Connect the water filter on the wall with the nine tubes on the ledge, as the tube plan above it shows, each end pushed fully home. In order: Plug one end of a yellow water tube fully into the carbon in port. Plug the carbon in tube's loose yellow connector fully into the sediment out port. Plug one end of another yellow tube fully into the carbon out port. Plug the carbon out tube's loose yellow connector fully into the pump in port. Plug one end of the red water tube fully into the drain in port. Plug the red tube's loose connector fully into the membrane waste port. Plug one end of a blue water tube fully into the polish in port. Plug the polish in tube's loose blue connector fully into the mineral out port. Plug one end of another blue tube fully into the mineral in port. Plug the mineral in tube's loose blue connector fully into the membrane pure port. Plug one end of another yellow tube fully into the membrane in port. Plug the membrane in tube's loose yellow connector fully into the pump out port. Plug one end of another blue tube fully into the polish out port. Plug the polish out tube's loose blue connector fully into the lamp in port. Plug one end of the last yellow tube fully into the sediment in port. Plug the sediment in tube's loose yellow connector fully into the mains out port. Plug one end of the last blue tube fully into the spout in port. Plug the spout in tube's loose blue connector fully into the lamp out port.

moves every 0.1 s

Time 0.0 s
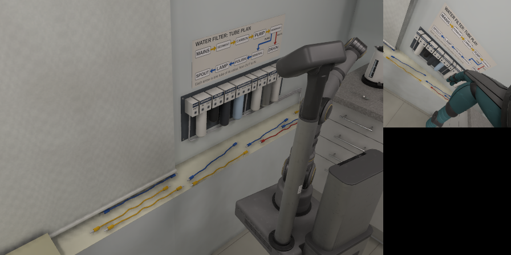C534 R635667575500600500451500587081t513490603i520589604m505590605e605649498

R500500501
hold
Ri501500500
Rm501500500
Ri502500500m502500500
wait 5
R499497501
R499490501e500491500
R500481501e500482500
R500473501e500474501
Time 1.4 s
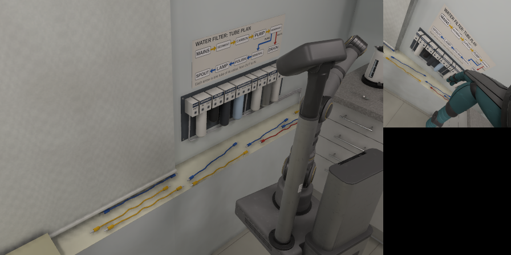C534 R635664575500600500451500587081t513490603i520589604m505590605e605646498

R500469501e501473502
R500471501e501474501
R500473501e501475500
R500480501e499475498
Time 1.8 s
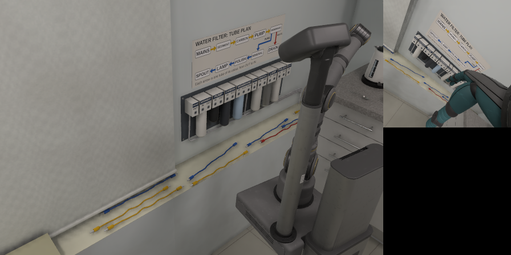C534 R635653575500600500451500587081t513490603i520589604m505590605e605637498

R500488501e498481498
hold
hold
hold
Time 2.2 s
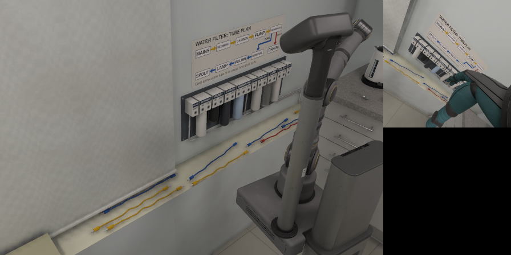C534 R635650575500600500451500587081t513490603i520589604m505590605e605632498

hold
hold
B502502502
B509510508
B518522518
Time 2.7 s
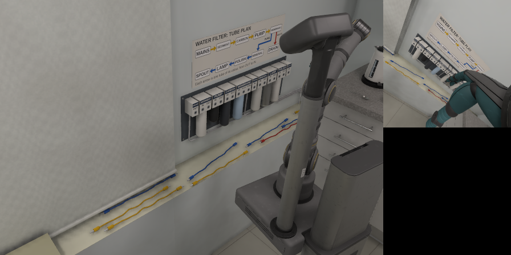C534 R632650576500600500449500586081t513490603i520589604m505590605e603632498

B528534527
R494499501 B535542534
B538546537
B537545537
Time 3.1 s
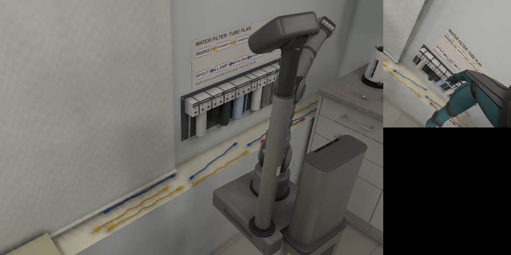C534 R599650582500600500441500581081t513490603i520589604m505590605e582632501

B533541533
B527532527
B518521517
B508509508
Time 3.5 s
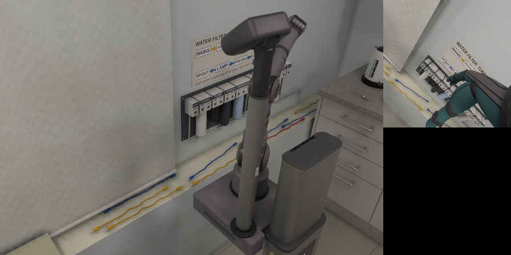C534 R577650583500600500436500577081t513490603i520589604m505590605e562632502

hold
hold
hold
hold
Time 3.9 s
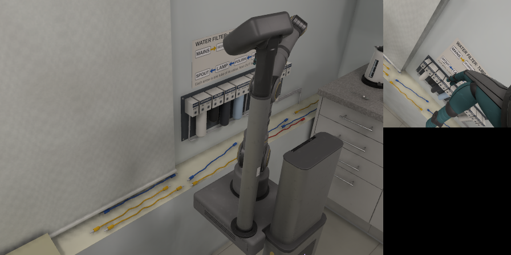C534 R578650583500600500436500577081t513490603i520589604m505590605e562632501

hold
hold
R494505499t500503501i500494501m500497500
R486512497499500501500t500508501i500489501m500491500
R472523493497499501500t500511501i500486501m500488500
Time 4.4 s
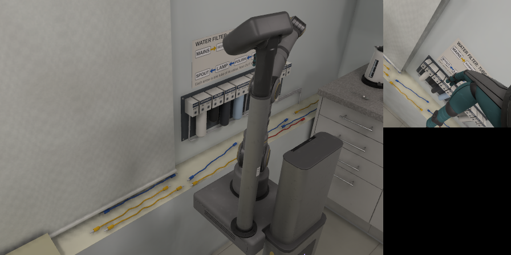C534 R576652582500600500436500577079t513493604i520582605m505586605e561632500

R460533490495499501500t500512500i500488500m500488500
R450541487493499499500t500511500i500489500m500488500
R444546485490499497500t500511500i500489500m500488500
R442548485488499494500t500513500i500489500m500488500
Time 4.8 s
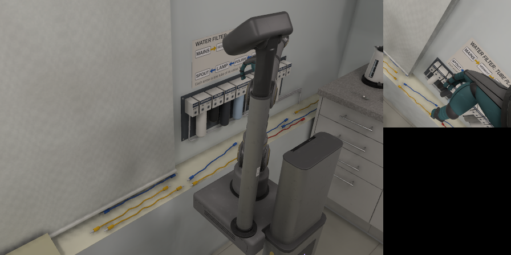C534 R560665578500600492435506576049t513507605i520567606m505570605e557633490

R442549485486499493500t500512500i500495500m500488500
R442549485485499492500t500509500i500495500m500495500
R442548484484499492500t500503500m500496500
R442548483485500492500t500499500i500498500m500499500
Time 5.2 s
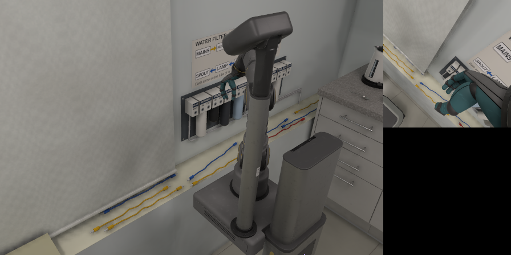C534 R540682571510596475436526572029t513518605i520560606m505561605e556633488

R443549482487501493500t501508498i500495498m500494498
R443550481490501495500t500502500i500499500m500499500
R444550480492501497500t500507498i500497499m500497499
R444550479494501499500t499498501i500502501m500502501
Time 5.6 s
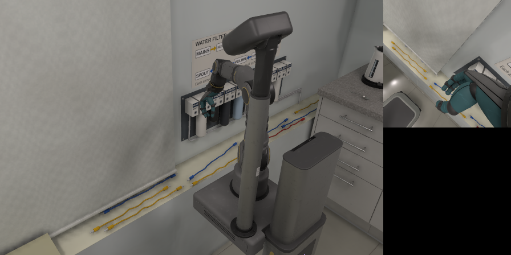C534 R520700564517591461439541568023t513522604i520557605m505557605e556632494

R445550478496501501500
R445549477497502502500t500497501
R446549477498502504500
R447549477499502505500
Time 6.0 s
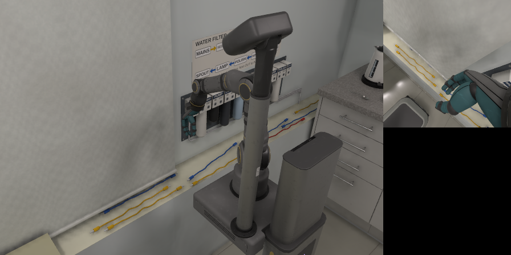C534 R501718555516589457440544567026t513520605i520559606m505559605e554633503

R448549477500502507500
R449548477501502508500
R449547477502502510500e482513541
R450546478502502511500
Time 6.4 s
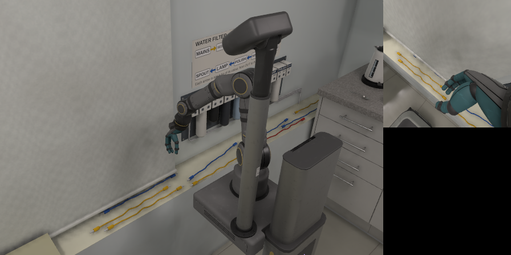C534 R482735547508590457438538569026t513520605i520559606m505559605e549636517

R451546477502502513500
R452546477502502514500
R454545477502502515500
R455544477502502516500
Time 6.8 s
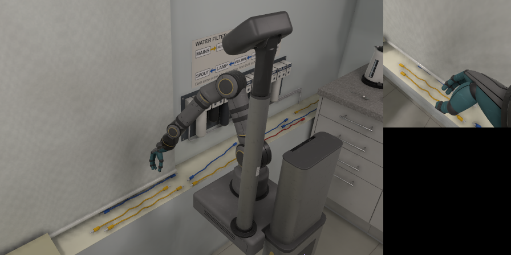C534 R465751538493590458434527570026t513520605i520559606m505559605e536643526

R457544477503502518500
R458544477503503519500
R460543477504502521500
R462542477504502522500
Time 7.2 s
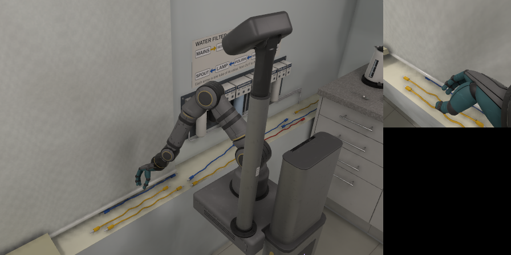C534 R451765529475588460432514572026t513520605i520559606m505559605e518655526

R463542477504502524500
R463542477503502525500
R464543477503501526500
R466543478503501526500
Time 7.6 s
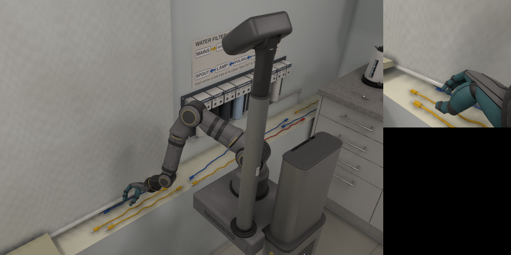C534 R435781519448577463433489573026t513520605i520559606m505559605e504676527

R469542480504500525500
R475538485503500522500
R481532490503500517500
R488524497502501511500
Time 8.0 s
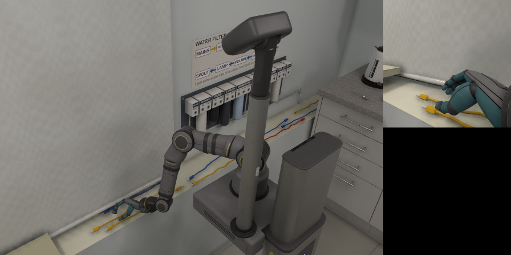C534 R424794512429561465438470572026t513520605i520559606m505559605e499702523

R493517500502501506500
R497509502
R499504502
hold
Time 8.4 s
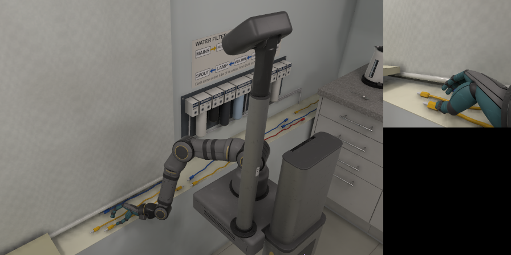C534 R422799512426558466440466572026t513520605i520559606m505559605e499710522

hold
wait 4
R500498501
hold
hold
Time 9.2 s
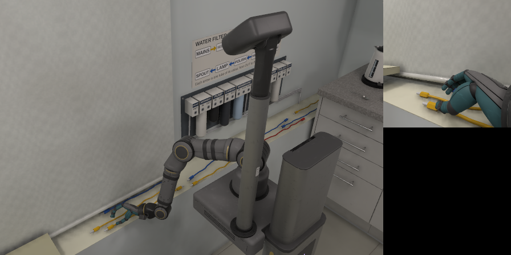C534 R422799512426558466440466572026t513520605i520559606m505559605e499709522

hold
R496503498499499500500
R492508494499498501500
R488514491
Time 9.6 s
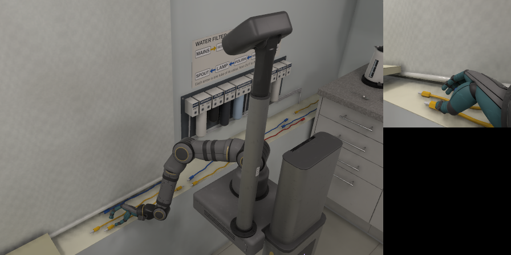C534 R420800510426557465439466572026t513520605i520559606m505559605e499711521

R488518490500498500500
R491516493500499500500
R495513496
hold
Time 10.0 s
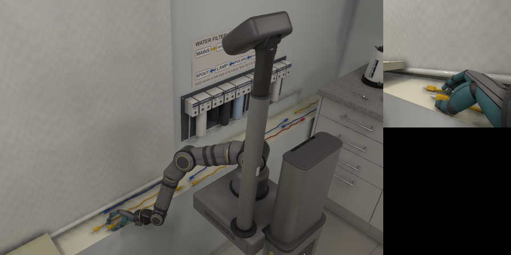C534 R417805508426557464439466571024t516522604i520559606m505559605e500718517

Rt497498500
R500503500
Rt494496501
Rt493495501
hold
Rt492494501
Rt494499501i500496500m500497500
Rt495503500i500494500m500495500
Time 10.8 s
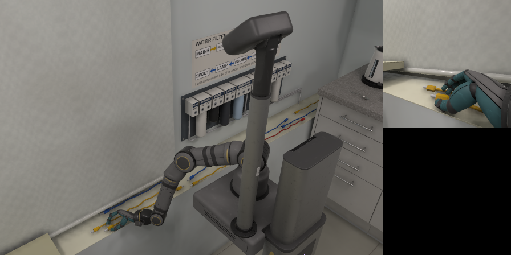C534 R417805508426557464439466571023t517523605i520558606m505558605e500719517

Rt496503500i500493500m500495500
Rt496504500i500493500m500495500
Rt496503500i500493500m500495500
Rt496503500i500493499m500495500
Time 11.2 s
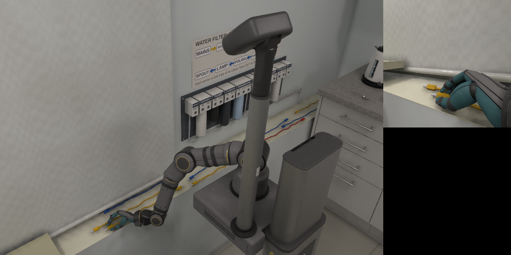C534 R417806508426557464438466571011t517528605i520550606m505552606e500719517

Rt496498500i500499499m500494500
Rt496502499i499496499m500498499
Rt497507498i499495499m500497498
Rt497511497i499493498m500496497
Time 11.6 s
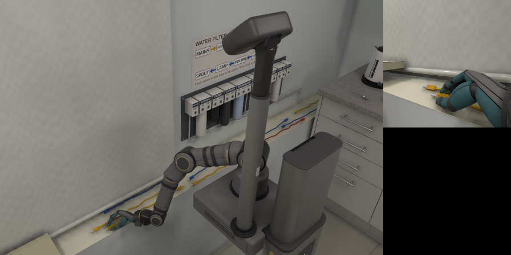C534 R417806508426557464439466571010t517527604i520549606m506551606e500719517

R502501499
R507499495501498501500t497509497
R513497490502495501500
R515499488502494502500
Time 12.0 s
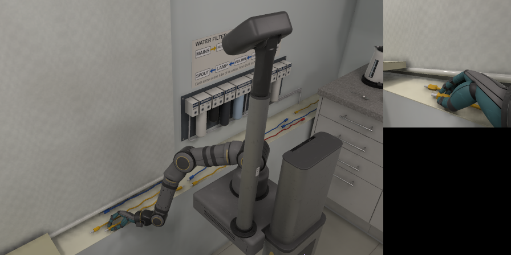C534 R419805506427557463437464569007t514529604i521547606m506551605e500719517

R513502490502495501500t501508497m499495498
Rt502507498i499496499m499496498
Rt502506499
R502502499m500495498
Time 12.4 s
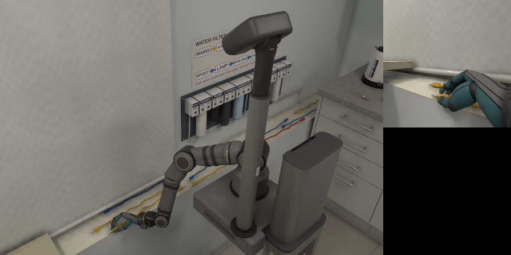C534 R422805504427557461435462566007t515530604i521548606m505552605e500718517

Rt501506498i498494498m500494498
hold
Rt502506498
Rm499493497
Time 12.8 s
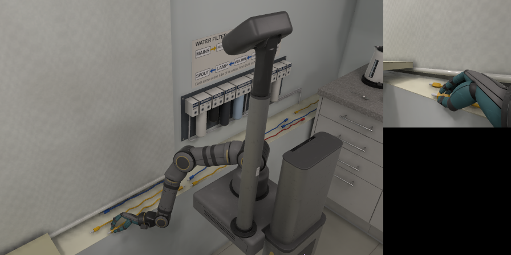C534 R422805504427556461435462566007t515531604i521548606m506552605e500718517

Rt501504498i499495498m499495498
Rt500501499i500498499m500498499
Rt499499500i500501500m501501500
Rt499499500i500502500m501502500
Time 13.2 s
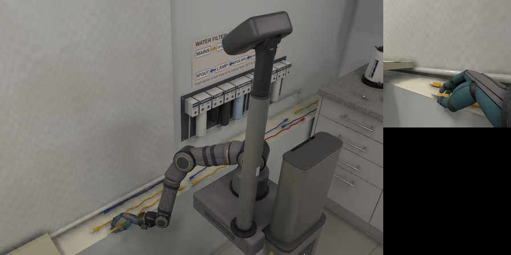C534 R422806504427557461435462566009t515530604i521549606m506553606e500718517

Rt500498500i499502500m500502500
Rt500497500i499502500m500502500
Rt500494501i500505500m500504500
Rt499495501i499507499m500504499
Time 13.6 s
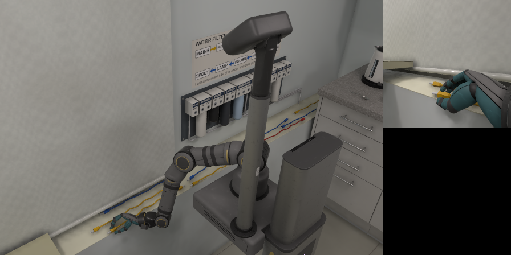C534 R422806504428557461435463566017t515526604i521554606m506557606e500718517

Rt498496501
Rm499500500
Ri500499500
Rm500497500
Rm500498500
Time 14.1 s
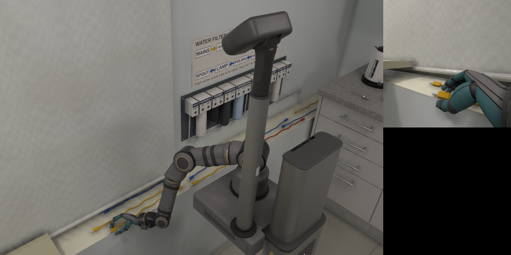C534 R422806504428557461435463566022t513523605i520557605m505558605e500718517

hold
hold
R502500502500501500500t500506500i500495500m500495500
R503501504
Rt500506500i500495500m500494500
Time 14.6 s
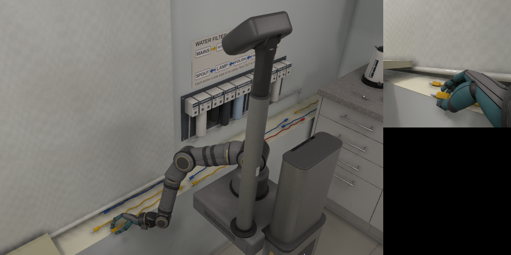C534 R422806504427557461435463566014t513527605i520553605m505554606e500718517

R502501502500501500500t500506500i500495500m500494500
R502501501t499501500i500494500m500493500
Rt500504498i499498499m500497498
Rt500509497i499498499m499495497
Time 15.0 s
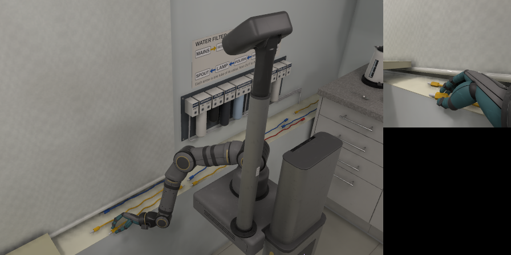C534 R423806505427557462436462567011t513527605i521550606m506552607e500719517

R501501500t501513495i499496498m499494496
R501499500t501512496i499495498
R502496501i499494498m499492497
R502491501
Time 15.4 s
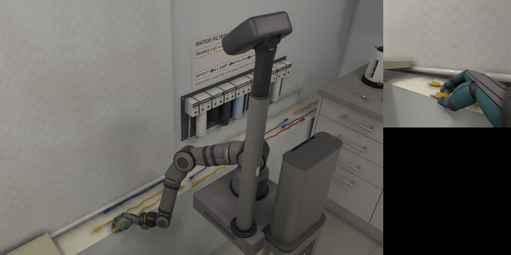C534 R423806505427557462436463567009t513530604i520551605m506552606e500718517

R501487501t501507498i499495499m500495498
hold
R500494500
hold
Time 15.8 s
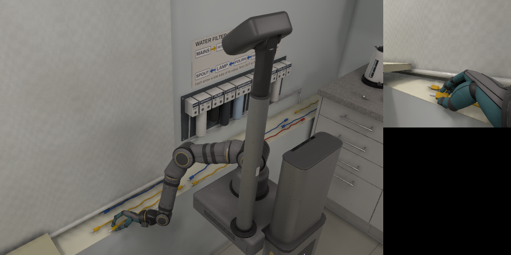C534 R423803505427557462436463567009t513529605i520550606m506551606e499715518

hold
hold
R502492503t501510497i499495498m499495498
R504484505499502499500t501512496m499494497
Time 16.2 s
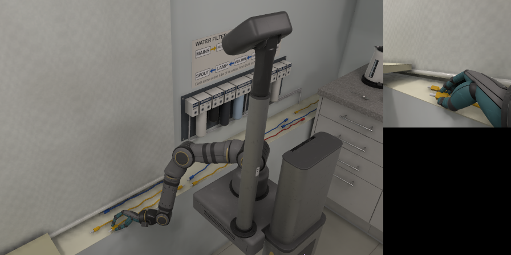C534 R423801505427557462436463567009t513529604i520550606m505551606e499714519

R510472513498506498500i499494498
R517464520497510496500e499453514
R524457529496515494500e504445519
R529455534495518492500t501514496i498493498m500494498e509442520
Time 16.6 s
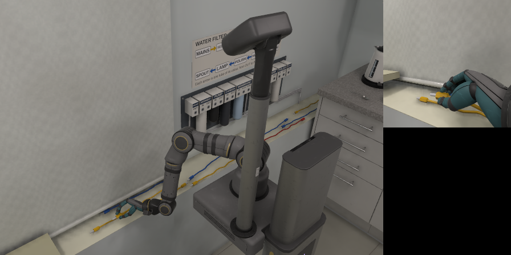C534 R429789512426560470444469576009t513529604i520550605m505551605e499700523

R533455538495521491500t501515495i498492497m500493497e515441520
R536456540496522491500t502517494m500492497e519442516
R537456541496523491500e522445511
R538457541497523492500
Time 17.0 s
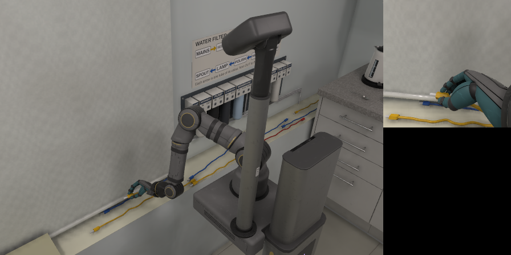C534 R441774527427566486463478590008t513530605i520550605m506551606e505679530

R539459541498524492500
R539459541499524492500
R539460540499524492500
R540460540499524493500
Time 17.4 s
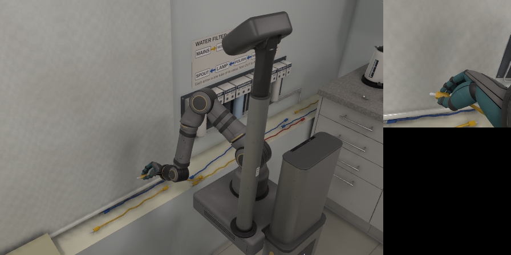C534 R455760542432573505488482598008t513530605i520550605m506551606e515661530

R540461540500524493500
R541461541501524494500
R541461541501523494500
R542461542502523495500
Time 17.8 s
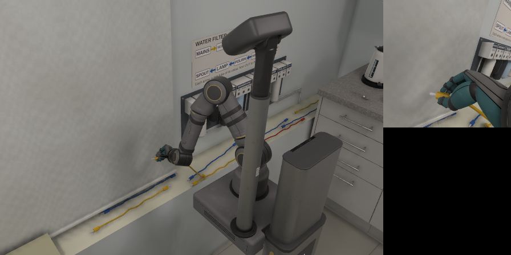C534 R470746556442578524514481597008t513530605i520550605m506551606e527647525

R544462543502523495500
R545463543502523495500
R546463544502522496500
R547463544503521496500
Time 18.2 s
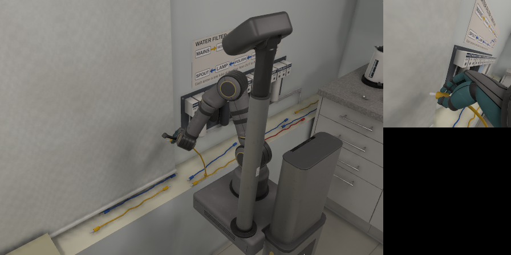C534 R484735570453580538536478591009t513530605i520550605m506551606e539639517

R549465545503520497500
R551467546503519498500
R552469547503517499500
R553471548503516500500t502515495
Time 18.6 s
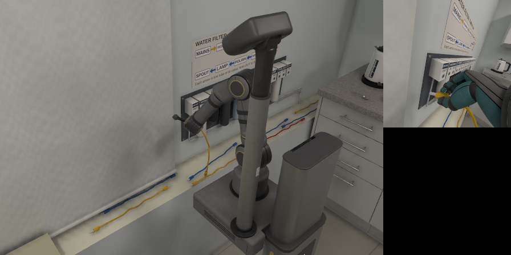C534 R502723586465579550555474579009t513530605i520550605m506551606e547635512

R554475549503515502500t501513496i499493498m499493497
R556480550502514504500t501515495
R557486550502513506500t502517494i499492497m499492496
R558491551501512508500
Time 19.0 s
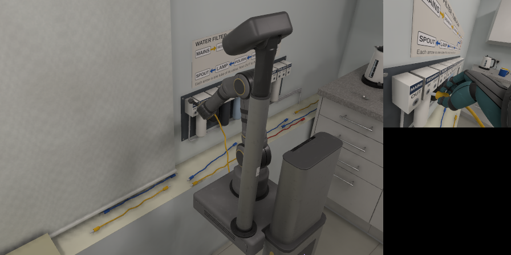C534 R524715606471576558570475567008t513530605i520550605m505551606e551634512

R558497551501510510500
R557502552500509512500
R555509550499508513500
R551513548498507514500
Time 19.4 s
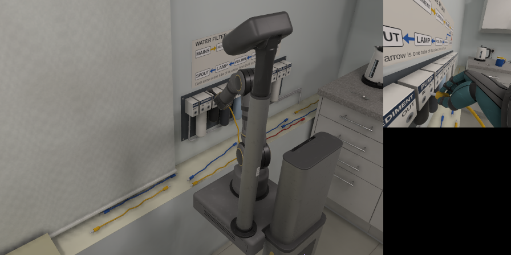C534 R543716625467572561580487558008t513530605i521550605m505551605e553636520

R542515542498505513500
R533516535498503511500
R519514526499502508500e511513525
R510511518499501505500
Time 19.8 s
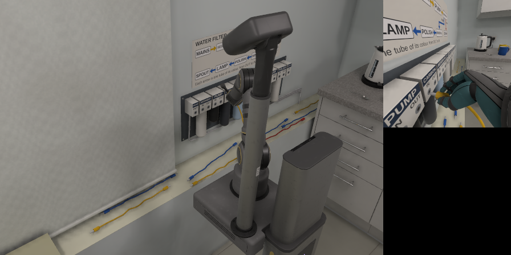C534 R554721637461569561583499555008t513530605i521550605m505551605e556641531

R503507510
Rt501512496i498494498m500495498
hold
hold
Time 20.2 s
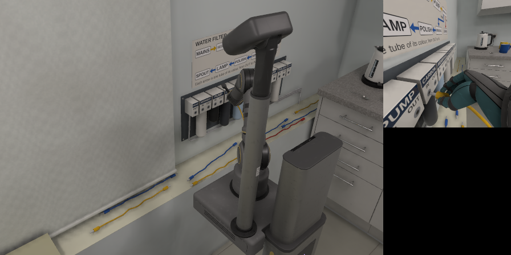C534 R555722638460568561583500555009t513530605i520550605m505551606e558643534

hold
hold
hold
R499500500
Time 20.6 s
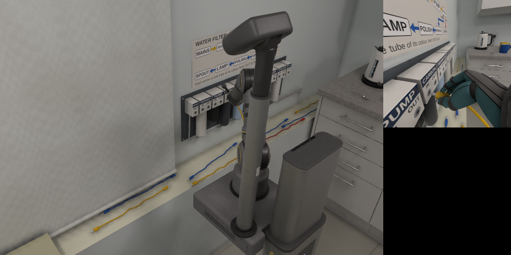C534 R555722638460568561583500555009t513530605i520550605m505551606e558643533

hold
hold
hold
hold
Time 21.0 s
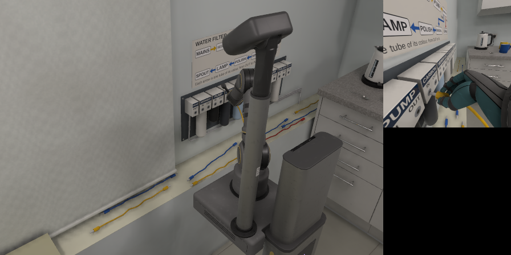C534 R554722638460568561583500555009t513530605i520550605m505551606e557643534

hold
hold
hold
R499501504
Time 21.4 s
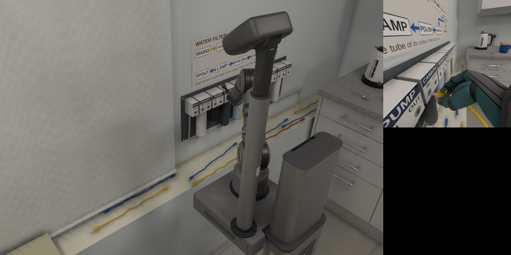C534 R554722638460568561583500555009t513530605i520550605m505551606e557643534

R499503507
R500505508
R501506507
R501505505
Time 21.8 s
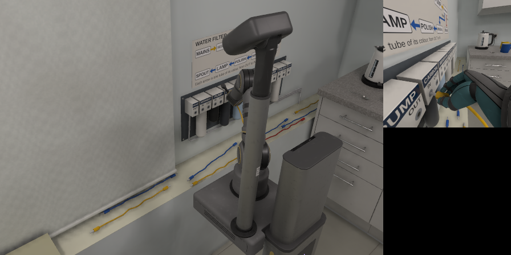C534 R554724641460568561583500555009t512530605i520550605m505551606e557644536

R500504504
R498502504
R497499503i499493498
R496499503t503514495m500493497
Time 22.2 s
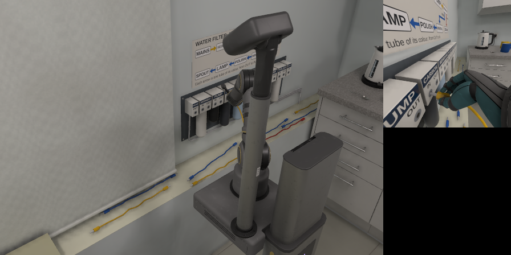C534 R555724641460568561584500555009t511530604i520550605m505552606e557645537

R496499502t504515494i499492497m500492496
Rt504516494m500491496
hold
hold
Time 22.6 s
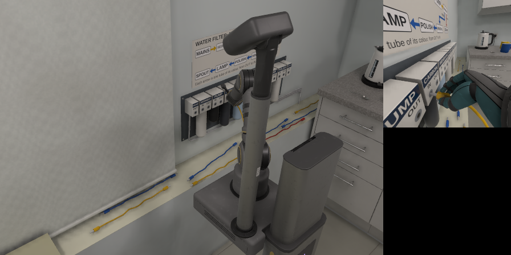C534 R554724641460568561584500555008t511530604i520550605m505551606e557645537

hold
hold
hold
hold
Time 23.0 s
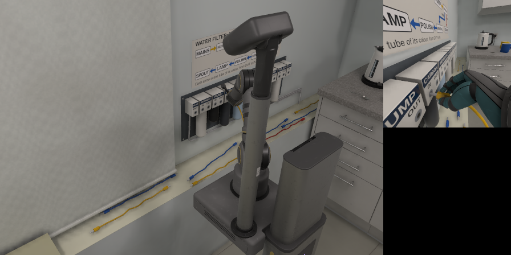C534 R554724641460568561584500555008t511530604i520550605m505551606e557645537

Rt505516494i498492497
hold
hold
R497499502500500500500
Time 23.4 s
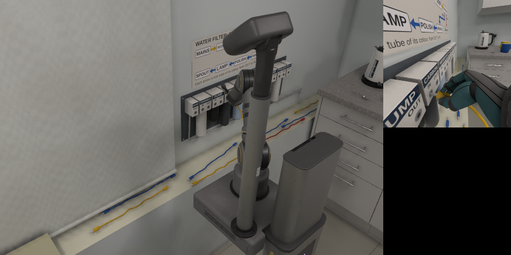C534 R554724641460568561584500555008t511530604i520550605m505551606e557645537

R498496497
R499492491
R499490489500501500500
R499491491t504514495i499492498m500494497
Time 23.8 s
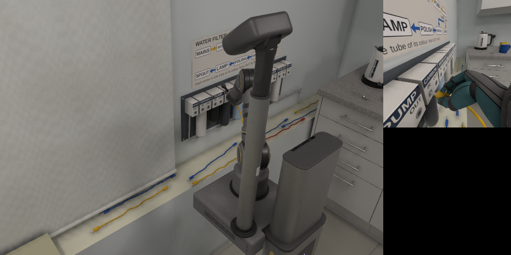C534 R554722639460568562584500554008t513530604i520550605m505551605e557643534

R499494495t504512496i499493498m500495498
hold
R500500500500500499500t502512496
hold
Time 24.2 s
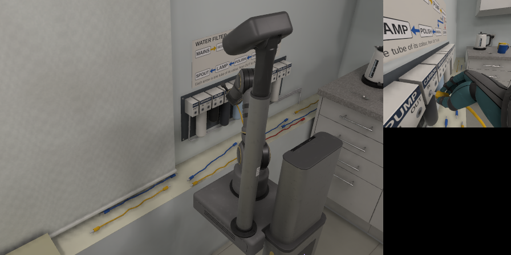C534 R554721638461568562584499554009t514530604i520551605m505551606e556642532

hold
hold
hold
hold
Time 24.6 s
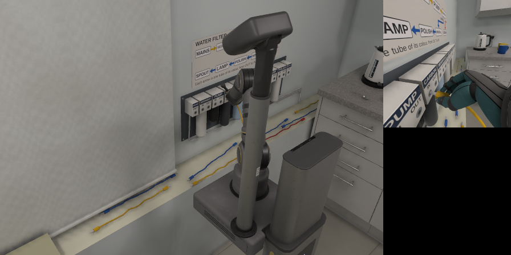C534 R554721638461568562584499554009t514530604i520551605m505551606e556642533

hold
hold
hold
hold
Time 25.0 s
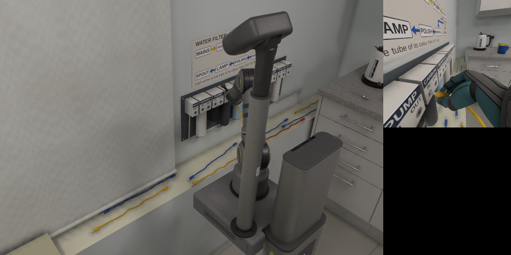C534 R554721638461568562584499554009t514530604i520551605m505551606e556642533

R501502501
R502505503t501511497
R503508505
R503509507
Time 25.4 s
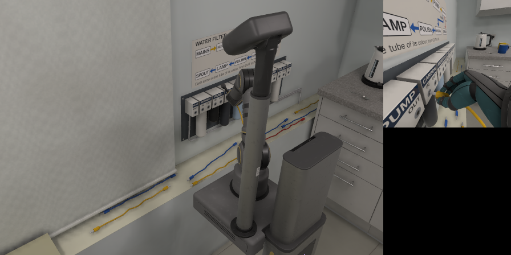C534 R555723639461568562584499554009t514529605i520550605m505551606e557643534

R502509507
R501507507
R501505505
R501504504
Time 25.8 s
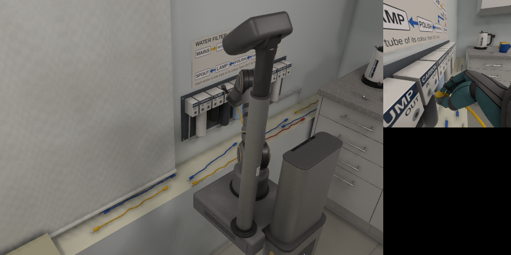C534 R555725641461568562584499554009t513529605i520550605m505551606e557645537

R499501503t501512496
R498499503
R497498502
Rt502514495
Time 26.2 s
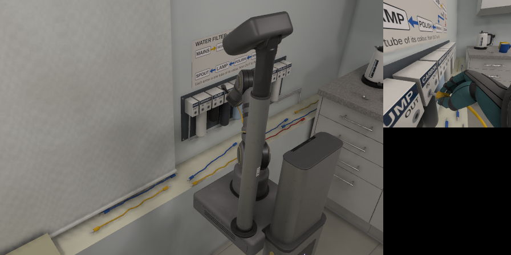C534 R555725642461568562584499554009t512529605i520550605m505551606e557645537

Rt503515494i499492497m500493497
R497500501t504517494i498491497
hold
hold
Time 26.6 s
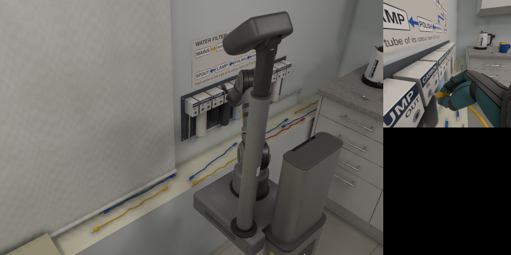C534 R555725642461569562584499554008t512530604i520550605m506551606e557645537

Rt503516494
hold
R498498499500499501500
R500494494501497501500
R501490491501495501500
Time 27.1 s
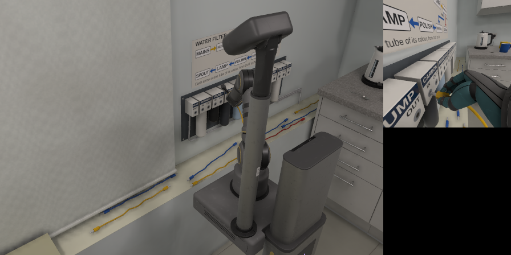C534 R554725641460568562584500555008t513530604i519550605m506551606e557645536

R502489490501495501500t503512496i499493498m499494498
R500491493501496501500t503511496m499495498
R499495496
hold
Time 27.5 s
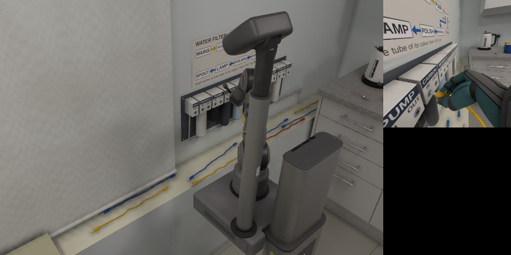C534 R555721638457567561581499559009t513530604i520551605m505551606e560642533

hold
hold
hold
hold
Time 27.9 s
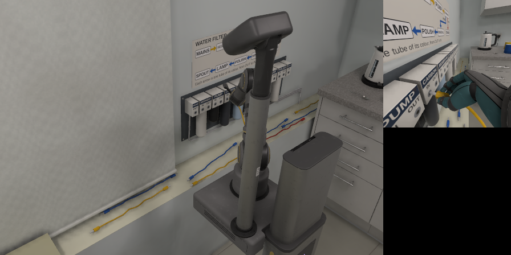C534 R555721638456567560581499559009t513530604i520551605m505551606e560642533

R500502502
R500504503
R500506505
R500507506
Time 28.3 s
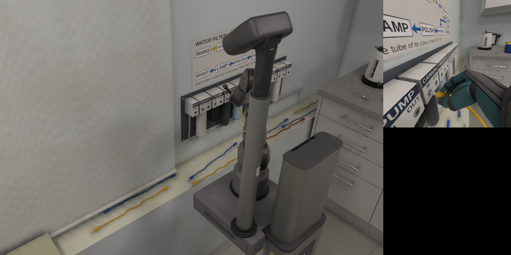C534 R555723639456567560581500559009t513530604i520551605m505551606e560643534

R500507507t501511496
R500506506
R501504505
R500503504
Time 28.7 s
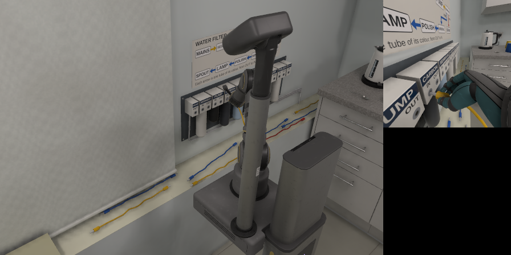C534 R555725641456567560581500559009t513529604i520550605m505551606e561645537

R499500503
R497499502
hold
R498499501
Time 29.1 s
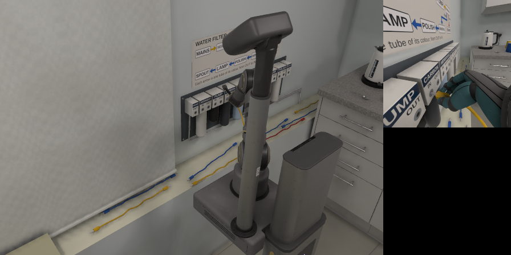C534 R555725642456567561581499559009t513529604i520550605m505551606e560645537

hold
hold
hold
hold
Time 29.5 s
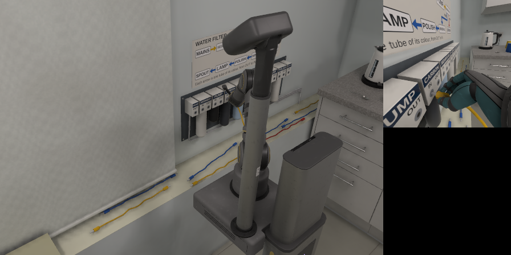C534 R554725642456567561581499559009t513529604i520551605m505551606e560645537

R498499502t501513496i499492497m500494497
R497499504t502517494i499490496m500492496
R496500505
R495501505t503520492i498489496m500491496
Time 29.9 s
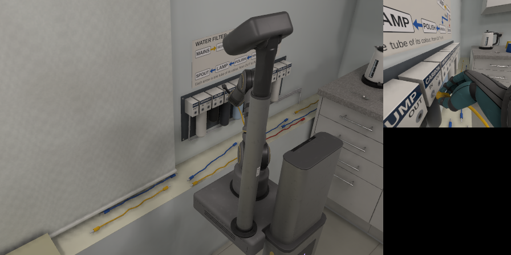C534 R554725643457567561581499559008t512530604i520549605m505550605e559646538

R494501506t504523491i498489496
R493501506t505525489i497488495m499489495
R492501507
R493500506i497487495
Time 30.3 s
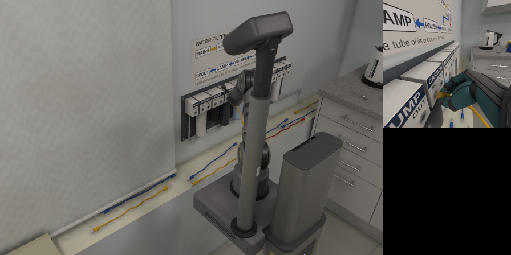C534 R553725644457567561581499559007t511530604i519550605m505550605e558646539

R493500506
R493501506
R493501506
hold
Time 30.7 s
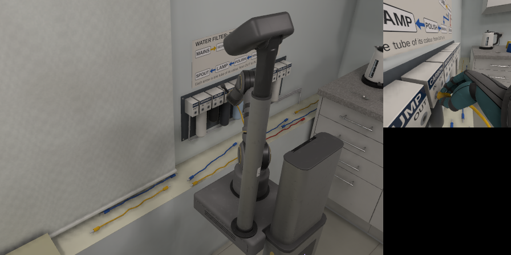C534 R553725645457567561581499558007t510531604i519550605m505550605e558647539

R494500504
R496500502t508524489
hold
hold
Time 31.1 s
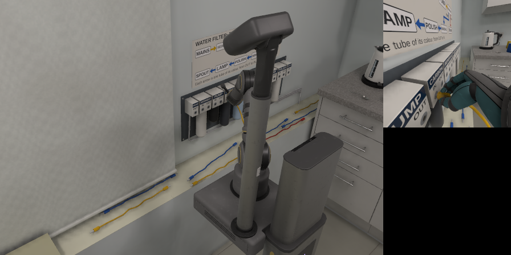C534 R553725645457567561581499558007t510531604i519550605m505550605e558647539

hold
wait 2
R498500502t505514495i499493497m500493497
R500501500501499501500t500501500i500499500m500499500
R503502497506498505500t500499500i500501500m500501500
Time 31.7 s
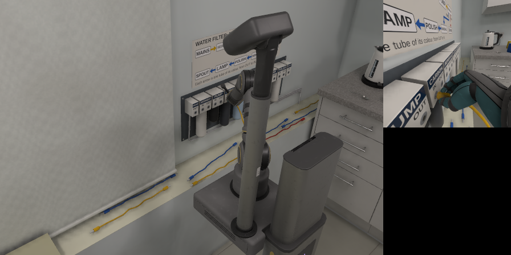C534 R553725644456566561581499559008t510530604i519550605m505551606e559646539

R506504494513498510500t500499500i500502500m500501500
R510505491522497517500t500499500i500502500m500502500
R511505488527495522500t500499500i500502500m500502500
R508503488526495521500t500499499
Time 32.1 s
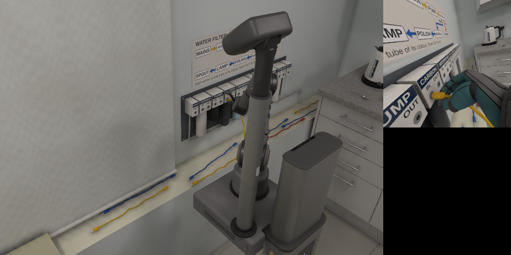C534 R555726642446544571579500561014t510527605i519553605m505553606e572650541

R505502491520496516500i500499500
R502501495511497509500t501498500i500499500
hold
Rt502498500i501501500
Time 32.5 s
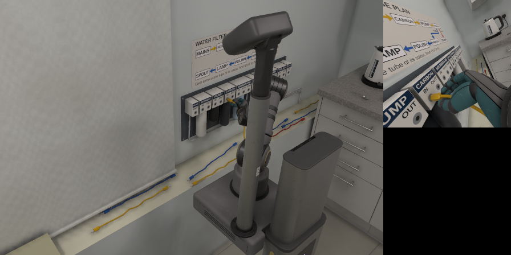C534 R557725640438523575577500564015t511526604i519552605m505554606e580655543

hold
R500500500t501500500
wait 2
R500500500500501500500t500504500i500496500m500494499
R500500501
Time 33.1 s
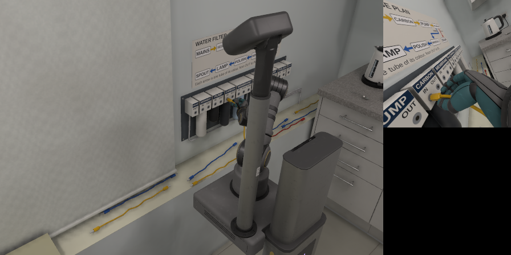C534 R557725640438523575577500564012t512527604i520552605m505551605e580655543

Rt500504500i500496500m500494499
Rt500504500i500496500m500497500
Rt500501500i499500500m500501500
Rt501508498i499496499m500496499
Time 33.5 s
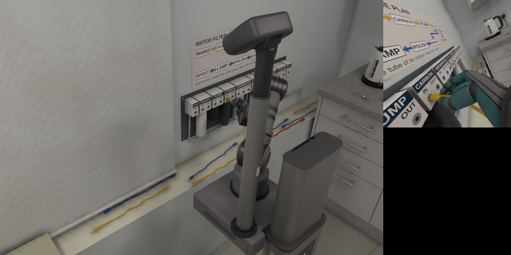C534 R557726640438523575577500564005t513531604i520548605m505548605e580655543

R498499502t500501500i500498500m500499500
R497499504t501506498i500497499m500497499
R496499504t502518493i498492497m499492496
R495499505501500500500t504526487i497488494m499487493
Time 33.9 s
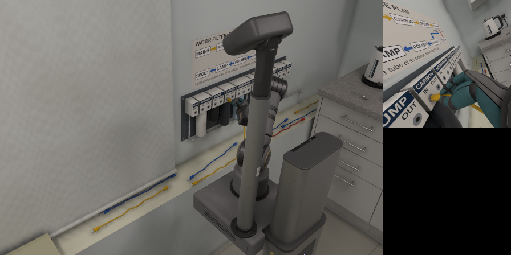C534 R557725640438523575577500564000t512534603i519545604m505546604e580655543

R493498506t504523489i498490495m499489494
R491498508t503517493i499492497m500492496
R490498509t503511496i499494498m501497498
R488499510t502505498i499497499m502499500
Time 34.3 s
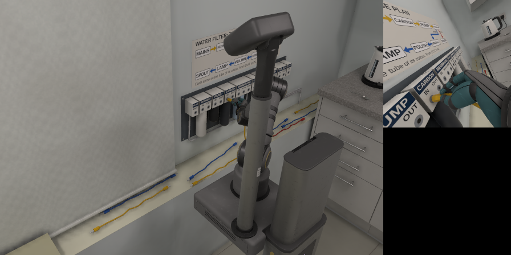C534 R556725641439522576578500563000t512536603i520546605m504543603e579655544

R487499511500499500500t502502500i500498500m501500501
R487498512m501500501
R487497512t501504500i499496499
R487497512t501505499m501499500
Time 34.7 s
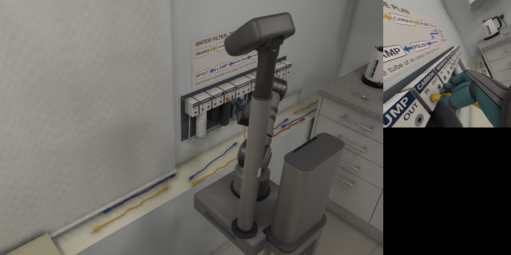C534 R556725641439523576578501563000t512536603i520547605m505544603e579656544

R487497513t501506498i498495498
Rt502507498m500498500
hold
Rt502509497i498494497m500497499
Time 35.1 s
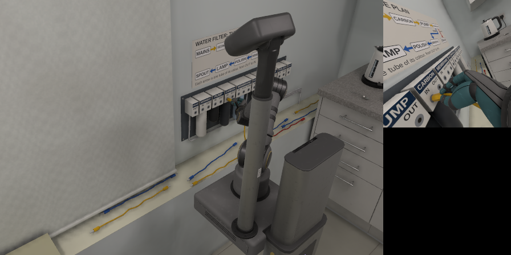C534 R556725641439523576578501562000t512536602i520547605m504543603e579656544

Rt502510497i499493498
R488498512t503511496i499493497m501496499
R491499509i498492497
R493500507t503512496m500495499
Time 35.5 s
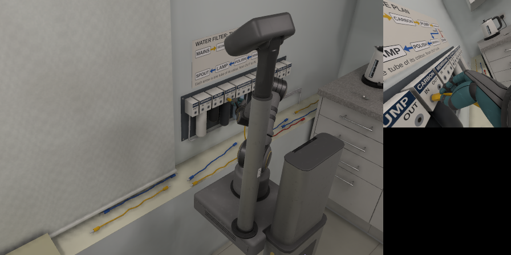C534 R556725641439523576578500563000t512536602i521547605m505544603e579656544

R494500506t503513495i497491497m500495498
Rt503514494m500494497
Rt503515494i498490496
Rt503516493m500493497
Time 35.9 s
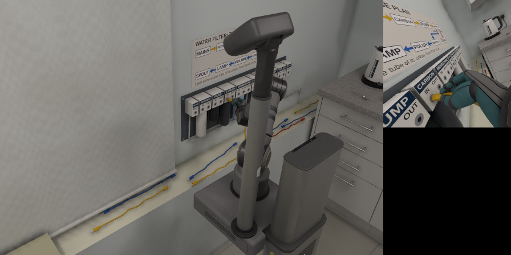C534 R556725641439522576578500563000t512536602i520547605m505543603e579656544

Rt503517492i497489495
Rt503518492i497489495m500492496
Ri497488495
hold
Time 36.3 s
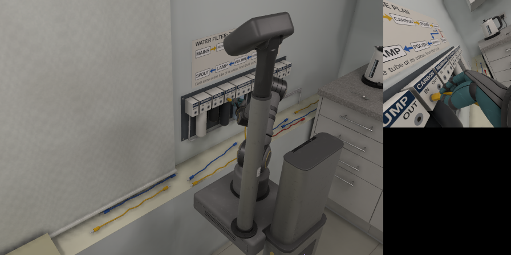C534 R556725641439522576578500563000t513537602i521547605m506543603e579656544

Rt503516493i497489496m499493497
R494498506t502515494m499494497
R494499504t502514494i497490496
R493499504t502512495
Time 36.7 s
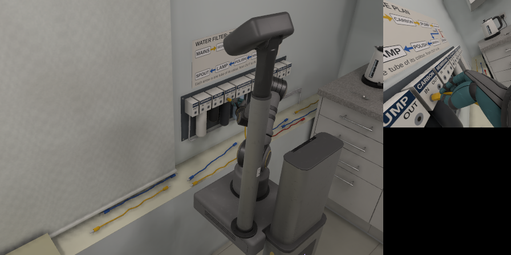C534 R556725641438522576578500563000t513537602i521548606m506544604e579656544

R490498507t502511496i498491497m499495498
R488497509t502510496
R487497511
R486497512t502509497i497492497m500496499
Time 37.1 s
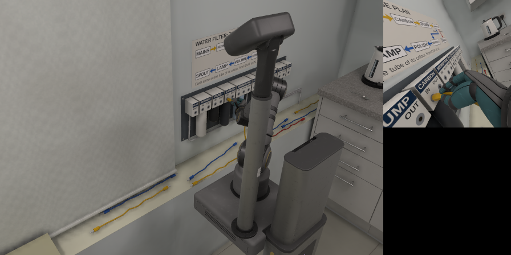C534 R555725641439522576578500563000t512537602i521547606m504542603e579656544

Rm500497499
Rt503511496i497491496
hold
Rm500497499
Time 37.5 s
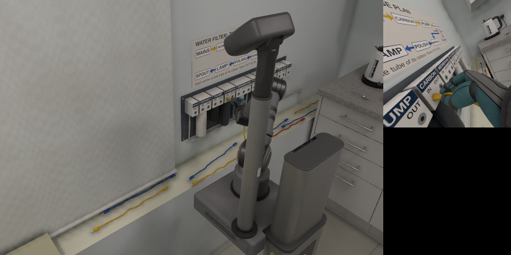C534 R555725641439522576578500563000t511537602i520548606m504541602e578656544

Rt504514494i498489495m500496498
Rt504515493i498488495m500495497
Rt504516493
Rt504518492i496487495m500494497
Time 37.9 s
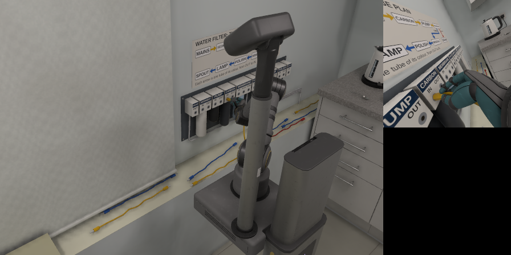C534 R554725641439522576578500563000t511539601i521547605m504542602e578656544

Ri496488495
Rt505516492
Rt505514493i497489495m501494498
Rt504512495i497490496m501495499
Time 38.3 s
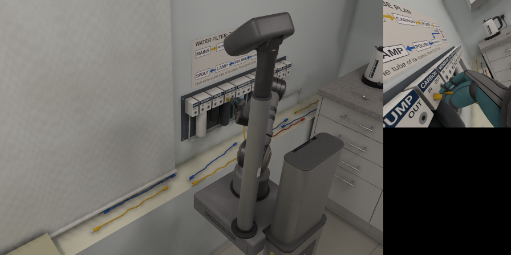C534 R554725641439522576578500563000t511539601i521547605m504542602e578656544

R492499509t504511495m501496499
R496500507t504510496i497491496
R499501506m501497499
R500501506t503509497i497491497
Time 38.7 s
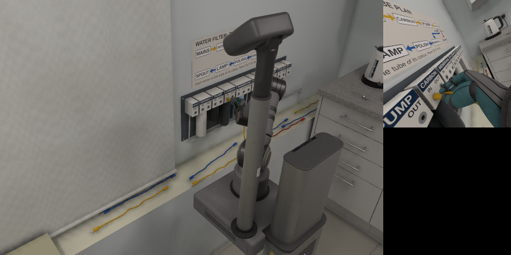C534 R554725641438522575577500563000t511539601i521547605m504542602e579656544

Rt503505499i497493498m501499500
Rt503506498
Rt503507497i497492497m500498499
R498501506
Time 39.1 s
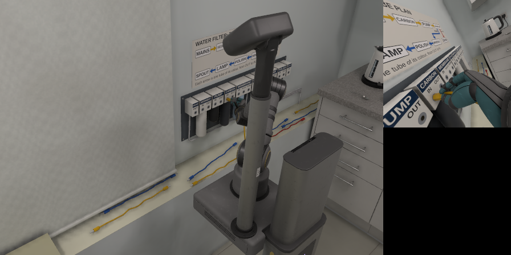C534 R555725641438522575577500564000t512539601i521547605m505541602e579656544

Rt502507498i498493497
Rt503509496i498492496m500497499
Rt503511496i497491496
hold
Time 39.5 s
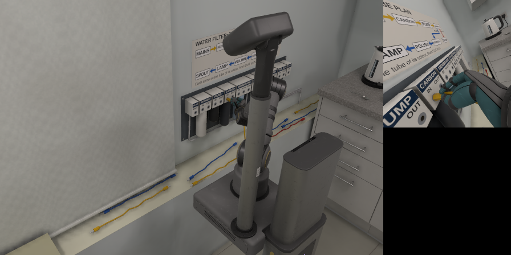C534 R555725641438522575577500563000t512539601i521546605m504541602e579656544

Rt503512495m500496498
R499500503t502505498i498496498m500501500
R499499501t501491502i500506500m501511502
R499499500t501480503i500513500m501519503
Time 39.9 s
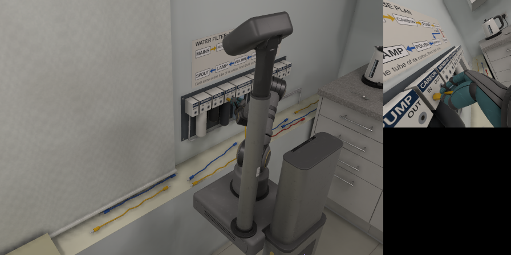C534 R554725641438522575577500564000t513535602i521549605m504543602e579655544

R500499500t500478503i500514500m501521503
R502494501t500485502i500513500m501521504
R503487501i499508500m501519503
R503482498t500498500i499502500m501507501
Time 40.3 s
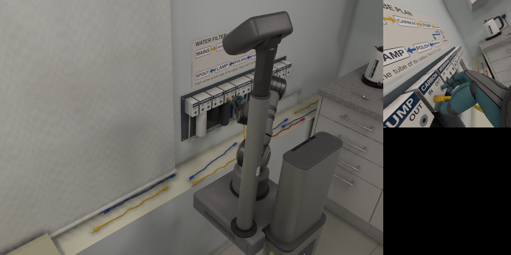C534 R555722641438522575577500564036t513517605i520564605m506566606e579654543

R502478494500500499500i499498500m500498500
R500481486500498493500m500495500
R495487477500496484500
R489498473499493474500
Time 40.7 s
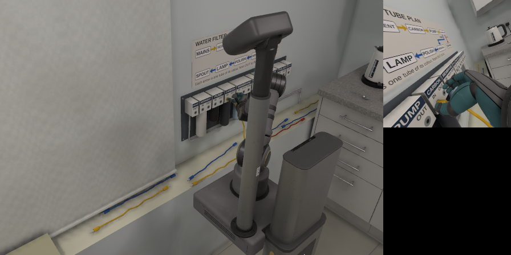C534 R555717635439529574575491566033t513517604i520562605m506562606e576648537

R482507474499490468500
R481518480497489465500
R484527484496488464500
R490535488495487464500
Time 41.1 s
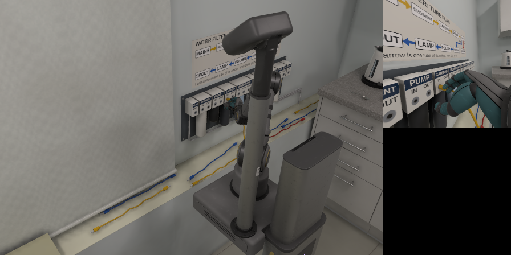C534 R549724628448556565556465575032t513517604i520562605m506562606e571645534

R495542490495486465500
R498546493494486466500
R500548494494486466500e499516520
R502549494494485466500e497517520
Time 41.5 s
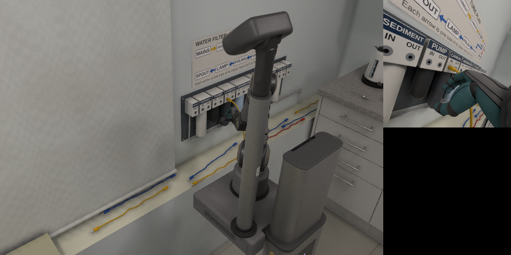C534 R549741624466578553524453585032t513517604i520562605m506562606e569649540

R503549494494485467500
R503549494494485467500
R502548495494485467500
R502549495493484467500
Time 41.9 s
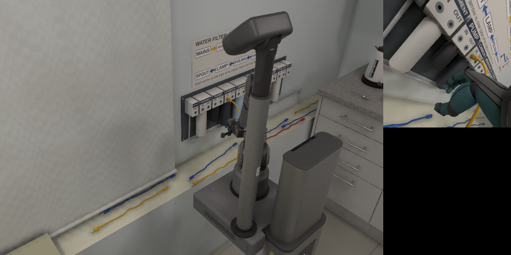C534 R551759622492590543489456589032t513517604i520562605m506562606e566656548

R503549495493484467500
R503549495494484467500
R503549495495484467500
R503549495495485468500
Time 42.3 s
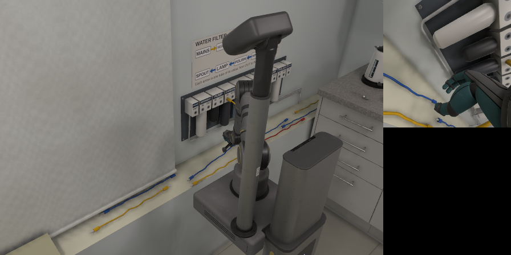C534 R553777620521590538457474586032t513517604i520562605m506562606e558665555

R503548495495485469500
R503542495496487473500
R502535496497490478500
R502525496498493484500
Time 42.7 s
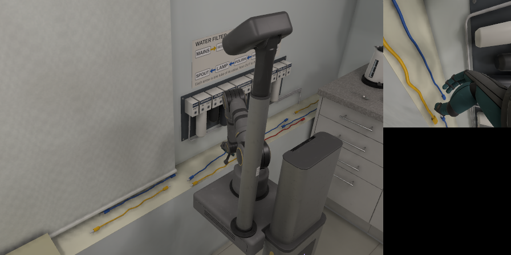C534 R555791619542582539439494579032t513517604i520562605m506562606e547677559

R501518497499495489500
hold
R500504500
hold
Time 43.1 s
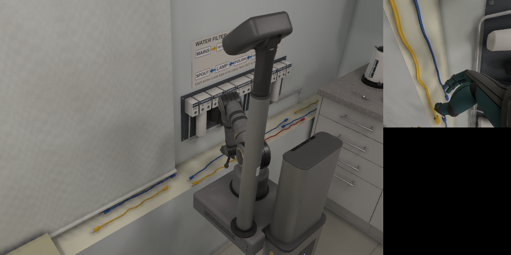C534 R555794618547579540436499577032t513517604i520562605m506562606e543681559

hold
hold
R509503497498500499500t500501500m500499500
R518508494496500499500t500508499i500497500m500495499
R531514492494500498500t500501500i500499500m500498500
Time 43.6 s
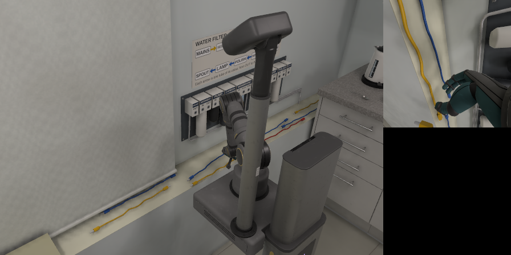C534 R559796617548579538436502577027t513521604i520560605m506559605e544681560

R538517493494500498500t500507499i500497500m500496499
R539517499495500498500t500497500i500500501m500501500
R534515505496500499500
R525510509i500501500
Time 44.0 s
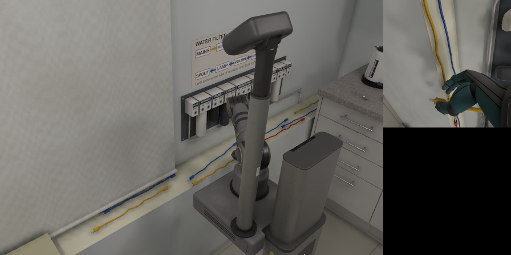C534 R572802617549581533436508577028t513519604i520560606m506559605e552686562

R516506509
R508503505
hold
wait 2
R500499502502500499500t500502500i500497500m500498500
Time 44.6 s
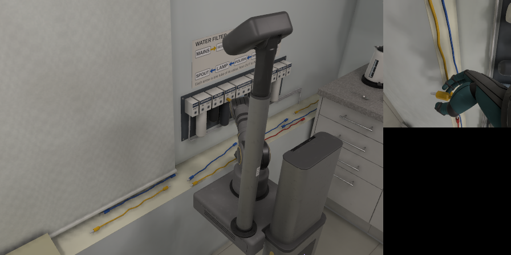C534 R575803618549581532436508577029t513518604i520560605m506560605e555688563

R500499503503500498500t500504500i500495500m500495500
Ri500495500
Rt500504500i500495500m500495500
Ri500495500m500495500
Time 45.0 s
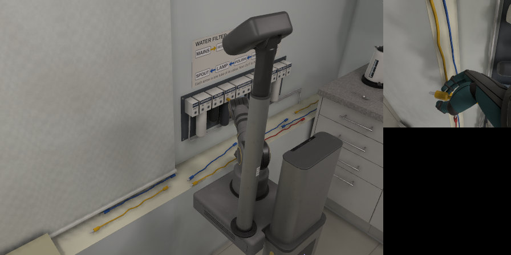C534 R575803619551579534436507577020t513522604i520555605m506555605e554689563

Rt500503500i500495500m500495500
Rt500503500i500495500m500495500
Rt500503500i500495500m500495500
Rt500503500i500494500m500495500
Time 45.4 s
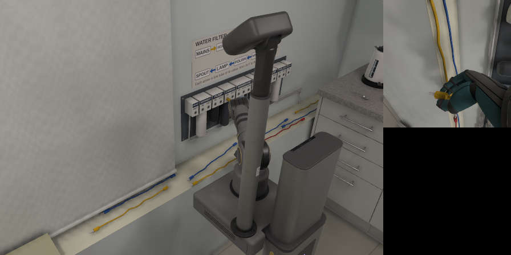C534 R575803619551579534436507577012t513525604i520549606m506549605e554689563

Rt500499500i500499499m500495500
Ri500500499m500495500
Rt500504499i499496499m500499499
Rt501509498i499494499m499499498
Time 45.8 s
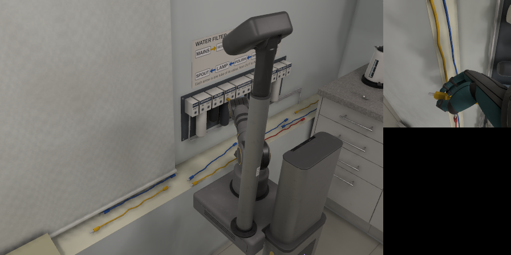C534 R575803619551579534436507577009t513524604i520548605m506543605e554689563

Rt501513497i499492498m499498498
Rt501511497
Ri498492497
hold
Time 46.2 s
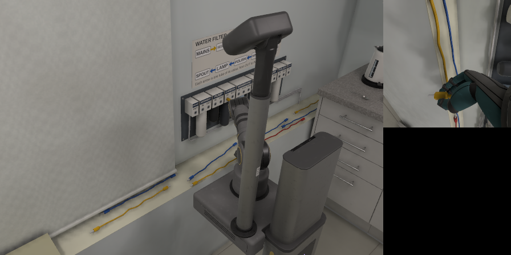C534 R575803619551579534436507577006t512527604i521547606m505544604e554689563

Rt502510497i498491497m500497498
R499494500500500501500t503514495i498489496m500495497
R498486500500502502500t503515495e505486498
R493473499500507508500t502511497i497491497m500497499
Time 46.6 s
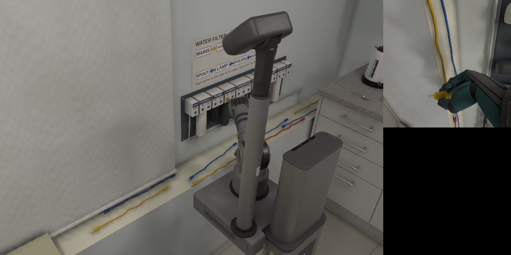C534 R575801619550580534437507577004t512528604i522547606m505542603e554687562

R488463497500513514500t502509497m500499500
R482455496501518521500
R479453496501522525500t503510497i497489496
R476452496502525528500t503512496
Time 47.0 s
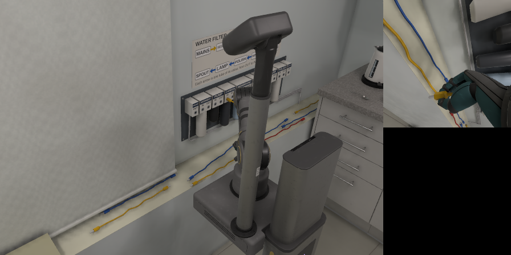C534 R569787618537589526453494588005t512528604i521548606m505542603e558672558

R476452496502526528500t503513496i497488495m500498499
R475451496503526527500t503514496
R476450496503525527500t503515495i497487495m500497499
R476449496504525527500
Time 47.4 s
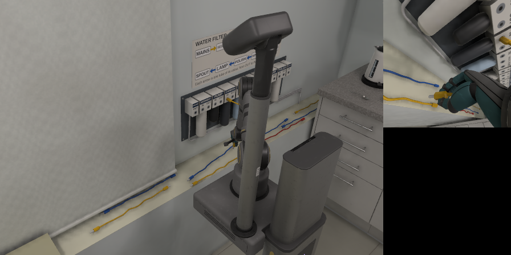C534 R561773616516596521483482597004t512528604i521547606m505542603e560658550

R477450496505525527500
R477451497506525527500
R476452497506524527500
R477453497507523528500
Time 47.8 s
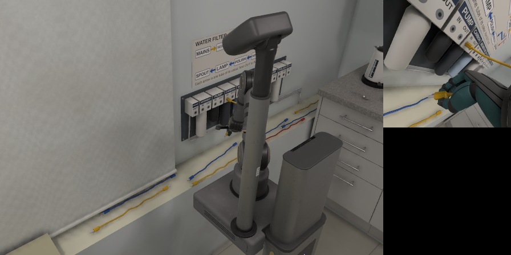C534 R552755615491596526520476595004t512528604i522547606m506542604e560647539

R478455497508522529500t504515495i495486494
R479457497509521530500
R480460497510520530500
R481463498510518529500
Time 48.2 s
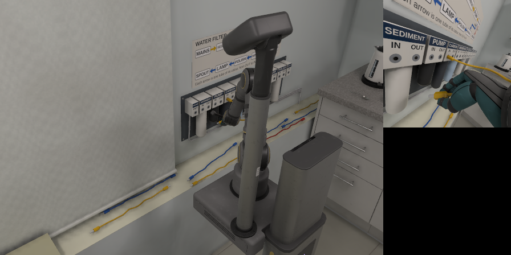C534 R542737614464583543556482581004t513528604i520548606m505541604e559640529

R481466500509517528500
R481471503508514525500
R482476506507511522500
R484484509505507515500
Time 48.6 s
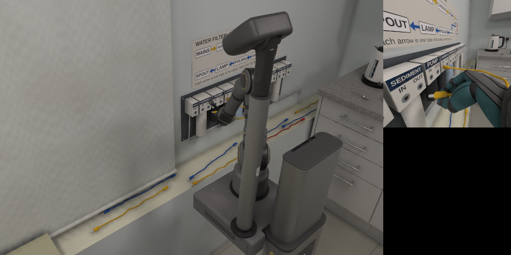C534 R535725615450564559574495568004t514528604i519548606m505541604e558638524

R487490510503503509500
R491496508501501504500t502514496i498486495m499500500
Rt502511497i498488496m500501501
hold
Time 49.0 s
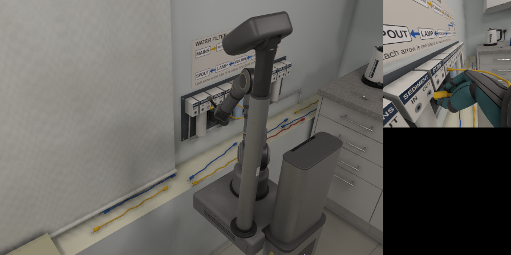C534 R531723617447558562576500565005t513528604i521548607m505542604e558638525

Ri497488495
Rm500499499
hold
hold
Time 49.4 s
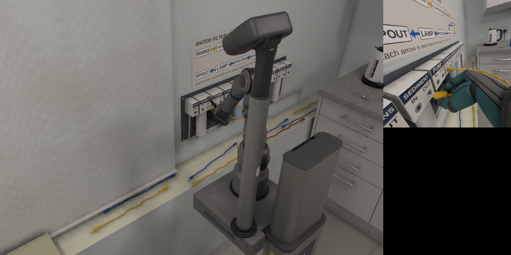C534 R531723617447558562576500565005t513527604i520548606m505542604e558638525

hold
hold
R501500501
hold
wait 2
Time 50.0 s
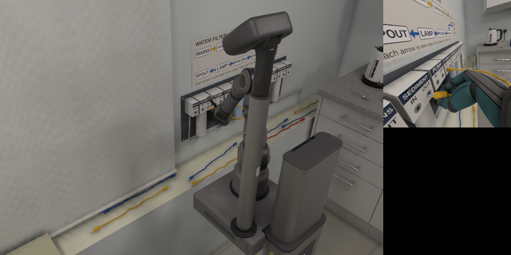C534 R531723618447558562576500565005t513527604i520548606m505542604e558638525

R499502501502505501500
R499505503504509503500
R499508505505512504500t501511497m500501500
R499509507505512504500
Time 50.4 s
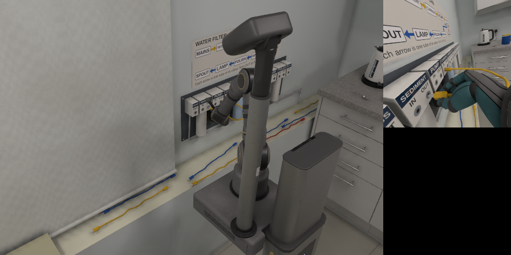C534 R531724619452553570582500557005t513528604i520548606m505542604e557640528

R500507507503508503500
R499505506
R500503505
R500502504
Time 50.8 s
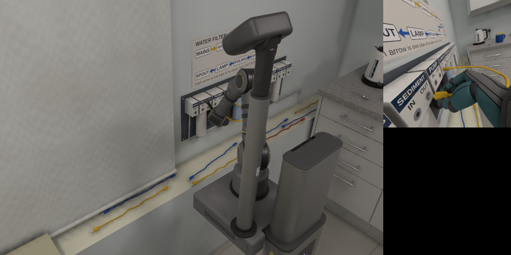C534 R531726621454551573585500553005t512528604i520548606m505543604e556642532

R499501503
R498499503
hold
hold
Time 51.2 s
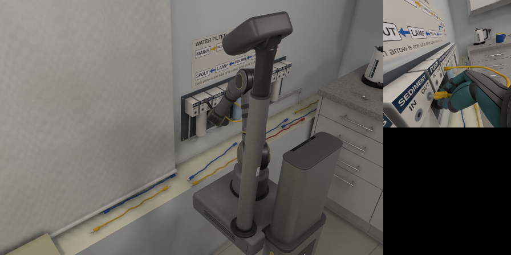C534 R531726622454551573585500553005t512528604i520547606m505543604e555642533

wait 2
R498500502
R496501503
R494501505
R494501505
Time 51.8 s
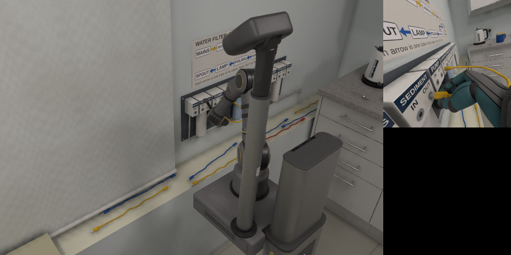C534 R530726622454551573585500553005t512528604i520548606m505543604e555643533

R494500506500500500500t504512496i497487495m500498499e502503506
R495500505t504513496i497486495m500497499e502503505
R496500504t504514495i497486494
R497500503
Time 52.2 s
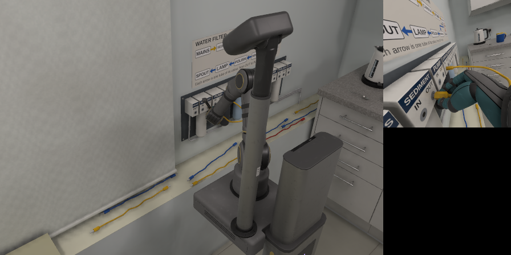C534 R529726623455551573585501552005t512528604i521547606m506543605e556643535

R498500502
R499500501
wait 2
R499500501t503511497i497489496m500499499
R500500500501500500500t501504499i499496499m500499500
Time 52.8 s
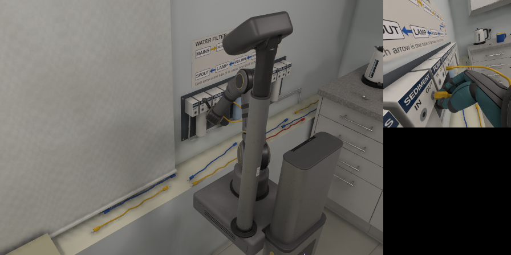C534 R529727623455551573585501553005t513528604i521547606m506543605e556643535

R502500498504498503500t500499500i500501500m500501500
R504500496508496505500t500499500i500501500m500501500
R507500492514492509500t500498500i500502500m500502500
R509499489517490512500t500498500i500502500m500503500
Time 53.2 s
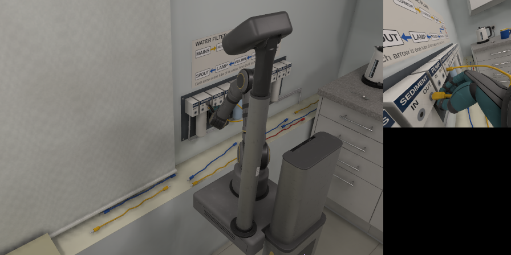C534 R530726622447539575582500557010t512525604i521550606m506545605e557644536

R507499490516491512500t500496500i499505500m500507500
R504499493512493509500i499505499m500509500
R502500496t500499500i499503499m500507500
Rt500502500m500503500
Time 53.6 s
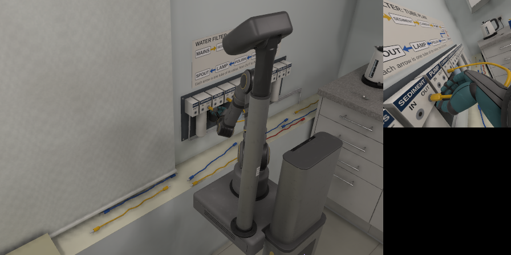C534 R532725619438523575577500564019t512522604i520554606m506553605e561647540

hold
hold
R500500501500500500500i500499500
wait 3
Rt500505500i500494500m500495500
R499500501
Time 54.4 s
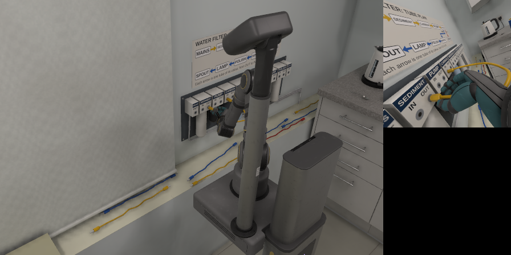C534 R532725619438523575577500564016t512525604i520553606m506553605e561647540

Rt500505500i500494500m500495500
Ri500498500m500499500
Rt501508497i499495498m499496498
Rt500501500i500499500m500498500
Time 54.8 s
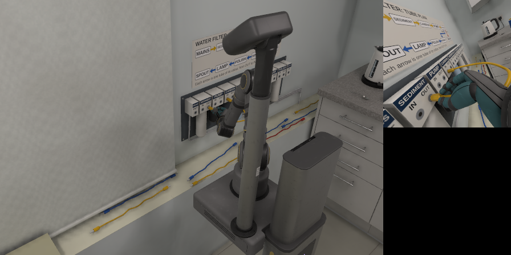C534 R532725619438523575577500564004t513531604i520546605m505548605e561647540

R499499502t501506498i499496499m500497499
R497499504
R496499505t501507498i499496499m500497499
R495499505t501507498
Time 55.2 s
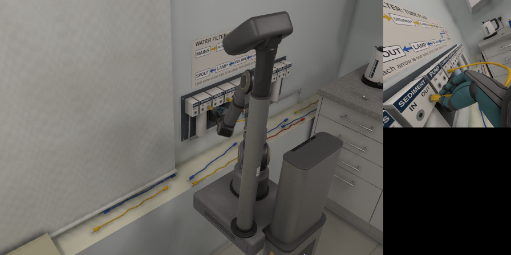C534 R532725620438523575577500563001t512532604i520545605m506546604e561647540

R493499506501499501500t501509497i499496498m499496499
R491499508t502510497i499495498
R489499509t501507498i499497499m500497499
R488498510500499500500t502505499m500498499
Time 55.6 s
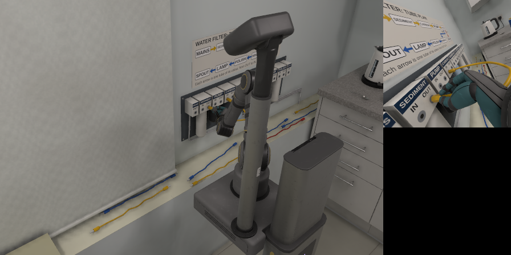C534 R531725621438522575577500563000t512532604i520544605m505547604e561648540

R488498510
R489498509i500497499
R489498509
R489498509
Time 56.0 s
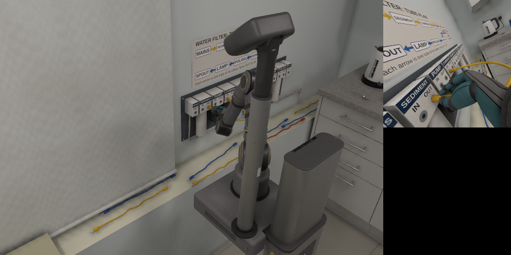C534 R530725621438523575578500563001t512532604i520544605m505547603e560648541

hold
R488498509
hold
R489498509
hold
R490499509
R492500506
R495501503
R496501503
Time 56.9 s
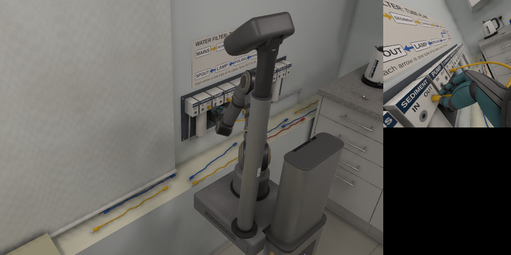C534 R530725621438522575577500563001t512532604i520544605m505547604e560648541

hold
hold
R497500502i499498499m500498500
R499499501t501501500i500502500m500501501
Rt501494500i501509500m501507501
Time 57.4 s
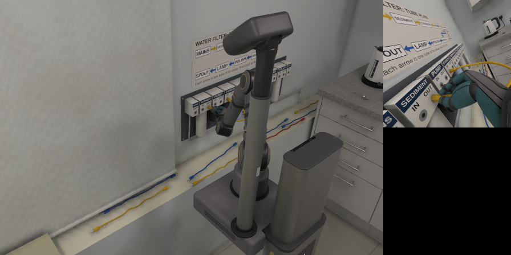C534 R530725621438522575577500564002t512532604i520545605m505547604e561648541

Rt501489500i500513500m501511501
R500494500t501489500i500513500m501511500
R502489498i499507500m500506500
R503481497
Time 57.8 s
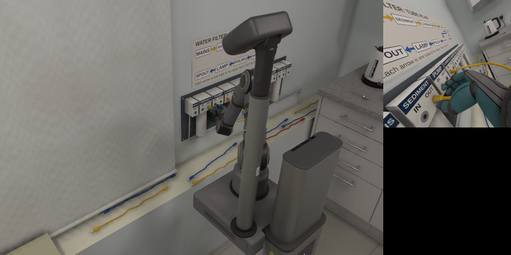C534 R530723621437522575577500564025t513521604i520558605m506558605e561647539

R502479495500499499500
R492484488501494494500
R480493481502488489500
R468507475503481484500
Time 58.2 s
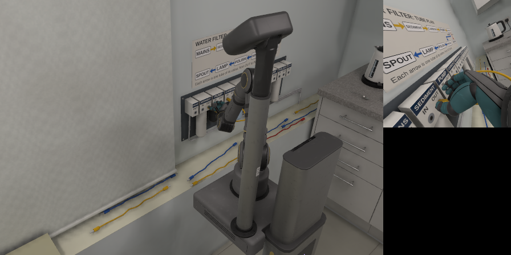C534 R528718617434525571573495569026t513520604i520558605m505558605e560642533

R463519473504477482500
R466533473504474483500
R474543475504475485500
R484551478504476488500
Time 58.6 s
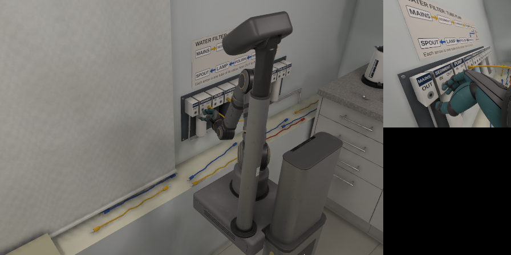C534 R516728607423537552547478585026t513520604i520558605m505558605e559646538

R492556480504477490500e509540541
R498558483504477492500
R501559484504477493500
R501558485504475493500
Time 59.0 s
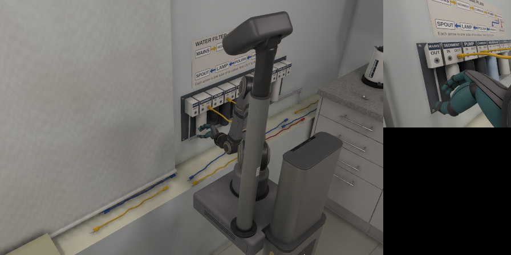C534 R514745601416543534523471593026t513520604i520558605m505558605e562662553

R501558486503474493500
R502557485503472493500
R503556484503471493500
R503554482503470494500
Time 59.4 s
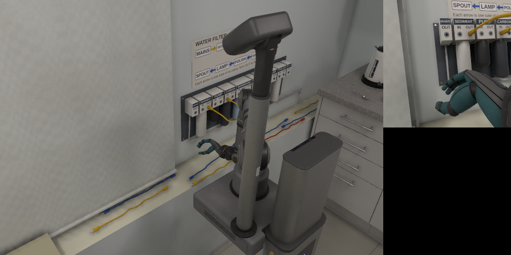C534 R515769594413550505486465593026t513520604i520558605m505558605e562679561

R503552481502469494500
R502550481502470494500
R502547482501472495500
R501541486501477496500
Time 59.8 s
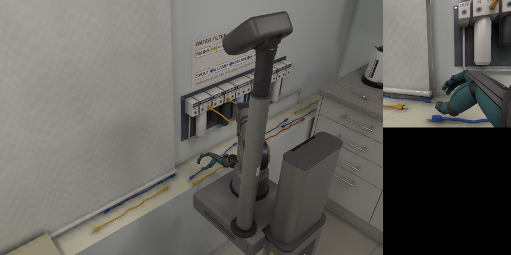C534 R516787586420555476451465580026t513520604i520558605m505558605e560696564

R499535491501483497500
R498526497501490498500
R498518500
R499509501
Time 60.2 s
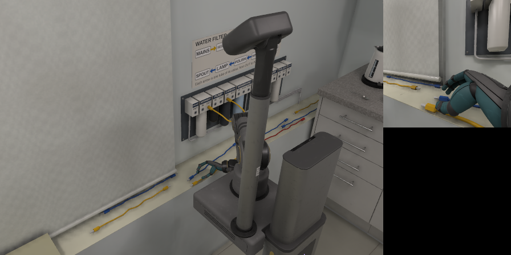C534 R516798583427557464438465570026t513520604i520558605m505558605e558707563

hold
R499500501500500500500
hold
hold
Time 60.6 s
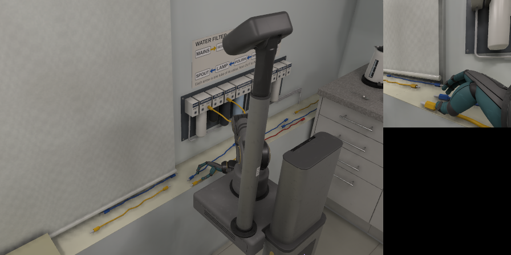C534 R515799584427558464438465570026t513520604i520558605m505558605e558708563

R500500500
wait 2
R496503496501500500500
R491507492502501501500
R487513488
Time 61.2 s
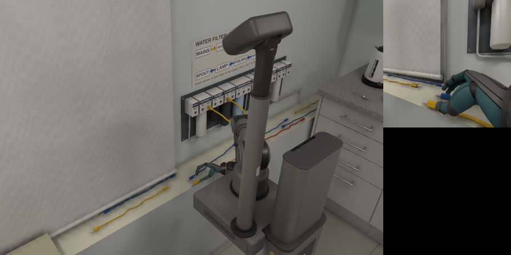C534 R514800582426558465439464570026t513520604i520558605m505558605e558709563

R486517488502501501500
R490517491
R494514495
hold
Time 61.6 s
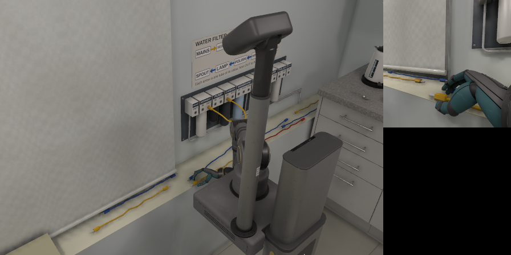C534 R510806579426558466439463570026t513520604i520558605m505558605e557714561

R499503500
hold
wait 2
R500500500500501500500t500504500i500496500m500496500
R501500500500502500500
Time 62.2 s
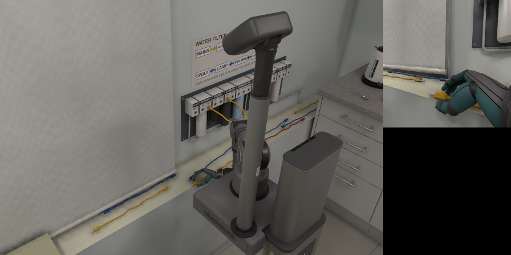C534 R510806579425558466439463570023t513521604i520557605m505557605e557715561

Ri500496500m500496500
Rt500503500i500496500m500496500
R500499501t500503500i500496500m500496500
Ri500496500m500495500
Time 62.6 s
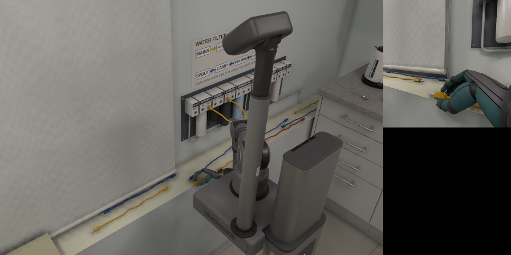C534 R510806579425558467440463571015t513525604i520552605m506552605e557715561

Rt500503500i500495500m500495500
Rt500503500i500495500m500495500
R500498500t500499500i500495500m500494499
R500496500t499500500i500499500m500497499
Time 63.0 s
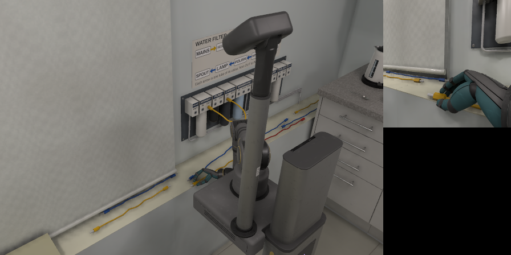C534 R511806579425558467440463571012t513524605i520548606m506549606e557715561

R500492500t500505499i499498499
R500488500t501511497i499498498m499498498
R500490500
Rt501509498i500496499m499496499
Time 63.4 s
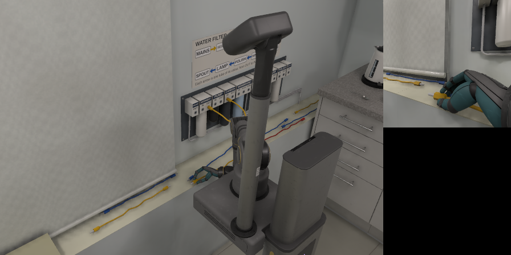C534 R511802579425558467440463571010t513527604i520549605m505549605e557711562

Rm500496499
Ri499495499
hold
R500498500t501510497i499495498m500495497
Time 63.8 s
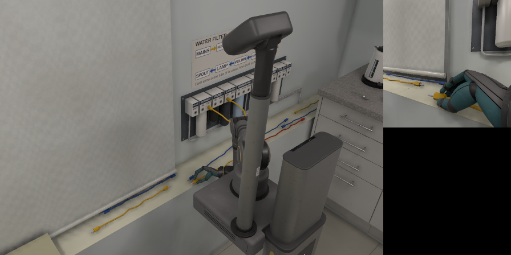C534 R511802579425558467440463571010t513526604i520548606m506549606e557711562

R503492501500501500500t501511497i499494498
R508483504500504500500t501512497m499494498
R520472512501510500500t501512496
R533463518502516501500
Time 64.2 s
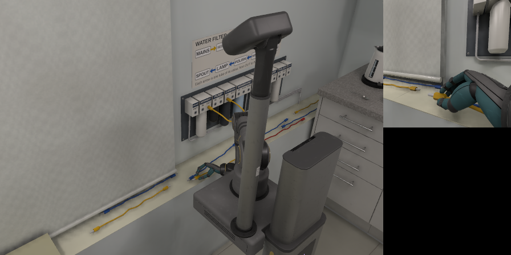C534 R515796582423558473446462575009t513527604i520548606m505549606e558706563

R545459525503521501500
R552459528503524501500
R555460531503526501500t501513496i498492497m500494497
R556461531503527501500t501514495m500493496
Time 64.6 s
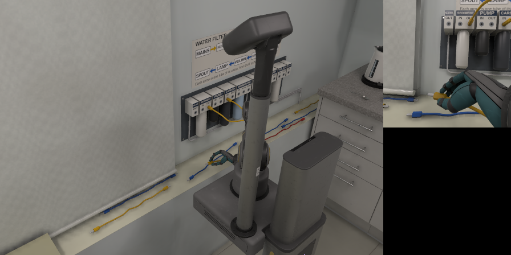C534 R532781593418558499470459586009t513527604i520548605m505549606e568692563

R556463532503528501500t501516495i498491497m500492496
R557463532503528502500
R556463532503527502500t501513496i498492497m500494497
R556462532503527502500t501512496i499493497
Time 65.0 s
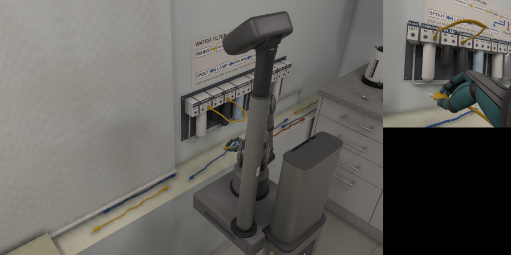C534 R553768605422556528501455590009t513527604i520548605m505549606e577681559

R554462533502526501500
R553460534502526501500i499494498m500495498
R550458534501526501500t501514496i498494498
R547455534501527502500t502515495i498493497m499494497
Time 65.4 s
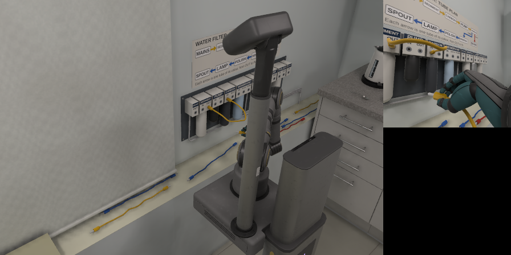C534 R572754618434554552529454584009t513527604i520548605m506549606e581670554

R541451535500526502500t502517494i498491496m499493496
R536447536500526502500
R528443536499525502500i498492497m500493497
R519441535499525503500
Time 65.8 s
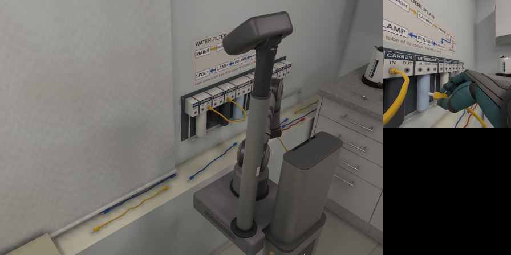C534 R585735631452552570555456571009t513527604i520548605m506548605e578658547

R508440534497524504500
R498442532495523506500
R485451527491520508500
R472463520487517511500
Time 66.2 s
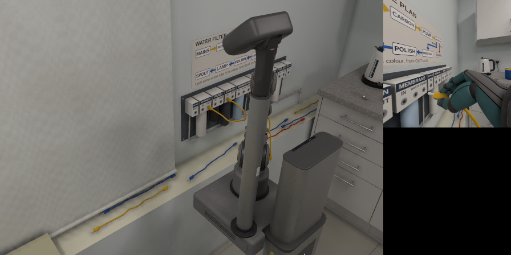C534 R585716642468555577575466556009t513527604i519548605m506549606e569647538

R460482512483512513500
R454499504481507514500
R456512500482503513500
R462517499485501511500
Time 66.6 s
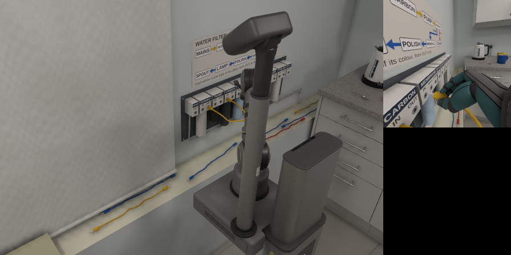C534 R570716643464565567584491554009t513527604i519548605m506549606e559643534

R473517501490500507500t501514496i499492498m499494497
R482514503494499504500t501511497i499494498m499495498
R491508503
hold
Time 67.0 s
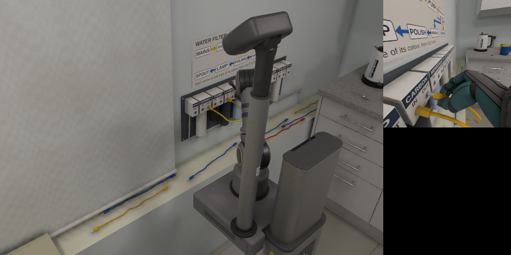C534 R563720643460568562583499555009t512527604i520548605m505549606e555644536

R499501500
hold
hold
hold
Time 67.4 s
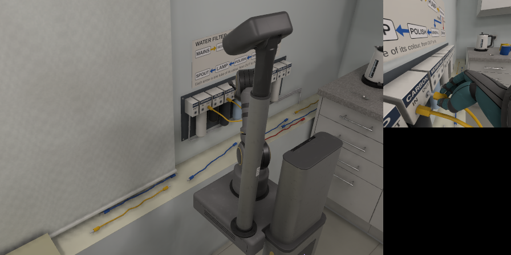C534 R563721643460568562583499555009t512527604i520548605m505549606e555644536

hold
hold
hold
hold
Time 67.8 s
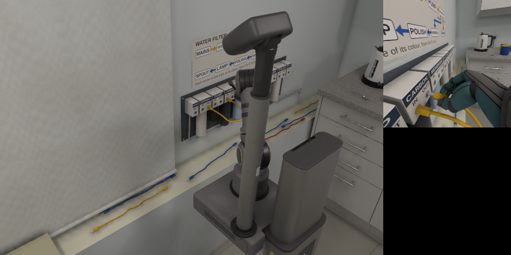C534 R563721643460568562584499555009t512527604i520548605m505549606e555644536

hold
hold
hold
hold
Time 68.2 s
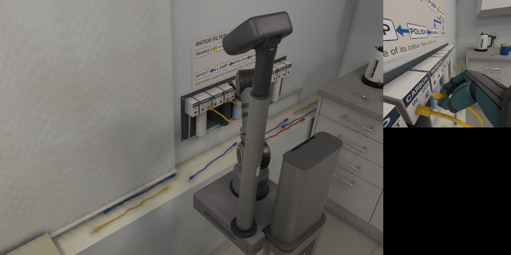C534 R563721643460568562583499555009t512527604i520548605m505549606e555644536

hold
R500500501
R500502502
R501505504
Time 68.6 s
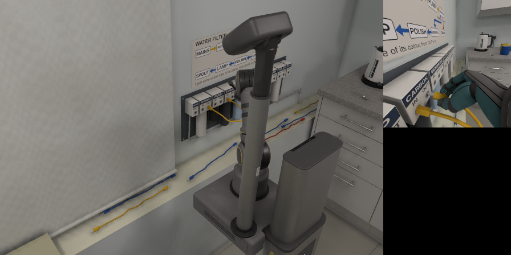C534 R563721644460568562584499555009t512527604i520548605m505549606e555645536

R501508506
R502509508
R502509507
R502506506
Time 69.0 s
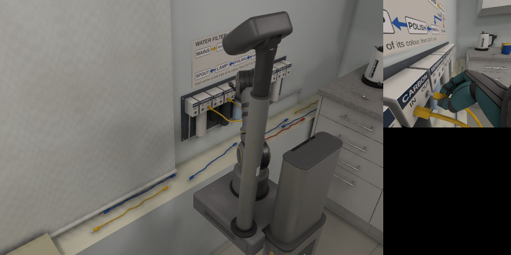C534 R564724646460568562584499555009t512527604i520548605m505549606e556647539

R500505505
R500503504
R499501503
R498499502
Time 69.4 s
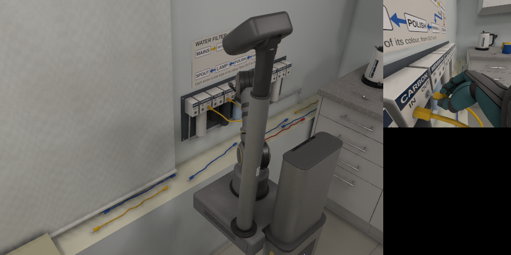C534 R564725647460568562583499555009t512527604i520547605m505549606e556648541

R497498502t503512496m500494497
hold
hold
hold
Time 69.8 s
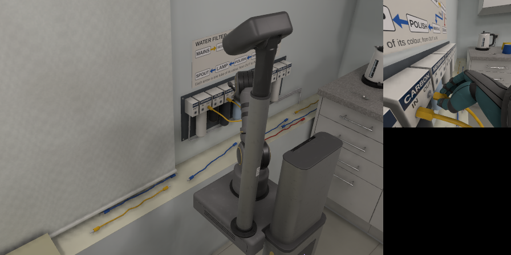C534 R563725648460568562583499555009t513527604i520547605m506549606e555648541

R500500500
hold
hold
hold
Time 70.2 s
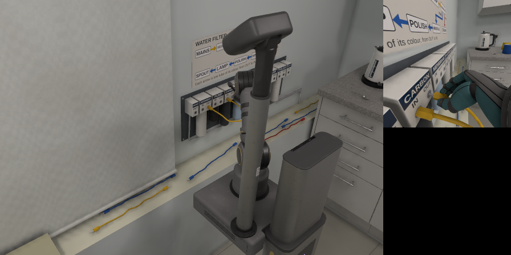C534 R563725648460568562583499555009t513527604i520548605m506549606e555648541

hold
hold
hold
hold
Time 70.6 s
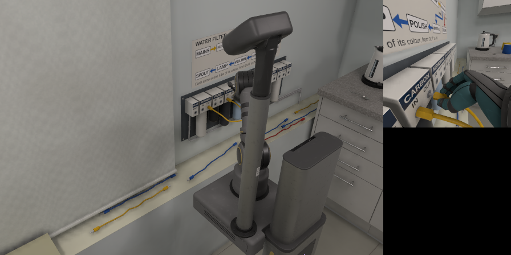C534 R563725648460568562583499555009t513527604i520548605m506549606e555648541

R499499502
R498499504t503517494i499492497m499492496
R497500505t503518493
R495500506t504520493i498491497m499491495
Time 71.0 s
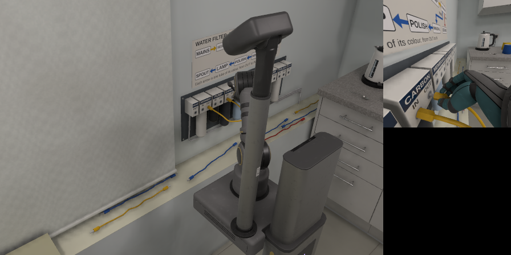C534 R563725648460568562584499555008t512528604i520547605m505549606e554649541

R494500506t504521492i498490496m499489495
R493500506t505523490i497488495m499488493
R493501507t506524490
R493502507t507524490
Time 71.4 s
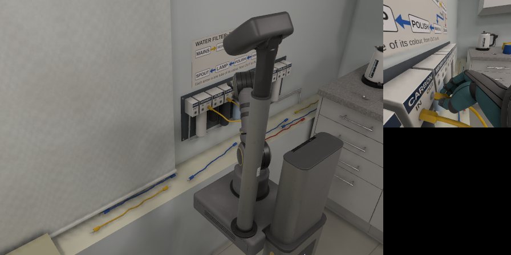C534 R562725650460568562584499555007t511528604i519547605m505548605e553649542

hold
R496501503499500500500
R497500502
R499500501
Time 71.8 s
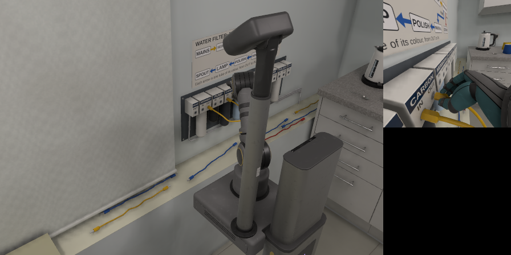C534 R561725650460568561584499555007t511528604i519547605m505548605e552650542

hold
R499500501
R499500501
hold
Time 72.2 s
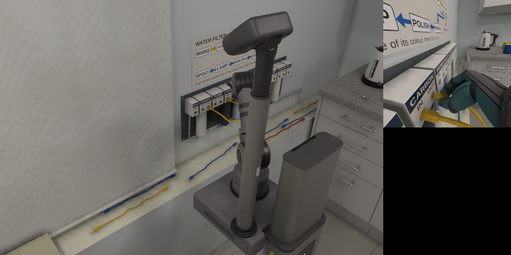C534 R562725650460568561584499555008t511528604i519547605m505548605e552649542

hold
hold
hold
hold
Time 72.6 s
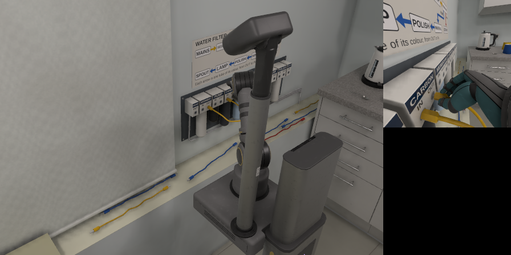C534 R562725650460568561584499555008t511528604i519547605m505548605e552649542

hold
hold
hold
R500500501t505516494i499492497m500492496
R501501500501500500500t501504499i500498499m500498499
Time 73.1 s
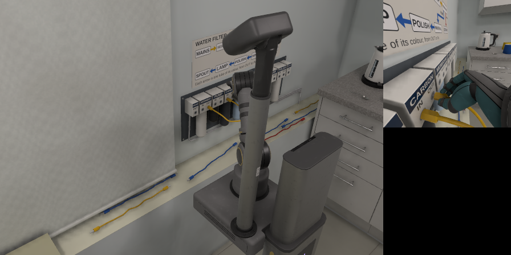C534 R562725650460568561584499555008t512528604i519547605m505548605e552649542

R503503498507499504500t500499500i500501500m500501500e524498500
R505504495514497510500t500499500i500501500m500501500
R508504492523494517500t500499500i499502500m500502500
R508503491529491522500t500498500i499502500m500503500
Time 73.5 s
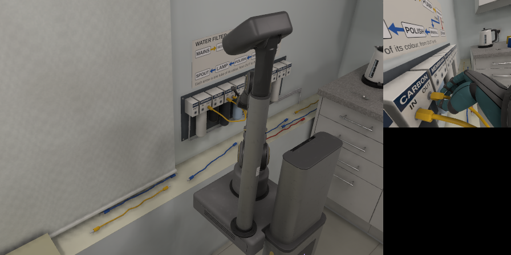C534 R564726648451551571582499558013t512525604i519550605m505551606e565650542

R505502491527491521500e548521508
R502501493520493517500
R500501496511496510500t500501500i501502500m500502500
R500500498t501501500i501502500
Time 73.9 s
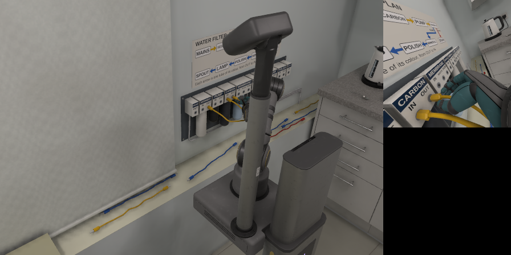C534 R564725646438524575577500563016t512524604i519552605m505553605e578656545

Ri501502500
hold
Ri501501500
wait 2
R499500500501500500500t500504500i500495500m500495500
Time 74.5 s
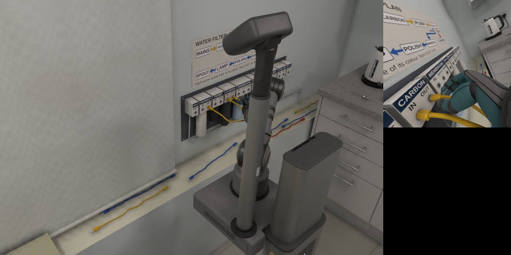C534 R564725646438523575577500564016t512525604i520553605m505554606e578656545

hold
Rt500504501i500494500m500494500
Rt500504501
Rt500501500i500499500m500499500
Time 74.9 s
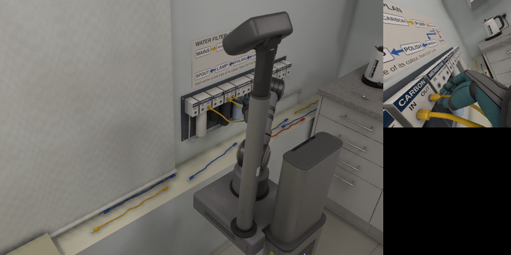C534 R564725646438523575577500564006t512530605i520547606m505548606e578656545

R499500501t501509497i499495498m500495498
R498500502t500502500i500499500m500499500
R496500504t500501500m501499499
R495500505
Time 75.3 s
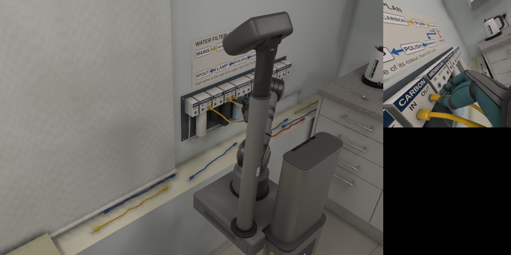C534 R564725646438523575577500564002t513532605i520546605m505547605e578657545

R494499506i500501500
R493498506501499500500
R491498508m500500501
R489498509
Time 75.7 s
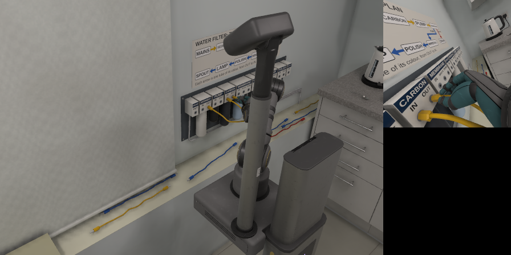C534 R564725647438522575577499564003t513531605i520546605m506547604e578657546

R488498510
R488498510i500502501
R488499510t502502500
R487499510m500497500
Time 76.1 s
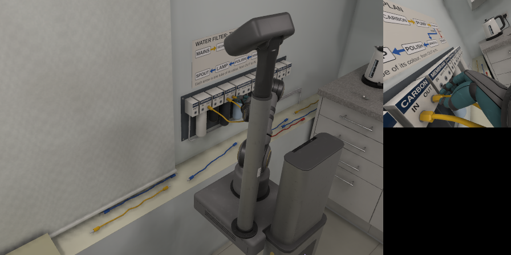C534 R563725648438522575577500563005t510531604i520547605m506549606e577657546

Rm500496499
Rt505503500i500501500
R488498509m500495499
Rt506504500
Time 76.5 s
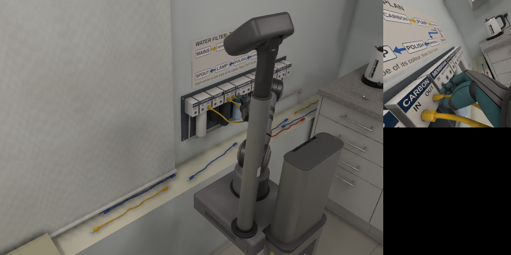C534 R562725649438523575577500564007t510529605i520548606m505549606e577658547

R491498507m500494498
Rt506507499i500499500
R496498502
R499499499t503508497i500497499m499493497
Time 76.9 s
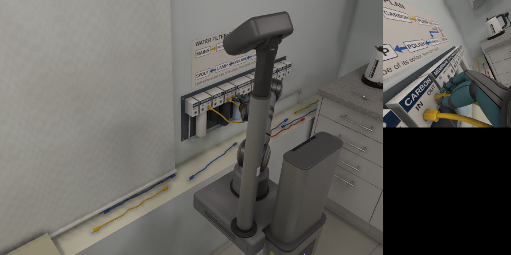C534 R561725650438522575577500564008t514528606i521549606m506549606e577658547

R502500496t503509497i499496499m499492497
R502500496500500500500
Rt502510497i499495499m500491496
Rt501510497
Rt500511497i498493498m500490495
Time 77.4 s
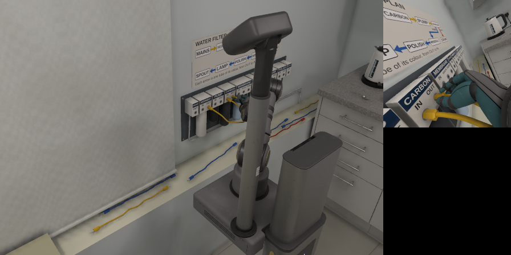C534 R561725649438522575577500564008t515529605i521549606m506549607e577658547

hold
Rt499509497i498495498m499492495
R500499499t499503496i499501497m499498495
R500500500t499496497i499509498m499505496
R500500500t499493497i499511497m500509496
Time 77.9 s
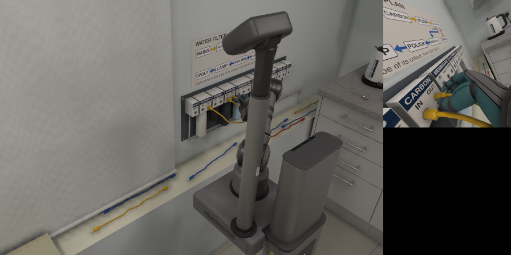C534 R561725650438522575577500564013t514527603i520554604m505552603e577658547

R501498500t499491499i498511499m500510498
R500494499t499492501i500506501m500508501
R501488499t499493502i500502502m500504503
R502482497t500495502m500502503
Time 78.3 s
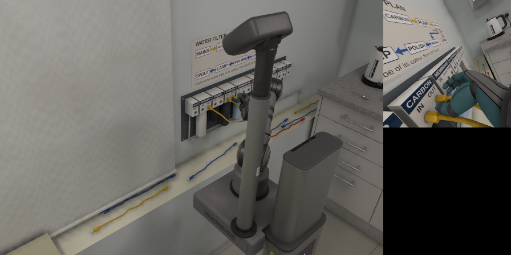C534 R561723649438522575577500564032t512518604i519562605m505561604e577657546

R504478494500500499500t500498501
R511480483501498492500
R518484470502496484500
R523489459503494473500i501500500
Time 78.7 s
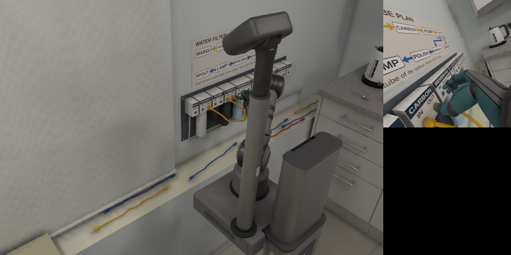C534 R566717642439529574575490566033t513517604i519562605m505562605e576651540

R523492454504492467500
R522496451503492463500
R521500449502491462500
R520507448501491463500
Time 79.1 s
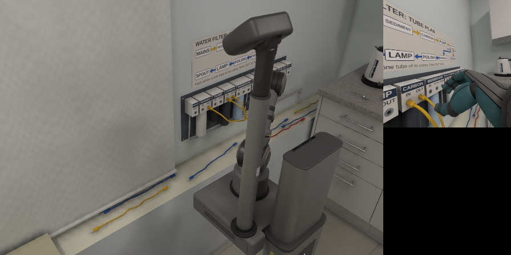C534 R573716627448548570559461571033t513517604i520562605m505562605e575643530

R518515448500489465500
R513528452498487468500
R508540459495486469500
R501550471493485470500
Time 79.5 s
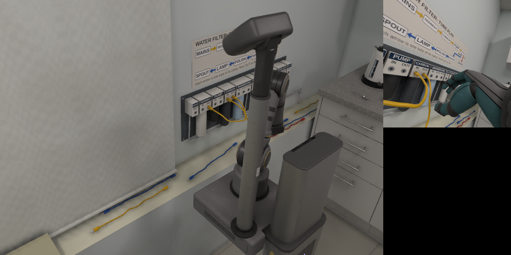C534 R579727608464570562524443579033t513517604i520562605m505562605e576641526

R497555483493485470500
R492556495493486471500
R490557503493486471500
R487556509493487471500
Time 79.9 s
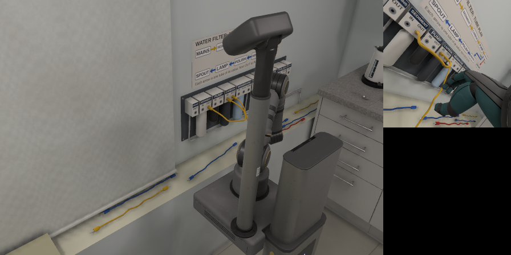C534 R577747606482584551490447584033t513517604i520562605m505562605e578647535

R485556513493488470500
R483555517493489470500
R482554520493490470500
R480554523493491470500
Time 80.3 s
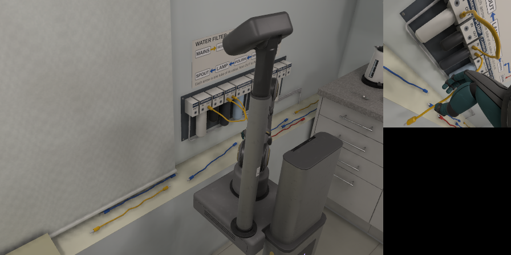C534 R573767611508590543462463585033t513517604i520562605m505562605e574658548

R479553525493491470500
R479552525494491471500
R480550524495491472500
R482544521496492475500
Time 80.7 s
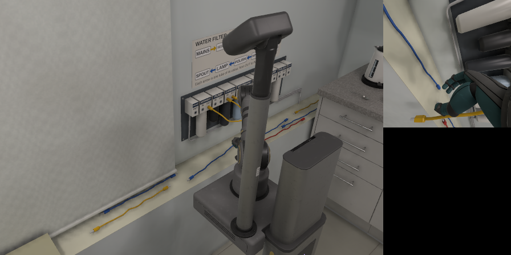C534 R566786620534585539443486581033t513517604i520562605m505562605e561672558

R485537518497493479500
R489526513498494485500
R493517508499496490500
R496508505499498494500
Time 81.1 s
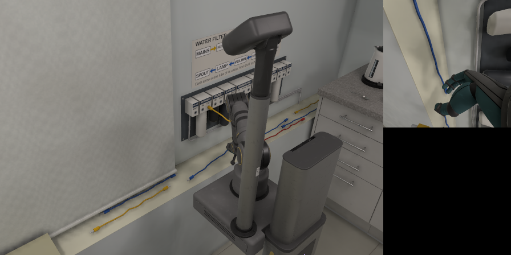C534 R563795624546579540436499577033t513517604i520562605m505562605e550682561

R498503502
hold
hold
hold
R508503497499500500500i500499500e510502502
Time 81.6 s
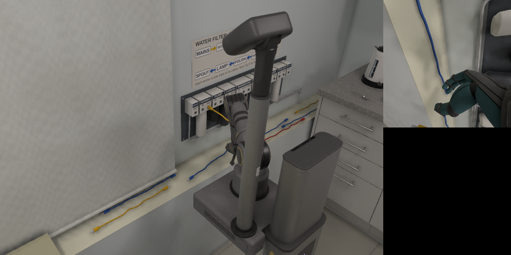C534 R563795624548579539436500577033t513517604i520562605m505562605e549683561

R518507494497500500500t501507499i499496499m500497499
R530512493495500499500t500502500i500498500m500498500
R537515494494500499500t501508498i499496499m500496499
R537516500495500499500t500498500i500501500m500500501
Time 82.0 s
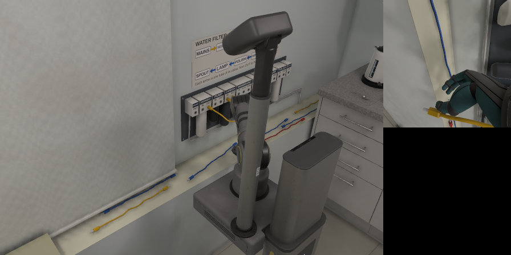C534 R573800622549580535436505577024t513522604i520558605m505559605e555685562

R532514505496500499500
R523509509
R514505508
R507502505
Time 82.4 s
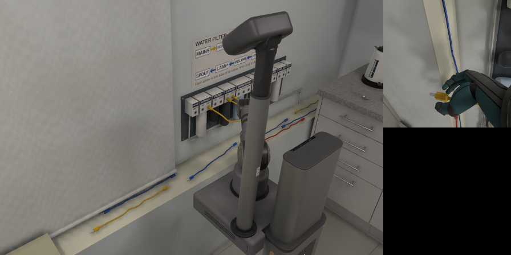C534 R581803624549581533436508577029t513519604i520560605m505560606e562689563

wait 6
R499500500
hold
hold
hold
R497498497502500499500t500502500i500499500m500496499
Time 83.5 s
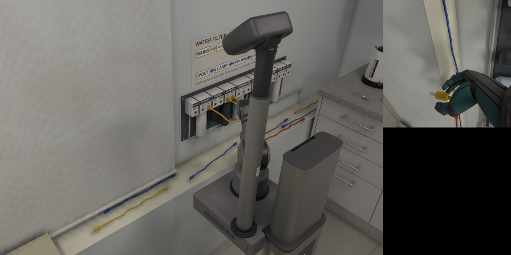C534 R581803625549581533436508577029t513518604i520560605m505560606e562690563

R496497494504499497500t500504500i500496500m500494499
hold
R499498497502500498500t500503500i500496500m500495500
Rt500503500i500496500m500496500
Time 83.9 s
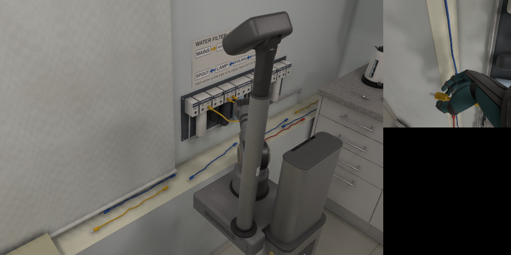C534 R580802623551578536436506577020t513522604i520556605m505553605e560690563

Ri500496500m500496500
Rt500503500i500496500m500496500
Rt500503500i500496500m500496500
Rt499499500i500496500m500500501
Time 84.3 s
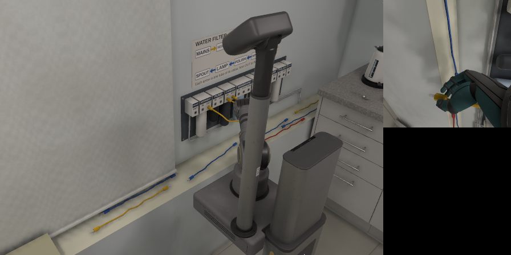C534 R580802623551578536436506577013t513524604i520551605m505550606e559689563

Ri500496500m500501500
Ri500496500
Ri500496500
Ri500496500
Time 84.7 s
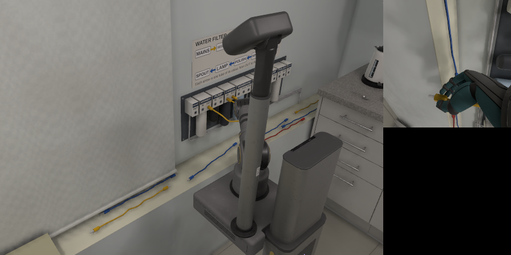C534 R580802623551578536436506577013t512523604i520546605m505551605e559689563

Ri500495500
Rt500503500i500499500m500499500
Rt501507499i499498499m500496499
Rt501510498i499498498m500494498
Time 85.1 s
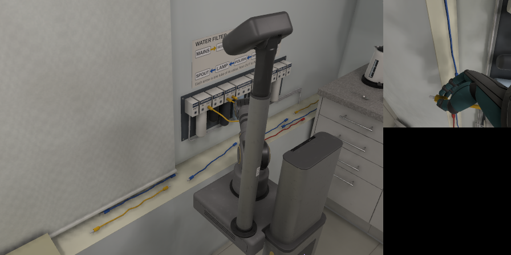C534 R580802623551578536436506577007t513527604i519543605m505549605e559689563

R500493499501500501500t500502500i500498500m500497500
R500484496501502502500t500502501m500496501
R501470490501505506500m500497501
R502458483502510510500t500503501m500496500
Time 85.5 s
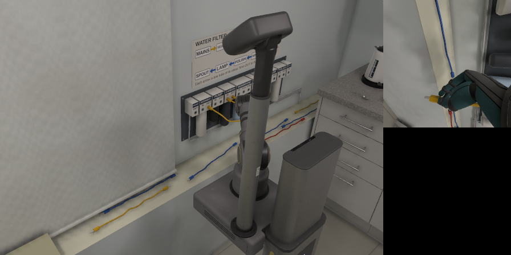C534 R580796621549580535439503579001t513530604i520542605m505544606e560685562

R503448476503515515500t500505500i500499500m500496500
R503445474504517517500t500506500i500496499m500495500
R502461481503513513500t500506500m500495500
Rt500506500
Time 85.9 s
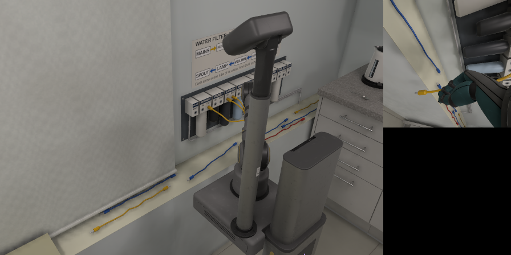C534 R581779613540586531454490588000t513533606i521540605m506540606e564667556

Rt500503499i499501500m500501499
Rt500504499
hold
hold
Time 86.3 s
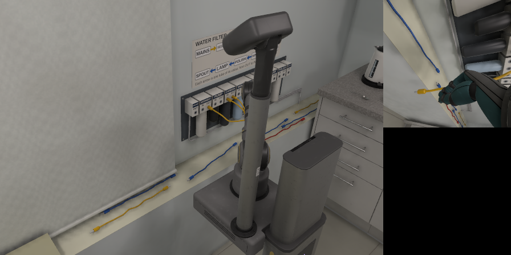C534 R581779613540586531455490589000t513534606i519540605m506542606e564666555

Rt500504499
hold
hold
hold
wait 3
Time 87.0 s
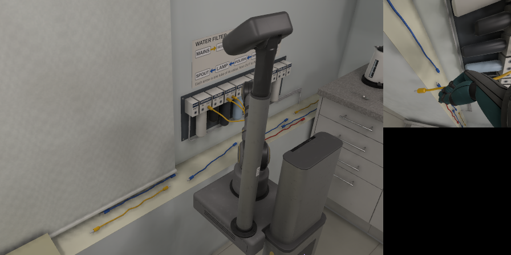C534 R581779613540586531455490588000t512534606i519540605m506542606e564666555

R493504502500498499500
R484510505500495497500t500498499i502508502m500505500
R471521512500491493500t500489499i502514501m501514500
R462529518500488490500t500484499i501519500m501517499
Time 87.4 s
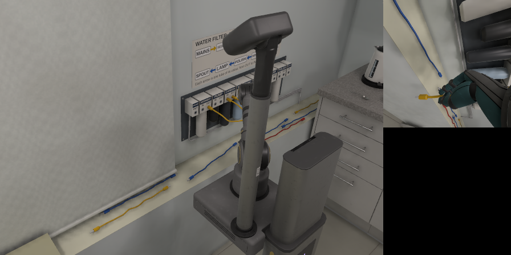C534 R577782615541585533450491586003t512531605i520546607m506547606e561669557

R461532522499487489500i500516499m500515500
R466529521499489490500t500491500m499508500
R476522517500492493500
R484515512500495495500
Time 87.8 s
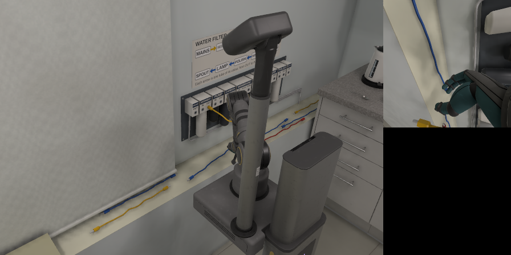C534 R564793623547579539437499578032t512517605i520561606m505561605e551680561

hold
hold
R500500500
R500500500
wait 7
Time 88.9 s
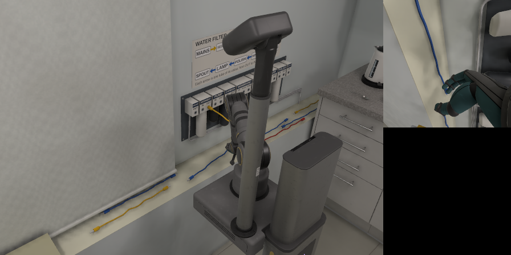C534 R563795624548579539436500577032t512517605i520561606m505561605e550683561

R509504498499500500500t500502500i500499500m500499500
R519508495497500500500
R532515494496500499500
R538518496495499499500
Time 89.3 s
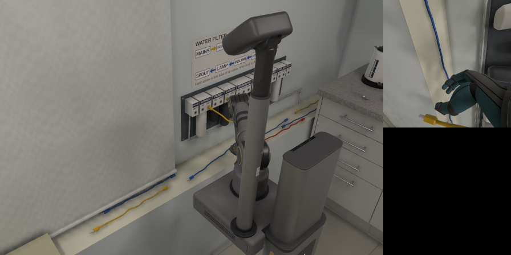C534 R568797623548580537436502577030t512518605i520561606m505561605e553684562

R539518502
R534515507497500499500
R524510509
R515506509
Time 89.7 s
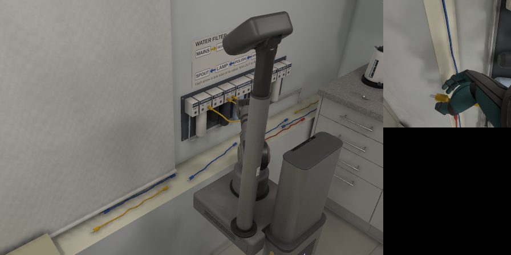C534 R580803624549580534436506577030t512519605i520561606m505560605e561690563

R508502506
hold
hold
hold
R498499499503500498500t500504500i500496500m500497500
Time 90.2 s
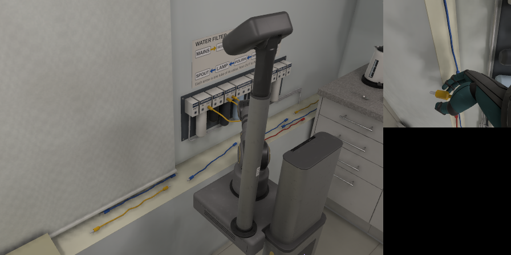C534 R583804626549580534436506577030t512519605i520561606m505560605e563691563

R497499498505500495500t500506500i500494500m500495500
R497499498505500495500t500506500i500494500m500495500
Rt500505500i500494500m500495500
Rt500505500i500494500m500495500
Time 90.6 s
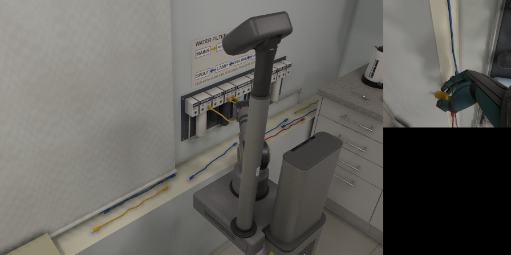C534 R582803625552576538436505577017t513525605i520554606m505555605e559692563

Rt500505500i500494500m500495500
Rt500505500i499494500m500495500
Rt500501500i499498500m500495500
Ri499499499m500495500
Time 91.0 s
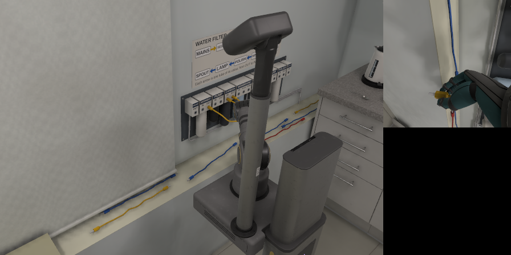C534 R582803625552576538436505577010t512527605i520550607m505549605e559692563

Rm500495500
Rm500494500
Rt501508498i500495499m500499499
Rt501512497i499493499m500499498
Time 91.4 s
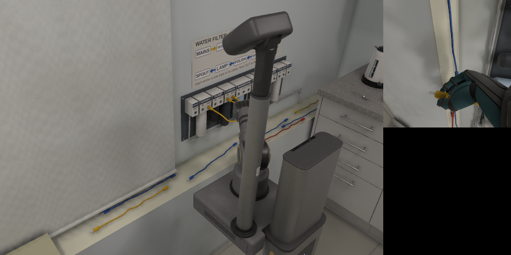C534 R582803625552576538436505577008t512527605i520550606m505544606e559692563

hold
Rt501509497i499493498m500498498
Rm499497498
R500499500t502509497m499496498
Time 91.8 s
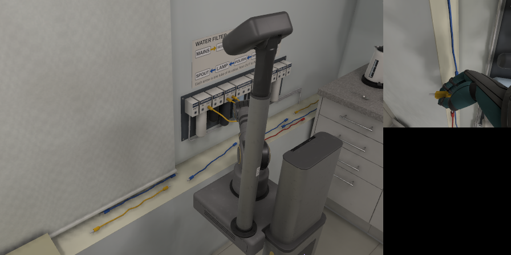C534 R582803625552576538436505577006t511529605i521549606m506545605e559692563

R500493498500500501500t503512496i498492497m499496498
R500485496500501503500
R500472490500504508500i497491497
R499460483500508514500
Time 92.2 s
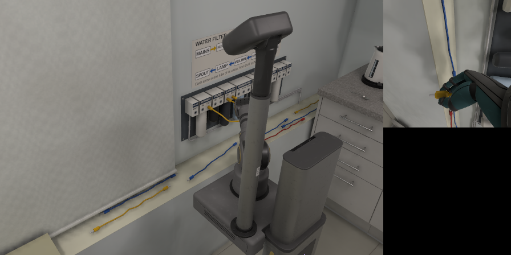C534 R582799624550578537437503578004t512530604i521550606m505544604e560687563

R499450475500512519500t503512496i498490496
R499446471501515524500t503514496i498489496
R500444471501519526500t503515495i498488496m500497499
R500443474502521526500t503516494i497488495
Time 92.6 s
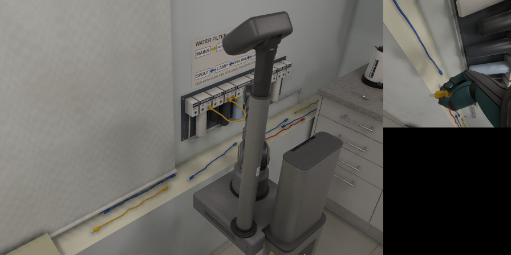C534 R581781614534589531453488587004t512531604i521550606m505543604e568667556

R500441479503523525500i497487495
R501440484504524525500
R504439489506525523500
R506438492507526522500
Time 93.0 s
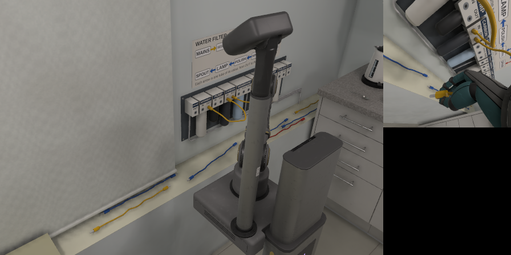C534 R581760608514595528485474595002t510532604i521550606m505543604e571650541

R507437495508525520500
R508436496508524518500t506514495i496486495
R509435498509523517500
R508434499510522517500
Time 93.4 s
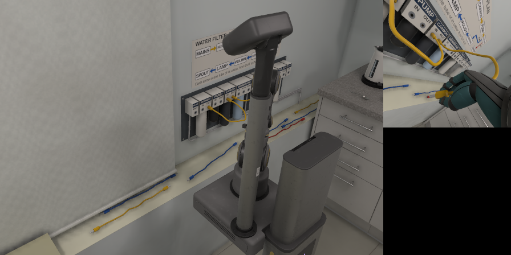C534 R584738606502594535521465591002t511532604i521550606m505543604e568638524

R500438503511521520500
R489445507512519524500
R471462512511516528500t503516494i498488495m500496497
R457480516510512530500
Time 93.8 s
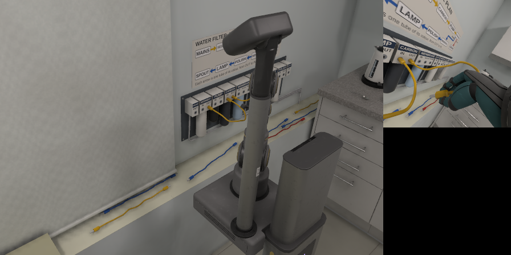C534 R580718608486586549552464578002t511532604i521550606m505543604e562633510

R446497520508509531500
R441507522506507530500
R440513523504505529500
R441515523502504526500
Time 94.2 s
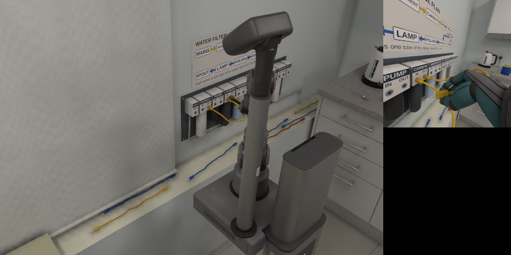C534 R560718616462572558570481569001t510532604i522550606m505542603e561635515

R447515522501503522500
R455512520500502517500e500511528
R467509517500501512500
R479505513500501507500
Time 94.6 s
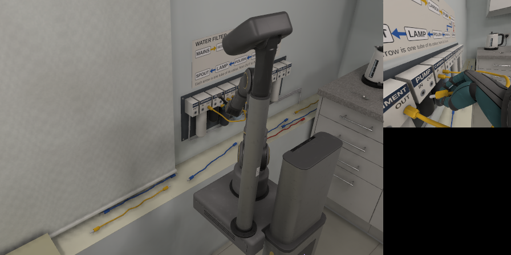C534 R543722623448562559574498567001t510532604i522550606m505542603e560638525

R489502508t504513495i497489496m500497499
R495500504500500501500t504512496i497490497m500498500
Rt504510497i497491497
R500500501
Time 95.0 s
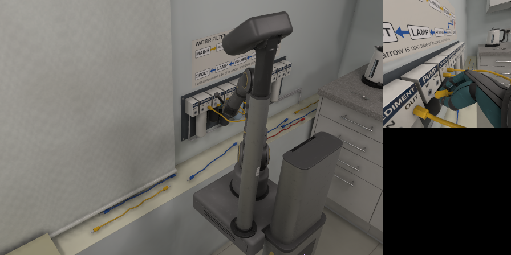C534 R540723625447560560575500567002t511532604i522551606m505543604e560639527

Ri497490497
hold
R500500500
hold
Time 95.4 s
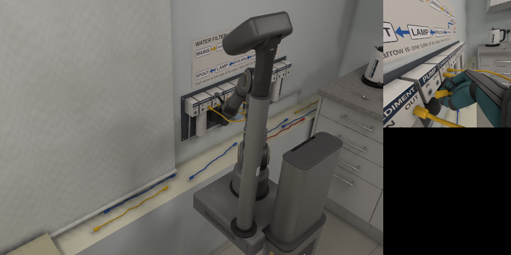C534 R540723625447560560575500567002t511532604i521551607m505542604e560639527

hold
R500501502502504501500
R499503504504508503500t502511497
R498506507505511504500
R498507508505510504500
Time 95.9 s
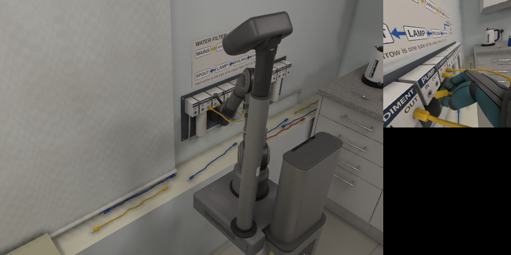C534 R539724626450556566579500561002t511532604i521551607m505542604e559640530

R500507508504507503500
R500505506
R500504505
R500502504t501511496
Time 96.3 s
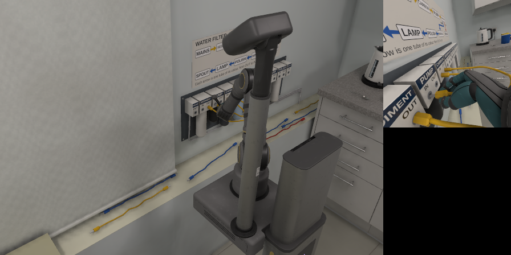C534 R539726628452552571583500556002t511532604i521551607m505542604e558643534

R499501503
R498500503
R497499502
hold
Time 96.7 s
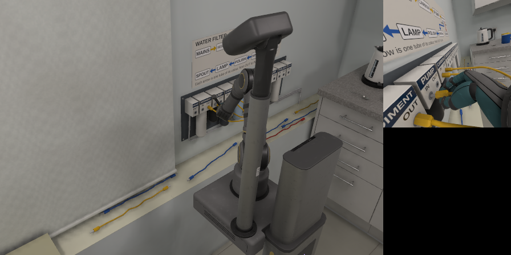C534 R539726629452552571583500556002t510532604i521551607m505542604e558643534

hold
hold
hold
R497501501
R495502502
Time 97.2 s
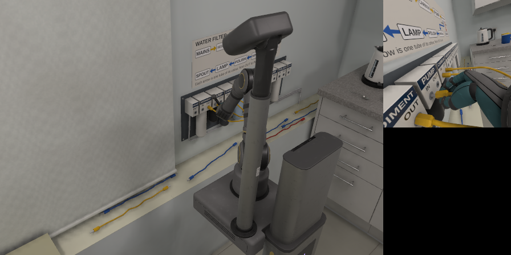C534 R539726629452552571583500556002t510532604i521551607m505542604e558643534

R494503503
R493502505t501512496m500496498
R493501505t501513495i498489496m500496497
R493501505i498488496m500495497
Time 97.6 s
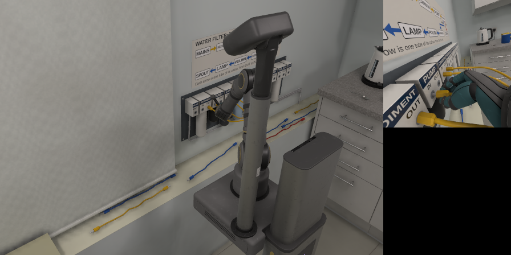C534 R538726630453552571583500555002t510532604i521551607m505542604e558644535

R494501505
hold
R497500501
R498500500
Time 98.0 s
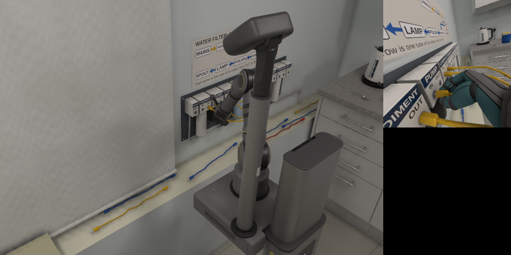C534 R537726630453552571583500555001t510533604i522551606m505542603e557644536

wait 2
R499500501t501510496i497492497m500497498
R500500500t500503499i499497499m500499499
R502500498504498502500t500499500i500501500m500501500
R505500496508497506500t500499500i500501500m500501500
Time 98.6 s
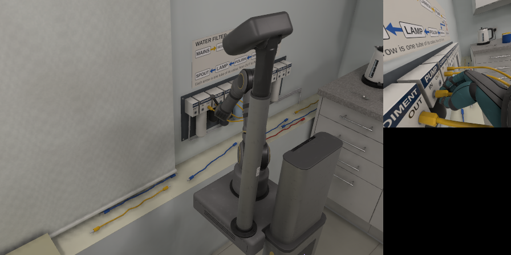C534 R537726630452551571583500556003t510531604i523552606m505543604e558644535

R509500493515494510500t500498500i500502500m500502500
R511500490518493513500t500498500i500502500m500503500
R509500490517493513500t501495500i500505500m500508501
R505500493513495510500t502495500i499502499m500509501
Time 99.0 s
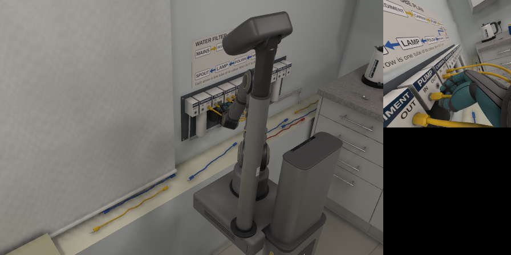C534 R540726627441530575579500562011t510528604i523555607m505547604e563647539

R502500496507497506500t503496500i498500499
Rt502499500i498498499
hold
hold
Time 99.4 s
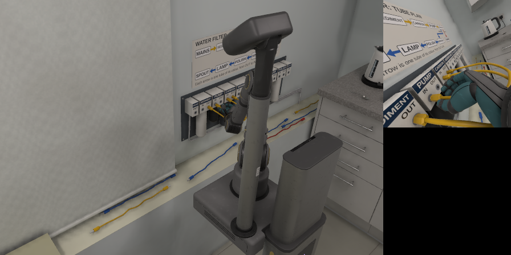C534 R541725626438522575577500564017t512525604i520554605m505554605e565649541

hold
Rt500505500i500495500m500496500
hold
Ri500495500m500496500
Rt500504500i500496500m500496500
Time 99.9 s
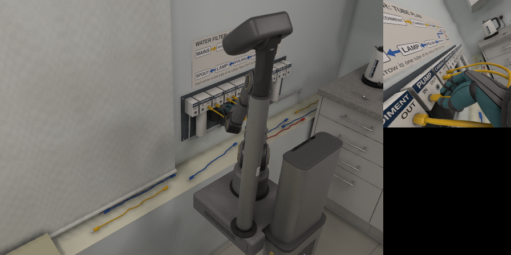C534 R541725626438522575577500564007t513529604i520549605m505550605e565649541

Rt501507498i499496499m500497499
Rt500501500i500498500m500499500
R498499502t501507498i499496499m500497499
R497499504t502517493i498492497m499492497
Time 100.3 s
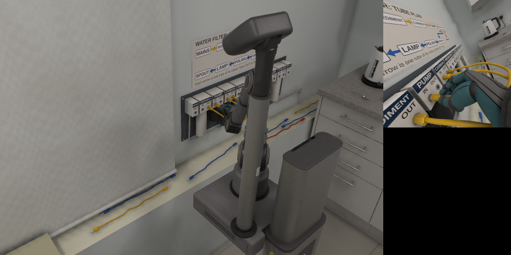C534 R541725626438523575577500564001t512532604i520545605m506547605e565649541

R496499505t503526488i497488495m499488494
R494499505t503520491i498491496m499490495
R492499507t503514494i499494497m499493497
R490499508t502509497i500496499m499495498
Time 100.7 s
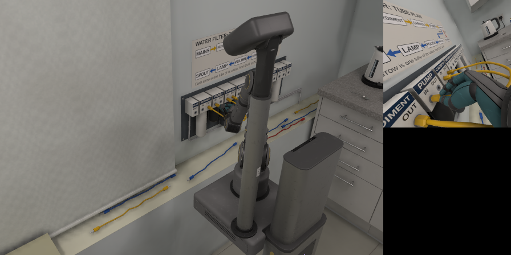C534 R540725627438522576578500563000t512533604i519544604m505547604e565649541

R489499510t502504499i500499500m500497499
R487499510
R487499510
R487499511
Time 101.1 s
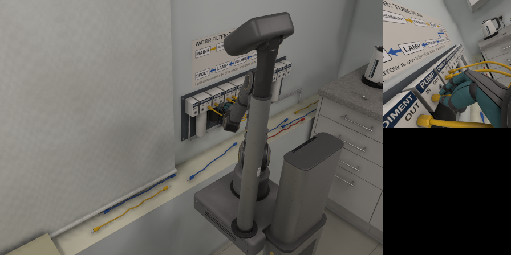C534 R539725628439523576578500563000t512533603i520545605m505548604e564649542

R489498509
hold
R489498510
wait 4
R489499509
R492500507
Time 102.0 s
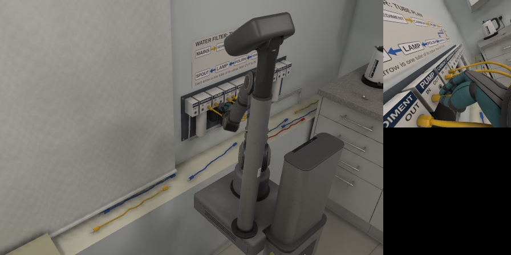C534 R539725628439523576578500563000t512533603i520545605m505548604e564649542

R495501504
R496501503501498500500
hold
hold
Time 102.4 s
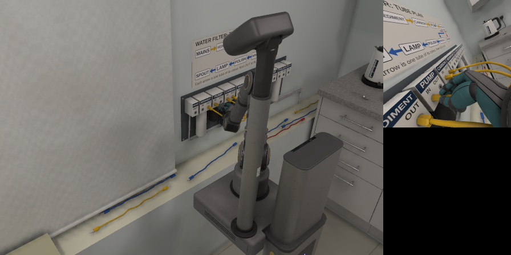C534 R539725628438523575577500564001t512533603i520545605m505548605e564649542

hold
R497500503t501503499i500499499m500498499
R499499501t501497500i500505500m500503500
Rt501489501i501511501m500509501
Rt501487501i501512501m500510501
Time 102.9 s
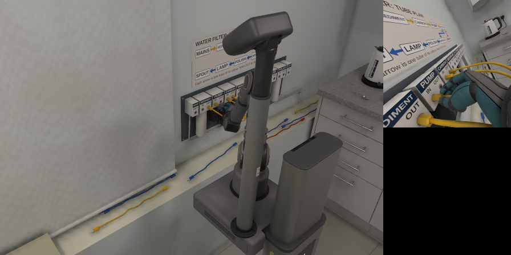C534 R539725628438523575577500564004t512532603i520547605m505549604e564649541

R500495500t500490501i500509500m500508501
R502489498
R503481497
R504477496
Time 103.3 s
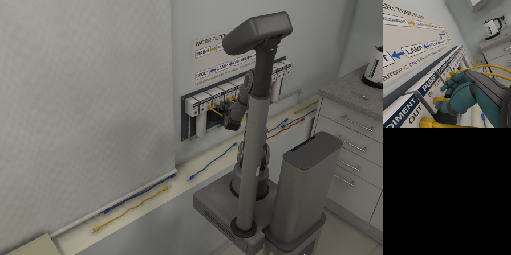C534 R539722628438523575577500564026t513520605i520558605m505559606e564647539

R504476495
R504477495
R503481496
R502485498
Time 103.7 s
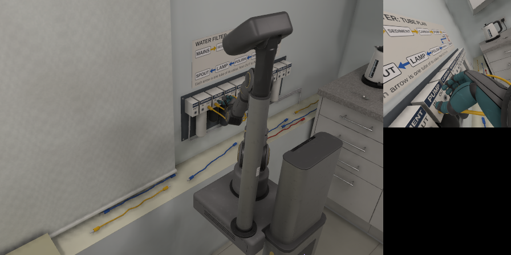C534 R541713626437523575577500564026t513520605i520559605m505559606e563642531

R501491499
hold
hold
hold
hold
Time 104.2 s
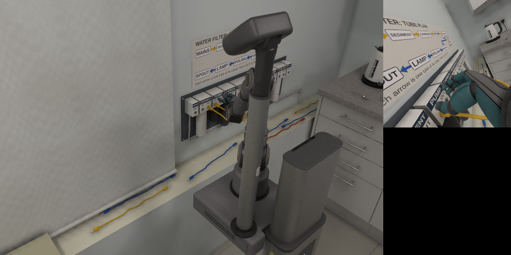C534 R541711626438523575577500564026t513520605i520559605m505559606e563640529

B500497500
B500491500
R500500501 B499483500
R501500502 B499476500
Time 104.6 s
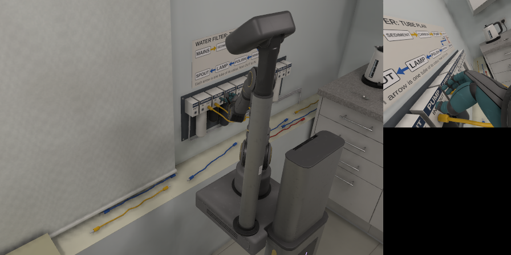C534 R543711627438523575577500564026t513520605i520559605m505559606e566640531

B498470500
B498463501
B498457501
B498451500
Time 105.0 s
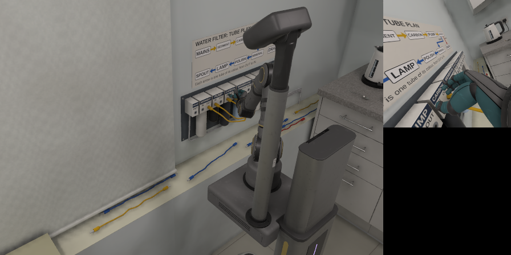C534 R557711638437523575577500564026t513520605i520559605m505559606e577640540

B497446500
B497441500
B497437501
B497433501
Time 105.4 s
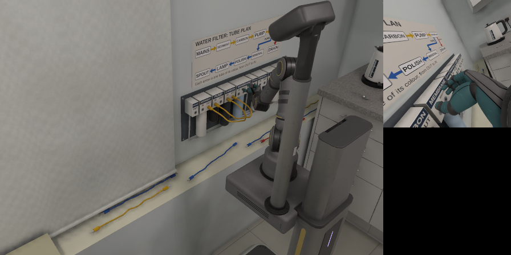C534 R576711652437523575577500564026t513520605i520559605m505559606e596640554

B496430501
B496427500
B496424500
B496423501
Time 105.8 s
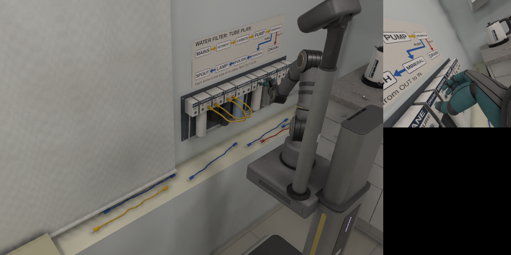C534 R600711670437523575576500564026t513520605i520559605m505559606e619640572

B496422501
B496422501
B497423501
B497424501
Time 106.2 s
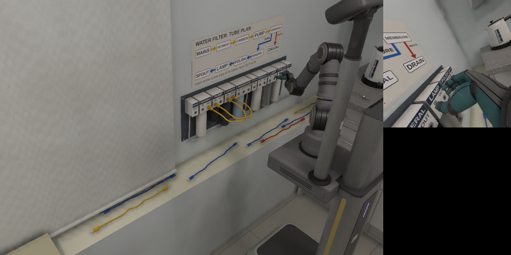C534 R625711690437523574576500565026t513520605i520559605m505559606e645640591

B496426500
B496428500
B496431500
B497435501
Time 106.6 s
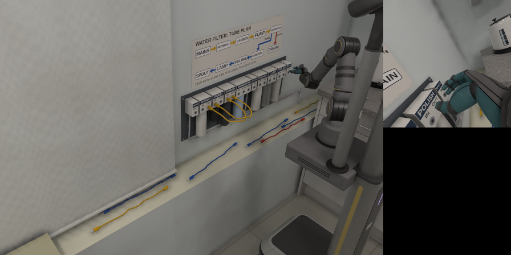C534 R648711707437523574576500565026t513520605i520559605m505559606e668640609

B497439501
B497444501
B497449500
B498454500
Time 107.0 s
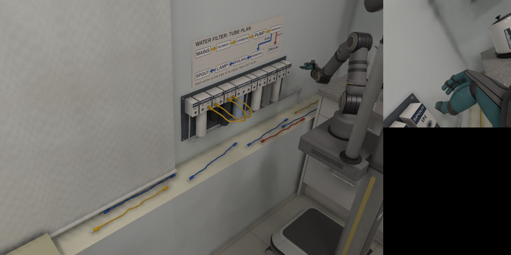C534 R666711721437523574576500565026t513520605i520559605m505559606e687640623

B498460500
B499467500
B499474500
B499480501
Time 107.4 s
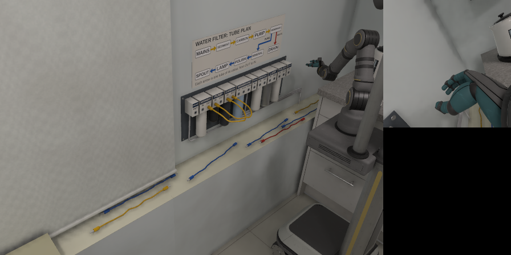C534 R676711729437523574576500565026t513520605i520559605m505559606e698640632

B499487501
hold
hold
hold
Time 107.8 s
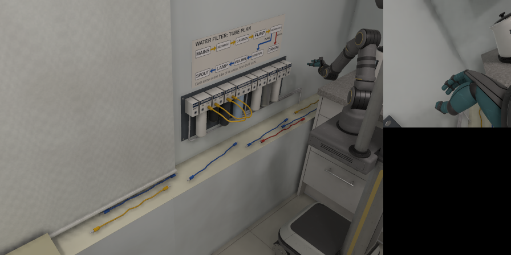C534 R678711730437523574576500565026t513520605i520559605m505559606e701640634

R496505497500498499500
R492513493501495498500
R483525485502490496500
R475535479503486495500
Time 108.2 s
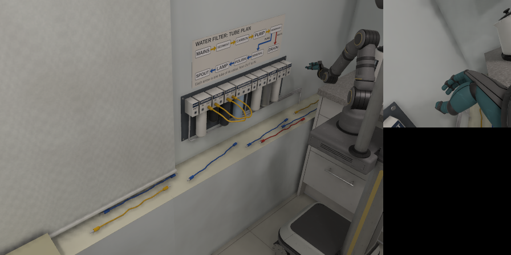C534 R674716726432524570571496570026t513520605i520559605m505559606e701642636

R469543473504482493500
R466548470504480492500
R464550468505478492500
R464549468505478492500
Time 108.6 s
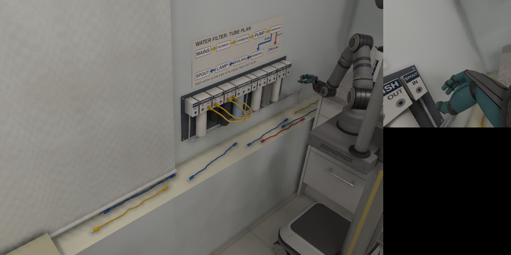C534 R661733715420527553551486585027t513520605i520559605m505559606e701651648

R464549468505477492500
R465549468505477492500
R465549467506476492500
R465548468506476492500
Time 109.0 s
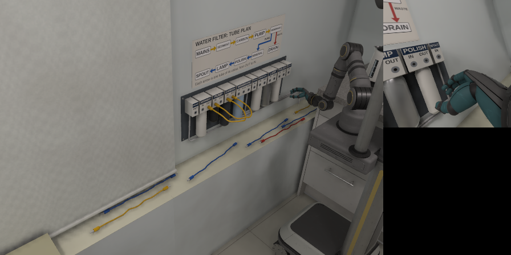C534 R649751703411532531524476594027t513520605i520559605m505559606e699666659

R465548468506475492500
R465548468506474492500
R465548468506473491500
R465547468506473491500
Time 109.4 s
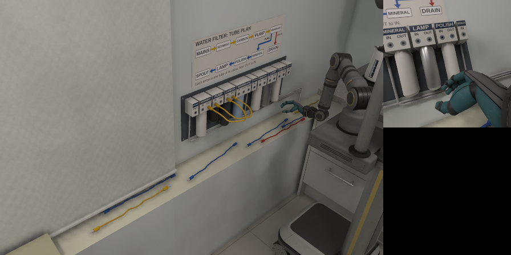C534 R637766692408539508495469595027t513520605i520559605m505559606e692681665

R465547468506473490500
R466546468506473490500
R467545470505474490500
R469543473504476490500
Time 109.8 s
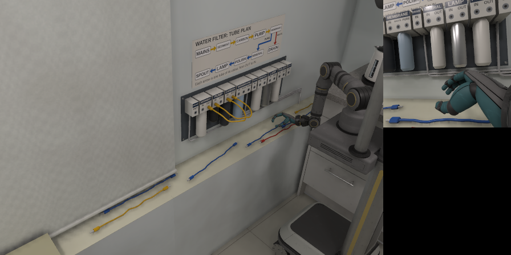C534 R624785678417551479457464583027t513520605i520559605m505559606e682694666

R474539479503481492500
R479534486503486494500
R486526493502492496500
R492518498501496498500
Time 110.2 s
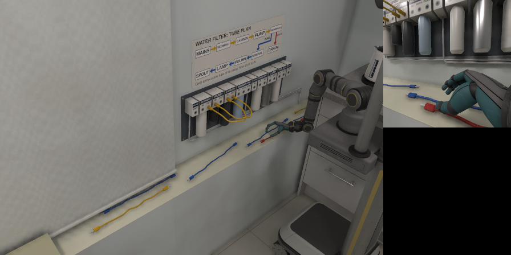C534 R617797673425557468442465574027t513520605i520559605m505559606e675703664

R497509500
R499503501
hold
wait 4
R501500501
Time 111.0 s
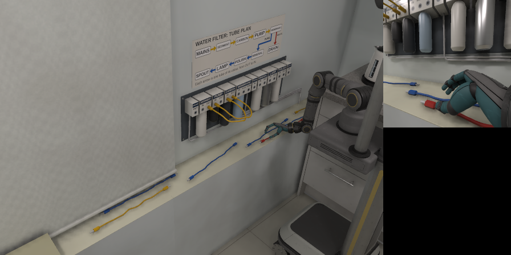C534 R617798673425558467441465573027t513520605i520559605m505559606e675705663

hold
hold
R501500500
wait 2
R494503496
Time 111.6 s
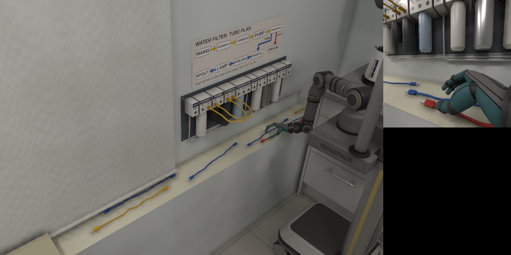C534 R617799673425558467441465573027t513520605i520559605m505559606e675705664

R487507492500500499500
R481514488
R480518488
R486518491
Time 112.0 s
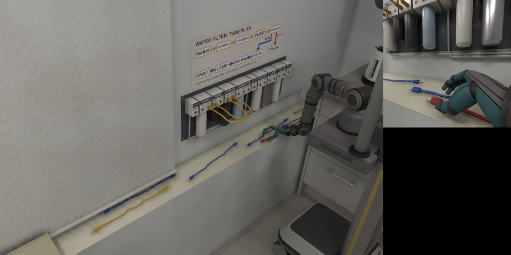C534 R612803670426558467441466573027t513520605i520559605m505559606e672709662

R492515495
R497509498
R499506499
Rt494495501
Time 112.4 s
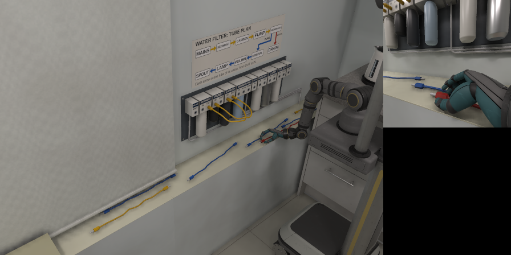C534 R610806668425558467441466573022t518525604i520559605m505559606e671713661

Rt492494501
Rt491493501
Rt490492501
Rt489491501
Rt492496501i500498500m500497500
Rt494501501i500495500m500494500
Rt495501501
Rt495502500i500495500m500494499
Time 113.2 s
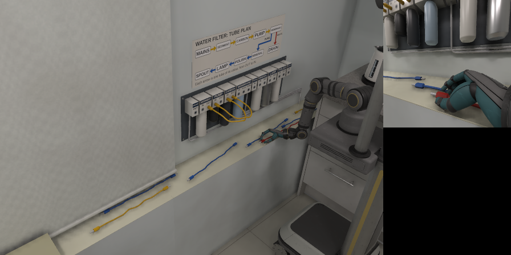C534 R610806668425558467441466573016t518527604i520555605m505555606e671713661

Rt495503500i500495500m500494499
Ri500495500
Rt495500500i500495500m500494499
R500503500t496500500i499499500m500498499
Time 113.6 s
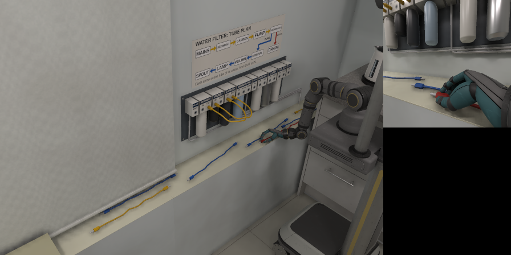C534 R610806668425558467441466573011t517528604i521551606m506553606e671713661

Rt496505498i499498499m500496498
Rt497508497i499496498m499495498
R501502499
R507499494501496500500t497507498i499495498
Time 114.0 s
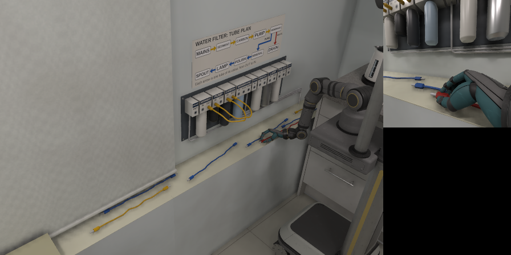C534 R609806668425558467441465573010t516530604i520551605m505553605e671713661

R513496489501493501500
R516498487502492501500m500493497
R514502489501493502500t500506498
R508503494t501504499i500499500m500497499
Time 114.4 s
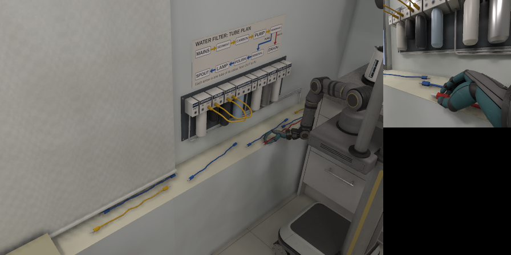C534 R614806664427558463436463568008t514530604i520549604m505551605e672713661

hold
Rt500505499i500497500m500496499
Rt500505498i499496499m500495498
Rt500506498
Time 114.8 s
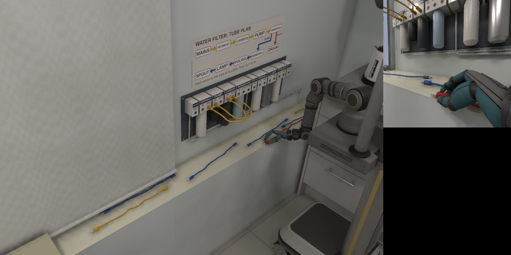C534 R615806664427557461435463567008t515531604i520550605m505552606e672714661

Ri499495498
Rt501506498
Rt501504499i499497499m500496499
Rt500501500i499499500m500499500
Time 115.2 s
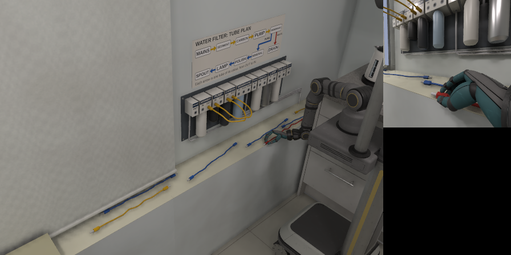C534 R615806664427557461435463567008t516531604i520550605m505552605e672714661

Rt500499500i500501500m500501500
R501501499i500501500m500501500
Rt500498500i500502500m500502500
Rt499497500i500502500m500502500
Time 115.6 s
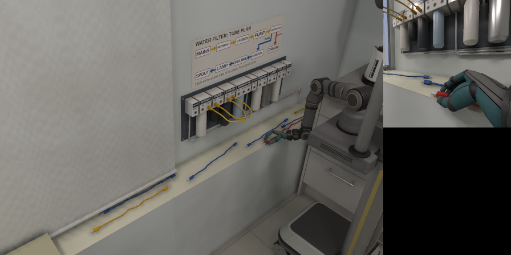C534 R615806664427557461435463567011t516529604i520552605m506554606e672714661

Rt500496500i500503500m500503499
Rm500503499
Rm500501500
Rt499499500i500501500
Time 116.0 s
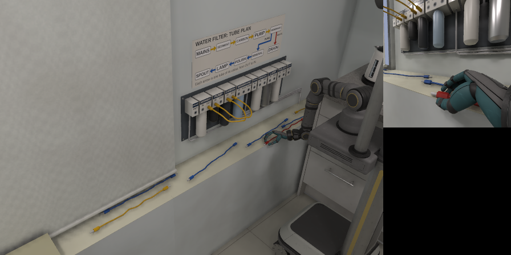C534 R615806664428557461435463567018t516526604i520555605m506557605e672714661

Rt498498501m500499500
hold
Rt498498501
hold
Rt499499500
hold
Rt500504500i500497500m500497500
R501500502t500506500i500494500m500495500
R502501503500501500500m500495500
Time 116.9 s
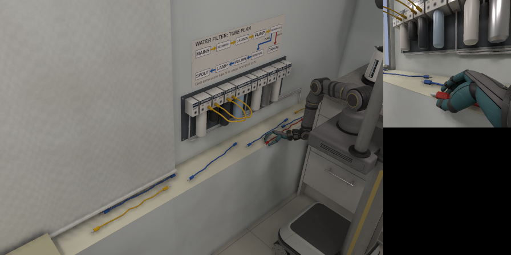C534 R615806664428557461435463567015t513526605i520553606m506554605e672714661

R503501503t500506500i500494500m500495500
Rt500501500i500497500m500494500
Ri499499499m499493499
Rt500506498i499496499m499496498
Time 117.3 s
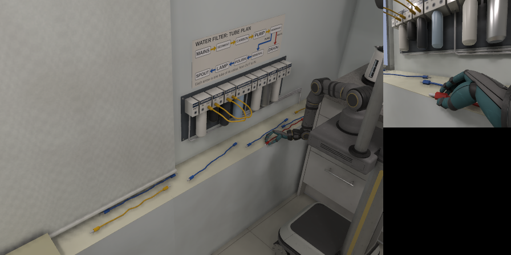C534 R616806664427557462436463567012t513527605i521550606m506552607e673714661

R500501500t500511497i499495499m499495497
R500501500500500499500t501514495i499493498m499493496
R501499500t501513496
R502496500i498492497m499492496
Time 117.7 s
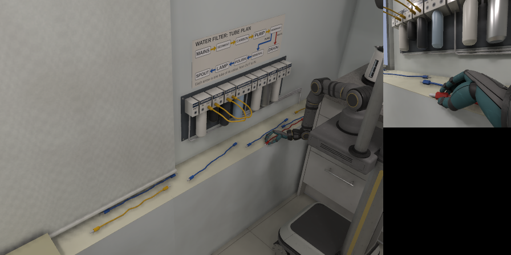C534 R615806664427557462436463567009t513530605i521550606m506552606e673714661

R502492500
R500488500t502509497i499494498m500495498
R500490500
hold
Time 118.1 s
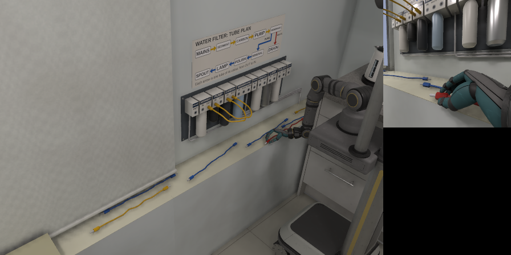C534 R616803664427557462436463567009t512529605i521549606m506551605e673710662

hold
hold
R499492501499501499500t502512497i498494498
R498482501498503497500t502513496i498493498m499494498
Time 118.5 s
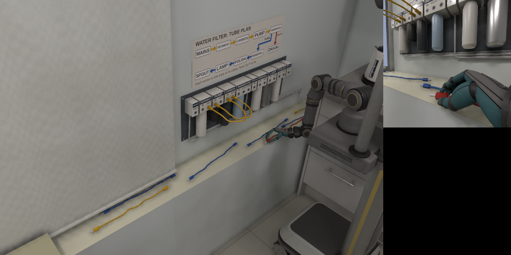C534 R616802664428557462436463567009t512529605i521549606m506551605e673709662

R495468502496507492500t502514496
R493459503493511487500i498492497
R490452503491516483500t503516495i498491497m500493497e490424490
R489450503490520480500t503517493i498490496
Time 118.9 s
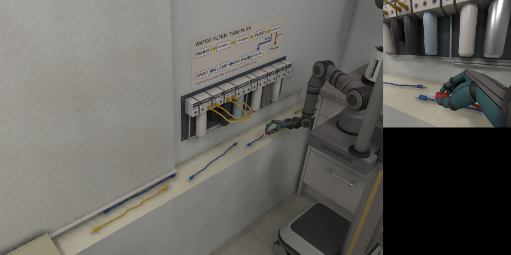C534 R613787666432566468442480579008t512529605i520549606m506550606e671690662

R489451503492522479500t503518493m500492496
R489452503493522481500
R490454503496521484500
R490454503498520487500
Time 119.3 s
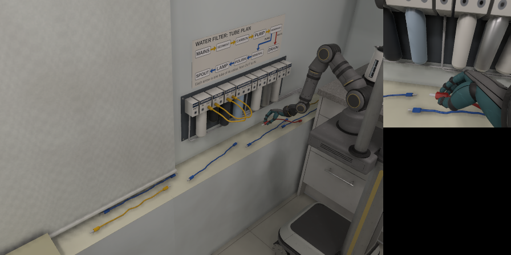C534 R610771667441578479463497593008t512530605i521549606m506550605e668664650

R491455503501520490500
R491454504502520493500
R491454504504520496500
R492454505505520499500
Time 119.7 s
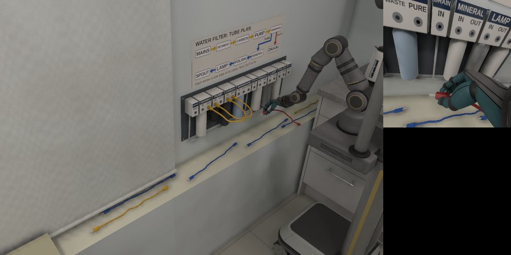C534 R607757668445583493483498599008t512530605i521549606m506550605e667648633

R492454504506520501500
R493454504507520504500
R492452504507521506500
R492451504507522507500
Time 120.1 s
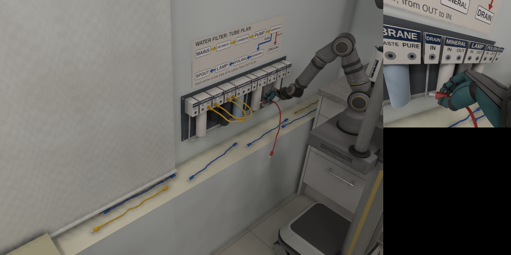C534 R604739670442580515511489599008t512530605i521549606m506550605e669641620

R491449503507524508500
R491448501506525510500
R490449500505528511500
R490453499504532512500
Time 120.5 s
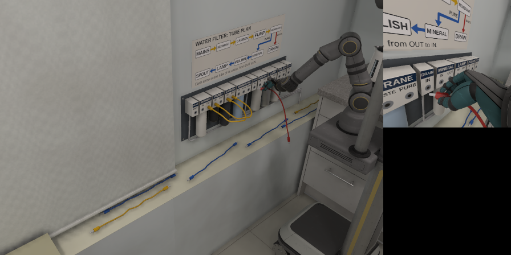C534 R600720671441571539542485590008t512530605i521549605m506550605e672638613

R490468497500535512500t504518493
R491485495497536511500
R492505495494532508500
R493517497493527504500
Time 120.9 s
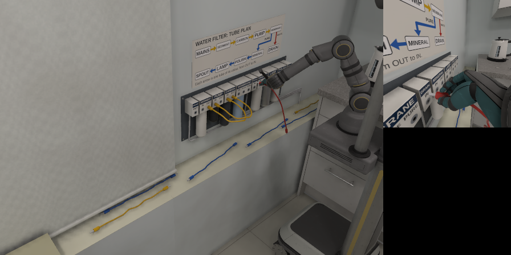C534 R597715670454566559576495565008t513530605i521549606m506550605e665642613

R494521501494518502500
R495517504497510501500
R497510505
R499504503499501500500t503513496i498492497m499495498
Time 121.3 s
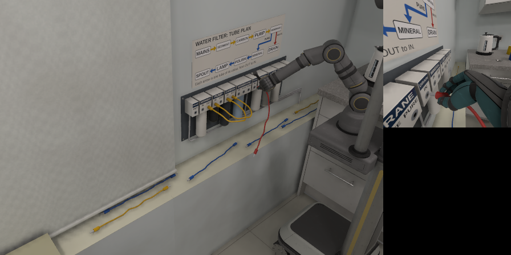C534 R596721671460568562583498555008t513529605i521549606m506550605e657647615

hold
hold
hold
hold
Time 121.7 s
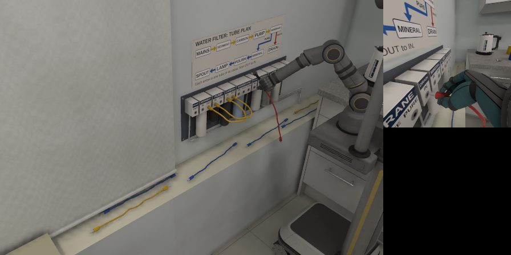C534 R596721671461569561584499555009t513529605i521549605m505551606e657647616

hold
hold
hold
hold
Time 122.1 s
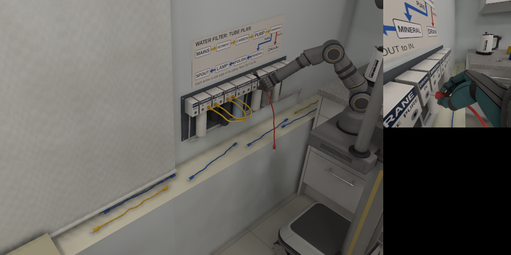C534 R596721671461569561583499555009t513529605i521549605m505551606e657647616

hold
R499501503
R498504505
R498507508
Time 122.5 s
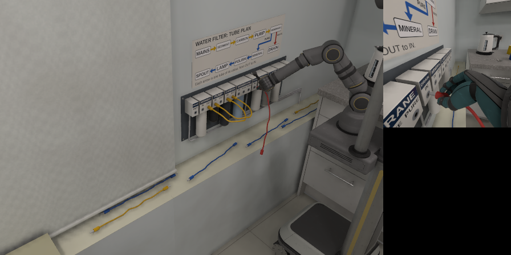C534 R595722671461569561583499555009t513529605i521549605m505550606e657648616

R499509509
R501508509
R502506508
R502504506
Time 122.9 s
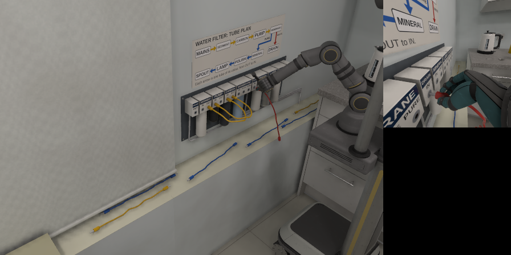C534 R595725674461569561583499555009t513529605i521549605m505550606e655650617

R501503505
R499501504
R498500504
R498499503
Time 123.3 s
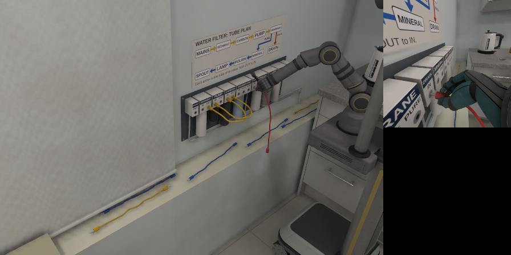C534 R595725675460569561583499555008t513529605i521549605m505551606e655650618

hold
R500499501t504515495m500494497
Rt504517494i498491497m500493497
Rt504519493i497490497m499492496
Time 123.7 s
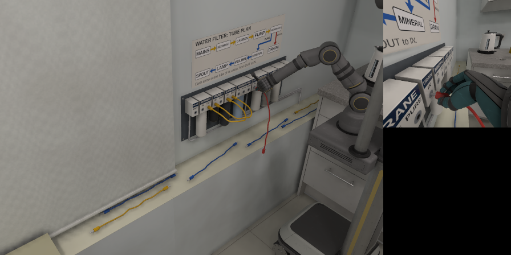C534 R594725675461569561583499555008t513529605i521549605m506551606e655650618

hold
Rt504516494i498491497m499493497
Rt504513495i499492497m500495497
hold
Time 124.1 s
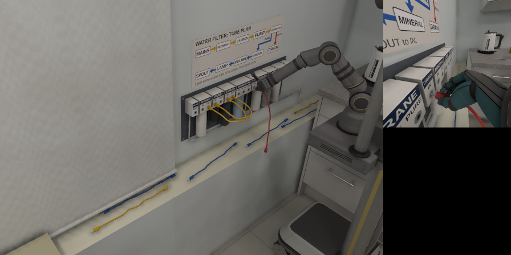C534 R594725675460568561583499555008t513529605i520549606m505550606e655650618

hold
Rt503514496m500495498
hold
hold
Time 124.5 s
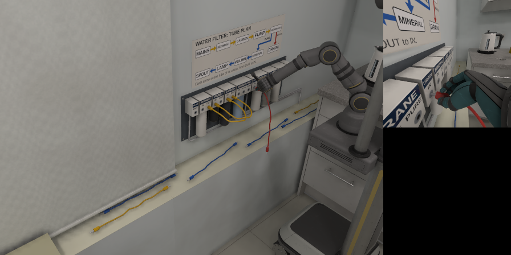C534 R594725675460568561583499555009t513529605i521549605m505551606e655650618

hold
hold
hold
R499500502t504516495i498491497m500493497
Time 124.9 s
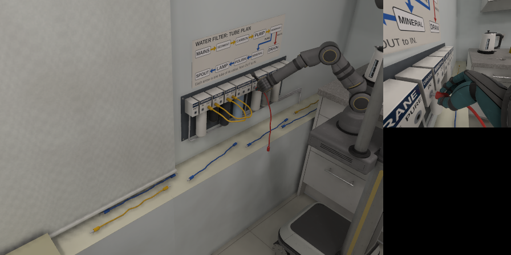C534 R594725675460569561583499555008t513529605i521549605m505551606e655650618

R497500503t504519493i497489496m500492496
R496500505t504521492i497488496m500491496
R495501506t505523490i497487495m499490495
R495501507t505525488i497485494m499489494
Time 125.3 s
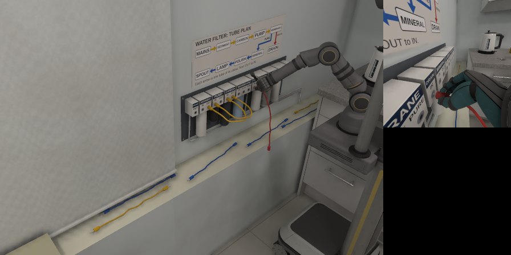C534 R593725676461569561584499555008t512530605i520549606m505550606e654651618

R495501507t505526488m499488494
R496501506
R496501506
hold
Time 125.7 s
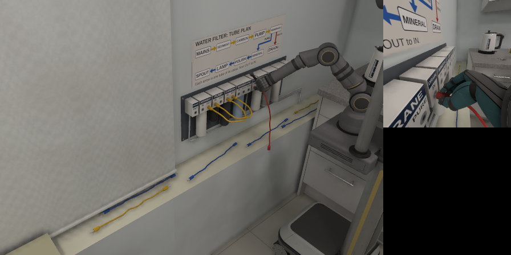C534 R593725677461569561584499555007t511530604i519550606m505550605e653652619

hold
R498501504
R499501502
R500501502
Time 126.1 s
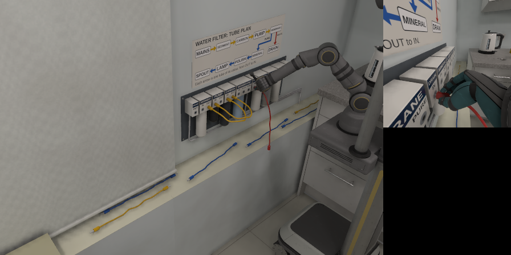C534 R593725677461568561584499555007t512530604i519550606m505550605e653652619

hold
hold
R499500503500500500500
hold
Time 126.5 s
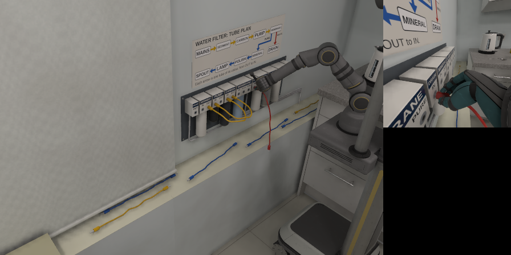C534 R593725677461568561584499555007t512530604i519550606m505550605e654651619

hold
hold
hold
R500500502t506522491i498487495m499490496
R501500501501500501500t502510497i500494498m500496498
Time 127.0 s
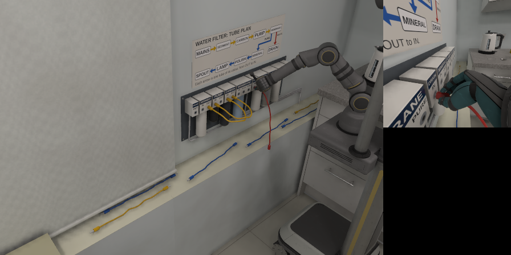C534 R593725677461568562584499555007t512530604i519550606m505550606e654651618

R503501498507498505500t500499500i500501500m501500500
R506502495514496511500t500499500m501501500
R509504492523494518500t500499500i499502500m500502500
R512505490528493522500t500499500i499502500m500502500
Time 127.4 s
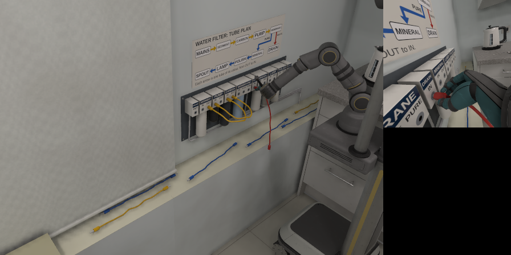C534 R594725675449549571581500559013t512527605i519552606m506553606e654650616

R510504490526493520500t500498499i500503499m500503499
R507503493520494516500t500498499i500503500m500502499
R504501496t500498500i500502500m500500499
Rt501499500i501500500
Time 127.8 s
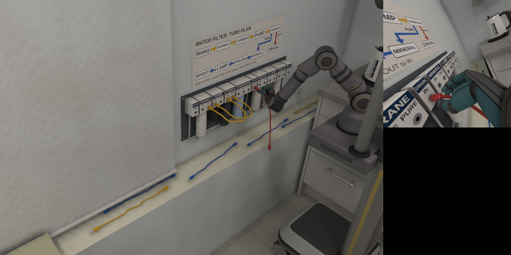C534 R596725673438523575577500564017t512525604i519555606m506554605e650653612

R501500500501500501500m500499500
hold
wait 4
R501500502
hold
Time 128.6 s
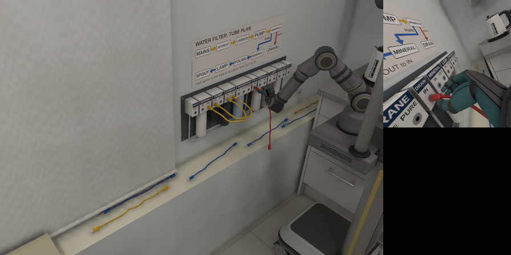C534 R596725673438522575577500564016t512525604i520554605m506554605e649654612

R502500502
hold
hold
hold
Rt500502500i500497500m500498500
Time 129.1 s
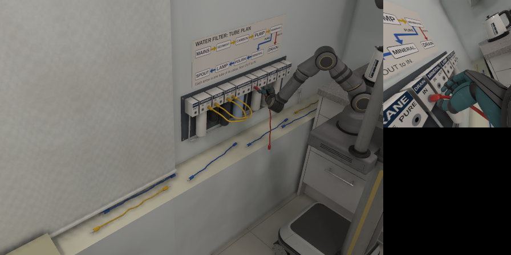C534 R597725673438522575577500564016t512525604i520554605m506553605e650654612

Rt500504500i500495500m500495500
Ri500495500
Rt500504500i500495500m500495500
Rt500504500
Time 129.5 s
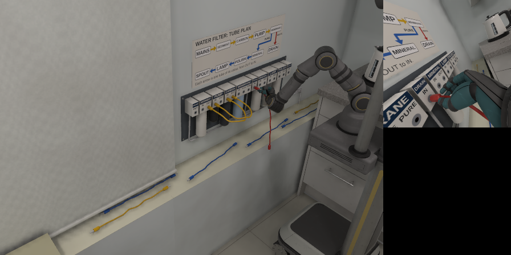C534 R597725673438522575577500564007t513529604i520549606m506549605e650654612

Rt501507498i499496499m500497499
R499499502t500501500i500499500m500499500
R497499504t501505499i500497499m500497499
R497499505t501511496i499494498m499494498
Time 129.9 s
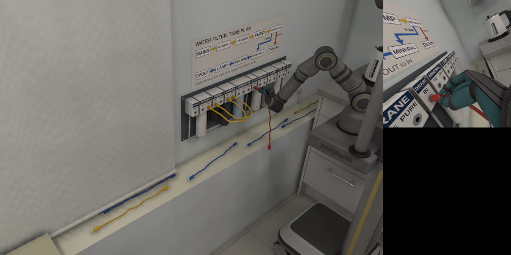C534 R596725673438522575577500564001t512532604i520545605m506546605e649654612

R496499506t502517493i498491496m499492496
R494499507t502511496i499495498m499494498
R492498508t502504499i500498499m500497499
R491498510
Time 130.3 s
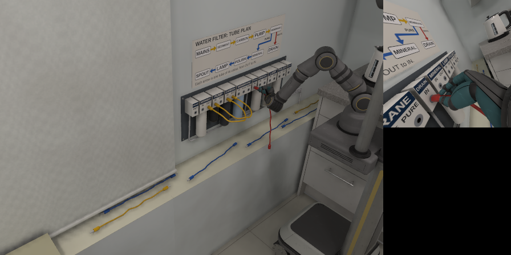C534 R596725674438522575577500564000t512533604i520545605m505546605e649654612

R490498511
R491499510500500500500m500497499
R491498510
R490498511
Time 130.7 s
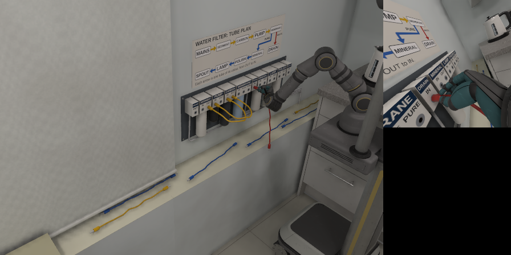C534 R595725674439523576578500563000t512533603i520545605m505547604e649655613

hold
R490498511
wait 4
R491499511
R494500508
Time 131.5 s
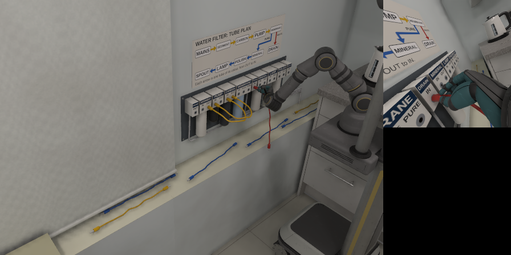C534 R595725674439523576578500563000t511533603i520545605m505547604e649655613

R497500506
R498500505
hold
hold
hold
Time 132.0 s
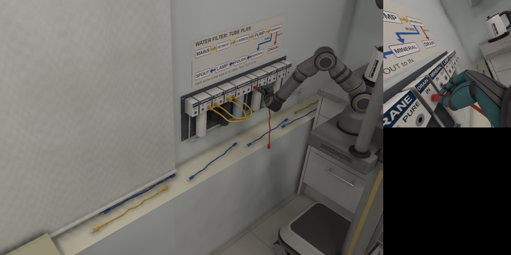C534 R595725674438523575577500563000t512533603i520545605m505546605e649654613

R498499503t501503500i499499500m500499500
R500499502t501495501i500506501m501505501
R500499501t501487501i500514501m501512501
R500498502t501485501i501516501m500515501
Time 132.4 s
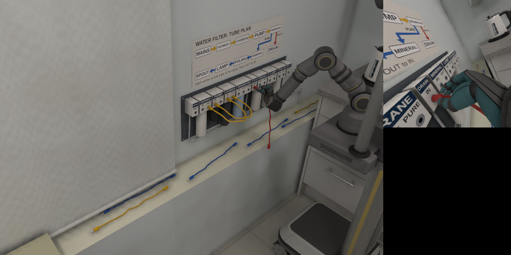C534 R595725674438522575577500563016t513525605i520554606m506554605e649654613

R501494500i500511500m500511500
R502488499t500494500
R503482497
R504478494500499499500
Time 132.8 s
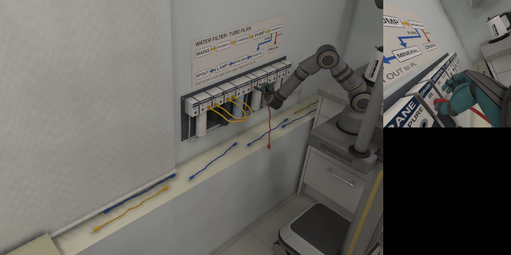C534 R596721674438522575577500564032t513517605i520561606m505562605e651652612

R504481484500495492500
R503487474501491483500
R498496468502487474500
R494503468503484467500
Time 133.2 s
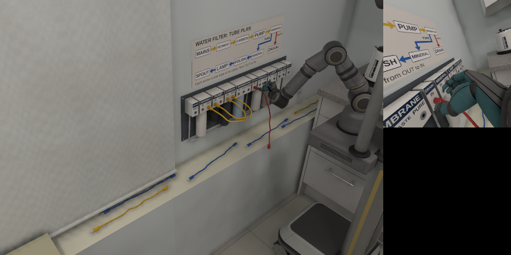C534 R596717664436535568568483572032t513517605i520561606m505562605e657647609

R491512472502483464500
R492520475502483462500
R495530479501484462500
R497538482500484462500
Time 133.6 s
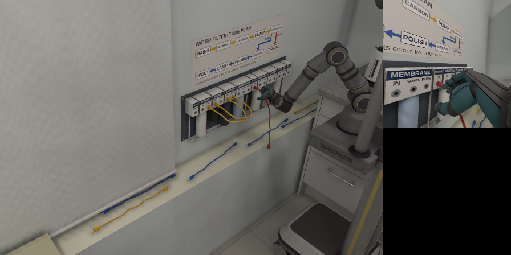C534 R594726655446561557537456582032t513517605i520561606m505562605e657646606

R499544486499485463500
R501548489498485463500
R501551492498486464500
R501552493497487464500
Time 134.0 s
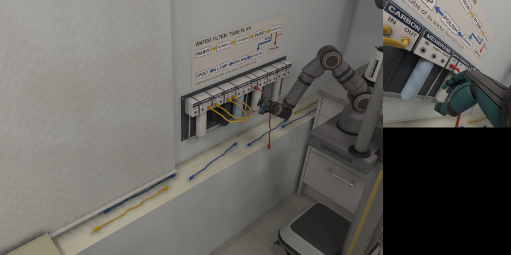C534 R594744651469582549500449586032t513517605i520561606m505562605e652651607

R501552495497488464500
R501552496497488465500
R500552499496488466500
R499553500495489467500
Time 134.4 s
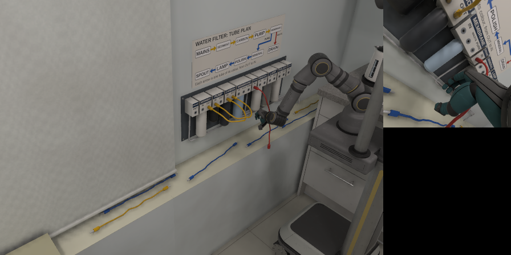C534 R595763649500590544467459585032t513517605i520561606m505562605e644660609

R498552503494490468500
R498552504494491469500
R498551504494491470500
R498550505494491472500
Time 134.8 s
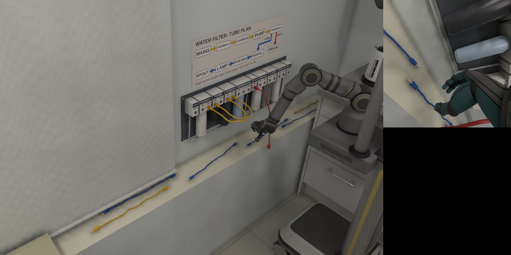C534 R595781650530587539446481582032t513517605i520561606m505562605e637674612

R499544504495492476500
R499536504496493481500
R500525502498494487500
R500517501498495491500
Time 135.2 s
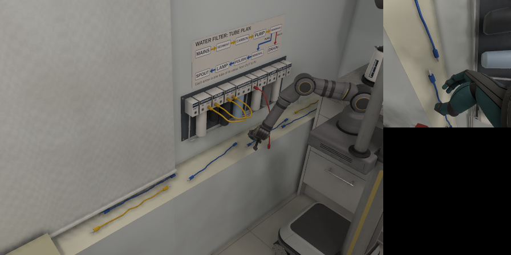C534 R595793651546580539437498578032t513517605i520561606m505562605e634687615

R501509501
hold
R500500501500500500500
hold
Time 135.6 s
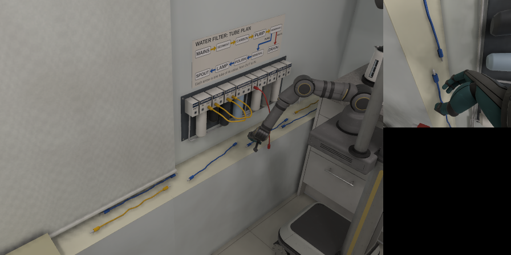C534 R595795651548579539436500577032t513517605i520561606m505562605e633690616

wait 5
R500499500
hold
hold
R508503498499500500500t500501500i500499500m500498500
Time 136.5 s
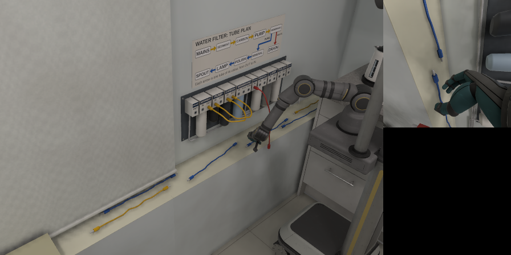C534 R595795651547579539436500577032t513517605i520561606m505562605e633690616

R518507495497500500500
R530512494495500500500
R537516495495500500500t500501500e501492498
R538516501496500500500e501495500
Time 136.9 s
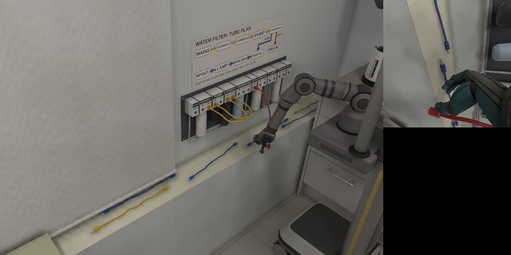C534 R605800648547581535436504577030t513518605i520561606m505560605e634687616

R532514506497500500500
R523509509
R515505509
R508502506
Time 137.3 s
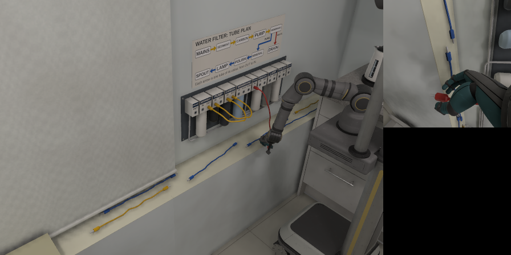C534 R613803651547581534436505577030t513518605i520561606m505560605e634687617

hold
hold
hold
R501500501501500499500t500503500i500497500m500497500
R501500501503500497500t500505500i500494500m500495500
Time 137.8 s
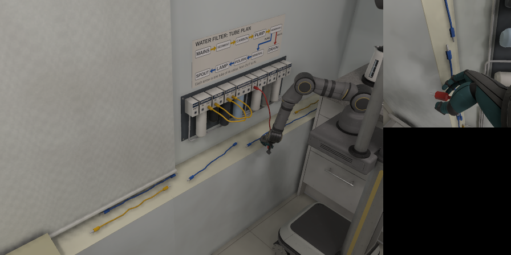C534 R614803652548581534436505577027t513520605i520559606m505559605e634687617

Rt500505500m500495500
Rt500505500i500494500m500495500
Rt500505500i500494500m500495500
Rt500505500i500494500m500495500
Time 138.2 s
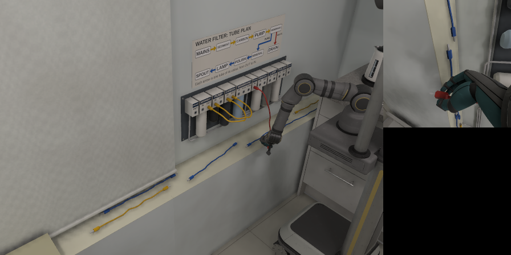C534 R614803652550579536436505577014t513526605i520551606m505552605e634688616

Rt500505500i500494500m500495500
Rt500501500i500497500m500495500
Ri500499500m500495500
Rt500500499i499499499m500494500
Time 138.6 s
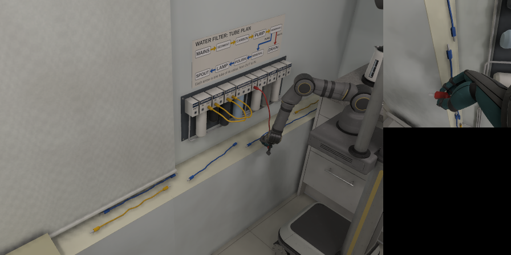C534 R614803652550579536436505577010t513526605i521550606m505547606e634688616

Rt500503499i499498499m500496500
R501500501t500507498i499495498m500499498
Rt501512497i499493498m500499498
Rt501514496i499492498m499497497
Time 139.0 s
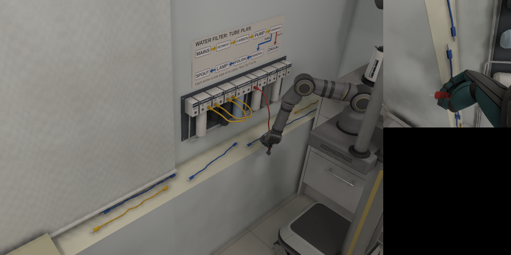C534 R614803652550579536436505577007t512528604i520549606m506545605e634688616

hold
Rt502511497
hold
R500498500t503512496i498491497m500496498
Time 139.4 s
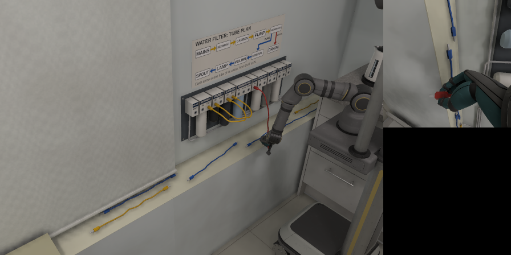C534 R614803652550579536436505577006t512529604i521549606m505545604e634688616

R500492500500500501500t503516495i498489496m500494498
R499483499500502503500t503516494m500494497
R496471496501506510500t503516494
R493460493502511517500i496488495
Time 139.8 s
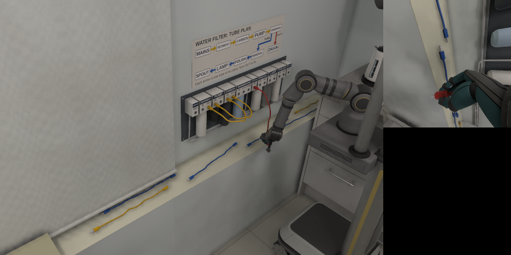C534 R613797651545582534439500579003t512530604i522549606m505543604e635684616

R490453490503515523500
R488450489504517527500i496487495m500497499
R488450488504519529500
R488449488504519530500
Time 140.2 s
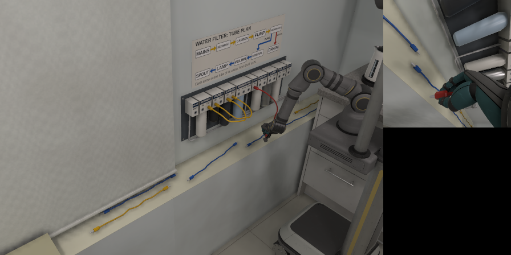C534 R608780646523592531461480590003t512530604i521549606m505543604e639670613

R489448489503519530500
R489447490502519530500
R489446493502520530500
R488446496502521530500
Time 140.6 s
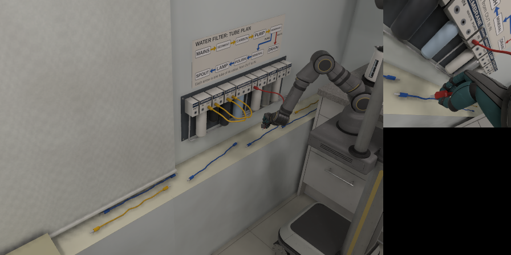C534 R603763643498595531488469594003t512530604i521549606m505543604e646657609

R486447500502521530500
R483449504502521531500
R481452508503522531500
R479456512503523531500
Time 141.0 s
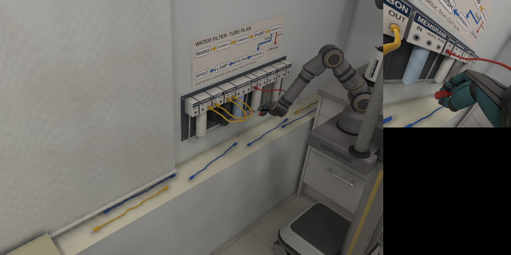C534 R596743644469587538530471591003t512530604i521549606m505543604e653650608

R479460514503524531500t505515495i497486494m500498499
R479464516503525532500
R479468516504525531500
R479472518505524529500
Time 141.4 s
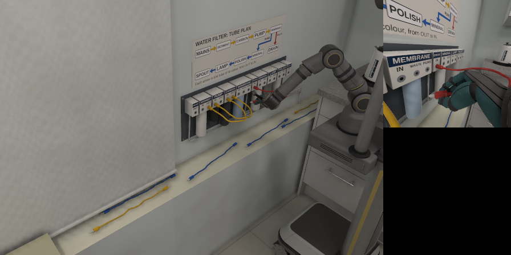C534 R587730650453570553564486575003t512530604i522549606m505543604e653650607

R480478518505521524500
R481483518504517519500
R485489516502511513500
R489494514
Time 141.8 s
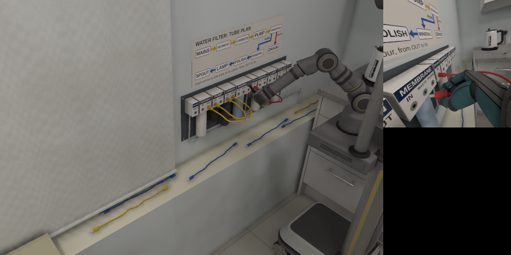C534 R581724655450557565579498562003t512530604i522549606m505543604e649654608

R494497510501502503500
hold
hold
hold
hold
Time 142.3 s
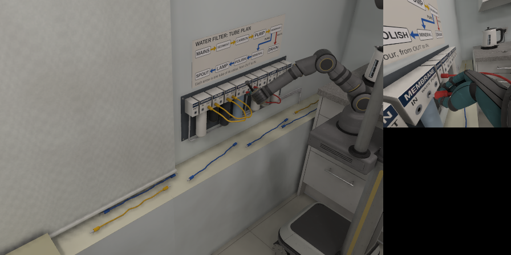C534 R579723658450555567580500560003t512530604i522549606m505543604e647656609

Ri495485494
hold
R500502501501503501500
R499504502503506503500i498485494m500499499
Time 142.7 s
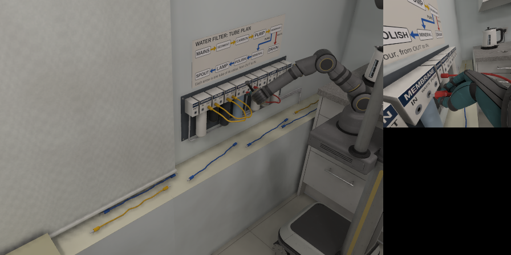C534 R579723658450555567580500560004t514530604i519550606m505542604e647656608

R499506505505508504500
R499507507505508505500
R500506508504506503500
R500505507
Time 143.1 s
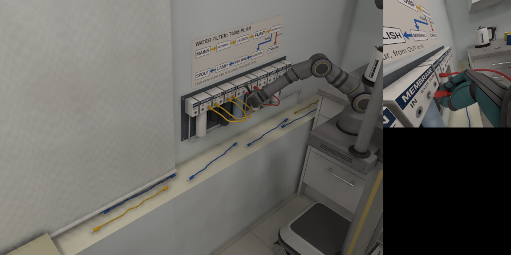C534 R579726660454549574586501552004t513530604i522549606m505543604e643661608

R501503506i495484494m500499500
R501502505
R500501504
R498500503
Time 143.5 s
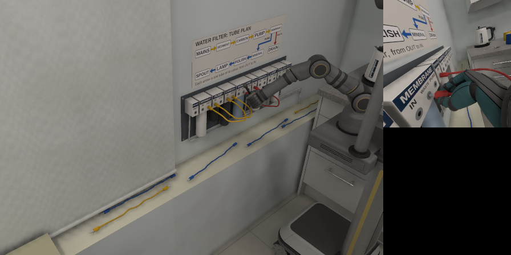C534 R579727661455548575586501551004t513530604i520550607m505544605e643662609

R498499502
R499499502
Ri497485494
hold
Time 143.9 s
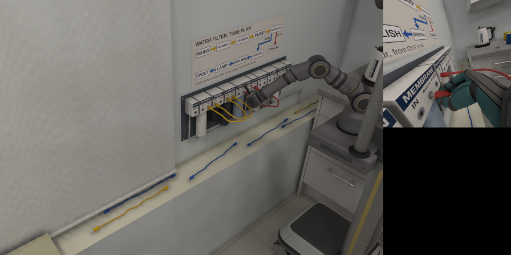C534 R578726661455548575586501551004t513530604i520550607m505543605e642663609

hold
R499500502
R497501504
R496501505t503514495
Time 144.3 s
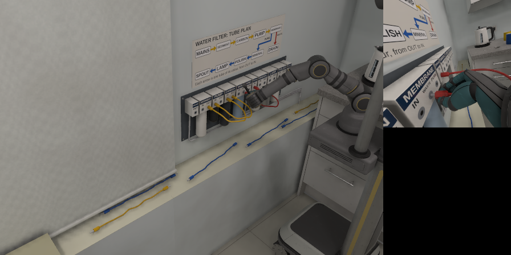C534 R578727662455548575586500551004t513530604i521550607m505543605e642663609

R495501507
R495500507
R495500508
R495500507
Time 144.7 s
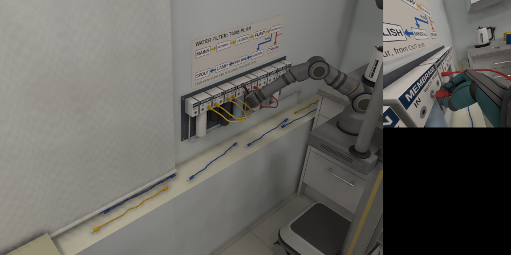C534 R577727662455548575586500551004t513531604i520550607m505544605e641664609

hold
R499500503
R499500502
hold
hold
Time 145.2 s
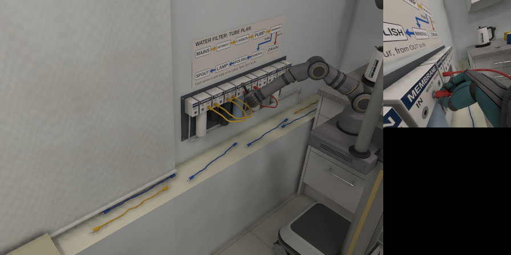C534 R577727663455548575586500551004t513531604i521550607m505544605e641664609

R500500502t502506498i498492498m500499500
R501500501500500501500t499500500i500499500m500499500
R503500499503497503500t500499500i500501500m500501500
R505500497507495505500t500499500i500501500m500502500e503493489
R509499493513491508500t500498500i499502500m500503500
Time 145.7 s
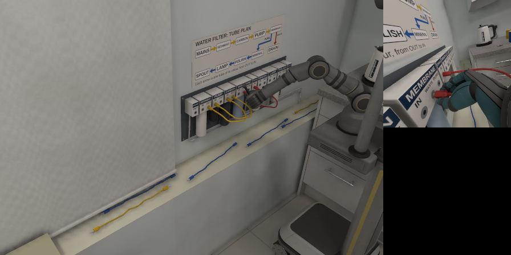C534 R577727662452544576585501553008t513528604i521552607m505545605e642663608

R511499491516489511500t500498500i499502500m500503500
R510499492514489510500t500495500i500504499m500509499
R507499495510492507500i500502499
R504499498506496504500t500498500i500500499m500505500
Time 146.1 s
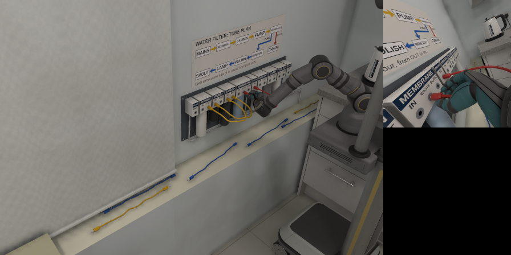C534 R580726659438526575577501563017t513524604i520555606m505553605e643660603

Rt500501500
hold
hold
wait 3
R502500501
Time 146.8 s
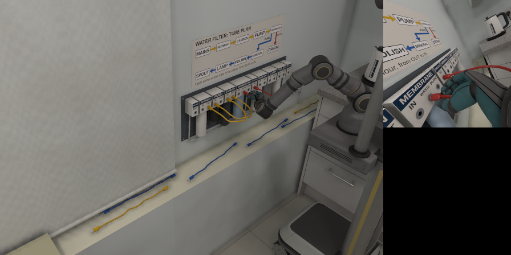C534 R580726659437523575577500564017t513525604i520554606m505554605e643661603

hold
hold
hold
R500499502500501500500t500503500i500496499m500497500
Rt500505500i500493499m500495500
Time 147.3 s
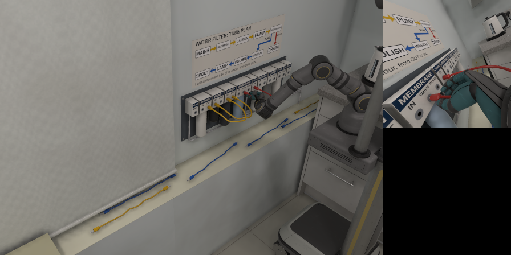C534 R581726659438523575577500564013t513526605i520552605m505552605e643661603

R501499502t500505500i500494500m500495500
Rt500505500i500496500m500495500
Rt501508498i499497499m500496499
Rt500502500i500499500m500498500
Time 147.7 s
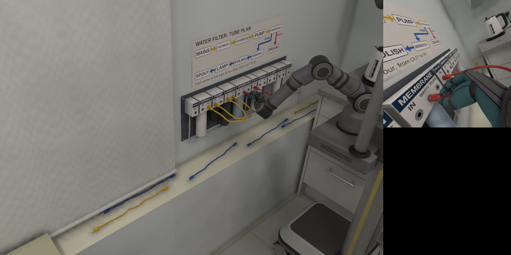C534 R581726659438523575577500564003t513532604i520546605m505547605e643661603

R499499503t501509497i499496499m500496498
R498499504t502515494i499493498m499494497
R497499505t501510496i499495498m499496498
R496499506t501504499i500498500m500498500
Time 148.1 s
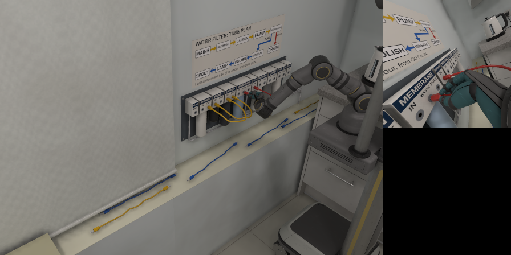C534 R580725660438523575577500564000t512533604i520546605m505546604e643661603

R494498507t502505498i499497499m500498499
R493498509t502507498i499496499m500497499
R491498511t501505499i499497499
R491498512m500498500
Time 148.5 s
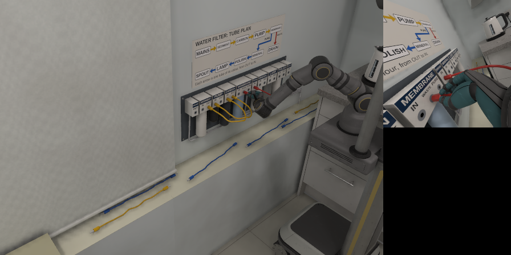C534 R580725660438523575577500563000t512533604i520546605m505546604e643661603

R490498513
R489498513
R489499513
R489499514
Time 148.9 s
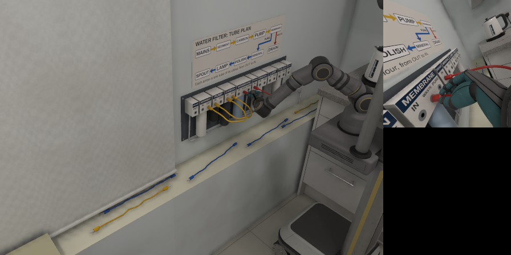C534 R579725660439523575578500563000t512532604i520545605m504545603e642662604

hold
hold
hold
hold
hold
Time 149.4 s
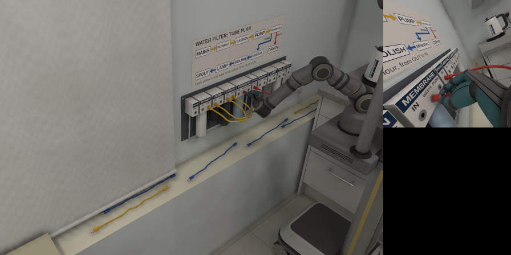C534 R579725661438523575577500563001t511532604i520545605m504545604e642662604

hold
R495499508
R498500505t502506498
hold
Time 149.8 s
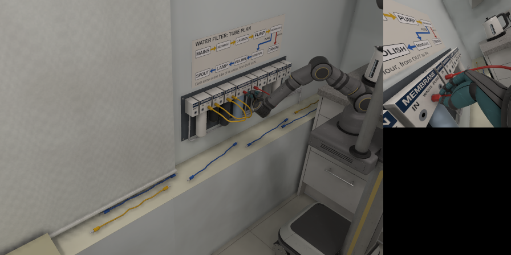C534 R579725661438523575577500563001t511532604i520545605m504545604e642662604

R498500505
R498500505500500500500
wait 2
R499499503
R500499502t502502499i500502500m501503501
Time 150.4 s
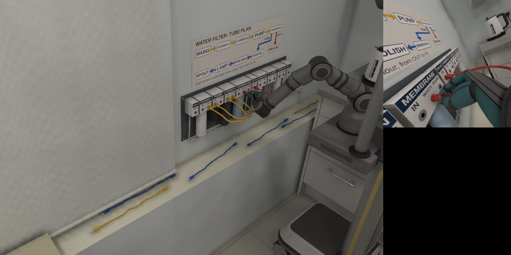C534 R579725661438523575577500563001t512532604i520545605m505545604e642662604

Rt501494500i501508500m501509501
R500498502t501489500i501513500m501513501
R501494501t501489501i501513501
R502488499t500493500i500508500m500506500
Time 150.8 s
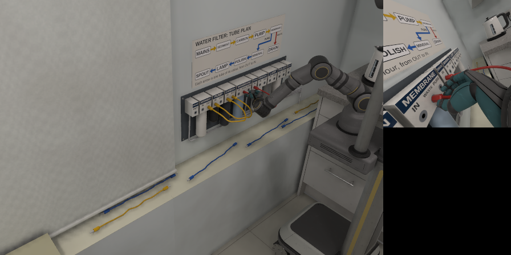C534 R579725661438523575577500563021t513523604i521556605m506556605e643661604

R503481497t500497500i499503500
R506477498499500499500
R517477506496499493500
R529480517492497486500
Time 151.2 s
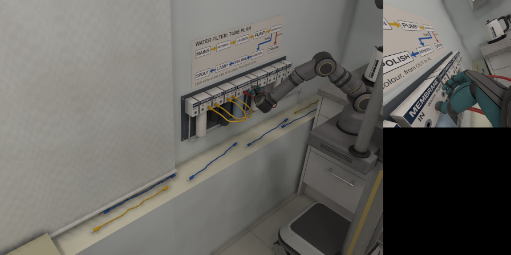C534 R581718661438525575577499564026t513520604i520559605m506559605e647656604

R541486529489495479500
R547493537487493475500i500499500
R550503540486492473500
R550511541486491472500
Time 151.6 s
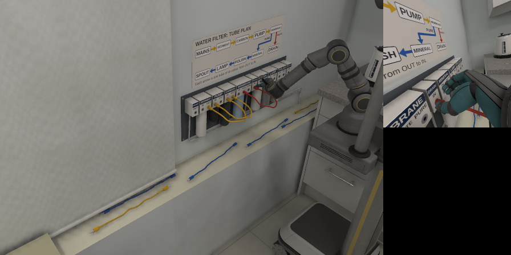C534 R596716672444552565570488570026t513520604i520559605m506559605e661644609

R550519539487491472500
R549526537489490471500
R546533534490489471500
R543538532490487470500
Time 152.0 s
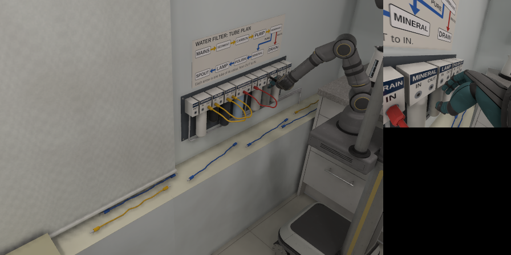C534 R614725685460577550554476581026t513520604i520558605m506559605e668640613

R540543529490486469500
R537546527491484468500
R533548524491483468500
R530549522491482468500
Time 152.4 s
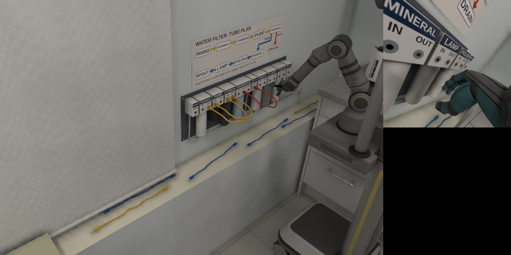C534 R628741694485593535527470591026t513520604i520558605m506559605e664644620

R528550520492481468500
R527552518492480468500
R526553517493479468500e474534520
R526553516494478468500
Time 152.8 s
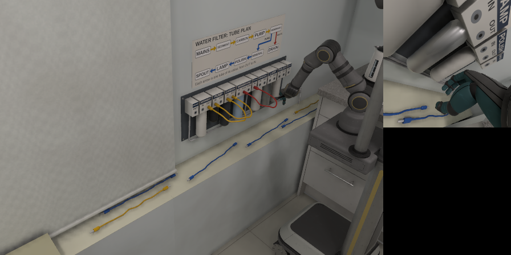C534 R638760700516595526493475597026t513520604i520558605m506559605e656654628

R525552514496477469500
R524552513498476469500
R523553513499476471500
R522552512500477473500
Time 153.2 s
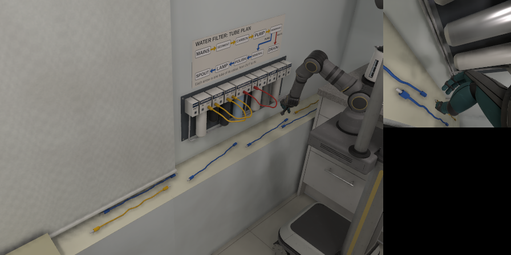C534 R647776705541586530462486592026t513520604i520558605m506559605e647670635

R518548511501481477500
R513541509501485482500
R507532507501490489500
R503522505501494494500
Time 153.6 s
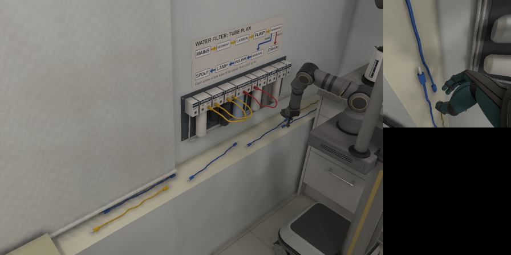C534 R653793709555572542440500580026t513520604i520558605m506559605e643686638

R501512503
hold
hold
hold
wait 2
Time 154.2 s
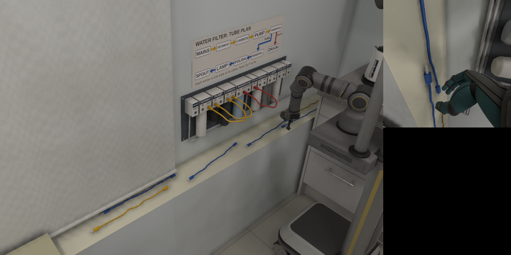C534 R654796710555571544438500578026t513520604i520558605m506559605e643690638

hold
hold
R499499500
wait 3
R497505500
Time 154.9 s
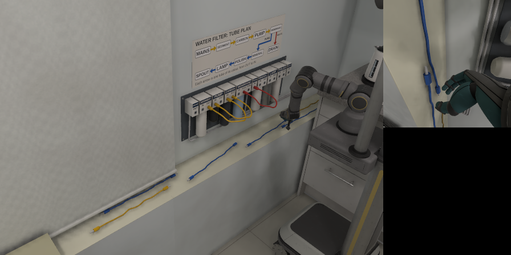C534 R653796710555571544438500578026t513520604i520558605m506559605e643689638

R493511500500499500500
R491518500
R491521500
R494519500500499500500
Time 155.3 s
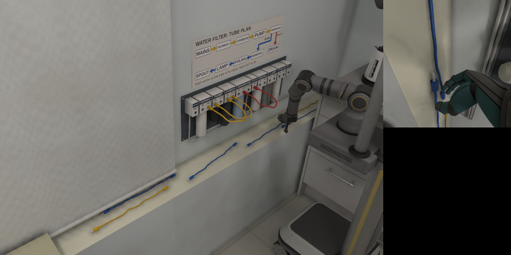C534 R650802710555571544437500578026t513520604i520558605m506559605e642695638

R497514500
hold
hold
hold
Rt500503500i501498500m500498500
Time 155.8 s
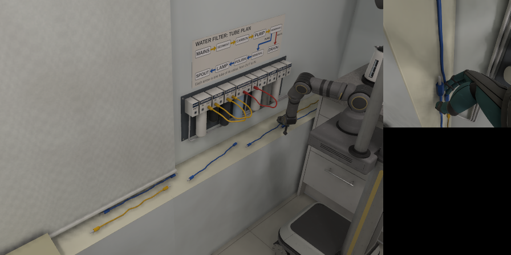C534 R650805710555571545437500577026t513520604i519558605m506559605e642698638

Rt500505500i501496500m500495500
hold
Rt500504500i500495500m500495500
Rt500504500i500495500m500495500
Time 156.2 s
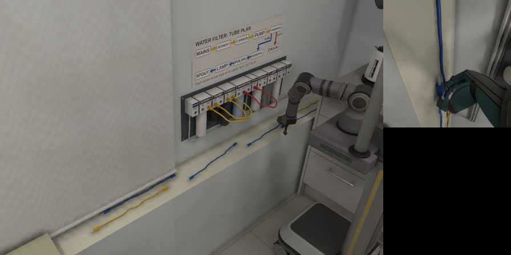C534 R650805710555571545437500577017t513525604i520555605m506554605e642698638

Rt500504500i500495500m500495500
Rt500504500i500494500m500495500
Rt500504500i500494500m500495500
Rt500504500i500494500m500495500
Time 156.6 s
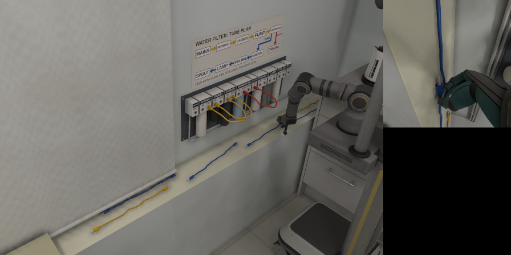C534 R650805710555571545437500577006t513530604i520549606m506547605e642698638

Rt500504500i500493499m500495500
Rt500504500i500493499m500495500
Rt500505500i500498499m500495500
Rt500506500m500495500
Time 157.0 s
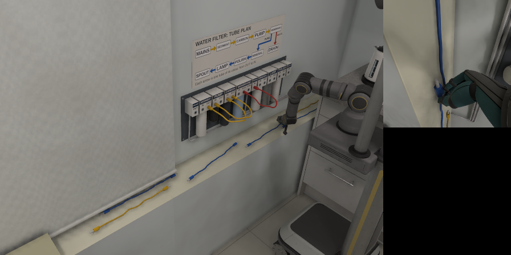C534 R650805710555570545437500577000t513532605i520547606m506541606e642698638

Rt500507499
Rt500506498i500494499m499497499
Rt501512496i499491498m499495497
Rt501517493i498488496m498492495
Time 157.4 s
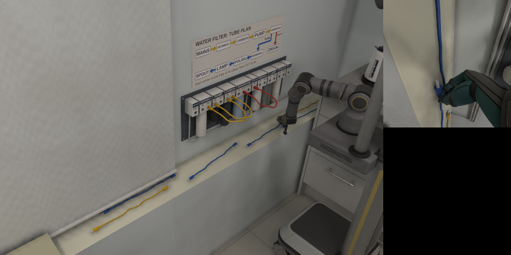C534 R650804710555570545437500577000t513533605i521546606m505539605e642698638

hold
hold
R501502499
hold
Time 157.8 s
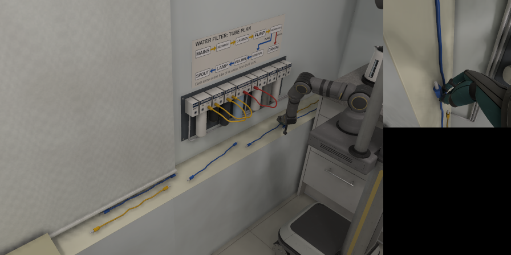C534 R650804710555570545437500577000t512536604i521545606m503537604e642698638

hold
R500502498
R496502495
R489502490
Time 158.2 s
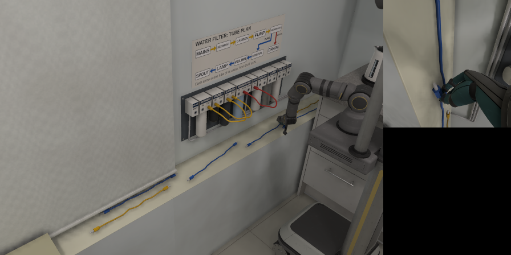C534 R649804710555570545437500578000t512536604i521545606m503537604e642698638

R479502482
R471502475i497491497
R469502472
R471502473
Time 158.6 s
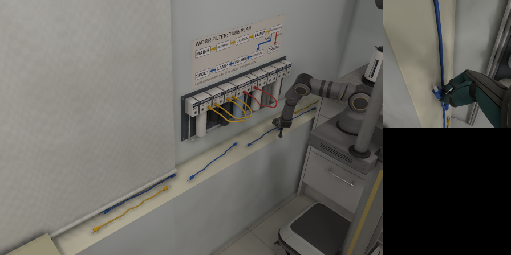C534 R640805701555570545437500577000t512536604i520544606m503537604e639697633

R478501480
R485501486
R492501493
hold
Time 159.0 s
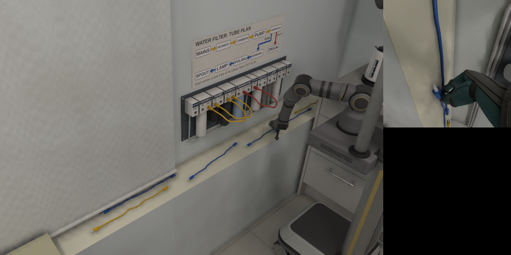C534 R635805697555570545437500577000t512536604i520544606m503537604e638697630

hold
hold
hold
R500500500m501495497
R501499501t502507497i499497498m502501499
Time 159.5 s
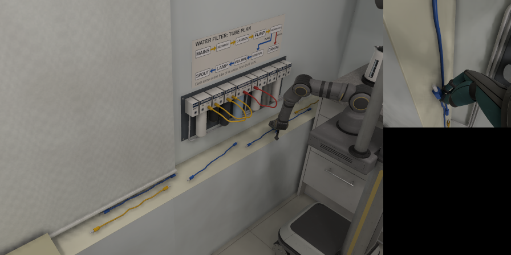C534 R635805697555570545437500577000t512536604i520544606m504537605e638696630

Rt501494500i501507500m502511501
Rt501485500i501511499m501520501
R500495500499500502500t500483501i500514500
R501490500498499505500t501484500m500511500
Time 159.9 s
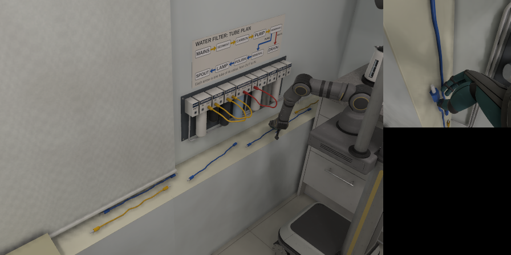C534 R635804697554571544437500577021t512523605i520556605m505556606e638696630

R502487501497498510500t501489500
R504487502496497514500t500497500i500501500
R504490502495497518500t500502500
R505492502493496521500
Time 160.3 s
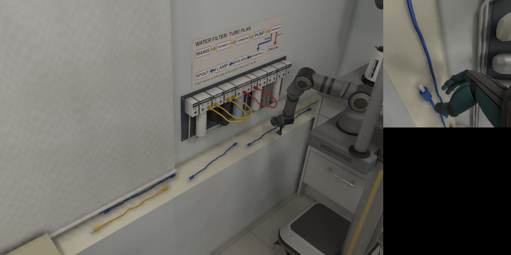C534 R635800697539582542435492575028t513518604i520559606m506558605e640689632

R505495501493496523500
R505496501492495524500
R505497501492495526500
R505497502491494527500
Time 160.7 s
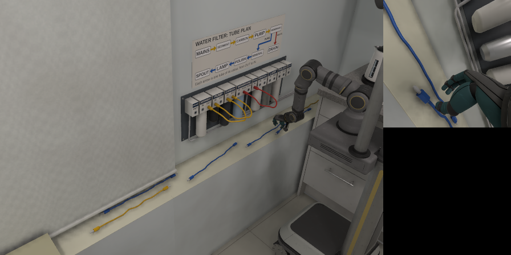C534 R636799697511593536435480573027t513520604i520559606m506559605e649683644

R506497503491494529500
R507497503489494529500
R508496503487495530500
R508496504484496530500
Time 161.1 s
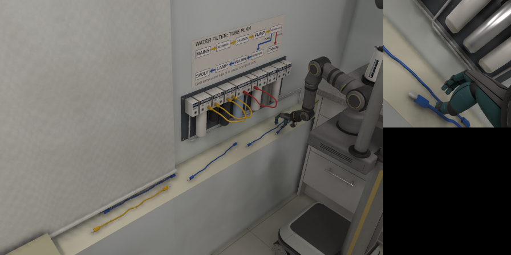C534 R637797697476595522439468573027t513520604i520559606m506559605e663684657

R508496504482496529500
R508497505481494528500
R507497504481491528500
R507498503481488527500
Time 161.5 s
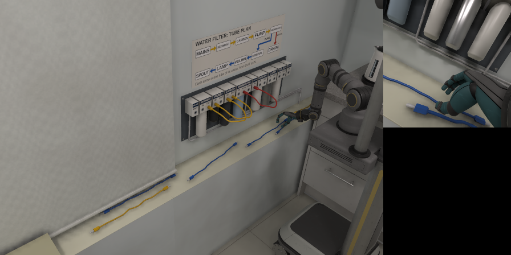C534 R639796698445583498445465576027t513520604i520559606m506559605e678690665

R507499503481486525500
R506502503482486523500
R503506503485488519500
R501510503489491514500
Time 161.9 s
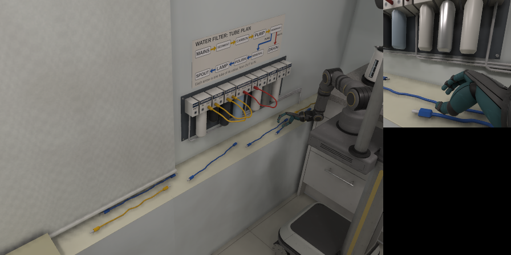C534 R640796699427563473442466574027t513520604i520559606m506559605e687703667

R499511503493495508500
R498511503
R498507502499499501500
R499503501
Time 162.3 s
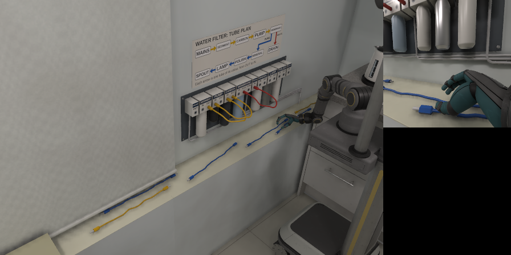C534 R639799699425558467441466573027t513520604i520559606m506559605e689712666

hold
hold
hold
R498502495500494500500
R495505490500488500500
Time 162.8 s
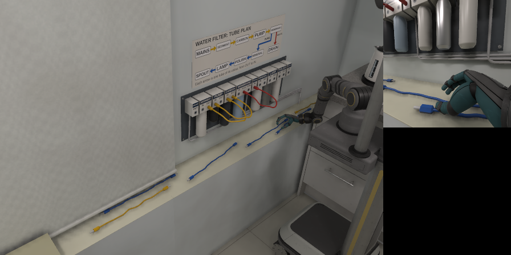C534 R639800698427558465439466571027t513520604i520559606m506559605e688712666

R491511484500482500500
R489515482500481500500
R491517485500486500500
R495515491500492500500
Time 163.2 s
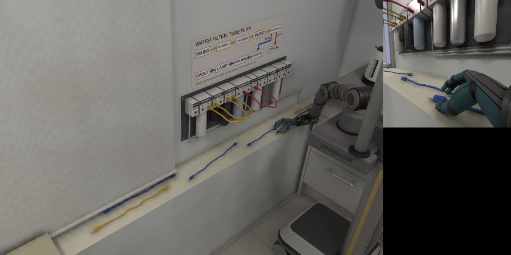C534 R636805692435558451426466558025t514521604i520559606m506559605e686721663

R498510496
hold
Rt495496501
Rt493494502
Rt492493502
Rt490491502
Rt489490501
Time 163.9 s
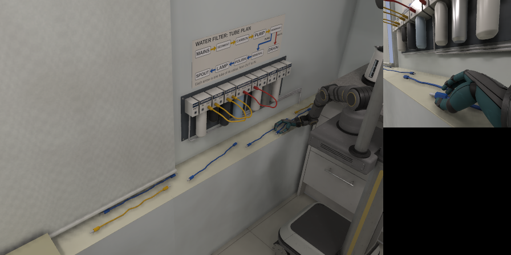C534 R636806692436558450425466557021t518525604i520559606m506559605e686724662

Rt492496501i500496500m500497500
Rt494501501i500494500m500495500
Rt495501501i500494500m500495500
Rt495502501i500494500m500495500
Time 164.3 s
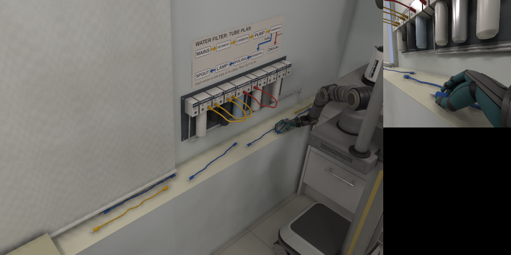C534 R636806692436558449425466557013t518528604i520553606m506554605e686724662

Rt495502500i500494500m500495500
Rm500494500
Rt495499500i500499500m500494500
Rt495500500i499498499m499497499
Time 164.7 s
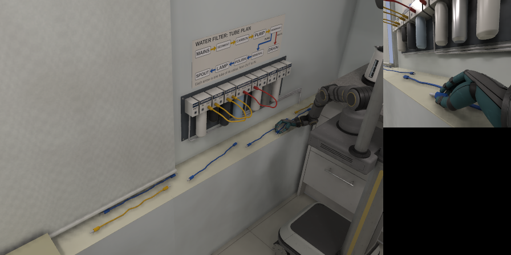C534 R636806692436558450425466557011t518528605i521550606m506552606e686724662

Rt495505498i499495498m499497498
Rt496509497i499493498m499495497
R501503498500501500500t497510497i499493498m499494497
R507500492501502501500
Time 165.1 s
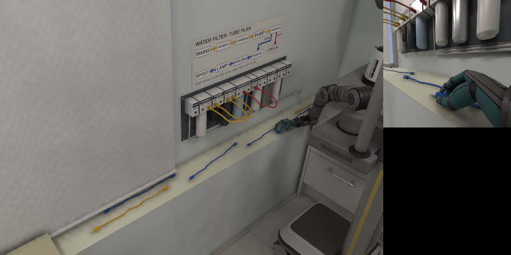C534 R636806692435558450425465557009t517530604i521550606m506552606e686724662

R514497485501504502500i498493498
R517498483501504502500t498507498i498492498
R515502485501504501500
Rt501508497i499495498
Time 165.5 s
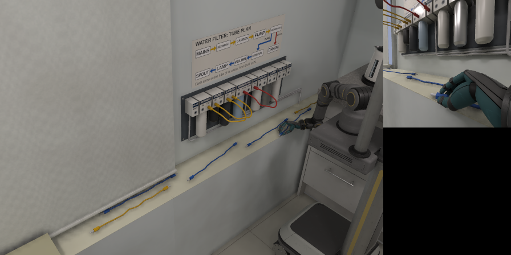C534 R641805687432557454429462560007t514530604i520548606m505551605e688720664

hold
R501503498t502507498i499495498m500493498
hold
Rt501506498i498494498
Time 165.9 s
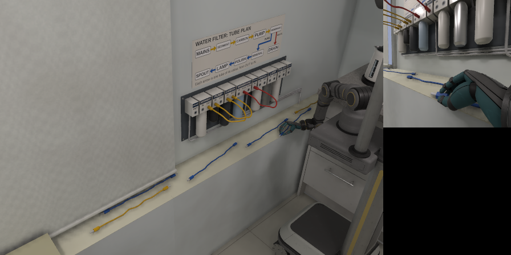C534 R641806686431557454429462560006t515532604i521548606m506552606e688719664

Rm499492497
hold
Rt502505498m499493497
Rt501502499i500497499m500496499
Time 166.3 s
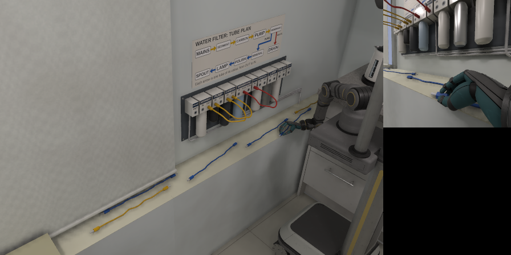C534 R641806686431557454429462560006t515532604i520549606m505552606e688719664

Rt500499500i501500500m501500500
Ri500501500m501501500
Rt500498500i499502500m500502500
Rt500497500i499502500m500502500
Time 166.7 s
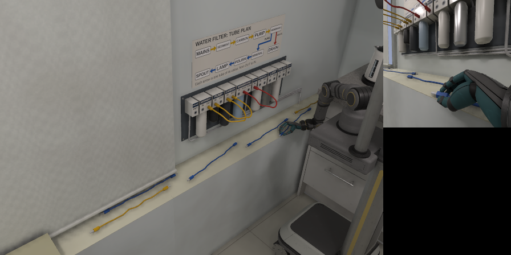C534 R642806686432557454429462560011t515530604i521552606m506556606e688720664

Rt500496500i499503499m500502499
Rt499495500i499505499m500503499
Rt498495501i499505499
hold
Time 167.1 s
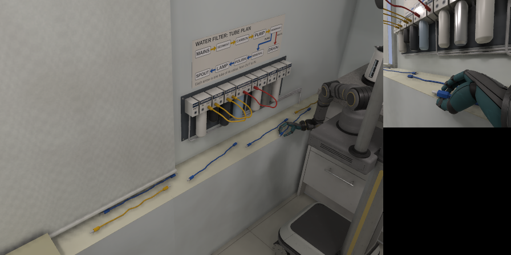C534 R642806686432557454429463560020t515525604i520557605m506559605e688720664

Rt498497501
Ri500499500m500499500
hold
hold
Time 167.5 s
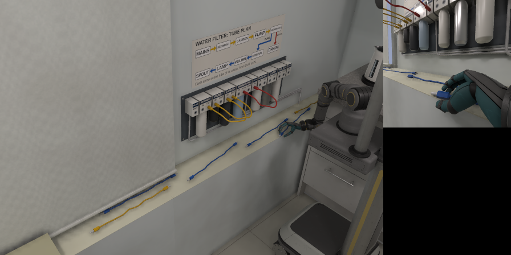C534 R642806686432557454429463560023t513522605i520557605m506558605e688720664

R497500504500499500500m500498500
R495499506500498500500
R495499506
R497499503
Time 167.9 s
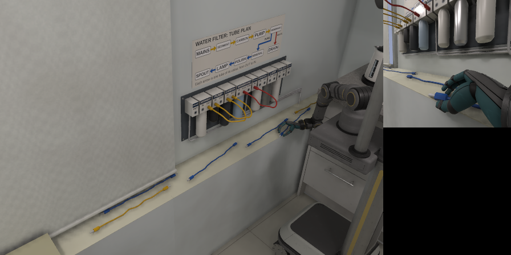C534 R640806688433557453428463558022t513522605i520557605m506556605e688721663

R499500501500499500500
hold
Rt500501499
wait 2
Rt500502500
hold
R500500501500499500500t499500500i500497500m500495500
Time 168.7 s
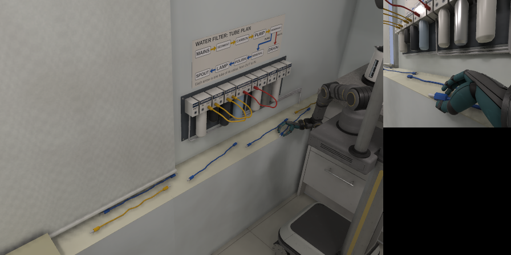C534 R640806688433557453427463558022t513522605i520557605m506556605e688721663

R501500502500497500500t500499500
Ri500496501m500495500
R501500501500498500500i500496501m500494500
Ri500495500
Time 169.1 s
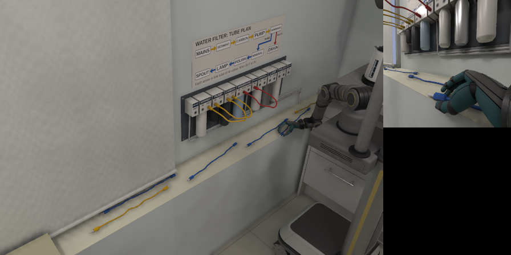C534 R640806688434557451426463556019t513521605i520553606m506552606e688722663

Ri500493500m499493499
Ri500494500m499492499
Ri500494500m499492499
R500500500t500503500i500498499m499496498
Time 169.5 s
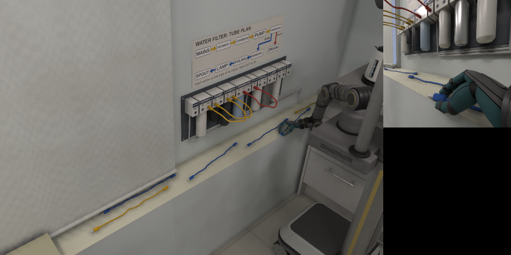C534 R640806688434557451426462556015t513520605i520546606m506549608e688722663

R500499499t500508498i499497498m499494496
R500495499t500512497i499496497m499493495
R500490500500500500500t501512497i499495498
R500488500t501507499i499496499m500499500
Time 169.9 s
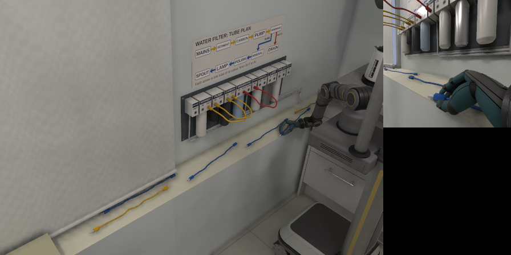C534 R640804688434557451426463556009t513524604i520545605m505545604e687720663

hold
Ri499495498
hold
hold
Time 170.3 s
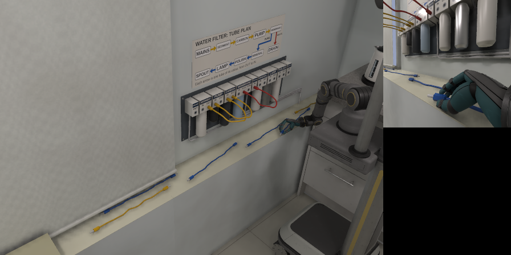C534 R640802688434557451426462556010t513524604i520545605m505546605e687718664

hold
hold
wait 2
R500494501500501500500t501510497i498494498m500497499
R499486502499503499500
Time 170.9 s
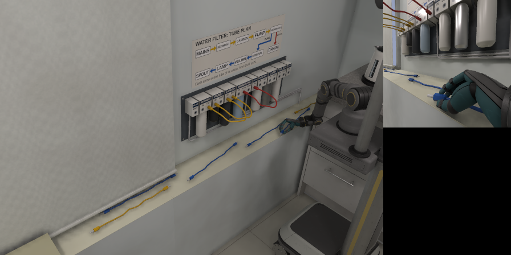C534 R640801688434557451426463556009t512524604i520545605m505546605e687717664

R498475504497508498500t501512497i498492497m500496499
R497467506495514497500
R497461507493521495500t502512497i498491497
R496458508492526494500t502514496m500495498
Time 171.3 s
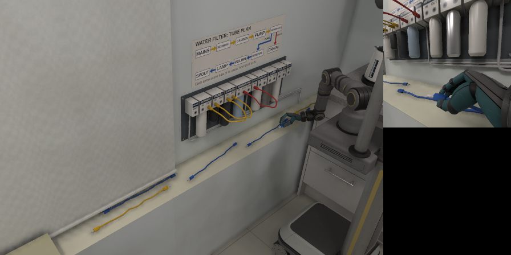C534 R639790691428557461437470571009t512524604i519545606m506546606e686703667

R495456509491529493500t503516495i498490496m499494497
R495456509491531493500i498489495
R496456508492532493500
R496457507493532493500
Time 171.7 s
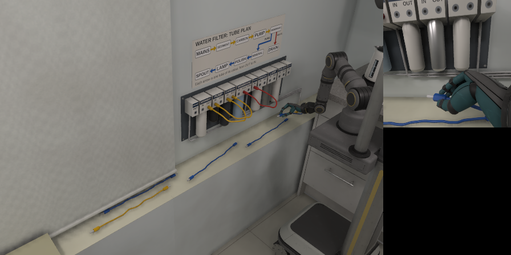C534 R638776694423560481462481591008t512525604i520544605m505545606e685679664

R496458505494530493500
R497458505495529494500
R498457504496528495500
R499457504497527495500
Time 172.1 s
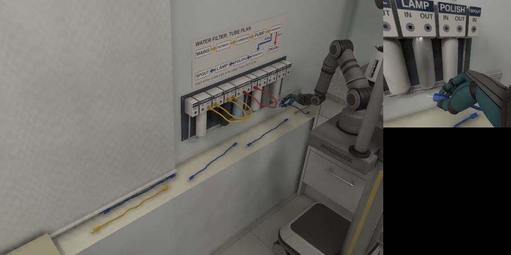C534 R636760697425566507500489599008t512525604i520544605m505545606e683660654

R499456503499525496500
R500455504500524496500
R501454504500523497500
R502452504501521498500m500495498
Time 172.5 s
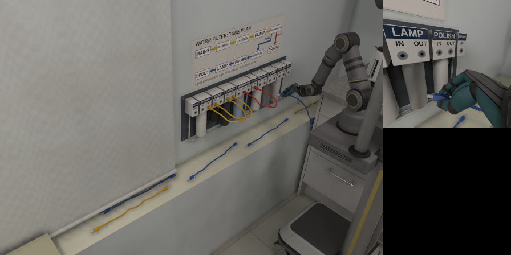C534 R637744699434570527528489595008t512525604i520544605m505545606e680646638

R502451504501519499500
R502449504502518500500
R503449505502517500500
R503450505502516501500
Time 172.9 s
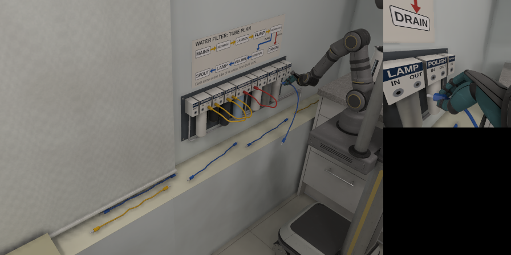C534 R638726701441569542547487587008t512525604i520544605m505545606e683637622

R503455505501517502500
R503462505500519504500
R503477504498522505500
R502494504496525506500
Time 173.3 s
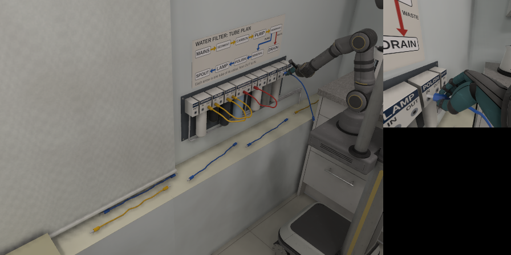C534 R639714702449566555567490574008t512525604i520544605m505545606e687634614

R499510503494524506500t504517494i497489495m500496498
R497519504494521505500
R495520505495515503500
R495517506497509502500
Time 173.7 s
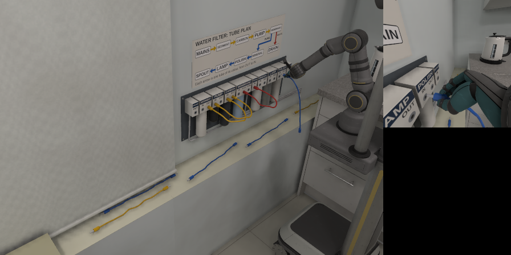C534 R638719704460568561583499556008t512525604i519545605m505546606e680637620

R497510505
R499504503
Rt502511497i499490496m500497498
hold
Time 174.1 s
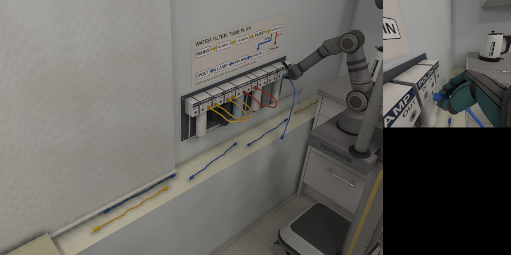C534 R638721705460568562584499554008t513525604i520545605m505546606e678638622

Ri498490496
hold
hold
hold
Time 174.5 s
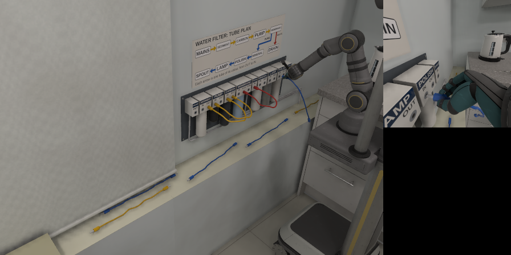C534 R637721705460568562584499555008t512525604i520545605m505546606e678638622

hold
hold
hold
hold
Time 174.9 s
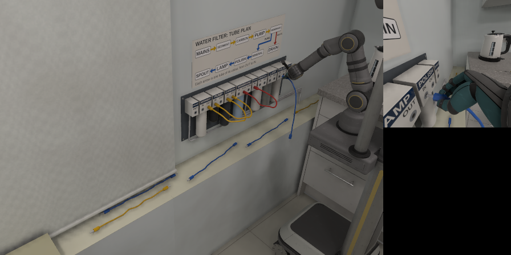C534 R637721705460568562584499555009t512525604i520545605m505546606e678638622

hold
R500501503
R499503505
R499506507
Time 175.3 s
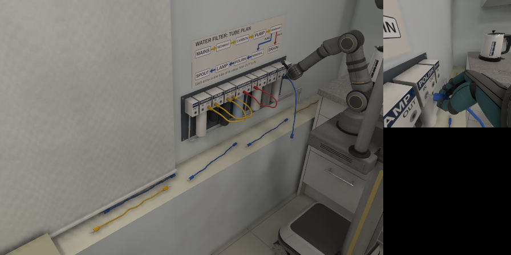C534 R637722706460568562584499555009t512524604i520545605m505546606e678639623

R500507508t504512497
R501507508
R502506507
R501505506
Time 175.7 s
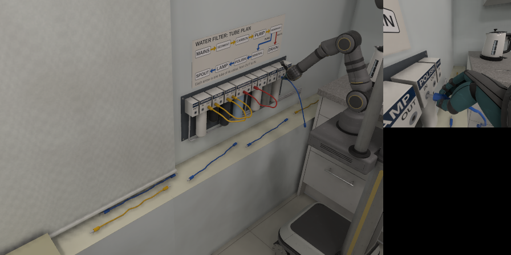C534 R637724708460568562584499555009t513524604i520545605m505546606e676640625

hold
R499501504
R497499504t504514496i498489496m500496499
Rt504516495i497489495m500495498
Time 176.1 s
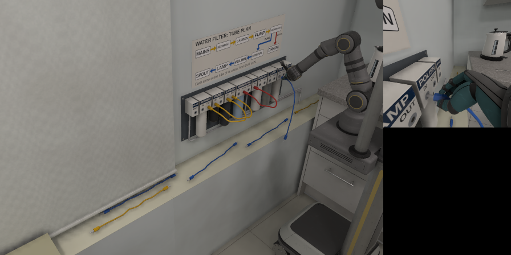C534 R638725709460568562584499554008t512525604i521544605m506546606e676641626

Rt505517495i497488495m499494498
hold
hold
Rt506517494i496488494
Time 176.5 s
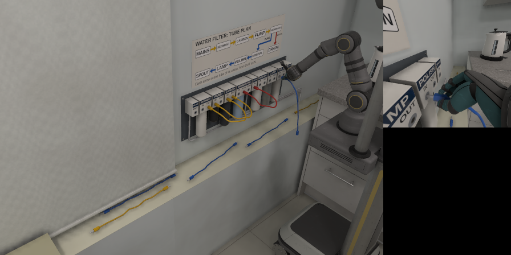C534 R638725709461568562584499554007t511525604i522543605m505546606e676641626

hold
hold
R496500502t507517494i493488494
hold
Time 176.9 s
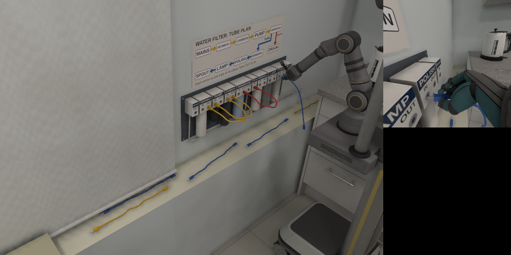C534 R637725709461568562584499554006t510526604i522543605m505545606e676641626

hold
Rt509516495i496489495
hold
R498500502
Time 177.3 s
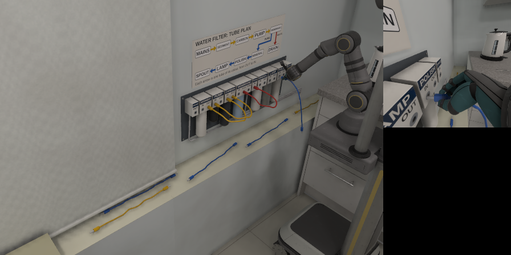C534 R637725709460568562584499555007t511526604i520544605m505546607e676641626

R499497497500502500500
R501493492501504501500
R500491489502505501500i497487494
R500492490502504501500t505512496i497489495m501498498
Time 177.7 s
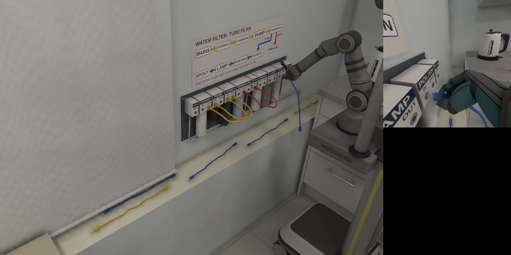C534 R637722706462567564586499551007t514526604i521545606m505544606e676640624

R498494494t503511497
R499497497
R500499499500501500500m500498499
hold
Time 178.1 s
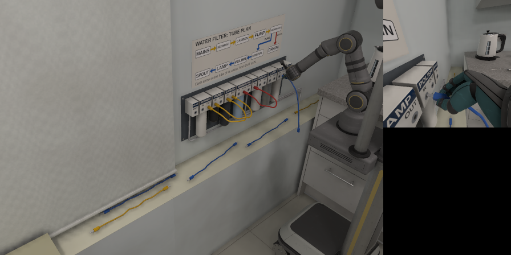C534 R637721705463566566587499550008t514525604i519546606m506545606e676639623

hold
R500500501
hold
hold
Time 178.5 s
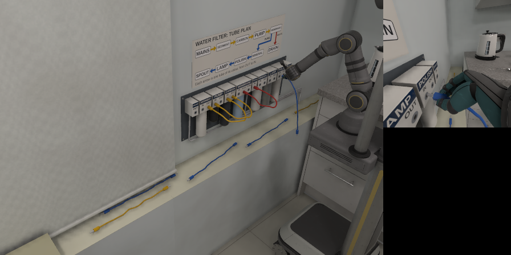C534 R637721705463566566587499549008t514525604i519546606m506545606e676639623

hold
hold
hold
hold
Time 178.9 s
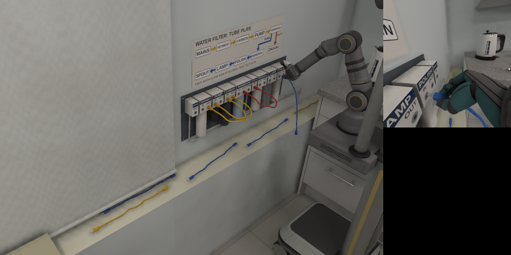C534 R637721705463566566587499549008t514525604i519546606m506545606e676640623

R501502503t502512497
R501505505
R501508507
R501509508
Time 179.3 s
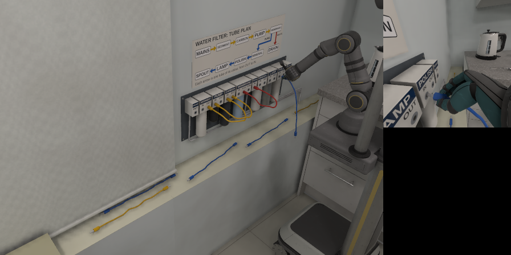C534 R637723706463566566587499549008t513525604i519546605m506545606e675640625

R501508508
R502507507
R502505506
R501503505
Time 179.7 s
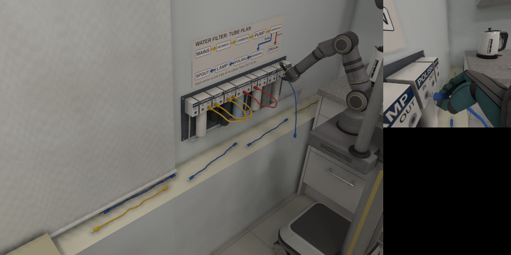C534 R638726709463566566587499549008t513525604i519545605m506545606e674642627

R499501504
R497499503t502513496
R496499503t503515495i498488495m499497498
Rt504516495i498487495m499495498
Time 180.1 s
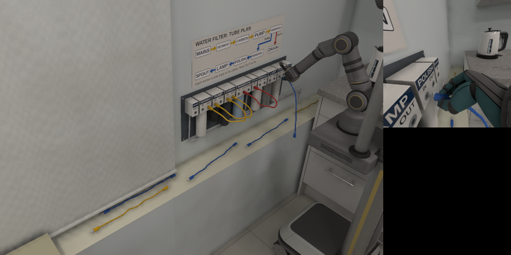C534 R638726709464566566587499549007t511526604i520545605m505546606e674642627

hold
Ri497487494
Rt505516495i496487494
hold
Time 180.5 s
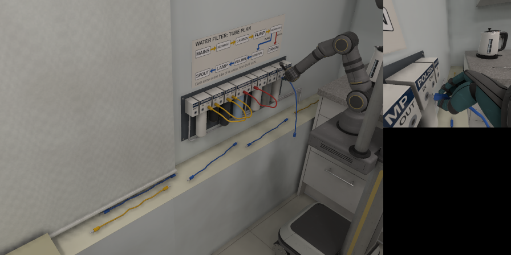C534 R638726709464566566587499549007t511525604i522544605m505545606e674642627

hold
hold
R498496496501497501500
R500492491502495502500t506517494m500496498
R500489489503495502500
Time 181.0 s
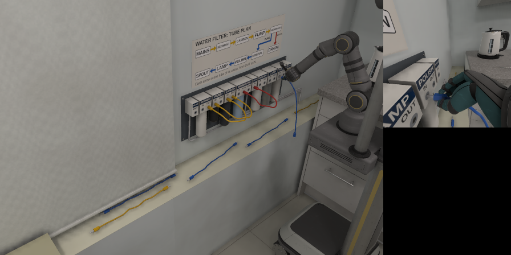C534 R637724708461565566586499551007t512525604i521544605m505545606e675641626

R501491491503496502500t505512497i496490496m500497499
R499494496
Rm500497498
hold
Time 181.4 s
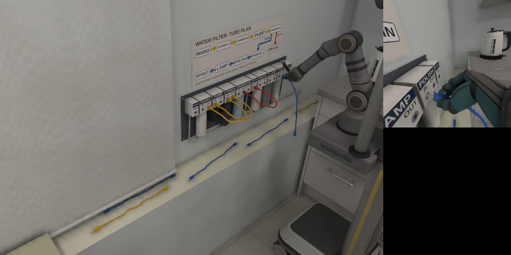C534 R637722705458562566584500554008t512525604i521545606m505545607e677639623

hold
hold
hold
R501502502
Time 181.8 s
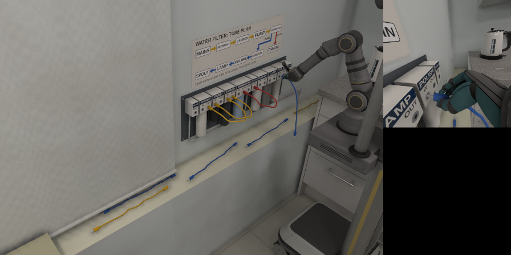C534 R637722705458562566584500554008t512525604i521545606m506545606e677639623

R501504503
R502506505
R501507507
R501506507
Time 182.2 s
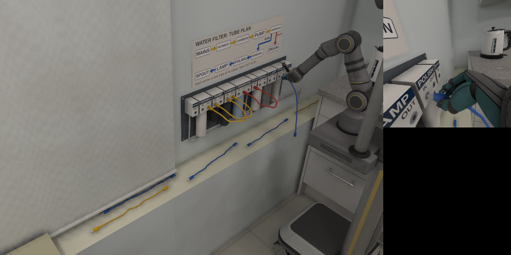C534 R637724707458562566584499554008t512525604i521545606m506545606e676640625

R501505506
R501504505
R500503504
R499501504
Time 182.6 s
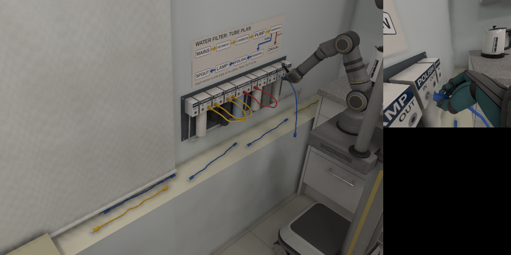C534 R637726709458562566584500554008t512525604i521545606m506545606e675641626

R498499503
R498498502
hold
hold
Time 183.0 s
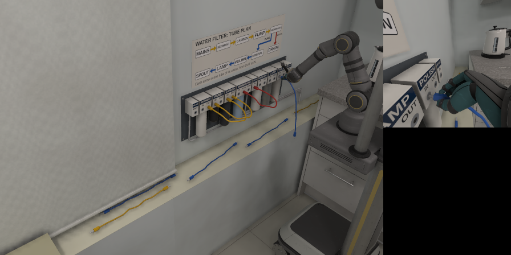C534 R637725709458562566584499554008t512525604i521545606m506545606e675641626

hold
hold
R498500502
R497499504t505517494i496487494m499496498
R495499505t506520493m499495498
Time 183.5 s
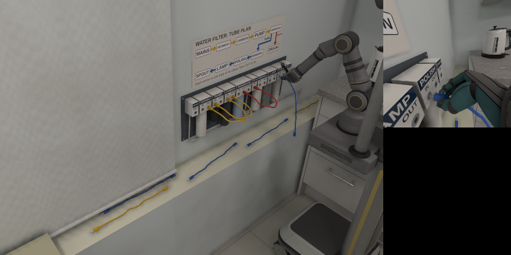C534 R637725709458562566584499554008t512525604i520545606m505545606e674641627

R495500506t506522491i496485492m499494497
R494500506t506524490i497483491m500493496
R494501507t506524490i496482491m500492496
R495501507
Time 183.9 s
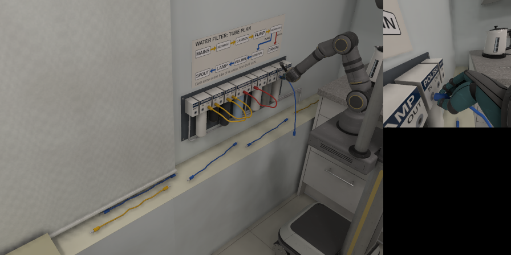C534 R635725711458562566584500554006t512526604i520545606m505545606e674642627

R495500505
R495500505
hold
R497500503
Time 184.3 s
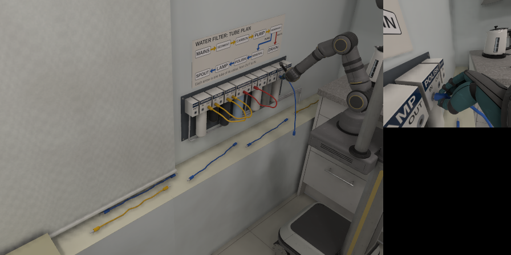C534 R635725711458562566584499554006t512527604i521545605m505545606e673642628

R499499502
hold
Rt508524490i494481490
hold
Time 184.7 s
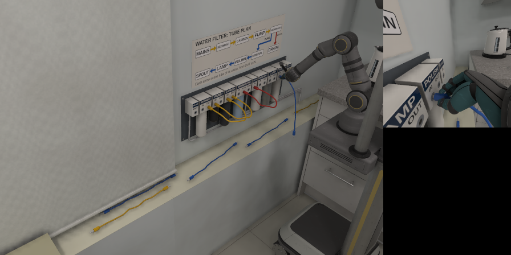C534 R635725711458562566584500554006t512526604i521545605m505545606e674642628

R498500502
hold
Rt506519493i496486493m499495497
R499500501t502506498i498495498m500498499
R501500500501499500500t500499500i499501500m500501500
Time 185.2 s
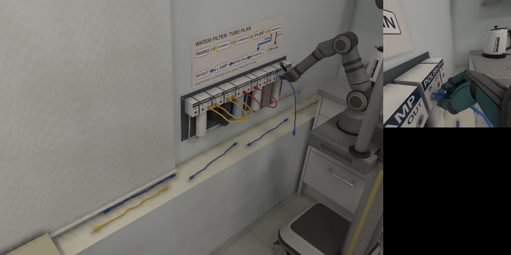C534 R635725711458562566584500554007t512525604i522545605m505545606e674642628

R503500498506498504500t500499500i498502500m500502500
R505501496512496508500t500499500i499502500m500502500
R507503492520494514500t500499500i500502500m500502500
R508504489524492518500t501497500i500506500m500506500
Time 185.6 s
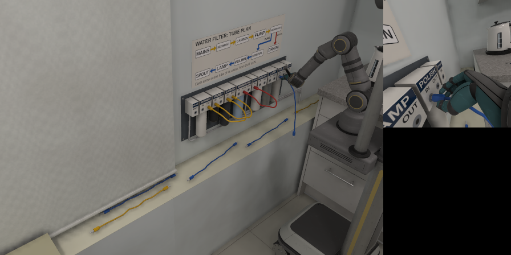C534 R637725709449546573581499558013t512523604i521548605m505548606e673642628

R506505490522492518500i499506500m500508499
R503503493516493514500t501499500m500505499
R502502496509496508500t500502500
Rt500504500
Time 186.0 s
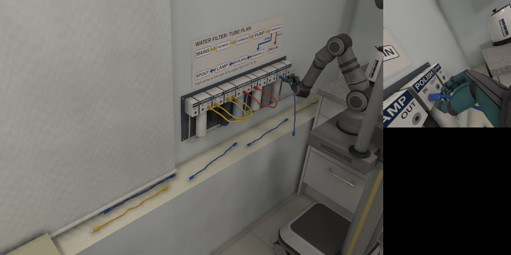C534 R638726707438524575577500564019t513522604i520553605m505554605e670646632

R501500500
hold
hold
hold
Rt500501500i500497500m500498500
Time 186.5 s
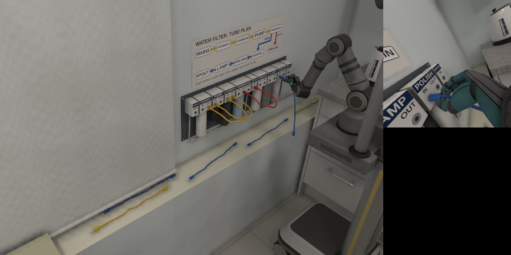C534 R638726707438523575577500564016t513525604i520553605m505554605e670646632

R500499501t500504500i500495500m500495500
Ri500494500
Rt500504500m500495500
Rt500503500
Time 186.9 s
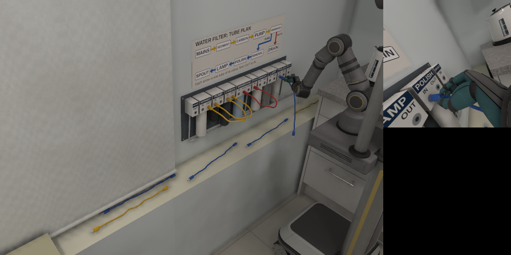C534 R638725707438523575577500564007t513529604i520547606m505548605e670646632

R500500501t500503500
R498500502t500503499i499497499m500498499
R497500504t501512495i498492497m500494497
R496499505t500501500i500499500m500499500
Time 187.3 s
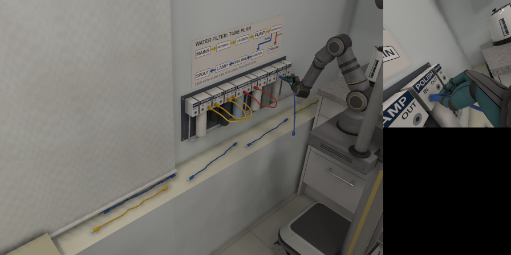C534 R637725707438523575577500564001t512532603i519545605m506546604e669646632

R496499505501500500500t501504499i500498499m500498499
R494498507
R492498508
R490498509
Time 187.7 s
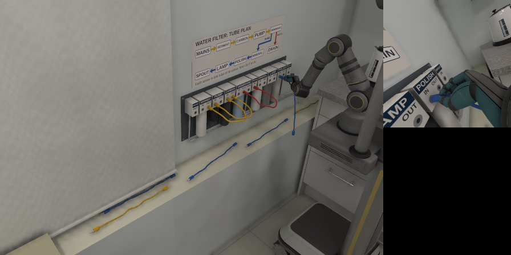C534 R637725708438523575577500563001t512533603i520545605m505547604e669647632

R488498510
R488498511
R488498511
R490498509
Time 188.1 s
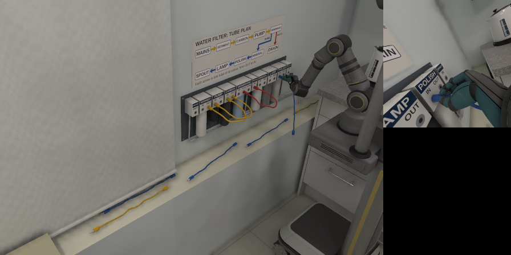C534 R636725709439523575578500563001t512532603i520544604m505548604e669647633

R490498510
hold
R489498509
hold
hold
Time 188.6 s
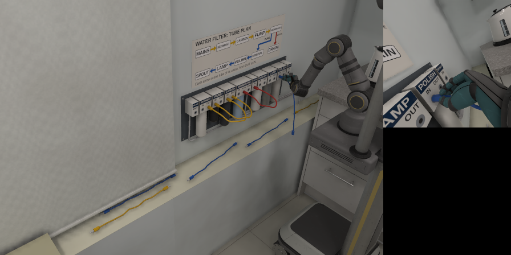C534 R636725709439523576578500563002t512532603i520544604m505548604e669647633

R490499509
hold
R493500506
R496501504
R497501503
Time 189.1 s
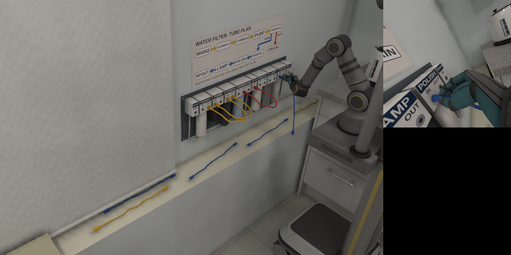C534 R636725709438523575577500563002t512532603i520544604m505548604e669647633

R497501504500499501500
R496500504
hold
hold
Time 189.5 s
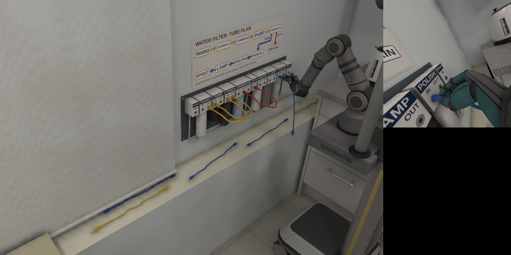C534 R636725709438523575577500564002t512532603i520544604m506548604e669647633

R498500502t501503499i500501500m500498499
R500499501t501496501i501507501m500504501
Rt501488501i500514501m500511501
R501498501t500485501i500516501m500513501
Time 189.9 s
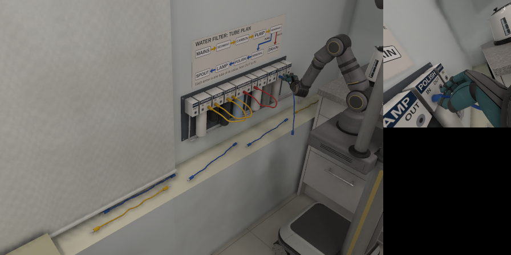C534 R636725709438522575577500564016t513525604i520554605m506555605e669647632

R501494500
R502489498t500494500
R503482497
R503479494500500499500
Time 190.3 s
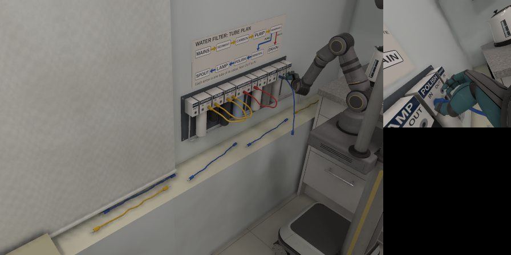C534 R637721708438522575577500564032t513517604i520562605m506561606e671645630

R500481487501497492500
R495487480501493484500
R487497478501488474500
R481504479500486468500
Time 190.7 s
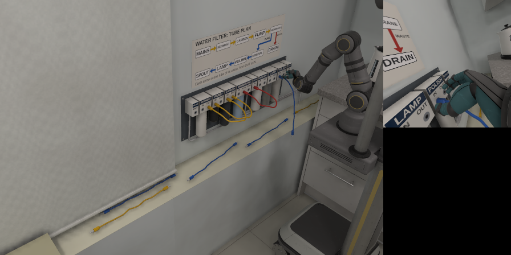C534 R635717702437532571571487569032t513517604i520562605m506562606e675640624

R481513483500484464500
R484520485499483463500
R490527488498483463500
R494532490497483463500
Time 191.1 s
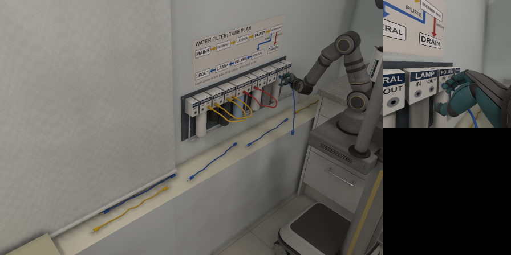C534 R630724696445559559544461581032t513517604i520562605m506562606e674640622

R498537492497483464500
R500542493497482464500
R502545493497482464500
R503548494496483464500
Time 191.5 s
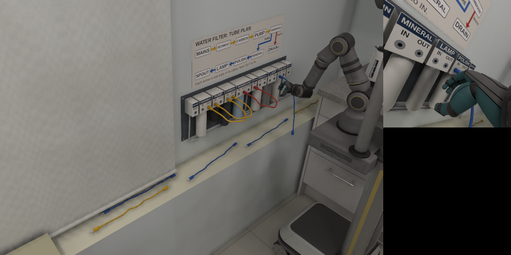C534 R630741692468583545501452588032t513517604i520562605m506562606e670643625

R504551494496484465500
R504553495497484466500
R505556494497485467500
R505557494497486467500
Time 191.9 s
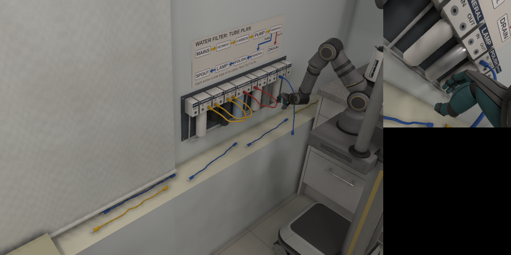C534 R633761690498592539466462586032t513517604i520562605m506562606e661651630

R505559494497489468500
R504559494497491468500
R504557493498492470500
R503554492498492472500
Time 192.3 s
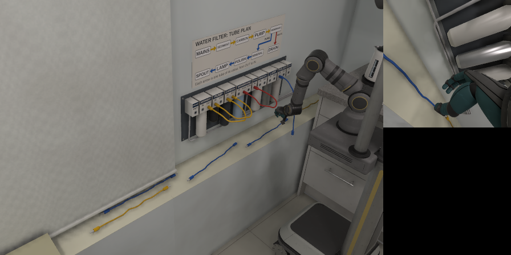C534 R635781688529588538446482582032t513517604i520562605m506562606e648666631

R503546492498493476500
R502537494498494480500
R502525495498495486500
R501516497499496490500
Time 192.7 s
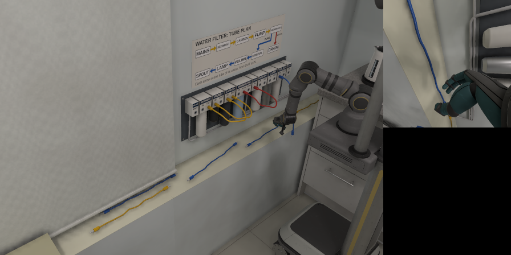C534 R636794685545580539437498578032t513517604i520562605m506562606e640679629

R501508498
hold
hold
R500500501
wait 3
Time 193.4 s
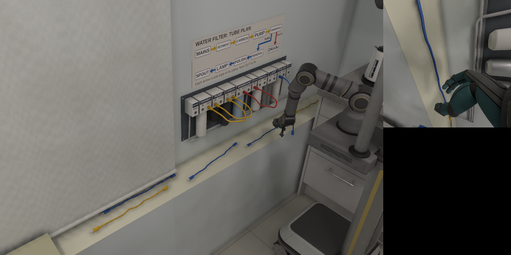C534 R636795685547579540436500577032t513517604i520562605m506562606e639681628

R509503497499500499500t500501500i500499500m500499500
R518506493498500499500t500506499i500497499m500497499
R530512492496500498500t500502500i500498500m500499500
R536515493496499498500t500506499i500497499m500497499
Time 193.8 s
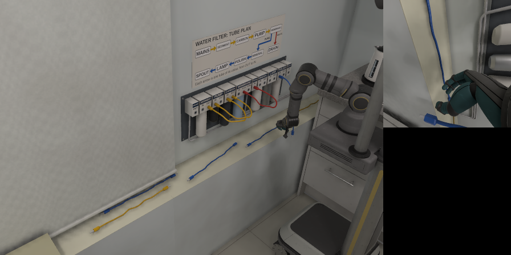C534 R643798683549579537436503577027t513520604i520560605m506560605e639681629

R536515499497499498500t500498500i500500501m500501500
R531513505498500499500i500501500m500501500
R523508509t500497501
R515505509
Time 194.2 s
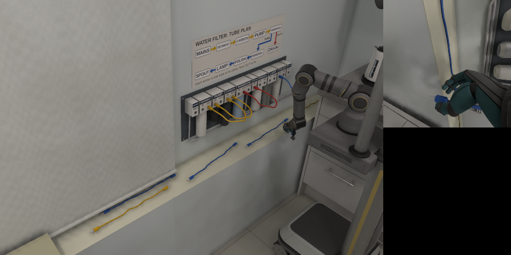C534 R653802684550579536436505577029t513518604i520560605m506560605e641685634

hold
hold
hold
hold
R503501504499500500500
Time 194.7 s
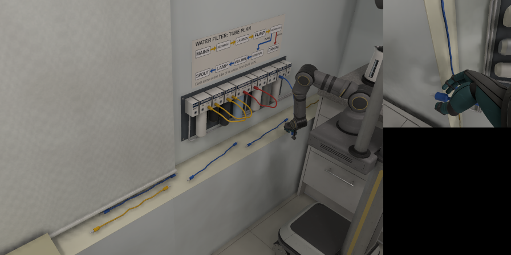C534 R655803685550579536436506577030t513518605i520560605m506560605e642686635

R505502506498500500500
R506502507497500500500
R504502505
hold
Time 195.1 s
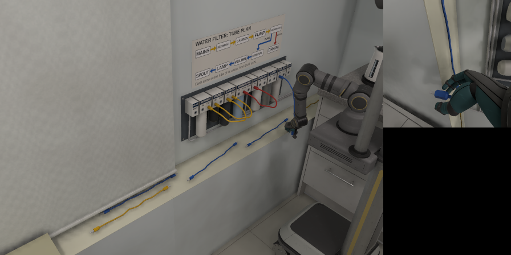C534 R656803687550580534436508577030t513518605i520560605m506560605e643686637

hold
hold
R498499498501500500500t500504500i500498500m500498500
R497498496502500500500t500506500i500496500m500495500
R497498496t500506500
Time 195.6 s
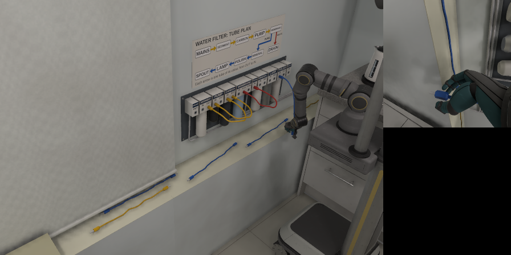C534 R656803687550580534436507577025t513521605i520558605m506558605e643686637

Rt500505500i500496500m500495500
Rt500504500i500496500m500495500
Rt500505500i500496500m500495500
Rt500505500i500496500m500495500
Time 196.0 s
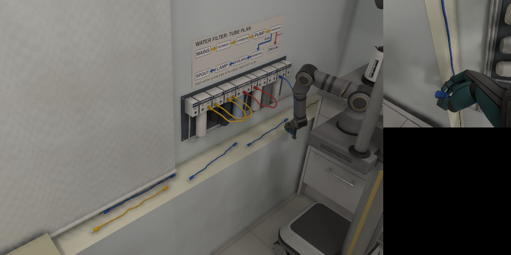C534 R655803686550579535436506577015t513526605i520554605m506553605e642686636

Rt500505500i500496500m500495500
Rt500502500i500499500m500495500
Rt500500499i500501500m500495500
Rt500505498i499498499m500499499
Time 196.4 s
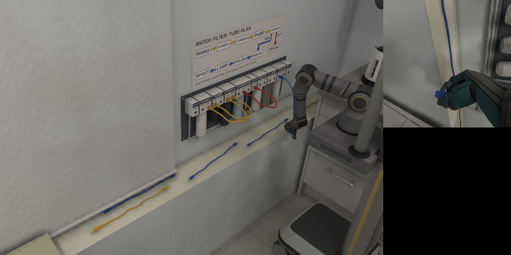C534 R655803686550579535436506577009t513528605i520552605m506547606e642686636

Rt501510497i499496499m499498498
Rt501511497
Rt501509498i499496499
Ri499494499m500497499
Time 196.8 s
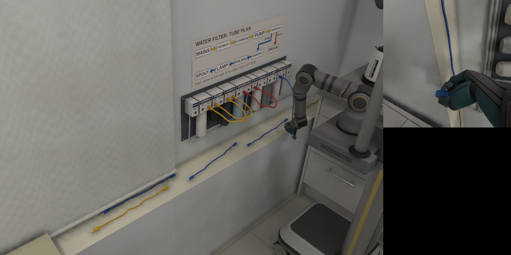C534 R655803686550579535436506577006t513531604i520553606m505548605e642686636

R500498500t501509497i499493498m500496498
R499492500500501501500t501511496i499492498m500495498
R497484500500504504500t501512495i499492497
R493473500500510510500t501513495i499491497
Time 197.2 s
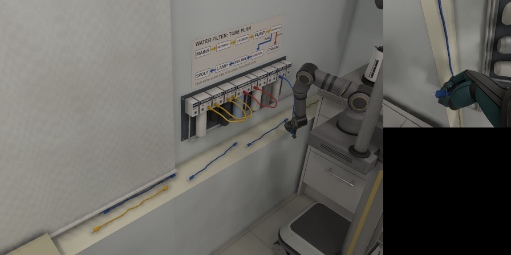C534 R655801686549580534437505578006t513532604i520552606m505547605e642684636

R489464500500516517500
R485459500500522523500m500495497
R484457500500526527500
R483456500500527529500t502514495i498491497
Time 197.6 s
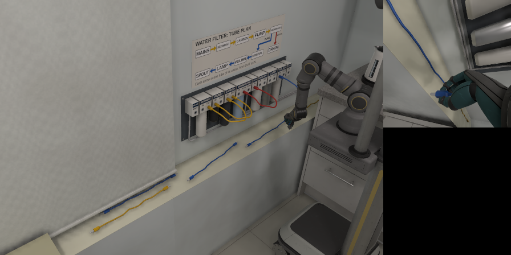C534 R650788685535591524457492590005t512532604i521552605m505546604e648669635

R483454501501527529500t502516495i498490497m499495498
R483452502501526529500
R483450502502525529500t502515494
R483449502502524529500m500494497
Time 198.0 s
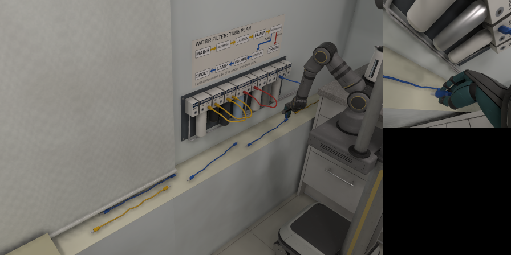C534 R643771685507598518493482598004t512532604i521552606m504546605e658655632

R482449501503524529500
R481450501504524529500
R479452500505524529500
R478454498506523529500
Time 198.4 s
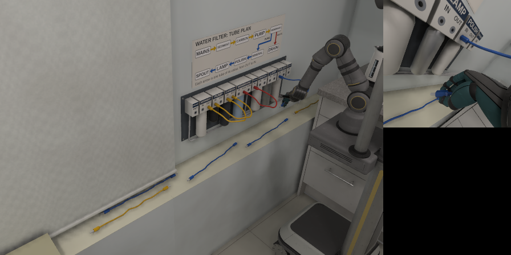C534 R635753686478594525529482594004t512532604i521552606m505546604e667645625

R476456495507523528500
R474457493508524528500t503514495i497489496m500496498
R472458491510524527500
R471461491511523526500
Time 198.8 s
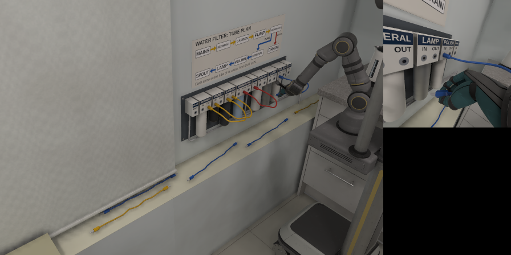C534 R625737684457579543560490580004t512532604i520552606m505546604e670640619

R470464492512521523500
R471471495511517520500
R474477500509513515500
R480485504506508510500
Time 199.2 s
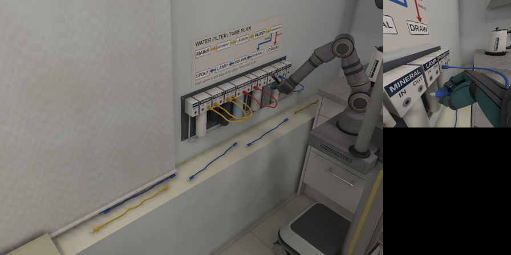C534 R615726682451560563578498563004t512532604i520552606m505546604e667641617

R486492508504505505500
hold
R497499504
hold
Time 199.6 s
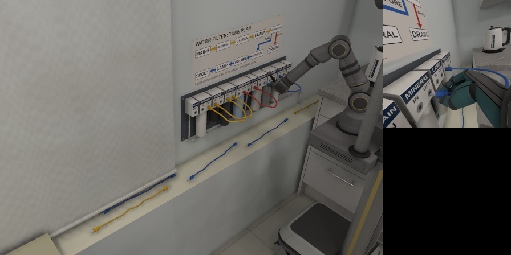C534 R611723684451556567580500559004t512532604i520552606m505546604e665643618

hold
hold
R501500503
R500501506
R500503509500500501500
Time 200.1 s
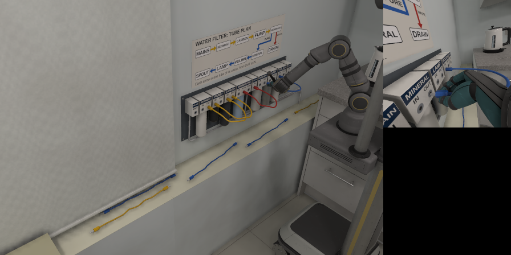C534 R611724685451556567580499560004t512532604i520552606m505546604e664643618

R500504510
R500504509
R501504508i498488496m500497499
R501504506
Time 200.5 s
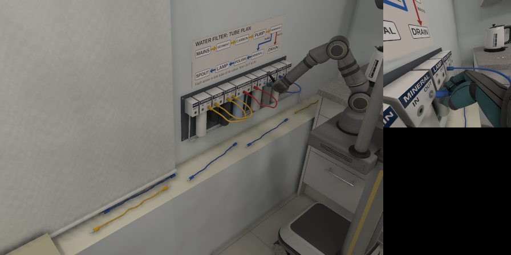C534 R611725687450555567580500560004t512532604i520552605m505546605e663644619

R500503506
R498501505
R497499505
R496499504
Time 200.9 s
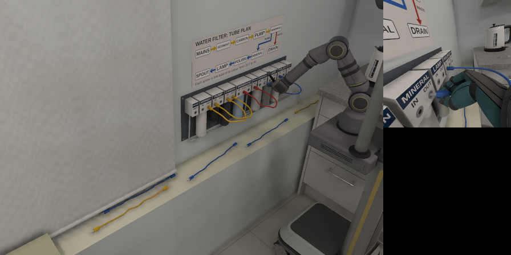C534 R611725688451555567580500559004t511533604i521551605m505547605e663645620

hold
R496500504
Rt506513495i497488495m500495497
hold
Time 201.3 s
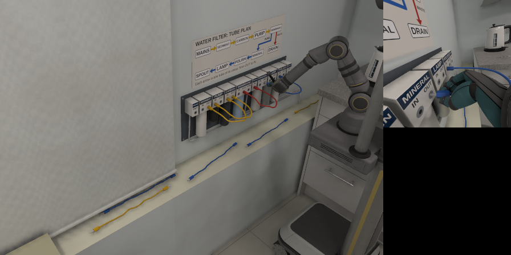C534 R611725688451555567581500559004t511533604i520551605m505547605e663645620

hold
hold
R499498497501501501500
R501496491502502502500
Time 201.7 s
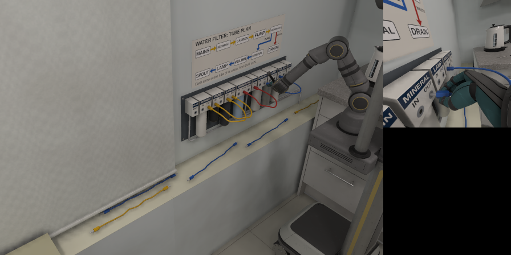C534 R611725687450555568581500559004t512532604i519551605m505546604e663645619

R501496489503503503500
R501496490503503503500
Rt503515495m500497499
R500499498501502501500
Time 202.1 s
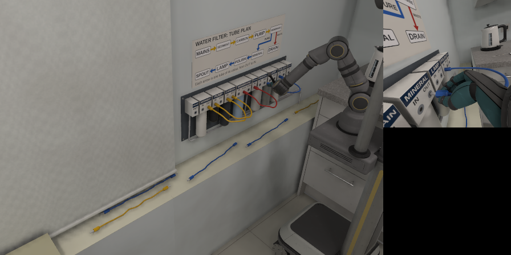C534 R611724684451551571583501556005t513532604i519552605m505545604e663644618

hold
hold
R500499501
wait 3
R501501502
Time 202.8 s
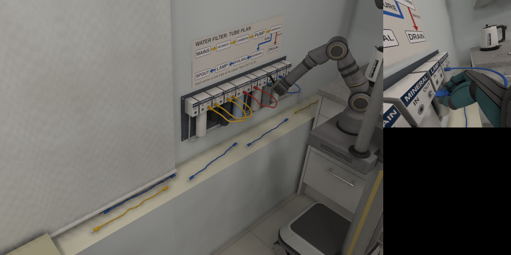C534 R611724684452551571583501556005t513532604i519552605m505545605e662645618

R500503504
R500505507
R500506509
R501506508
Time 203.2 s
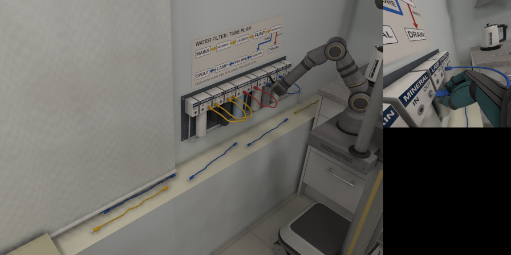C534 R611725687452551571583501556005t513532604i519552605m505545605e661646619

R501505506
R501504505
R500502504
R499500504
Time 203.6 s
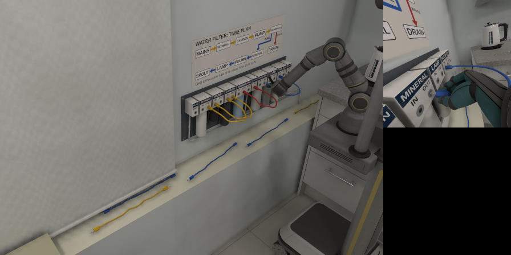C534 R611727688452551571583501556005t513532604i519552605m505546605e660647620

R498499503t502515495
hold
hold
hold
R499499503
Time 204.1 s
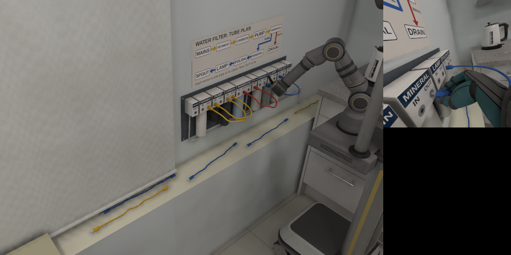C534 R610727688452551571583501556005t512532605i519552605m505546605e660647620

R497499504
R496499506t502514495i499488496m500497499
R495500507
R495500507
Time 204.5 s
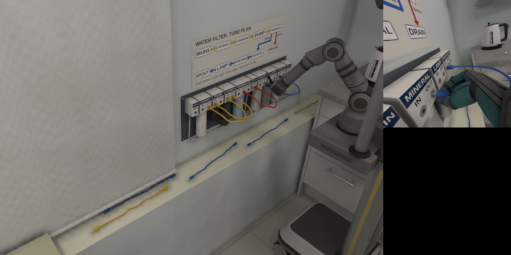C534 R610726689452551571583501555004t511532604i520551605m505546605e660647620

R494500507
hold
R497500504
R498500503t504513495i497489496m500497498
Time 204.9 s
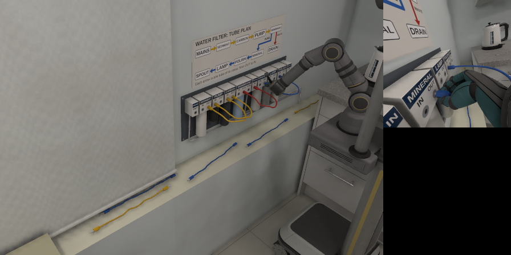C534 R609726690452551572583501555004t511532604i521551605m505546605e659648621

R499500502
hold
hold
hold
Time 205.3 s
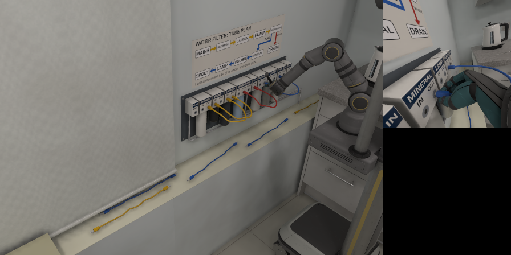C534 R609726690452551571583501555005t511532604i520552605m505546605e659648621

R500500501t502506498i499494498m500498499
R501500500500499500500t500501500i500499500m500499500
R503500498504498503500t500499500i500501500m500501500
R505500496508496506500t500499500i500502500m500502500
R509500493514495510500t500498500i500502500m500503500
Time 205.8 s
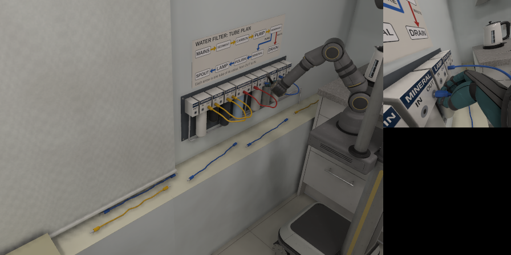C534 R609726689449546572582501557009t511530605i520553605m506548606e659647620

R511500491517493512500t500498500i500503500m500503500
R510500492516494511500t500497500m500503500
R507500495512495508500i499500500
R504500497506497505500t501498500i500498500m500503500
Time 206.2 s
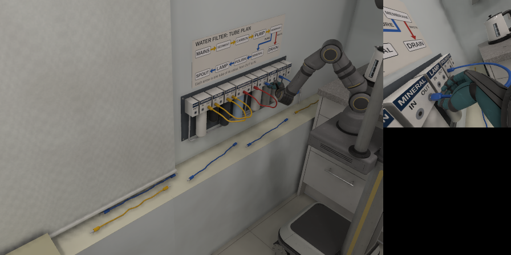C534 R612726686439525575578500563014t511527605i520556605m506551606e657649619

hold
Rt501499500
hold
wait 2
Rt501504500i500497500m500496500
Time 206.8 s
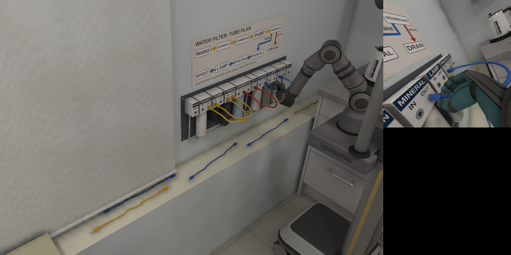C534 R613726686437523575577500564016t512525605i520554605m506553606e657649619

R501499502501501500500t501506500i500495500m500494500
Rt500506500i500495500m500494500
Rt500502500i500498500m500499500
Rt501509497i499495499m499495498
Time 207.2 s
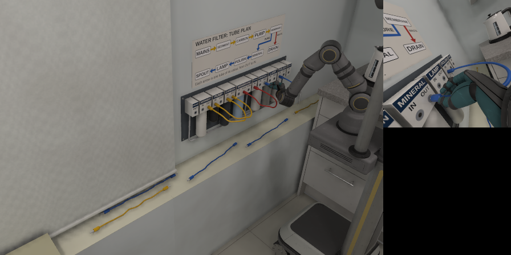C534 R613725686438522575577500564006t512531605i520549605m506548606e656649619

R500500501t500502500i500498500m500499500
R499500503t500501500m500499500
R497500504t500504499i500499500m500498499
R496499505t501509497i499496499m500495498
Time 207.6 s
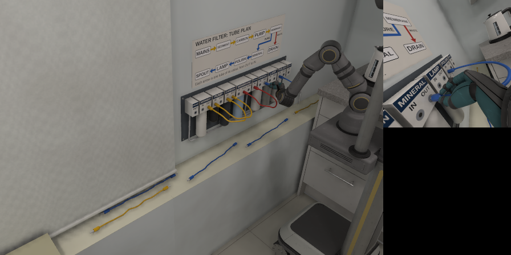C534 R613725686438522575577500564002t512532604i520546605m505547605e656650619

R495499506t501507498i499497499
R494498508t501506498m500496499
R492498509t501504498i500499499m500497499
R490498510t501503499
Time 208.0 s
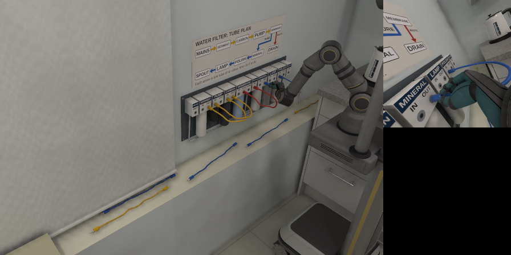C534 R612725687438522576578500563002t513532604i520546605m505547605e656650619

R489498511500499500500t501505499
R489498512t501507498i500498499m500496499
R488498512t501508498i499499500m500497500
R488498512
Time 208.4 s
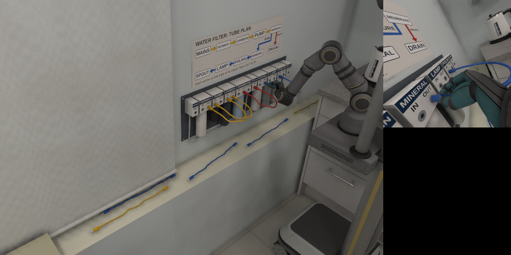C534 R612725687439523575577500563002t512531604i520545604m505546603e656650620

R487498512
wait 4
R490498510
R491498509
R494499507
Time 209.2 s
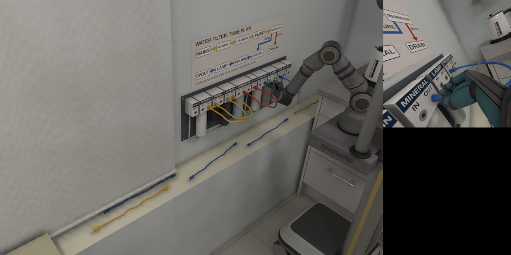C534 R611725688439523575577500563002t512532604i519546605m505547604e656650620

R497500504
hold
R497500504
hold
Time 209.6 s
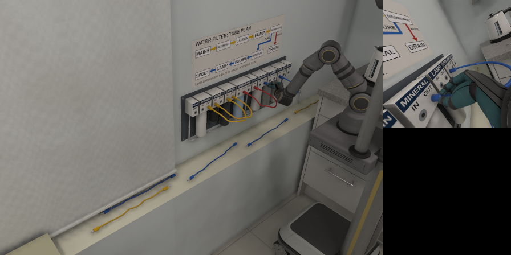C534 R611725688438523575577500564002t512532604i519546605m505547605e656650620

hold
R498499503t501506498i500499500m500498499
R500499502t501499499i501505500m500503500
Rt501491500i501511501m500510501
R501498501t501489500i501512501m500512501
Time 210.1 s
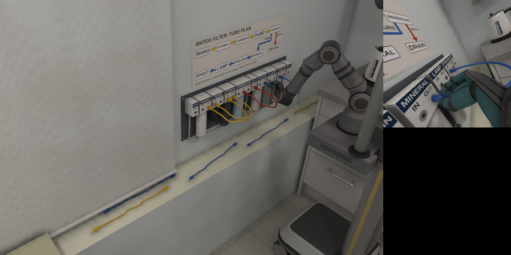C534 R611725688438522575577500564013t513527604i520552605m505552605e656650620

R501494500t501489500i500510500
R502489498t500494500i500504500
R503482497t500498500
R505478494
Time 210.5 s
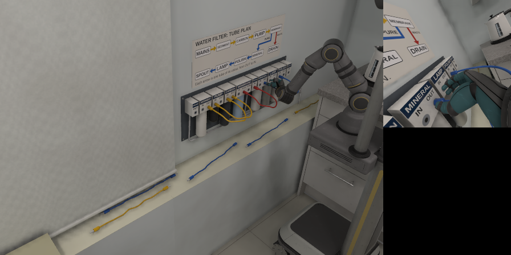C534 R612721687438522575577500564027t513520604i520559605m505559606e658648619

R508481479498500497500
R512487462497500493500
R515495445495499488500
R517500436494498486500
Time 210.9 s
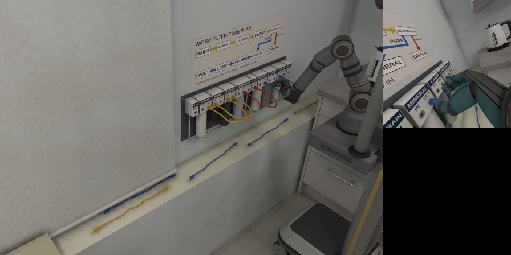C534 R616717673440531573576495565027t513520604i520559605m505559606e665642613

R516506431492497484500
R514510431492496483500
R510518432491495482500
R506526436490493481500
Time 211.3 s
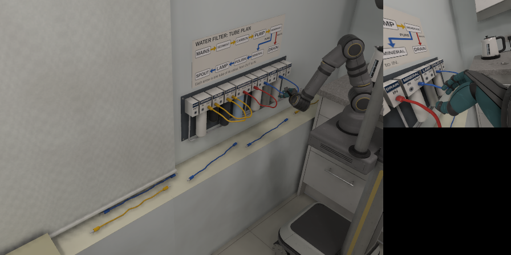C534 R621722649444550566571487569027t513520604i520559605m505559606e671638606

R497538447490491481500
R488549462490487482500
R477557482490484484500
R472560499491482487500
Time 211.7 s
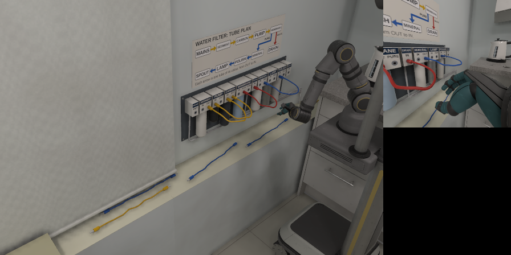C534 R616739636447568551555481581027t513520604i520559605m505559606e661643604

R470558513493481491500
R471555520494479493500
R472551524494478495500
R475547525494477496500
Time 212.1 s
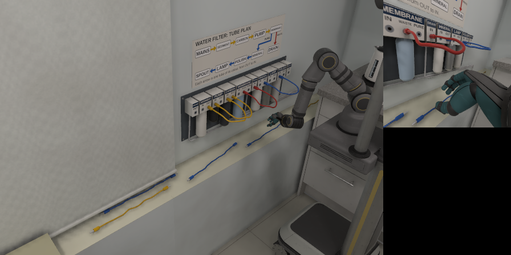C534 R606759641443576533532483593027t513520604i520559605m505559606e649654609

R477542525495476498500
R480537524496476499500
R483533523497475500500
R486531522498475501500
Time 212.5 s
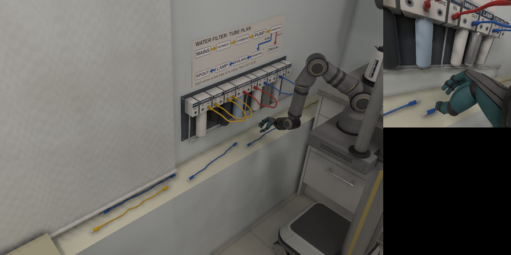C534 R598772648438578512503487599027t513520604i520559605m505559606e643663616

R489528521499475503500
R492526521499475504500
R494525520500475506500
R496524520501474508500
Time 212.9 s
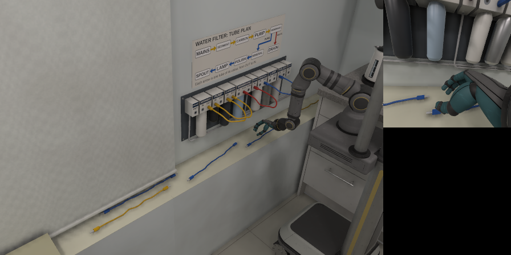C534 R595782655434575493474486596027t513520604i520559605m505559606e641673626

R498524520503473510500
R500523520504472512500
R501525520505471514500
R502525519505472515500
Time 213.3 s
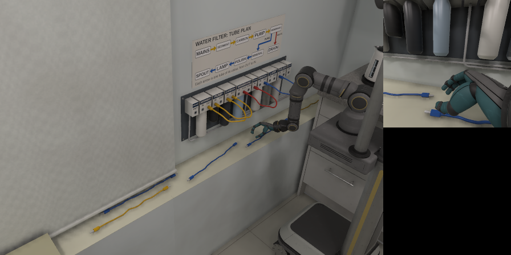C534 R594790661430566473447476581027t513520604i520559605m505559606e642689637

R503525517504476513500
R502522513502482511500
R501518509501489507500
R500513506501495504500
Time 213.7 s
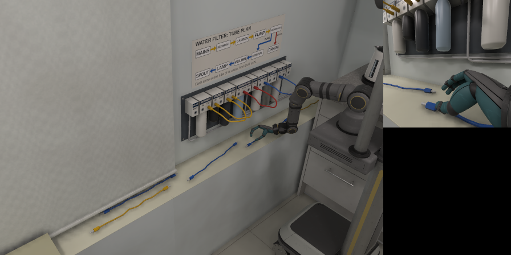C534 R594798665429558460434467568027t513520604i520559605m505559606e646706643

R500507504
hold
R500500501500500500500
R500500500
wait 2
R495503495
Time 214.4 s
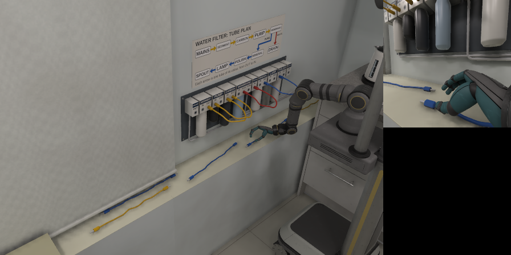C534 R594799665429558460434466567027t513520604i520559605m505559606e647709643

R490506491
R485513486
R484516486500499501500
R488517489
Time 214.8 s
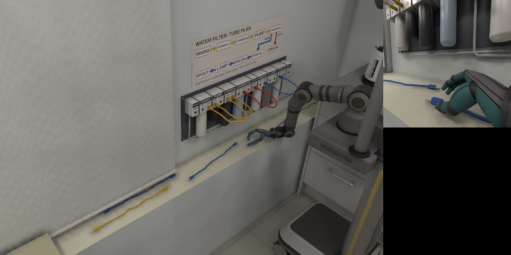C534 R590803661429558460434466567027t513520604i520559605m505559606e647713641

R493514494
R498509498
Rt496497501
Rt493495502
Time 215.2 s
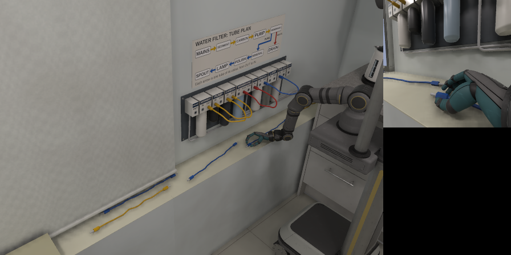C534 R588806660429557459434465566021t519525603i520559605m505559606e647717641

Rt491493502
Rt490492502
Rt489490501
Rt488489501
Rt491497501i500497500m500497500
Rt494501501i500495500m500495500
Rt494502501i500494500m500495500
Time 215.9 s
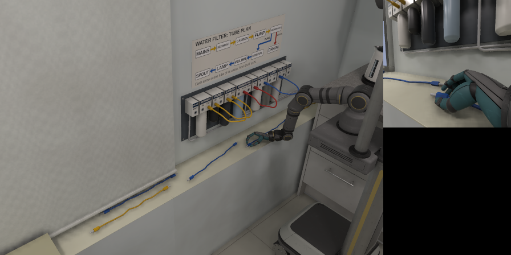C534 R588806660429557459434465567019t518526604i520557605m505558606e647716641

Rt494502500i500494500m500494500
Rt494503500i500494500m500494500
Rt494504500i500494500m500494500
Rt495499500i500499499m500493499
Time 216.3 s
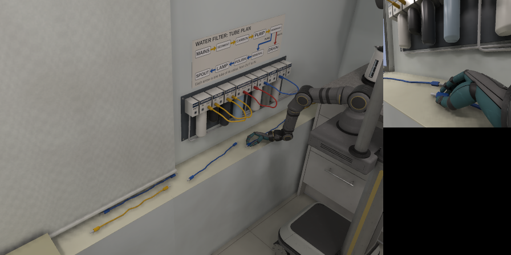C534 R588806660429557459434465566011t518529605i521551606m506553606e647717641

Ri499500499m500492499
Rt496504499i499495499m500496498
Rt496509497i499493498m499495497
R502502499t496511497i499492498m499494497
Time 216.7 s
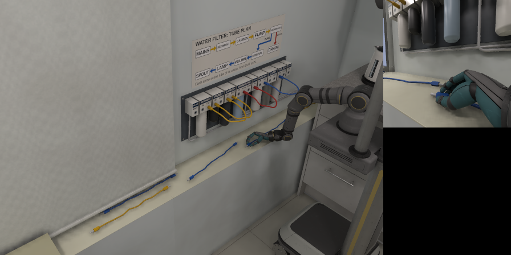C534 R588806660429557459434465566010t518529605i521550606m506552606e647717641

R507497494500498499500m499493497
R514492488501496500500e495489498
R522493481501494501500t499509497e494490495
R526497478502493502500t501508497i499496499m499495498e496498495
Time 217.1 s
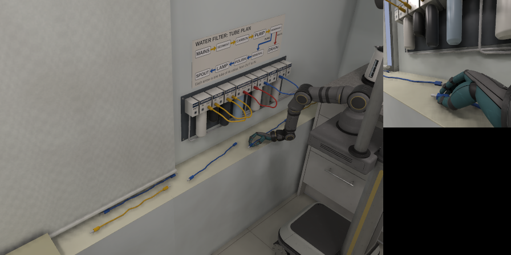C534 R592804656430557457432464564007t514530605i520547605m506551606e646714640

R522503481501494502500t502510497m499494498e500505498
R515507487501495501500i499496499
R507506494t501507498i499497499m500496498
hold
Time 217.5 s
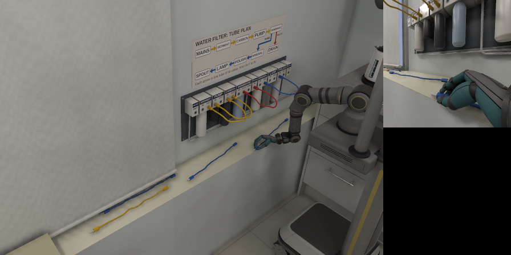C534 R598806651432557454429462559007t515531605i521549606m505551606e646716639

Rt501507498i499495499m500495498
Rt501508498i498493498
Rt501508497m500493497
hold
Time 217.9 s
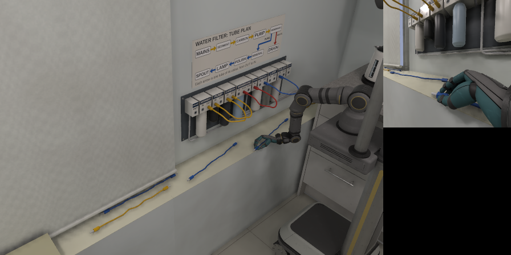C534 R598806651432557454429462559006t516532604i520549606m505552606e646716640

hold
Rt500504499i499496499m500496499
Rt500500501i501500500m499500500
Rt500499500i500501500m500501500
Rt500498500i500502500m500502500
Rt500497500i499502500m500502500
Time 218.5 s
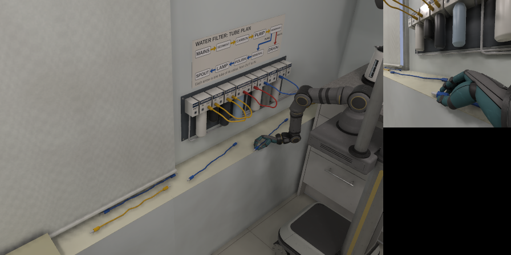C534 R598806650432557454428462559010t516531604i521552607m505555606e646716640

Rt500497500i499502500m500502500
Rt499493500i499505499m500505499
Rt498494500i499504498
Rt497495500i499503498m500502499
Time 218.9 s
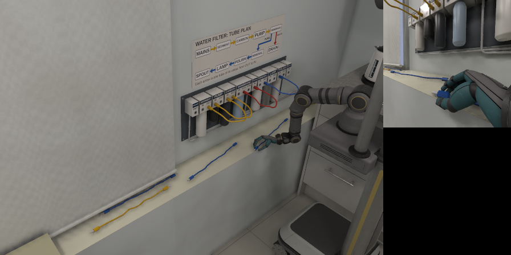C534 R598806650432557454428462559021t515525605i520557606m505559606e646716639

Ri500500499m500499500
Ri500499500m500497500
Rm500497500
hold
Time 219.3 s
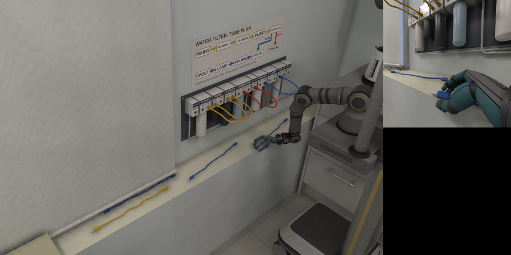C534 R598806650432557454428462559022t513523605i520557605m505557605e646716639

hold
hold
R501500502500501500500t500505500i500496501m500495500
R502500503500502500500i500496500
R503500503t500505500i500495500m500494500
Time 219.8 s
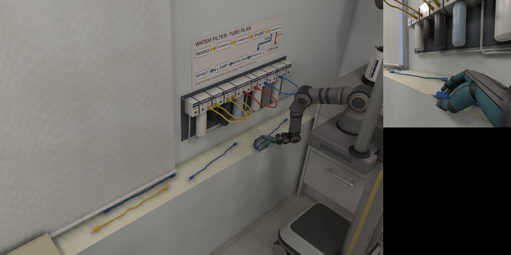C534 R598806651432557454429462559016t513526605i520554606m506554606e646716640

Rt500505500i500494500m500493499
R501501501500501500500t499505500m500493499
Rt499500500i500498500
Rt500505498i499498499m499496498
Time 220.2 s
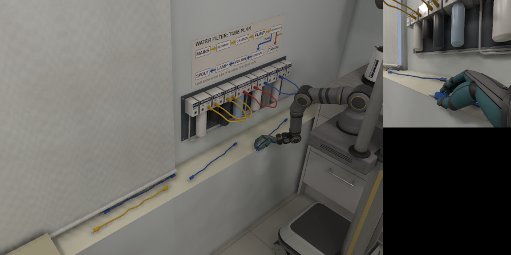C534 R599806651431557455430462560011t513528605i520551606m506552607e646716640

R501501500t501509497i499496498m499494497
R501499500t501512496i499495498m499493496
R501497500
R501492500i499494498m499492497
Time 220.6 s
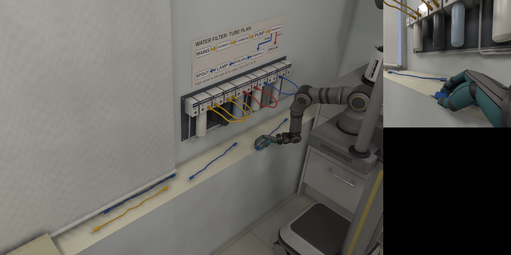C534 R599806651431557455430462560009t513529604i520550605m506551606e646716640

R501489500t501508498i499496499m499495499
R500490500
hold
hold
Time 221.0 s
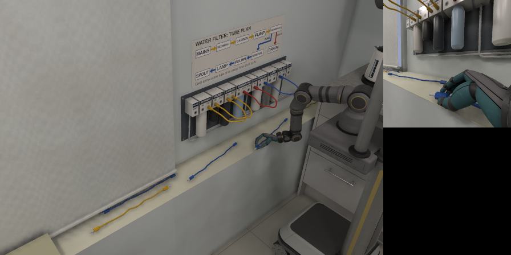C534 R599803651431557455430462560009t513529605i520550606m505550606e645713640

hold
R500491501t501510497i499495498m500495498
R499482502499502499500t501512496i499494498m500494497
R497468504497506496500
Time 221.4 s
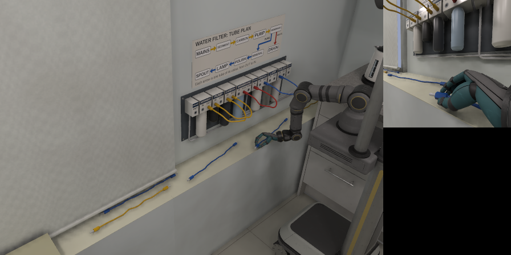C534 R598800651431557456430462561009t513529605i520550605m505550606e645710640

R495458506496512493500
R497454507495520490500t501513496i499494498e492434489
R501457506494527488500t501514495i499493498m499493497
R508465504494532487500t502516494i499492497
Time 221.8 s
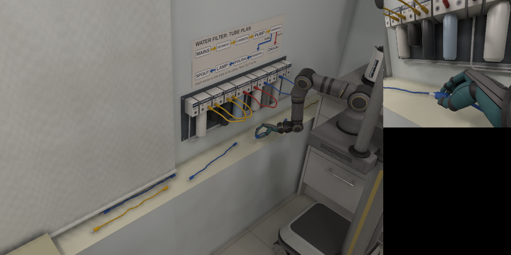C534 R597786654429562467441473576009t513529604i520550605m505550606e642689637

R512472502496533487500t502517494m499492496
R516478501497532488500t502516494i499491497
R517481500498530490500
R518481500499529491500
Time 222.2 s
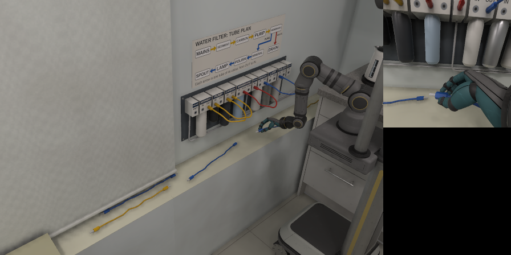C534 R602777655431572492472484595008t513530604i521550605m505550605e644672631

R519480499500528491500
R519478498501527491500
R520477498502526492500
R520474497502525492500
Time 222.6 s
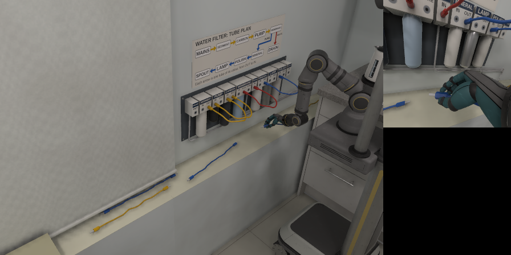C534 R609770655440578514503485599007t512530604i521550605m505550605e647661623

R521470497502525493500
R522465496502524493500
R523460495503523493500
R524455494503521493500
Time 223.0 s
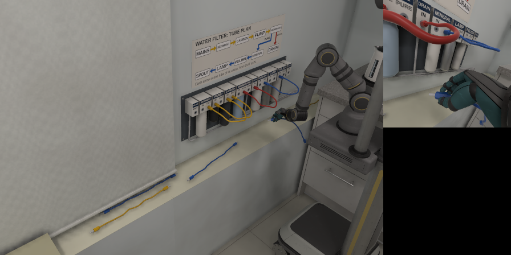C534 R618758654453582532530481594007t512530604i521550605m505550606e653651616

R525449495503521494500
R524444495503520495500
R523439496503519496500
R521435498503518497500i497490496m500493497
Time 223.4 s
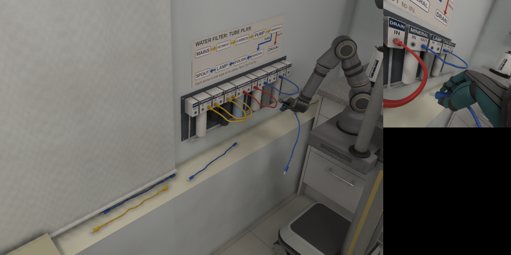C534 R627740652467583544550476583007t513530604i521550605m505550605e668639609

R517432501502518499500
R506434510502519504500
R493440519503519508500
R475461532503517514500
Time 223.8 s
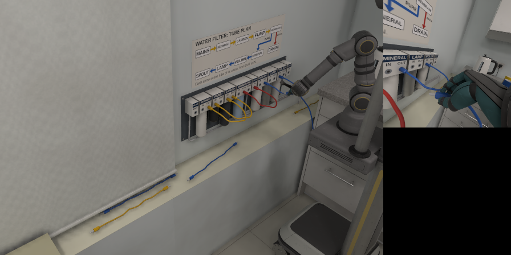C534 R630717654475581552568476569008t512530604i519550605m505550606e683634605

R460483540503514518500
R452504544503511519500
R451515542503508518500
R458520536502505515500
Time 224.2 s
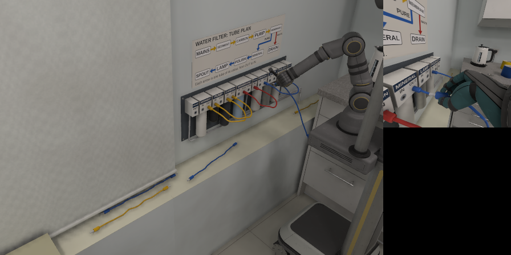C534 R615714668467574559581490557008t512530604i519550605m505550606e672638611

R466520529502503512500
R476517521501501508500
R484513515501500505500
R492507509
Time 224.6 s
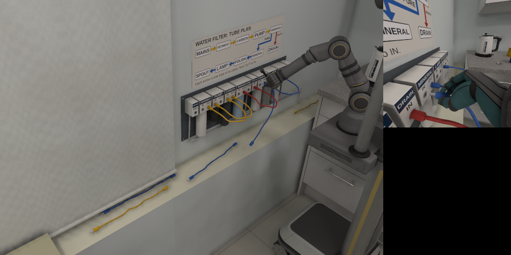C534 R605720677461569561584499555008t512530604i519550605m505550606e663644616

Rt502511496i499493497m501496498
hold
Ri499493498
hold
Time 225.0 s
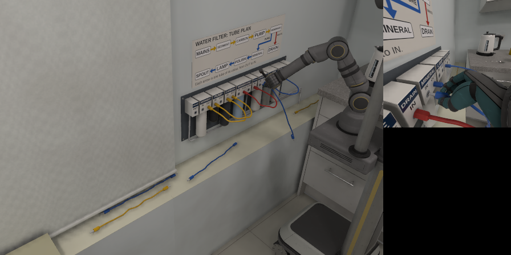C534 R604721678460568561583499555008t512529604i520550605m506550606e662644617

hold
hold
hold
hold
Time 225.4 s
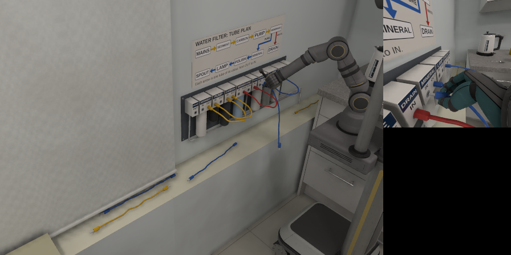C534 R604721678460568561583499555008t512529604i520550605m506550606e662644617

hold
hold
hold
hold
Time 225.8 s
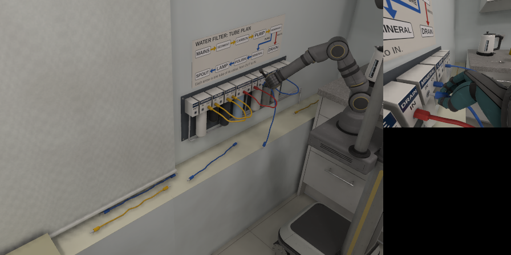C534 R604721678460568561583499555008t512529604i520550605m506550606e662644617

hold
hold
hold
Rt503512496
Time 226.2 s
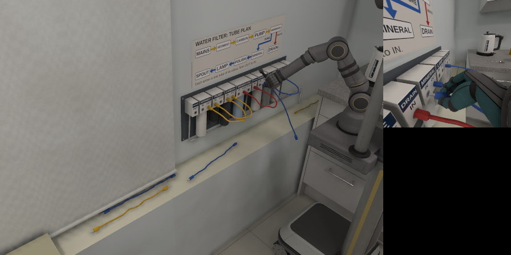C534 R604721678460568561583499555008t512529604i520550605m506550606e662644617

hold
R500501503
R499504505
R500506508
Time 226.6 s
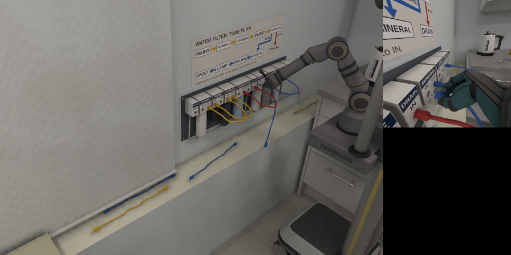C534 R604721678460568561583499555008t513529604i520550605m506550606e662645617

R500508509
R501507509
R502507508
R502505506
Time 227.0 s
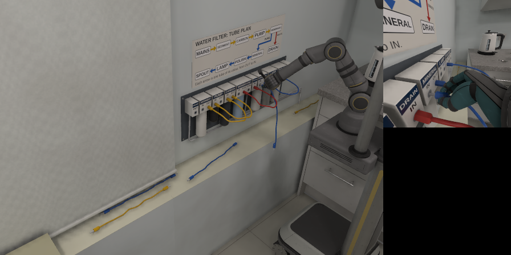C534 R604724681460568561583499555008t513529604i520550605m506550606e660646618

R501503505
R499501504
R498499503
Rm499496498
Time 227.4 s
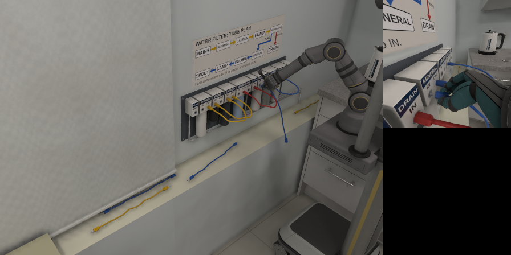C534 R604725682460568561583499555008t513529604i520550605m506550606e660647619

R499499502i499492497
Rt503512496m500495498
hold
Rt504514495i498491497
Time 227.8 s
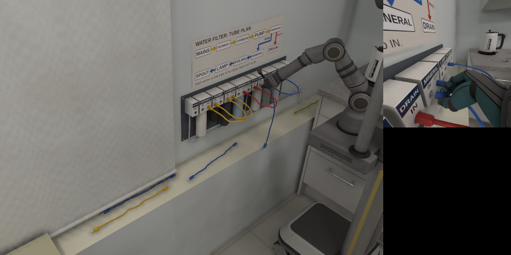C534 R603725682460568561583499555008t512529604i520550605m506550606e660647619

Rt504516495m499494498
Rt504516494i498490496
Rm499493497
hold
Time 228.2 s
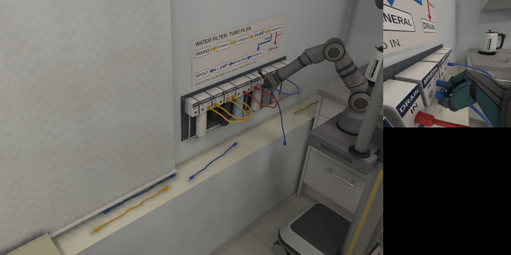C534 R603725682460568561583499555008t513530604i520550605m505550606e660647619

hold
hold
hold
hold
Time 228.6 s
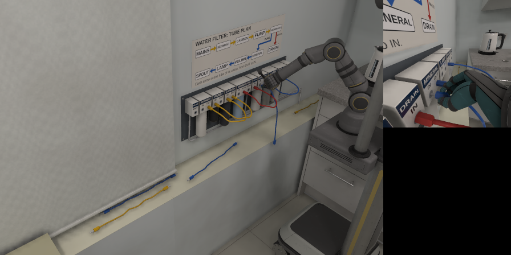C534 R603725682460568561583499555008t513530604i520550605m505550606e660647619

hold
hold
R498500502
R497501502t505523490i497486495m500491496
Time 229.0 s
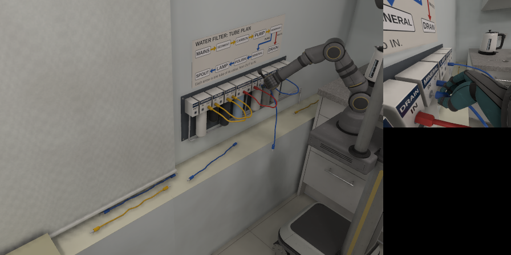C534 R603725682460568561583499555008t513530604i520550605m505550606e660647619

R496501504t505524489i497485494m500490495
R495501505t505524489
R494501507
R494501507
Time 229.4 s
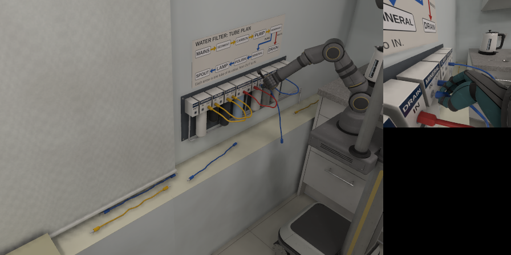C534 R602725683460568561584499555007t513531604i521550605m506550606e659648620

R494501506i496484493
R495501505
Rt506524489
hold
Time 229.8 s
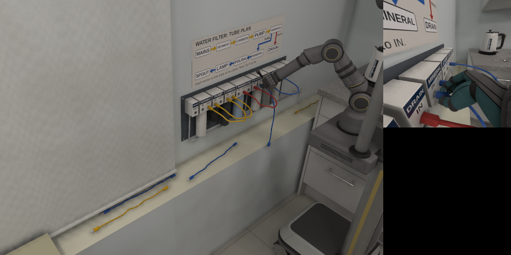C534 R602725684461568562584499555006t512531604i521549605m506550606e658648620

R497500503
R499500502
hold
hold
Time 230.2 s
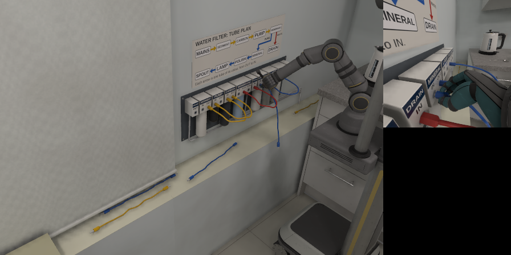C534 R602725684460568562584499555007t513530604i521549605m506550606e658648620

hold
hold
hold
hold
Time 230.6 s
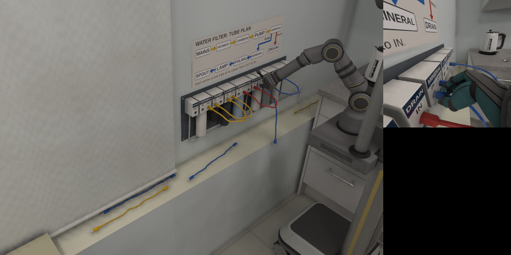C534 R602725684460568561584499555007t513530604i521549605m506550606e658648620

hold
hold
R499500501t504515494i497490496m499494497
R500500500501500501500t501503500i499498500m500499500
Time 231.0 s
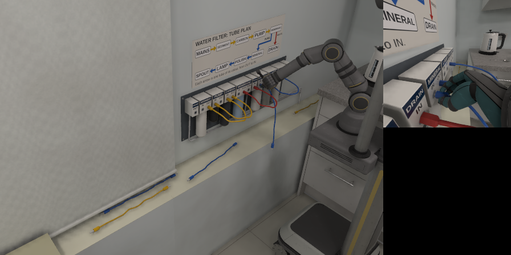C534 R602725684460568561584499555007t513530604i521549605m506550606e658648620

R503501498507498506500t500499500i500501500m500501500
R505502496514496511500t500499500i501501500m500501500
R509504493523494517500t500499499i500502499m500502499
R511505490528493521500t500498499i500502499m500502499
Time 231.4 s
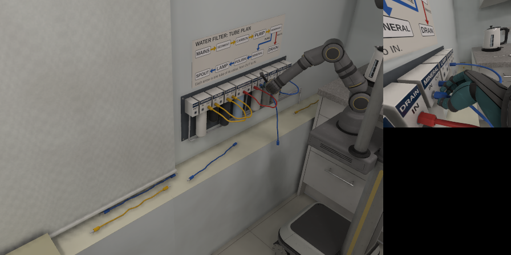C534 R603725683451554569582500558012t513527604i521551605m506552606e658647617

R510505490526493520500m500502500
R507503493519494516500i500501500m500502500
R504501497511497509500m500502500
Rt500499501i499500501m499501500
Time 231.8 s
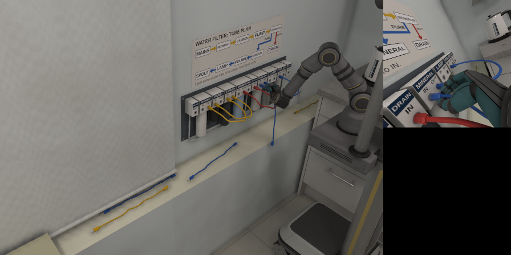C534 R605726680438524575577500564015t512526604i521553605m506554605e653651615

R501500500m499501500
hold
hold
hold
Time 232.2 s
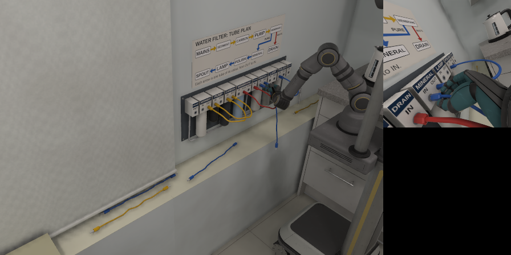C534 R605726680438522575577500564016t512525605i520553605m506554605e653651615

Rm499500500
R501500501
R502500502
hold
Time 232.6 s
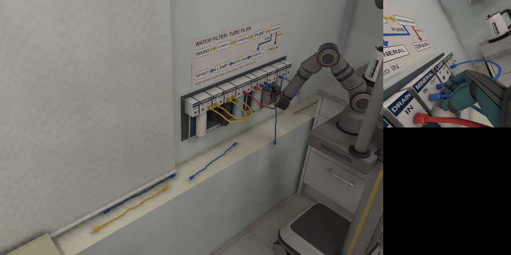C534 R605726680438522575577500564016t512525605i520553605m505554605e653651615

hold
hold
hold
Rm501500500
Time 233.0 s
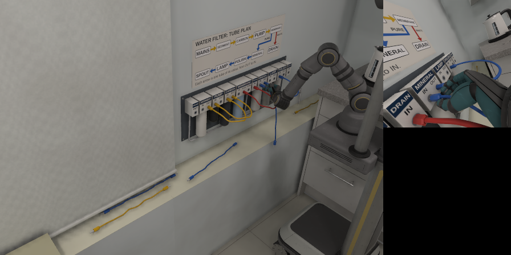C534 R606726680438522575577500564016t512525605i520553605m505554605e653651615

hold
hold
Rt500505500i500495500m500495500
R501500502
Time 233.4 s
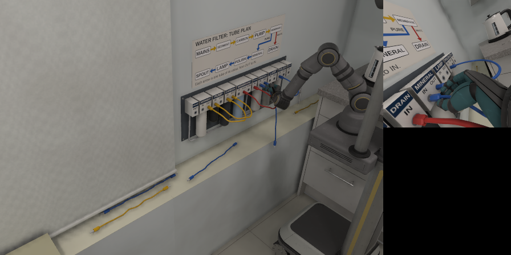C534 R606726680438523575577500564014t512526605i520552606m506553605e653651615

Rt500505500i500494500m500495500
Rt501505499i499497499m500498499
Rt502515495i498492497m499493497
R500499502t501504498i499498499m500498499
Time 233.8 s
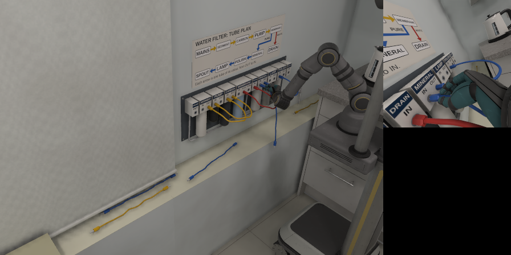C534 R606726680438523575577500564004t513531604i520546605m506548605e653651615

R499499503t501512495i499494498m499495498
R498499505t502521490i498490496m499492496
R496499506t503524489i498489495m499491495
R496499506t503520491i498490496m500493497
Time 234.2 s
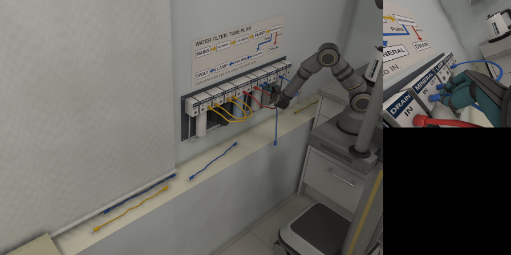C534 R605725681438523575577500564000t512534603i520545604m504544603e653651615

R494499508t503515494i498493497m501496498
R492499509t502509497i498495499m501498500
R490499511t501504499i499497500m500500501
R489499512m500500501
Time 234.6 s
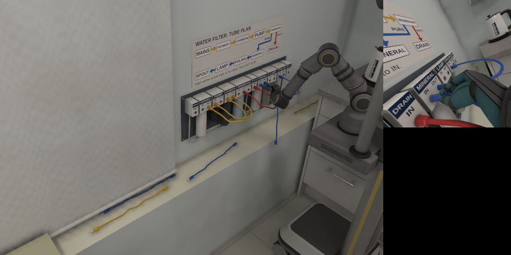C534 R605725681438523575577500563000t512534603i520546605m505544603e653651616

R490499513t502505499
R491499512t502506498i499495498
R492498512t502508498m500499500
R491498512t502509497
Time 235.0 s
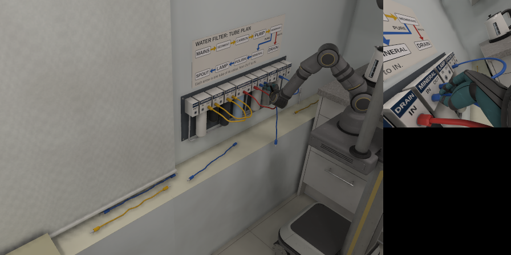C534 R604725682438523575577500563000t512534603i520545605m505544603e652652616

Ri499494497m500498500
Rt503510496
Rt503511496i498493497m500497500
Rt503512496
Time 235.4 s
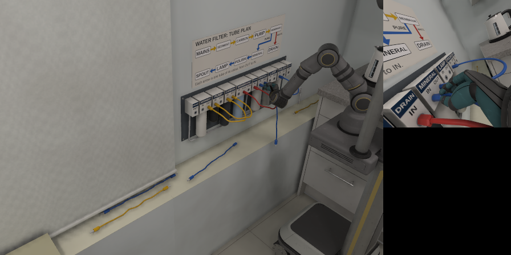C534 R604725682438523575577500563000t511534603i520545605m504544602e652652616

Rt503513495i498492497m500496500
R493499511t503514495
R496500509t504515494i498491496m500496499
R499501506t504516494m500495499
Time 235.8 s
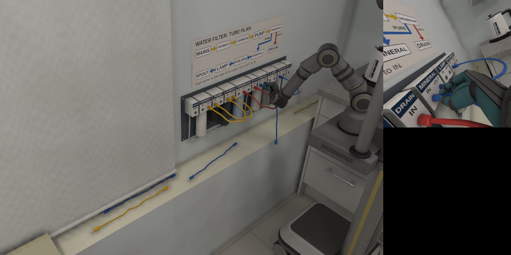C534 R604725682438523575577500564000t511535603i521545605m504543602e652652616

Rt504517493i497491496
R499501506t504518492i497490496m500494498
Rt504519492
Rt504520491i497489495
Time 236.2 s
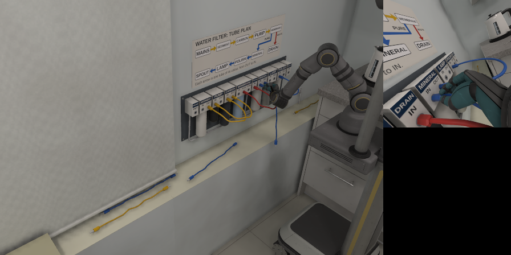C534 R604725682438523575577500564000t511535603i520545605m504543603e652652616

Rt504519492
Rt503517493i497491496m500495498
Rt503515494m500496498
R499500504t503509497i499496498m501500500
R500500502t502495500i500507500m501510502
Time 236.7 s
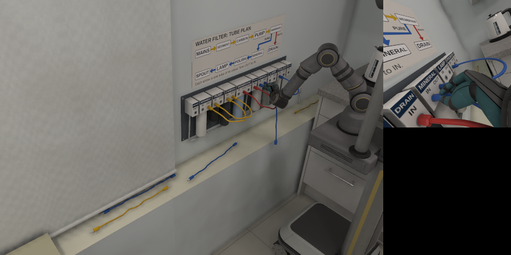C534 R604725682438522575577500564000t511535603i520546605m505544603e652652616

R501499501t501484501i501514500m501517502
Rt501481502i501515500m500518503
R502494501i500513500m500517502
R503489499t500494501i499505500m500512501
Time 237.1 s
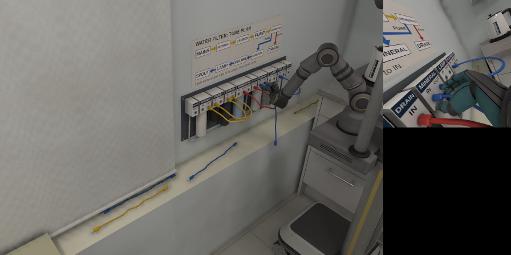C534 R604725682438523575577500564029t513518604i521561605m505559605e653651616

R504482498m500510500
R506477495500500499500m500507501
R512479483500498494500i500499500
R517484467500497487500m500496500
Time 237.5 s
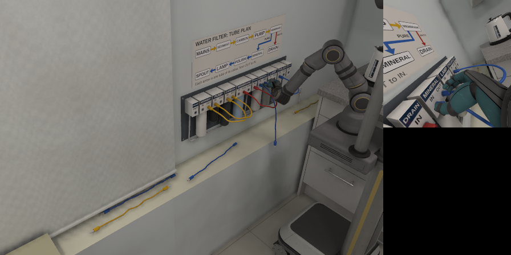C534 R606718679438524575577499564036t513517605i520562605m505568606e658646614

R522490453499495479500m500494499
R524494446498494473500
R523499444498493468500m500497500
R521503445497492466500
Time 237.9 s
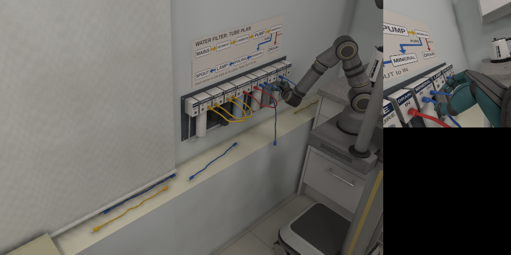C534 R614716661442542570568478570033t513517605i520562605m505562605e667640607

R518509448497492465500
R515515451495491464500
R511526457495489463500
R507536464494488463500
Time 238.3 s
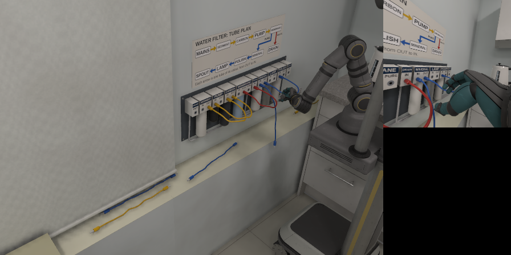C534 R619720645456564563549458576033t513517605i520562605m505562605e671638602

R501546475494487463500
R497554484493486464500e466519497
R493559494493485466500
R490561501492484467500
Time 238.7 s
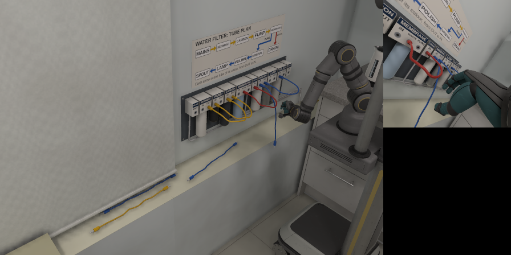C534 R620740636484584552510449585033t513517605i520562605m505562605e659644601

R488561509492484468500
R486560514492484469500
R485559520492484470500
R483557524492484471500
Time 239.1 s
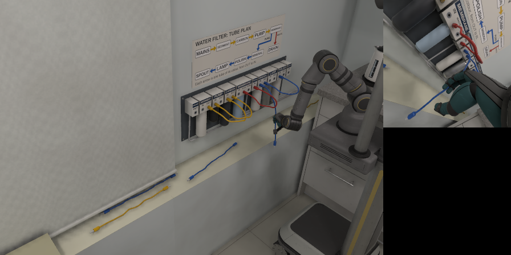C534 R616762639509590544475460588033t513517605i520562605m505562605e646656605

R481554528492484473500
R480552531492485475500
R479549532492486476500
R480545531493488478500
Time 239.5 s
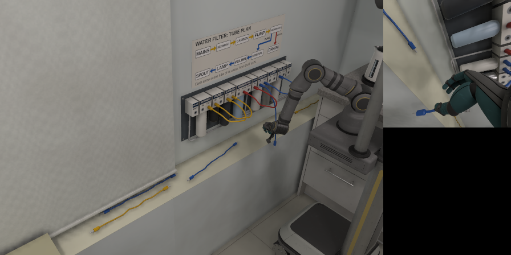C534 R610781649531587539449480584033t513517605i520562605m505562605e638671613

R482538527494490481500
R486531522496491484500
R490522515498493488500
R494515509499495492500
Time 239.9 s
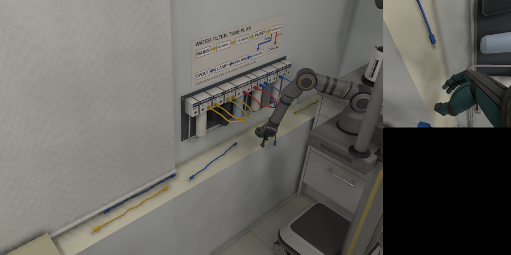C534 R605793657545580539438497578033t513517605i520562605m505562605e635683618

R497508505499498496500
hold
hold
hold
hold
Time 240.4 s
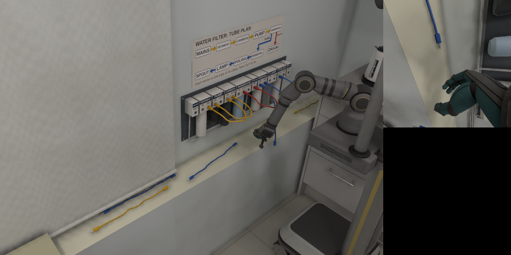C534 R604795658547579539436500577033t513517605i520562605m505562605e635686619

hold
hold
R499499500
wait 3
R509502497499500500500t500502499i500499500m500499500
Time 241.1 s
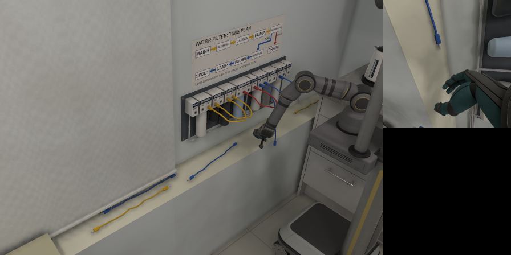C534 R604795658547579539436500577033t513517605i520562605m505562605e635686619

R519505495498500499500t500506499i500498500m500498500
R531511493496499499500t500501500i500499500
R538514495495499498500t500505499i500498500m500498499
R538515500t500498500i500500501m501500500
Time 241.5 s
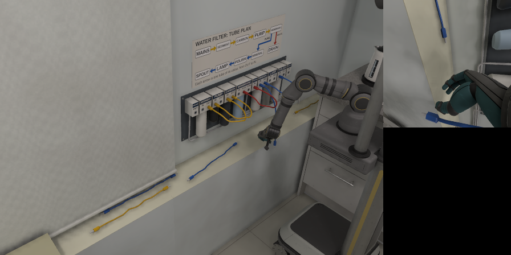C534 R613798656548580537436504576027t513520604i520560605m505560605e635684619

R533513506497500499500i500500501
R523509509i500501500
R516505509i500500499
hold
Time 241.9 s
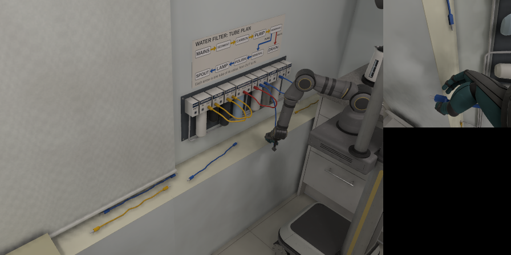C534 R622802658549580535436506576029t513519604i520560605m506560605e636685621

hold
R501500501
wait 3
R501500501500501500500t500502500i500499500m499497500
R502501502500501499500t500504500i500496500m499495500
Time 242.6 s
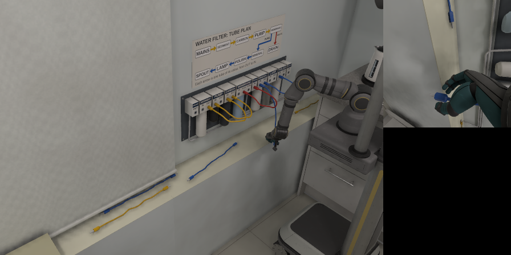C534 R623802659549580535436506576029t513519604i520560605m506559605e636685621

Rt500504500m500495500
Rt500504500i500496500m500495500
Rt500504500i500496500m500495500
Ri500496500m500495500
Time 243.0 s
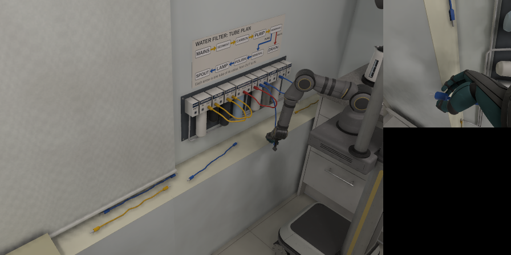C534 R623803659550580534436507577018t513524604i520555605m505553605e636685621

Rt500503500i500496500m500495500
Rt500503500i500496500m500495500
Rt500504500i500496500m500495500
Rt500502500i500496500
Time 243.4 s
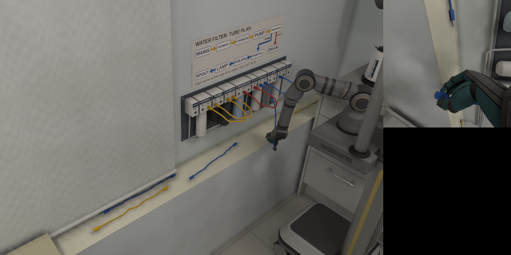C534 R623803659550580534436507577010t513526604i520550605m505548606e636685621

Rt500499500m500500499
Rt500504499i500499500m500498499
Rt500510497i499498499m500496498
R501500500t501513496i499497498m500494497
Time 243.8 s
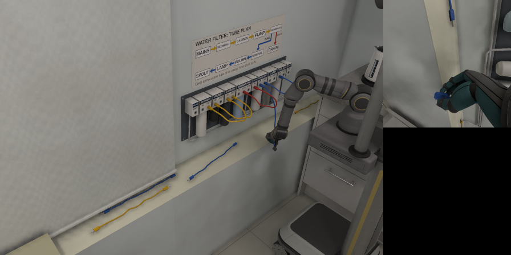C534 R623803659550580534436507577009t513527604i520549605m506547605e636685621

Ri499496498
R501498500t501512496i499494498m499493497
R500491499500501501500t501515496i499492498m499492497
R500482497501502503500t501515495
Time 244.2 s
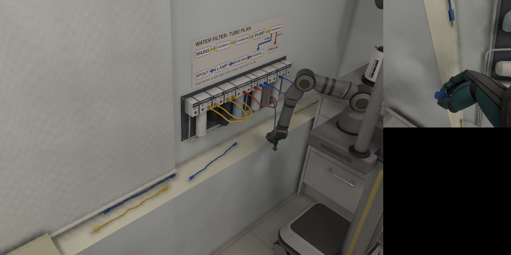C534 R623802659550580534436507577007t513528604i520549605m506546605e636684621

R499468490503506508500
R498456483506510513500i498492497
R497447476508515518500
R497444473510518521500
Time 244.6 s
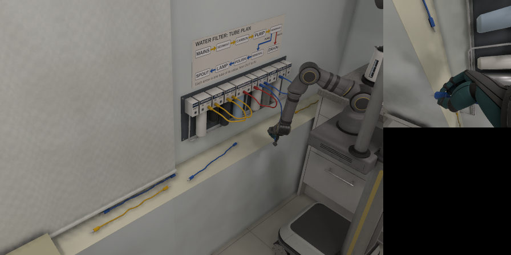C534 R622788653542584534445494583007t513528604i520549605m506546605e638673617

R498443471510519523500
R499442472510519524500
R500441473509520525500
R501440475509520525500
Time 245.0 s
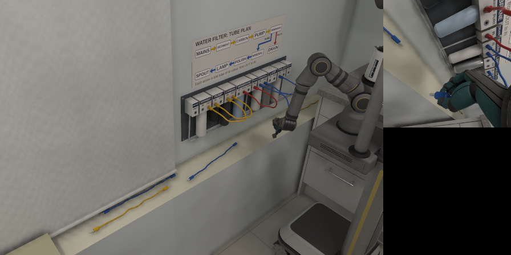C534 R621768643524590536470471591007t513528604i520549605m506546605e645659610

R501440476509520525500
R502439478509520525500
R501437480508520525500
R501435482508519524500
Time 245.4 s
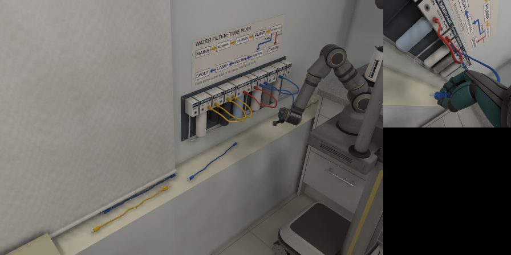C534 R621747635505591542504458590007t513528604i520549605m506546605e656647604

R499435485507519524500
R496436489507518525500
R489442498507518528500
R482450508507518530500
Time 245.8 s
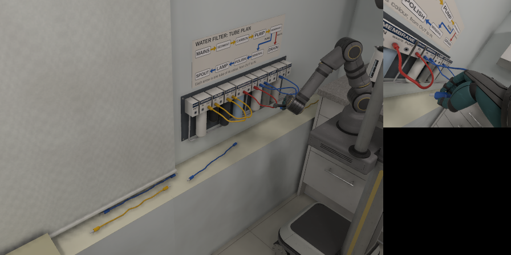C534 R619724631487586550537457582007t513529604i520549605m506546605e668639602

R474467521507517531500
R468483532506516532500
R463499541505514531500
R461508545504512530500
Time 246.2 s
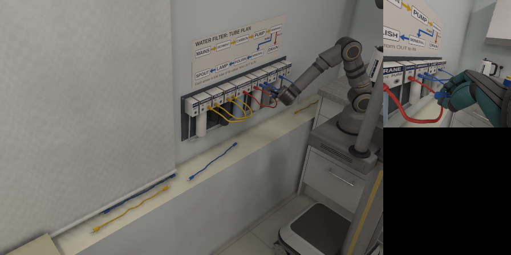C534 R607716640468573560567472569007t513529604i520549605m506546606e666640603

R461515547503510528500
R462517546503509525500e470522510
R467517542502507520500
R472514535501505515500
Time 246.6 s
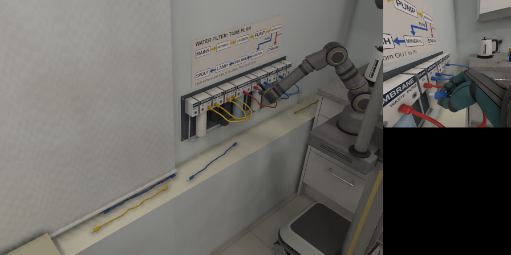C534 R593720656455559568580493559007t513529604i520549605m506546606e655648607

R480509526500502510500
R486505519500501506500
R493502510
hold
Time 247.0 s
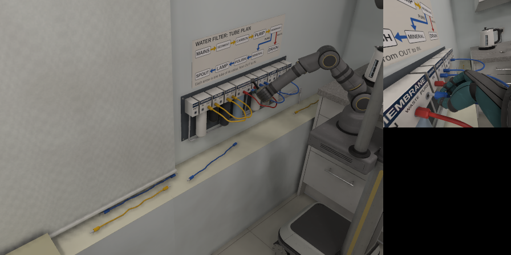C534 R587723664452554569582500557007t513529604i520549605m506546606e651652610

hold
R501500501
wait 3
R500501502
R499503503
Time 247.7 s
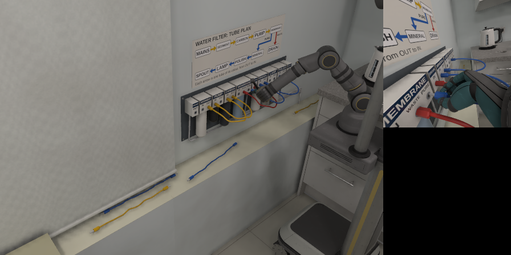C534 R587723664452554569582500557007t513529604i520549605m506546606e651652610

R498505505
R499507507
R500506507
R501504507
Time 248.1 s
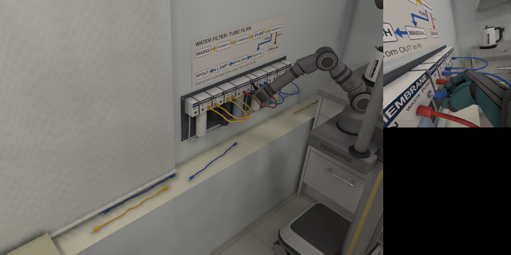C534 R586725666452554569582500557007t513529604i520549605m506546606e649654611

R501503505
R501502504
R499501504
R498499504
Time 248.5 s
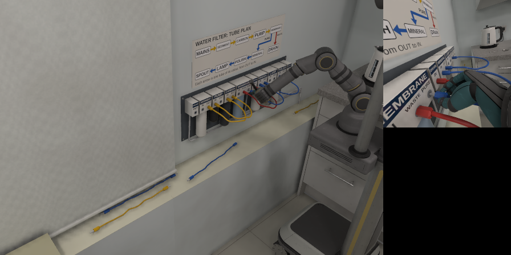C534 R586726667452554569582500557007t513528604i520549605m506546606e649654611

hold
hold
hold
R499500503
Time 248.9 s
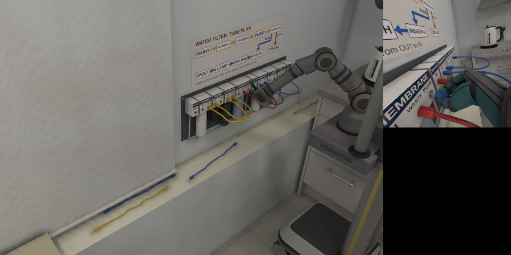C534 R586726667452554569582500557007t513528604i520549605m506546606e649655611

R498500504
R497500506t502514495
R496500507
R495500508
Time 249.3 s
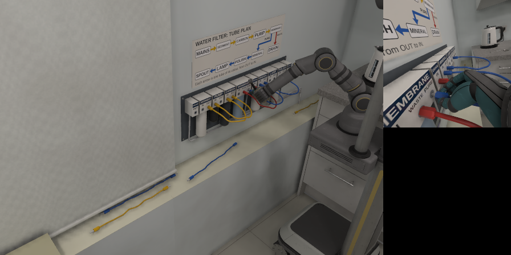C534 R585726668452554569582500557006t513528604i519549605m506545605e648655612

hold
R496501508
R496501507
R497501506
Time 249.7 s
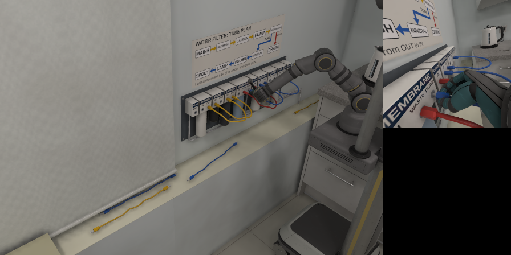C534 R585726668452554569582500557006t512528604i519549605m506545605e648656612

R498500504
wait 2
R498500504t504515495
Rt504516495i499492497
R497501505
R496502507
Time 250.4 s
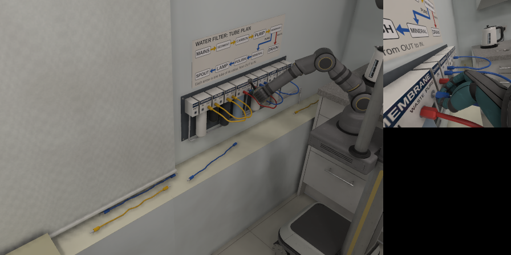C534 R585726668452554569582500557006t512528604i520549605m506545605e648655612

R495501508
R496501509
R495500509
Rt505516494
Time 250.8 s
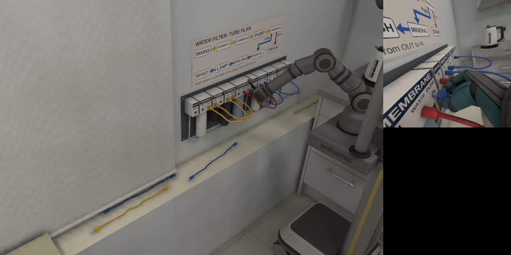C534 R584726669452554569582500557006t512529604i520549605m506544605e648656612

hold
R496500505
R497501504
hold
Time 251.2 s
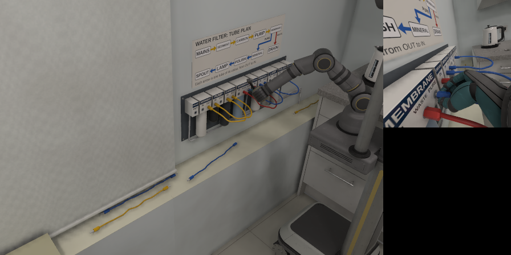C534 R584726670452554569582500557005t513530604i520550605m506544605e647656612

R499500503
R500500502i498490496
R501500502
hold
hold
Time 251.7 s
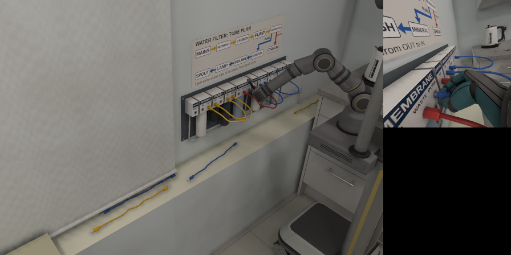C534 R584726670452554569582500557005t513529604i520549605m506544605e648656612

hold
Rt502508498i499495499m499497499
R501499500t500501500i500500501m500499500
R503500498504498503500t500499500i500501500m500501500
R505500495509497507500t500499499i500501499m500502499
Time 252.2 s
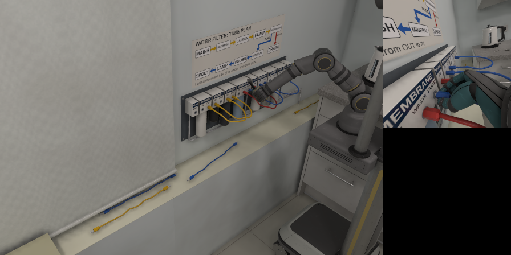C534 R584726669451553569582500558008t513527604i520551606m505545606e648656612

R509501491515495512500t500498499i500502499m500502499
R511500489519494514500t500498500i500503500m500503500
R511500490517495513500t500498500
R508500493513496510500i499500500
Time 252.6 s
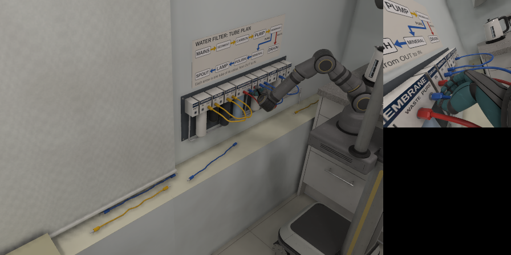C534 R587726666440530574578500563014t513525604i520553605m505549605e647656608

Rt500501500i500499500m500504500
R502500499503499502500t500501501m500505500
R501500501i501500500
hold
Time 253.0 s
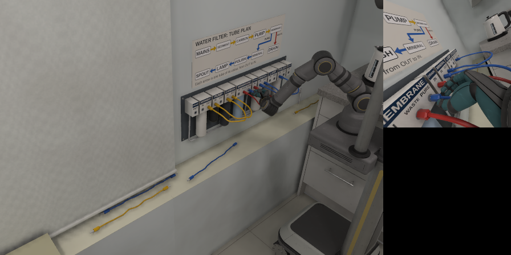C534 R588725665437523574576500564015t513525604i520553605m505552605e646657606

Ri500501500
hold
Rt500499500
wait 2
R500499501500501500500t500506500i500496500m500495500
hold
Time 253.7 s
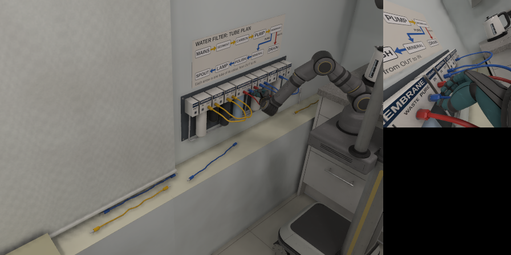C534 R588725665438523575577500564012t513527605i520552605m505551605e646657606

Rt500506500i500495500m500495500
Rt500502499i500499500m500499500
R501500502500500501500t501510497i499496499m500495498
Rt500502500i500498500m500498500
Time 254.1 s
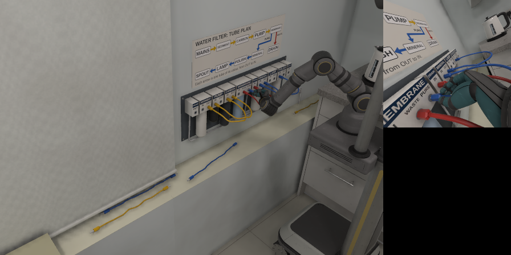C534 R588726665438523575577500564003t512532604i520548605m506547605e646657606

R500499503t501507498i500497499m500497499
R498499504t502517493i499493497m499492496
R496499506t503523489i498490496m499489494
R495499506t502516494i499494498m499492497
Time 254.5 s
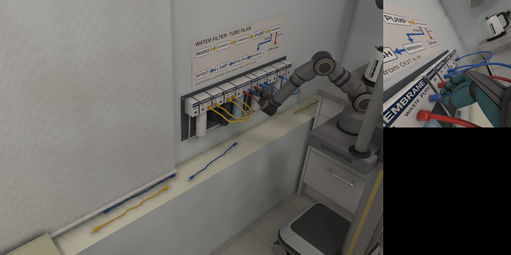C534 R588725666438522575577500563000t512534604i520546605m505547605e646657607

R493499508t502509497i499496499m500495498
R491498509t501505499i500498500m500497499
R490498511
R490498512
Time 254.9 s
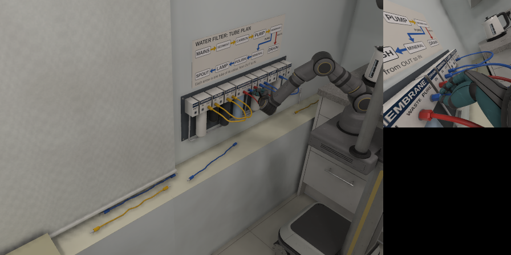C534 R587725666438523575577500563001t513534604i520547605m505548605e645658607

R489498513i499497499
R489498513
R489498513
R490498513
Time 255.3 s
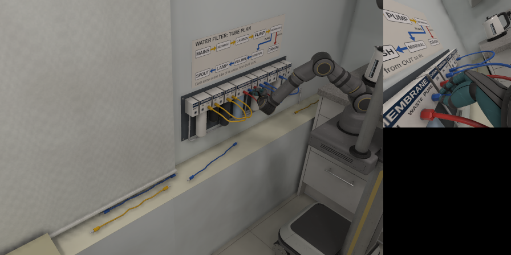C534 R586725667439523575578500563001t513534604i520547605m505547604e645659607

R491497511
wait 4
R492498511
R495498508
R498499506
R498499505
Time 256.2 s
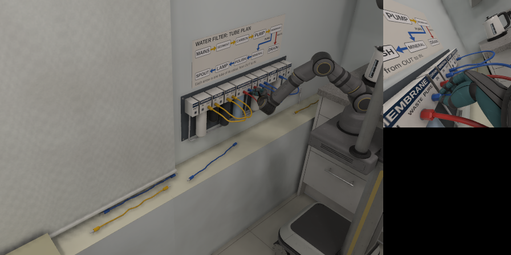C534 R586725667438523575577500563001t513534604i520547605m505547604e645658607

hold
hold
R499499504
R500499502t500501499i500501500m500501500
Rt500493500i500507500m500507500
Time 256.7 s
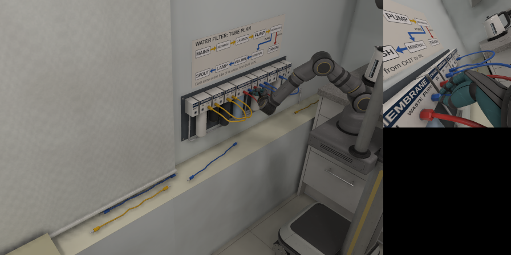C534 R586725667438523575577501564002t513533604i520547605m505547605e645658607

R500498502t500488500i500511500m500511501
R501494501t500487500i500511500m500511501
R502488498t500492500i500506500m500506500
R503481497m500502500
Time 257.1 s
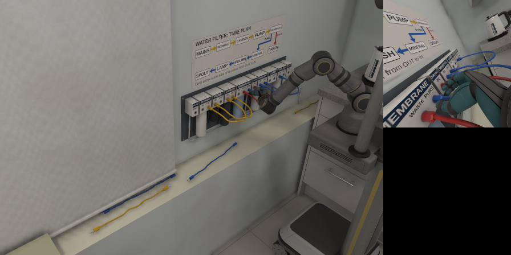C534 R586724667438522575577501564025t513521604i520558605m505558605e646657607

R506478498500500499500
R517478507499499494500
R530482519497498489500
R542486534494496483500
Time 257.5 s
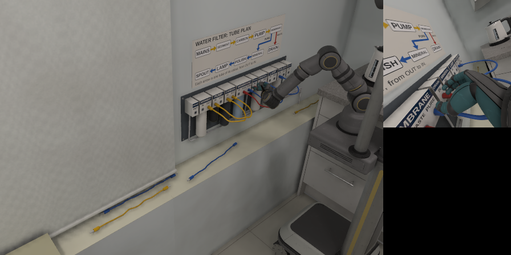C534 R591716668438527574576497565026t513520604i520559605m505559605e653650607

R550490543492495480500
R553493547491494478500
R555495547491494478500
R556497545490493479500
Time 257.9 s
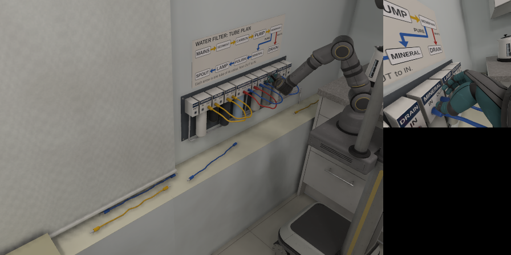C534 R609714684443549566569485571026t513520604i520559605m505559605e667641611

R556497544490492479500
R556499542489491479500
R554500541490491479500
R552504539489490479500
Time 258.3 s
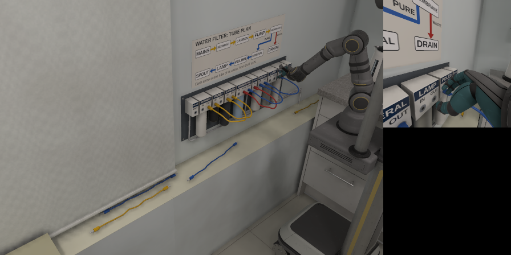C534 R628715698452570553556478580026t513520604i520559605m505559605e679636613

R550507539490489479500
R548511538489488478500
R546514536490487477500
R543519534490486476500
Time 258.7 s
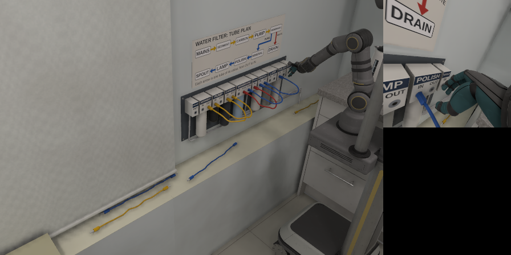C534 R646719711467587537538476589026t513520604i520559605m505559605e683636617

R540523533491485475500
R537528533491484475500
R534532532491482474500
R532536532491481473500
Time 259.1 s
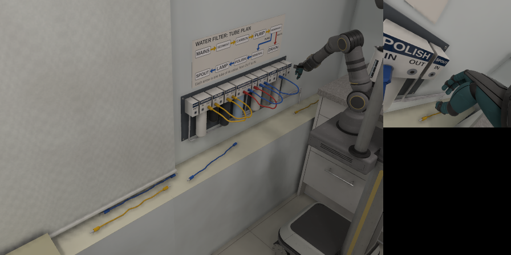C534 R660728722489597523512479597026t513520604i520559605m505559605e677640626

R529540530492480472500
R527544529493480472500
R526547528495480472500
R523550527496479473500
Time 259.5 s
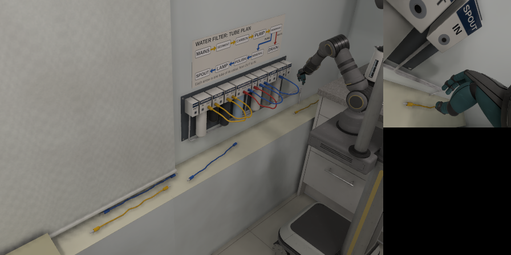C534 R671744733519597515482489598026t513520604i520559605m505559605e670651640

R521553526498479473500
R518555523500480474500
R516557521504481475500
R512559519507482476500
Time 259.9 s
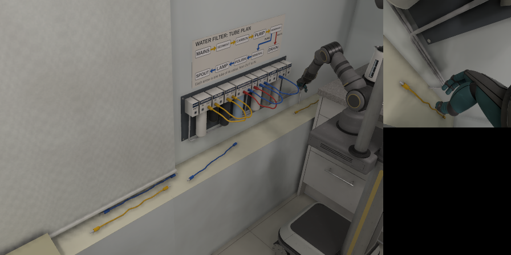C534 R679763741545587522456500590026t513520604i520559605m505559605e671665653

R510561518510483477500
R506561516512485479500
R503558513514487482500
R500550510513491487500e496561509
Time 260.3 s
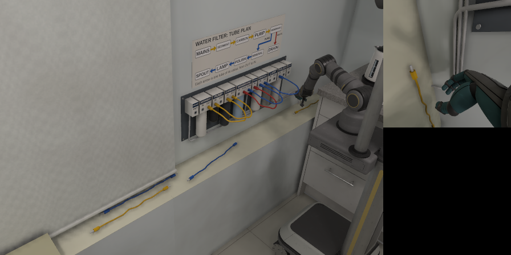C534 R683784748560568542441503581026t513520604i520559605m505559605e671686661

R498542508511493491500
R497530506507496495500
R497520504505498497500
R497510503
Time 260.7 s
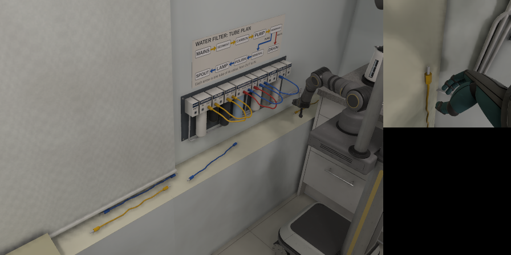C534 R682796751563558552436500577026t513520604i520559605m505559605e670702662

R499504501501500500500
hold
hold
hold
hold
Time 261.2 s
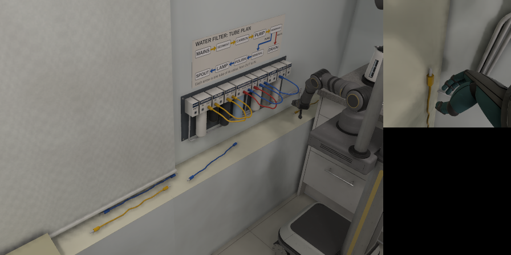C534 R682797751563558552436500577026t513520604i520559605m505559605e670704662

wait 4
R502496501
R503493501
R503496502500499500500
R502501503
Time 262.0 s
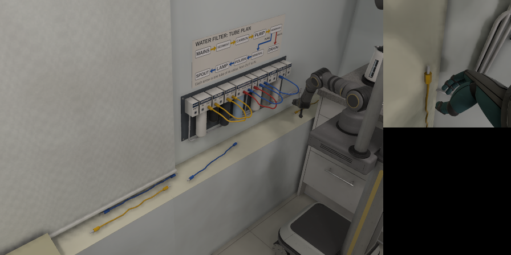C534 R683795751562558553436500576026t513520604i520559605m505559605e671702662

R500506503
R499506503
hold
hold
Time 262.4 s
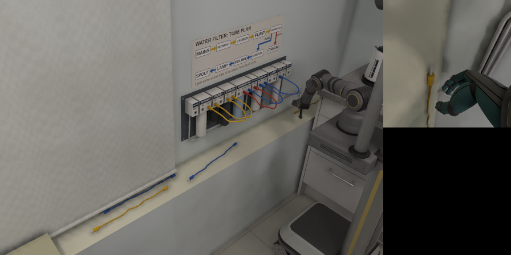C534 R682797752562558553435500576026t513520604i520559605m505559605e671705662

R500500500
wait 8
R500496498
R500493496
R499494495
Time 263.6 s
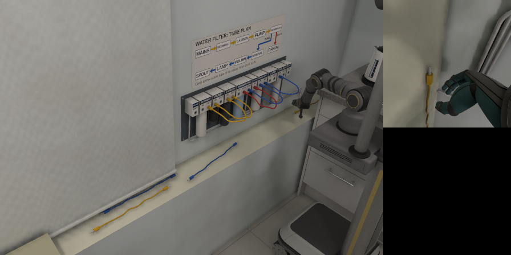C534 R682796751562558553435500576026t513520604i520559605m505559605e671703662

R498499496
R498503498
R498505500
R499504501
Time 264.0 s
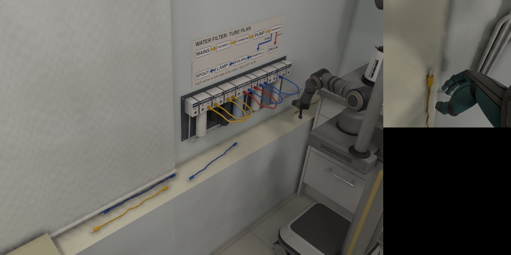C534 R682797751562558553435500576026t513520604i520559605m505559605e670703662

hold
hold
R500500500
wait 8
R498509503
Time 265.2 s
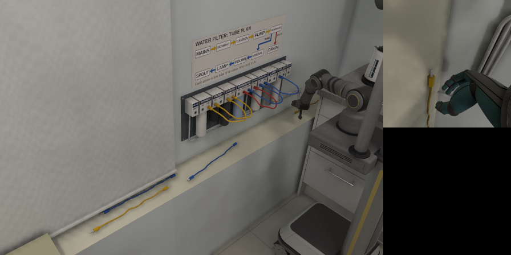C534 R681797751562558553435500576026t513520604i520559605m505559605e670704662

R496517505
R496521505500501499500
R498518503
R499511501
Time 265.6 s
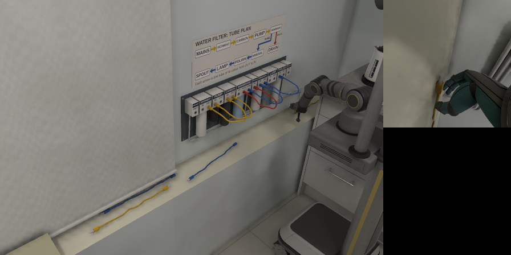C534 R680804752563557552436500577026t513520604i520559605m505559605e671712661

hold
R500501500
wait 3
Rt500502500i500498500m500497500
R500500500t500504500i500496500m500495500
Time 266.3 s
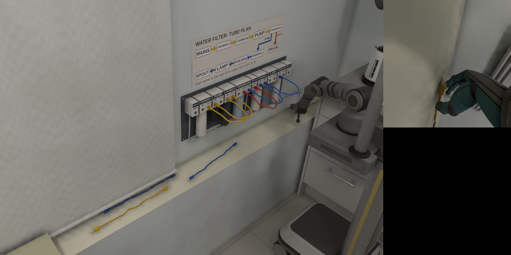C534 R680805752563557553436500577026t513520604i520559605m505558605e672714661

Rt500504500i500495500m500495500
Rt500504500i500495500m500495500
Rt500503500i500495500m500495500
Rt500503500i500495500m500495500
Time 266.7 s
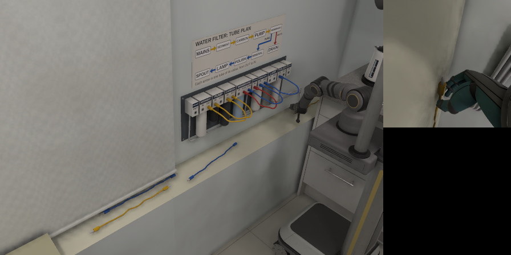C534 R680805752563557553436500577015t513525604i519554605m505552605e672714661

Rt500503500i501495500m500495500
Rt500504500i501494500m500495500
Rt500504500i500494500m500495500
Rt500504500i500493499m500495499
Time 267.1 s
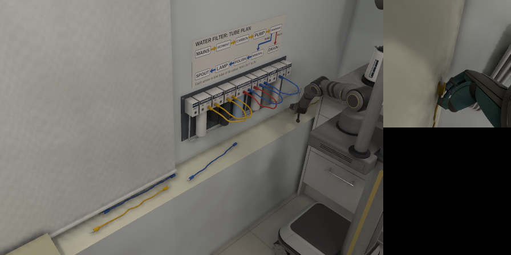C534 R680805752563557553436500577006t513529604i520548606m505546606e672714661

Rt500504500i500494499
Rt500504500i500494499m500495500
Rt500505500i500494499
Rt500506499i499494498m500496500
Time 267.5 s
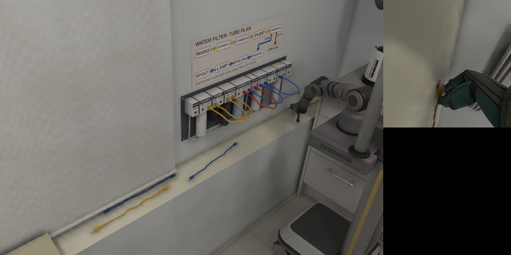C534 R680804753563557553436500577000t513530605i521544606m505540605e671713661

Rt500506499i499494498
Rt500508497i498495498m500497498
Rt501513495i497492497m499496497
Rt501517493i496490496m499494496
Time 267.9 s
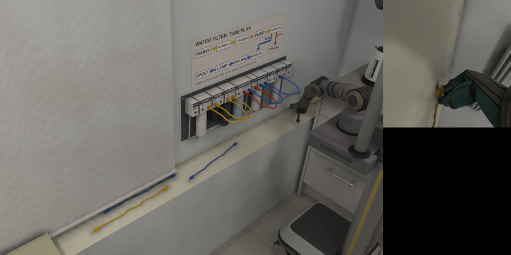C534 R680804753563557553436500577000t513531605i521543606m505538604e671713661

Rm499495497
Rt502516495
hold
hold
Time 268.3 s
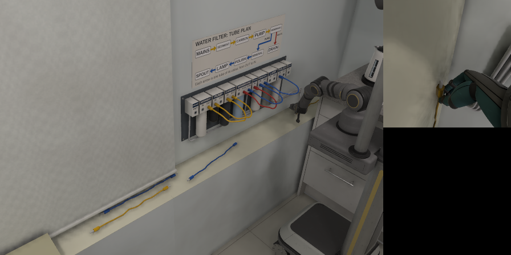C534 R680805752563557553436500577000t512533605i520543606m504537604e671713661

R500501499t502515494
R495501495i498490496
R487501489
R476501481
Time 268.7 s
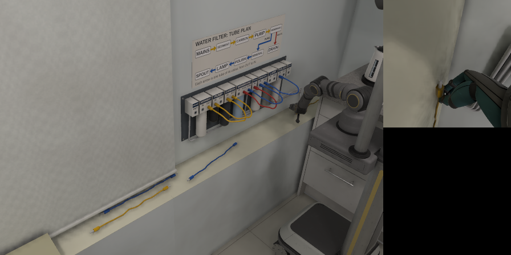C534 R679804751563557553436500577000t512533605i521543606m504537604e670713660

R468501473
R463502469
R461502467
R460502467
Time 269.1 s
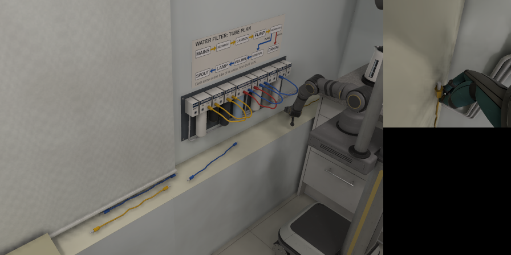C534 R667804741563557553436500577000t512534604i521543606m504537604e662709657

R460502466
R460502466e482492487
R460502466
R460502467
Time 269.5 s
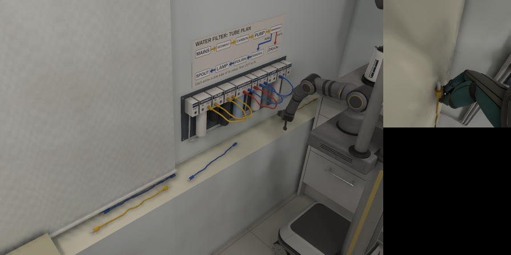C534 R654804730563557553436500577000t512534604i521543606m504537604e655706652

R460502467
R460502466
R460502466
R460502466
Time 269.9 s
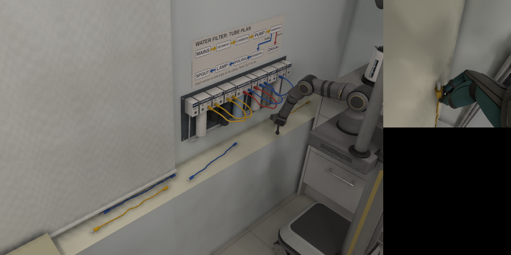C534 R640804718563557553436500577000t512534604i521543606m504537604e649705647

R461502467
R463502469
R467502472
R474502478
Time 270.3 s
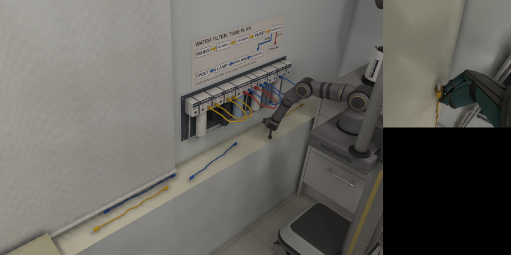C534 R628804707563557553436500577000t512534604i521543606m504537604e645706642

R482502484
R490502491
hold
hold
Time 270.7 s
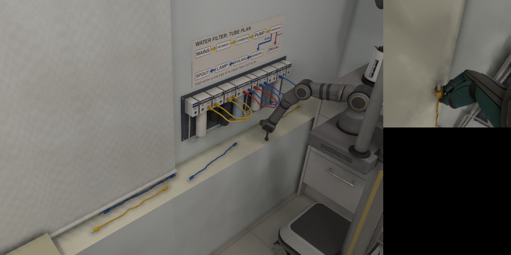C534 R623804704563557553436500577000t512534604i521543606m504537604e644707640

hold
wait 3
R500501500i497492497m500496498
R501500500t501507497i498497499m501502500
Rt501495499i499507500m501513501
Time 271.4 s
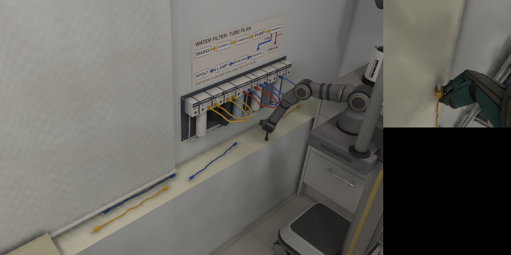C534 R623805703563557553436500577000t512534604i520543606m505538604e644707640

R501498501t501487500i499511499m501517501
R501493501501499501500t501486501i500516500m501518501
R501487501503497503500t501486501i500512500m500511501
R503486501506493507500t500492500
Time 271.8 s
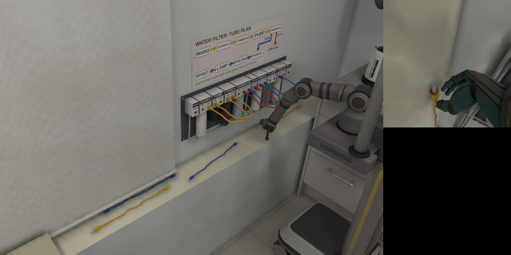C534 R623803703562557554435499576024t513521605i520557606m506557605e643704640

R505489502507489512500t500498500
R507494502505487516500t500501500
R508497502501486520500t500502500
R508497501496487523500
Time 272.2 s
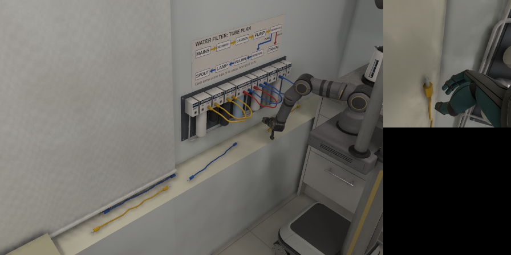C534 R624800704543562565426482565027t513519604i520559605m505558606e643699639

R508497501491488526500
R507496502487489527500
R507496502485490527500
R507496501483491528500
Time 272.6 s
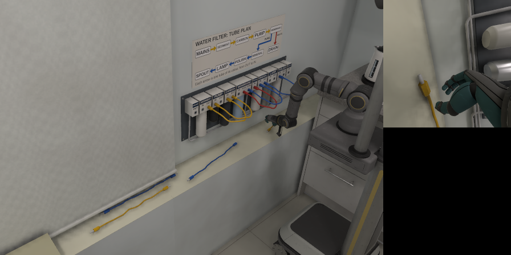C534 R626799705512579560426467558027t513520604i520559605m505558606e648693646

R507495501481492528500
R506494502480493529500
R506494504478494529500
R505495505477494528500
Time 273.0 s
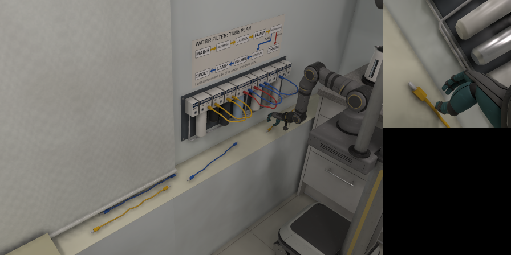C534 R627798705478589539434457562027t513520604i520559605m505558606e660690656

R505495505476492526500
R504495504476490523500
R504496504477489522500
R503497504477488521500
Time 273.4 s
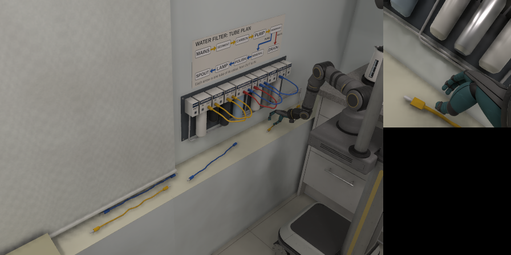C534 R628796705450586509440457568027t513520604i520559605m505558606e673693663

R503499504477488520500
R503501503477488519500
R502504503478489518500
R501508503481491515500
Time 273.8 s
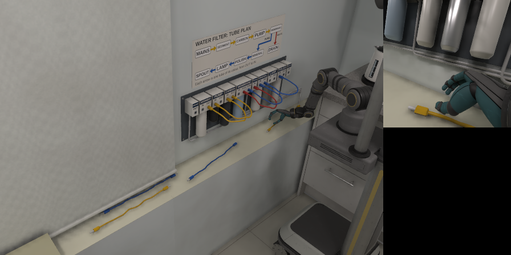C534 R628796706433573483440462570027t513520604i520559605m505558606e681704666

R499510504485494512500
R498510503491496507500
R498508503495498504500
R499505501
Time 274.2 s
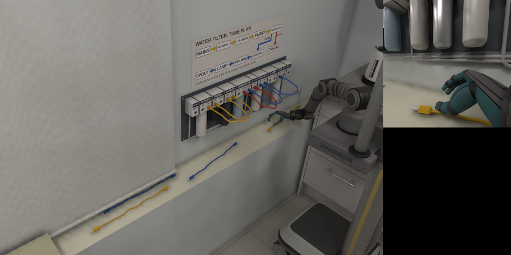C534 R627799706427558465439466571027t513520604i520559605m505558606e683717664

hold
hold
hold
hold
R497502495500495500500
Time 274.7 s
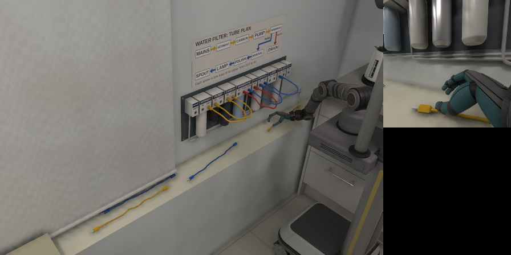C534 R627799706426558465439466572027t513520604i520559605m505558606e684718663

R494506489500489500500
R491511482500484500500
R490516480500484500500
R491517484500488500500
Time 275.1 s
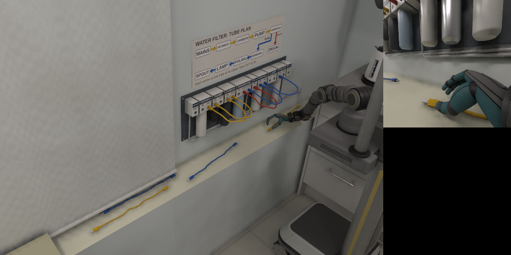C534 R625802702432558456430466563027t513520604i520559605m505558606e683726660

R494516490
R498510495
R499507497500499500500
Rt494495501
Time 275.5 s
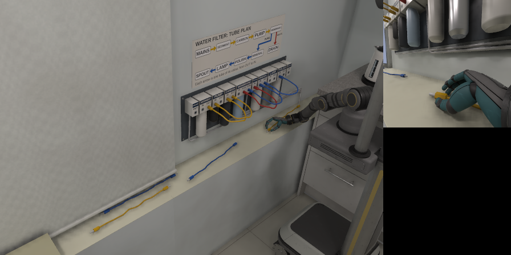C534 R624806698436558450425466557021t518525603i520559605m505558606e684734655

Rt493493502
R499503499t491492502
Rt490491502
Rt489490501
Rt492496501i500497500m500496500
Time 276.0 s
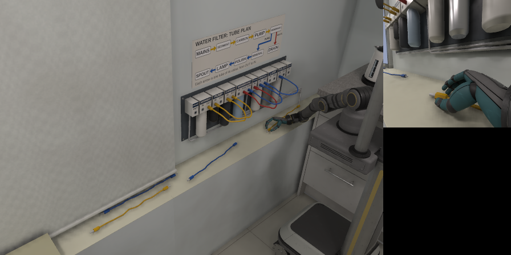C534 R624806698436558449425466556021t517525604i520559605m505558606e685736655

Rt494501501i500495500m500494500
Rt495501501i500495500m500494500
R499504499501501500500t495502501i500495500m500494500
Rt495503500i500495500m500494499
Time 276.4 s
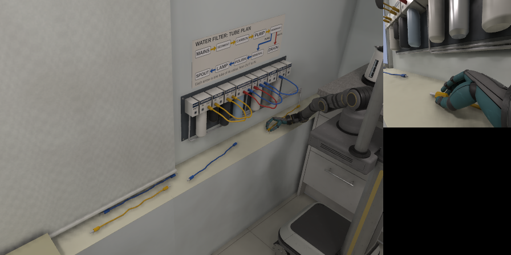C534 R624806698436558450425466556014t518528605i520554605m506553606e685736655

Rt495504500i500495500m500493499
Rt495499500i500494500m499498499
Rt495503499i500498499m499496498
Rt496507497i499497498m499494497
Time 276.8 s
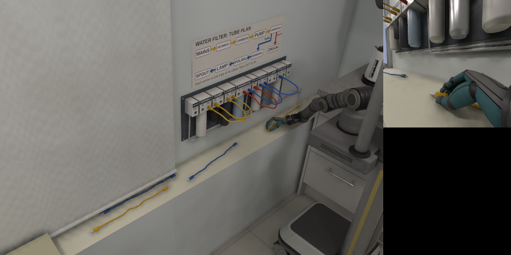C534 R624806698435558450425465557010t518529605i520551606m506552606e685735655

Rt496509497i499496498m499493497
R501502498
R508497492500499499500
R516489485500497500500t497508498
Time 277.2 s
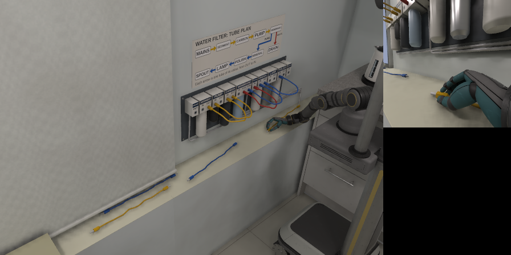C534 R625806697436558450425465556008t515531604i520550605m505552605e684733657

R527488476501495501500
R535492469501494502500t500508497
R535502469501494502500
R527509476501495501500
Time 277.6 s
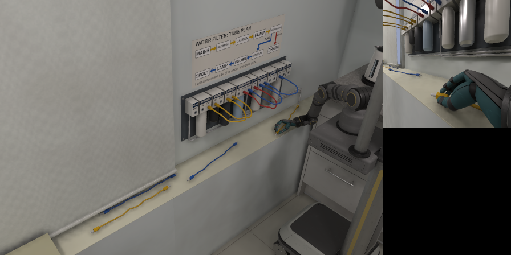C534 R636804687438557447422463551008t515530604i520549605m505551605e684721662

R516511486500497501500t502509497m500495498
R508507494t502506499i500499500m500496499
R503503498500499500500
Rt500505498i499496498m500495498
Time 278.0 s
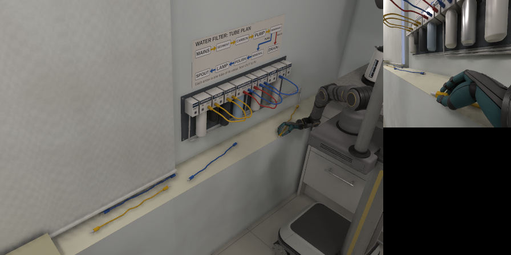C534 R639806685438557446422462549008t517531604i520551606m505552606e685723662

Rt500506498i499495498
Ri499494498m500493497
Rt500507498
hold
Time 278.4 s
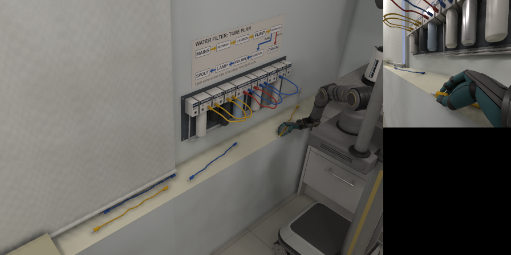C534 R639806685439557445421462549007t517531604i520550605m506551606e685723662

Rt500505499i499497499m499496499
Rt500501500i500499500m500499500
Rt500499500i500501500m500501500
Rt500498500i500502500m500502500
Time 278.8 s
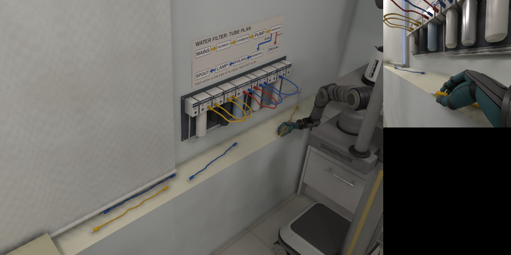C534 R639806685439557445421462549010t518530604i521552605m506552606e685723662

Rt499498500i500502500m500502500
Rt499497500i500502500m500503500
Rt500496500i500504500m500505500
R499500500
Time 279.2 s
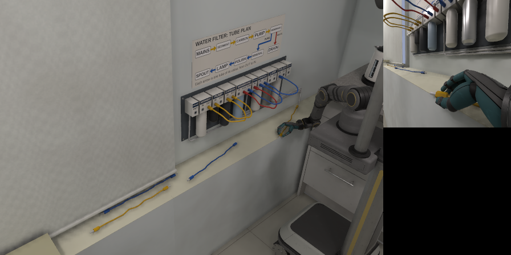C534 R639806684439557445421462549017t517526604i521555605m506556606e685723662

Ri500501500m500503500
Rt498498500m499500500
Rt497498500m500499500
Rt496498500i499500500m500498500
Rt497498500
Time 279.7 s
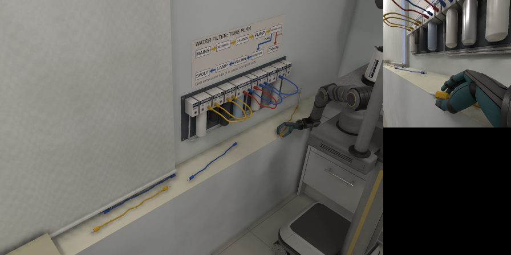C534 R639806684439557445421462549020t514524604i520556605m506557606e685723662

hold
hold
R500500501500501500500t499504500i500496500m500495500
R501500502t500505500i500495500m500494500
Ri500495500m500494499
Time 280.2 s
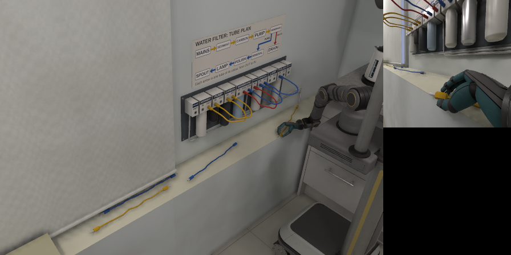C534 R639806685438557446422462549016t513526604i520553605m506554606e685723662

Rt500504500i500495500m499492499
Rt500504500i500494500
Rt500499500i500499500m499492499
Rm499491498
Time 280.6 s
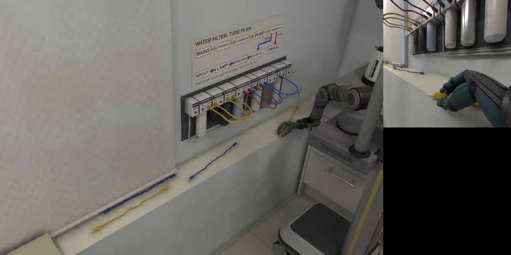C534 R639806685438557446422462549012t513526605i520550606m506552607e686723662

Ri500501499m499490498
R500500499t500505499i500496499m499494497
R500498499t501510498i499494499m499493496
R499494499t501513496i499493498m499491495
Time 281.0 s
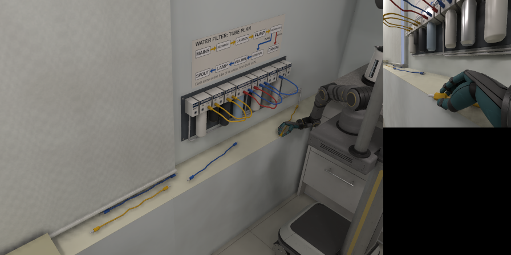C534 R639806685438557446422462549010t513527605i520549606m505549607e685723662

R499489500t501513496i499493498
R499490501t501509497i499495498m500496498
R500494500m500496498
hold
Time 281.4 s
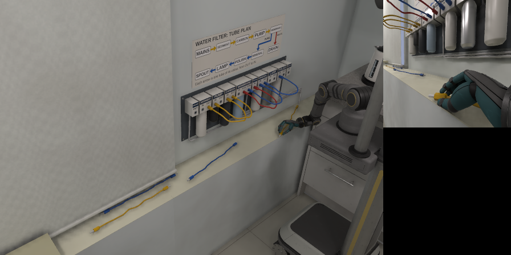C534 R639803685438557446422462549009t512527604i520548605m505548606e684719663

hold
hold
R501493501500501500500t501513497i499494498m500495498
R502485501500503499500t501513496
R506474504499508497500i498493498
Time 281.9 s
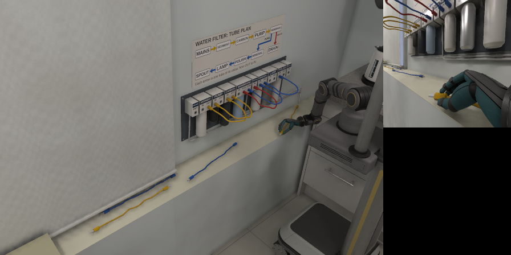C534 R639800685438558447422463551008t512528605i521548605m506549606e684716664

R509467506498514494500m499494497
R514462511498521492500t502514495i498492497m499493497
R517459514499526491500t502516495i498491497
R518457517499530490500t503518494i498490496m499492496
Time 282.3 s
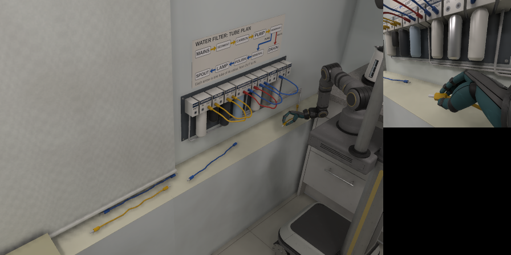C534 R644787690432563464435470570008t512528604i520548606m505549606e684696667

R517455519500532490500
R516452520500533491500
R515450521501533492500t503517494
R513447522502533493500
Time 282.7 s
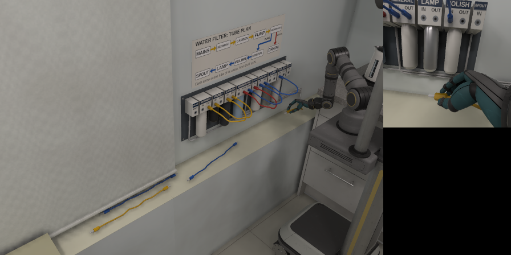C534 R650770698430571493466476591008t512528604i520548606m505548606e685672662

R511446521503532494500
R510444520504530494500
R510443518504529495500
R509441516504527496500
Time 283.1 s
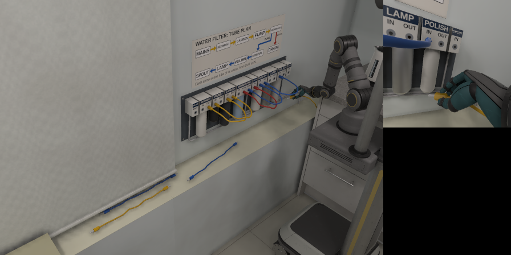C534 R654750706438575521499473596008t512528604i520548606m505548606e684652648

R507440513504526496500
R506439510505523497500
R505439507505521497500
R505441503504518498500
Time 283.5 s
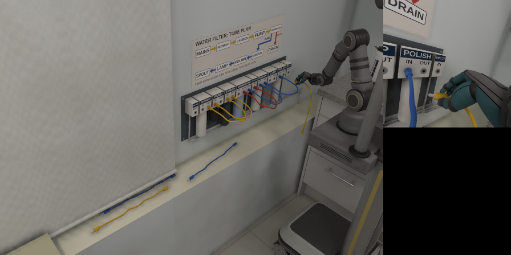C534 R656729710449576541524467591008t512528604i520548606m505548606e686639629

R503444500503516499500t502517494m500493497
R501448496503514500500
R499452494502513501500
R498456492501512502500
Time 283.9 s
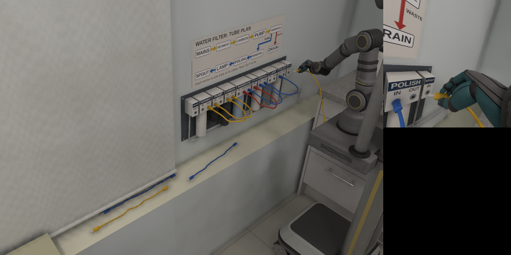C534 R657711709457574551539464585008t512528604i520548606m505548606e692633612

R495460490501512504500
R491465485500512507500
R486471480498513510500
R477483474495515515500
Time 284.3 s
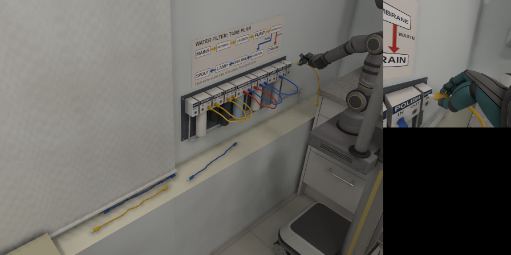C534 R653698703458571557555469578008t511528604i520548605m505549606e698632602

R469497470493517518500t503514495m500494497
R462513467491518519500t502512496i499492497m500496498
R460523466490519518500t502514496i499491497m500495498
R463526469491517513500t503516494i498490496m500494497
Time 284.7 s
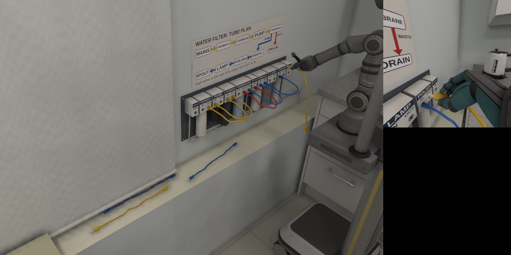C534 R642701693455567559573489568008t511528604i520548605m505549606e695632603

R467523474493515509500t503518494m500493497
R475517482496511504500
R483511488497508502500t503512496i499492497m500496498
R491506494
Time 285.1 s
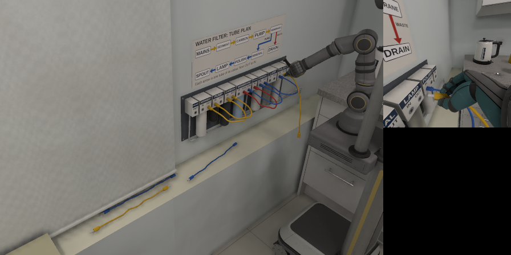C534 R632708685460568562583499556008t511528604i520548605m506549606e686634609

hold
Rt503513496i498492497
hold
hold
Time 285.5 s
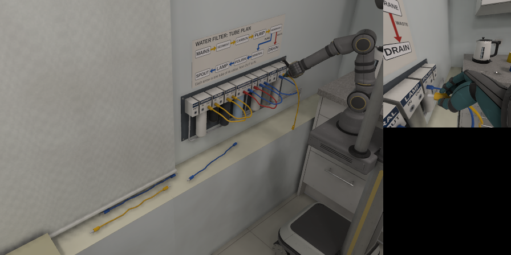C534 R631708684460568562584499555008t511528604i521547605m506549606e685634609

hold
R501500501
hold
hold
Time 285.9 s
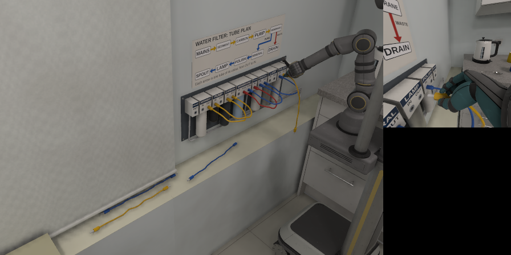C534 R631709684460568562584499555008t511528604i520547605m506549606e686634609

B500501500
B500509500
R500500501 B500521500
B500535501
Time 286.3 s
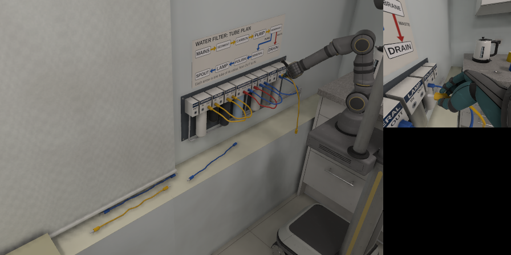C534 R628709681460568562584500555008t511528604i520547605m506549606e683634607

B499547501
B499556501
Rt504513496 B499563501
B500567502
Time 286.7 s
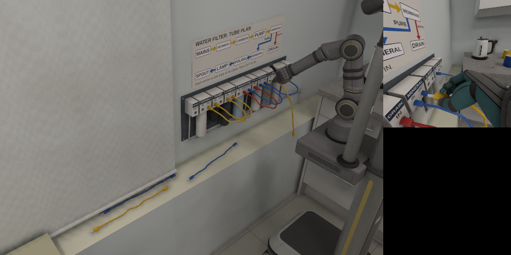C534 R610709665460568561583499555008t512528604i520547605m506549606e667634593

B500568502
B500566501
B499562501
B499555501
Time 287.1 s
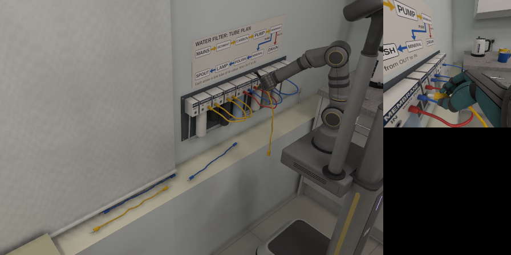C534 R589709647460568561583499555008t512528604i521547605m506549606e646634575

B500545501
B500533501
R502500503 B500520501
hold
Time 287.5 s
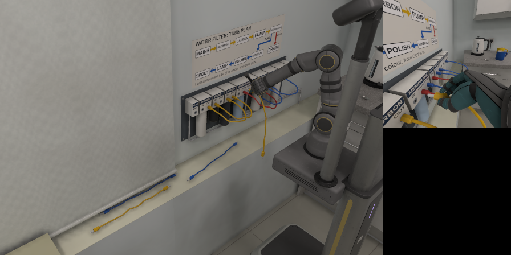C534 R580709639460568561583499556008t512528604i521547605m506549606e635634565

hold
hold
hold
hold
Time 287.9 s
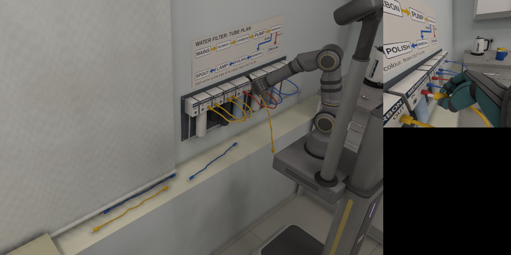C534 R580709640460568561583499556008t512528604i521547605m506549606e635634565

hold
hold
hold
Rt505513496
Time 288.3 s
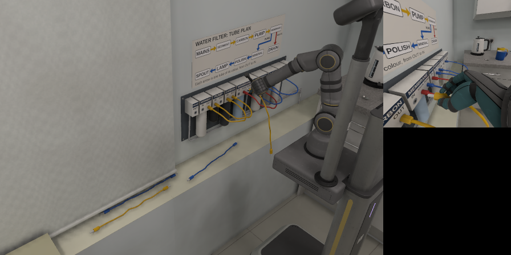C534 R580709640460568561583499556008t512528604i521547605m506549606e635634565

hold
hold
hold
hold
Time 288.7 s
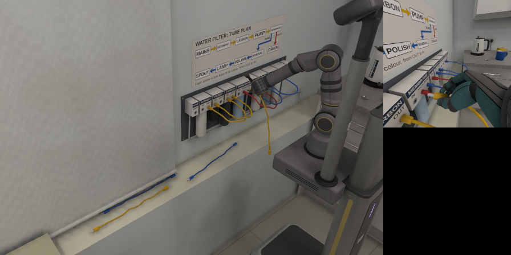C534 R580709640460568561583499556008t513527605i521548605m506549606e635634565

hold
hold
hold
hold
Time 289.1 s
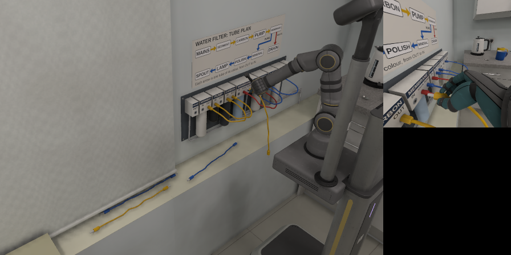C534 R580709640460568561583499556008t513527605i521548605m506549606e635634565

R503495499499501499500
R506492497499502497500
R508494496497503492500
R506503500496503488500
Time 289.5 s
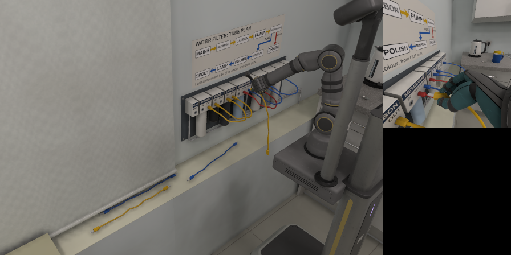C534 R582707638465571561584496554008t513527605i521548605m506549606e636634564

R496518514496503488500
R484531529498502492500
R476537538499500497500t502513496
R475535536501499502500t502515495i497490496
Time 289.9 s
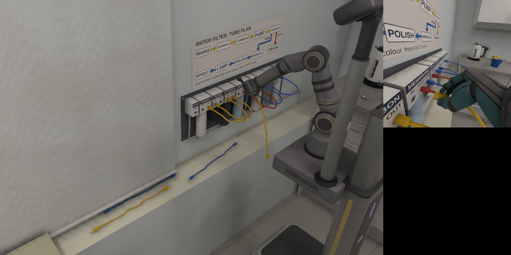C534 R577717648473576559585489552008t513527605i521548605m506549606e625638573

R482522523502498508500t503517494m500495498
R489510510504498512500t504518494i497489496m499494498
R495501502503498512500
R497499499502498508500t503513496i499491496m500496498
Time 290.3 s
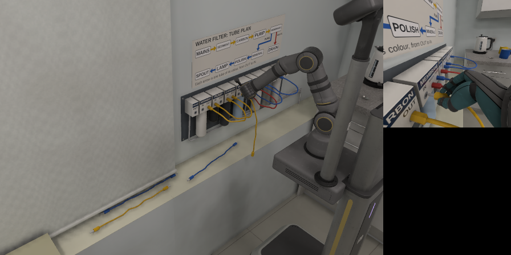C534 R573721651464570561584497553008t513528604i519549606m505549607e620641577

R498499500501498504500
R500499500501499502500
hold
hold
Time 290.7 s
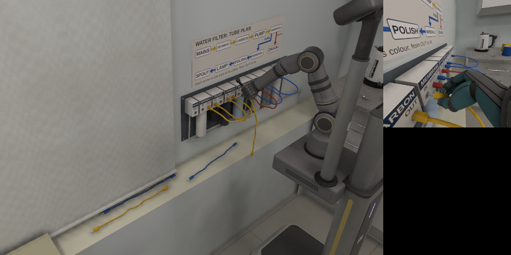C534 R572721651460568562584499555008t513528605i521548605m506549607e621640577

R500500501
hold
hold
hold
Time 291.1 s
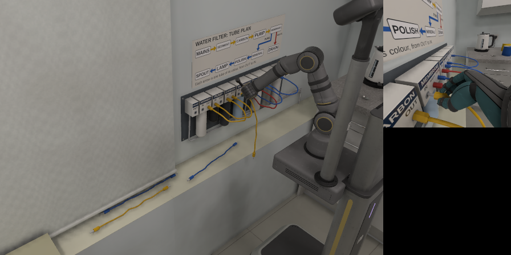C534 R572721651460568562584499555008t513528605i521548605m506549607e621640577

hold
R500499500
hold
hold
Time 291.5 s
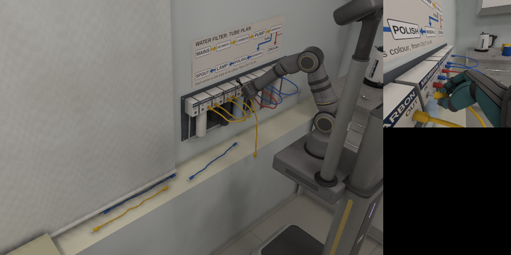C534 R572721651460568562584499555008t513528605i521548605m506549607e621640577

R500500500
hold
hold
hold
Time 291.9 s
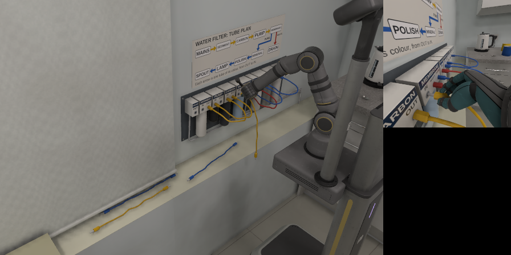C534 R572721651460568562584499555008t513528605i521548605m506549607e621640577

hold
hold
hold
hold
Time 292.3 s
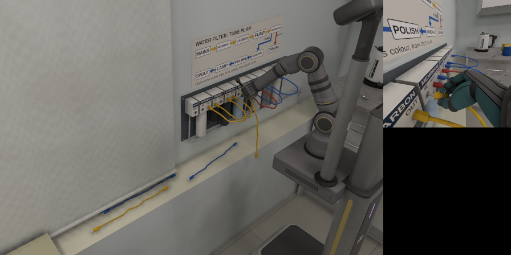C534 R572721651460568562584499555008t513528605i521548605m506549607e621640577

hold
hold
hold
hold
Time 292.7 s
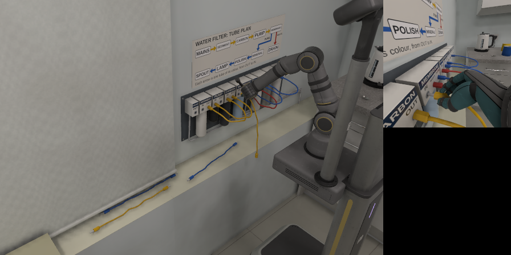C534 R572721651460568562584499555008t513528605i521548605m506549607e621640577

hold
hold
R500502502
R500504504
R501507506
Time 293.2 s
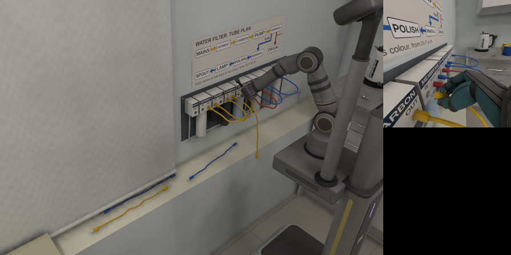C534 R572722652460568562584499555008t513528605i521548605m506549607e621641577

R501508507
R502508507
R501506506
R501504505
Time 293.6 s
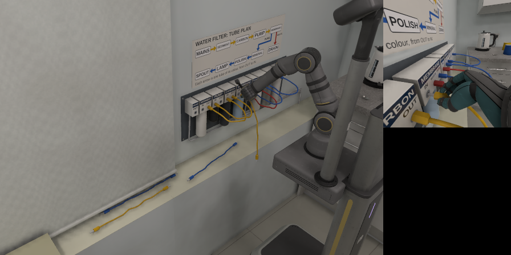C534 R572724654460568562584499555008t513528605i521548605m506549607e619642579

R501503504
R500501504
R498500503
R498499502
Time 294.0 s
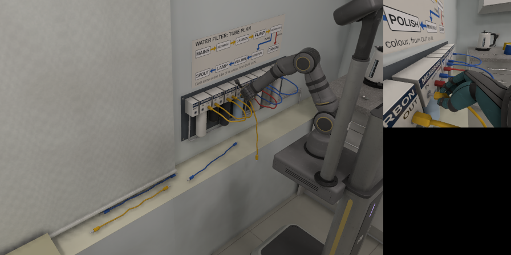C534 R572725655460568562584499555008t513528605i521548605m506549607e618643580

R498499501
hold
R500499501
hold
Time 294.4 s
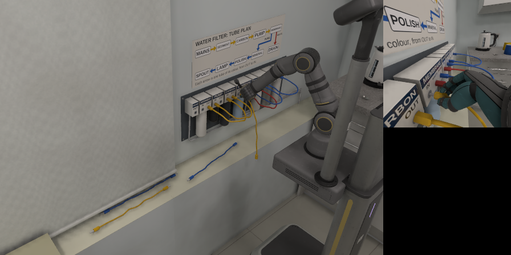C534 R571725655460568562584499555008t513528605i521548605m506549606e618643580

hold
hold
hold
hold
hold
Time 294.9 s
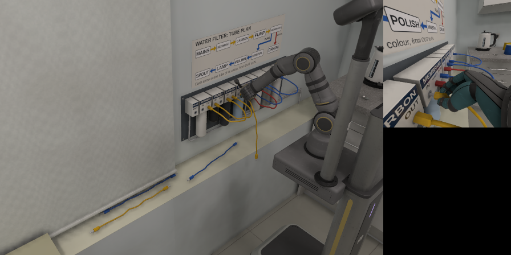C534 R571725655460568562584499555008t513528605i521548605m506549606e618643580

hold
R498500502t503515495i497490496m499494498
R497501503t503518493i497488495m499492497
R496501504t503519493
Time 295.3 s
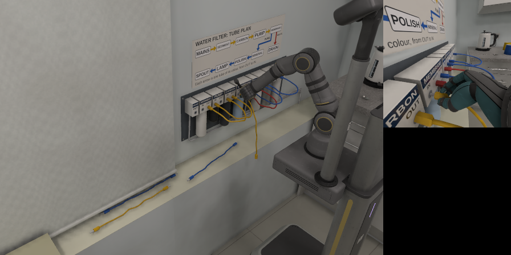C534 R571725655460568562584499554008t512528604i520548605m506549607e618643580

R495501505t504521492i497486495m499492496
R494501506t505523490i497485494m499490495
R494501507t505526489i497484493m499489495
R494501507
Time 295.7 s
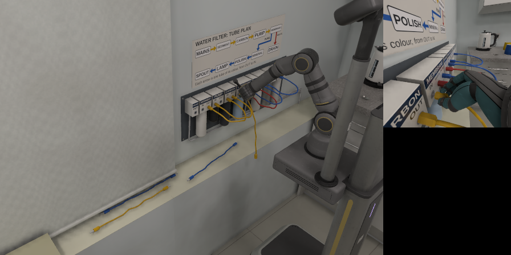C534 R570725657460568562584499554007t512529604i519548605m505548606e617644581

R495502506
Rt506525489
hold
R497501503
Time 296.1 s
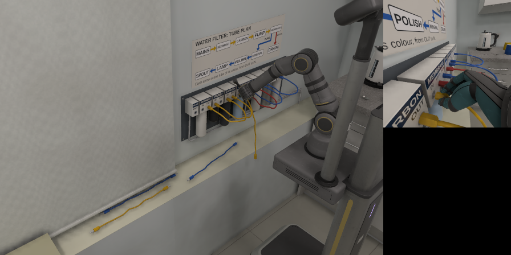C534 R570725657461568562584499554007t511529604i518548605m505548607e617644581

R499500502
R499500501
hold
hold
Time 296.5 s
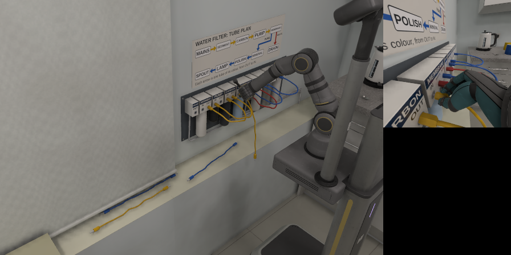C534 R570725657460568562584499554007t511529604i518548605m505548607e617644581

R499500501t504519492i499487495m500492496
R500500500501500500500t501507498i500496499m500497499
R502501498507498505500t500499500i500501500m500501500
R505502496514496510500t500499500m500501500
R508504493523494517500t500498500i499502500m500502500
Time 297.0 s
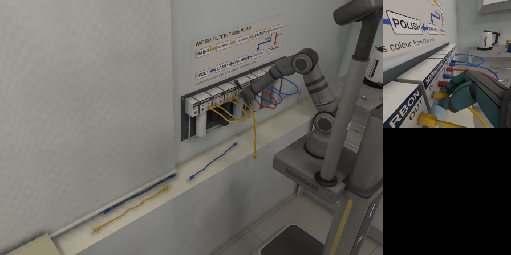C534 R570725656456561566583499556011t511527605i518550606m505550607e617643580

R510505490528493521500t500498500i499502500
R508505491526492520500t500497500i499503500m500504499
R505504493519493515500
R502502497511496509500t501500500i501501500m500504499
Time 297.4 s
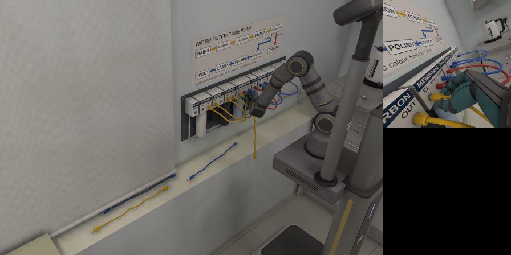C534 R573725653440528575578500563017t511524605i517553606m505553606e612647581

Ri502501500m500503499
Ri502500500m500501499
Ri502500500
Rm501500499
hold
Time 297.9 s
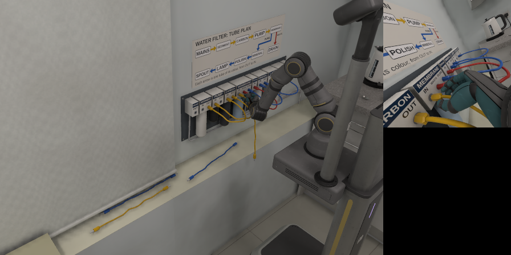C534 R573725653438523575577500564017t512525605i520553606m505554605e611648581

Rt501500500
hold
Rm500500501
R501500501t500503500i500496500m500499501
Rt500505500i500494500m500497501
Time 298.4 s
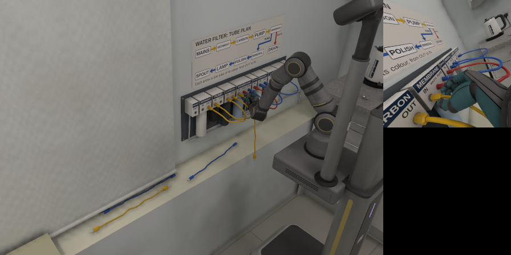C534 R573725653438523575577500564014t513526605i520552606m506553605e611648581

R502500501t500505500i500494499m499495500
Rt500505500m499495500
Rt500503499i500497499m500499499
Rt501513495i499493498m500495497
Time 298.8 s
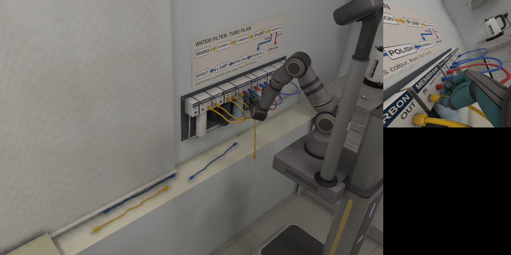C534 R573725653438523575577500564005t513531605i520546605m505549605e611648581

R500500501t500503499i499500500m500499500
R499500503t501513495i499496498m499494498
R498500504t503523489i498492496m499489495
R496500505t502517492i499494497m500492496
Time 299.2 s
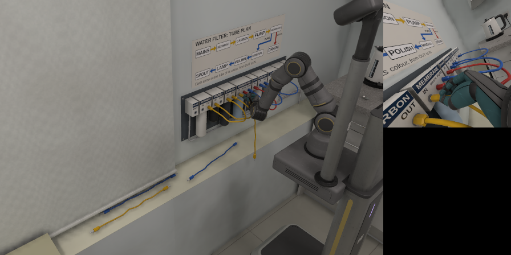C534 R573725653438523575577500564000t512534603i519542603m505548604e611648581

R495499506
R493499508t502514494i499498499m500493497
R492499510t503517492i499497499m499491496
R490499511t504522489i499495498m499489495
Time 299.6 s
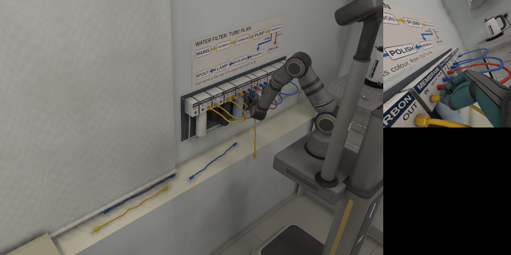C534 R573725654438523575577500563000t512535603i519540602m505548604e611648581

R489500512t504525487i499494497m499487494
R488500513i498493497
R488500513500499501500t505525487
R488500513t505525486
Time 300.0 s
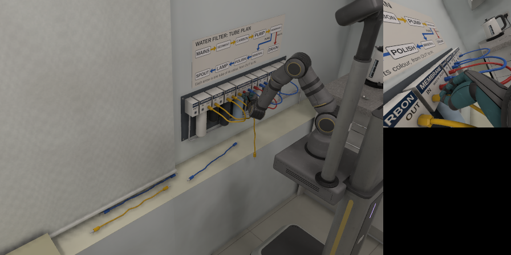C534 R571724655439523575578500563000t512536602i518540602m505548603e610649582

R491500511t504523488i499495497m499488495
hold
Rm499487495
R491500512t505524487i498494497m499486495
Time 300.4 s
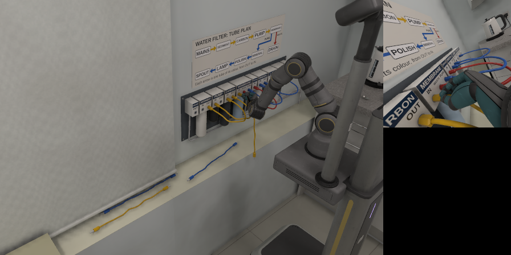C534 R571724655439523575578500563000t511536602i519540602m505549603e610649582

R491501512t505526485i498493496m499485494
hold
R492502512i499492496
R495501509t505527485
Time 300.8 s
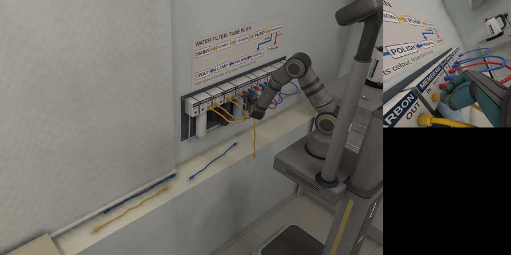C534 R571725655439523575578500563000t512535602i516540601m506548603e610649582

R498502507
R498502506
R498502506
hold
hold
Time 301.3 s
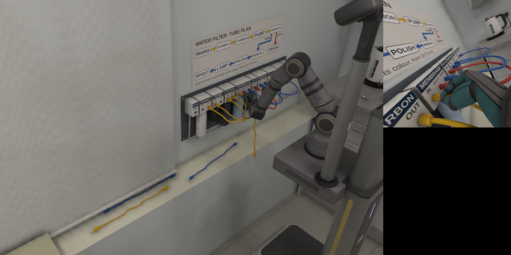C534 R571725655438522575577500564000t512535602i516540602m506548603e610648582

Rt505524487i501493497m498487495
Rt503511495i502502500m499495498
Rt501494501i503513503m499504501
Rt501488502i502516504m500508502
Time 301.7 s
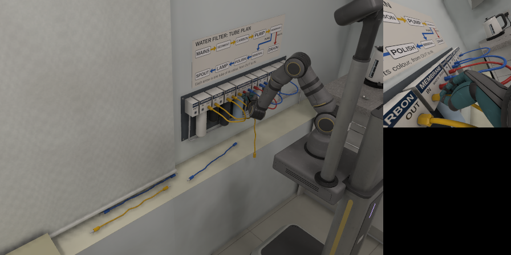C534 R571725655438522575577500564000t512535602i518540601m505548603e610648582

Rt501486502i502517504m500509502
Ri502519505m500510503
Rt500497501i502521506m500510504
Ri503523506m500507503
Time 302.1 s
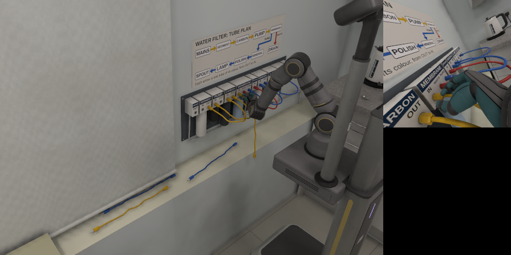C534 R571725655438522575577500564016t513522604i518543600m505557605e610649582

Rt500501500i503526506
Ri504528506
Ri504530506m500501500
Ri505532505m500499500
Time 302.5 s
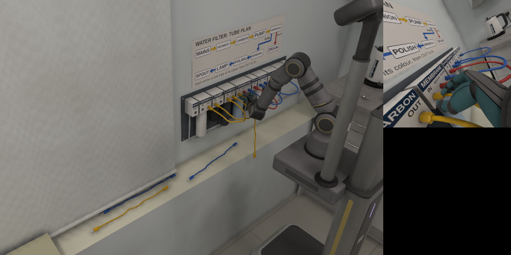C534 R571725654437522575577500564017t513523604i518545601m505559607e610648582

Ri505534505
Ri505536504m500498499
Ri506538503
Ri506539502m500498499
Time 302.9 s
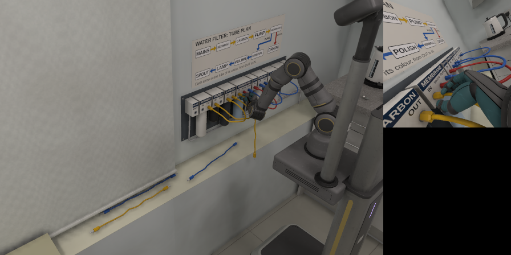C534 R570725654437522575577500564017t513523604i519547602m506557606e610648582

Rt500498500i506542501m500501499
Ri506543500
Ri506543500
Rm499500500
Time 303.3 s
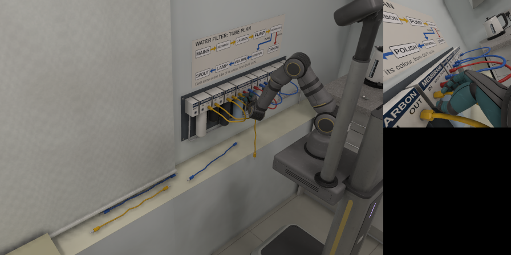C534 R570725653437522574576500565021t513521604i519549602m506559605e610648582

Ri506542500m499499500
hold
Rm500498500
Ri500503500
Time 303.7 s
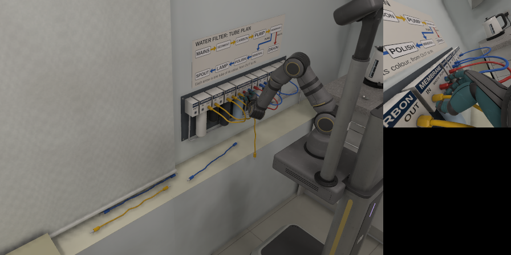C534 R571725656438522575577500563038t513521604i524586604m505558605e610649582

R499500501i496478502
Ri496473502
Ri497478499
Ri498486499m501501500
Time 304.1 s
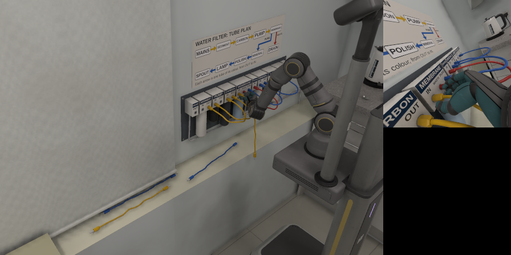C534 R571725656439522576578500563025t513521604i520559605m505557605e610649582

Ri499495499
R499499502t500496500i500504500m501506500
R499494502
R501487501m500506500
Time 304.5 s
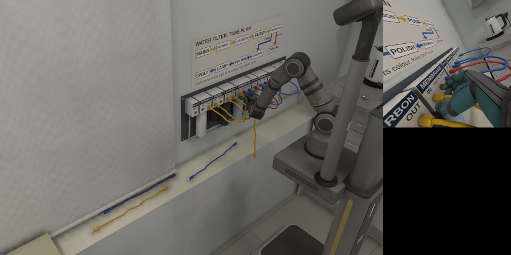C534 R571724655438523575577500563030t513518604i520561605m505560605e611648582

R503480499m500505500
R505477494500500499500
R508480478499501493500
R510485461498502487500m500499500
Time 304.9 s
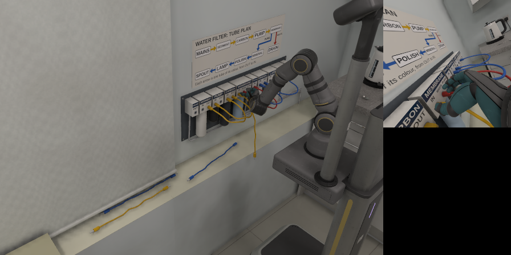C534 R572718653439524575578499563034t513517604i520562605m505564605e616644578

R511489447497502480500m500498500
R509492440496503475500
R508496438495503471500
R507502439494502468500
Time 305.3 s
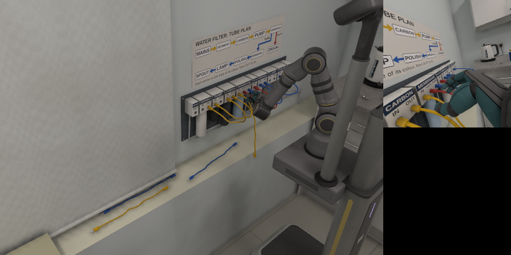C534 R577715630453545576576477561033t513517604i520562605m505562605e622638569

R507509442493500466500
R507518447491498464500
R506530457490495463500
R506542468489492462500
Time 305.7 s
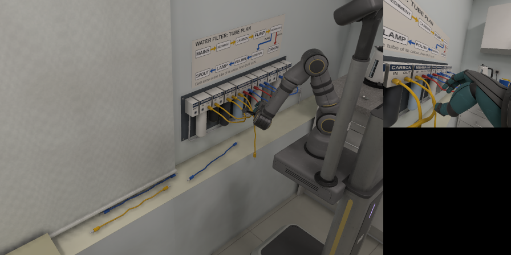C534 R580723612475568569558454567033t513517604i520562605m505562605e621638564

R505552481489489463500
R503558492489486465500
R500560502488484466500
R498561508487483467500
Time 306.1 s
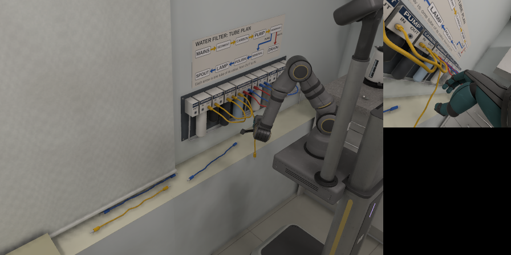C534 R581741609495581558528445579033t513517604i520562605m505562605e608646567

R495560514487482468500
R493559517487481470500
R491557522486480472500
R489556525485479473500
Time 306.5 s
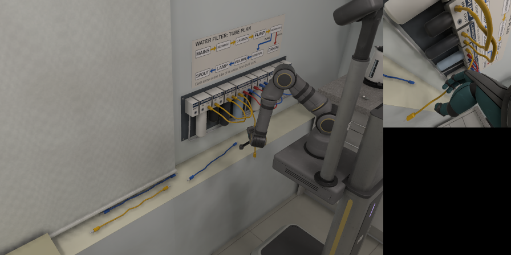C534 R579765615519587545484457589033t513517604i520562605m505562605e597658574

R487555529485477475500
R485553531486477476500
R485550531488478477500
R485545529490480477500
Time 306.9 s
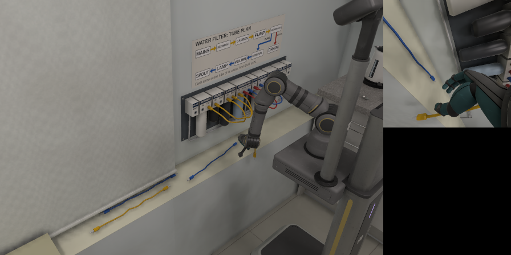C534 R575784625535586538451482585033t513517604i520562605m505562605e592669582

R488538524492483480500
R490530518494487483500
R494520512497492488500
R496513508499495492500
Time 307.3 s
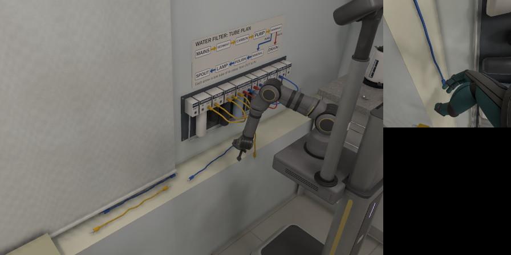C534 R572794631546580539437499578033t513517604i520562605m505562605e589680585

R498506504
hold
hold
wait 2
R509503497498500499500t500502500i500498500m500498500
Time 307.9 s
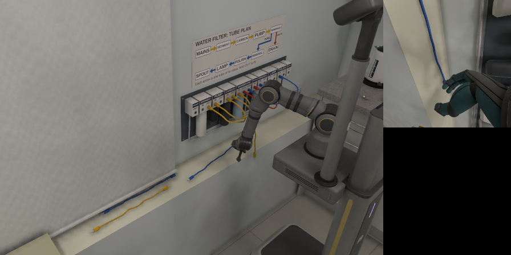C534 R571795632547579540436500577033t513517604i520562605m505562605e589682585

R518507495497500499500t500508499i499496500m500497500
R531512493496501499500t500501500i500499500m500499500
R538516495496501499500t501508498i500496499m500496499
R539516500496501498500t500497500i500501500m500500501
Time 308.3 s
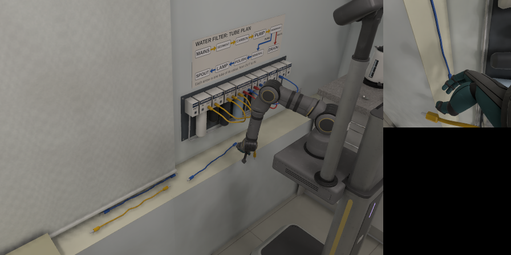C534 R580799629548580536436503577025t513521604i520559605m505560605e590682587

R533514506t500497501
R524509509
R515506508
R508502506
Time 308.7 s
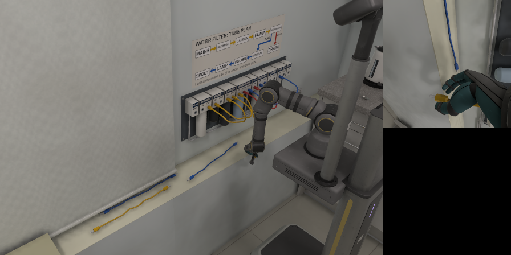C534 R589803632550580535437506577029t513518605i520560605m505560606e591684590

hold
hold
hold
R501500501502499499500t500504499i500498500m500496499
R502501501504499498500t500506499i500496500m500494499
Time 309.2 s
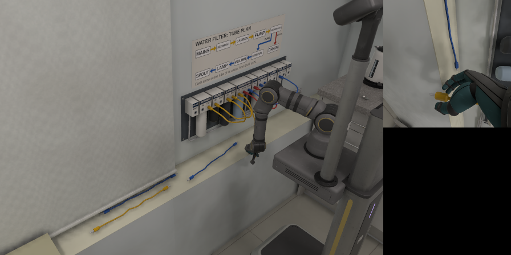C534 R590803632550579535436506577028t513519605i520560605m505559606e591685590

Rt500506500i500496500m500494500
R502500501502500498500i500496500m500495500
Rt500503500i500496500m500495500
Rt500504500i500496500m500495500
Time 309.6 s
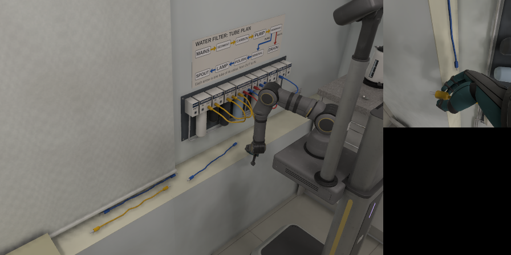C534 R591803633551577538436505577016t513525604i520554605m505552605e590686589

Rt500504500i500495500m500495500
Rt500504500i500495500m500495500
Rt500504500i500495500m500495500
Rt500499500i500501500m500495500
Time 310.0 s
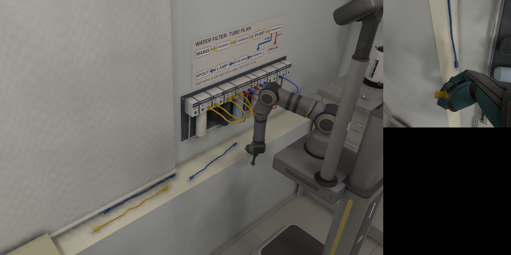C534 R591803633551577538436505577009t513527605i520550606m505547606e590686589

Rt500503499i500498499m500499499
Rt501508497i499496498m500498498
Rt501512497i499494499m500498498
Rt501509498i499496499
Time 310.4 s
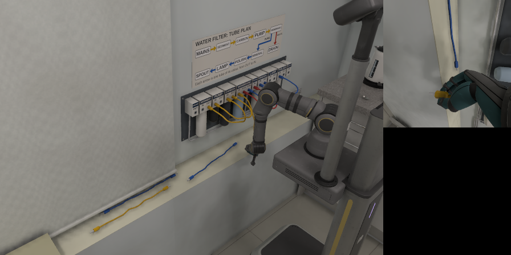C534 R591803633551577538436505577007t513529604i520550605m506545605e590686589

hold
Rt501508497i499494498m499497498
R500494499500501501500t501512496i499493498m499495498
R499485498501502502500
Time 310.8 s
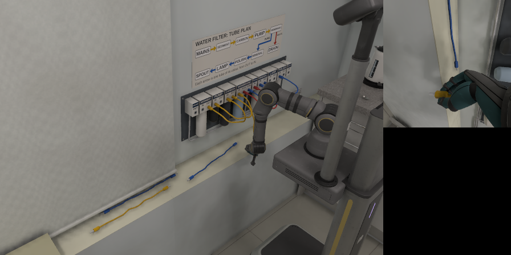C534 R591803633551577538436505577006t513529604i520550606m505545605e590686589

R498470492503507507500t501513496i499491497m500495498
R497458486505512511500
R496449479507517517500i498491497
R495444476509520520500t502515495i498490497m499494497
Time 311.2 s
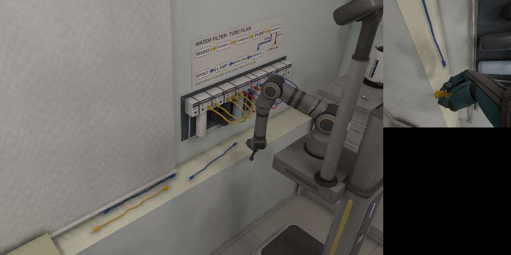C534 R590790628546581536446494584005t513530604i521550606m506545605e592674586

R495443473510521523500t502516494i498490496
R494443473511521523500
R495443473512521524500i497490496m500496498
R495443474513520524500
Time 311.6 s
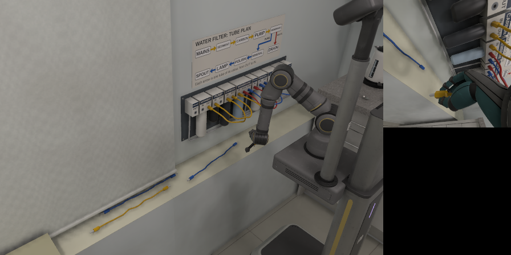C534 R587770619531588537474471592003t512531604i521550606m505543604e598659578

R495442475514519525500
R495442475514518525500
R495441476513517526500
R495440476513516526500
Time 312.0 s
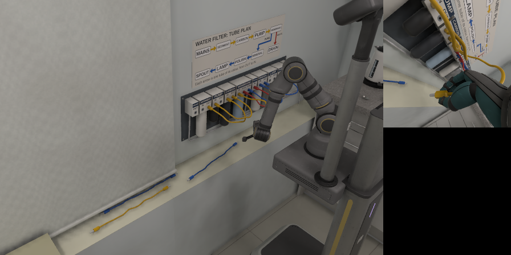C534 R585750610512588546506453588003t512531604i520550606m505543604e606647570

R493440477513515527500
R491440478513514527500
R487443484511513529500
R482447491510513532500t504514495i498488496
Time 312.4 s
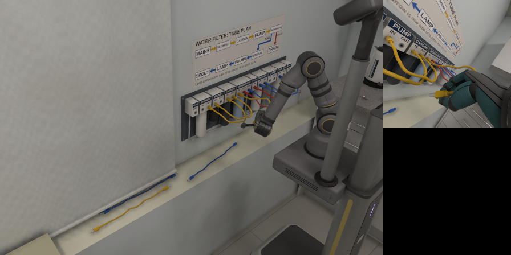C534 R581729602492581558538448577003t512531604i520550606m505543604e618639562

R474460505507511534500
R466474519505510535500t502515494i498490496m499494497
R460491533502508534500
R457502542499507532500
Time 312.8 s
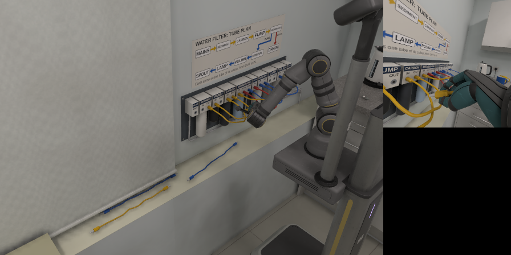C534 R569717607469568566566466567002t511532604i521551606m504542604e621638562

R458510547497506529500
R459514548496505525500
R464514543497504520500
R470512537497503515500
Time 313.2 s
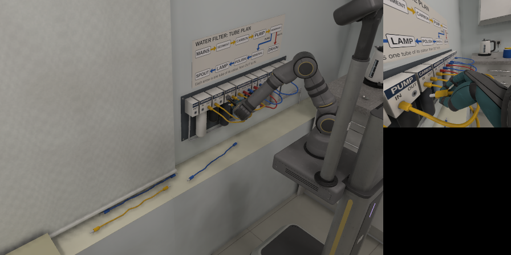C534 R554721622453559566578491562002t511532603i521551606m504542604e612643569

R478508528498502510500
R485505521498501506500
R492503512
R497501506
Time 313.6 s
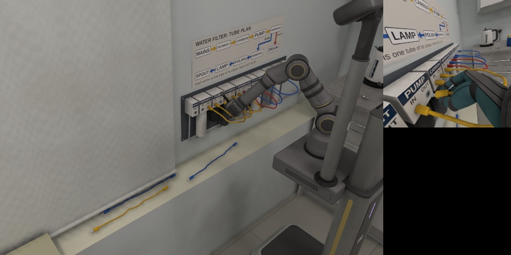C534 R547723630449555566579500561002t511532603i521551606m504542604e608647572

hold
hold
hold
R499502502502503501500
R498503504503507502500
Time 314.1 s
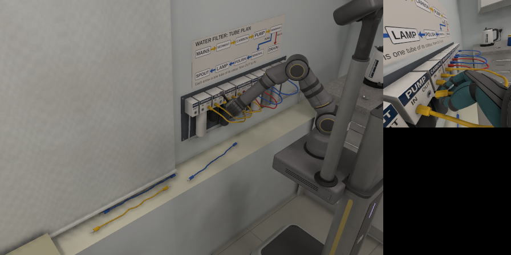C534 R547723631449555567580500560002t511532603i521551606m504542604e608647573

R497506507504510503500
R497506509504510504500
R499506508503507503500
R500505507
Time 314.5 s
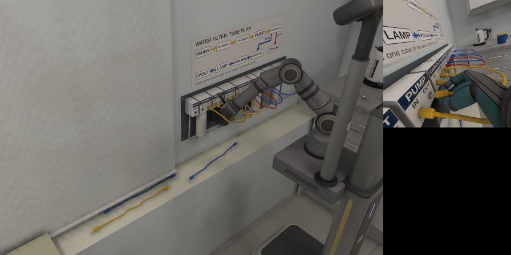C534 R546725633455550574586501551002t511532603i521551606m504542604e602652574

R501503505
R500502505
R499501504
R499500503
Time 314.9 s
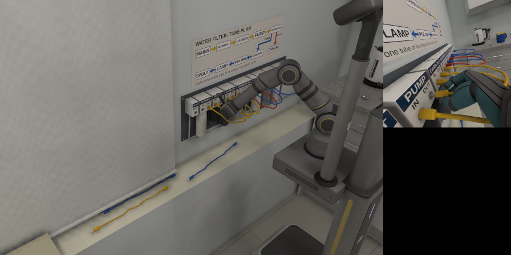C534 R546726635456549575586501550002t511532603i521551606m504542604e601653574

R499499502t503511496i498490497m501497498
Rt502509497i498491498m501498499
Rt503511496m500497498
Rt502512496i497489497m500496498
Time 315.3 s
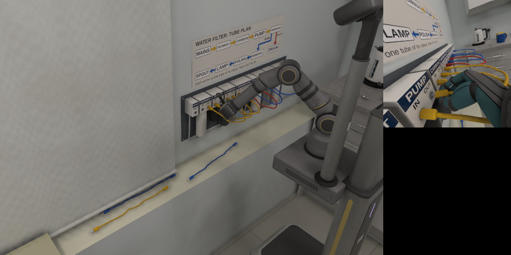C534 R546726635456549575586501550002t512532603i521551606m505542604e601653574

Rt502514495i497488496m500495497
hold
hold
R498501503
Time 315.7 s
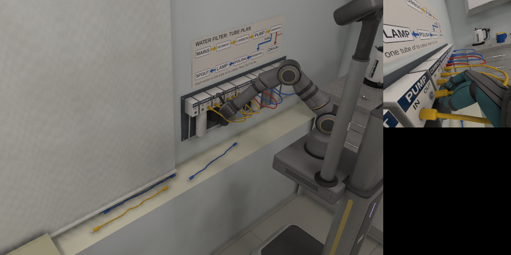C534 R546726635456549575586501550002t512532603i522551606m506542604e601653574

R496502503
R494502505
R494502506t502513496i497489496m499496498
R494501507
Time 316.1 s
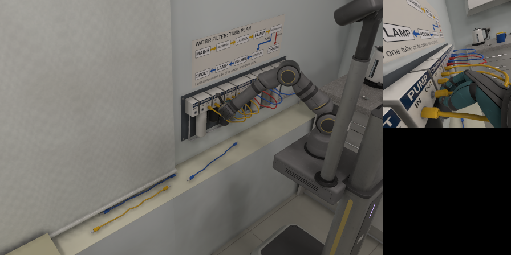C534 R545726635456549575587501550002t512532604i522551606m505542604e601654575

R495501506
R496500505
hold
R498500504
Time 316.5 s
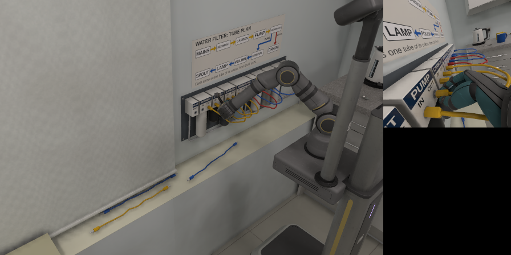C534 R544726636456549575587501550002t512533604i521552606m505542604e600655575

R499500502
hold
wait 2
R500500502t501506498i499494498m500498499
R501500501500499500500t500500499i500499500m500499500
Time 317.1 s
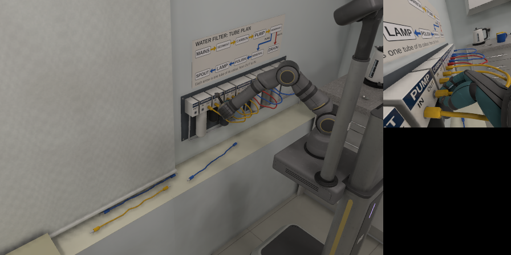C534 R544726636456549575586501550002t512533604i521552606m505543604e600654575

R503500499503497502500t500499500i500501500m500501500
R505500497508494505500t500499500i499502500m500502500
R509500493513491509500t500498500i499502500m500503500
R511499491517489511500t500498500i500503500m500503500
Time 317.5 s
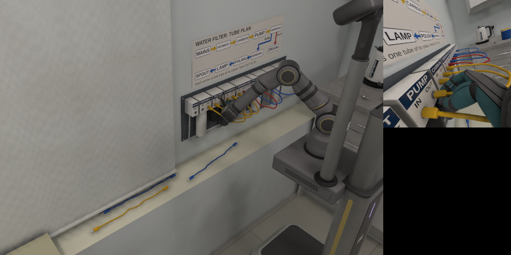C534 R545726635449541576583501555007t511530604i521554606m505545605e601653573

R511499492515490510500t501495500i500502499m500509500
R508499495512492507500t501495500i499500499m500510500
R504500498506496504500t501497500i499499499m500506500
R502500500i499498500m500502501
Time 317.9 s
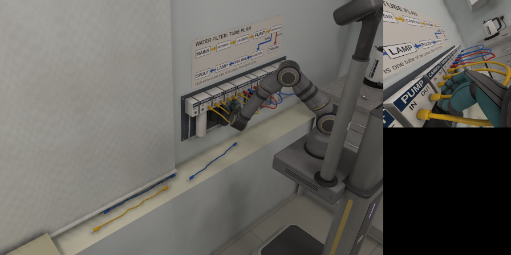C534 R548725633438524575577500563016t512525604i521555606m505553605e600653571

hold
hold
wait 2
Rt500504501i500494500m501495500
hold
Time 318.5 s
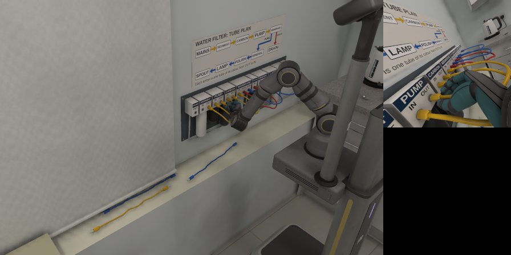C534 R548726633438523575577500564012t512526605i520551606m505552606e600653571

Rt500504500i500494499m500494499
Rt501504499m500498499
Rt502514495i499493497m499494497
Rt500503499i500499500m500499500
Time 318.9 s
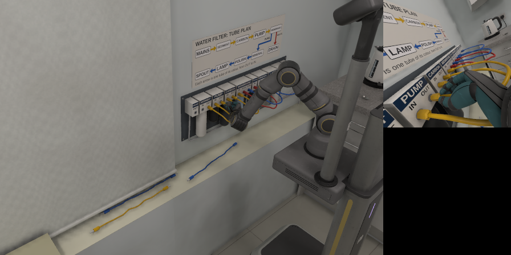C534 R548726633438523575577500564001t513532604i520546604m505546604e600653571

R499500503t501513495i499495498m500495498
R498499504t501509497i499496499m500498499
R496499505t500505499i499498500m500499500
R495499506
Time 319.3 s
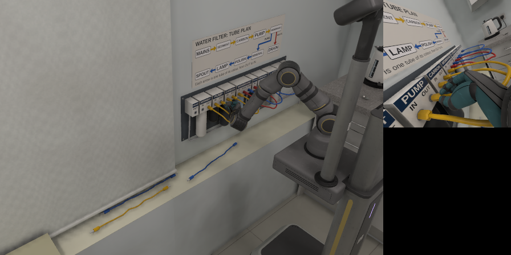C534 R548725633438523575577500564000t512533604i520546605m505546604e600653571

R494499507t501506498i499497499
R493499509t501505499
R491499511m500498500
R490499512
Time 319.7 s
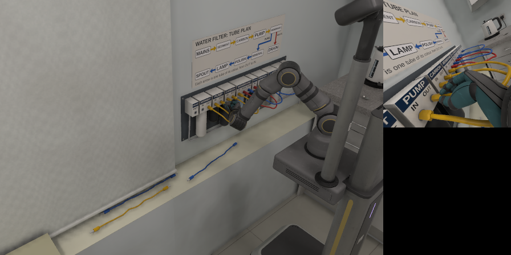C534 R547725633438523575577500563000t512533604i520546605m505546604e600654572

R489498512
R489499512
R490498510501499501500
R490498511
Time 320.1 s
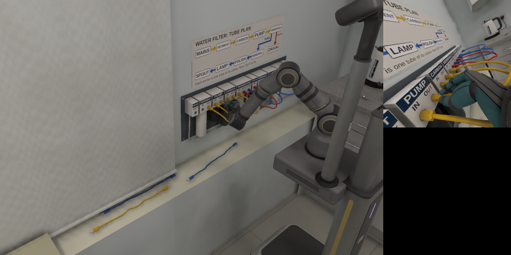C534 R546725634439523575577500563000t512533604i519546605m505546603e599654572

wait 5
R490498510
R493499508
R496500505
R497500505
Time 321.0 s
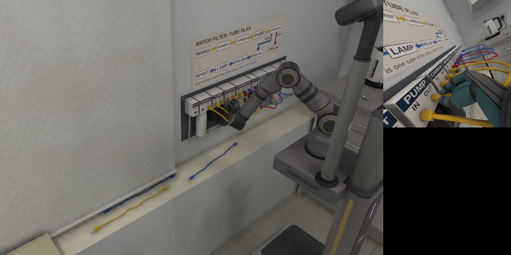C534 R546725634438523575577500563001t512532604i519546605m505545603e599654572

hold
hold
hold
R498499503t501504499i500499500m500500501
R499499501t501497499i500504500m500506501
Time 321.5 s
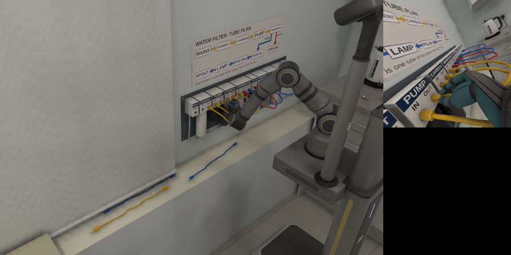C534 R546725634438522575577500564001t512532604i520546605m505545604e600654572

R500499501t500490500i501510500m500511501
R500498501t500488500i501512500m501513501
R502494500i500511501
R502489499i500505500
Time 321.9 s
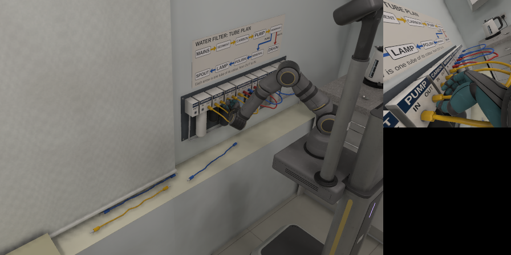C534 R546725634438522575577500564023t512522604i520557605m506557605e600654572

R503482497
R502478495500499499500
R493479486502493495500
R482484476504486490500
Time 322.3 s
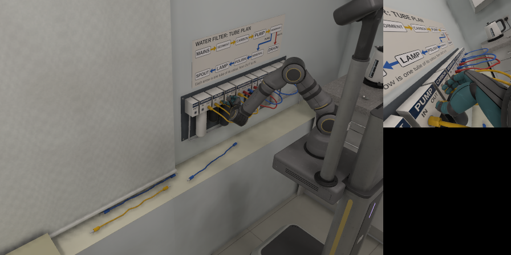C534 R546717631435523572574497567027t512520604i520559605m506559605e604649570

R468492467506479485500
R459498463507475482500
R454504461507472481500
R453510460507471482500
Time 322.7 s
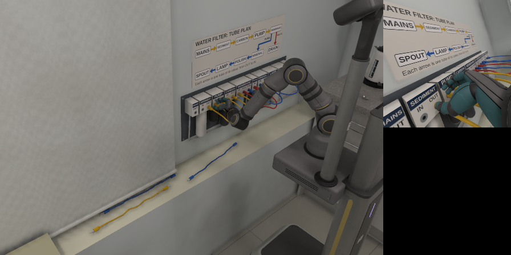C534 R531717617422534553548477585027t512520604i520559605m506559605e604648566

R454518460506471484500
R456527462506472485500
R461539465506473488500
R468549470505474490500
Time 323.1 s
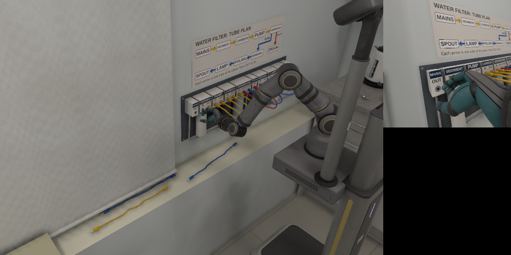C534 R515728602415545529513464593027t512520604i520559605m506559605e599653564

R477558477504475492500
R484563484504476493500
R491567490503477495500
R496568494502477495500
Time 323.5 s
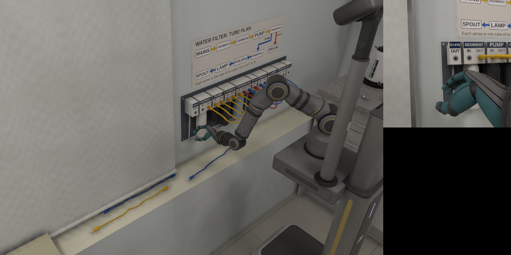C534 R509750595414551507483460590027t512520604i520559605m506559605e590666566

R499567497500477496500
R501566499499476496500
R503564500499475496500
R504563501498474496500
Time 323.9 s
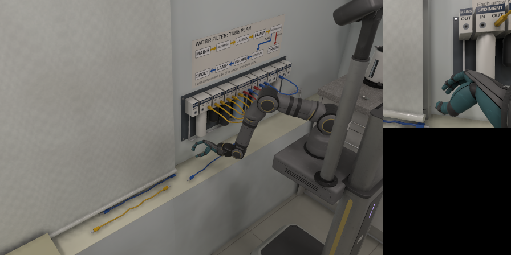C534 R509773593419555482456461581027t512520604i520559605m506559605e584684572

R504560502498474496500
R503558504498475497500
R502550504498479497500
R501541504498484498500
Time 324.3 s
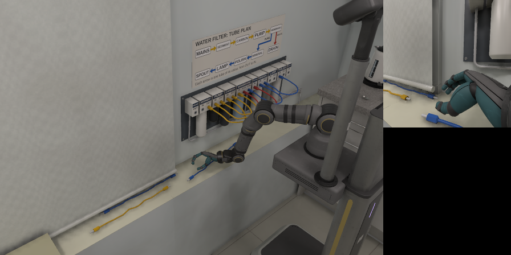C534 R510793593429558459433464565027t512520604i520559605m506559605e584703578

R500528504499491499500
R500519504
R500510503500498500500
hold
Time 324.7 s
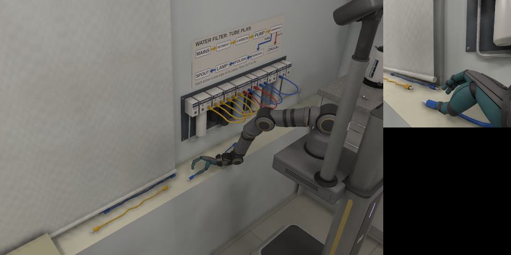C534 R510800594432558454429465561027t512520604i520559605m506559605e586713580

hold
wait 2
R496502496499501500500
R492506491
R489512487
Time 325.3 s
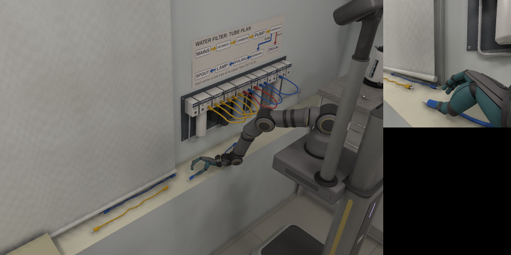C534 R509800593432558454429466561027t512520604i520559605m506559605e587714580

R489516487
R492516491
R496513495
R499508499500501499500
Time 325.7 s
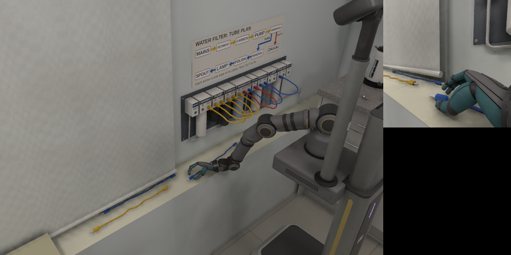C534 R505805589432557454429466562024t516523603i520559605m506559605e588721578

Rt497497501
Rt495495501
R501503500t493494502
Rt492493502
Rt491492502
Rt490491501
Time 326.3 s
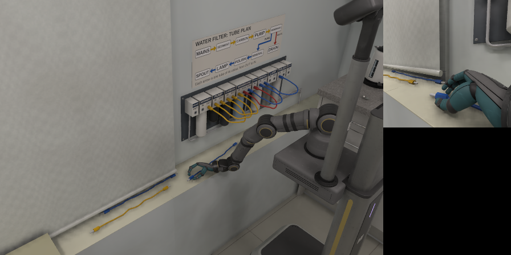C534 R505806589432558454429466562022t517525604i520559605m506559605e588721578

Rt492497501i500498500m500498500
Rt495501500i500496500m500495500
hold
Rt495501500i500496500m500495500
Rt495501501i500496500m500495500
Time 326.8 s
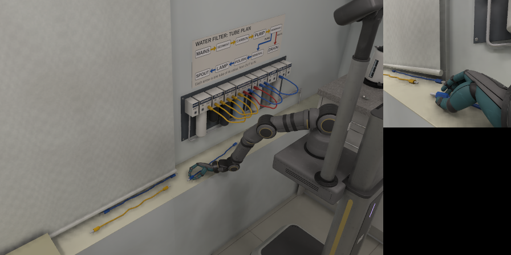C534 R505806589432558454429466562015t518527604i520555605m506554605e588721578

Ri500496500m500495500
Rt495497501i500496500m499497500
Rt495496500i500496500m499500499
Ri500495500
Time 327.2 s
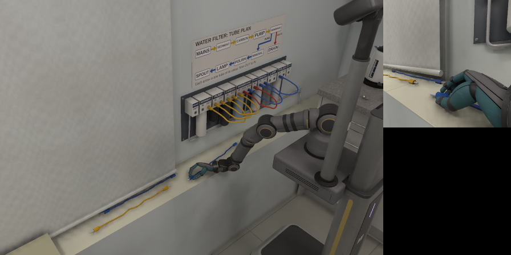C534 R505806589432558454429466562012t517527604i520551605m506552606e588721578

Rt496502499i499500499m500497499
Rt496506499i499499499m500495499
Rt497509498i499497499m500494499
R503502499500499500500i499496499
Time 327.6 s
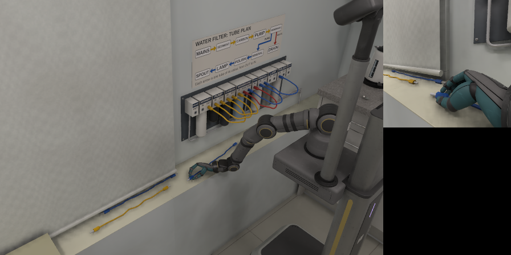C534 R505806589432558455429466562010t517529604i520551605m506552605e588721578

R512497490501498501500e495490495
R522493481501497501500e490482490
R525496477502497502500e492484490
R522502481m499494497
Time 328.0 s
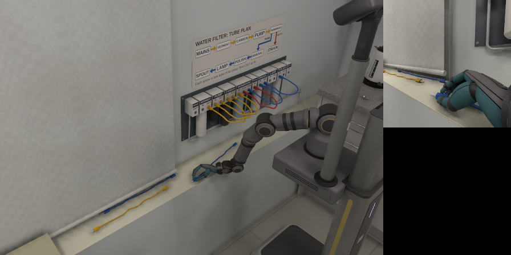C534 R511805584433557454428464560008t515530604i519549605m506552606e586717576

R513505488501498501500
Rt500504499i500499500m500495498
Rt500504499
Rt500505498i500497499
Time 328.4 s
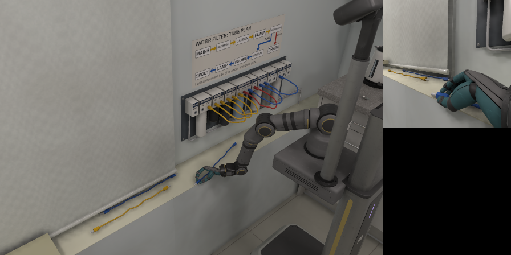C534 R514806581433557453428463558008t515530604i520550605m506551605e586717575

Rt500506498i499496499m499494498
R501501500
hold
hold
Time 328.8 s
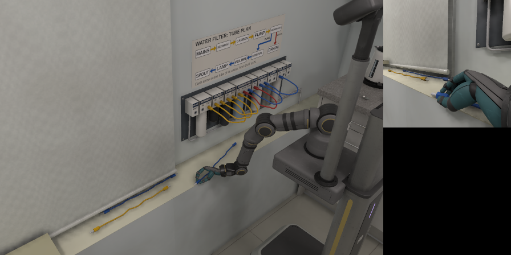C534 R514806581433557453428463558008t516530604i520550605m505551605e586717575

Rt500503499i500498499m500497499
Rt500499500i501500500m501500500
Ri500501500m500501500
Rt500498500i500502500m500502500
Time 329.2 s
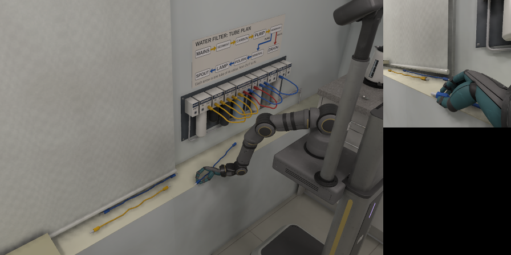C534 R514806581433557453428463558009t516529604i520550605m505552606e586717575

Rt500498500i499502500m500502500
Rt500496500i499503500m500503500
Rt500498500i499503500m500503500
Ri500502500
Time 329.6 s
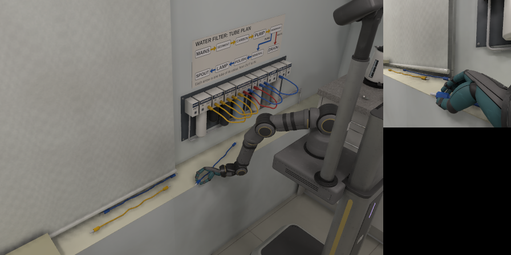C534 R514806580433557453428463558015t516527604i519554605m505555606e586717575

Rt499499500i500502500
Rt498497501i501501500
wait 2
R501500502t499503500i500497500m500495499
R502500503t499505500i500495500m500494499
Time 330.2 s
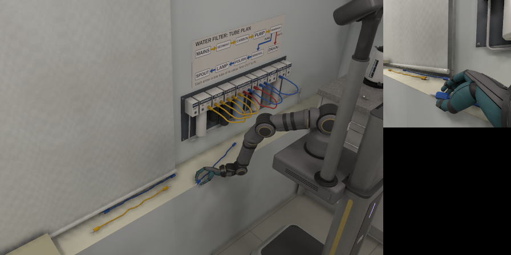C534 R514806581433557453428463558017t513525605i520554605m505554605e586717575

Rt499505500i500495500m500494500
R502500502t499505500i500495500m500495500
Rt499500500i500494500m500494500
Rt500502499i500499499m500497498
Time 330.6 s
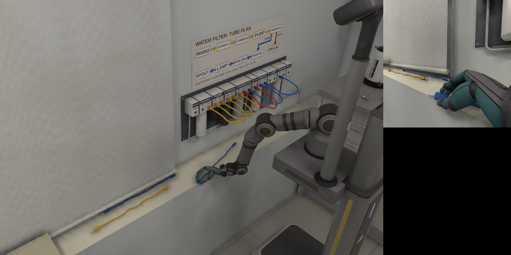C534 R514806581433557453428463558012t512527605i521549606m506552607e586717575

Rt501507498i499498499m500496498
Rt501512496i499497498m499495497
R501498500t501512496i499495498m499494497
R501495500m499493497
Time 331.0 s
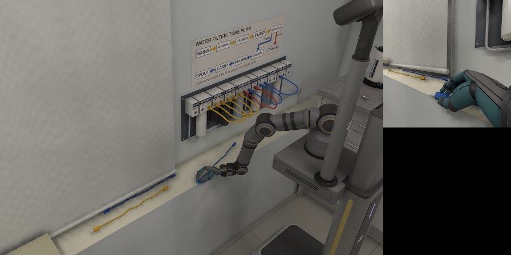C534 R515806581433557453428463558009t513529604i520550605m505552606e586717575

R501491500t501510497i499494498
R500487500t501507498i499496499m500495498
R500490501
R500494501
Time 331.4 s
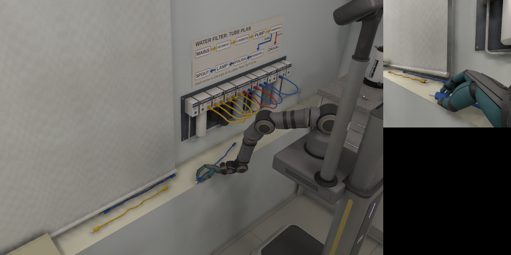C534 R515802581433557453428463558010t513529604i520550605m505551605e585713575

hold
hold
hold
R504492501499500500500t501510497i499494498m500495498
R508484502498500499500t501511497m500494498
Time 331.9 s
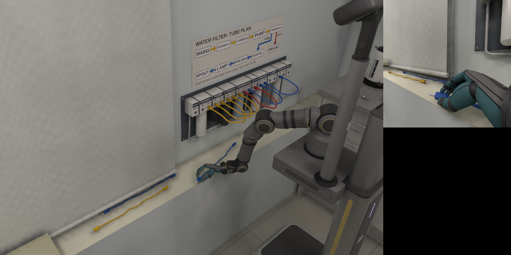C534 R515801581433557453427463558009t513529604i520550605m506551605e585713575

R520472506495500498500
R531465509492500496500
R544460512489501495500t501512496m499494497e500450508
R551458514487501494500t501514495i499493498m499493497
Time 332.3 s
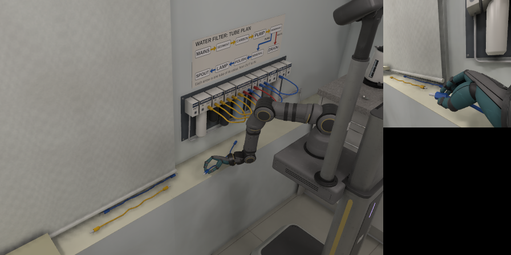C534 R527789584435556448426473562009t513529604i520550605m505551606e584699578

R557458517487501493500t501515494i498492497m499492496
R560458518487501493500t502516494
R563458519488501493500
R564458519490500494500e518459512
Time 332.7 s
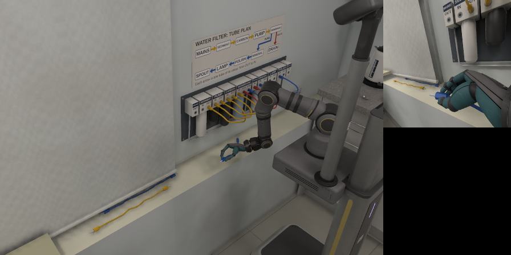C534 R545776590439553442426487566008t513529604i520550605m505551605e588682583

R564458521492500494500e519462510
R564459522494499494500e520465508
R564459523496499494500e522466509
R563460524499498494500e523468507
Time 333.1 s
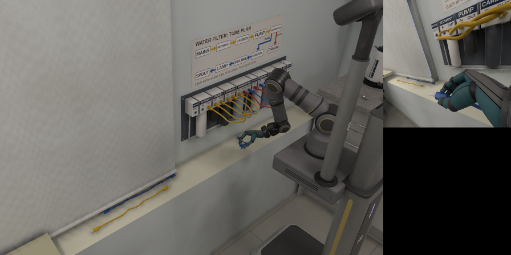C534 R570760598443554438425498567009t513529604i520550605m505551605e595669586

R562459526502498494500e524469505
R561460527505497493500e524471502
R560461530509498493500e523473500
R559462532512498493500e523475499
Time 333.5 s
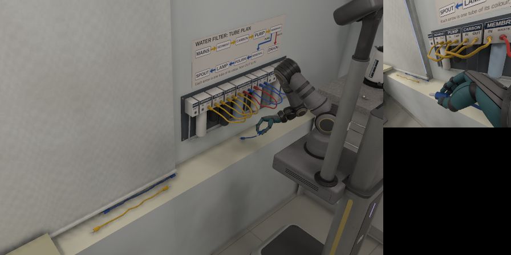C534 R589748606448561440424500565009t513529604i520550605m505551605e603658587

R558462535515500493500e522478498
R557463537518501493500e522480498
R554464540520504493500e520483498
R552466544522507494500e519485499
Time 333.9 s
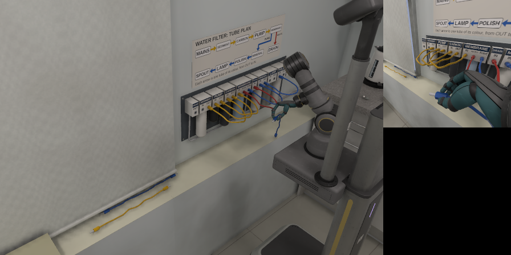C534 R609736620453576455425492565009t513529604i520550605m505551605e611651586

R549469547524511495500e518488502
R547472549525515497500e518491504
R543475550525518499500e518493507
R540477550525521502500t501515494m500493497e518496510
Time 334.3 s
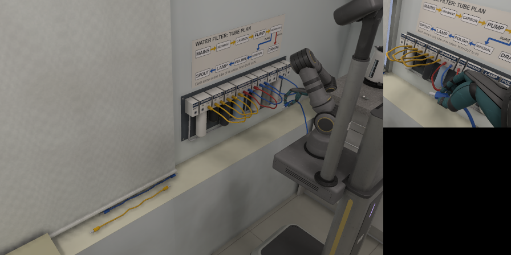C534 R625726637451586487436475572009t513529604i520550605m505550605e617647588

R536480550524522505500e518499513
R532483550523524507500e517502515
R529486550521524510500e516505518
R526487549519525512500e514507519
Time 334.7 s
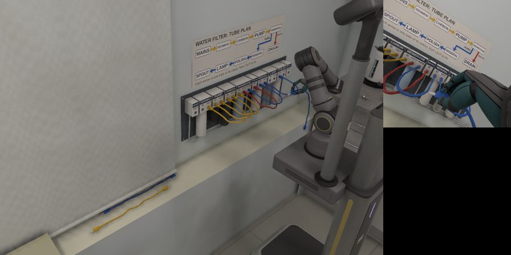C534 R637719656446581525460450576009t513529604i520550605m505551605e623647593

R524490548518525515500e512510521
R521491548516525516500e510512520
R519493548514525518500e508514520
R517494547512525520500
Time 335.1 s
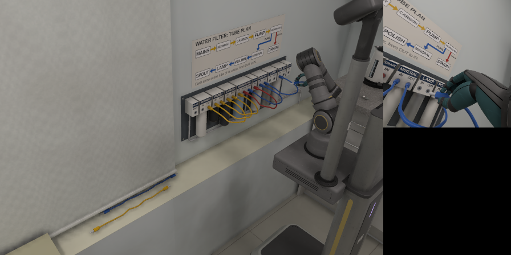C534 R646714677445560559498429570009t513529604i520550605m505551605e627651600

R515496547509526523500
R512498547505527525500
R508500545499527526500
R504501542493526526500
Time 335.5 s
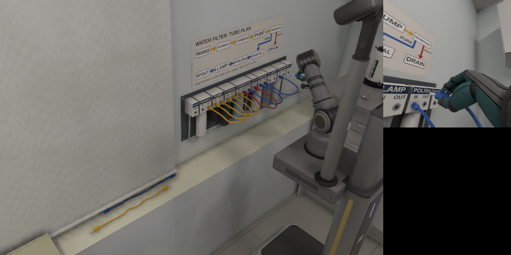C534 R651713693453541578540432561009t513529604i520550605m505550605e629655604

R500503537487524525500
R496505531482522523500
R493507525479519521500t500515495
R491507520476516518500
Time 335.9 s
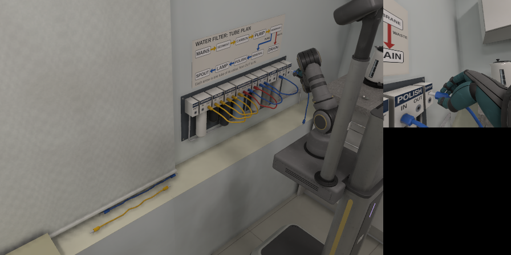C534 R651714704461546580571460558009t512529604i520550605m505551605e628652601

R489508517475513516500
R488508514474510514500
R488509511477508511500
R489509508480506508500
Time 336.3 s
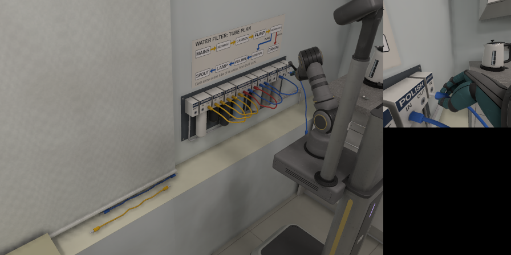C534 R647718708462560570582487556009t512529604i519549605m505551605e629649598

R490509507485504505500
R492508506490502503500t502513495i499494498m500494497
R496505504494501502500t501511497i500495499m500495498
hold
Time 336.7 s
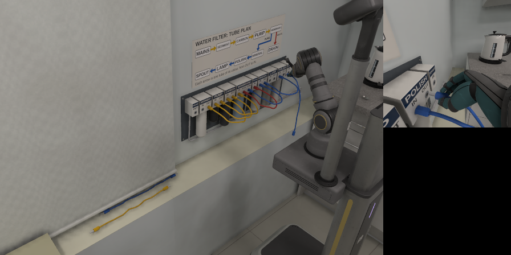C534 R644721710461568562584499554009t512529604i520549605m506551606e628651600

hold
Rt502511496
hold
hold
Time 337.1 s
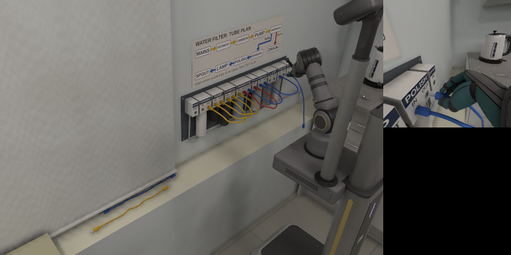C534 R644721710461568561584500554009t512529604i521549605m506551606e628650600

R500500500
hold
hold
hold
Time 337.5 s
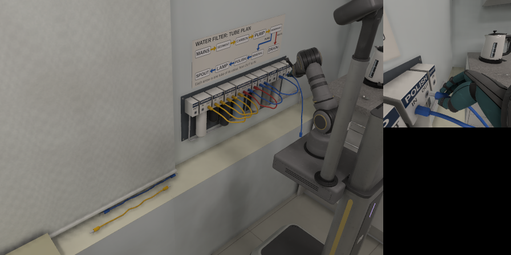C534 R644721710461568561584500554009t512529604i521549605m506551606e628650600

hold
hold
hold
hold
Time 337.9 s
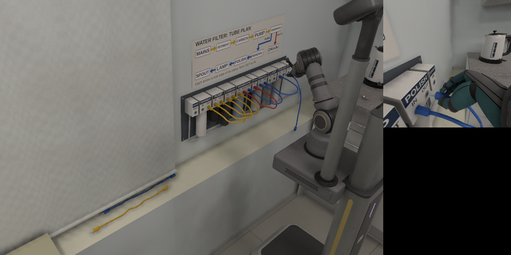C534 R644721710461568561584500554009t512529604i521549605m506551606e628651600

hold
R499502502t503511497
R498504505
R498507508
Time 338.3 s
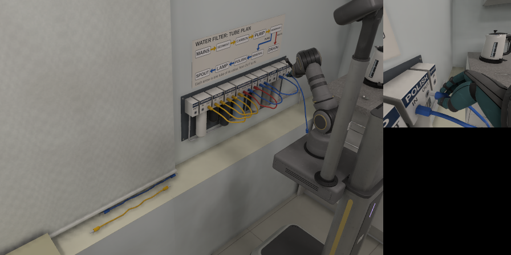C534 R644722711461568561584500554009t513529604i521549605m506551606e628651600

R499508509
R500508508
R501506507
R501505506
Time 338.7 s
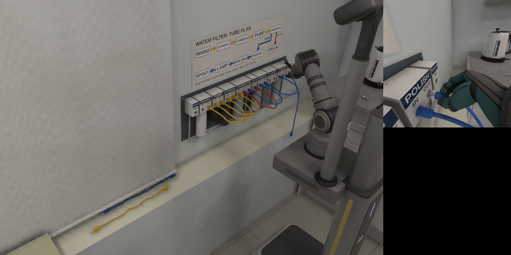C534 R644725714461569561584500554009t513529604i521549605m506551606e628654603

R501503504
R499501503
R497499502
hold
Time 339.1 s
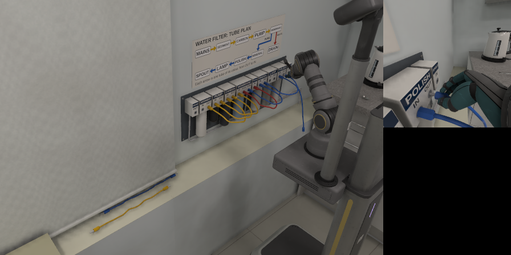C534 R643725715461568561584500554009t513529604i521549605m506551606e628655604

R498499501
hold
hold
Rt503512496i498494497m499494497
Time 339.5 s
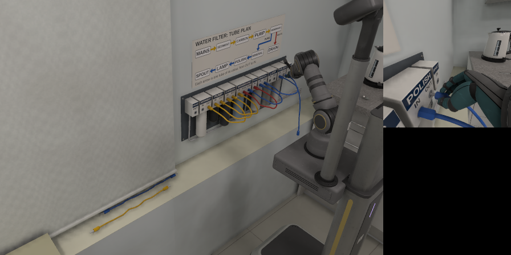C534 R643725715461568561584500554009t513529604i521549605m506551606e628655604

Rt503514495i498493497m499493497
Rt503515495m499492497
Rt503511497i499494499m500495498
hold
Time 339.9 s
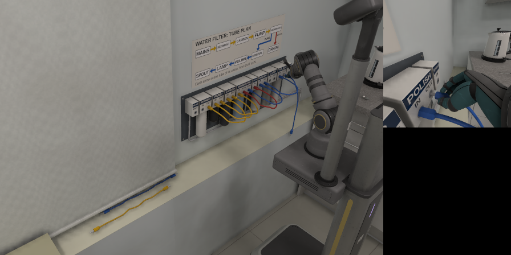C534 R643725715461568561584500554009t513529604i520549605m505551606e628655604

Rt503512496i499494498
Rt503514495i499493497m500494497
Rt503516495m499493497
Rt503516494i498492497
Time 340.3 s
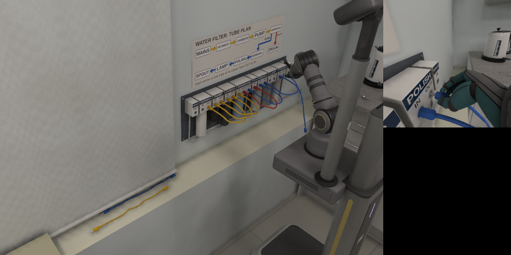C534 R643725715461568561584500554009t513529604i520549605m505551606e628655604

hold
Rt503511497i499494498m500495498
Ri499494498
R500500501t503515495i499492497m500493497
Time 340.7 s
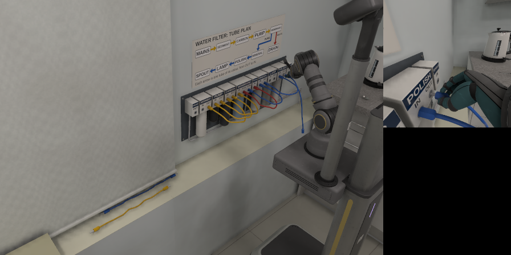C534 R643725715461568561584500554009t513529604i520550605m505551606e628655604

R499500503t503520492i498490496m500491495
R497501504t503519493m500491496
R496501505t504521491i498490496m500490495
R494501506t505523490i498489496m499489495
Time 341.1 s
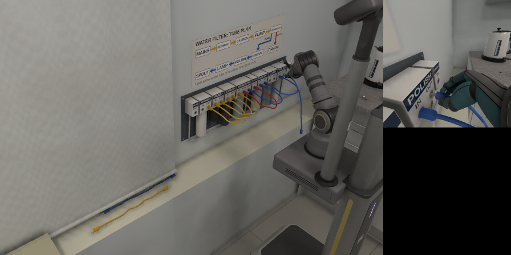C534 R643725716461569561584500554008t511530604i520549605m506550605e627656605

R494500507t506524489i497488495m499488494
R493501507
R492501507
hold
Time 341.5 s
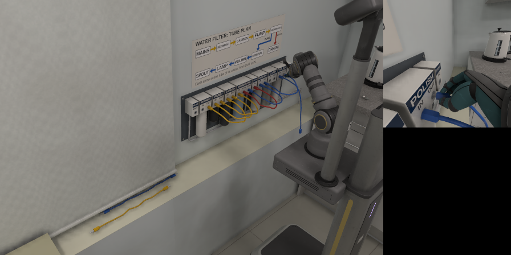C534 R642725717461568561584500554007t510530604i519549605m505550605e627657605

hold
hold
R498500502
R499500501
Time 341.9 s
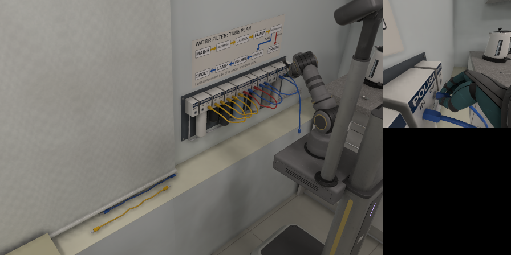C534 R642725717461568561584500554007t511530604i519549605m505550605e626657605

hold
hold
hold
Rt508523489
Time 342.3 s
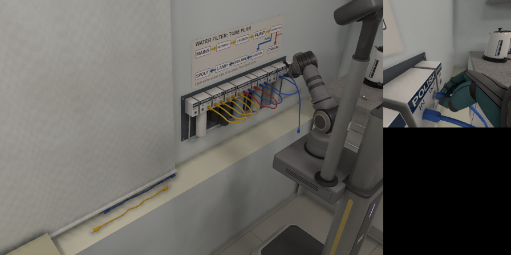C534 R642725717461568561584500554007t511530604i519549605m505550605e627657605

hold
hold
hold
hold
R499500501t504512496i499494498m500494497
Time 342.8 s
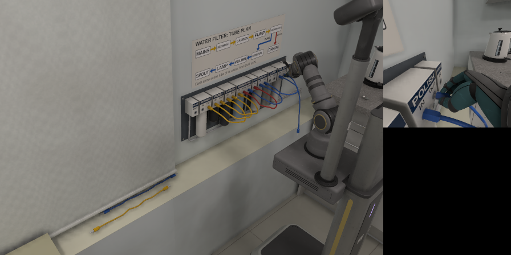C534 R642725717461568561584500554007t512530604i519549605m505550605e627657605

R500500500501500501500t499500500i500499500m500499500
R502502498507498505500t500499500i500501500m500501500
R505504495514496510500t500499500i500502500m500502500e527493502
R509505492524494516500t501499500i500502500m500502500e540496507
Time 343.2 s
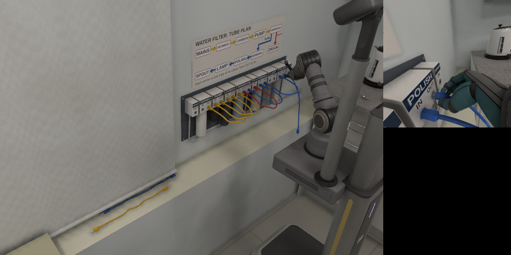C534 R643725716454559567583500556012t511527604i519551605m505552606e631655606

R510505489529492521500i500502500m500502500e541504512
R508503490527492520500i500501500
R505503491520493516500t500500499i500499500
R502501495512496509500i500499500
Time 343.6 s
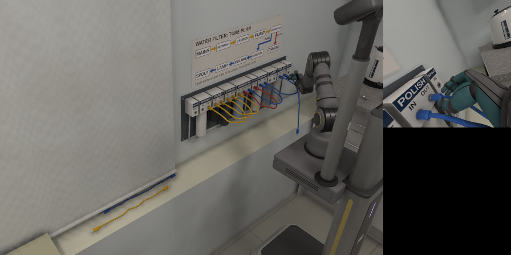C534 R645725713439526575578500563014t512526604i519552605m505554606e642657610

Rt501499500i500501500
hold
R500501500t501499501
Ri501501500
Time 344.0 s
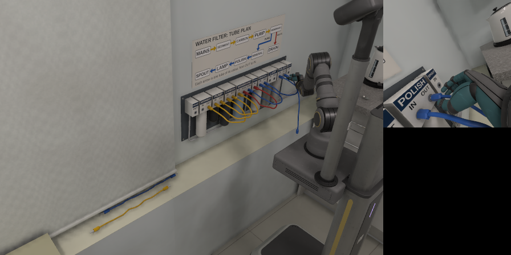C534 R645726713438522575577499564016t512525604i519553605m505554606e644659611

hold
hold
Rt500503500i500498500m501496499
R501500500499500501500t500505500i500496500m501494499
Rt500505500
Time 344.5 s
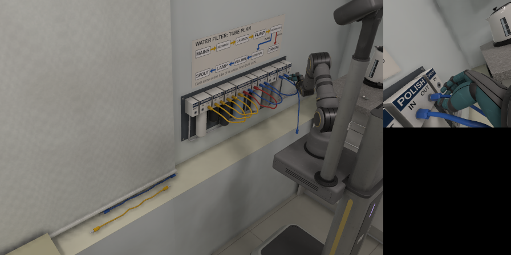C534 R645726713438522575577500564011t513527605i520552605m506550605e644659611

Rt500505500i500496500m500496500
Rt500503499i500499500m499499500
Rt501513495i499494498m499494497
R498499502t500502500i500499500m500499500
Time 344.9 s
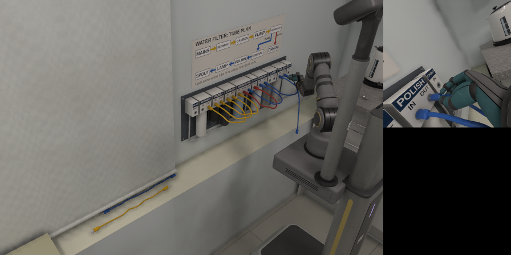C534 R645726713438522575577501564001t513533604i520547604m505547604e644659611

R497499504t501511497i499496499m500495498
R496499504t503521490i498492496m499490495
R495499505t503524488i498489496m499487494
R492499507t503516493i499493498m499491496
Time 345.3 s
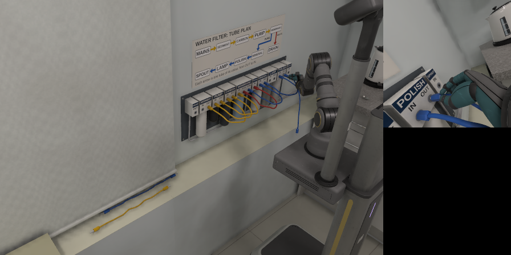C534 R645725713438523575577501563000t512535603i520546604m506546605e644659611

R490498509t502510496i499496499m500494498
R488498510t501505499i499499500m499496499
R487498511t501504499m500497499
R486498512
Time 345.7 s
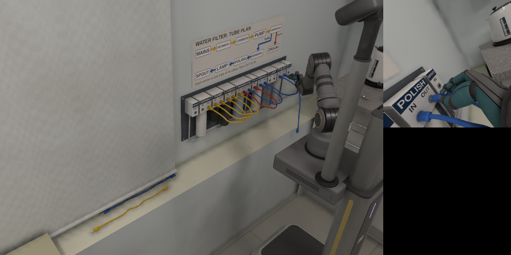C534 R645725714439523576578501563000t511534603i519546605m505547605e643659611

R485498513
hold
R485498513
hold
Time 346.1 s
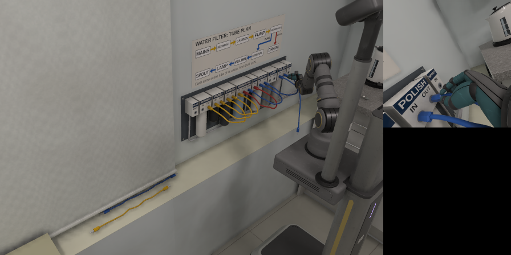C534 R644725714439523576578501563000t511534603i519546605m505547605e643659611

hold
hold
hold
hold
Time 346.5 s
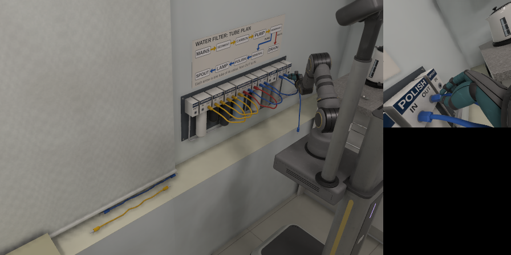C534 R644725714439523576578501562000t511534603i519546605m505547605e643659611

R486499512
R489500509
R492501506
R493501506
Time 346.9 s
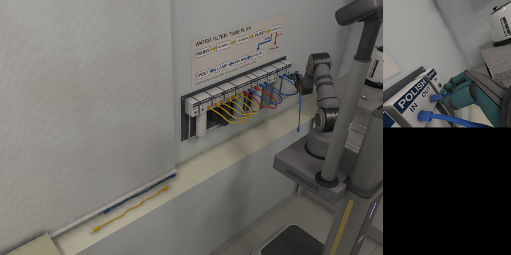C534 R644725714439523576578501563000t511534603i519546605m505547605e643659611

hold
hold
R493500504
R493500502
R491499504
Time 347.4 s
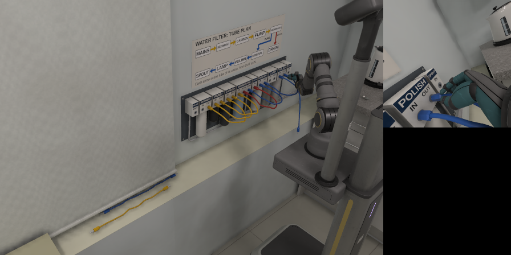C534 R644725714438523575578501563000t510535603i520547605m505548606e643659611

R488498508t503505499m500495498
R487498510t503506499
R485498511t503504499i500498499
R485498511
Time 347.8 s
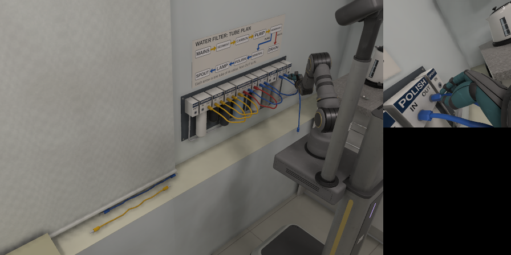C534 R644725714439523576578501563000t510535603i520547605m505547605e643659611

R485498511
hold
Rt504505499i499497500
Rt504507498i499497499m500494497
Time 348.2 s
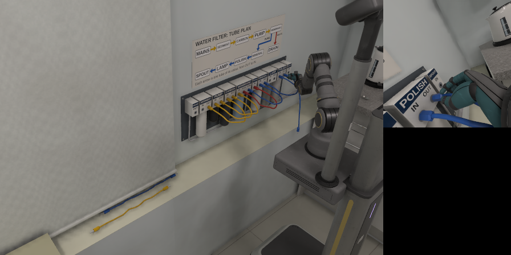C534 R644725714439523576578501562000t509535603i520547605m505548606e643659611

Rt504508498i499496499m500493497
Rt505509498
Rt505510497i499495498m500492496
Rt505511496
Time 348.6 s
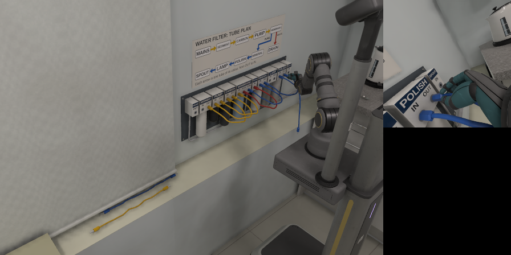C534 R644725714439523576578501562000t509536603i520547605m505548606e643659611

R487499509t505511496i499494498m500491496
R491499505t505512496
R494499502t505513495i498493498m500490495
R492498503m500489495
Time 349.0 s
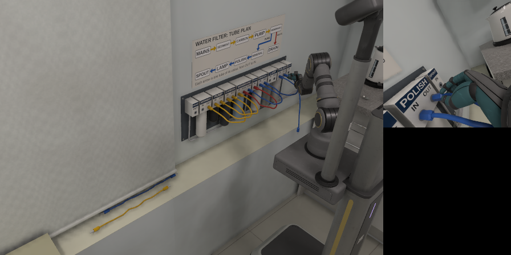C534 R644725714439523576578501563000t509537603i520547605m505549606e643659611

R489498506
R487497508t505510497i499494498m500491496
R485497510t505508497
R485497510t504507498i499495498m500492496
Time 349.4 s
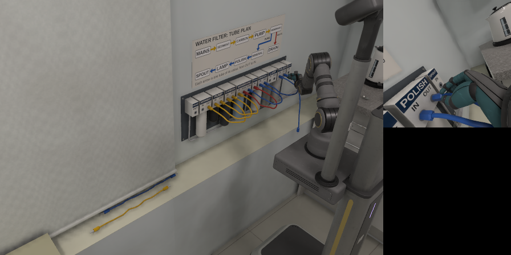C534 R644725714439523576578501562000t509536603i520547605m505548606e643659611

R485497510t504505499i499496499m500493497
Ri499497499
Rt505506498i499496499
hold
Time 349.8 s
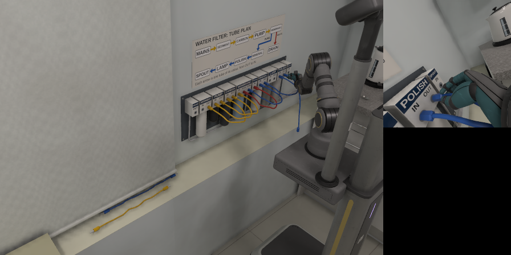C534 R644725714439523576578501562000t509535603i520547605m505548606e643659611

Ri499497499
Rt505508498i499496499
Rt505510497i499495498m500492496
Rt505511496i499494498m500491495
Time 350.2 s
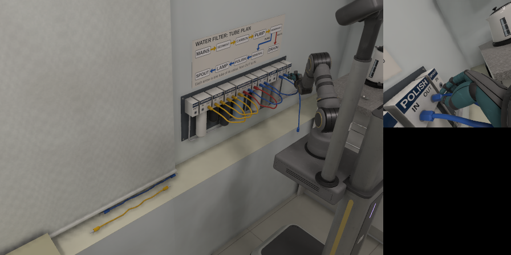C534 R644725714439523576578501562000t509536603i520547605m505548606e643659611

R486498509
R491501506
R496503503t505512496i498494498
R494503505m499490495
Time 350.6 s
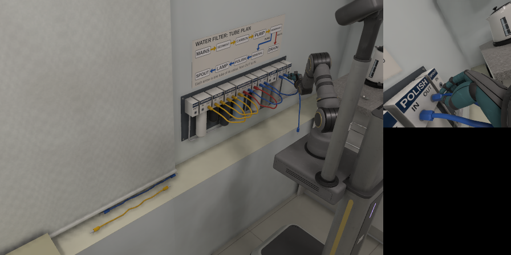C534 R644725714439523576578501563000t509536603i521547605m506549606e643659611

R491501507
R488500509
R487499511t505511496m500491496
R486500511t505510496i499495498m500492496
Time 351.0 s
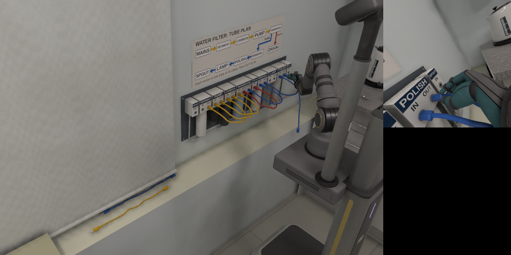C534 R644725714439523576578501563000t509536603i520546605m505548606e643659611

Rt505510497
Rt505510497
Rt505509498i499496499m500493497
Rt505504499i499499500m500495498
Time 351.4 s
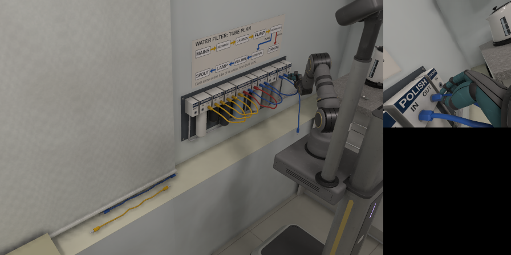C534 R644725715439523576578501562000t508535603i520546604m505547606e643660611

hold
Rt505505499i499498500
hold
Rt505508498i499497499m500494497
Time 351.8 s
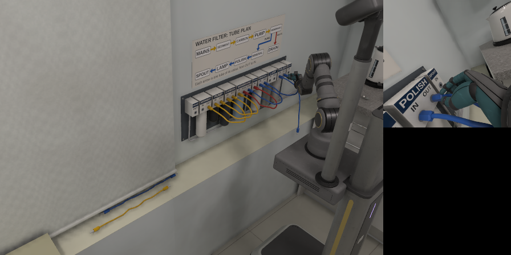C534 R644725715439523576578501562000t508534603i520546604m505547606e643660611

R487500509t505509498m500493497
R492500506t506510497i499496499
R496500503t506511497
R497500502t506511496i499495498m500492496
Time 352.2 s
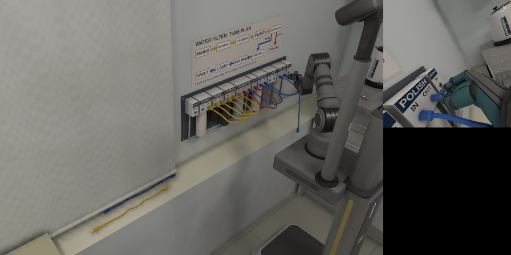C534 R644725715439523576578501563000t508535603i520546604m505548606e643659611

hold
R496500503t505510497
Rt505508497i499496499m500493496
Rt505507498
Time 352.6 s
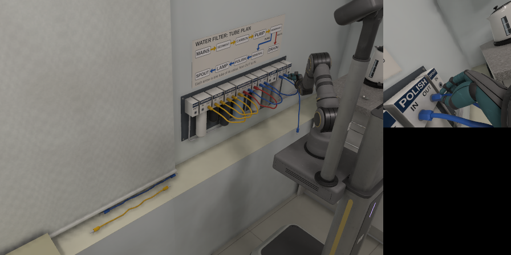C534 R644725714438523575577501563000t509535603i520547604m505548606e644659611

Ri499497499m500494497
Rt504503499i499500500m500497498
Rt504494501i500505501m500503499
Rt504489501i501509501m500507499
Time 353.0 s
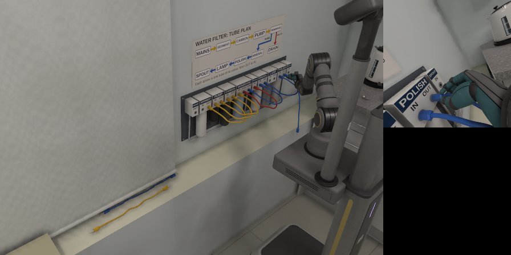C534 R644725714438522575577501563002t509534603i520547604m505548606e644659611

Rt504489501i500509501m500508499
Rt503491501i500509501
Rt501496500i500503500
Rt500499500
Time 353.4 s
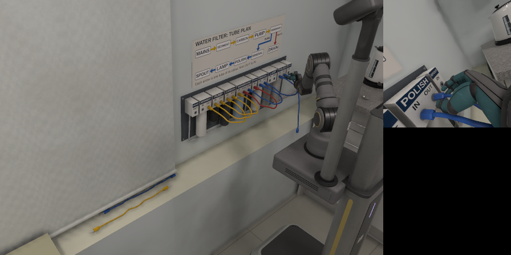C534 R643725715438522575577501564022t513522605i520557606m505556605e643659611

Ri500499500m500500501
hold
hold
hold
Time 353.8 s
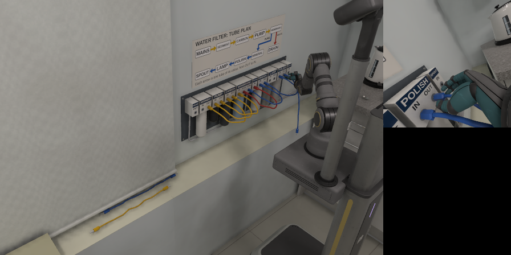C534 R643725715438522575577501564021t513522604i520556606m505556606e643659611

R502500498t500502500i500498500m500498500
R504500496t500507498i499496499m500496498
R505500494500500499500t500502500i500498500m500498500
R505500495t500507499i500496499m500496499
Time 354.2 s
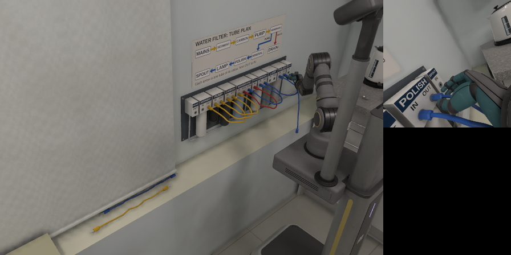C534 R644725714438523575577500564014t513527604i520553605m505553605e644659611

R503500497t501514495i499492497m500493497
Rt500498501i500501500m500501500
hold
Rt499491503
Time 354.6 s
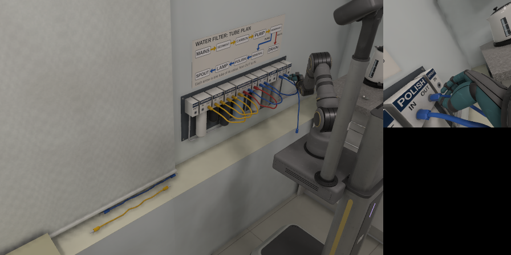C534 R645725713438523575577500564011t513529604i520552605m505552604e644658611

R500500500t499496501
hold
hold
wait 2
R499500499
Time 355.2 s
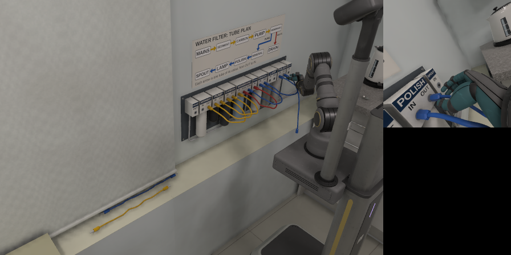C534 R645726713438523575577500564016t512525605i520553605m505554605e644659611

hold
hold
hold
Rt500505499i500498500m500498500
R500500500501500501500t500507499i500496500m500496500
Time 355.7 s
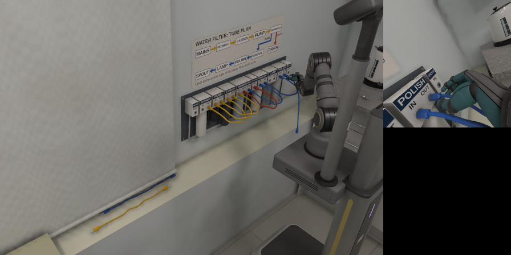C534 R645726713438523575577500564015t512525605i520553605m505553605e644658611

Rt500506500i500496500m500496500
Ri500496500m500496500
Rt500502500i500499500m500499500
R499500501t501508498i499496499m500496499
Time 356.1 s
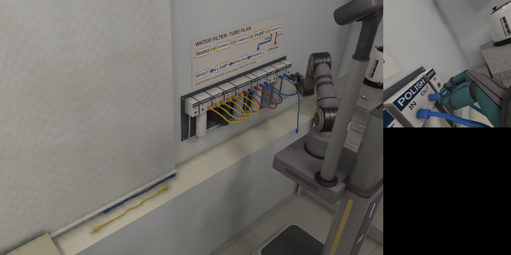C534 R645726713438522575577500564005t513531605i520549605m505549605e644659611

R498499502t500502499i500499500m500499500
R496499504t501507498i500497499m500497499
R496499504t501512496i499494498m500495498
R495499505t502512496
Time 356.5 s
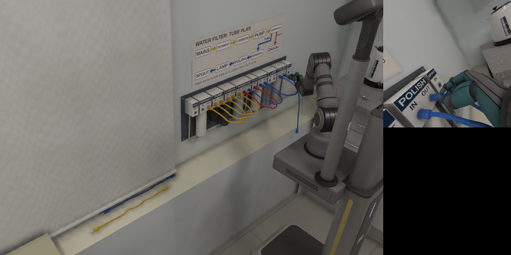C534 R645725713438522575577500564000t512535604i520547605m505547605e644659611

Rt502507498i499496499m500497499
Rt501504499i500498499m500498499
R495500504500499500500
Ri499497499
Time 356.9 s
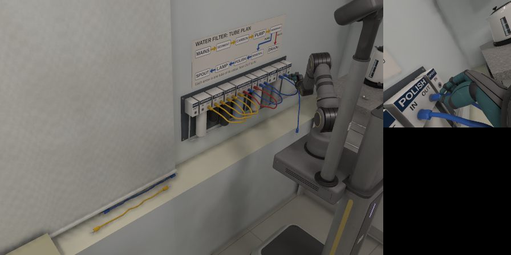C534 R644725713438522575577500563000t512535604i520547605m505548605e644659611

Rt502505498m500497499
Rt502506498i499496499m500496499
R495499505t502508497
R493498507t502509497i499495498m500495498
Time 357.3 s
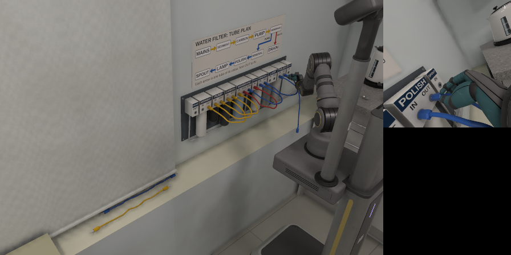C534 R644725713438522575577500564000t512535603i520547605m505547605e644659611

R491498508t502510496
R488497510t502511496i499494498
R487498511t502512496m499494498
R486498511t502510496m499495498
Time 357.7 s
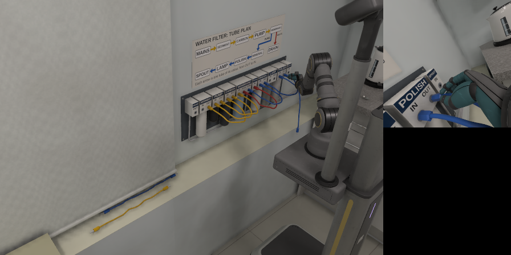C534 R644725714438523576578500563000t511535603i520547605m505548604e644659611

R486498512t502505499i499498499m500497499
R485498511t503504499
Rm501497500
R485498512
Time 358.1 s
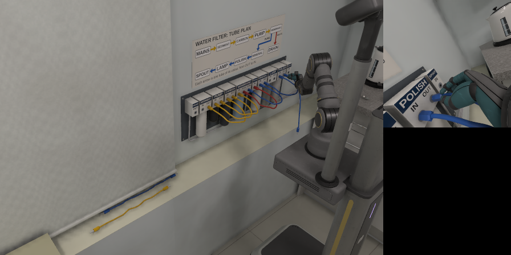C534 R644725714439523576578501563000t511536603i520547605m505548604e643659611

hold
hold
hold
R486499511
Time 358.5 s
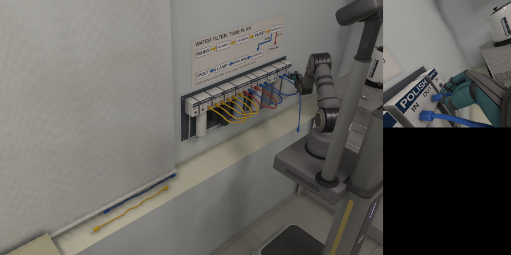C534 R644725714439523576578500563001t510535602i520547605m505550606e643659611

R489500509
R492501506t504506499i499496499m500494497
R494501505
R494501505t504508498i499495499m500493497
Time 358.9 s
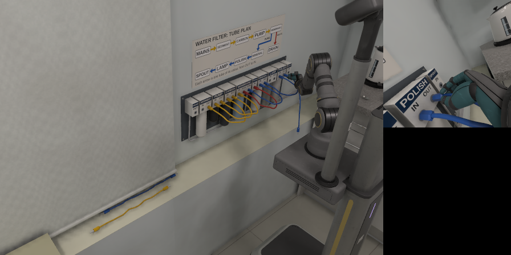C534 R644725714438522575577500563001t510535603i520547605m505550606e644659611

hold
Rt504510497i499494498m499492496
hold
Rt505512496i499493498m499491496
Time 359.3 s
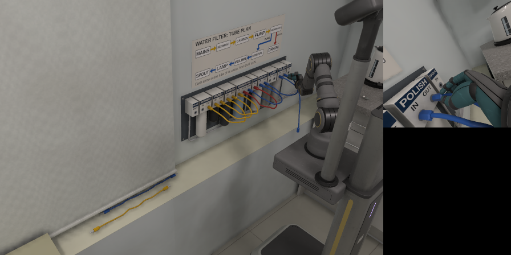C534 R644725714438522575577500563000t510536603i520547605m505549606e644659611

R493500505
R493500503t505513495i498493497m500491496
R492499504t505514494i498492496
R489498507t505515493m500490495
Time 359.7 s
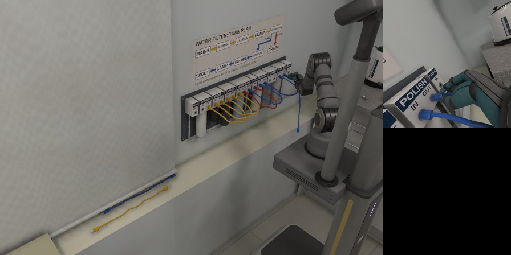C534 R644725714438522575577500563000t510537603i520547605m504549606e644659611

R487497509t505516493i498490496
R486497511m500489494
R485497511t505517492
R485498511t505518492i497489496m500488494
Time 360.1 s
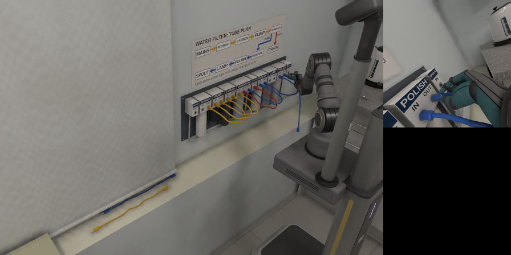C534 R644725714439523576578501563000t510537602i521547605m504549605e643659611

R485498511t506519491
Rt506519491i497488495m501487493
hold
R487498511t507519490i496488494m501485492
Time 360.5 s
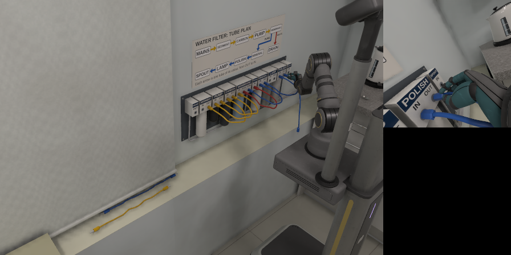C534 R643725714439523576578501563000t509539601i522547605m505551606e643659611

Rt507520490i495488495
Rt508521489i496487494m500483491
hold
Rt510522488i497487494m502482491
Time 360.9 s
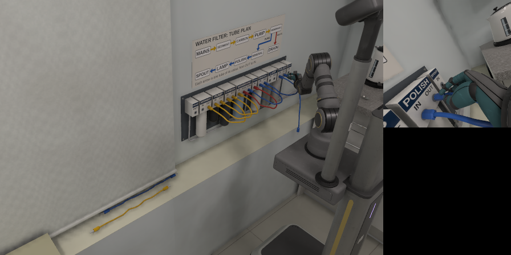C534 R643725714439523576578500563000t507540601i521542603m502551606e643659611

hold
Rt509522487m501481490
hold
R491496510
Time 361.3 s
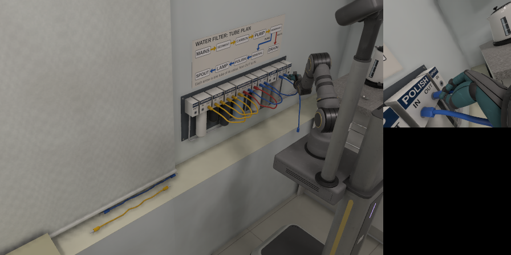C534 R643726714439524576578501563000t510542600i518535600m506552606e643659611

R497496508
R499496507
R497495509
R493494512
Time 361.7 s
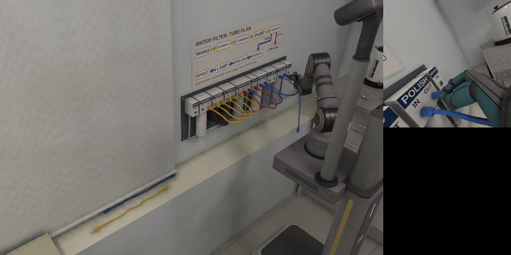C534 R643726714438523575577501563000t511541600i518535600m507552606e643659611

R491494514
R490493515
hold
R489493514
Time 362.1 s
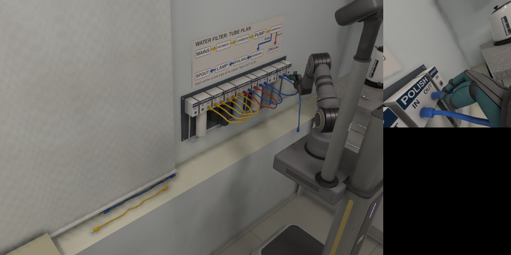C534 R643726714439524575578501563000t510541600i518534600m507552606e643659611

hold
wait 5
R495496508
R499497503
R500498502
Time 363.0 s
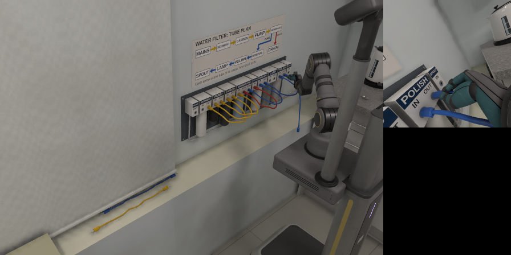C534 R643726714438523575577501563000t510541600i518535600m508552606e643659611

hold
hold
hold
Rt506519489i499500500m496482491
Rt504505498i501508503m497490495
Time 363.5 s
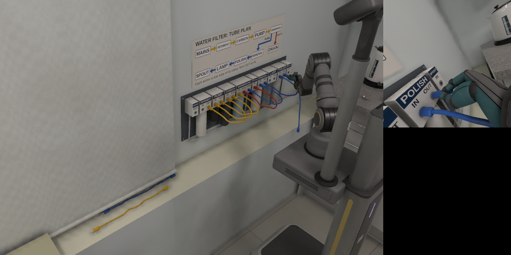C534 R643726714438523575577500564000t510542600i518535600m508552606e644659611

Rt503488503i503517505m497499498
Rt503482504i503520505m498504499
Rt504480504i503523506m499505499
Rt504487503i503525507
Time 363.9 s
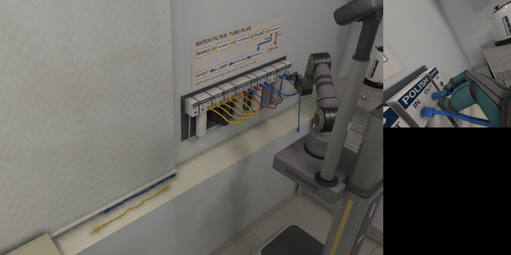C534 R643725714438522575577500564008t512527604i518540600m506555605e644659611

Rt501495501i503526506m500503500
Rt500499500i503528505m500501500
Ri504530506m500499501
R500501506i504531505m500498500
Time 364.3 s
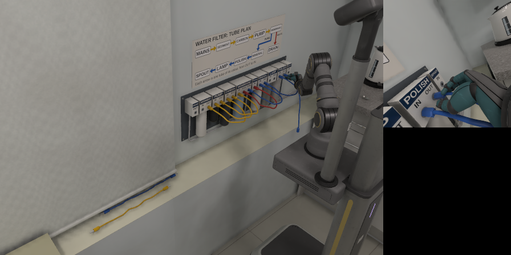C534 R643725713437522575577500564016t513524604i518546601m505558606e644659611

Ri504532505
Ri505534504m500497499
Ri505536504m500496499
Ri506538503
Ri506540503m500495499
Ri506541502
Rt499496500i506544501m500496498
Rt499495500
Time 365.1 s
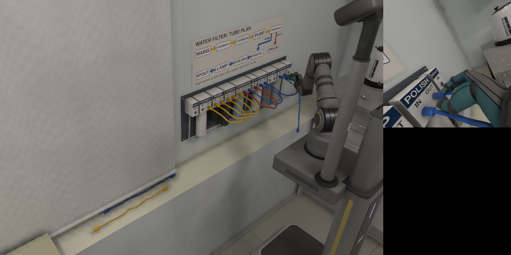C534 R643725713437522575577500564017t513523604i519547602m505559607e644659611

Ri505544500
Rt500496500m501495497
hold
Rt500496501m501494497
hold
Rm500493497
hold
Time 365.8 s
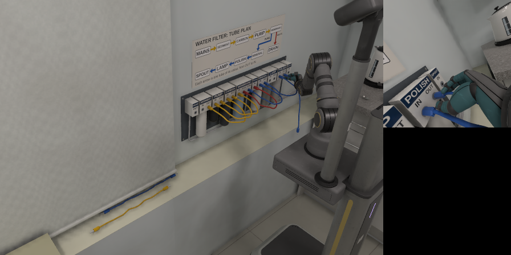C534 R643725713437522575577500564021t513521605i519548602m505560606e644659611

Ri504543501m501492497
Rm501492497
Ri500497500m500500501
Ri498474502m499504502
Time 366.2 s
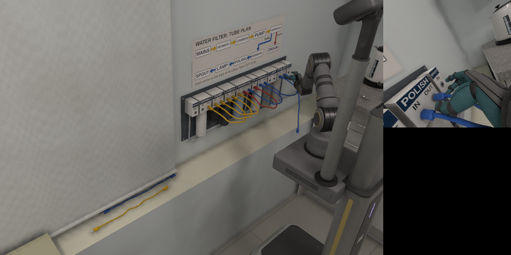C534 R643725715437522575577500564036t513519605i522580605m506554604e644659611

Rt499500500i497473501m499505502
R500499499t499500500i498484499m500503501
R500499498
Rt500500499
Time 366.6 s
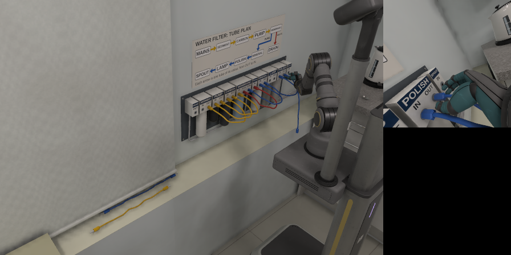C534 R643725715437522575577500564026t512520605i520558605m505557605e644659611

hold
Rt500500499
Rt500499500
Rt500499501
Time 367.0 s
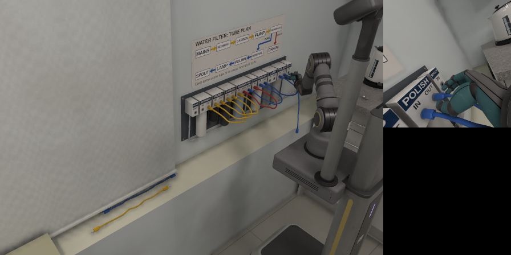C534 R643725714437522575577500564024t513521604i520558605m506557605e644659611

Rt500501501i500497500m500496500
R502500497t500503500i500496500
R504500496500500499500t500507499m500497499
R505501495t502522493i499490497m499490496
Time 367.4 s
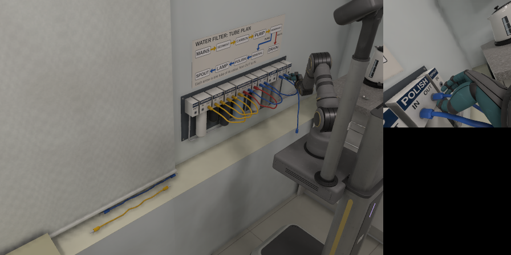C534 R644725713438522575577500564015t513526604i520554605m505553605e644659611

R505501496t504533484i498484493m499484492
Rt499494502i500502501m500502502
hold
Rt498485504i501508503m500507503
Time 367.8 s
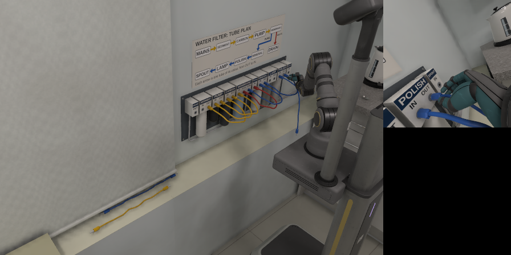C534 R645725713438522575577499564013t513527604i520553605m505552605e645658611

Rt499493502i500503501m500503501
Rt500499500m500501500
Ri500499500
Rm500499499
Rt500501500
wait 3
R500500501
hold
hold
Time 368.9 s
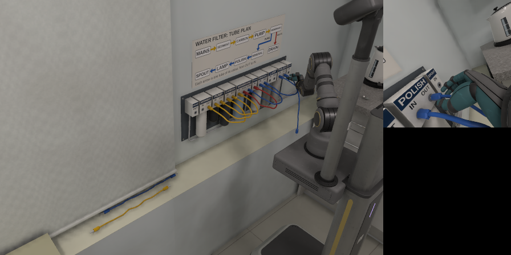C534 R645725713438522575577499564016t513525605i520553606m505553605e645659611

hold
R500500501499501500500t500505500i500495500m500497501
R501499501t500506500i500494500m500496501
Rm500495500
Rt500504499i500497499m500498499
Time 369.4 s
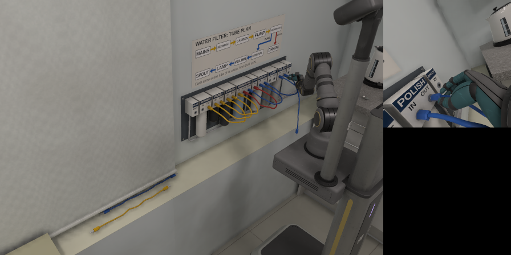C534 R645725713438523575577500563008t513529605i520549606m505550606e645658611

Rt501509497i499495498m500495498
R499499501t500501500i500499500m500499500
R499499502
R497499504t500504499i500499500m500499500
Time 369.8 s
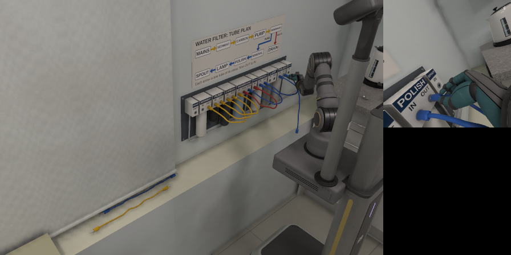C534 R645725713438523575577500563003t513531605i520546605m505547605e645658611

R496499505t501510497i499496499m500496498
R495499505t501507498i499497499m500497499
hold
Rt501505498i500499499
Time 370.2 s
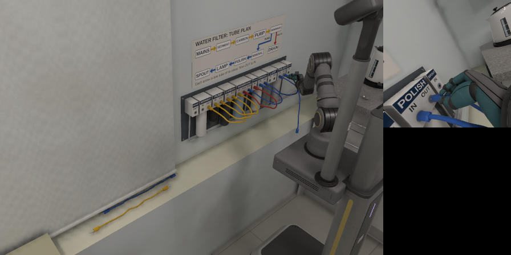C534 R645725714439523575578500563001t512532604i519545605m505547605e644659611

Rt501504499m500498500
Rt501503499i501500500
R495500504t501504499i500499500
Rt501505499m500498499
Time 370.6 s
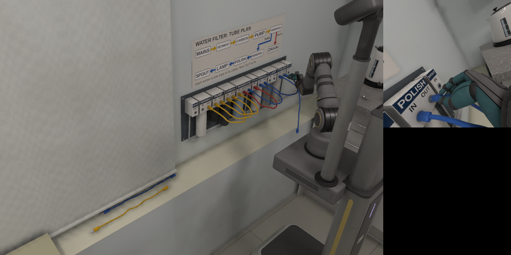C534 R645725714439523575578500563002t512532604i520545605m505547605e644659611

R494500505t502507498m500497499
R492500507
R491500508e494504502
Re494503502
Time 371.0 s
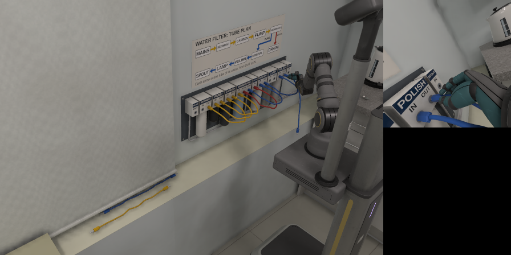C534 R645725714439523576578500563001t512533604i520545605m505548605e644659611

hold
hold
hold
hold
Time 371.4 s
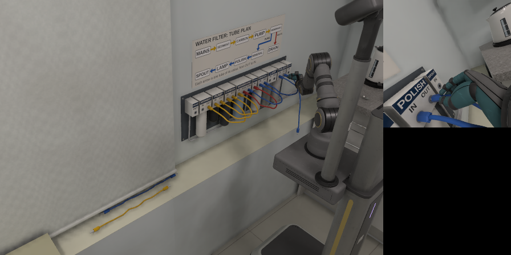C534 R645725714439523576578500563001t512533604i520545605m505548605e643659611

R492500504
R493501502
R491500504
R489499507
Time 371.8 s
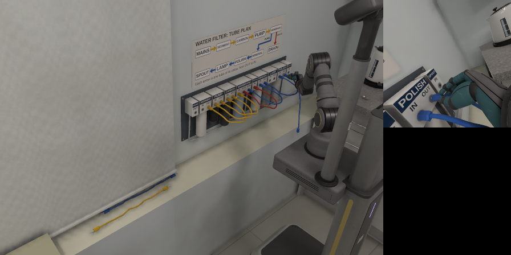C534 R644725714439523576578500563001t512533604i520546605m505549606e643659611

R487498509
R486499511t502507498i499497499m500494497
R486499511t502505499m500495498
hold
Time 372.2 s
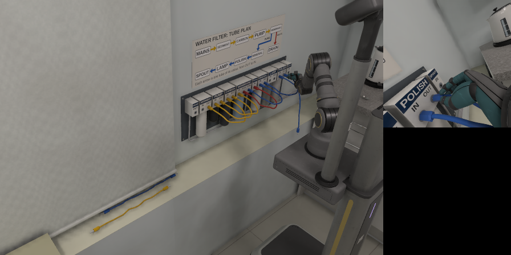C534 R644725714439524576578500562002t510534603i520545605m505550606e643659611

hold
hold
hold
hold
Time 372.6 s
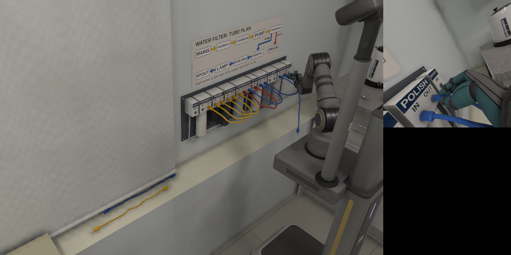C534 R644725715439524576578500563002t509534603i520545605m505550606e643659611

hold
hold
R492500504
R495500501
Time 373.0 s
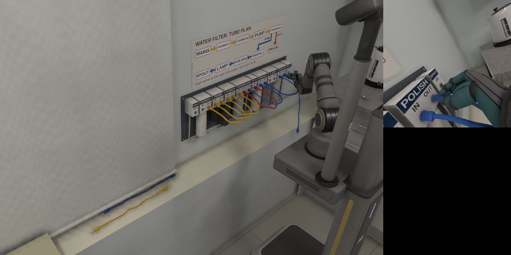C534 R644725714439524576578500563002t509534603i520545605m505550606e643659611

R494500503
R491499506
R489498508
R487498510
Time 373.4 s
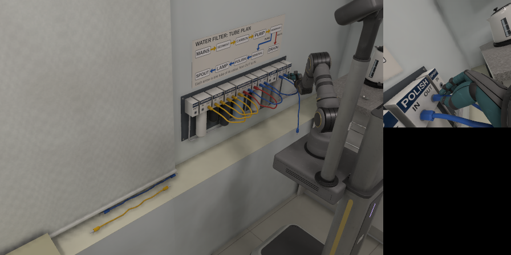C534 R644725714439524576578500563002t509534604i520545605m505551606e643659611

R486498510
hold
hold
hold
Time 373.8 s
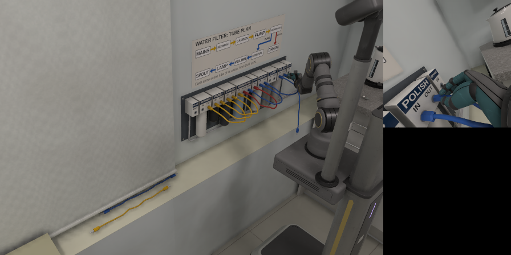C534 R643724715439524576578500562002t509534603i520544605m505551606e642659611

hold
R493502506
R497505503
R496505505
R492503508
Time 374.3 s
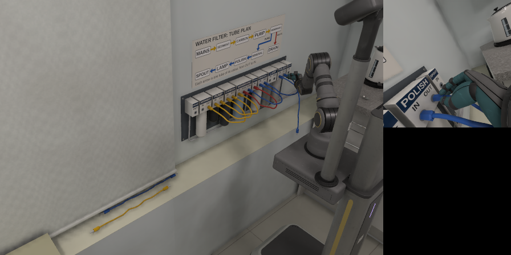C534 R644725714439523576578500563002t509533604i520544605m506550606e643659611

R489502510
R487501511
R487501512
hold
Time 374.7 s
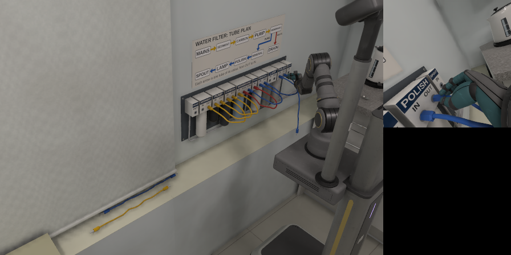C534 R644725715439523576578500563002t509533604i520544604m505550606e643659611

hold
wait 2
R493502507
R497502504
R498502503
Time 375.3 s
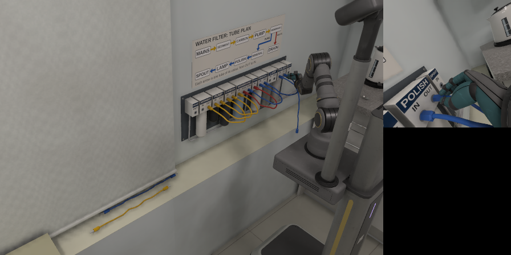C534 R644725715439523575578500563002t509532604i520544604m505550606e643659611

hold
hold
hold
Rt504505499i500501500m500496498
Rt503499500i500505501m500500499
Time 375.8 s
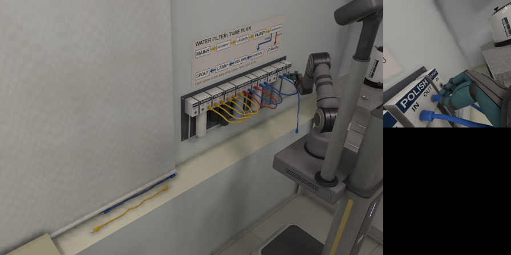C534 R644725715438523575577500563002t510532604i520544604m506550606e643659611

Rt503493500i501510501m500504499
Rt503491500i501511501m500506499
Rt503491501i501511501m500506500
Rt501494500i500505500
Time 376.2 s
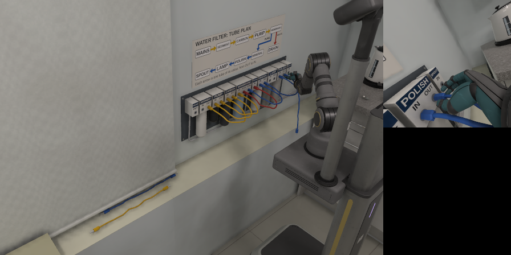C534 R643725716438523575577500563020t513523604i521556605m506556605e643659611

Rt500498500i499501500m500501500
hold
Rt500501500
Rt500501500
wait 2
R502500498t500503500i500499500m500499500
R504500496t501514496i499493498m499493497
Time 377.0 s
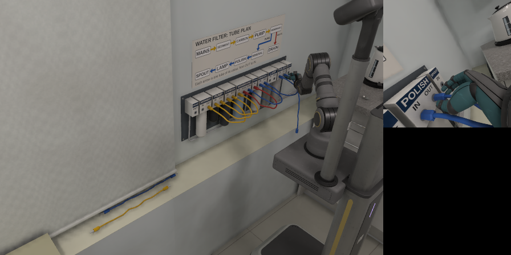C534 R643725715438523575577500563020t513523604i520555605m506556605e643659611

R505500495500499501500t500503499i500498499m500498499
R505500496t501513496i499493498m500493498
R503500497t501509497i500496499m500496499
Rt501509497
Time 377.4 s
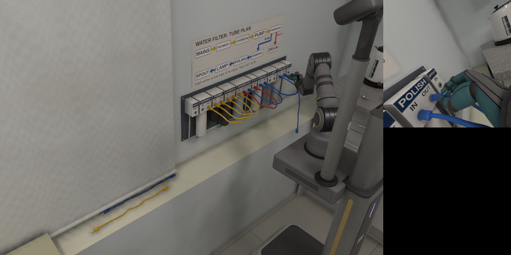C534 R644725714437523575577501564003t514533602i519549603m505549603e644659611

Rt499491503i501505502m500505502
Rt498489503i501506502m500506503
Rt498488503
Rt499495501m500501501
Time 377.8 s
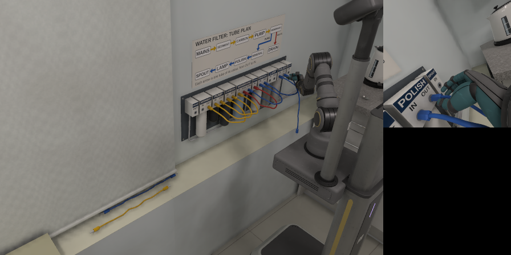C534 R645725713437523575577501564017t512524605i520554605m505554606e645659611

Rt501500500
Rt501502499
hold
Rt500504500i500497500m500496500
R501501499t500504500i500495500m500494499
R501501498501501499500t500504500i500495500
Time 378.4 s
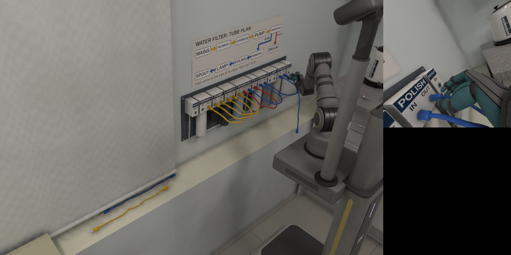C534 R645725713437522575577501564012t513527604i520552605m505550605e645659611

Rt500504500i500495500m500497500
R500501499t500504499i499498499m500498499
Rt500501500i500498500m500499500
Rt500502499i500498499m500499499
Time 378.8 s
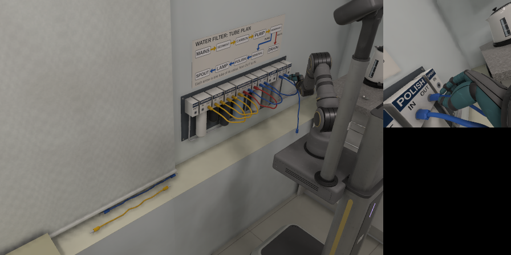C534 R645726713438522575577499563004t513531604i520548605m505547605e644659611

R498500502t500508497i499495498m500496498
R496499504t499500500i499500500m500501500
R495499505t500506498i499498499m500498499
R495499505t500505499i500498500m500499500
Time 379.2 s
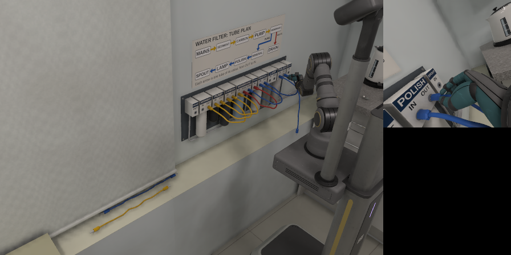C534 R645726714438522576577500563001t512532603i519546604m505546604e644659611

R495499505t501504499m500499500
hold
hold
hold
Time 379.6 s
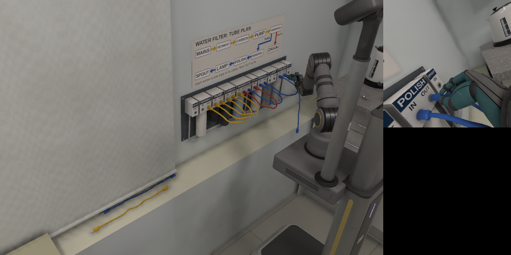C534 R645726714439523576578500563001t512532603i520546605m505546604e644659611

R493498506
R492497508
R491497508
hold
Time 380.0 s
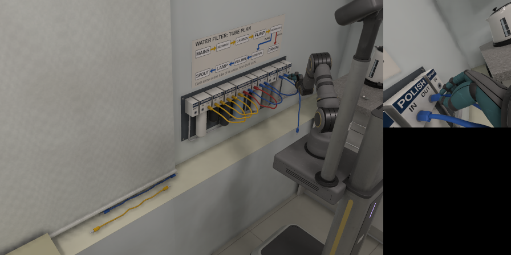C534 R645725714439523576578500563000t512533603i520546605m505546604e644659611

hold
R492499506
R493499504
R494499502
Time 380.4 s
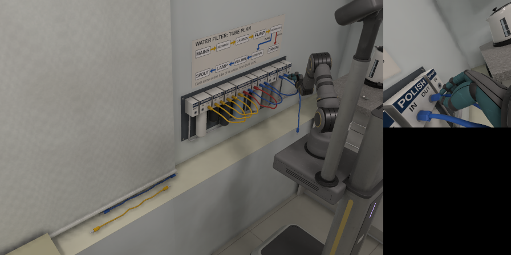C534 R645725714439523576578500563000t512533603i520546605m505546604e644659611

R492498504
R489498508
R487497510
R485497511
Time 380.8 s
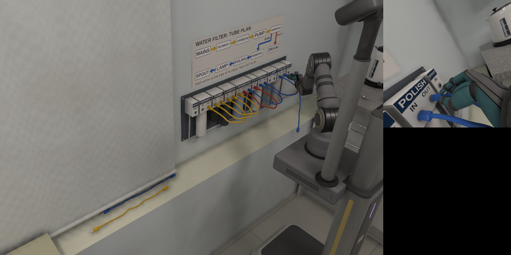C534 R644725714439523576578500562000t512533603i520546605m505546604e644659611

R485497511
R485497511
hold
hold
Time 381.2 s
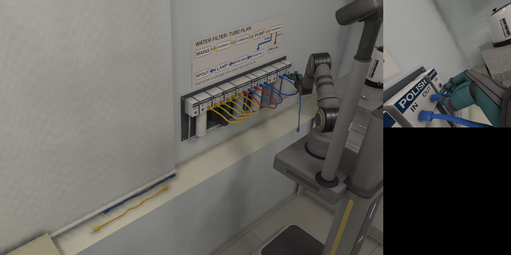C534 R644725714439523576578500562000t511533603i520546605m505546604e643659611

hold
hold
hold
hold
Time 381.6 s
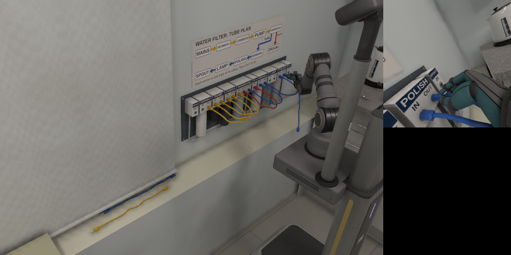C534 R643725715439523576578500562000t511533603i520546605m505546604e643659611

R495497504
R500498502
R499498504
R495497507
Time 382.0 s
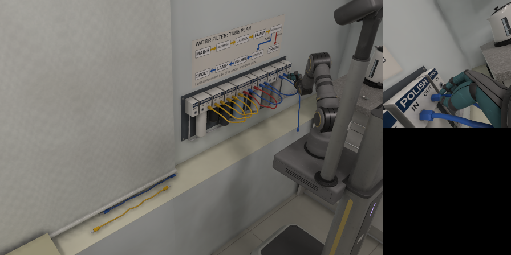C534 R644725715439523576578500563000t512533603i520546605m505546604e644659611

R492497509
R490496510
R489496510
hold
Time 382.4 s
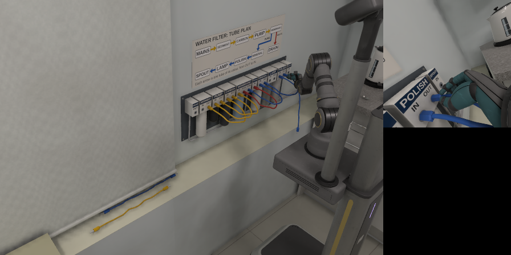C534 R644725715439523576578500563000t511533603i520545605m505545603e643659611

R490496510
R490496510
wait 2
R493498507
R495500504
R495500504
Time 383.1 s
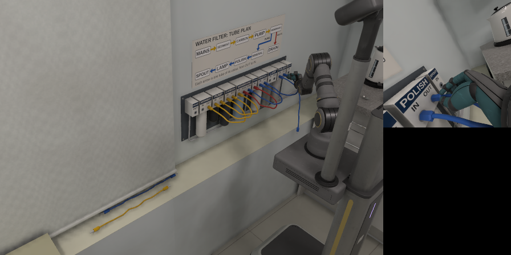C534 R644725715439523576578500563000t511533603i520545605m505546604e644659611

R495500504
hold
hold
R497499503t502502500i500500499m500501501
R499499501t501495501i500506500m500507501
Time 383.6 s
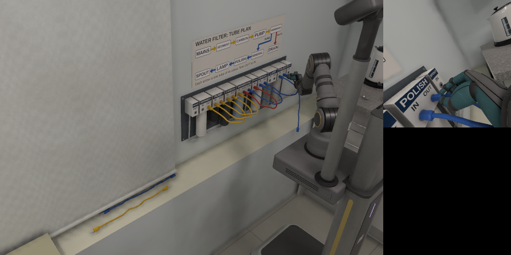C534 R644725715439523576578500563001t512533603i520546605m505546604e644659611

R500499501t501487502i501513501m500513502
R500499501t501485501i501514501m500515501
R501494499i500510500
R501488498
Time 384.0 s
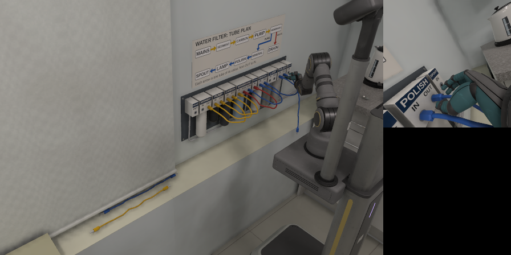C534 R644725715438522575577499563028t513519604i521560605m505560605e644659611

R503481497
R505478494500499499500
R510479483499497492500
R515483471499495484500e501477478
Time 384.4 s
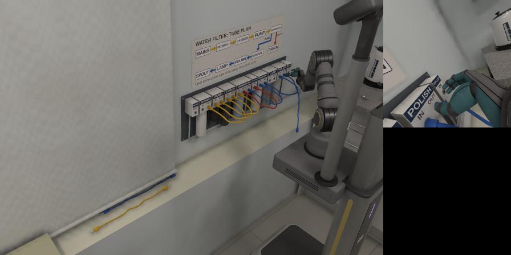C534 R645718712438524575577498564032t513517604i520561605m505562605e645654607

R518488461498492475500
R518491456498489468500
R518496453498487465500
R518501451498486464500
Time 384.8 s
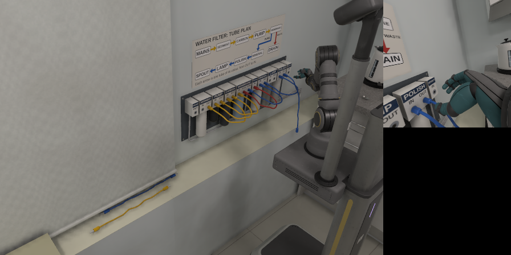C534 R652715697442547567564474572032t513517604i520561605m505562605e646645597

R517509450499485465500
R516517451499484467500
R514528455500483469500
R510537462500482470500
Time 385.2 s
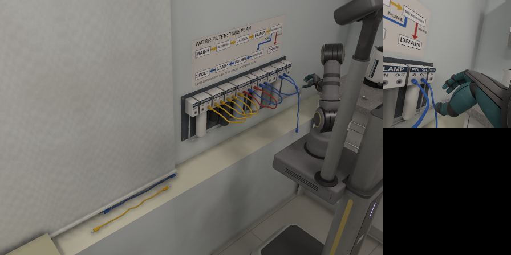C534 R659721680455568558535454582032t513517604i520561605m505562605e648641591

R504547472501482471500
R499553483501482471500
R493557494500484472500
R489558503500485472500
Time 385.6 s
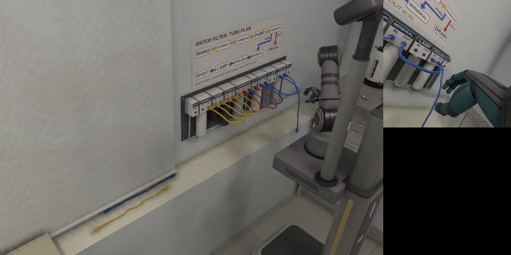C534 R660739672470581551499447585032t513517604i520561605m505562605e648648601

R485559509499487471500
R484559514498489471500e476538531
R482558518497491470500
R480557521496492469500
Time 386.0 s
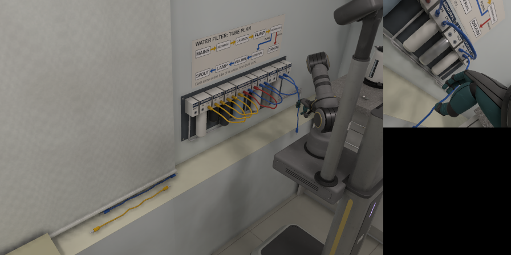C534 R655760676493588546468454583032t513517604i520561605m505562605e641661612

R479556523495493468500
R479555524493494468500
R479552524493495468500
R480549524493494470500
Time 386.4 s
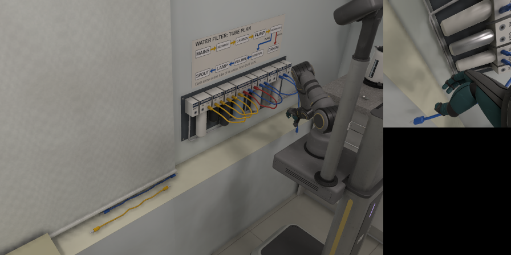C534 R649780684524588541448477582032t513517604i520561605m505562605e628676617

R483542520495494474500
R487535517496494479500
R491525511498495485500
R494516508499497490500
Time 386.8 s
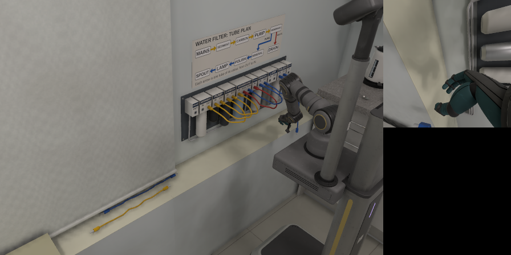C534 R645793690545581539438497578032t513517604i520561605m505562605e618690617

R497508504500498495500
R498503502
hold
hold
hold
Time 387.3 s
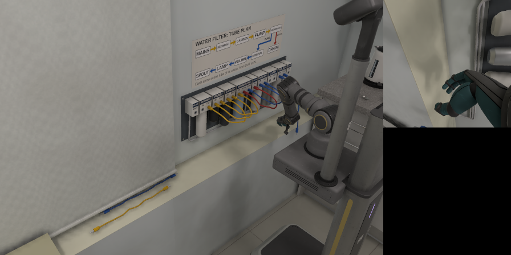C534 R644796691548579540436500577032t513517604i520561605m505562605e616693616

hold
hold
R501499500
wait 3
R508502496499500499500t500501500i500499500m500498500
R516504492498500498500t500506499i499498500m500497499
R529508489497500498500t500501500i500499500m500499500
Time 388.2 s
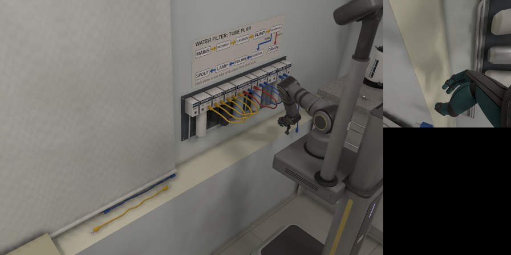C534 R646796690548578539436501577029t513519604i520561605m505560605e617692617

R535511490496500498500t500507499i500497499m500497499
R536512497497500498500t500498501i500500501m500500501
R530511504i500501501
R522507507499500499500
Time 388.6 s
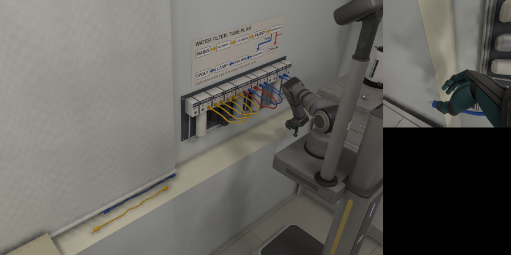C534 R657799688550579536436505577026t513521604i520560605m505559605e624695620

R514504507
R507501505
hold
hold
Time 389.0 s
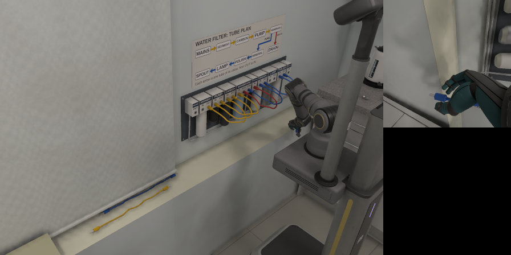C534 R662801690550579536436506577029t513519605i520560606m505560606e627697621

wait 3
R499500500
hold
hold
R501501501t500506500i500493500m500494500
R503503503499500500500
Rt500506500i500493500m500494500
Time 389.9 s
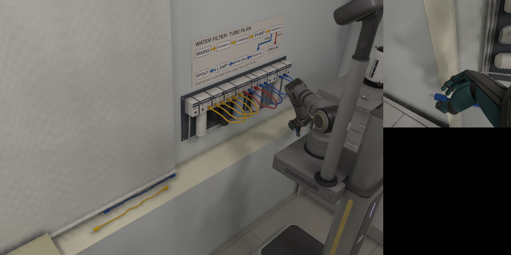C534 R662801691550579536436506577021t513522605i520556606m505556606e627697621

Rt500505500i500493500m500494500
Rt500505500i500493500m500494500
Rt500505499i500493499m500494499
Ri500492499
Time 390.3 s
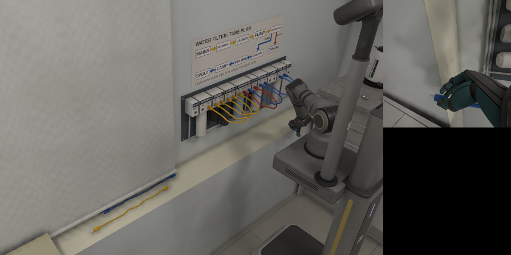C534 R662802691550579535436506577009t513527605i520547606m505550606e628698621

Rt500504499i500498499m500498499
Rt500507498i499498499m500496498
Rt501511496i499497498m500494497
hold
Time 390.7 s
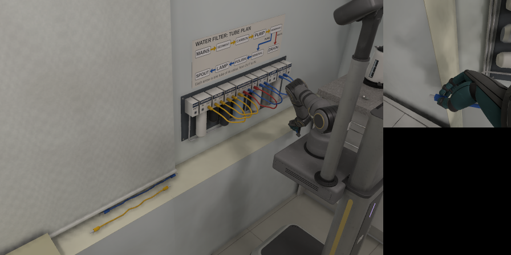C534 R662802691550579535436506577006t513529604i520544605m505550606e628698621

Rt500510497m500493497
Rt499508498m500494497
Rt499506499i499499500m500494498
hold
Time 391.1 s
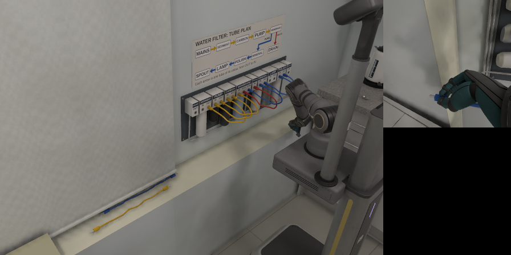C534 R662802691550579535436506577005t513529604i520543604m506550606e628698621

Rt500505499m499496499
Rt500502499i500499499m500499499
Rt500500499i501500500m500500499
Rt500499500i501501500m500501500
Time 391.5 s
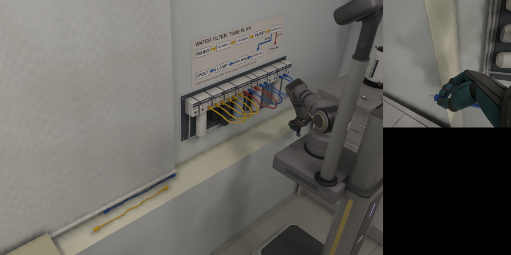C534 R662802691550579535436506577007t513528604i520544604m506550606e628698621

Rt500498500i500502500m500502500
Rt500498500i500503500m500503500
Rt500495500i500508500m500505499
Rt500494500i500512501m500507500
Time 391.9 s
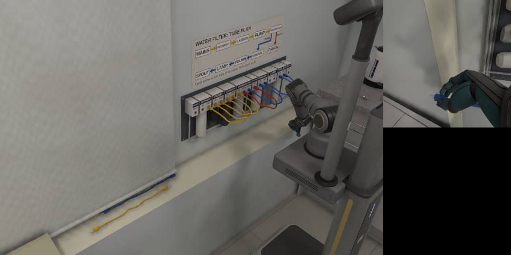C534 R662802691550579535436506577013t513525604i520547605m506554606e628698621

Rm500505500
Ri500507501
Ri500503500
hold
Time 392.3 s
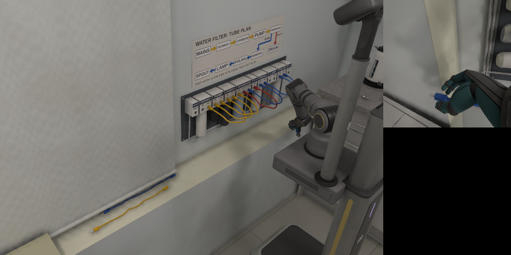C534 R662802691550579535436506577026t513520604i520558605m506559606e628698621

R501500501
R502501501
R503501502
hold
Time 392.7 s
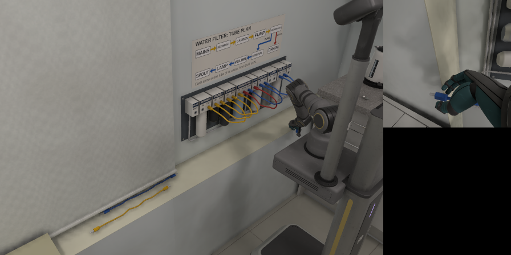C534 R663802691550579535436507577026t513520604i520558605m506559606e629698621

R501500501
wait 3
Rt500505500i500495500m500494500
hold
Rt500505500i500495500m500494500
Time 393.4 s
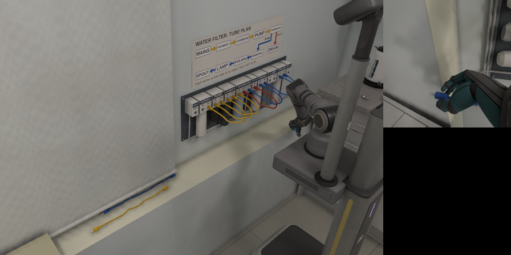C534 R663802692550579535436507577017t513524604i520554605m506554606e629698622

Rt500504500i500495500m500494500
Rt499504500i500495500m500494500
Rt499504500i500495500m500494500
Rt499500500i500494500m500499499
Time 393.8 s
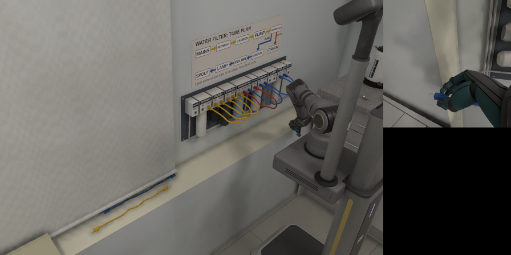C534 R663802692550579535436507577010t513526605i520549606m506549607e629698622

Ri500494500
Rt500504499i500499499m499497498
Rt501509498i499499499m499494499
Rt502513496i499498498m499493498
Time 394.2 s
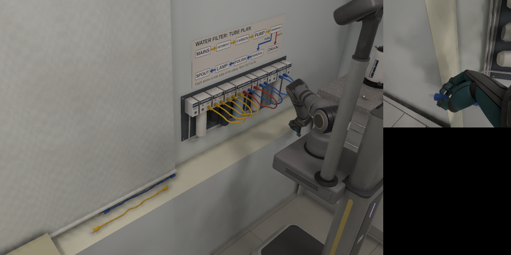C534 R663802692550579535436506577009t513527605i520547605m505548606e629698622

Rt502514496i499495498m500493497
Rt501513496i499495498
hold
Rt500512496
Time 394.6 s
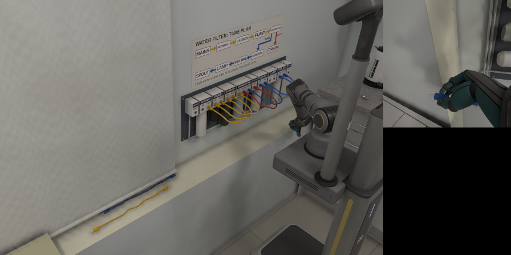C534 R663802692550579535436506577007t513528605i520547605m506548606e629698622

hold
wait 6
R500492499500501502500t500516495i498493498m499491496
R499483497500503503500t500517494m499490495
R498469491501508508500i498493497
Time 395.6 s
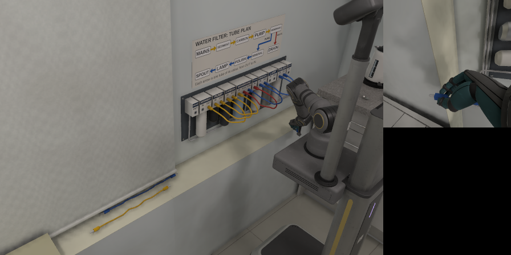C534 R663801691550579535437506577007t513528605i520547605m506548606e629696622

R497458484501513513500e497454493
R497450478502518519500e502443489
R497447475502522522500
R498446475504524524500
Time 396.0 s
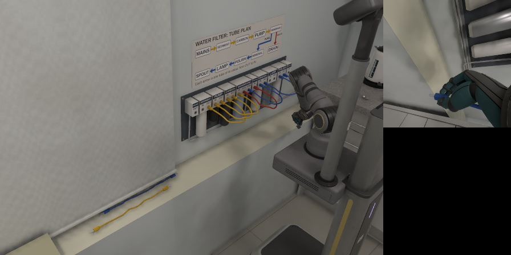C534 R662784684539588528453493588007t513528605i520546605m506548606e629678618

R499445477505525525500
R500444479506524525500
R502443482507524525500
R503442484508523524500
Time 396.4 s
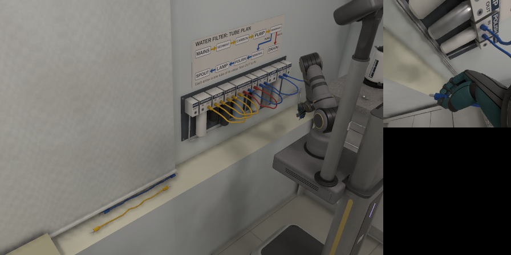C534 R661765677519595526486477596007t513528605i520546605m506548606e635658609

R503440486509523524500
R503439487509521523500
R504437488509520522500
R503437489509518521500
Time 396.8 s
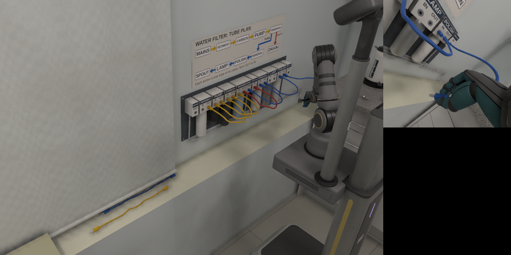C534 R662744672499594534519467592007t513528605i520546605m506548606e642643593

R500436491510517520500
R493438495510516522500
R484444500510515524500
R471459509509514527500
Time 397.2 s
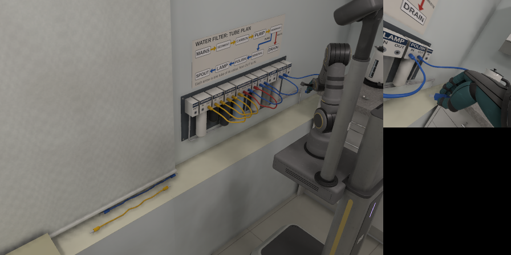C534 R660724670485588545543465583007t513528604i520546605m506548606e646634573

R460476517508513528500t499517494i499494498
R450493525507511529500
R446505529505510528500
R445513532504509526500
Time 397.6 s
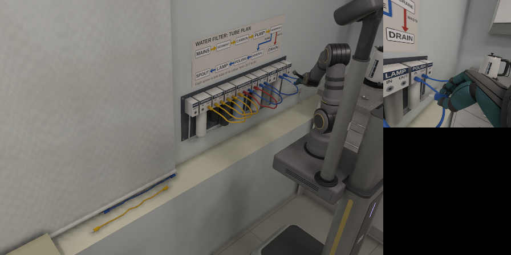C534 R643716677462573557568480571007t512528604i520546605m506548606e643635575

R447516532503509524500
R454516529502507519500
R462513525501505515500
R473509519500503509500
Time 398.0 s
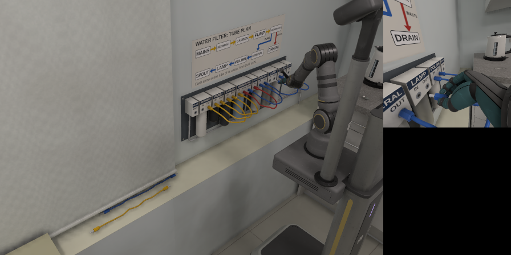C534 R626721688451560563577496564007t512528604i520546605m506548606e636640586

R482505514500502505500
R491502508
hold
hold
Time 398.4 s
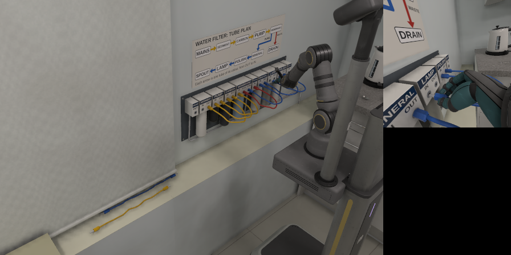C534 R621722691449558564578500562007t512528604i520546605m506548606e633642589

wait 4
R501500501
hold
hold
hold
R500501502
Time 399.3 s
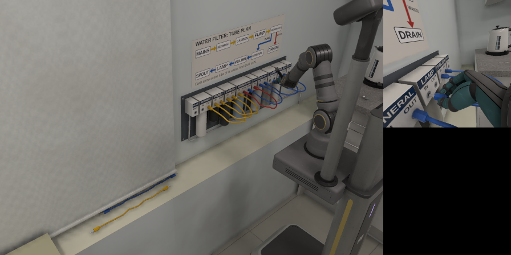C534 R621722691449558564578500562007t512528604i520546605m506548606e633642589

R500502504
R500504507
R501505508
R501505508
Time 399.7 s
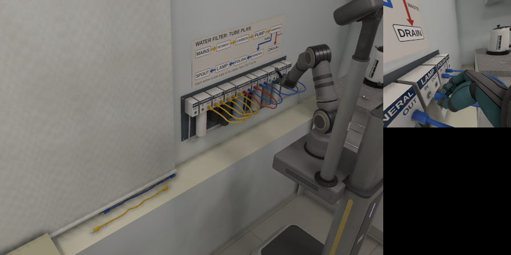C534 R621723693449558564578500562007t512528604i520546605m506548606e633643591

R501504506
R500503505
R500502504
R499501503
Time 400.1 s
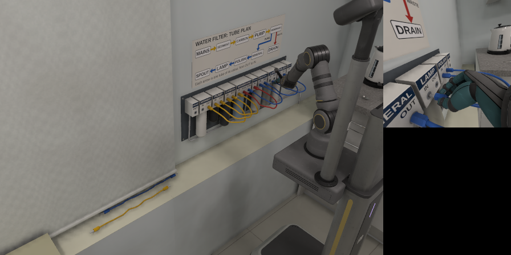C534 R621725695449558564578500562007t512528604i520546605m506548606e632644593

R498500502
R497499502
hold
hold
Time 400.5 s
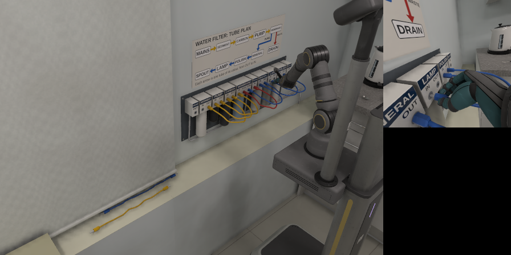C534 R620724696449558564578500562007t512528604i520546605m506548606e632644593

hold
R499500502
R498500503
R496500505
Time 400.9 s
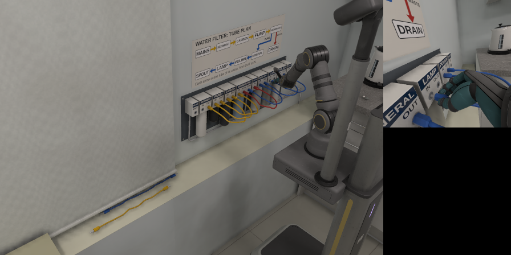C534 R620724696449558564578500562007t511528604i520546605m506548606e632645593

R495500505t501516494i499495498
R495500506
R494500506
hold
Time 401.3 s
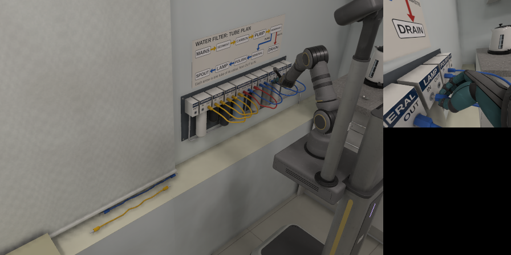C534 R620724697450558564578500562006t510528604i520545605m506548606e631645594

Rt504516495i499497499m499490496
R497500503
R499500501
R499500501
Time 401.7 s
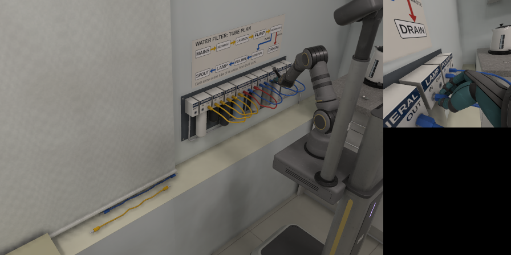C534 R619724697449558564578500562007t511528604i520545605m506549606e631645594

R499500501
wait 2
R500500501t502508498i500498499m499495498
R500500500501500501500t499500500i500499500m500499500
R502501498505499504500t500499500i500501500m500501500
R504503496510499508500t500499500i500502500m500502500
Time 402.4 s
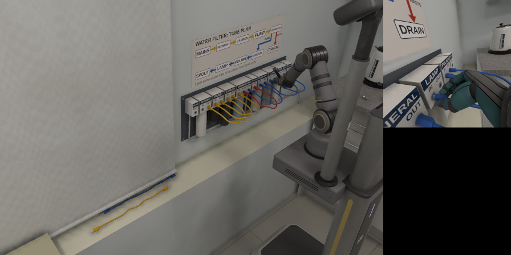C534 R619724697448556565578500563009t511526605i520546605m506549607e632645594

R506505493517499514500t500499500i500503500m500502500
R506506490521499518500t500498499i500504500m500503499
R505506490520498517500t500497499m500503499
R503504492515498512500i500503500m500503500
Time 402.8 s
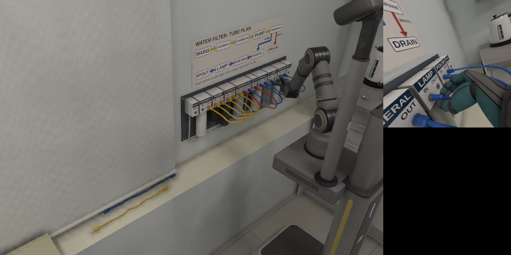C534 R621725694440531574577500563015t511524604i520550605m505552606e636649600

R501502496508499507500t501501500i500503500m500502500
hold
R500500500i500502500
hold
hold
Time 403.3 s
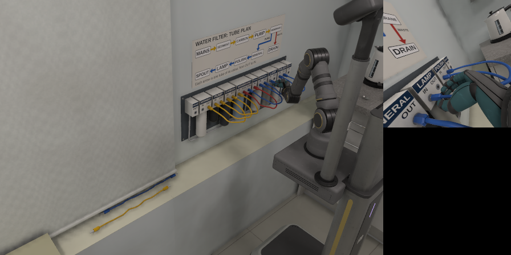C534 R622726693437522575577501564017t512525604i520553605m505554606e636650602

R500499501500500499500t501504500i500497500m500494499
hold
Rt500504500i500496500m500494499
Rt500504500i500496500m500497500
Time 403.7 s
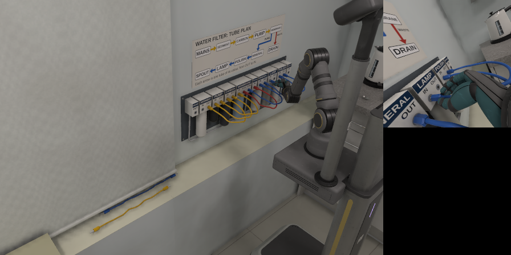C534 R622725694438522575577500564008t513529604i520550605m505548605e636650602

hold
Rt500503499i499499500m500499500
R499500502t501513495i499494498m499493497
R497500504t500502499i500499500m500498499
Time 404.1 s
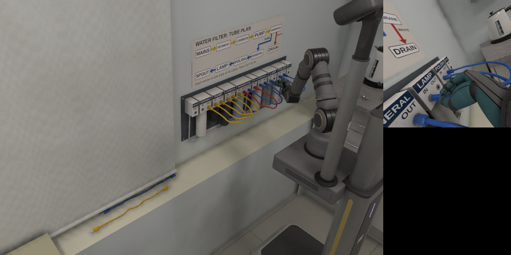C534 R621725694438522575577500564001t512532603i520545604m505547605e636650602

R496500505t501508497i500497499m500496498
R495499505t501504499i499500500m500498499
R493498506
R491498508
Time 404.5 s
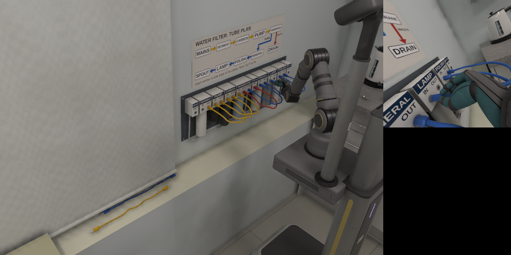C534 R621725694438523575577500564002t513532603i519546604m505547605e636651602

R489498509
R488499510
R488499510i501500500
R488499510
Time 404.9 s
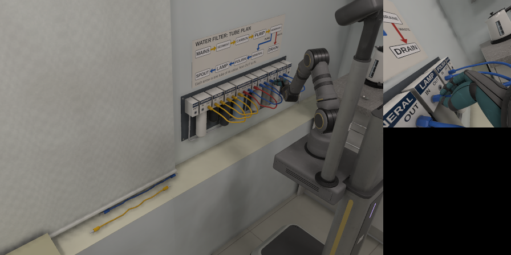C534 R620725695438522575577500563002t511533603i519545604m505549605e636651603

R488500510
R489500510
R492501508
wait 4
R493501507
R496502505
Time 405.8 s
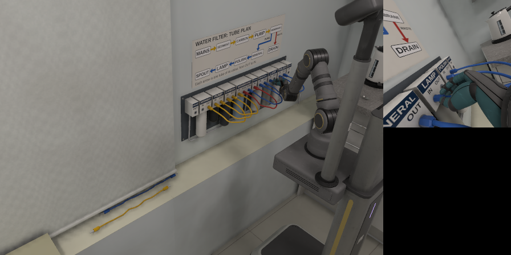C534 R619724696438523575577500564003t511532603i520546604m505550605e635651603

R499503502
hold
R499502502
hold
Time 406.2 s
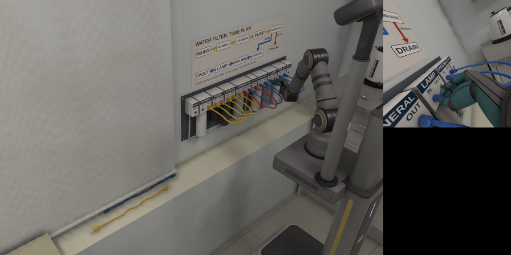C534 R620725696438522575577500564003t512532603i520546604m505549605e636651603

hold
R499501502
R500500501t501501500i500502500m500499499
Rt501494501i501508501m500505500
R500499501t501489501i500511501m500509500
R500494500t500489501i500510501m500509500
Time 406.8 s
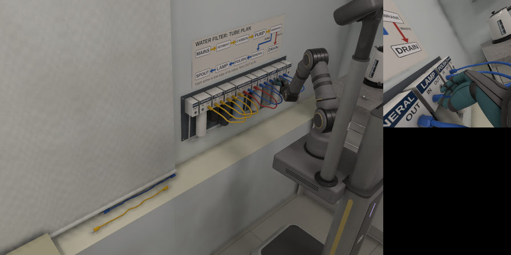C534 R620725696437522575577500564014t513527604i521553605m505553605e636651603

R501488499t500492500
R503481497t500497500
R505477495
R509475489
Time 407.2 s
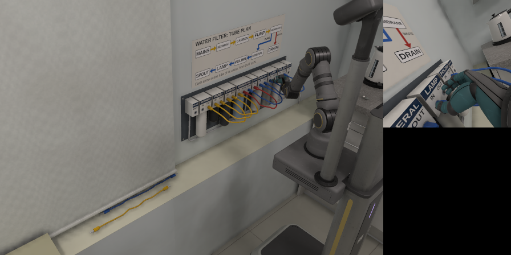C534 R620719695438522575577500564026t513520605i520559606m505559605e637647599

R512475485
R514480483
R512486486
R508492491
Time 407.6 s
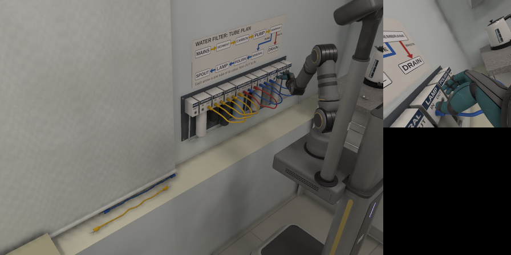C534 R625712690438522575577500564026t513520605i520559606m505559605e640642591

hold
hold
hold
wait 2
B500502500
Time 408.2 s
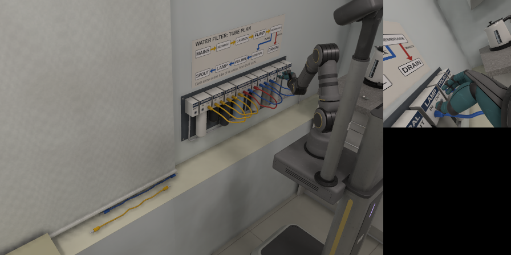C534 R626711688438522575577500564026t513520605i520559606m505559605e640641590

B501507500
B502516500
B502525500
B503534500
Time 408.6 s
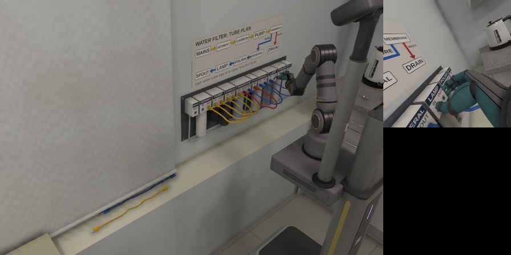C534 R621711686437522575577500564026t513520605i520559606m505559605e636641586

B504542500
B505549500
B505555500
B505561500
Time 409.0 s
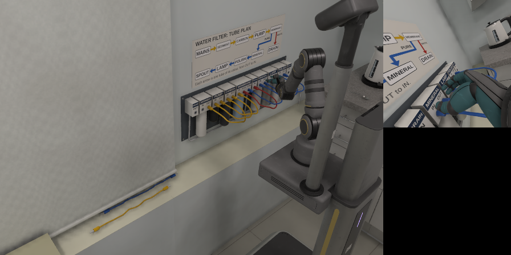C534 R608711676437522575577500564026t513520605i520559606m505559605e620641575

B506566500
B507570500
B507572500
B507574500
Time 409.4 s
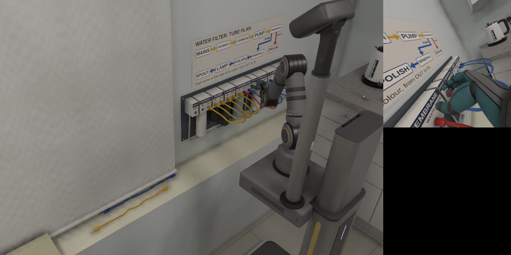C534 R583711658438522575577500564026t513520605i520559606m505559605e597641559

B507575500
B507575500
B507574500
B507571500
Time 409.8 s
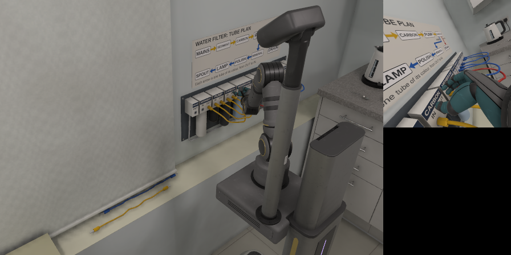C534 R558711640438522575577500564026t513520605i520559606m505559605e572641541

B506567500
B506563500
B505558500
B505551500
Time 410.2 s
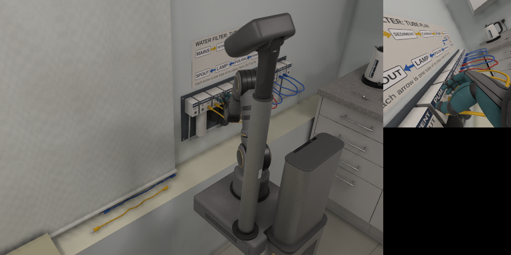C534 R536711624438522575577500564026t513520605i520559606m505559605e551641526

B504544500
B503536500
B502528500
B502519500
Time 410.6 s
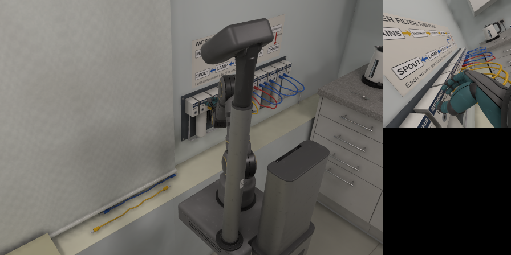C534 R523711615438522575577500564026t513520605i520559606m505559605e538641517

B502511500
hold
hold
hold
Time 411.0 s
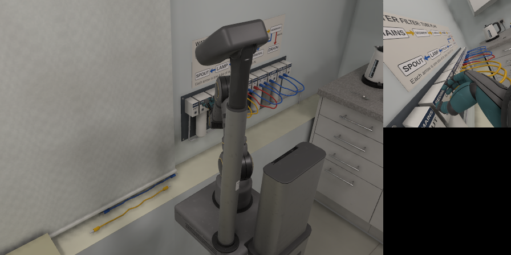C534 R521711614438522575577500564026t513520605i520559606m505559605e536641515

hold
hold
R494505495500499500500
R487511488501498499500
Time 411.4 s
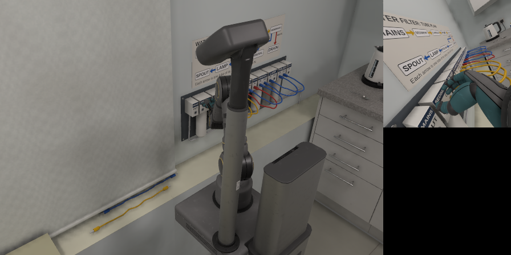C534 R521712613437522575576500565026t513520605i520559606m505559605e536641515

R475522476501496498500
R466531467502494497500
R458538459502492496500
R455540456503491495500
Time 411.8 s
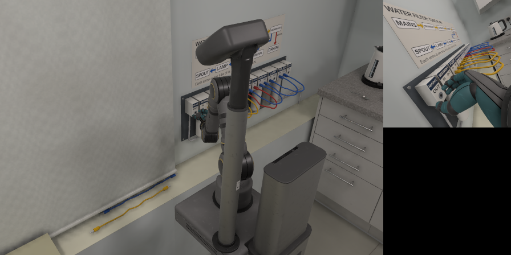C534 R508723601433523570571495570026t513520605i520559606m505559605e532644519

R453540454504489495500
R453540454505488494500
R453540453505486494500
R452540454505484493500
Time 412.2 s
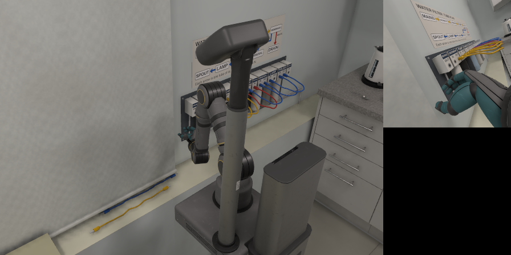C534 R492737584425525561560486579026t513520605i520559606m505559605e522653527

R452539454505481493500
R451538455505479493500
R452537455505478493500
R451536456505478492500
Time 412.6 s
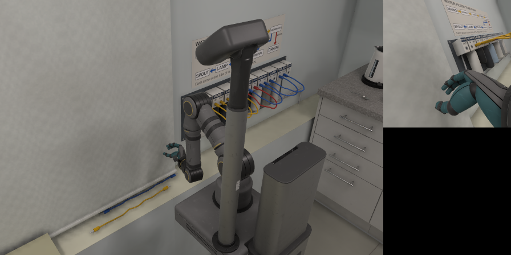C534 R476749569415528545540477589026t513520605i520559606m505559605e509667531

R451536456505477492500
R450536456505477492500
R449536456504477493500
R448536457504477493500
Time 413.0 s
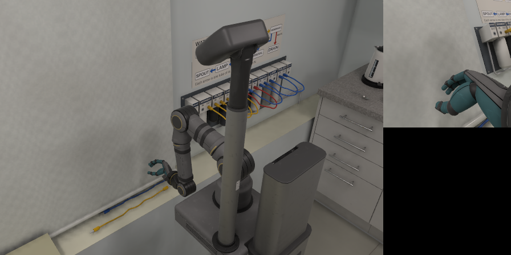C534 R458762553409534523512469594026t513520605i520559606m505559605e498680529

R448535457504477493500
R448535457504478493500e475528478
R448534457504478493500e477526476
R447534457504478492500e478524473
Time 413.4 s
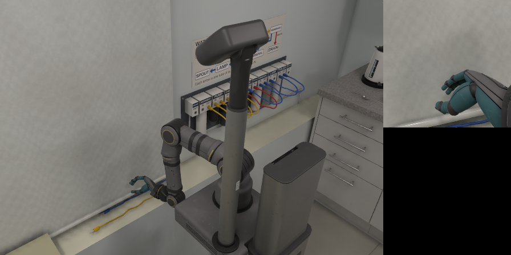C534 R437776534409542497480464591026t513520605i520559606m505559605e489690521

R447532457504478492500
R448531458504478491500
R449531460503478491500
R452531463503479491500
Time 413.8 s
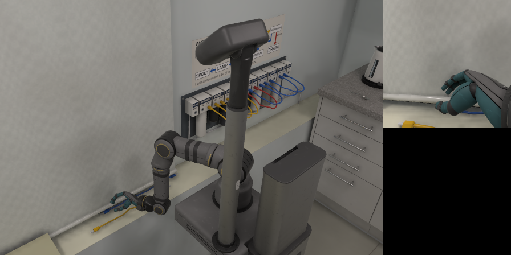C534 R419788518418551476453463580026t513520605i520559606m505559605e483698512

R459529471502482492500
R467526479501486493500
R479521489
R488516496500496498500
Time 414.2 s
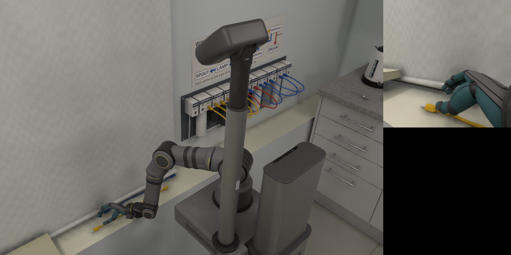C534 R408798510426557464439466571026t513520605i520559606m505559605e482706507

R495509500500498499500
hold
R500500502
hold
hold
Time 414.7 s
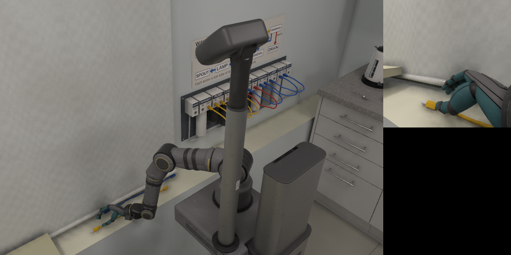C534 R407800510427558463437466570026t513520605i520559606m505559605e482709507

hold
R496503496
R492507492
R489513489
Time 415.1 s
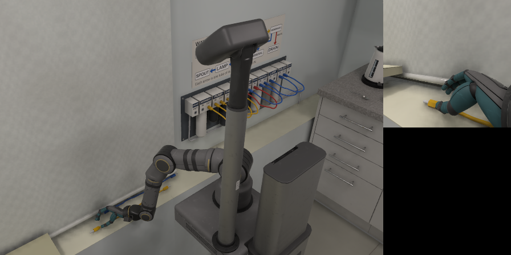C534 R405801509427558463437466570026t513520605i520559606m505559605e482710506

R489516489500501500500
R492516492
R496513496
R500508499500500500500
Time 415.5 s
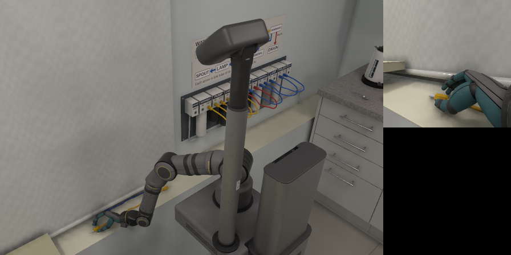C534 R403805506427558464438466571024t516523604i520559606m505559605e483717504

Rt496497500
Rt493495501
R500503500t492493501
Rt491492501
Rt490492501
Rt489491501
Rt492496501i500496500m500498500
Rt494500501i500494500m500495500
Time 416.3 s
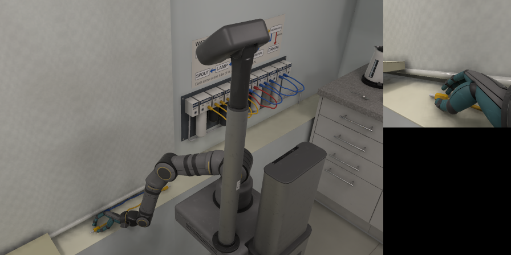C534 R403806506427557464438466571022t517524604i520558606m505558605e483718504

Rt495501501i500494500
Rt495501501i500493500m500495500
Rt495501501i500494500m500495500
Rt495502500i500493499m500495500
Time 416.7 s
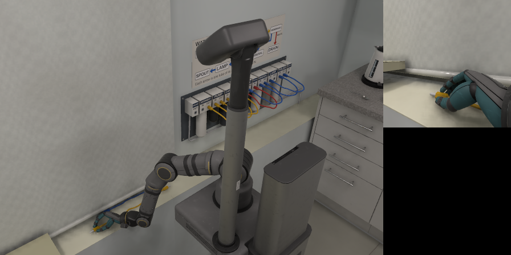C534 R403806506427557464438466571012t518527604i521550606m505553605e483718504

Rt495498500i499499499m500495500
Rm500494500
Rm500494500
Rt495500500i500499500m500497499
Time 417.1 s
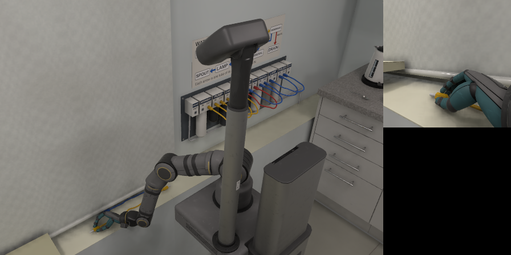C534 R402806506426557464438465571012t517526604i520550605m506550607e483718504

Rt496504499i500497499m499497498
Rt496509498i499495499m499495497
R502502499m499493497
R508497494500497500500t497508498
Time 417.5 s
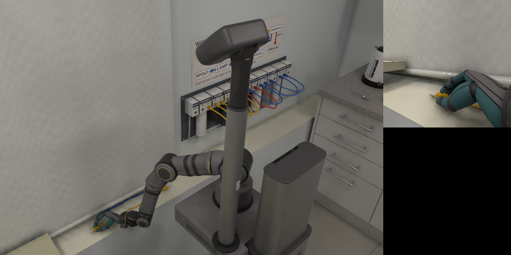C534 R403806506426557464438465571009t517528604i520549606m506551606e483718504

R514492487501494500500i499495498
R522493481502491501500m499493497
R524496478502491502500t500506498i500497499m499495498
R521504482501492502500t501508497
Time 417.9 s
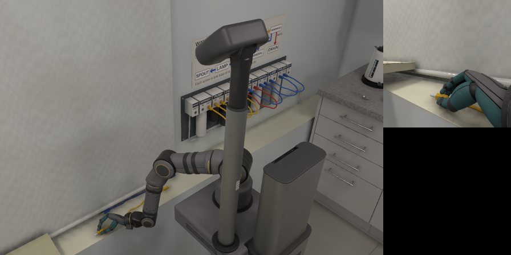C534 R409804500429558459433463565008t515528604i519547605m505549605e482714504

R514507487500494501500t501507498
R508506494t501506498i500499499m500496498
hold
R502502499i499497499
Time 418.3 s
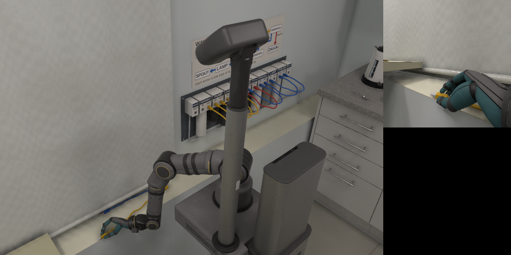C534 R412806497431557455430462561008t516529604i520549605m505550606e482715503

Rt500506498i499495499m500495498
Rt500507498m500494498
hold
hold
Rt500503499i499497499m500497499
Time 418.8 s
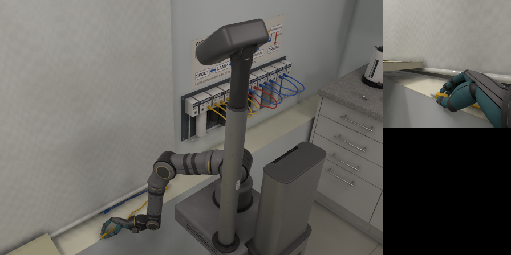C534 R412806497431557455430462561007t516529604i520548605m506549606e482715503

Rt499500500i499500500m499500500
Rt500499500i500501500m500501500
Rt500498500i500502500m500502500
Rt500498500i500502500m500502500
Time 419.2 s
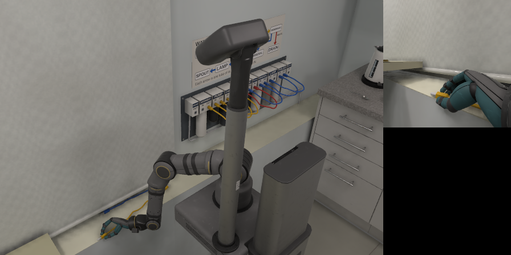C534 R413806497431557455430463561011t516527604i520551606m505552606e482715503

Rt500497500i500502500m500503500
Rt500496500i500504500m500504500
Rt500498500i500503500m500504500
Rm500504500
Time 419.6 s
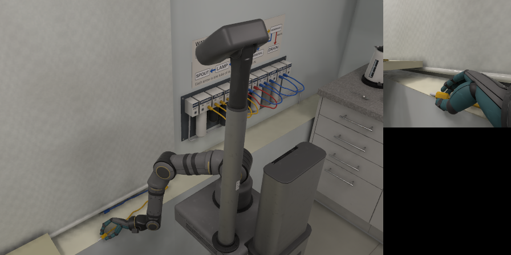C534 R413806497431557455430463561018t516524604i520554606m505555606e482715503

Rt500501500
Rt499500500i500501500
Rt498499501m500499500
Rt497498501i500501500
Ri500501500
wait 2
R501500502t499506500i500494500m500494500
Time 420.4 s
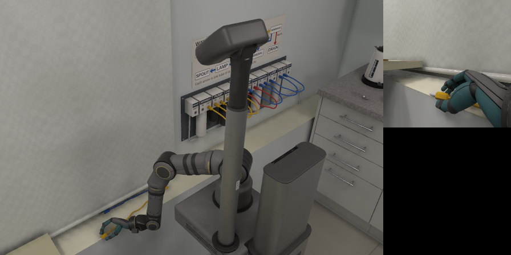C534 R413806497431557455430463561021t513523605i520556606m505556606e482715503

R502500503
Rt500506500i500494500m500494500
Rt500506500i500494500m500492499
Rt500501499i500499499m499492498
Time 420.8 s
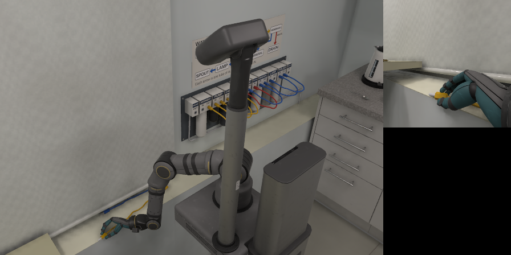C534 R413806497431557455430462561011t513528606i521550606m506552607e482715503

Rm499491498
Rt501507498i499495499m499495498
Rt501512497i499493499m499494497
R501499500t501515496i498491498m499492496
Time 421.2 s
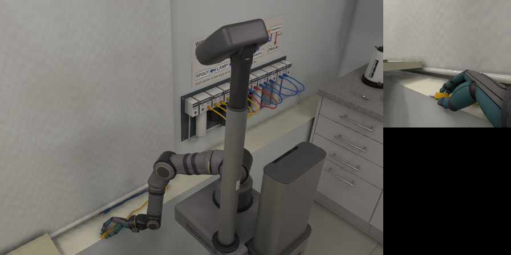C534 R413806497431557455430462561009t512529605i521550606m506551607e482715503

R501497500e497496496
R501492500m499491496e496491497
R501488500t502509497i499493497m499494497
R501489500m500495498
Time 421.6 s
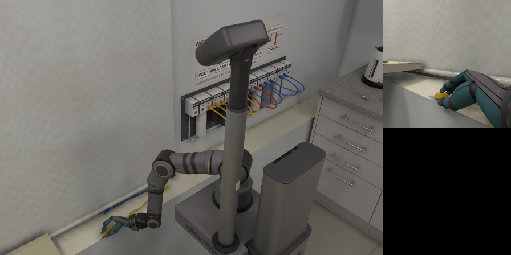C534 R413803497431557455430463561008t511528605i521549606m505549606e481713503

Ri499494498
Rt503511497m500496498
R500499501
hold
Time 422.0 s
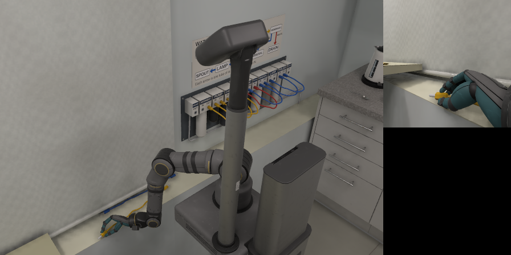C534 R413803497431557455430463561008t512529605i521549606m506549606e481711503

hold
hold
R501492502500501500500t502513496i498492497m500494497
R504483504500504500500t503514495
R510470512499510499500
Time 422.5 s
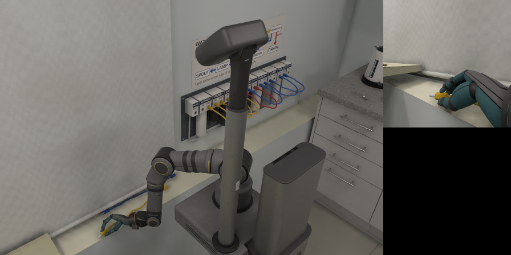C534 R413800498430557456431463562008t512529605i521549606m506549606e480709503

R517462520498517498500
R523457527497524497500
R528455531497528496500t503516495i498491497
R531456534497530496500t503517494i497490496m499493497
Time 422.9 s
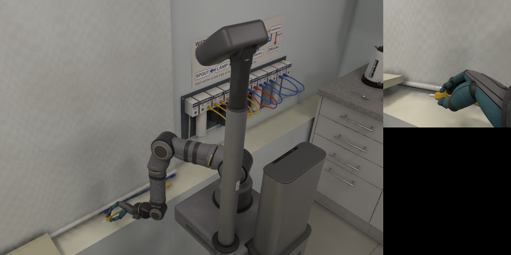C534 R420786506423559473448467578008t512529605i521549606m506549606e481693507

R533457537497531496500t503519493i497489496
R534459537497531496500
R534459538497531496500m499492496e518454504
R535459537497530495500
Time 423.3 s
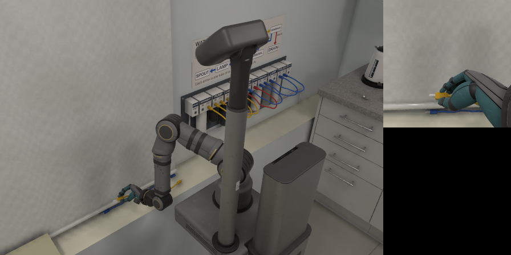C534 R432772520422562500478472594007t511529604i520549606m506549606e487676511

R535459538497530495500
R537459538497529495500
R538459539498528496500
R539458539498527496500
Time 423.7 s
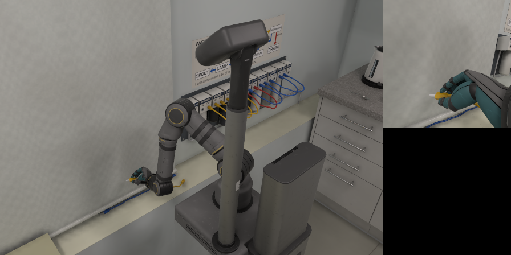C534 R445757534430567524510476596007t511529604i520549606m505549606e496660511

R540457539498527496500
R542456539498525495500
R543456540498524495500
R545456540499523495500
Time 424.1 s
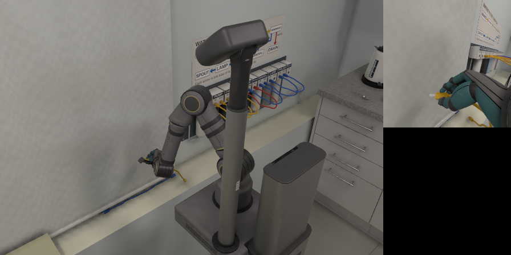C534 R459742548444571542537476590007t511529604i520549606m505549606e510646507

R546456541499522496500
R549456541499520497500
R550457541499518498500
R552459542499516499500
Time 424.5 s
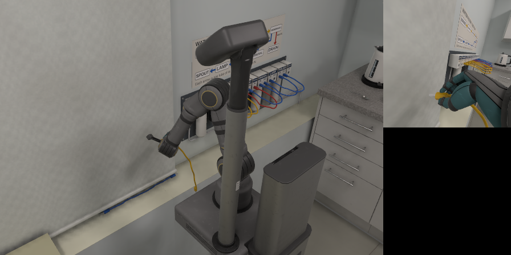C534 R477727563458574553558476578007t511529604i520549606m505549606e524637499

R553462543499515499500
R556468546500514501500
R557474548500513504500t505518493m500493497
R558484551500512507500
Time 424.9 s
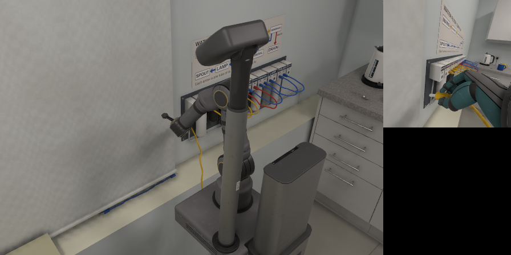C534 R496715579467574559570477567007t512529605i520549606m505549606e534634493

R557493553499511510500
R554504554498510511500
R550511553498509513500
R540516547498507512500
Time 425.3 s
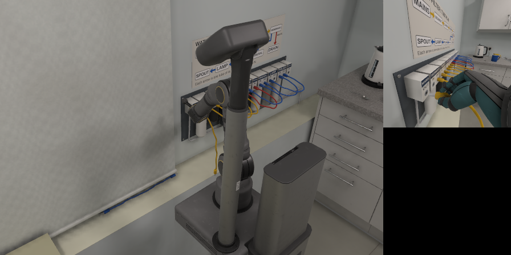C534 R515715598465571562581489558007t512529604i520549606m506549606e536635499

R531518539498505511500
R518517528498503507500
R509514519499502504500
R502508510499501502500
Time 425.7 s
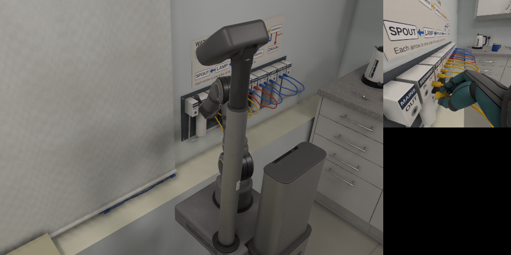C534 R523721609461568562584499554007t512529604i520549606m506550606e535638509

Rt503513496i498490496m499495498
hold
hold
Rt504514496
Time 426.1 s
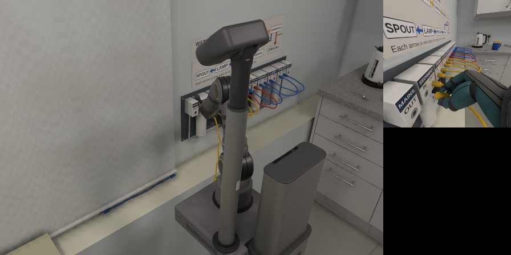C534 R524721610461568562584500554008t512529605i521548606m505549606e534639510

hold
hold
hold
R500500501
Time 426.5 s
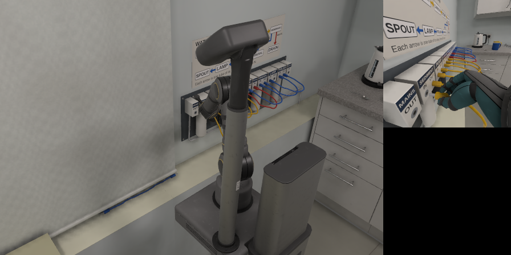C534 R523721610461568562584500554008t512529605i521548606m505549606e534639510

R499500501
hold
hold
hold
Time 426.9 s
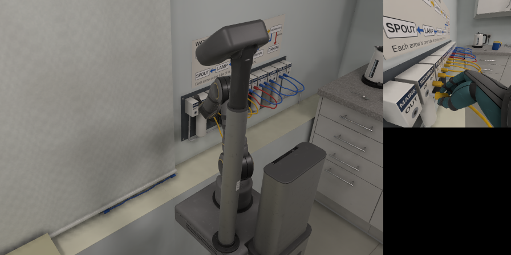C534 R523722610461568562584500554008t512529605i521549606m505549606e534639510

hold
hold
hold
hold
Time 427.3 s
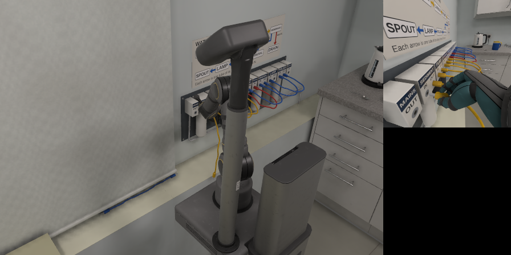C534 R523722610461568562584500554008t512529605i521548606m505549606e534639510

hold
hold
hold
hold
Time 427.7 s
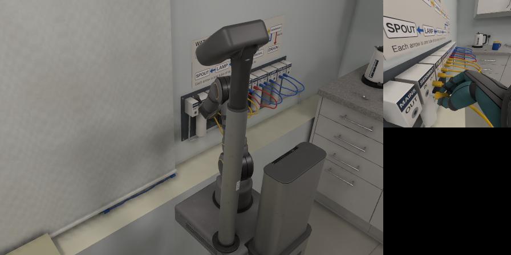C534 R523722610461568562584500554008t512529605i521548606m505549606e534639510

Rt503515495m500496499
hold
hold
hold
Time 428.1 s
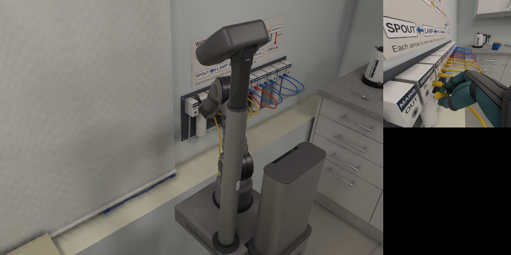C534 R523722610461568562584500554008t512529605i521549606m505550607e534639510

hold
hold
R499501503
R499503506
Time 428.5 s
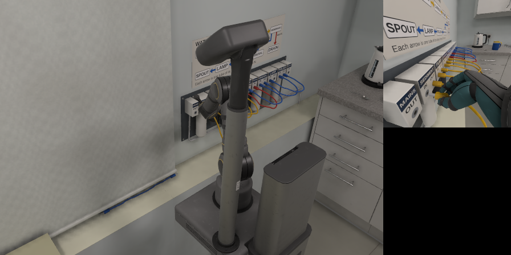C534 R523722610461568562584500554008t512529605i521549606m505550607e534639510

R499506509
R500507510
R500508509
R500506507
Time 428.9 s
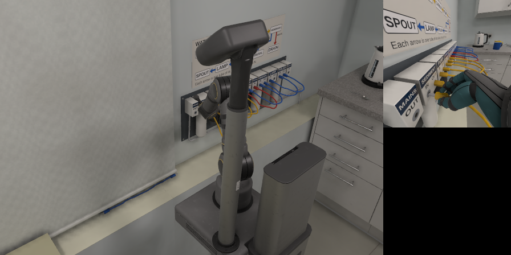C534 R523724613461568562584500554008t512529605i521549606m505550607e533640514

R501505505
R501503504
R499501504
R497499504t505515495m500494497
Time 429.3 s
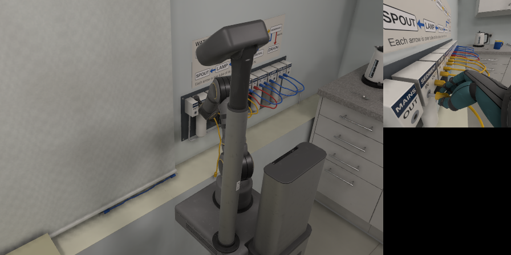C534 R523725615461568562584500554008t511529605i521548605m505550607e533641515

Rt506517494i497490496m500493496
Rt506518493i497489496m500492496
Rt507519493m499492496
R497501502
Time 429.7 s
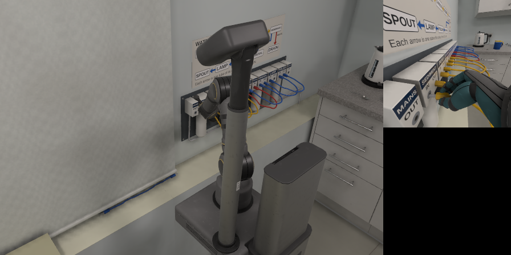C534 R523725615461568562584500554007t510530604i520548606m506550607e533641515

hold
hold
hold
hold
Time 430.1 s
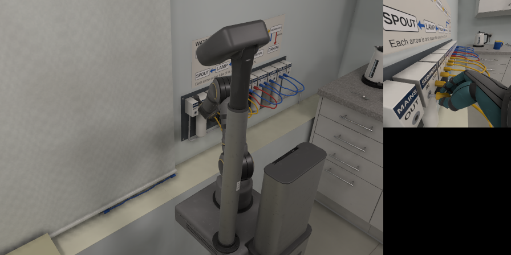C534 R523725615461568562584500554007t510530604i520549606m505550606e533641515

hold
hold
hold
hold
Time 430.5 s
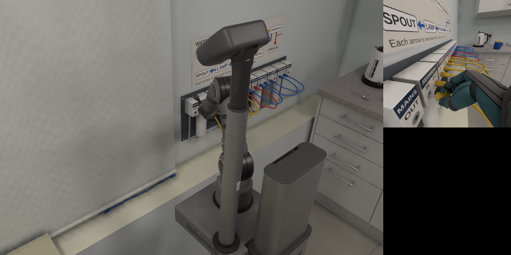C534 R523725615461568562584500554007t510530604i520549606m505550606e533641515

hold
hold
R497497495504504502500t508518493i498488495
R497493488507509504500
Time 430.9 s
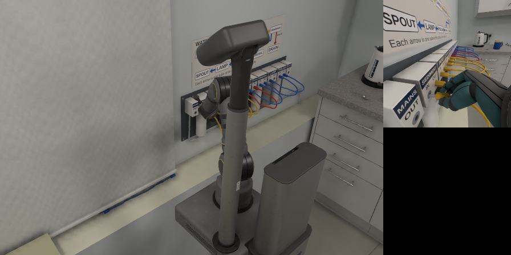C534 R523725615461568562584500554007t510530604i520549606m505550606e533641515

R496492486509511505500
R497493488508510504500t506514496i497490497m500495498
R498496494
R498498498502503501500t504514495i497489496
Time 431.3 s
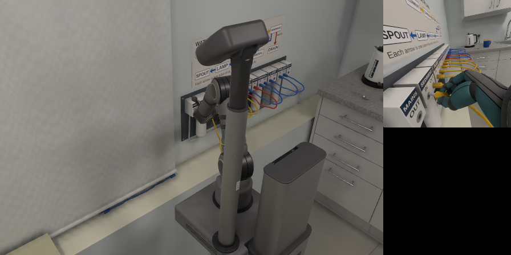C534 R522722611466559573590499543008t514529605i520550606m505549606e532640513

Rt503514495m500496498
hold
hold
hold
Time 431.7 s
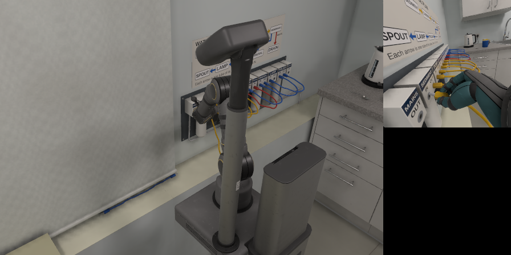C534 R522722611466558574591500542008t514529605i520550606m506549606e532640513

hold
Rt502514495
hold
hold
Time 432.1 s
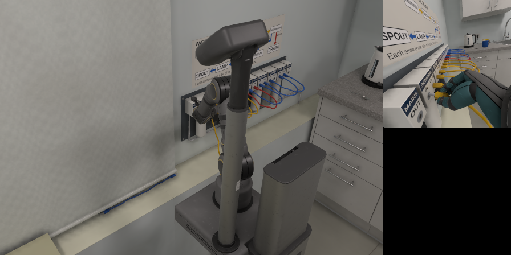C534 R522722611466558574591500542008t514529605i520550606m506549606e532640513

hold
hold
hold
hold
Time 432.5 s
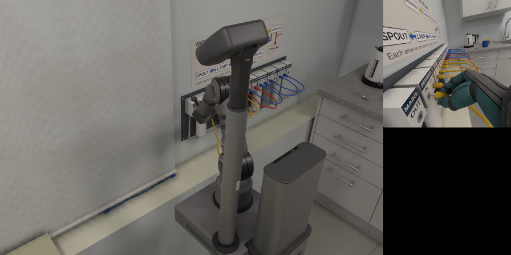C534 R522722611466558574591500542008t513529605i520549606m506549606e532640513

Rt501514495i499490496
hold
hold
hold
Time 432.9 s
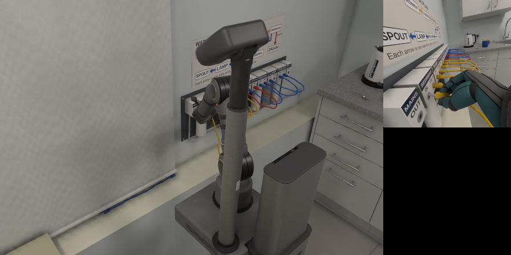C534 R522722611466558574591500542008t512529605i521549606m506550606e532640513

hold
R501502503498498499500
R502505505496496498500
R503508508495494498500
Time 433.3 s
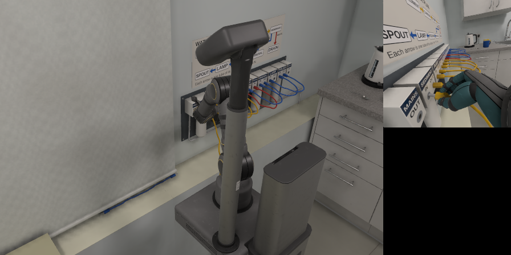C534 R522722611465560572590499544008t511529605i521549605m506550606e532640513

R503509510496495498500t504514496
R503508509
R502506508499498499500
R502504506
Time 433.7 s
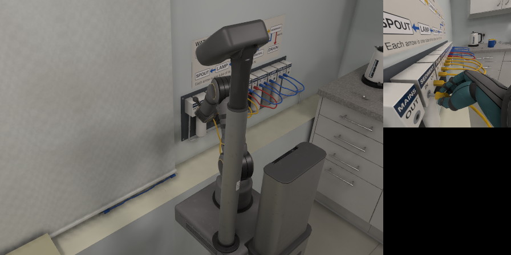C534 R523725614463563568588499548008t512529605i521549605m506550606e532642516

R501503504
R499501503
R497500503
hold
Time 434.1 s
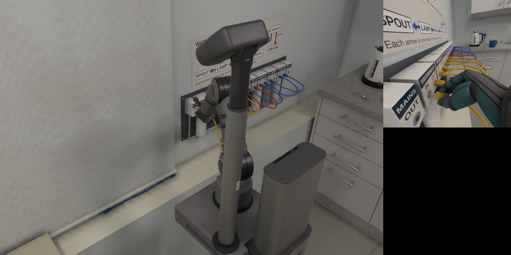C534 R523726615463563568587499549008t511529605i521548605m506550607e532642517

Rt505514495
R498499501t506516494i497490496m499494497
Rt506518494m499493497
Rt506519493i497488496m499492496
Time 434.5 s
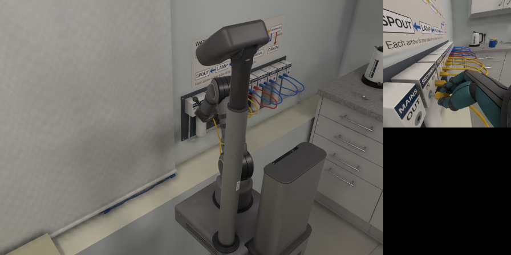C534 R522726615463563568587499548008t511529605i520549605m505550606e532642517

hold
hold
hold
hold
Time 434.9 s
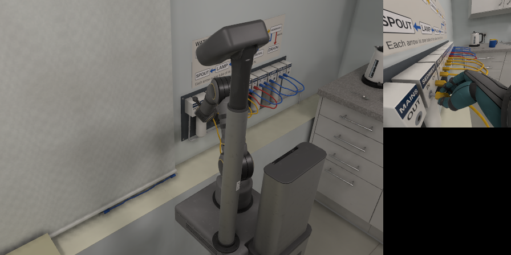C534 R522726615463563568587499548007t512530605i520549606m505550606e532642517

hold
hold
hold
hold
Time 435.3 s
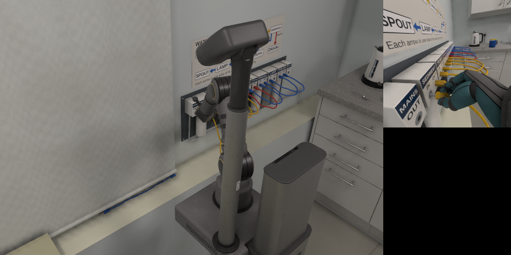C534 R522726615463563568587499548007t512530605i520549606m505550606e532642517

hold
R498500503t506521491i497486494m500491496
R497500504t507526488i496484493m500489495
R495500505t507527488i496483493
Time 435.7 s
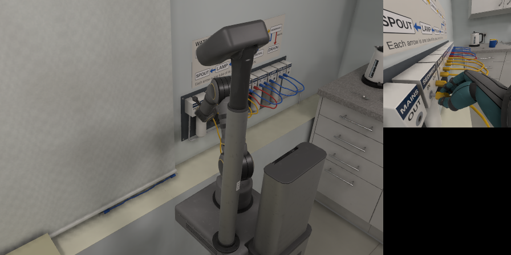C534 R522725616463563568587499548007t511530604i518549606m506550606e532643517

R494501506
R494501507i500484493m499489494
R493501508
R492501508
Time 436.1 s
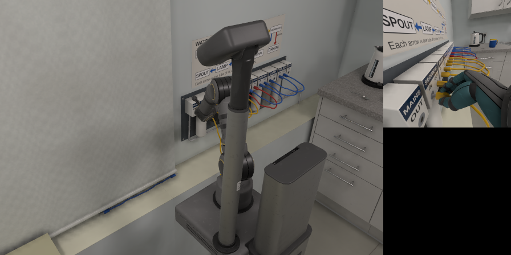C534 R521725617463563568588499548006t511530604i521548606m506549606e531643517

R492502508i496484493
hold
hold
R496502503t510527488i500484494
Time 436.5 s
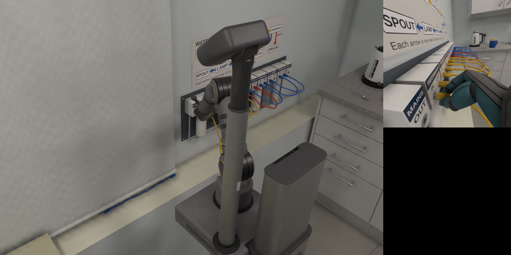C534 R521725617463563568588499548007t509530604i516549605m506550606e531643518

R498502501
hold
hold
Rt509526488i497483493m498488495
hold
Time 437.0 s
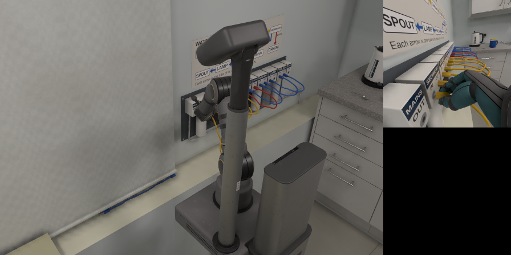C534 R521725617463563568588499548006t511530604i521549606m506550606e531643518

hold
R499500502t505514495i497491497m500494497
R501500500501500501500t499500500i499500500m501501500
R503501498506497504500t500499500i499501500m501502500
R506502496513494508500t500499500i500502500m500502500e515500506
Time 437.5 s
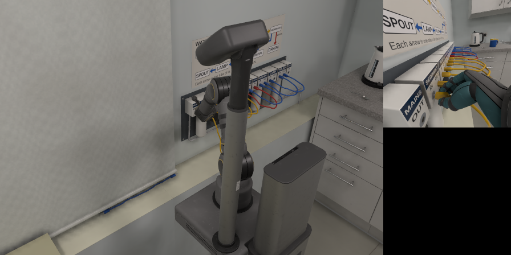C534 R521725617463563568587499548009t511529605i521550606m506551607e532643518

R510503493521490514500t500499500i500502500m500502500
R511503491526487518500t500498500i500503500m500503500
R508504490523487518500t501497499i499504499m500503499
R505503492518490514500t502498499i499502499
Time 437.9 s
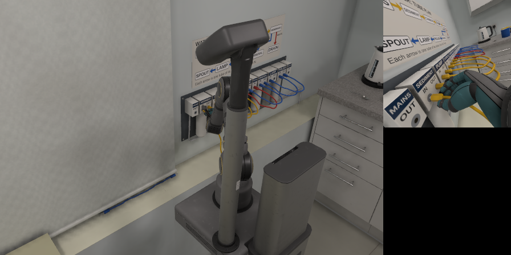C534 R524726614444534576580500560015t511525605i521553606m506553606e539646523

R502502495510495508500m499502499
R501500498505498504500t501500500m499501499
hold
R501500501
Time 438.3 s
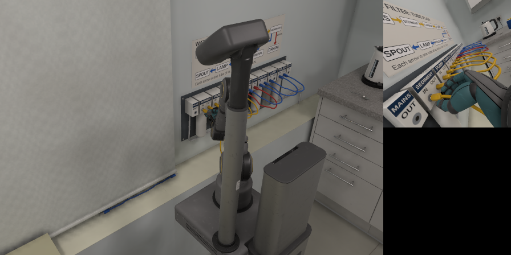C534 R524725613438522575577500564017t512524604i520554605m505554605e541648526

hold
hold
hold
Rt500503500i500498500m500499501
R500500501499500500500t500505500i500495500m500497501
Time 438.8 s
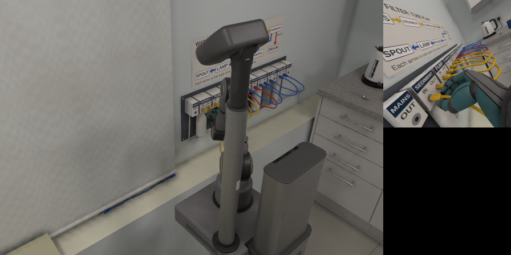C534 R525726613438522575577500563015t513526604i520553605m505553605e541648527

Rm500496500
Rt500504500i500495500m500495500
Rt500501500i500499500m500499500
Rt501509497i499496498m500496498
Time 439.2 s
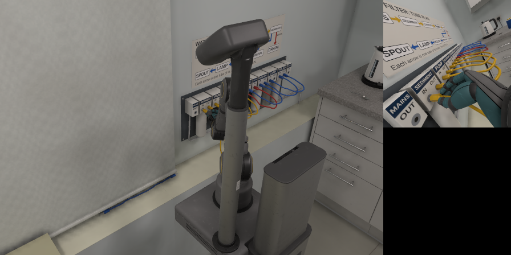C534 R525726613438523575577501563006t513530604i520548605m505550605e541648526

R498500502t500501500i500498500m500498500
R497500504t501508497i499496499m500496498
R496499505t502519492i498491497m499491496
R495499505t504529484i497486493m499486492
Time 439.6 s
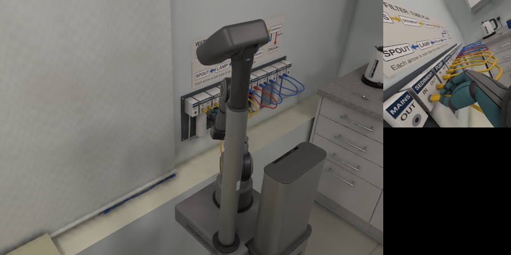C534 R525725614438523575578501563000t512534603i519545605m505547604e541648527

R493499506t504524488i498489495m499488494
R491500508t504518492i499491496m501492496
R489500510t503512495i500493497m502496498
R488499511t502507497i500496498m501497499
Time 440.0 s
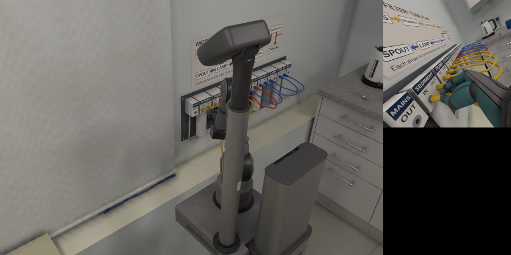C534 R525725614439523576578501562000t513535602i520545604m505546604e541648527

R486498512t501502500i500498500m500499500
R486498513
R486499513
R486499513i499498499
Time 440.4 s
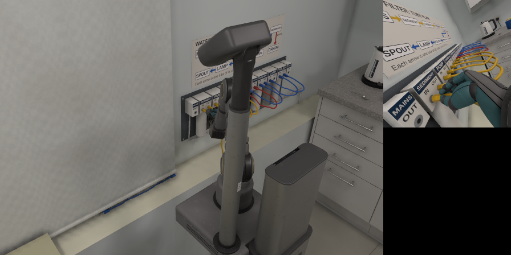C534 R524725614439524576578501562000t512535602i520545605m504546603e540648526

R487499513
Rt501504499
hold
R487499513t501506499i499496499m501498501
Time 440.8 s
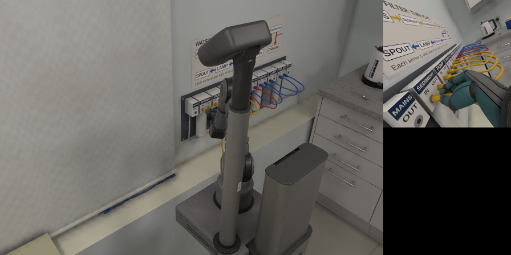C534 R524725614439524576578501562000t512535602i520545605m504545602e540648527

Rt502507498
R488500512
R490500510t502509497i499495498m500497500
R493501507t502510497m500496500
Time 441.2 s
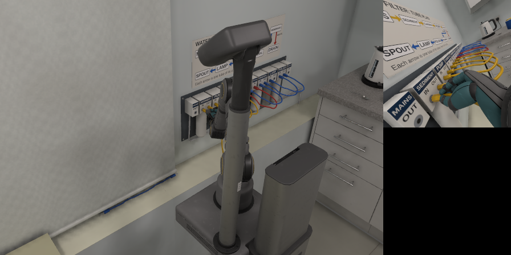C534 R524725614439524576578501562000t512535602i520545605m505545602e540648527

R494501507t502511497i498494498
Rt502512496i498494497
Rt502513495i498493497m500495499
Rt502514494m500494498
Rt503515494i498492496
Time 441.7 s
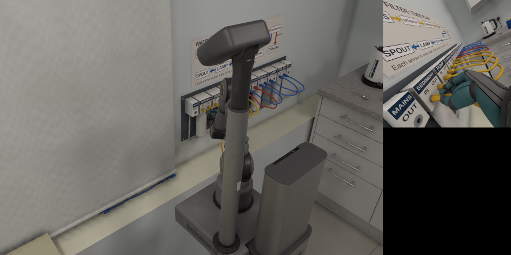C534 R524725614439523576578501563000t512535603i520545605m505545603e541648527

R493501507t503516493
R494501505t503517493i498491496m500493498
R494501503t503518492
R492500505t503519492i497490496m500492497
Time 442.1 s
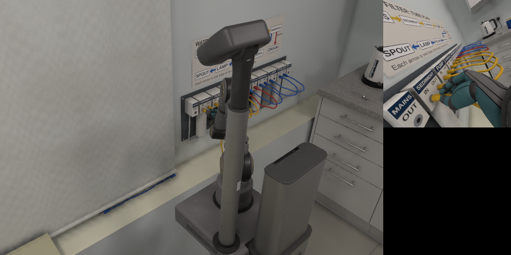C534 R524725614439523576578501563000t512535603i520546605m505546603e541648527

R489499508t503520491
R488499510t503521490i497489495m499490496
R486498511i497488495
R486499512
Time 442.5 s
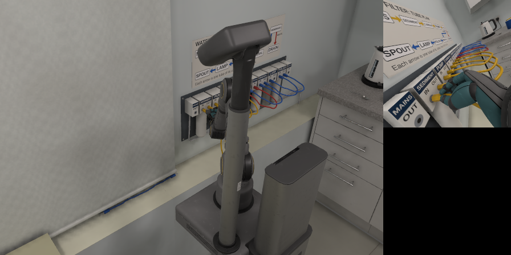C534 R524725614439523576578501562000t511536602i520545605m504546603e540648527

hold
R487500511m501491497
hold
Rt504519491i498489495
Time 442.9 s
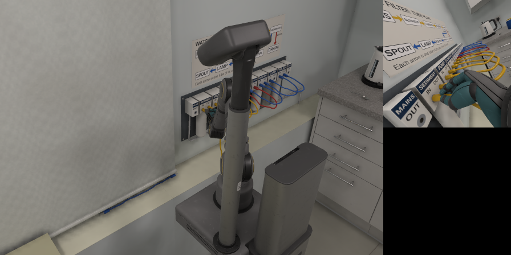C534 R523725615439523576578501562000t511536602i519545605m504545603e540648527

Ri498490495m500492497
Rt504518492
Rt504517492
Rt504519491i498489495
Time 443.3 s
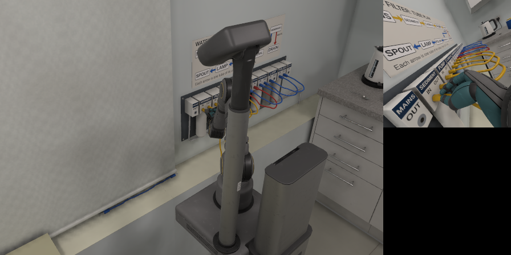C534 R523724615439523576578501562000t511536602i519546605m504545602e540648527

Rt504521490i498488495m501491497
Rt505523488i498487494m501490496
Rm500489496
Rm499489496
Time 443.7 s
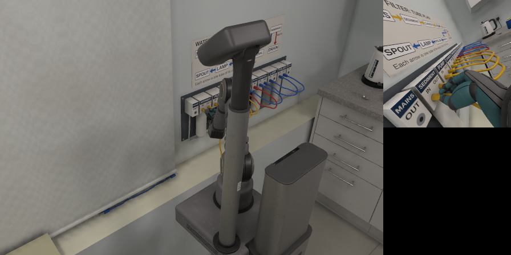C534 R523725615439524576578501562000t513536602i522545605m506546603e540648527

R494500508t503521489i495489495m498490496
R498502506t503520490i497494497
Rt503519491i497494497m500491497
hold
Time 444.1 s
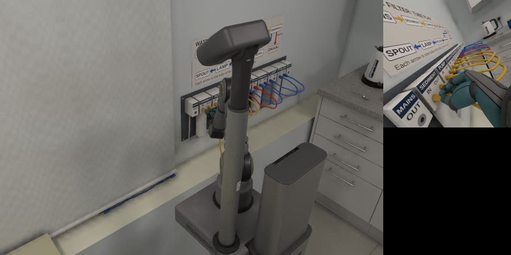C534 R523724615438523576578500563000t511536602i520541603m503545602e540648527

R498503505t504518491
Rt503517492i498494497m500492497
Rt503516493i498495498
Rm499493498
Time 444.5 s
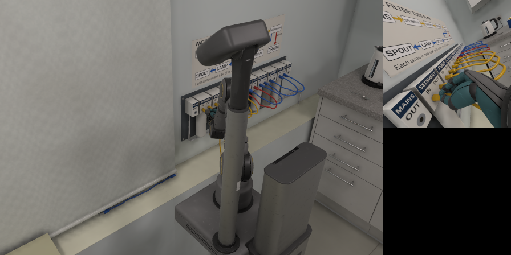C534 R523725615438522575577501563000t513536602i520542604m505546603e540648527

Rt502515494
R498501504t502511496i499499499m500496499
R500500501t501498500i500508501m501505501
Rt501485502i500516502m501514502
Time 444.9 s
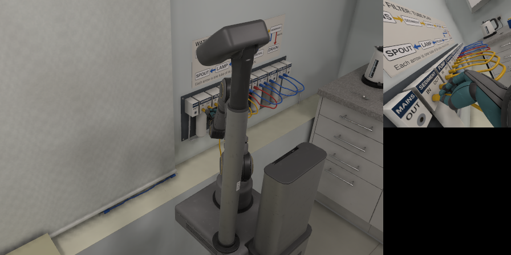C534 R523725615438523575577501563000t512535603i520543604m505546603e540648526

R501500501t500481502i500518502m501516503
R502496501i500519501m501517502
R502491500t500492500i499510500m500513501
R503483497i500503500m500509500
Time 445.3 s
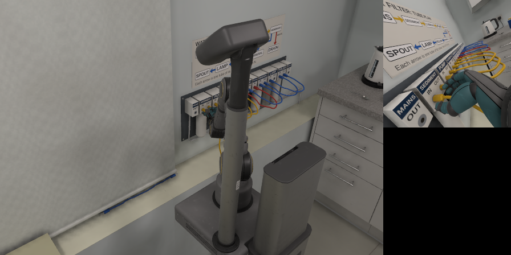C534 R523724615438523575577501564030t512519605i520562605m506560605e541647525

R504478496i500499500m500507501
R503479489500498494500m500502501
R499485480499495486500m500496500
R492494474497491476500i500499500m500494499
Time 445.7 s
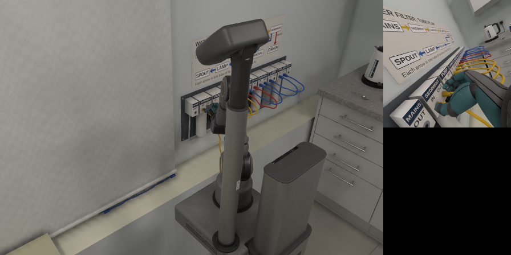C534 R524717611438527574576496565035t513517604i520562605m505566606e541642518

R486502473496488470500
R483512477496486466500m500498500
R484521481496486464500
R488531485497486464500
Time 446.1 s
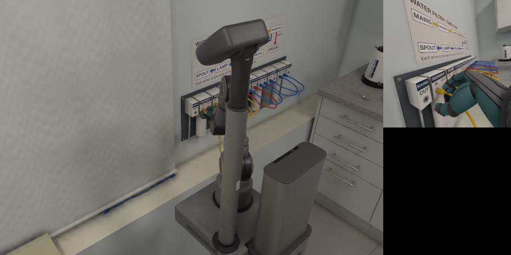C534 R520719603442550564562475575033t513517604i520562605m505562605e539639512

R493539487497486465500
R497545490498485466500
R499549492498485467500
R500550493498485467500
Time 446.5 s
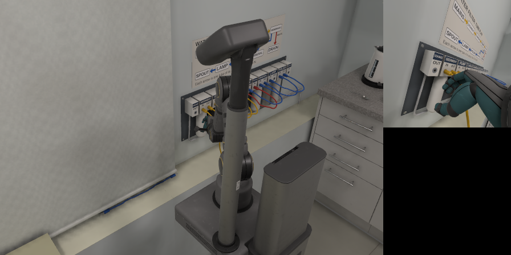C534 R518736597461575553529455585033t513517604i520561605m505562605e536643519

R501551493497486467500
R501551493497486467500
R501551494496486467500
R501551495495486466500
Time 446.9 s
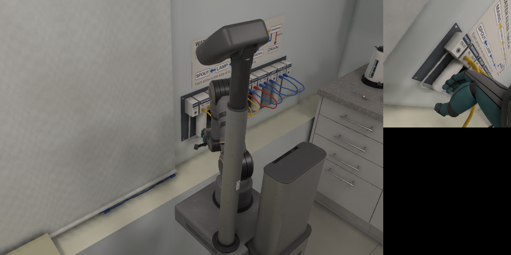C534 R519753595482587546499453588033t513517604i520561605m505562605e530651528

R502551495495486466500
R502551496494485466500
R503551496493485466500
R503550497493485467500
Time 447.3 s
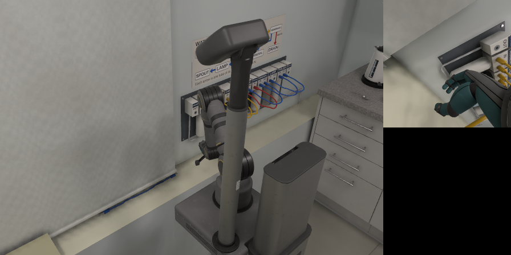C534 R520771593512591540465466587033t513517604i520561605m505562605e520663534

R503549496493486469500
R503544496494487473500
R503538496495489477500
R502528497497492483500
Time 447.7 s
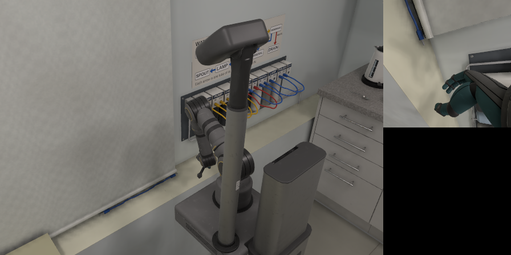C534 R523789592540583538441492580033t513517604i520561605m505562605e510676536

R501520498498495488500
R501511499499497493500
hold
hold
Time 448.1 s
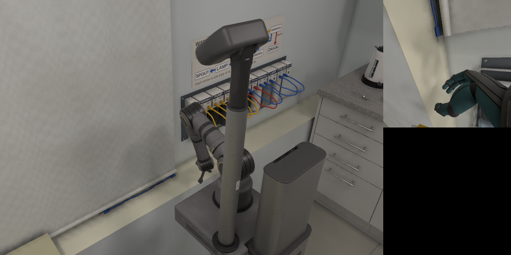C534 R523795591548579539436501577033t513517604i520561605m505562605e506681536

hold
hold
R508503497499501500500
R517508494498501499500t501507499i500496500m500496499
R530514492497501498500t500501500i500499500m500498500
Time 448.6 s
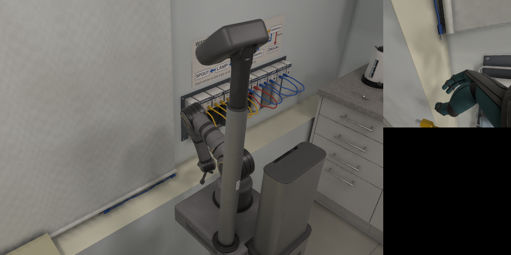C534 R527796590548579538437502577028t513520604i520560605m505560605e506682536

R537517494497500497500t500508499i500496499m500496499
R538517500t500498500i500501500m500501500
R532514506
R523509509499500500500t500496501
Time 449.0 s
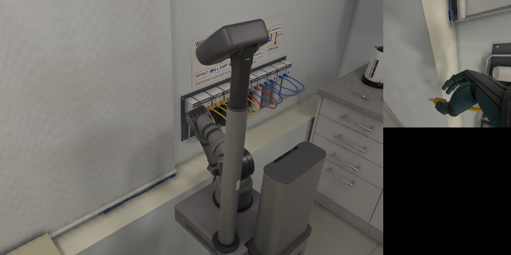C534 R538801590550579536437505577027t513520604i520559605m505560605e512687541

R515505508
hold
R503500502
hold
hold
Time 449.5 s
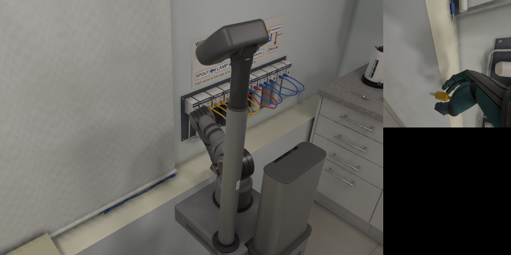C534 R542803592550579535437506577030t513518605i520560605m505560605e514689543

R502500502501500499500t500506500i500496500m500496501
R503501503
R503501503t500506500i500495500m500495500
R501500502500500499500t500505500i500495500m500494500
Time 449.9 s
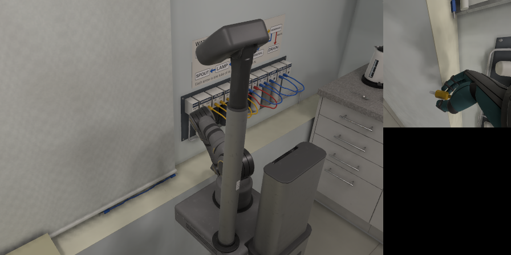C534 R543803592551578536437506577019t513524605i520556605m505556605e514689543

Rt500504500i500495500m500494500
Rt500505500i500495500m500495500
Rt500505500i500495500m500494500
R500500500t500505500i500495500m500494500
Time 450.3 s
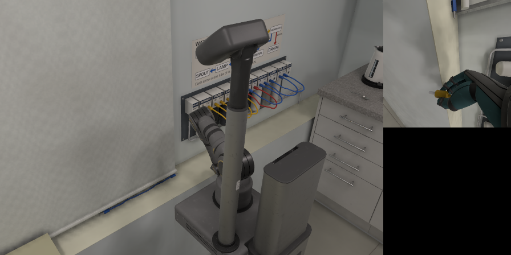C534 R543803592551578536437506577009t513528605i520551606m505549606e514689543

Rt500500499i500500499m500494500
Rt500499499i499501499m500494499
Rt501507498i499496499m500499499
Rt501511497i499493499m500499498
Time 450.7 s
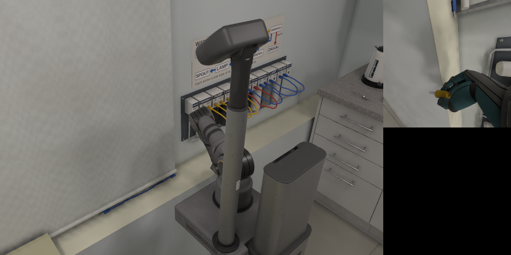C534 R543803592551578536437506577006t513529604i520551606m505544605e514690543

Rt501512497m500498498
Rt501508498
hold
Rt501505498i499494498m500499499
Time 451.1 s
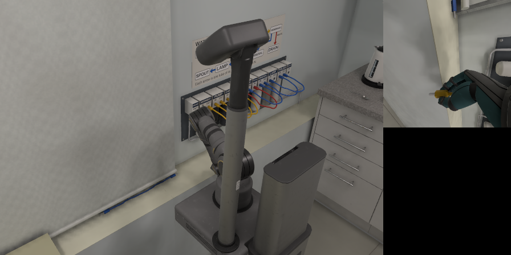C534 R543803592551578536437506577004t512530604i521551606m506543604e514690543

Rt500502500i500498500m499500500
Rt500500499i500501500m500501500
Rt500499500i500502500m500502500
Rt500499500i500502500m501503500
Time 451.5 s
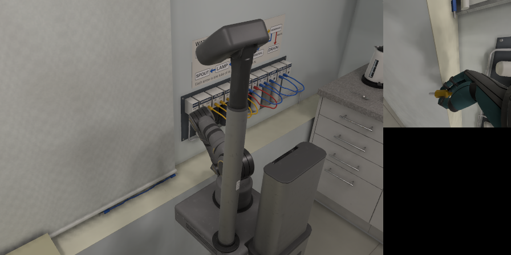C534 R543803592551578536437506577008t512529604i521553606m505545604e514690543

Rt500498500i500503500m500503500
Rt500495500i499505499m500507500
Rt501492500i499506499m500511501
Rm500510501
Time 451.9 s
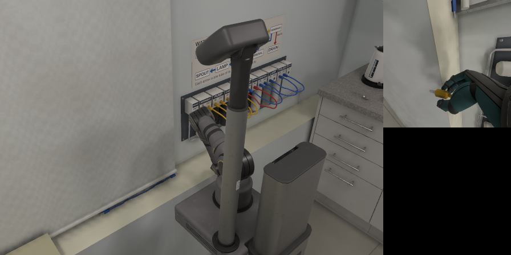C534 R543803592551578536437506577021t512523604i520558605m506554605e514690543

Ri500502500
hold
Rm500501500
Ri500499500
R498499499
R497499498
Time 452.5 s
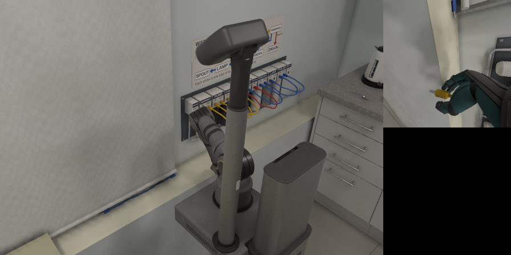C534 R543803592551578536437506577026t513520604i520559605m506558605e514689543

hold
hold
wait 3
Rt500504500i500494500m500495500
hold
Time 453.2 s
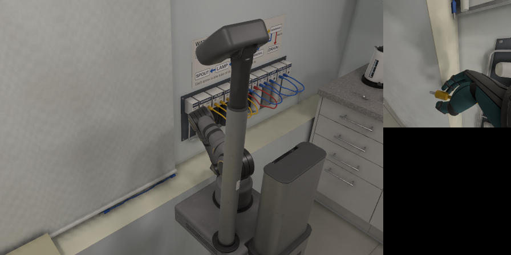C534 R542803592551578536437506577024t513521604i520557606m506557605e514689542

Rt500504500i500494500m500495500
Rt500504500i500494500m500495500
Ri500494500m500495500
Rt500504500i500494500m500495500
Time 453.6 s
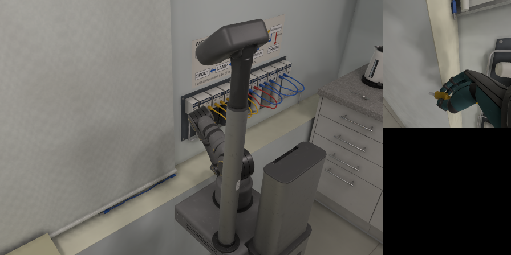C534 R542803592551578536437506577012t513526604i520550606m506551605e514689542

Rt500499500i500498499m500495500
Rm500495500
Rm500495500
Rt501504499i499498499m500499499
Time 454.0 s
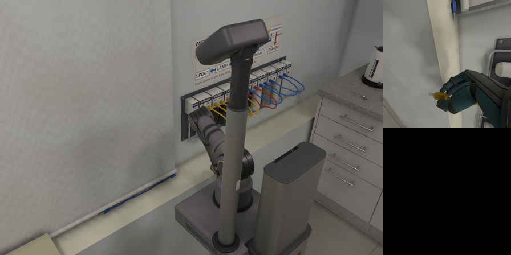C534 R542803592551578536437506577010t512524605i521548605m506545606e514689542

Rt501509498i499496499m499499498
Rt501510498i499495499m499499498
hold
Rm500498499
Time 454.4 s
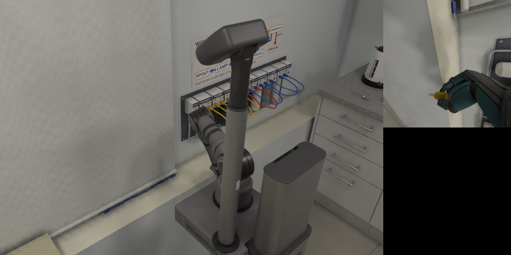C534 R542803592551578536437506577007t512527604i521548606m505545604e514689542

Rt501507498
hold
hold
hold
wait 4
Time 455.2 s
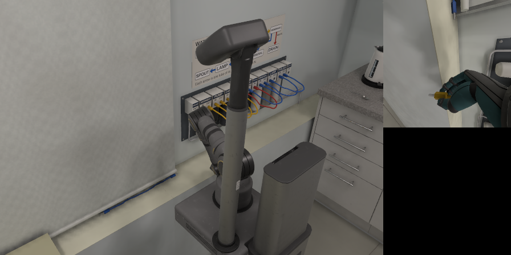C534 R542803592551578536437506577007t512527604i521548606m505545604e514689542

R499491500501501502500t501509498i498493498m500497499
R497481499501504505500t501510497i498492497
R491467499503510513500t501511497m500496498
R486459498505516521500
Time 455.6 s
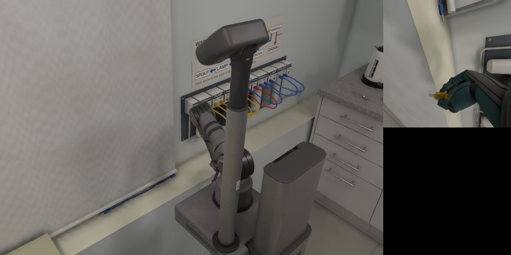C534 R540796591546582534442499582007t512527604i520548606m505545604e515684542

R482454498507521528500
R480453498507523532500t502512496i498492497
R480451499507524533500t502514496i498491497m499496499
R480449501507525533500t502515495m499495498
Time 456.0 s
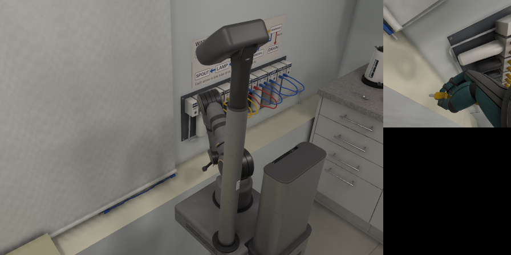C534 R532779591522592532473475593006t512527604i520548606m505545605e521667538

R481447502507525533500t502516495i498490497
R481447503507524533500i498490496
R482446503506524533500
R483446504506524533500
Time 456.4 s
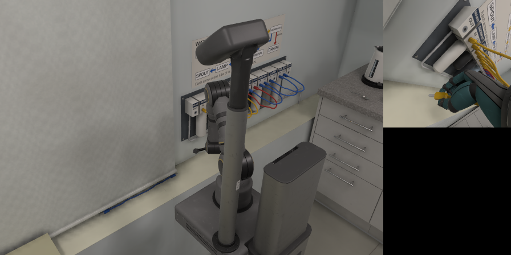C534 R525760592494593537514464592006t511528604i520547606m505544605e528653529

R483447504506524533500
R485449505507524533500
R487451507507523534500
R490453509508522535500
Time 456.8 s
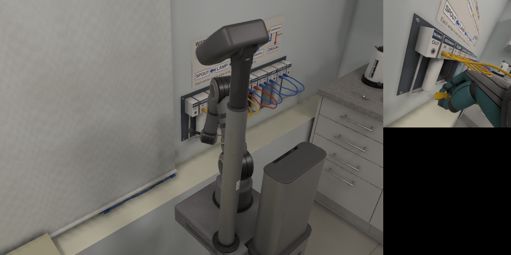C534 R519742594470582549553472580006t511528604i521547606m505544605e532643518

R494456512508521535500
R497459514508520533500
R498465517507517529500
R497472519505514524500
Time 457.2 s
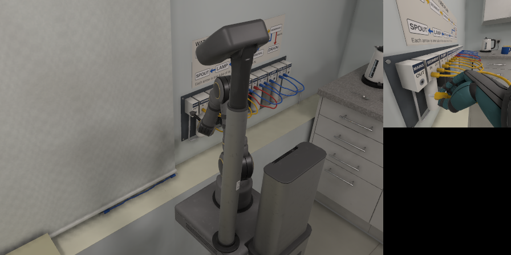C534 R517727599455561565578492562006t511528604i521547606m505544605e535638510

R494482518503509516500
R493490516502505509500
R494496510
hold
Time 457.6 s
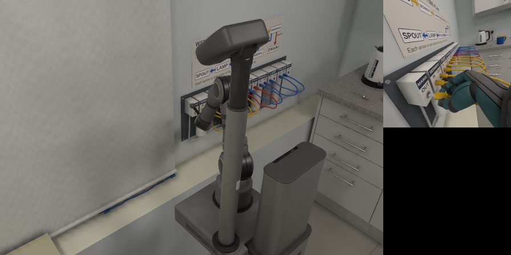C534 R515723604452554569582500557006t511528604i521547606m505544605e534639511

hold
hold
Rt504516494i497490496
hold
hold
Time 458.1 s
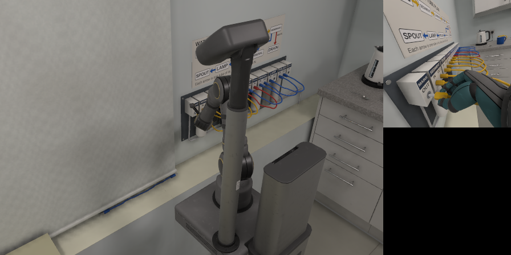C534 R515723604452554569582499557006t512528604i520547606m505544605e534639511

hold
R501501502
R501503504t502511497i499491497m500498499
R501504506
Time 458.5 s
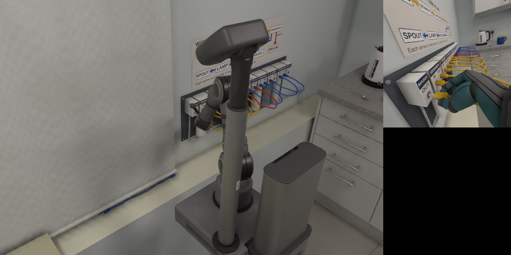C534 R515723605452554569582499557006t512528604i520548606m505544605e534639511

R501506507
R501505507
R501504507
R500503505
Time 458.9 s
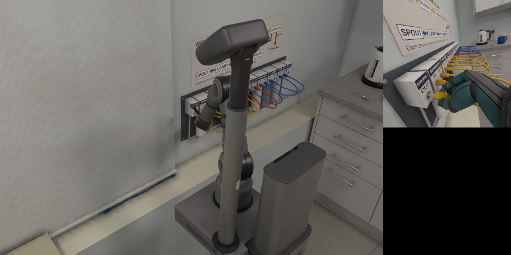C534 R515725607452554569582499557006t512527604i520547606m505545605e534640514

R500503504
R499501503
R498499503
hold
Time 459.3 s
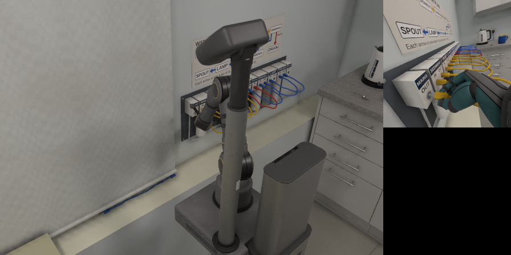C534 R515726608452554569582499557006t512527604i520547606m505545605e534641515

hold
hold
R498500502
R496501504
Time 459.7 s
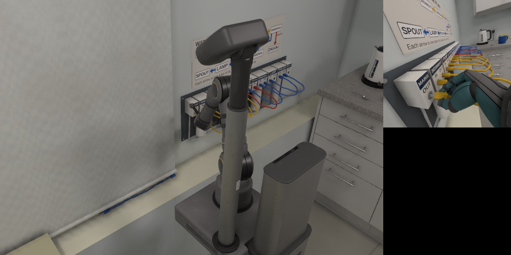C534 R514726609452554569582499557006t511527604i520547606m505545605e533641515

R495501505
R495501506500500501500
R494500506t503513496i498490496
R494500506t504514496m500496499
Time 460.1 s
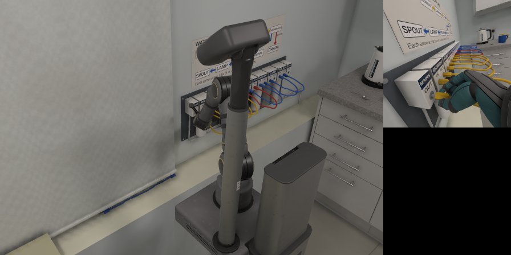C534 R513726610452554569582500557006t511527604i521547606m505545605e533642516

R494500506t504515495
Rt504515495i497490496m500496498
R498500502
R499500501
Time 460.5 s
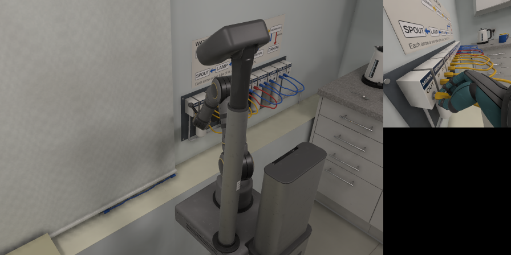C534 R513726610452554569582500557006t510528604i520547606m505544605e533642517

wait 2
R499500501t504511497i498492497m500497499
R500500500t501504499i499497499m500499500
R502500498504499503500t500499500i500501500m500501500
R504501496509497507500t500499500i500501500
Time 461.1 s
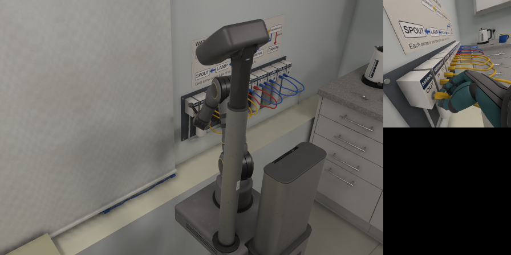C534 R513726610451553570582500557008t510526604i521548606m505545606e533642517

R507502492516496511500t500499500i500502500m500502500e512507514
R508502489519494515500t500498500i500502500m500503500
R507501490518495514500t500497500i500504500m500504500
R504501493513495511500i500503500
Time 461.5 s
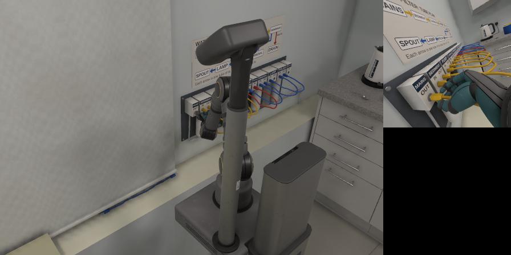C534 R515726607441530575579500562013t510524604i521551606m505548605e537645522

Rt501499500i500504500m500505500
R501500498503499502500t502502500i500502500
hold
R500500500
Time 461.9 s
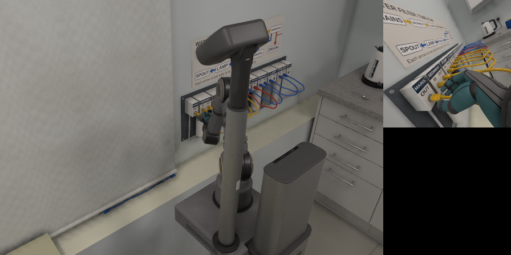C534 R516725606438522575577500564017t512524604i521554606m505553605e538647524

Rt501501500
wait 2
Rt500503500i499496500m500497500
Rt500505500i499493500m500495500
Rt500505500m500495500
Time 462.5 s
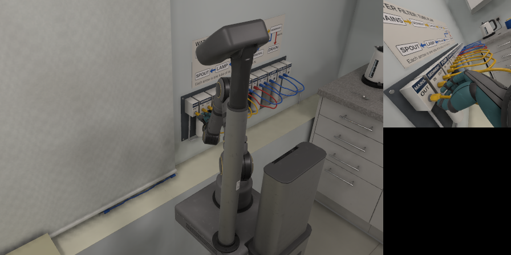C534 R516726606438522575577500563013t512526605i520552606m505552605e538647524

Rt500505500m500496500
Rt501508497i499495498m500496498
Rt500502500i500499500m500499500
R498499502
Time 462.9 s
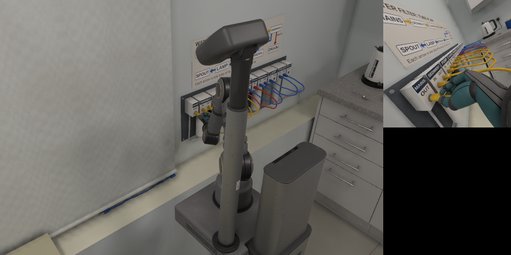C534 R515726606438522575577500563003t512531604i519546605m505546605e538647524

R497499504t501504499i500498499m500499500
R495499505t501510497i499494498m500495498
R495499506t501506498i500496499m500497499
R493499506t501504499i500498499m500498499
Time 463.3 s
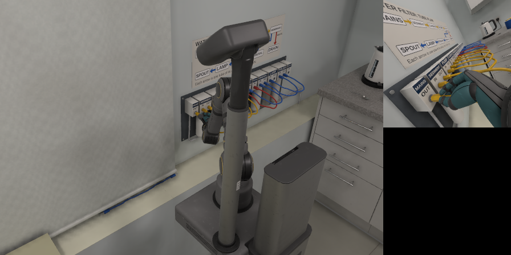C534 R515725606438522576578500563001t512532604i520545605m505547605e537647525

R491499508
R490499509
R489498510t501506498i499498499m500497499
R488498511i499497500
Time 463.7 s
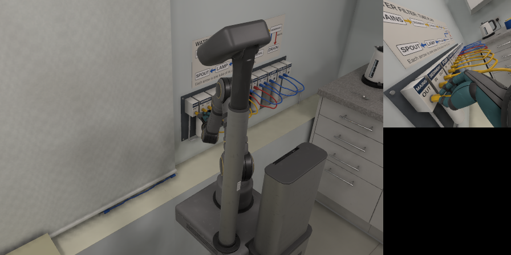C534 R515725607439523576578500563002t512531604i520544604m505546604e537647525

R487498511
R489498509500499501500
Rt502507498
Ri500498499
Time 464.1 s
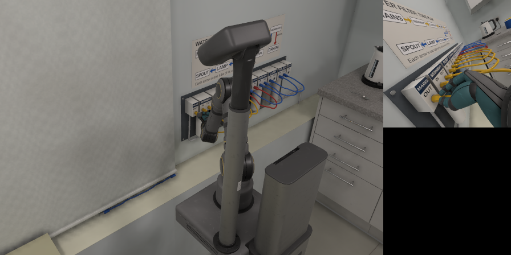C534 R514725608439523576578501562001t511531604i519544605m505546604e537647525

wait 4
R489499509
R492500506
R495501503501498500500
R496501503
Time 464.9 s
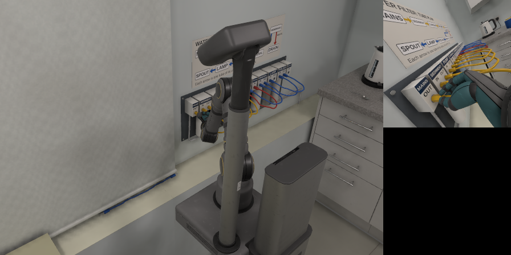C534 R514725608439523576578501563001t512531604i520544605m505546604e537647525

hold
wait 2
R497500502t501505499i499499500m500498500
R499499501t501499500i500505500m500504501
R500499501t501491500i501511500m500510501
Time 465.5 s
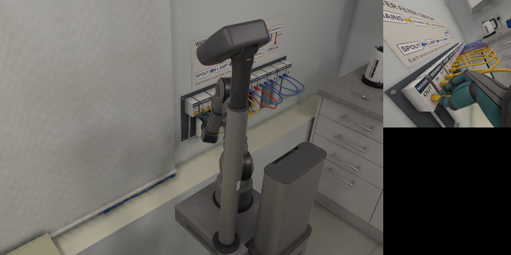C534 R514725608438522575577501564002t512531604i520545605m505547605e537647525

R500499501t501489500i501513500m500512501
R501495500t501490500i500512500
R501489498t500495500i499506500
R503481497
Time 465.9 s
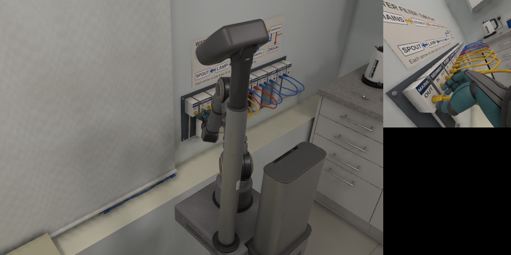C534 R514724608438522575577501564026t513520604i520559605m505558606e537646523

R501479494500500499500
R492486486499500494500
R478497475498500489500
R464511466497499484500
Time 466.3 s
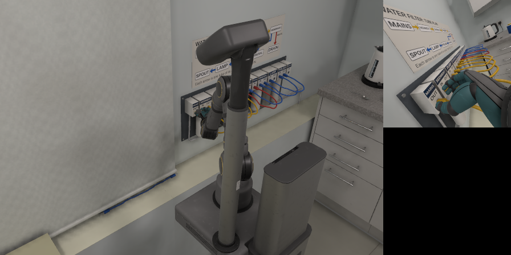C534 R512719603439527575577497564027t513520604i520559605m505559606e537641517

R456520462497498480500
R452528459496497479500
R452531458496495478500
R453533457496493479500
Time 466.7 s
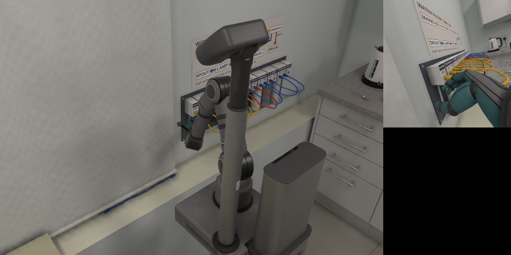C534 R497728589446544572572481567027t513520604i520559605m505559606e528643517

R454534456496491480500
R456536455496489481500
R458537455496487481500
R459538455496485481500
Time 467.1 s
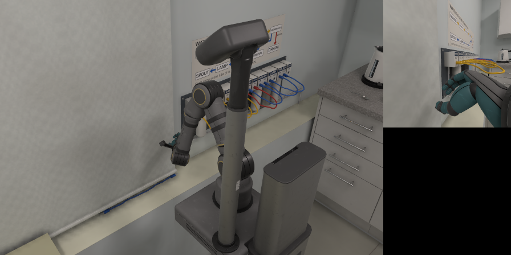C534 R481741572450560563557468576027t513520604i520559605m505559606e516649519

R460538455496484482500
R460539454496483482500
R460539454497482483500e468528500
R461539455497482483500e469529498
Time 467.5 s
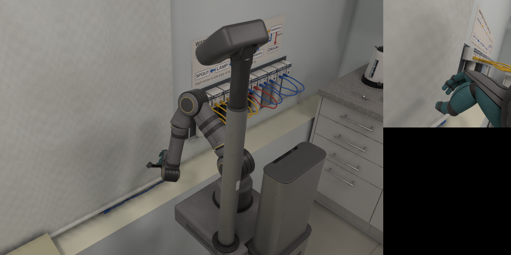C534 R467755555454573550532461586027t513520604i520559605m505559606e504658520

R461539455497481483500
R461538455498480483500
R462538455499479483500
R463537455499478484500
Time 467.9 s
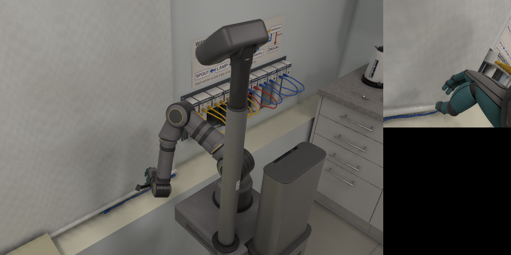C534 R453769539460583539503459591027t513520604i520559605m505559606e493669517

R463537455500478484500
R464536455501477484500
R464536455502477484500
R465536458502477484500
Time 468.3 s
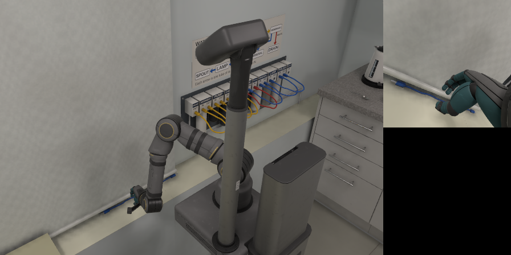C534 R442781524467589531474460588027t513520604i520559605m505559606e485679509

R467536461502478485500
R472534469502482488500
R478530477502486491500e491527487
R485524487502491495500e495522493
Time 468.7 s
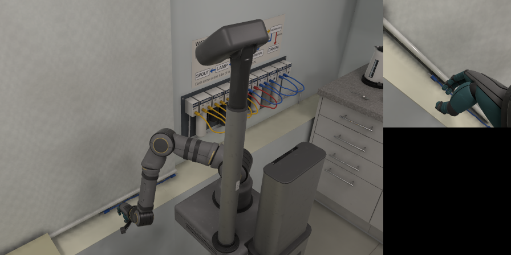C534 R430795510477594527445465576027t513520604i520559605m505559606e480689502

R491517495501494497500
R496510499
hold
hold
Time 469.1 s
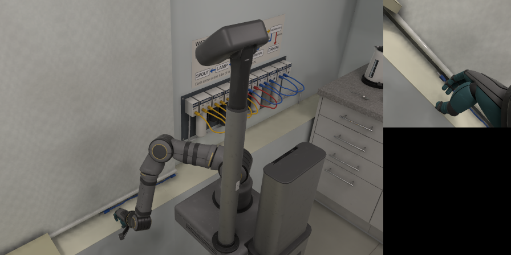C534 R428800508478594527440466572027t513520604i520559605m505559606e479694501

R501499501
hold
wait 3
Rt513506500i501510501m500504501
Rt533520494i502528498m501521503
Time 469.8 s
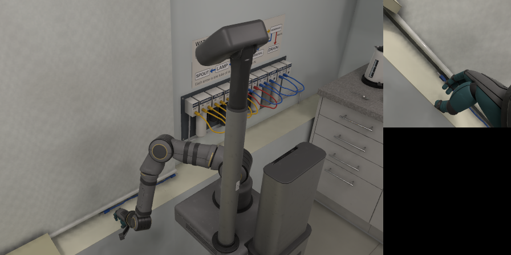C534 R428800508478594526440466572028t520523605i520565606m505561606e479693501

Rt542537481i502547488m500548496
Rt530549468i502548478m499559483
Rt503551462i500530482m498542482
Rt489535473i500513489
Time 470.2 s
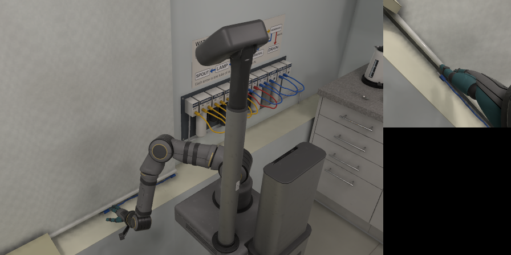C534 R428800508478594526440466572028t558578568i522615587m504621593e479693501

Rt488517487i500505495m499509492
Rt493505498i500504495m500506493
R501500501t497501501
R502505503t498500501
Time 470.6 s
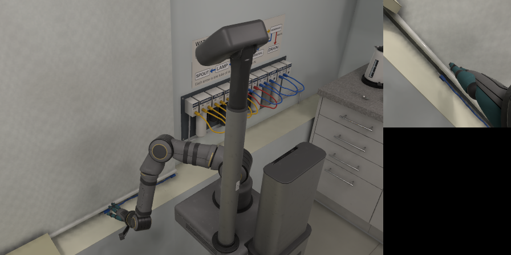C534 R428800508478594526440466572025t548587563i522620582m504628586e479693501

R504511506t499500500m500501499
R506520510
R507527515
R503529520
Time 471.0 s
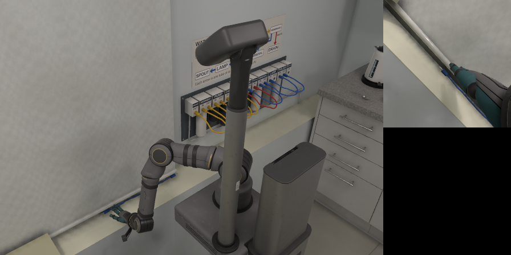C534 R430807512478594526440465572025t547587563i522620581m504629585e479698502

R498527524
R491520526
R486513526
R486506521
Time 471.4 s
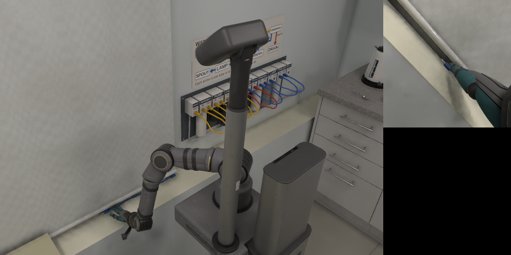C534 R426815521478594526440466572025t547587563i522620581m504627587e480706504

R490503515m500500501
R494502509500501500500m500501499
R497504505m500503497
R499505501i501500500m500502498
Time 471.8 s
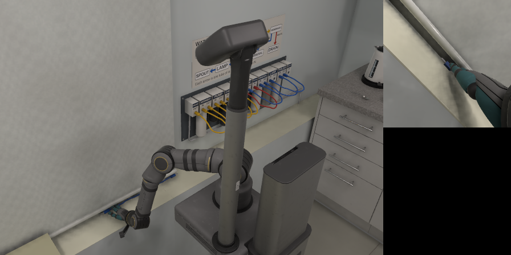C534 R424816524478594527441466573025t547587563i522620582m504628587e481709504

R501506499i500501500m499503497
R505505495
R509503491m500501498
R513501485i500499501
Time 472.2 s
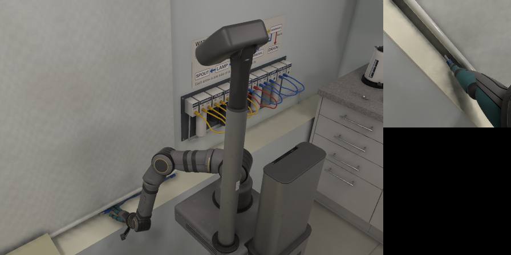C534 R426818522478594527441465573027t547587563i522622579m503630585e481710503

R515500482
R517500479
R518501479
R516501481i501500500
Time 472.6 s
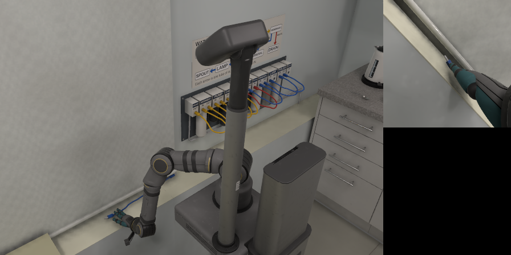C534 R431817515478594527441465573026t547587563i522621581m503629586e480709501

R513500485i501500499m501501497
R508495491i501500499m501501497
R503487496i500499499m500501496
R501474495
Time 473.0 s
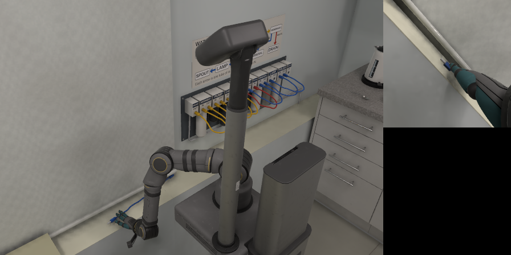C534 R434815512478594527441466573026t547587563i523621581m504629585e479707500

R500464492i500500499m500501498
R501463486i499500500m500499502
R502468484i500500501m500499502e500474500
R502478485m500499502
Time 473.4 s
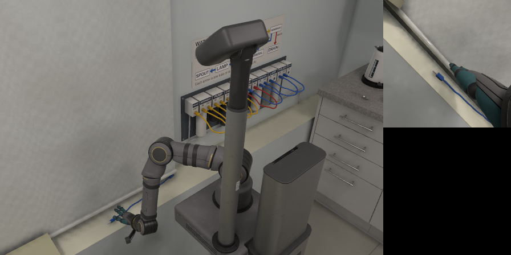C534 R434803507478594526441466573026t547587562i523621581m504629585e479696501

R501486489i500500501
R501493494
hold
hold
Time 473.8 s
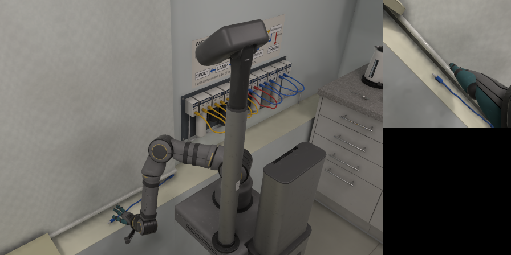C534 R434800504478594527441466573026t547587563i523621581m504629585e479693500

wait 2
Rt509494503i500496504m500498502
Rt519473517i499487513m500489510
Rt512448532i498479517m501475516
Rt483428538i498474517m501470516
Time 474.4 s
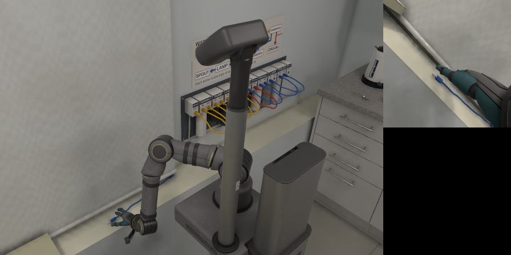C534 R434800504478594527441466573043t564553585i521605596m504611599e479693500

Rt451426526m501473510
Rt454453512i499489506m501484504
Rt471473499
Rt489489497
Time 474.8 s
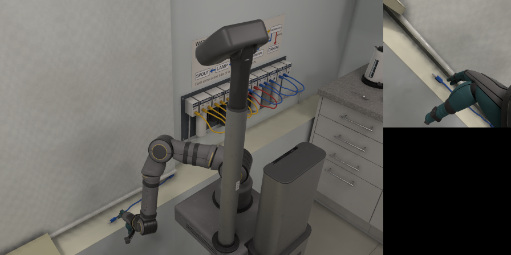C534 R434800504478594527441466573081t517493605i520590604m505590605e479693500

Rt495499499i500495501m500497500
R499499503499499502500t497508500i500489501m500492500
R498499506497497505500t498514501i500485501m500488500
R497498512496495511500t499514500i500487500m500488500
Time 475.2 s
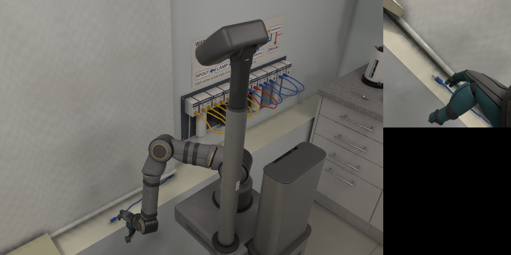C534 R433800505475594524440465572064t513501605i520576605m505581605e479693501

R496496516494493518500t500512500i500488500m500488500
R495495518492491523500t500512500i500488500m500488500
R495495519490489525500t500513500i500488500m500488500
R494495521487487525500i500495500m500488500
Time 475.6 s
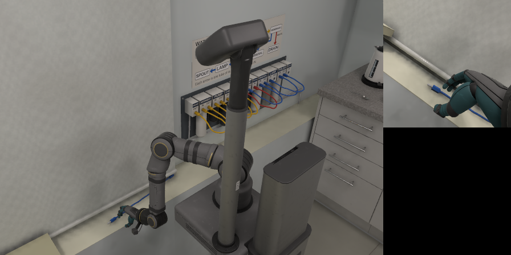C534 R431799510452587514443457570039t513514605i520563605m505568605e481695506

R494495523485485524500t500503500i500495500m500495500
R493494525483483520500t500502500m500495500
R492494525482482517500t501507499i500495499m500496499
R492495523481481512500t500500499i500499500m500499500
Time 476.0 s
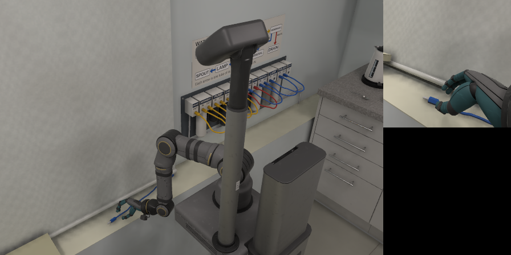C534 R427796518431570483440457567024t513522604i520557605m505559605e485699516

R492496520481481509500t500507498i500497499m500496499
R493502517484483506500t500498500i500501500m500500501
R493507515487486504500t500498501
R495511511491491502500m500501500
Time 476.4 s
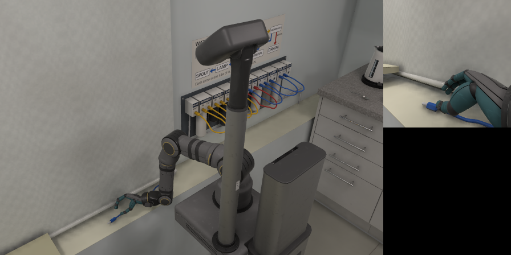C534 R424797524432559457430464562025t513521604i520558605m505559606e489703522

R496510507
R498507504
hold
hold
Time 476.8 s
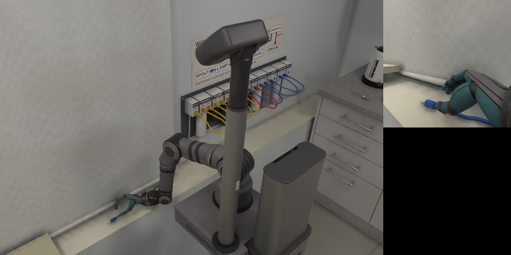C534 R424799525433558454429466561026t513520604i520558605m505559605e490708523

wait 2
R496503495
R492507490500501500500
R488513485500502500500
R488516485500503500500
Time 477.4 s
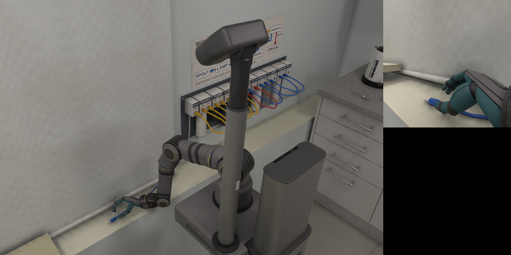C534 R421802522432558454429466562026t513520604i520558605m505559605e489710521

R491516489
R495513494
R498508498
Rt496497500
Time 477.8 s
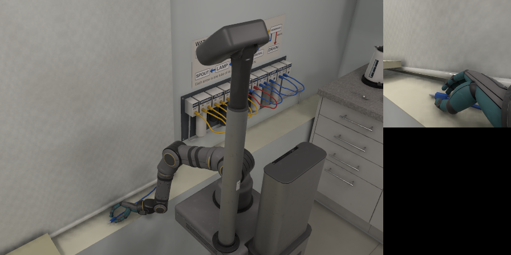C534 R419806519431558456430466563022t517524604i520558605m505559605e489715519

Rt493495501
R500503500t492493501
Rt491492501
Rt489491501
Rt488491501
Rt491495501i500499500m500498500
Rt494500501i500496500m500496500
Rt495500501m500496500
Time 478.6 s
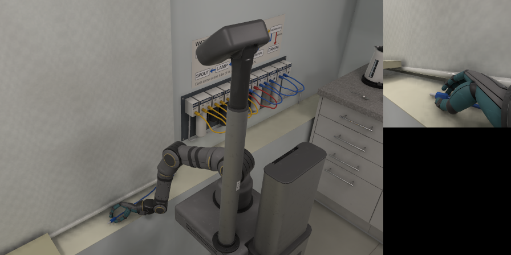C534 R419806519431557455430466563019t518525603i520557605m505557605e489715519

Rt495500501i500496500m500496500
Rt495500501i500496500m500496500
Rt494501501i500496500m500496500
Rt494502500i500496500m500495500
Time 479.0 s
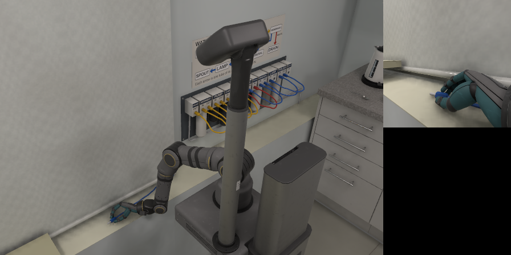C534 R419806519431557455430466563014t518527604i520552605m506554605e489715519

Rt494503500i500496500m500495500
Rt495498500i500501500m500494500
Rt495499500i500499500m499498499
Rt495503499i499497499m499497498
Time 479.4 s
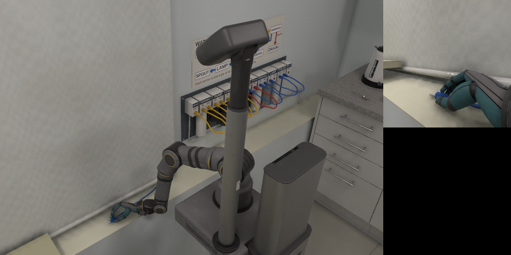C534 R418806519431557456431465563011t518528604i520551605m506552606e489715519

Rt496508498i499495499m499496498
R503502498t496509497m499494497
R513497489501498500500m499494498
R524493479502495501500t497507498i499495498
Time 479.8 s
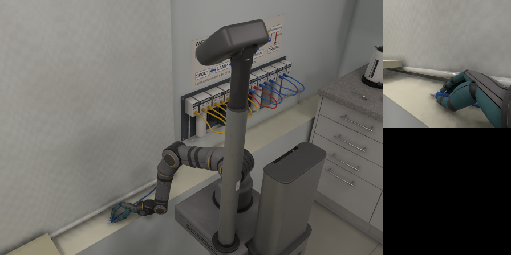C534 R419806518431557456430465563008t516531603i520551606m505552605e489715519

R528496475502494502500t499505499i499494498m500493498
R524503479501495502500
R514506487t501508498i500497499m500495498
R507504494500498501500t501506498i500499500m500497499
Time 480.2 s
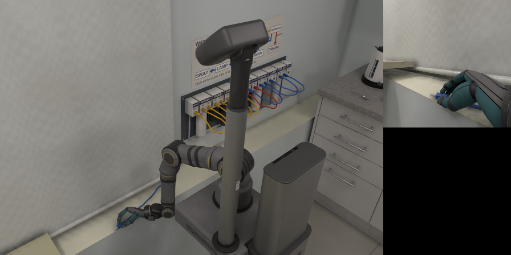C534 R428806511433557453428462558007t515530604i520548605m506551605e489714519

Rt501506498
Rt501506498i499496499m499495498
Rt501506498i499495498m499493497
hold
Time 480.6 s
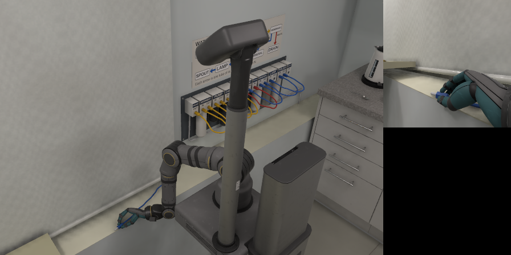C534 R428806510433556452427462557007t516531604i520550605m505552606e489714519

hold
Rt500504499i499497499m500497499
Rt500501500i500499500m500499500
Rt500499500i500501500m500501500
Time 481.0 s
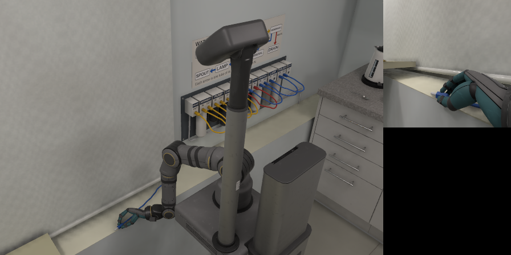C534 R428806510433556452427462557008t516531604i520550605m505552606e489714519

Rt500498500i500501500m500502500
Rt500497500i500502500m500502500
Rt500497500i500502500m500502500
Rt500496500i499503500m500504500
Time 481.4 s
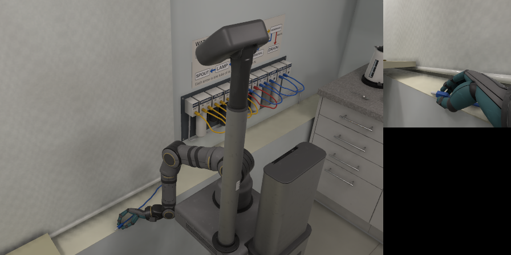C534 R428806510433557452427462557013t516528604i521553605m505554606e489714519

R500500501i499503500
hold
Ri500501500
Rt499499500m500499499
Rt498498501
hold
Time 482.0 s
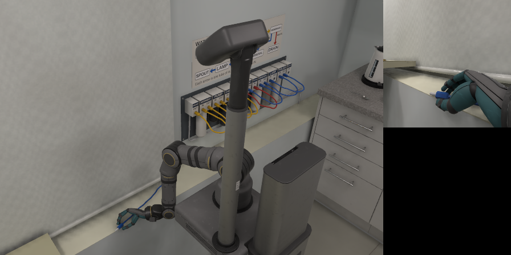C534 R428806510433557452427462557020t514523605i520556605m505557605e489714519

Rt498498500
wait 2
R501500502t499504500i500495500m500496500
R501500503500499500500
Ri500495500m500496500
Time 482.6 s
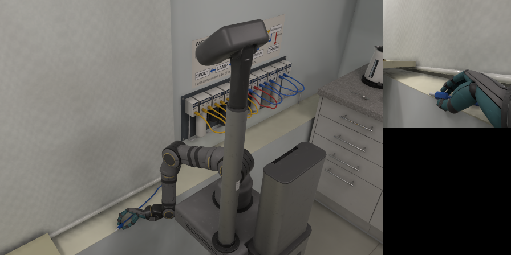C534 R428806510433557452427462557015t513526604i520552606m505554605e489714519

Rt500504500i500494500m500495500
Rt500504500i500494500m500495500
R501501500t500499500i500499500m500494500
Rm500493499
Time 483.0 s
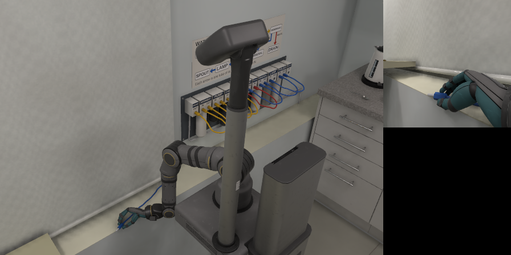C534 R428806511433557452427462557012t512527605i521549606m506552606e489714519

R501501499m500492499
R501499499m499492499
R501497498m499491498
R501492498t500504499i499497499m499495497
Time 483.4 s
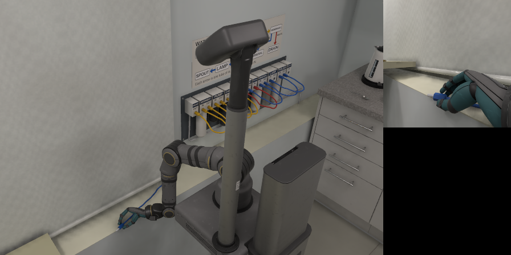C534 R429805510433557452427462557012t513524605i520550606m506548607e489714519

R501489499t501509498i499495499m499495497
R501490500t501511497i499495498
Rt500509498i500497499m500498499
Rt500509498i499496499m500497499
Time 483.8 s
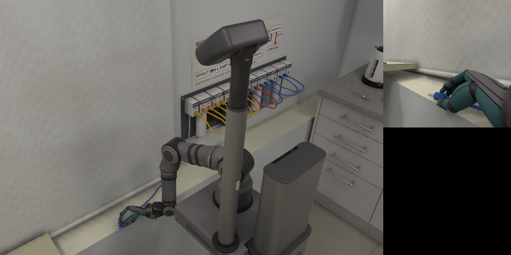C534 R429803510434557452427462557009t513526604i520548605m505547606e489711520

R500499501
Ri499495498m500496498
R500498501t501509497m500495497
R501491501500501500500t501511497i499494498m500494497
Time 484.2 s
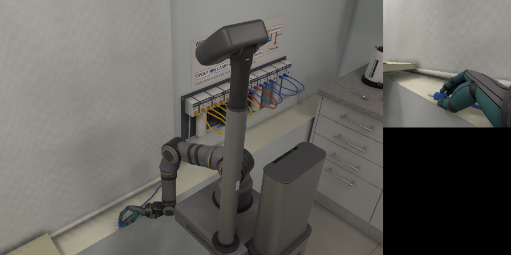C534 R429803510434557452427462557009t512527604i520548605m506548606e489711520

R502483503500503499500t501512496i499494498
R506471509499509497500m499495498e498466504
R510462516499516494500
R515456522499524492500
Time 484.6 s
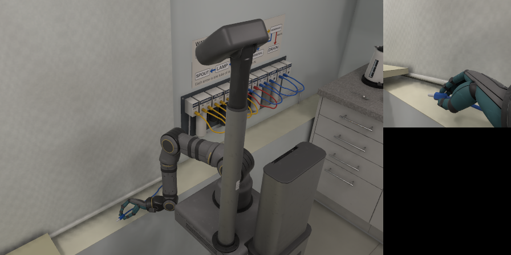C534 R431792514430560460433466566008t512527604i520548605m505548606e488700521

R519455526500528491500t502512496i498493497
R523455531500529491500t502514496m500494497
R526455533500529491500t503515495i498492497m500493497
R528454535500528491500t503516495i498491497
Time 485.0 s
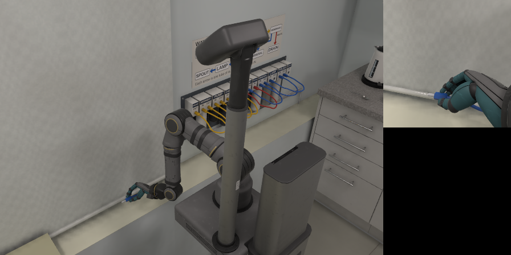C534 R439777526428568485456472586008t512528604i520548605m506548606e493680523

R529453535500528492500
R529453534500527494500
R529455533500528495500
R528458531500529496500
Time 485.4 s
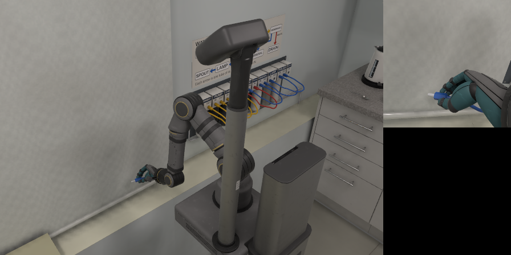C534 R449761538433573509485475596008t512528604i520548606m506548606e501661519

R527460528500530497500
R526462527501530499500
R527463527501531500500
R528464527500531501500
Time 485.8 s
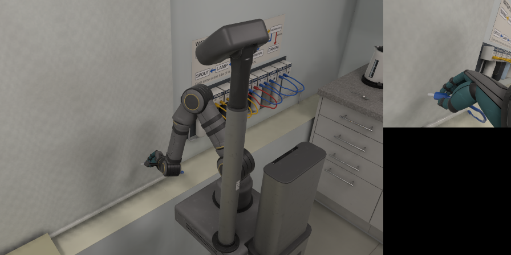C534 R459747548441574532520474595008t512528604i520548606m506548606e509649512

R531464528500532502500
R535464530499532503500
R539464533498532504500
R544465535497530506500
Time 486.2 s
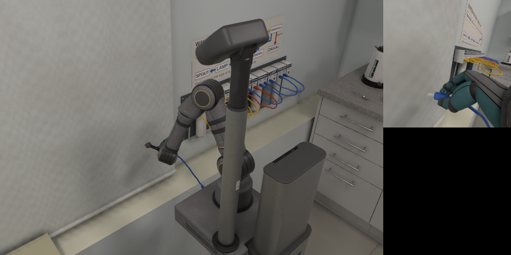C534 R472735559455573551555478581008t512528604i520548606m506548606e517641505

R548466537497528508500
R553467539497524510500
R556468540496520510500t503514495m499494497
R559470540497516510500t503515495i498490496m499493497
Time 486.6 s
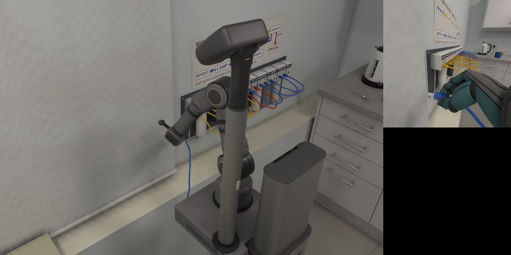C534 R489725571462571559575487565008t512528604i520548606m505548606e528635499

R560471540497513509500
R559473539498509508500t502516494
R557473537499506506500
R550476532500503504500
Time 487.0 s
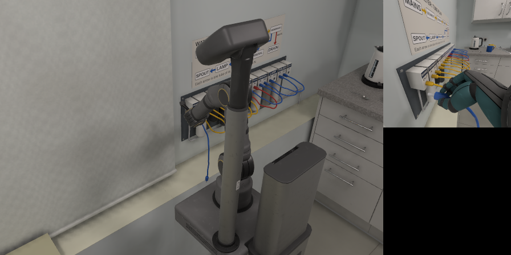C534 R512714587462569562584498554007t512528604i520548605m505548606e537633492

R542480527500501503500
R529486520
R520490514500499500500t503510497i499492497m500496498
R510494507
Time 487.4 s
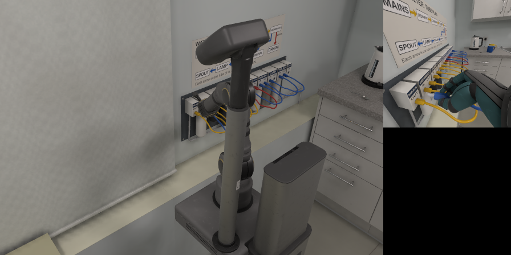C534 R522709594460568561584499554008t512528604i520548605m505548606e540632490

hold
hold
hold
hold
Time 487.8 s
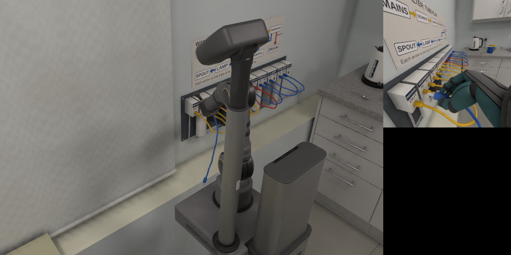C534 R523708594461568562584499555008t512527604i521547605m505548606e540632489

hold
B500499500
B500495500
B499489500
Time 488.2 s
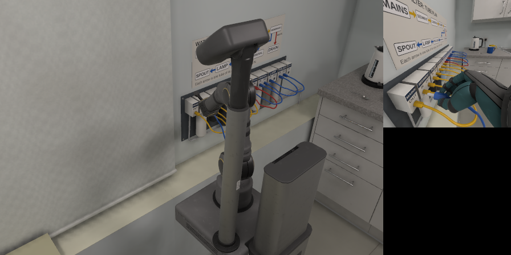C534 R523708594461568562584499555008t512527604i521547605m505548606e541632490

B499482500
B498475500
B498468500
B497462501
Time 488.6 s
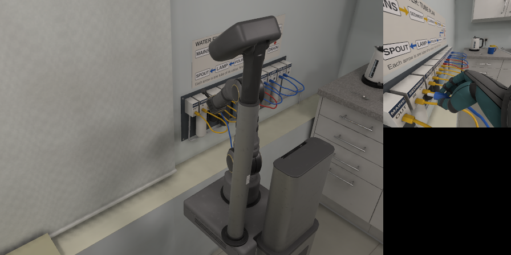C534 R532708601461568562584499555008t512527604i521547605m505548606e548632495

B497456501
B496450501
B496444500
B495440500
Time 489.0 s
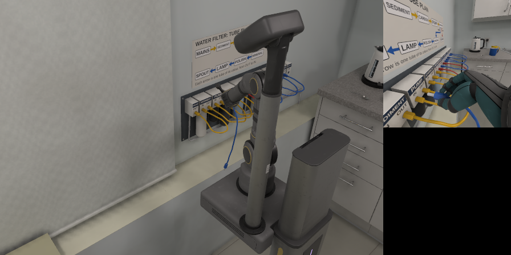C534 R549708613461568562584499555008t512527604i521547605m505548606e564632507

B495436500
B495432501
B495429501
B495427501
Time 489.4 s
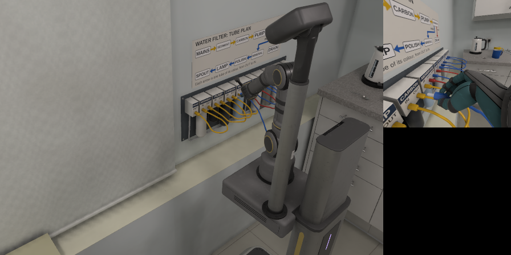C534 R571708630460568561584499555008t512527604i521547605m505548606e586632524

B495425501
R500500501 B495423501
B494422501
B494422500
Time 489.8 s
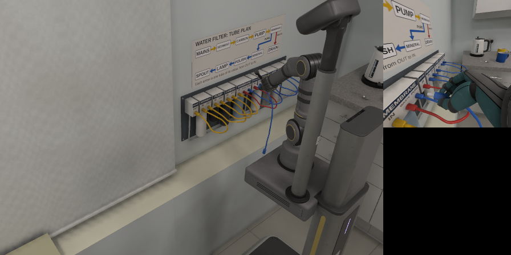C534 R596709649460568561583499555008t512527604i521547605m505548606e611632543

B494423500
B495424501
B495426501
B495428501
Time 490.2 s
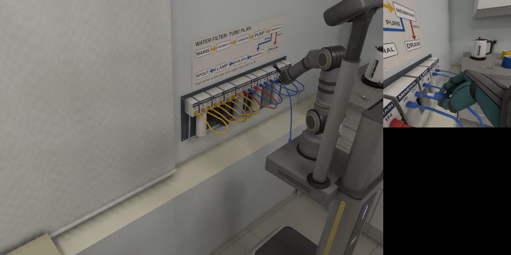C534 R620709668460568561583499555008t512527604i521547605m505548606e636632561

B495431501
B495435501
B495439500
B496444500
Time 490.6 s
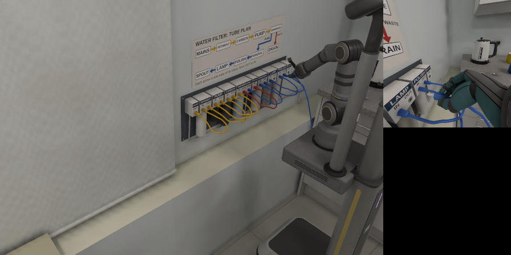C534 R641708684460568561583499555008t512527604i521547605m505548606e657632578

B496449500
B497454501
B497460501
B498466501
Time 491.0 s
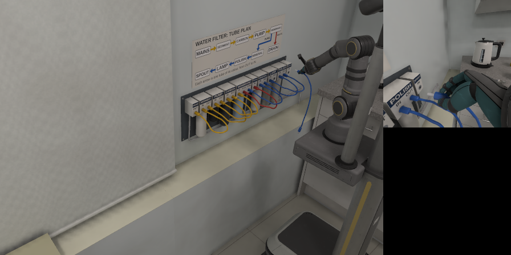C534 R655709695460568561583499556008t512527604i521547605m505548606e672632589

R499500500 B498473500
B499480500
B499487500
hold
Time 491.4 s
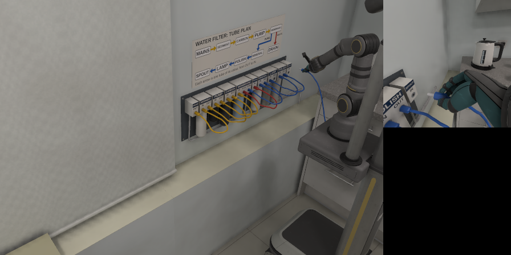C534 R661709699460568561583499556008t512527604i521547605m505548606e680632595

hold
hold
hold
hold
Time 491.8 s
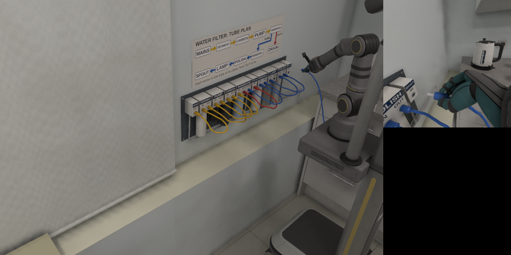C534 R661709699460568561583499556008t512527604i521547605m505548606e680632595

hold
hold
hold
hold
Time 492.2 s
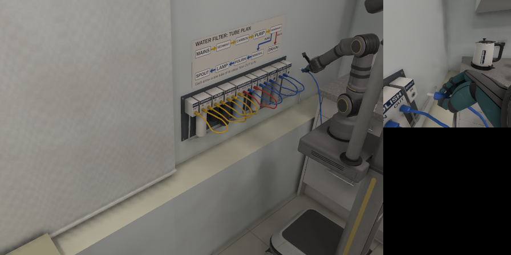C534 R661709699460568561583499556008t512527604i521547605m505548606e680632595

Rt503512497
hold
hold
hold
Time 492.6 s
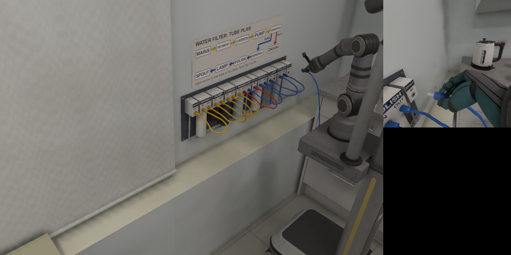C534 R661709699460568561583499556008t512527605i521547605m505548606e680632595

hold
hold
R504501509499499499500
R507503520499498498500
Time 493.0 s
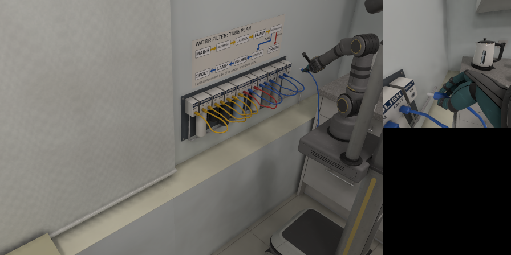C534 R661709700460569561583499556008t512527605i521547605m505548606e680633595

R506511536499496497500
R501519546499496496500
R491526544500500499500t504513496m500495498
R483528534501504502500t504514495i497491496m500494497
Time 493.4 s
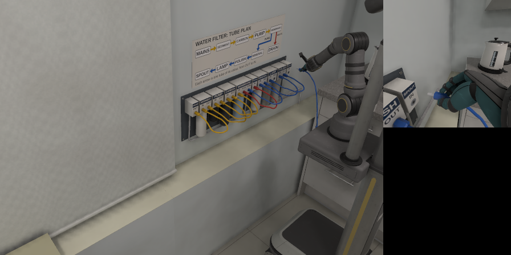C534 R661715715460570559581497558008t512527605i521547605m505548606e676636609

R480523520502506504500t504516494i497490496
R484516511m500494497
R491508505501503502500t502511496i499492497m500496498
R496503502500501501500
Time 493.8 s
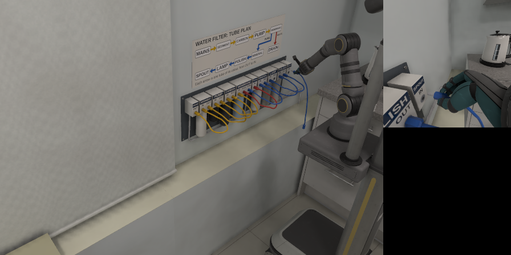C534 R656721719461568562584499554008t513527604i520548605m506548606e672640618

R499500501i498492497
hold
hold
hold
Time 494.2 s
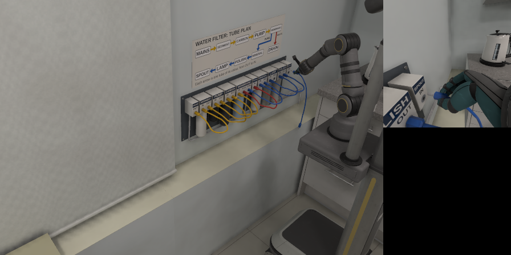C534 R656721719461568562584499554008t513527604i519548605m506548606e672640619

hold
hold
hold
hold
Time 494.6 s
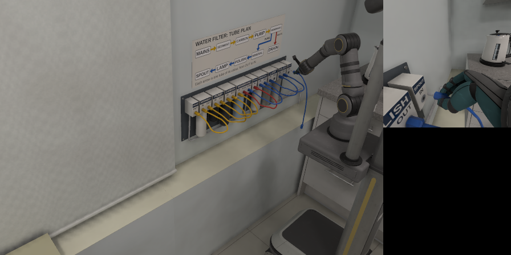C534 R656721719461568562584499554008t513527604i519548605m506548606e672640619

hold
hold
hold
hold
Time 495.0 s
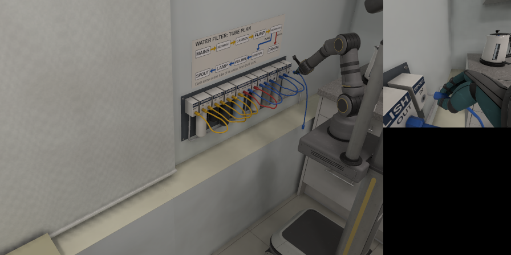C534 R656721719461568562584499554008t513527604i519548605m506548606e672640618

hold
R497502502
R495505504
R494508507
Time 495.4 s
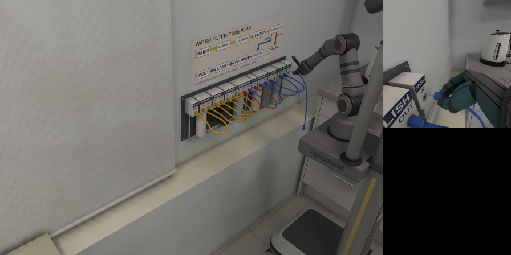C534 R655722720461568562584499554008t513527604i519548605m506548606e671640619

R495509509
R497509508
R499507507
R500505505
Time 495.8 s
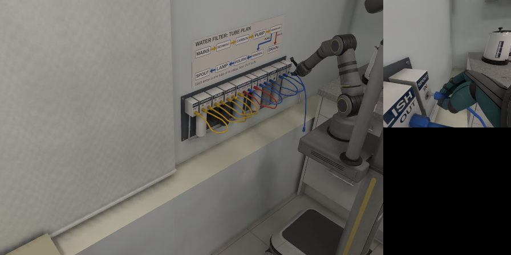C534 R654725722461568562584500554008t512527604i519548605m506548606e670643623

R500503505t502512496
R498502504t503514496i499492497m499495498
R497500504t504515495i499491496m499494497
R496499503t505516495m499493496
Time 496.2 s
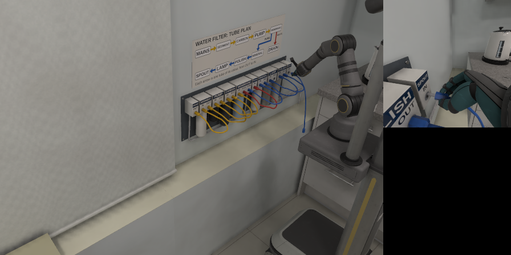C534 R654725723461568562584499554007t510528604i520547605m506548606e670643624

Ri498491496
R496499503
hold
hold
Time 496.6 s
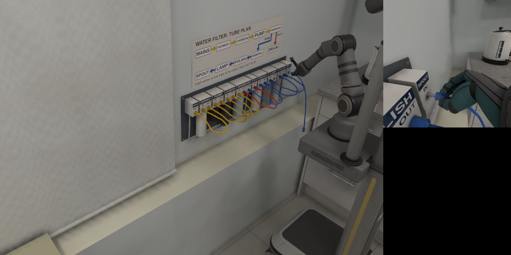C534 R654725723461568562584500554007t510528604i519547604m505548606e670643624

hold
hold
hold
Rt507516495m500493497
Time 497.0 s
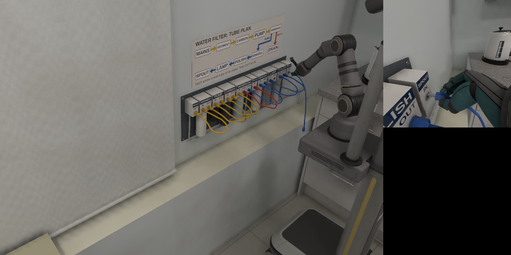C534 R654725723461568562584500554007t510528604i519547604m505548606e670643624

hold
hold
hold
hold
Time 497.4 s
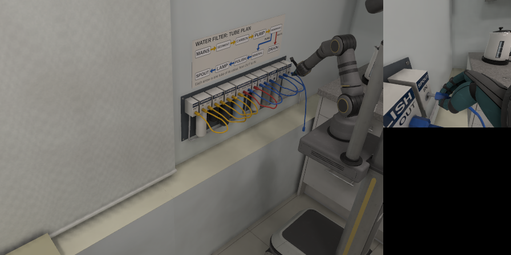C534 R654725723461568562584500554007t510528604i519547604m506548606e670643624

R496493496498502498500
R496487491496504496500
R494484489495505495500
R495487490495504496500t506514495i498491497m499495498
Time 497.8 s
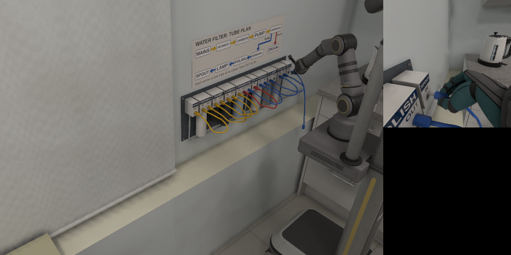C534 R653721720467572561587498550008t513527604i520548605m506547606e670641621

R496492494497503498500t504512497i499493498m499497499
hold
Ri498491497
Rm500496498
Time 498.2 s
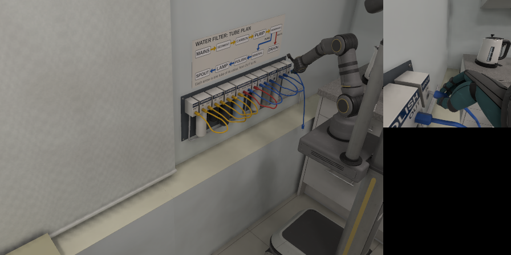C534 R652720719469574560588498548008t514528605i520549606m505548606e669641619

hold
hold
hold
Rt501511496
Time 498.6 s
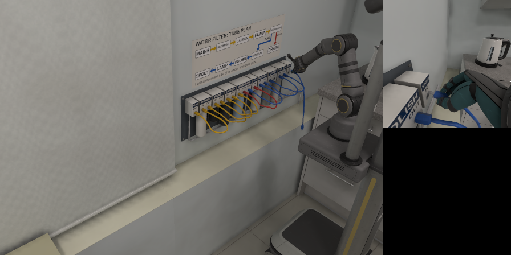C534 R652720719469574560588498548008t514527605i519549606m506548606e670641619

hold
hold
hold
hold
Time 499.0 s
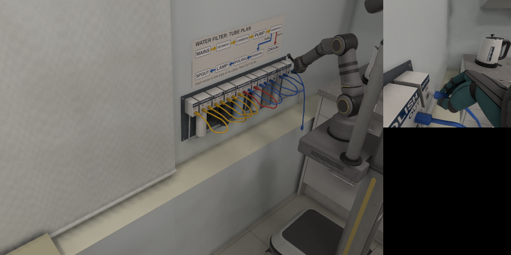C534 R652720719469574560588498548008t513527604i519548605m506548606e670641619

hold
hold
hold
hold
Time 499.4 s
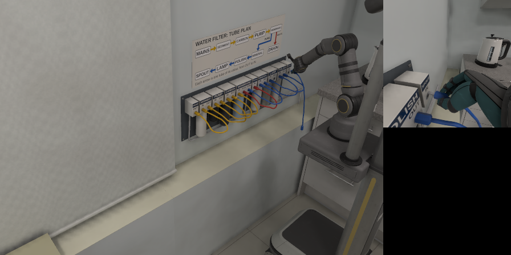C534 R652720719469574560588498548008t513527604i519548605m506548606e670641619

hold
R501503501499498499500
R501507501499496499500
R502511503498495500500
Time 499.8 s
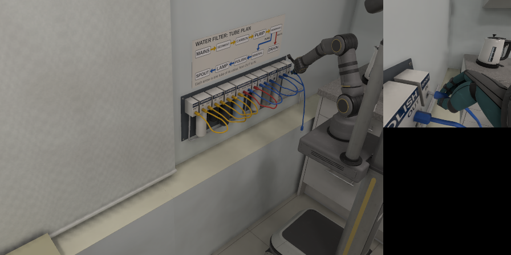C534 R652721719468574559586498551008t513527604i519548605m506548606e670641620

R502513505499495500500
R502512507t501511496i499492497
R502509507
R502506506
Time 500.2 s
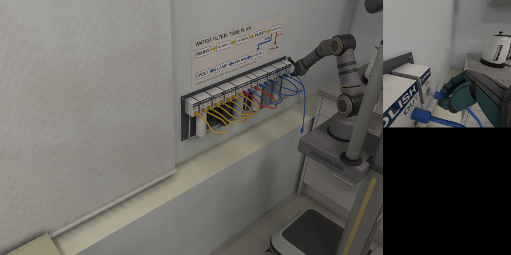C534 R653726721465575557584498554008t512527604i519548605m506548606e669642622

R501504504
R499501503
R498499503
R497498502t502512497i499492497
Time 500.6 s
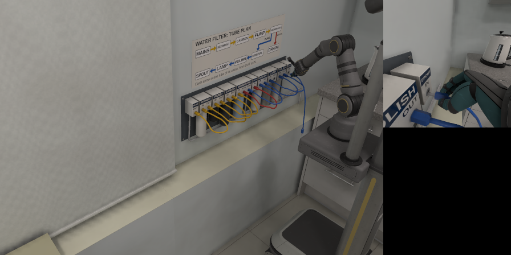C534 R653726722466575557584498554008t511527604i519548605m506548606e669643623

Rt503514496i499491496m499495497
Rt504515495i498490496m499494497
Rt504516494
Rt504516495
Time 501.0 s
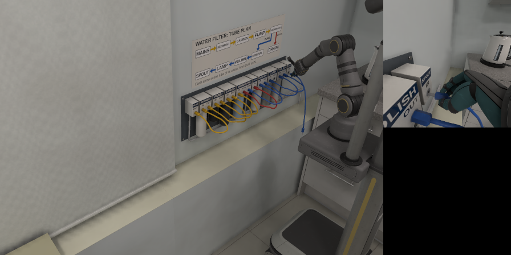C534 R653726722466575557584498554007t511528604i519547605m505548606e669643623

hold
hold
hold
hold
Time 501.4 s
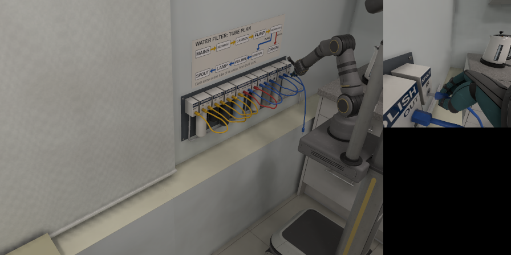C534 R653726722466575557584498554007t510528604i519547605m505548606e669643623

hold
hold
hold
hold
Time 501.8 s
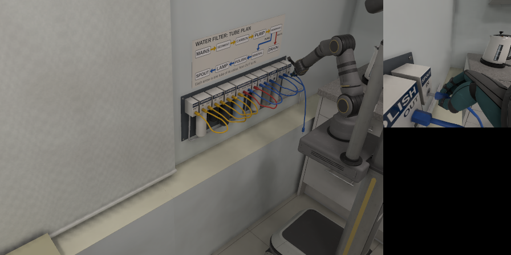C534 R653726722466575557584498554007t510528604i519547605m505548606e669643623

hold
R499494496501500501500
R500488491502501502500
R500485489503501503500
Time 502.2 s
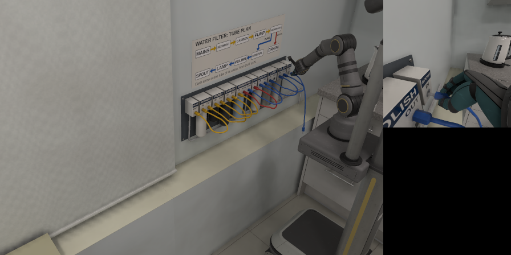C534 R653723720465573558585499553008t511528604i519548605m505548606e669642621

R500487491503501502500t504511497i499492497m500496498
hold
hold
hold
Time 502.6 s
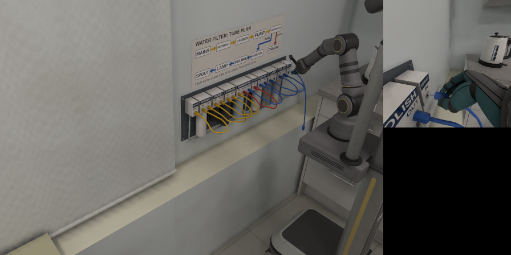C534 R652721718464571560585498553008t512527604i519548605m505548606e670640618

R500500500
hold
hold
hold
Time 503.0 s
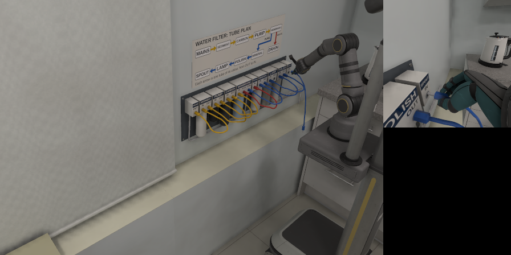C534 R652721718464571560585498553008t512527604i519548605m505548606e670640618

hold
hold
hold
hold
hold
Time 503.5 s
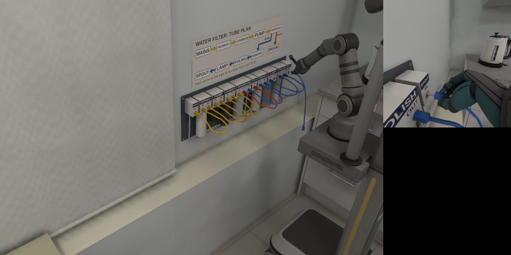C534 R652721718464571560585498553008t512527604i519548605m505548606e670640618

R500502502
R500505504
R501509506
R501510507
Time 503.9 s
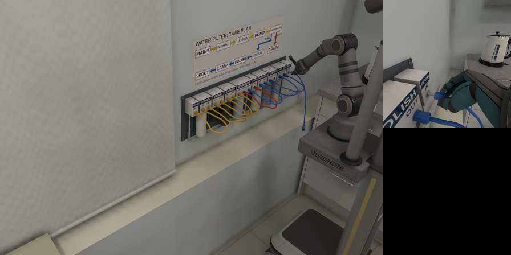C534 R652723720464571560585498553008t512527604i519548605m505548606e670641620

R502510507
R502508507
R501505506
R501503505
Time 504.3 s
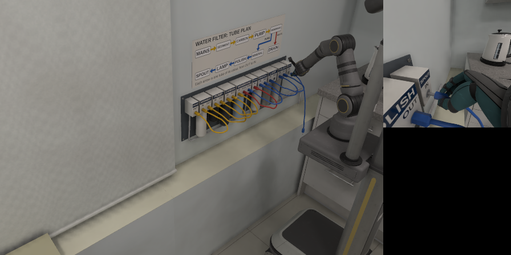C534 R653725722464571560585499553008t512527604i519548605m505548606e669643623

R499501503
R498500502
hold
R498499501
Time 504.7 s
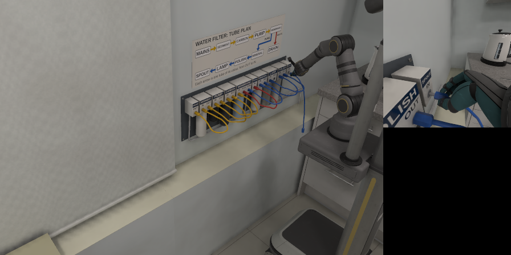C534 R652726723464571560585498553008t512527604i519547605m505548606e669643623

hold
R499499501
hold
hold
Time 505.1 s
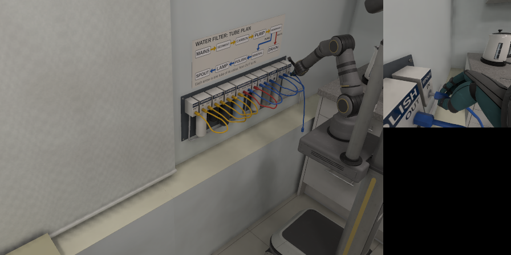C534 R652725723464571560585499553008t512527604i519547605m505548606e669643623

Rt504514495
Rt504516495i498491497m500495498
Rt504517494i498490496m500494498
hold
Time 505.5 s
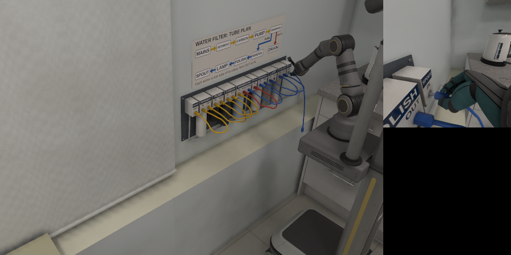C534 R652725723464571560585499553008t512528604i519548605m506548607e669643623

Rm500494497
hold
hold
R499500502t504519493i498488495m499493497
R497500504t505524490i498485494m499490495
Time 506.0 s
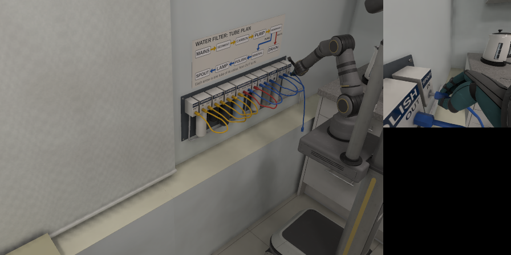C534 R652725723464571560585499553007t511528604i519548605m506548606e669643623

R496500505t505524489i498485493
R494500506
R493501506i495485493
R492501506t507523490m498489495
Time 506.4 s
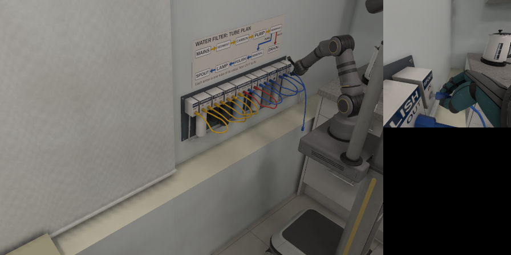C534 R652725724465571560585498552006t509529603i517548605m506548606e668644624

R491501506
R492501506t510524490i502486495
R493502506
hold
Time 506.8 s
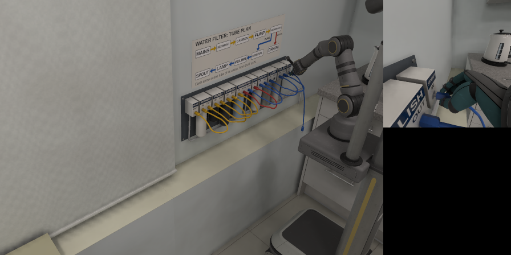C534 R651725725464571560585498552006t510529603i521548605m505548607e668645625

R497501503i497484493
R498500502
R499500501
R498500501t509523490i494484492
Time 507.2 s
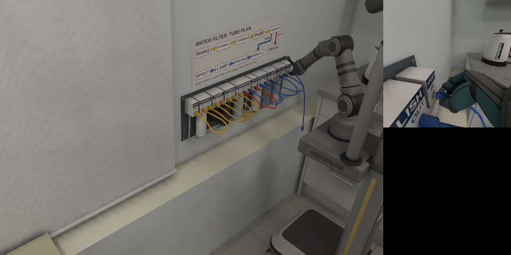C534 R651725724464571560585499552005t510529603i523547605m505547606e668644625

hold
hold
Ri491484492
hold
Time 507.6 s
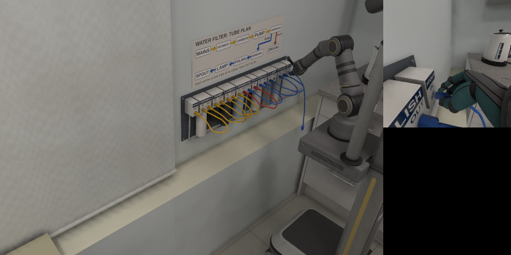C534 R651725724464571560585499552005t510529604i524546605m505546606e668644625

Rt510524489i492484491m499491495
hold
hold
Ri496483492
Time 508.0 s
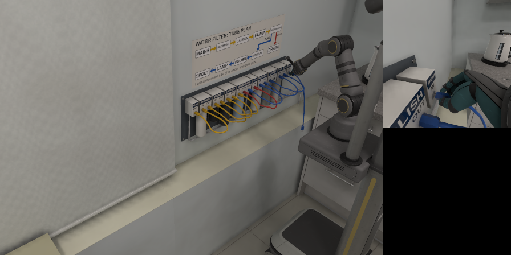C534 R651725724464571560585498552005t511529603i520548605m505546606e668644625

Rt508519493i497487495m500493497
R500501501t503506498i499495498m500498499
R502501500501500501500t500499500i501500500m500501500
R505501498508498505500t500498500i501500500
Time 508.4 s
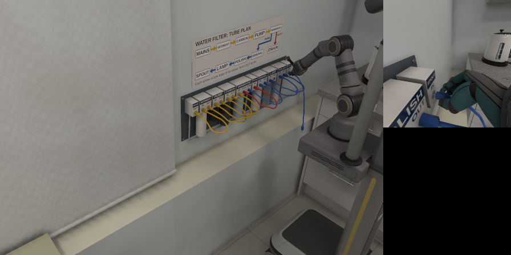C534 R651725724463570561585499553009t510527604i520549605m504548607e668644625

R508502495515496511500t500498500i500501500m500502500
R510503492523493517500t500499500i500502500m500502500
R509504490527491521500t500498500i500503500m500503500
R505504491527491521500
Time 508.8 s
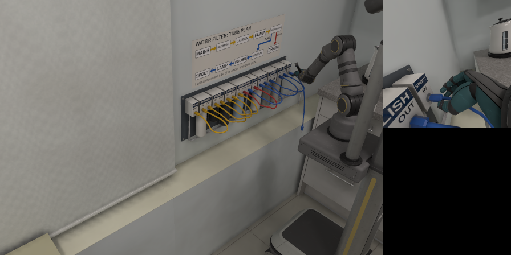C534 R654725722448544573581499559015t510524604i520551605m505550606e672645626

R502503492522492518500t501499499
R501502495515494513500t501501500i500501500m500504499
R501501497t502502500i500501500
Ri500501500m501502499
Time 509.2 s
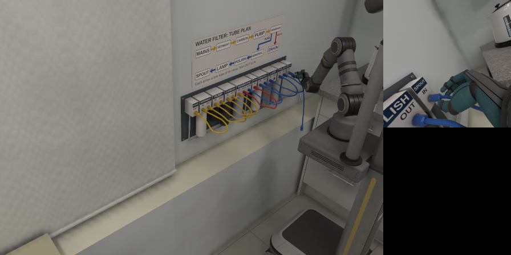C534 R654726720438523575577500564016t511525604i520552605m505554605e675649633

Rt501501501i500501500
Rt501500501
hold
hold
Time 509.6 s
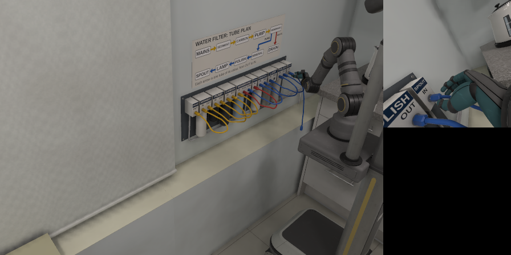C534 R654725720438522575577500564016t512525605i520553605m505554605e675649633

hold
hold
R500500501t500504500i500497500m500497500
R500500502t500506500i500495500m500495500
Rt500506500i500495500m500495500
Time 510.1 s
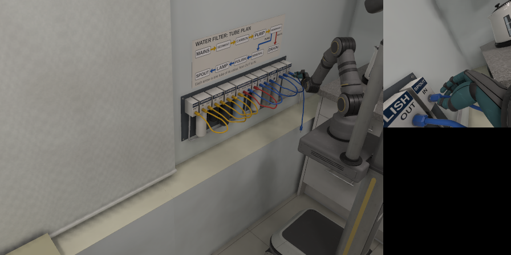C534 R654726721438522575577500564009t513529605i520550606m506550605e675649633

Rt500502500i500499500m500499500
Rt501510497i499495498m500495498
Rt500502500i500498500m500498500
R498499502t501509497i499496499m500496499
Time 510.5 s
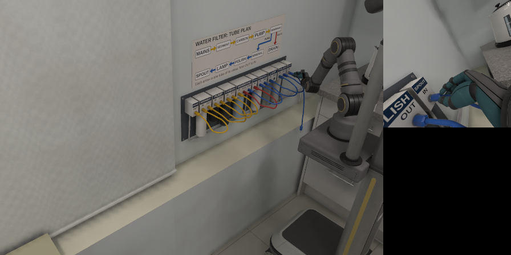C534 R654726721438522575577500564003t513532605i520547605m506547605e675649633

R497499504t501506498m500498499
R495499505t501507498
R495499506
R493499507
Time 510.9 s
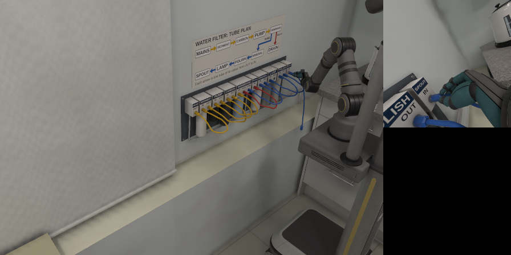C534 R654725721438523575577500563001t512533604i519546605m506547604e675649633

R491498509
R489498510
R488498512
R486498512501499500500m500497500
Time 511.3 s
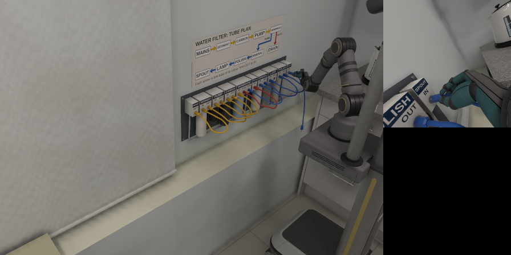C534 R654725721439523576578501563001t511533604i519545604m505547603e674649633

R486498513
R485498513
R485499513
R487499512
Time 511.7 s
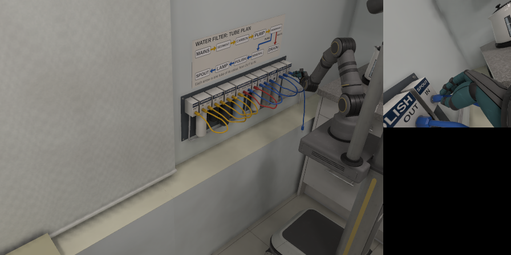C534 R653725722439523576578500563002t508533603i519545604m505550606e674650633

hold
R487499512501499500500
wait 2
R488500512
R491501509
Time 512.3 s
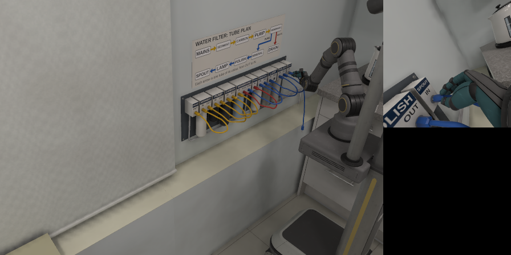C534 R653725722439523576578500563002t507533603i519545604m505550606e674650633

R494502506
R495502506
hold
hold
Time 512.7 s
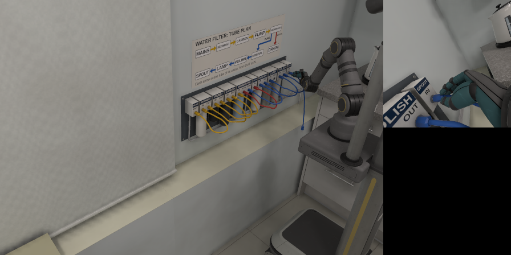C534 R653725722438523576577500563002t508533604i520545604m506550606e674650633

hold
hold
hold
R494501505
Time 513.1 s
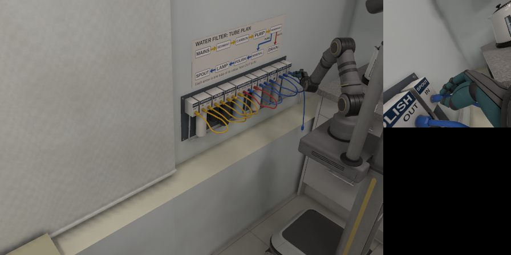C534 R653725722438523575577500563002t508533604i520545604m506550606e674650633

R494501503
R491500505
R489499508
R487499510
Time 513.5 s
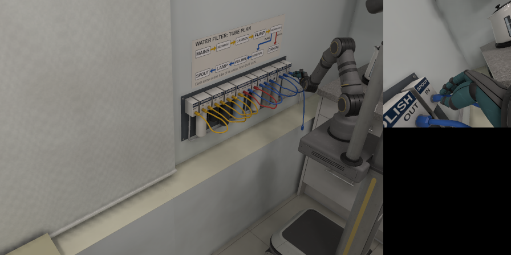C534 R653725722439523576578500563002t508533604i520546605m506550606e674650633

R486499511
R486499512
hold
R487499511
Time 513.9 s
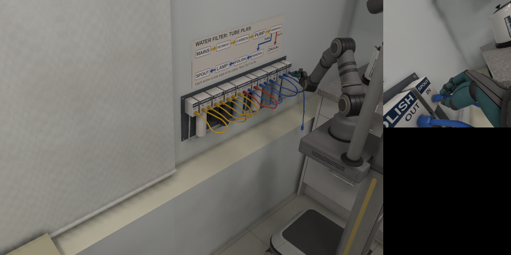C534 R652725722439523576578500563002t508533603i520546605m506551606e674650633

hold
hold
hold
hold
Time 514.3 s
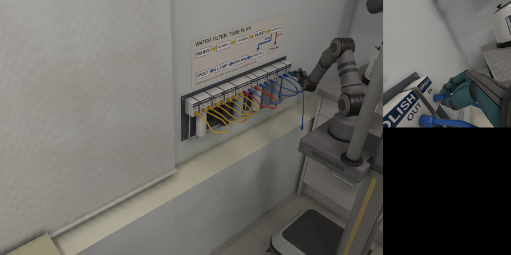C534 R651725723439523576578500563003t507533604i520546605m506550606e673650633

hold
hold
R495501506
R499502504
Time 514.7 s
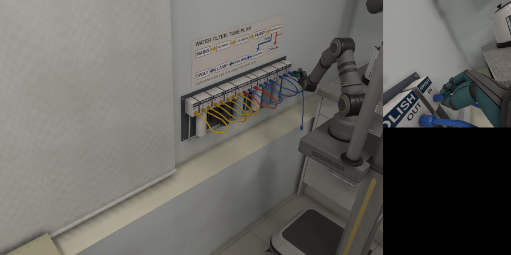C534 R652725723439523576578500563003t508533604i520545604m506550606e674650633

R500502504
hold
hold
R498500502t505507498
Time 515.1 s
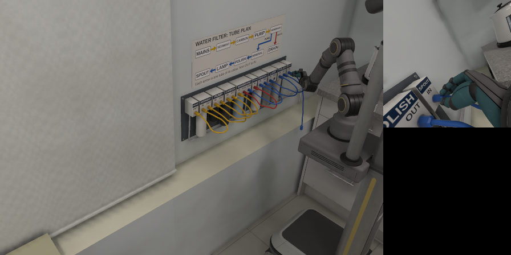C534 R652725723438522575577500564003t508532604i520545604m506549606e674650634

R499499501t505502500i500503501m500499499
Rt504492500i501511501m500507499
R500498501t504486500i501516501m500511499
R500494501t504485500i501515501m500511500
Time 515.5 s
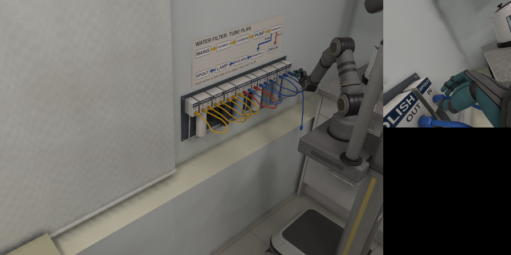C534 R652724723438522575577500564021t512523604i520557605m506557605e674649633

R501489499i500508500
R502482497t500496500
R506478494500500499500
R520482487497501494500
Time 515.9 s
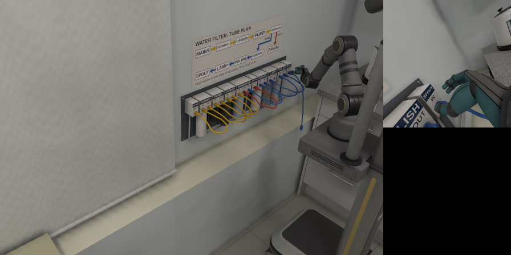C534 R653718721438523575577499564033t513516604i520562605m506561605e675646629

R536488480495501488500
R550496475491500480500
R556502473488499474500
R556509474484496470500
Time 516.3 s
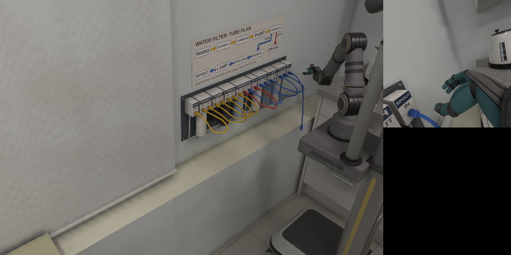C534 R671718713447545571575487564033t512516604i520562605m506562605e679639618

R552514475483493468500
R544521476481489467500
R536526477481485466500
R527531477481482467500
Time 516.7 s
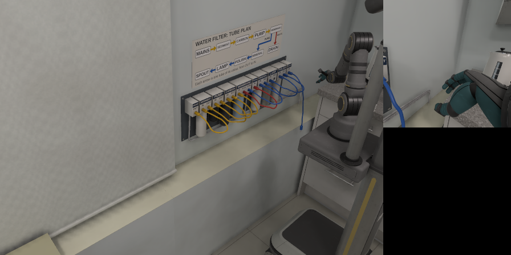C534 R685725704461574555561476576033t512517604i520562605m506562605e683636611

R521534478481480467500
R513537478481478469500
R507540478481477470500
R500543477482476472500
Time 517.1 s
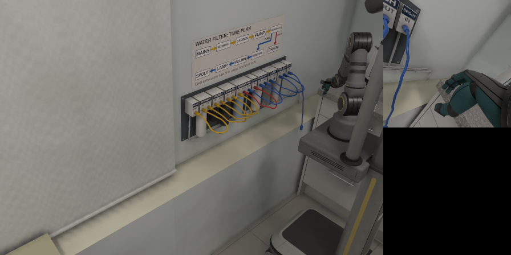C534 R692740694487596525525479595033t512517604i520562605m506562605e683637614

R494545476483475473500
R486548475485475476500
R478551474486476478500
R469554474489478482500
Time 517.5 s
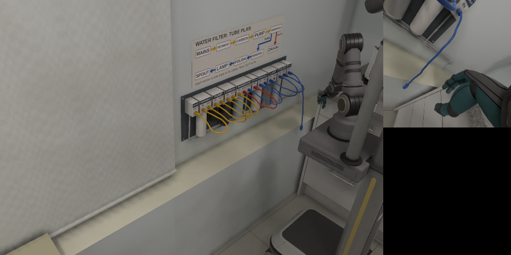C534 R688758685512599507491494599033t512517604i520562605m506562605e678641622

R460554476492479484500
R453554481496480488500
R448552489501481490500e450542527
R448548503508481490500e448549522
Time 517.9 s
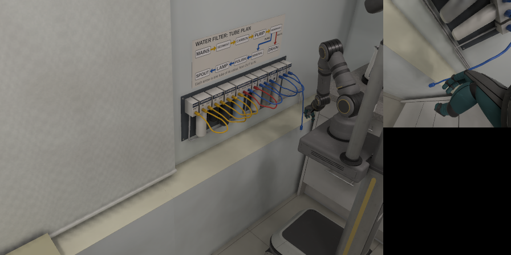C534 R672777679525596508467501594033t512517604i520562605m506562605e662653633

R450544517513480488500
R457538530515480485500
R464533538515482483500
R473526538511485483500
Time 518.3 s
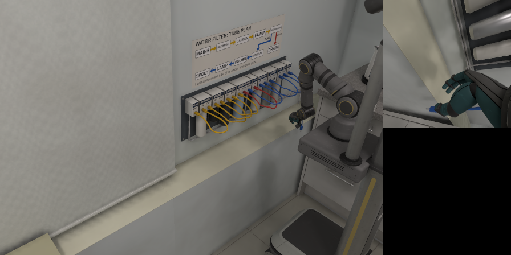C534 R658790689538587531445494584033t512517604i520562605m506562605e644672637

R480520534507488484500
R487514526504492487500
R492509518502495490500
R496505510
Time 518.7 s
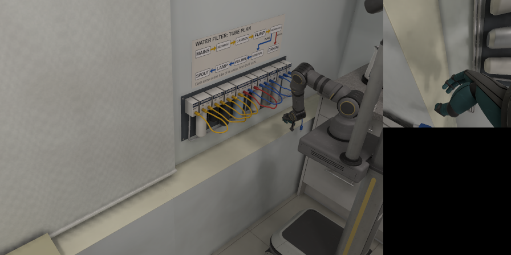C534 R653795698547579539437499578033t512517604i520562605m506562605e636683635

R498501505500499498500
R500500501
hold
hold
R500500500
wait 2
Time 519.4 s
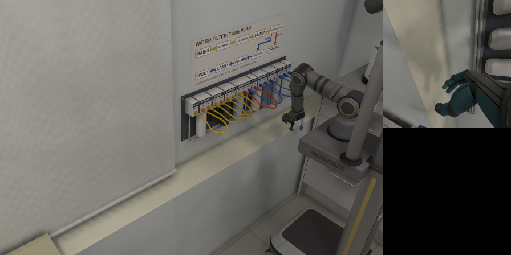C534 R653795699548579539437500577033t512517604i520562605m506562605e636684634

R507502496499500499500t500503500i500499500m500498500
R516506491499500498500t501511498i499495499m499495498
R528511488498499497500t500504500i500498500m500498500
R535514489498499497500t500498500m500501500
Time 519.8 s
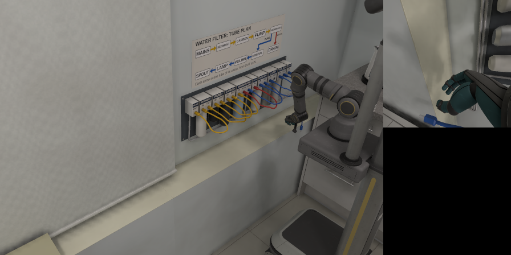C534 R659798696550578538436503577024t513523604i520559605m505559605e637685635

R535514496498500497500m500502501
R531512503i500501500
R522508508
R515504508
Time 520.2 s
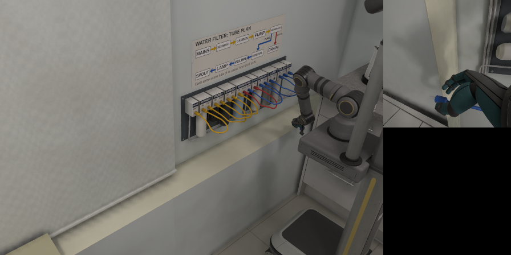C534 R669802697551577537436505577029t513518604i520560605m505560605e641690640

R507501506
hold
hold
hold
R503500501499500501500t500502500i500498500m500497500
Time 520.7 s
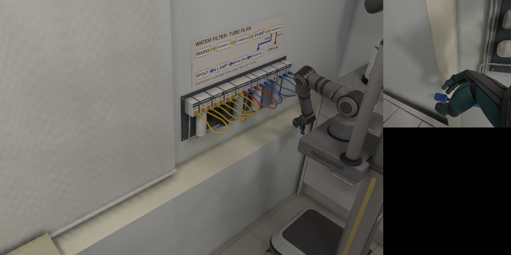C534 R670802698551577537436505577030t513518604i520560605m505560605e642690641

R504501503498500501500t500504500i500496500m500495500
R504501503498500501500i500496500m500495500
R502500502t500504500i500496500m500495500
Ri500496500m500495500
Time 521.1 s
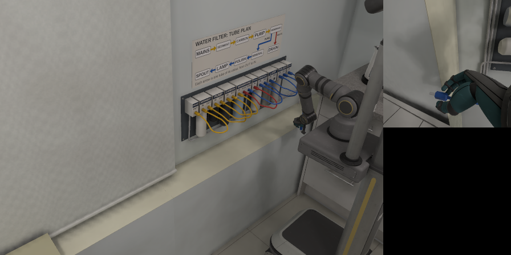C534 R671802698550579536436506577021t513522604i520556605m505555605e644690642

Rt500503500i500496500m500495500
Rt500503500i500495500m500495500
R500500500t500503500i500495500m500495500
Rt500503500i500495500m500494500
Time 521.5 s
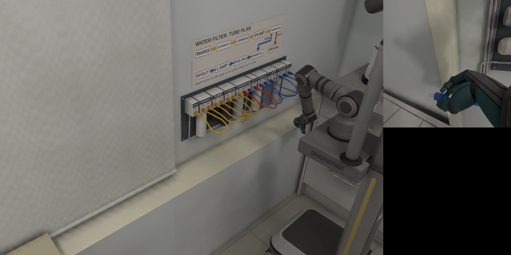C534 R672802698550579536436506577013t513525604i520550605m505549606e644690642

Rt500499500i500495500m500500499
Ri500495500
hold
Rt500506499i499499499m500495499
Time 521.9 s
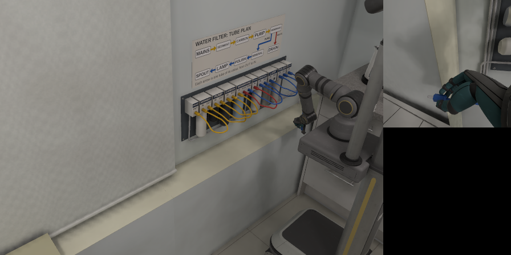C534 R671802698550579536436506577012t513523604i521546606m505549605e644690642

Rt501511498i499498499m500493499
Rt501509498i499499499m500495499
Ri499498499
R500499500t500508498i499497499m499494497
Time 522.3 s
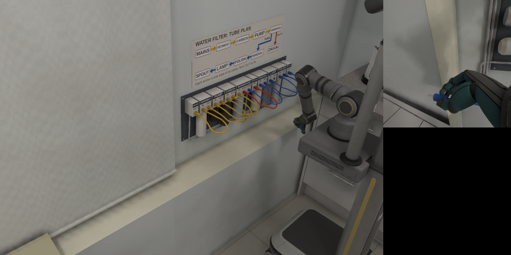C534 R671802698550579536436506577009t514526604i520546605m506547606e644690642

R500493499501502501500t500510497i499496498m499493496
R500485498503504503500
R499475494507510507500t499511497m500493497
R498469490512517512500
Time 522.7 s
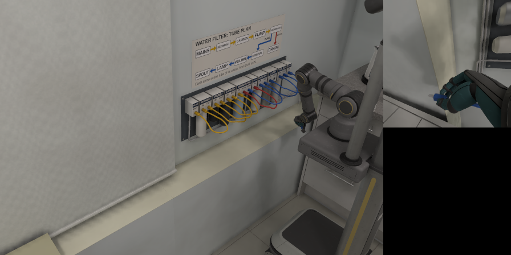C534 R671798698549579536440501580008t514526604i519545604m505547605e643686641

R497465485517523516500
R497465481521526518500t499513496i500496499m499492496
R496465478524526519500t499515496i499495499m499491496
R496465476525525519500t499516494
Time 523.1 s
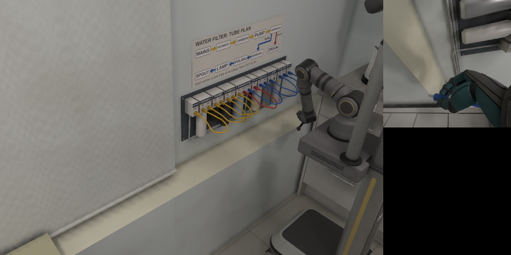C534 R670786692543580541468471590007t514527604i520545605m506547605e641679637

R495464474525524518500t499516495i499495498m499490495
R494462471526523516500
R493460468526522515500t499515495
R492457466525520514500
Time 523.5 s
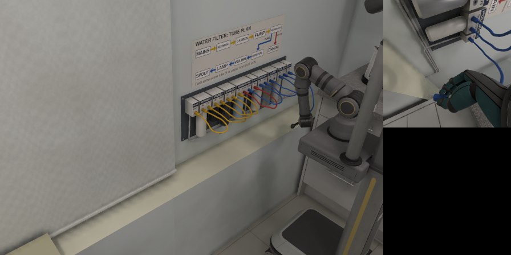C534 R668772682540575553503441581007t514527604i520545605m506547606e638675632

R490454464524518513500
R488451464523517512500
R486447466523516512500
R484443469523514513500
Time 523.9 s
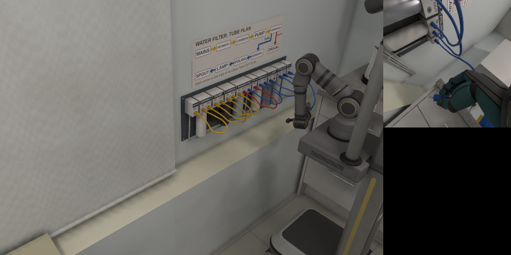C534 R664755670541565564528424558006t514527604i520544605m506547606e637666625

R482440474523511515500e512463476
R480439479523509518500
R478439487522506521500
R475441495520504525500t499515495i499497499m499489494
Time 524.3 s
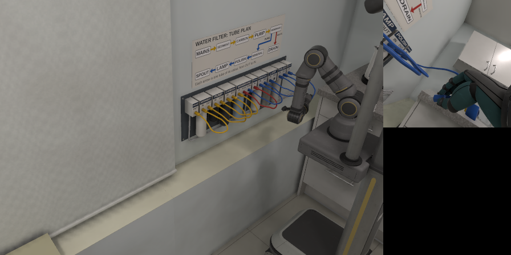C534 R657733662537554576551420532006t513527604i520544604m506547606e642653616

R473447507516500529500
R472456518512496533500
R473471530506492534500
R475484538501488534500
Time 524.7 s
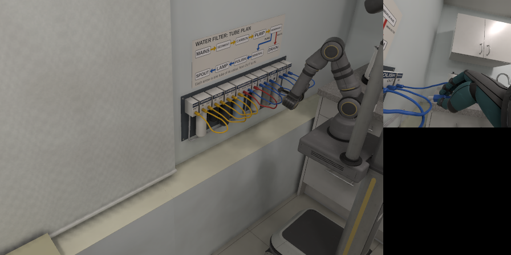C534 R647717667514552584577441523007t513527604i520544605m507547606e655641607

R477497544496486532500i499498499m498488493
R479505546494484530500
R481510547492483527500
R482513546492483525500
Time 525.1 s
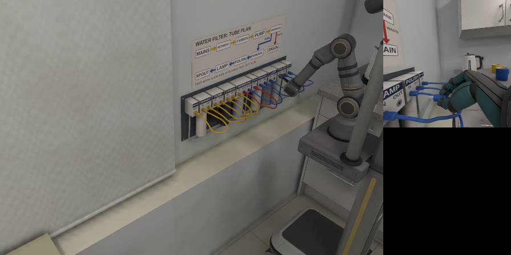C534 R638717682479555581588474541007t513527604i519545605m508547605e663637606

R483513542492485521500
R485513537493488517500
R487510529495491511500
R490507522497494507500
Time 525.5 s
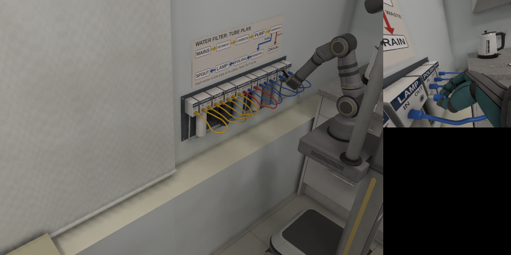C534 R631721695455554571584497555007t513527604i519544604m508547605e664638610

R494504513
hold
R500501502i500499500m497488494
hold
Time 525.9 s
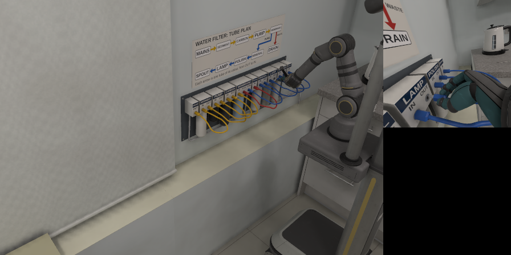C534 R629722698451554569582500557007t514527604i519545605m507547605e664639612

hold
hold
R499503503499499499500
R497505506499498499500
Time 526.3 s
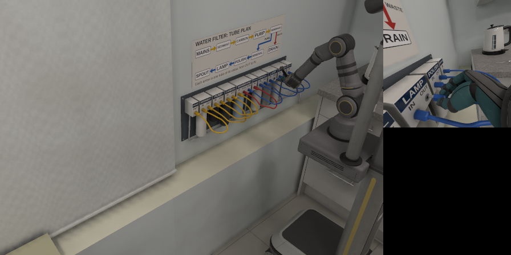C534 R629723698451554569582500557007t514527604i520545605m507547605e663639612

R497506508499498499500m497487493
R499505507
R500503505
R500503503i500498499m500489494
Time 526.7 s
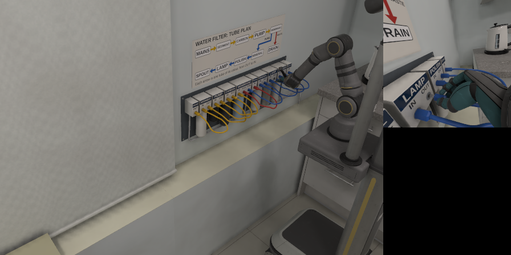C534 R629725700451555568581500559006t514527604i520545605m504545605e662640614

R499501503
R497499503
Rt496515495i500499500
hold
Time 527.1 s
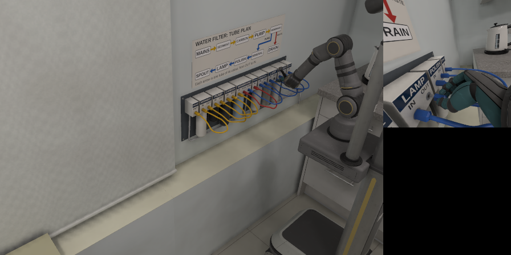C534 R629725701451555568581500559006t515526605i520544604m507546605e662641614

hold
hold
hold
hold
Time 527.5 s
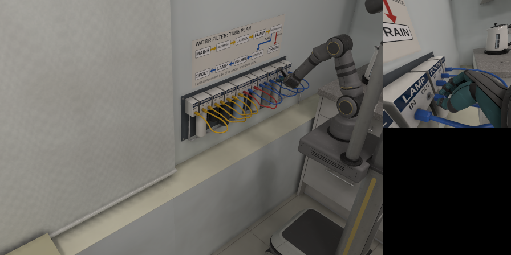C534 R628725701451555568581500559007t514526605i520544605m507546605e662641614

hold
R500498498500498500500
R503496494500497500500
R503494493499497499500
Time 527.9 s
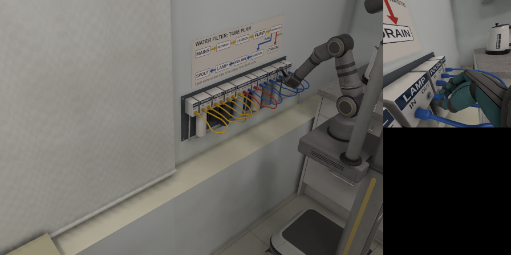C534 R629724699450555567580500560007t514526605i520544605m507546605e663640614

R503494494499497499500
hold
R500498499
hold
hold
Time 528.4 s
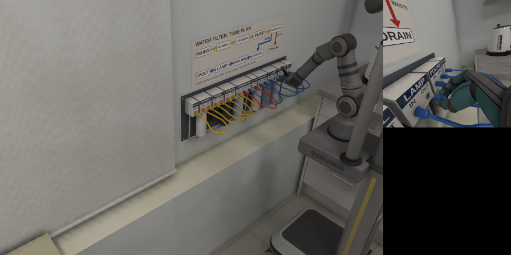C534 R629722698449556565578500562007t514526605i520544605m507546605e665639611

hold
R498502504
R496504508
R496505509
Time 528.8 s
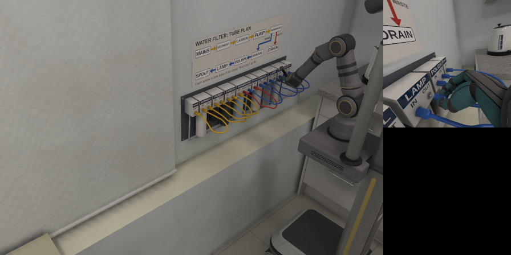C534 R628723700449556565578500562007t514526605i520544605m507546605e664639612

R498504508
R500503505
R500502504
R499501503t498516494m497488493
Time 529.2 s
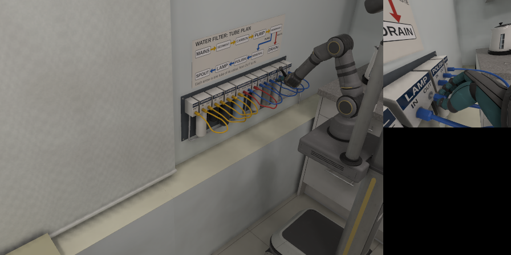C534 R628724701449556565578500562007t513526605i520544605m507546605e663640614

R498499503
hold
Rm501490494
hold
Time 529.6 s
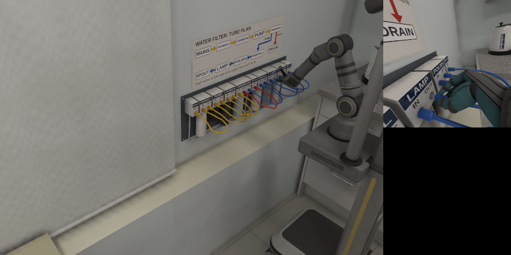C534 R627724701449556565578500562006t513528604i520545605m503547605e663640614

hold
R499500502
Ri499498499m500488493
R499500504t498513495
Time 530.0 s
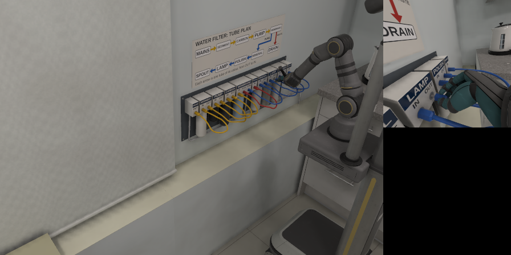C534 R627724701449556565578500562006t513528604i520545605m504547605e663640614

R498500505
R497500506
R496500507
R495501507
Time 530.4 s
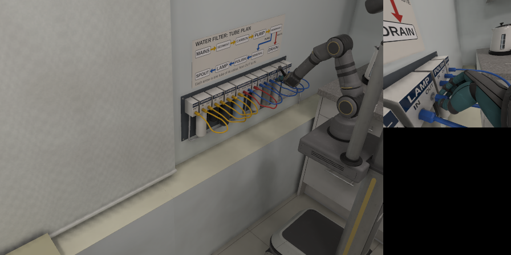C534 R627724702449556565578500562006t511527604i520544604m504546604e662641615

R495501507
hold
hold
R499500502
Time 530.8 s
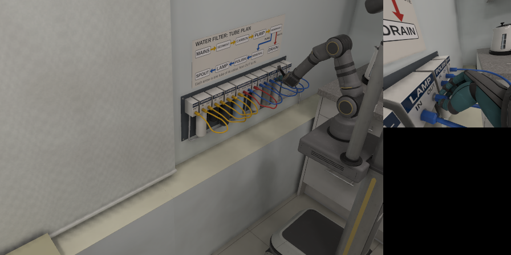C534 R626724703449556565578500562006t511527604i520544604m504547604e662641615

R499500502
Rt501514496i500501500m500489495
R499500502
hold
hold
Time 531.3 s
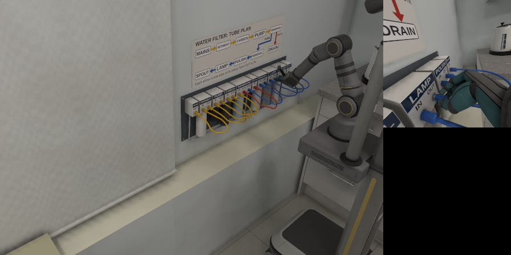C534 R626724703449556565578500562007t511527604i520545604m504547605e662641615

R500500501t500509498i500499500m501491496
R501500500501500501500t500503499m500497499
R502501499505500504500t500499500i500501500m500501500
R503503497510500508500t500499500i500502500
R506505494516499513500t500498500i500503500m500502500
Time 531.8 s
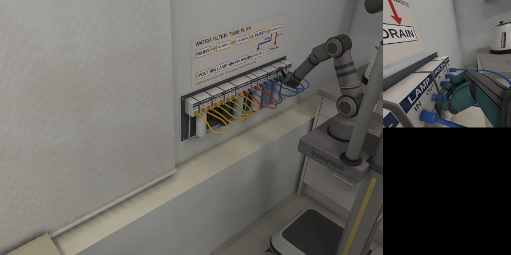C534 R627724703447551568578500562010t512525604i520546605m504549606e662641616

R507506491520498516500i500503500
R506506491518498515500
R504504493513498511500
R502502497507499506500i500504501m500503500
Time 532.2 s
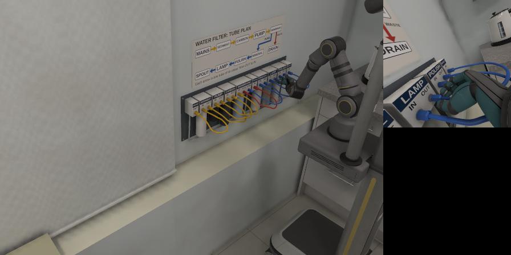C534 R629725700438526574577500564013t512524604i520548605m504550606e658646621

Rt501501500m501504499
R500500500501500501500i500504501m501503500
hold
Rm501501500
hold
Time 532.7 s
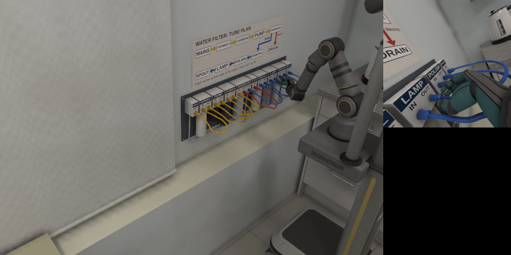C534 R629725700438522575577500564016t512525604i520553606m505553605e658647622

R501500501
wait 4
Rt500504500i500494499m500496500
hold
Ri500495500m500495501
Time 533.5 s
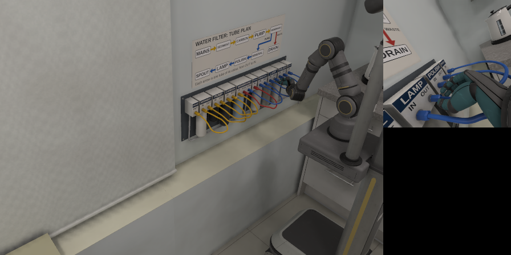C534 R629725700438522575577500564010t513527604i520549605m505551605e658647622

Rt500503500m500496500
Rt500503500
Rt500503501
R499500502t501506498i499495498m500496498
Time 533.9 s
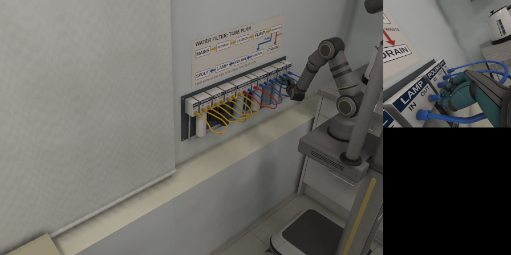C534 R629725700438522575577500564005t512530604i520547606m505547605e658647622

R497500504t500502500i500499500m500499500
R496500505t500502500i500501500
R495499506i500501500
R493499507t501507498i500497499m500497499
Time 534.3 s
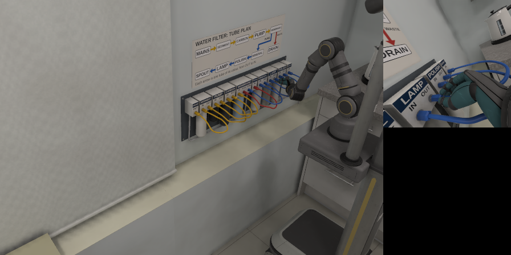C534 R629725700438522575577500564004t512530605i520546605m505547605e658647623

R491498509
R490498509t502507498
R490499510
R490499511m499495498
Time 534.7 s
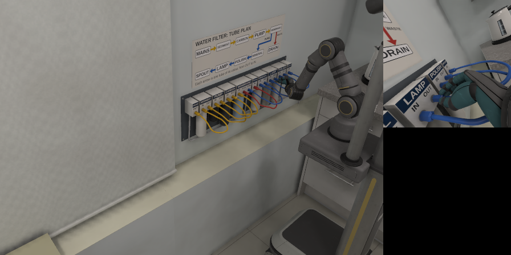C534 R628725701438523575577500564003t510531604i520545605m506548606e657647623

R489499511
R489499511
hold
R490500511
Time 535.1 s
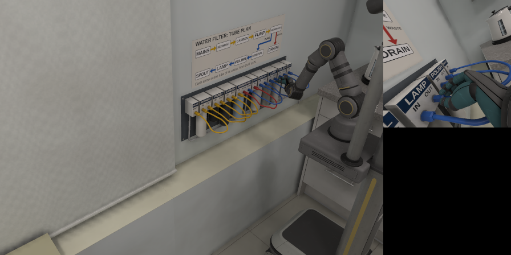C534 R627725701438523575577500564003t509531604i520544605m505549605e657647623

hold
R490500511
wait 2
R493501508
R496502505
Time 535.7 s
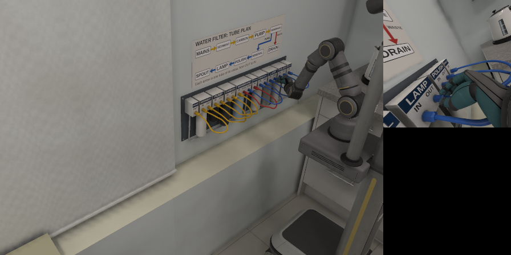C534 R627725702438523575577500564003t509531604i520545605m505549606e657647623

R499503503
R499503502
hold
hold
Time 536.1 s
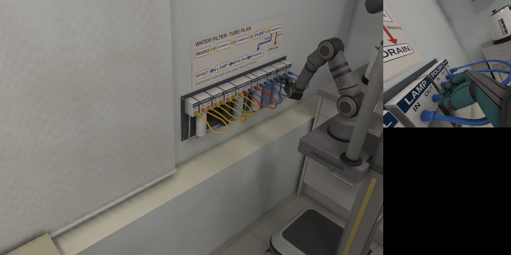C534 R627725702438522575577500564003t511531604i521545605m505548606e657647623

hold
R496501503
R494501504
R492501506
R489500509
R488499510
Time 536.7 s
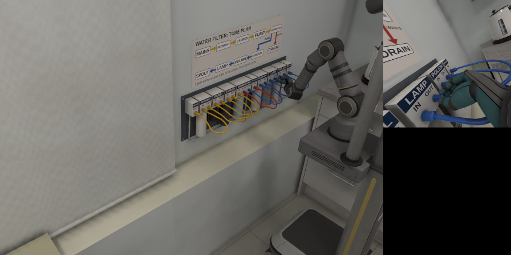C534 R627725702438522575577500564003t511531604i521545605m505549606e657647623

R487499511
R487500512
hold
hold
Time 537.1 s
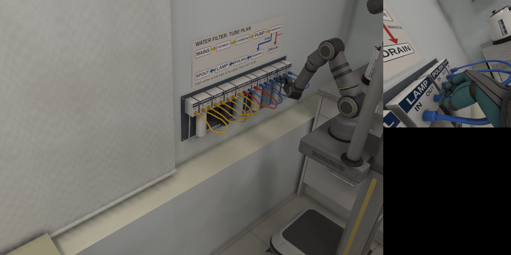C534 R626725702438523575577500563005t510530604i520545605m505550606e657648623

R488500511t503508498
Rt501509497i499498499m500491497
Rt501510497
Ri499498499m500490496
Rt501511496i499497499m500489496
Rt502512496i499496499
R497501501
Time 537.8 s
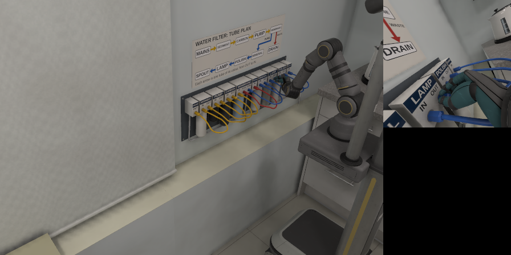C534 R624724705438522575577500564003t513531604i520543604m505551607e656648624

R502502497t501511496i499497499
R507503494t501510497
R508503494t501508497i499498499m499490496
Rt500507498i499499499m499491496
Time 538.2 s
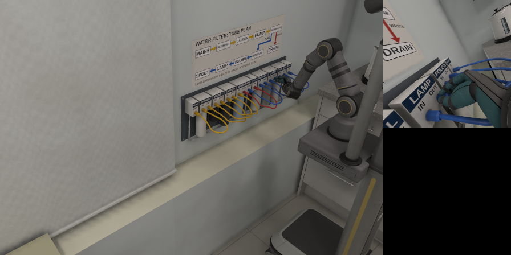C534 R625725704437522575577500564004t514531604i520544605m505552608e657648624

R506502496t499505498
Rt498504499i499499500m500492497
hold
Ri499497499m500495498
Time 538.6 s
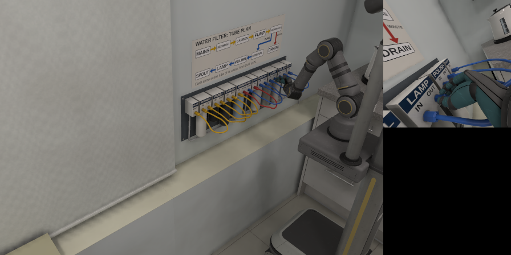C534 R626725703438522575577500564006t514529605i520546606m505550607e657648623

Rt499503499i500499499m500499499
Rt500501500i500500499m500501500
Rt500500499i500501500m500502500
Rt500499500i500502500m499503500
Rt499498500i500502500m499503500
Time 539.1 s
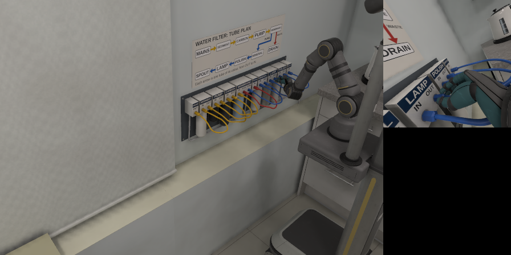C534 R626725703438522575577500564010t515528605i520548605m505552607e657648623

Rt499495499i500506499m500505499
Rt498493499i500508500
Rt499496499i500506500
Rt499499500m501501499
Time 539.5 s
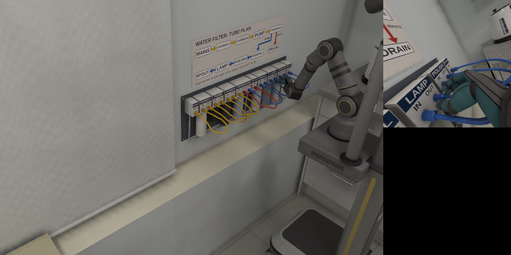C534 R626725703438522575577500564021t514522604i520555605m505556606e657648623

hold
Rm500500499
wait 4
R501500500
Rm501501500
hold
hold
R504500497t500502500i500498500m500499501
R507500494t500509498i499497499m499497499
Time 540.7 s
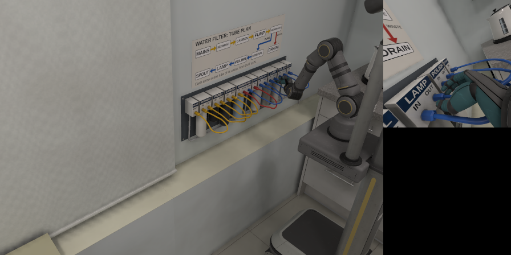C534 R627725702438522575577500564018t513524604i520555605m506555605e657648623

R508500492t499502500i500499500m500499500
R507500493t500508498i499497500m500496499
Rt502516494i499492498m500492497
Rt500497501i500500501m500501501
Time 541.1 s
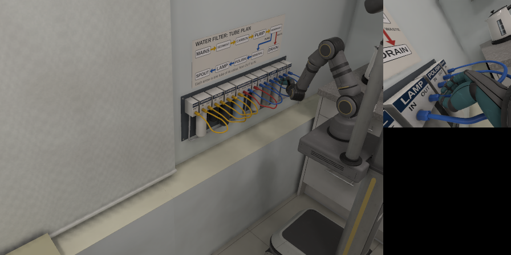C534 R629725700437522575577500564003t514533602i519549604m505548603e658647622

R502500500t499493502i501503501
Rt499490502
Rt499495501
Rt500499500
hold
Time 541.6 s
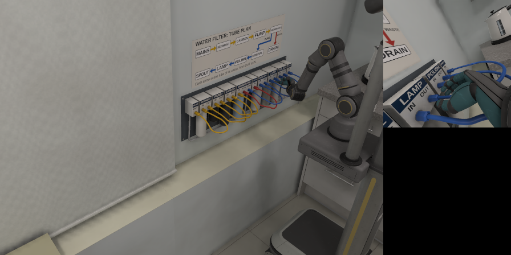C534 R629725700438522575577500564017t513524605i520554605m506553605e658647622

hold
Rt500496500i500505500m500506500
R501499501m499507500
Rm499507500
R502498500m500505500
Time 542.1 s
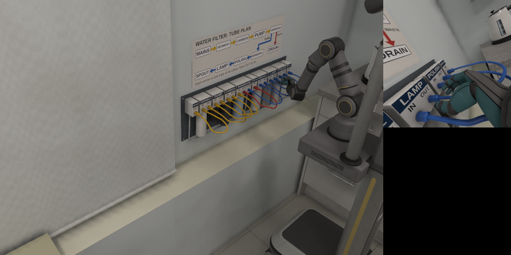C534 R629725700438522575577500564026t512521605i520558605m505559605e658646622

R502494499
R502489498
R503482497m500501500
R504477496499500499500m500499500
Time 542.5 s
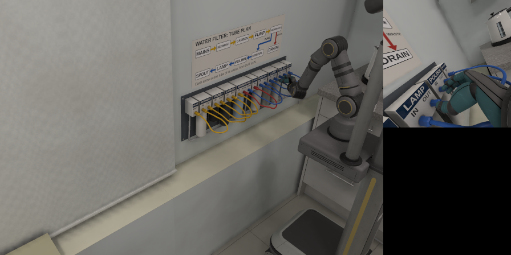C534 R630721699438522575577500564027t512521605i520559605m505562605e660644620

R507471492495500496500m500497500
R511467489491501493500
R515465484485501488500
R518466480481501484500
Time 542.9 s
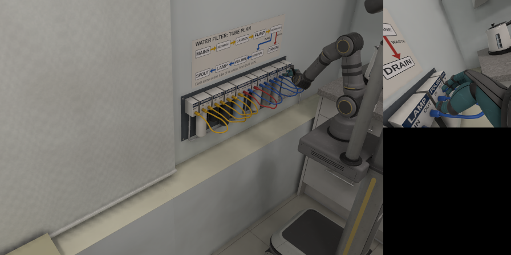C534 R635710695442537572578500563026t512520605i520559605m505559605e669636607

R518467478478500482500
R517470478477499482500
R515473481478499483500
R512478484480499485500
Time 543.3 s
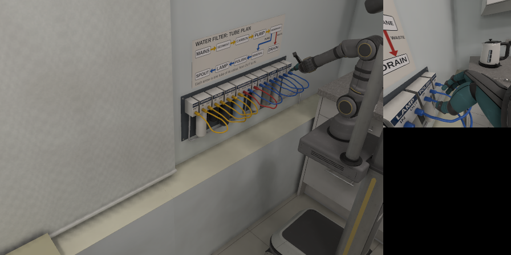C534 R641700687453566559578500563026t512520605i520559605m505559605e683632588

R509485488485499488500
R506491491489499492500
R504496496494500495500
R501499499
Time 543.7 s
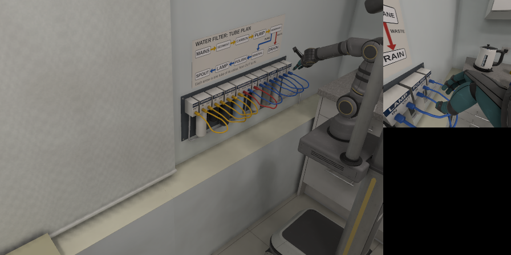C534 R643697683458576550577500564026t512520605i520559605m505559605e687633584

hold
hold
hold
hold
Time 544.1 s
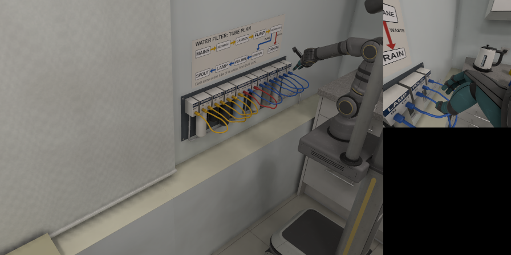C534 R643698683459577550577500564026t512520605i520559605m505559605e686633584

hold
hold
hold
hold
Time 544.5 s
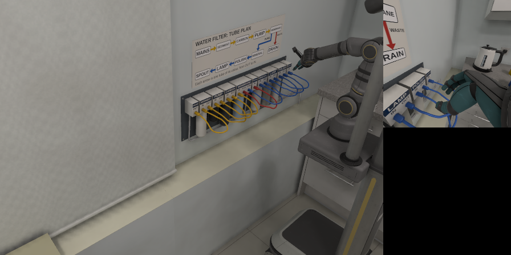C534 R643698683459577550577500564026t512520605i520559605m505559605e686633584

done
